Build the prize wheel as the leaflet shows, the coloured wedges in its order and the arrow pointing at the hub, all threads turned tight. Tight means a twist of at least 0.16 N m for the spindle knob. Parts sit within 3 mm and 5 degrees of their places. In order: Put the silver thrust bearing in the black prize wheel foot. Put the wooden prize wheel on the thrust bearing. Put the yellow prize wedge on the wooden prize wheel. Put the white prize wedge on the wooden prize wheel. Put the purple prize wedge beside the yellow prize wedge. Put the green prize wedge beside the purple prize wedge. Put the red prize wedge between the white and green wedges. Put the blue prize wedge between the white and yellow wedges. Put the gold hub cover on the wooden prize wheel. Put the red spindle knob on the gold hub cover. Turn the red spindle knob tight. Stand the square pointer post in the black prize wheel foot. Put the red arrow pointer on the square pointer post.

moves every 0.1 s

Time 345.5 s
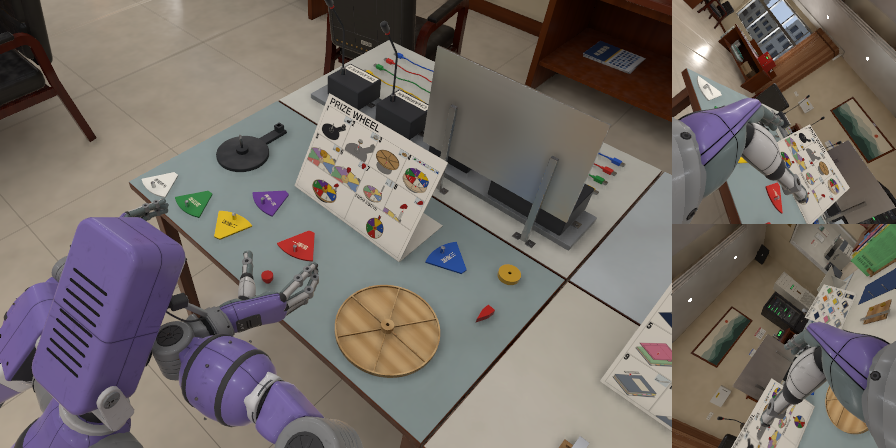C547 R477690400525501597597500475096t515488623i521606624m504606625r487607622e496682315 L400739472597496522522499402096t515512623i521394624m504394625r487393622e318772382

hold
B501501500
B503505500
B505510500
B508514500
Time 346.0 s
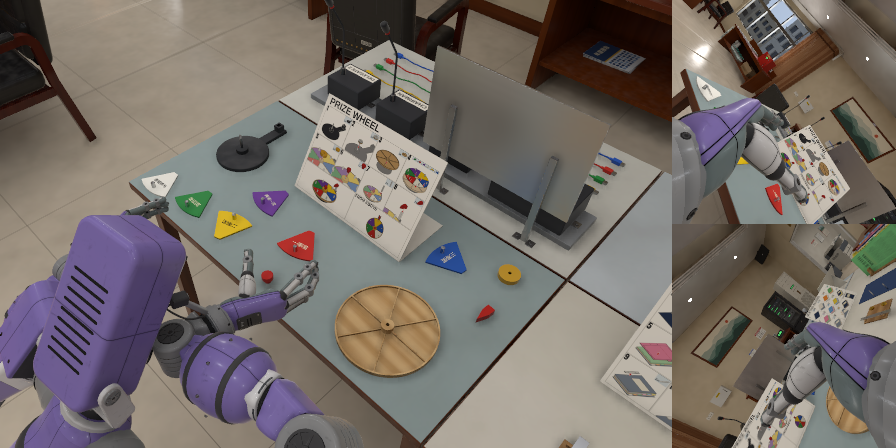C547 R477689402525501597597500475096t515488623i521606624m504606625r487607622e496682318 L400739474597496522522499402096t515512623i521394624m504394625r487393622e318772384

B510519500
B513523500
B515527500
B517531500
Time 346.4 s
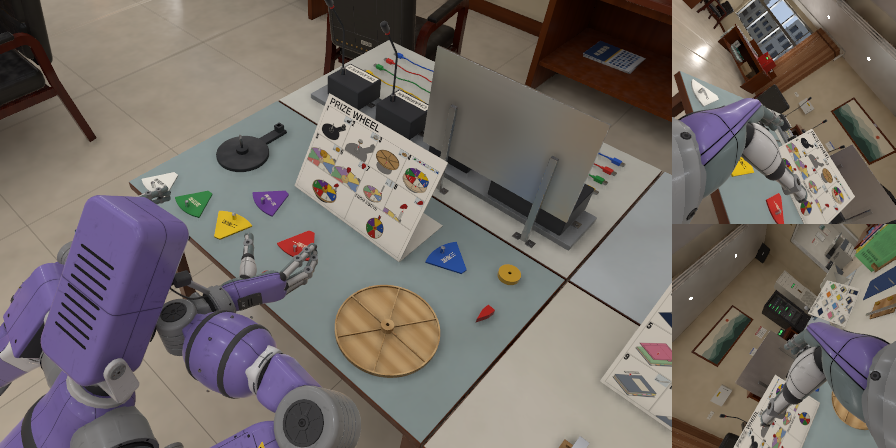C547 R476689411525501597597500475096t515488623i521606624m504606625r487607622e495682328 L399739483597496522522499402096t515512623i521394624m504394625r487393622e318772395

B518533500
B520536500
B521538500
B522539500
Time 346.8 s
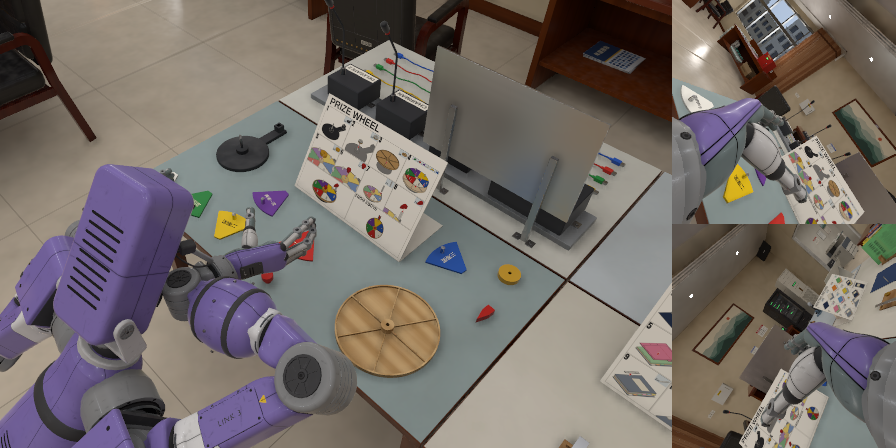C547 R475689429525501597597500475096t515488623i521606624m504606625r487607622e494682345 L398739502597496522522499402096t515512623i521394624m504394625r487393622e317772412

B522538500
B522539500
B521538500
B521537499
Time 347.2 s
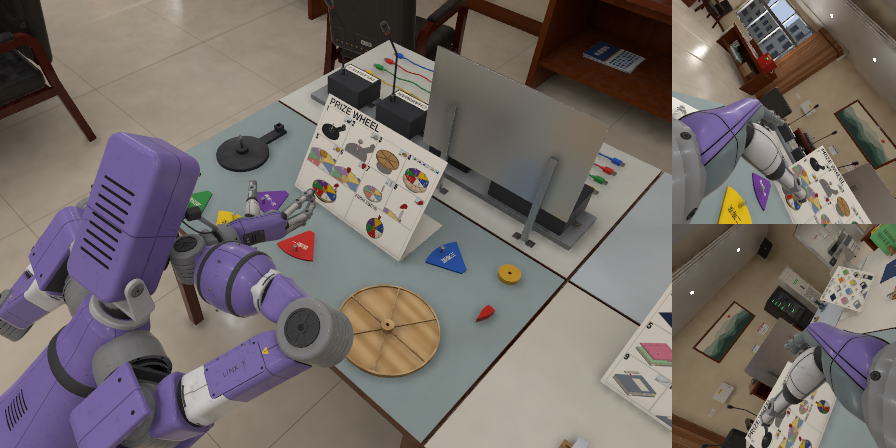C547 R474690448525501597597500475096t515488623i521606624m504606625r487607622e493682363 L397739520597496522522499402096t515512623i521394624m504394625r487393622e316772430

B519534499
B518533500
B516529500
B514526500
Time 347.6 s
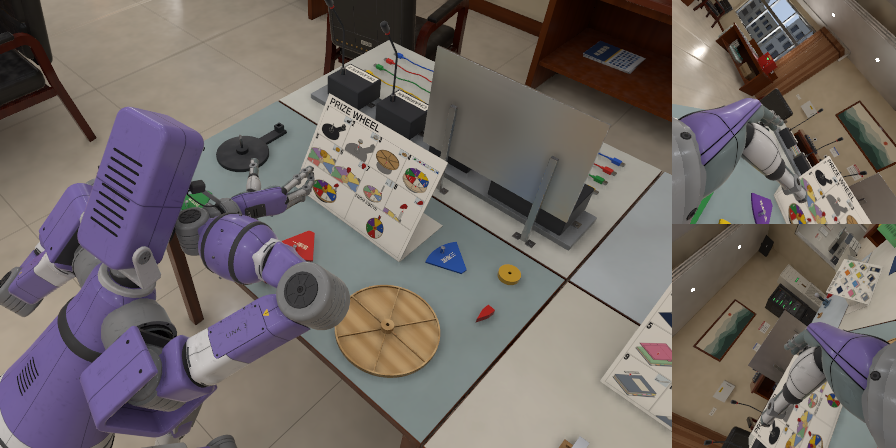C547 R473690464525501597597500475096t515488623i521606624m504606625r487607622e492682379 L396739536597496522522499402096t515512623i521394624m504394625r487393622e315772446

B512522500
B510518500
B507512500
B505508500
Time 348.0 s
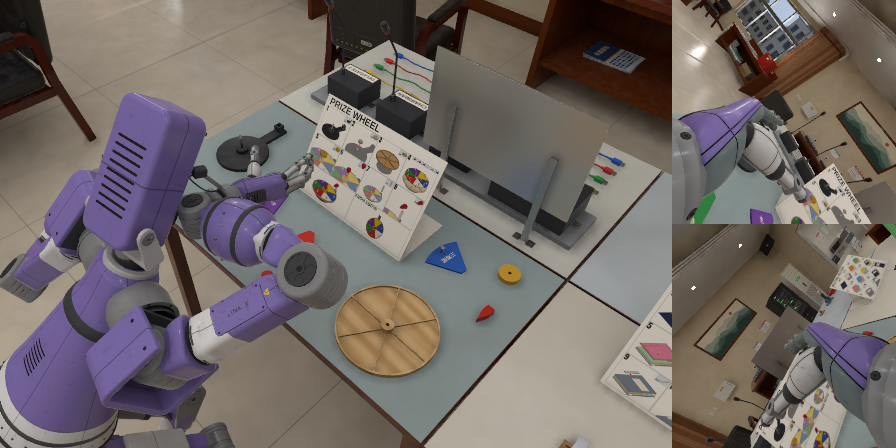C547 R473690473525501597597500475096t515488623i521606624m504606625r487607622e492682388 L396739545597496522522499402096t515512623i521394624m504394625r487393622e314772455

hold
hold
hold
hold
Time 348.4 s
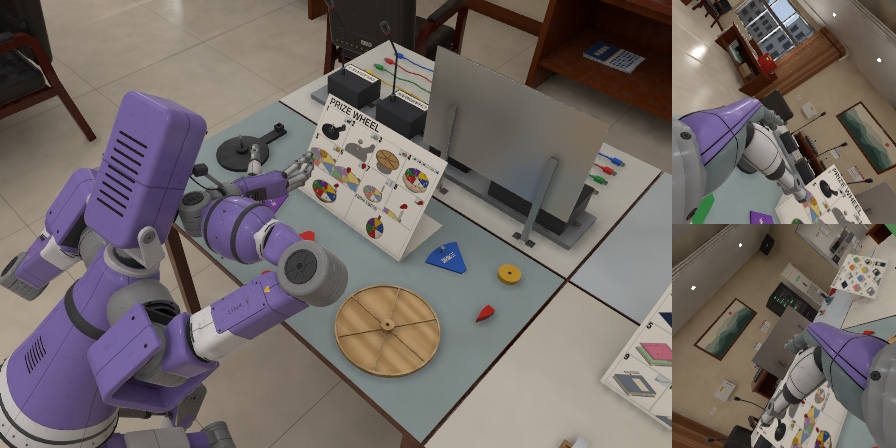C547 R473690473525501597597500475096t515488623i521606624m504606625r487607622e492682389 L396739546597496522522499402096t515512623i521394624m504394625r487393622e314772456

Li499500500m500507500r500502500
Li497500500m500533494r500520501
Li495500500m501555473r501551487
Li495500500m502551457r502562458
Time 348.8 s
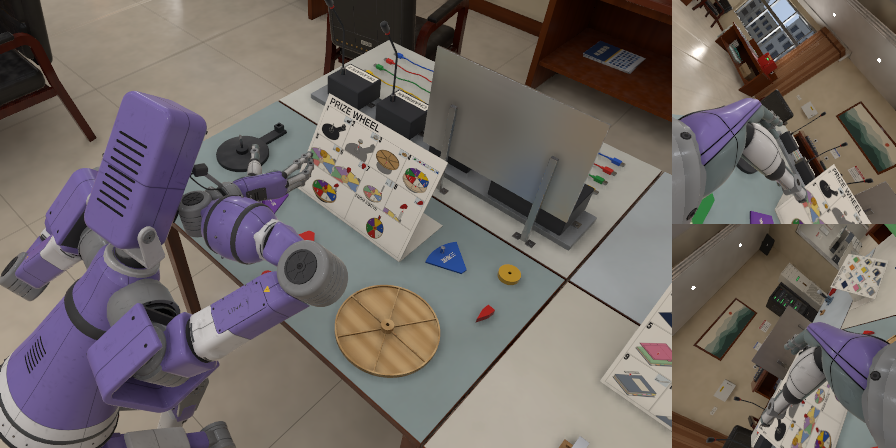C547 R473690474525501597597500475096t515488623i521606624m504606625r487607622e492682389 L396739546597496522522499402092t515512623i519394624m504416623r487406623e314772456

Lm502528461r502542447
Lm501508478r502515462
Lm500502492r501500484
Lm500500495r500500494
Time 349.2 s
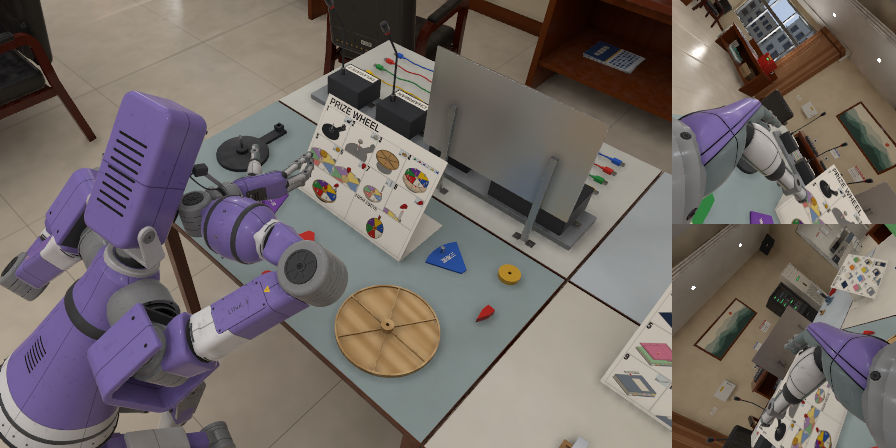C547 R473690474525501597597500475096t515488623i521606624m504606625r487607622e492682389 L396739546597496522522499402072t515512623i515395624m506456578r490460569e314772456

Lm500500496r500500497
hold
hold
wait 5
L501500502i500502501
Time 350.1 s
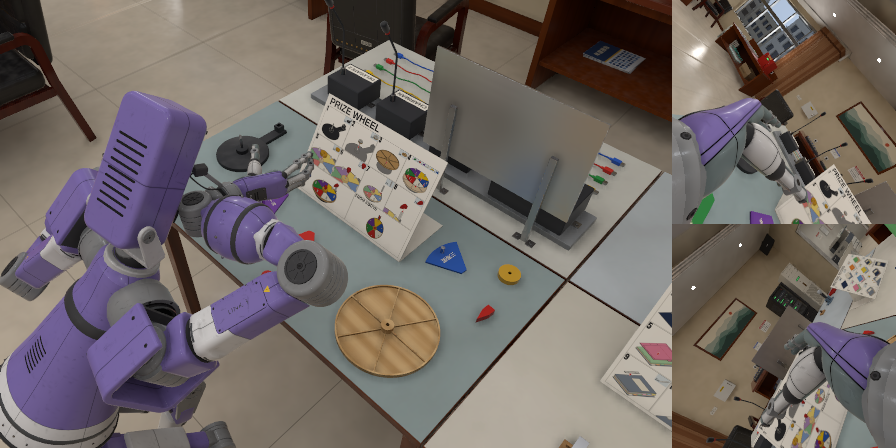C547 R473690474525501597597500475096t515488623i521606624m504606625r487607622e492682389 L396739546597496522522499402072t515512623i515395624m506456574r490460566e314772456

L503499510499501502500t500494502i500512502
L508498521499501505500t500489501i500517501
L522504529498502510500t500489501
L536512534497503514500t500489500i500510500
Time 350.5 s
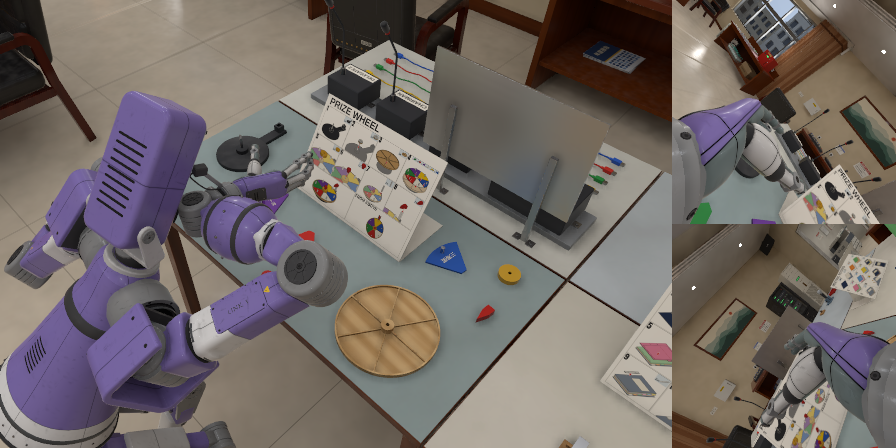C547 R473689474525501597597500475096t515488623i521606624m504606625r487607622e492682389 L401740553598503520520499402054t515502625i515411625m506456574r490460566e315771468

L545518535497503517500t500489500i500506500
L551522534497503518500t500488500i500506500e522488565
L554524532498503519500t500489500i500505500e524481563
L555526529498503519500t500501500i500501500e528475560
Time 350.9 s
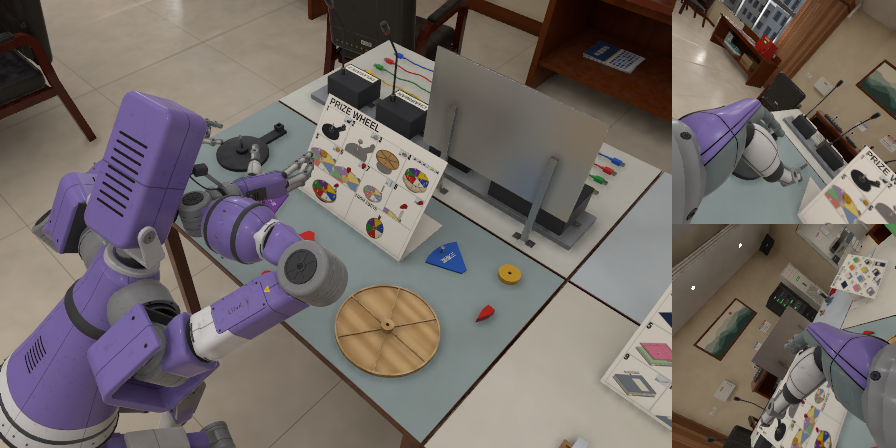C547 R473690474525501597597500475096t515488623i521606624m504606625r487607622e492682389 L421749567595528514515499401037t515489625i515418625m506456574r490460566e324767494

L556527527498503518500t500492499i501512499m500500499r500500499e532470558
L556528526498503518500t500500499i500502500m501500500r500499500e536465555
L548526522498503516500t500497500i500501500r500500501e537469544
L542523519499502515500t500499500m500500501r500500501e540480533
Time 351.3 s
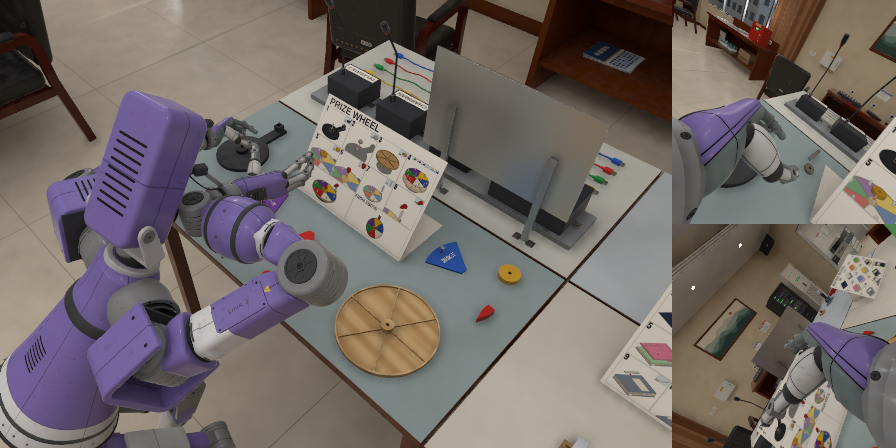C547 R473690474526501597597500474096t515488623i521606624m504606625r487607622e492682389 L441760577587549509511500401031t515486624i516424625m506456574r490459566e339754516

L541524518499501514500e550505520
L548527517499502515500t500499500e565520512
L556530514499504515500
L555530509499504514500
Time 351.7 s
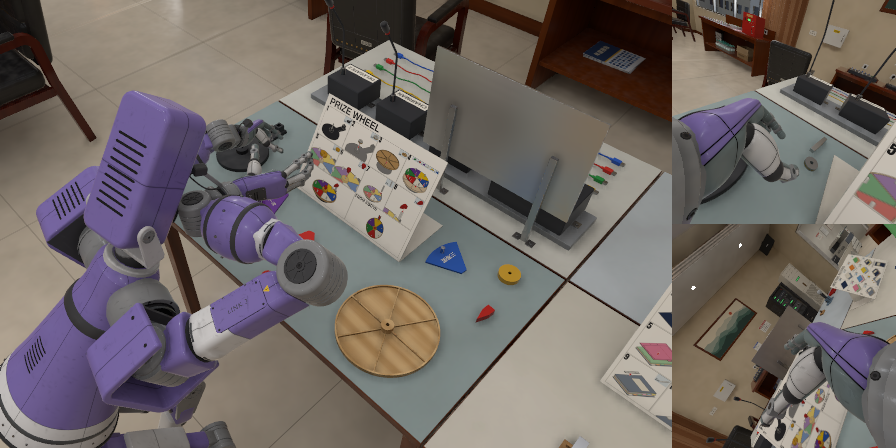C547 R473690474526501597597500474096t515488623i521606624m504606625r487607622e492682389 L462773585573568505507500400031t515485624i515422625m506456575r490460567e363758523

L547527503500503512500
L534521496500502508500
L522514493501501504500
L511508494
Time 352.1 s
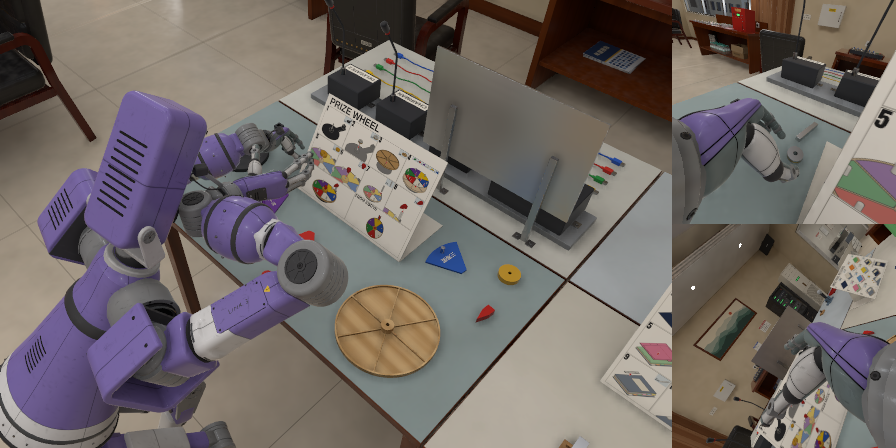C547 R473690474525501597597500475096t515488623i521606624m504606625r487607622e492682389 L476782585565576502504500400031t515485624i515422625m506456575r490460567e381760522

hold
hold
hold
L502507502499500500500
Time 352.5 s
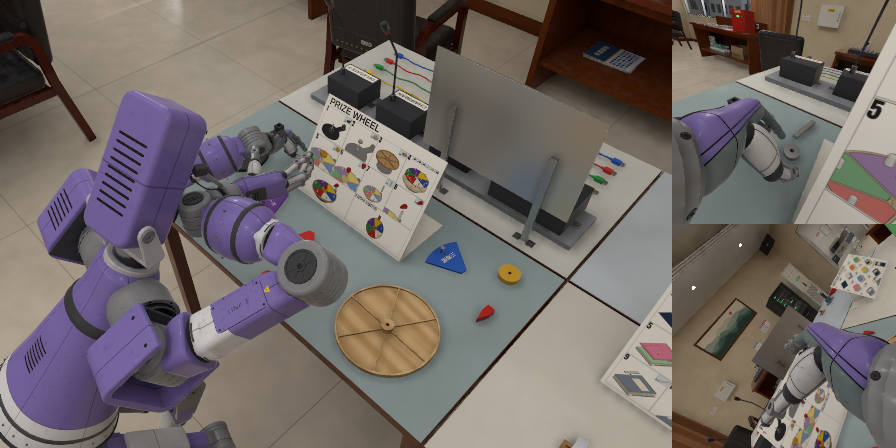C547 R473690474525501597597500475096t515488623i521606624m504606625r487607622e492682389 L477783585564576503504500400031t515485624i515422625m506456575r490460567e382761522

L504513504
L505516504
L505514503
L504511502
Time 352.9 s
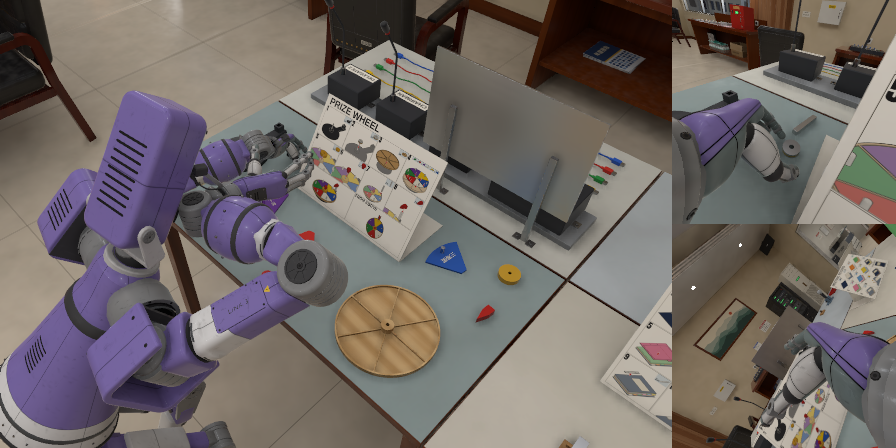C547 R473690474525501597597500475096t515488623i521606624m504606625r487607622e492682389 L479789586564577502504499400031t515485624i515422625m506456575r490460567e385762521

L502508502
L501505501
hold
hold
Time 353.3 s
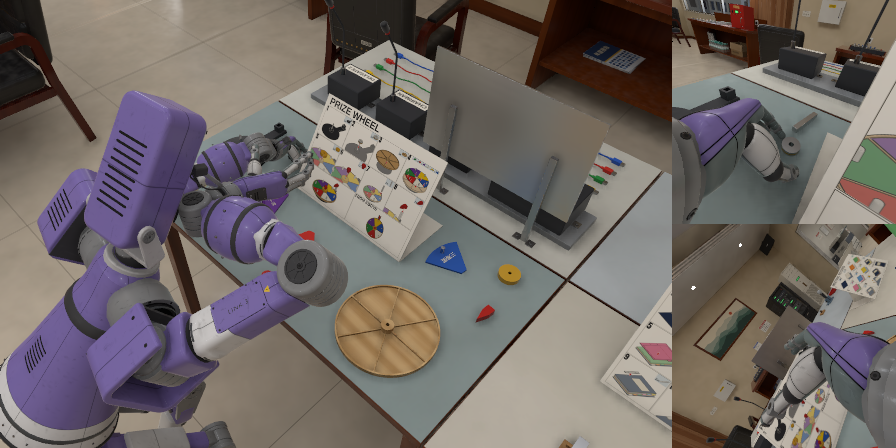C547 R473690474525501597597500475096t515488623i521606624m504606625r487607622e492682389 L479791587564576502504500400031t515485624i515422625m506456575r490460567e386762520

hold
hold
L500501500
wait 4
Lt500495500i500505500
hold
hold
Lt499496500i499504500
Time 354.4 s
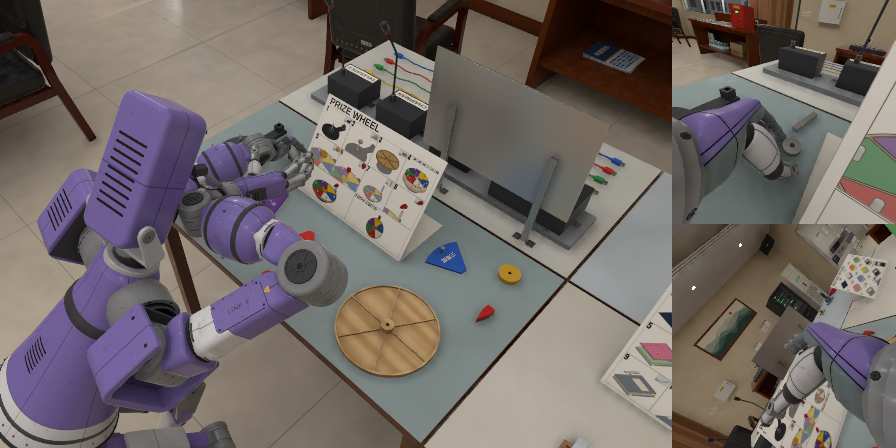C547 R473690474525501597597500475096t515488623i521606624m504606625r487607622e492682389 L479791587564576502504500400025t516481624i515426625m506456575r490460567e386762520

Lt499496500i499504500
Li500504500
Lt499496500i500505500
Lt499496500i500505500
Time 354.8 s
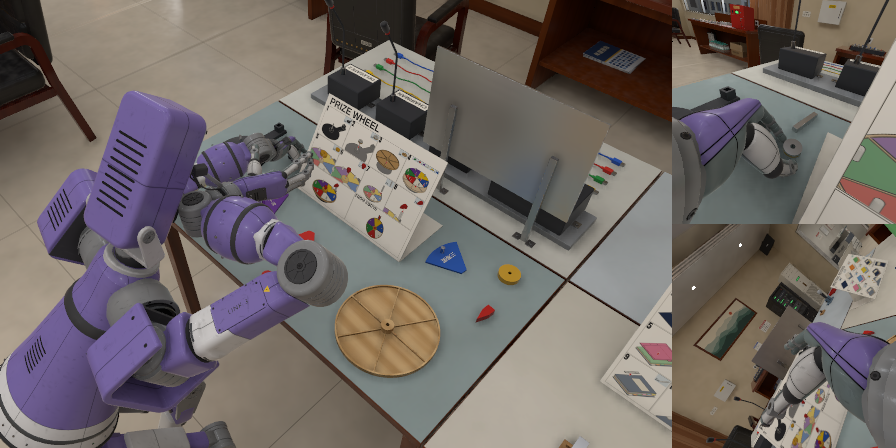C547 R473690474525501597597500475096t515488623i521606624m504606625r487607622e492682389 L479791587564576502504500400020t516478624i515429625m506457575r490460567e386762520

Lt500496500i500505500
Lt499495500i500506500
Lt499495500i500506500
Lt499495500i500506500
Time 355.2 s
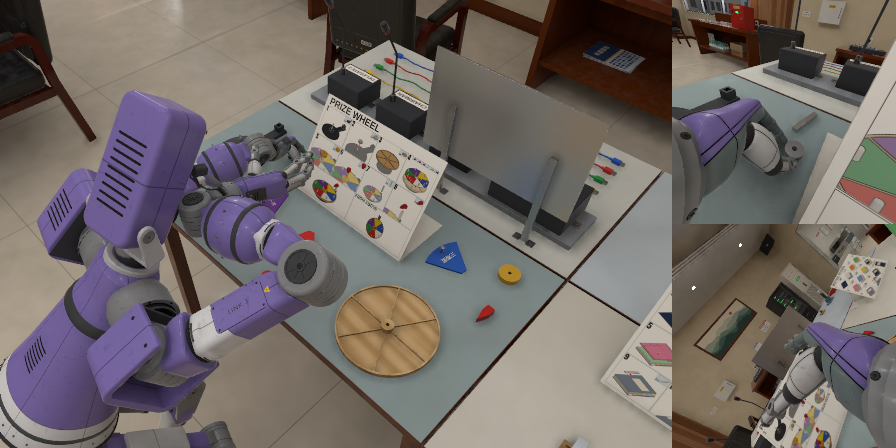C547 R473690474525501597597500475096t515488623i521606624m504606625r487607622e492682389 L479791587564576502504500400013t516473625i515434626m506457575r490460567e386762520

Lt499495500i500507500
Lt499495500i500502500
Lt499494499
Lt499494499i500499499
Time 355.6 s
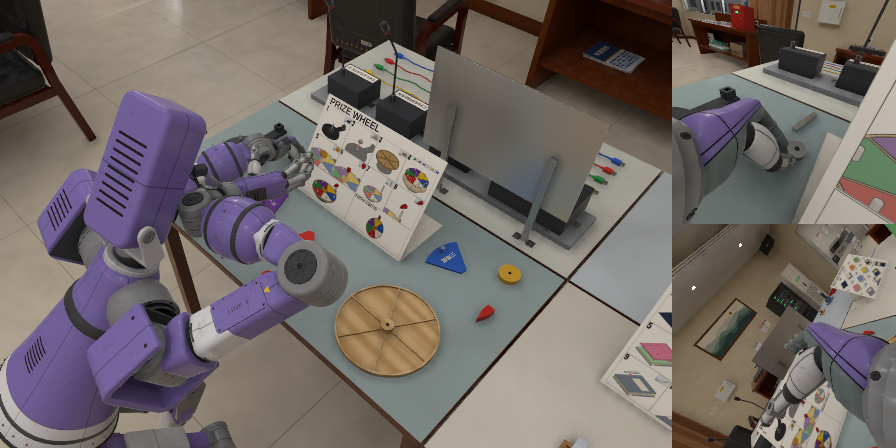C547 R473690474525501597597500475096t515488623i521606624m504606625r487607622e492682389 L479791587564576502504500400006t516468625i515439626m506456575r490460567e386762520

Lt499494500
hold
Lt499496500
Lt499494499
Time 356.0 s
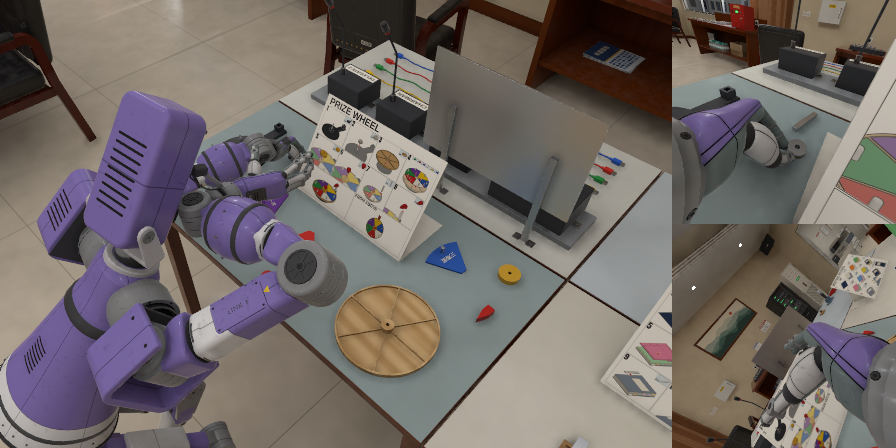C547 R473689473525501597597500475096t515488623i521606624m504606625r487607622e492682389 L479791586564576502504499400001t516463625i516439625m506456575r490460567e386762520

Lt499497499
Lt499494498i500505499m500500498r500500498
Lt499493497i501507498m500500497r500500497
Lm500500497r500500497
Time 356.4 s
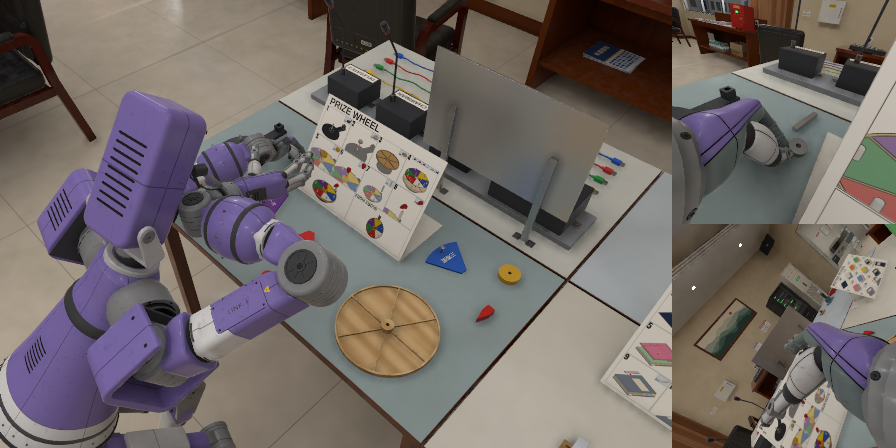C547 R473690474525501597597500475096t515488623i521606624m504606625r487607622e492682389 L479791587564577502504500400000t516457623i516442624m506456573r490460565e386762520

Lt499498499i500502499m500500497r500500497
Lt500498500i500502500m500500497r500500497
Lt499504502i499497502m500500503r500500503
Lt500501502i500500502
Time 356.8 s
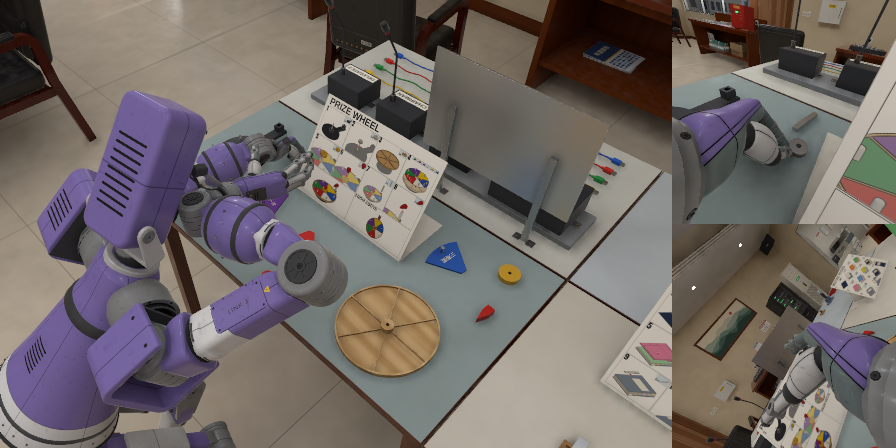C547 R473690474525501597597500475096t515488623i521606624m504606625r487607622e492682389 L479791587564576502504500400000t516457623i516442625m506456572r490460564e386762520

Li500502501
L500500500i501505500
Li501507499
Lt500498499i501505499
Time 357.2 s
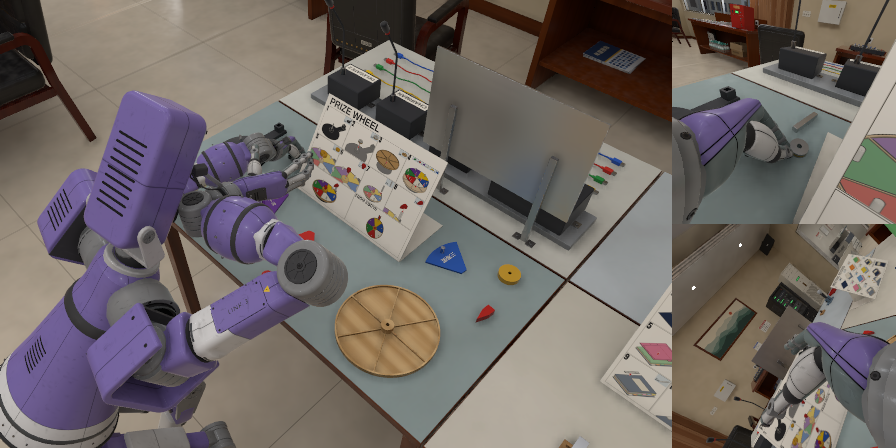C547 R473690474525501597597500475096t515488623i521606624m504606625r487607622e492682389 L479791587564576502504500400000t516457625i516445626m506456574r490460566e386762520

L501501500t500494498i501507498m500500497r500500497
Lt500492497i501507497
Li501508497m500500497r500500497
Lm500500497r500500497
Lm500500497r500500497
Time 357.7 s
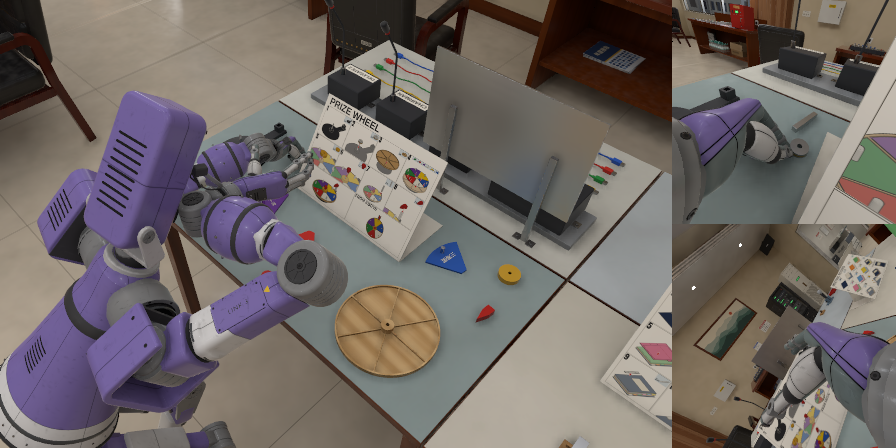C547 R473690474525501597597500475096t515488623i521606624m504606625r487607622e492682389 L479791587564576502504500400000t516457624i516446626m506456571r490460562e386762520

Li501507498m500500497r500500497
Lt500496499i501504499m500500497r500499498
Lm500500498
Lm500500499r500499500
Lt499497498m500500501r500500501
L500493500t499501499i500500499m500500502r500500502
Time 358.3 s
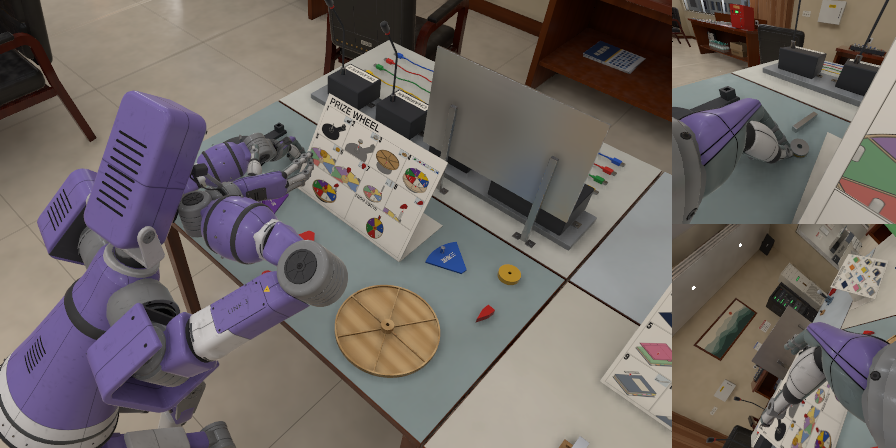C547 R473690474525501597597500475096t515488623i521606624m504606625r487607622e492682389 L479791587564576502504500400000t516457624i517445626m506456567r490459560e386762520

L500483500t499514501i499488501m500500504r500501504
L500475501501500500500t499526500i498478500m500500506r500501505
L500477500t500526500i499477500r500501505
L500484500i499485499
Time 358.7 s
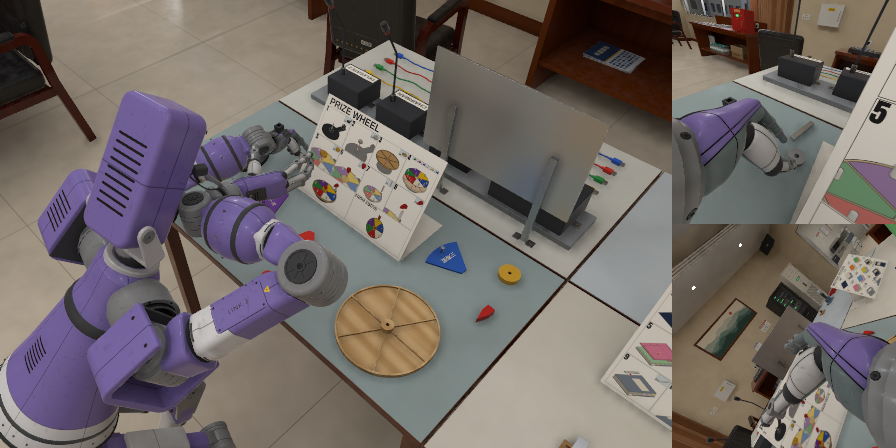C547 R473690474525501597597500475096t515488623i521606624m504606625r487607622e492682389 L479783587564577503504500400022t515479625i515427626m506456573r490460565e386760521

L500493500t500507500i500494500m500500501r500500501
Li500499500
hold
Lt500499500
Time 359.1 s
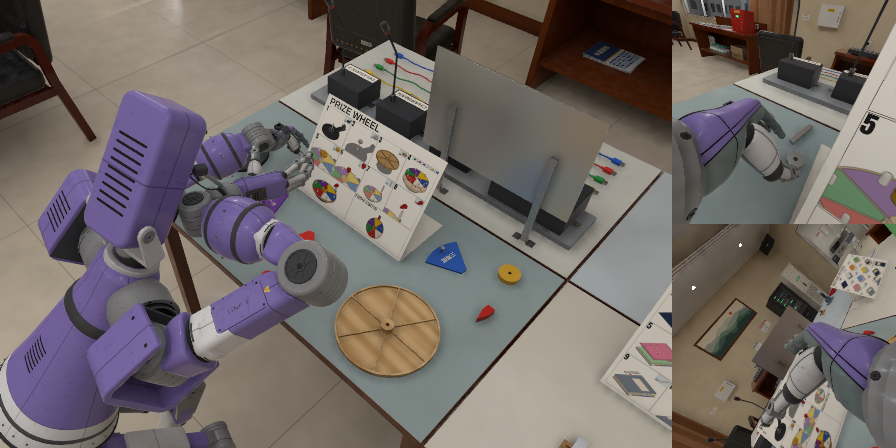C547 R473690474525501597597500475096t515488623i521606624m504606625r487607622e492682389 L479781587564577503504500400032t515486625i515421626m506456574r490460566e386760522

L501499501500503500500i500501500
L502497502500508500500
L503498504500515500500
L505502505499521500500
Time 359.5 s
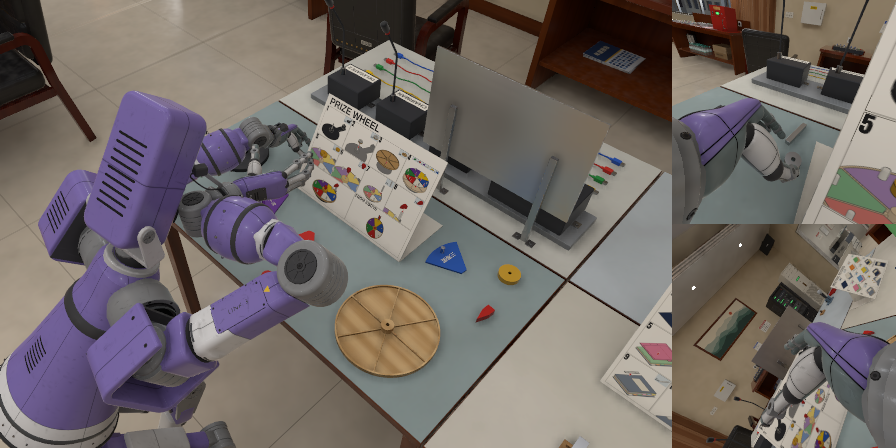C547 R473690474525501597597500475096t515488623i521606624m504606625r487607622e492682389 L480781587564577493488500401031t515485625i515422626m506456574r490460566e386758523

L506504505499524500500
L505505505500523500500
L504506504501519500500
L503507503501514500500
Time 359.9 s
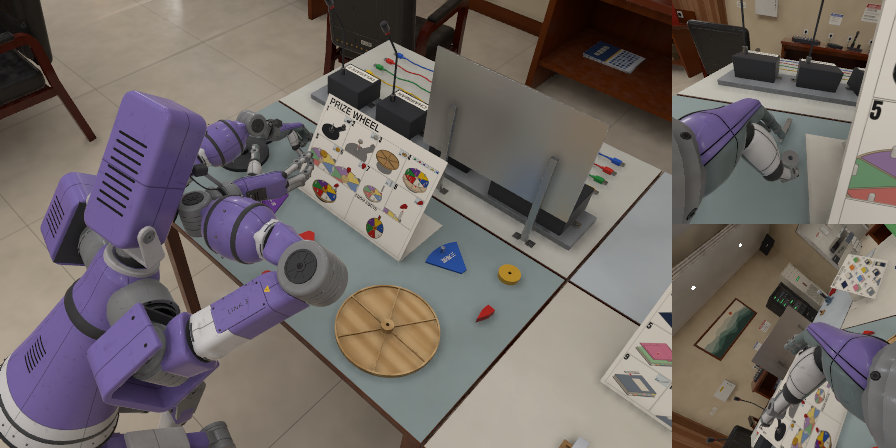C547 R473690474525501597597500475096t515488623i521606624m504606625r487607622e492682389 L482783589559577474459500409031t515485625i515422626m506456574r490460566e392752524

L503505501500508500500
hold
hold
hold
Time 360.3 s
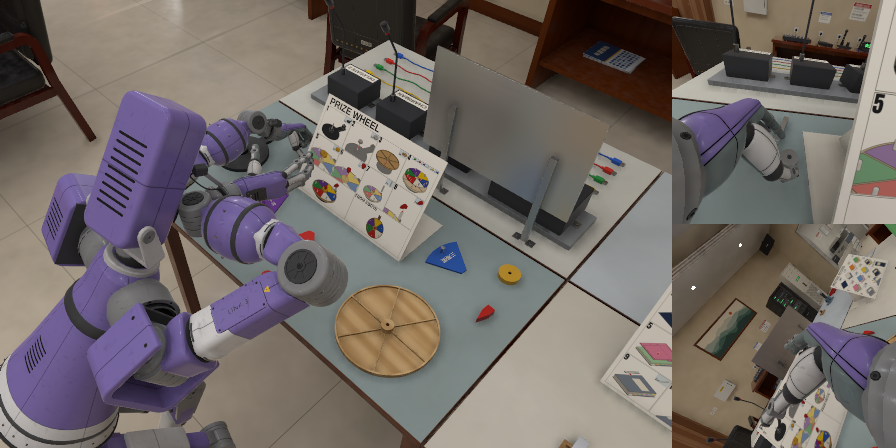C547 R473690474525501597597500475096t515488623i521606624m504606625r487607622e492682389 L483784588557577471455500411031t515485625i515422626m506456574r490460566e395750524

L502507500
L504513500
L505515499
L505514499
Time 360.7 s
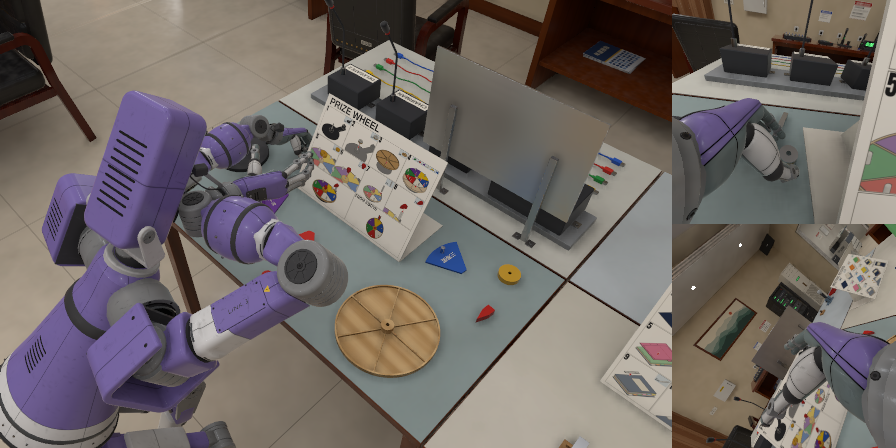C547 R473690474525501597597500475096t515488623i521606624m504606625r487607622e492682389 L484788588557577471455500411031t515485625i515422626m506456574r490460566e398750523

L504511499
L503508500
hold
hold
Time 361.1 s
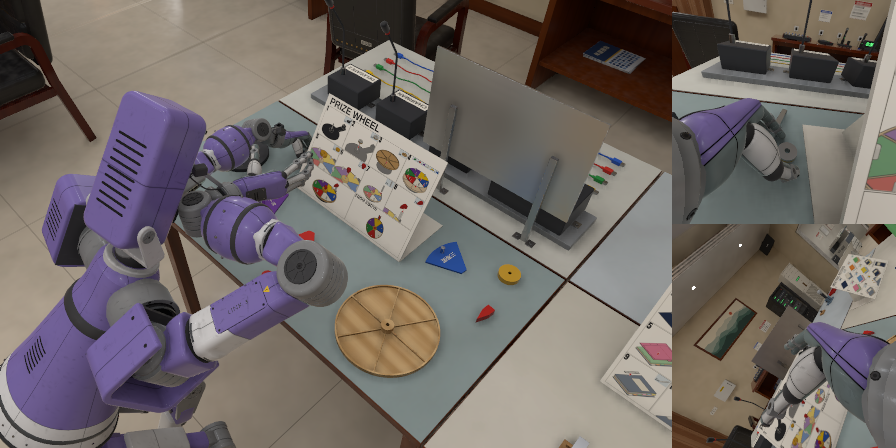C547 R473689474525501597597500475096t515488623i521606624m504606625r487607622e492682389 L485791588557577471455500411031t516485625i515422626m506456574r490460566e400750522

hold
Lt500497500i500503500
Lt500495500i500506500
hold
Lt499495500i500506500
Lt499496500i500507500
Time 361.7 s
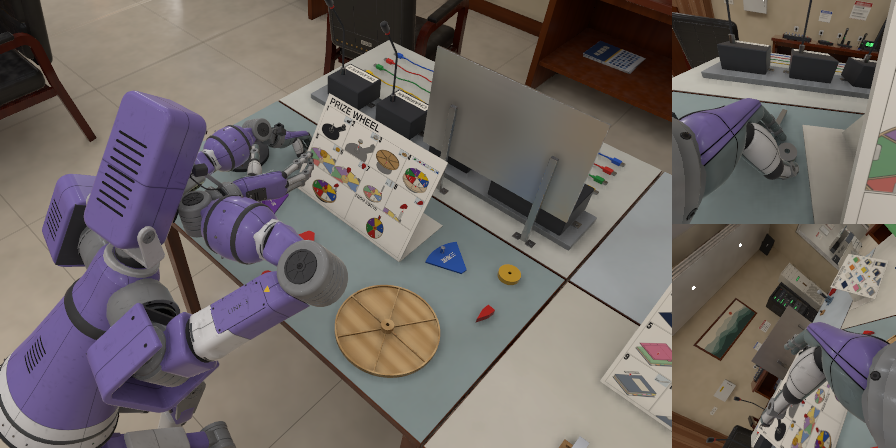C547 R473690474525501597597500475096t515488623i521606624m504606625r487607622e492682389 L486791588558577471455500411025t516481625i516426626m506456574r490460566e401750522

Lt499496500i500507500
Lt499495499i499507499
Lt499495499i500508499
Lt499495500
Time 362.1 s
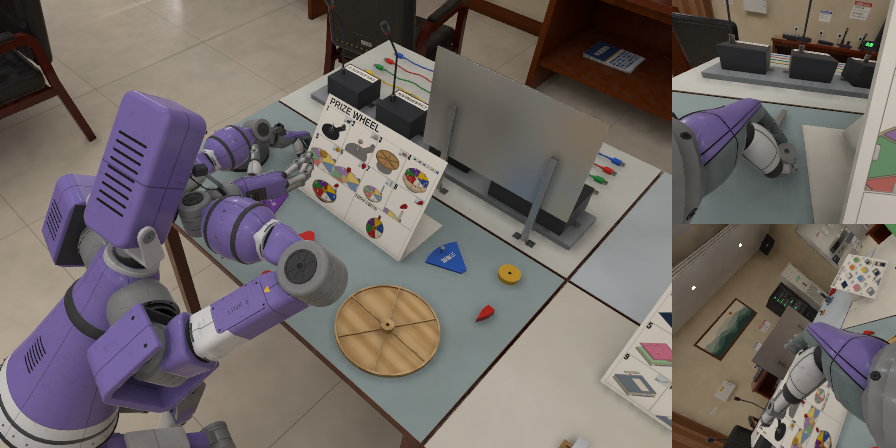C547 R473690474525501597597500475096t515488623i521606624m504606625r487607622e492682389 L486791588558577471455500411017t516477624i515433626m506456574r490460566e401750522

Lt500498500i500504499
Lt500494499i501508498m500500498r500500498
Lm500500497r500500497
Lt500492498i501509498m500500497r500500497
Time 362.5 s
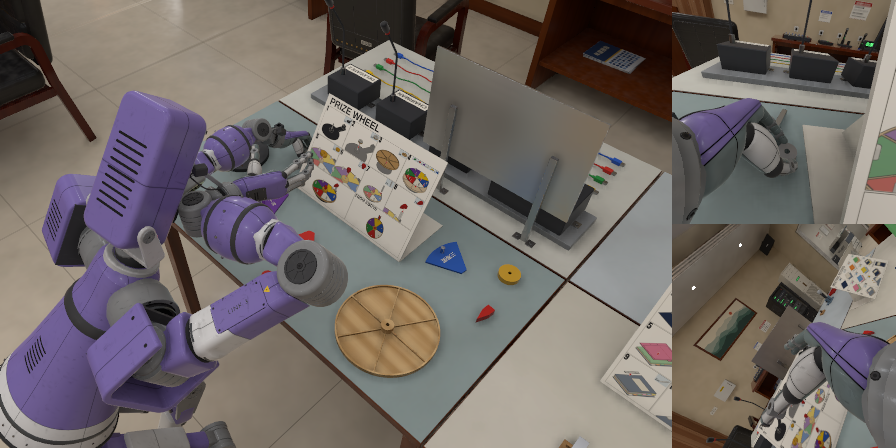C547 R473690474525501597597500475096t515488623i521606624m504606625r487607622e492682389 L486791588558577471455500411016t516476624i516435626m506456572r490460564e401750522

Lm500500497r500500497
hold
Lm500500497r500500497
hold
Lm500500497r500499497
hold
Lm500500497
Lr500499499
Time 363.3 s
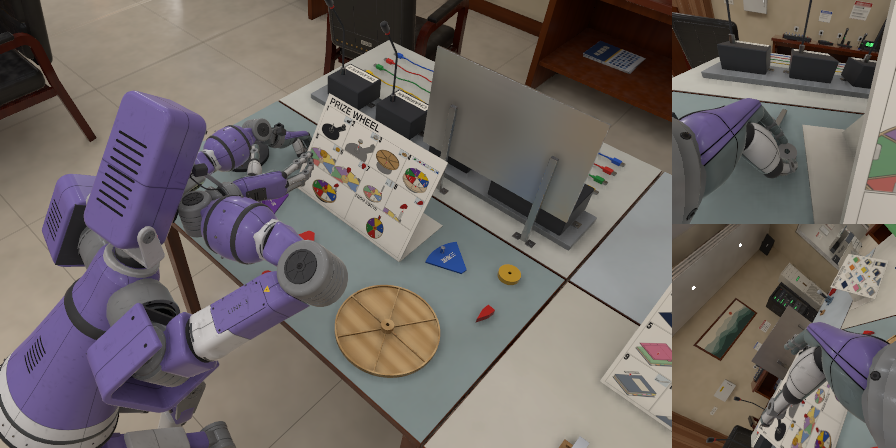C547 R473690474525501597597500475096t515488623i521606624m504606625r487607622e492682389 L486791588558577471455500411016t516476624i516435626m507456565r490459558e401750522

hold
hold
L496494501500499500500
L490485502500498500500
L477475504500495500500t500493499i501507498
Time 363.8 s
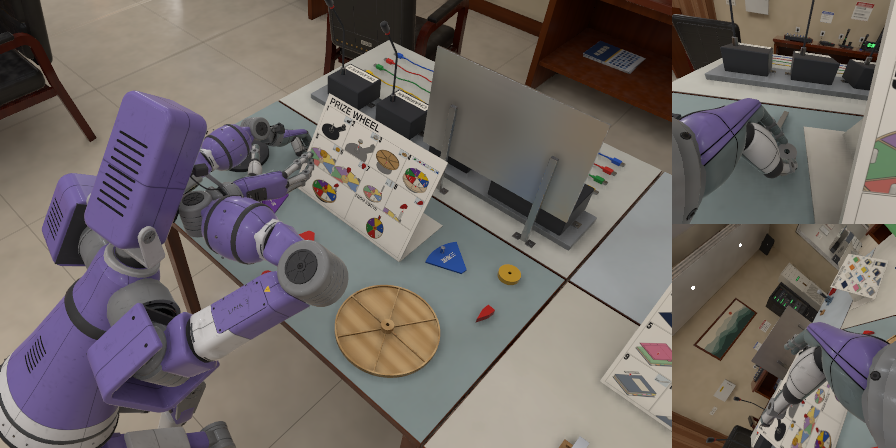C547 R473690474525501597597500475096t515488623i521606624m504606625r487607622e492682389 L484789589558577472457500410016t516476624i515435626m507456564r490458558e397751523

L465471505500492500500t499495499i500505499m500500501r500500501
L453470507500489500500m500500502e442500510
L446471508499487500500t500493499i501506499r500500502e440493508
L442474509499486500500i501507498r500500501
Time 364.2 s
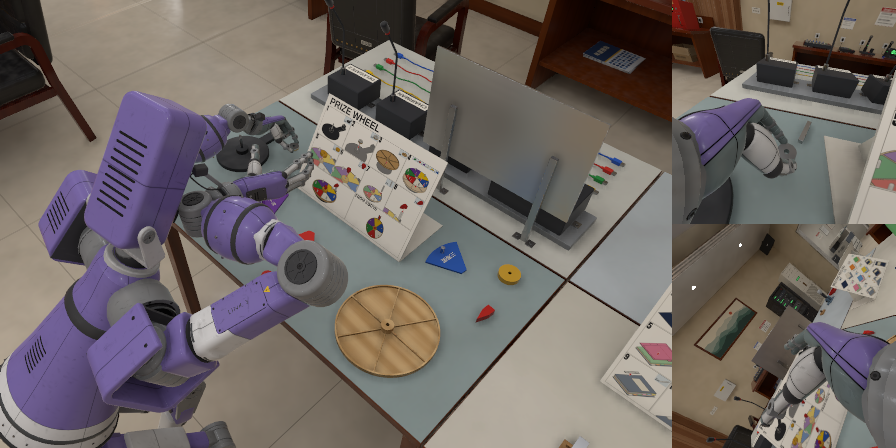C547 R473690474525501597597500475096t515488623i521606624m504606625r487607622e492682389 L466777592561577482471500404016t515476624i515435626m507456566r490458559e374752527

L438475510500485499500t501492499i501509498
L437480510500485500500m500500499r500500499
L437483510499485500500t501491498
L444491509499487500500r500500498
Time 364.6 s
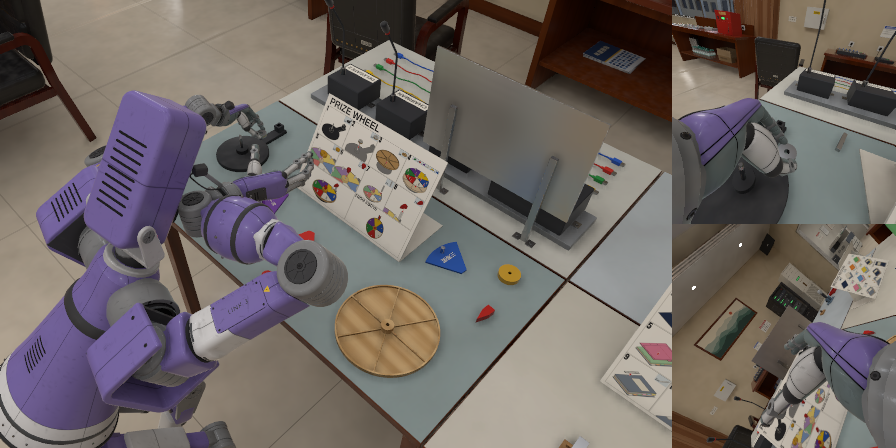C547 R473690474525501597597500475096t515488623i521606624m504606625r487607622e492682389 L440768596564577495493500400016t515476625i515435626m507456565r490458559e350743526

L453497507500489500500m500499499e460453495
L470505504500493500500e476455498
L485508502500497500500t500495499i501506498e489469499
L494507501m500501502r500500502e497488500
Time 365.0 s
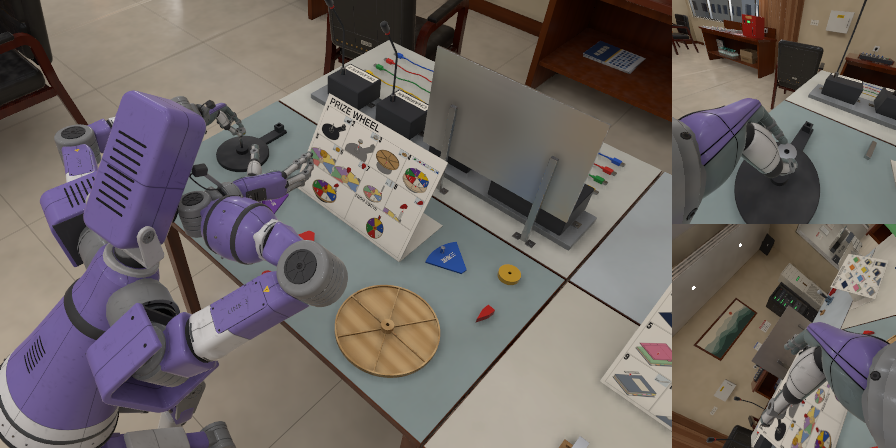C547 R473690473525501597597500475096t515488623i521606624m504606625r487607622e492682389 L427769599564576503504501400016t515476624i515435626m507455564r490458557e339727525

Li501505499e499496500
Lm500501503
L500500500r500501501
hold
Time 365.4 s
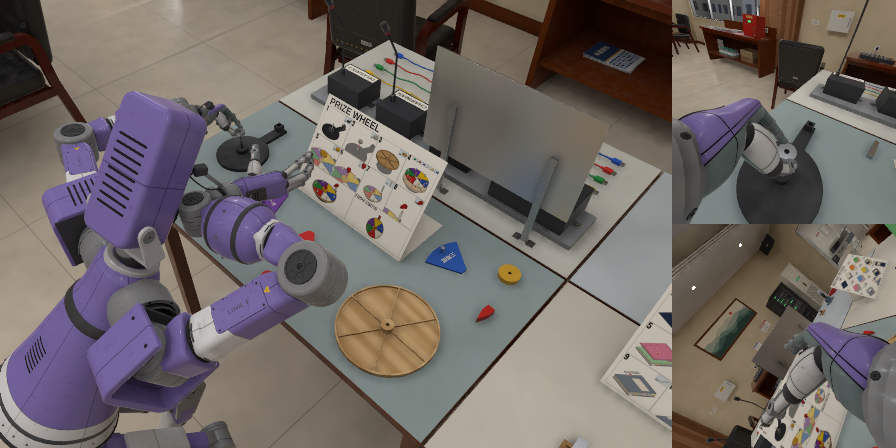C547 R473690474525501597597500475096t515488623i521606624m504606625r487607622e492682389 L426770599564577503504500400016t515476624i515434626m507457567r490458559e338726525

hold
L500501500
L499503500
L499504500
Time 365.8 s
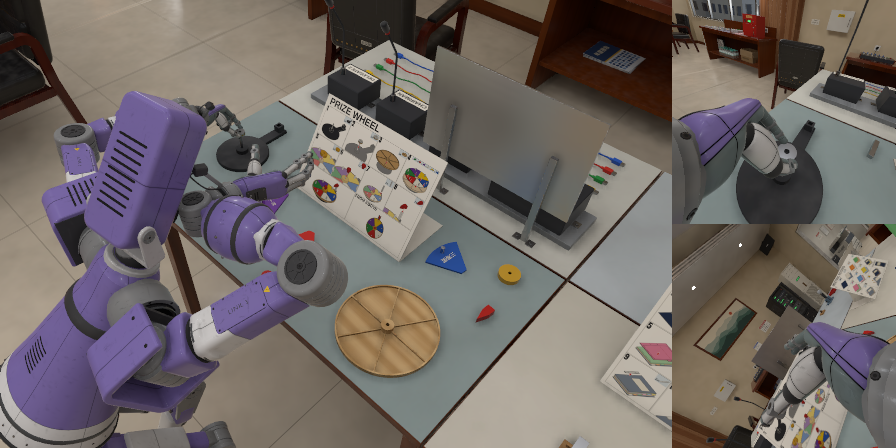C547 R473690474525501597597500475096t515488623i521606624m504606625r487607622e492682389 L426770599564577503504500400016t515476624i515434626m507457568r490459560e338727524

L500504500
L500504500
L500503500
hold
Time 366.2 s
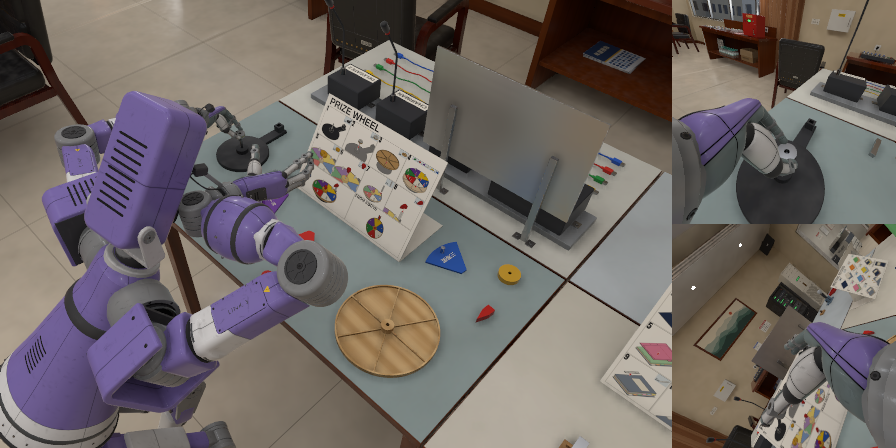C547 R473690474525501597597500475096t515488623i521606624m504606625r487607622e492682389 L426772599564577503504500400016t515476624i515435626m507457568r490459560e339728524

hold
hold
L500503500e500499500
L500506500
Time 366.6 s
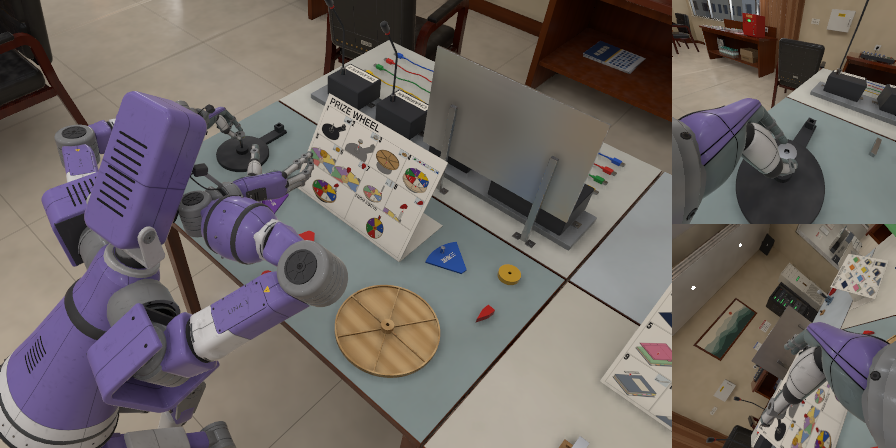C547 R473690474525501597597500475096t515488623i521606624m504606625r487607622e492682389 L426773599564577503504501400016t515476624i515435626m507457568r490459560e339728524

L500507500
L500505500
L500503500
hold
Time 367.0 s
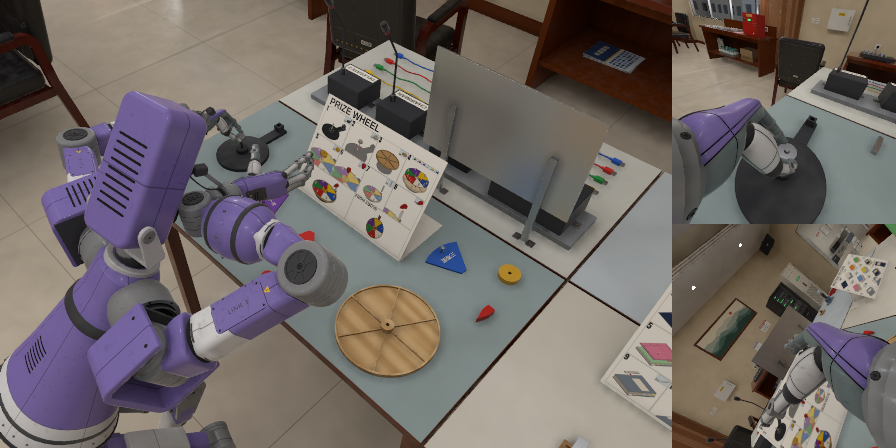C547 R473690474525501597597500475096t515488623i521606624m504606625r487607622e492682389 L426775599564577503504500400016t515476624i515434626m507457568r490459560e339730524

hold
hold
L500504500
L500508500
L500512500
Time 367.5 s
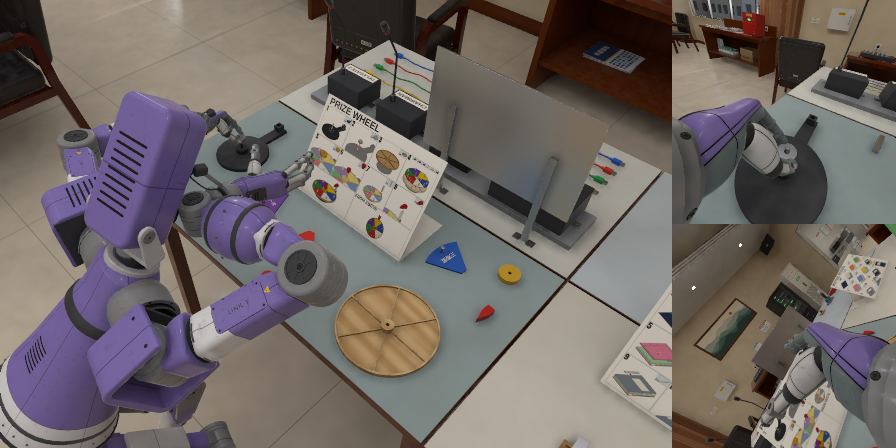C547 R473690474525501597597500475096t515488623i521606624m504606625r487607622e492682389 L426776599564577503504500400016t515476624i515434626m507457568r490459560e339731524

L500514500
L500514500
L500512500
L500510500
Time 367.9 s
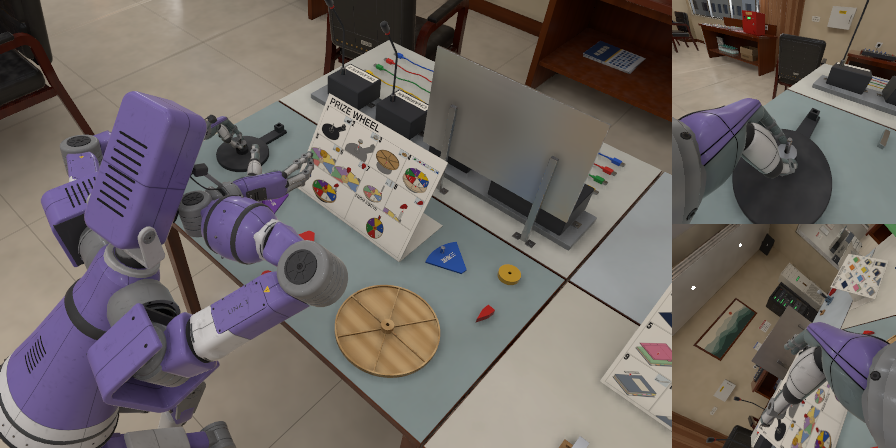C547 R473690474525501597597500475096t515488623i521606624m504606625r487607622e492682389 L426781599564577503504500400016t515476624i515434626m507457568r490459560e340735524

L500507500
L500504500
hold
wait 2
Ri501500500r500492501
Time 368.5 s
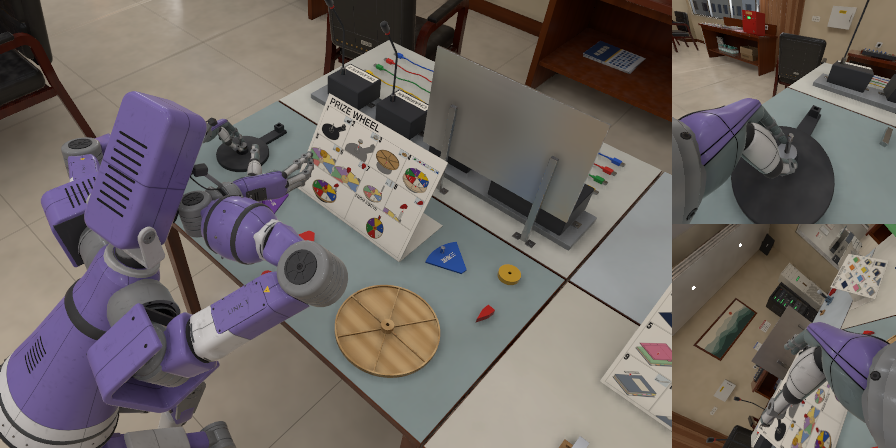C547 R473690474525501597597500475096t515488623i521606624m504606625r487607622e492682389 L426784599564577503504501400016t516476624i515435626m507457568r490459560e340737524

Ri502500500m501500500r500462496
Rm502500500r502437471
Ri502500500m502500500r502447450
Rr503473454
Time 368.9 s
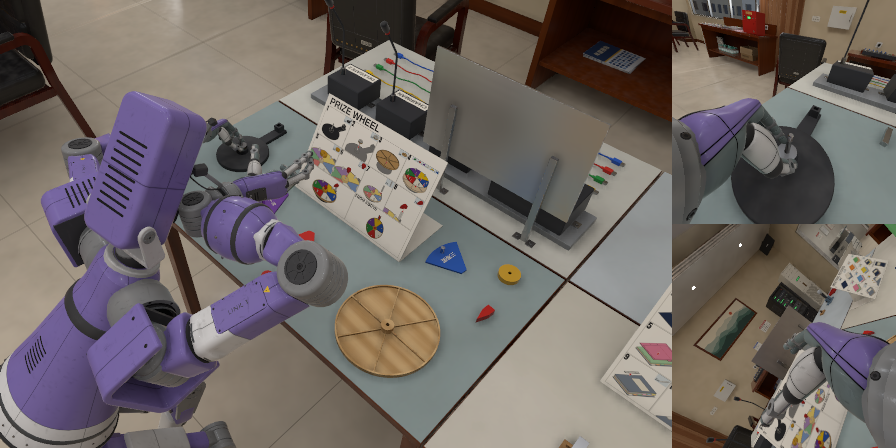C547 R473690474525501597597500475096t515488623i523605624m505606625r488553606e492682389 L426784599564577503504500400016t516476624i515435626m507457568r490459560e340737524

Rr501496473
hold
Rr500501496
R504502498497499501500t500505501i500492501m500494500r500500498 Lt500497500i500503500
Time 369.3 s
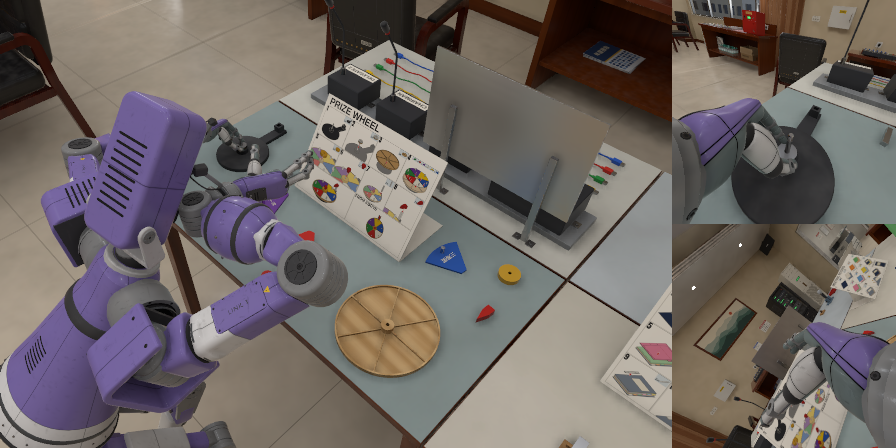C547 R473690474525501597597500475096t515488623i524605624m506606625r490540567e492682389 L426784599564577503504500400016t516476624i515435626m507457568r490459560e340737524

R511506493492498502500t500511501i500486501m500489500 L500500500t500501500i500501500
R520515486486496503500t500512501i500486500m500488500 L500499500i500499500
R527527481481494504500t500513500i500489500m500488500 Lt500502500i500498500
R533537478477493504500t500512500i500495500m500488500 L500497500t500502500i500497500
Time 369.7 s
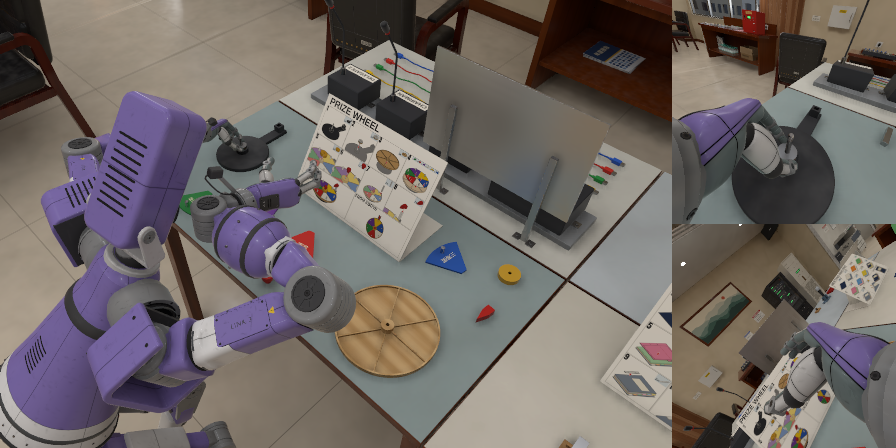C547 R480696469520519596598500480075t515501624i524589625m506593625r490540566e496687375 L426784599564577503504500400018t515478624i515433626m507456568r490459560e340737524

R536544477474492504500t500506500i500494500m500495500e506523441 L500496500t500503500i500497500
R537546477473492504500t500505500m500495500e501521447 L500492500t500508500i500490499m500500502r500500502
R537548477473492504500t500505500i500498500m500498500e498521455 L500487499t500506500r500501504
R536549477473492502500t500513499i499495500m500494499r500500498e497520466 L500477496500499500500t500503500m499500505r500501505
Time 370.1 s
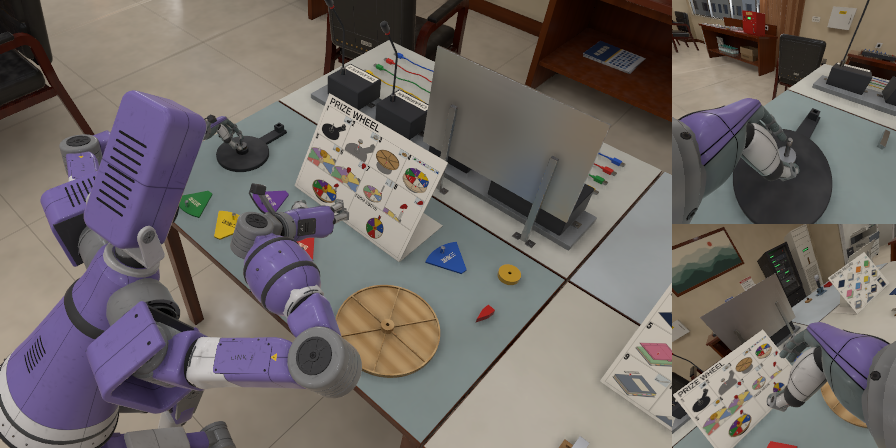C547 R493714460509550586599500490061t515509624i524584625m506586625r490540566e497696353 L426781599564577503504500400026t515483625i515427626m507457569r490459561e339734524

R534548479474492501500t500502500i500498500m500499500r500500499e497515476 L502467489e496443503
R534548479474493500500t500497500i500501500r500500501 L504459479500500499500t500499500m500500504r500500502e499420500
R533548480475493500500i500502500m500501500r500500501 L505460467500501498500m500500502r500500501
R534550480474493499500r500500501 L502462459499500497500r500500501
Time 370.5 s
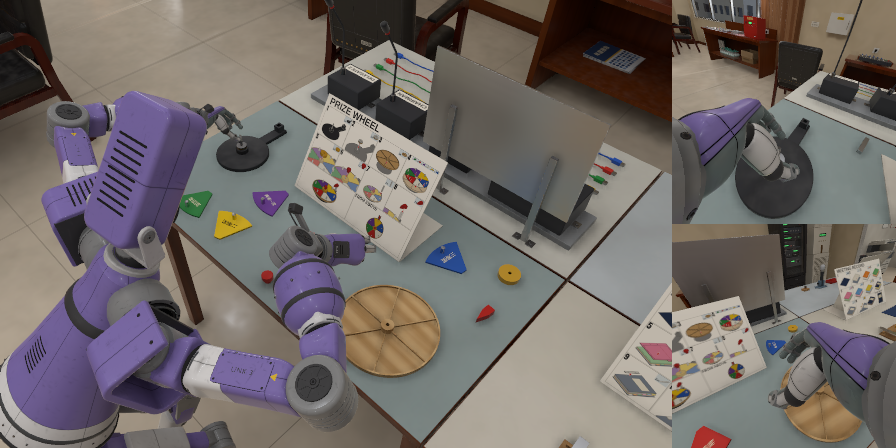C547 R509739449499581559600500502057t515511624i524583625m506584625r490540566e496702346 L428765590566575504504501400029t515484624i515422625m506457574r490460565e338708523

R533550480475493498500 L503468453499500497500
R532552481475493498500 L504473449499500497500
R532554481475493497500e506508511 L505477446500501497500
R530553482476493496500e506505516 L506483447500501497500
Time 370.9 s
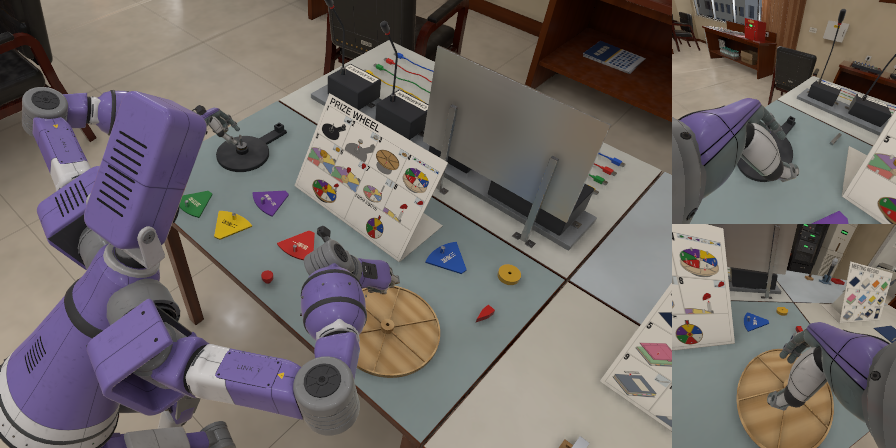C547 R522761440496596526599500513058t515510624i523583625m506583625r490540566e498707348 L429753570569572504505501400029t515484624i515422625m506457574r490460566e331695516

R526548485480494496500 L506492450500501497500
R520539489484496497500 L505502461499501497500
R514530492489497498500 L504508475
R508520496494498498500 L503512487
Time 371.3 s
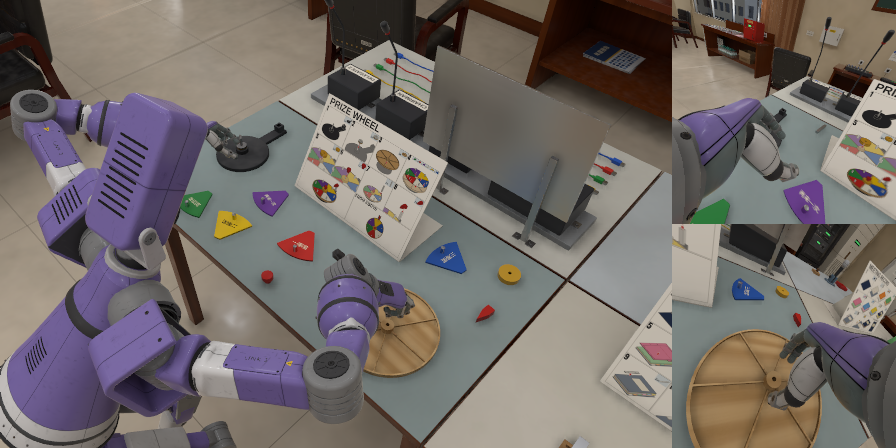C547 R531778434499600502598501520058t515510624i523583625m506583625r490540566e500710354 L431752554572570503504500400029t515484624i515422625m506457574r490460566e328696513

R503509498
L500502499
hold
R500500500
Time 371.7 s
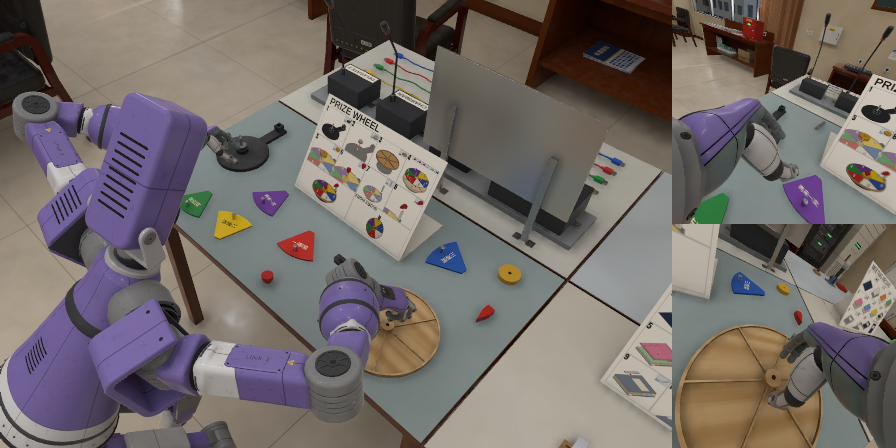C547 R532780433500600500598500521058t515510624i523583625m506583625r490540566e501711355 L431754552572570503504500400029t515484624i515422625m506457574r490460566e328697514

R500504501t500506500i500495500m500495500
R501510501
R502514501i500495500
R502515501t500504500i500495500m500496500
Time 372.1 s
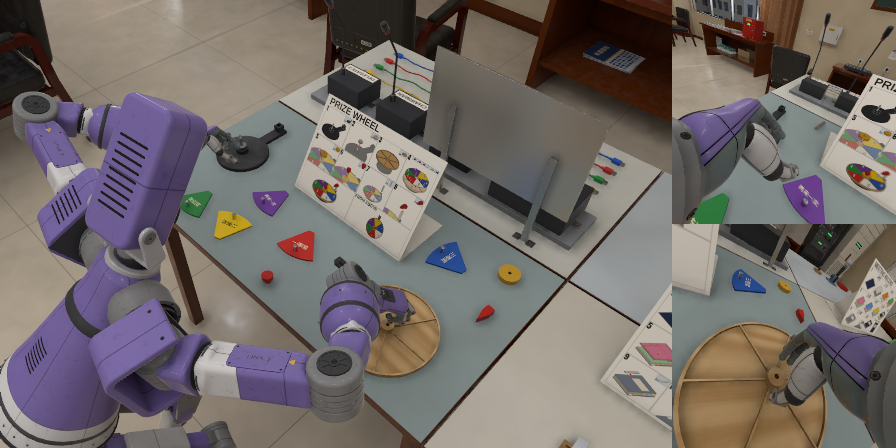C547 R533784433500600500598500520048t515515624i523578625m506579625r490540566e501712356 L431754552572570503504500400029t515484624i515422625m506457574r490460566e328697514

R502513501t500504500i500495500m500496500
R501510500i500495500m500496500
R501507500t500504500i500495500m500496500
Rt500504500i500495500m500496500
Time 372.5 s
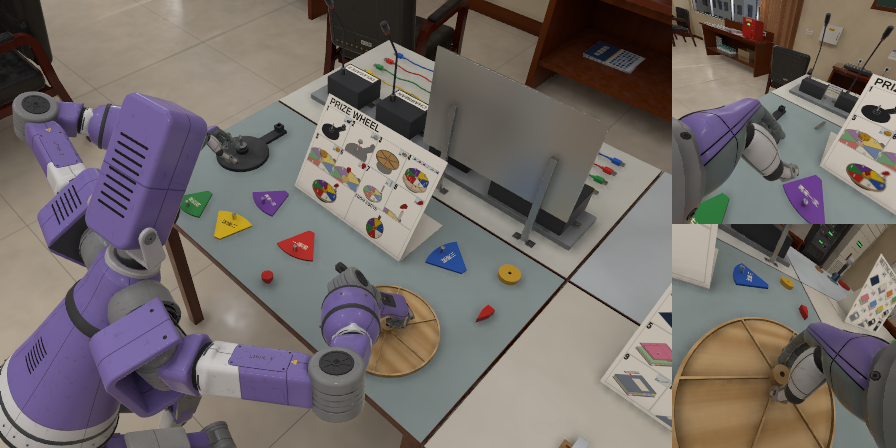C547 R533788433500600500598500520039t515519624i523572625m506574625r490540566e501715357 L431754552572570503504500400029t515484624i515422625m506457574r490460566e328697514

Rt500504500i500495500m500496500
Rt500504500i500495500m500496500
Rt500504500i500495500m500496500
Rt500505500i500495500m500496500
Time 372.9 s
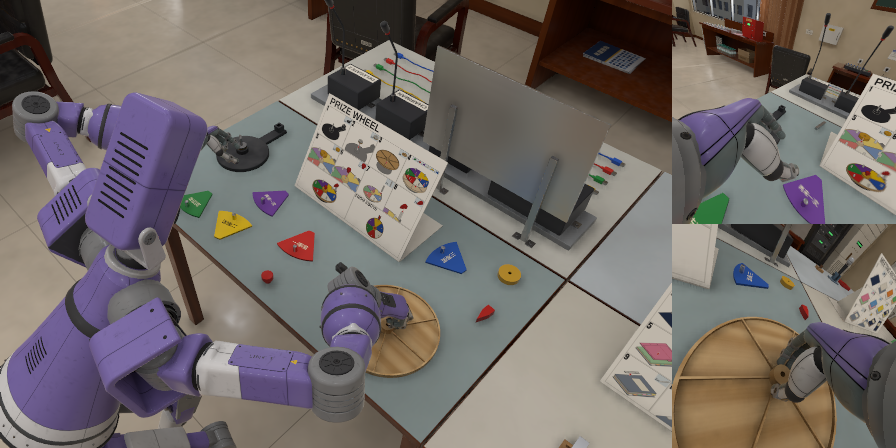C547 R533788434500600500598500520030t515523624i523567626m506569625r490540566e502715357 L431754552572570503504500400029t515484624i515422625m506457574r490460566e328697514

Rt500505500i501500500m500496500
R500501500t500505500i500501500m500496501
Rt500502499i500497499m501500500
Rt500509497i499492498m500497498r500500499
Rt501518495i499488497m500492496r500500497
Rt502525492i498487496m499489495
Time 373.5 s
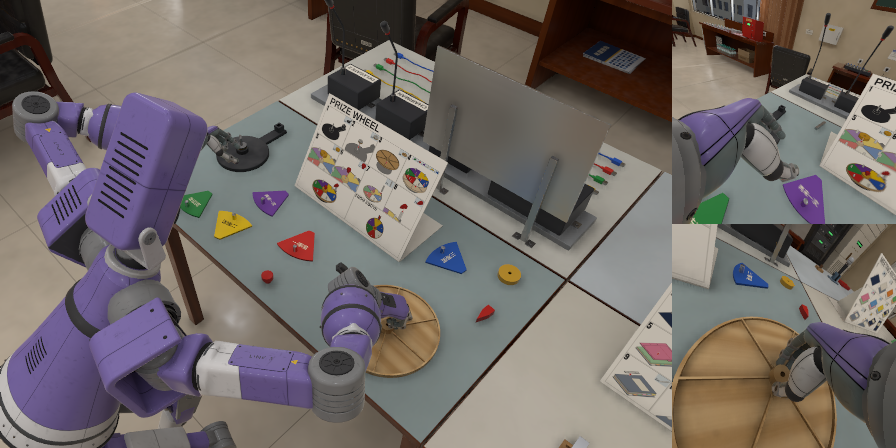C547 R533788434500600500598500520024t515526624i524565625m506566625r490540565e502715357 L431754552572570503504500400029t515484624i515422625m506457574r490460566e328697514

Rm500490496r500500497
Ri498487496r500500497
hold
Rr500500497
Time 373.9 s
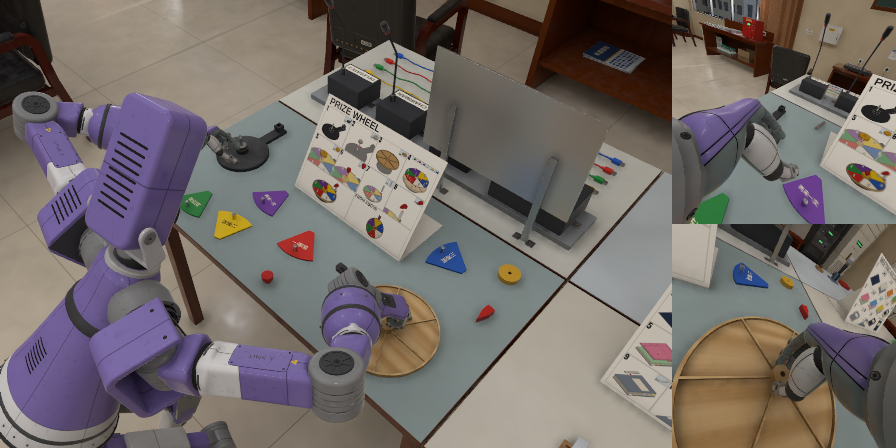C547 R533788433500600500598500520023t515527624i525565625m506565624r490540560e502715357 L431754552572570503504500400029t515484624i515422625m506457574r490460566e328697514

hold
Ri497487496r500501497
R500497501
R499489504
R498479509t503523493r500501498
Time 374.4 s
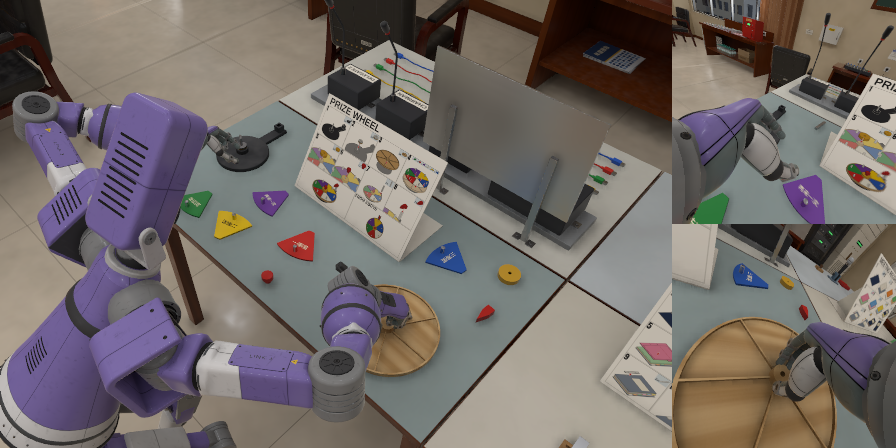C547 R533787434500600500598500520023t515527624i524565625m506565624r490541558e502714357 L431754552572570503504500400029t515484624i515422625m506457574r490460566e328697514

R497471514
R495466519
R494463524e500481518
R493461528500499500500e499478523
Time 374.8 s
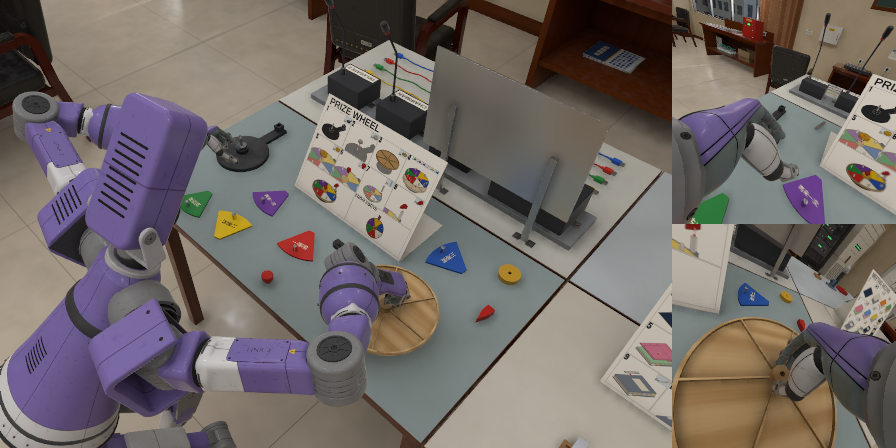C547 R531774442500600500598500520023t515527624i524565625m506565624r490542556e502708362 L431754552572570503504500400029t515484624i515422625m506457574r490460566e328697514

R493462530
R493463530500499500500
R492464531500499500500
R492466531500499500500
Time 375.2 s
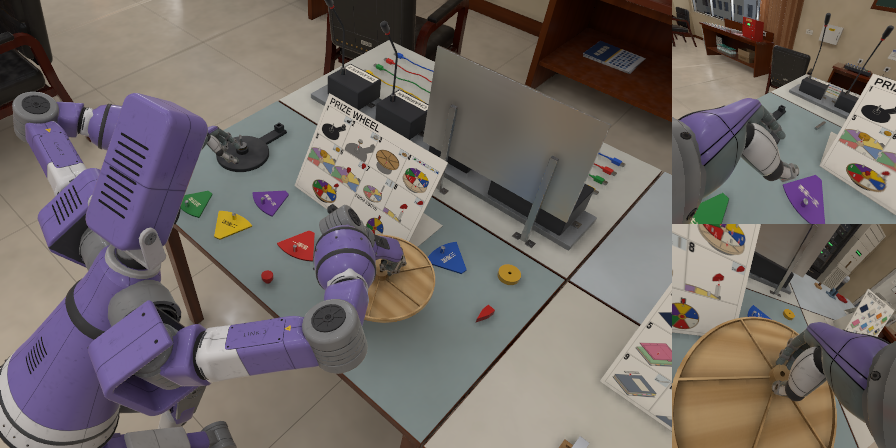C547 R529760452500600500598500522023t515527624i524565626m506565624r490542556e501700373 L431754552571570503504500400029t515484624i515422625m506457574r490460566e328697513

R493472529500499500500
R494482523
R496493517
R497499510
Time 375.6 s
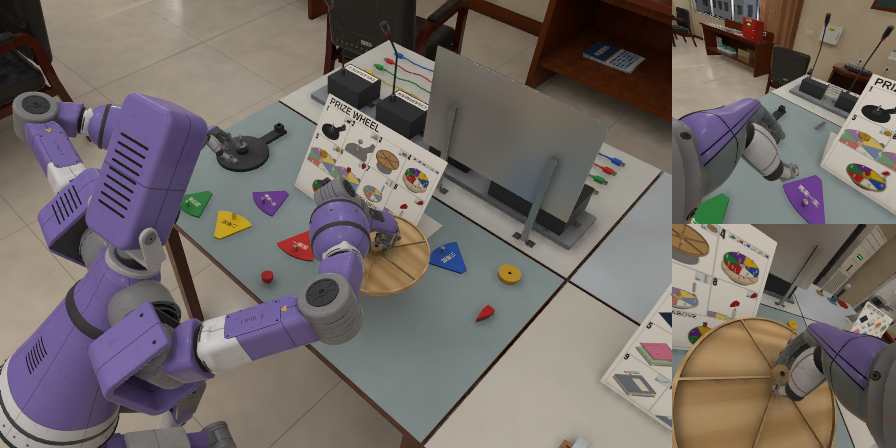C547 R526751464500600500597500523023t515527624i524565626m506565624r490542556e499697382 L431754552571570503504500400029t515484624i515422625m506457574r490460566e328697513

R499501504
hold
R500499500
R500499500
hold
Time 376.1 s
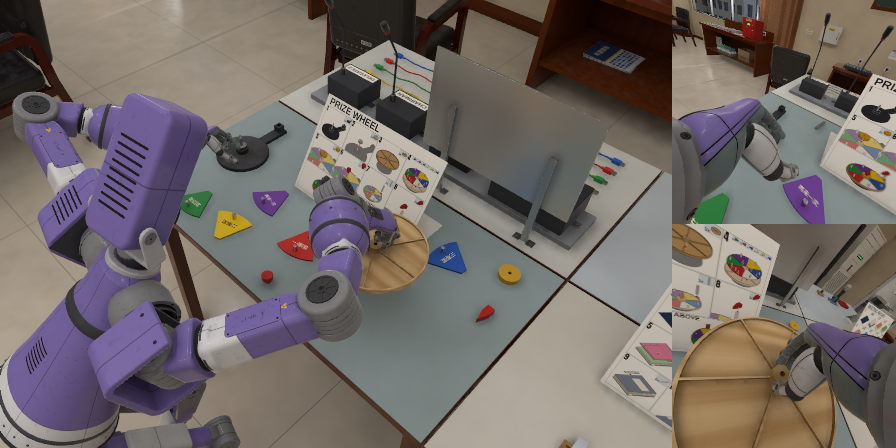C547 R525751465500600500597500523023t515527624i524565626m506565624r490542556e499697383 L431754552572570503504500400029t515484624i515422625m506457574r490460566e328697513

B500502500
B499505500
B499508500
B498510500
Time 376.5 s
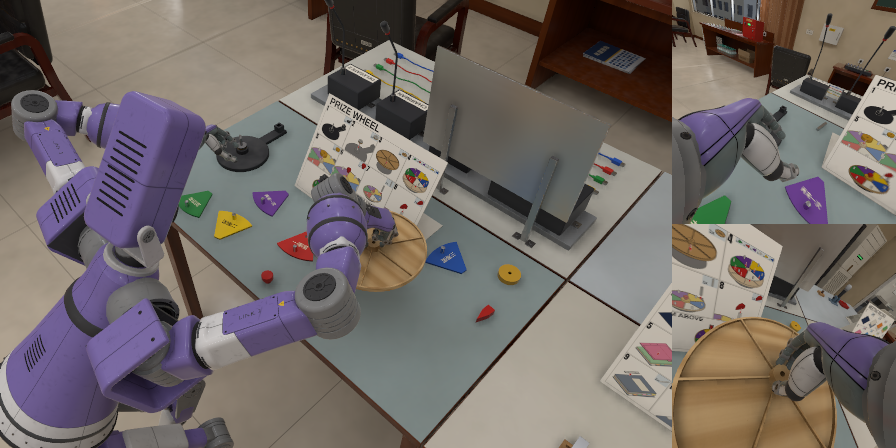C547 R524751467500600500597500523023t515527624i524565626m506565624r490542556e498697385 L430754554572570503504500400029t515484624i515422625m506457574r490460566e327697515

B498512500
B497515500
B497518500
B497520500
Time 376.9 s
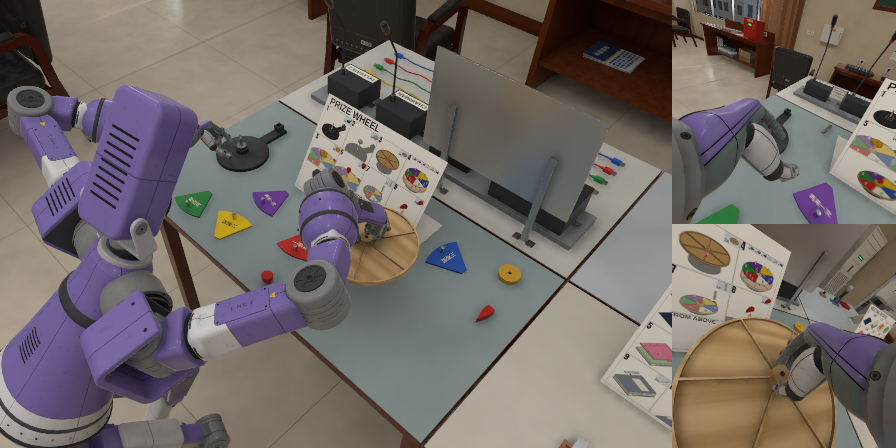C547 R519751472500600500597500523023t515527624i524565626m506565624r490542556e494697389 L425754559572570503504500400029t515484624i515422625m506457574r490460566e323697519

B496523500
B496525500
B496526500
L500500500 B495529500
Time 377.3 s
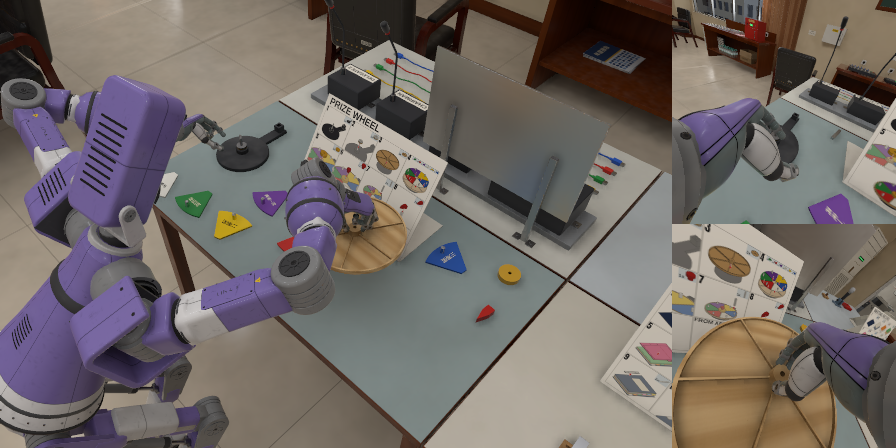C547 R513751479500600500597500523023t515527624i524565626m506565624r490542556e487697397 L419754566572570503504500400029t515484624i515422625m506457574r490460566e316697527

B495531500
B494532500
Rt504523493i497486496r500501500 B494533501
B494535501
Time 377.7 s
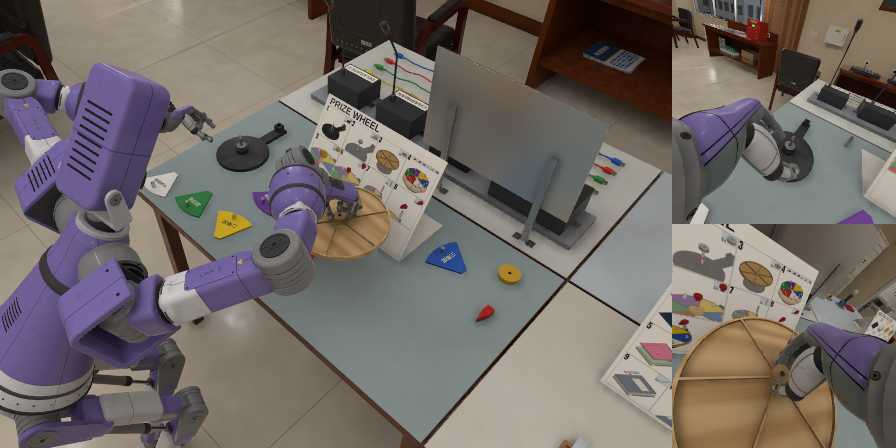C547 R503751490500600500597500523023t516527624i524565626m506565624r490543556e478697407 L409754577571570503504500400029t515484624i515422625m506457574r490460566e307697537

B494537500
B494539500
B494539500
B493540500
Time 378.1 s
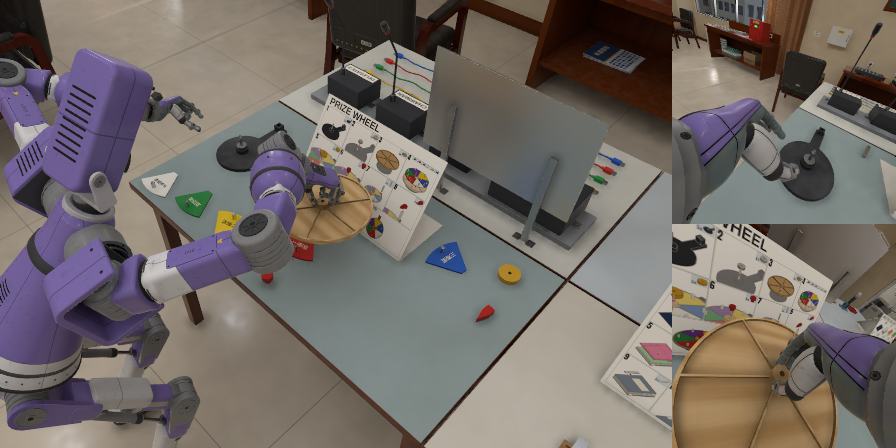C547 R492751503500600500597500523023t516527624i524565626m506565624r490543556e467697419 L398754590572570503504500400029t515484624i515422625m506457574r490460566e296697549

B493540500
B493542500
B493542500
B493542500
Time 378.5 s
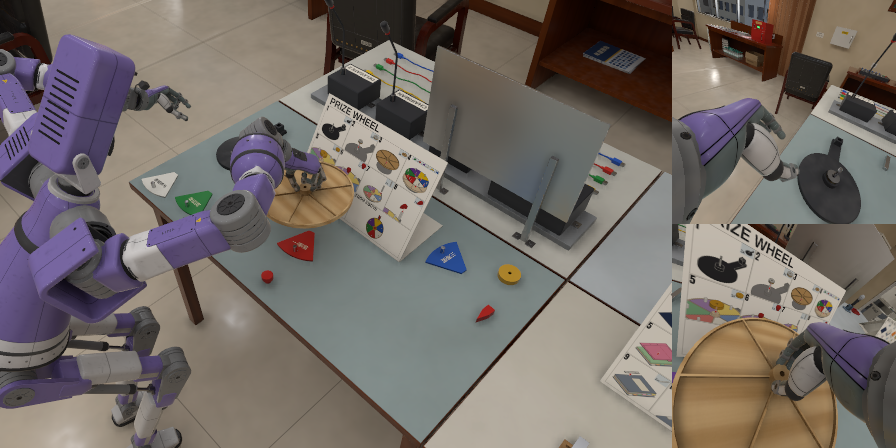C547 R480751516500600500597500523023t516527624i524565626m506565624r490543556e455697432 L386754603572570503504500400029t515484624i515422625m506457574r490460566e284697562

B493541500
B493542500
B493541500
B493541501
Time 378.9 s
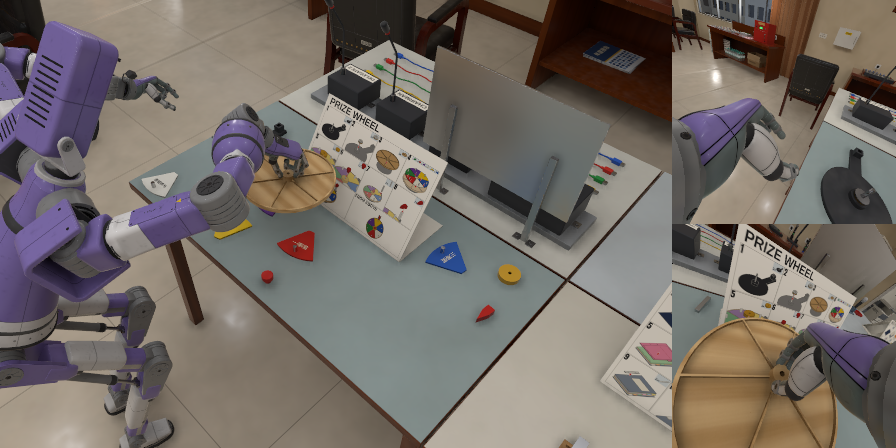C547 R469751529500600500597500523023t516527624i524565626m506565624r490543556e444697446 L374754616571570503504500400029t515484624i515422625m506457574r490460566e273697575

Rt501523493 B493540501
B494539500
B494538500
B494537500
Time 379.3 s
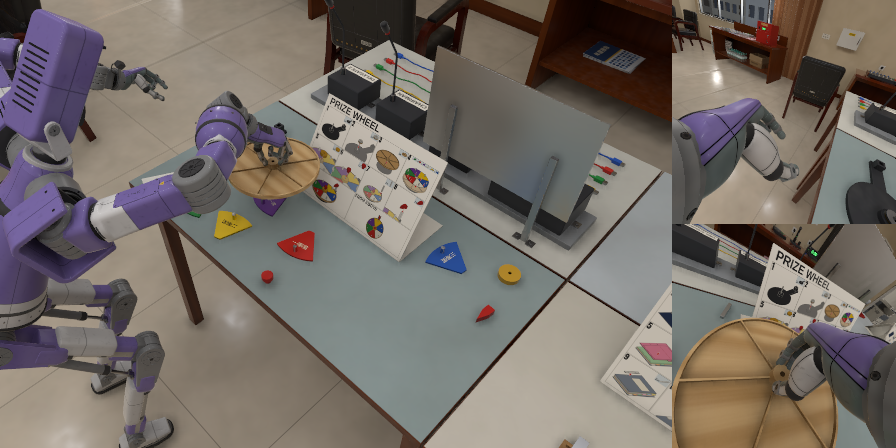C547 R458751542500600500597500523023t515527624i524565626m506565624r490543556e433697458 L363754628571570503504500400029t515484624i515422625m506457574r490460566e261697588

B494536500
B494534500
B494532500
B495530500
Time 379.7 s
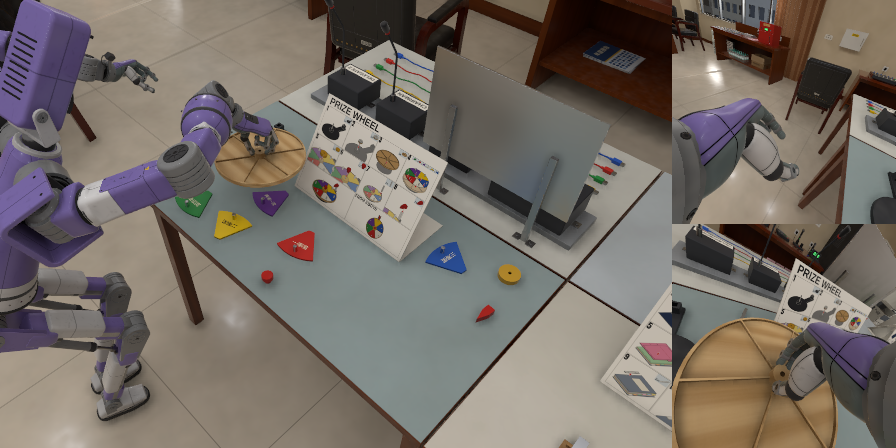C547 R448751552500600500597500523023t515527624i524565626m506565624r490543556e423697469 L353754639572570503504500400029t515484624i515422625m506457574r490460566e251697599

B495529500
B496528500
B496526500
B496523500
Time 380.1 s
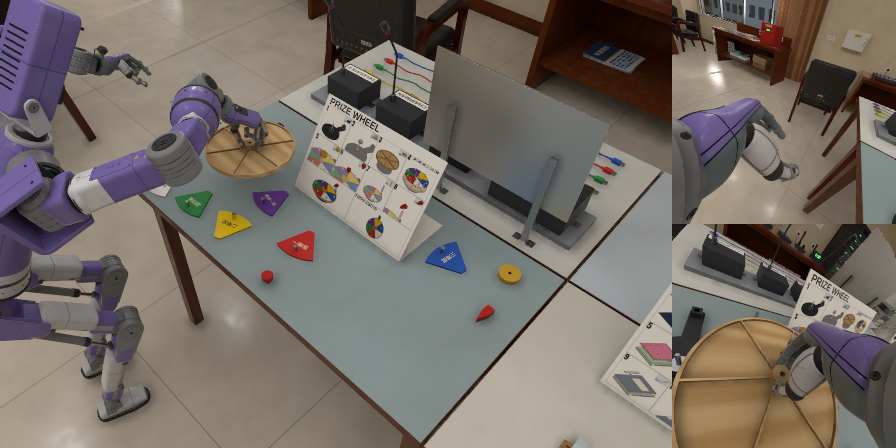C547 R440751561500600500597500523023t515527624i524565626m506565624r490543556e415697478 L346754648572570503504500400029t515484624i515422625m506457574r490460566e244697607

B496520500
B497518500
B498515500
B498512500
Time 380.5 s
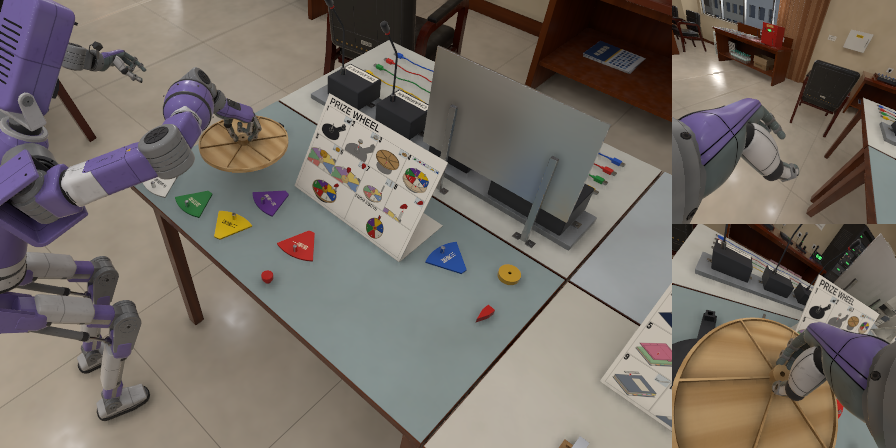C547 R435751566500600500597500523023t515527624i524565626m506565624r490543556e410697484 L341754653572570503504500400029t515484624i515422625m506457574r490460566e238697613

B498510500
B499508500
B499505500
hold
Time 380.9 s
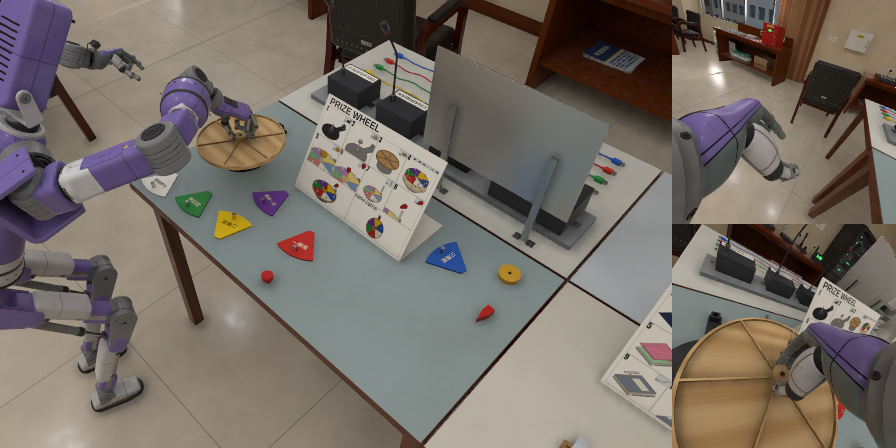C547 R433751568500600500597500523023t515527624i524565626m506565624r490543556e407697486 L339754655572570503504500400029t515484624i515422625m506457574r490460566e236697616

hold
hold
hold
hold
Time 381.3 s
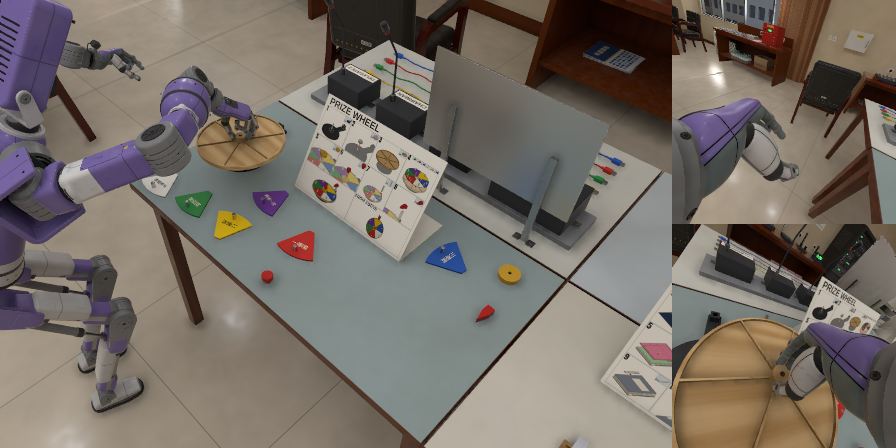C547 R434751568500600500597500523023t515527624i524565626m506565624r490543556e407697486 L339754655572570503504500400029t515484624i515422625m506457574r490460566e236697616

R499495505t504523492i498486495m499491497
R498492512
R495495521500499500500
R493503529
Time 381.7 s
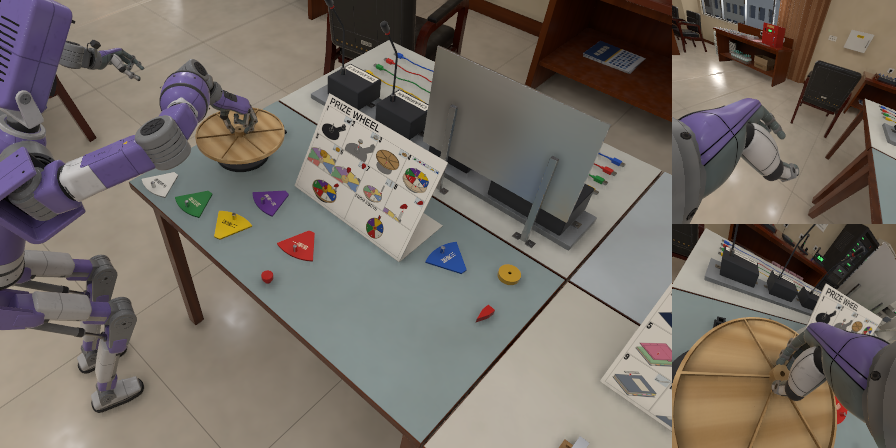C547 R432749574500600500597500524023t516527624i524565626m505565625r490543556e406696491 L339754655571570503504500400029t515484624i515422625m506457574r490460566e236697616

R493511535500499500500
R493516537
R492520537500498500500t502522493i498485495
R492522535
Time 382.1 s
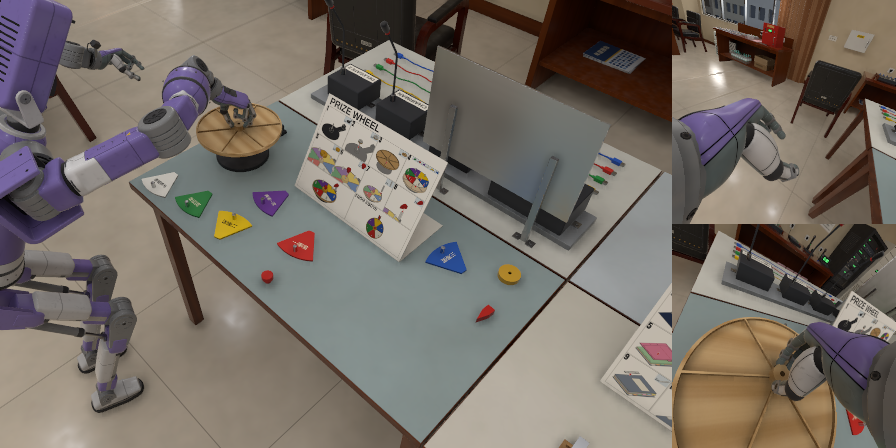C547 R429757590499600500597501526023t516527624i524565626m505565625r490543556e403701506 L339754655571570503504500400029t515484624i515422625m506457574r490460566e236697616

R494522529
R496521521501499499500
R498517513
R499513507
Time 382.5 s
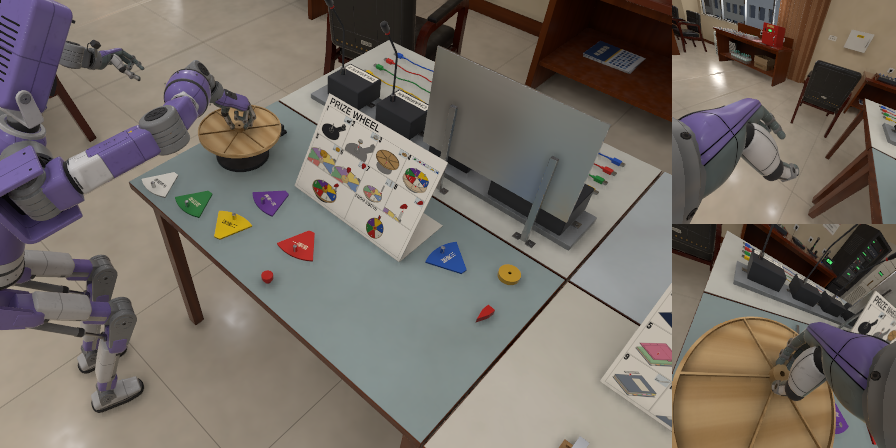C547 R428765598500600500596500526023t516527624i525565626m505565625r490543556e400707515 L339754655571570503504500400029t515484624i515422625m506457574r490460566e236697616

R499508503
Rt501522493
hold
hold
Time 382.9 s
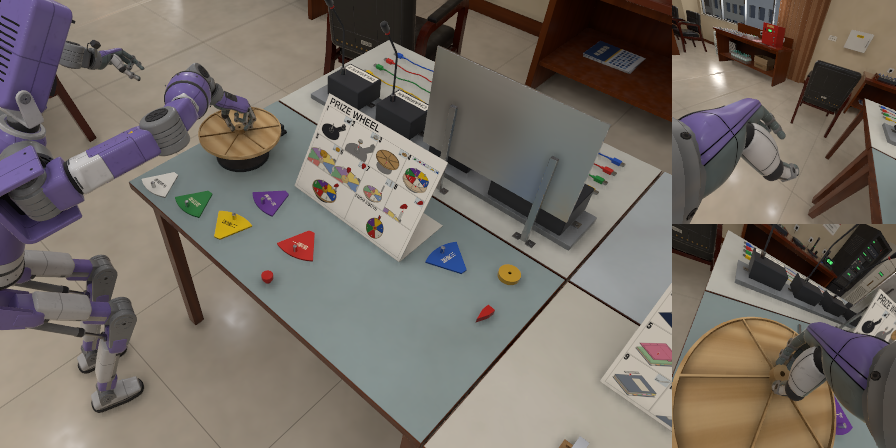C547 R427767598500600500596500527023t515527624i525565626m505565625r490543556e400708516 L339754655572570503504500400029t515484624i515422625m506457574r490460566e236697616

hold
R499500500500499499500
R499501499500498499500
R499503499
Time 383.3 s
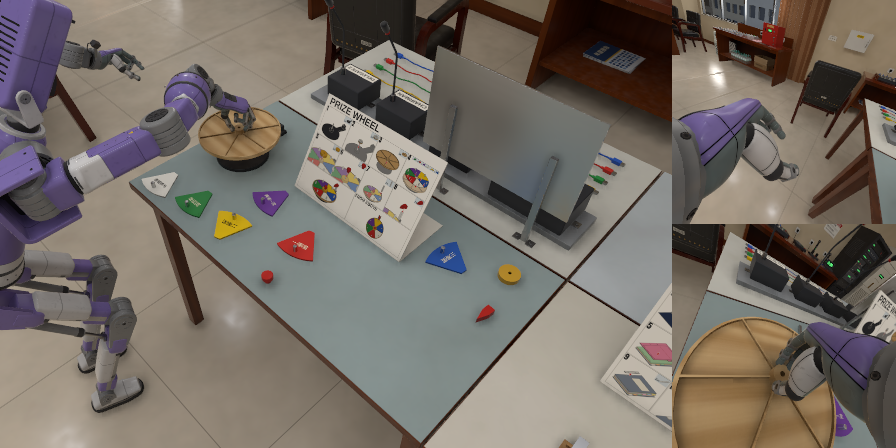C547 R427767598501600501596499528023t515527624i525565626m505565625r490543556e400708516 L339754655572570503504500400029t515484624i515422625m506457574r490460566e236697616

R500504499500499500500
R500504500
R500503500
hold
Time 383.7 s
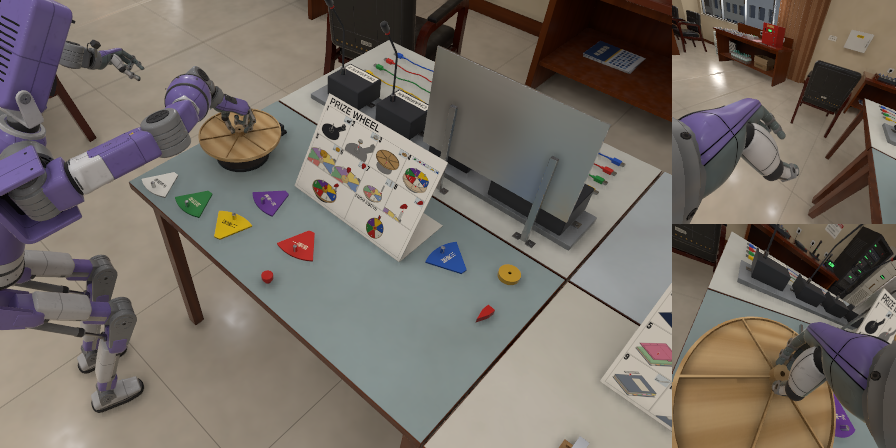C547 R427769598501600501596499529023t515527624i525565626m505565625r490543556e400709515 L339754655572570503504500400029t515484624i515422625m506457574r490460566e236697616

hold
hold
R500502500
R500505500
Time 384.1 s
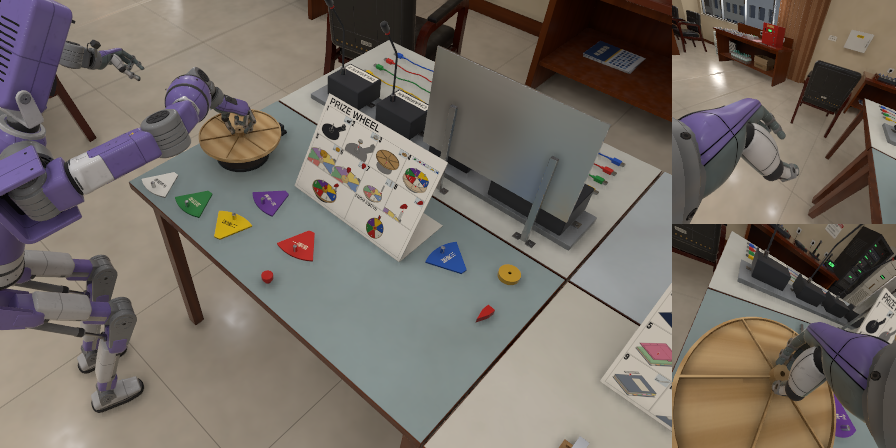C547 R427770598501600500596499529023t515527624i525565626m505565625r490543556e400709515 L339754655572570503504500400029t515484624i515422625m506457574r490460566e236697616

R500506500
R500505500
hold
hold
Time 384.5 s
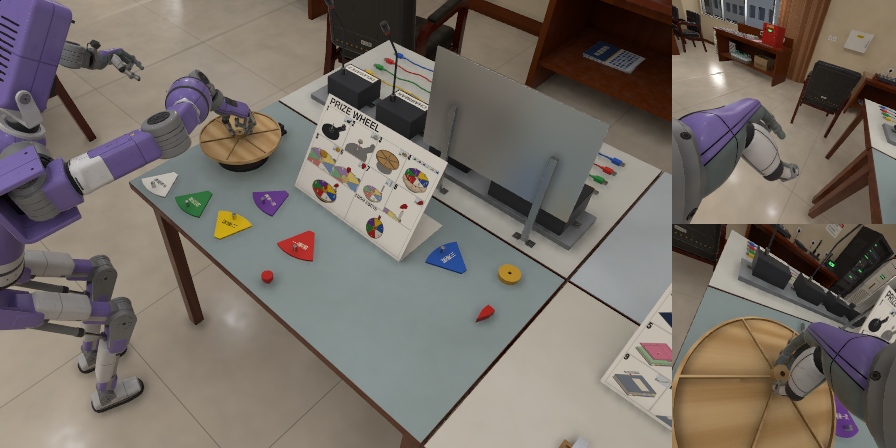C547 R427771598501600501596499529023t515527624i525565626m505565625r490543556e400710516 L339754655572570503504500400029t515484624i515422625m506457574r490460566e236697616

R501500501
R502500501
R499500500
R497500498
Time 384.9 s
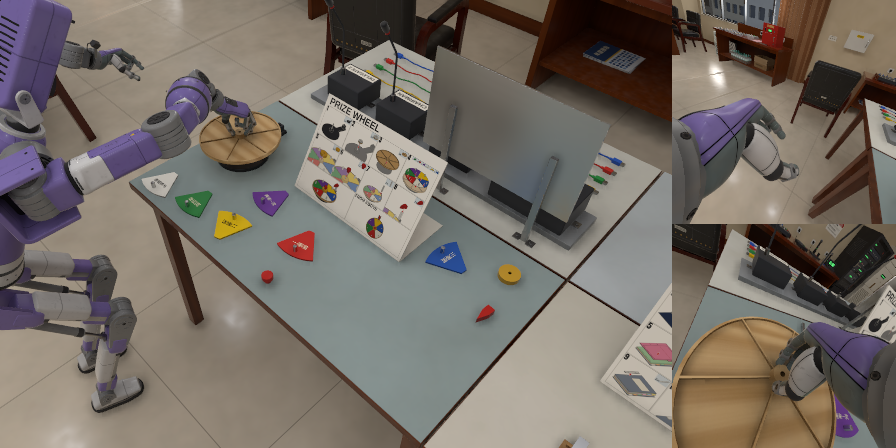C547 R427771598501600500596499529023t515527624i525565625m505565625r490543556e400710516 L339754655572570503504500400029t515484624i515422625m506457574r490460566e236697616

R497500500
R499499502
R501499500
R502499497
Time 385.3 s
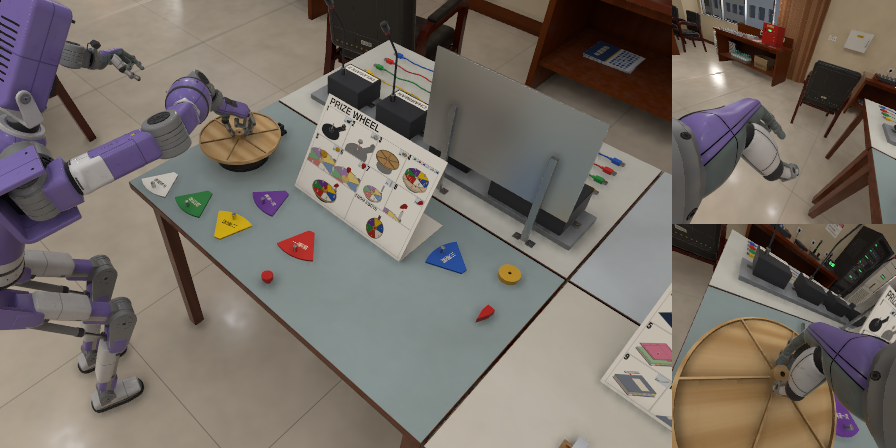C547 R427771598501600500596499529023t515527624i525565625m505565625r490543556e400710516 L339754655572570503504500400029t515484624i515422625m506457574r490460566e236697616

R502499498
R500500501
hold
hold
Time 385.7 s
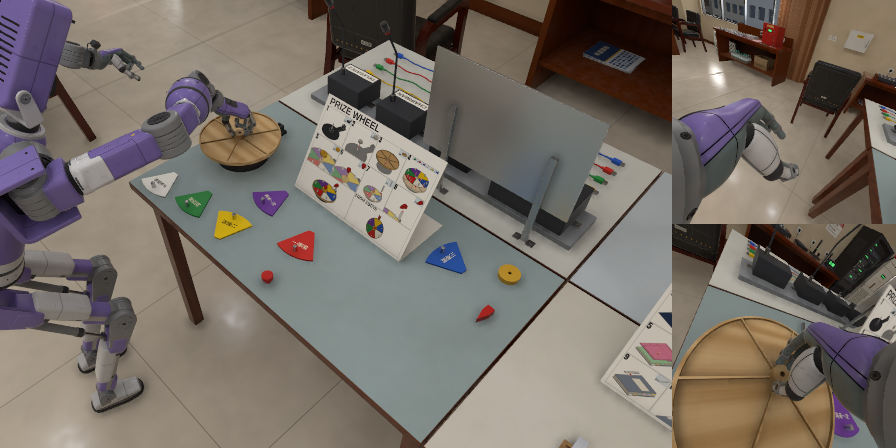C547 R427772598501600500596499529023t515527624i525565625m505564625r490543556e400710516 L339754655572570503504500400029t515484624i515422625m506457574r490460566e236697616

hold
R500504500
R500508500
R500511500
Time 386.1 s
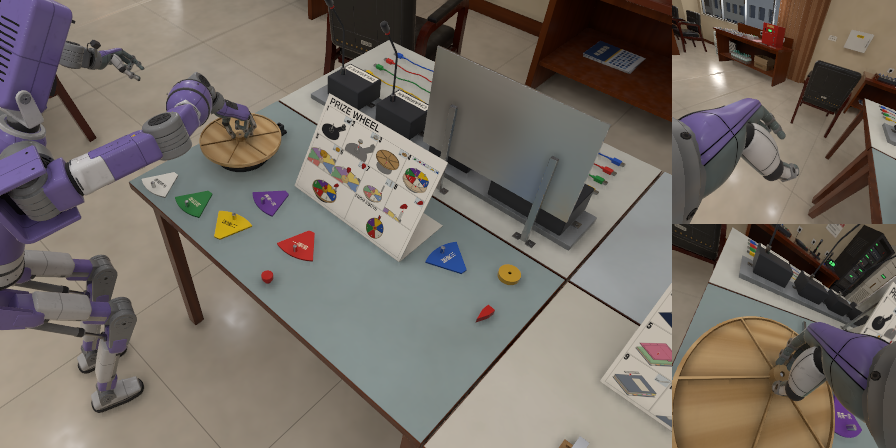C547 R427774598501600500596499529023t515527624i525565625m505564625r490543556e400711516 L339754655572570503504500400029t515484624i515422625m506457574r490460566e236697616

R500512500
R500511500
R500507500
R500503500
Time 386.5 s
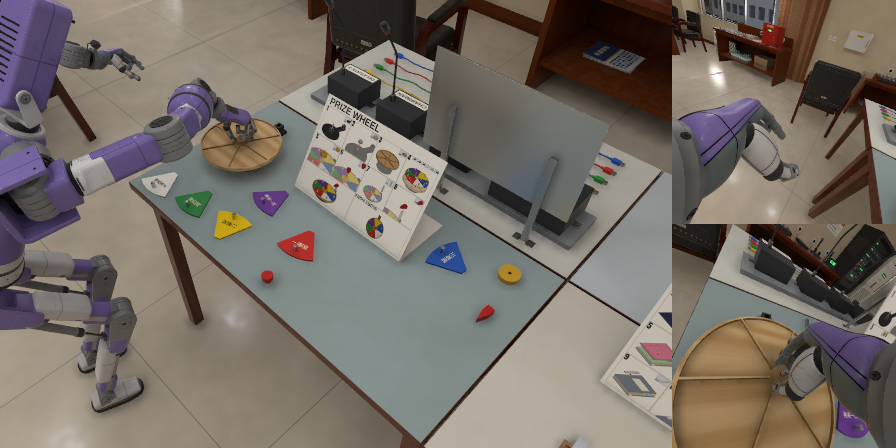C547 R427778598501600500596499529023t515527624i525565625m505564625r490543556e400714516 L339754655572570503504500400029t515484624i515422625m506457574r490460566e236697616

hold
hold
hold
Rt501512497i498492498m501496499
Rt500499500i500499500m500499500
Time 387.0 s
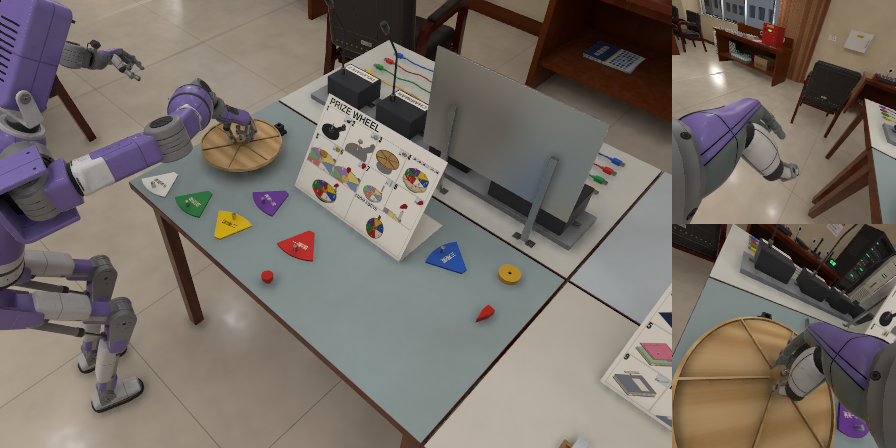C547 R427778598501600500596499529023t515527624i525565626m506565625r490543556e400714516 L339754655572570503504500400029t515484624i515422625m506457574r490460566e236697616

R500498500i500501500m500501500
Rt500499500i500502500m499502500
R499497499t500499500i500502500m500503500
R499495499t500498500i500503500m500503500
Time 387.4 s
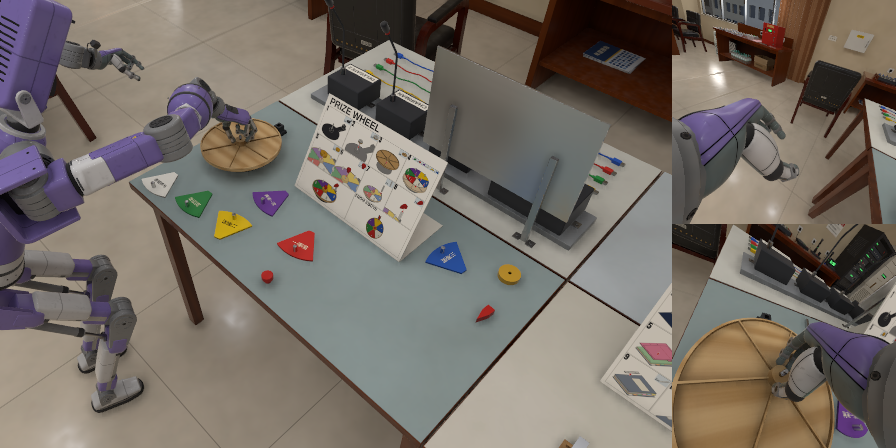C547 R427777598501600501596499529028t515524624i525568626m505567625r490543556e400713516 L339754655572570503504500400029t515484624i515422625m506457574r490460566e236697616

R500493500t500493500i500508500m500508500r500499504
R500491500t500492500i499510500m501509500r500498506
R500483500r500497507
R500476500r500499505
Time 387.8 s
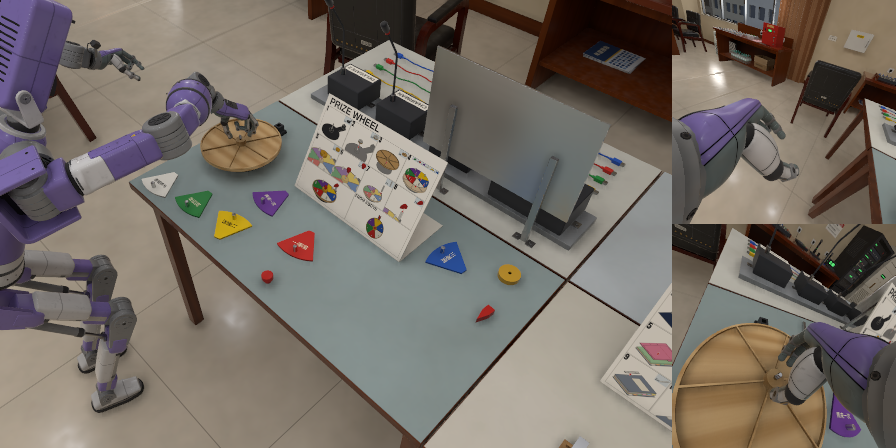C547 R427771598501600501596499529045t515517624i524577626m506576625r490540563e400711516 L339754655572570503504500400029t515484624i515422625m506457574r490460566e236697616

R500477500r500500504
R500484500m500501500
R500492500
hold
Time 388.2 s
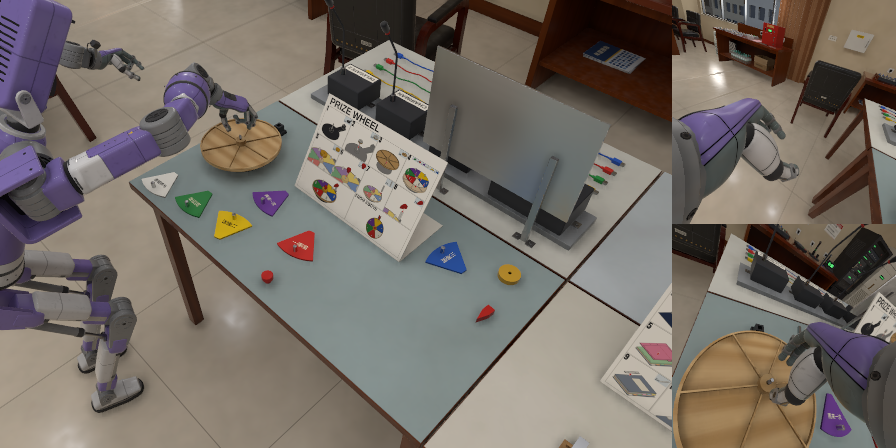C547 R427766598501600500596499529047t515516624i524578626m506577625r490541566e400708515 L339754655572570503504500400029t515484624i515422625m506457574r490460566e236697616

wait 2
Ri499501500m500499500
Rt500494501i498508501m499491497
Rt500484501i495518501m499475480
Rt501476499i495521499m500468460
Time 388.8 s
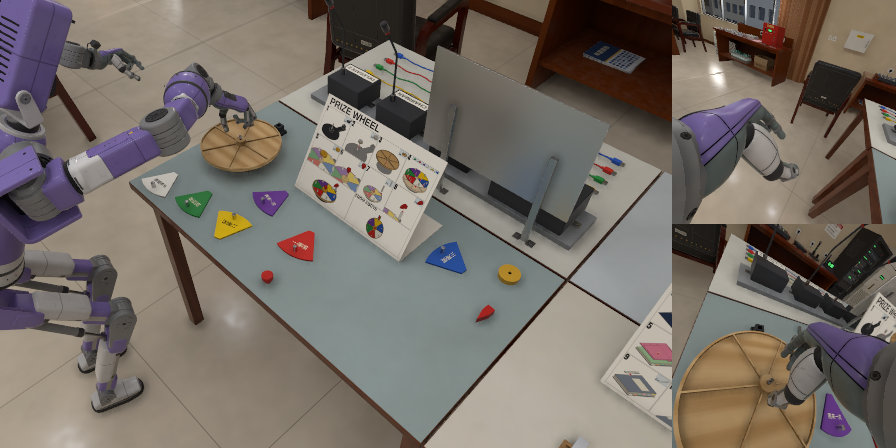C547 R427766598501600500596499529055t515505626i520592627m505558613r490541566e400708515 L339754655572570503504500400029t515484624i515422625m506457574r490460566e236697616

Rt501479498i494518497m501479460
Rt500487498m501491474
Rm501499488
Ri499502499m500499494
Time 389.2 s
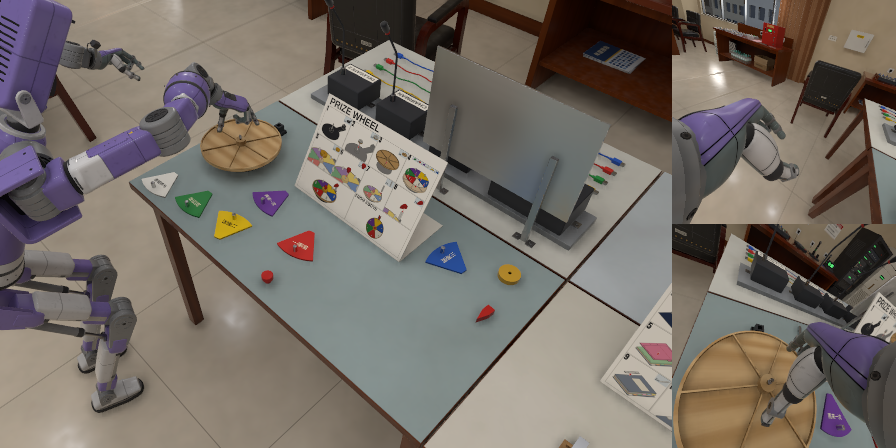C547 R427766598501600500596499529071t515488623i516605624m506543577r490541566e400708515 L339754655572570503504500400029t515484624i515422625m506457574r490460566e236697616

Rm500500496
hold
hold
hold
R501496491502500501500t500507501i500491502
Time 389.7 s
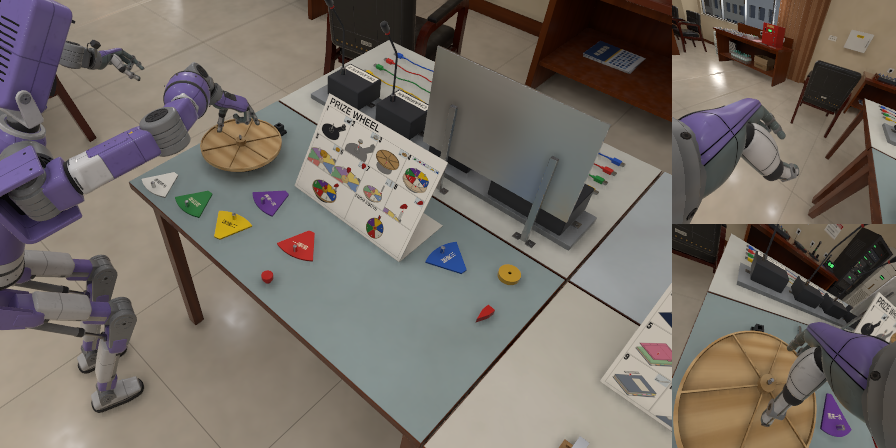C547 R427766598501600501596499529071t515488623i515606624m506543574r490541566e400708515 L339754655572570503504500400029t515484624i515422625m506457574r490460566e236697616

R501492480505499501500t500512501i500485502
R503494464509499502500t500515501i500483501
R503500452512499504500t500513500i500487500e522496435
R503505443514499505500t500512500i500488500
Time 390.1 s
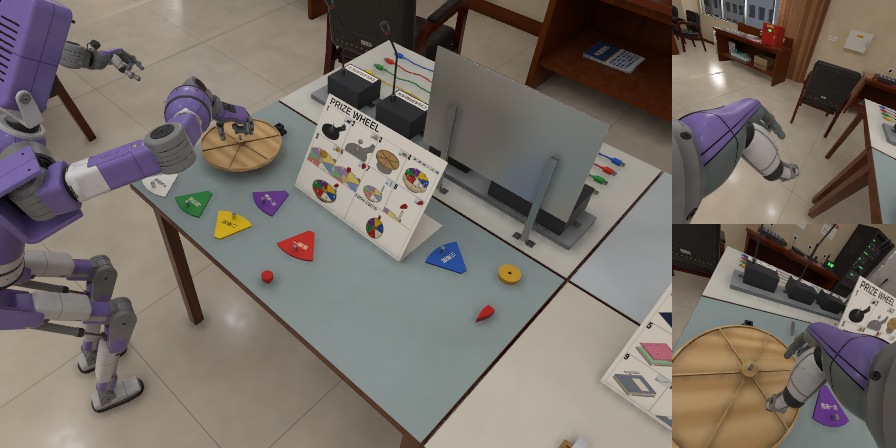C547 R428764582497599515595498530044t515505624i515586625m506543574r490541566e407705497 L339754655572570503504500400029t515484624i515422625m506457574r490460566e236697616

R502507439514498506500t500514500i500487500
R502511438514498506500t500513500i500488500
R503512438515498506500t500510500i500495500
R503514439515499506500t500502500i500497500
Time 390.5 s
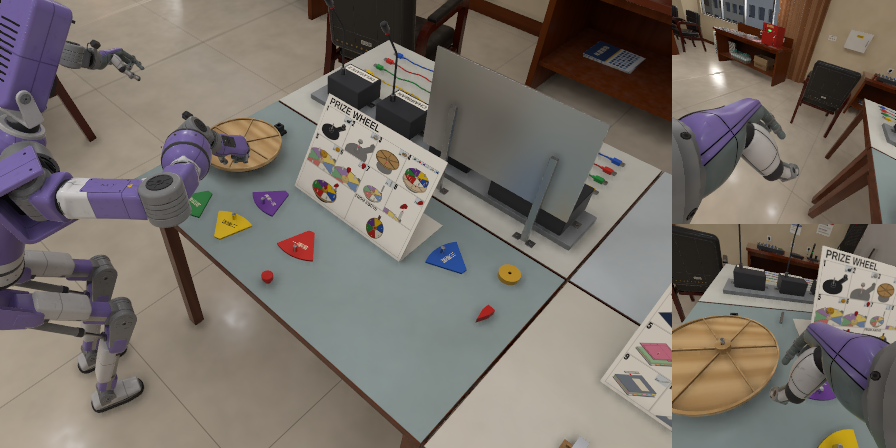C547 R429768558489593535595499532024t515520624i515574625m506543574r490541566e410712462 L339754655572570503504500400029t515484624i515422625m506457574r490460566e236697616

R502515439514499506500t500502500
R502517439514498506500i500496500
R502518443514498506500t501509498i501489498m500500498r500500498
R503520446513499506500t500503500i500498500m500501500r500499500
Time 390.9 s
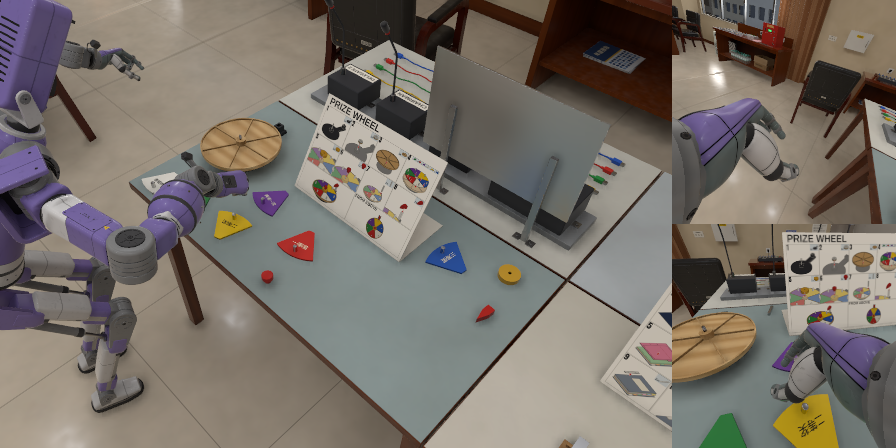C547 R429775534481582553594500534016t516524624i516567624m506543573r490541565e398721431 L339754655572570503504500400029t515484624i515422625m506457574r490460566e236697616

R502519454511499505500t500499500i499503500m500500501
R502517469507499503500
R501515482504499502500r500500501
R501510491502500501500
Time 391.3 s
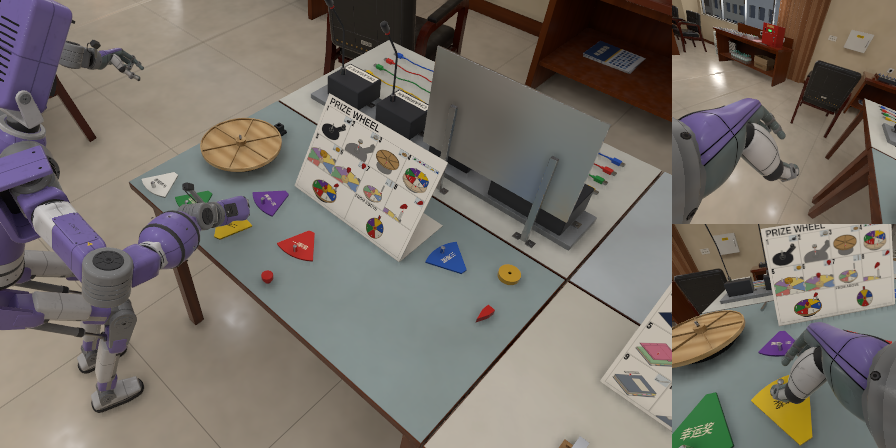C547 R429781522477576561594500535022t515521624i515572625m506543575r490540566e387724419 L339754655572570503504500400029t515484624i515422625m506457574r490460566e236697616

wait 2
R500500501500500500500
hold
R500501500t500503500i500498500
R500507502t500505500i500496500
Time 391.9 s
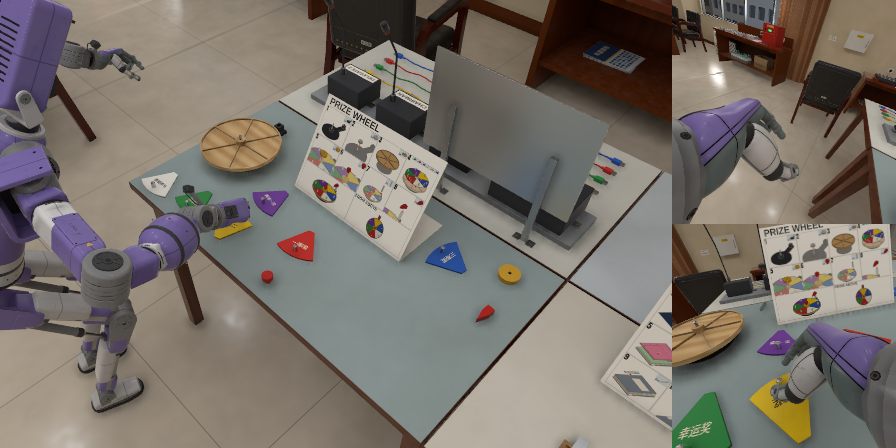C547 R430781522478576561594500535021t515521624i515572625m506543575r490540566e387724419 L339754655572570503504500400029t515484624i515422625m506457574r490460566e236697616

R500513504
R501515505t500504500i500496500
R501513504t500503500i500496500
R501510503t500503500i500496500
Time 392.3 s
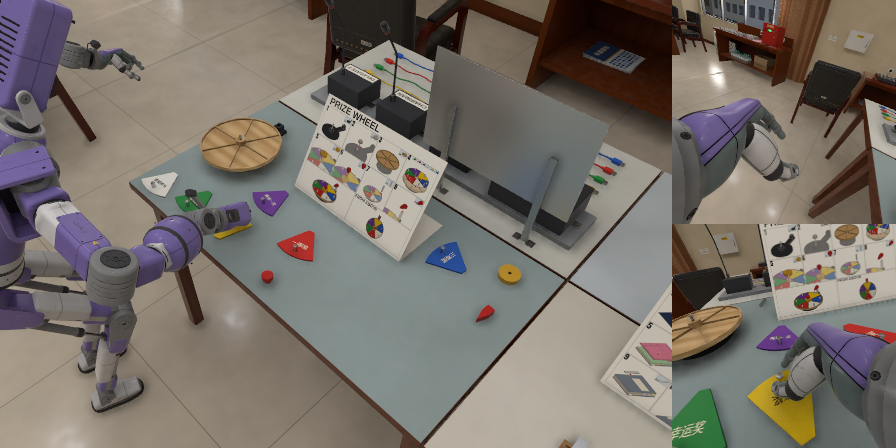C547 R430786523478576561594500535014t515526624i515568625m506543574r490540566e389726421 L339754655572570503504500400029t515484624i515422625m506457574r490460566e236697616

R500507502t500503500i500496500
R500504501t500504500i500496500
Ri500496500
Rt499504500i500496500
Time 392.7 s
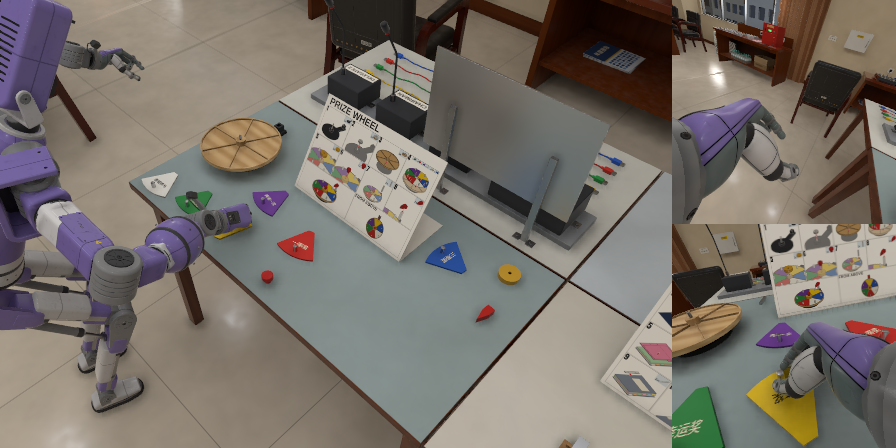C547 R430789524478576561594500535008t515530624i515563625m506543574r490540566e390726422 L339754655572570503504500400029t515484624i515422625m506457574r490460566e236697616

Rt499504500i500495500
Rt500504500i501495500
Rt500504500i500495500
Rt500501500i500499500
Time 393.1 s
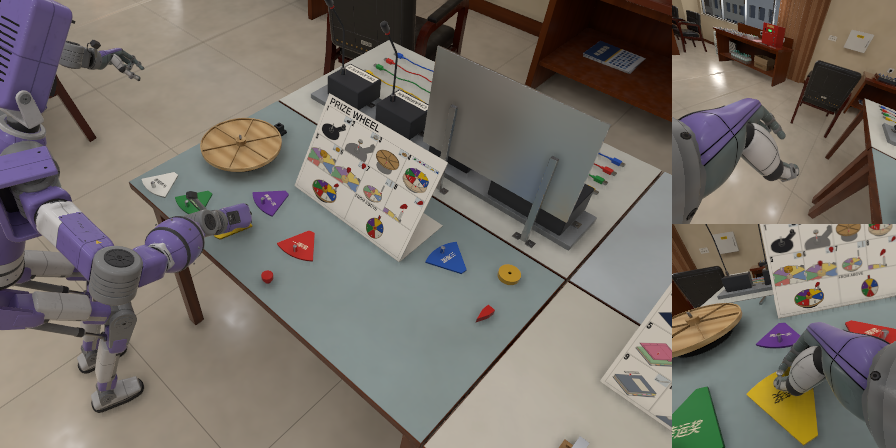C547 R430789524478576561594500535002t515534625i516558626m506543574r490540566e390726422 L339754655572570503504500400029t515484624i515422625m506457574r490460566e236697616

Rt501506498i501493498m500500499r500500499
R500501500t501512496i502488495m500500497r500500497
Rt502515495i503485494
R500499500m500500497r500500497e501496500
R500491501t501516495i502485495m500500497r500500497
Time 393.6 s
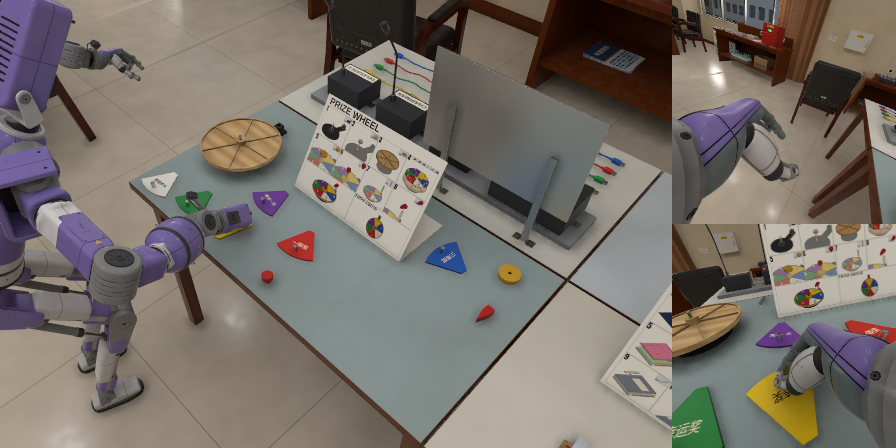C547 R430789524478576561594500534000t515535624i517557625m506543572r490540563e390726422 L339754655572570503504500400029t515484624i515422625m506457574r490460566e236697616

R501482505m500500497
R503475516500501500500m500500497r500500497
R505471530500502500500
R507471545500504500500t503515495i503485494m500500497r500501497
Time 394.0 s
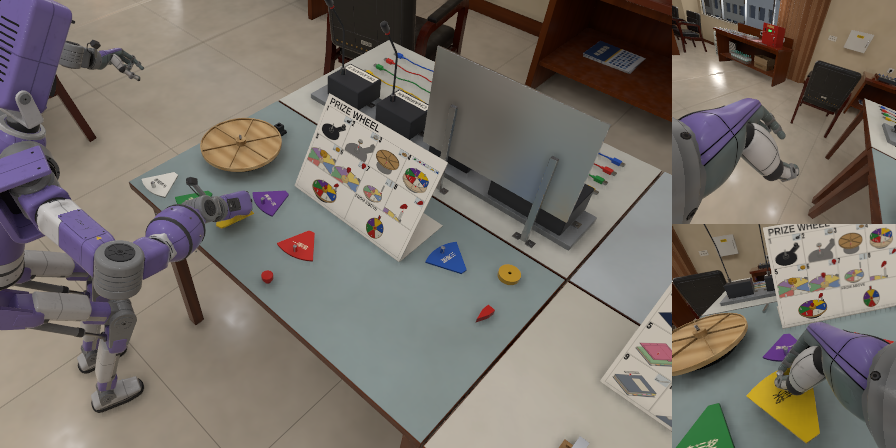C547 R431779531479576562594500533000t514536624i516557626m506544568r490540560e393724425 L339754655572570503504500400029t515484624i515422625m506457574r490460566e236697616

R509476554499505500500
R511479559500505500500e532493552
R511483559500505500500m500500497r500501498e528492555
R511485561500505500500e524493557
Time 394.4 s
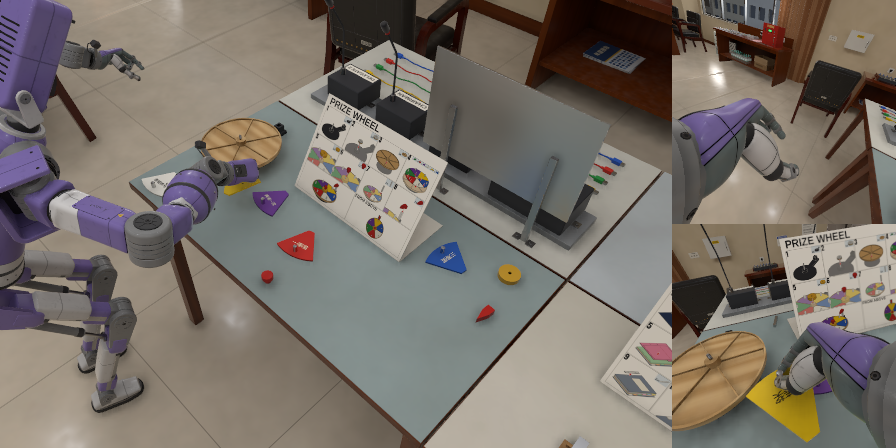C547 R435771554482576562596500527000t514535624i517556626m506544565r490541557e405721445 L339754655571570503504500400029t515484624i515422625m506457574r490460566e236697616

R510487561500505500500e519495559
R511489561500506500500m500501499r500502499
R511489561500506499500
R511492562500506500500
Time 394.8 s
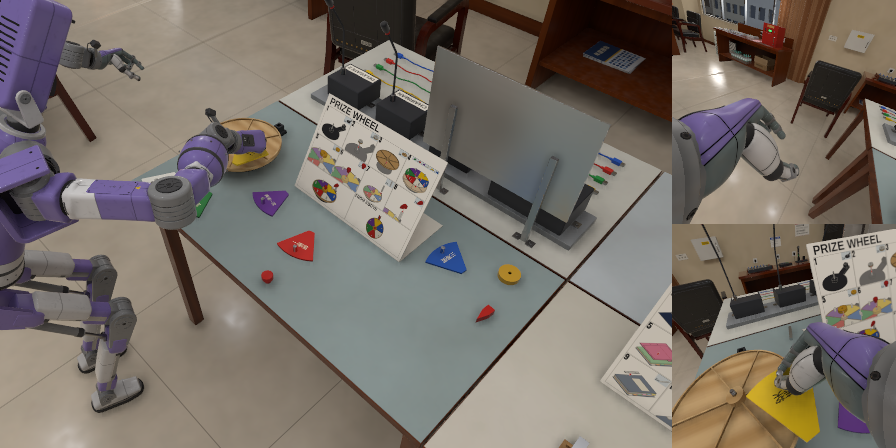C547 R440766580487576563598501520000t514535624i517556626m506544563r490543555e412719470 L339754655571570503504500400029t515484624i515422625m506457574r490460566e236697616

R511494563500506500500
R511498561499505499500
R511502560500505499500
R509511551500505500500t504516494
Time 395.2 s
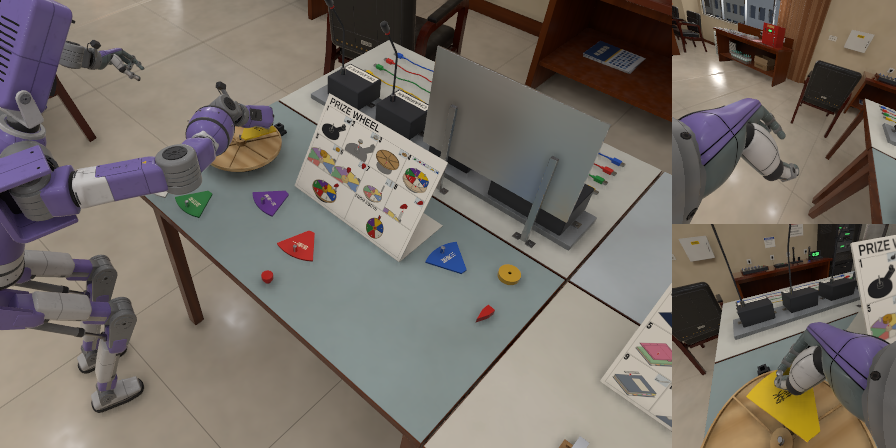C547 R444764603491577563599501513000t514535624i517556626m506545563r490544555e409720499 L339754655571570503504500400029t515484624i515422625m506457574r490460566e236697616

R507519536500504500500
R505520520
R503518507
R503511500
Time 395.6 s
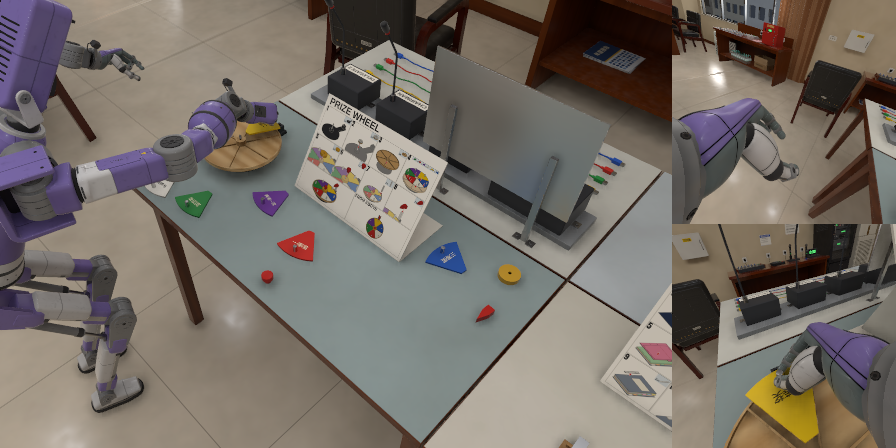C547 R446771616493577564600502509000t515536624i517557626m506545563r490544555e403725512 L339754655571570503504500400029t515484624i515422625m506457574r490460566e236697616

R501505499
R501500500500501499500
hold
R500500500
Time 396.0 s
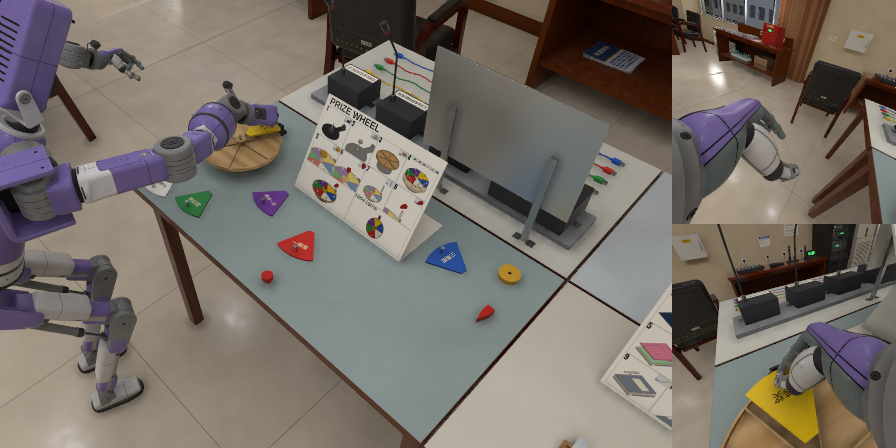C547 R447773616494577564600501509000t515536624i517557626m506545563r490544555e403726512 L339754655572570503504500400029t515484624i515422625m506457574r490460566e236697616

hold
hold
R497502500501499498500
R494504500502498496500e502498494
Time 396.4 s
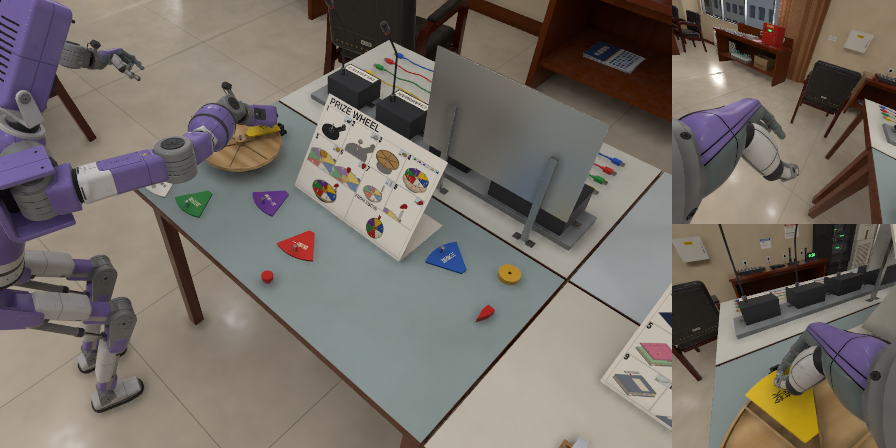C547 R446773616495576565600499509000t515536624i517557626m506545563r490544555e403726511 L339754655572570503504500400029t515484624i515422625m506457574r490460566e236697616

R494506500e502501498
R497506500e500503498
R498506498e501503498
R498503497499500501500
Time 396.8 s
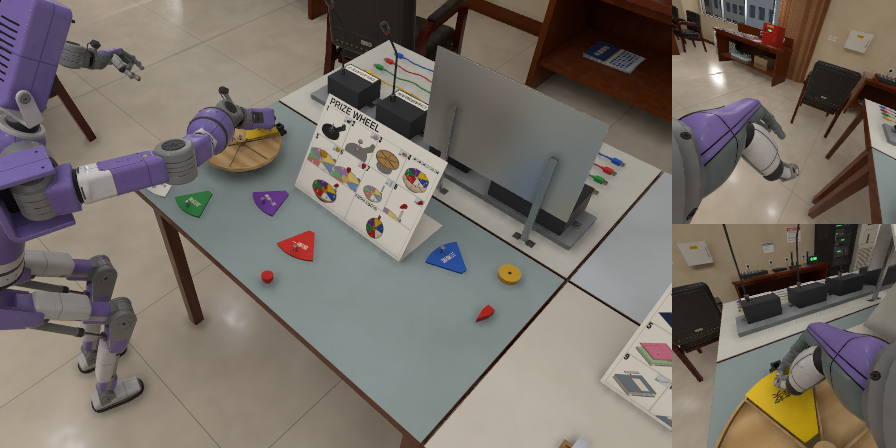C547 R445776616496576565599497510000t515536624i517557626m506545563r490544555e404727510 L339754655572570503504500400029t515484624i515422625m506457574r490460566e236697616

R499505498496500503500
R501505501494500505500
R501504502495500504500
hold
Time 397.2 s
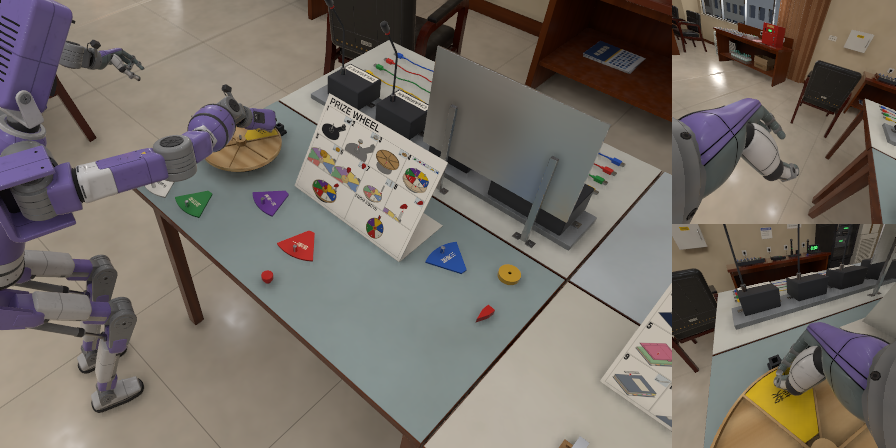C547 R444778616492579560599503510000t516536624i517557626m506545563r490544555e403726513 L339754655572570503504500400029t515484624i515422625m506457574r490460566e236697616

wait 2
Rt503512497i501489496
R500499500t501504499i500496499
Rt500499500i500501500
R500498500i500501500
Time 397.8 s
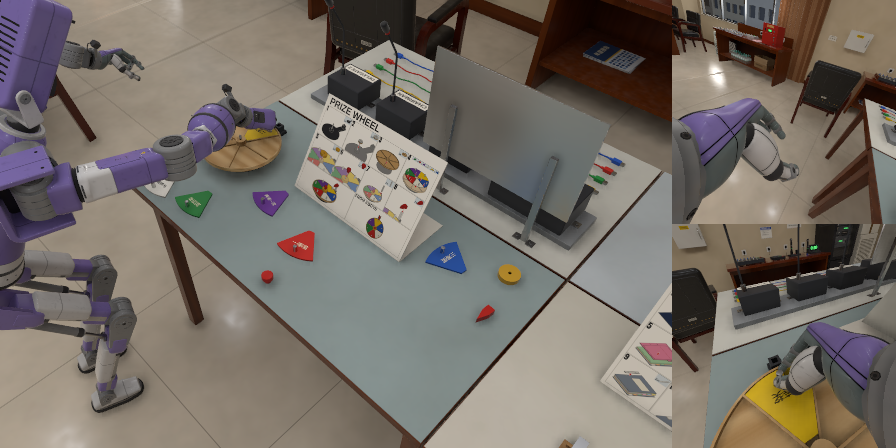C547 R444777616492580560599503510001t515535624i516557626m506545563r490544555e403726513 L339754655572570503504500400029t515484624i515422625m506457574r490460566e236697616

R500497500t500499500i500502500
R500495498t500498500i500502500
R501493491501502500500t500494500i499506500m500500502r500499502
R502491482501505500500t500494500i499507500m500499505r500498506
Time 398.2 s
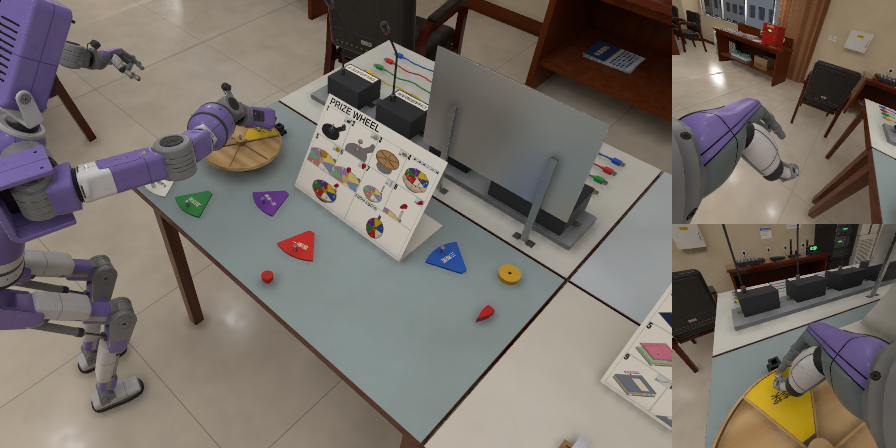C547 R445775615492579561600503509006t515531624i516561626m506545563r490543556e404725511 L339754655572570503504500400029t515484624i515422625m506457574r490460566e236697616

R503487468501510500500m500499504r500497506
R503483455502514500500m500499507r500498507
R504482445502516500500r500499505
R504482441502517499500m500500505
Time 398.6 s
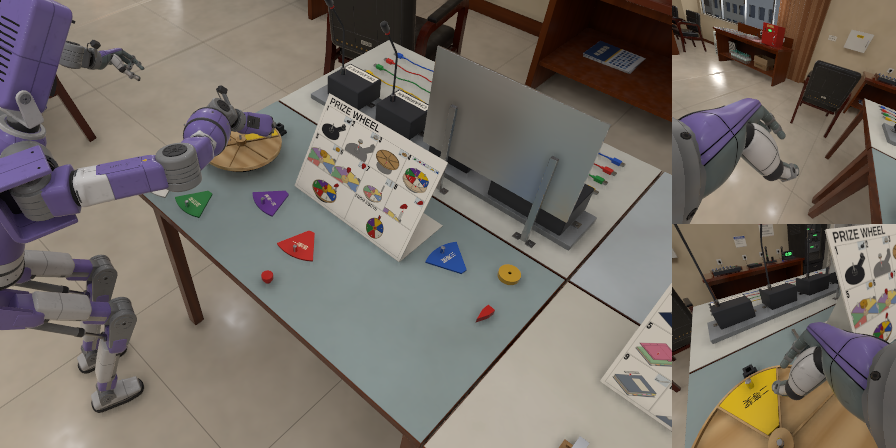C547 R446769597504578563600502491013t515527624i516567626m507543571r490540564e410720496 L339754655572570503504500400029t515484624i515422625m506457574r490460566e236697616

R504483440502518499500i499500499r500500502
R505484439502519500500m500500502e504487456
R505485439502518500500
R505485438501518499500
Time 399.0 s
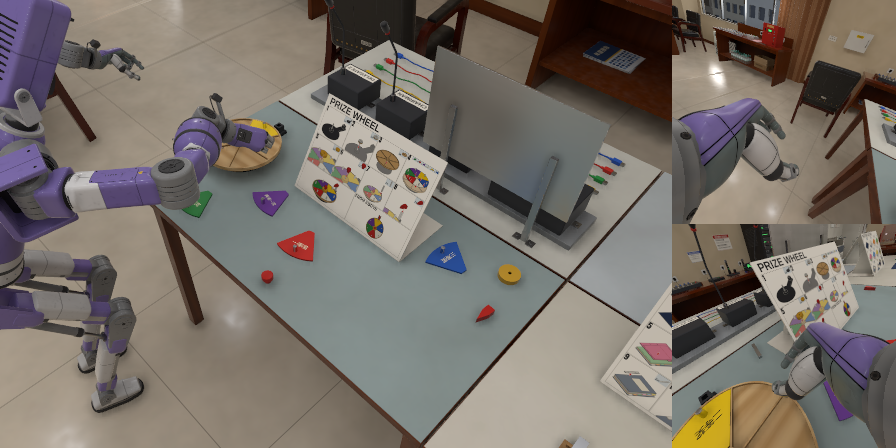C547 R449761572522575563594502465013t515527624i515566625m507543574r490540566e412715477 L339754655572570503504500400029t515484624i515422625m506457574r490460566e236697616

R504489439501518499500
R505488438501519499500
R505489438501519499500
R505489438501520498500
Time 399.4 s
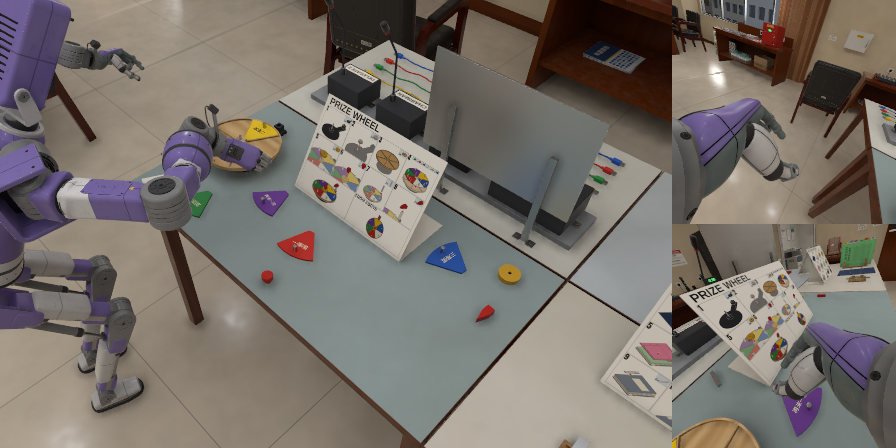C547 R451756546539573556582501442013t515527624i515567625m507543574r490540566e410714460 L339754655572570503504500400029t515484624i515422625m506457574r490460566e236697616

R505491440501519498500
R505492439501519498500e489498465
R505495443501518499500
R504498451501515499500
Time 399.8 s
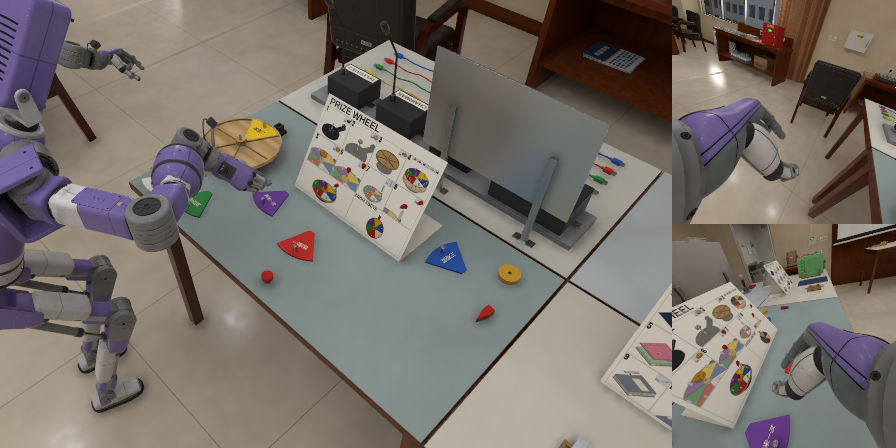C547 R454753521555570546564501423013t515527624i515567625m507543574r490540566e405714445 L339754655572570503504500400029t515484624i515422625m506457574r490460566e236697616

R504502464500512499500
R502506476499508499500
R501505489
R501502496
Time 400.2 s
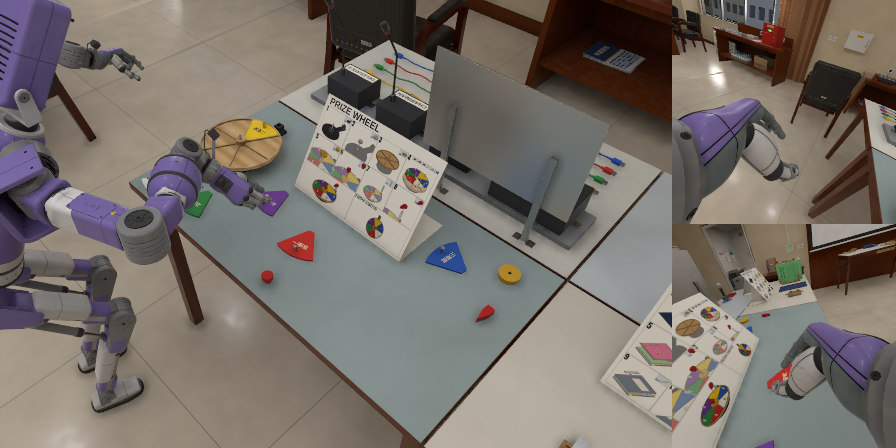C547 R455754510561569539554500416013t515527624i515567625m507543574r490540566e403716440 L339754655572570503504500400029t515484624i515422625m506457574r490460566e236697616

hold
hold
hold
B500498500
B499495500
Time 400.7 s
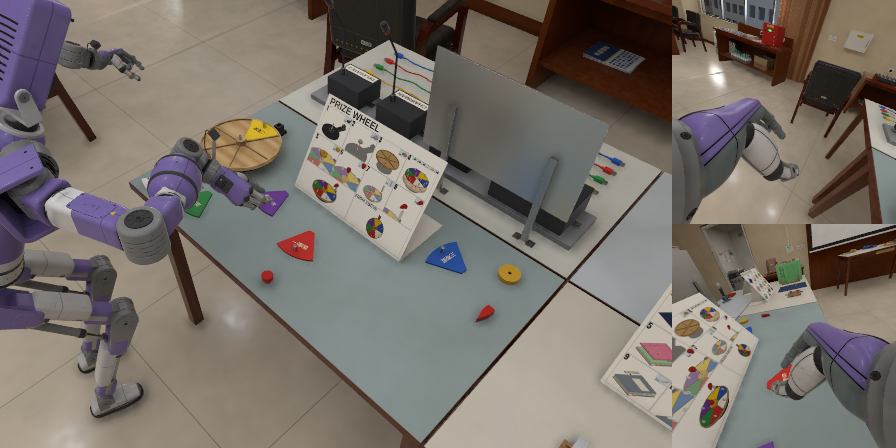C547 R455754509561570538554499416013t515527624i515567625m507543574r490540566e403716439 L339754655572570503504500400029t515484624i515422625m506457574r490460566e236697616

B497492500
B496488500
B496485500
B495482500
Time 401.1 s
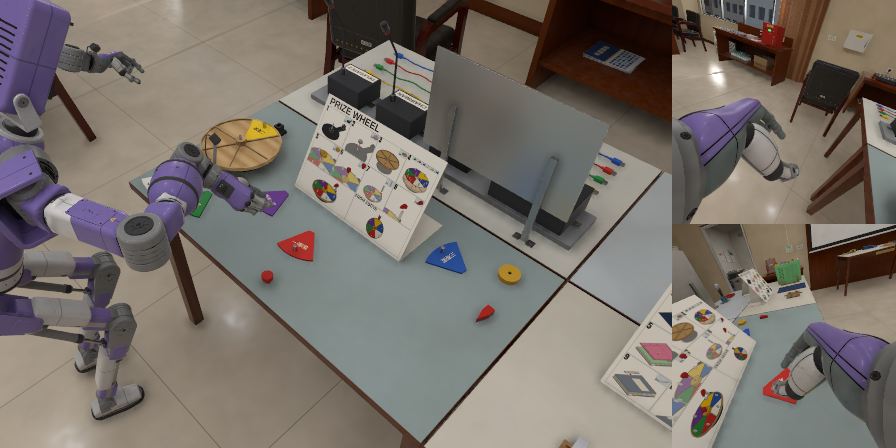C547 R457754504561570538554499416013t515527624i515567625m507543574r490540566e404716435 L341754649572570503504500400029t515484624i515422625m506457574r490460566e237697611

B494479500
B493476500
B493473500
R500501499 B492471500
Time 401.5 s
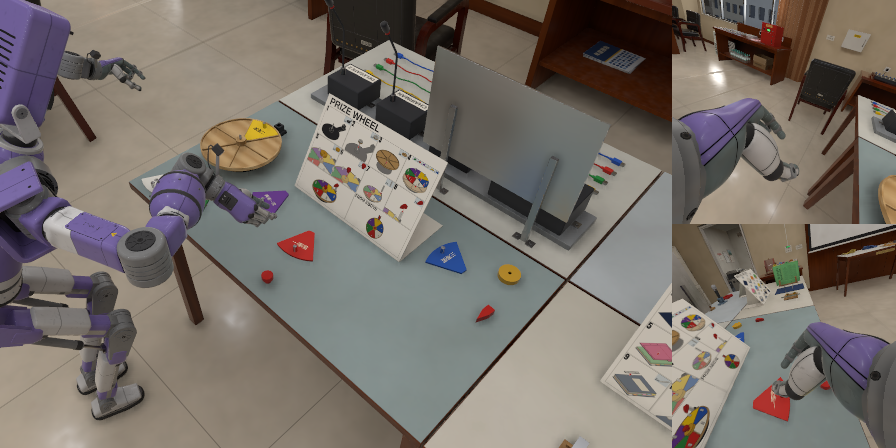C547 R460754493561570538554499416013t515527624i515567625m507543574r490540566e407716425 L344754639572570503504500400029t515484624i515422625m506457574r490460566e240697602

B491469500
B490466499
B490464499
B490463500
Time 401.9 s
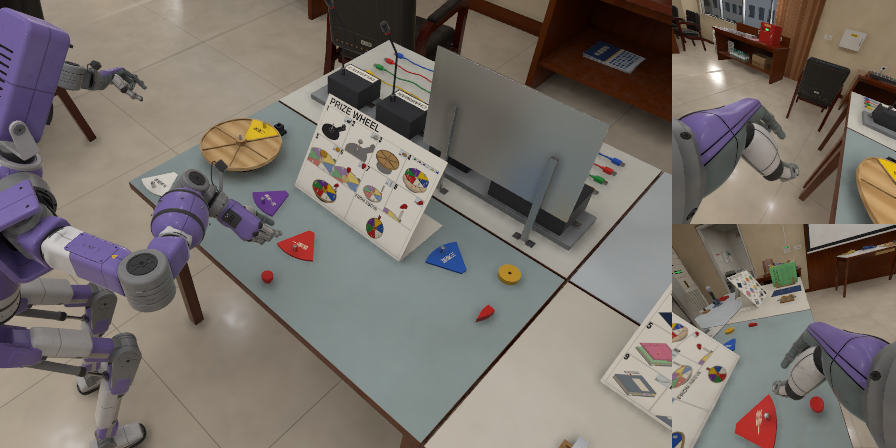C547 R464754479561570538554500416013t515527624i515567625m507543574r490540566e411716411 L348754624572570503504500400029t515484624i515422625m506457574r490460566e245697588

B490462500
B489461500
B489461500
B489460500
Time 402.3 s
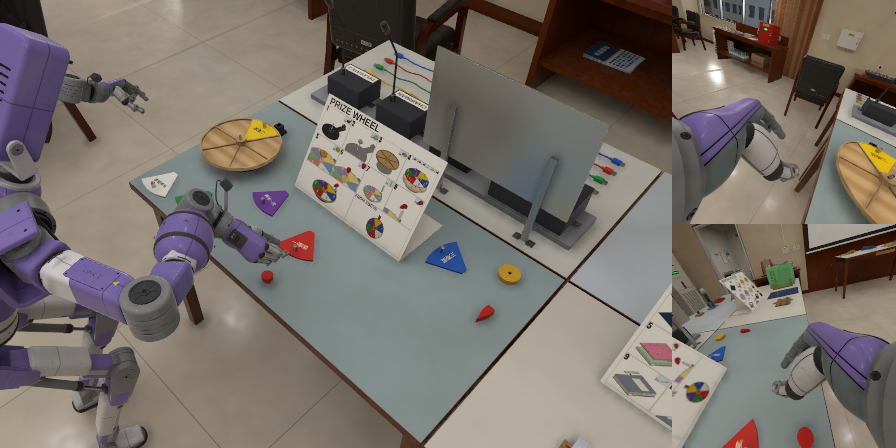C547 R469754463561570538554499416013t515527624i515567625m507543574r490540566e416716395 L353754608572570503504500400029t515484624i515422625m506457574r490460566e250697572

B488458500
B488458500
B489460500
B489461499
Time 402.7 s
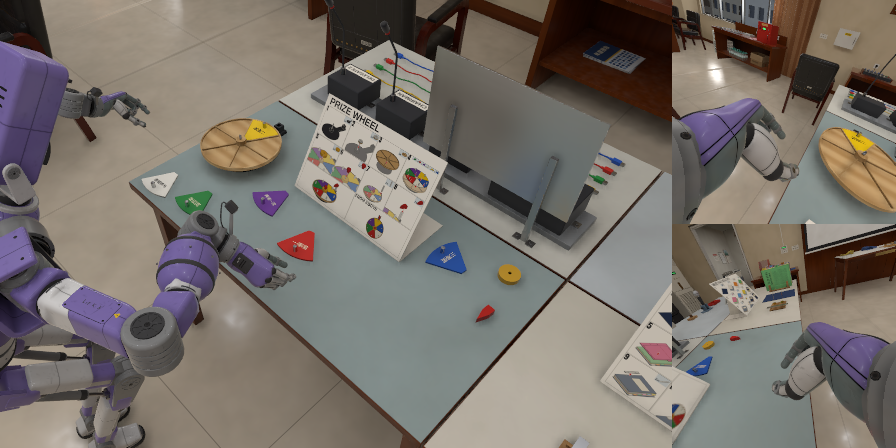C547 R474754445561570538554500416013t515527624i515567625m507543574r490540566e421716378 L358754591572570503504500400029t515484624i515422625m506457574r490460566e255697554

B489462499
B489462500
B490465500
B491467500
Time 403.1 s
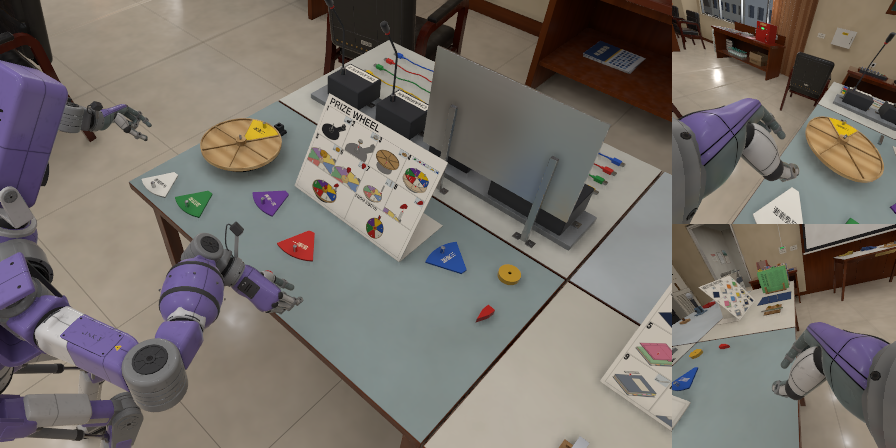C547 R479754429561570538554500416013t515527624i515567625m507543574r490540566e426716362 L363754575572570503504500400029t515484624i515422625m506457574r490460566e259697539

B492469500
B492470500
B492473500
B493476500
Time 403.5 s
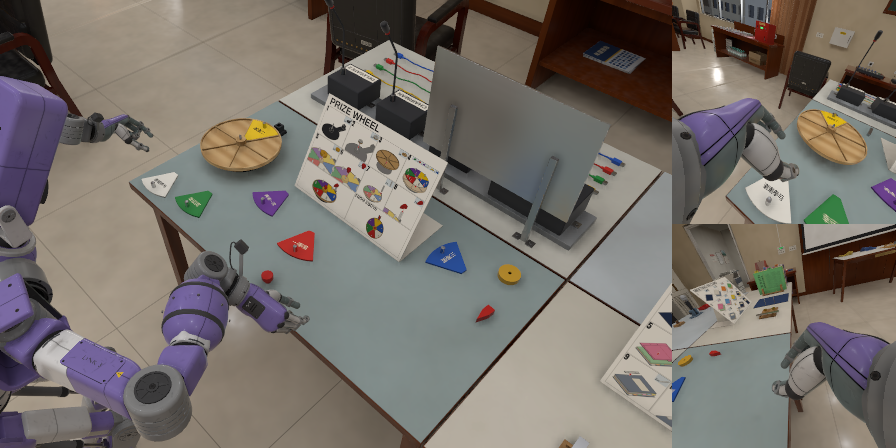C547 R482754418561570538554500416013t515527624i515567625m507543574r490540566e429716349 L367754564572570503504500400029t515484624i515422625m506457574r490460566e263697526

B494479500
B495482500
B496485500
B497489500
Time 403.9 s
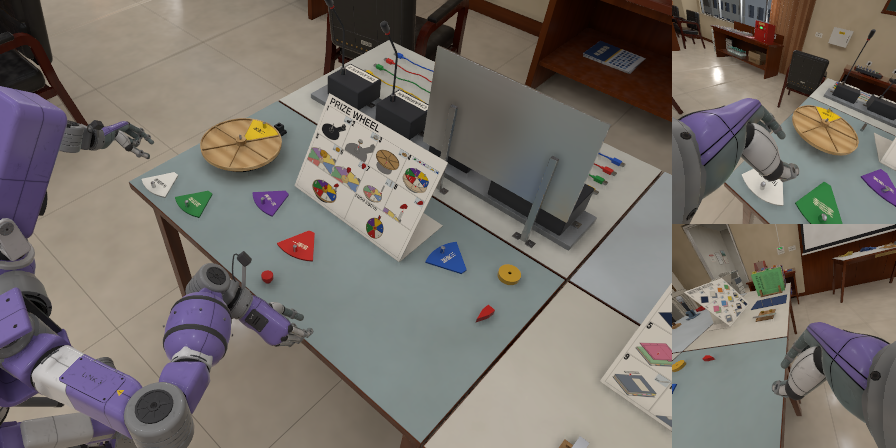C547 R484754411561570538554500416013t515527624i515567625m507543574r490540566e432716342 L369754557572570503504500400029t515484624i515422625m506457574r490460566e265697519

B498492500
hold
B499498500
hold
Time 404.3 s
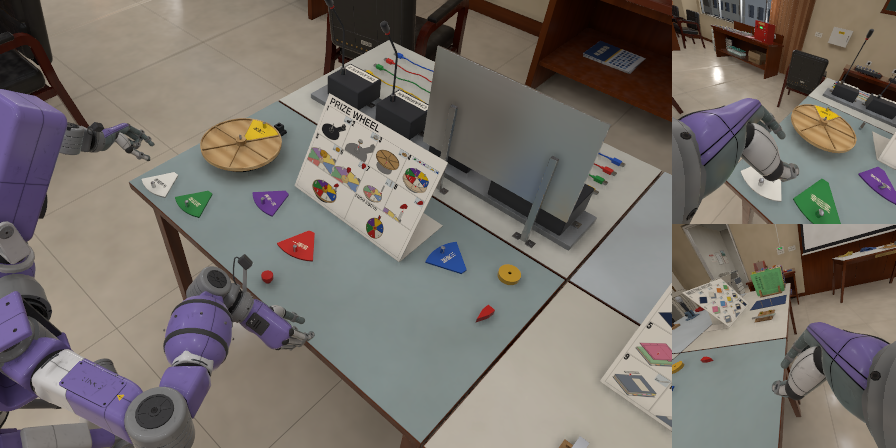C547 R485754409561570538554499416013t515527624i515567625m507543574r490540566e432716340 L369754555572570503504500400029t515484624i515422625m506457574r490460566e266697517

hold
hold
hold
L496503502500503501500t500495500i500504500
L491508504500507502500
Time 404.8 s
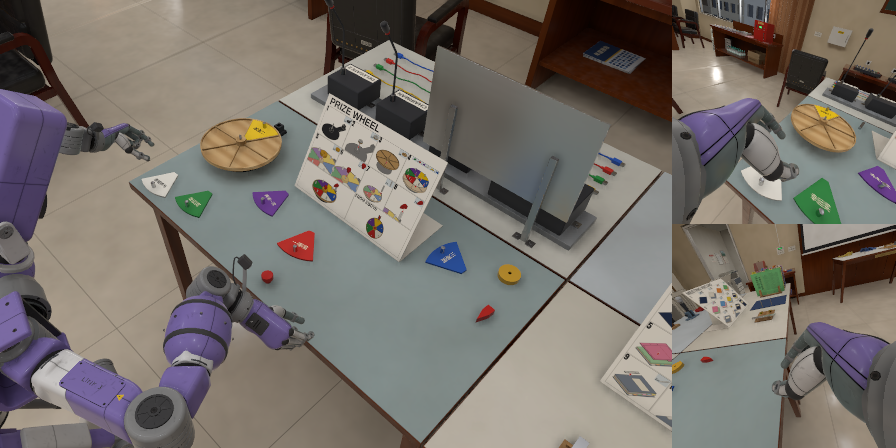C547 R485754409561570538554499416013t515527624i515567625m507543574r490540566e432716339 L369755555571570501502500400028t515483625i515423625m506457574r490460566e266697516

L486524506500509503500i500504500
L484541507500510504500t500496500i500504500m500500499
L485550506500510504500t500499500i500501500m500499500
L488549505501508503500t500497500i500503500m500499500
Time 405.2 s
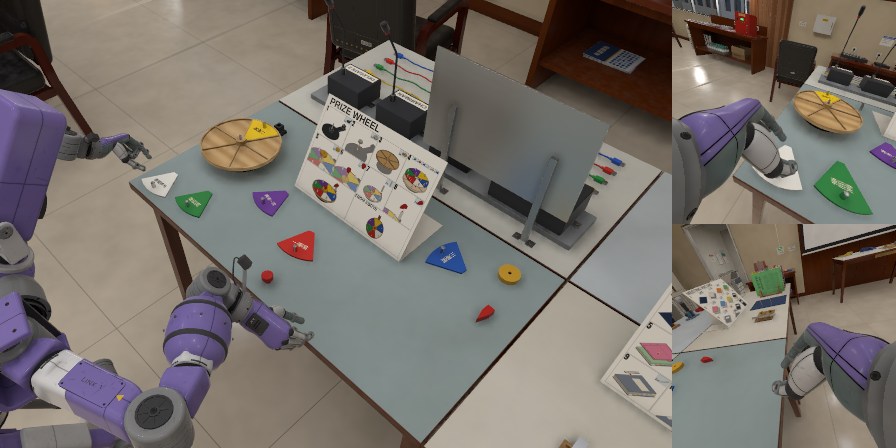C547 R485754409561570538554500416013t515527624i515567625m507543574r490540566e432716339 L363769557567574492488500401021t516478625i515428625m506457574r490460566e265700516

L492538502501505502500t500501500i499500500m500500501
L496526501500503501500
L498514501i500499500
L500505500
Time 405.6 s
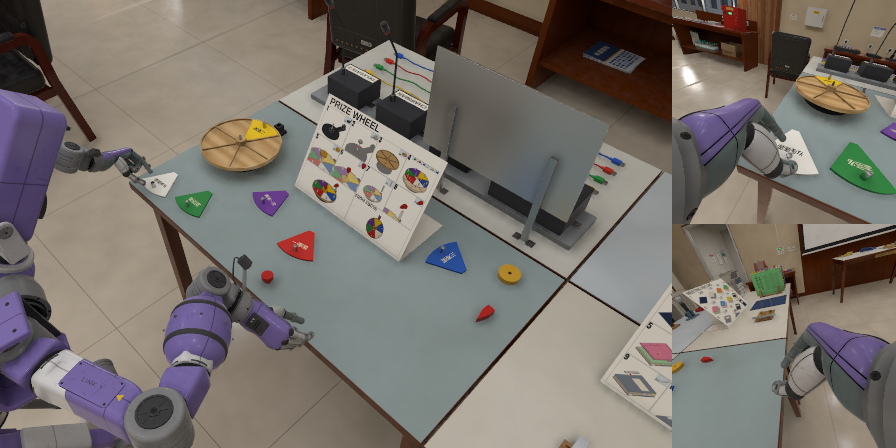C547 R485754409561570538554500416013t515527624i515567625m507543574r490540566e432716339 L360782558565575488483500402022t515479625i515428625m506457574r490460566e265707518

hold
hold
L502506501t500497500i500502500
L504513502t500494500i500504500
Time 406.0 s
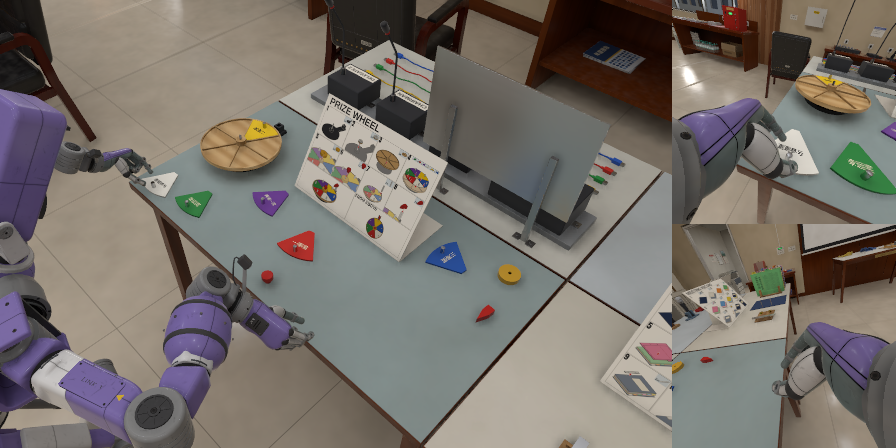C547 R485754409561570538554500416013t515527624i515567625m507543574r490540566e432716339 L361782558565575489483500401021t515478625i515428625m506457574r490460566e265708519

L505515502i500504500
L505514501t500495500i500504500
L504511501t500495500i500504500
L503508500i499504500
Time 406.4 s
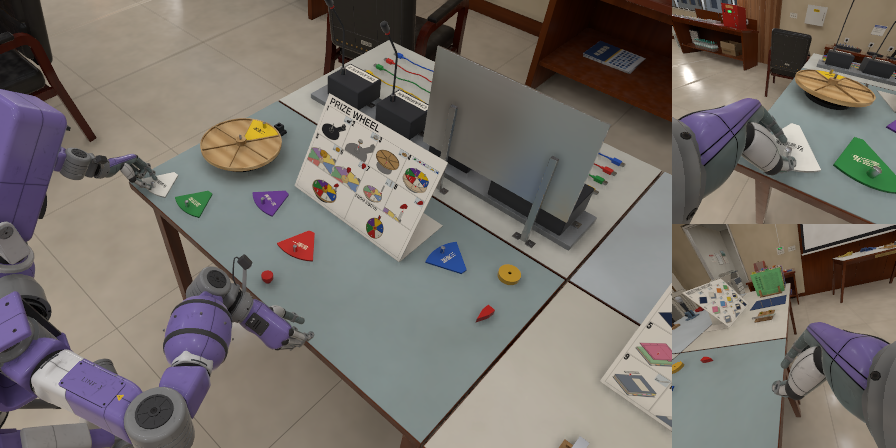C547 R485754409561570538554499416013t515527624i515567625m507543574r490540566e432716339 L363788559565575488483500401012t516471625i516432625m506457574r490460566e267712521

L501504500t500496500i500505500
Lt499495500i500505500
Li500505500
Lt499495500i500505500
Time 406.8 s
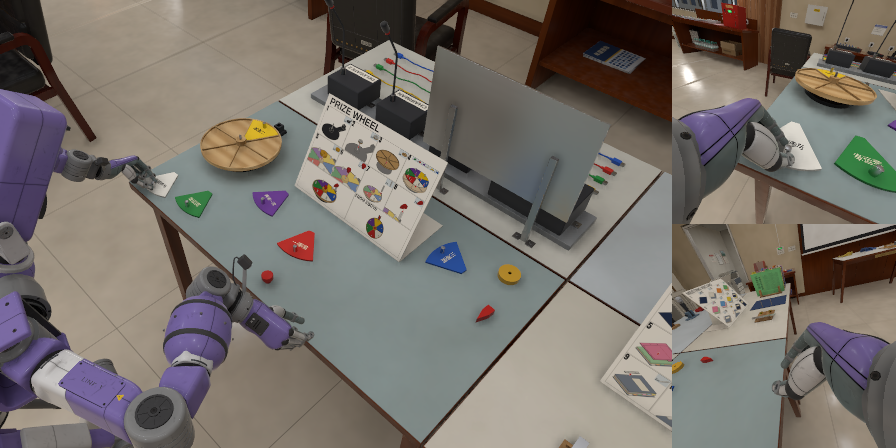C547 R485754409561570538554499416013t515527624i515567625m507543574r490540566e432716339 L363789559565575489483500401004t515466625i515438626m506457574r490460566e268713522

Lt500495500i500505500
Lt500495500i500506500
Lt501496498i501505498m500500499
Lt501490496i502510496m500500497r500499498
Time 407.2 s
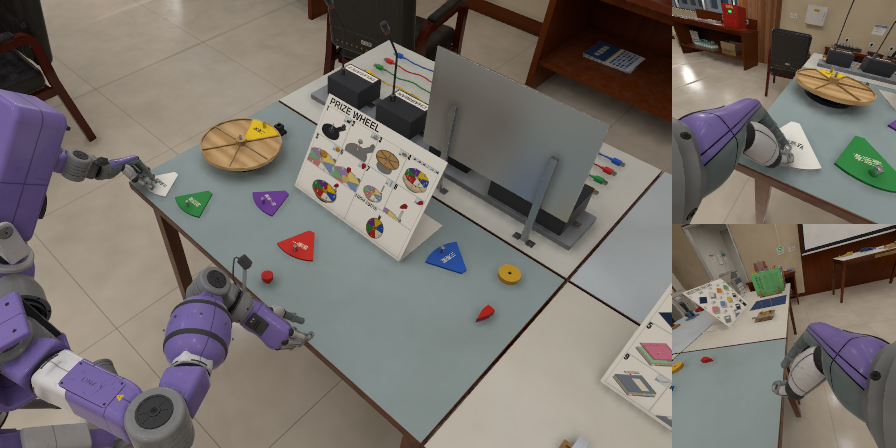C547 R485754409561570538554499416013t515527624i515567625m507543574r490540566e432716339 L363789559565575489483500401000t515464625i516441626m506457574r490460566e268713522

Lt502484494i503515494r500500497
Lt502484494m500500497
L501498500i502515494m500500497r500500497
L503491501500499500500m500500497r500500497
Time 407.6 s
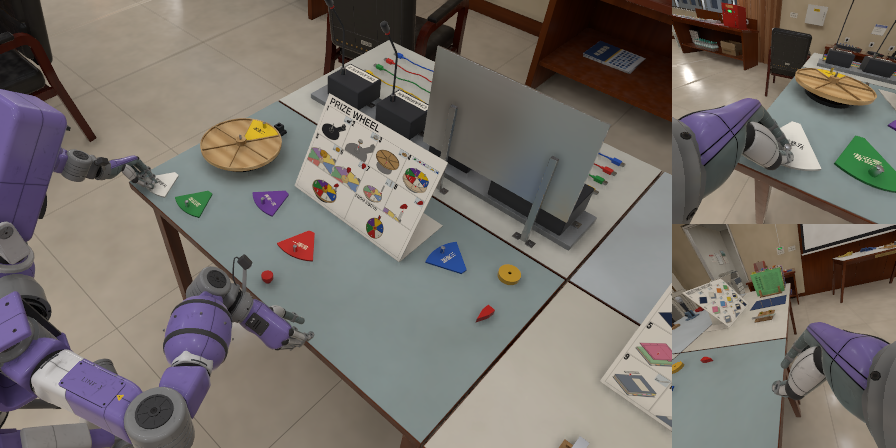C547 R485754409561570538554499416013t515527624i515567625m507543574r490540566e432716339 L363789559565575489483500401000t515463624i516442625m506456571r490460563e268713522

L507482501500497500500m500500497
L519474503501492500500m500500497r500500497
L533469505501486500500
L548469507500481500500m500500497r500499497
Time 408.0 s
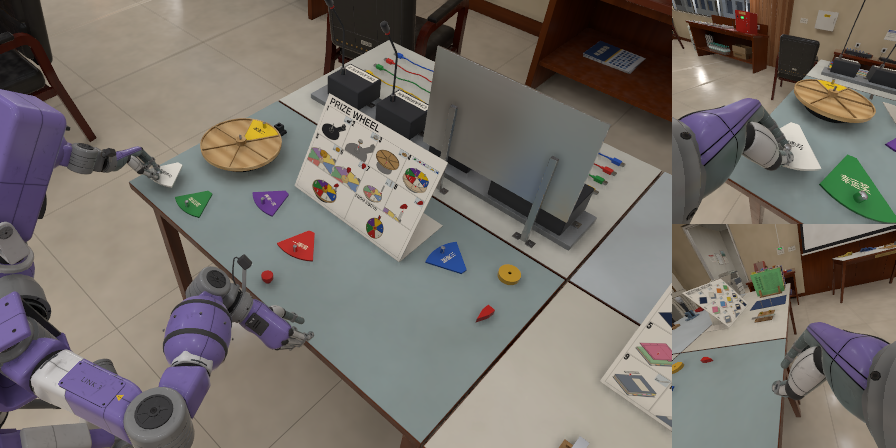C547 R485754409561570538554499416013t515527624i515567625m507543574r490540566e432716339 L371779560566575497494501400000t515463624i516442625m506456567r490460559e270715523

L556472508500477501500
L562476508500474501500m500500497r500499498
L563480509501473500500e591562515
L567483509501472500500e605547505
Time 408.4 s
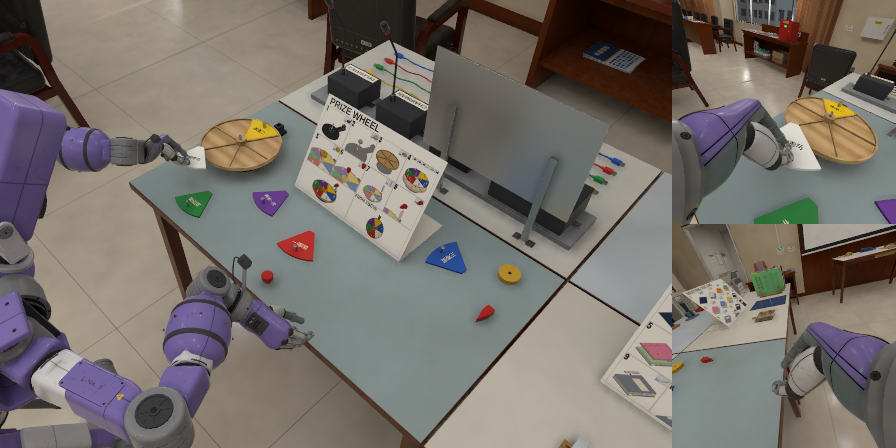C547 R485754409561570538554499416013t515527624i515567625m507543574r490540566e432716339 L395769565563576519529500404000t515463624i516442625m506456564r490458556e297740532

L567487509502473500500m500499499r500498499e608528493
L565493507502474500500e603513483
L561497507502475500500e596499475
L553503507502478501500
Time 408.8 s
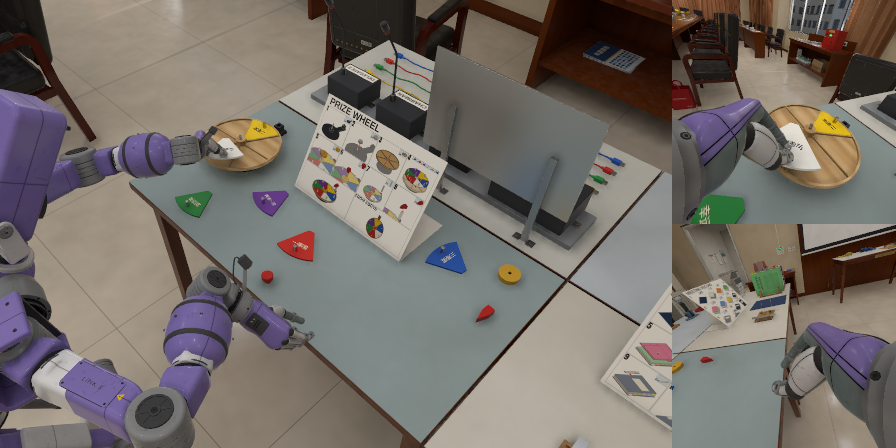C547 R485754409561570538554499416013t515527624i515567625m507543574r490540566e432716339 L421766569551576540561500421000t515463624i516442625m506455563r490457555e339747526

L544509507502481500500
L533514505502486500500
L520515503502491500500
L509512502
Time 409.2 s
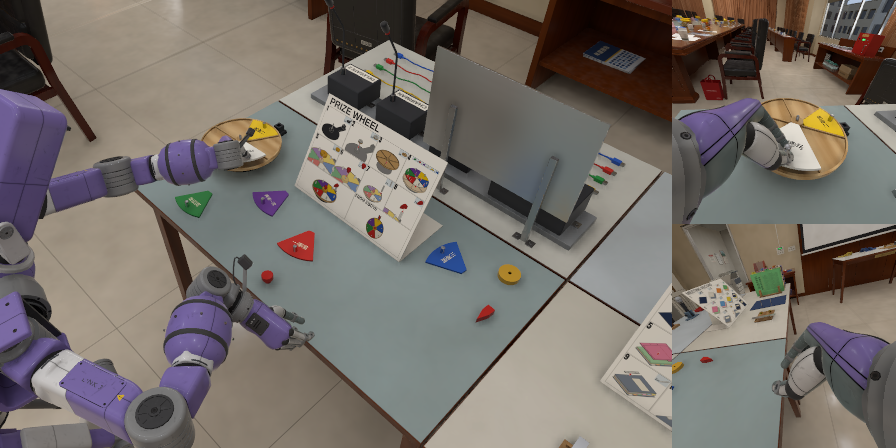C547 R485754409561570538554499416013t515527624i515567625m507543574r490540566e432716339 L435771571541577550576501436000t515463624i516442625m506455563r490456555e362743513

L503506502
hold
hold
L500501502499499498500
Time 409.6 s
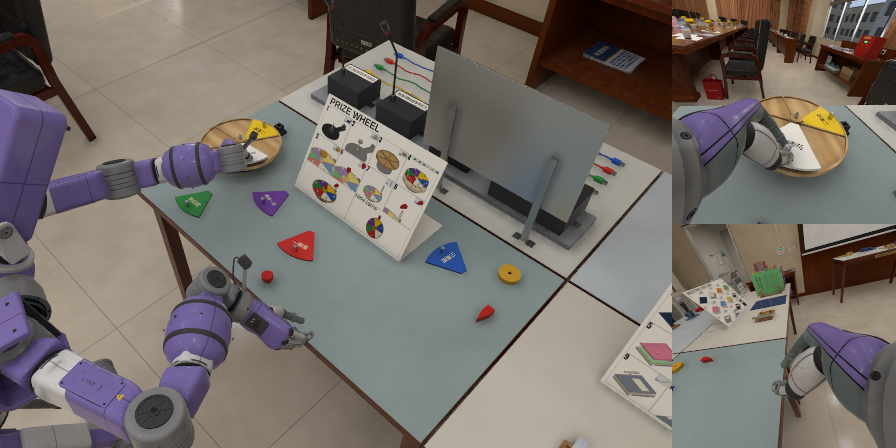C547 R485754409561570538554499416013t515527624i515567625m507543574r490540566e432716339 L435773571540576551577502436000t515463624i516442625m506455563r490456555e363743512

L499503503497499497500
L499506503497499497500
L499507502499500499500
L499506502
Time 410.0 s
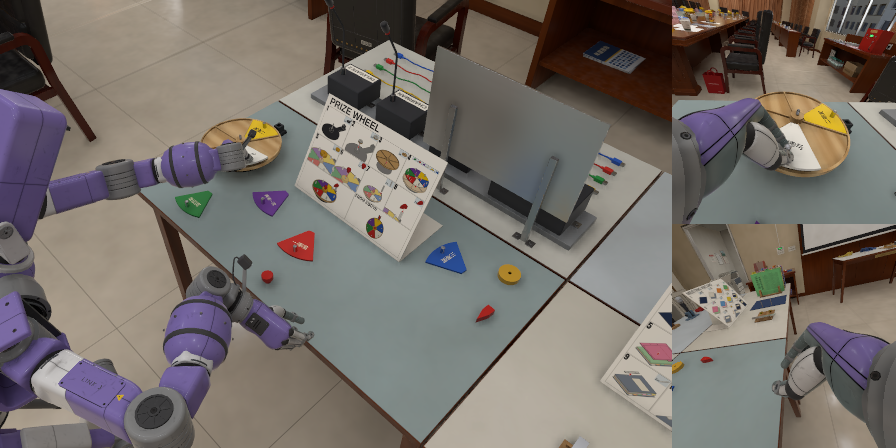C547 R485754409561570538554499416013t515527624i515567625m507543574r490540566e432716339 L435775572542576549578497437000t515463624i516442625m506455563r490456555e363744512

L499503503502500501500
L499505502505500502500
L500507499507500502500
L501506498506500502500
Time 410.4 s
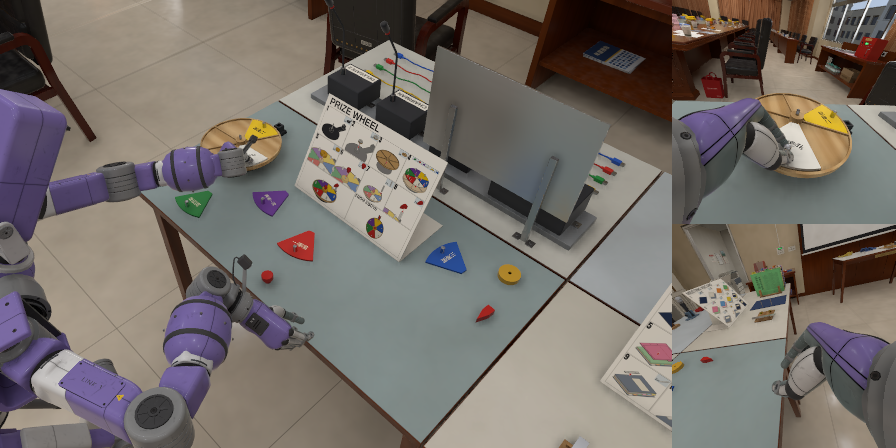C547 R485754409561570538554499416013t515527624i515567625m507543574r490540566e432716339 L435777573541574553578503437000t515463624i516442625m506455563r490456555e363745511

hold
hold
hold
hold
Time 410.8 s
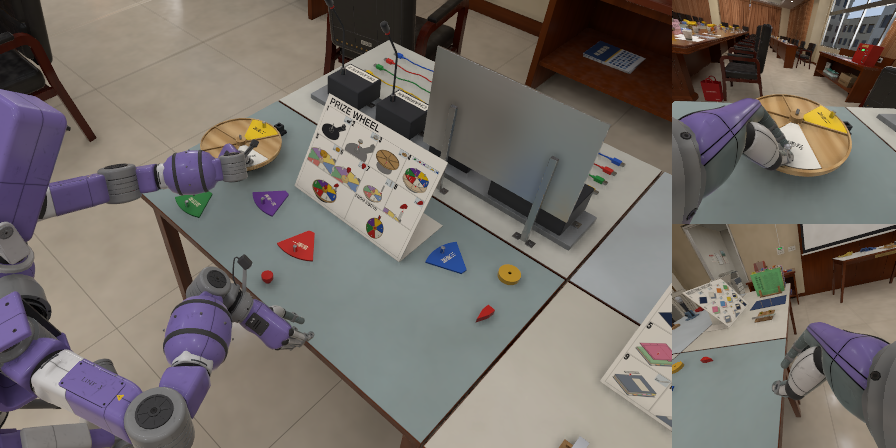C547 R485754409561570538554499416013t515527624i515567625m507543574r490540566e432716339 L435778573540573555578505437000t515463624i516442625m506455563r490456555e364746511

hold
Lt500492498i501508498
L499499500t500499500i500501500
L499498500t500501500i500499500
Lt500502500i500499500
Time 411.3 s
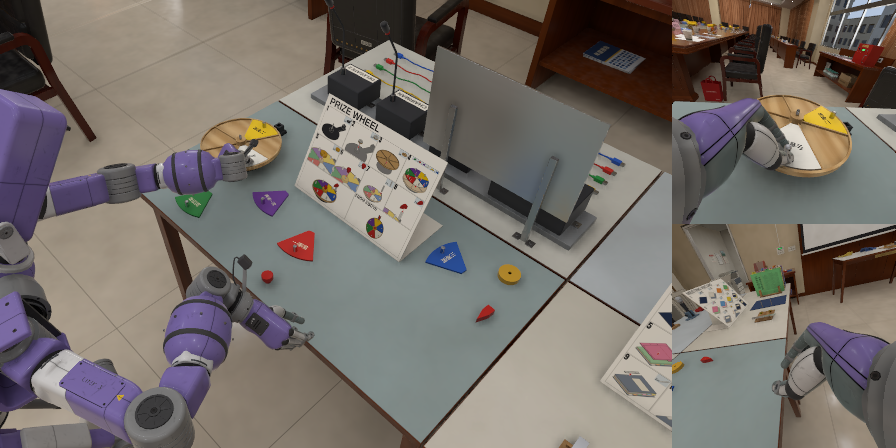C547 R485754409561570538554499416013t515527624i515567625m507543574r490540566e432716339 L435778573540573555578505437002t515464624i516440626m506455563r490456555e363746511

L500497500i500498499
L501495499t500502500i499498500
L501490497t500509500i499492500m500502503r500502504
L503487491500500499500t500513500i499489500m500502505r500503506
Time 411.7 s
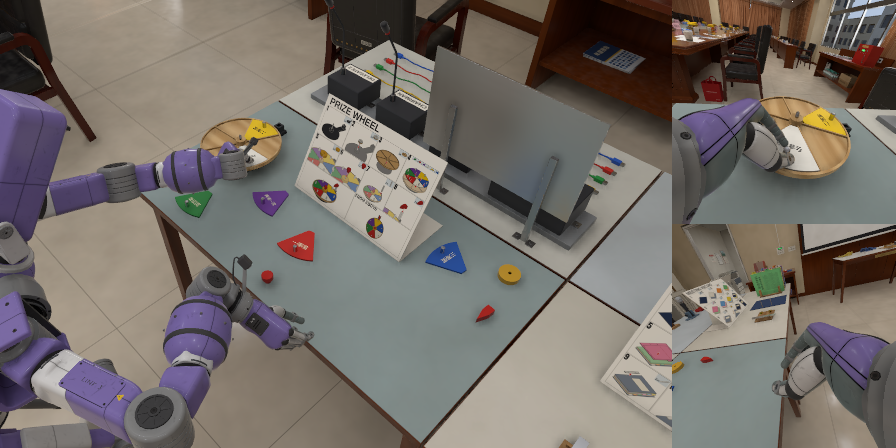C547 R485754409561570538554499416013t515527624i515567625m507543574r490540566e432716339 L435775572540573555578505437007t515468624i515437626m506456564r490457556e363745511

L508489476500500498500i500491500m500501508r500502507
L514495459501501497500i500495500r500501506e506503493
L517504447501501497500m500500504
L517510444501500497500m500500502r500500503
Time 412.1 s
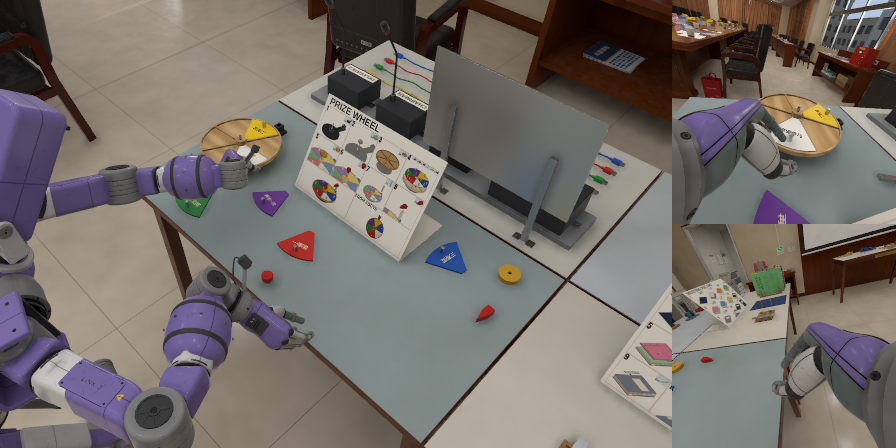C547 R485754409561570538554499416013t515527624i515567625m507543574r490540566e432716339 L440773558543571555577503436021t515479624i515428625m507457571r490460564e365746509

L516515449501500497500m500500502
L515517457501500497500m500500502r500500501
L510518470
L506516481500501499500m500499501
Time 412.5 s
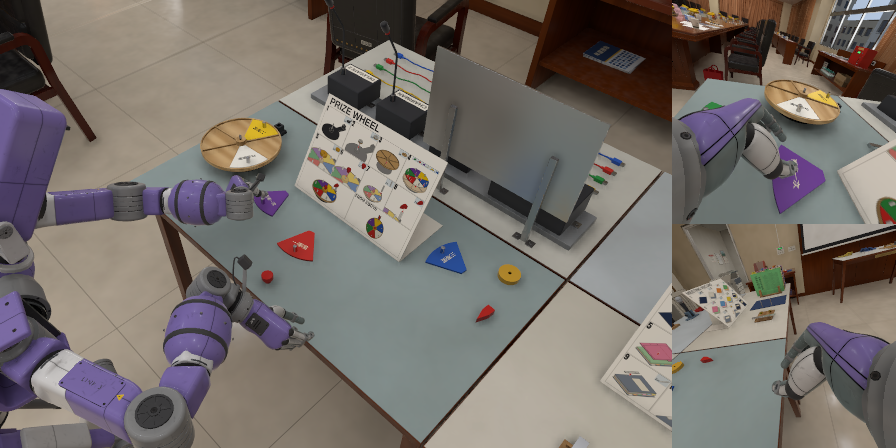C547 R485754409561570538554499416013t515527624i515567625m507543574r490540566e432716339 L446779539546569556577500436022t515479624i515428625m507457574r490459566e370752500

L502510492
hold
hold
hold
L501506503t500495500i500505500
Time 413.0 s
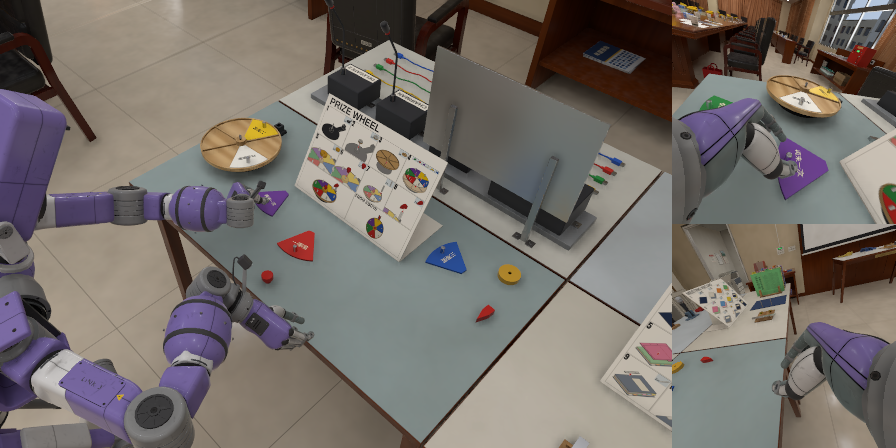C547 R485754409561570538554499416013t515527624i515567625m507543574r490540566e432716339 L446782537547568556577500436022t515479624i515428625m507456574r490459566e370753498

L501513505
L501516505t500495500i500506500e501501499
L501514505t500496500i500506500
L501510505t500496500i500506500
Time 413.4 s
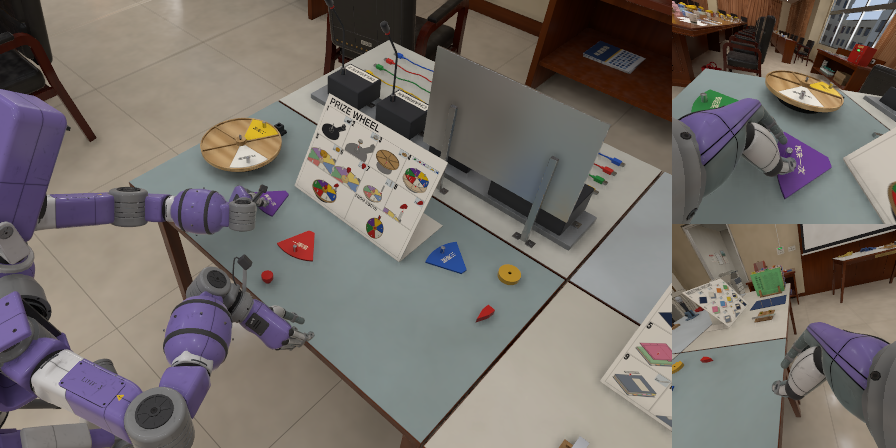C547 R485754409561570538554499416013t515527624i515567625m507543574r490540566e432716339 L447787539547568556577500436014t515474624i515433626m507456574r490459566e370754498

L501507502t500496500i500506500
L500504501t500496500i501506500
Lt500496500i501506500
Lt500495500i501506500
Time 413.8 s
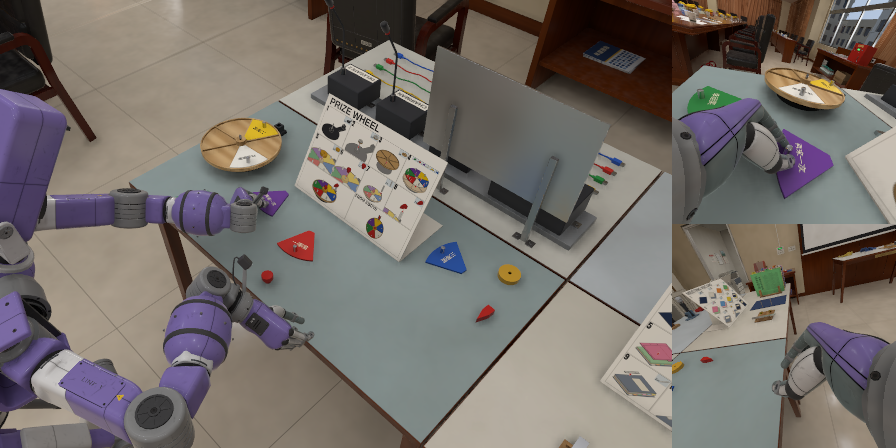C547 R485754409561570538554499416013t515527624i515567625m507543574r490540566e432716339 L447789540547568556577500436005t515469624i516441626m507456574r490459566e371754497

Lt500495500i501506500
Lt500499499i500502499
Lt500494498i501508497m500500499r500500499
Lt501488496i502513495m500500497r500500497
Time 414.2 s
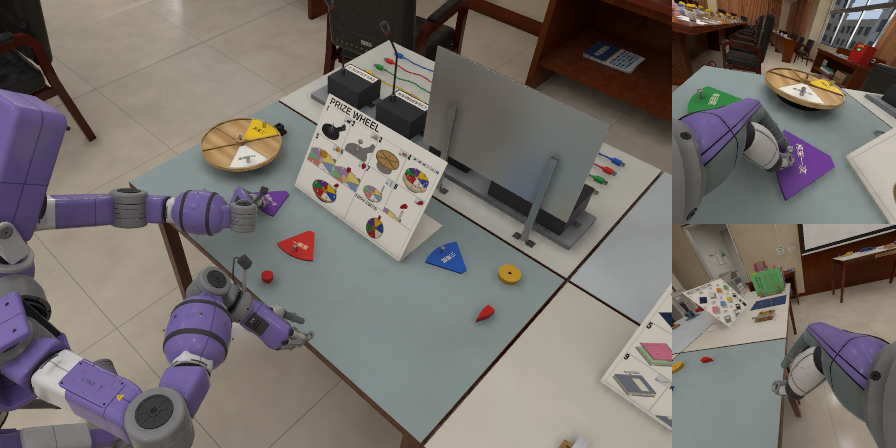C547 R485754409561570538554499416013t515527624i515567625m507543574r490540566e432716339 L447789540547569556577500436002t515467624i516444626m507456574r490459566e371754497

Lt502483495i503516494
Li503515494m500500497r500500497
Li503515494m500500497r500500497
L500499500i502516494m500500497
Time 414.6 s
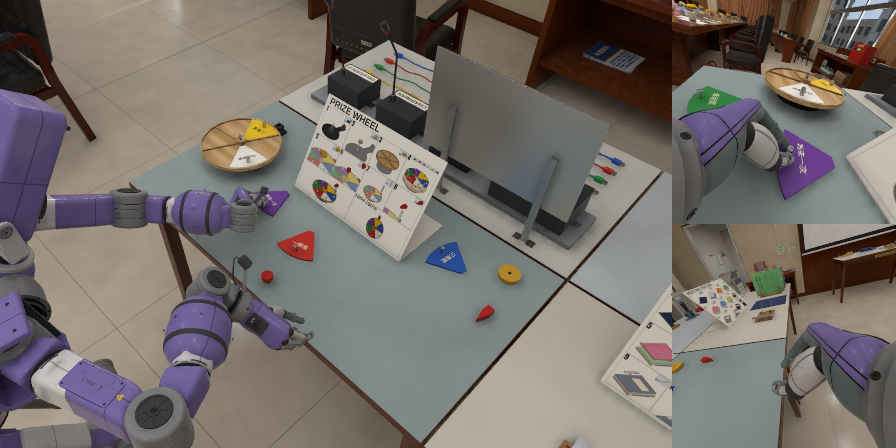C547 R485754409561570538554499416013t515527624i515567625m507543574r490540566e432716339 L447790540547569556577500436000t515466624i518445626m507456570r490459562e371754497

L500491500500502500500m500500497r500500497
L500481500500506500500
L501468499500513500500m500500497r500499497
L501458498500521500500
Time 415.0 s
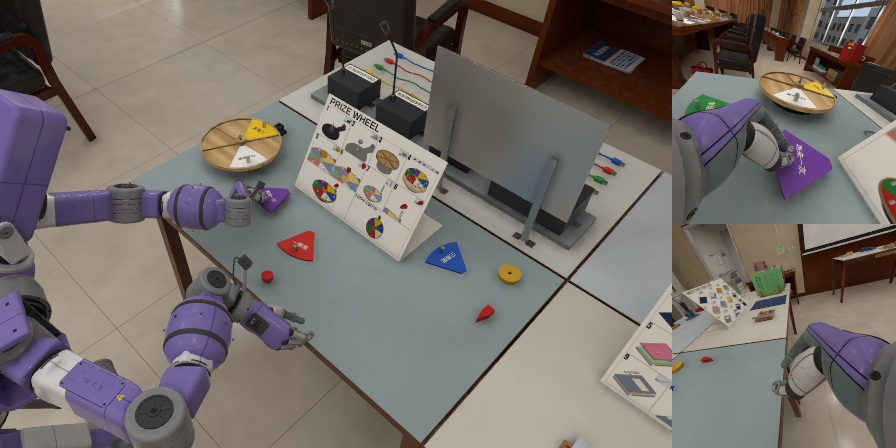C547 R485754409561570538554500416013t515527624i515567625m507543574r490540566e432716339 L448782540552569551570500429000t515466624i516445626m507456567r490459559e367754503

L502452498500527500500m500500497r500499498e470488538
L502450499500531500500e468483538
L503451498500533500500m500499498r500499499e468482534
L503455498500533500500e469483529
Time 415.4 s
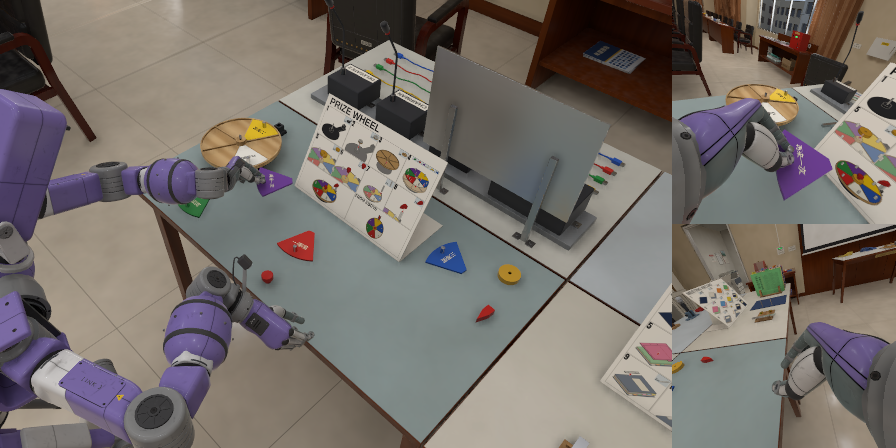C547 R485754409561570538554500416013t515527624i515567625m507543574r490540566e432716339 L449762538568569526535500406000t515466624i516445626m507456564r490458557e354748517

L503464498500530500500e473485523
L503473499500525500500e478488517
L502486499499517499500
L501497499499511499500
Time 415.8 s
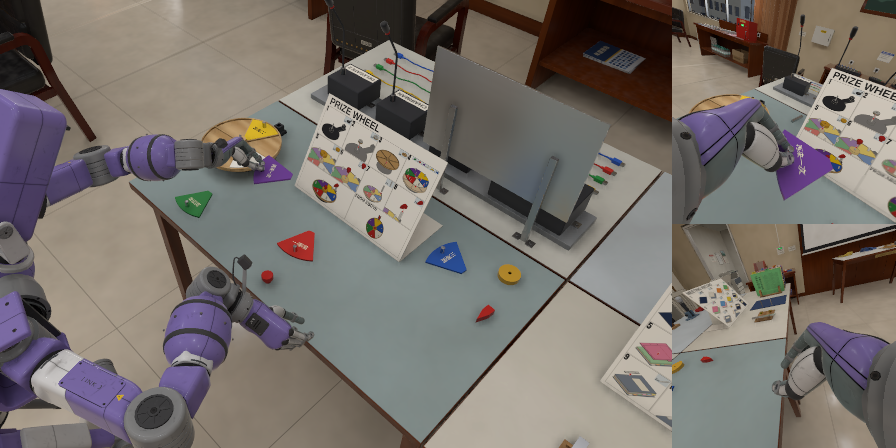C547 R485754409561570538554500416013t515527624i515567625m507543574r490540566e432716339 L450750536573569501500500400001t515466624i516445626m507455563r490457556e345743525

L501502500
hold
L500501500
hold
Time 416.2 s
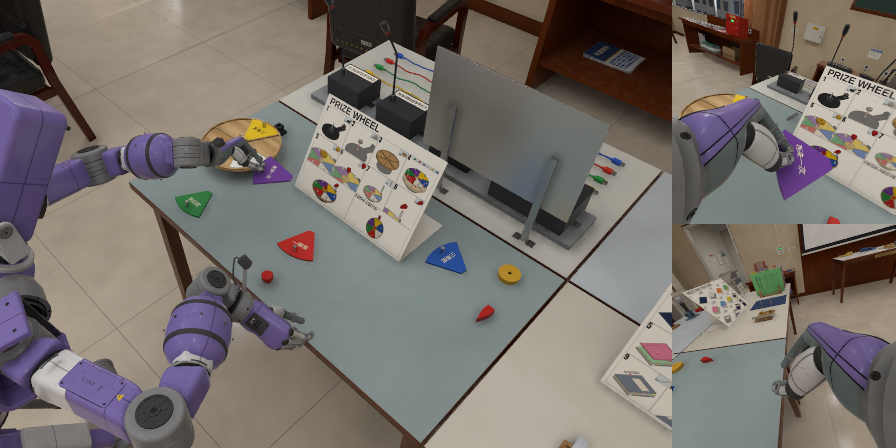C547 R485754409561570538554499416013t515527624i515567625m507543574r490540566e432716339 L451751536573568497496500400001t515466624i516445626m507455563r490457556e344743525

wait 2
B500501500
B501503500
B501506500
B502510500
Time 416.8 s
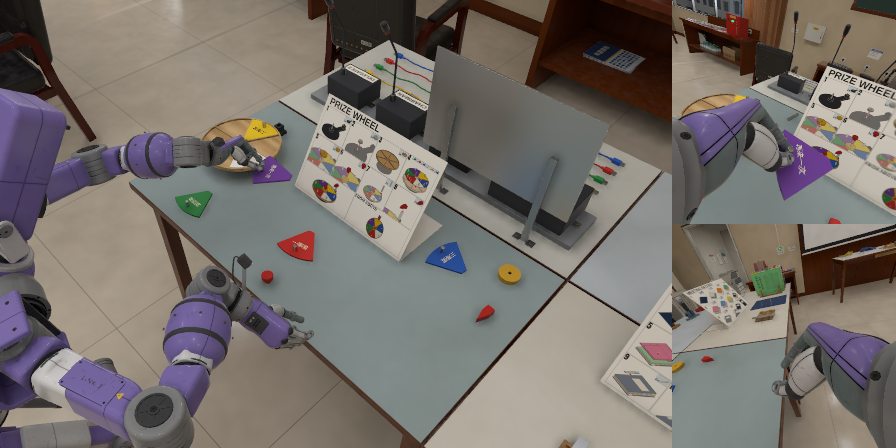C547 R485754410561570538554500416013t515527624i515567625m507543574r490540566e432716341 L450751536573568497496500400001t515466624i516445626m507455563r490457556e344743526

B503514500
Lt503484494 B503518500
B504520500
B504523499
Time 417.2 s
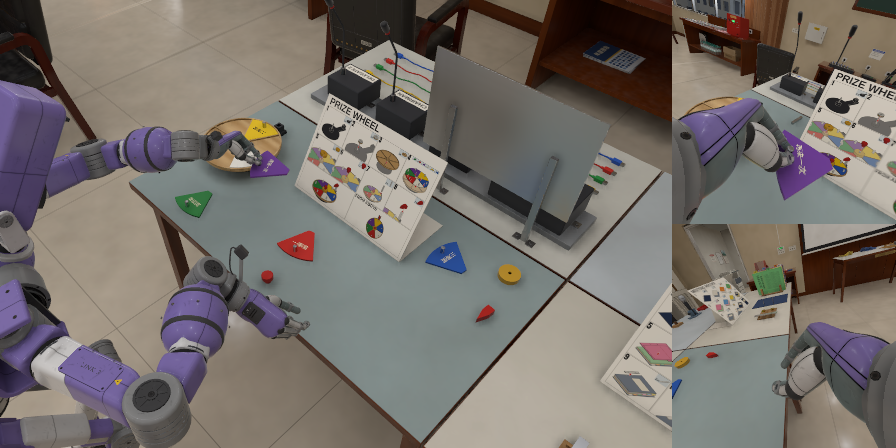C547 R482754416561570538554500416013t515527624i515567625m507543574r490540566e429716347 L448751542573568497496500400001t515466624i516445626m507455563r490457556e341743533

B505526499
B505529500
B506531500
B507533500
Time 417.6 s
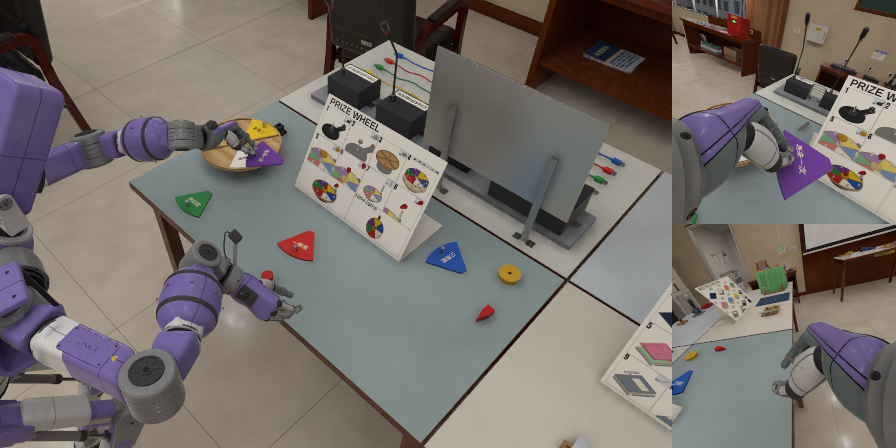C547 R477754428561570538554499416013t515527624i515567625m507543574r490540566e425716358 L443751554573568497496500400001t515466624i516445626m507455563r490457556e337743544

B507535499
B507536500
B507538500
B507539500
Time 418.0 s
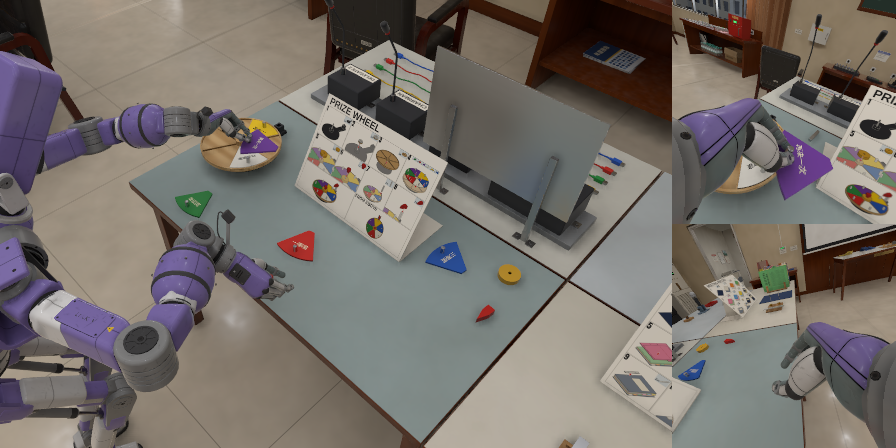C547 R472754442561570538553500416013t515527624i515567625m507543574r490540566e419716372 L438751569573568497496500400001t515466624i516445626m507455563r490457556e331743558

B508541499
B508542499
B508541499
B508540500
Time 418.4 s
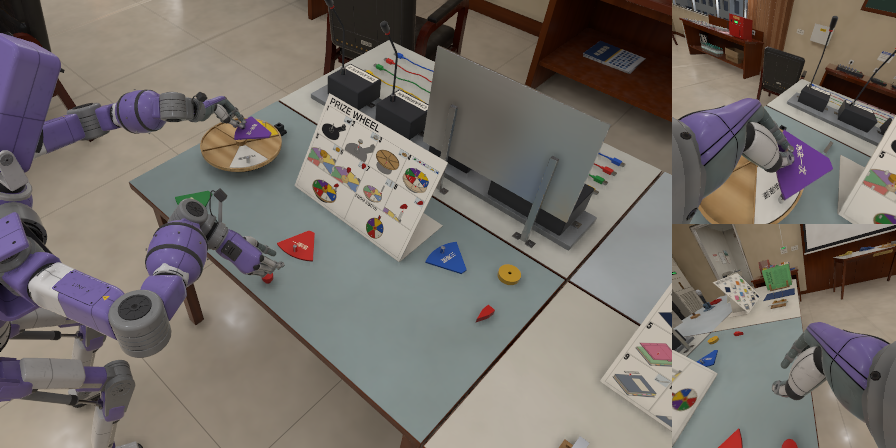C547 R466754456561570538553499415013t515527624i515567625m507543574r490540566e413716388 L432751583573568497496500400001t515466624i516445626m507455563r490457556e325743574

B508540500
B507539500
B507538499
B507537499
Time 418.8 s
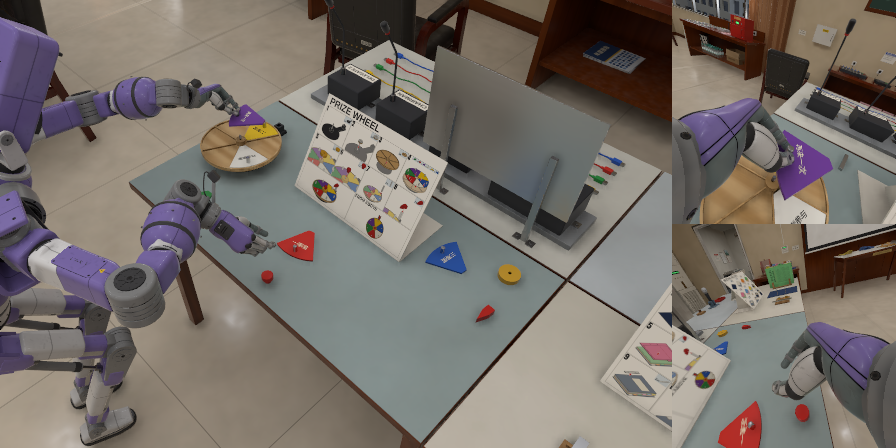C547 R460754471561570538553500415013t515527624i515567625m507543574r490540566e407716404 L427751598573568497496500400001t515466624i516445626m507455563r490457556e319743590

B507535500
B507534500
B506531500
B505529499
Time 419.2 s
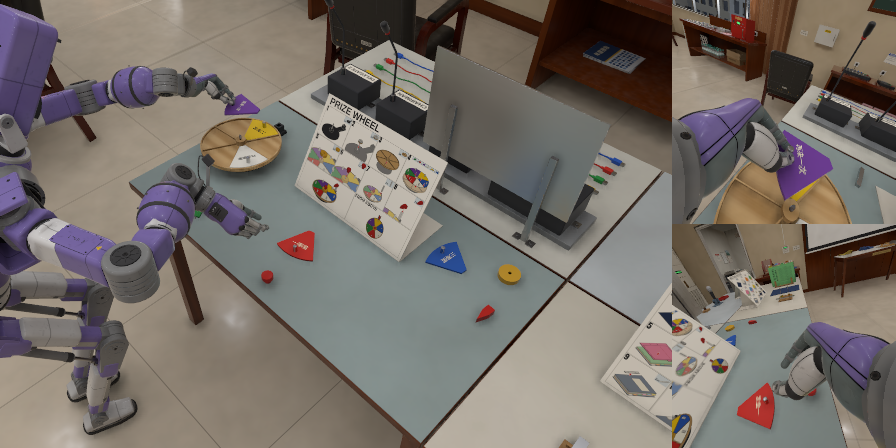C547 R454754487561570538553499415013t515527624i515567625m507543574r490540566e402716417 L421751614573568497495500400001t515466624i516445626m507455563r490457556e314743603

B505526500
B504523500
B504520500
B503517499
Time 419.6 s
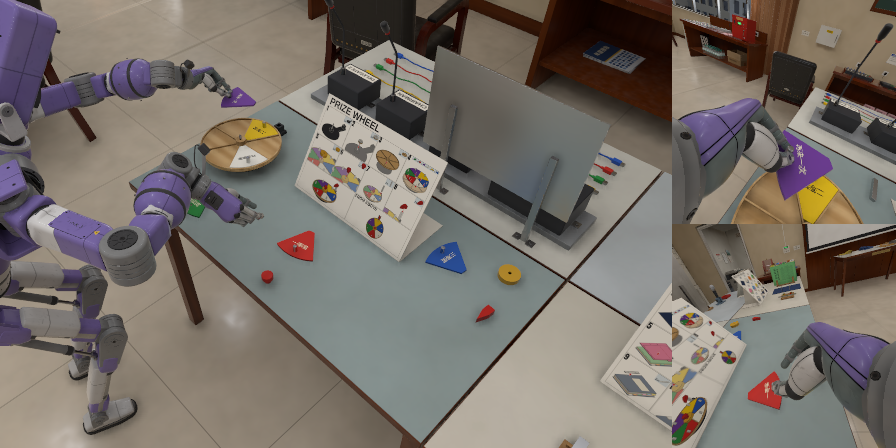C547 R451754496561570538553499415013t515527624i515567625m507543574r490540566e398716427 L417751623573568496495500400001t515466624i516445626m507455563r490457556e311743613

B503513500
B502510500
B501506500
hold
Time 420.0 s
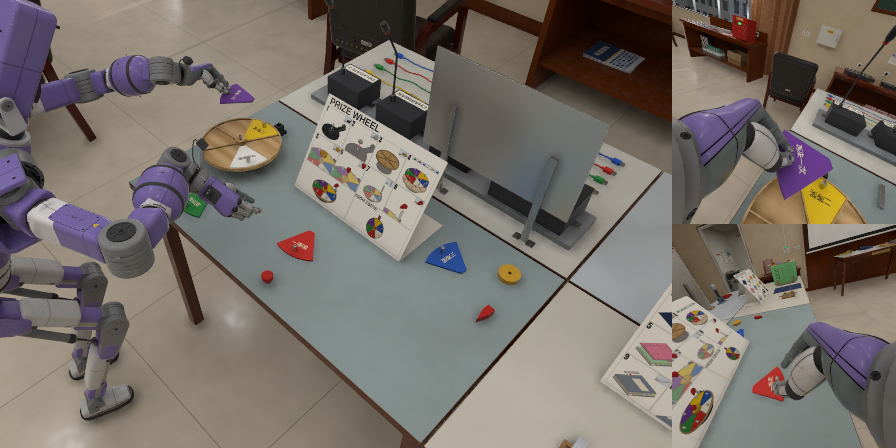C547 R449754500561570538553499415013t515527624i515567625m507543574r490540566e396716431 L416751627573568496495500400001t515466624i516445626m507455563r490457556e309743617

hold
hold
hold
hold
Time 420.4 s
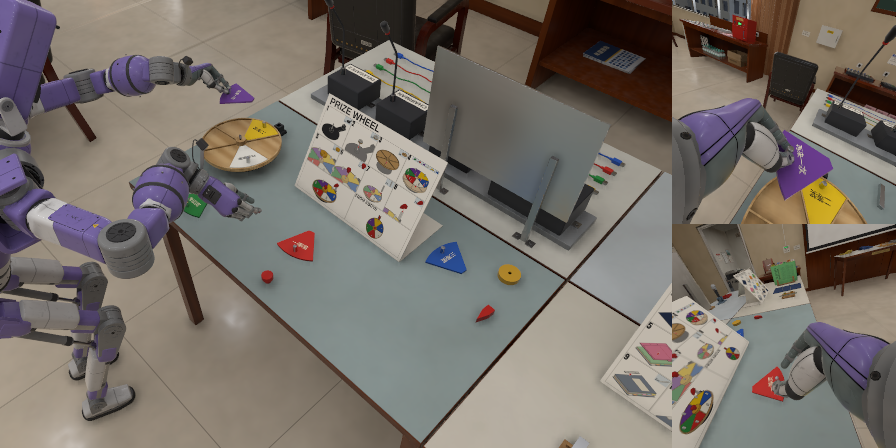C547 R449754500561570538553499415013t515527624i515567625m507543574r490540566e396716431 L416751627573568497495500400001t515466624i516445626m507455563r490457556e309743617

L500497500500504500500
L501495500500509500500
L501499501500516500500
L502508502499522500500
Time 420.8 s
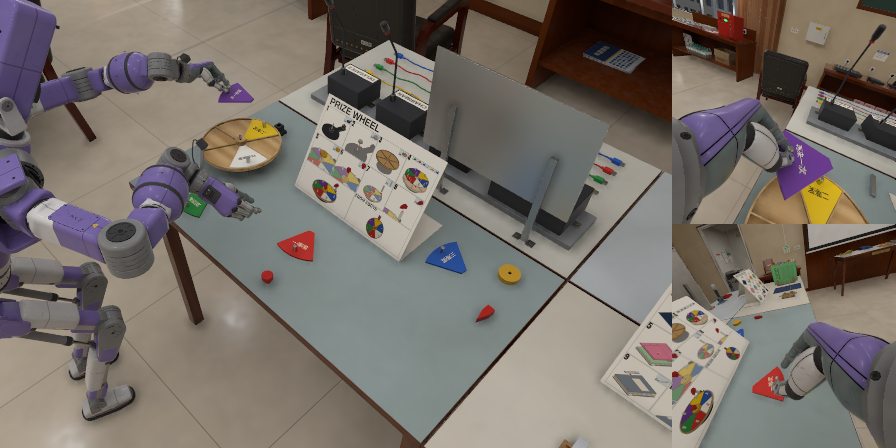C547 R449754500561570538553500415013t515527624i515567625m507543574r490540566e396716431 L416750627572569488483500401001t515466624i516445626m507455563r490457556e306743619

L502517503499528500500
L503522502499531499500
L503527501499532499500
L504529502499531499500
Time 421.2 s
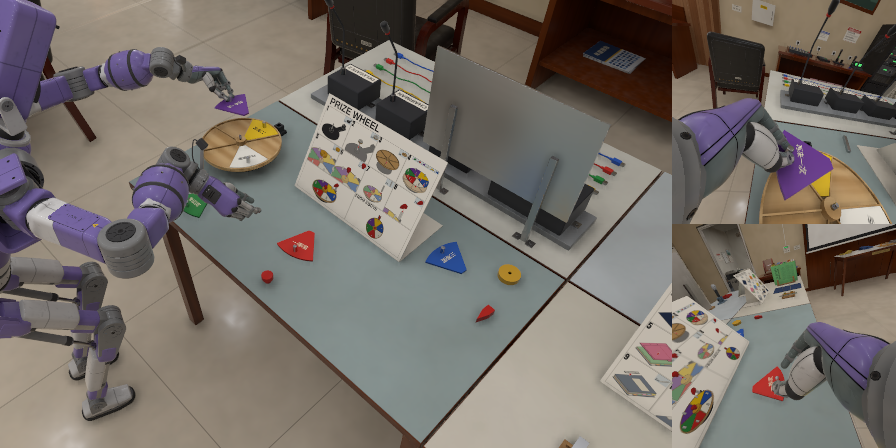C547 R449754500561570538553499415013t515527624i515567625m507543574r490540566e396716431 L417759626560568458444499417001t515466624i516445626m507455563r490457556e301744621

L504530502500527499500
L504529502500523499500
L502526501500517499500
L501519500499510499500
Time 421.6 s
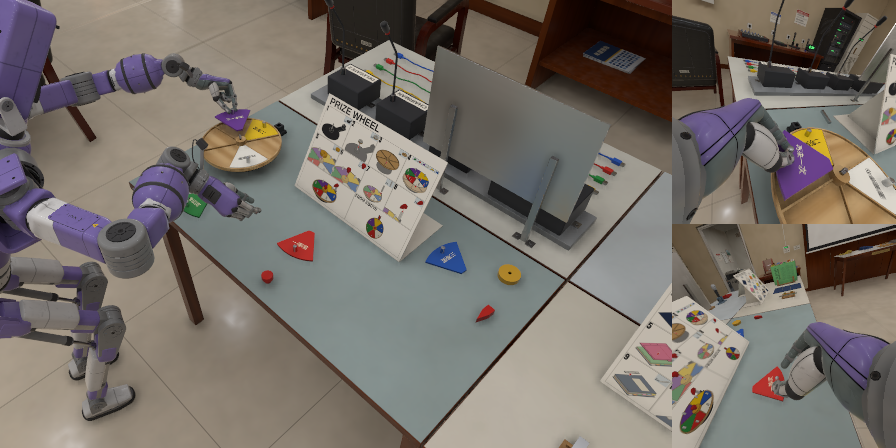C547 R449754500561570538553499415013t515527624i515567625m507543574r490540566e396716431 L418770626545568441421499439001t515466624i516445626m507455563r490457556e306747617

L500510499
hold
L500501500
hold
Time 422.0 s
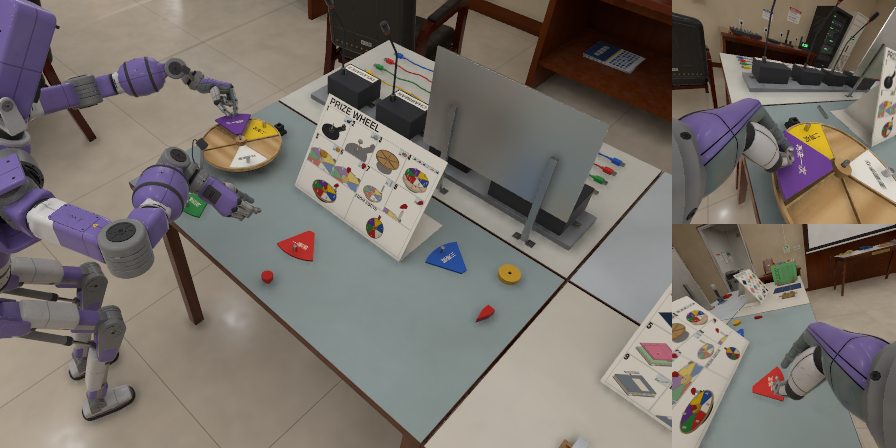C547 R449754500561570538553499415013t515527624i515567625m507543574r490540566e396716431 L418773626542567439418499443001t515466624i516445626m507455563r490457556e307748616

L500501500501500500500
L500501499503499499500
L499501499505499499500
L499504499504499499500e494499503
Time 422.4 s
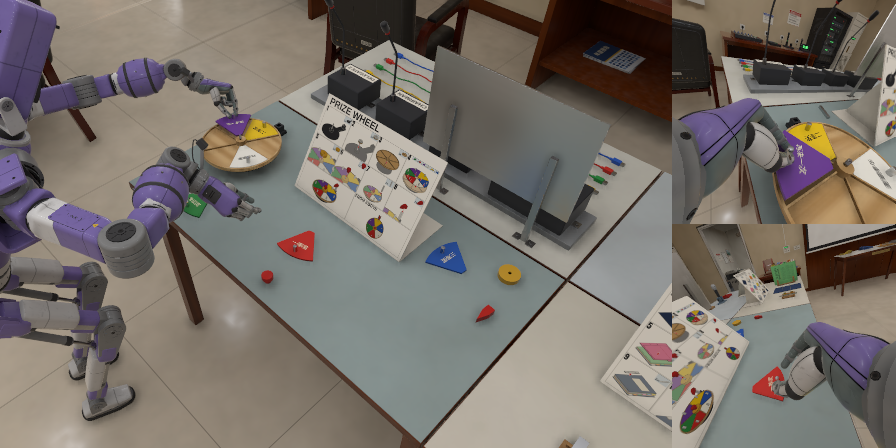C547 R449754500561570538553499415013t515527624i515567625m507543574r490540566e396716431 L418774626543569442418502442001t515466624i516445626m507455563r490457556e306749617

L500506499
L501506497
L501504496498500499500
L501505498495500498500
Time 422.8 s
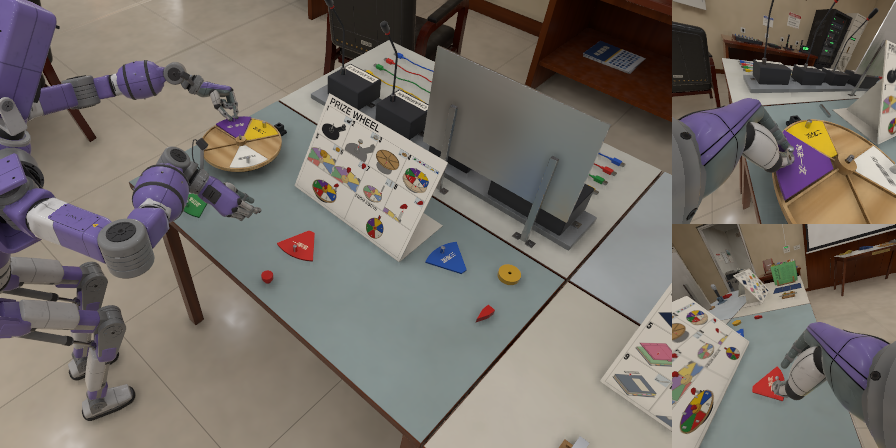C547 R449754500561570538553499415013t515527624i515567625m507543574r490540566e396716431 L418776625544569443419504442001t515466624i516445626m507455563r490457556e305749617

L500508501493500497500
L499507502494500498500
hold
hold
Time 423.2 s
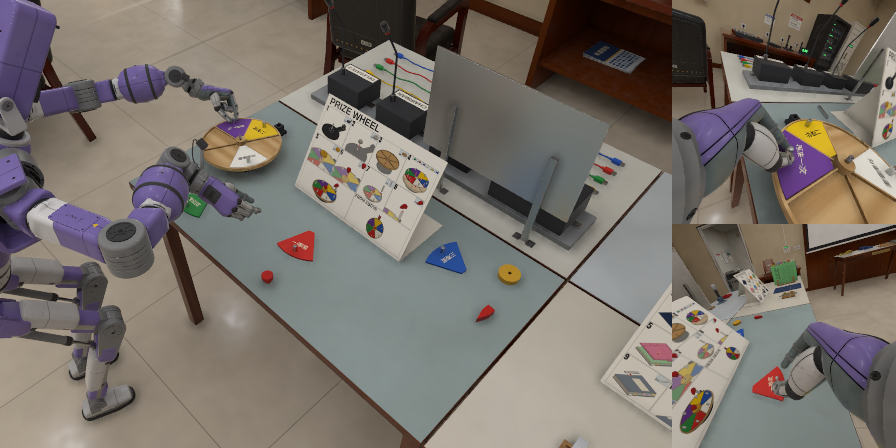C547 R449754500561570538553499415013t515527624i515567625m507543574r490540566e396716431 L418778625546563437419501442001t515466624i516445626m507455563r490457556e306752616

hold
R495497503499495501500t500494500i500505500 L500500500t501492498i501509497
R488495507499488502500i500506500 L500499500t500499500i500501500
R480498512498480503500 Lt500501500i500499500
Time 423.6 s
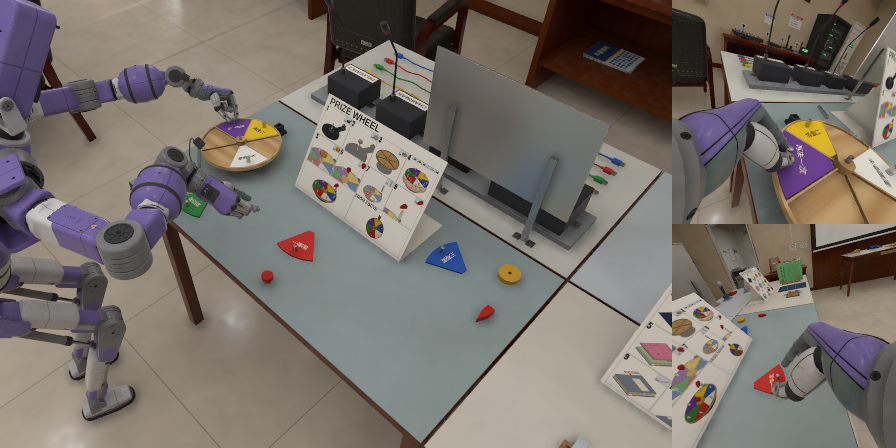C547 R448754501559570540557499418017t515524625i515569625m507543574r490540566e395716429 L418778625546563437419501442001t515466624i516445626m507455563r490457556e306751616

R474503516497474503500 L500498500t500501500i500499500
R471508519496470503500 L500497500t500502499i500498499
R469511521496468503500 L500495500t501502500i500498500
R467513522495466503500 L496490498t500507500i499490500m500500502r500501503
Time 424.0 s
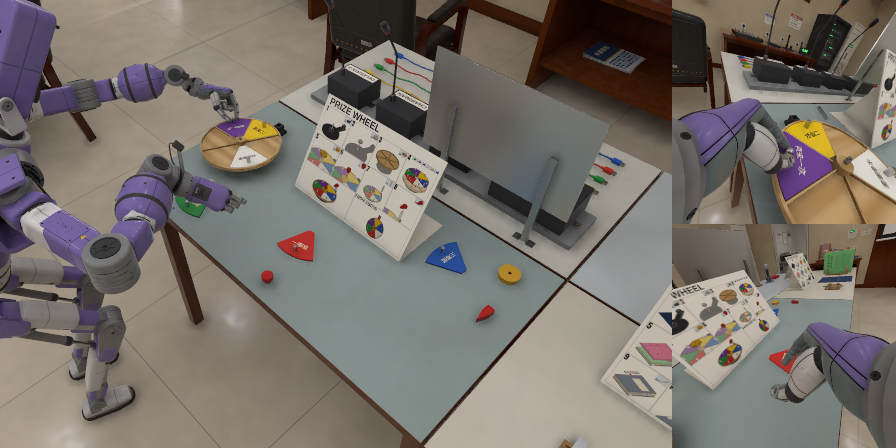C547 R434756510534576556586499449022t515521624i515573625m507543574r490540566e390717421 L418777625546563437419501442005t515469624i516443626m507455563r490457556e306751616

R466515522495465503500 L492484497501498500500i499490500m500502507r500501505
R467516523494465502500 L484472495501496501500t500503500i499493499m500501504r500501505
R467517524494466501500e497501495 L477461492501494501500m500502505r500501505
R467518524495466501500e501498500 L472453490501493501500m500501504r500501505
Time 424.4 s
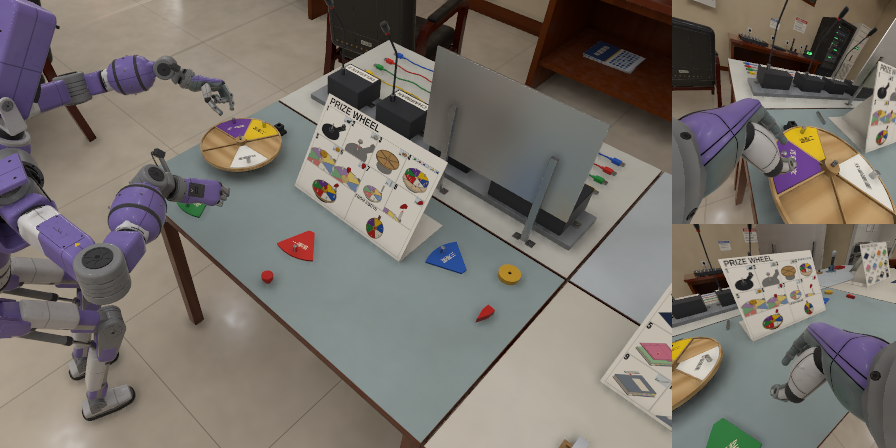C547 R419763520503581558600499497022t515521624i515573625m507543574r490540566e387719417 L412766623549565441422502437014t515474624i515434625m507457569r490459562e296747621

R467519524495466500500 L469452489500493501500t500499500
R467520524494466499500 L467450489500493501500
R467522524494467498500 L466450489500492501500m499499502e471476509
R470522523495470498500 L466451488500492502500e474474507
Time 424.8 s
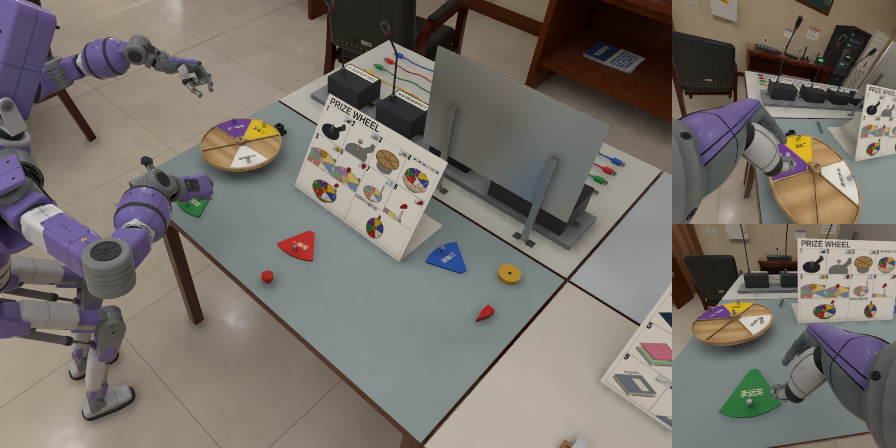C547 R404771529478586546590499544022t515521624i515573625m507543574r490540566e390719421 L398745619554566448430501429013t515473624i515433625m507457572r490460566e283738626

R473523520496473498500 L465451488500492502500
R481521514498481499500 L466452488501492502500m500499501
R487518510499487499500 L464451488501492502500
R494510504 L464452487500492502500
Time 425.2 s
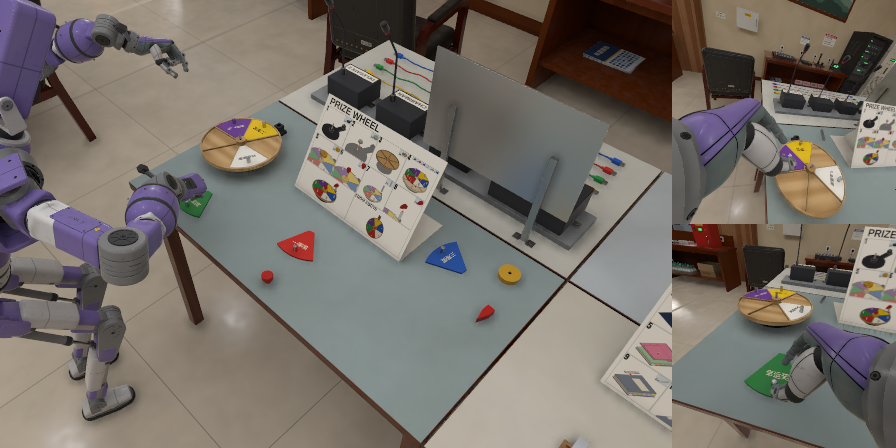C547 R395780535468588534573500569022t515521624i515573625m507543574r490540566e395719429 L384725614559568456439501420013t515473624i515433625m506456574r490460566e274728628

R498503501500498500500 L464453487500492502500
L465456487500492502500
L470465489500493502500
L476476492500495501500
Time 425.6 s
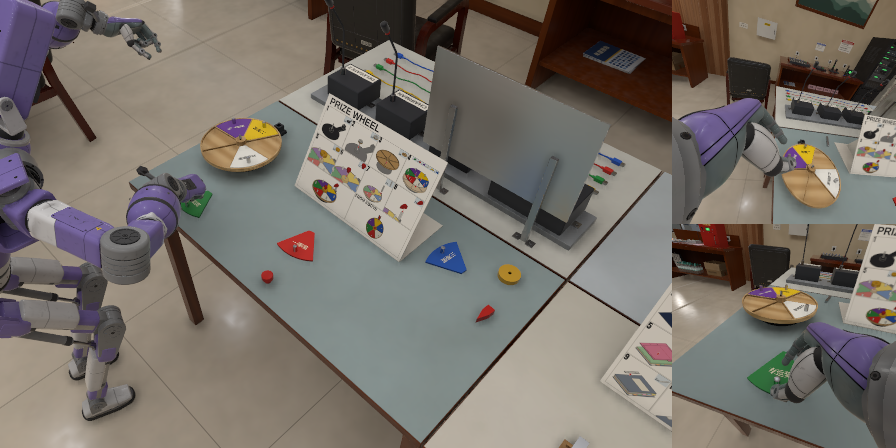C547 R394781535467588534571500570022t515521624i515573625m507543574r490540566e395719429 L371709609562569463449500414013t515473624i515433625m506456574r490460566e270720628

L483487494500496501500
L491494497e495494500
L497499499
hold
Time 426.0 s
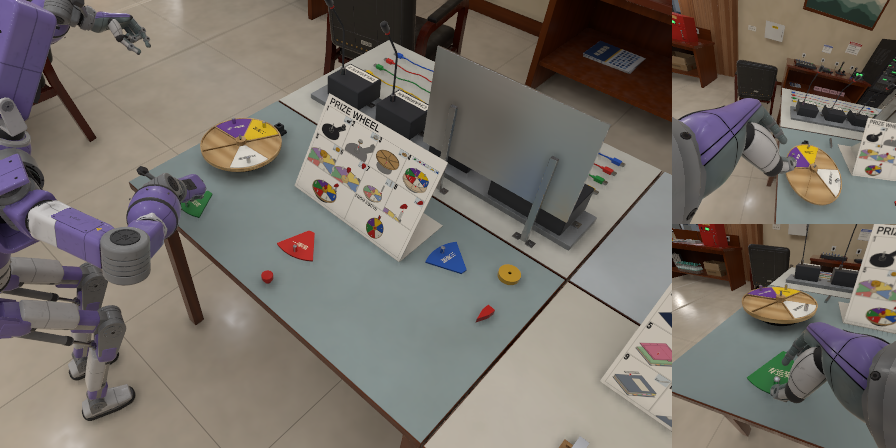C547 R394781535467588534572500570022t515521624i515573625m507543574r490540566e395720429 L365704608564569466453500412013t515473624i515433625m506456574r490460566e268718628

hold
R499507502t500504500i500498500
R499514504t500506500i500496500
R499516504
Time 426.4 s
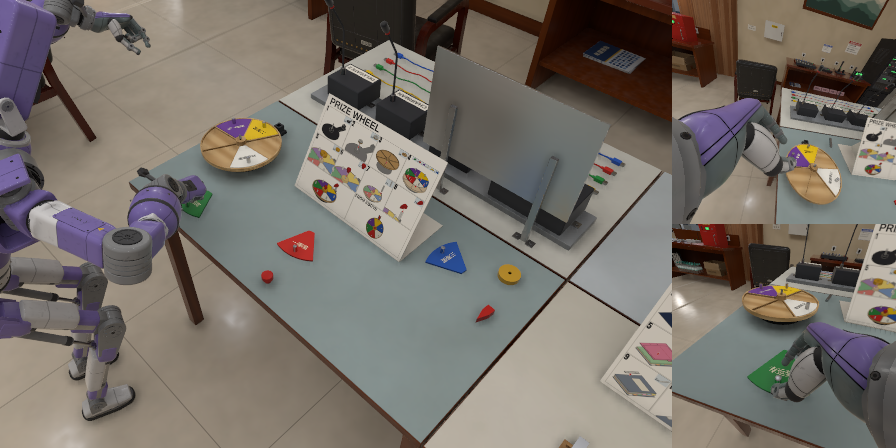C547 R394784536467588534571500570018t515524624i515571625m507543574r490540566e396721430 L365704608563569466453500412013t515473624i515433625m506456574r490460566e268718628

R499514504t500505500i500496500
R499511503t500504500i500496500
R499508502t500504500i500496500
R500504501t500504500i500496500
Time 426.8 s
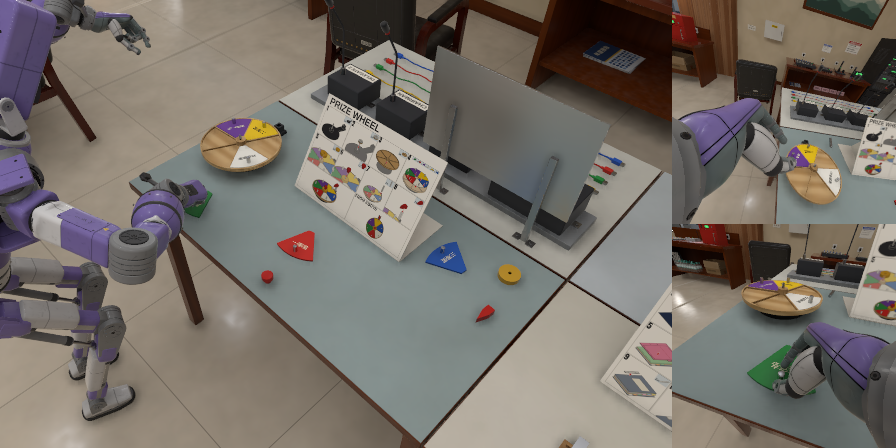C547 R394789538467588534571500570010t515530624i515566625m507543574r490540566e397724432 L365704608563569466453500412013t515473624i515433625m506456574r490460566e268718628

R500502500t500504500i500496500
Rt500504500i500496500
Rt500504500i501496500
Rt500505500i501496500
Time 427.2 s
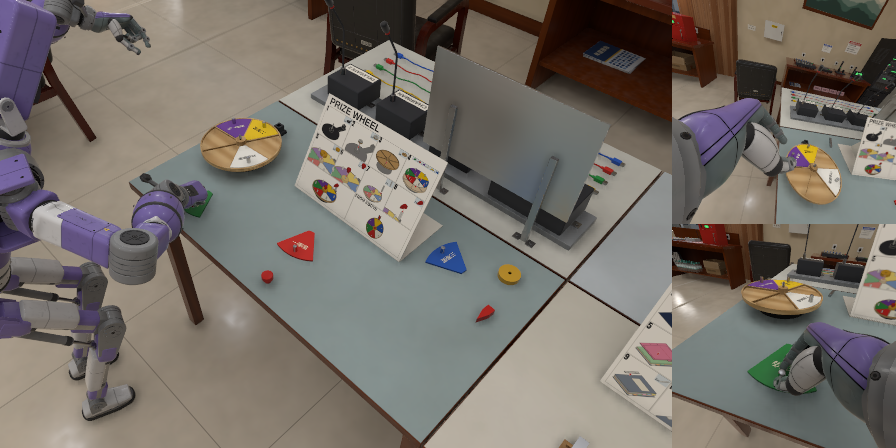C547 R394789538467588534571500570003t515534625i516562625m507543574r490540566e397724433 L365704608563569466453500412013t515473624i515433625m506456574r490460566e268718628

Rt499505500i500496500
Rt499500500
Rt500505498i500495498
Rt501510496i502490496m500500497r500500497
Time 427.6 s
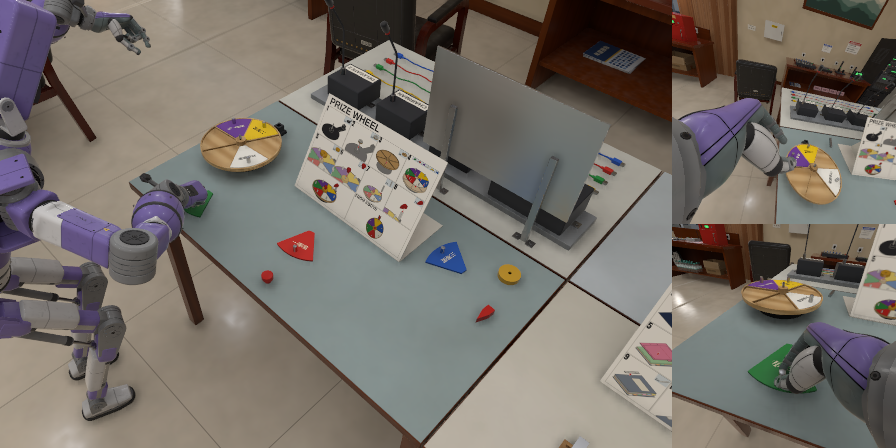C547 R394789538467588534572500570000t515536625i516559625m507543574r490540566e397724432 L365704608563569466453500412013t515473624i515433625m506456574r490460566e268718628

Rt502515494i502487495
R500499501m500500497r500500497
R500492502500501500500m500500497r500500497
R501483506500503500500t501513496m500500497
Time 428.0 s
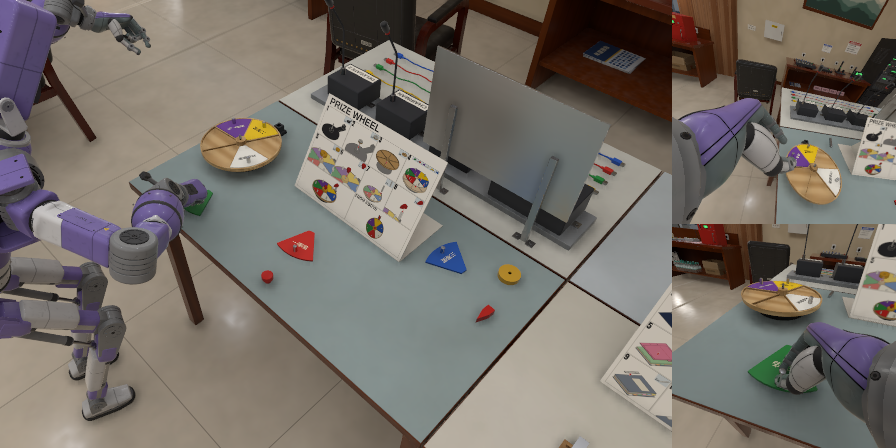C547 R394787538468588534572500569000t515538624i516559625m507543570r490540562e397723433 L365704608563569466453500412013t515473624i515433625m506456574r490460566e268718628

R501474516500508500500m500500497r500500497e506490514
R502469528500512500500e512487528
R503468541500517499500m500500497r500501497 L500500500
R503471550500522499500
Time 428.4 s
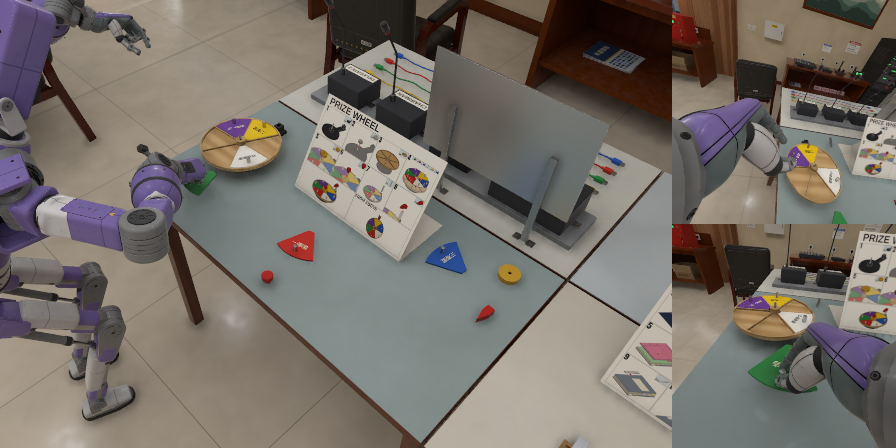C547 R395776549473588538582500557000t515538624i516559625m507544567r490541559e401719443 L365705607563570466453500412013t515473624i515433625m506456574r490460566e268718628

R503474556500525499500
R503480556500525500500m500500497r500501498
R503483558501526499500e499490582
R504487560501527499500
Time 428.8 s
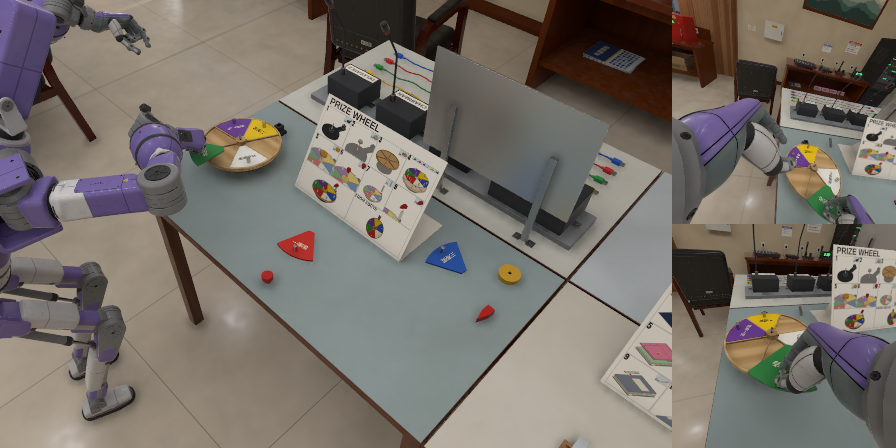C547 R397766575492588546598499520000t515538624i516559625m507544563r490542556e405716474 L365704607563570466453500412013t515473624i515433625m506456574r490460566e268717628

R504493562500527499500m500501499r500501499
R503501560500526499500
R502509552500523499500
R502516540500518499500
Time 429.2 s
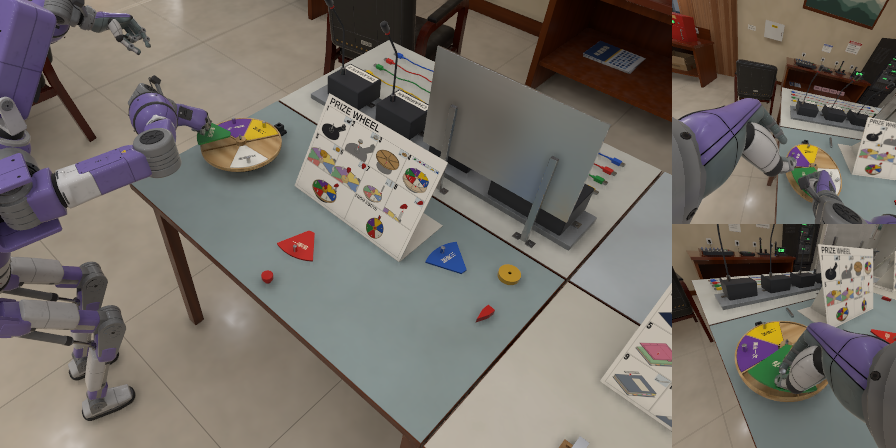C547 R399768598508589546599499485000t515538624i516559625m507545563r490543555e395717507 L365704608563570466453500412013t515473624i515433625m506456574r490460566e268717628

R502518523500511499500
R502516511501505499500
R502510503
hold
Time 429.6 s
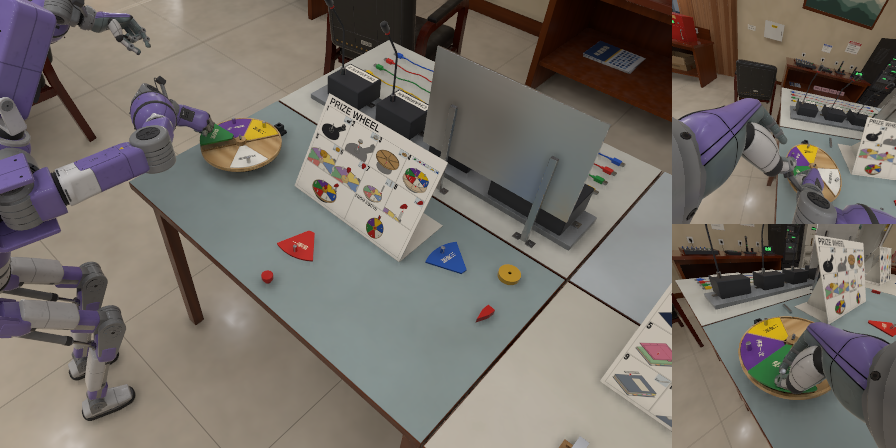C547 R400773603512588546598498478000t515538624i516559625m507545563r490543555e390721515 L365704607563569466453500412013t515473624i515433625m506456574r490460566e268717628

hold
hold
R501502499500501503500
R502504499500502506500
R502506500
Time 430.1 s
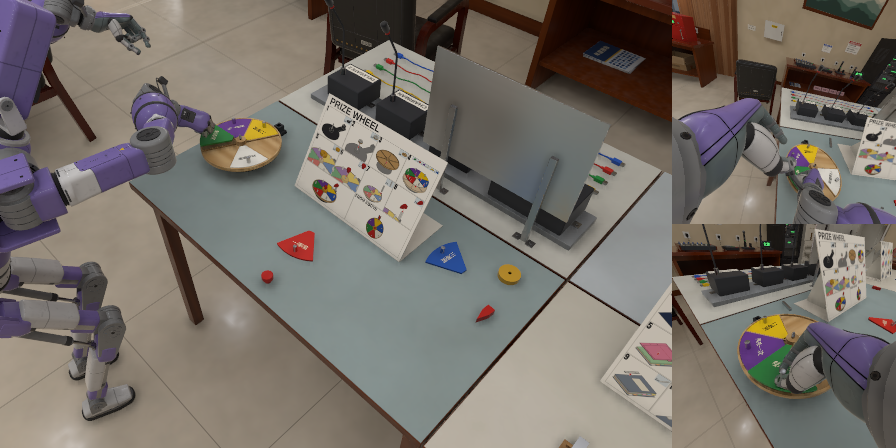C547 R400774603509589546597502477000t515538624i516559625m507545563r490543555e390722515 L365704607563569466453500412013t515473624i515433625m506456574r490460566e268717628

R501507500
R503505499
R504503499499500499500
R502505500499500495500
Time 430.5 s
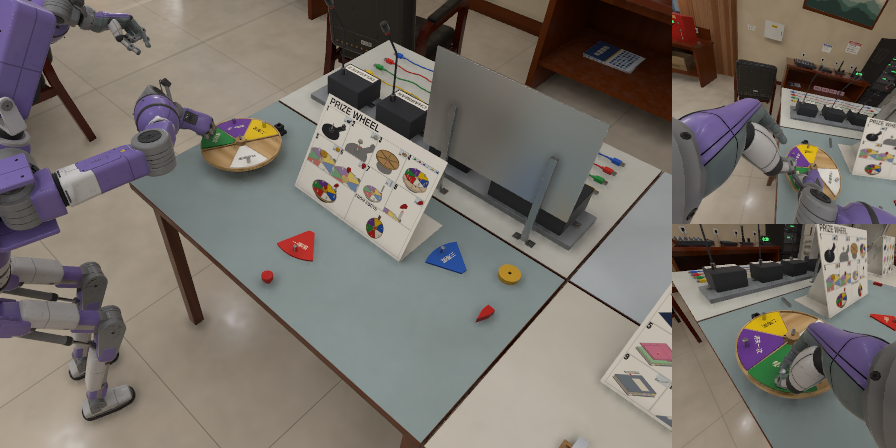C547 R401776602508589545597503476000t515538624i516559625m507545563r490543555e390723514 L365704607563569466453500412013t515473624i515433625m506456574r490460566e268717628

R498507501499500492500
R497505500499500494500
hold
hold
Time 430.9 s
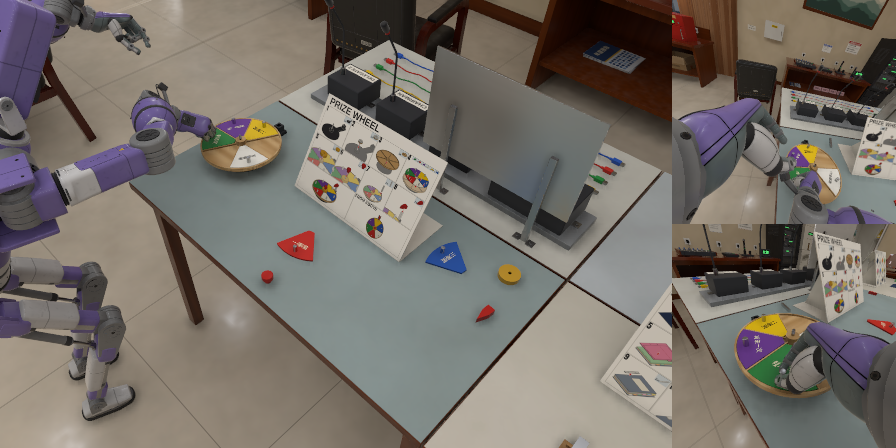C547 R401778603515588544597495476000t515538624i516559625m507545563r490543555e389724516 L365704607563569466453500412013t515473624i515433625m506456574r490460566e268717628

hold
Rt501509497i501490497
Rt500503499i500497499
R500499500t500499500i500501500
R500498500t500499500i500501500
R500497500t500498500i500502500
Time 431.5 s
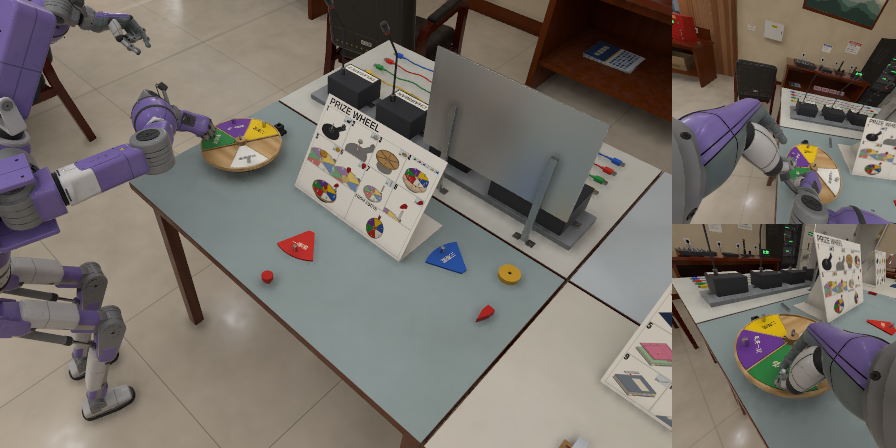C547 R401777603515589544597495476002t515536624i516561625m507545563r490543555e389723516 L365704607563569466453500412013t515473624i515433625m506456574r490460566e268717628

R500496499t500498500i500502500
R498496491t500493500i499505500m500500502r500499502
R497497480t500487500i499511500m500497504r500499505
R503495465501500500500t500488500m499499507r500498507
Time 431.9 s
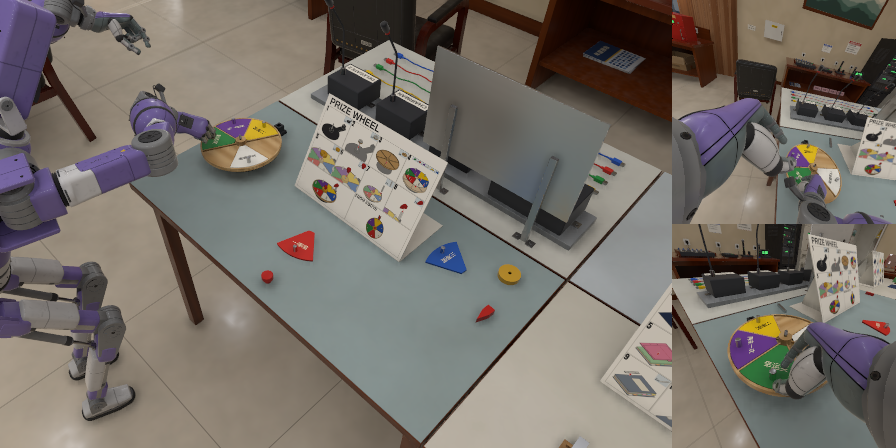C547 R400776597515588544597495477014t515527624i515569625m507543566r490542559e391722513 L365704608563569466453500412013t515473624i515433625m506456574r490460566e268717628

R512494455i500506500m499500504r500498506
R520495447501501501500m500501506r500499505
R525497444501501501500m500500505
R528497443r500500502
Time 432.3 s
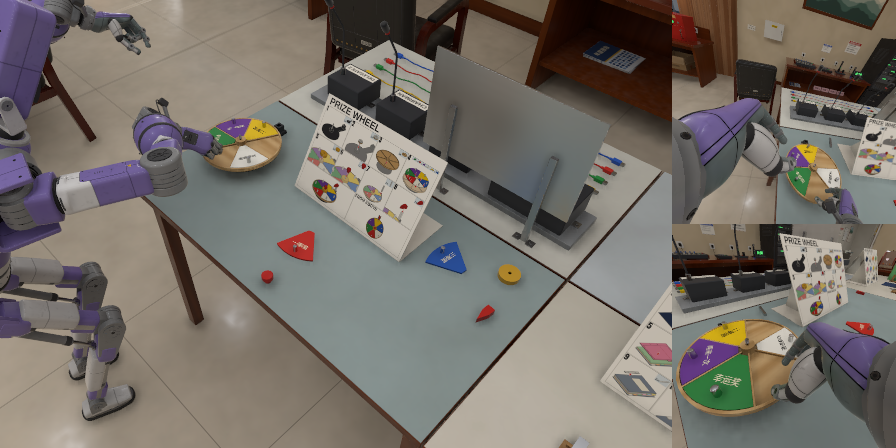C547 R409774575515587546597496475021t515522624i515573625m506543573r490540565e401720493 L365704607563569466453500412013t515473624i515433625m506456574r490460566e268717628

R530498443501500500500
R531500444501501500500r500500501
R532501445501501501500
R533501447501500501500e498497437
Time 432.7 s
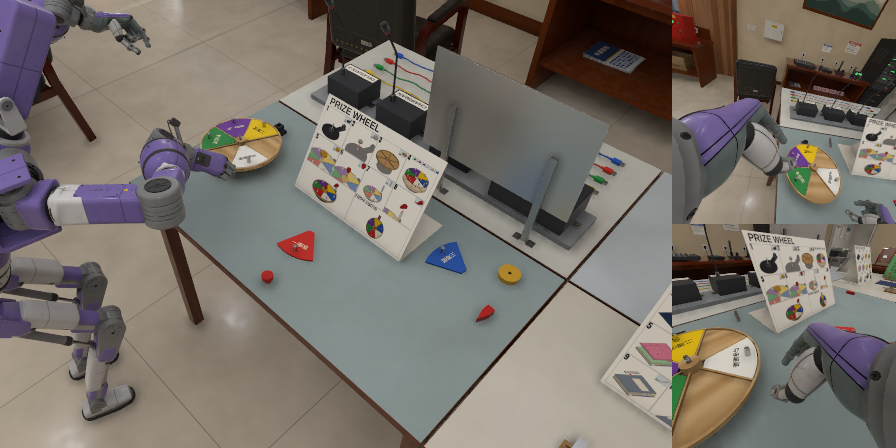C547 R422773552515587548597497475021t515521624i515573625m506543574r490540566e405719467 L365704607563569466453500412013t515473624i515433625m506456574r490460566e268717628

R534501446502500500500e492497439
R534501446502501500500 Le501500500
R534502448
R536504449501501501500
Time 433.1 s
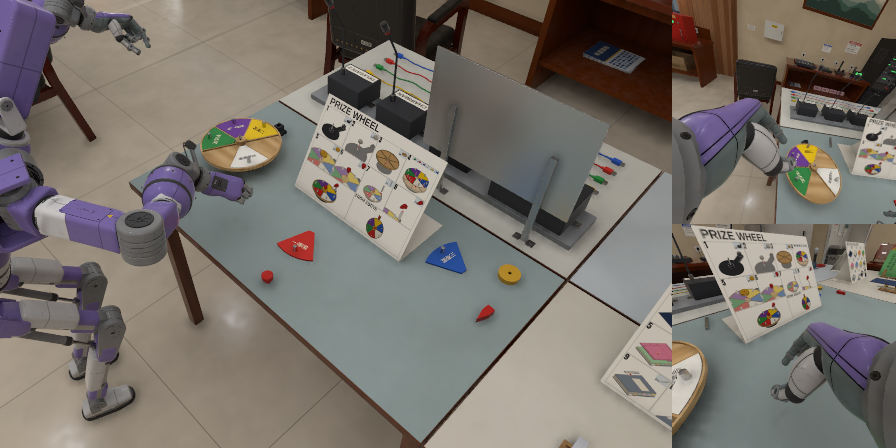C547 R436774530515586550597498474022t515521624i515573625m506543574r490540566e401719441 L365704607563569466453500412013t515473624i515433625m506456574r490460566e268718628

R537503450
R538504448502501500500
R538504450
R540506452502500500500e484500476
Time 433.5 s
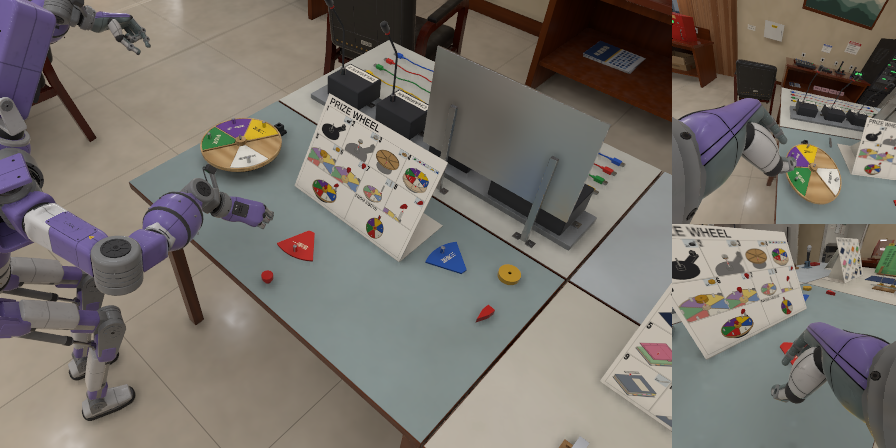C547 R450776511515585551596499473022t515521624i515573625m506543574r490540566e392721424 L365704607563569466453500412013t515473624i515433625m506456574r490460566e268718628

R541507455
R540508460501501500500
R536509469501501500500
R530509481
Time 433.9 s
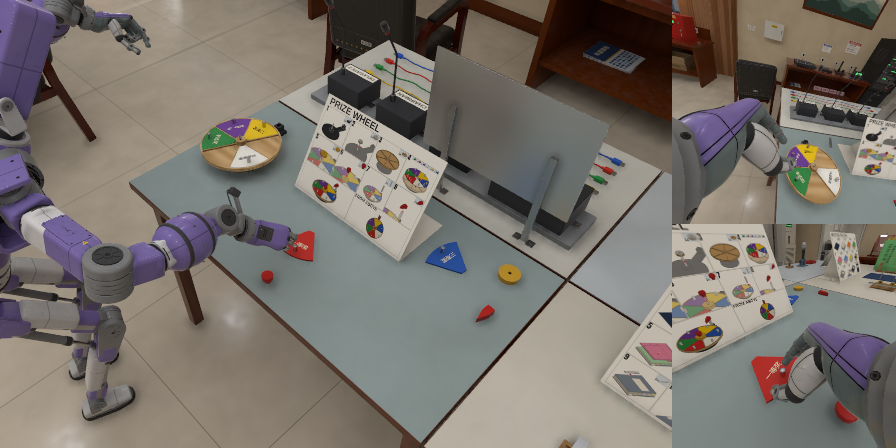C547 R468779494515583553596500473022t515521624i515573625m506543574r490540566e389721419 L365704607563569466453500412013t515473624i515433625m506456574r490460566e268718628

R522508492
R511505499
R504502500
hold
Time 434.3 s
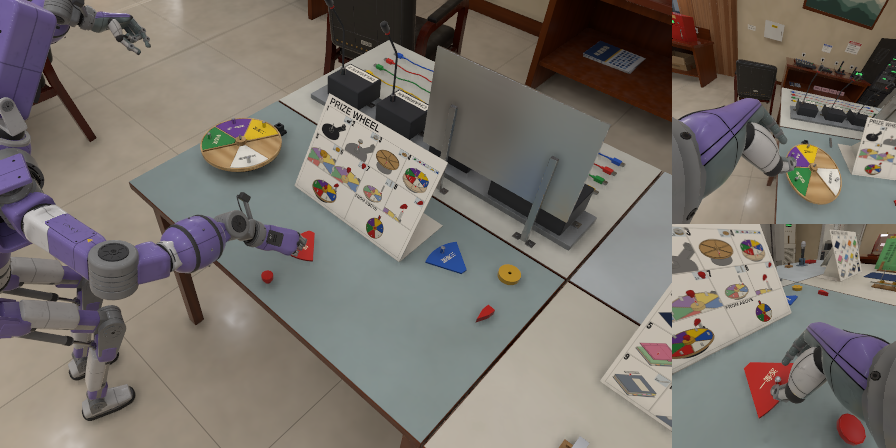C547 R473781493515584553596500473022t515521624i515573625m506543574r490540566e391722422 L365704607563569466453500412013t515473624i515433625m506456574r490460566e268718628

hold
R501507502t500502500i500497500
R502513503t500505500i500495500
R503516503i500495500
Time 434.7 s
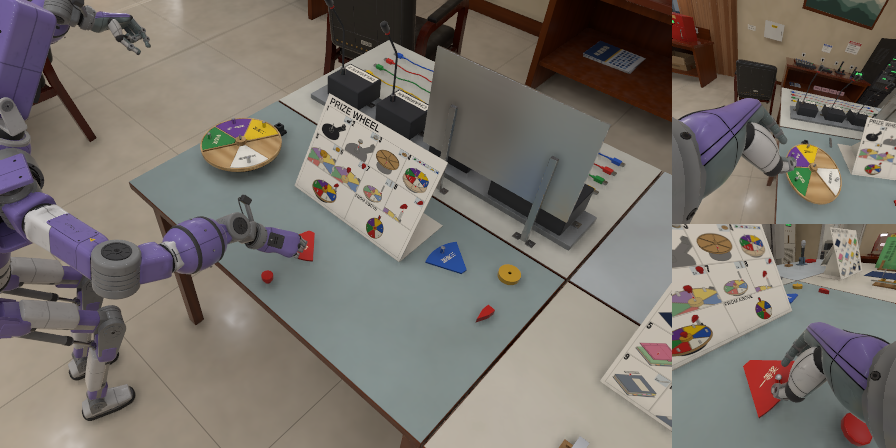C547 R473785493515584553596500473017t515524624i515570625m506543574r490540566e391723423 L365704607563569466453500412013t515473624i515433625m506456574r490460566e268718628

R502514503t500504500i500495500
R502511502t500504500i500495500
R502508501i500495500
R501504501t500504500i500495500
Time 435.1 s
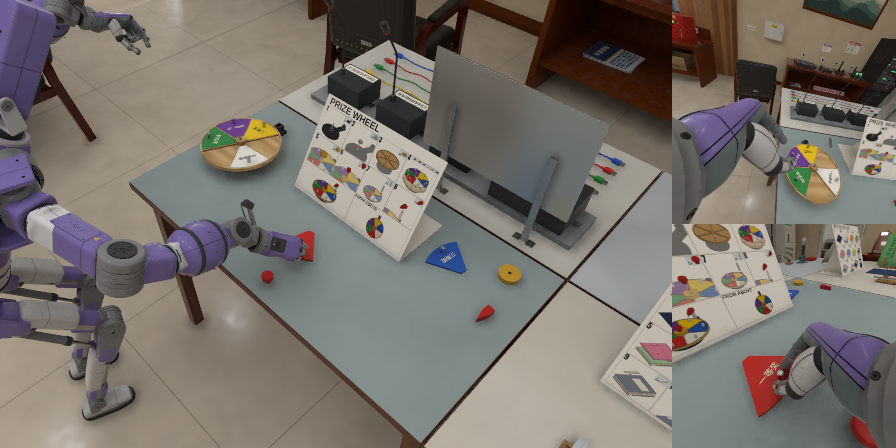C547 R474789494515584553596500473010t515529624i515564626m506543574r490540566e393724425 L365704607563569466453500412013t515473624i515433625m506456574r490460566e268718628

Rt500504500i500494500
Rt500504500i500494500
Rt500504500i501494500
Rt500504500i501494500
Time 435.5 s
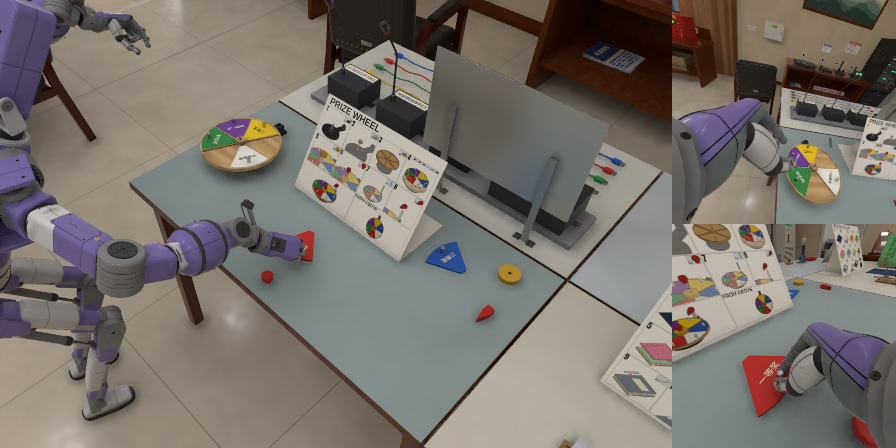C547 R474789494515584553596500473003t515533624i516558626m506543574r490540566e393724425 L365704607563569466453500412013t515473624i515433625m506456574r490460566e268718628

Rt500504500i500497500
Rt501504499i501494498
Rt501509497i502489496m500500498r500500497
Rt502514495i503485494m500500497
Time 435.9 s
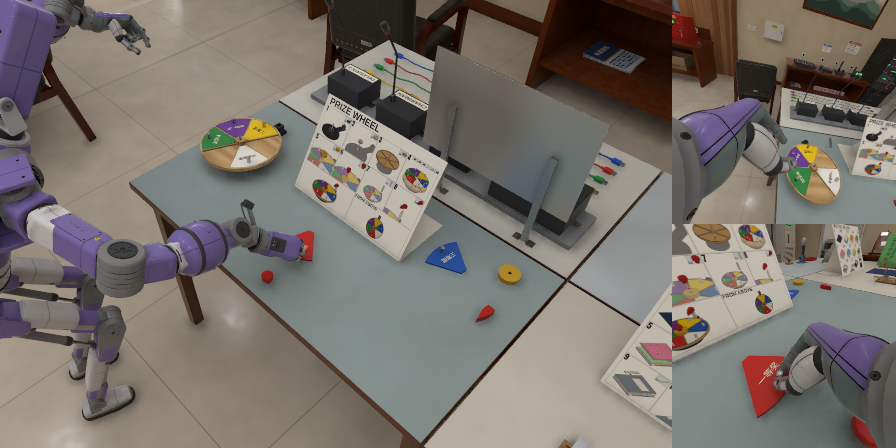C547 R474789494515584553596500473001t515534624i516556626m506543573r490540564e393724425 L365704607563569466453500412013t515473624i515433625m506456574r490460566e268718628

Rt501514495m500500497r500500497
R500499500t501515495i502485494m500500497r500500497
R498492503m500500497
R494484508m500500497r500500497
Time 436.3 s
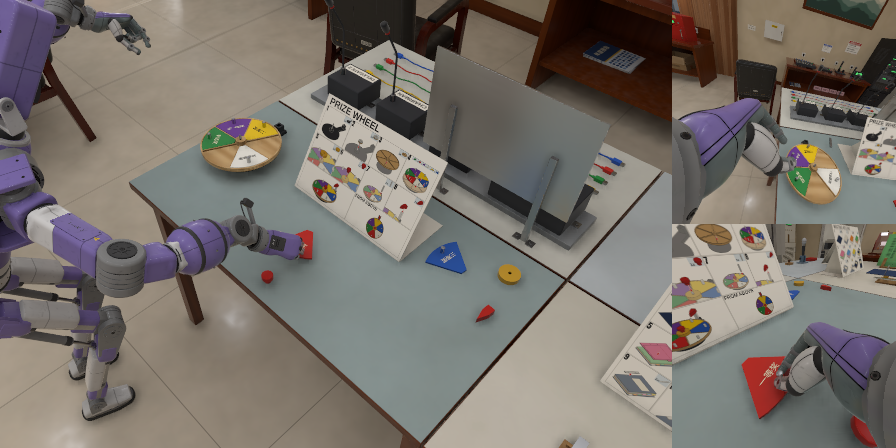C547 R473787495515583553596500473000t515534624i516555626m506543569r490540561e393724425 L365704607563569466453500412013t515473624i515433625m506456574r490460566e268718628

R485477519500501500500e501491501
R476475531501502500500m500500497r500501497e503490504
R468476541501502500500
R463478547500502500500
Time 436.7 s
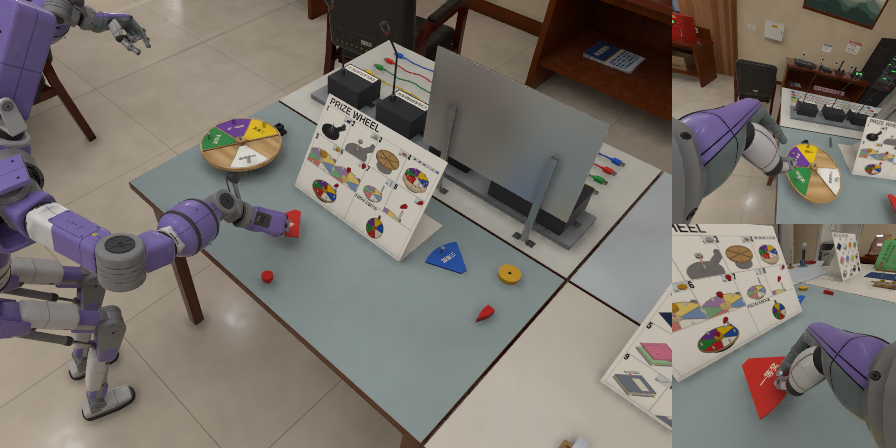C547 R465778506516583553596500471000t515534624i516555626m506543566r490541558e393721426 L365705607563569466453500412013t515473624i515433625m506456574r490460566e268718628

R460479551500503500500m500500497r500501498
R460483551500503500500
R459486552500503500500e517492537
R459488553500502500500m500501499r500501499e517491543
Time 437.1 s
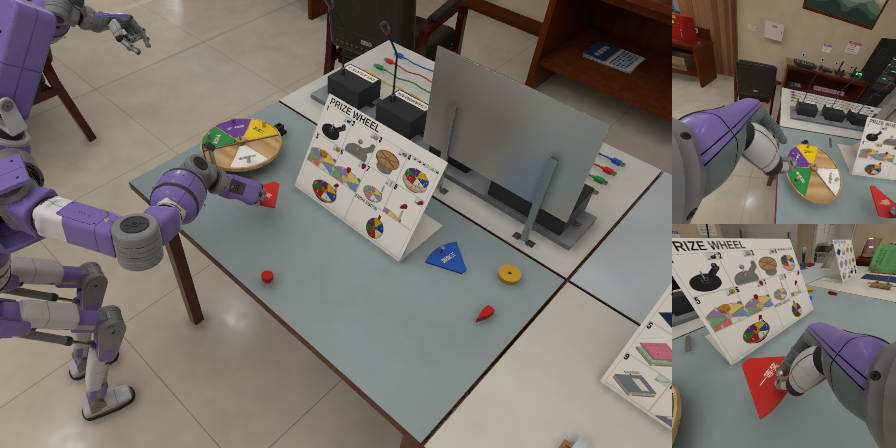C547 R446770530519583552594499466000t515534624i516555626m506544563r490542556e399719438 L365704607563569466453500412013t515473624i515433625m506456574r490460566e268718628

R459489553500502500500e516494549
R458491553500503500500e513496555
R459493553500503500500e510495559 Le499498499
R459495553501502500500e505495561
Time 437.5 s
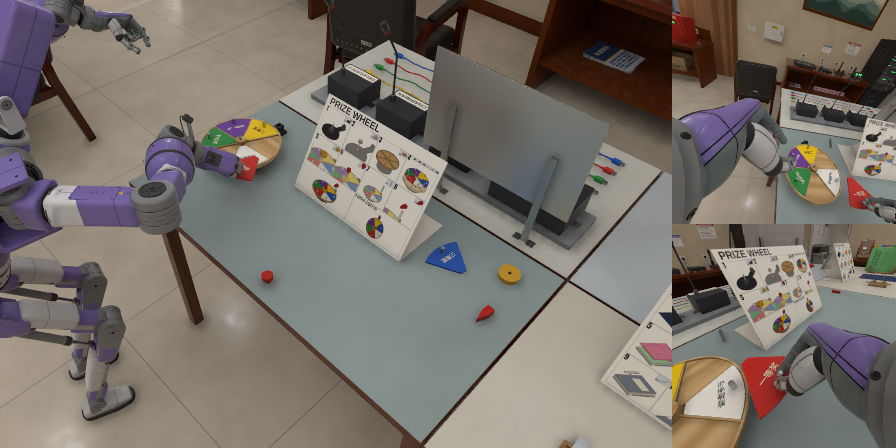C547 R429767552522583552593499463001t515534624i516555626m506545563r490543555e405716460 L365705607563570466453500412013t515473624i515433625m506456574r490460566e268717627

R459501551500502500500
R461500551501503500500
R463508546
R472512535500502500500t503515495
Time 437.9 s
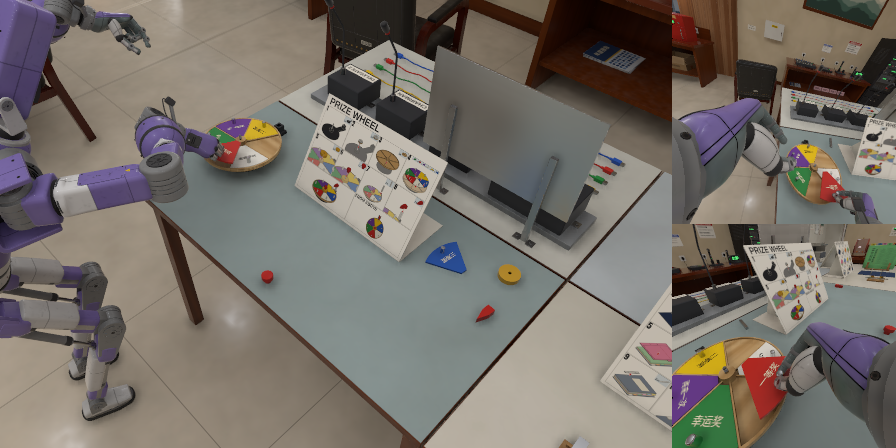C547 R413768572523583551591499459001t515534624i516555626m506545563r490543555e403717486 L365704608563569466453500412013t515473624i515433625m506456574r490460566e268718628

R481514522
R491513512
R497509504
hold
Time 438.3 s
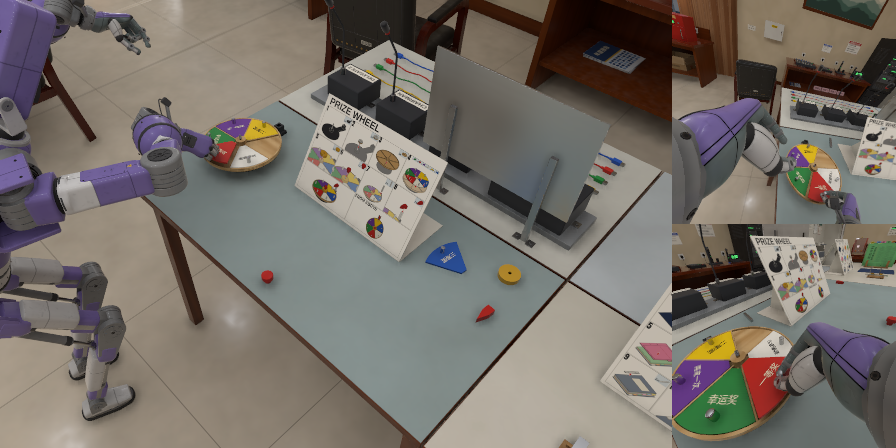C547 R409773576524583551591499458001t515534624i516555626m506545563r490543555e401721494 L365704607563569466453500412013t515473624i515433625m506456574r490460566e268718628

hold
hold
R501501500499501501500
R502503500498502503500
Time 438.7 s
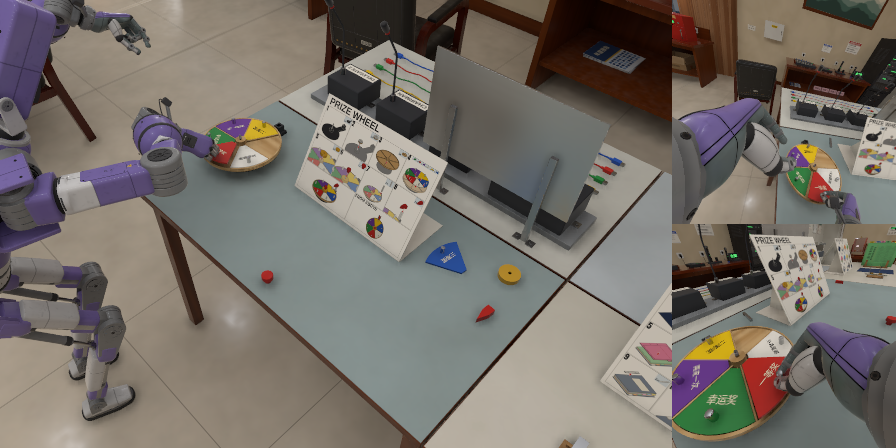C547 R410773576524583551591500458001t515534624i516555626m506545563r490543555e401721495 L365704607563569466453500412013t515473624i515433625m506456574r490460566e268718628

R501505500
R501507500
R501506502
R502504503501500499500
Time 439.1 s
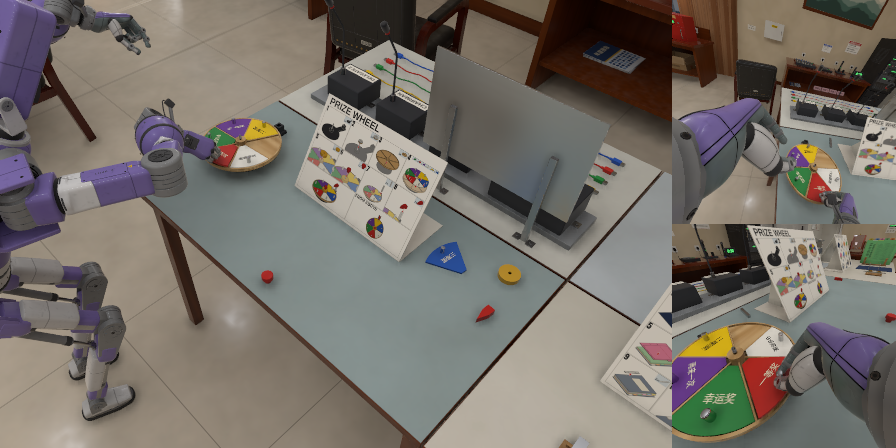C547 R410776577523584549590501457001t515534624i516555626m506545563r490543555e401722495 L365704607563569466453500412013t515473624i515433625m506456574r490460566e268718628

R501505501504500496500
R499507499506500495500
R499506499505500496500
hold
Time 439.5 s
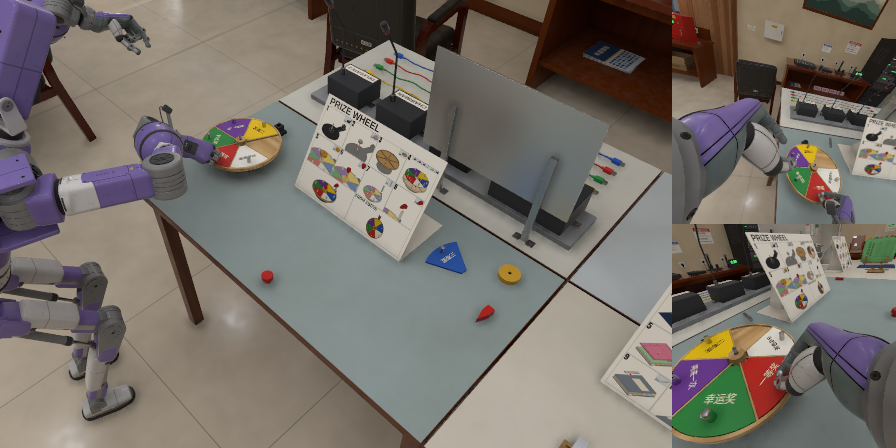C547 R410778577527579555590499457001t515534624i516555626m506545563r490543555e401725495 L365704607563569466453500412013t515473624i515433625m506456574r490460566e268718628

R500500500
hold
Rt502511497i502489497
Rt501504499i501496499
R500499500t500499500i500501500
Rt500499500
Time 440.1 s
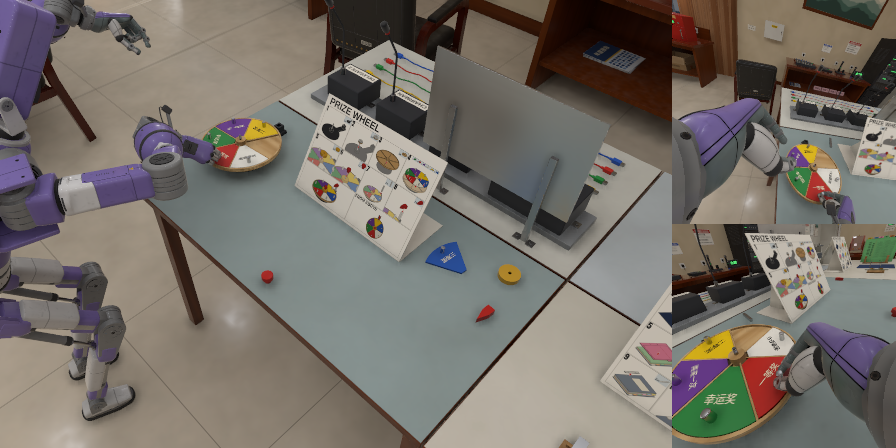C547 R410778577527579555590499457002t515533624i516557626m506545563r490543555e401725495 L365704607563569466453500412013t515473624i515433625m506456574r490460566e268718628

R500498500t500498500i500502500
R500497500t500498500
R500495499t500494500i499507499m500500502r500499502
R500491499t500494500i499509499m500498504r500499505
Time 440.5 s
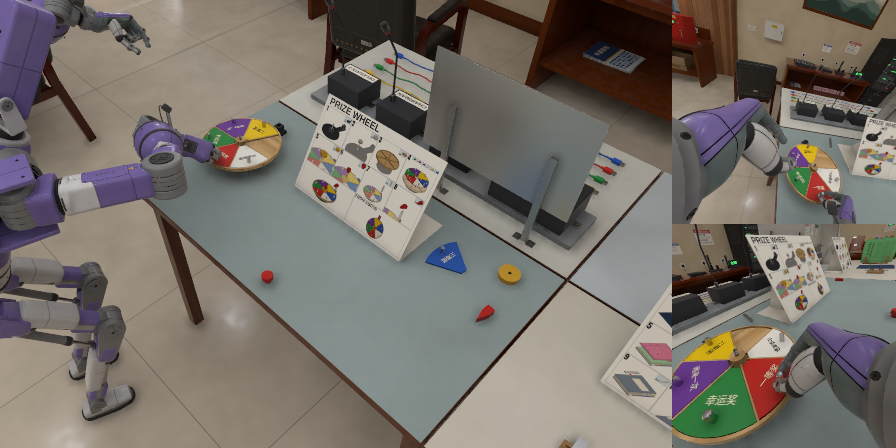C547 R410776577527579555590499457007t515530624i516559626m506545563r490543556e401724494 L365704607563569466453500412013t515473624i515433625m506456574r490460566e268718628

R501485496501500500500t500497500m500499507r500497506
R507475483502501499500m500500504r500498507
R514468468502501499500m500500503r500499505
R520465457503501499500m500500502r500500504
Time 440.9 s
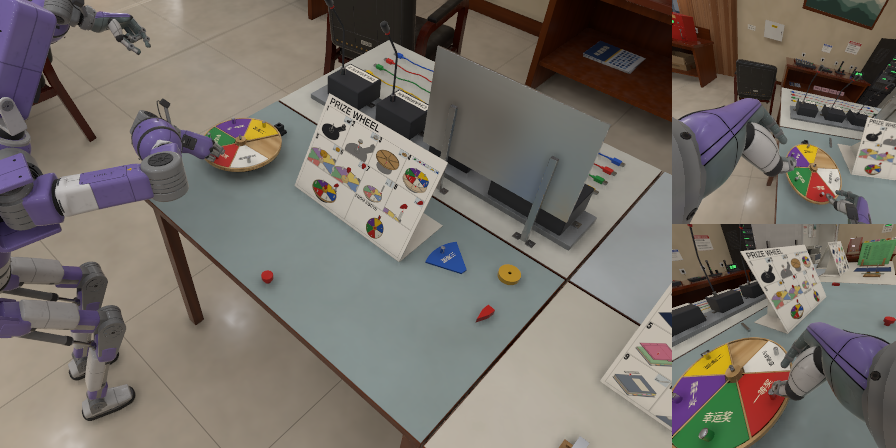C547 R413767570529578556590499456014t515527624i515567625m507543569r490540564e403719486 L365704608563569466453500412013t515473624i515433625m506456574r490460566e268718628

R523467452503501499500i500499500
R525469451502501499500m500500502e503481439
R526470449502501499500m500500502
R526471448502501499500m500500502
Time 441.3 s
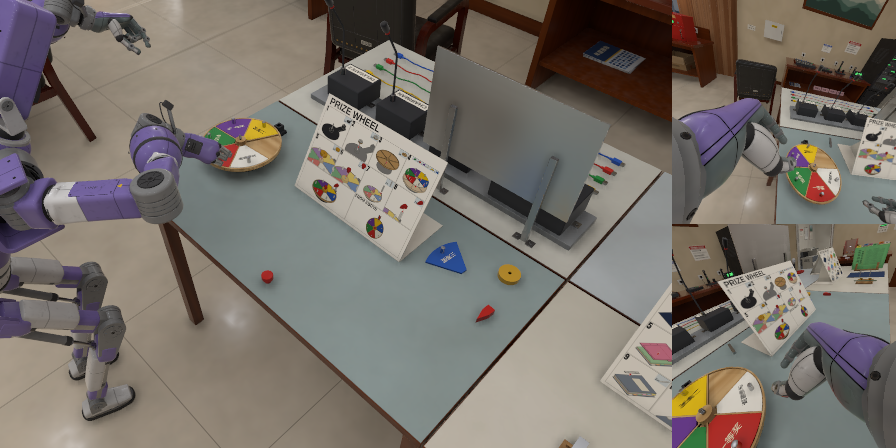C547 R422755552530575558589499455013t515527624i515567625m507543571r490540566e405711461 L365704607563569466453500412013t515473624i515433625m506456574r490460566e268718628

R526473447502501499500m500500502
R527475447502501499500m500500502
R527477447503501499500m500501502
R528478446503501499500
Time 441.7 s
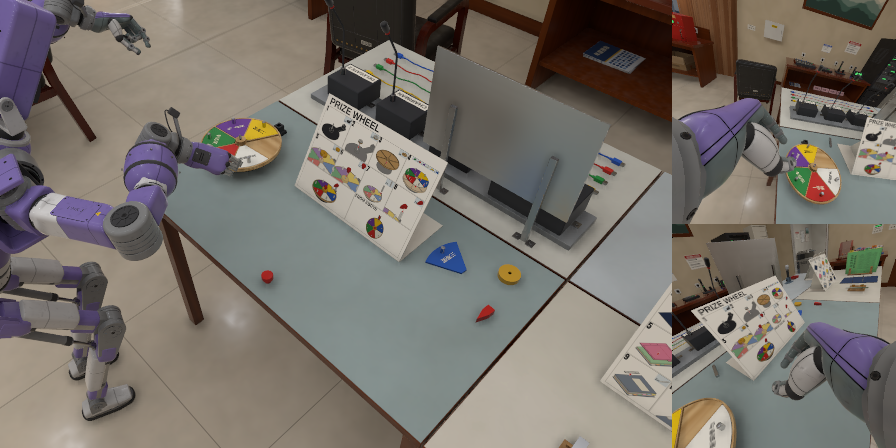C547 R434742527532572561589500454013t515527624i515567625m507543574r490540566e398711435 L365704607563569466453500412013t515473624i515433625m506456574r490460566e268718628

R528480445502501499500
R526486450502501499500
R525491454
R519498465
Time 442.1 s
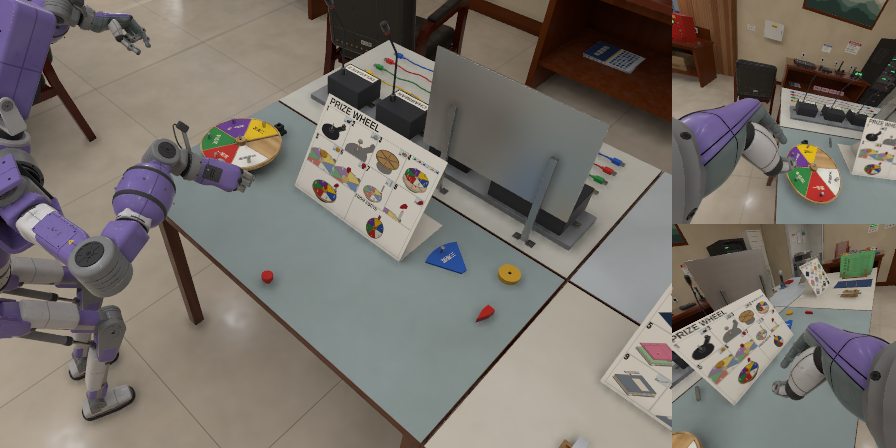C547 R446736506533570563588500453013t515527624i515567625m507544574r490540566e386715417 L365704607563569466453500412013t515473624i515433625m506456574r490460566e268718628

R513502476
R506503489
hold
hold
hold
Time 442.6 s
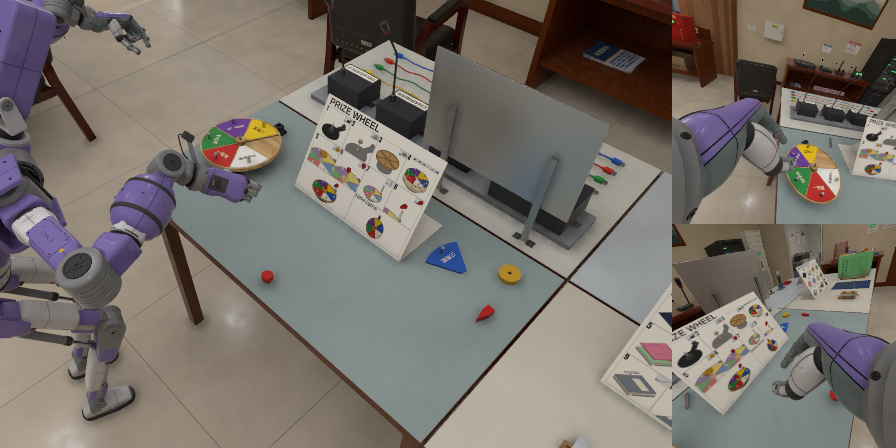C547 R449737500534570563588500453013t515527624i515567625m507544574r490540566e383717413 L365704607563569466453500412013t515473624i515433625m506456574r490460566e268718628

B501498500
B501496500
B502494500
R501501499 B503493500
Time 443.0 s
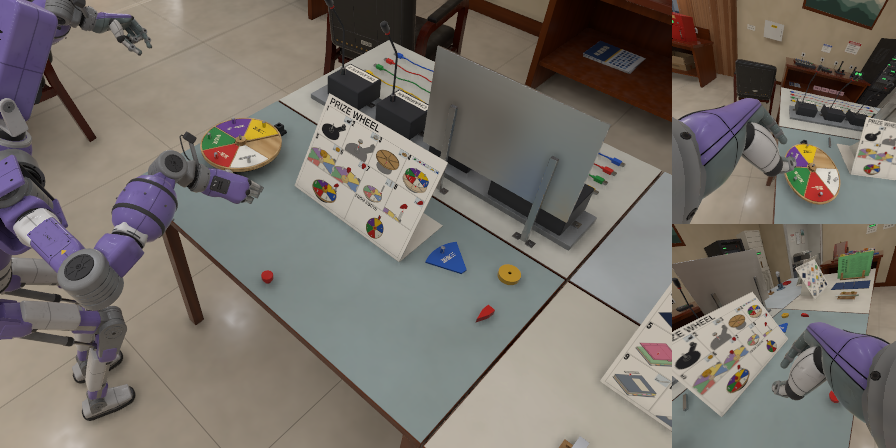C547 R450737499534570563588500453013t515527624i515567625m507544574r490540566e384717412 L366704606563569466453500412013t515473624i515433625m506456574r490460566e269718627

B504491500
B505489500
B505487500
B506485500
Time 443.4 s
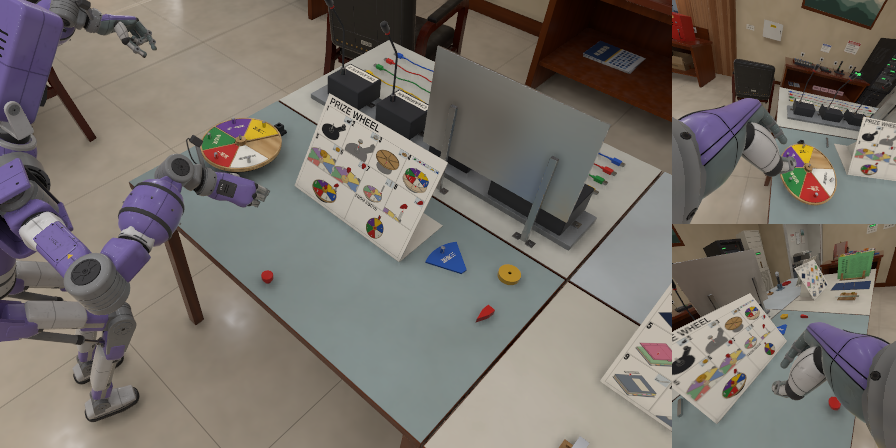C547 R455737496534570563588500453013t515527624i515567625m507544574r490540566e388717409 L371704603563569466453500412013t515473624i515433625m506456574r490460566e273718624

B506483500
B507481500
B508480500
B509478500
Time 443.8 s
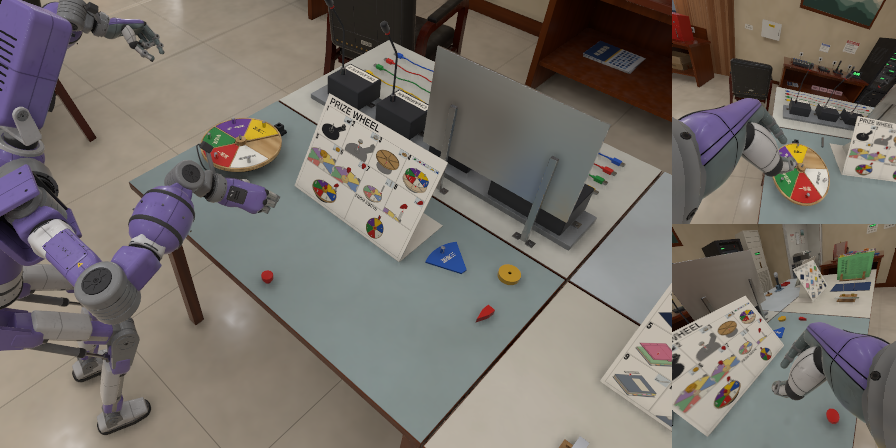C547 R462737490534570563588500453013t515527624i515567625m507544574r490540566e394717404 L377704598563569466453500412013t515473624i515433625m506456574r490460566e280718619

B510476500
B510475500
B510474500
B511472500
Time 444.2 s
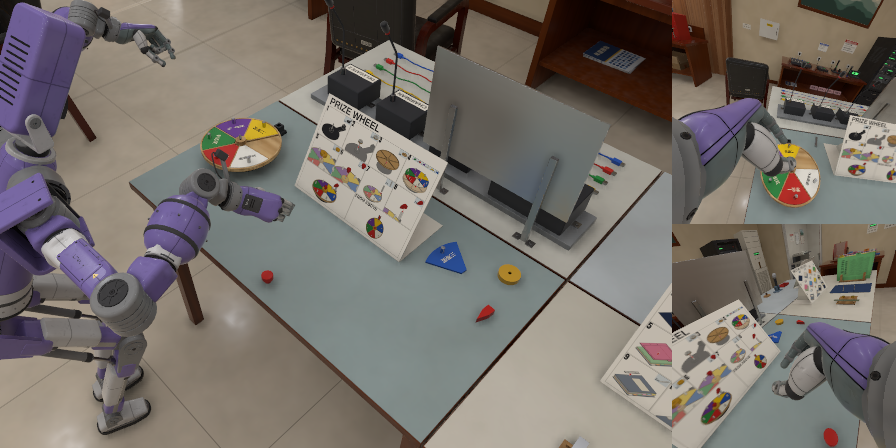C547 R471737484534570563588500453013t515527624i515567625m507544574r490540566e403717397 L387704591563569466453500412013t515473624i515433625m506456574r490460566e289718612

B512470500
R501501499501500500500 B512469500
R500500500 B513467500
B513466500
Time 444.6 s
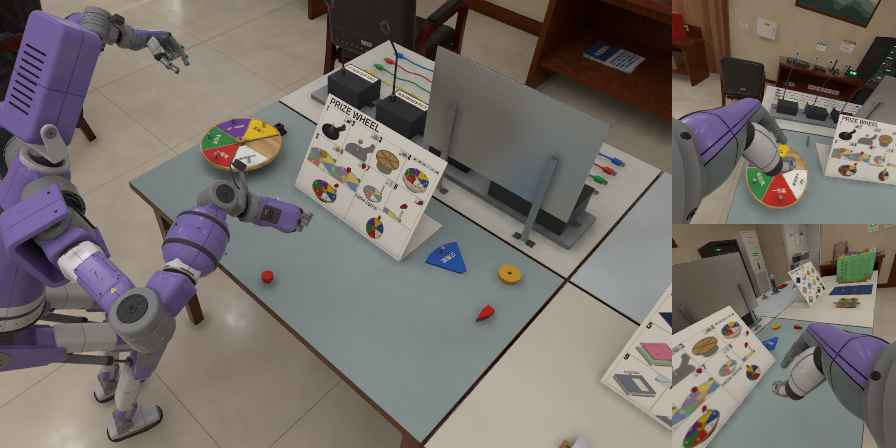C547 R482737475534569563588500453013t515527624i515567625m507544574r490540566e414717389 L398704583563569466453500412013t515473624i515433625m506456574r490460566e300718604

B514466500
B514464500
B515463500
B515462499
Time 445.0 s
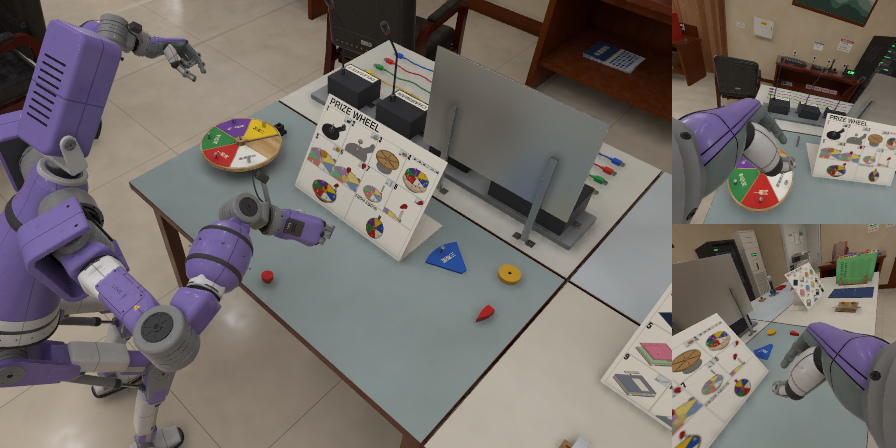C547 R495737466534570563588500453013t515527624i515567625m507544574r490540566e427717379 L411704573563569466453500412013t515473624i515433625m506456574r490460566e313718594

B515461499
B516461500
B516461500
B516459500
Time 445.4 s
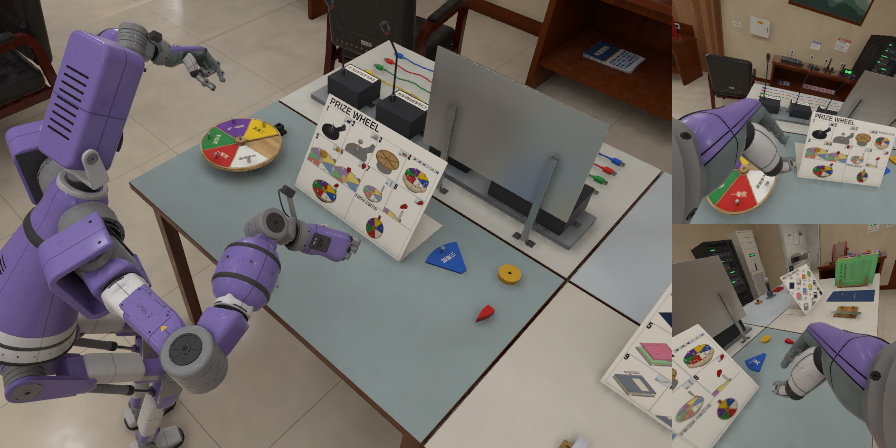C547 R509737455534570563588500453013t515527624i515567625m507544574r490540566e441717369 L425704563563569466453500412013t515473624i515433625m506456574r490460566e327718584

B516458500
B517458500
B517459500
B517457500
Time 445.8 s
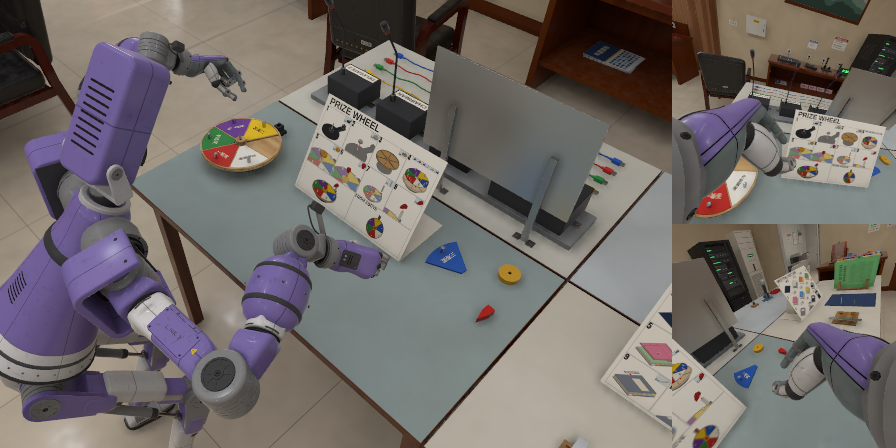C547 R524737444534570563588500453013t515527624i515567625m507544574r490540566e456717358 L441704551563569466453500412013t515473624i515433625m506456574r490460566e342718573

B517457500
B517457500
B517457500
B517457500
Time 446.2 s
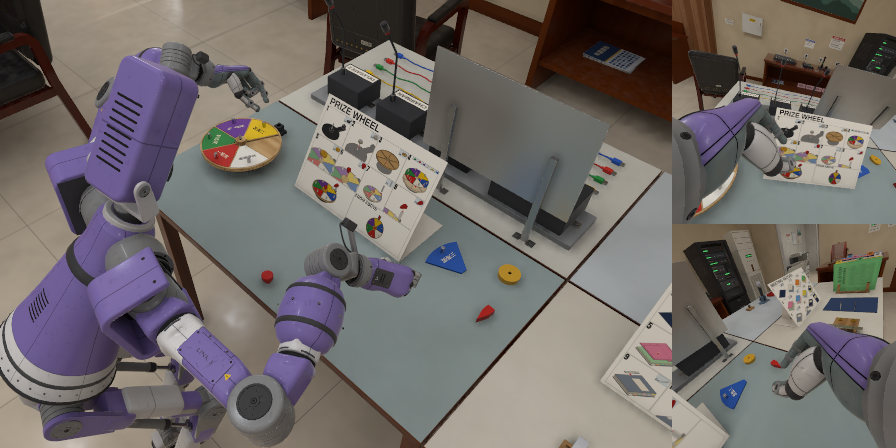C547 R540737432534570563588500453013t515527624i515567625m507544574r490540566e472717346 L456704540563569466453500412013t515473624i515433625m506456574r490460566e358718561

B517458500
B517458500
B516458500
B516459500
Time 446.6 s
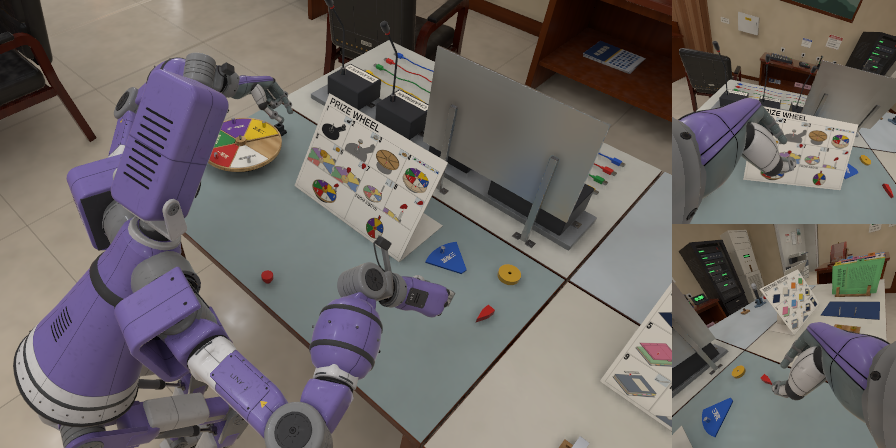C547 R556737420534570563588500453013t515527624i515567625m507544574r490540566e487717335 L472704528563569466453500412013t515473624i515433625m506456574r490460566e373718550

B516460500
B516461500
B516460500
B515462500
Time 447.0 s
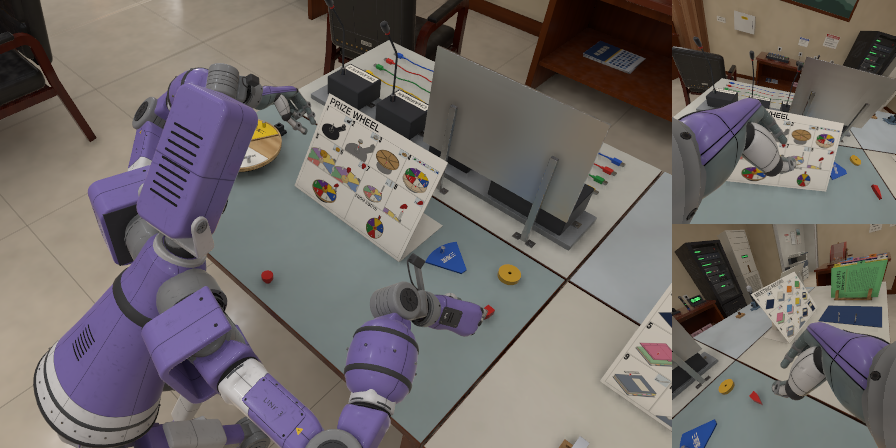C547 R570737410534570563588500453013t515527624i515567625m507544574r490540566e501717324 L486704517563569466453500412013t515473624i515433625m506456574r490460566e387718539

B515462500
B514463500
B514463500
B514465499
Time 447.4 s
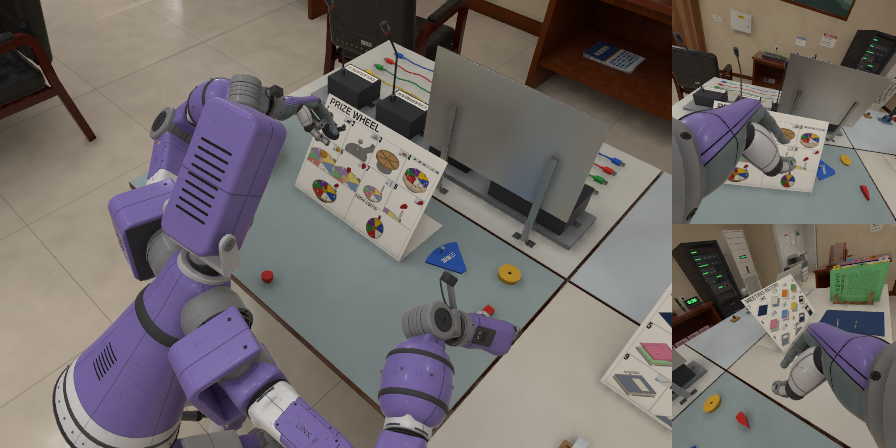C547 R583737400534570563588500453013t515527624i515567625m507544574r490540566e515717314 L499704507563569466453500412013t515473624i515433625m506456574r490460566e401718529

B513467499
B513467500
B512469500
B512470500
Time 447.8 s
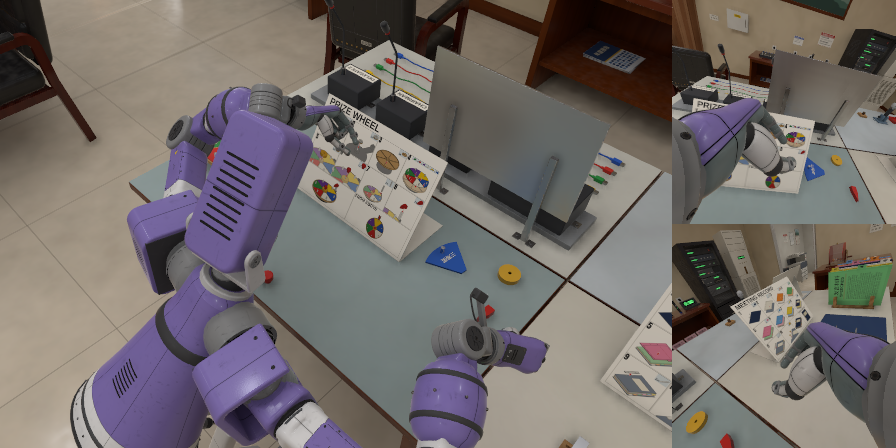C547 R595737391534570563588500453013t515527624i515567625m507544574r490540566e527717305 L511704498563569466453500412013t515473624i515433625m506456574r490460566e413718520

B512472500
B511472500
B510474500
B510476500
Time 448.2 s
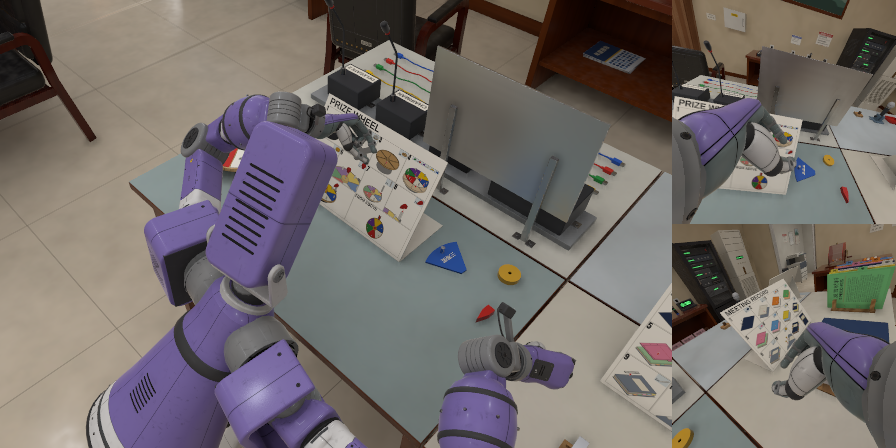C547 R604737383534570563588500453013t515527624i515567625m507544574r490540566e536717297 L521704491563569466453500412013t515473624i515433625m506456574r490460566e423718513

B509478500
B508479500
B507481500
B507483500
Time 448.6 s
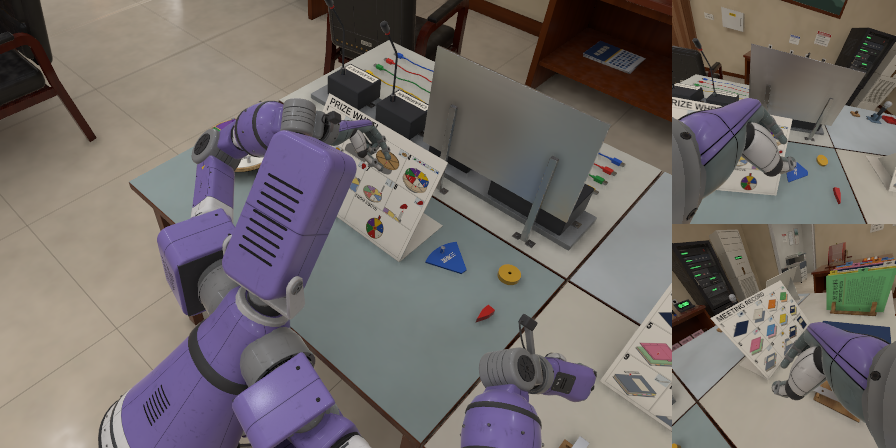C547 R612737378534570563588500453013t515527624i515567625m507544574r490540566e544717292 L528704486563569466453500412013t515473624i515433625m506456574r490460566e430718507

B506485500
B505487500
B505488500
B504490500
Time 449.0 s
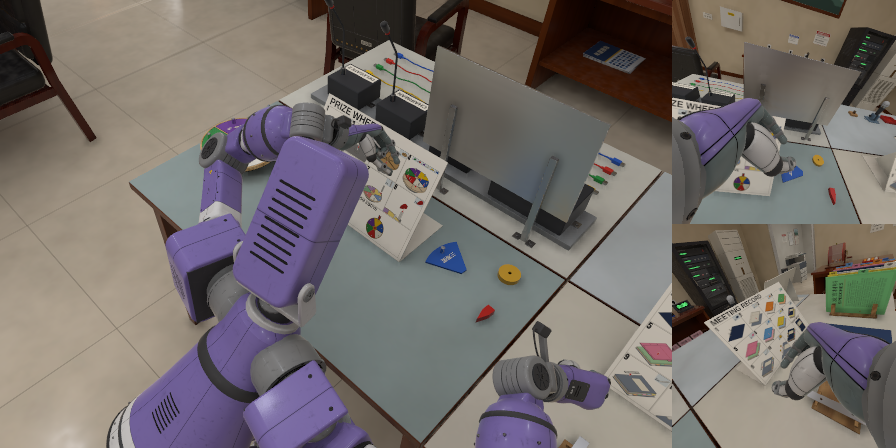C547 R616737375534570563588500453013t515527624i515567625m507544574r490540566e549717288 L533704482563569466453500412013t515473624i515433625m506456574r490460566e435718503

B503492500
B502494500
B502496500
hold
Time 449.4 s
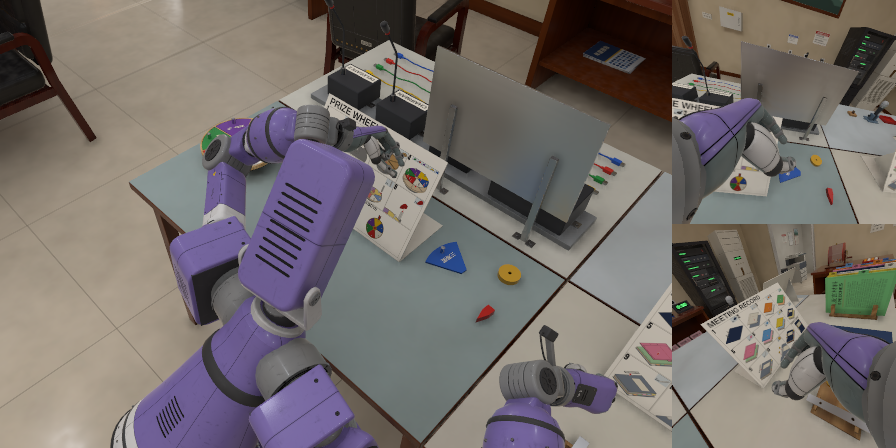C547 R618737373534570563588500453013t515527624i515567625m507544574r490540566e551717286 L535704481563569466453500412013t515473624i515433625m506456574r490460566e438718501

hold
hold
hold
hold
hold
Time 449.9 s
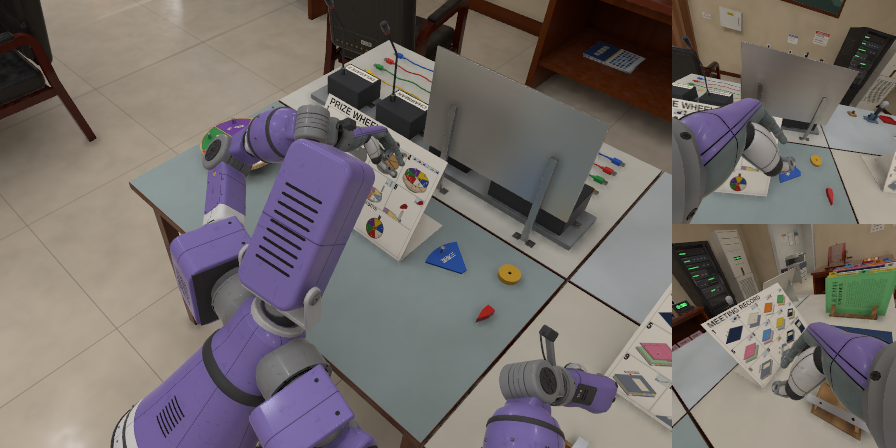C547 R618737373534570563588500453013t515527624i515567625m507544574r490540566e552717286 L535704481563569466453500412013t515473624i515433625m506456574r490460566e438718502

hold
L505498501502501504500t500504500i500497500
L511499502505502509500t500506500i500495500
L521511504509504515500
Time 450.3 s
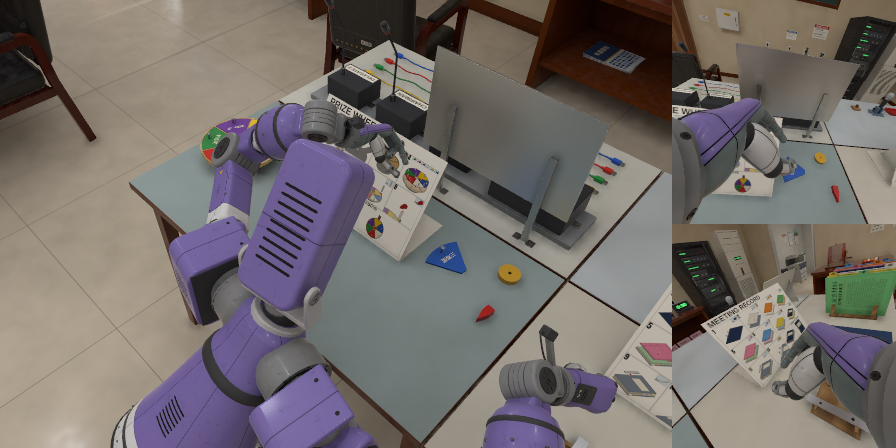C547 R618737373534570563588500453013t515527624i515567625m507544574r490540566e552717286 L537704482557576468451500413019t515477624i515429625m506456574r490460566e443716502

L528526505512505520500i500497500
L533539506515506523500
L534546506516506525500
L533550506517506524500
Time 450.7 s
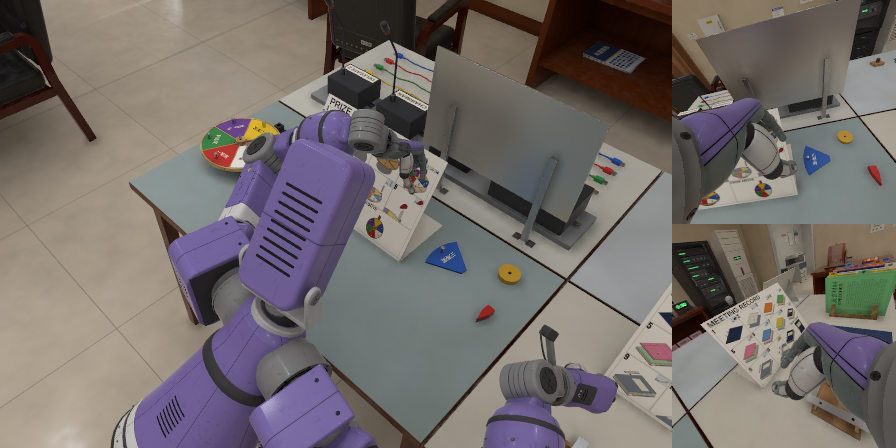C547 R618737373534570563588500452013t515527624i515567625m507544574r490540566e552717286 L550722485525595482443499418022t515479624i515428625m506456574r490460566e462715500

L533552505517506523500e543502488
L533554505517506522500e541503486
L532554505518506521500e541505483
L530554505518506520500e539508481
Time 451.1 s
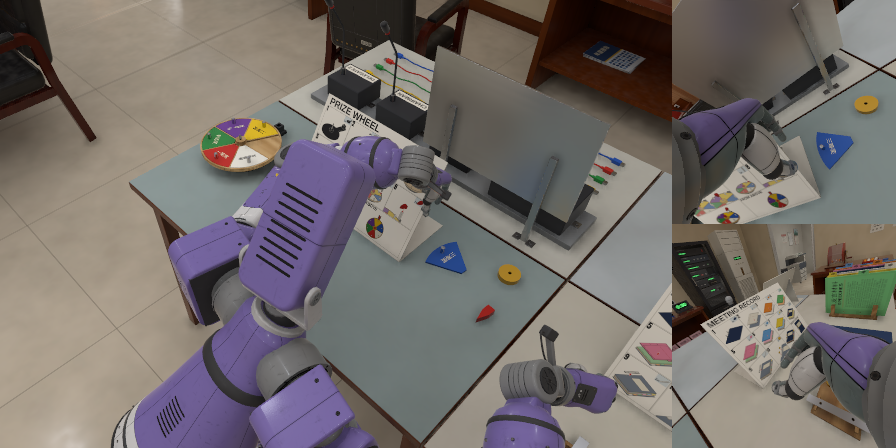C547 R618736373534570563588500452013t515527624i515567625m507544574r490540566e552717286 L562744488492600506436499423022t515479624i515428625m506456574r490460566e480717494

L529556504517506519500e539511478
L528558504517505517500e539515475
L527558503516505516500
L523553503514505514500
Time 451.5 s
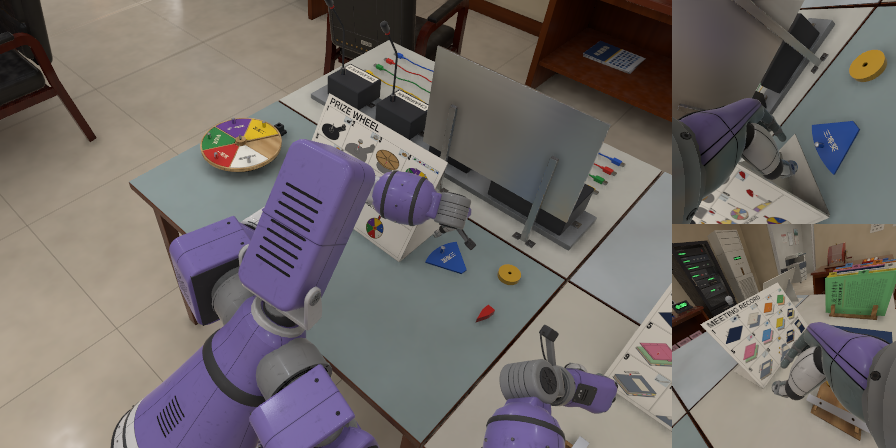C547 R618737373534570563588500452013t515527624i515567625m507544574r490540566e552717286 L572767490468590529431499428022t515479624i515428625m506456574r490460566e496722484

L517547503512504510500
L511538502508503506500
L506526501504502503500
L503514500
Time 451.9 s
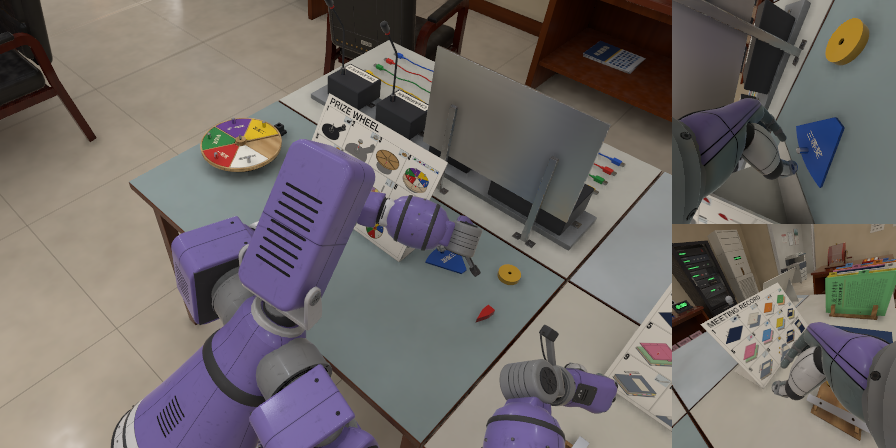C547 R618737373534570563588500453013t515527624i515567625m507544574r490540566e552717286 L576781492461584539428499430022t515479624i515428625m506456574r490460566e504730475

hold
hold
hold
L500507502t500497500i500502500
L499514504t500495500i500504500
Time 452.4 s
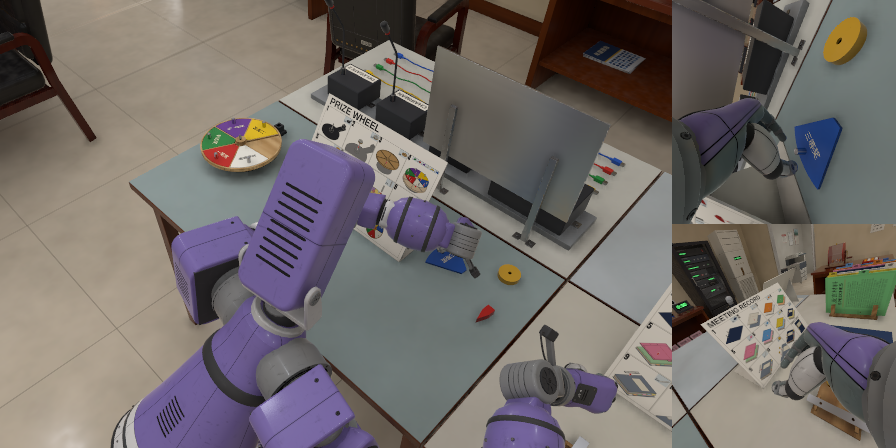C547 R618737373534570563588500453013t515527624i515567625m507544574r490540566e552717286 L576782492462584539428500430021t515478624i515428625m506456574r490460566e504731475

L499516504t500495500
L498514504t500496500i500504500e500504500
L499511503t500496500i500504500
L500507502i500504500
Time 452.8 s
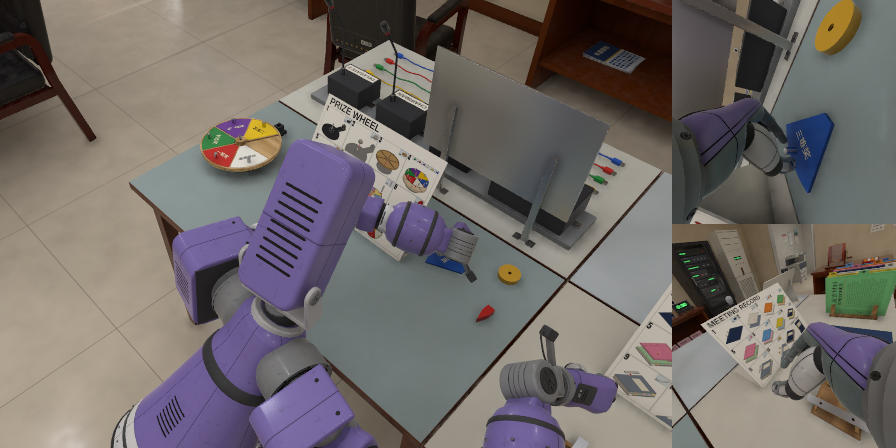C547 R618737373534570563588500453013t515527624i515567625m507544574r490540566e552717286 L576787493462584539428500430014t515473624i516432625m506456574r490460566e504733475

L500504501t500496500i500504500
L500501500t500496500i500504500
Li500504500
Lt500496500i500504500
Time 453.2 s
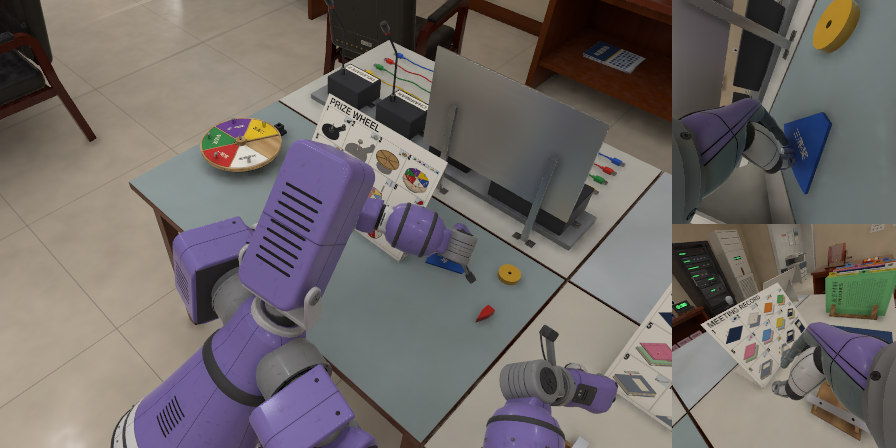C547 R618737373534570563588500453013t515527624i515567625m507544574r490540566e552717286 L576789494462584539428500430006t516468624i516437625m506456574r490460566e504734475

Lt499496500i500505500
Li500505500
Lt499496500i500505500
Lt500498499i500503499
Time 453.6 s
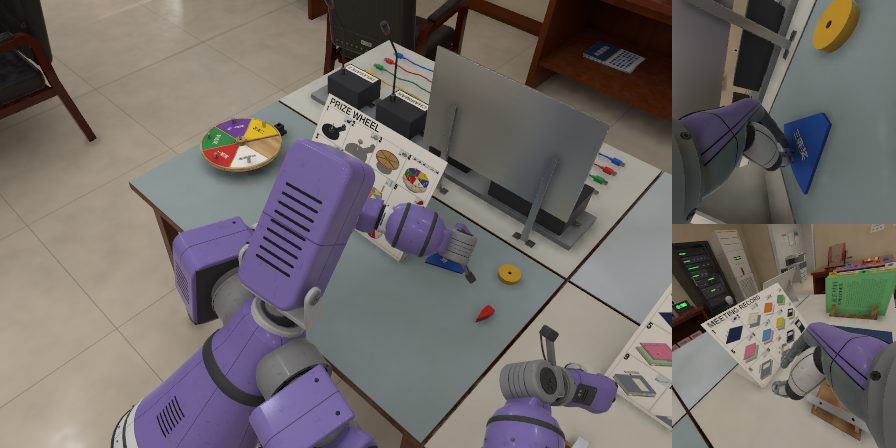C547 R618737373534570563588500453013t515527624i515567625m507544574r490540566e552717286 L576789494462584539428500430002t515465625i516441626m506456574r490460566e504734475

Lt501492497i501507497m500500498r500500498
Lt502487495i502512495m500500497r500500497
Lt502486495i502513495m500500497
Lm500500497r500500497
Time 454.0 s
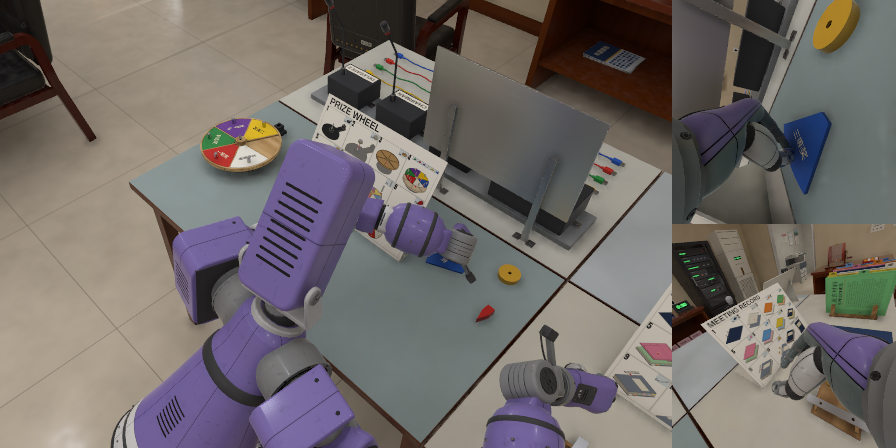C547 R618737373534570563588500453013t515527624i515567625m507544574r490540566e552717286 L576789494462584539428500430000t515464624i516442625m506456571r490460563e504734475

Lm500500497r500500497
Lm500500497
Lm500500497r500500497
hold
Lm500500497r500499497
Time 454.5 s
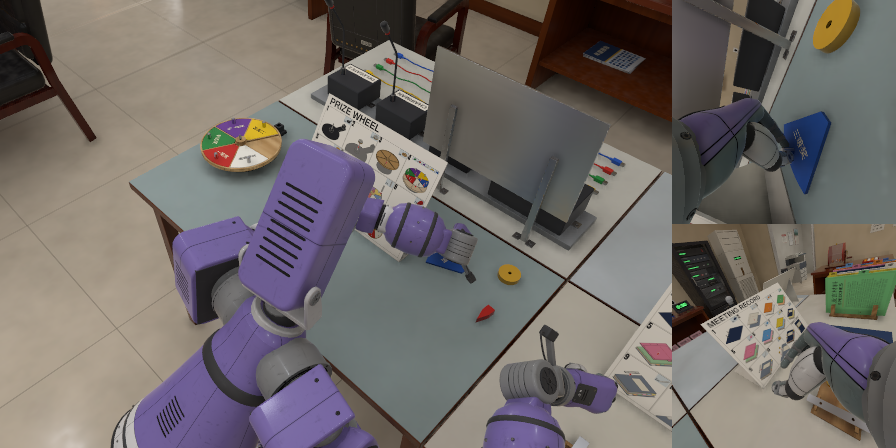C547 R618737373534570563588500453013t515527624i515567625m507544574r490540566e552717286 L576789494462584539428500430000t515464624i516442625m506456567r490459559e504734475

L500499500
L500492500
L499482500500501500500m500500497r500499499
L496469498500505500500
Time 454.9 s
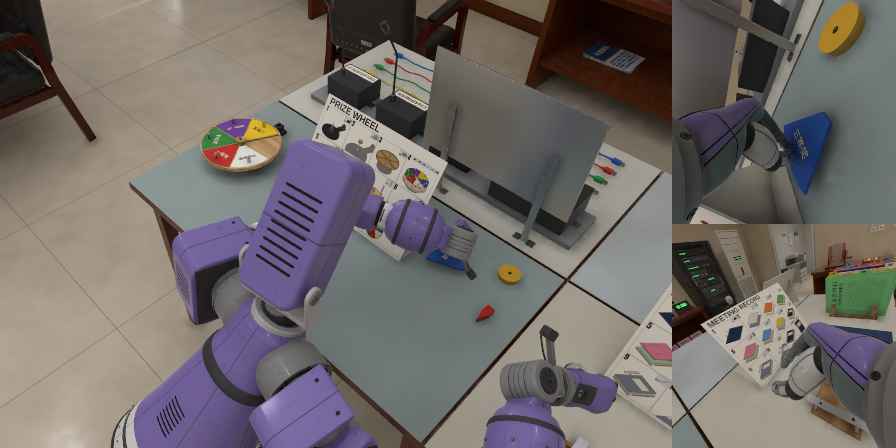C547 R618737373534570563588500453013t515527624i515567625m507544574r490540566e552717286 L575784494462584540427500431000t515464624i516442625m506455564r490458557e503732476

L493459496500509500500
L490449493500514500500e480472522
L487445491500519500500e476469523
L484441489500522501500e471469523
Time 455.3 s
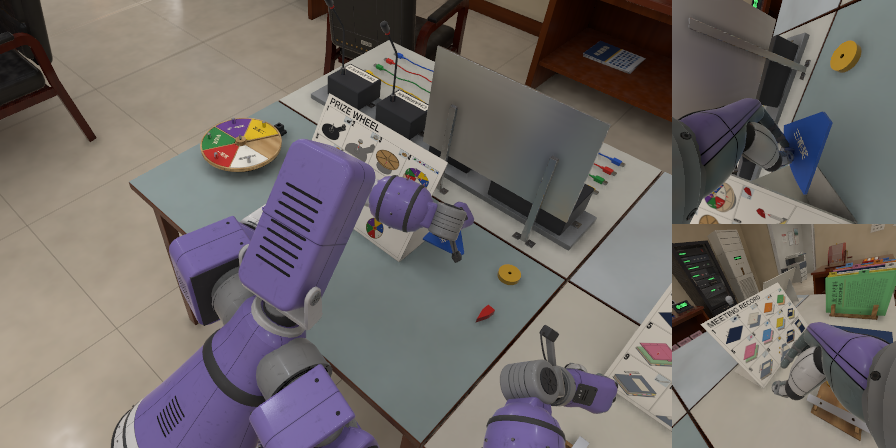C547 R618736373534569563588500453013t515527624i515567625m507544574r490540566e552717286 L571763491473584548414501450000t515464624i516442625m506455563r490458556e495722485

L483443489500523501500e469473521
L483443489500524501500e469473518
L483443489499525500500e469475516
L482442489499526500500e468478513
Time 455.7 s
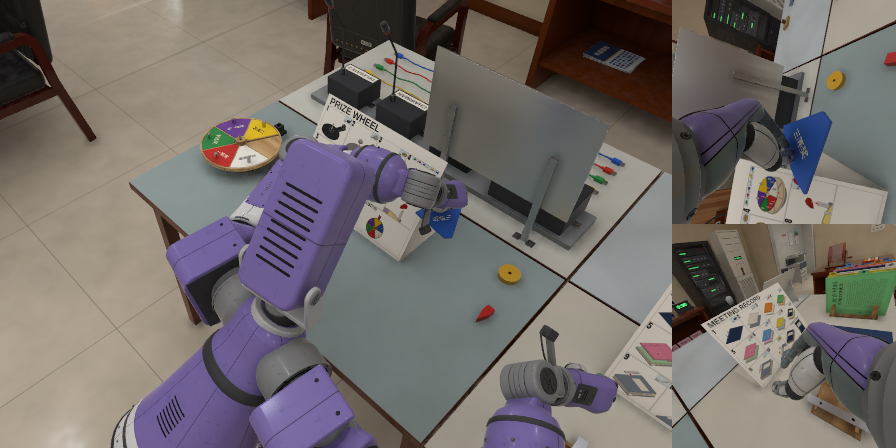C547 R618737373534569563588500453013t515527624i515567625m507544574r490540566e552717286 L565739486491584554401501483000t515464624i516442625m506455563r490458556e482711492

L481442489499527501500e468479511
L481444489500527501500
L482445489500527500500
L482451490499525500500
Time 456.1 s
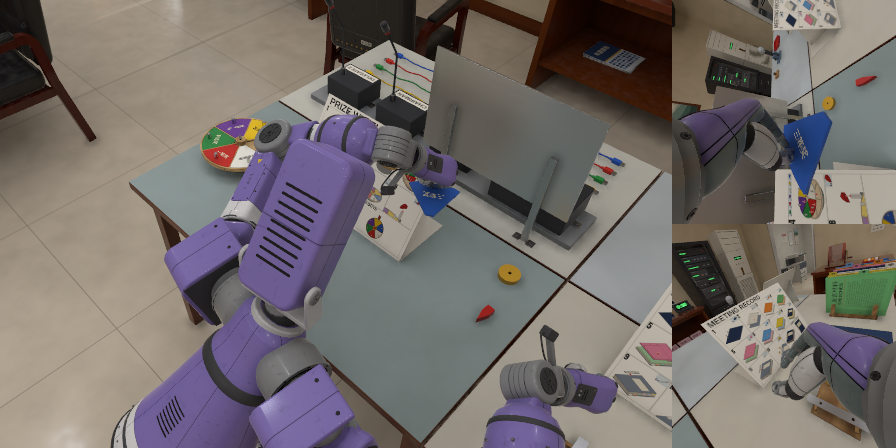C547 R618737373534570563588500453013t515527624i515567625m507544574r490540566e552717286 L557716481512583554402500522000t515464624i516442625m506455563r490458556e470703496

L485462491499522500500
L489478494499516500500
L494492497499509501500
L498499498500504501500
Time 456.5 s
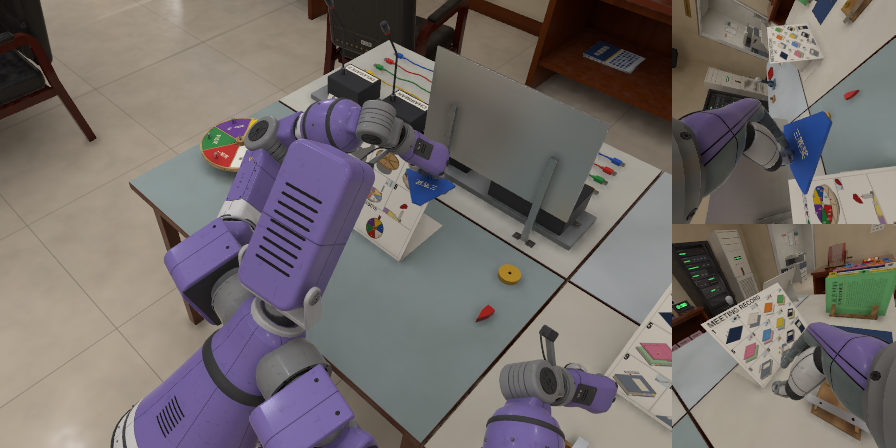C547 R618737373534570563588500453013t515527624i515567625m507544574r490540566e552717286 L554708479522584550409500541000t515464624i516442625m506455563r490458556e465701497

hold
L500500500
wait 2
B500502500
B500505500
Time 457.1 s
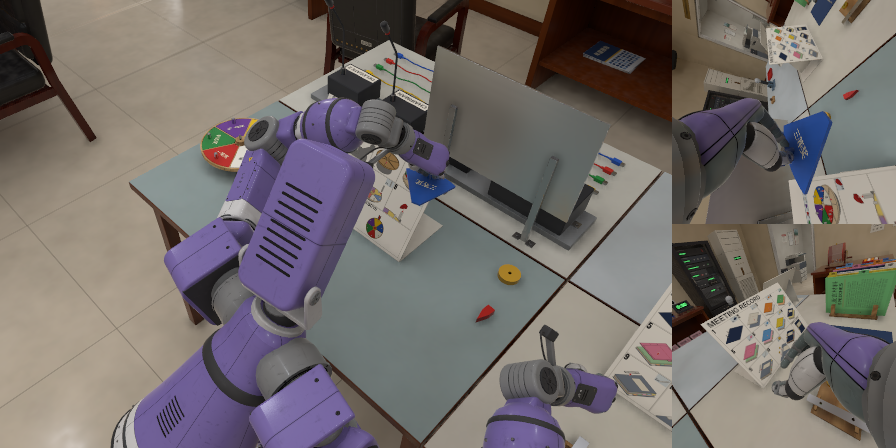C547 R618737373534570563588500453013t515527624i515567625m507544574r490540566e551717286 L554708479522583550409500541000t515464624i516442625m506455563r490458556e465701497

B500509500
B500512500
B500516500
B500519500
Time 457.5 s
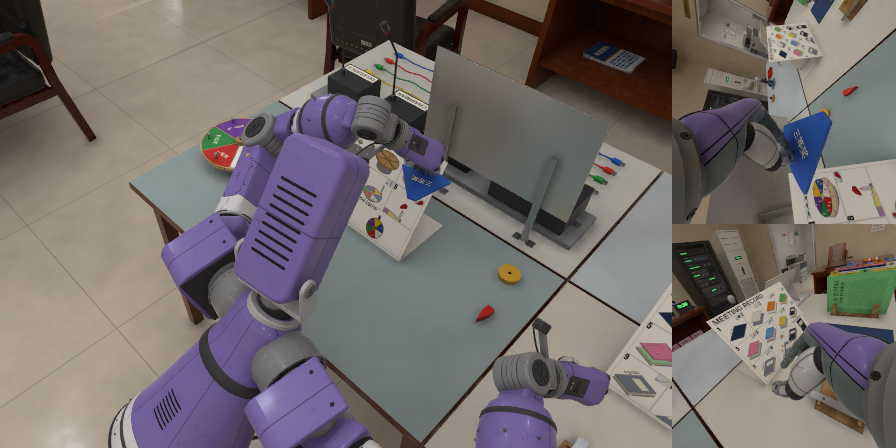C547 R616737377534570563588500453013t515527624i515567625m507544574r490540566e549717290 L551708483522583550409500541000t515464624i516442625m506455563r490458556e462701501

B500523500
B499526500
B499528500
B500531500
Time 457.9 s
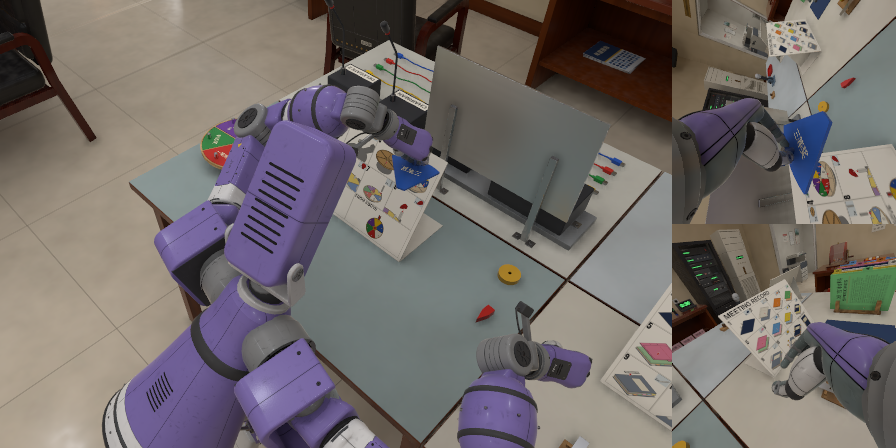C547 R610737386534570563588500453013t515527624i515567625m507544574r490540566e543717299 L545708492522583550409500541000t515464624i516442625m506455563r490458556e457701510

B500533500
B500535500
B499538500
B499539500
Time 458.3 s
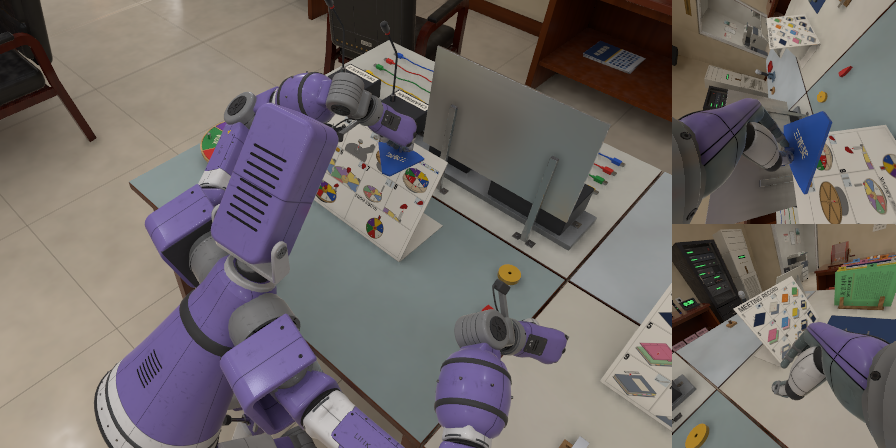C547 R603737399534569563588500453013t515527624i515567625m507544574r490540566e536717312 L538708504522583550409500541000t515464624i516442625m506455563r490458556e449701523

B499539500
B500540500
B500540500
B500540500
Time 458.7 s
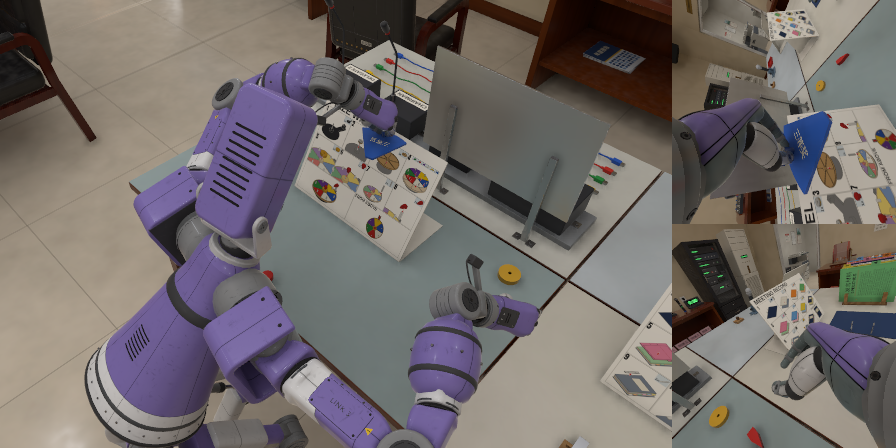C547 R595737411534569563588500453013t515527624i515567625m507544574r490540566e527717326 L530708517522583550409500541000t515464624i516442625m506455563r490458556e440701537

B500540500
B499539500
B499539500
B500538500
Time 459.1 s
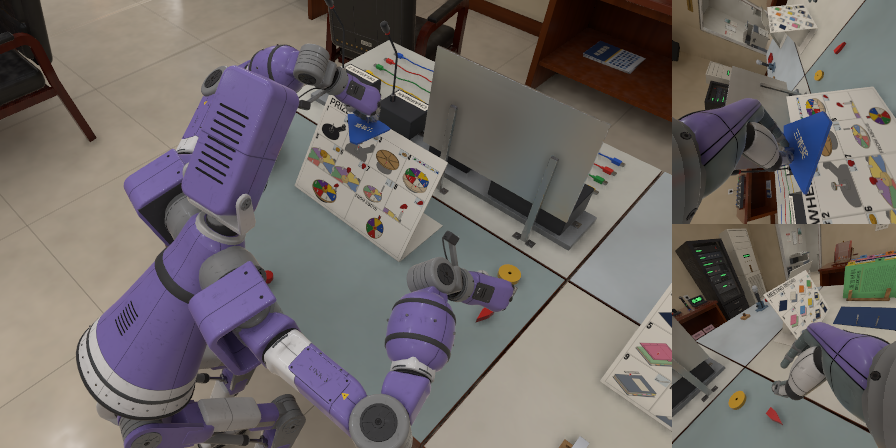C547 R585737427534570563588500453013t515527624i515567625m507544574r490540566e518717340 L520708532522584550409500541000t515464624i516442625m506455563r490458556e431701551

B500536500
B500533500
B499531500
B499528500
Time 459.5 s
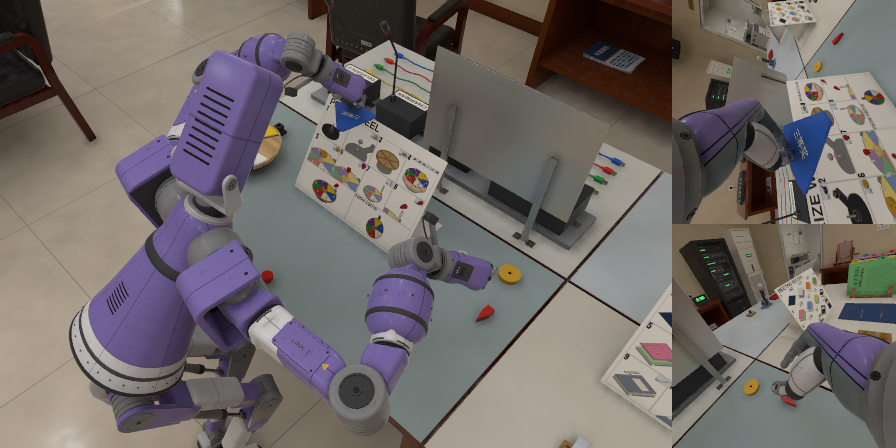C547 R577737439534570563588500453013t515527624i515567625m507544574r490540566e510717352 L512708545522584550409500541000t515464624i516442625m506455563r490458556e423701563

B500527500
B500524500
B500520500
B500516500
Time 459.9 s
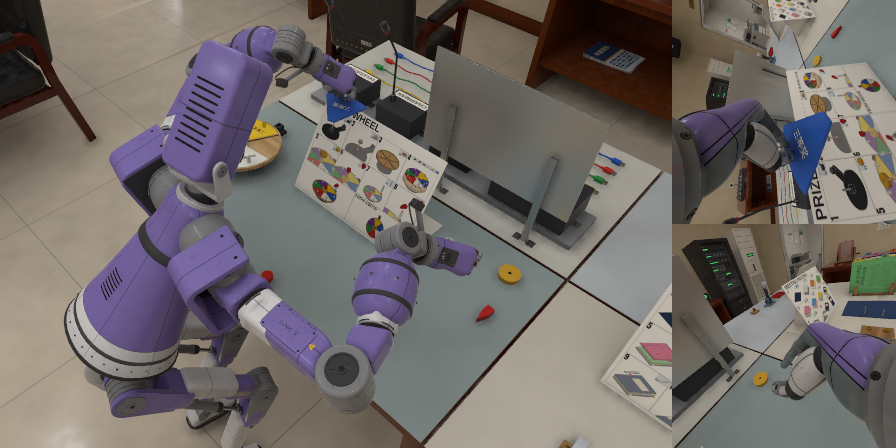C547 R572737448534570563588500453013t515527624i515567625m507544574r490540566e505717360 L507708554522584550409500541000t515464624i516442625m506455563r490458556e418701571

B500513500
B500510500
B500506500
hold
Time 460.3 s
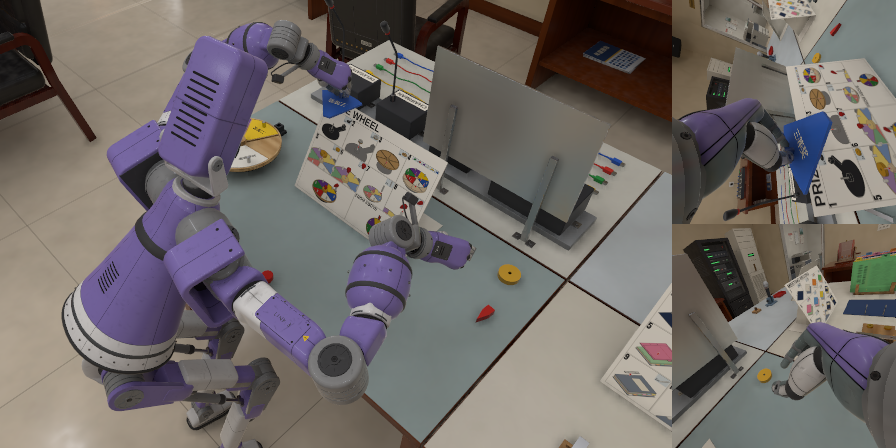C547 R569737451534570563588500453013t515527624i515567625m507544574r490540566e503717364 L505708557522584550409500541000t515464624i516442625m506455563r490458556e416701575

hold
hold
Lt500488496i502513495r499499499
hold
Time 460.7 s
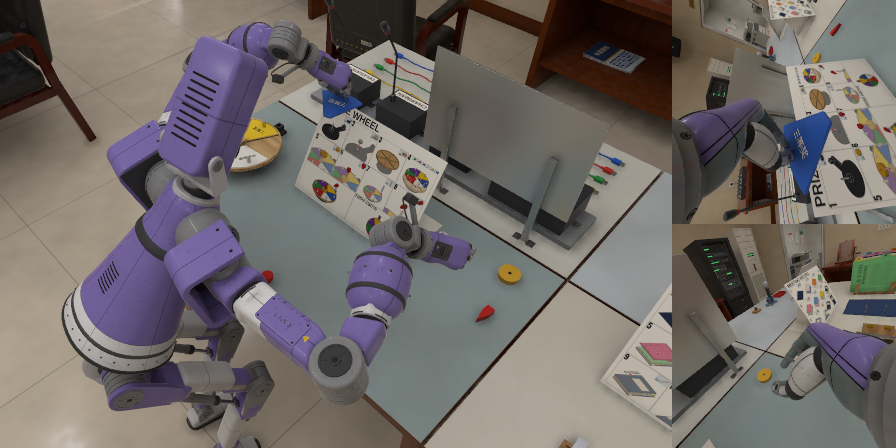C547 R569737451534570563588500453013t515527624i515567625m507544574r490540566e503717364 L505708557522584550409500541000t515464624i516442625m506455563r490457556e416701575

hold
L499500500500501500500
L494501504500504500500
L487505509500508500500
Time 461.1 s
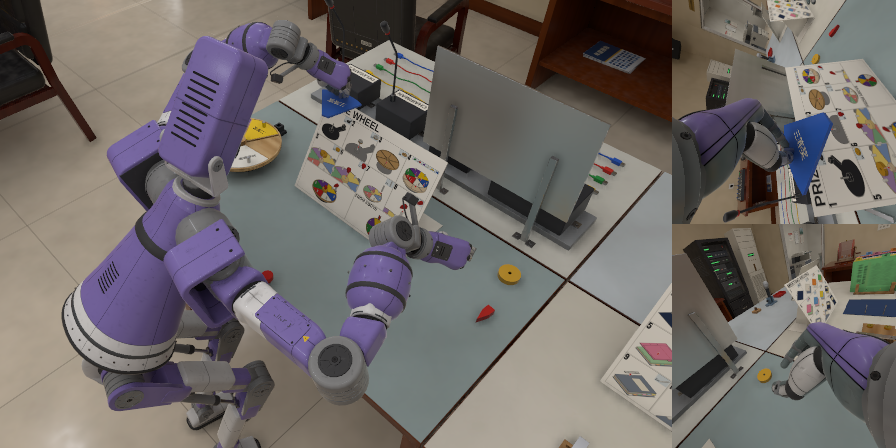C547 R569737451534570563588500453013t515527624i515567625m507544574r490540566e503717364 L504708557524583550410500543000t515464624i516442625m506455563r489457555e415702576

L478514516500513500500
L471525521499519500500
L465535525499523501500
L462541527499524501500
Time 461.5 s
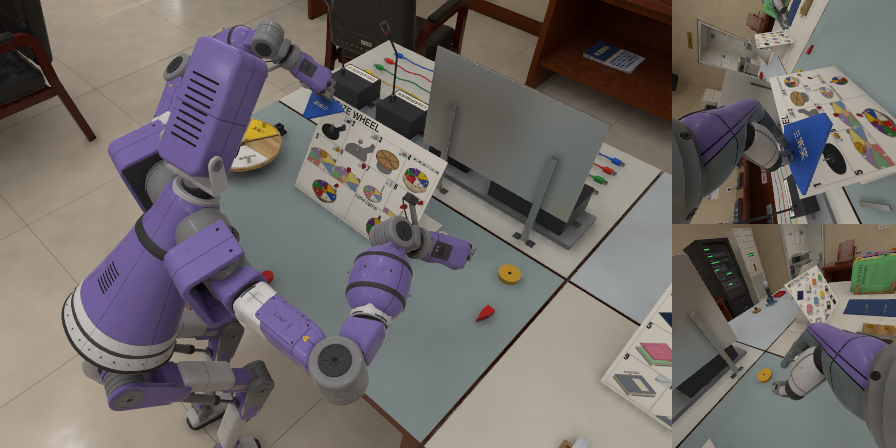C547 R569737451534570563588500453013t515527624i515567625m507544574r490540566e503717364 L493718565535584542423500564000t515464624i516442625m506455563r489457555e398712579

L462542527499524500500
L463543527500524501500
L463545528500525501500
L464545527499524501500t502488496
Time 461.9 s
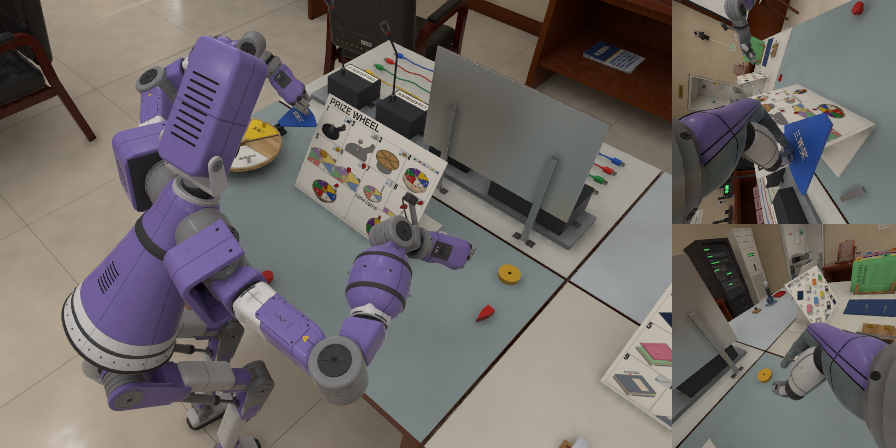C547 R569737451534569563588500453013t515527624i515567625m507544574r490540566e503717364 L478736576547584527450499587000t515464624i516442625m506455563r489457555e378720578

L465545526499523501500
L465547526500524501500
L466546525501523501500
L467547524501522501500
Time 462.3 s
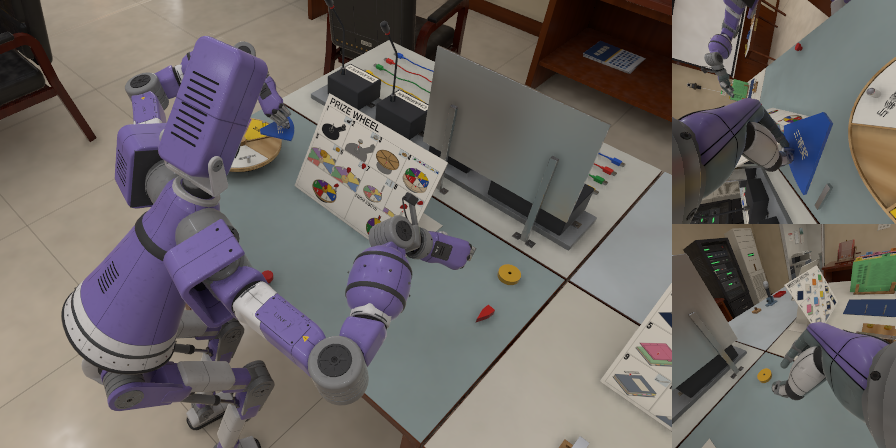C547 R569737451534570563588500453013t515527624i515567625m507544574r490540566e503717364 L463755586553584510482500598000t515464624i516443625m506455563r489457555e372723576

L472543521500519501500e504505501
L479536516500515501500
L487526511501510501500
L492520506501505501500
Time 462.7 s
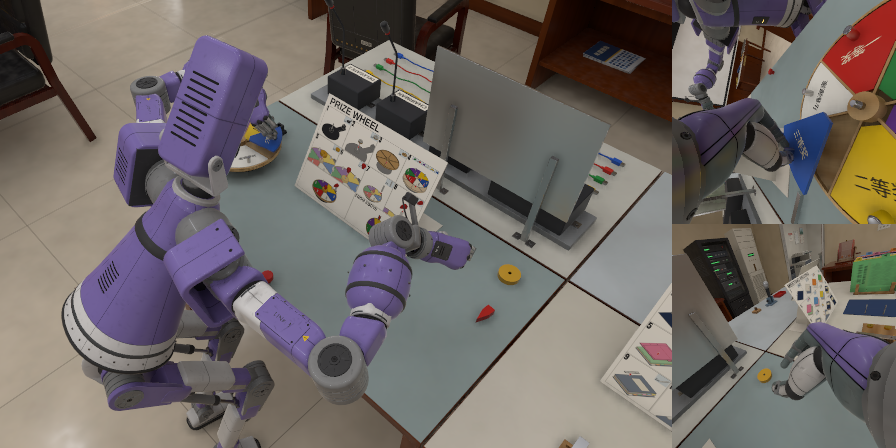C547 R569737451534570563588500453013t515527624i515567625m507544574r490540566e503717364 L454770593554584498504500600000t515464624i516443625m506455563r489457555e374726576

L497510502501502501500
L499503500
hold
hold
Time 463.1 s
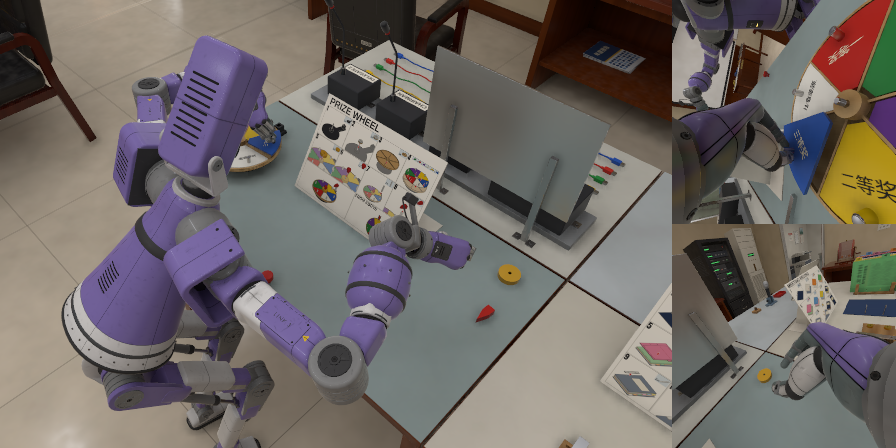C547 R569737451534570563588500453013t515527624i515567625m507544574r490540566e503717364 L453773593553585497506499600000t515464624i516443625m506455563r489457555e374726576

L499501502497502499500
L498502504495504497500
L498505503
L498507501499502499500
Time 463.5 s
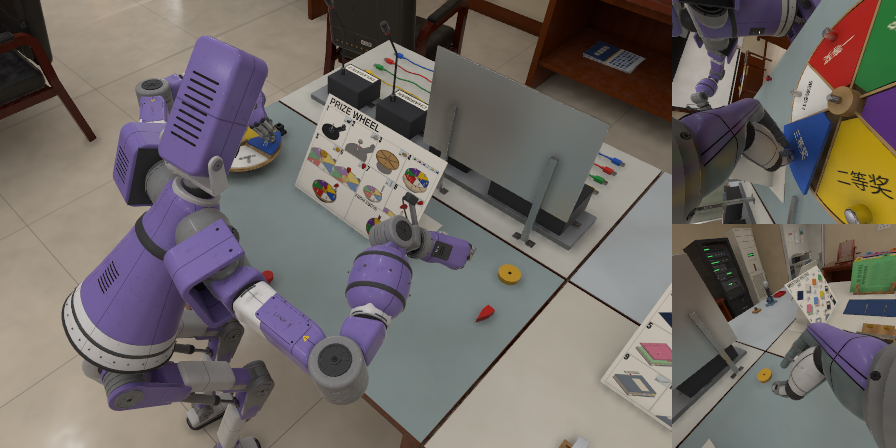C547 R569737451534570563588500453013t515527624i515567625m507544574r490540566e503717364 L452774594555583492509504599000t515464624i516443625m506455563r489457555e376727577

L497506500500501501500
L497504500500500502500
L499504500501500505500
L501505500502500508500
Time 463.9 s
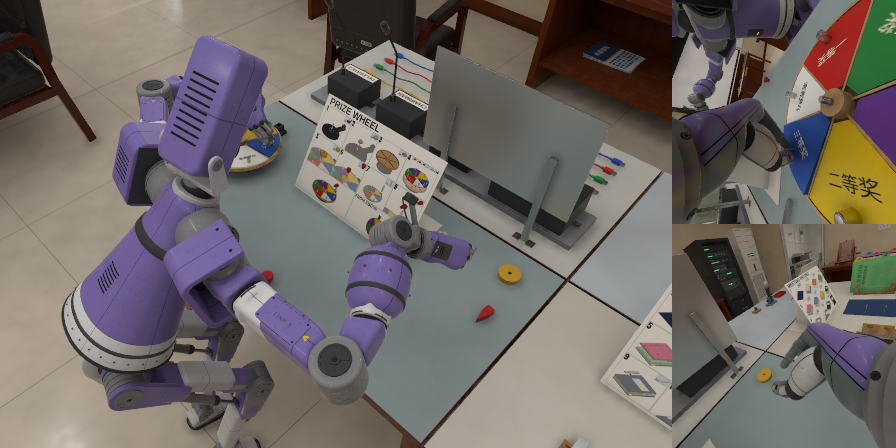C547 R569737451534570563588500453013t515527624i515567625m507544574r490540566e503717364 L451776594553585491510504599000t515464624i516443625m506455563r489457555e377728577

L502504500
hold
L500500500
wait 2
L500500499500501500500
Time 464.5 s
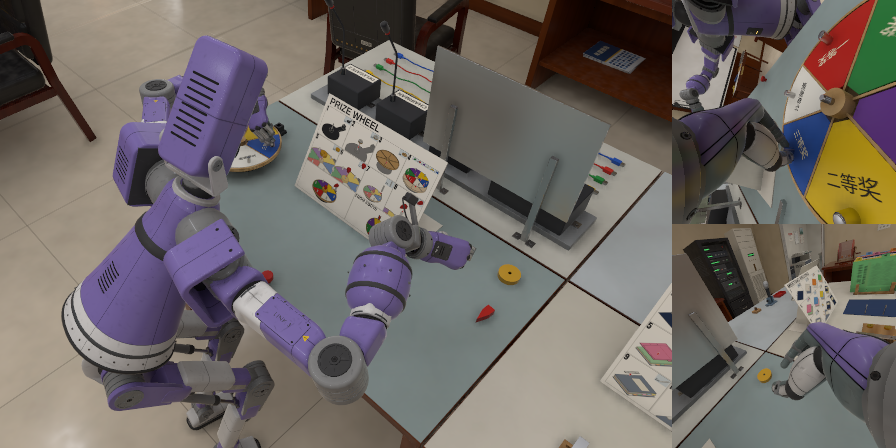C547 R569737451534570563588500453013t515527624i515567625m507544574r490540566e503717364 L452777594548587493510503599000t515464624i516443625m506455563r489457555e378728577

L500500498500502500500
L499500497500503500500
L499500497500503500500
L500500498500503500500
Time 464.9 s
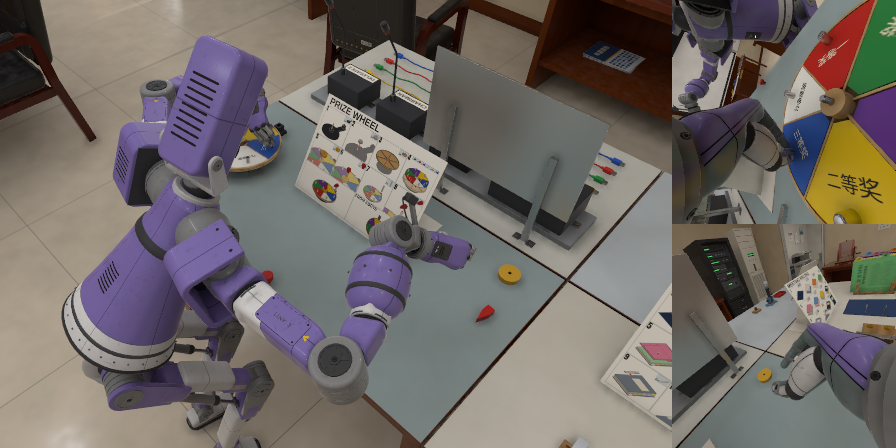C547 R569737451534570563588500453013t515527624i515567625m507544574r490540566e503717364 L451777593548587491514503599000t515464624i516443625m506455563r489457555e379728577

L500500498500503500500
L500499498500503500500
L499500497500503500500
hold
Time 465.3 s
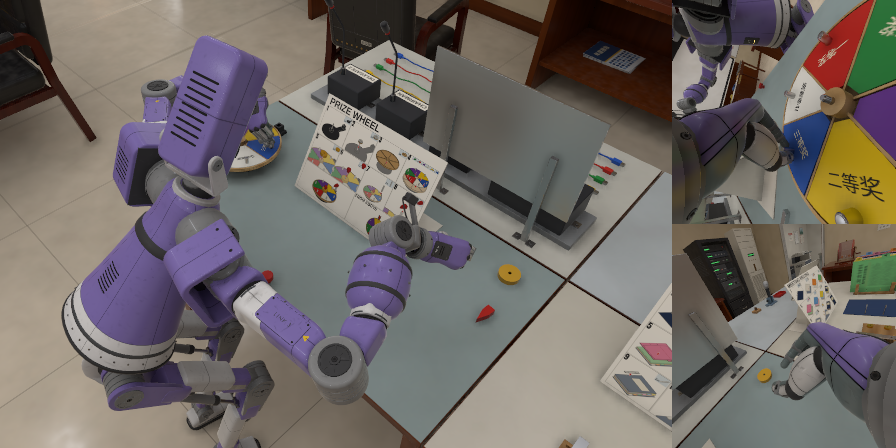C547 R569737451534570563588500453013t515527624i515567625m507544574r490540566e503717364 L451777592548587489518503598000t515464624i516443625m506455563r489457555e379729577

hold
hold
R508501504t500494500i500506500 L500499500t501494498i501507498
R517505508t500488500i500512500 Lt500501500i500501500
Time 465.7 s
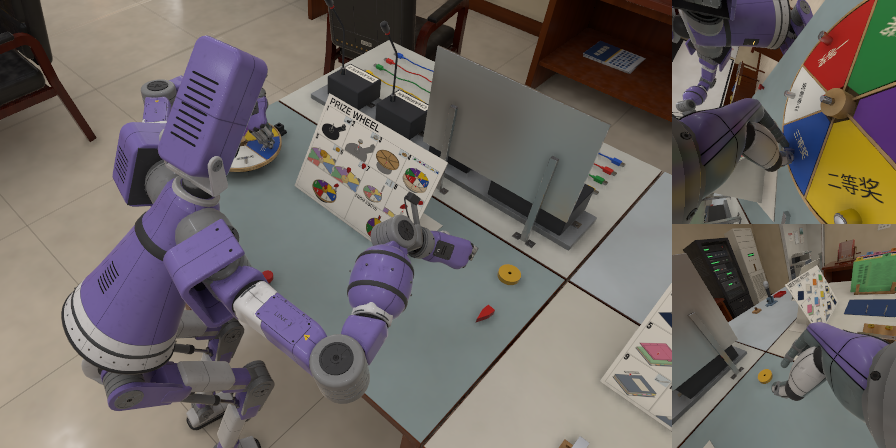C547 R571737452534570563588500453018t515524625i515570625m507544575r490540566e503716365 L451777592548587489518503598000t515464624i516442625m506455563r489457555e379729577

R528516513t500484500i500516500 L500498501i500499500
R536527516501500499500t500482500i500517500 Lt500501500i500498500
R540535518t500482500i500517500 L501497500t500501500i500498500
R541540518501500499500t500486500i500513500 L500495500500500501500t500503500i500497500
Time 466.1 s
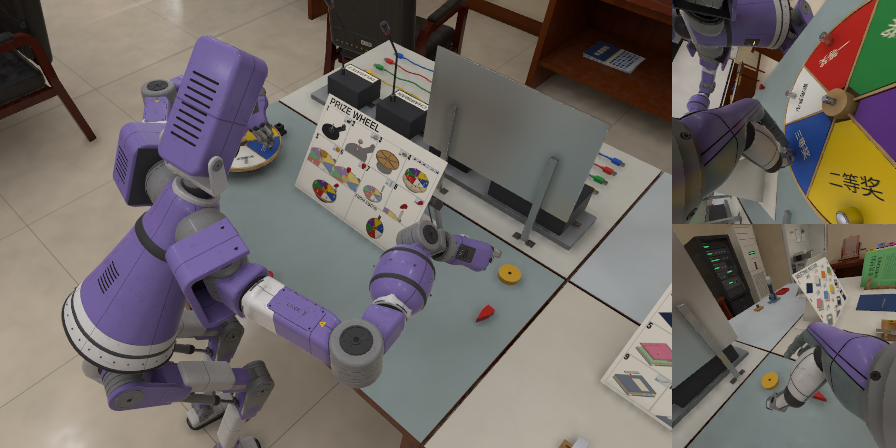C547 R584747458534569564588500453046t515505625i515589625m507544575r490540566e510718373 L451776592548587489518503598003t515466624i516440625m506455563r489457555e379728577

R540542518501500499500 L500490501500497502500t500506500i499494500m500500503r500502504
R539543518e519510532 L500486502500492504500m500501504r501503506
R539544517501500499500 L500484505500484507500t500504500m500501508r501502507
R538545517501500499500 L500484507500477511500r500501506
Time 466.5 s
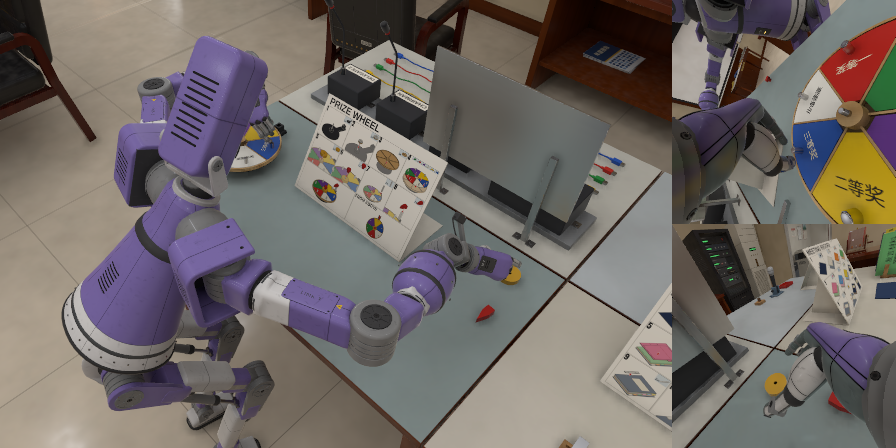C547 R603767466534568565589500454058t515497625i515596625m507544575r490540566e518722386 L451771594542591496502503600012t515472624i515434625m507457569r490460562e378727577

R534544515501500499500 L500484510499472513500i500499500r500500504
R527539513 L501486510498470514500m500500502r500500503
R519531508 L500487511496468514500m500500502
R511522505 L500489511495468514500m500500502
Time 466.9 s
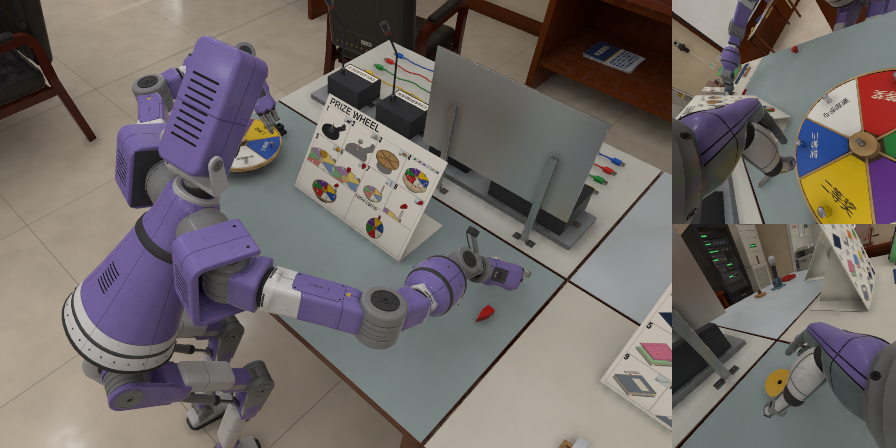C547 R613782471534568565589500454058t515497625i515596625m507544575r490540566e523730400 L450765598521597506459503591012t515472624i515433625m507457572r490460566e375725577

R505511502 L500489512493468513500m500500502e498492500
R502504501 L501490513492468512500e500493500
L500491513490469510500
L500492513489469510500
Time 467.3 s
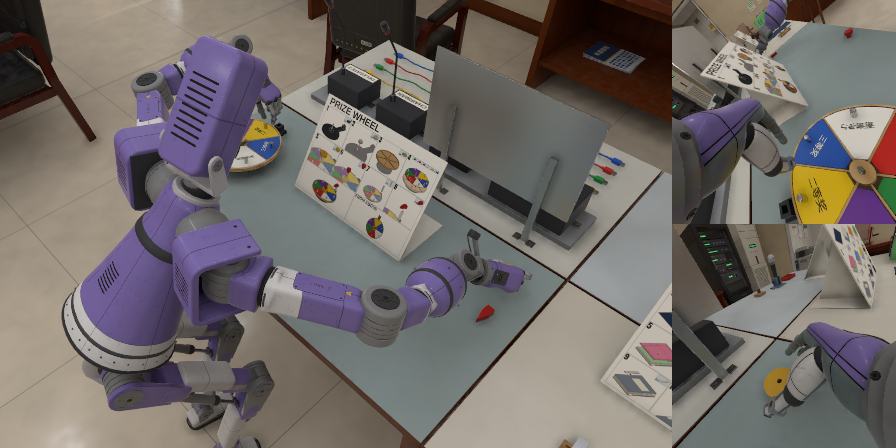C547 R614784471534567565589500454058t515497625i515596625m507544575r490540566e523732402 L450761603503600499422503562012t515472624i515433625m507457574r490460566e376722577

L500492513489469508500
L499492514488468507500
L498493515486468506500
L498494515486469504500
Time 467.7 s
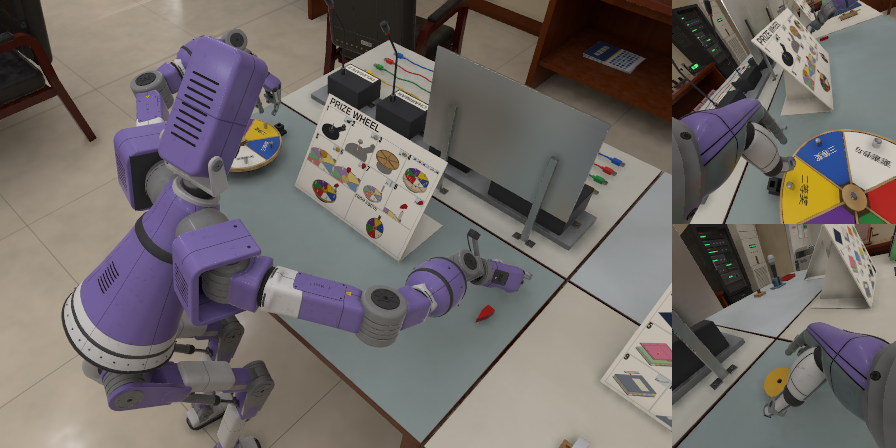C547 R614783471535567565589500453058t515497625i515596625m507544575r490540566e523732402 L449758609497598479402502521012t515472624i515433625m507457574r490460566e375722577

L498494514486469502500
L496494514486468501500
L495494514486469499500
L496495513486469497500
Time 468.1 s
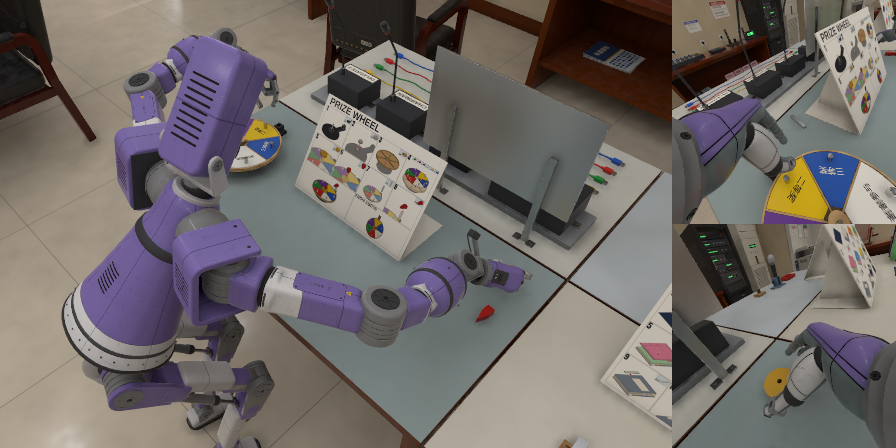C547 R614783471535567565589500453058t515497625i515596625m507544575r490540566e523732402 L448755614511592461403501476012t515472624i515433625m507457574r490460566e371722575

L496496513486469495500
L495496513486468494500
L494497512487468493500
L495498511489469491500
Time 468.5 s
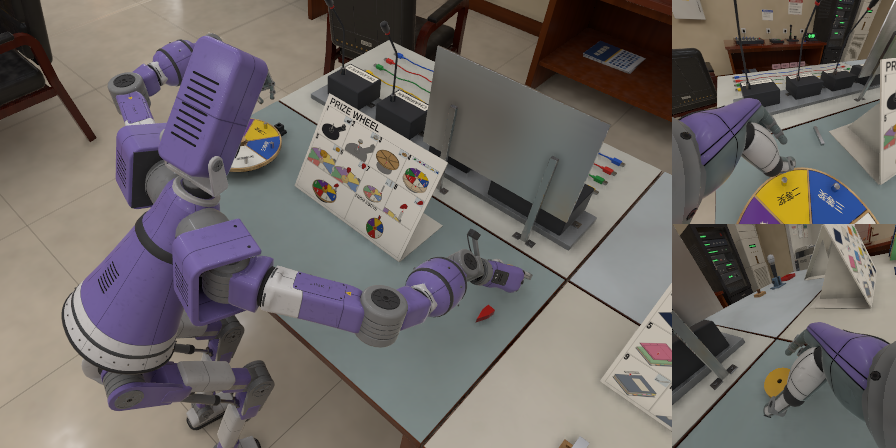C547 R614783471535567565589500453058t515497625i515596625m507544575r490540566e523732402 L447753619538581455424500435012t515472624i515433625m507457574r490460566e362720571

L495499509491472491500
L496501508492475491500
L497503506494480493500e484499491
L498505504497487495500e490500493
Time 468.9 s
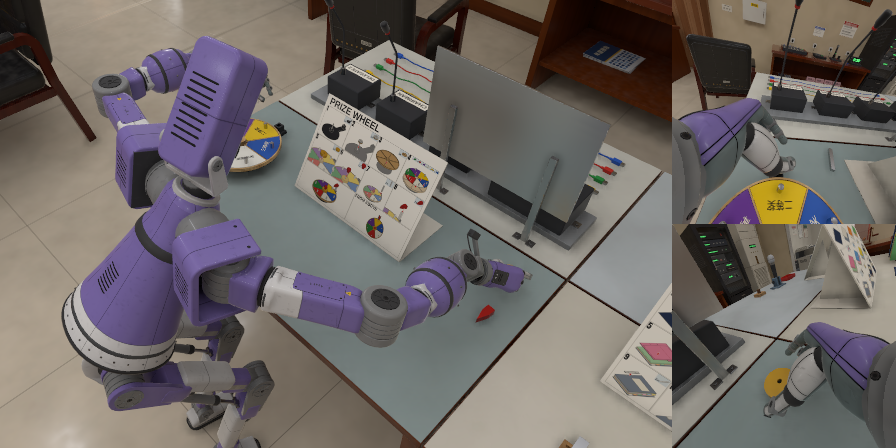C547 R614783471535567565589500453058t515497625i515596625m507544575r490540566e523732402 L447754622561571464449500414012t515472624i515433625m507457574r490460566e353718566

L499503502499493497500
hold
hold
R502507502t500502500i500497500
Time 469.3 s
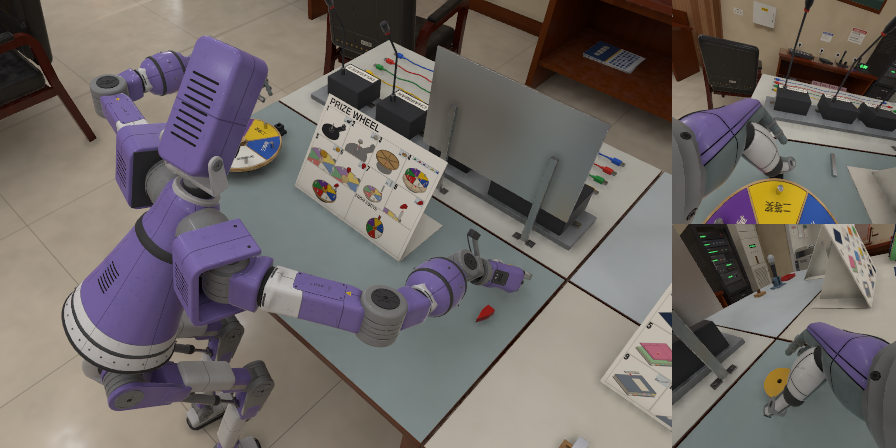C547 R614784471535567565588500453058t515497625i515596625m507544575r490540566e523732402 L447754623563570466453500412012t515472624i515433625m507457574r490460566e351717565

R503513504t500504500i500495500
R504515504i500495500
R503513504t500504500i500495500
R503511502t500504500i500495500
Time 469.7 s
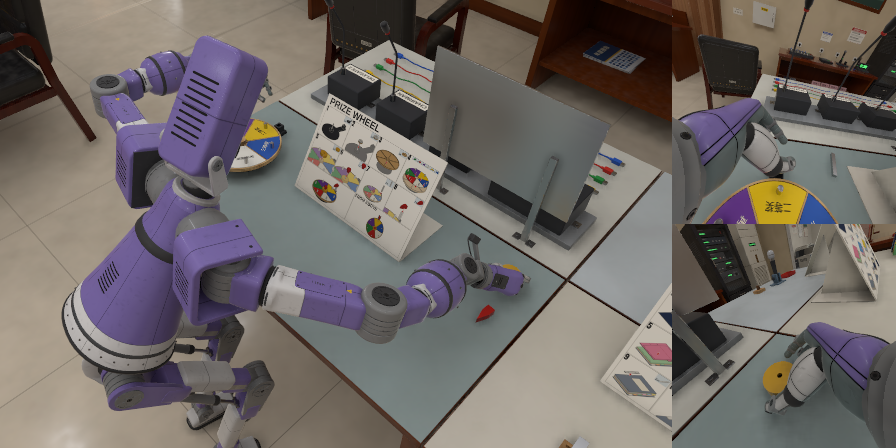C547 R615790473534567565589500454050t515502625i515589625m507544575r490540566e523735406 L447754623563570466453500412012t515472624i515433625m507457574r490460566e351717565

R502507502i500495500
R501504501t500503500i500495500
Rt500503500i500495500
Rt500503500i500495500
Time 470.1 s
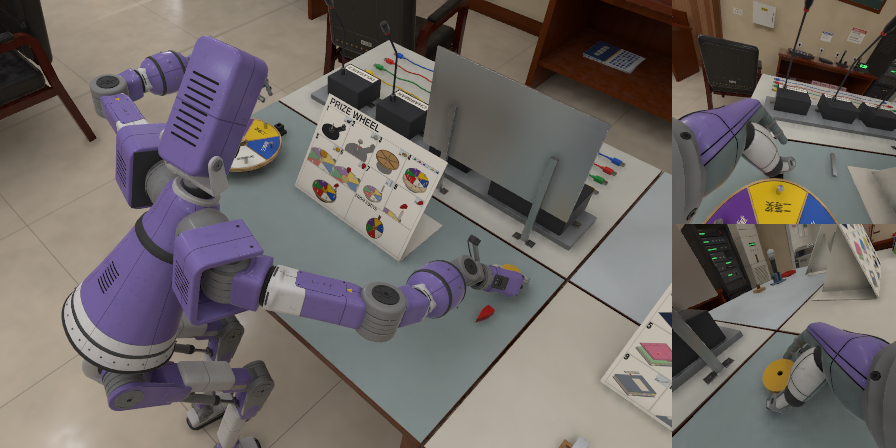C547 R616791473535567565588500453043t515506625i515583625m507544575r490540566e523736407 L447754623563570466453500412012t515472624i515433625m507457574r490460566e351717565

R500500500t500503500i500495500
Rt500503500i500495500
Rt500503500i500495500
Rt500503500i500495500
Rt500502500i500497500
Rt500507500i500493499m500500498r500500498
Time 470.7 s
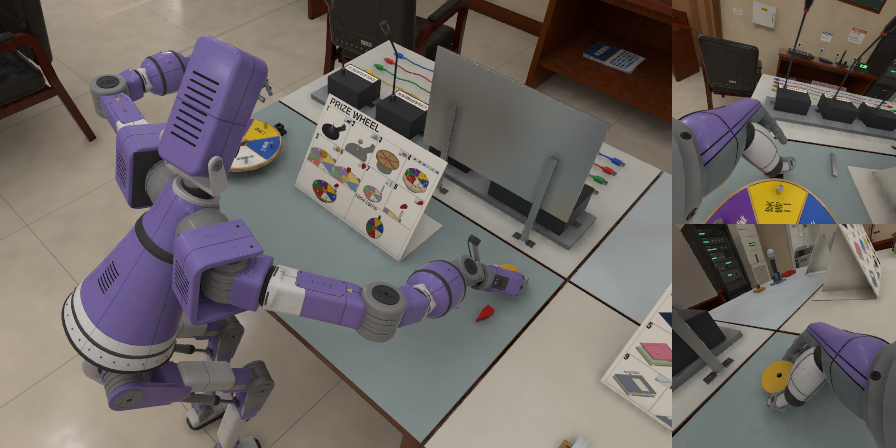C547 R616791473535567565588500453038t515508625i515578626m507544575r490540566e523736407 L447754623563570466453500412012t515472624i515433625m507457574r490460566e351717565

Rt501512499i501488498m500500497r500500497
Rt501513499m500500497
Rt500514499i501487498m500500497r500500497
Rm500500497r500500497
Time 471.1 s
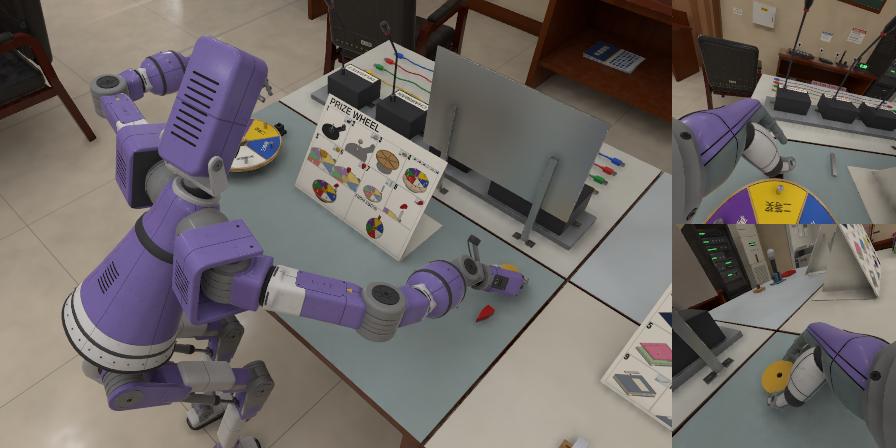C547 R616791473535567565588500453036t515509624i515577625m507544571r490540562e523736407 L447754623563570466453500412012t515472624i515433625m507457574r490460566e351717565

Rm500500497
Rt501514499m500500497r500500497
hold
Rm500500497r500501497
R499499499
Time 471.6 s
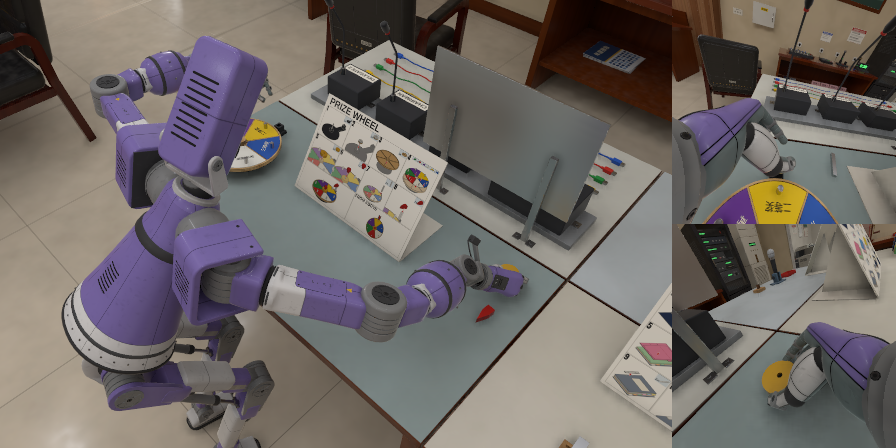C547 R616791473535567565589500453036t515509624i515577625m507544566r490541558e523736407 L447754623563570466453500412012t515472624i515433625m507457574r490460566e351717565

R495494494501499500500m500500497r500501498
R490487490501498500500
R481475490500495500500e496481469
R471464496500492500500m500501498r500502499
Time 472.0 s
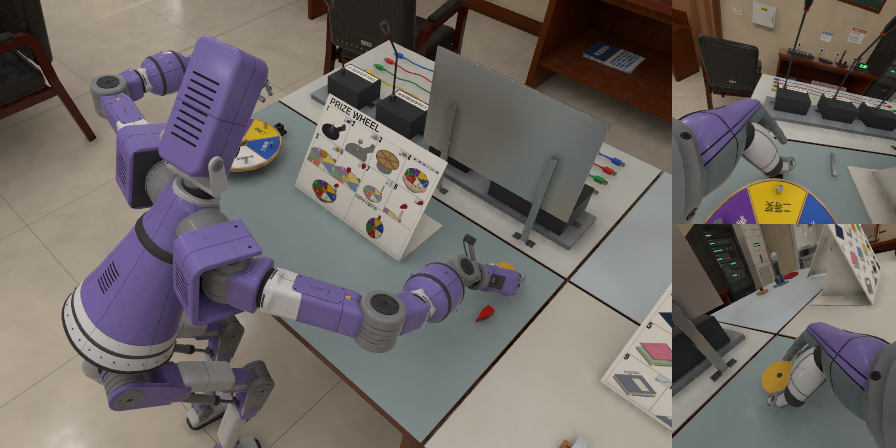C547 R610784470532567567591500458036t515509624i515577625m507544564r490542556e522733399 L447754623563570466453500412012t515472624i515433625m507457574r490460566e351717565

R463455503500489500500
R458451510500487500500
R457451516500486500500
R457452520500486501500 L500501500
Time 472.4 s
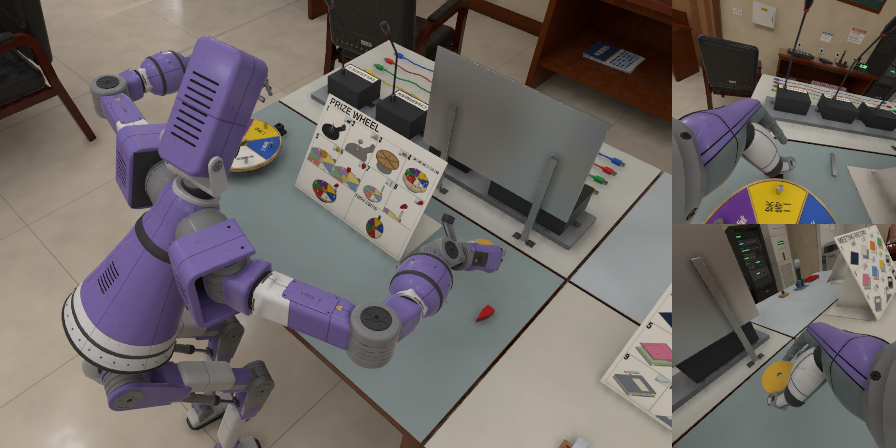C547 R592764475520567572597499474036t515509624i515577625m507545562r490543555e518723386 L447754623563570466453500412012t515472624i515433625m507457574r490460566e351718565

R458452523500486501500e495479490
R457452525500486500500e496478493
R458452527500486500500e498481497
R459454528500485501500e500484504
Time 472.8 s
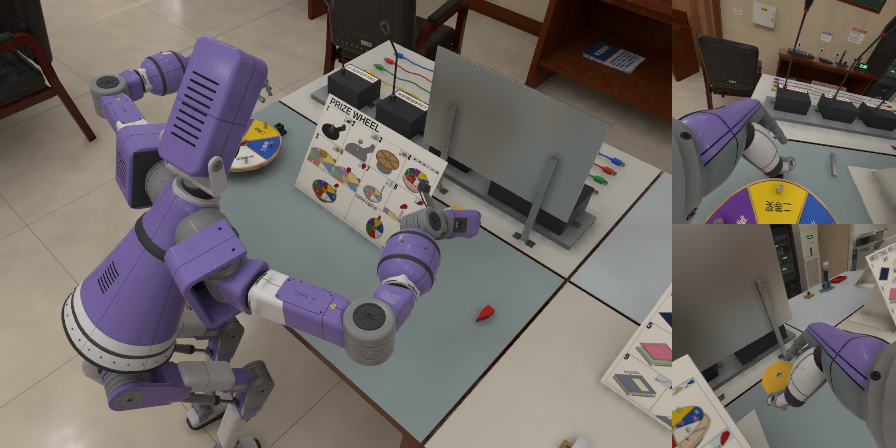C547 R574744485506567574600500493036t515509624i515577625m507545562r490543555e516715382 L446754623563570466453500412012t515472624i515433625m507457574r490460566e351718565

R459453532500485501500e502482508
R459454533500485500500e504480514
R460455534499486500500
R461457536500486500500t500514499i502486498
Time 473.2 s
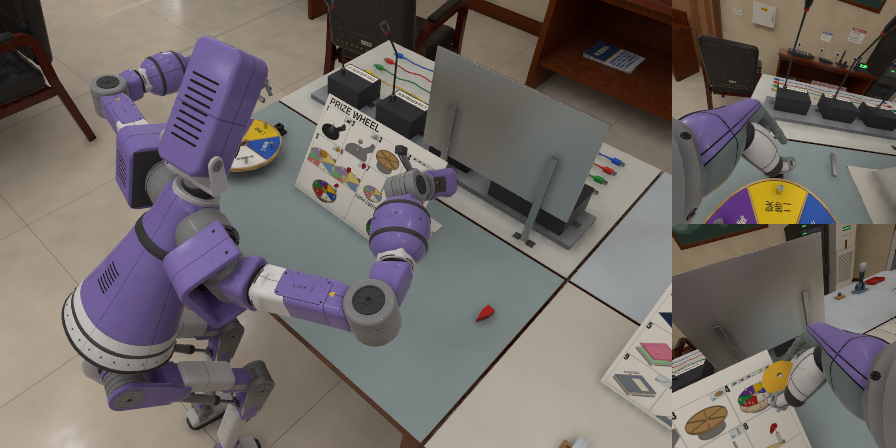C547 R557725499490567573599500513036t515509624i515577625m507545562r490543555e517707387 L447754623563570466453500412012t515472624i515433625m507457574r490460566e351718565

R462458540500486500500
R465461542500486500500
R472470541500488500500e505480534
R479479539500491500500e504484533
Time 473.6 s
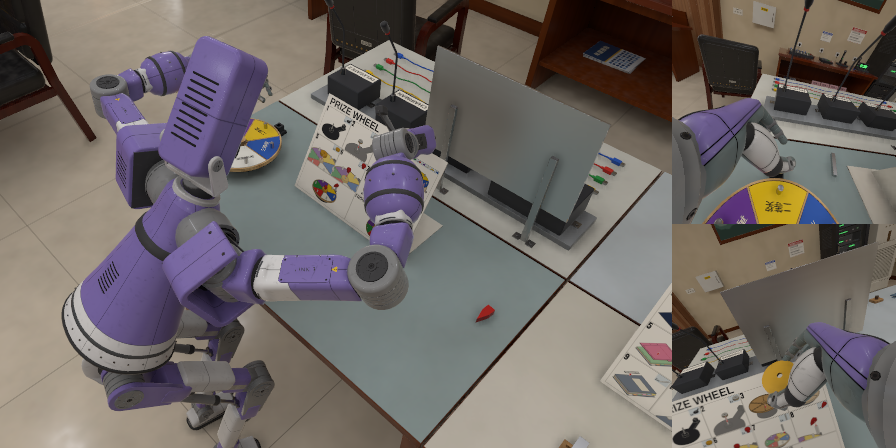C547 R543711516477568570595500531036t514509624i515577625m507545562r490543555e520699400 L447754623563570466453500412012t515472624i515433625m507457574r490460566e351718565

R489489531501495500500e503490527
R497497522501497500500
R501501510
hold
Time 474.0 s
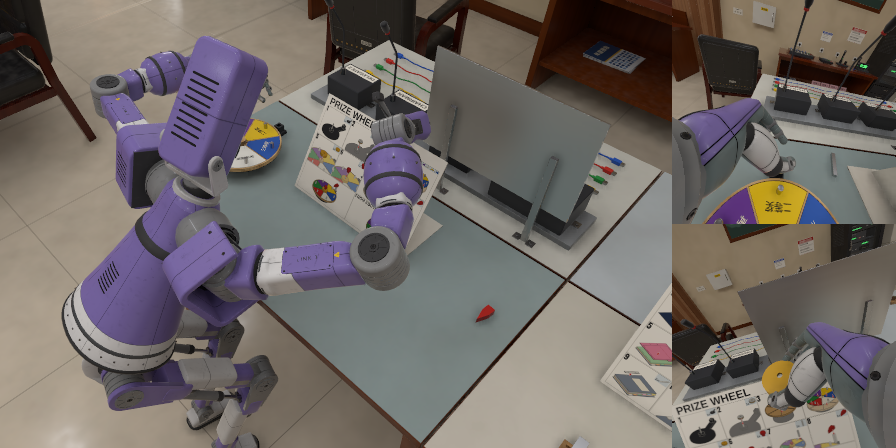C547 R541709524474567569594500535036t514509624i515577625m507545562r490543555e521696409 L447754623563570466453500412012t515472624i515433625m507457574r490460566e351717565

hold
hold
hold
B498503500
B496509500
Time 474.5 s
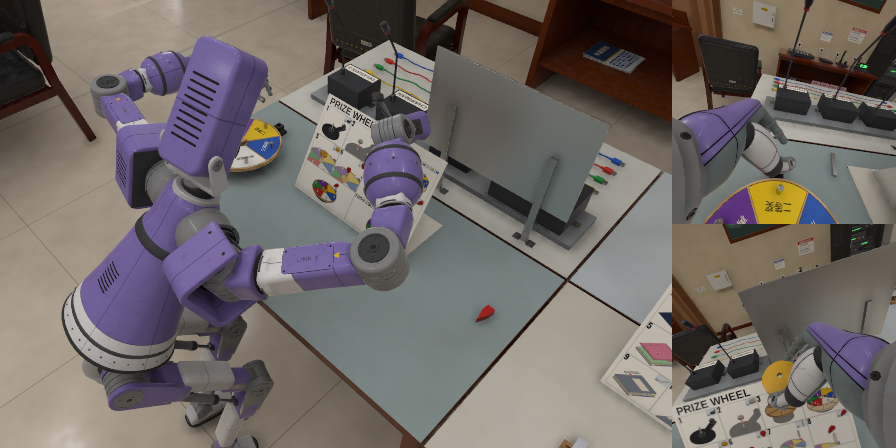C547 R541709524474567570594500535036t514509624i515577625m507545562r490543555e521697409 L447754623563570466453500412012t515472624i515433625m507457574r490460566e351717565

B492516500
B489522500
B487527500
B485531500
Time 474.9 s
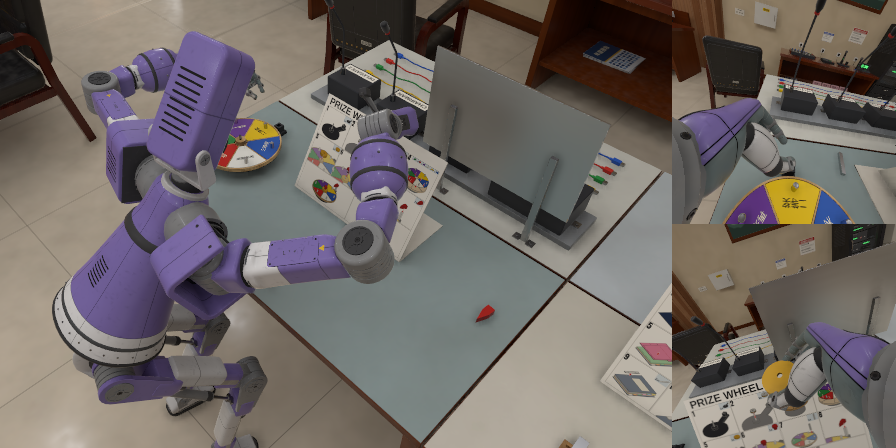C547 R533709529474567570594499535036t514509624i515577625m507545562r490543555e513697414 L438754628563570466453500412012t515472624i515433625m507457574r490460566e343717570

B483534500
R499500501 B482535501
B482536501
B482535500
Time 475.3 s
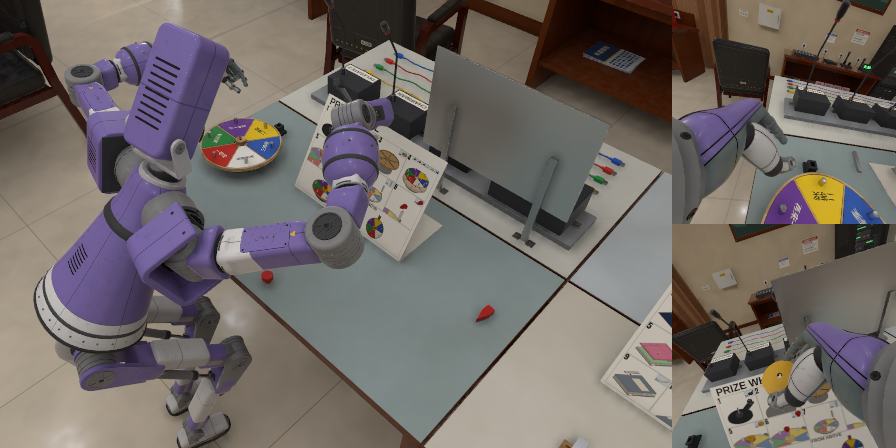C547 R519709538474567570594499535036t514509624i515577625m507545562r490543555e499697423 L424754636563570466453500412012t515472624i515433625m507457574r490460566e329717579

B484533500
B486530500
B488525500
B490520500
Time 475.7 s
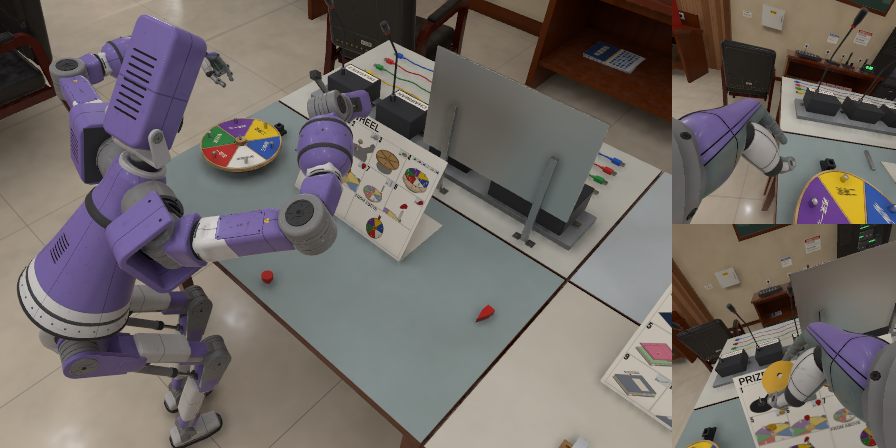C547 R508709545474567570594499535036t514509624i515577625m507545562r490543555e487697430 L413754644563570466453500412012t515472624i515433625m507457574r490460566e317717587

B492514500
B496508500
hold
Rt502514499i501487498
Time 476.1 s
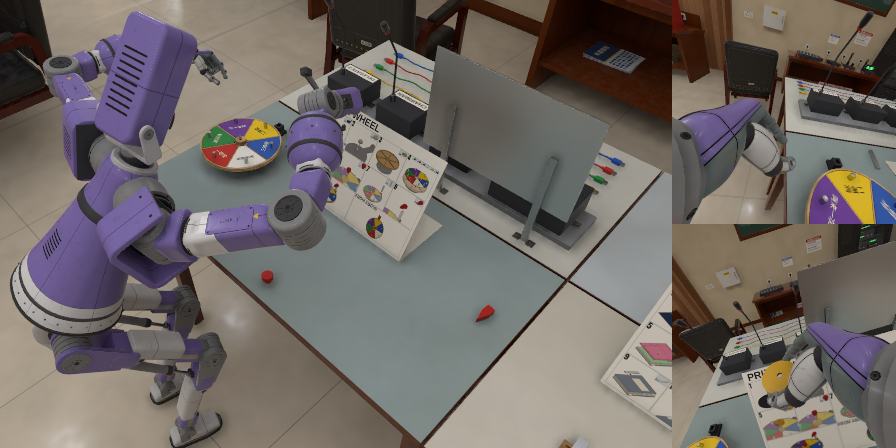C547 R502709548475567570594499535036t514509624i515577625m507545562r490543555e483697433 L408754647563570466453500412012t515472624i515433625m507457574r490460566e313717589

hold
hold
hold
hold
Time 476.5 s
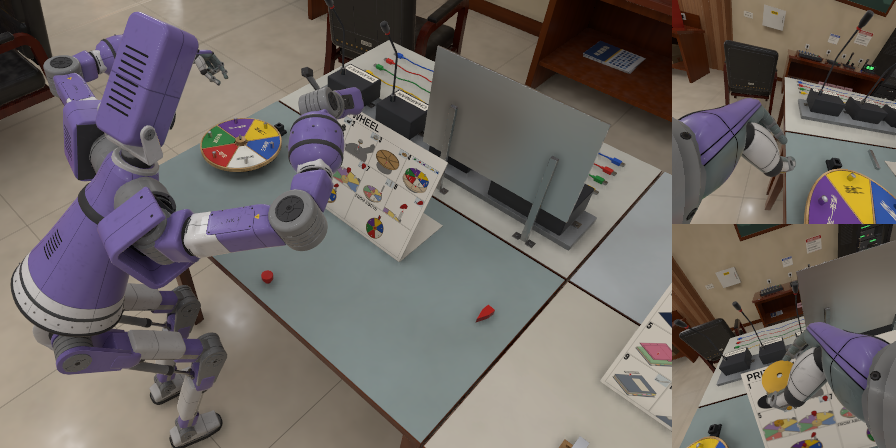C547 R503709548474567570594499535036t515509624i515577625m507545562r490543555e483697432 L408754646563570466453500412012t515472624i515433625m507457574r490460566e313717589

hold
R494500505500498500500
R486502510500495500500
R475509518500492500500
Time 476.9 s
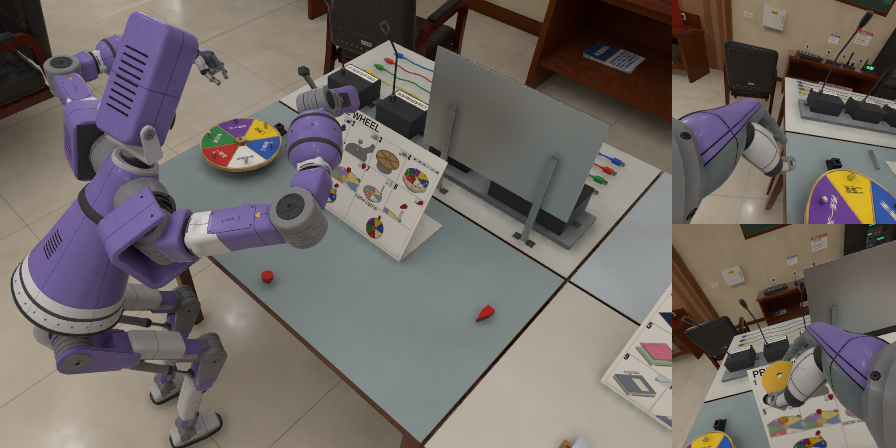C547 R499710550471567568592499539036t515509624i515577625m507545562r490543555e483697434 L408754646563570466453500412012t515472624i515433625m507457574r490460566e313717589

R467518523500489500500
R460527529500487500500
R457531532500486500500e504510526
R455534533500485500500e503511530
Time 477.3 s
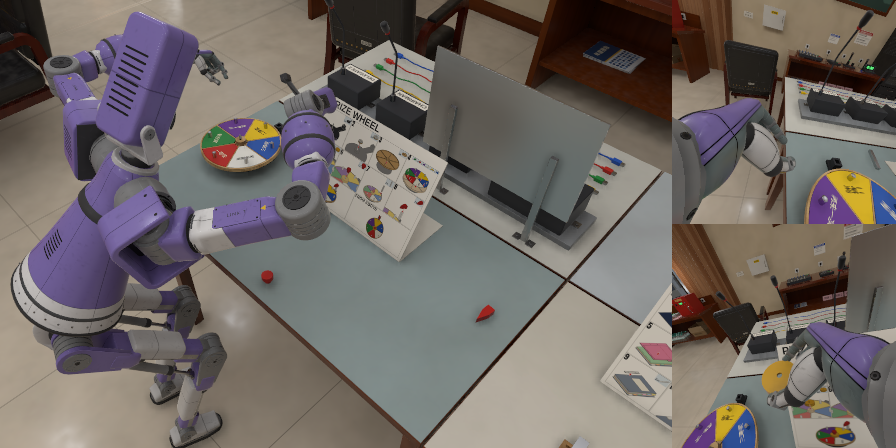C547 R482722563459567562583499556036t515509624i515577625m507545562r490543555e485700443 L408754646563570466453500412012t515472624i515433625m507457574r490460566e313717589

R456534531500485500500e502513531
R457535531500485501500e501516532
R457535531500486501500e499517535
R457536531500486500500e496517537
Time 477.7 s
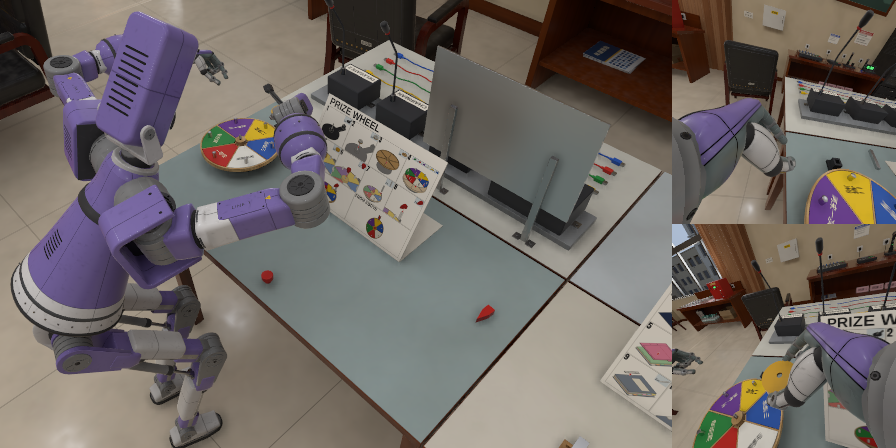C547 R465734574448567553571500570036t515509624i515577625m507545562r490543555e485706456 L408754646563570466453500412012t515472624i515433625m507457574r490460566e313717589

R456537532500486500500
R458537531500486500500
R457539531500486500500
R459539530501486500500
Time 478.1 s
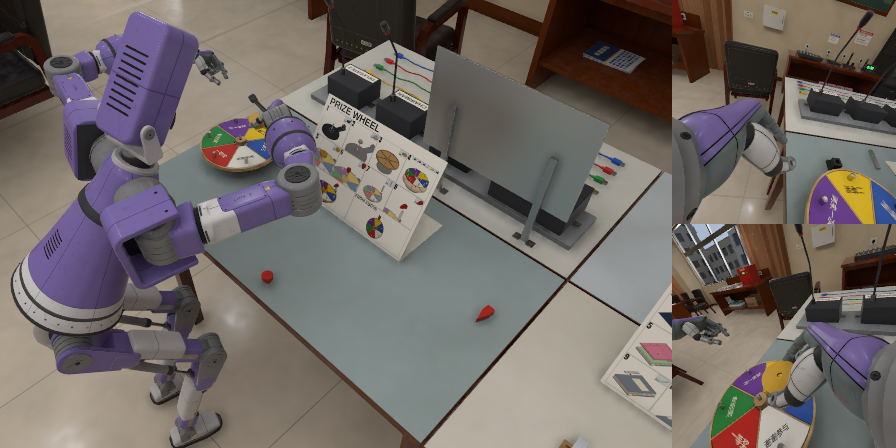C547 R444752588437568538552500585036t515509624i515577625m507545562r490543555e482715474 L408754646563570466453500412012t515472624i515433625m507457574r490460566e313717589

R460538529501487500500
R466536525500489500500t500514499
R472532521500491500500
R483524514500495500500
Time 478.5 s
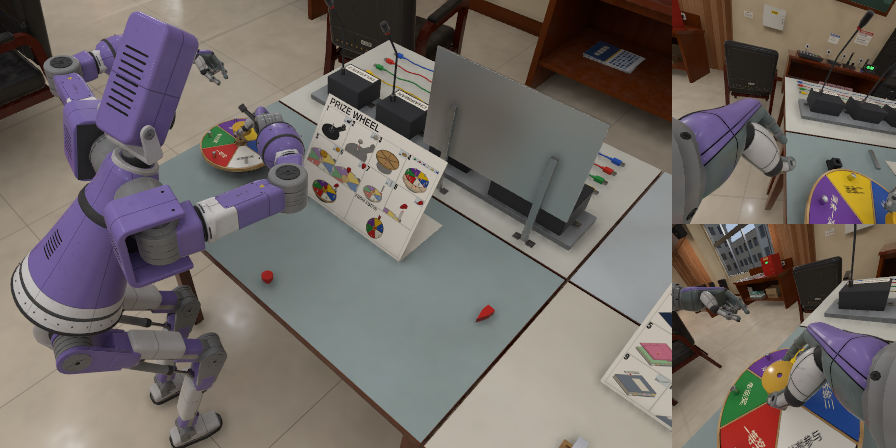C547 R431766597432567529539500592036t515509624i515577625m507545562r490543555e474728488 L408754647563570466453500412012t515472624i515433625m507457574r490460566e313717589

R490516507500497500500
R496508503
R499503501
hold
hold
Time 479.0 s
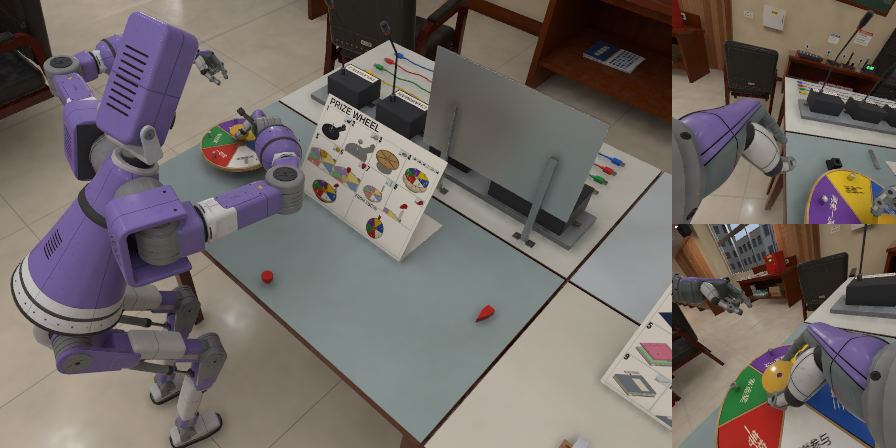C547 R429770599431567527537500593036t515509624i515577625m507545562r490543555e471731490 L408754646563570466453500412012t515472624i515433625m507457574r490460566e313717589

R501501499
R501502499
R501504500
R500506500
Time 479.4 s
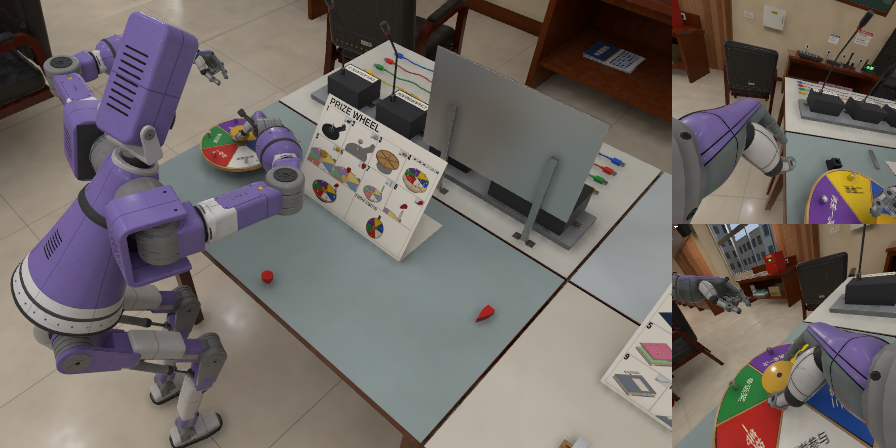C547 R429771599431567527537500593036t515509624i515577625m507545562r490543555e471732490 L408754646563570466453500412012t515472624i515433625m507457574r490460566e313717589

R500507500
R500507500
R500507500
R500506500
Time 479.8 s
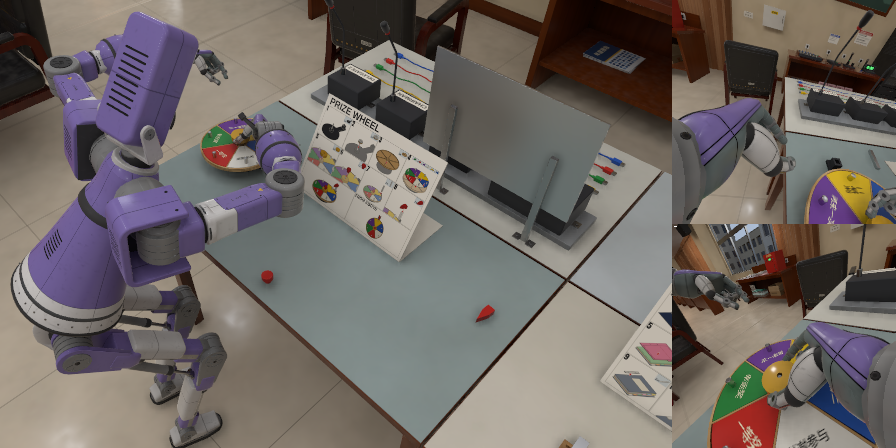C547 R429774598431567527537500593036t515509624i515577625m507545562r490543555e471734490 L408754646563570466453500412012t515472624i515433625m507457574r490460566e313717589

hold
hold
hold
R500503500
R500506500
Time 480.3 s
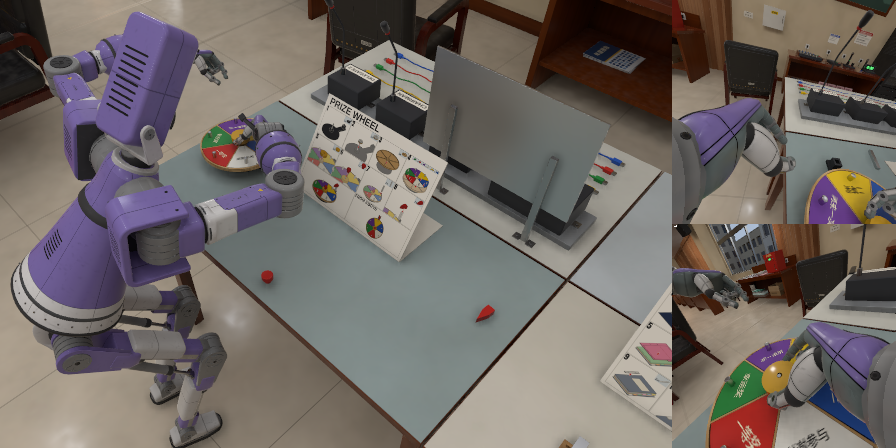C547 R429775599431567527537500593036t515509624i515577625m507545562r490543555e471734490 L408754646563570466453500412012t515472624i515433625m507457574r490460566e313717589

R500507500
R500505500
R500503500
hold
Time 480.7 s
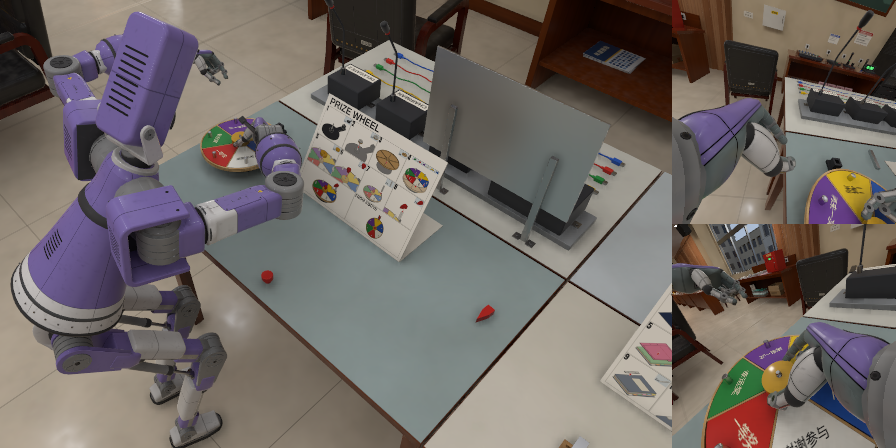C547 R429777598431567527537500593036t515509624i515577625m507545562r490543555e470736490 L408754646563570466453500412012t515472624i515433625m507457574r490460566e313717589

hold
hold
R500501500
R500502500
hold
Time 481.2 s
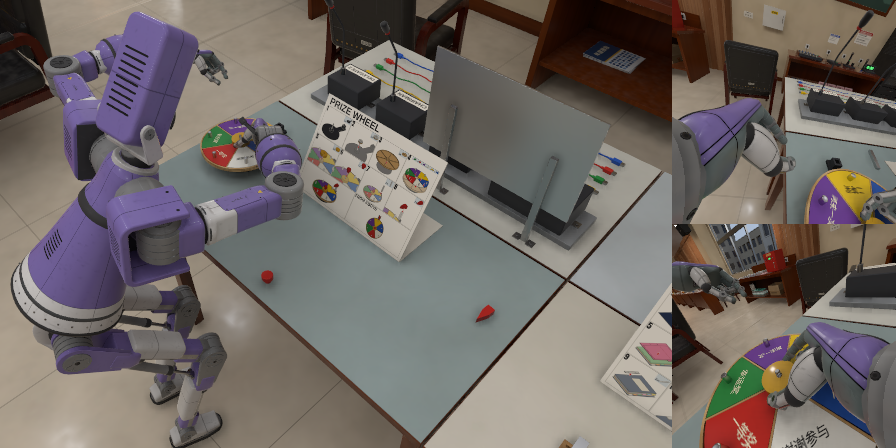C547 R429778599431567527537500593036t515509624i515577625m507545562r490543555e470736490 L408754646563570466453500412012t515472624i515433625m507457574r490460566e313717589

hold
hold
Rt500507500i501493500 L503497490501504501500t500507501i500494500
R500499500t500499500i500499500 L507495478502509503500t500512501i500489500
Ri500501500 L512495464503515504500t500516500i500485500
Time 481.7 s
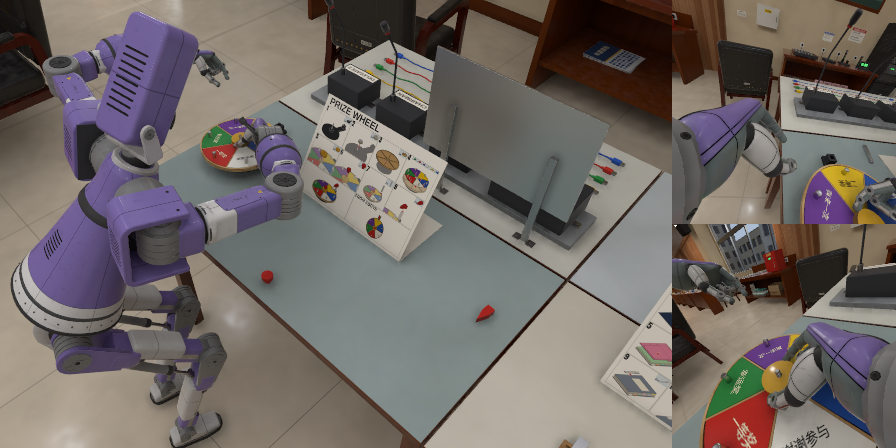C547 R429778599431567527537500593037t515509625i515577626m507545562r490543555e470736490 L409754644561571464449500414017t515476624i515430626m507457574r490460566e313717589

R500498500t500499500i500501500 L515499453503519505500
R500497500t500499500i500502500 L518502445504522506500
R501495499t500497500i500503500 L520504440505524506500t500502500
R504491494500501500500t500492500i500511500m500499504r500498504 L521504437506526505500
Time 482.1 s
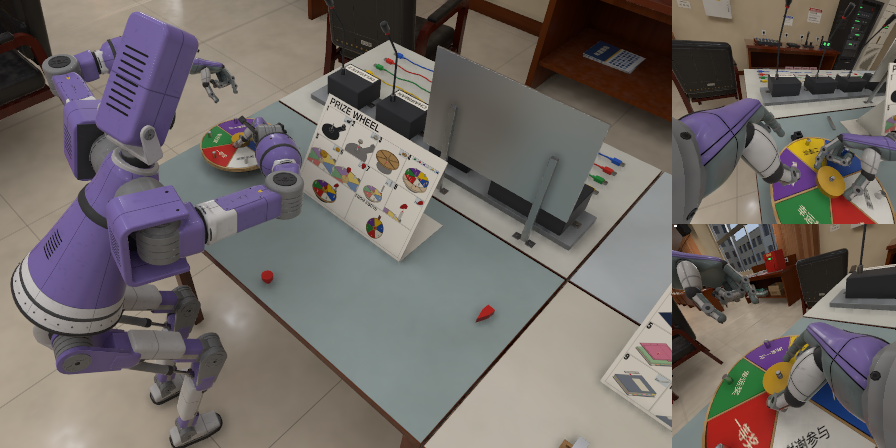C547 R429777599431567527537500593040t515507624i515579626m507545562r490543555e470735490 L415754623544577454428500431037t515489624i515417626m507457574r490460566e313717589

R509486488500502500500t500495500m500498507r500497506e512483488 L520505436507526504500
R517480475500504500500t500498500m500499509r500498507e521475474 L520506437507525504500
R526475463500507499500t501502500r500499506e527473460 L520507436507525504500
R532475454500508499500i500501500m500500505r500500504e527478451 L521506437507525503500
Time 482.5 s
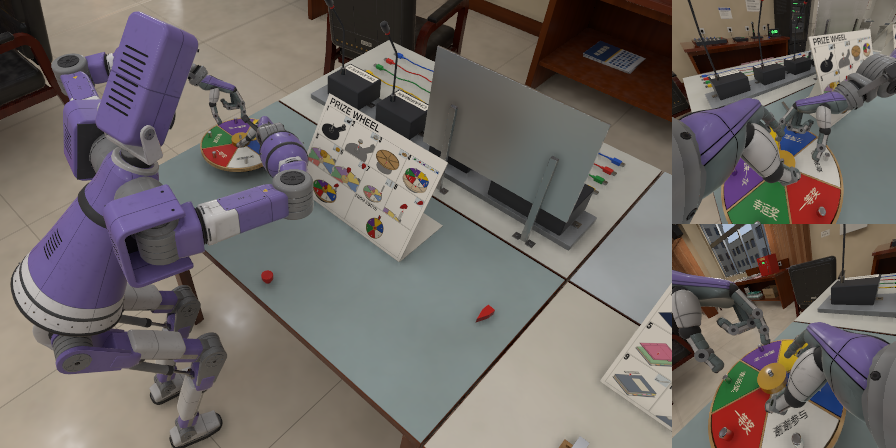C547 R436769589434568532543500590049t515502625i515590626m507543571r490541563e478727480 L423757593518585451406500466037t515489624i515417625m507457574r490460566e319719593

R534476449500509500500t500501500r500500503e524483444 L520507437507525502500
R536479447500509500500e520486439 L519508436508525501500
R537481445499509500500 L519508435508525500500
R537483445499509500500 L520508435508525500500e549510516
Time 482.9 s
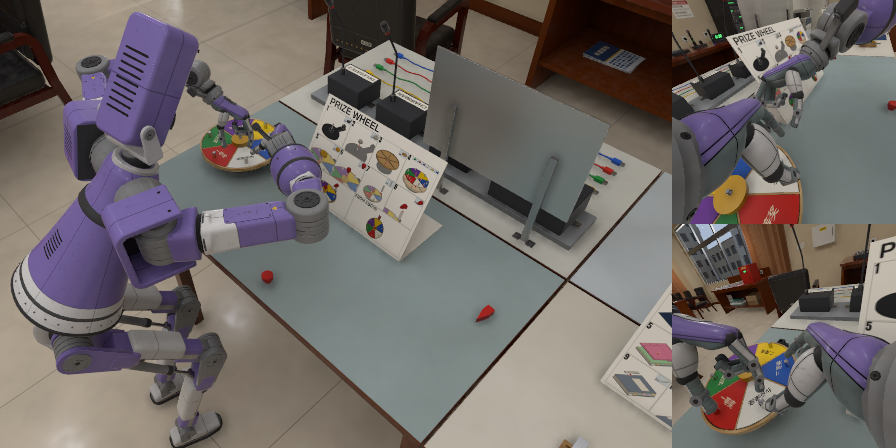C547 R451760568439568540555499584049t515503625i515590626m507543574r490541566e487721455 L431760567499591458400500501037t515489624i515417625m507457574r490460566e333723599

R537484445499509500500 L519508436508525499500
R537486446499509500500 L518508437507525498500
R537488446499509500500e492490439 L518510437507524498500
R537489445499509500500 L518510437507524497500
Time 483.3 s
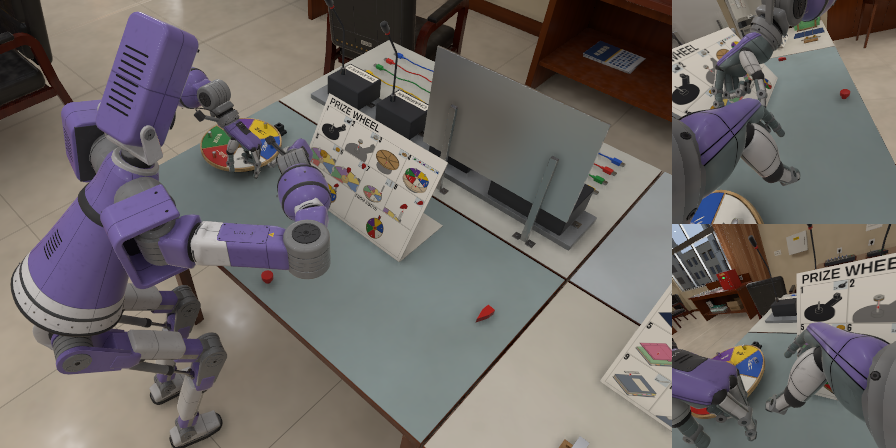C547 R467754545445569548566500575049t515503625i515590626m507543574r490541566e486717429 L438764540488595471407500537037t515489624i515417625m507457574r490460566e359728603

R538490445499509500500 L518510436507524496500
R537492445499509500500 L517511437506524495500
R538492445499509500500 L517510437506524494500e571507476
R538495444499510500500 L517511436506525494500e569505470
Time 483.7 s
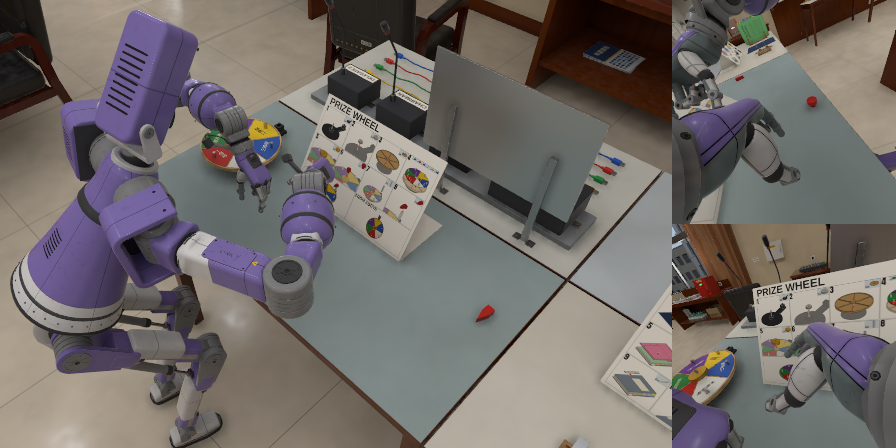C547 R483750522453569555576500565049t515503625i515590626m507543574r490541566e478717405 L446769514487598486426500567037t515489624i515417625m507457574r490460566e390732596

R537498446500509500500 L517511437505524494500e565505461
R535502450500509499500 L516513436504525493500e559505456
R529508458499508500500 L515514438504524492500
R521512470499505500500 L514514443503522492500
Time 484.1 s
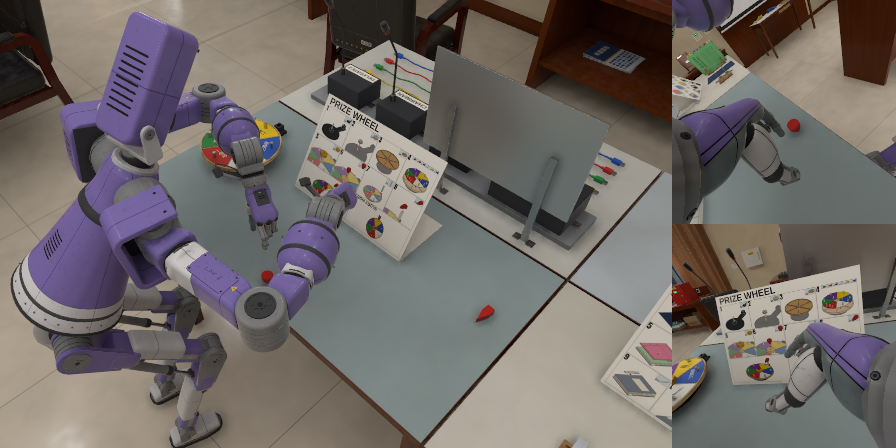C547 R497750502461569560584500555049t515503625i515590626m507543574r490541566e467719390 L453774488493600497454499589037t515489624i515417625m507457574r490460566e415733579

R512514482499503500500 L513514451502519494500
R505510493 L509513465501514495500
L506511477500509496500
R500500500 L503507489
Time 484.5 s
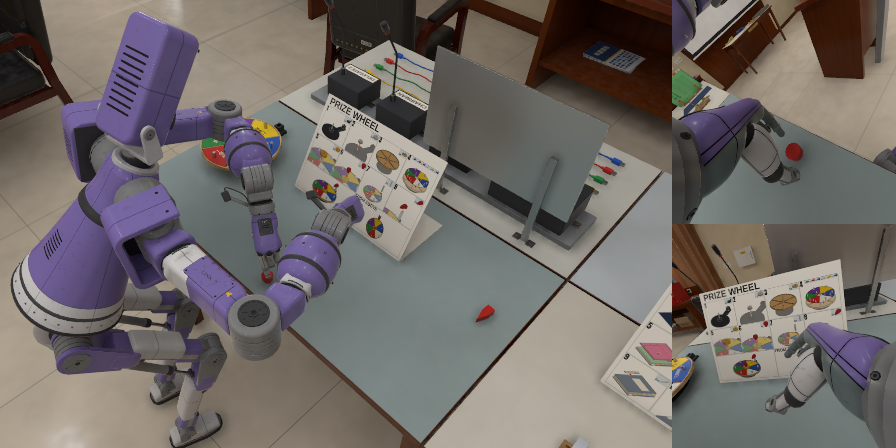C547 R501754497462570561585500553049t515503625i515590626m507543574r490541566e464720388 L457780472499600501475499597037t515489624i515417625m507457574r490460566e425736564

hold
hold
hold
L500507499t500495500i500505500
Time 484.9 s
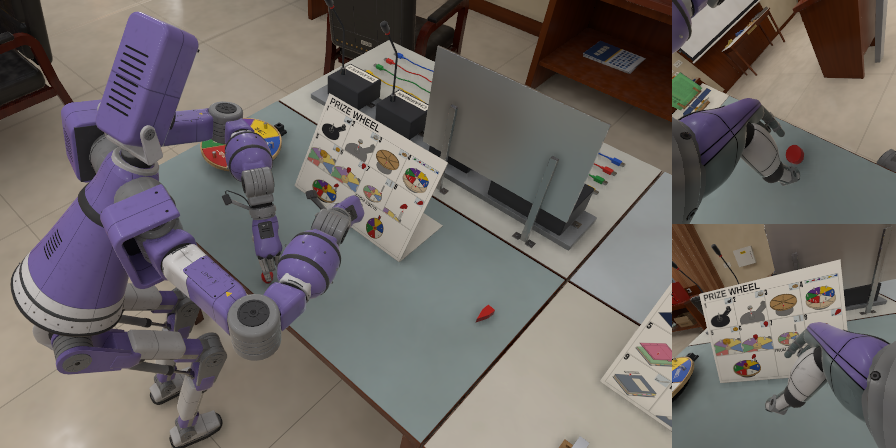C547 R501754497462570561585500553049t515503625i515590626m507543574r490541566e464720388 L457780471500600500475500597037t515489624i515417625m507457574r490460566e425737564

L500514498
L501516498t500495500i500505500
L501514499t500496500i500505500
L500511499500501500500t500496500i500505500
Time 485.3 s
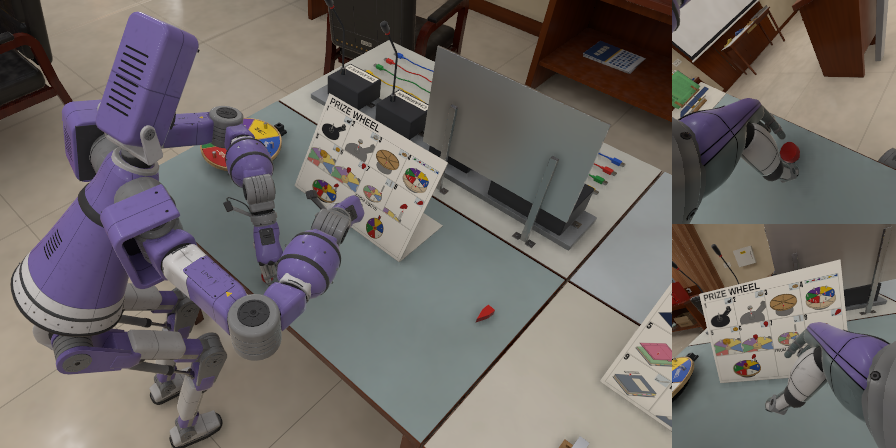C547 R501754497462570561585500553049t515503625i515590626m507543574r490541566e464720388 L458786471500600500475500597030t515484624i515422626m507457574r490460566e425741563

L500508499i500505500
L500504499500500500500t500496500i500505500
Lt500496500i500505500
Lt500496500i500506500
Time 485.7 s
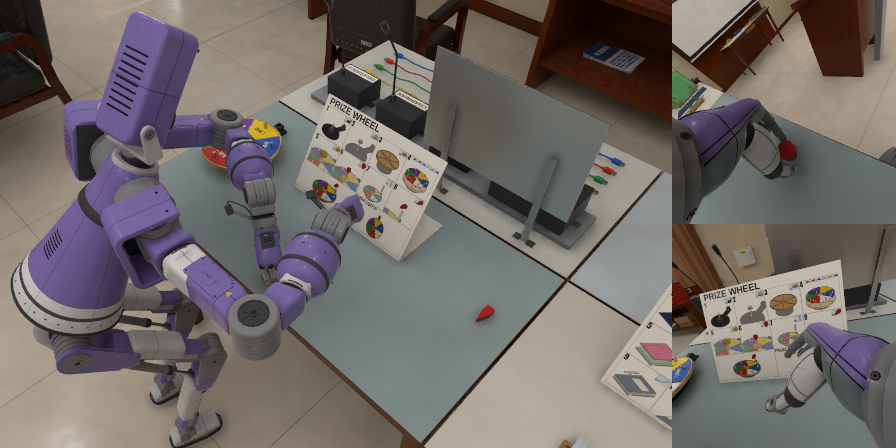C547 R501754497462570561585500553049t515503625i515590626m507543574r490541566e464720388 L458788470500600500475500597022t515480624i515429626m507457574r490460566e425742562

Lt500496500i500506500
Lt500495500i500506500
Lt500499500i500501500
Lt500495499i500506498
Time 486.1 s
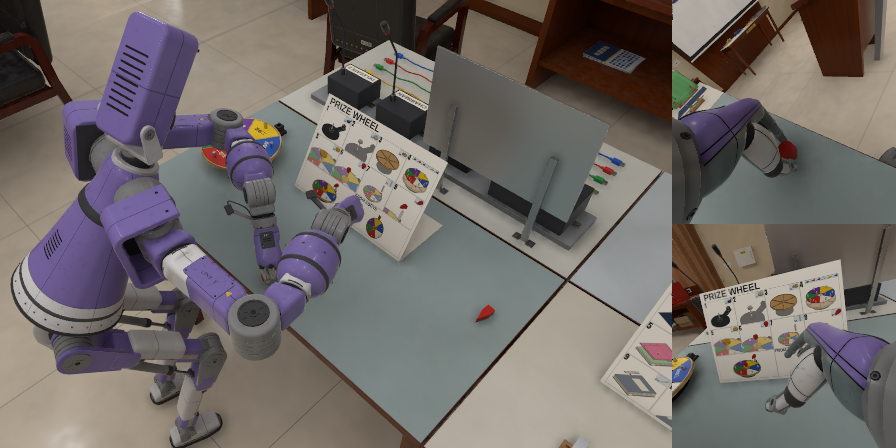C547 R501754497462570561585500553049t515503625i515590626m507543574r490541566e464720388 L458788470500600500475500597017t515477625i515433626m507457574r490460566e425742562

Lt501490498i502511497m500500497r500500497
Lt501485496i502515495
Li502514496m500500497r500500497
L500499501t501485496i502515496m500500497r500500497
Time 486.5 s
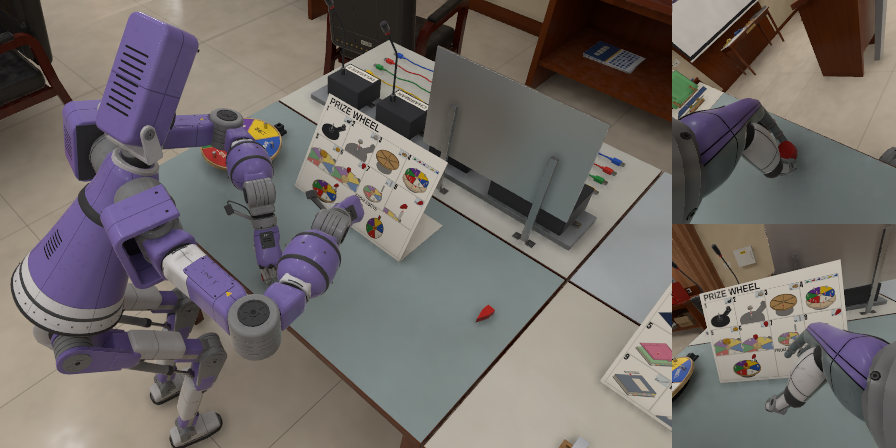C547 R501754497462570561585500553049t515503625i515590626m507543574r490541566e464720388 L458788470500600500475500597015t515476624i515435625m507457571r490460563e425742562

L499493505500498500500i502514496m500500497
L497485511500496500500m500500497r500500497e497488511
L494479524500491500500
L492476538500486500500i502515496m500500497r500499497
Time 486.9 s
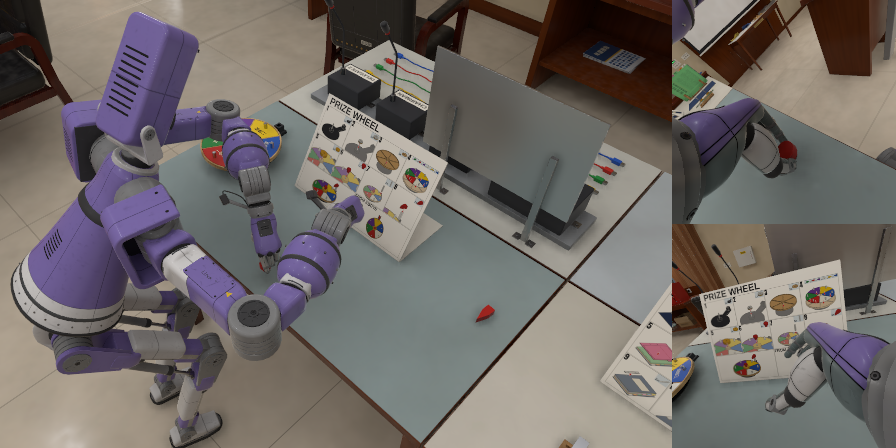C547 R501754497462570561585500553049t515503625i515590626m507543574r490541566e464720388 L456782478500600500466500594015t515475624i515435625m507457567r490459559e422738568

L489477550500481500500
L487478557500479500500m500500497r500499498
L485481560500478501500
L485482562500477501500m500499498r500499498e449485542
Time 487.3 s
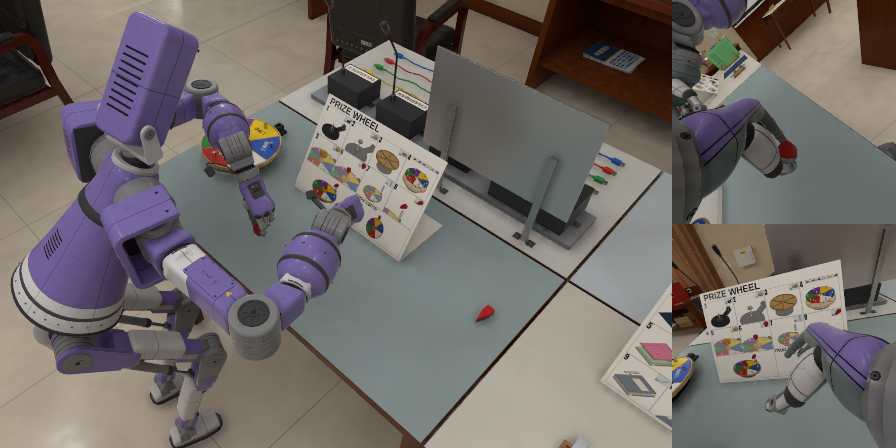C547 R501754497462570561585500553049t515503625i515590626m507543574r490541566e464720388 L450773501500600499439501579015t515475624i515435626m507457564r490458557e406733586

L486485562500477501500e446484536
L486486563501476501500
L485487564501476501500
L485488563501476501500
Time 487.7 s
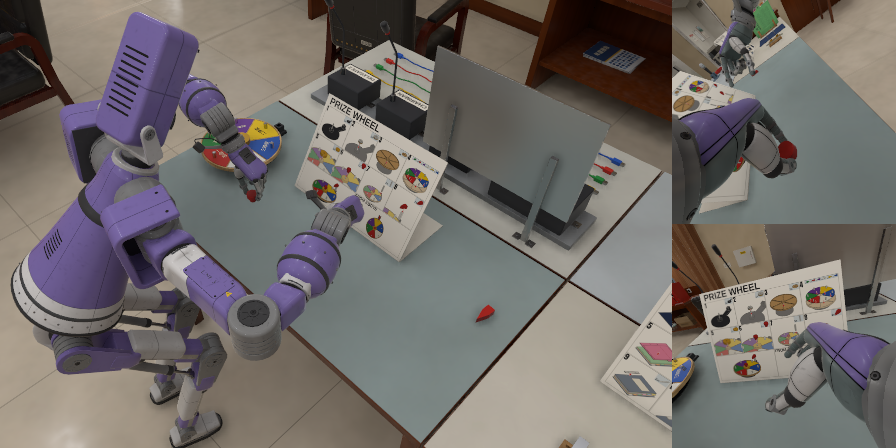C547 R501754497462570561585500553049t515503625i515590626m507543574r490541566e464720388 L444767528500600500416500554015t515475624i515435626m507456563r490458556e382728600

L486489564500476500500
L486491563500477500500
L485493564500476501500e442489502
L485493563501476501500e448489498
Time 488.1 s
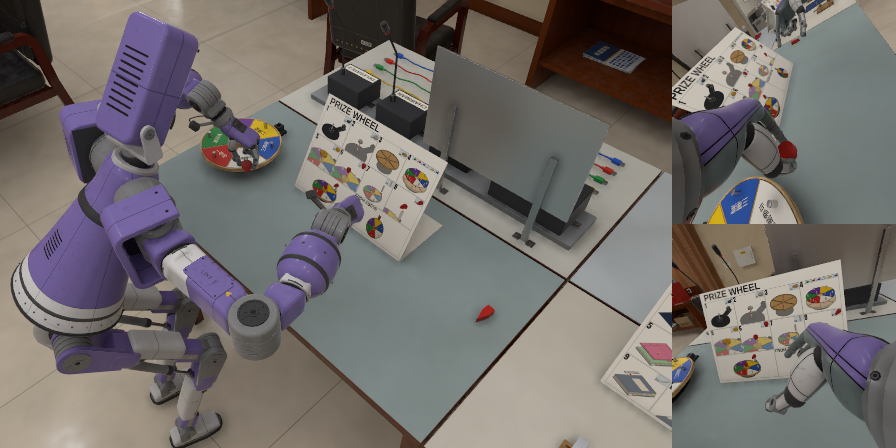C547 R501754497462570561585500553049t515503625i515590626m507543574r490541566e464720388 L438763555500600499402500522015t515475624i515435626m507456563r490458556e356724604

L486494563501476501500e454492495
L486496564501476500500
L485499565500476500500
L485501564500476500500
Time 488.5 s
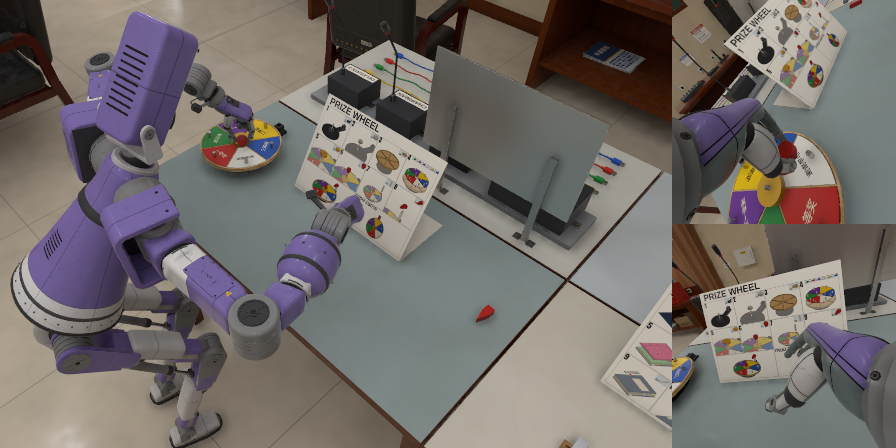C547 R501754497462570561585500553049t515503625i515590626m507543574r490541566e464720388 L432762581500600499401500487015t515475624i515435626m507456563r490458556e337722601

L487506556501479501500
L490510545501483501500
L494512528501489500500
L497512515501494500500
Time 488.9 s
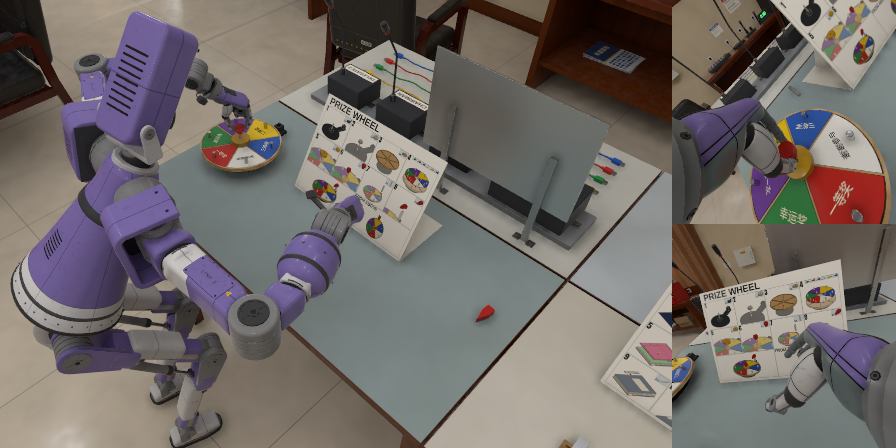C547 R501754497462570561585500553049t515503625i515590626m507543574r490541566e464720388 L428766598500600500406500466015t515475624i515435626m507456563r490458556e330721598

L499508506
hold
L500500499
hold
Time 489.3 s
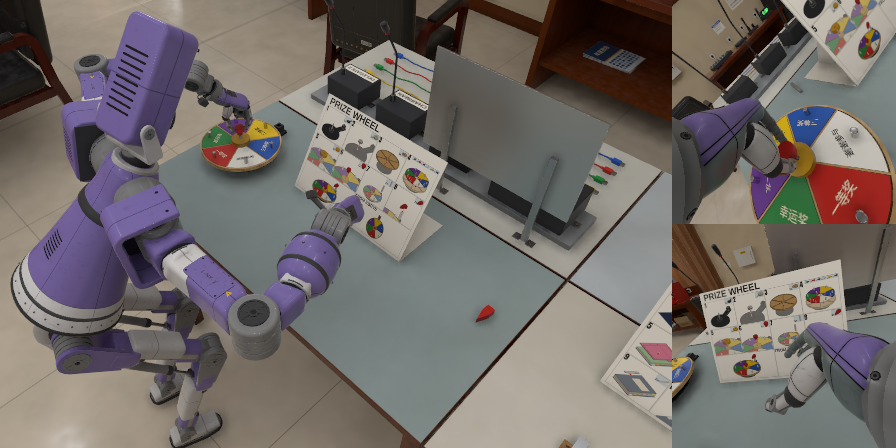C547 R501754497462570561585500553049t515503625i515590626m507543574r490541566e464720388 L428767598500600500406500465015t515475624i515435626m507456563r490458556e330722598

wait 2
L500501500
L500502500
L500504500
L500505500
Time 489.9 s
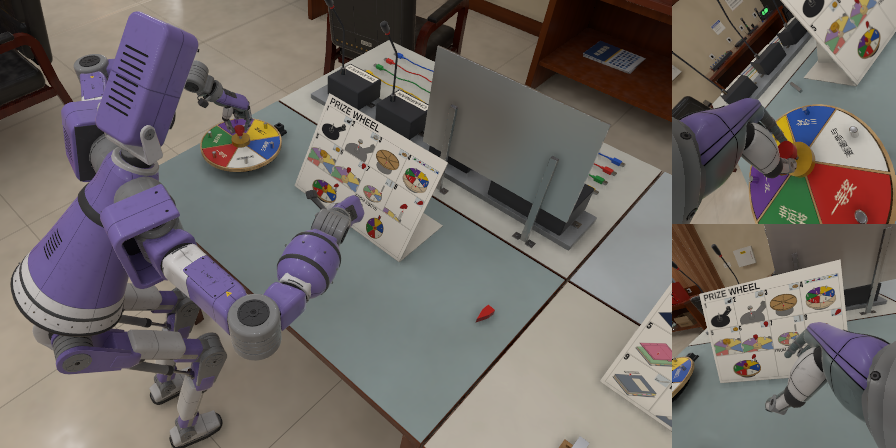C547 R501754497462570561585500553049t515503625i515590626m507543574r490541566e464720388 L428768598500600500406500465015t515475624i515435626m507456563r490458556e330722598

L500504500
hold
hold
hold
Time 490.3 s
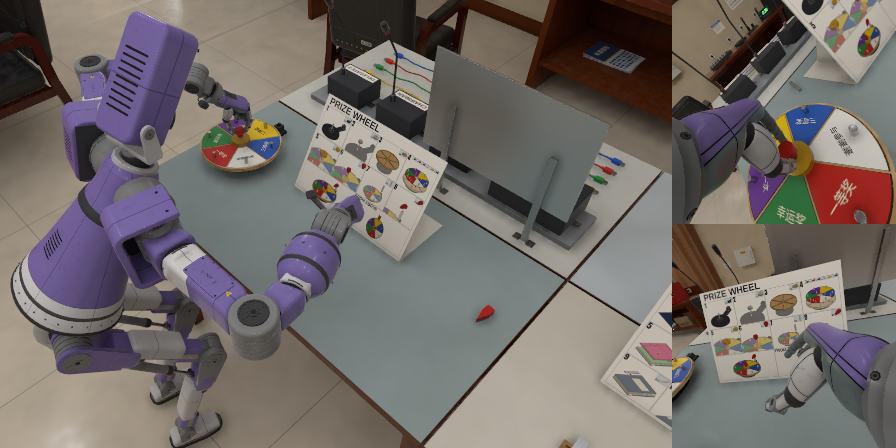C547 R501754497462570561585500553049t515503625i515590626m507543574r490541566e464720388 L428769598500600500406500465015t515475624i515435626m507456563r490458556e330722598

L500502499t500486497m500499500r500499500
L500503500
hold
hold
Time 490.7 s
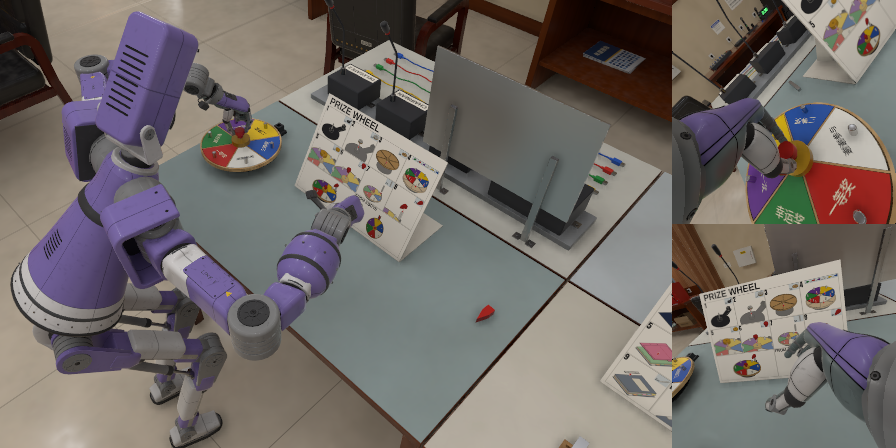C547 R501754497462570561585500553049t515503625i515590626m507543574r490541566e464720388 L428770598500600500406500465016t515476624i515435626m507455563r490457555e330722598

L500501500500508500500
L500501500500517500500
L500501500500524500500
L500501500500529500500
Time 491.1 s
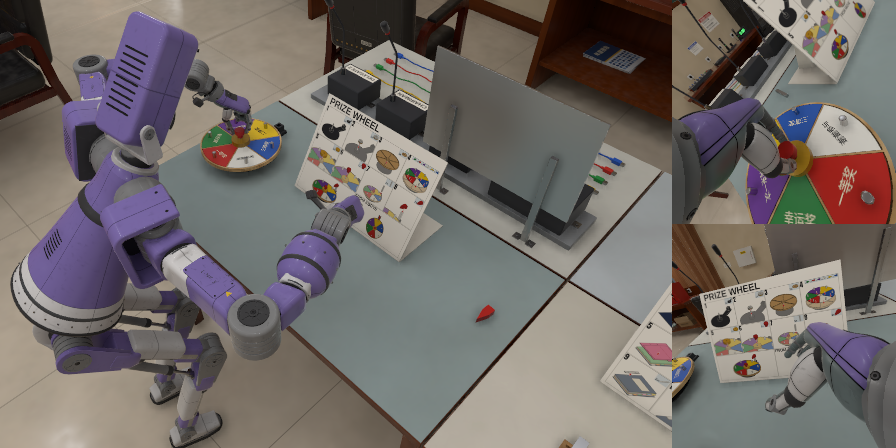C547 R501754497462570561585500553049t515503625i515590626m507543574r490541566e464720388 L428770598500600500400500490016t515476624i515435626m507455563r490457556e329722598

L500501499499536500500
L500501499499543500500
L499501499500547500500e522503508
L499501499500550500500
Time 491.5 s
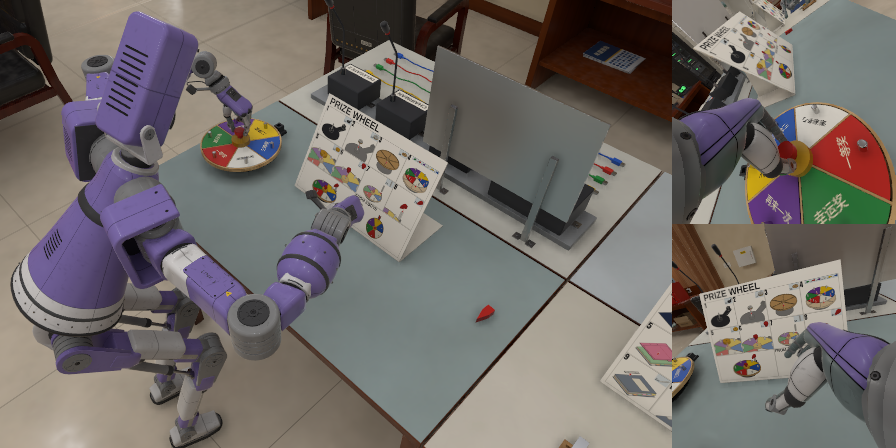C547 R501754497462570561585500553049t515503625i515590626m507543574r490541566e464720388 L427770598500600500413500550016t515476624i515435626m507455563r490457556e334723600

L499501499500550500500
L499501500500550500500
L499501500500550500500e546504507
L499501500500549501500
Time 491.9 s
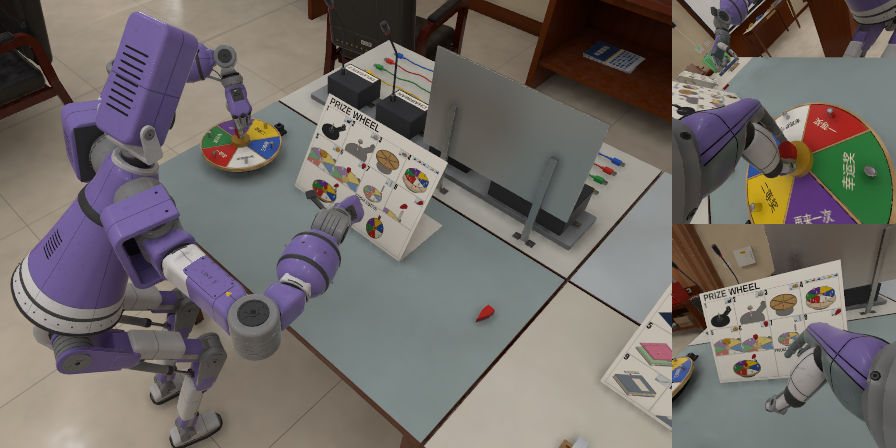C547 R501754497462570561585500553049t515503625i515590626m507543574r490541566e464720388 L427770598501600499468501595016t515476624i515435626m507455563r490457556e350726603

L500501500501532501500
L500501499501513501500
hold
L500501500
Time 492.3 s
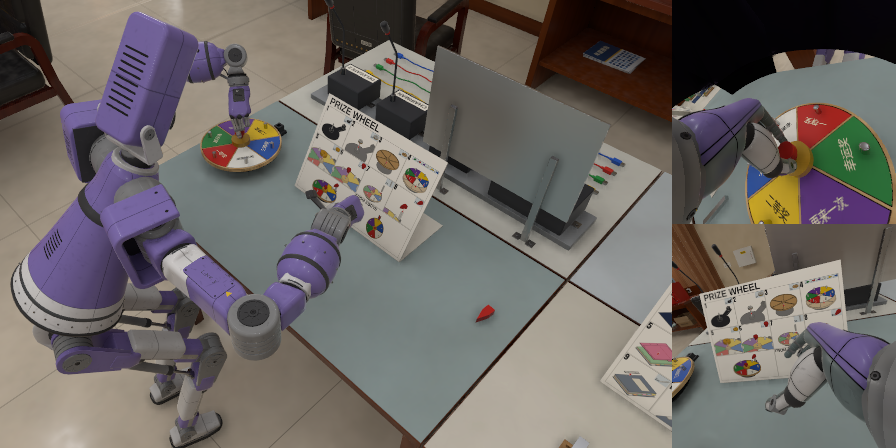C547 R501754497462570561585500553049t515503625i515590626m507543574r490541566e464720388 L427770597500600500487500599016t515476624i515436626m507455563r490457556e358726603

Lt501489498i502510497
Lt500499499i500501499m500500502r500500501
Lt500505500i500495500r500501502
Lm500500503r500501503
hold
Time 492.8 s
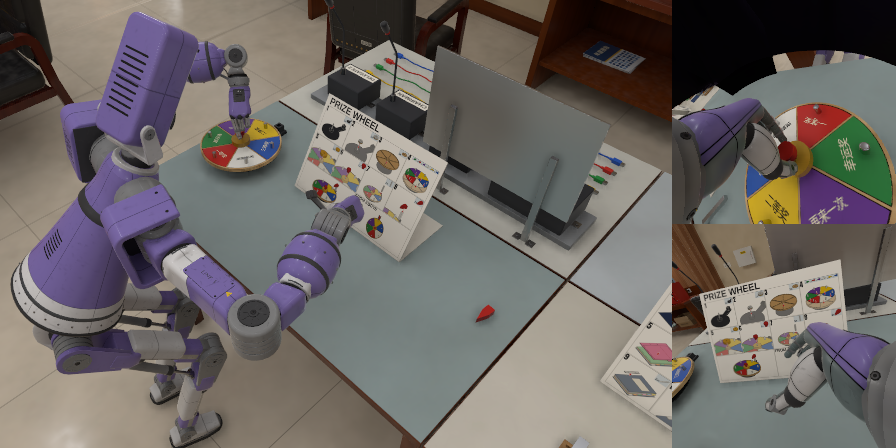C547 R501754497462570561585500553049t515503625i515590626m507543574r490541566e464720388 L427770597500600500487500599022t515480624i515431625m507455565r490458558e358726603

Lm500500502r500500502
Lm500500502
Lt500497500i500503500r500500501
Lt501492499i501508499m500500502r500500501
Lt500486498i501514498
Lt501486498i502514497r500500501
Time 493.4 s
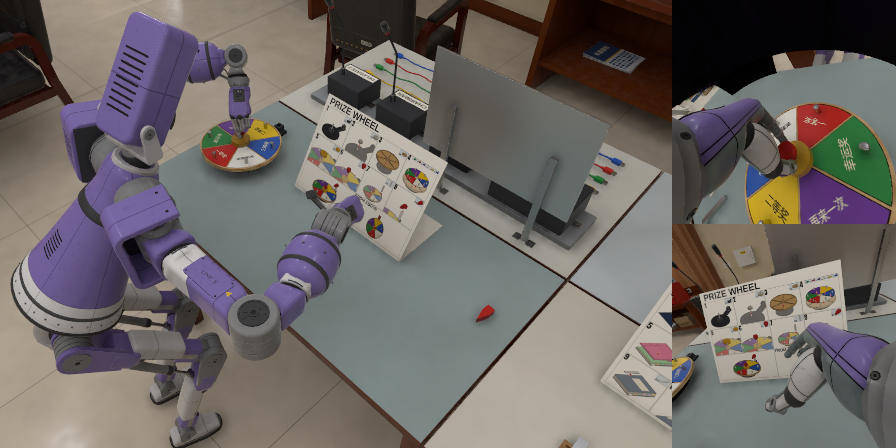C547 R501754497462570561585500553049t515503625i515590626m507543574r490541566e464720388 L427770597500600500487500599017t515477624i515435626m507455569r490457560e358726603

Lt497487498
Li503513497
Lt496487497i504513496
Lt496486497i505514496m500500501
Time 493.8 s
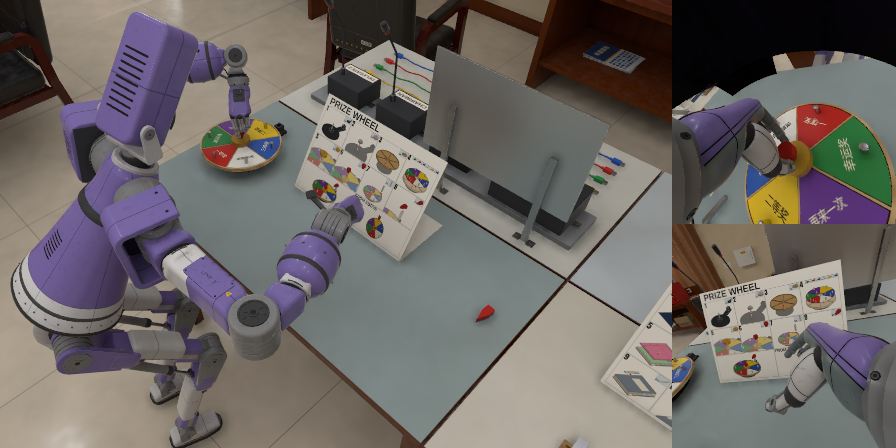C547 R501754497462570561585500553049t515503625i515590626m507543574r490541566e464720388 L427770597500600500487500599016t512476625i517436626m507455569r490457561e358726603

Lt496485498i505514496r500501501
Lt496484498i504515496
Lt498483498i502515496
Lt500483498i500515496
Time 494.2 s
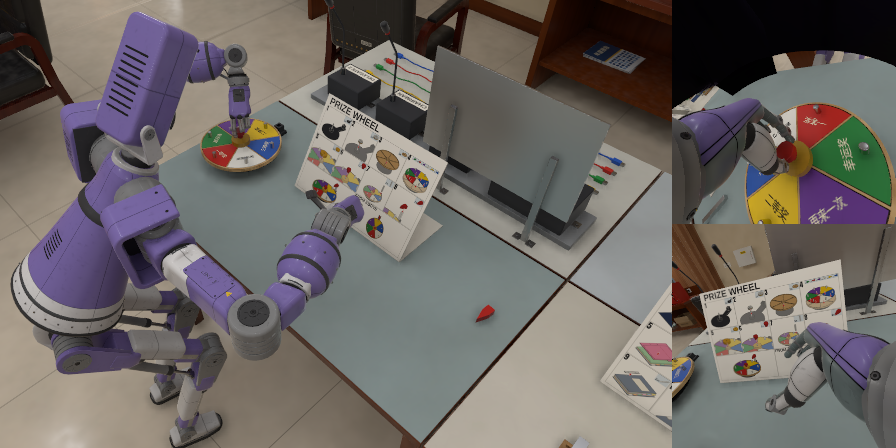C547 R501754497462570561585500553049t515503625i515590626m507543574r490541566e464720388 L427770598500600500487500599010t502472624i528440626m507455570r490458561e358726603

hold
Lt496498500i503500500
Lt495501500i503497500
Lt497503500i502496500
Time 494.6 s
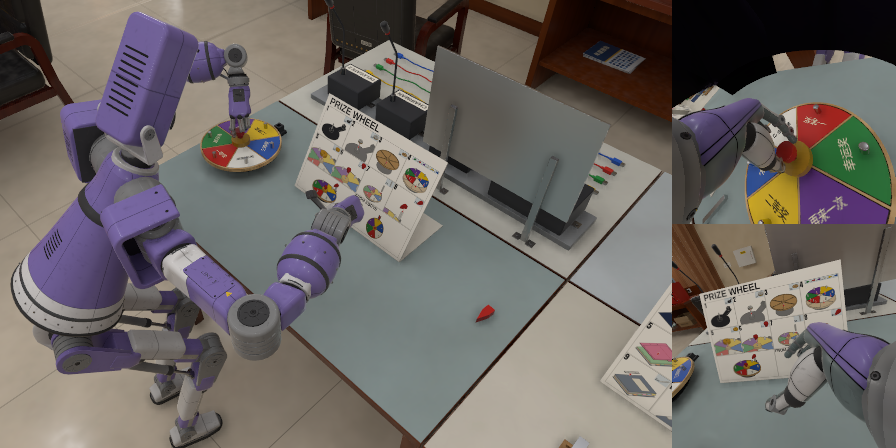C547 R501754497462570561585500553049t515503625i515590626m507543574r490541566e464720388 L427770597500600500487500599008t496471624i532441625m507455570r490458561e358726603

Lt504506500i497493500
Lt512508500i490492500
Lt516508500i485493500
Lt513504500i487497500
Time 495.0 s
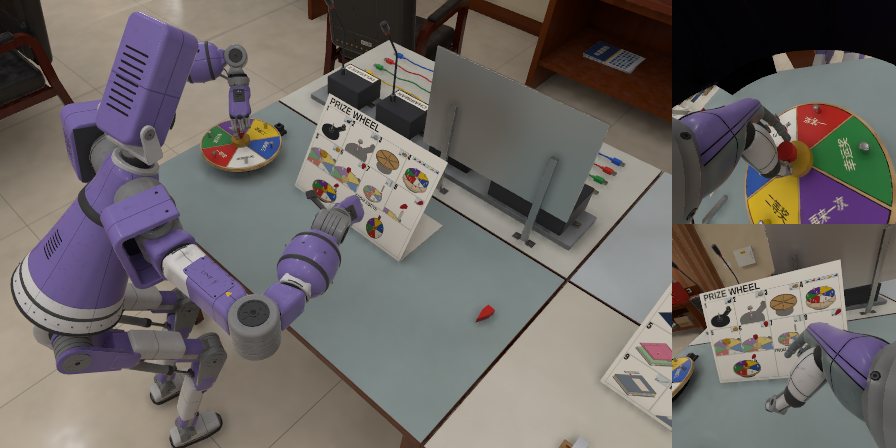C547 R501754497462570561585500553049t515503625i515590626m507543574r490541566e464720388 L427770597500600500487500599021t510479625i520432626m507455570r490458561e358726603

Lt508497499i493504499
Lt503489498i498511498
Lt502486498i501514498
Lt498487498i502513497
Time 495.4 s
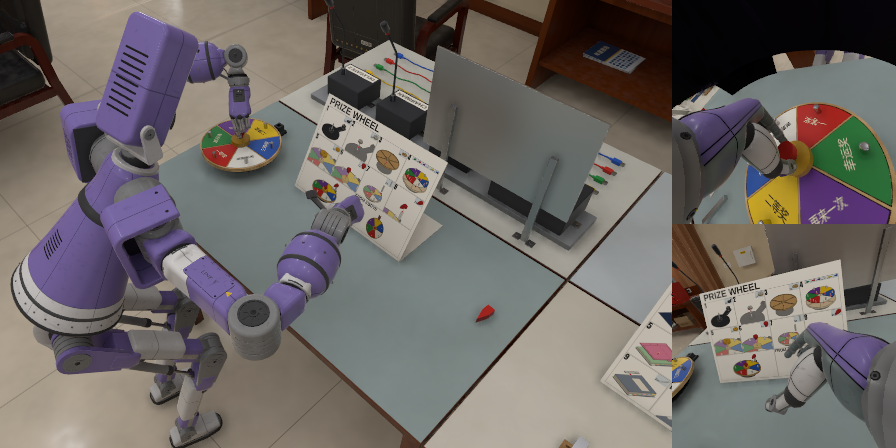C547 R501754497462570561585500553049t515503625i515590626m507543574r490541566e464720388 L427770597500600500487500599017t514477624i515435626m507455570r490458561e358726603

Li503513497
Lt497487497i504513496
Lt496486497i504513496
Lt496485498i505514496
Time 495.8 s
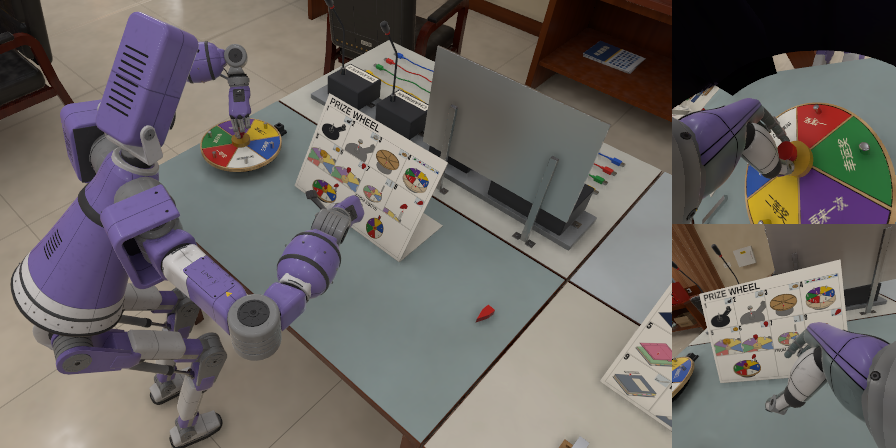C547 R501754497462570561585500553049t515503625i515590626m507543574r490541566e464720388 L427770597500600500487500599015t510476624i520436626m507455570r490458561e358726603

Lt496484498i504514496
Lt498483498i503515496
Lt500483498i501515496
hold
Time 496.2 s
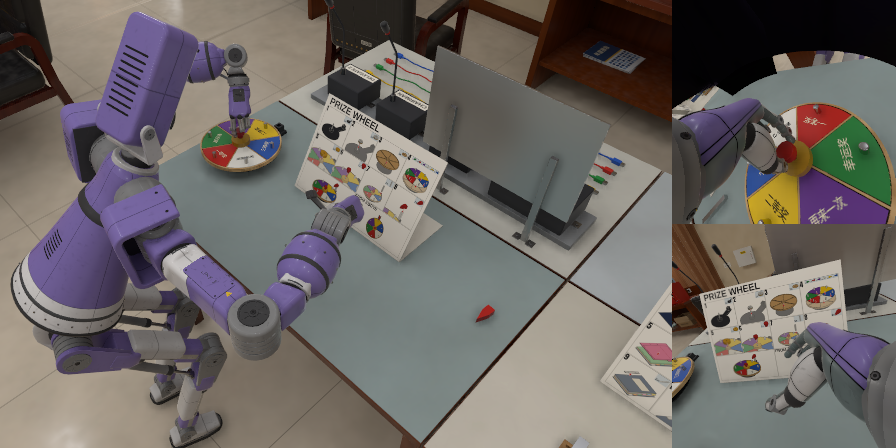C547 R501754497462570561585500553049t515503625i515590626m507543574r490541566e464720388 L427770598500600500487500599008t501471624i529442625m507455570r490458561e358726603

Lt497497500i503502500
Lt495500500i503498500
Lt496501500i503497500
Lt501504500i499495500
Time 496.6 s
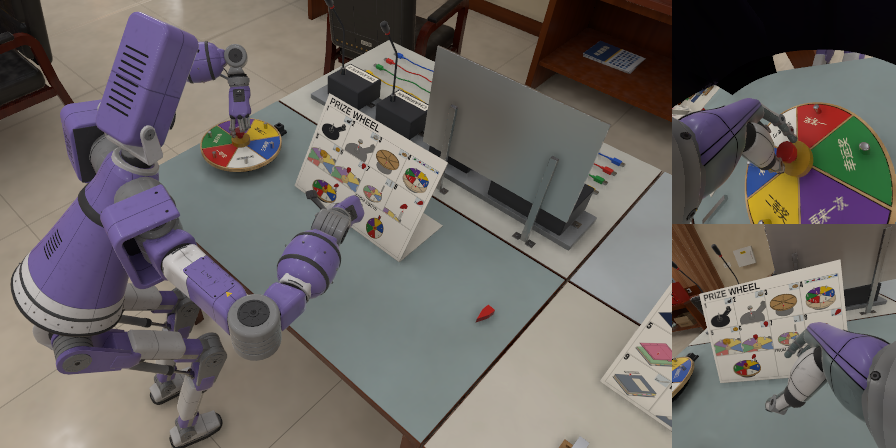C547 R501754497462570561585500553049t515503625i515590626m507543574r490541566e464720388 L427770597500600500487500599008t496471624i532441625m507455570r490458561e358726603

Lt509508500i492492500
Lt515509500i486492500
Lt515507500i485494500
Lt510500500i491501500
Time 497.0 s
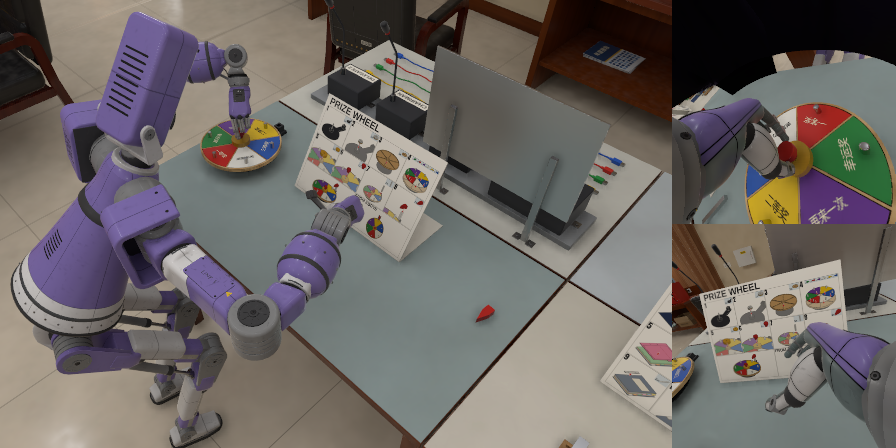C547 R501754497462570561585500553049t515503625i515590626m507543574r490541566e464720388 L427770597500600500487500599022t510480625i519432626m507455570r490458561e358726603

Lt505492499i497509499
Lt502486498i501514498
Lt499487498i502514497
Lt498487497
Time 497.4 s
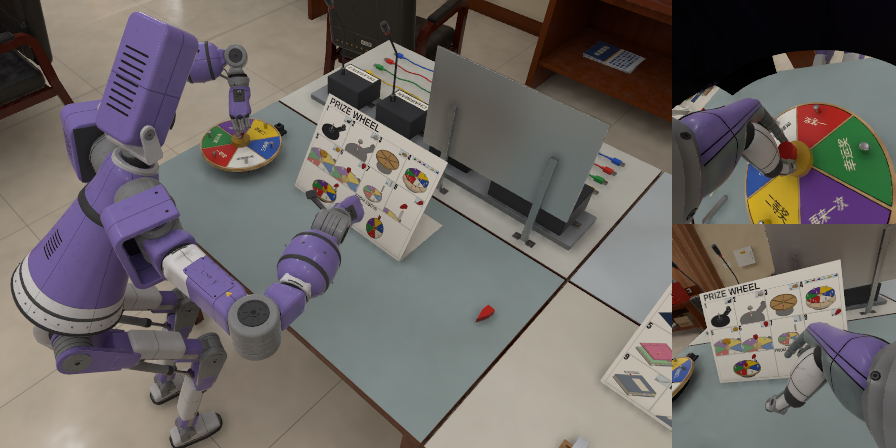C547 R501754497462570561585500553049t515503625i515590626m507543574r490541566e464720388 L427770597500600500487500599016t514477625i516436626m507455570r490458561e358726603

Lt497487497i503513496
Lt497486497i504513496
Lt496486498i505514496
L500500500500501500500t496484498i504514496
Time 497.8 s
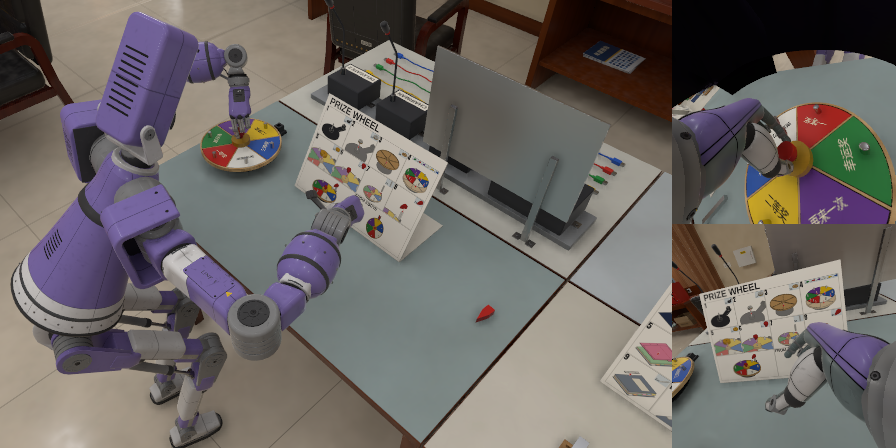C547 R501754497462570561585500553049t515503625i515590626m507543574r490541566e464720388 L427770597500600500487500599015t508476625i522437626m507455570r490458561e358726603

Lt497483498i503515496
Lt499483498i501515496
Lt501483498i500515496
Lt497496500i503503500
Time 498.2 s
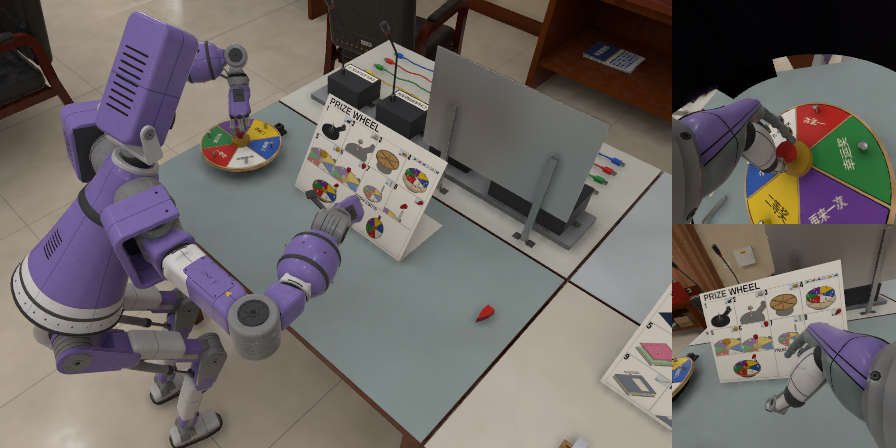C547 R501754497462570561585500553049t515503625i515590626m507543574r490541566e464720388 L427770598500600500488500599007t500471624i530442626m507455570r490458561e358726603

Lt496499500i503500500
Lt496501500i503497500
Lt499503500i501496500
Lt505506500i495493500
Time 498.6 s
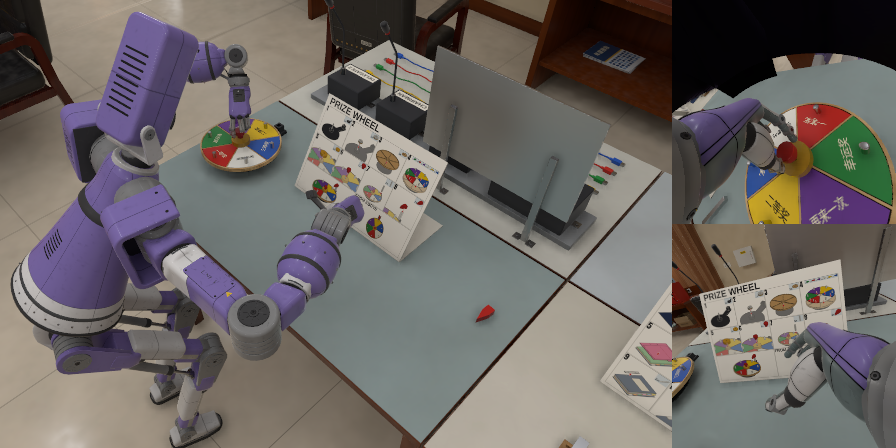C547 R501754497462570561585500553049t515503625i515590626m507543574r490541566e464720388 L427770597500600500488500599011t497473625i532439626m507455570r490458561e358726603

Lt513508500i488492500
Lt516507500i485493500
Lt513503499i489498499
Lt507496499i495505499
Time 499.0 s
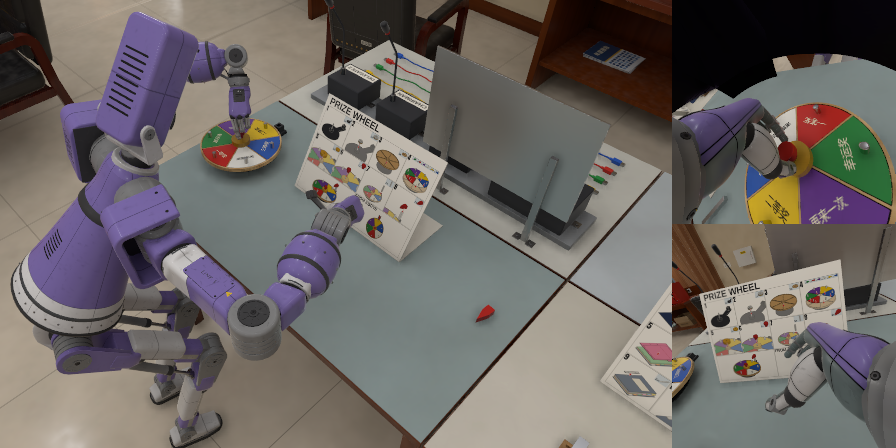C547 R501754497462570561585500553049t515503625i515590626m507543574r490541566e464720388 L427770597500600500488500599021t514479624i516432625m507455570r490458561e358726603

Lt503488498i499512498
Lt501486498i501514498
Lt498487498i502513497
Lt497487498
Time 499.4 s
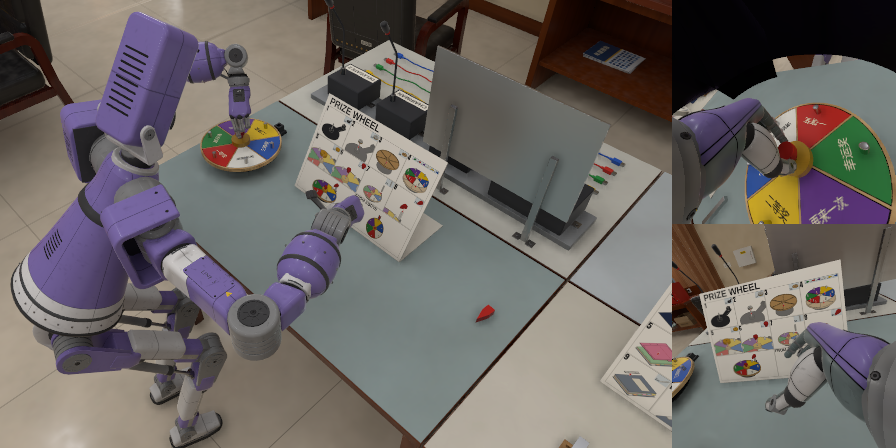C547 R501754497462570561585500553049t515503625i515590626m507543574r490541566e464720388 L427770597500600500488500599016t514477625i516436626m507455570r490458561e358726603

Lt497487497i504513496
Lt496486497i504513496
Lt496485498i505514496
Lt497484498i504514496
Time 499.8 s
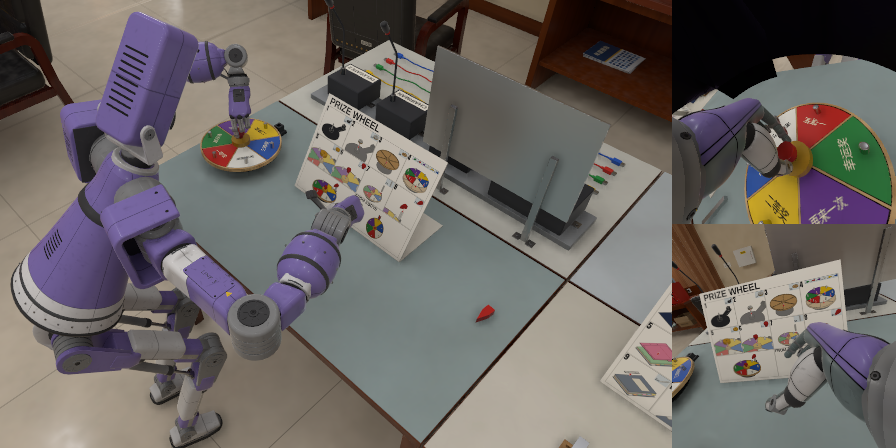C547 R501754497462570561585500553049t515503625i515590626m507543574r490541566e464720388 L427770597500600500488500599014t507475625i523438626m507455570r490458561e358726603

Lt498483498i503515496
Lt499483498i500515496
hold
Lt496498500i502501500
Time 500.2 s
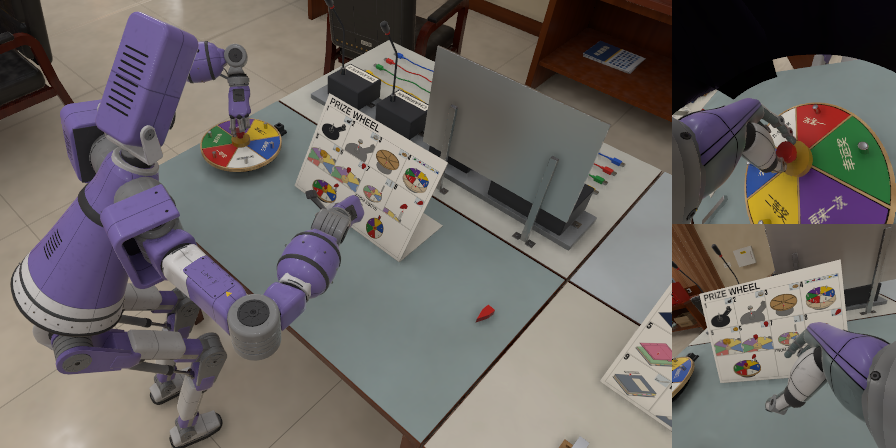C547 R501754497462570561585500553049t515503625i515590626m507543574r490541566e464720388 L427770598500600500488500599007t500471624i529443625m507455570r490458561e358726603

Lt496501500i504497500
Lt497502500
Lt502505500i498494500
Lt510508500i491492500
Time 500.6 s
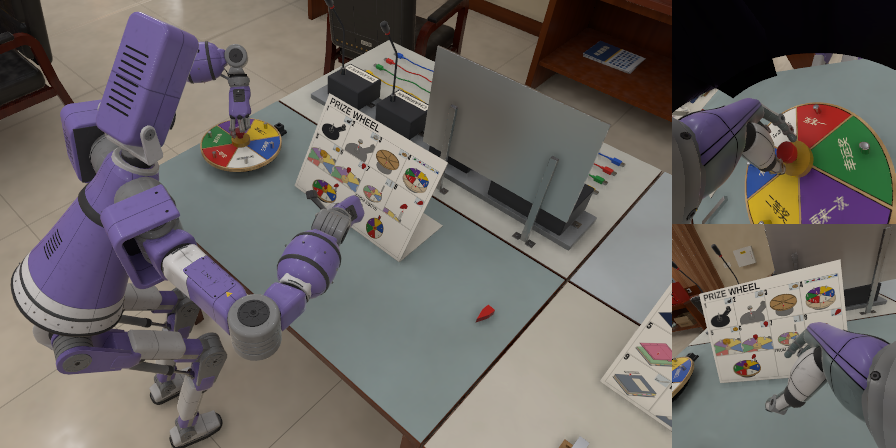C547 R501754497462570561585500553049t515503625i515590626m507543574r490541566e464720388 L427770597500600500488500599013t498474625i531438626m507455570r490458561e358726603

Lt516508500i485492500
Lt514504500i486496500
Lt509498499i492502499
Lt504491498i498510498
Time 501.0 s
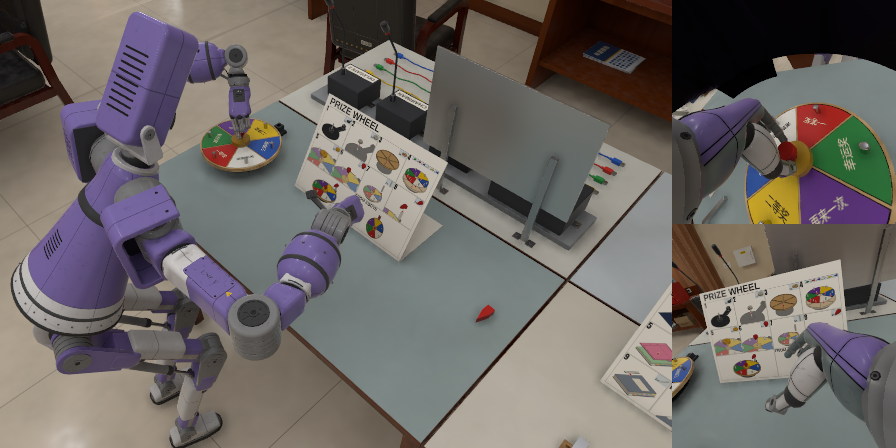C547 R501754497462570561585500553049t515503625i515590626m507543574r490541566e464720388 L427770597500600500488500599020t514479625i516432625m507455570r490458561e358726603

Lt502486498i501514498
Lt499487498i502513498
Lt498488498
Lt497487497i503513496
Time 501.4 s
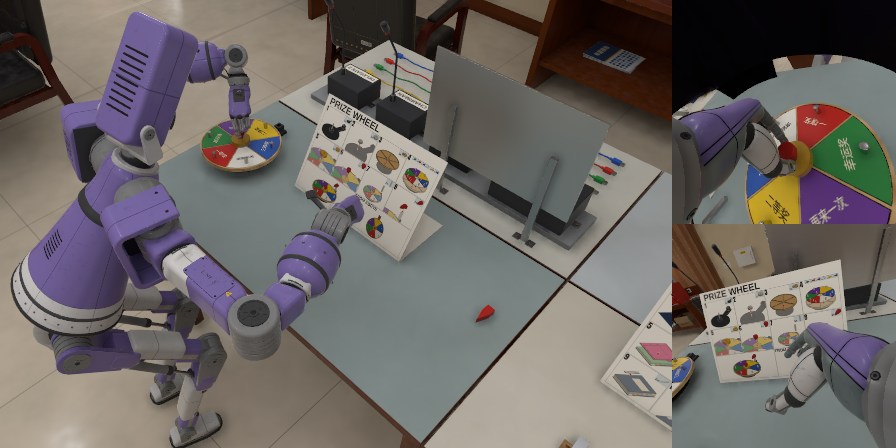C547 R501754497462570561585500553049t515503625i515590626m507543574r490541566e464720388 L427770597500600500488500599016t513477624i516436626m507455570r490458561e358726603

Lt497486498i504513496
Lt496485498i505513496
Lt496484498i504514496
Lt498483498i503514496
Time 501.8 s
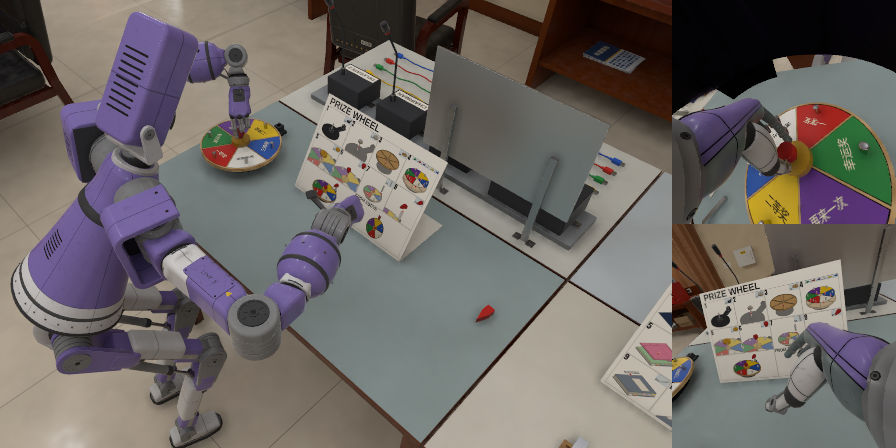C547 R501754497462570561585500553049t515503625i515590626m507543574r490541566e464720388 L427770597500600500488500599013t505474625i524438626m507455570r490458561e358726603

Lt499483498i501515496
hold
Lt496496500i503503500
Lt496500500i504499500
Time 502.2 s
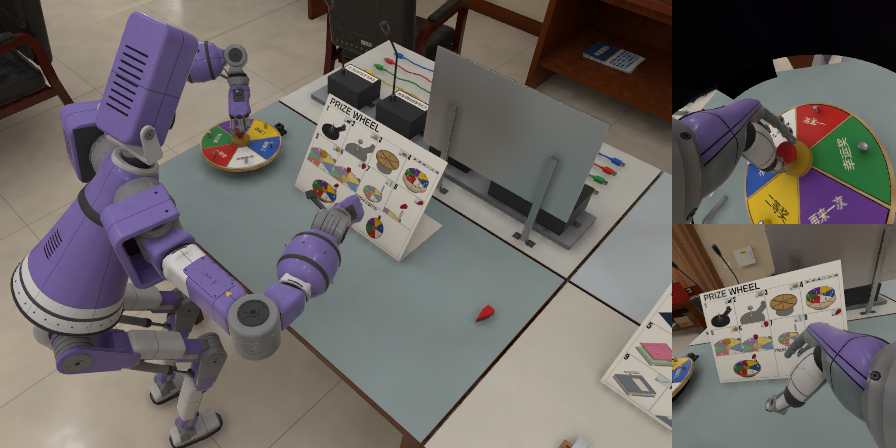C547 R501754497462570561585500553049t515503625i515590626m507543574r490541566e464720388 L427770598500600500488500599008t499471625i530442626m507455570r490458561e358726603

Lt496501500i504498500
Lt500503500i501495500
Lt507507500i494492500
Lt514508500i487492500
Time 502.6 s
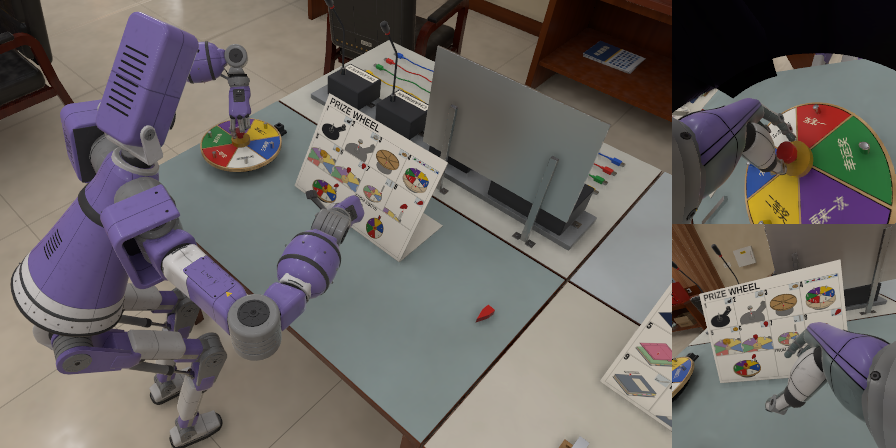C547 R501754497462570561585500553049t515503625i515590626m507543574r490541566e464720388 L427770597500600500488500599015t501475625i529435626m507455570r490458561e358726603

Lt516507500i485494500
Lt511502499i489500499
Lt506494499i495507499
Lt502487498i499513498
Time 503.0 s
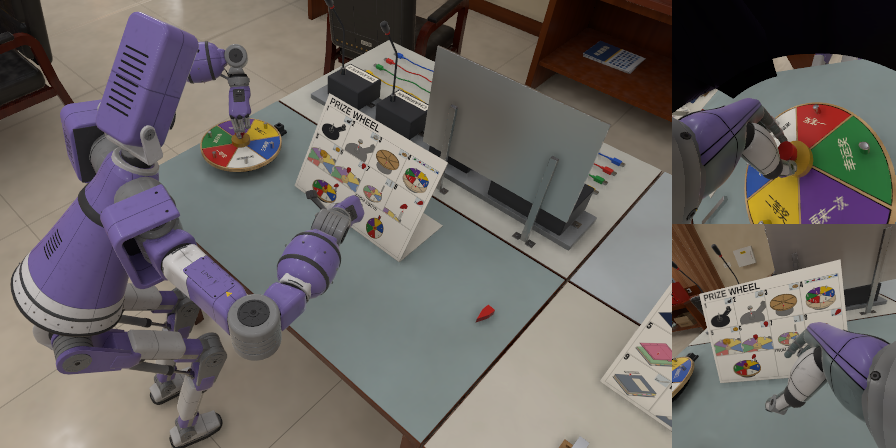C547 R501754497462570561585500553049t515503625i515590626m507543574r490541566e464720388 L427770597500600500488500599018t514477624i515435625m507455570r490458561e358726603

Lt501486498i501513498
Lt498487498i502513497
L500501500t497487497i503513496
Lt497487497i505513496
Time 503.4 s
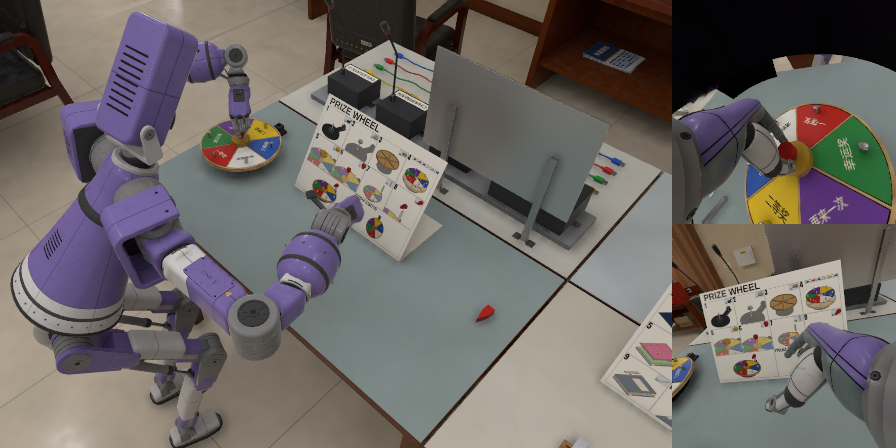C547 R501754497462570561585500553049t515503625i515590626m507543574r490541566e464720388 L427770597500600500488500599016t513477625i516436626m507455570r490458561e358726603

Lt496486497i506513496
Lt496484498i505514497
Lt497484498i503514496
Lt499483498i502515496
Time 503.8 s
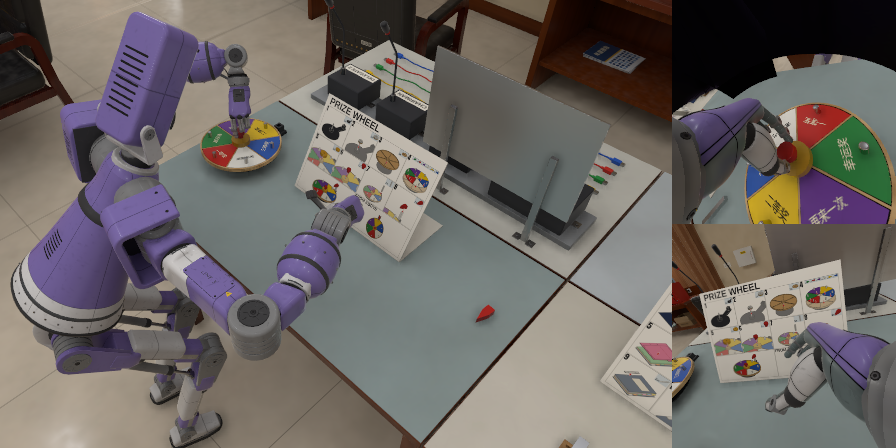C547 R501754497462570561585500553049t515503625i515590626m507543574r490541566e464720388 L427770597500600500488500599012t504474624i525439626m507455570r490458561e358726603

Lt500483498
Li498514496
Lt496498500i503500500
Lt496501500i504497500
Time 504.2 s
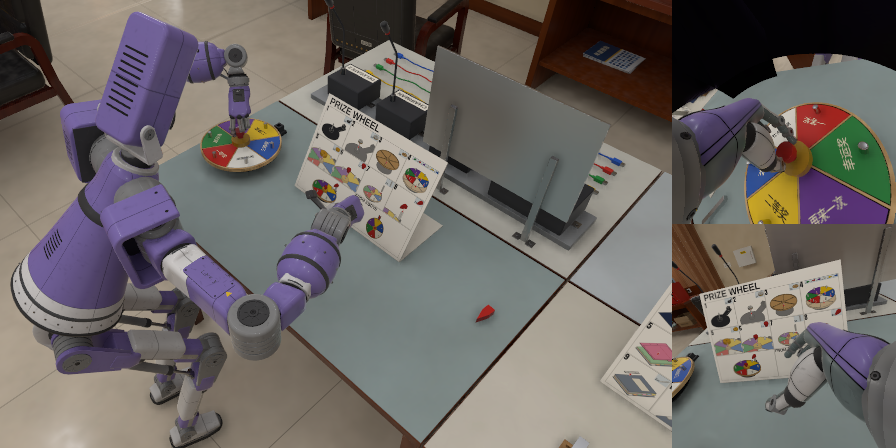C547 R501754497462570561585500553049t515503625i515590626m507543574r490541566e464720388 L427770598500600500488500599006t498470624i530443625m507455570r490458561e358726603

Lt498503500i503495500
Lt504506500i497493500
Lt511509500i489492500
Lt516508500i484493500
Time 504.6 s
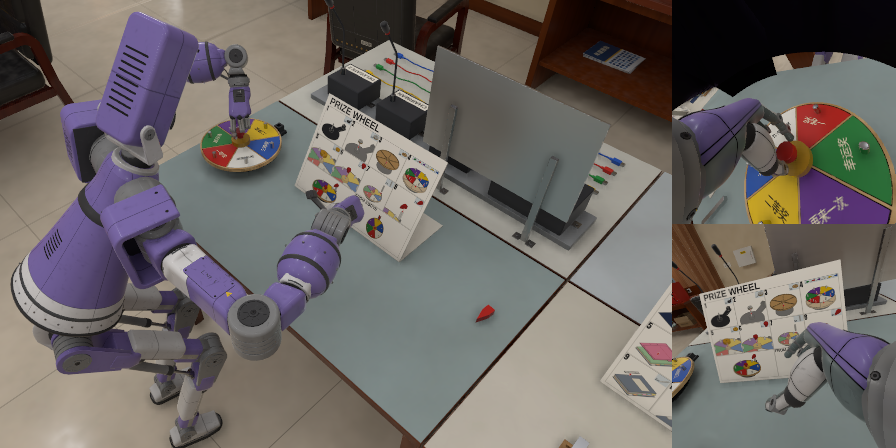C547 R501754497462570561585500553049t515503625i515590626m507543574r490541566e464720388 L427770597500600500488500599016t501476624i528435625m507455570r490458561e358726603

Lt514504500i487497500
Lt508497499i493504499
Lt504489498i499511498
Lt501486498i501514498
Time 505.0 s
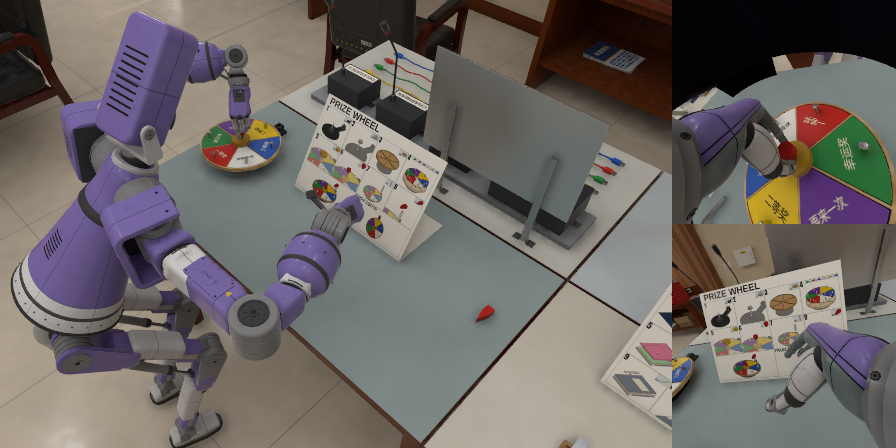C547 R501754497462570561585500553049t515503625i515590626m507543574r490541566e464720388 L427770597500600500488500599017t515477624i515435625m507455570r490458561e358726603

Lt498487498i502513497
hold
Lt497487498i504513497
Lt496486498i505513497
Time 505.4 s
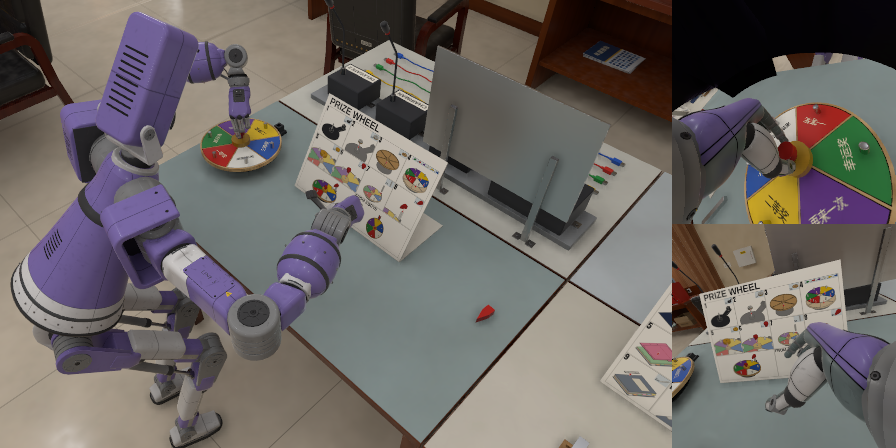C547 R501754497462570561585500553049t515503625i515590626m507543574r490541566e464720388 L427770597500600500488500599016t512477625i518436626m507455570r490458561e358726603

Lt496485498i505513497
Lt496484498i504514496
Lt498483498i503515496
Lt499483498i501515496
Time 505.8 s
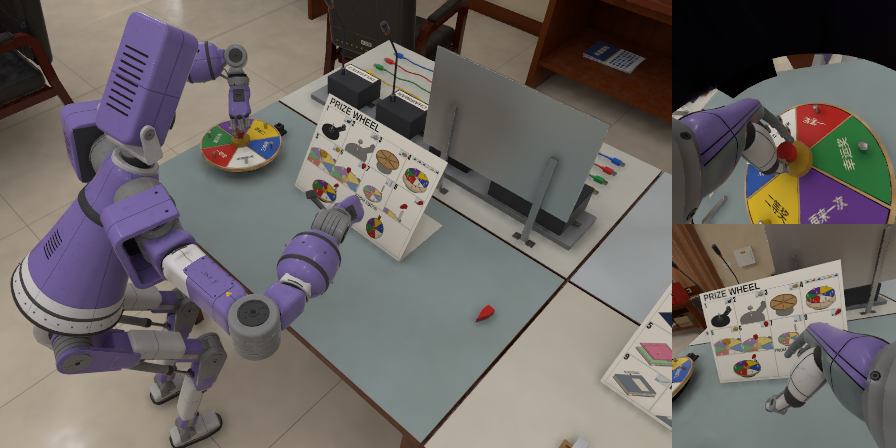C547 R501754497462570561585500553049t515503625i515590626m507543574r490541566e464720388 L427770598500600500488500599010t503473625i527440626m507455570r490458561e358726603

Lt502484498
Lt497497500i503501500
Lt496500500i504498500
Lt496501500i504497500
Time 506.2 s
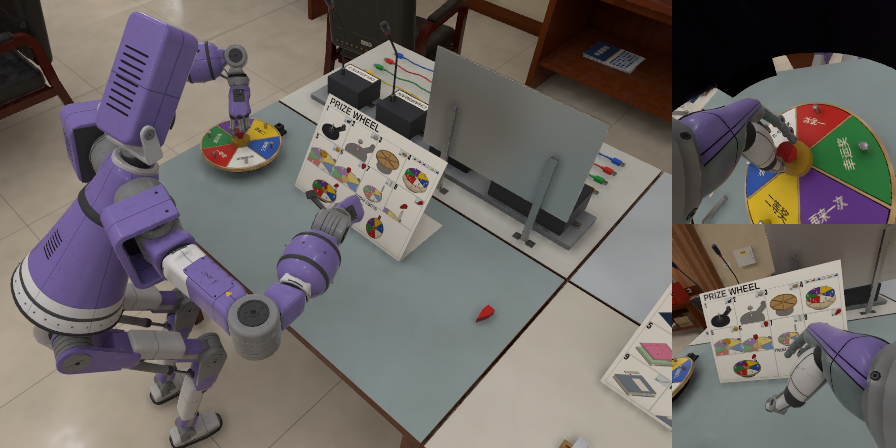C547 R501754497462570561585500553049t515503625i515590626m507543574r490541566e464720388 L427770597500600500488500599008t498471625i531442626m507455570r490458561e358726603

Lt501504500i499495500
Lt508508500i492492500
Lt515509500i486492500
Lt515506500i485494500
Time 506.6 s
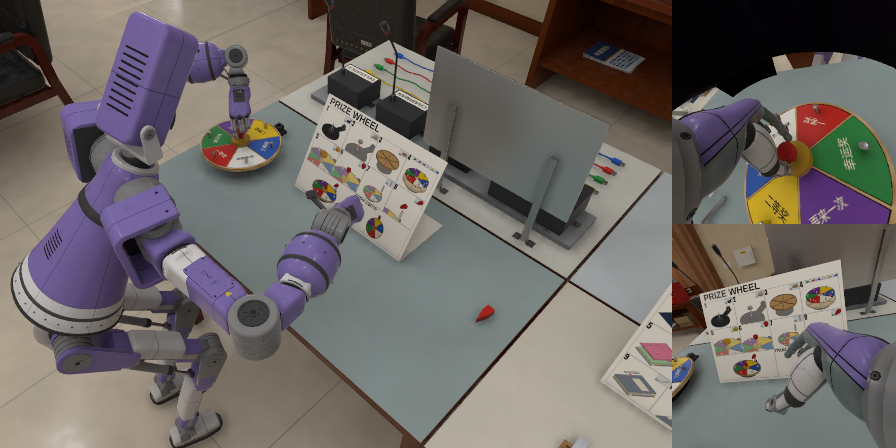C547 R501754497462570561585500553049t515503625i515590626m507543574r490541566e464720388 L427770597500600500488500599019t505478625i525433626m507455570r490458561e358726603

Lt510500499i490501499
Lt505492498i497509498
Lt502486498i501514498
Lt499487498i502513498
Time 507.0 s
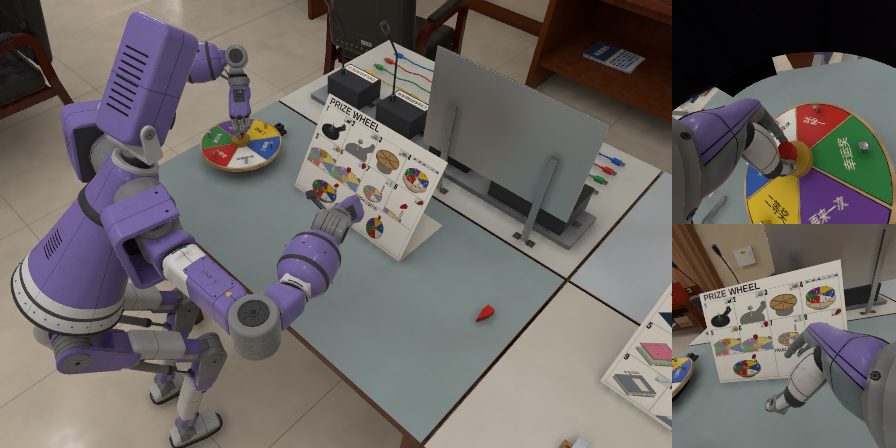C547 R501754497462570561585500553049t515503625i515590626m507543574r490541566e464720388 L427770597500600500488500599017t514477624i516435626m507455570r490458561e358726603

Lt498487498
Lt497487497i503513496
Lt497486497i504513496
Lt496485498i505513496
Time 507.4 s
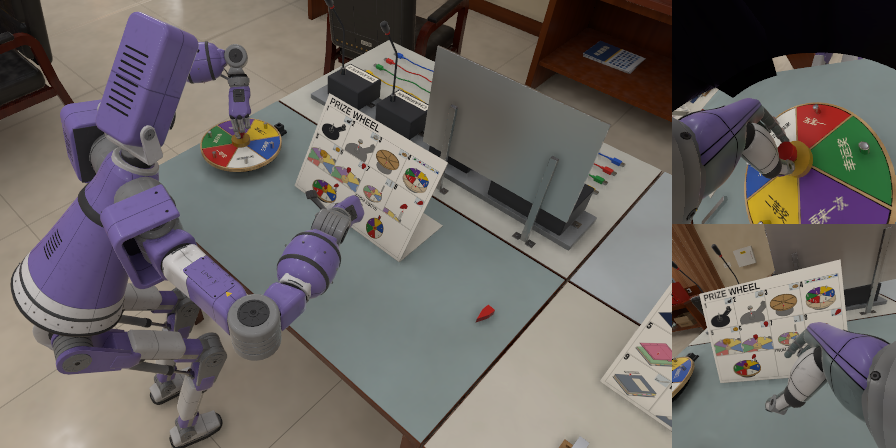C547 R501754497462570561585500553049t515503625i515590626m507543574r490541566e464720388 L427770597500600500488500599016t510476624i519436626m507455570r490458561e358726603

Lt496484498i504514496
Lt497483498i503514496
Lt499483498i502515496
Lt501483498
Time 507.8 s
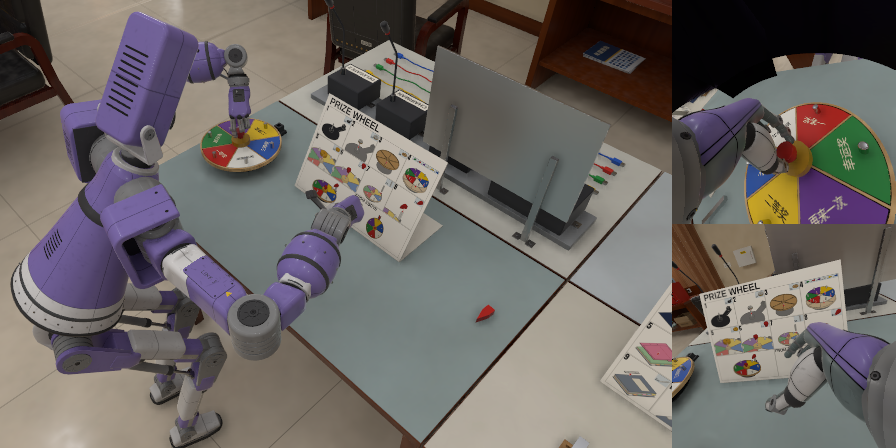C547 R501754497462570561585500553049t515503625i515590626m507543574r490541566e464720388 L427770598500600500488500599009t502472625i528441626m507455570r490458561e358726603

Lt496496500i503503500
Lt496499500i504500500
Lt496501500i504498500
Lt499502500i501496500
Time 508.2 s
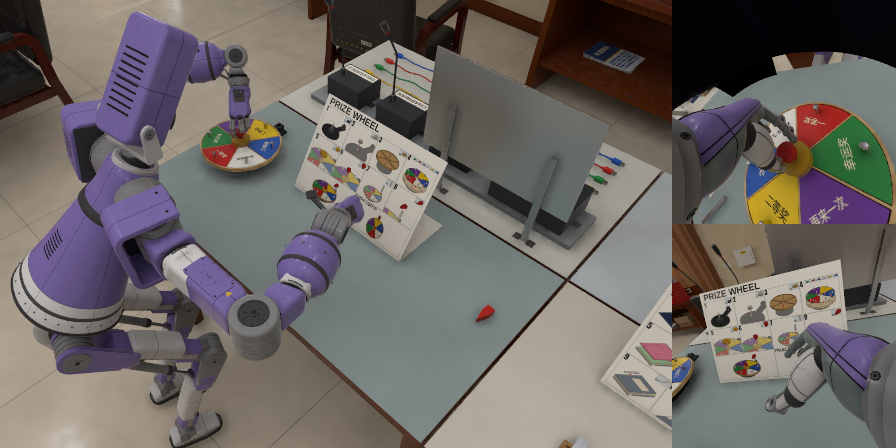C547 R501754497462570561585500553049t515503625i515590626m507543574r490541566e464720388 L427770597500600500488500599009t496472625i533441626m507455570r490458561e358726603

Lt506506500i495493500
Lt513508500i488492500
Lt516508500i485493500
Lt512503500i488498500
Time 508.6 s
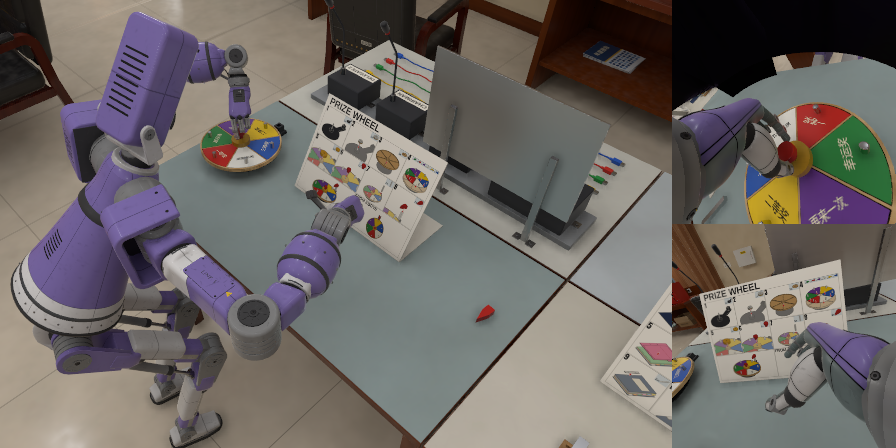C547 R501754497462570561585500553049t515503625i515590626m507543574r490541566e464720388 L427770597500600500488500599021t511480625i519432626m507455570r490458561e358726603

Lt506495499i494505499
Lt503488498i499512498
Lt502486497i502514497
Lt498487497i502513497
Li503513497
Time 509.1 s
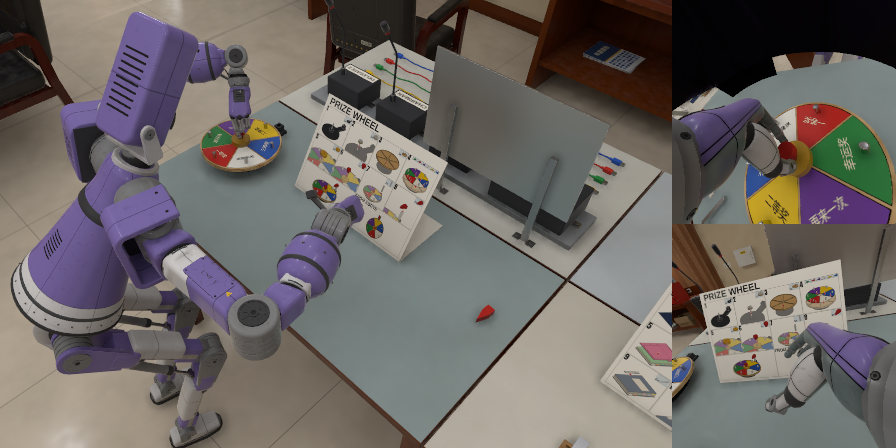C547 R501754497462570561585500553049t515503625i515590626m507543574r490541566e464720388 L427770597500600500488500599016t514477624i516436626m507455570r490458561e358726603

Lt497487498i504513497
Lt496486497i505513496
Lt496485498i504514496
Lt497484498i504514496
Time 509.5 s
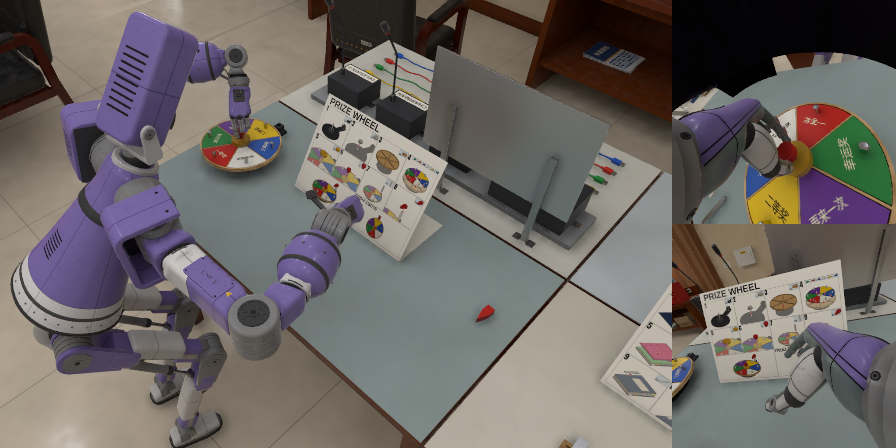C547 R501754497462570561585500553049t515503625i515590626m507543574r490541566e464720388 L427770597500600500488500599015t508476624i522437626m507455570r490458561e358726603

Lt498483498i502515496
Lt500483498i501515496
hold
Lt497498500i503501500
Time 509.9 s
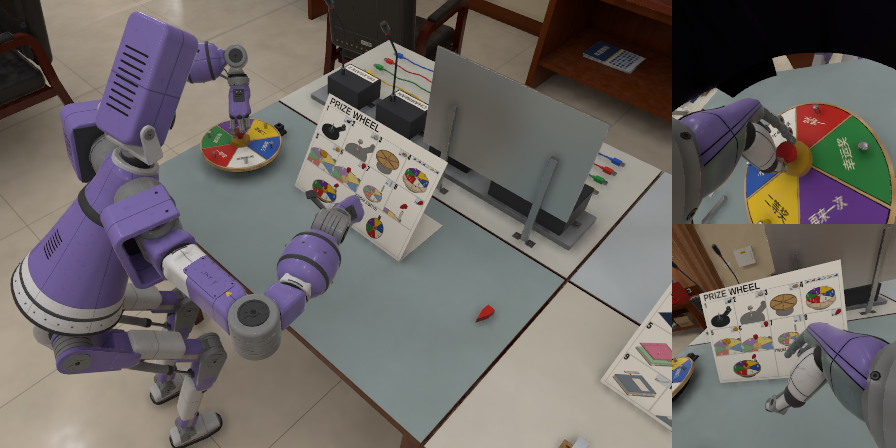C547 R501754497462570561585500553049t515503625i515590626m507543574r490541566e464720388 L427770598500600500488500599007t500471624i530443625m507455570r490458561e358726603

Lt495501500i503497500
Lt497502500i503496500
Lt502505500i498494500
Lt510508500i491492500
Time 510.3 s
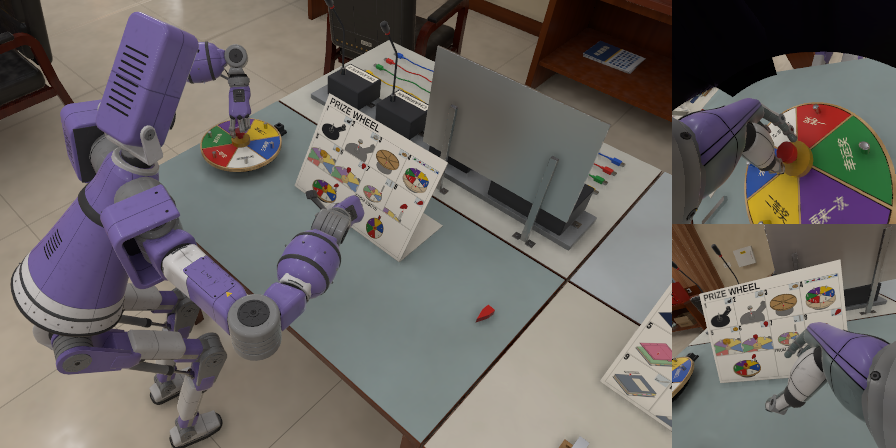C547 R501754497462570561585500553049t515503625i515590626m507543574r490541566e464720388 L427770597500600500488500599011t497473624i532439625m507455570r490458561e358726603

Lt515508500i485492500
Lt514504500i486496500
Lt509498499i492502499
Lt505491499i498510499
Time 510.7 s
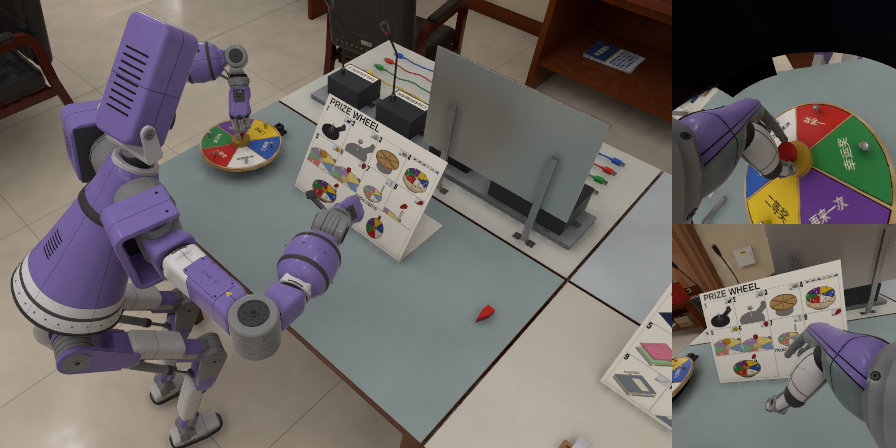C547 R501754497462570561585500553049t515503625i515590626m507543574r490541566e464720388 L427770597500600500488500599020t513479624i516432625m507455570r490458561e358726603

Lt502486498i501514498
Lt499487498i502513497
Lt498487498
Lt497487497i503513496
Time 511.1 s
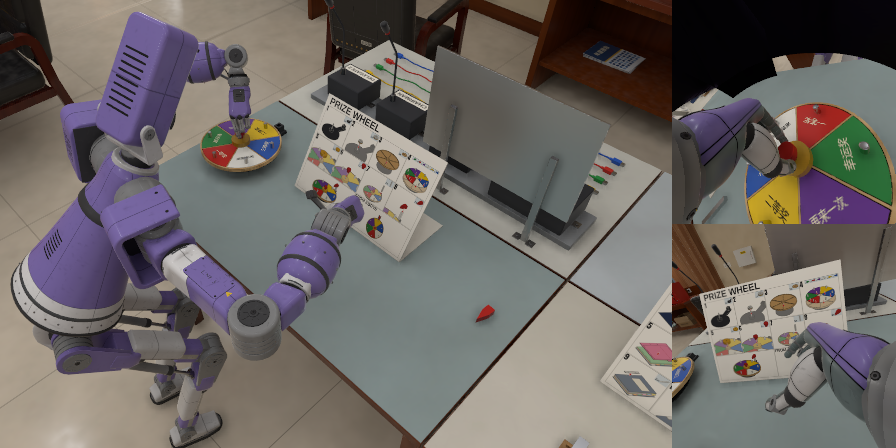C547 R501754497462570561585500553049t515503625i515590626m507543574r490541566e464720388 L427770597500600500488500599016t513477625i516436626m507455570r490458561e358726603

Lt497486497i504513496
Lt496485497i505513496
Lt497484498i505514496
Lt497483498i503515496
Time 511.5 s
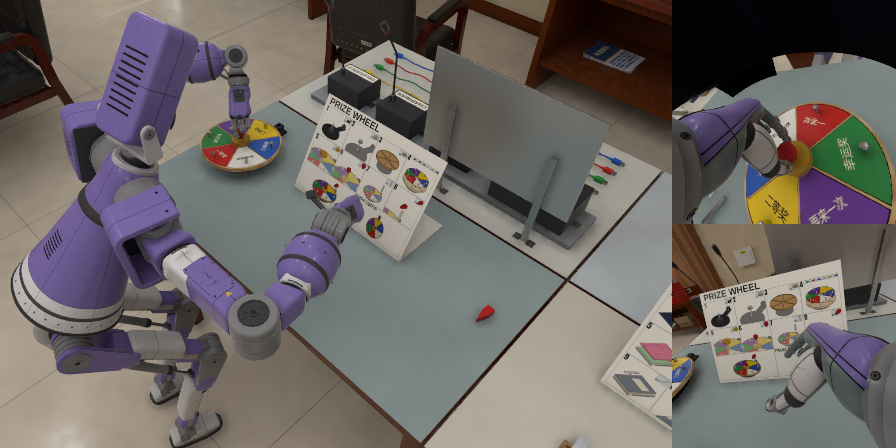C547 R501754497462570561585500553049t515503625i515590626m507543574r490541566e464720388 L427770597500600500488500599014t506475624i523438626m507455570r490458561e358726603

Lt499483499i501515497
hold
Lt497497500i503502500
Lt496500500i504499500
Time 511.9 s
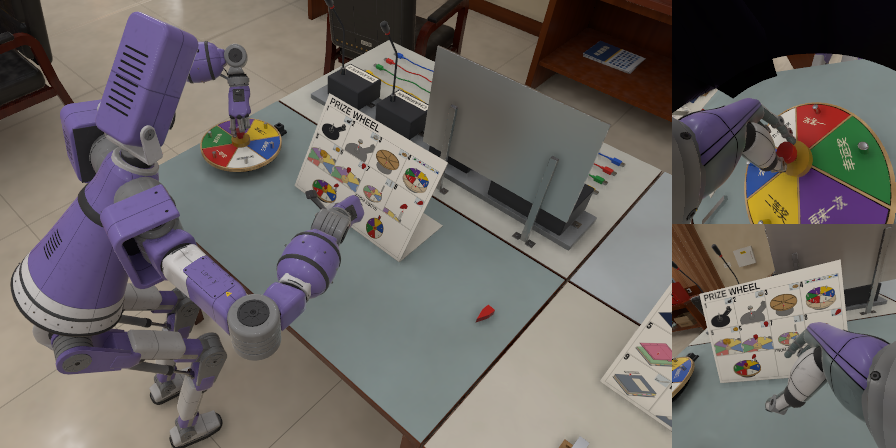C547 R501754497462570561585500553049t515503625i515590626m507543574r490541566e464720388 L427770598500600500488500599007t500471625i529442626m507455570r490458561e358726603

Lt496501500i504497500
Lt500503500i501495500
Lt507507500i493493500
Lt514508500i487492500
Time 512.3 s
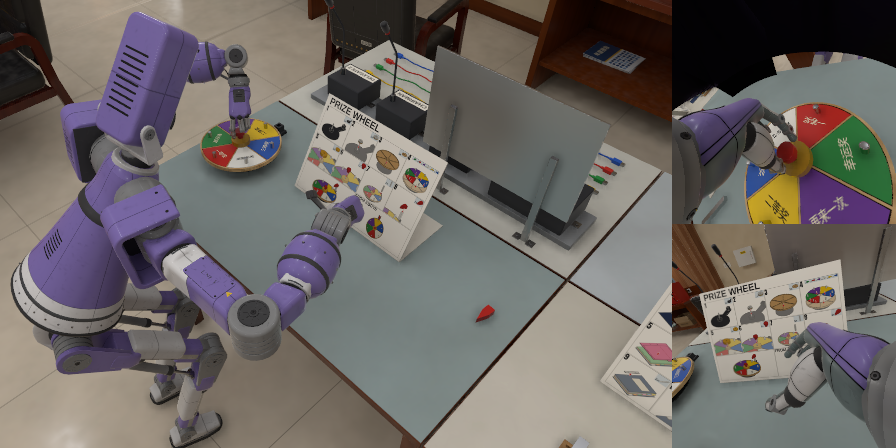C547 R501754497462570561585500553049t515503625i515590626m507543574r490541566e464720388 L427770597500600500488500599013t499474625i531437626m507455570r490458561e358726603

Lt516507499i485494499
Lt511501499i489499499
Lt506494499i496507499
Lt502487498i500513498
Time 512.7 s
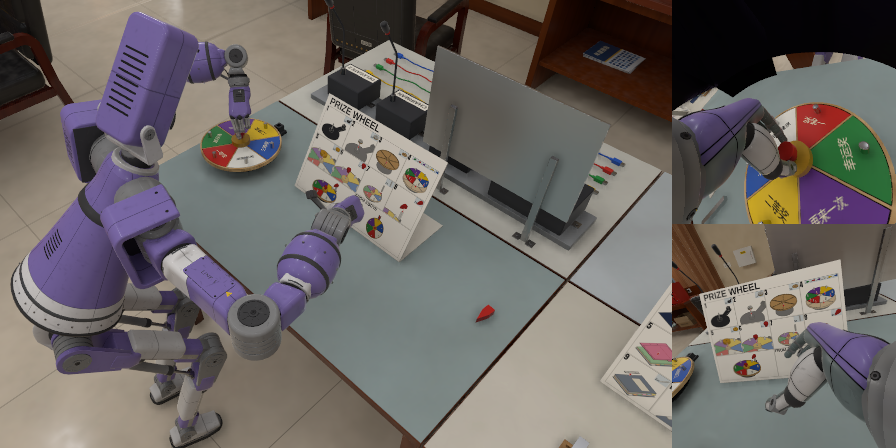C547 R501754497462570561585500553049t515503625i515590626m507543574r490541566e464720388 L427770597500600500488500599019t514478624i515434625m507455570r490458561e358726603

Lt501486498i501514498
Lt498487498i502513497
Lt497487498i503513497
Lt496487497i504513496
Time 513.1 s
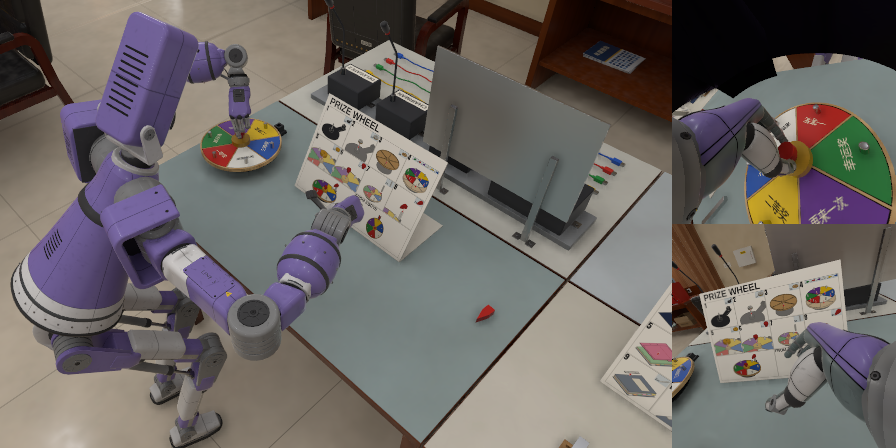C547 R501754497462570561585500553049t515503625i515590626m507543574r490541566e464720388 L427770597500600500488500599016t514477625i516436626m507455570r490458561e358726603

Lt496486497i505513496
Lt497485498i505514496
Lt497484498i504514496
Lt499483498i502515496
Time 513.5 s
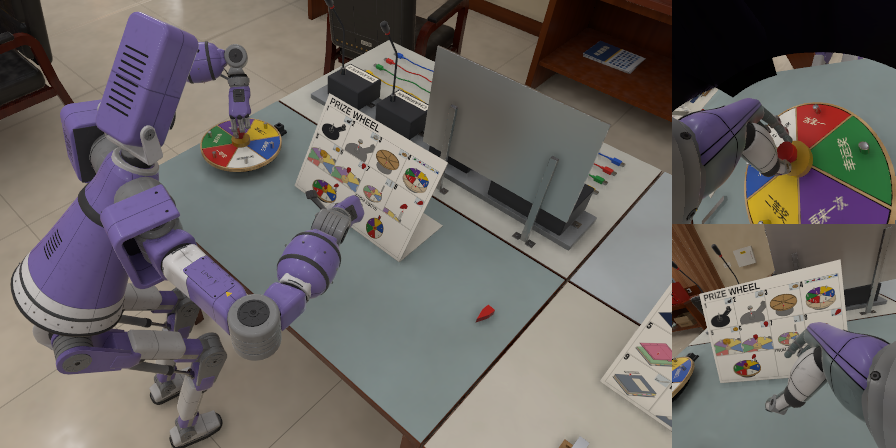C547 R501754497462570561585500553049t515503625i515590626m507543574r490541566e464720388 L427770597500600500488500599013t505474625i525438626m507455570r490458561e358726603

Lt500483498
Li498514496
Lt496498500i503500500
Lt495501500i504497500
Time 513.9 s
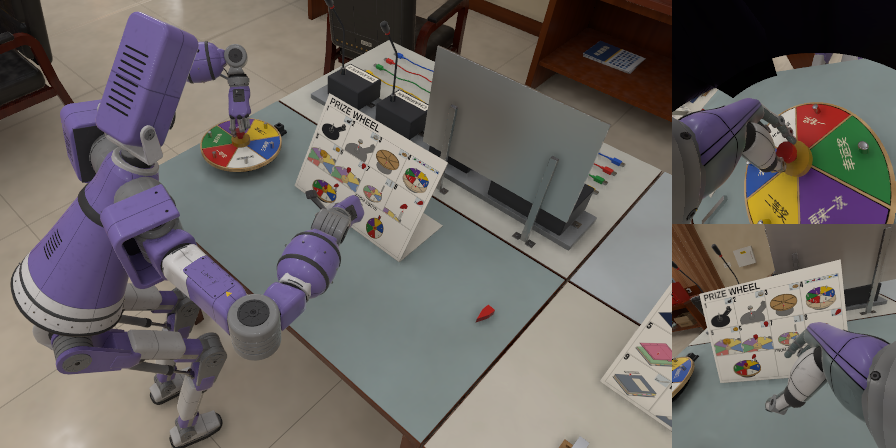C547 R501754497462570561585500553049t515503625i515590626m507543574r490541566e464720388 L427770598500600500488500599007t499470624i530443625m507455570r490458561e358726603

Lt497503500i502496500
Lt504506500i497493500
Lt512508500i490492500
Lt516508500i485493500
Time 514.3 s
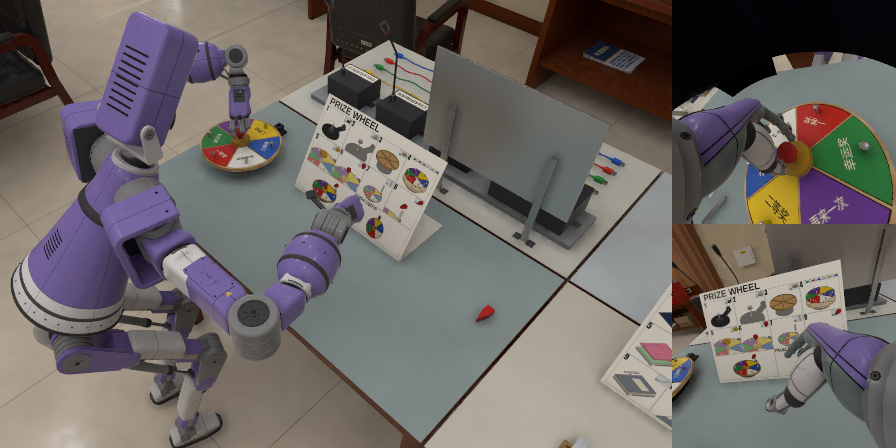C547 R501754497462570561585500553049t515503625i515590626m507543574r490541566e464720388 L427770597500600500488500599016t501476625i528435626m507455570r490458561e358726603

Lt513504500i487497500
Lt508497499i493504499
Lt504489498i499511498
Lt502486498i501514498
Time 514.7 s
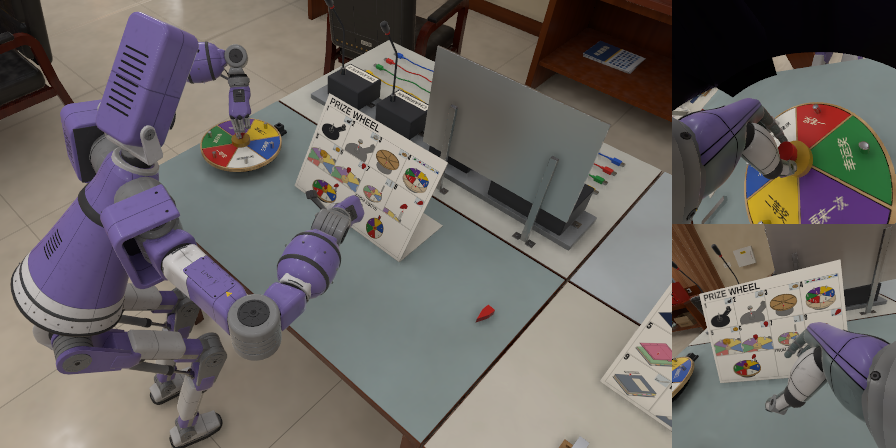C547 R501754497462570561585500553049t515503625i515590626m507543574r490541566e464720388 L427770597500600500488500599018t514477624i516435625m507455570r490458561e358726603

Lt499487498i502513497
Lt497487498
L500501500i504513496
Lt496486497i504513496
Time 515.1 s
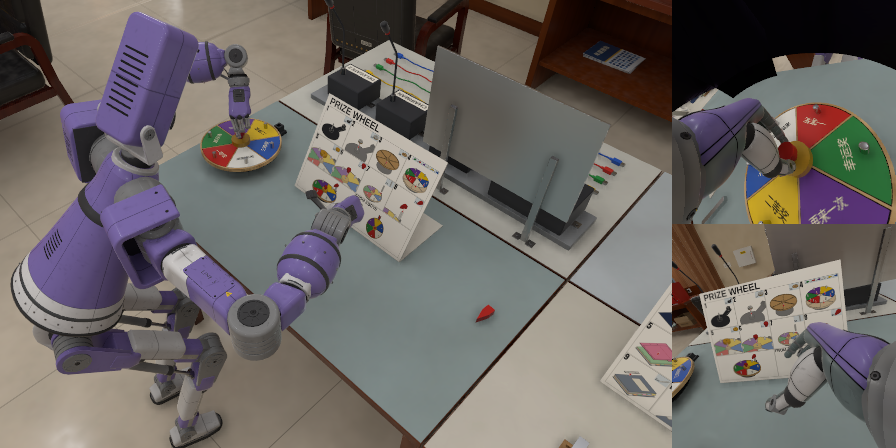C547 R501754497462570561585500553049t515503625i515590626m507543574r490541566e464720388 L427770597500600500488500599016t512477625i517436626m507455570r490458561e358726603

Lt496485497i505513496
Lt497484498i504514496
Lt498483498i503514496
Lt500483499i501514497
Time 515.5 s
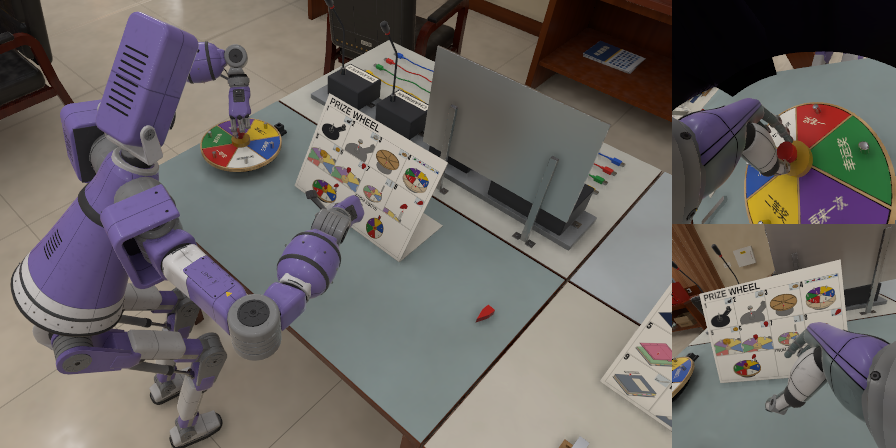C547 R501754497462570561585500553049t515503625i515590626m507543574r490541566e464720388 L427770597500600500488500599012t504474624i526439625m507455570r490458561e358726603

Lt502483499i499514497
Lt497497500i503502500
Lt496500500i504498500
Lt496502500i503496500
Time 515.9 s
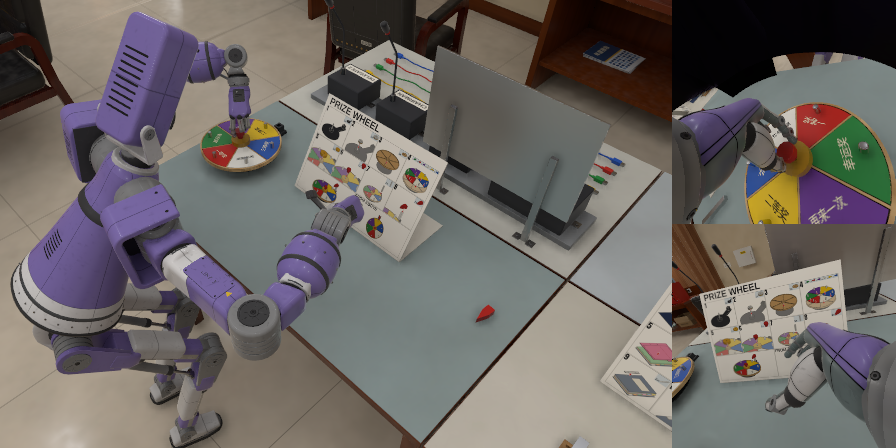C547 R501754497462570561585500553049t515503625i515590626m507543574r490541566e464720388 L427770597500600500488500599008t498471625i531442626m507455570r490458561e358726603

Lt501504500i499494500
Lt508507500i492492500
Lt515508500i486492500
Lt515507499i485494500
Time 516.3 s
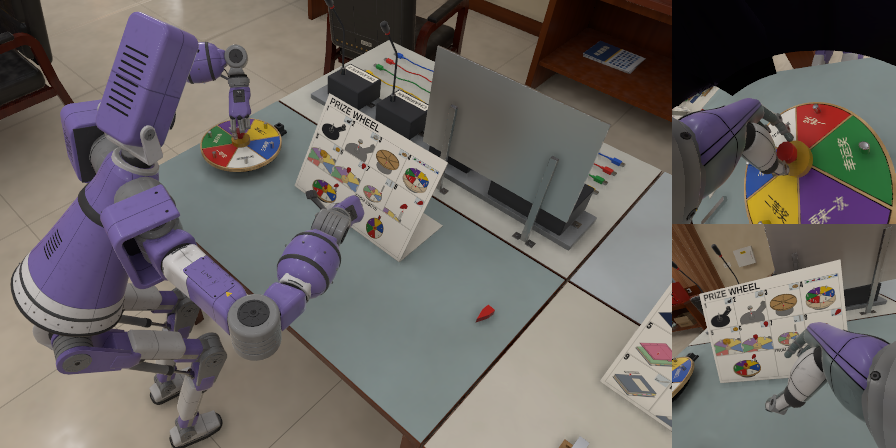C547 R501754497462570561585500553049t515503625i515590626m507543574r490541566e464720388 L427771597500600500488500599016t502476625i527435626m507455570r490458561e358726603

Lt511500499i491501499
Lt505492498i497509498
Lt502486498i500514497
Lt498487498i501513498
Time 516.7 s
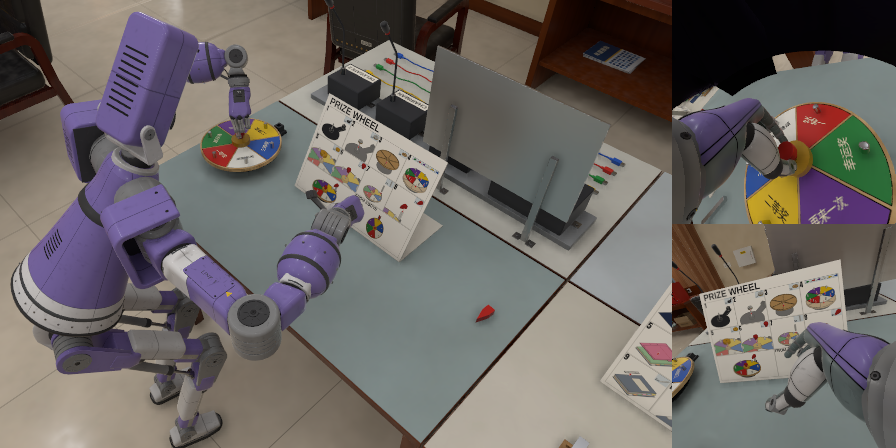C547 R501754497462570561585500553049t515503625i515590626m507543574r490541566e464720388 L427771597500600500488500599017t515477624i515435625m507455570r490458561e358726603

Lt498487498i502512498
Lt497487498i503512497
Lt497486497i505513496
Lt496485497i505513496
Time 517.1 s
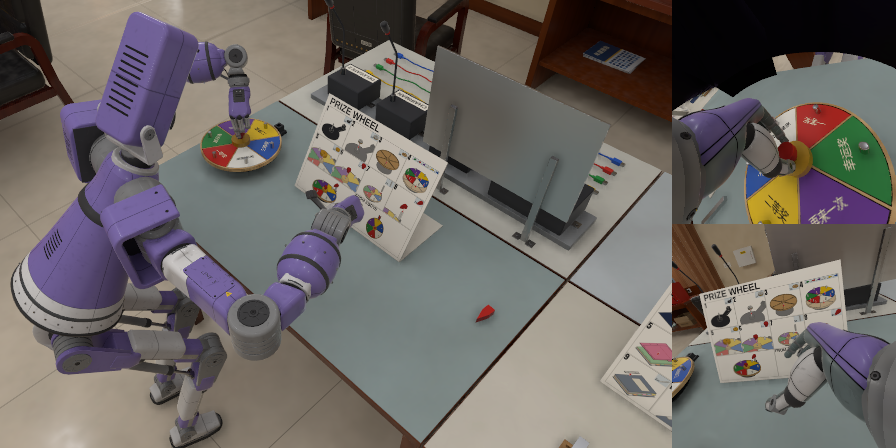C547 R501754497462570561585500553049t515503625i515590626m507543574r490541566e464720388 L427770597500600500488500599016t512477625i518436626m507455570r490458561e358726603

Lt496484497i505514496
Lt497483498i503514496
Lt498483498i501515496
Lt500483499i499514497
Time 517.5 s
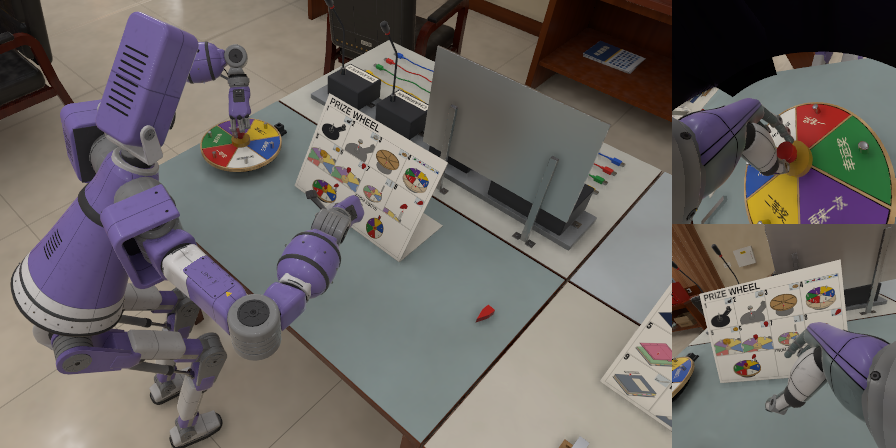C547 R501754497462570561585500553049t515503625i515590626m507543574r490541566e464720388 L427770597500600500488500599011t503473624i527440625m507455570r490458561e358726603

Lt496496500i503503500
Lt496498500i504500500
Lt495500500i504497500
Lt499502500i502496500
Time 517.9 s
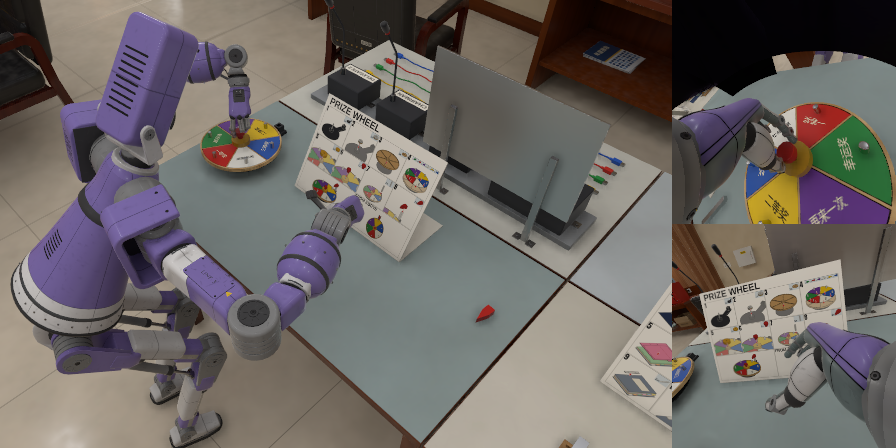C547 R501754497462570561585500553049t515503625i515590626m507543574r490541566e464720388 L427771597500600500488500599008t497471625i532441626m507455570r490458561e358726603

Lt506506500i496493500
Lt513508500i488492500
Lt516508500i484493500
Lt512503499i488498499
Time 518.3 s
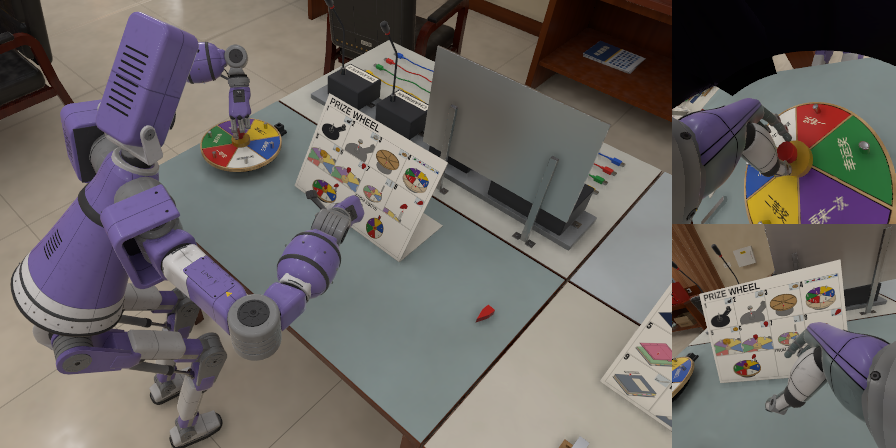C547 R501754497462570561585500553049t515503625i515590626m507543574r490541566e464720388 L427771597500600500488500599020t508479625i521432626m507455570r490458561e358726603

Lt507495499i494506499
Lt503488498i499512498
Lt502486498i501514498
Lt498487498i502513497
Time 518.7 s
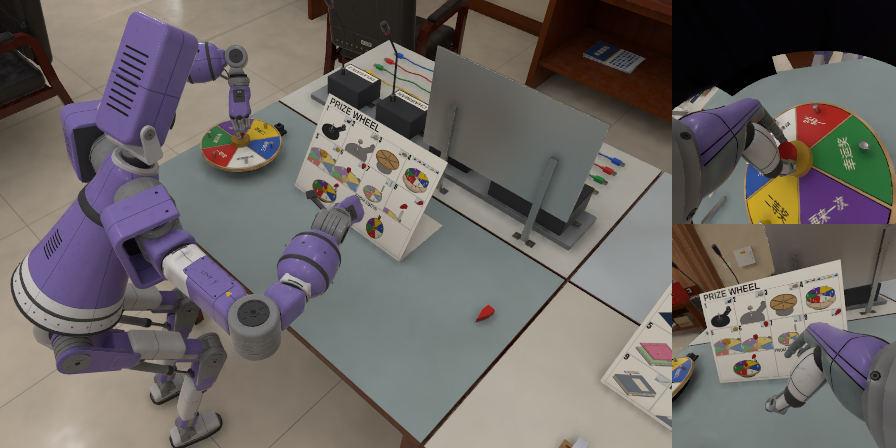C547 R501754497462570561585500553049t515503625i515590626m507543574r490541566e464720388 L427771597500600500488500599017t514477624i515435626m507455570r490458561e358726603

Li503513497
Lt497487497i504513496
Lt496486497i505513496
Lt496485498i505514496
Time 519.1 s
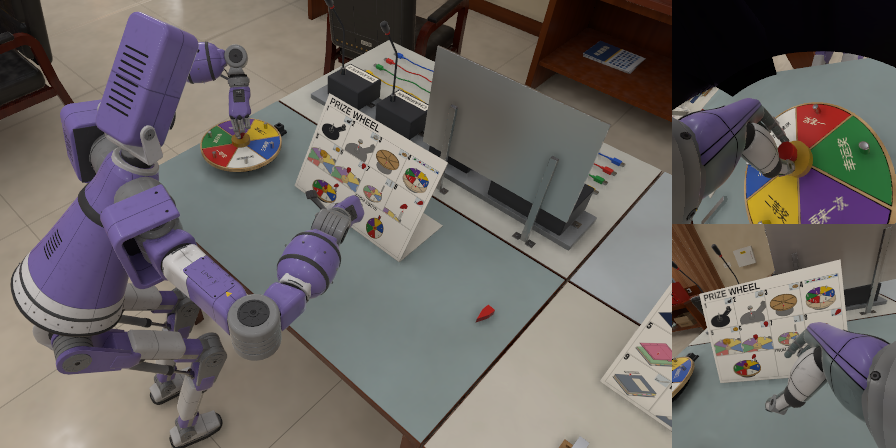C547 R501754497462570561585500553049t515503625i515590626m507543574r490541566e464720388 L427770597500600500488500599016t510476625i519436626m507455570r490458561e358726603

Lt496484498i504514496
Lt498483498i503515496
Lt500483498
Lt502484498i499514496
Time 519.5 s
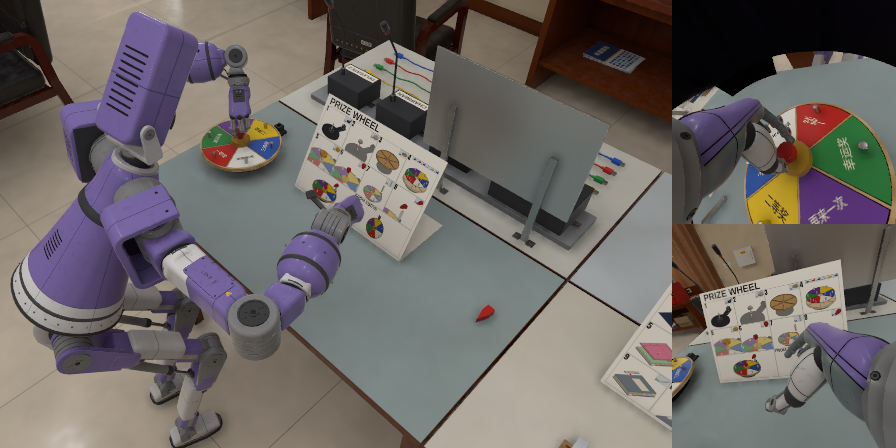C547 R501754497462570561585500553049t515503625i515590626m507543574r490541566e464720388 L427770597500600500488500599009t501472624i528441626m507455570r490458561e358726603

Lt496497500i503501500
Lt495501500i504498500
Lt497502500i503496500
Lt503505500i498494500
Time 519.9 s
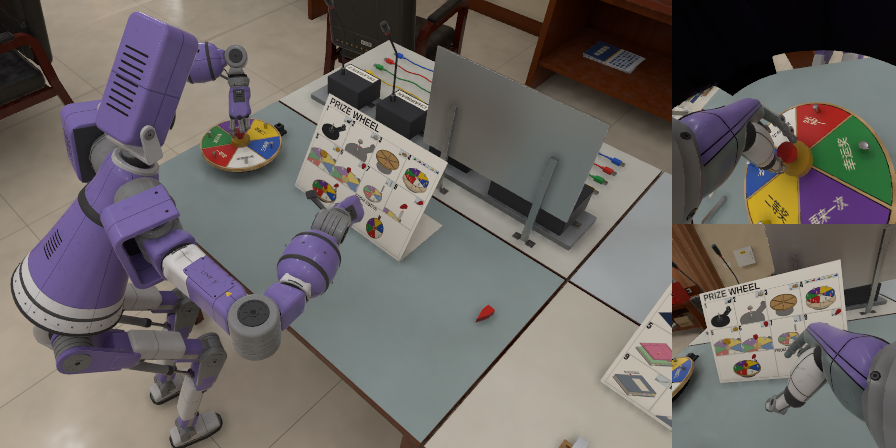C547 R501754497462570561585500553049t515503625i515590626m507543574r490541566e464720388 L427771597500600500488500599009t496472624i532440625m507455570r490458561e358726603

Lt511508500i491492500
Lt516508500i485492500
Lt514505500i486496500
Lt509498499i492502499
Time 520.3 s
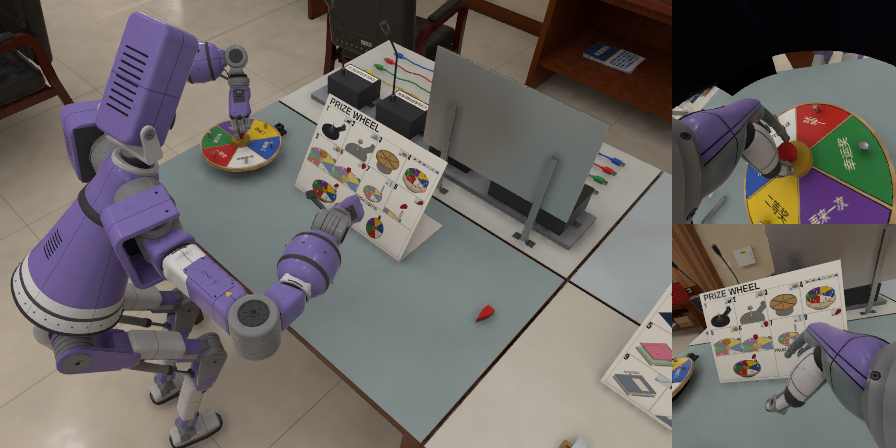C547 R501754497462570561585500553049t515503625i515590626m507543574r490541566e464720388 L427771597500600500488500599021t511480625i518431626m507455570r490458561e358726603

Lt504491498i498510498
Lt502486498i501514498
Lt498487498i501513498
Li502512497
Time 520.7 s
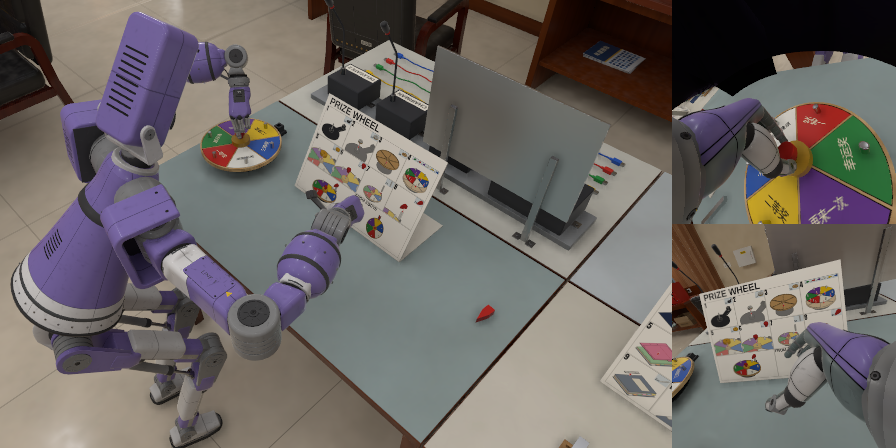C547 R501754497462570561585500553049t515503625i515590626m507543574r490541566e464720388 L427770597500600500488500599016t514477624i515436626m507455570r490458561e358726603

Lt497487497i503512496
Lt497486497i505513496
Lt496485497i505513496
Lt496484498i505514496
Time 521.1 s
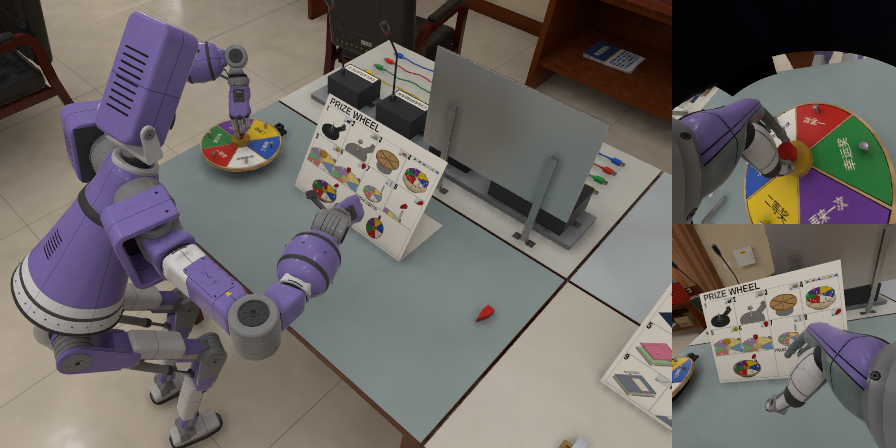C547 R501754497462570561585500553049t515503625i515590626m507543574r490541566e464720388 L427770597500600500488500599015t509476624i521437626m507455570r490458561e358726603

Lt497483498i503514496
Lt499483499i502515497
Lt501483499i499514497
Lt496496500i503502500
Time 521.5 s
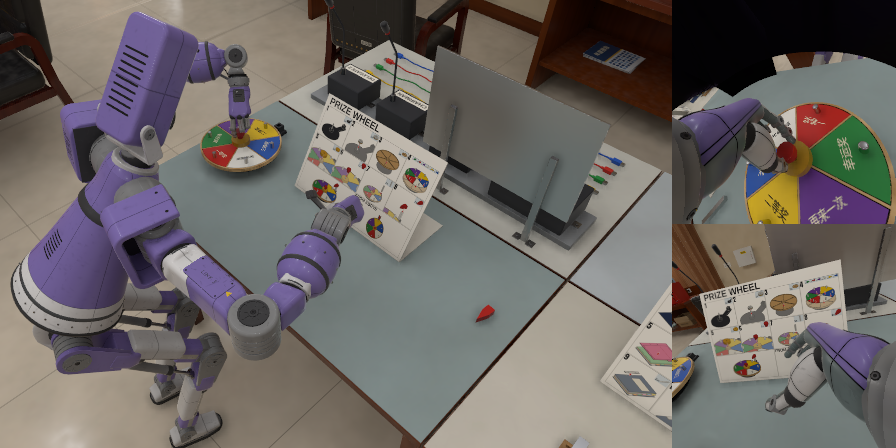C547 R501754497462570561585500553049t515503625i515590626m507543574r490541566e464720388 L427770598500600500488500599008t501471625i529442626m507455570r490458561e358726603

Lt496499500i504499500
Lt496501500i504497500
Lt500503500i500495500
Lt507507500i493492500
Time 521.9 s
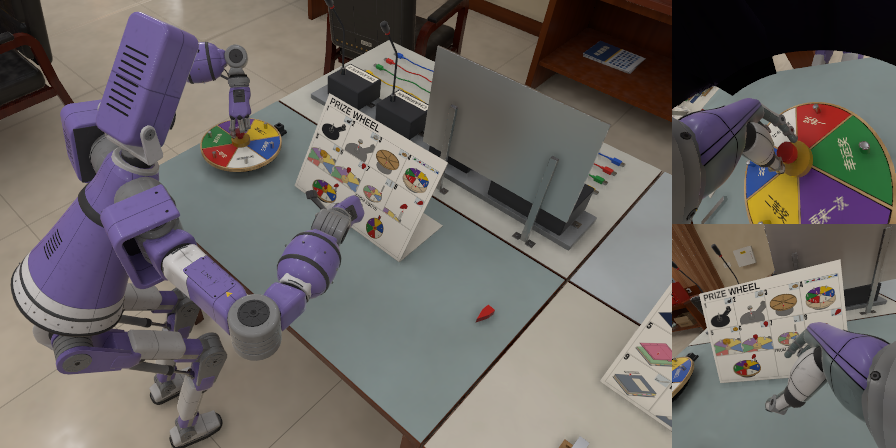C547 R501754497462570561585500553049t515503625i515590626m507543574r490541566e464720388 L427771597500600500488500599010t496472625i533440626m507455570r490458561e358726603

Lt514509500i487492500
Lt516507500i485494500
Lt511502499i490500499
Lt506493498i496507498
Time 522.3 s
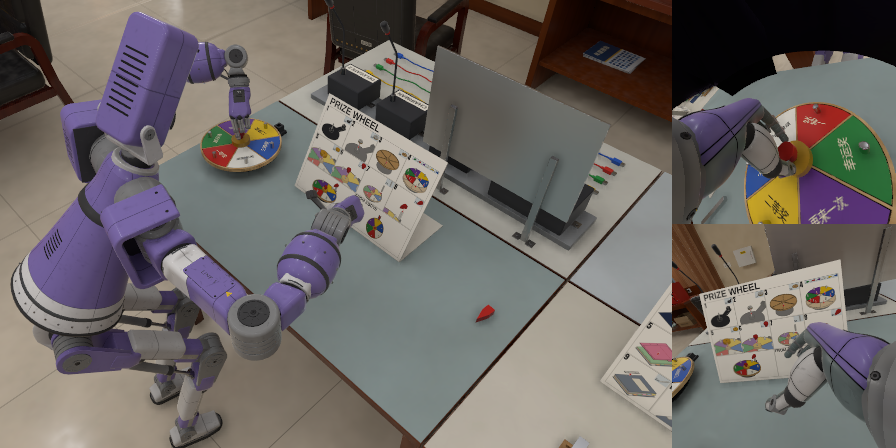C547 R501754497462570561585500553049t515503625i515590626m507543574r490541566e464720388 L427771597500600500488500599021t513480625i517432626m507455570r490458561e358726603

Lt502487498i500513498
Lt501486498i501513498
Lt498487498
Li503512496
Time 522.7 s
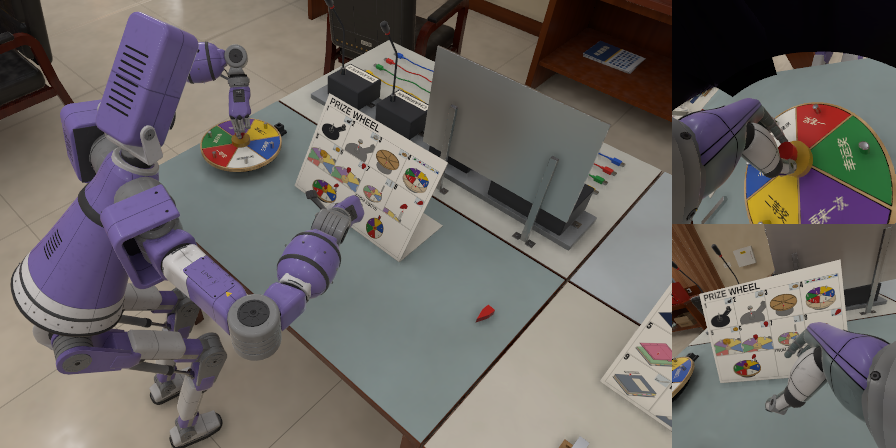C547 R501754497462570561585500553049t515503625i515590626m507543574r490541566e464720388 L427770597500600500488500599016t514477625i515436626m507455570r490458561e358726603

Lt496486497i504513496
Lt496486497i505513496
Lt496484497i505514496
Lt497483498i504514496
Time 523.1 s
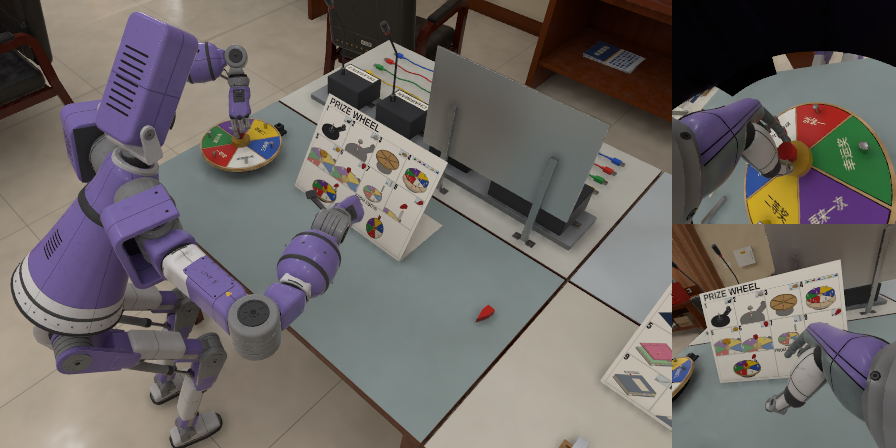C547 R501754497462570561585500553049t515503625i515590626m507543574r490541566e464720388 L427771597500600500488500599014t508476624i522437626m507455570r490458561e358726603

Lt498483498i502515496
Lt500483499
Li498513497
Lt496498500i503500500
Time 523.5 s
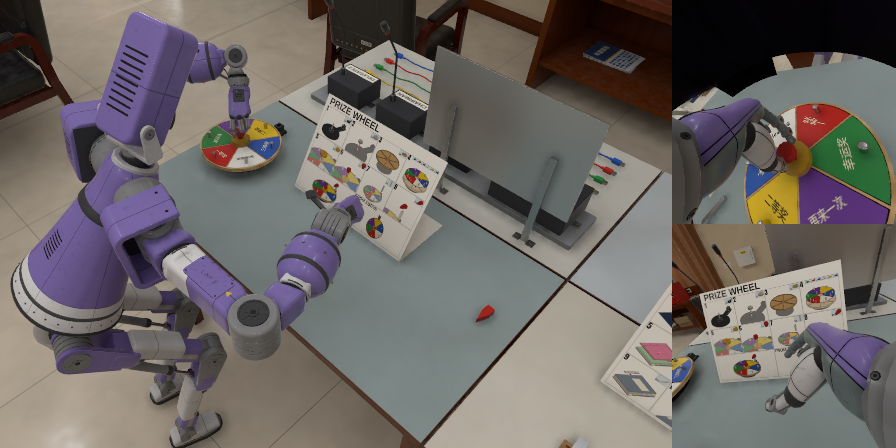C547 R501754497462570561585500553049t515503625i515590626m507543574r490541566e464720388 L427770598500600500488500599007t500471625i529442625m507455570r490458561e358726603

Lt495501499i504497500
Lt498503500i503496500
Lt504506500i497493500
Lt512508500i490492500
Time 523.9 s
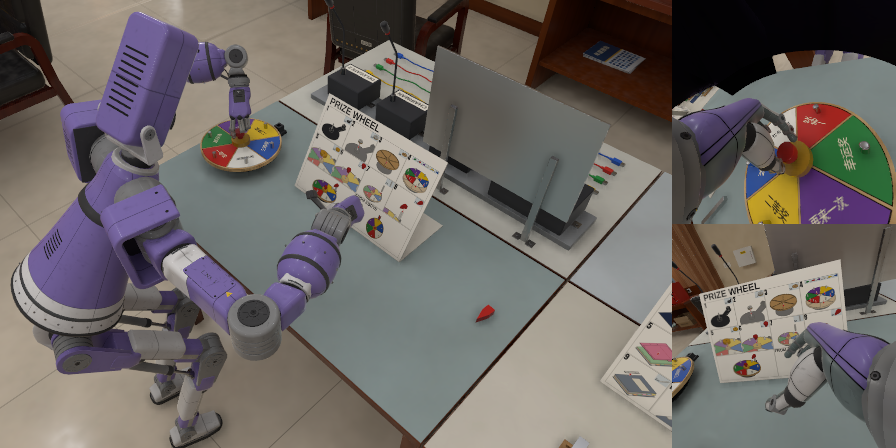C547 R501754497462570561585500553049t515503625i515590626m507543574r490541566e464720388 L427771597500600500488500599012t498473625i532438625m507455570r490458561e358726603

Lt516508500i485493500
Lt513504500i487497500
Lt508497499i493504499
Lt503489498i498511498
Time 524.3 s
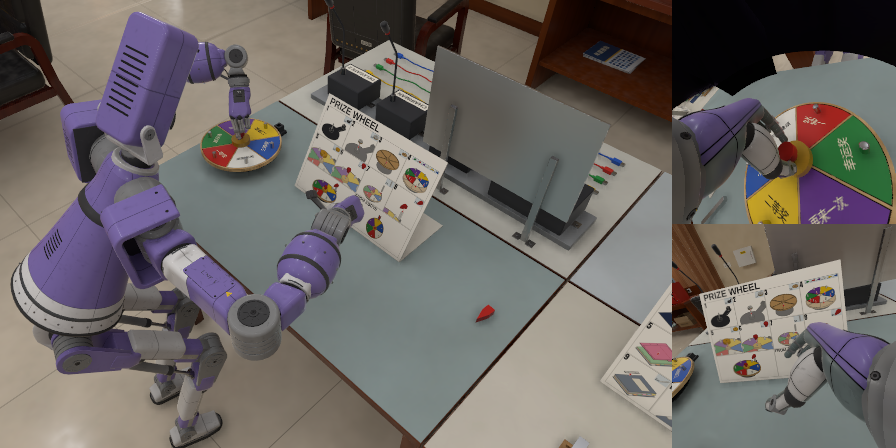C547 R501754497462570561585500553049t515503625i515590626m507543574r490541566e464720388 L427771597500600500488500599020t514479625i516433625m507455570r490458561e358726603

Lt502486498i501514498
Lt498487498i502513498
Li503512497
L500501500t497487497i504512496
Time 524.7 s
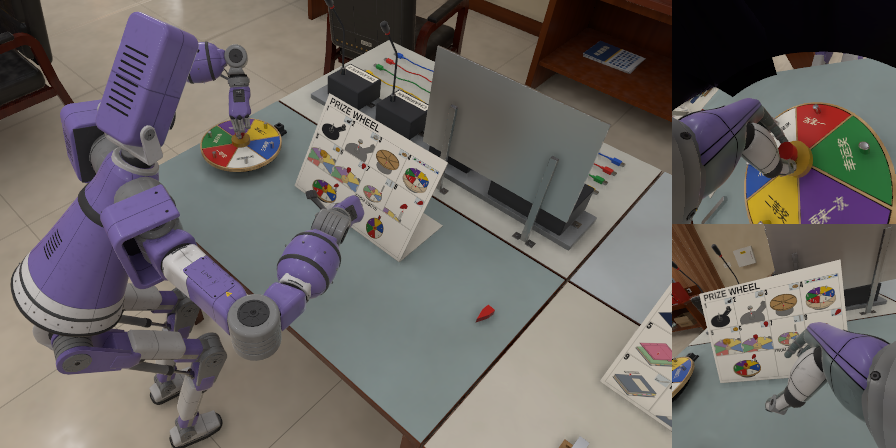C547 R501754497462570561585500553049t515503625i515590626m507543574r490541566e464720388 L427770597500600500488500599016t513477625i516436626m507455570r490458561e358726603

Lt496486497i504513496
Lt496485498i504513496
Lt497484498i504514496
Lt498483498i503514496
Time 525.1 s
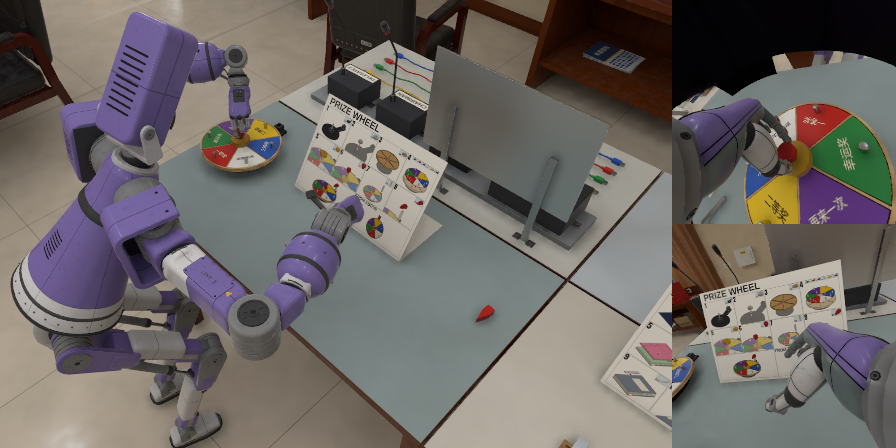C547 R501754497462570561585500553049t515503625i515590626m507543574r490541566e464720388 L427771597500600500488500599014t507476625i522437626m507455570r490458561e358726603

Lt499483498i501514496
Lt501483499i498514497
Lt496497500i503502500
Lt495500500i504498500
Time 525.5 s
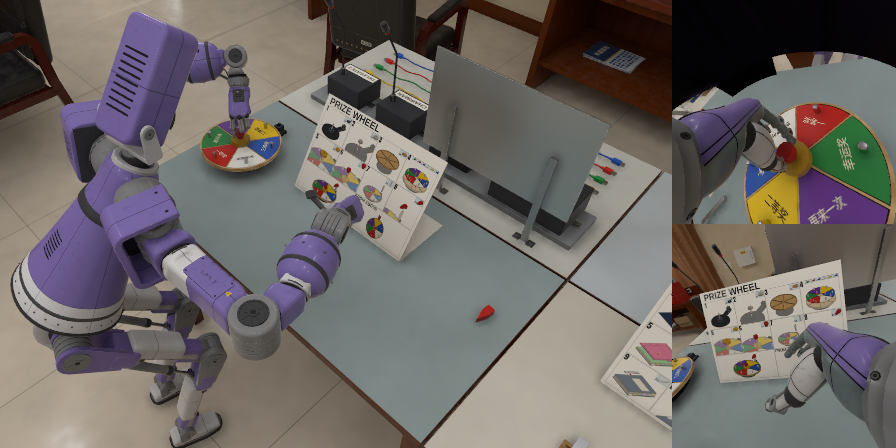C547 R501754497462570561585500553049t515503625i515590626m507543574r490541566e464720388 L427770598500600500488500599007t500471625i529442626m507455570r490458561e358726603

Lt497501500i504497500
Lt502504500i500494500
Lt509507500i492492500
Lt515509500i486492500
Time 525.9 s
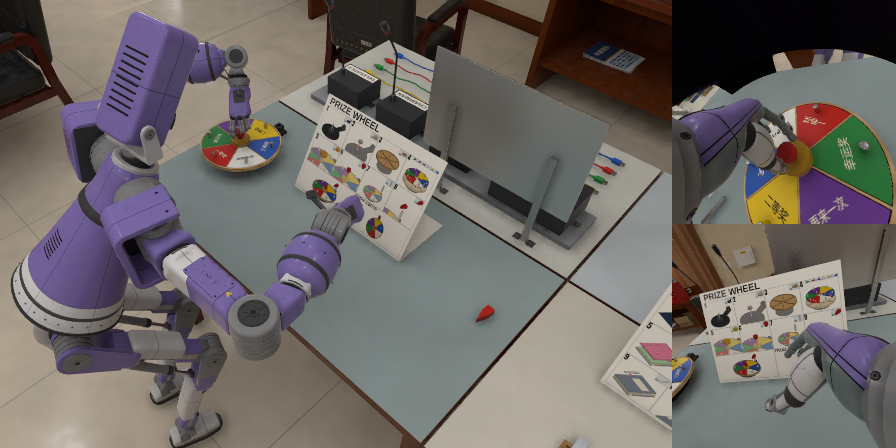C547 R501754497462570561585500553049t515503625i515590626m507543574r490541566e464720388 L427771597500600500488500599014t500474625i530436626m507455570r490458561e358726603

Lt515507499i485494500
Lt510500499i491501499
Lt505492499i497509499
Lt502486498i500514498
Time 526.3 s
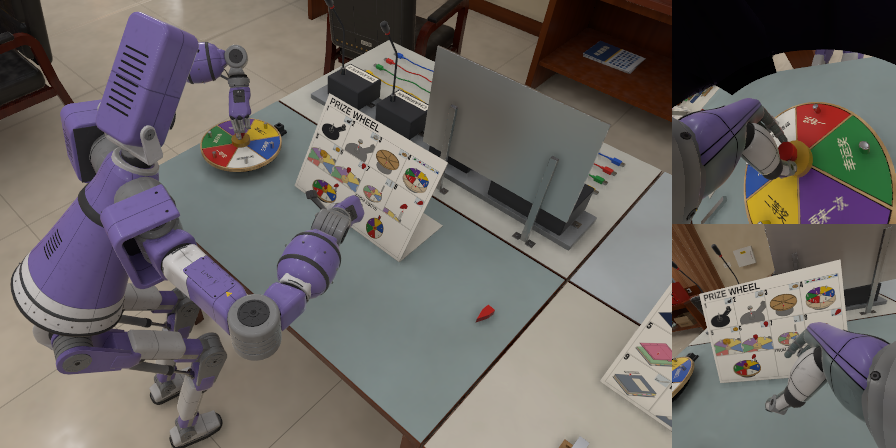C547 R501754497462570561585500553049t515503625i515590626m507543574r490541566e464720388 L427771597500600500488500599018t514478624i516434625m507455570r490458561e358726603

Lt499486498i502513498
Lt498487498i502512497
Lt497487497i503512496
Lt497486497i504513496
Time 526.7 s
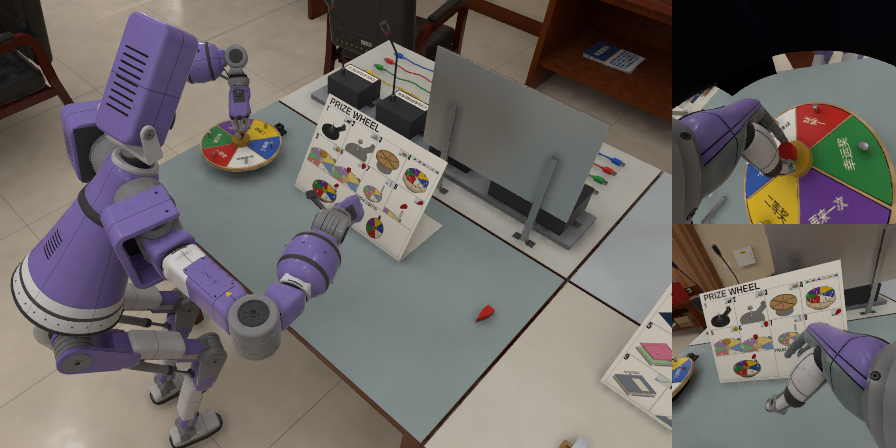C547 R501754497462570561585500553049t515503625i515590626m507543574r490541566e464720388 L427771597500600500488500599016t513477625i516436626m507455570r490458561e358726603

Lt496485497i505513496
Lt496484498i504514496
Lt497483498i503514496
Lt499483498i502515496
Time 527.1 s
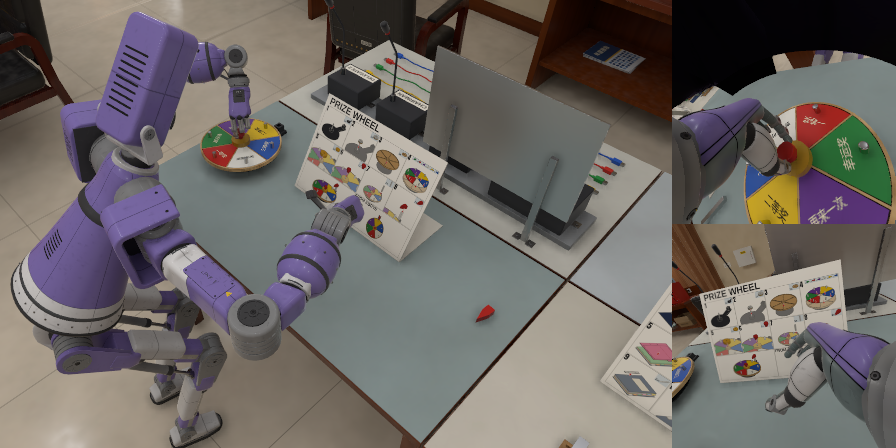C547 R501754497462570561585500553049t515503625i515590626m507543574r490541566e464720388 L427771597500600500488500599013t505474625i524439626m507455570r490458561e358726603

Lt500483498
Lt496496500i503503500
Lt496499500i503499500
Lt496501500i504497500
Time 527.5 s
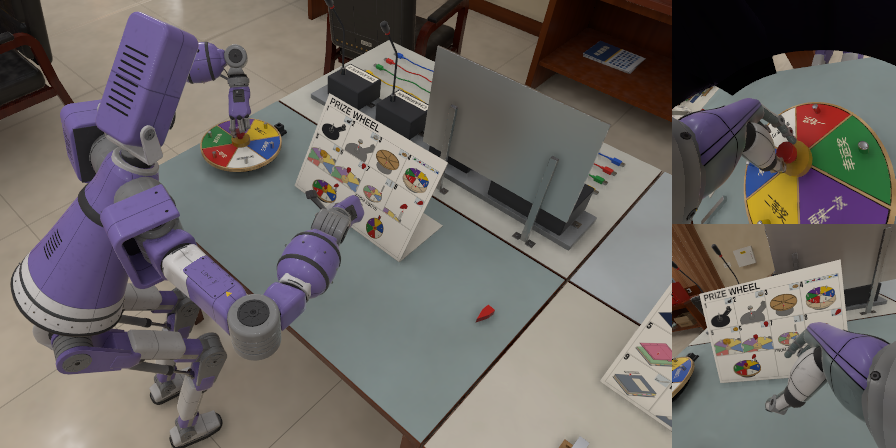C547 R501754497462570561585500553049t515503625i515590626m507543574r490541566e464720388 L427771597500600500488500599008t498472625i530442626m507455570r490458561e358726603

Lt499502500i502496500
Lt505506500i495493500
Lt513508500i488492500
Lt516508500i484493500
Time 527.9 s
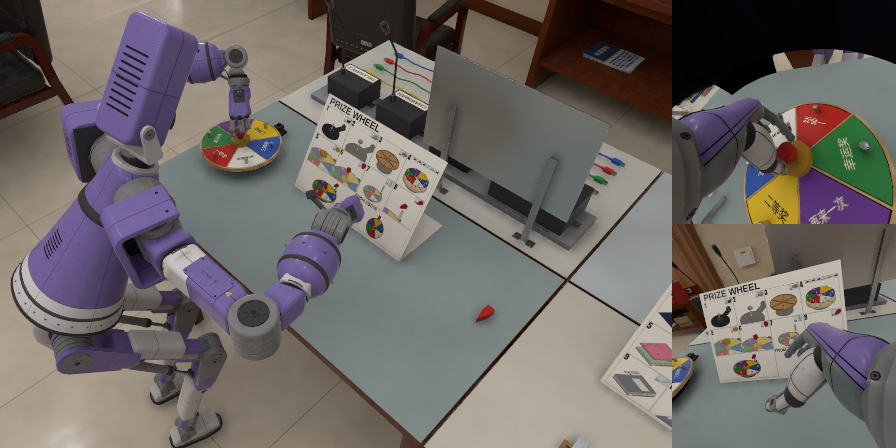C547 R501754497462570561585500553049t515503625i515590626m507543574r490541566e464720388 L427771597500600500488500599016t502476625i527435626m507455570r490458561e358726603

Lt513503500i489498500
Lt507495499i495506499
Lt503488498i499512498
Lt502486497i501514497
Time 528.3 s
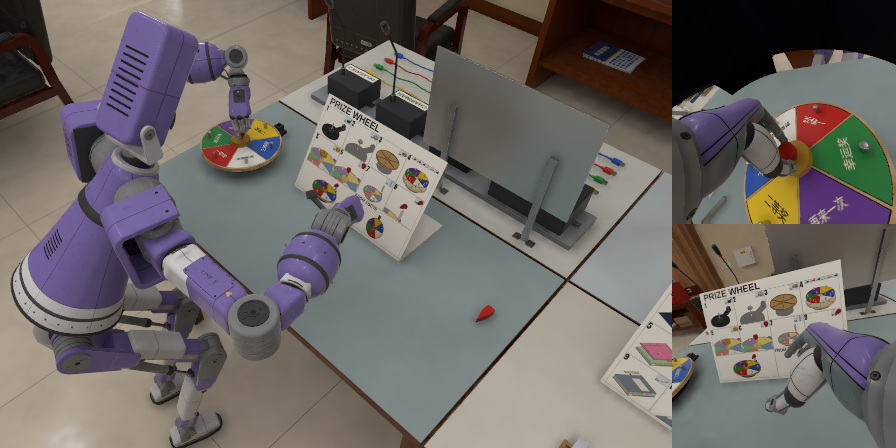C547 R501754497462570561585500553049t515503625i515590626m507543574r490541566e464720388 L427771597500600500488500599017t515477624i516435625m507455570r490458561e358726603

Lt498487497
Li503512497
Lt497487498i504512497
Lt496486498i505513497
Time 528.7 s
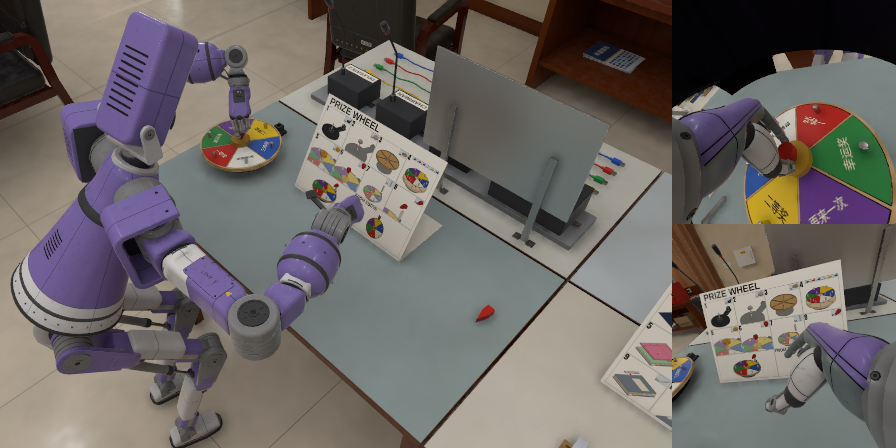C547 R501754497462570561585500553049t515503625i515590626m507543574r490541566e464720388 L427771597500600500488500599016t512477625i518436626m507455570r490458561e358726603

Lt496485498i505514496
Lt496483498
Lt498483498i502514496
Lt499483498i500514496
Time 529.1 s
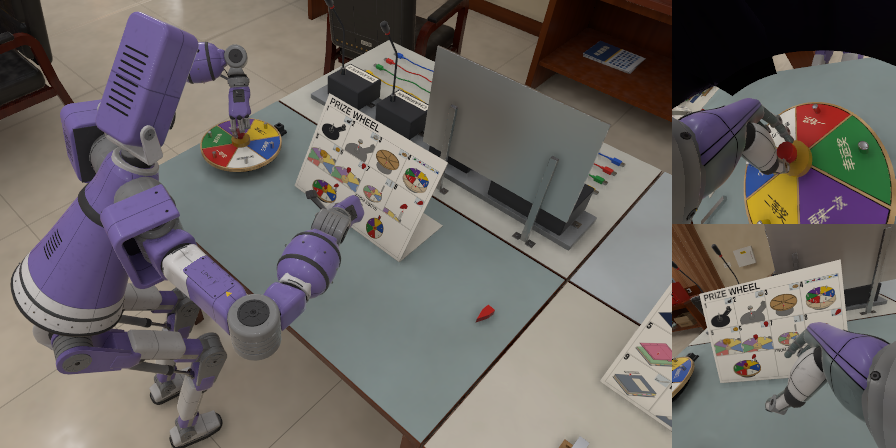C547 R501754497462570561585500553049t515503625i515590626m507543574r490541566e464720388 L427771598500600500488500599011t503473625i527440625m507455570r490458561e358726603

Lt501483498i499514497
Lt496497500i503501500
Lt495500500i504498500
Lt497502500i504496500
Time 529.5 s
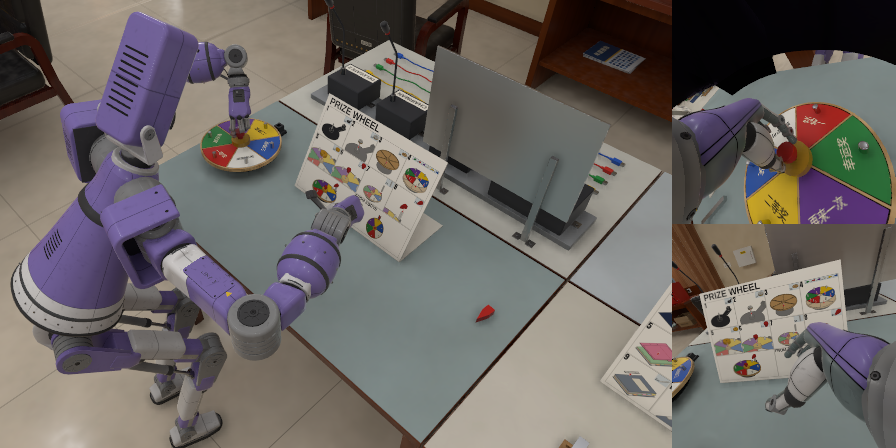C547 R501754497462570561585500553049t515503625i515590626m507543574r490541566e464720388 L427771597500600500488500599008t496471625i532441625m507455570r490458561e358726603

Lt503505500i499494500
Lt511508500i491492500
Lt516508500i485492500
Lt514505499i486496500
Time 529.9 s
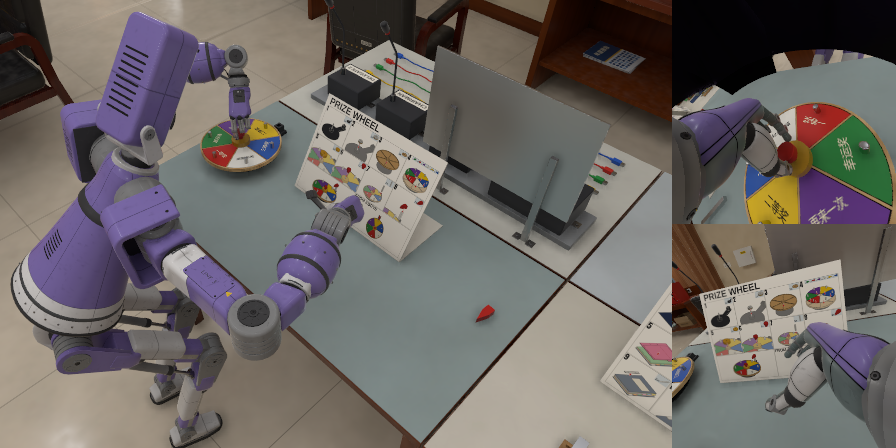C547 R501754497462570561585500553049t515503625i515590626m507543574r490541566e464720388 L427771597500600500488500599021t509479625i521432626m507455570r490458561e358726603

Lt509498499i492502499
Lt504491498i498510498
Lt502486498i501514497
Lt498487498i501513498
L500500500i502512497
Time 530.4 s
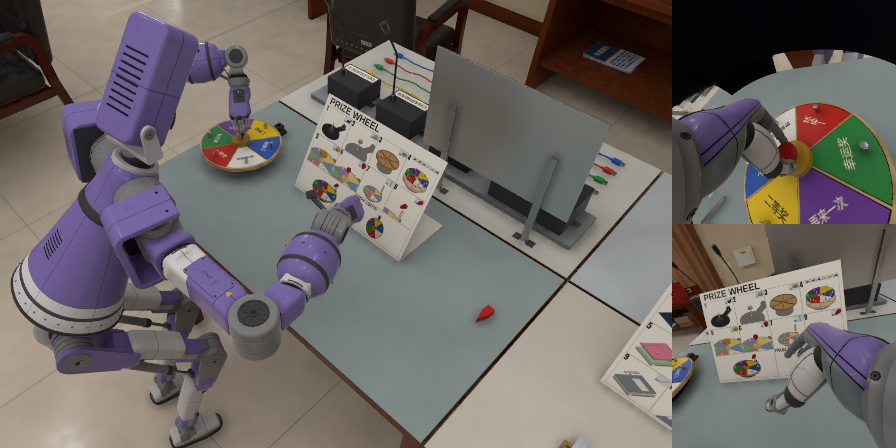C547 R501754497462570561585500553049t515503625i515590626m507543574r490541566e464720388 L427771597500600500488500599016t514477624i516436625m507455570r490458561e358726603

Lt497487498i503512497
Lt496486497i504513496
Lt496485497i505513496
Lt496484497i504514496
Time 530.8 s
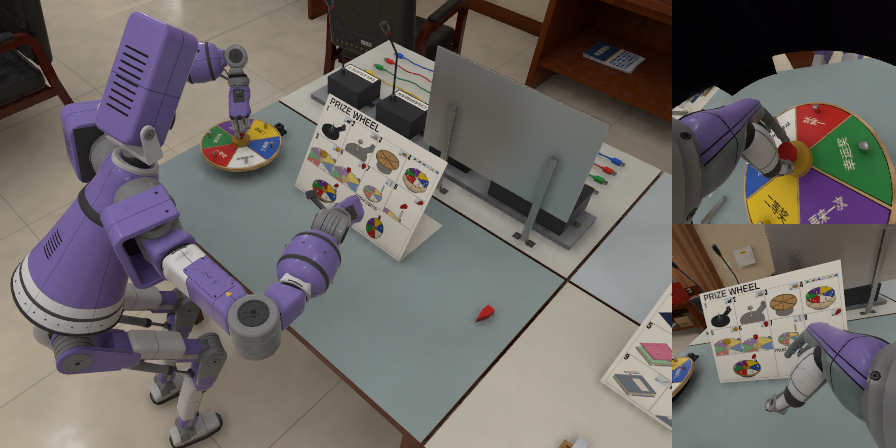C547 R501754497462570561585500553049t515503625i515590626m507543574r490541566e464720388 L427771597500600500488500599015t509476624i520437626m507455570r490458561e358726603

Lt497483498i503514496
Lt499483499i502515497
Lt501483499
Lt496496500i503502500
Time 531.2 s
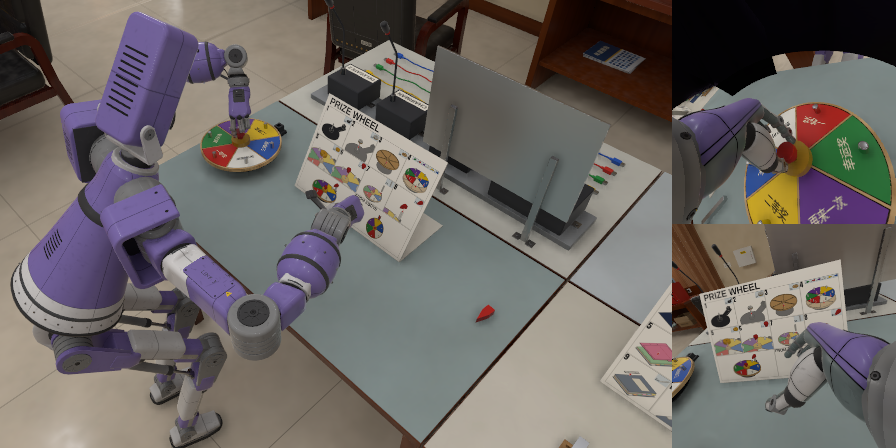C547 R501754497462570561585500553049t515503625i515590626m507543574r490541566e464720388 L427770598500600500488500599008t501471625i529442626m507455570r490458561e358726603

Lt496499500i504498500
Lt495501500i503497500
Lt500503500i501495500
Lt507507500i493493500
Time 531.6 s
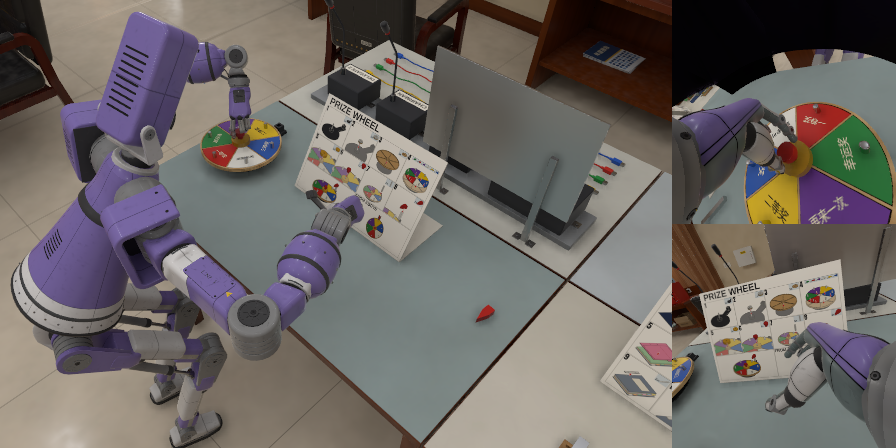C547 R501754497462570561585500553049t515503625i515590626m507543574r490541566e464720388 L427771597500600500488500599010t496472625i532439626m507455570r490458561e358726603

Lt514508500i487492500
Lt516507499i485494500
Lt512502499i490499499
Lt506494499i496507499
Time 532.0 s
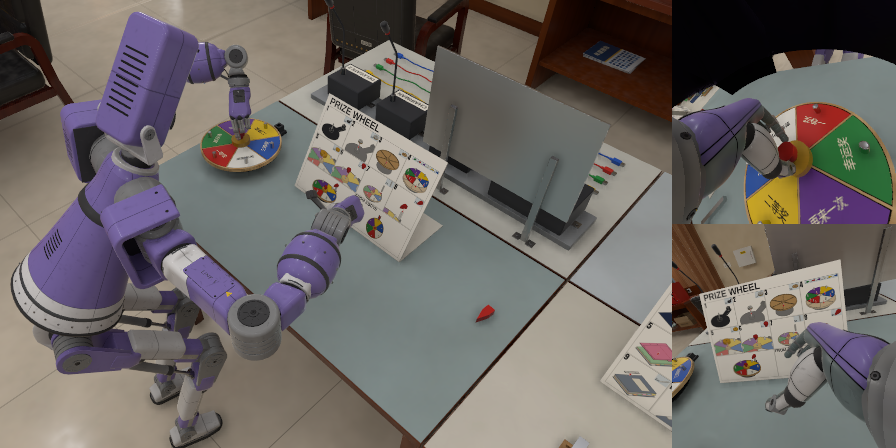C547 R501754497462570561585500553049t515503625i515590626m507543574r490541566e464720388 L427771597500600500488500599021t513479625i517432626m507455570r490458561e358726603

Lt502488498i500513497
Lt501486498i501513498
Lt498487498i502512497
Lt497487498i503512497
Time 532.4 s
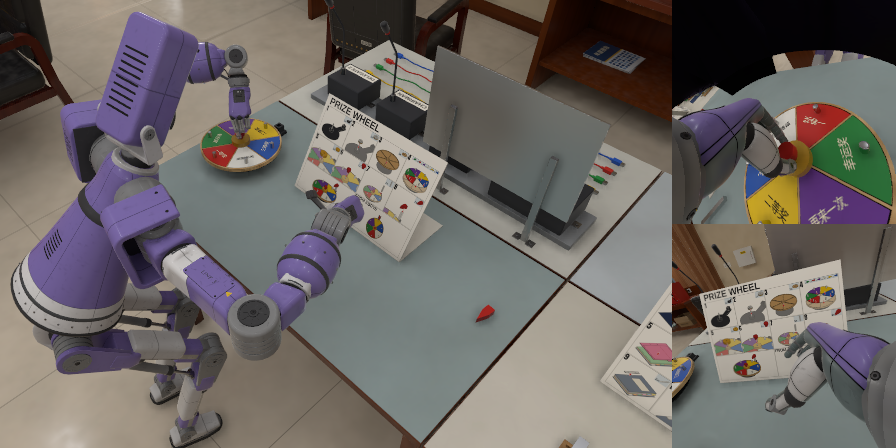C547 R501754497462570561585500553049t515503625i515590626m507543574r490541566e464720388 L427771597500600500488500599016t514477625i516436626m507455570r490458561e358726603

Lt496487497i504513496
Lt496486497i504513496
Lt496485497i504514496
Lt497484498i504514496
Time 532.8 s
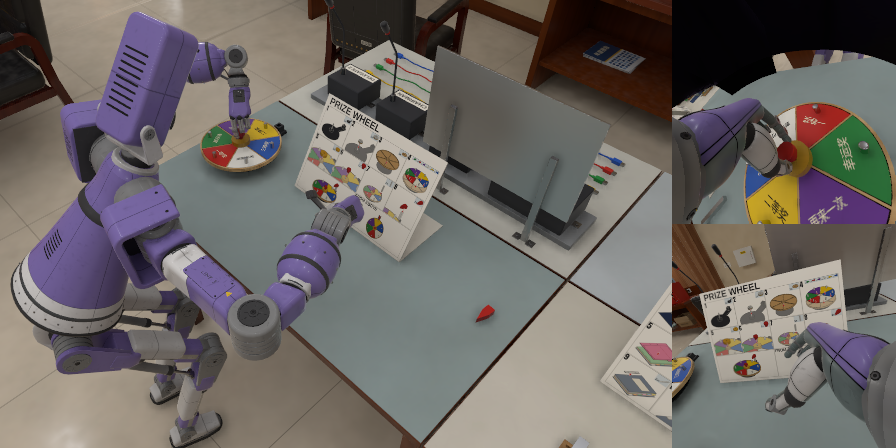C547 R501754497462570561585500553049t515503625i515590626m507543574r490541566e464720388 L427771597500600500488500599014t507475624i523438626m507455570r490458561e358726603

Lt498483498i502515496
Lt500483499i500514497
Li498513497
Lt496498500i504500500
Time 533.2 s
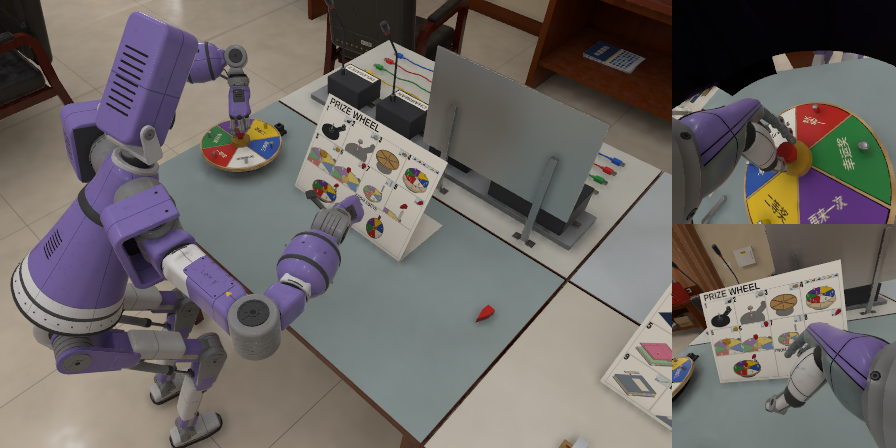C547 R501754497462570561585500553049t515503625i515590626m507543574r490541566e464720388 L427771598500600500488500599007t500471625i529442626m507455570r490458561e358726603

Lt495501500i504497500
Lt497502500i502496500
Lt504506500i497493500
Lt511508500i489492500
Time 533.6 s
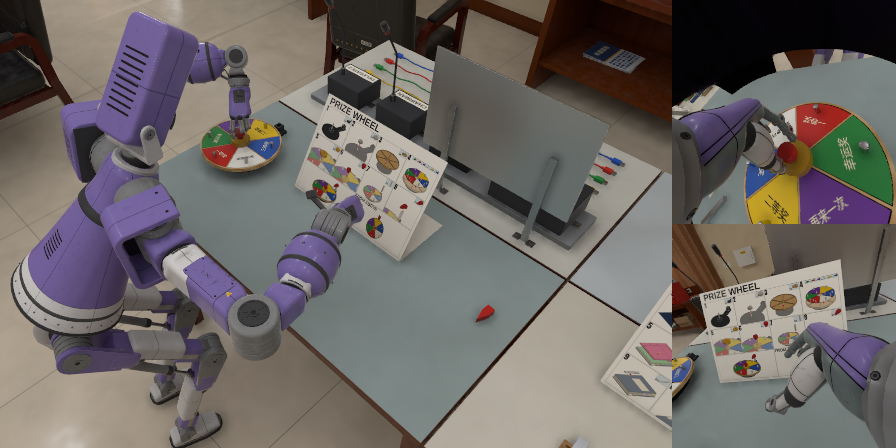C547 R501754497462570561585500553049t515503625i515590626m507543574r490541566e464720388 L427771597500600500488500599013t499474625i530437626m507455570r490458561e358726603

Lt516508500i485492500
Lt513504499i487497500
Lt508497499i493504499
Lt503489498i498511498
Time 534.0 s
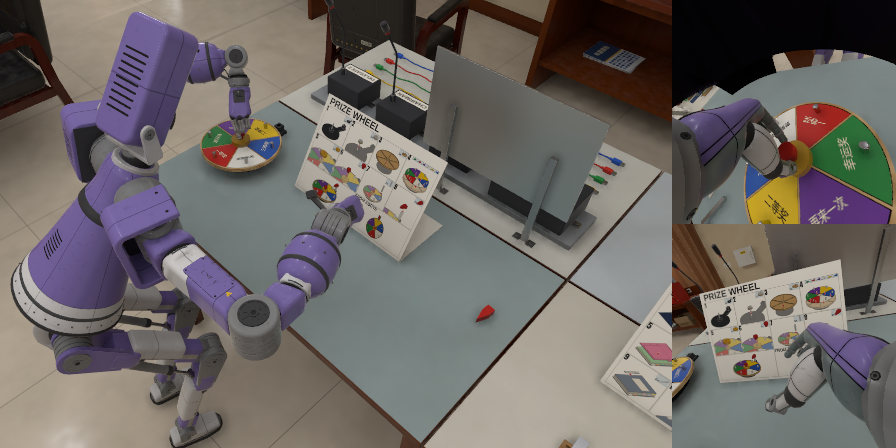C547 R501754497462570561585500553049t515503625i515590626m507543574r490541566e464720388 L427771597500600500488500599019t514478624i515434625m507455570r490458561e358726603

Lt502486498i501514497
Lt498487498i502513497
Li503512497
Lt497487498i504513497
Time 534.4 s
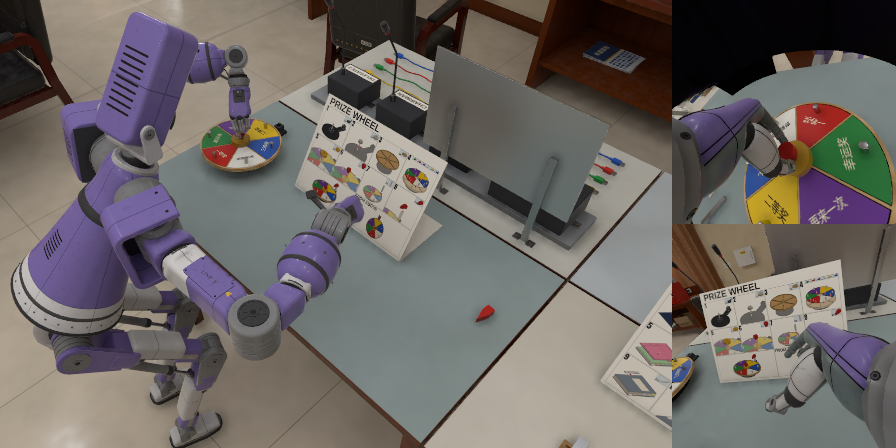C547 R501754497462570561585500553049t515503625i515590626m507543574r490541566e464720388 L427771597500600500488500599016t513477625i516436626m507455570r490458561e358726603

Lt497486497i505513496
Lt496485497i505514496
L500501500t497484498i504514496
Lt498483498i502514496
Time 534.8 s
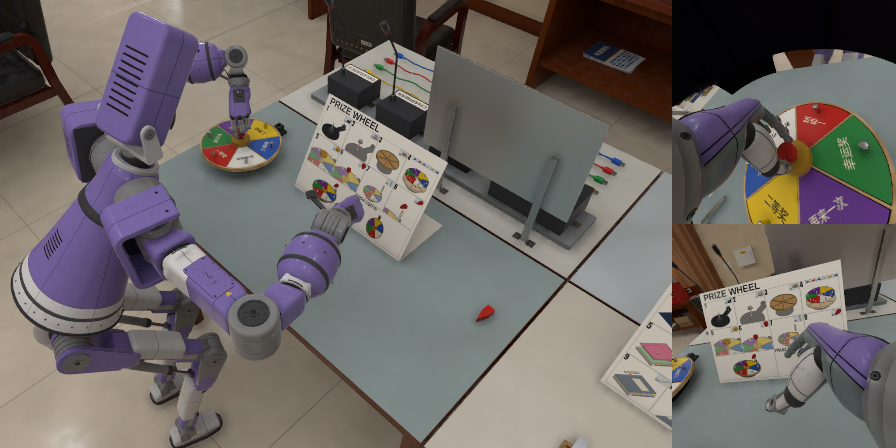C547 R501754497462570561585500553049t515503625i515590626m507543574r490541566e464720388 L427771597500600500488500599013t505474624i525439626m507455570r490458561e358726603

Lt500483498i501514496
Li499514496
Lt496497500i503502500
Lt495500500i503498500
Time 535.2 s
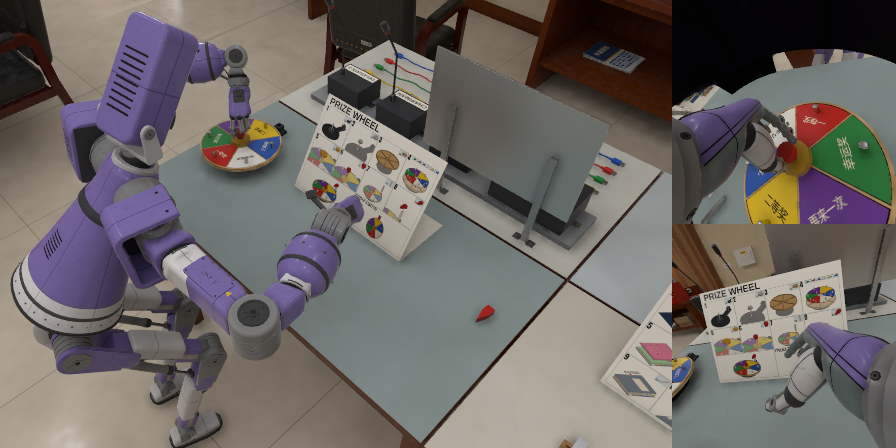C547 R501754497462570561585500553049t515503625i515590626m507543574r490541566e464720388 L427771598500600500488500599007t499471624i530443625m507455570r490458561e358726603

Lt496501500i503497500
Lt501504500i499494500
Lt509508500i492492500
Lt515509500i486492500
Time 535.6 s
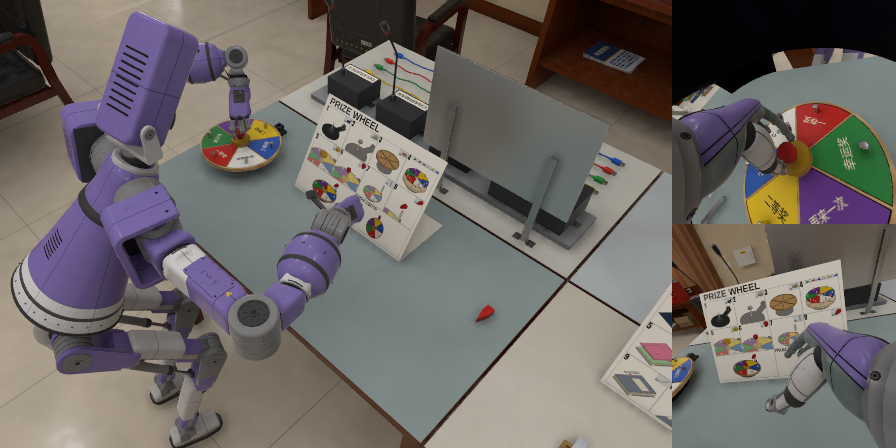C547 R501754497462570561585500553049t515503625i515590626m507543574r490541566e464720388 L427771597500600500488500599016t502476625i527435625m507455570r490458561e358726603

Lt516507500i486494500
Lt510500500i491501500
Lt505492499i497508499
Lt502486498i500514498
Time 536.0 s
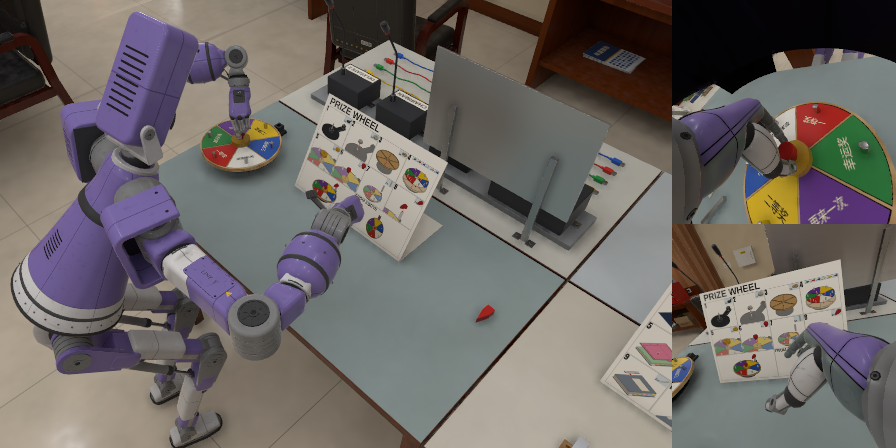C547 R501754497462570561585500553049t515503625i515590626m507543574r490541566e464720388 L427771597500600500488500599018t514477624i516435625m507455570r490458561e358726603

Lt499486497i502513497
Lt498487498
Lt497487498i503512497
Lt497486497i504513496
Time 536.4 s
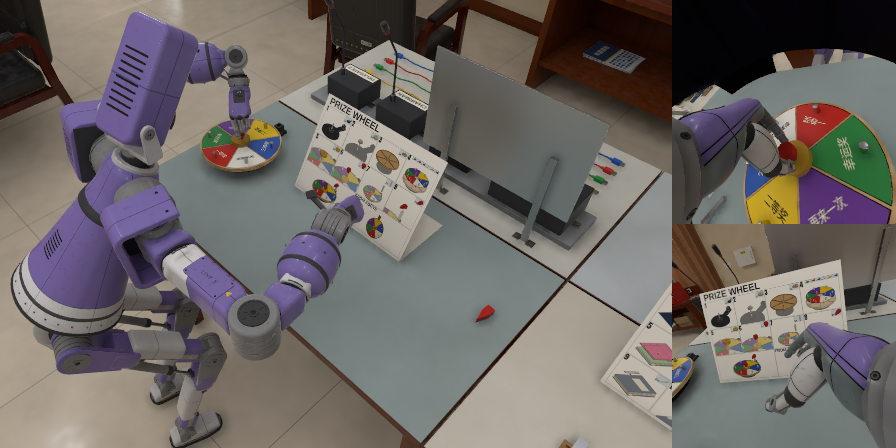C547 R501754497462570561585500553049t515503625i515590626m507543574r490541566e464720388 L427771597500600500488500599016t512476625i517436626m507455570r490458561e358726603

Lt496485497i505513496
Lt496484497i504514496
Lt497483498i503514496
Li502515497
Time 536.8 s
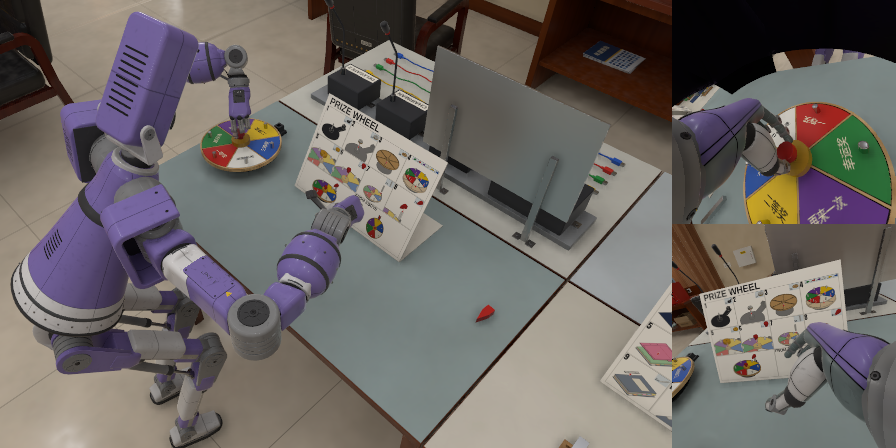C547 R501754497462570561585500553049t515503625i515590626m507543574r490541566e464720388 L427771597500600500488500599012t504474625i526439625m507455570r490458561e358726603

Lt500483499
Lt496496500i503503500
Lt496499500i504499500
Lt496501500i504497500
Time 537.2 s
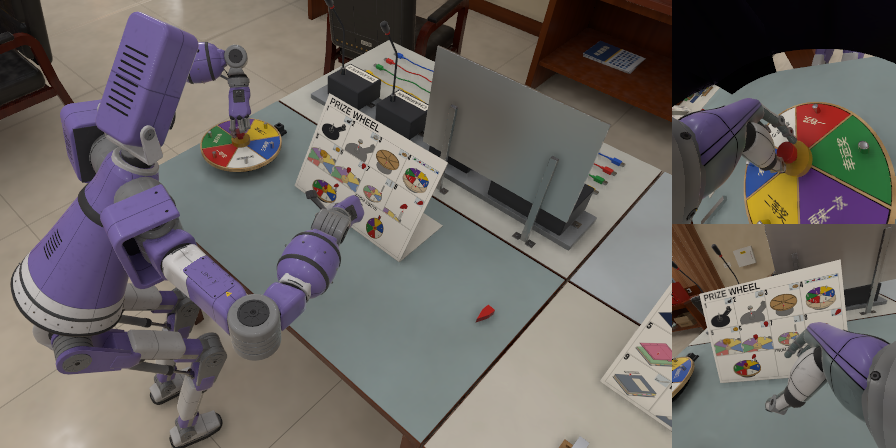C547 R501754497462570561585500553049t515503625i515590626m507543574r490541566e464720388 L427771597500600500488500599008t498472625i532442626m507455570r490458561e358726603

Lt499502500i502496500
Lt505506500i495493500
Lt513508500i488492500
Lt516508500i484493500
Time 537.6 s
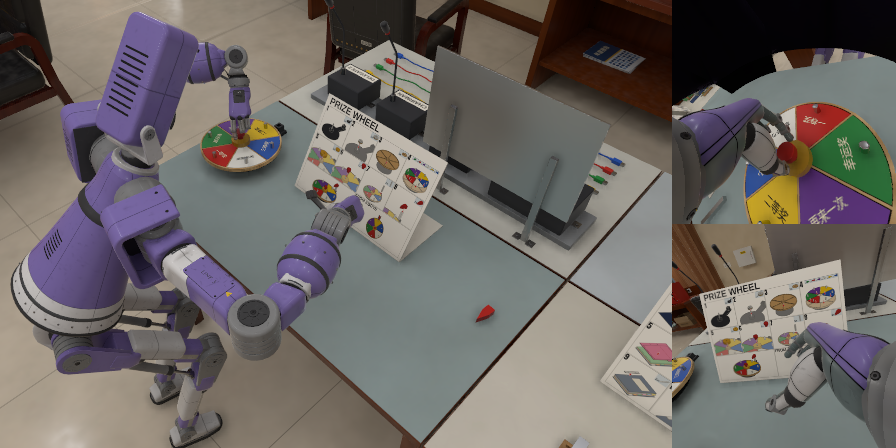C547 R501754497462570561585500553049t515503625i515590626m507543574r490541566e464720388 L427771597500600500488500599019t506478625i524433626m507455570r490458561e358726603

Lt512503499i488498499
Lt507495499i494506499
Lt503488498i499512498
Lt502486498i501514498
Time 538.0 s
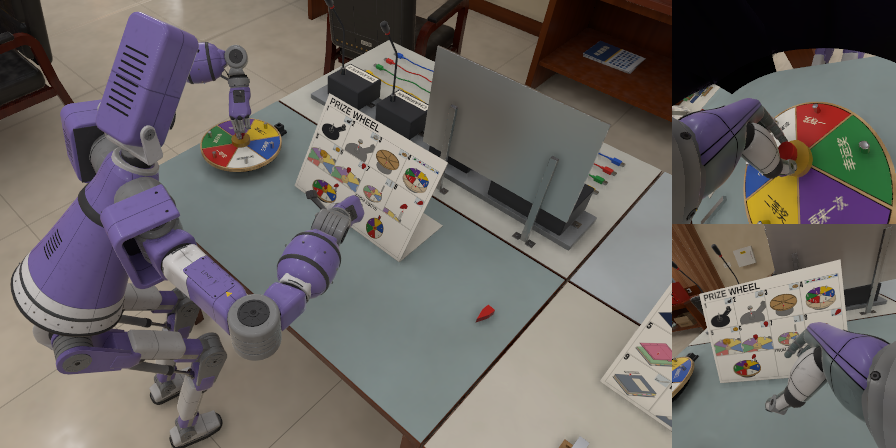C547 R501754497462570561585500553049t515503625i515590626m507543574r490541566e464720388 L427771597500600500488500599017t514477624i515435625m507455570r490458561e358726603

Lt498487498i502513497
Li503512497
Lt497487497i504513496
Lt496486497i505513496
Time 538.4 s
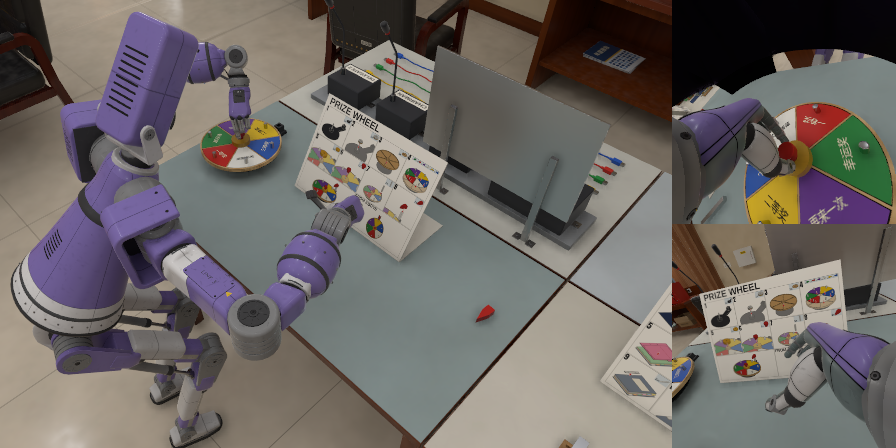C547 R501754497462570561585500553049t515503625i515590626m507543574r490541566e464720388 L427771597500600500488500599016t512476625i518436626m507455570r490458561e358726603

Lt496485497i505514496
Lt496484498i504514496
Lt498483498i502514496
Lt500483498i500514496
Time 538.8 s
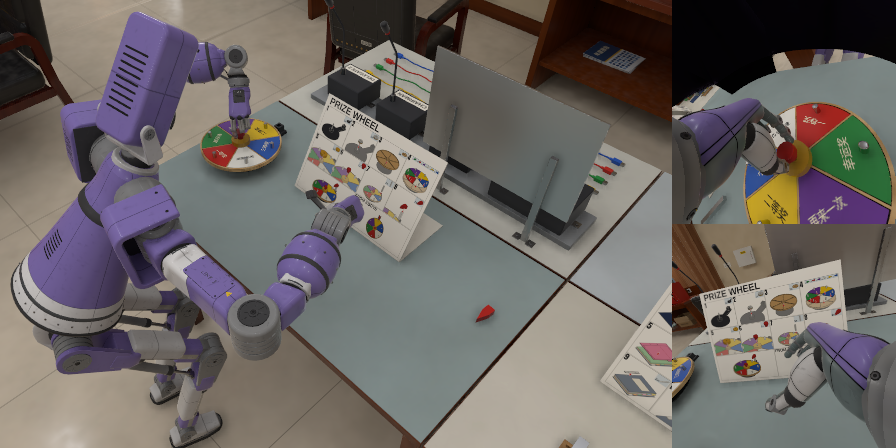C547 R501754497462570561585500553049t515503625i515590626m507543574r490541566e464720388 L427771597500600500488500599010t502473624i527440626m507455570r490458561e358726603

Li499514497
Lt496497500i503501500
Lt495500500i504498500
Lt497502500i503496500
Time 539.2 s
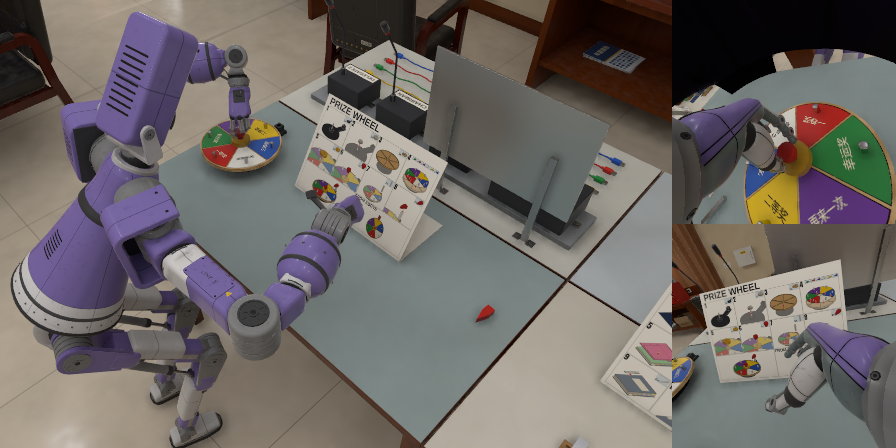C547 R501754497462570561585500553049t515503625i515590626m507543574r490541566e464720388 L427771597500600500488500599008t497471624i532441626m507455570r490458561e358726603

Lt502505500i498494500
Lt510508500i491492500
Lt515508500i485492500
Lt515505500i487496500
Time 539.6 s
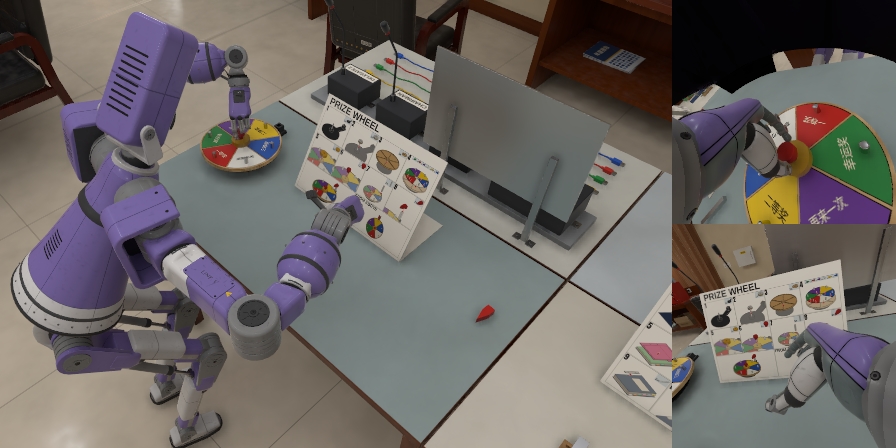C547 R501754497462570561585500553049t515503625i515590626m507543574r490541566e464720388 L427771597500600500488500599020t509479625i521432626m507455570r490458561e358726603

Lt509499499i492502499
Lt504491498i497510498
Lt502486498i501514497
Lt499487498i502513497
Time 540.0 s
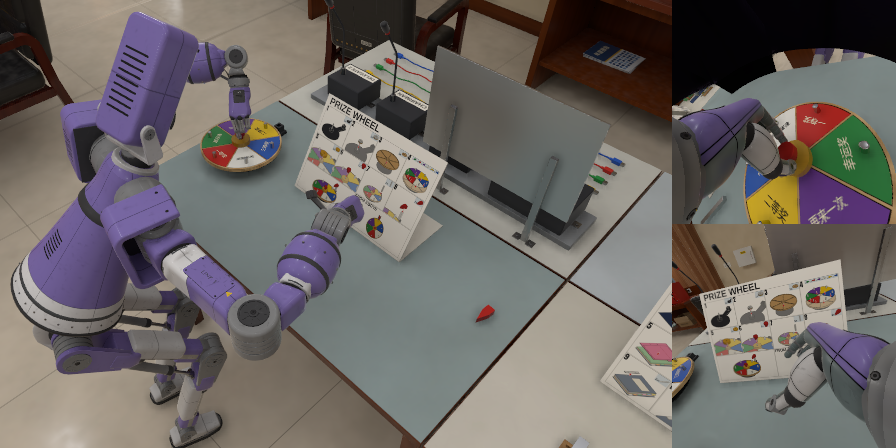C547 R501754497462570561585500553049t515503625i515590626m507543574r490541566e464720388 L427771597500600500488500599016t514477624i516436625m507455570r490458561e358726603

Lt498487498
Lt497487498i503512497
Lt496486498i504513497
Lt496485498i505513497
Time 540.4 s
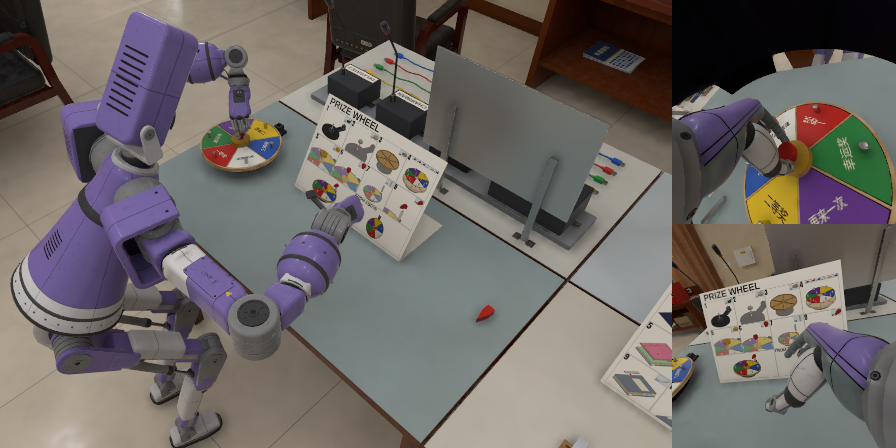C547 R501754497462570561585500553049t515503625i515590626m507543574r490541566e464720388 L427771597500600500488500599016t510476625i519436626m507455570r490458561e358726603

Lt496484498i504514497
Lt496483498i503515496
Lt497483498i502515496
Lt498482498i500515496
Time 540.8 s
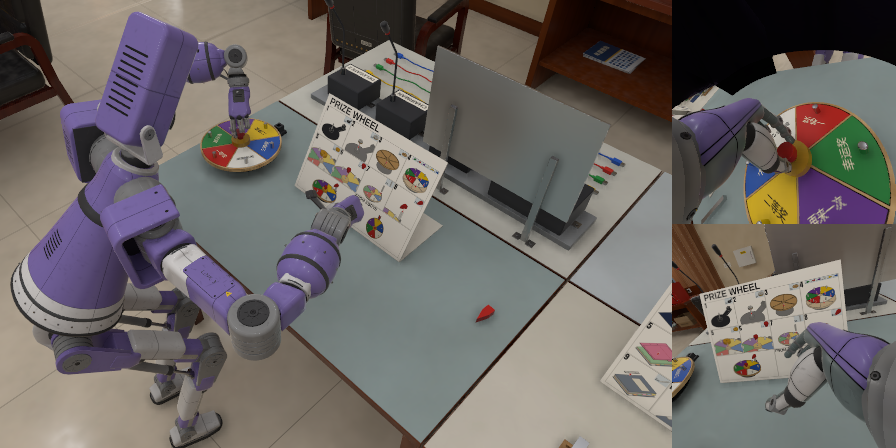C547 R501754497462570561585500553049t515503625i515590626m507543574r490541566e464720388 L427771598500600500487500599011t506474626i528441626m507455570r490458561e358726603

Lt500486498i499511497
Lt496491499i500504499
Lt492497498i503498500
Lt491498498i503496500
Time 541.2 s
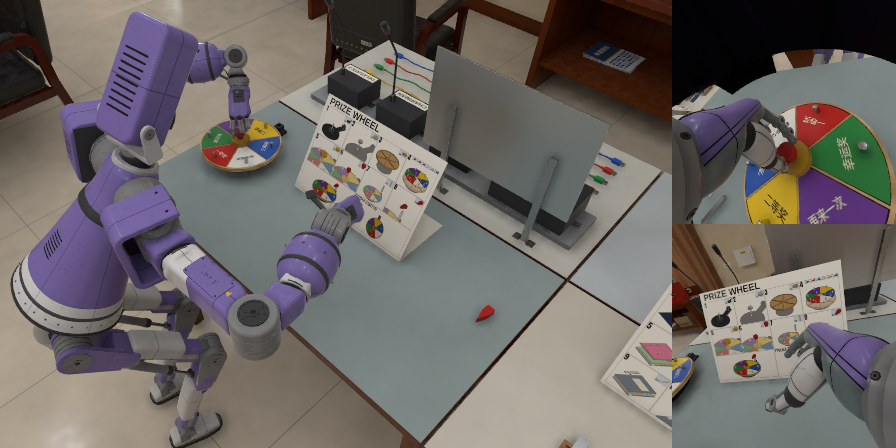C547 R501754497462570561585500553049t515503625i515590626m507543574r490541566e464720388 L427771597500600500488500599009t499472625i531442626m507455570r490458561e358726603

Lt498503499i500494500
Lt507507500i492491500
Lt514509500i486492500
Lt515506500i485494500
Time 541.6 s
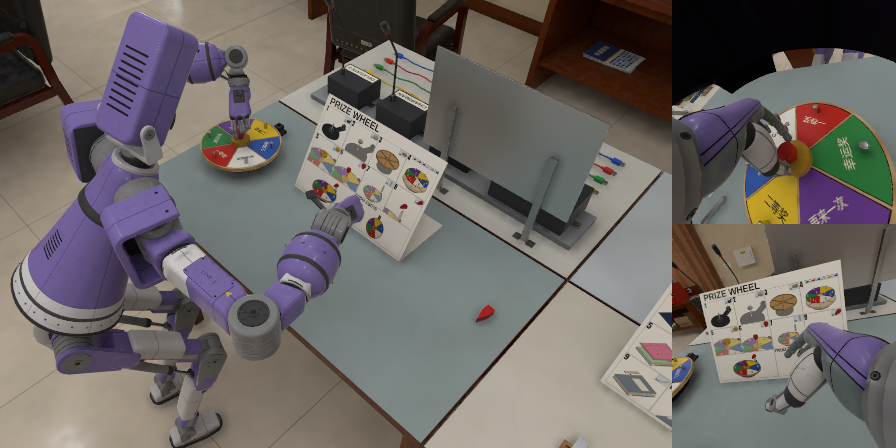C547 R501754497462570561585500553049t515503625i515590626m507543574r490541566e464720388 L427771597500600500488500599020t507479625i521432626m507455570r490458561e358726603

Lt498498500i502501500m500500501r500500501
Lt501498500i500498500m499501503r500501503
Lt504499500i496497500m499501504r500501504
Lt508501499i494496500
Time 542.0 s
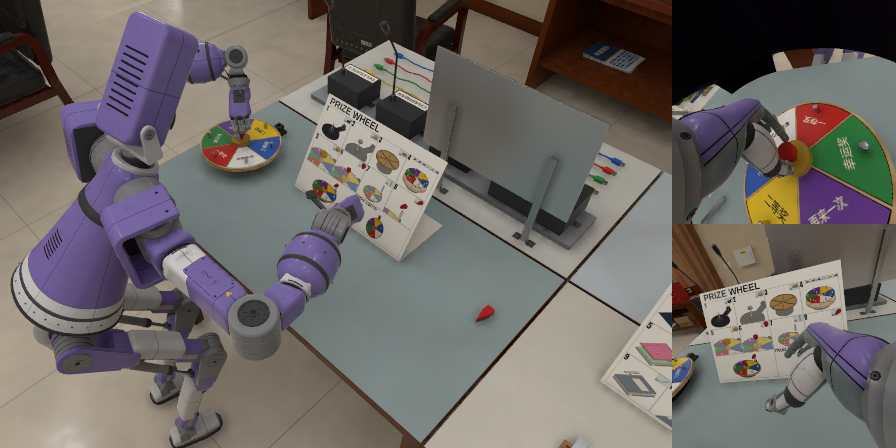C547 R501754497462570561585500553049t515503625i515590626m507543574r490541566e464720388 L427771597500600500488500599021t512478625i517429626m506456573r490459565e358726603

Lt506500499i496498500
Lt503494499i499503499r500500501
L500501501t501494500i499506500
L501501503t500500501
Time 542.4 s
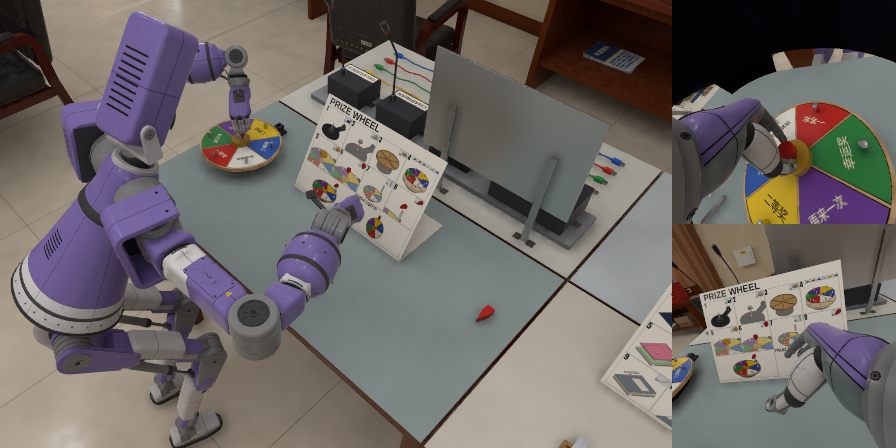C547 R501754497462570561585500553049t515503625i515590626m507543574r490541566e464720388 L427771598500600500488500599017t515476625i515432626m506456574r490460566e358726603

Lt500501500i500505500
Lt500495499i500506499
Lt501480495i502519494m500500498r500500498
Lt503469489i505530487m500500497r500500497
Lt503466486i506534484m500500497
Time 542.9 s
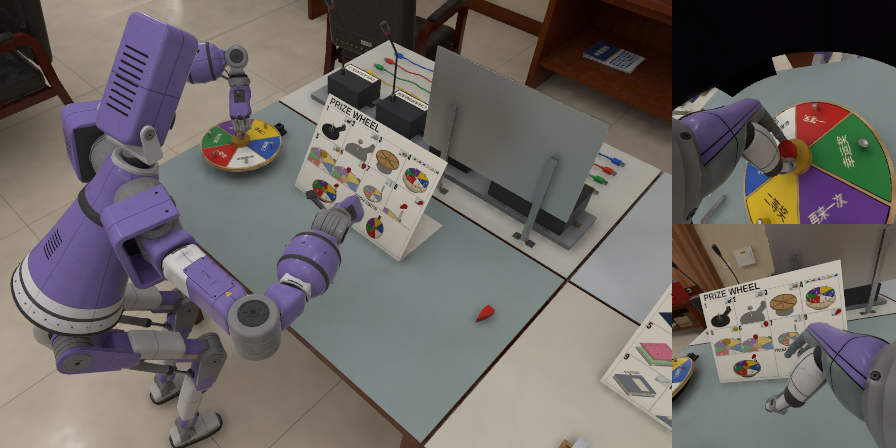C547 R501754497462570561585500553049t515503625i515590626m507543574r490541566e464720388 L427771598500600500488500599014t515474624i515434625m506456572r490459564e359727603

Lt504466486i507535484m500500497r500500497
Lm500500497r500500497
Li506534484m500500497
Lm500500497r500500497
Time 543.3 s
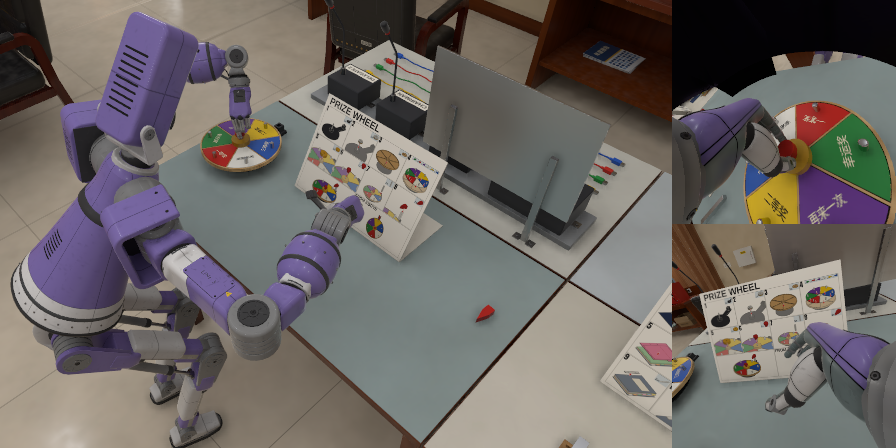C547 R501754497462570561585500553049t515503625i515590626m507543574r490541566e464720388 L427771598500600500488500599013t515473624i515434625m506456568r490459561e359727603

L500500500500503500500
L500500500500507500500m500500497r500499497
L500500500500509500500
L500500500500510500500m500500497r500499498
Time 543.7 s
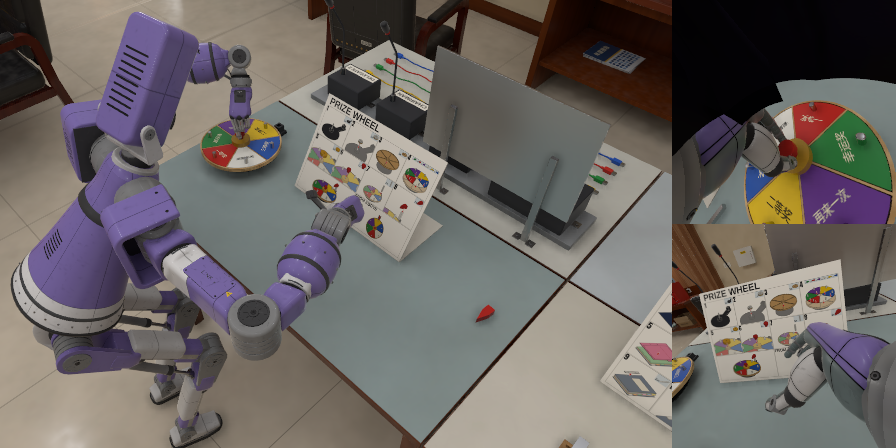C547 R501754497462570561585500553049t515503625i515590626m507543574r490541566e464720388 L427771598500600500497500600013t517473624i515434625m506456565r490459557e361727603

L500500500500510500500
L500500500500510500500
L499500500500510500500t499467486i507535484m500499499r500499499
L499500500500510500500
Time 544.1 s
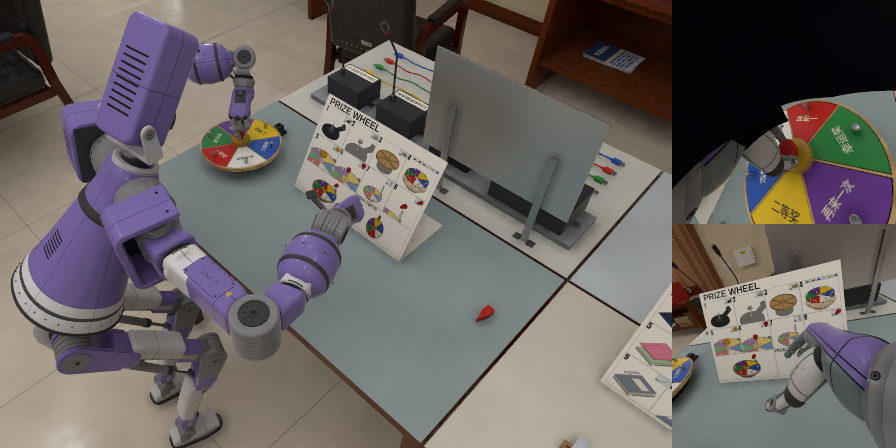C547 R501754497462570561585500553049t515503625i515590626m507543574r490541566e464720388 L428771598501600500512500599013t519473624i515434625m506455563r490458556e364727603

L499500500500510501500
L499500501500509501500t497467486
L499500500500507500500
L499500500500505500500
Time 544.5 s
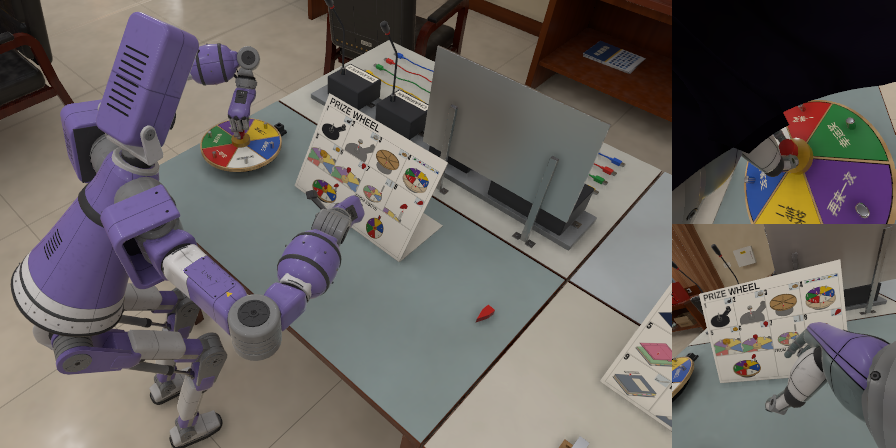C547 R501754497462570561585500553049t515503625i515590626m507543574r490541566e464720388 L428771598500600500521500598013t519473624i515434625m506455562r490457556e367727603

L499500500500505500500
L499500500500504500500t496467487
L499500500500504500500
L499500500500504500500
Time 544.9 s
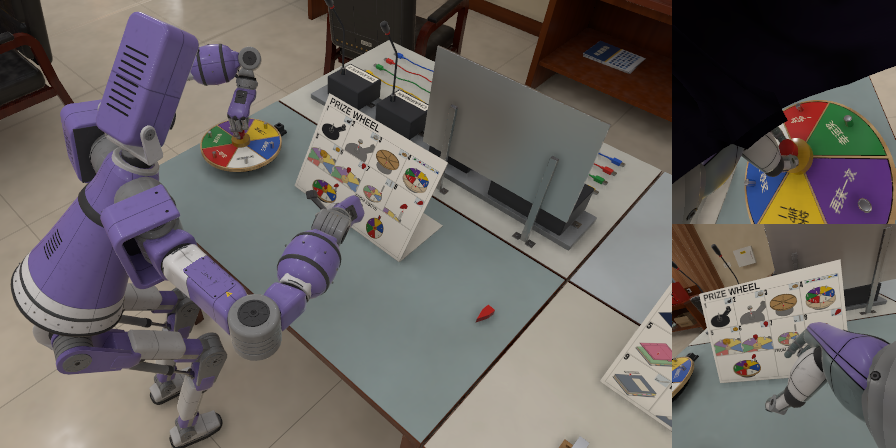C547 R501754497462570561585500553049t515503625i515590626m507543574r490541566e464720388 L428771598501600500527500596013t519473624i515434625m506455562r490457556e368727603

L499500501501504501500
L499500501501504501500t495467486
L499500501500504500500
L499500501500504500500
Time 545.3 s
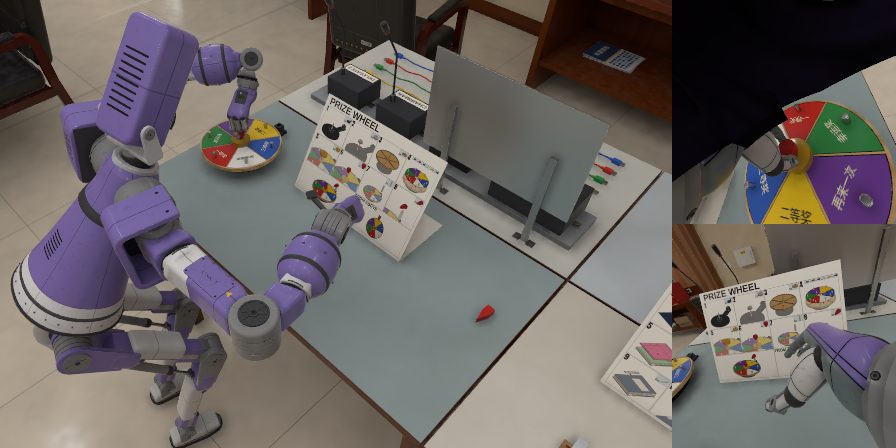C547 R501754497462570561585500553049t515503625i515590626m507543574r490541566e464720388 L427771598500600500532500595013t519473624i515434626m506455562r490457556e369728603

L499500500500504500500t494467486
L500500500500499500500
hold
hold
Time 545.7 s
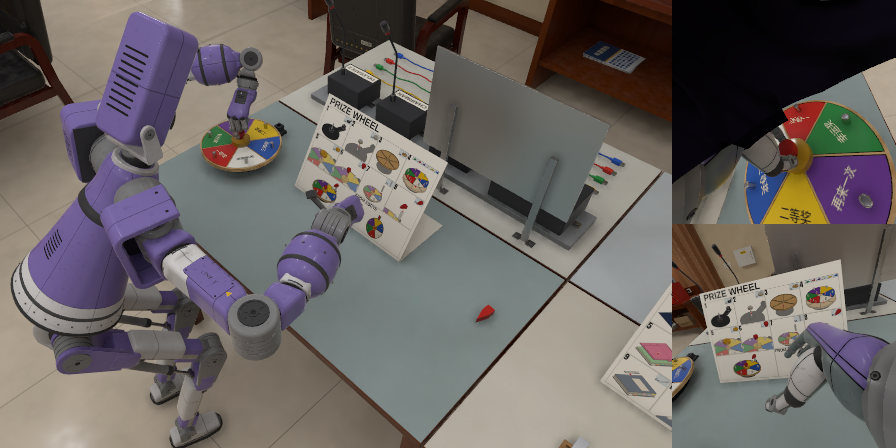C547 R501754497462570561585500553049t515503625i515590626m507543574r490541566e464720388 L427771598500600500531500595014t518473624i515434625m506455562r490457556e369728603

Lt494467487i507536483
hold
Lt496483495i504519494
L500499500t500499500i500500501
Lt500501500i500499500
L500499500t500501500i500499500
L500498500t499501499i500499499
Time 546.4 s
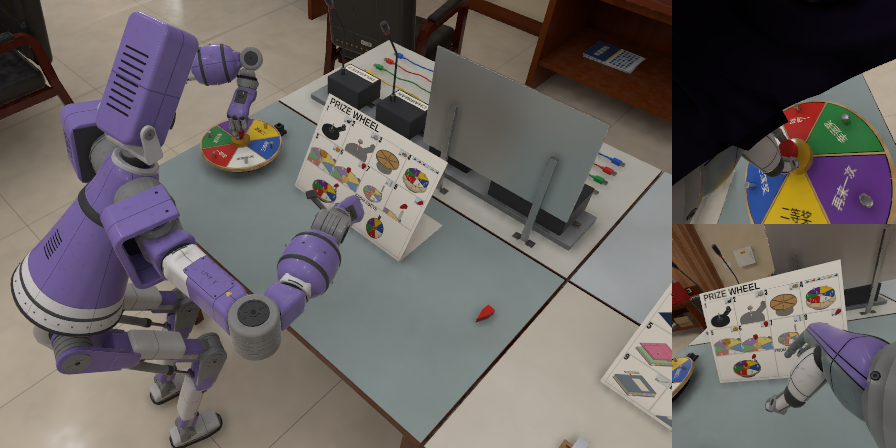C547 R501754497462570561585500553049t515503625i515590626m507543574r490541566e464720388 L427771598500600500531500595017t519475624i515431626m506455562r490457556e369728603

L500496500t499502499i500498499
L497493501500499500500t498508499i500492499m500501504r500501504
L491490503500498499500t498508500i500491500m500502507r500502506
L494486505499493495500i501494500m500501508r500503507
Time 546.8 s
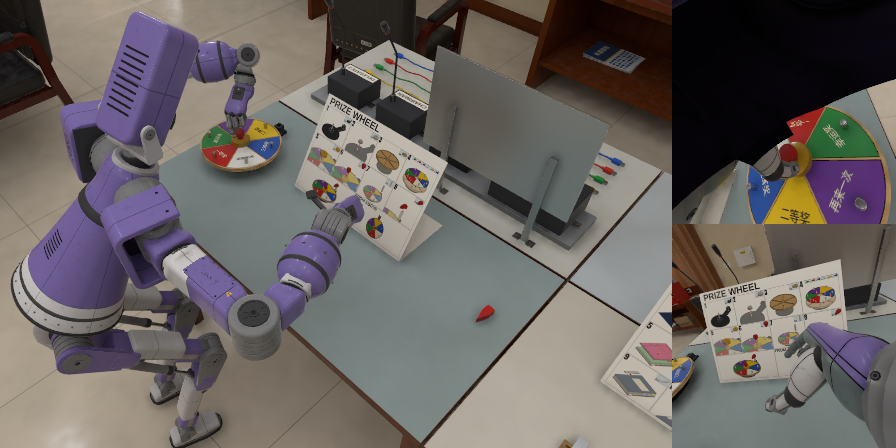C547 R501754497462570561585500553049t515503625i515590626m507543574r490541566e464720388 L425768599501600500529500596027t517482624i515423625m506457568r490459560e368727603

L506482506497486489500t498502501i500499500m500500506r500501505
L524485506497480484500m500500505r500500504
L539495504498477482500
L550504503499476481500e499505500
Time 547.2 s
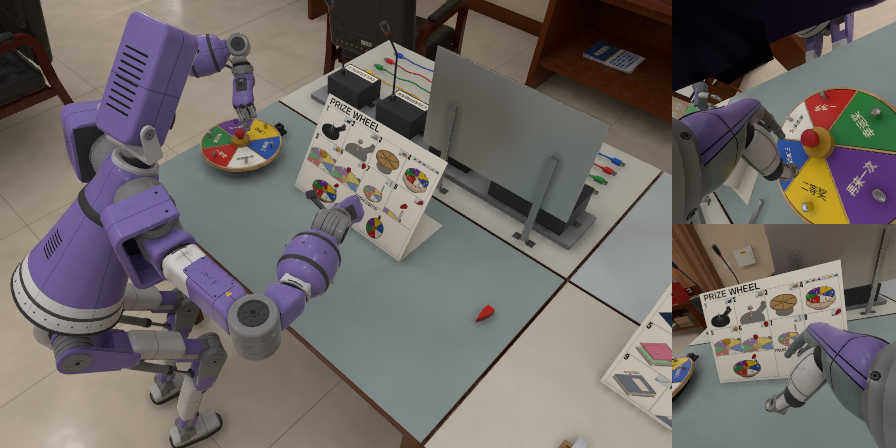C547 R501754497462570561585500553049t515503625i515590626m507543574r490541566e464720388 L438763601524597500500500600029t515483625i515423625m506457574r490460565e362726603

L556511501501477481500r500500501e501507499
L558515500503478482500e507509499
L557519499504480483500
L556522498504482485500
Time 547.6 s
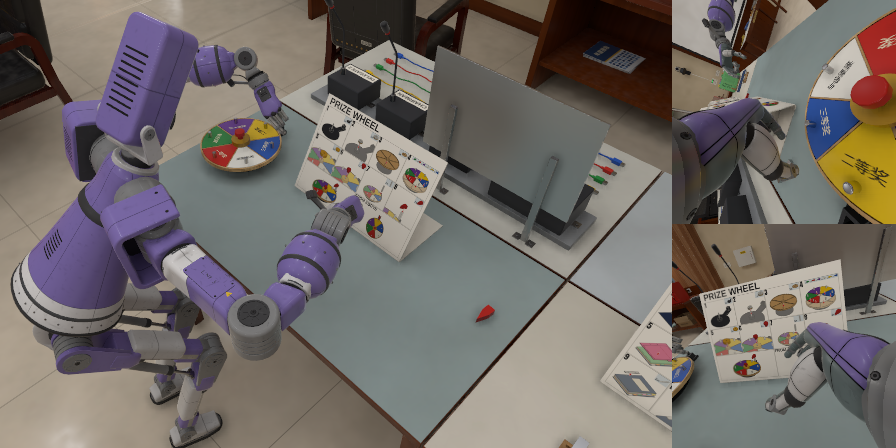C547 R501754497462570561585500553049t515503625i515590626m507543574r490541566e464720388 L462769602544589514470500595028t515483625i515423625m506457574r490460566e366730603

L556525496505484487500
L552526495505486489500
L546527495504490491500
L537525496503493494500e525511492
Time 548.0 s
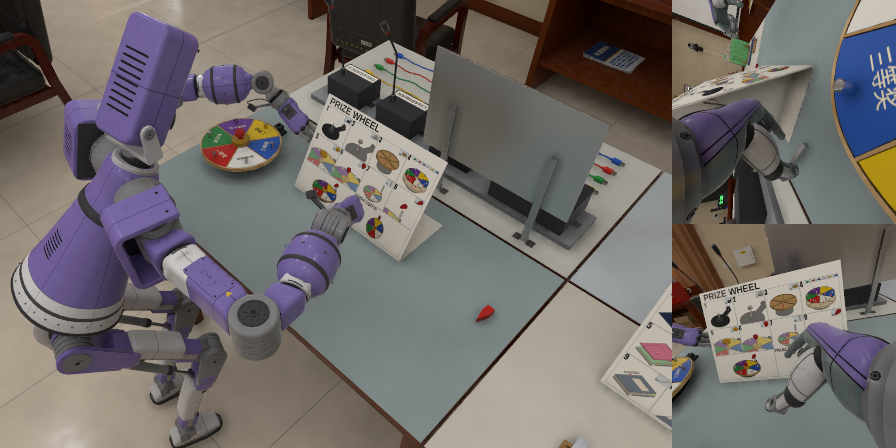C547 R501754497462570561585500553049t515503625i515590626m507543574r490541566e464720388 L483779601552581527454500589028t515483625i515423625m506457574r490460566e376737600

L525520496
L515512497
L507507498
hold
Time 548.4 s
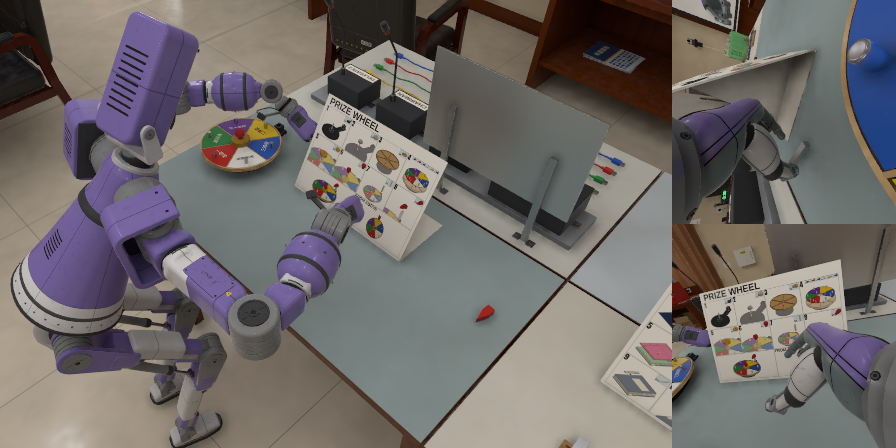C547 R501754497462570561585500553049t515503625i515590626m507543574r490541566e464720388 L489784600552580529452500588028t515483625i515423625m506457574r490460566e382739598

hold
hold
L502507501t500495500i501505500
L505513502
L506516502500499499500t500495500i500505500
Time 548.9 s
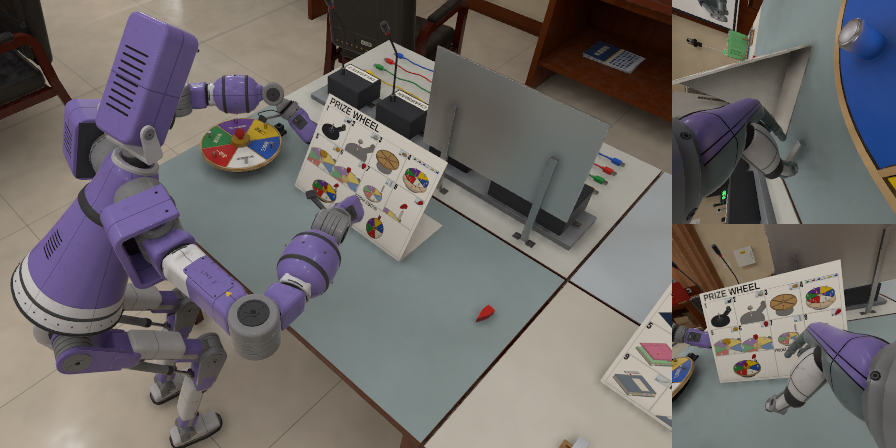C547 R501754497462570561585500553049t515503625i515590626m507543574r490541566e464720388 L490787600553580529452500588022t515479625i516427625m506457574r490460566e383741597

L505514501t500495500i500504500
L503511501500500500500t500495500i500504500
L503507500t500495500i500504500
L502505499t500495500i500504500
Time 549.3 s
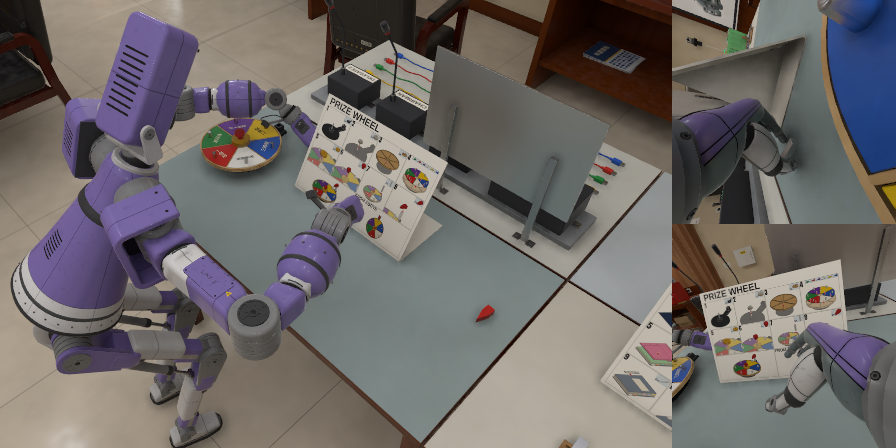C547 R501754497462570561585500553049t515503625i515590626m507543574r490541566e464720388 L491791601553580529452500588016t515475625i515431625m506457574r490460566e385743596

Lt500495500i500504500
Lt500495500i499504500
Lt501494500i500505500
Lt500494500i500505500
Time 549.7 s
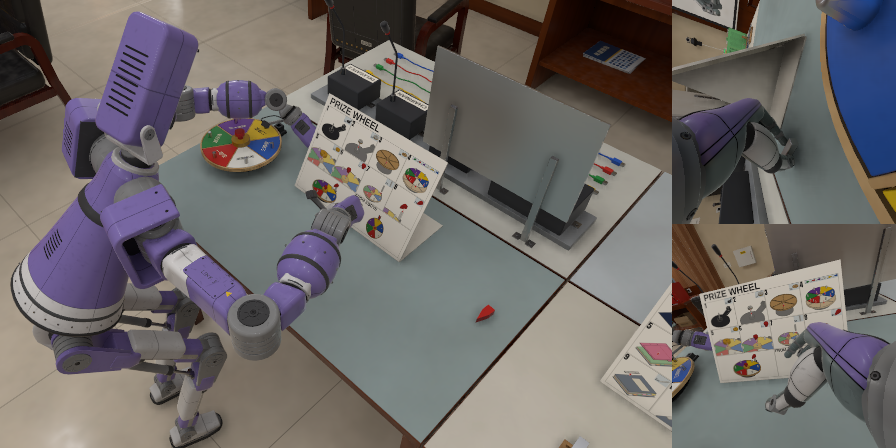C547 R501754497462570561585500553049t515503625i515590626m507543574r490541566e464720388 L491791600553580529452500588007t514469625i515436626m506457574r490460566e385743595

Lt501494500i501505500
L500501501t501494500i501506500
Lt501494500i501506500
Lt500494500i501507500
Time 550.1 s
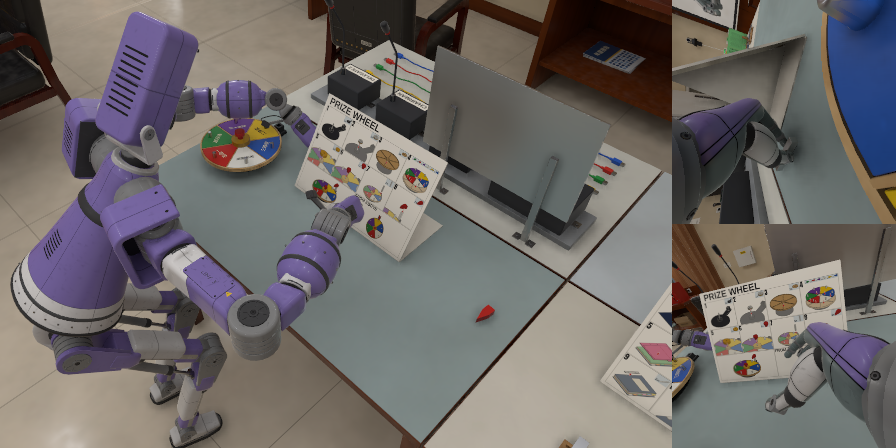C547 R501754497462570561585500553049t515503625i515590626m507543574r490541566e464720388 L492791600553580529452500588001t515464625i515439626m506457574r490460566e385743595

Lt501494498i501507498
Lt501489495i502512495m500500497r500500497
Lt502485493i503516493
Lm500500497r500500497
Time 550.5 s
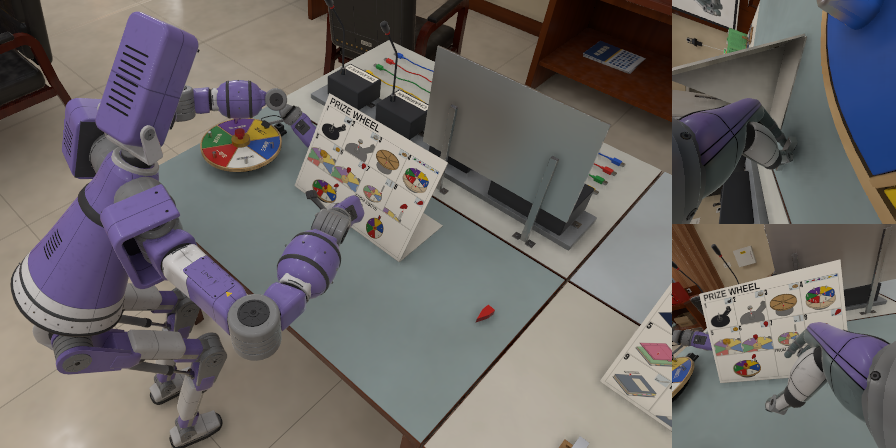C547 R501754497462570561585500553049t515503625i515590626m507543574r490541566e464720388 L492791601553580529452500588000t515462624i516441626m506457571r490460563e385743595

Lt502485495m500500497r500500497
L499500501m500500497
L498494502499497502500m500500497r500500497
L496487504497493505500
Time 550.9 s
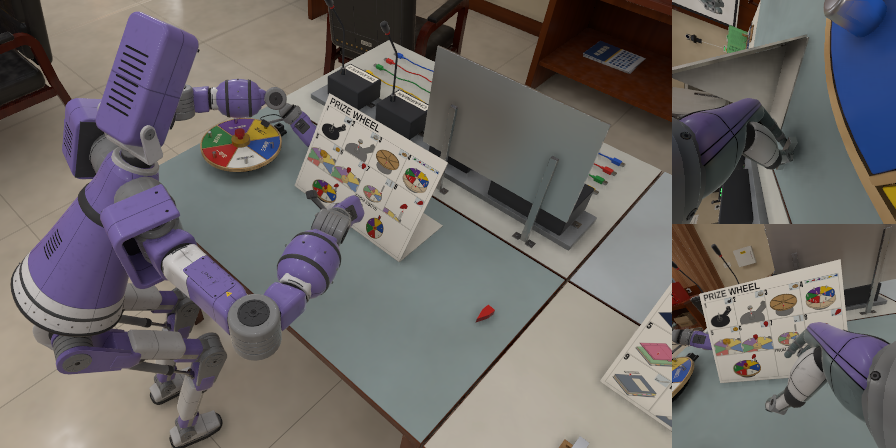C547 R501754497462570561585500553049t515503625i515590626m507543574r490541566e464720388 L491790601550581530449500586000t515462624i516441626m507456568r490460560e385743596

L493481506494487509500t501489497i501511497m500500497r500499497
L490479508491482512500t501493498i501507498m500500497
L488479511488478514500e500476505
L486480513486476515500m500499499r500499499e501477504
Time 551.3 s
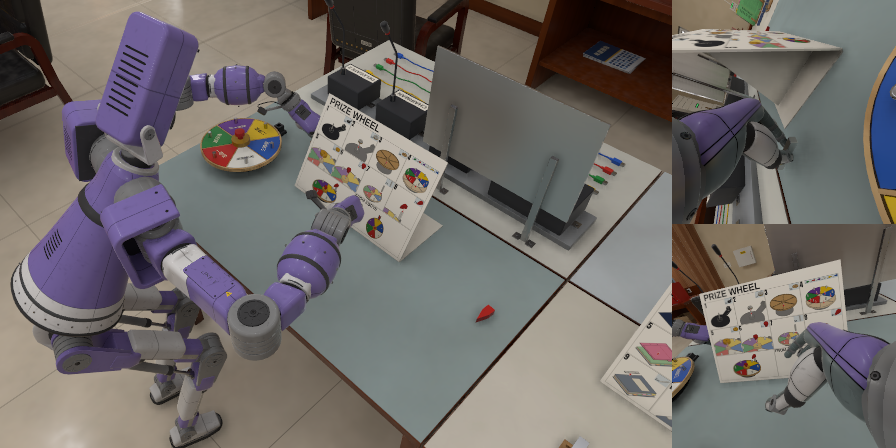C547 R501754497462570561585500553049t515503625i515590626m507543574r490541566e464720388 L485782605527592528428501569000t515463625i516440626m507456565r490459558e385735598

L485482514484475514500e501482503
L485484515482475512500r500499500e500486502
L484485515481475511500
L484487515480474509500
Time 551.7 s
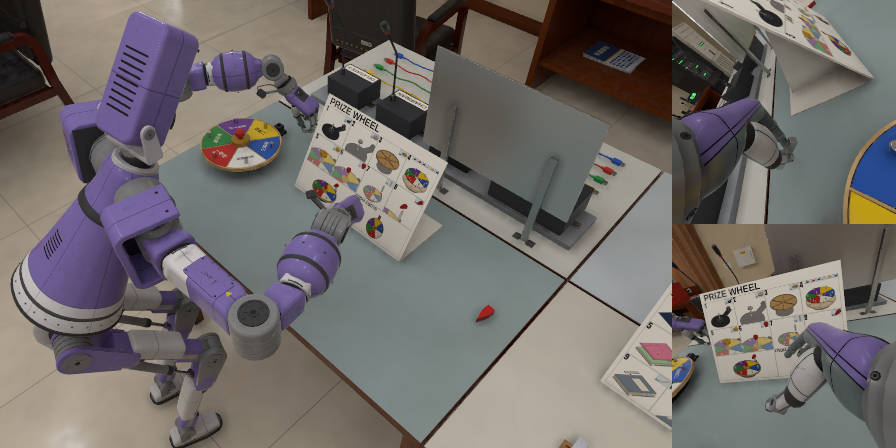C547 R501754497462570561585500553049t515503625i515590626m507543574r490541566e464720388 L479776610506599510410501543000t515463625i516440626m507455565r490458557e385728599

L483489516480474507500
L482489517479474505500
L481489516479475503500
L481491516478475501500
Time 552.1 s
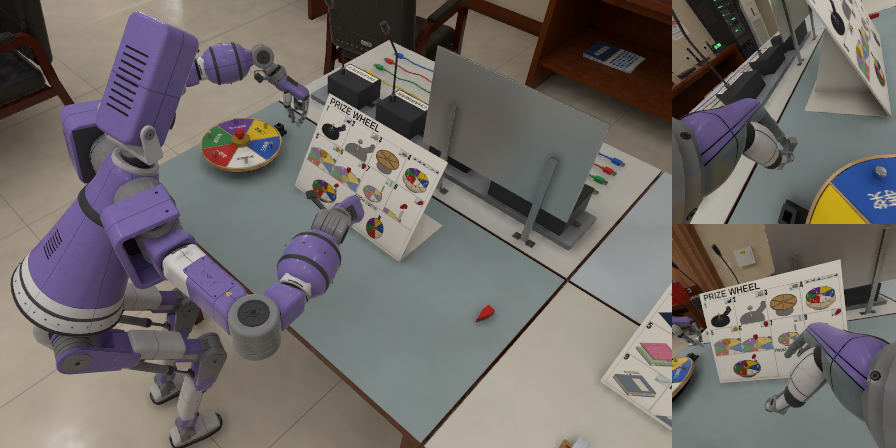C547 R501754497462570561585500553049t515503625i515590626m507543574r490541566e464720388 L470771616500597477400501502000t515463625i516440626m507455565r490457558e379727601

L481492515478475499500
L479494516478474498500
L479494516479474495500e464502505
L478496515479475493500e461501504
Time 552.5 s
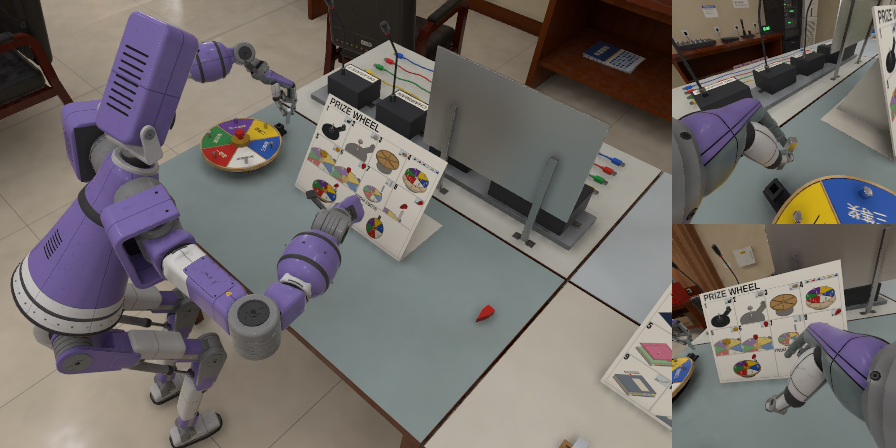C547 R501754497462570561585500553049t515503625i515590626m507543574r490541566e464720388 L462768621518585451406501465000t515463625i516440626m507455565r490457558e367729603

L478497514480475491500e457504501
L478500513481475490500t502492497i501509497
L480502511484477490500t502492498i501508498
L485505509488482491500
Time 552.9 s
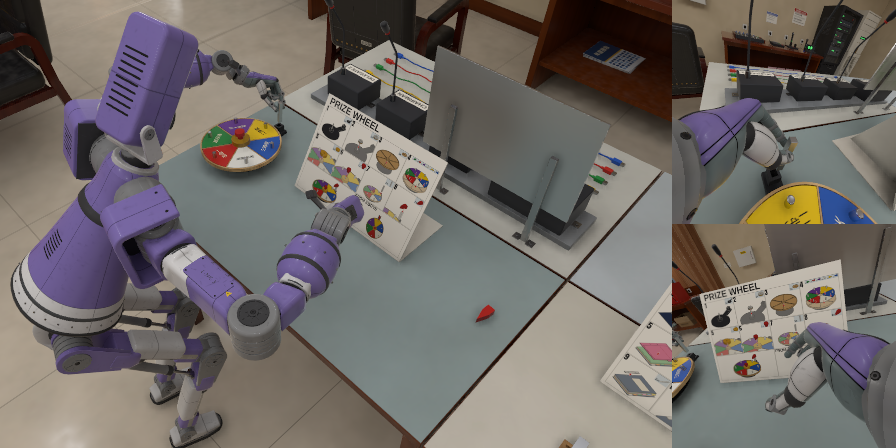C547 R501754497462570561585500553049t515503625i515590626m507543574r490541566e464720388 L455767626547567443423500436000t515463625i516440626m507455565r490457558e350730603

L489508506492487493500
L493509503495492495500
L497506501
L499502501499499499500
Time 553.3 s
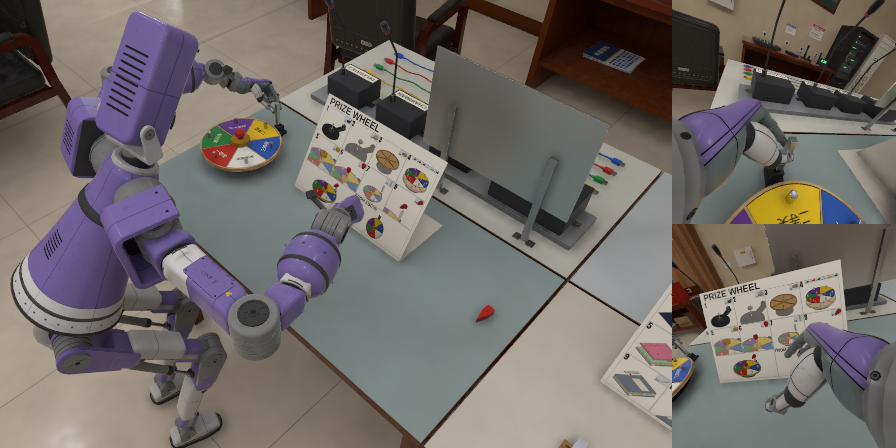C547 R501754497462570561585500553049t515503625i515590626m507543574r490541566e464720388 L453770628557560444430500428000t515463625i516440626m507455565r490457558e344732601

hold
hold
L500503499502497499500
L500506498503495498500
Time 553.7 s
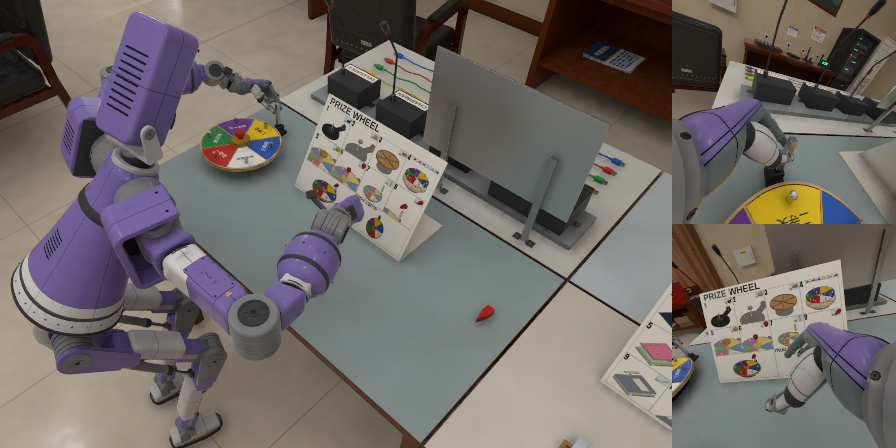C547 R501754497462570561585500553049t515503625i515590626m507543574r490541566e464720388 L453771627559560447432502427000t515463625i516440626m507455565r490457558e343732601

L500506498502496498500
L500504500
L500504501
L500504500
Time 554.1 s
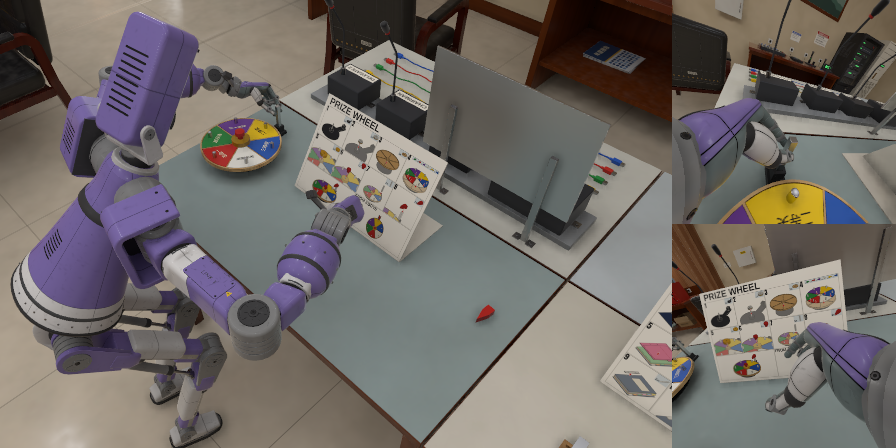C547 R501754497462570561585500553049t515503625i515590626m507543574r490541566e464720388 L453772627561560449434503425000t515463625i516440626m507455565r490457558e342732601

hold
hold
hold
L500503500
L500506500
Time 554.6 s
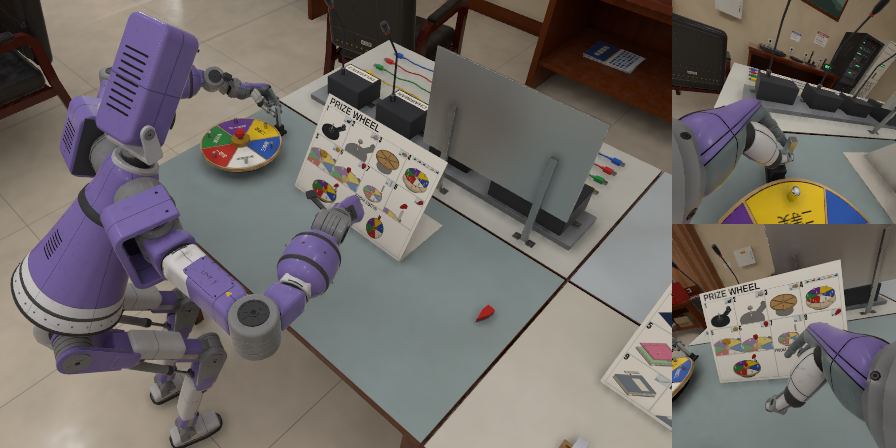C547 R501754497462570561585500553049t515503625i515590626m507543574r490541566e464720388 L453774627561560449434503425000t515463625i516440626m507455565r490457558e342732601

L500509500
L500510500
L500508500
L500505500
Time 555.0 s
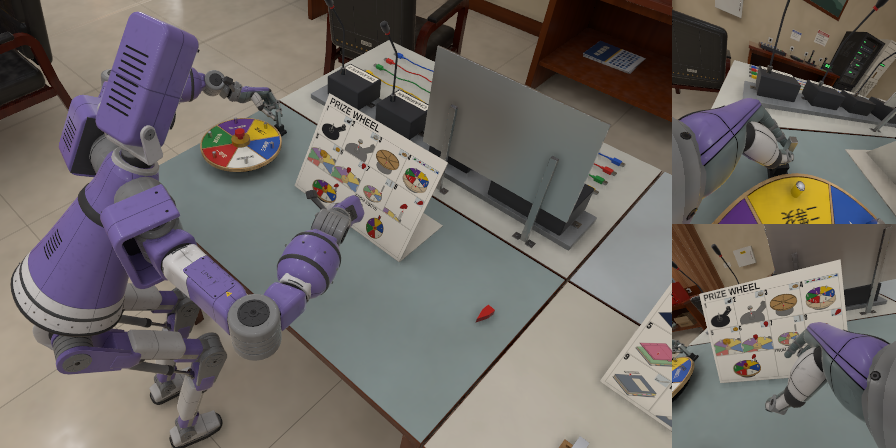C547 R501754497462570561585500553049t515503625i515590626m507543574r490541566e464720388 L453777627561560449434503425000t515463625i516440626m507455565r490457558e343734601

L500503500
hold
hold
R509497495500504500500t500505500i500495500 L500500500t500496499i500504499
R519496488500509500500t500510500i500490500 Lt499500500i499500500
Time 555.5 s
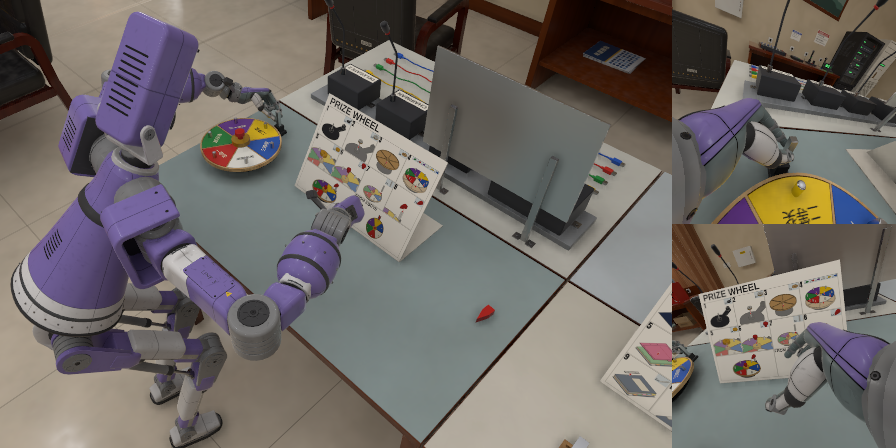C547 R501754497462570561585500552049t515503625i515590626m507543574r490541566e464720387 L453777627561560449434503425000t516463625i516440626m507455565r490457558e343734601

R531499480500515500500t500511500i500489500 L500499500t500501500i500499500
R541504475501519500500t500502500i500498500 L500498500t500502500i500498500
R548508470501522500500t500507499i500494499m500500498r500500498 L500497500t500502500i500498500
R550511469500524500500t500502500i500498500m499500500r500499500 L499495500t500503500i500497500
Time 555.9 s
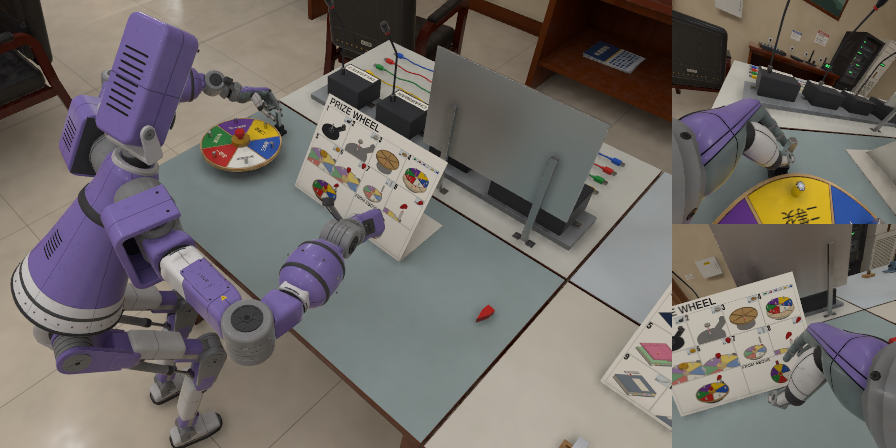C547 R516754488477569568595500532035t515512625i515581626m507543574r490541566e462721385 L453777627561560449434503425003t515465625i516438626m507455565r490457558e342734601

R551514468500525500500t500503500 L493494504t500508499i499493499m500501503r500501503
R553515468501525500500r500500501 L486492507500499501500t500508499i499495499m500501505r500501505
R551516469501525500500 L474485505501497502500m500499504r500501505
R552516469500525499500 L462477500501496502500m500499504r500501505
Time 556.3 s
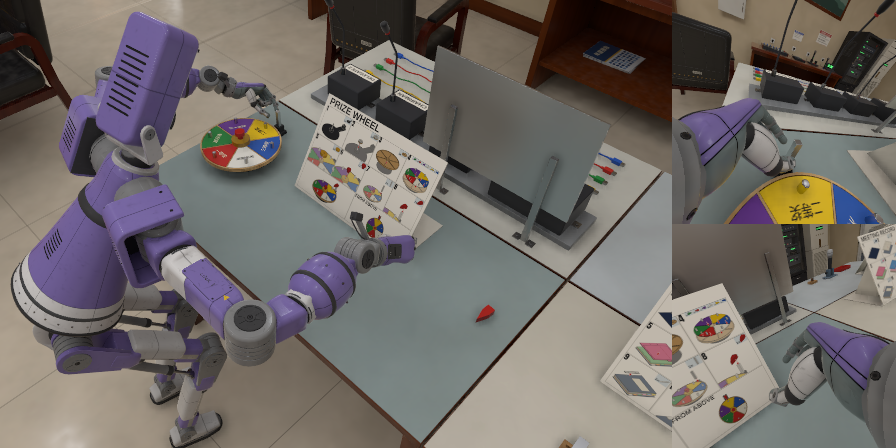C547 R541761474505568573600501493030t515515624i515578626m506543574r490540566e463722386 L447773629562561450436503424014t515473624i515432625m507456569r490459562e337731600

R550516470500525499500 L455473492501495502500m500500502
R551518470500525499500e516502516 L453473486501494503500m500500502
R552519470500525499500 L452473480501494503500i500501500m499500502r500500501
R551518471500524499500 L453476477501494503500e454469469
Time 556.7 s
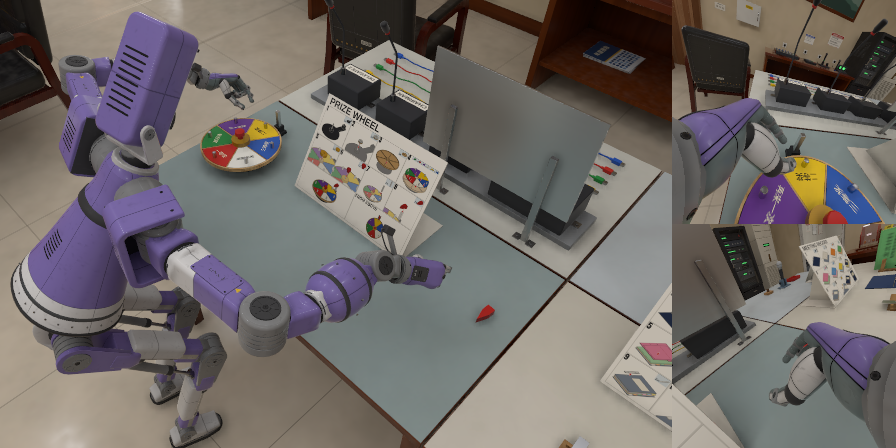C547 R563768461530568567591500459030t515515624i515578626m506543574r490540566e469723392 L428762624563565457442502418015t515474624i515432625m507456572r490459565e318718592

R550522471500525500500 L453478473501494504500m500500502e456470464
R550522472500525499500 L455480469500494504500e461467460
R545522475500522499500 L462486467500495503500
R539522479500519499500 L471493467500496503500m500501501
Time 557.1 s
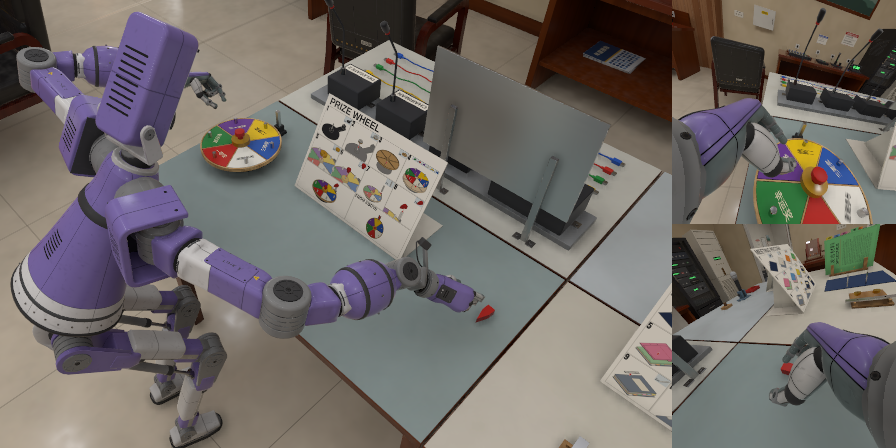C547 R584777449550567554573501432030t515515624i515578626m506543574r490540566e478728405 L409754612564568464450501413015t515474624i515433625m507456573r490459566e301704576

R529519485499515500500 L484499472500497502500
R518516491499510500500 L495504479
R508510496 L501505488
hold
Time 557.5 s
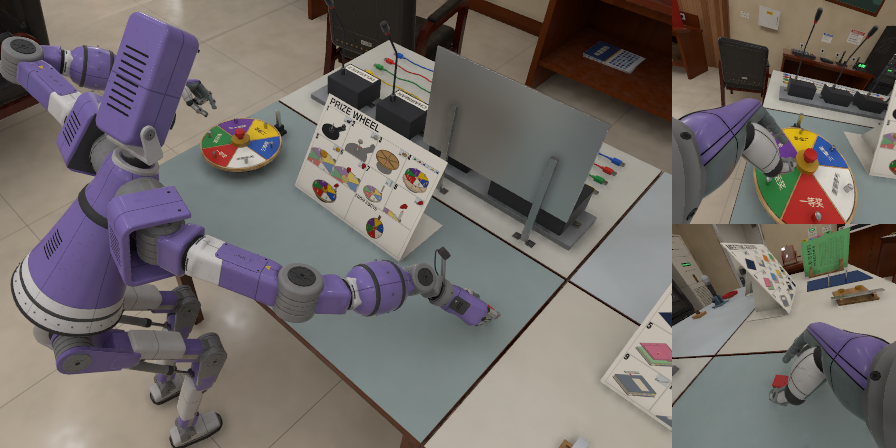C547 R593783443558568546562500422030t515515624i515578626m506543574r490540566e482732416 L405754604564570467453501412014t515474624i515433625m507457574r490459566e300693569

hold
hold
R503506501t500503500i500497500
R506513502t500505500i500495500
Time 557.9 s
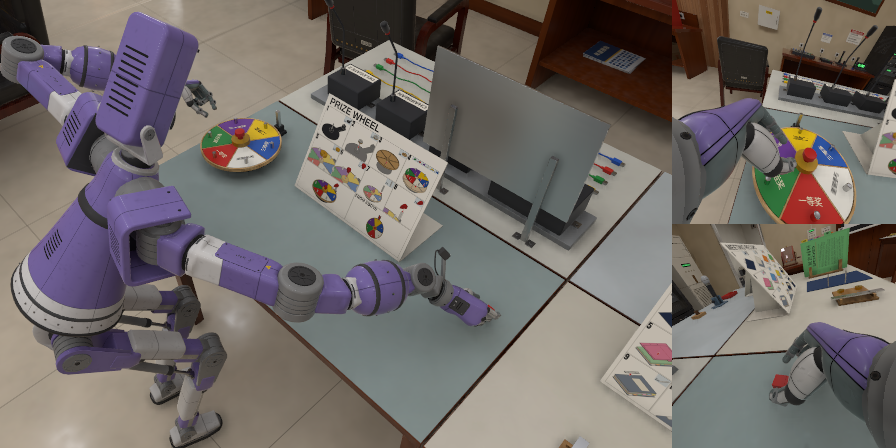C547 R593783444558567546562500422030t515516624i515578626m506543574r490540566e482733417 L405754603564569466453500412014t515474624i515433625m507457574r490459566e300693569

R507516503t500505500i500494500
R505514502500501499500t500505500i500494500
R504510501t500504500i500494500
R503508501t500504500i500494500
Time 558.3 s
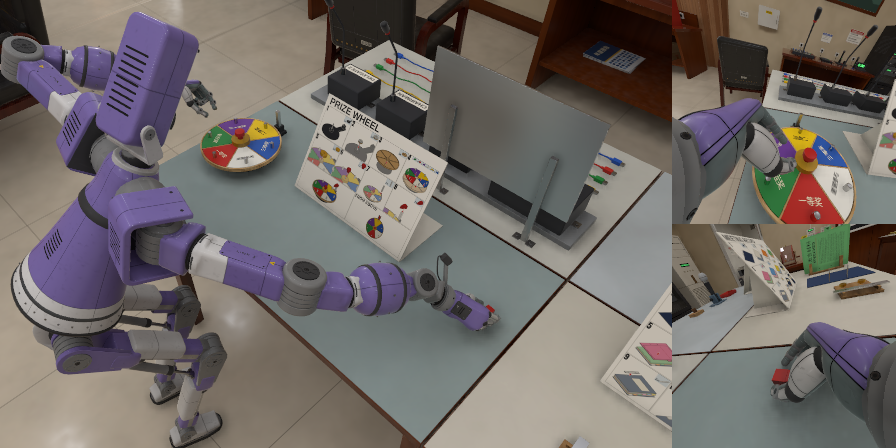C547 R596790444559567545562499421020t515522625i515571626m506543574r490540566e483737423 L405754603563569466453500412014t515474624i515433625m507457574r490459566e300693570

Rt500504500i500494500
Rt500505500i500494500
Rt500505500i500494500
Rt500505500i500493500
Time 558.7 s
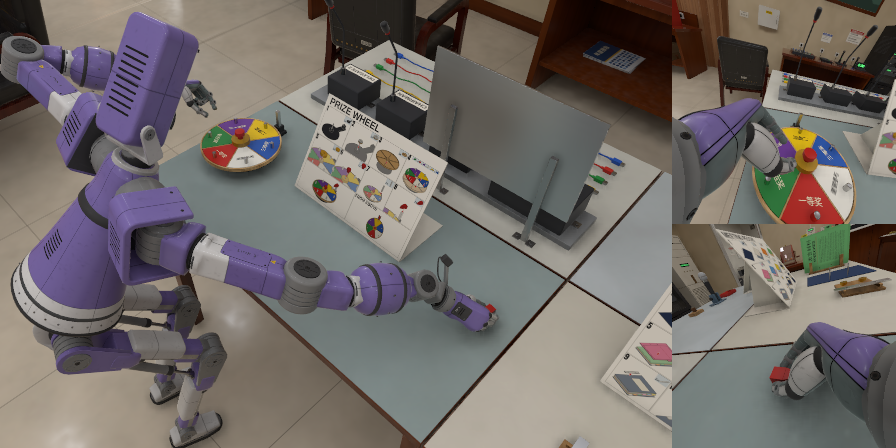C547 R596791445559567545561499421011t515527625i516564626m506543574r490540566e484738424 L405754603563569466453500412014t515474624i515433625m507457574r490459566e300693570

R500500500t500505500i500493500
Rt500503499i500495498
Rt501509497i502491496m500501499r500500498
Rt501515496i502487495m501500497r500500497
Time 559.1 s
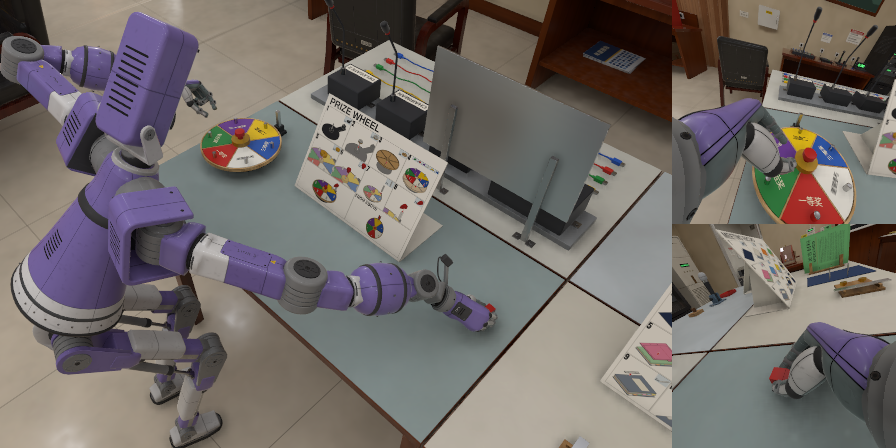C547 R596791445559567545561499421010t515528625i516561625m506543574r490540566e484737424 L405754603563569466453500412014t515474624i515433625m507457574r490459566e300693570

Rt501516495i502487495
Ri502486496m500500497r500500497
R499499500m500500497r500500497
R496493503m500500497
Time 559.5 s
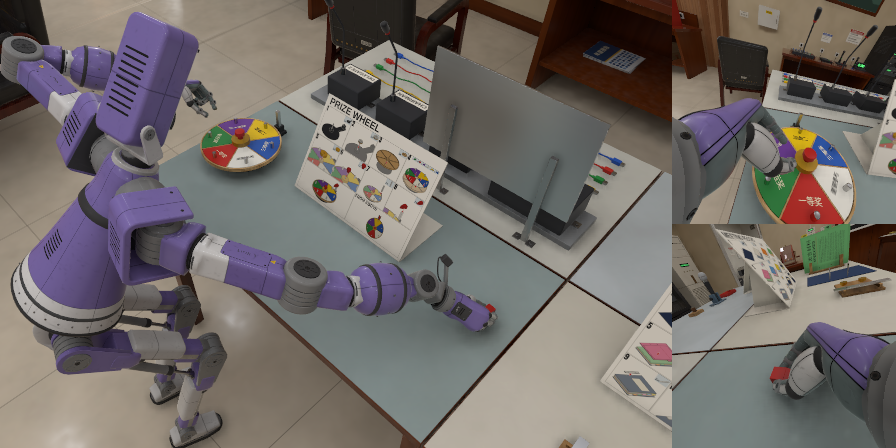C547 R596791445559567545562499421008t515529624i515561626m506544570r490540561e483737424 L405754603563569466453500412014t515474624i515433625m507457574r490459566e300693570

R491484507i502485495m500500497r500500497
R482475514500499500500
R473469520t502514496m500500497r500501497
R465464527501498500500
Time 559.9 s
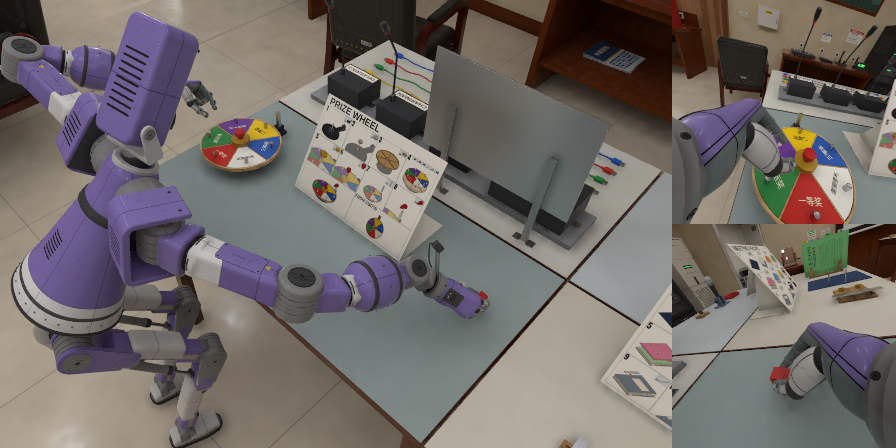C547 R589781450559567546562499421008t515529624i515561626m507544567r490541558e481732414 L405754603563569466453500412014t515474624i515433625m507457574r490459566e300693570

R460464531m500500497r500501498e491481475
R456463534500498501500e492482481
R456465534500498501500e494485487 Le501496500
R456465535500498501500m500501498r500501499 Le501497500
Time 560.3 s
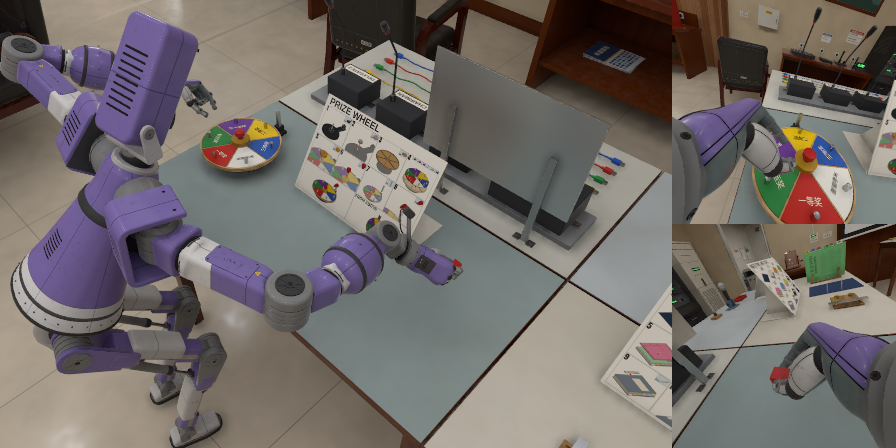C547 R572766463558567547564500423008t515529624i515561626m507544564r490542556e478725405 L405754603564569466453500412014t515474624i515433625m507457574r490459566e300693570

R454468535500498501500 Le500500499
R453468536500498500500 Le500501500
R454471535500498501500
R458475534500498501500
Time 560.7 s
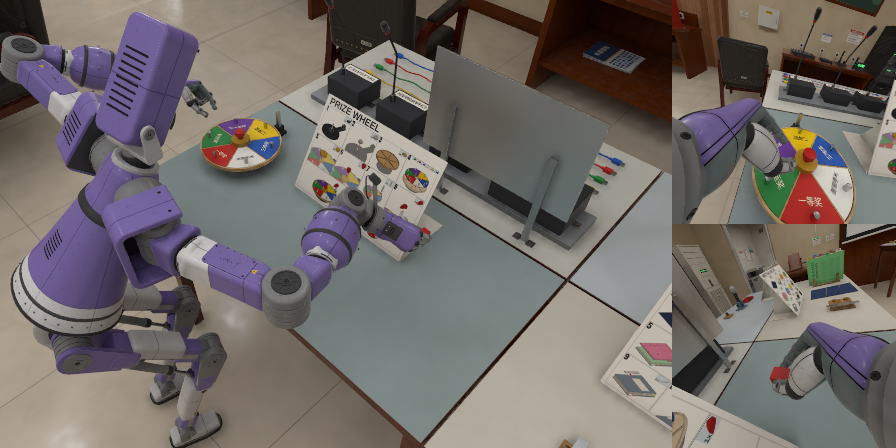C547 R552753478557567548565500424009t515529624i515561626m507545562r490543556e478721406 L405754603564569466453500412014t515474624i515433625m507457574r490459566e300693570

R465483528
R475493520
R485500513500499500500
R493503507
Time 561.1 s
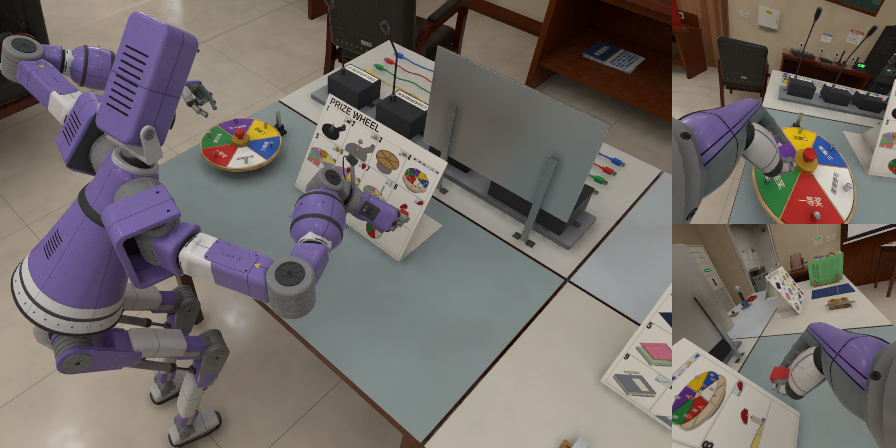C547 R541748486556567549566500425009t515529624i515561626m507545562r490543556e480720410 L405754603563569466453500412014t515474624i515433625m507457574r490459566e300693570

hold
R499500501500499501500
hold
hold
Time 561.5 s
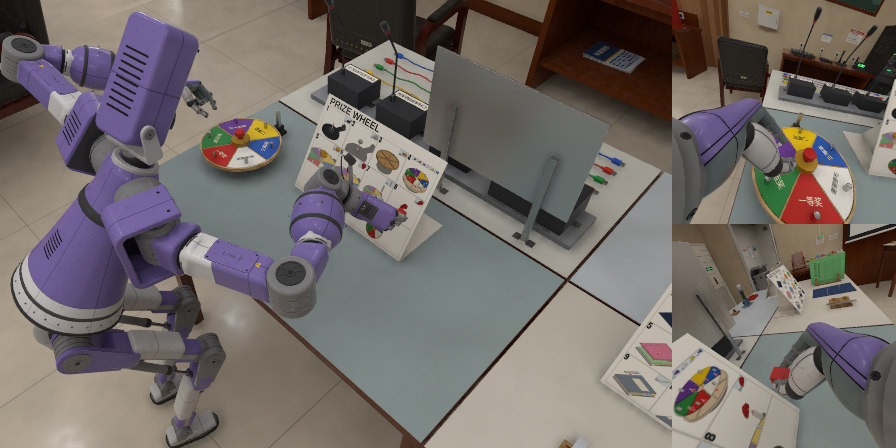C547 R540749487555567550567500426009t515529624i515561626m507545562r490543556e480720410 L405754603563569466453500412014t515474624i515433625m507457574r490459566e300693570

B499500500
B492502500
B478506500
B462510500
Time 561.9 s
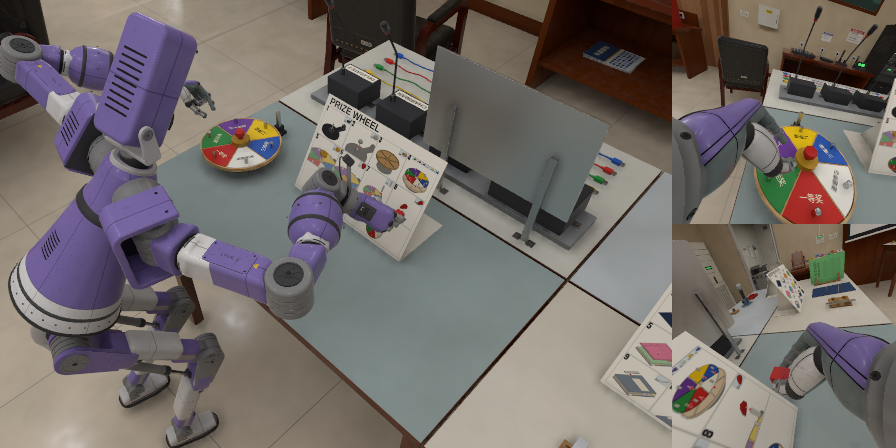C547 R538750486555567550567500426009t515529624i515561626m507545562r490543556e477720409 L403755603563570466453500412014t515474624i515433625m507457574r490459566e297693568

B451513500
B444515500
B446515500
B450513500
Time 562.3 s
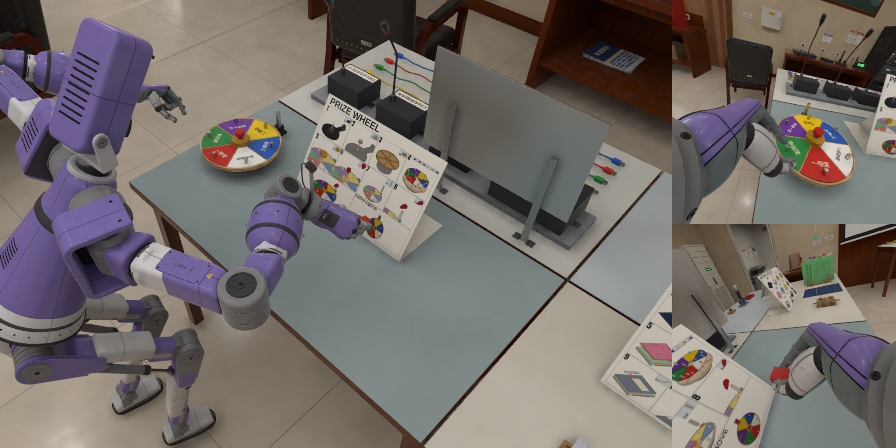C547 R515749480555567550567500426009t515529624i515561626m507545562r490543556e455720402 L380754596563569466453500412014t515474624i515433625m507457574r490459566e275693562

B461510500
B476506500
B492503500
B500503500
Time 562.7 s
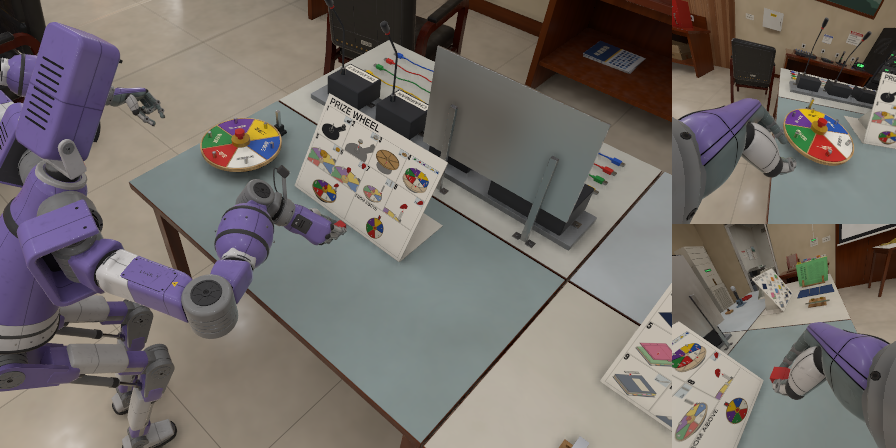C547 R503748476555567550567500426009t515529624i515561626m507545562r490543556e443720399 L368754592564569466453501412014t515474624i515433625m507457574r490459566e264693558

R503502501 B502505500
B500509500
B499514500
L499500500 B498518500
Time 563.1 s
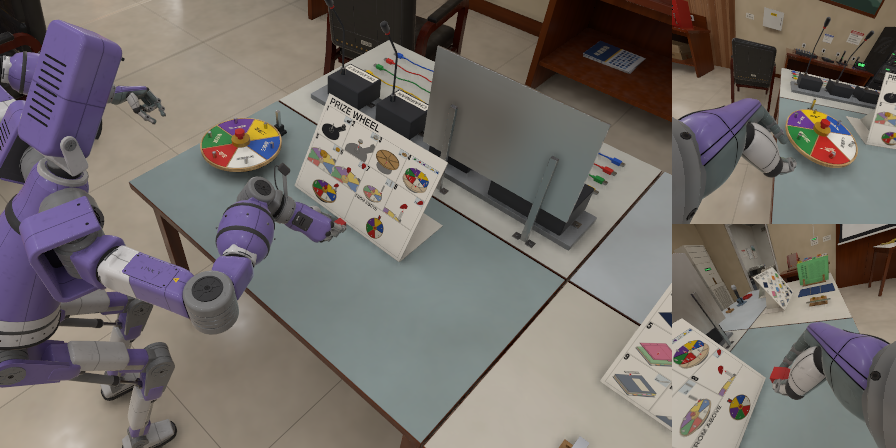C547 R502749479555567550567500426009t515529624i515561626m507545562r490543556e442720402 L367754595563570466453500412014t515474624i515433625m507457574r490459566e262693562

B498521500
B498524500
B498527500
Rt501513496r500501500 B498530500
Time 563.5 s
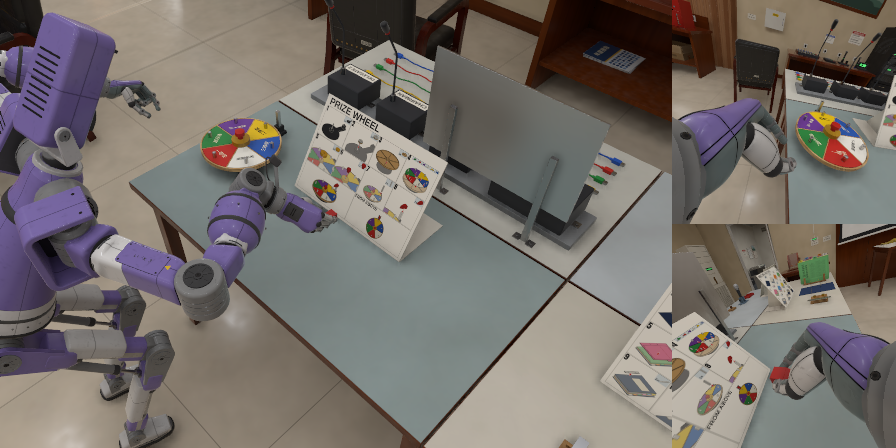C547 R497749487555567550567500426009t515529624i515561626m507545562r490543556e436720410 L361754603563570466453500412014t515474624i515433625m507457574r490459566e256693569

B498532500
B498534500
B498536500
B498537500
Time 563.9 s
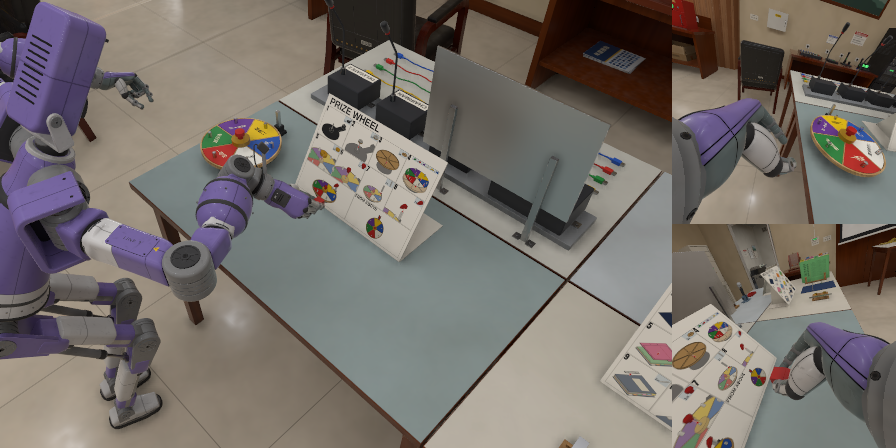C547 R488749499555567550567500426009t515529624i515561626m507545562r490543556e428720421 L353754615563569466453500412014t515474624i515433625m507457574r490459566e248693581

B498540500
B498540500
B498540500
B498539500
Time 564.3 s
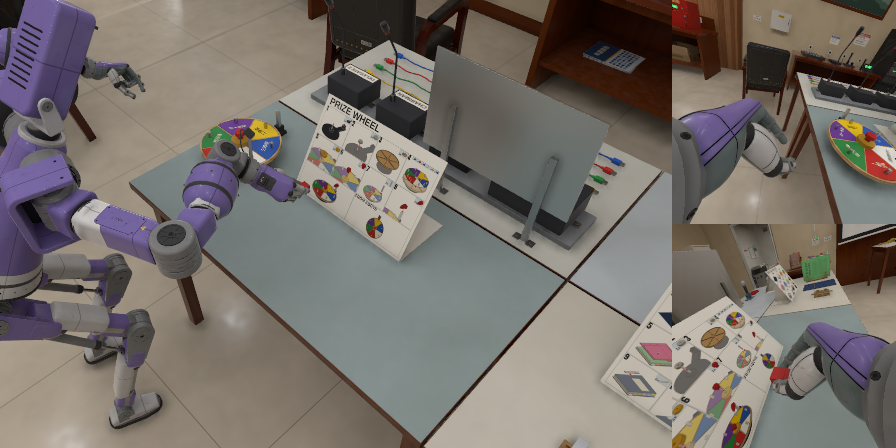C547 R479749513555567550567500426009t515529624i515561626m507545562r490544556e418720435 L343754629563569466453500412014t515474624i515433625m507457574r490459566e239693595

B497539500
B497540500
B498539500
B498537500
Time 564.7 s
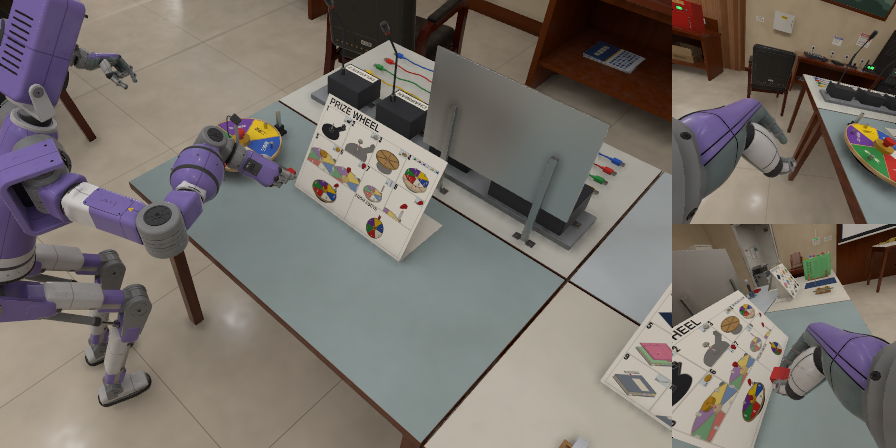C547 R469749526555567550567500426009t515529624i515561626m507545562r490544556e409720449 L334754642564569466453500412014t515474624i515433625m507457574r490459566e229693608

B498535500
B498533500
B498531500
B498529500
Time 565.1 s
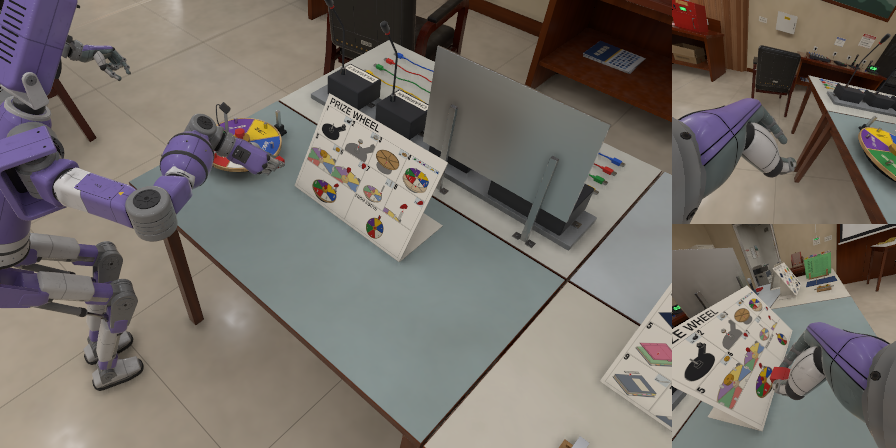C547 R461749538555567550567500426009t515529624i515561626m507545562r490544556e401720460 L326754654563569466453500412014t515474624i515433625m507457574r490459566e221693620

B499526500
B499522500
B499519500
B499515500
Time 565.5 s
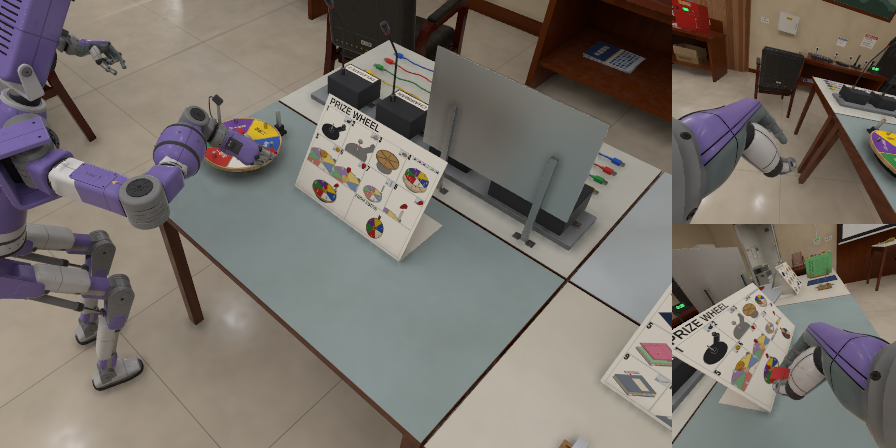C547 R456749546555567550567500426009t515529624i515561626m507545562r490544556e395720468 L320754662563569466453500412014t515474624i515433625m507457574r490459566e216693628

B499511500
B499508500
hold
hold
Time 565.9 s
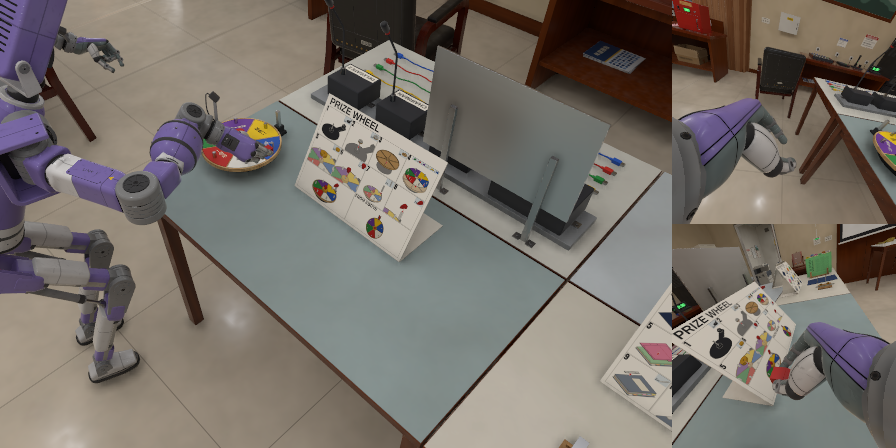C547 R453749548555567550567500426009t515529624i515561626m507545562r490544556e393720471 L318754665563569466453500412014t515474624i515433625m507457574r490459566e213693631

hold
hold
hold
R500499502
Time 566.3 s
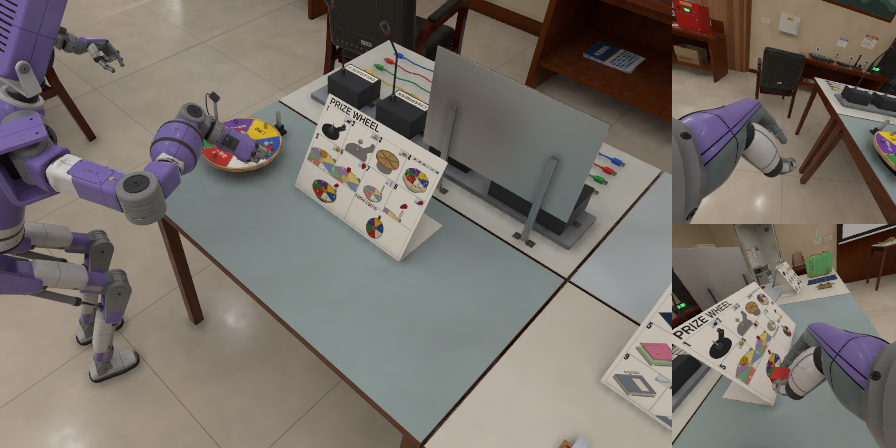C547 R454749548555567550567500426009t515529624i515561626m507545562r490544556e393720471 L318754664563569466453500412014t515474624i515433625m507457574r490459566e214693631

R500496507
R500494516t501513497i503484494
R501496531500499500500
R501500544
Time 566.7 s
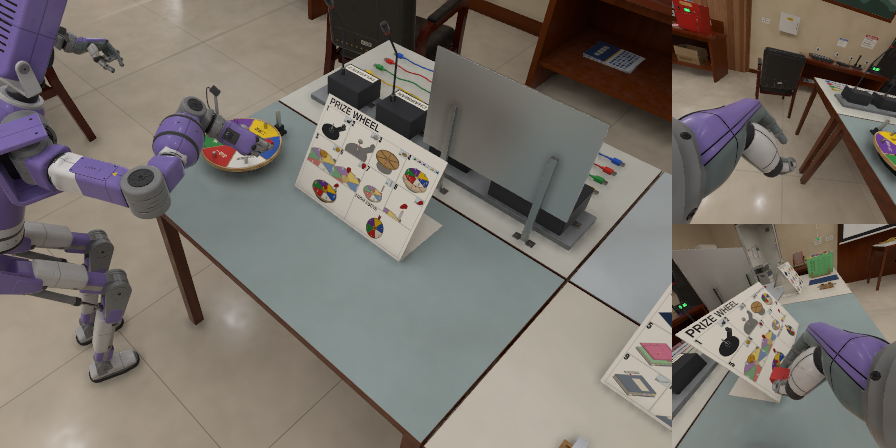C547 R454747553555567550567500426009t515529624i516560625m507545562r490544556e396719477 L318754664563569466453500412014t515474624i515433625m507457574r490459566e214693631

R501505555500499500500
R500509561500499500500t502516496i502487495
R500512564500498499500
R501513563500498499500
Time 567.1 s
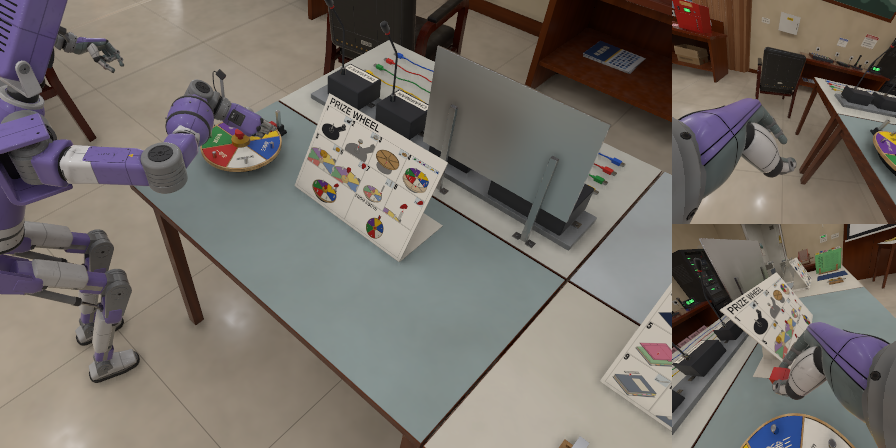C547 R454750580554567551569500427009t515529624i516560625m507545562r490544556e401721500 L318754665563570466453500412014t515474624i515433625m507457574r490459566e214693631

R501514561
R500516561500498500500
R500519561e487505559
R500520560e481500560
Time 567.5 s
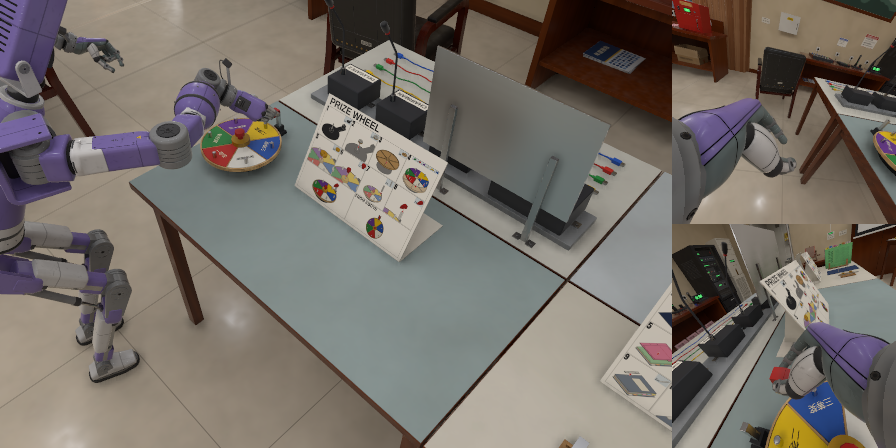C547 R454757605553568552570500429009t515529624i516560625m507545562r490544556e398724526 L318754664563570466453500412014t515474624i515433625m507457574r490459566e214693631

R501519552500499499500e478502554
R501518542
R501517527500499500500
R500514516
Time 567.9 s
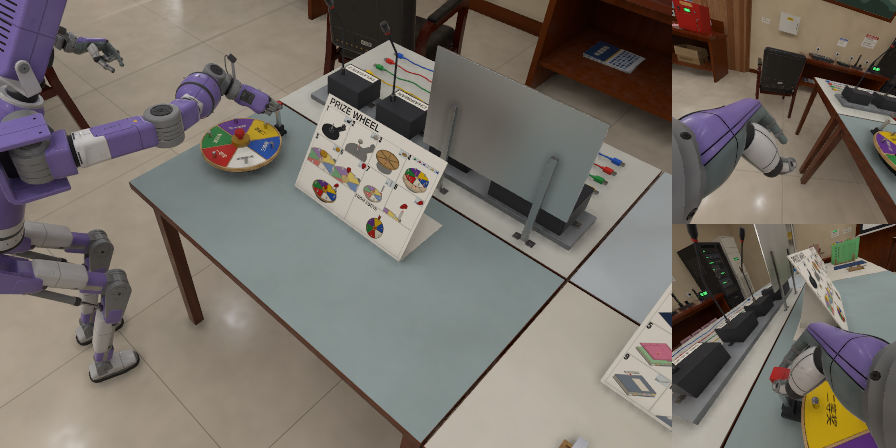C547 R454765624552567552571499430009t515529624i516560625m507545562r490544556e389726546 L318754665563570466453500412014t515474624i515433625m507457574r490459566e214692631

R501508506
hold
hold
hold
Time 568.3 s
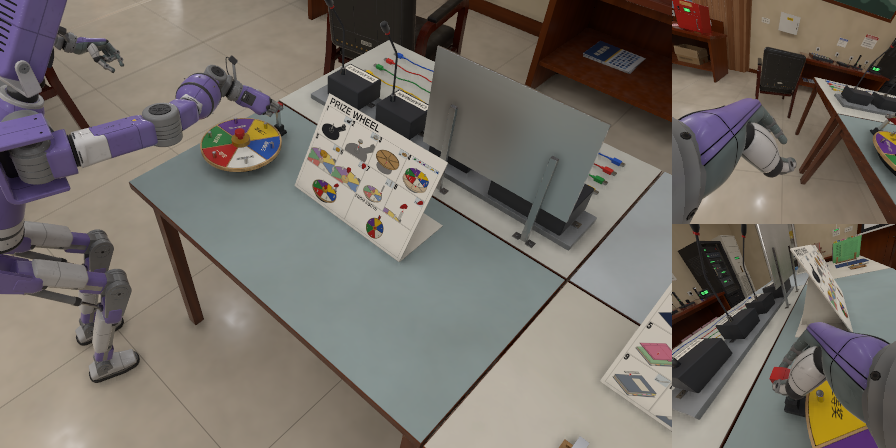C547 R455767625552567552571499430009t515529624i516560625m507545562r490544556e387727548 L318754664563569466453500412014t515474624i515433625m507457574r490459566e214693631

R499502497502499502500
R498504496503498504500
R499504496
R500504499
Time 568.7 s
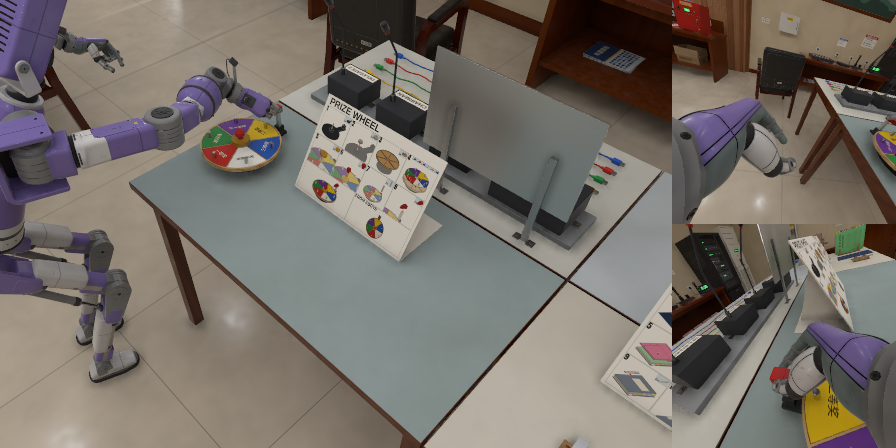C547 R454768624549568555573504431009t515529624i516560625m507545562r490544556e389728545 L318754664563569466453500412014t515474624i515433625m507457574r490459566e214693631

R500504500
R500503500
hold
hold
hold
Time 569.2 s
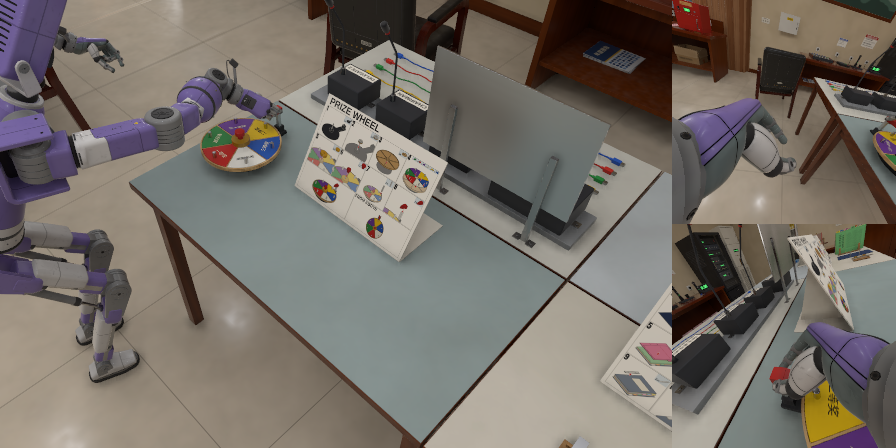C547 R454769624549568555573504431009t515529624i516560625m507545562r490544556e389728545 L318754664563569466453500412014t515474624i515433625m507457574r490459566e214693631

R500504500
R500507500t503514496
R500507500
R500505500
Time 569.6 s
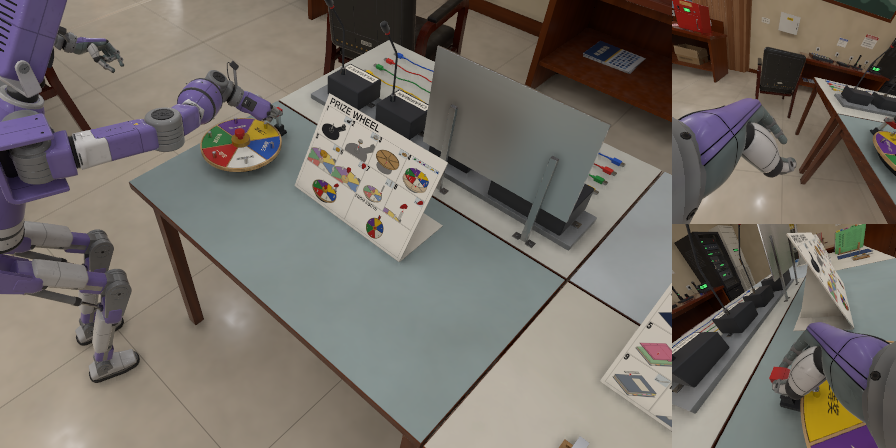C547 R454771624549568555573504431009t516529624i516560625m507545562r490544556e389729545 L318754664563569466453500412014t515474624i515433625m507457574r490459566e214693631

hold
hold
hold
Rt501508498i501493498
Rt499500500i500499500
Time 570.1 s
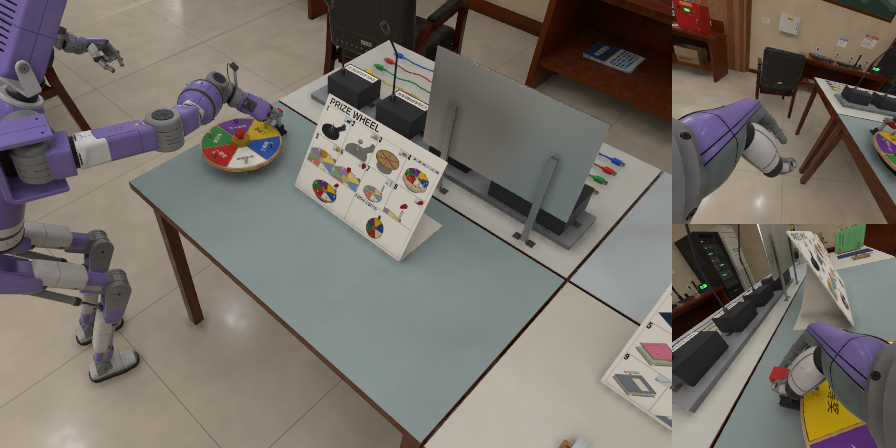C547 R454772624549568555573504431010t516528624i516561625m507545562r490544556e389730545 L318754664563569466453500412014t515474624i515433625m507457574r490459566e214693631

R500499500t500499500i500501500
R500498500t500498500i500501500
R500497500t501498500i500502500
R499495499t501498500i500503500
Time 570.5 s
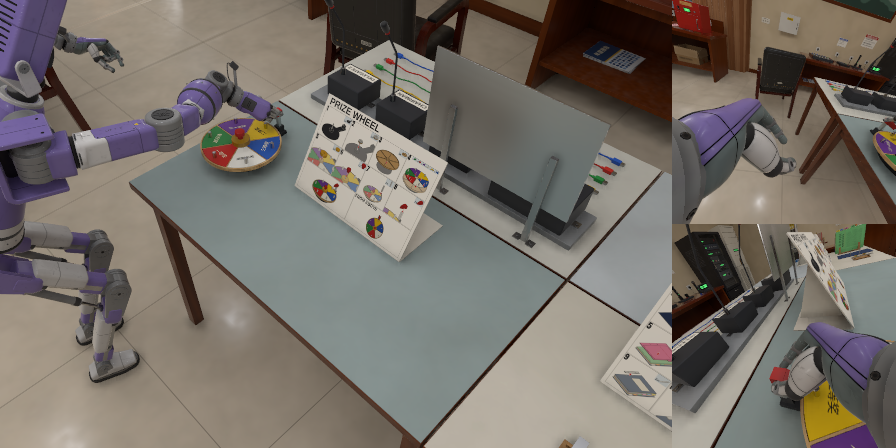C547 R454771624549568555573504431013t516526625i516563626m507545562r490544556e389729545 L318754664563569466453500412014t515474624i515433625m507457574r490459566e214693631

R494493493t500493500i500509500m500499504r500498504
R488490485t499495500i499508500m500499506r500497506
R482482474500498500500t499497500i499506500m500500507r500497507
R478472464500497500500m500500506r500499506
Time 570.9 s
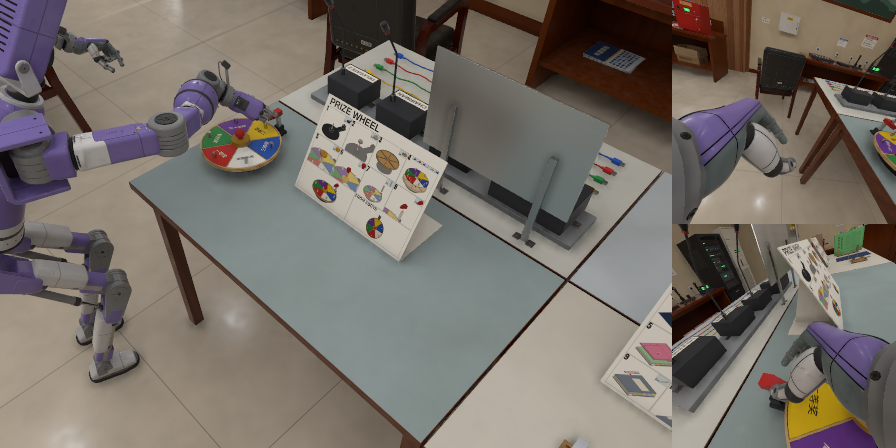C547 R448765616548567556574503433022t516521625i515571626m507544569r490540562e394726536 L318755665563569466453500412014t515474624i515433625m507457574r490459566e214693631

R478463455500497500500m500500506r500500504
R478461451499496501500m500499504
R479460450499496501500m499500502r500500501
R480460449499496500500r500500501
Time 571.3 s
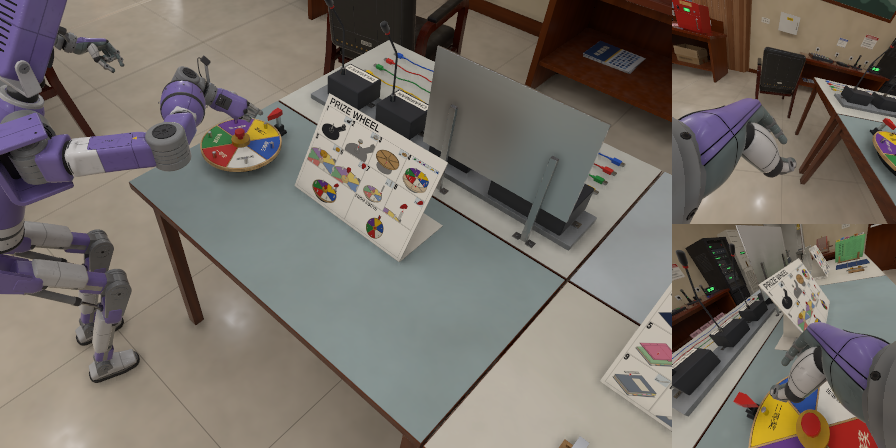C547 R439749596545568558577503436022t515521625i515572626m506543574r490540565e400718513 L318754664564569466453500412014t515474624i515433625m507457574r490459566e214693631

R481460449499496500500m500500501
R483460449498496500500
R483459448498495500500
R484460449499495500500
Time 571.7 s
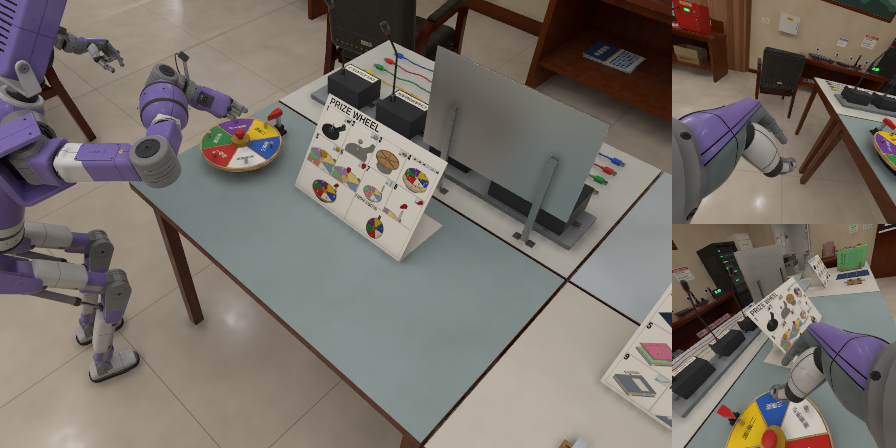C547 R431732575542568560581502442022t515521625i515572626m507543574r490540566e399710491 L318754664564569466453500412014t515474624i515433625m507457574r490459566e214693631

R485459447499496500500
R486459447499496500500
R487460447499495500500
R489461448499495500500
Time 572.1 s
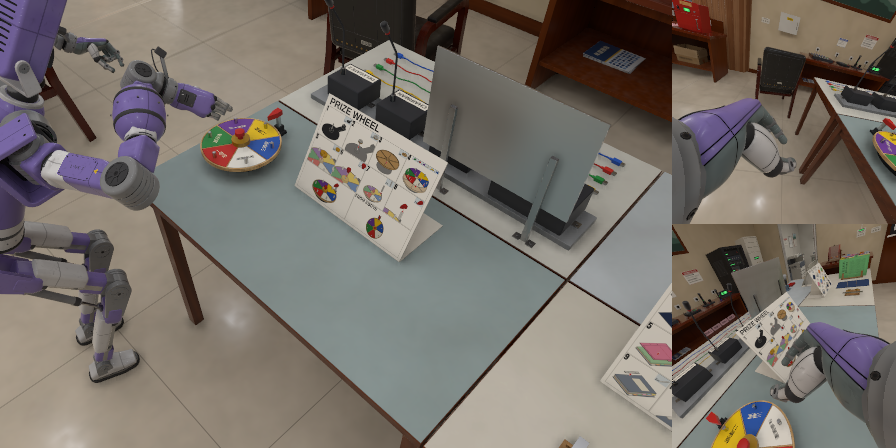C547 R425716553538568562585501447022t515521625i515572626m507543574r490540566e391707469 L318754664564569466453500412014t515474624i515433625m507457574r490459566e214693631

R492463450499495500500
R497469457498495500500
R504481471499496500500
R510491484
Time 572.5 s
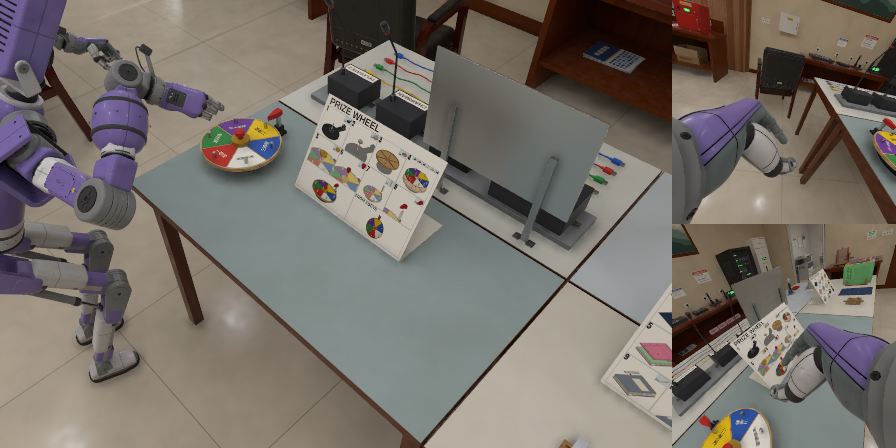C547 R425705538535569563588500452022t515521625i515572626m507543574r490540566e381708454 L318754664564569466453500412014t515474624i515433625m507457574r490459566e214693631

R508497494
hold
hold
hold
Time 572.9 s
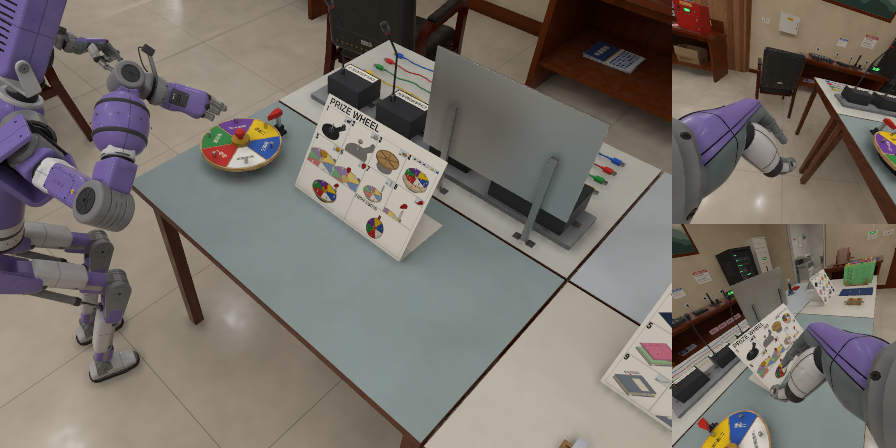C547 R426704537534569563588500452022t515521625i515572626m507543574r490540566e381709453 L318754664563569466453500412014t515474624i515433625m507457574r490459566e214693631

hold
hold
hold
hold
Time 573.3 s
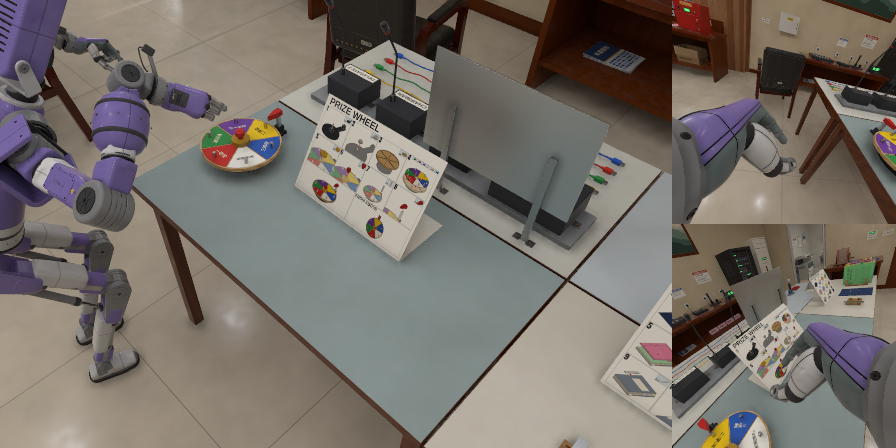C547 R426704537535569563588500452022t515521625i515572626m507543574r490540566e381709453 L318754664563569466453500412014t515474624i515433625m507457574r490459566e214693631

done
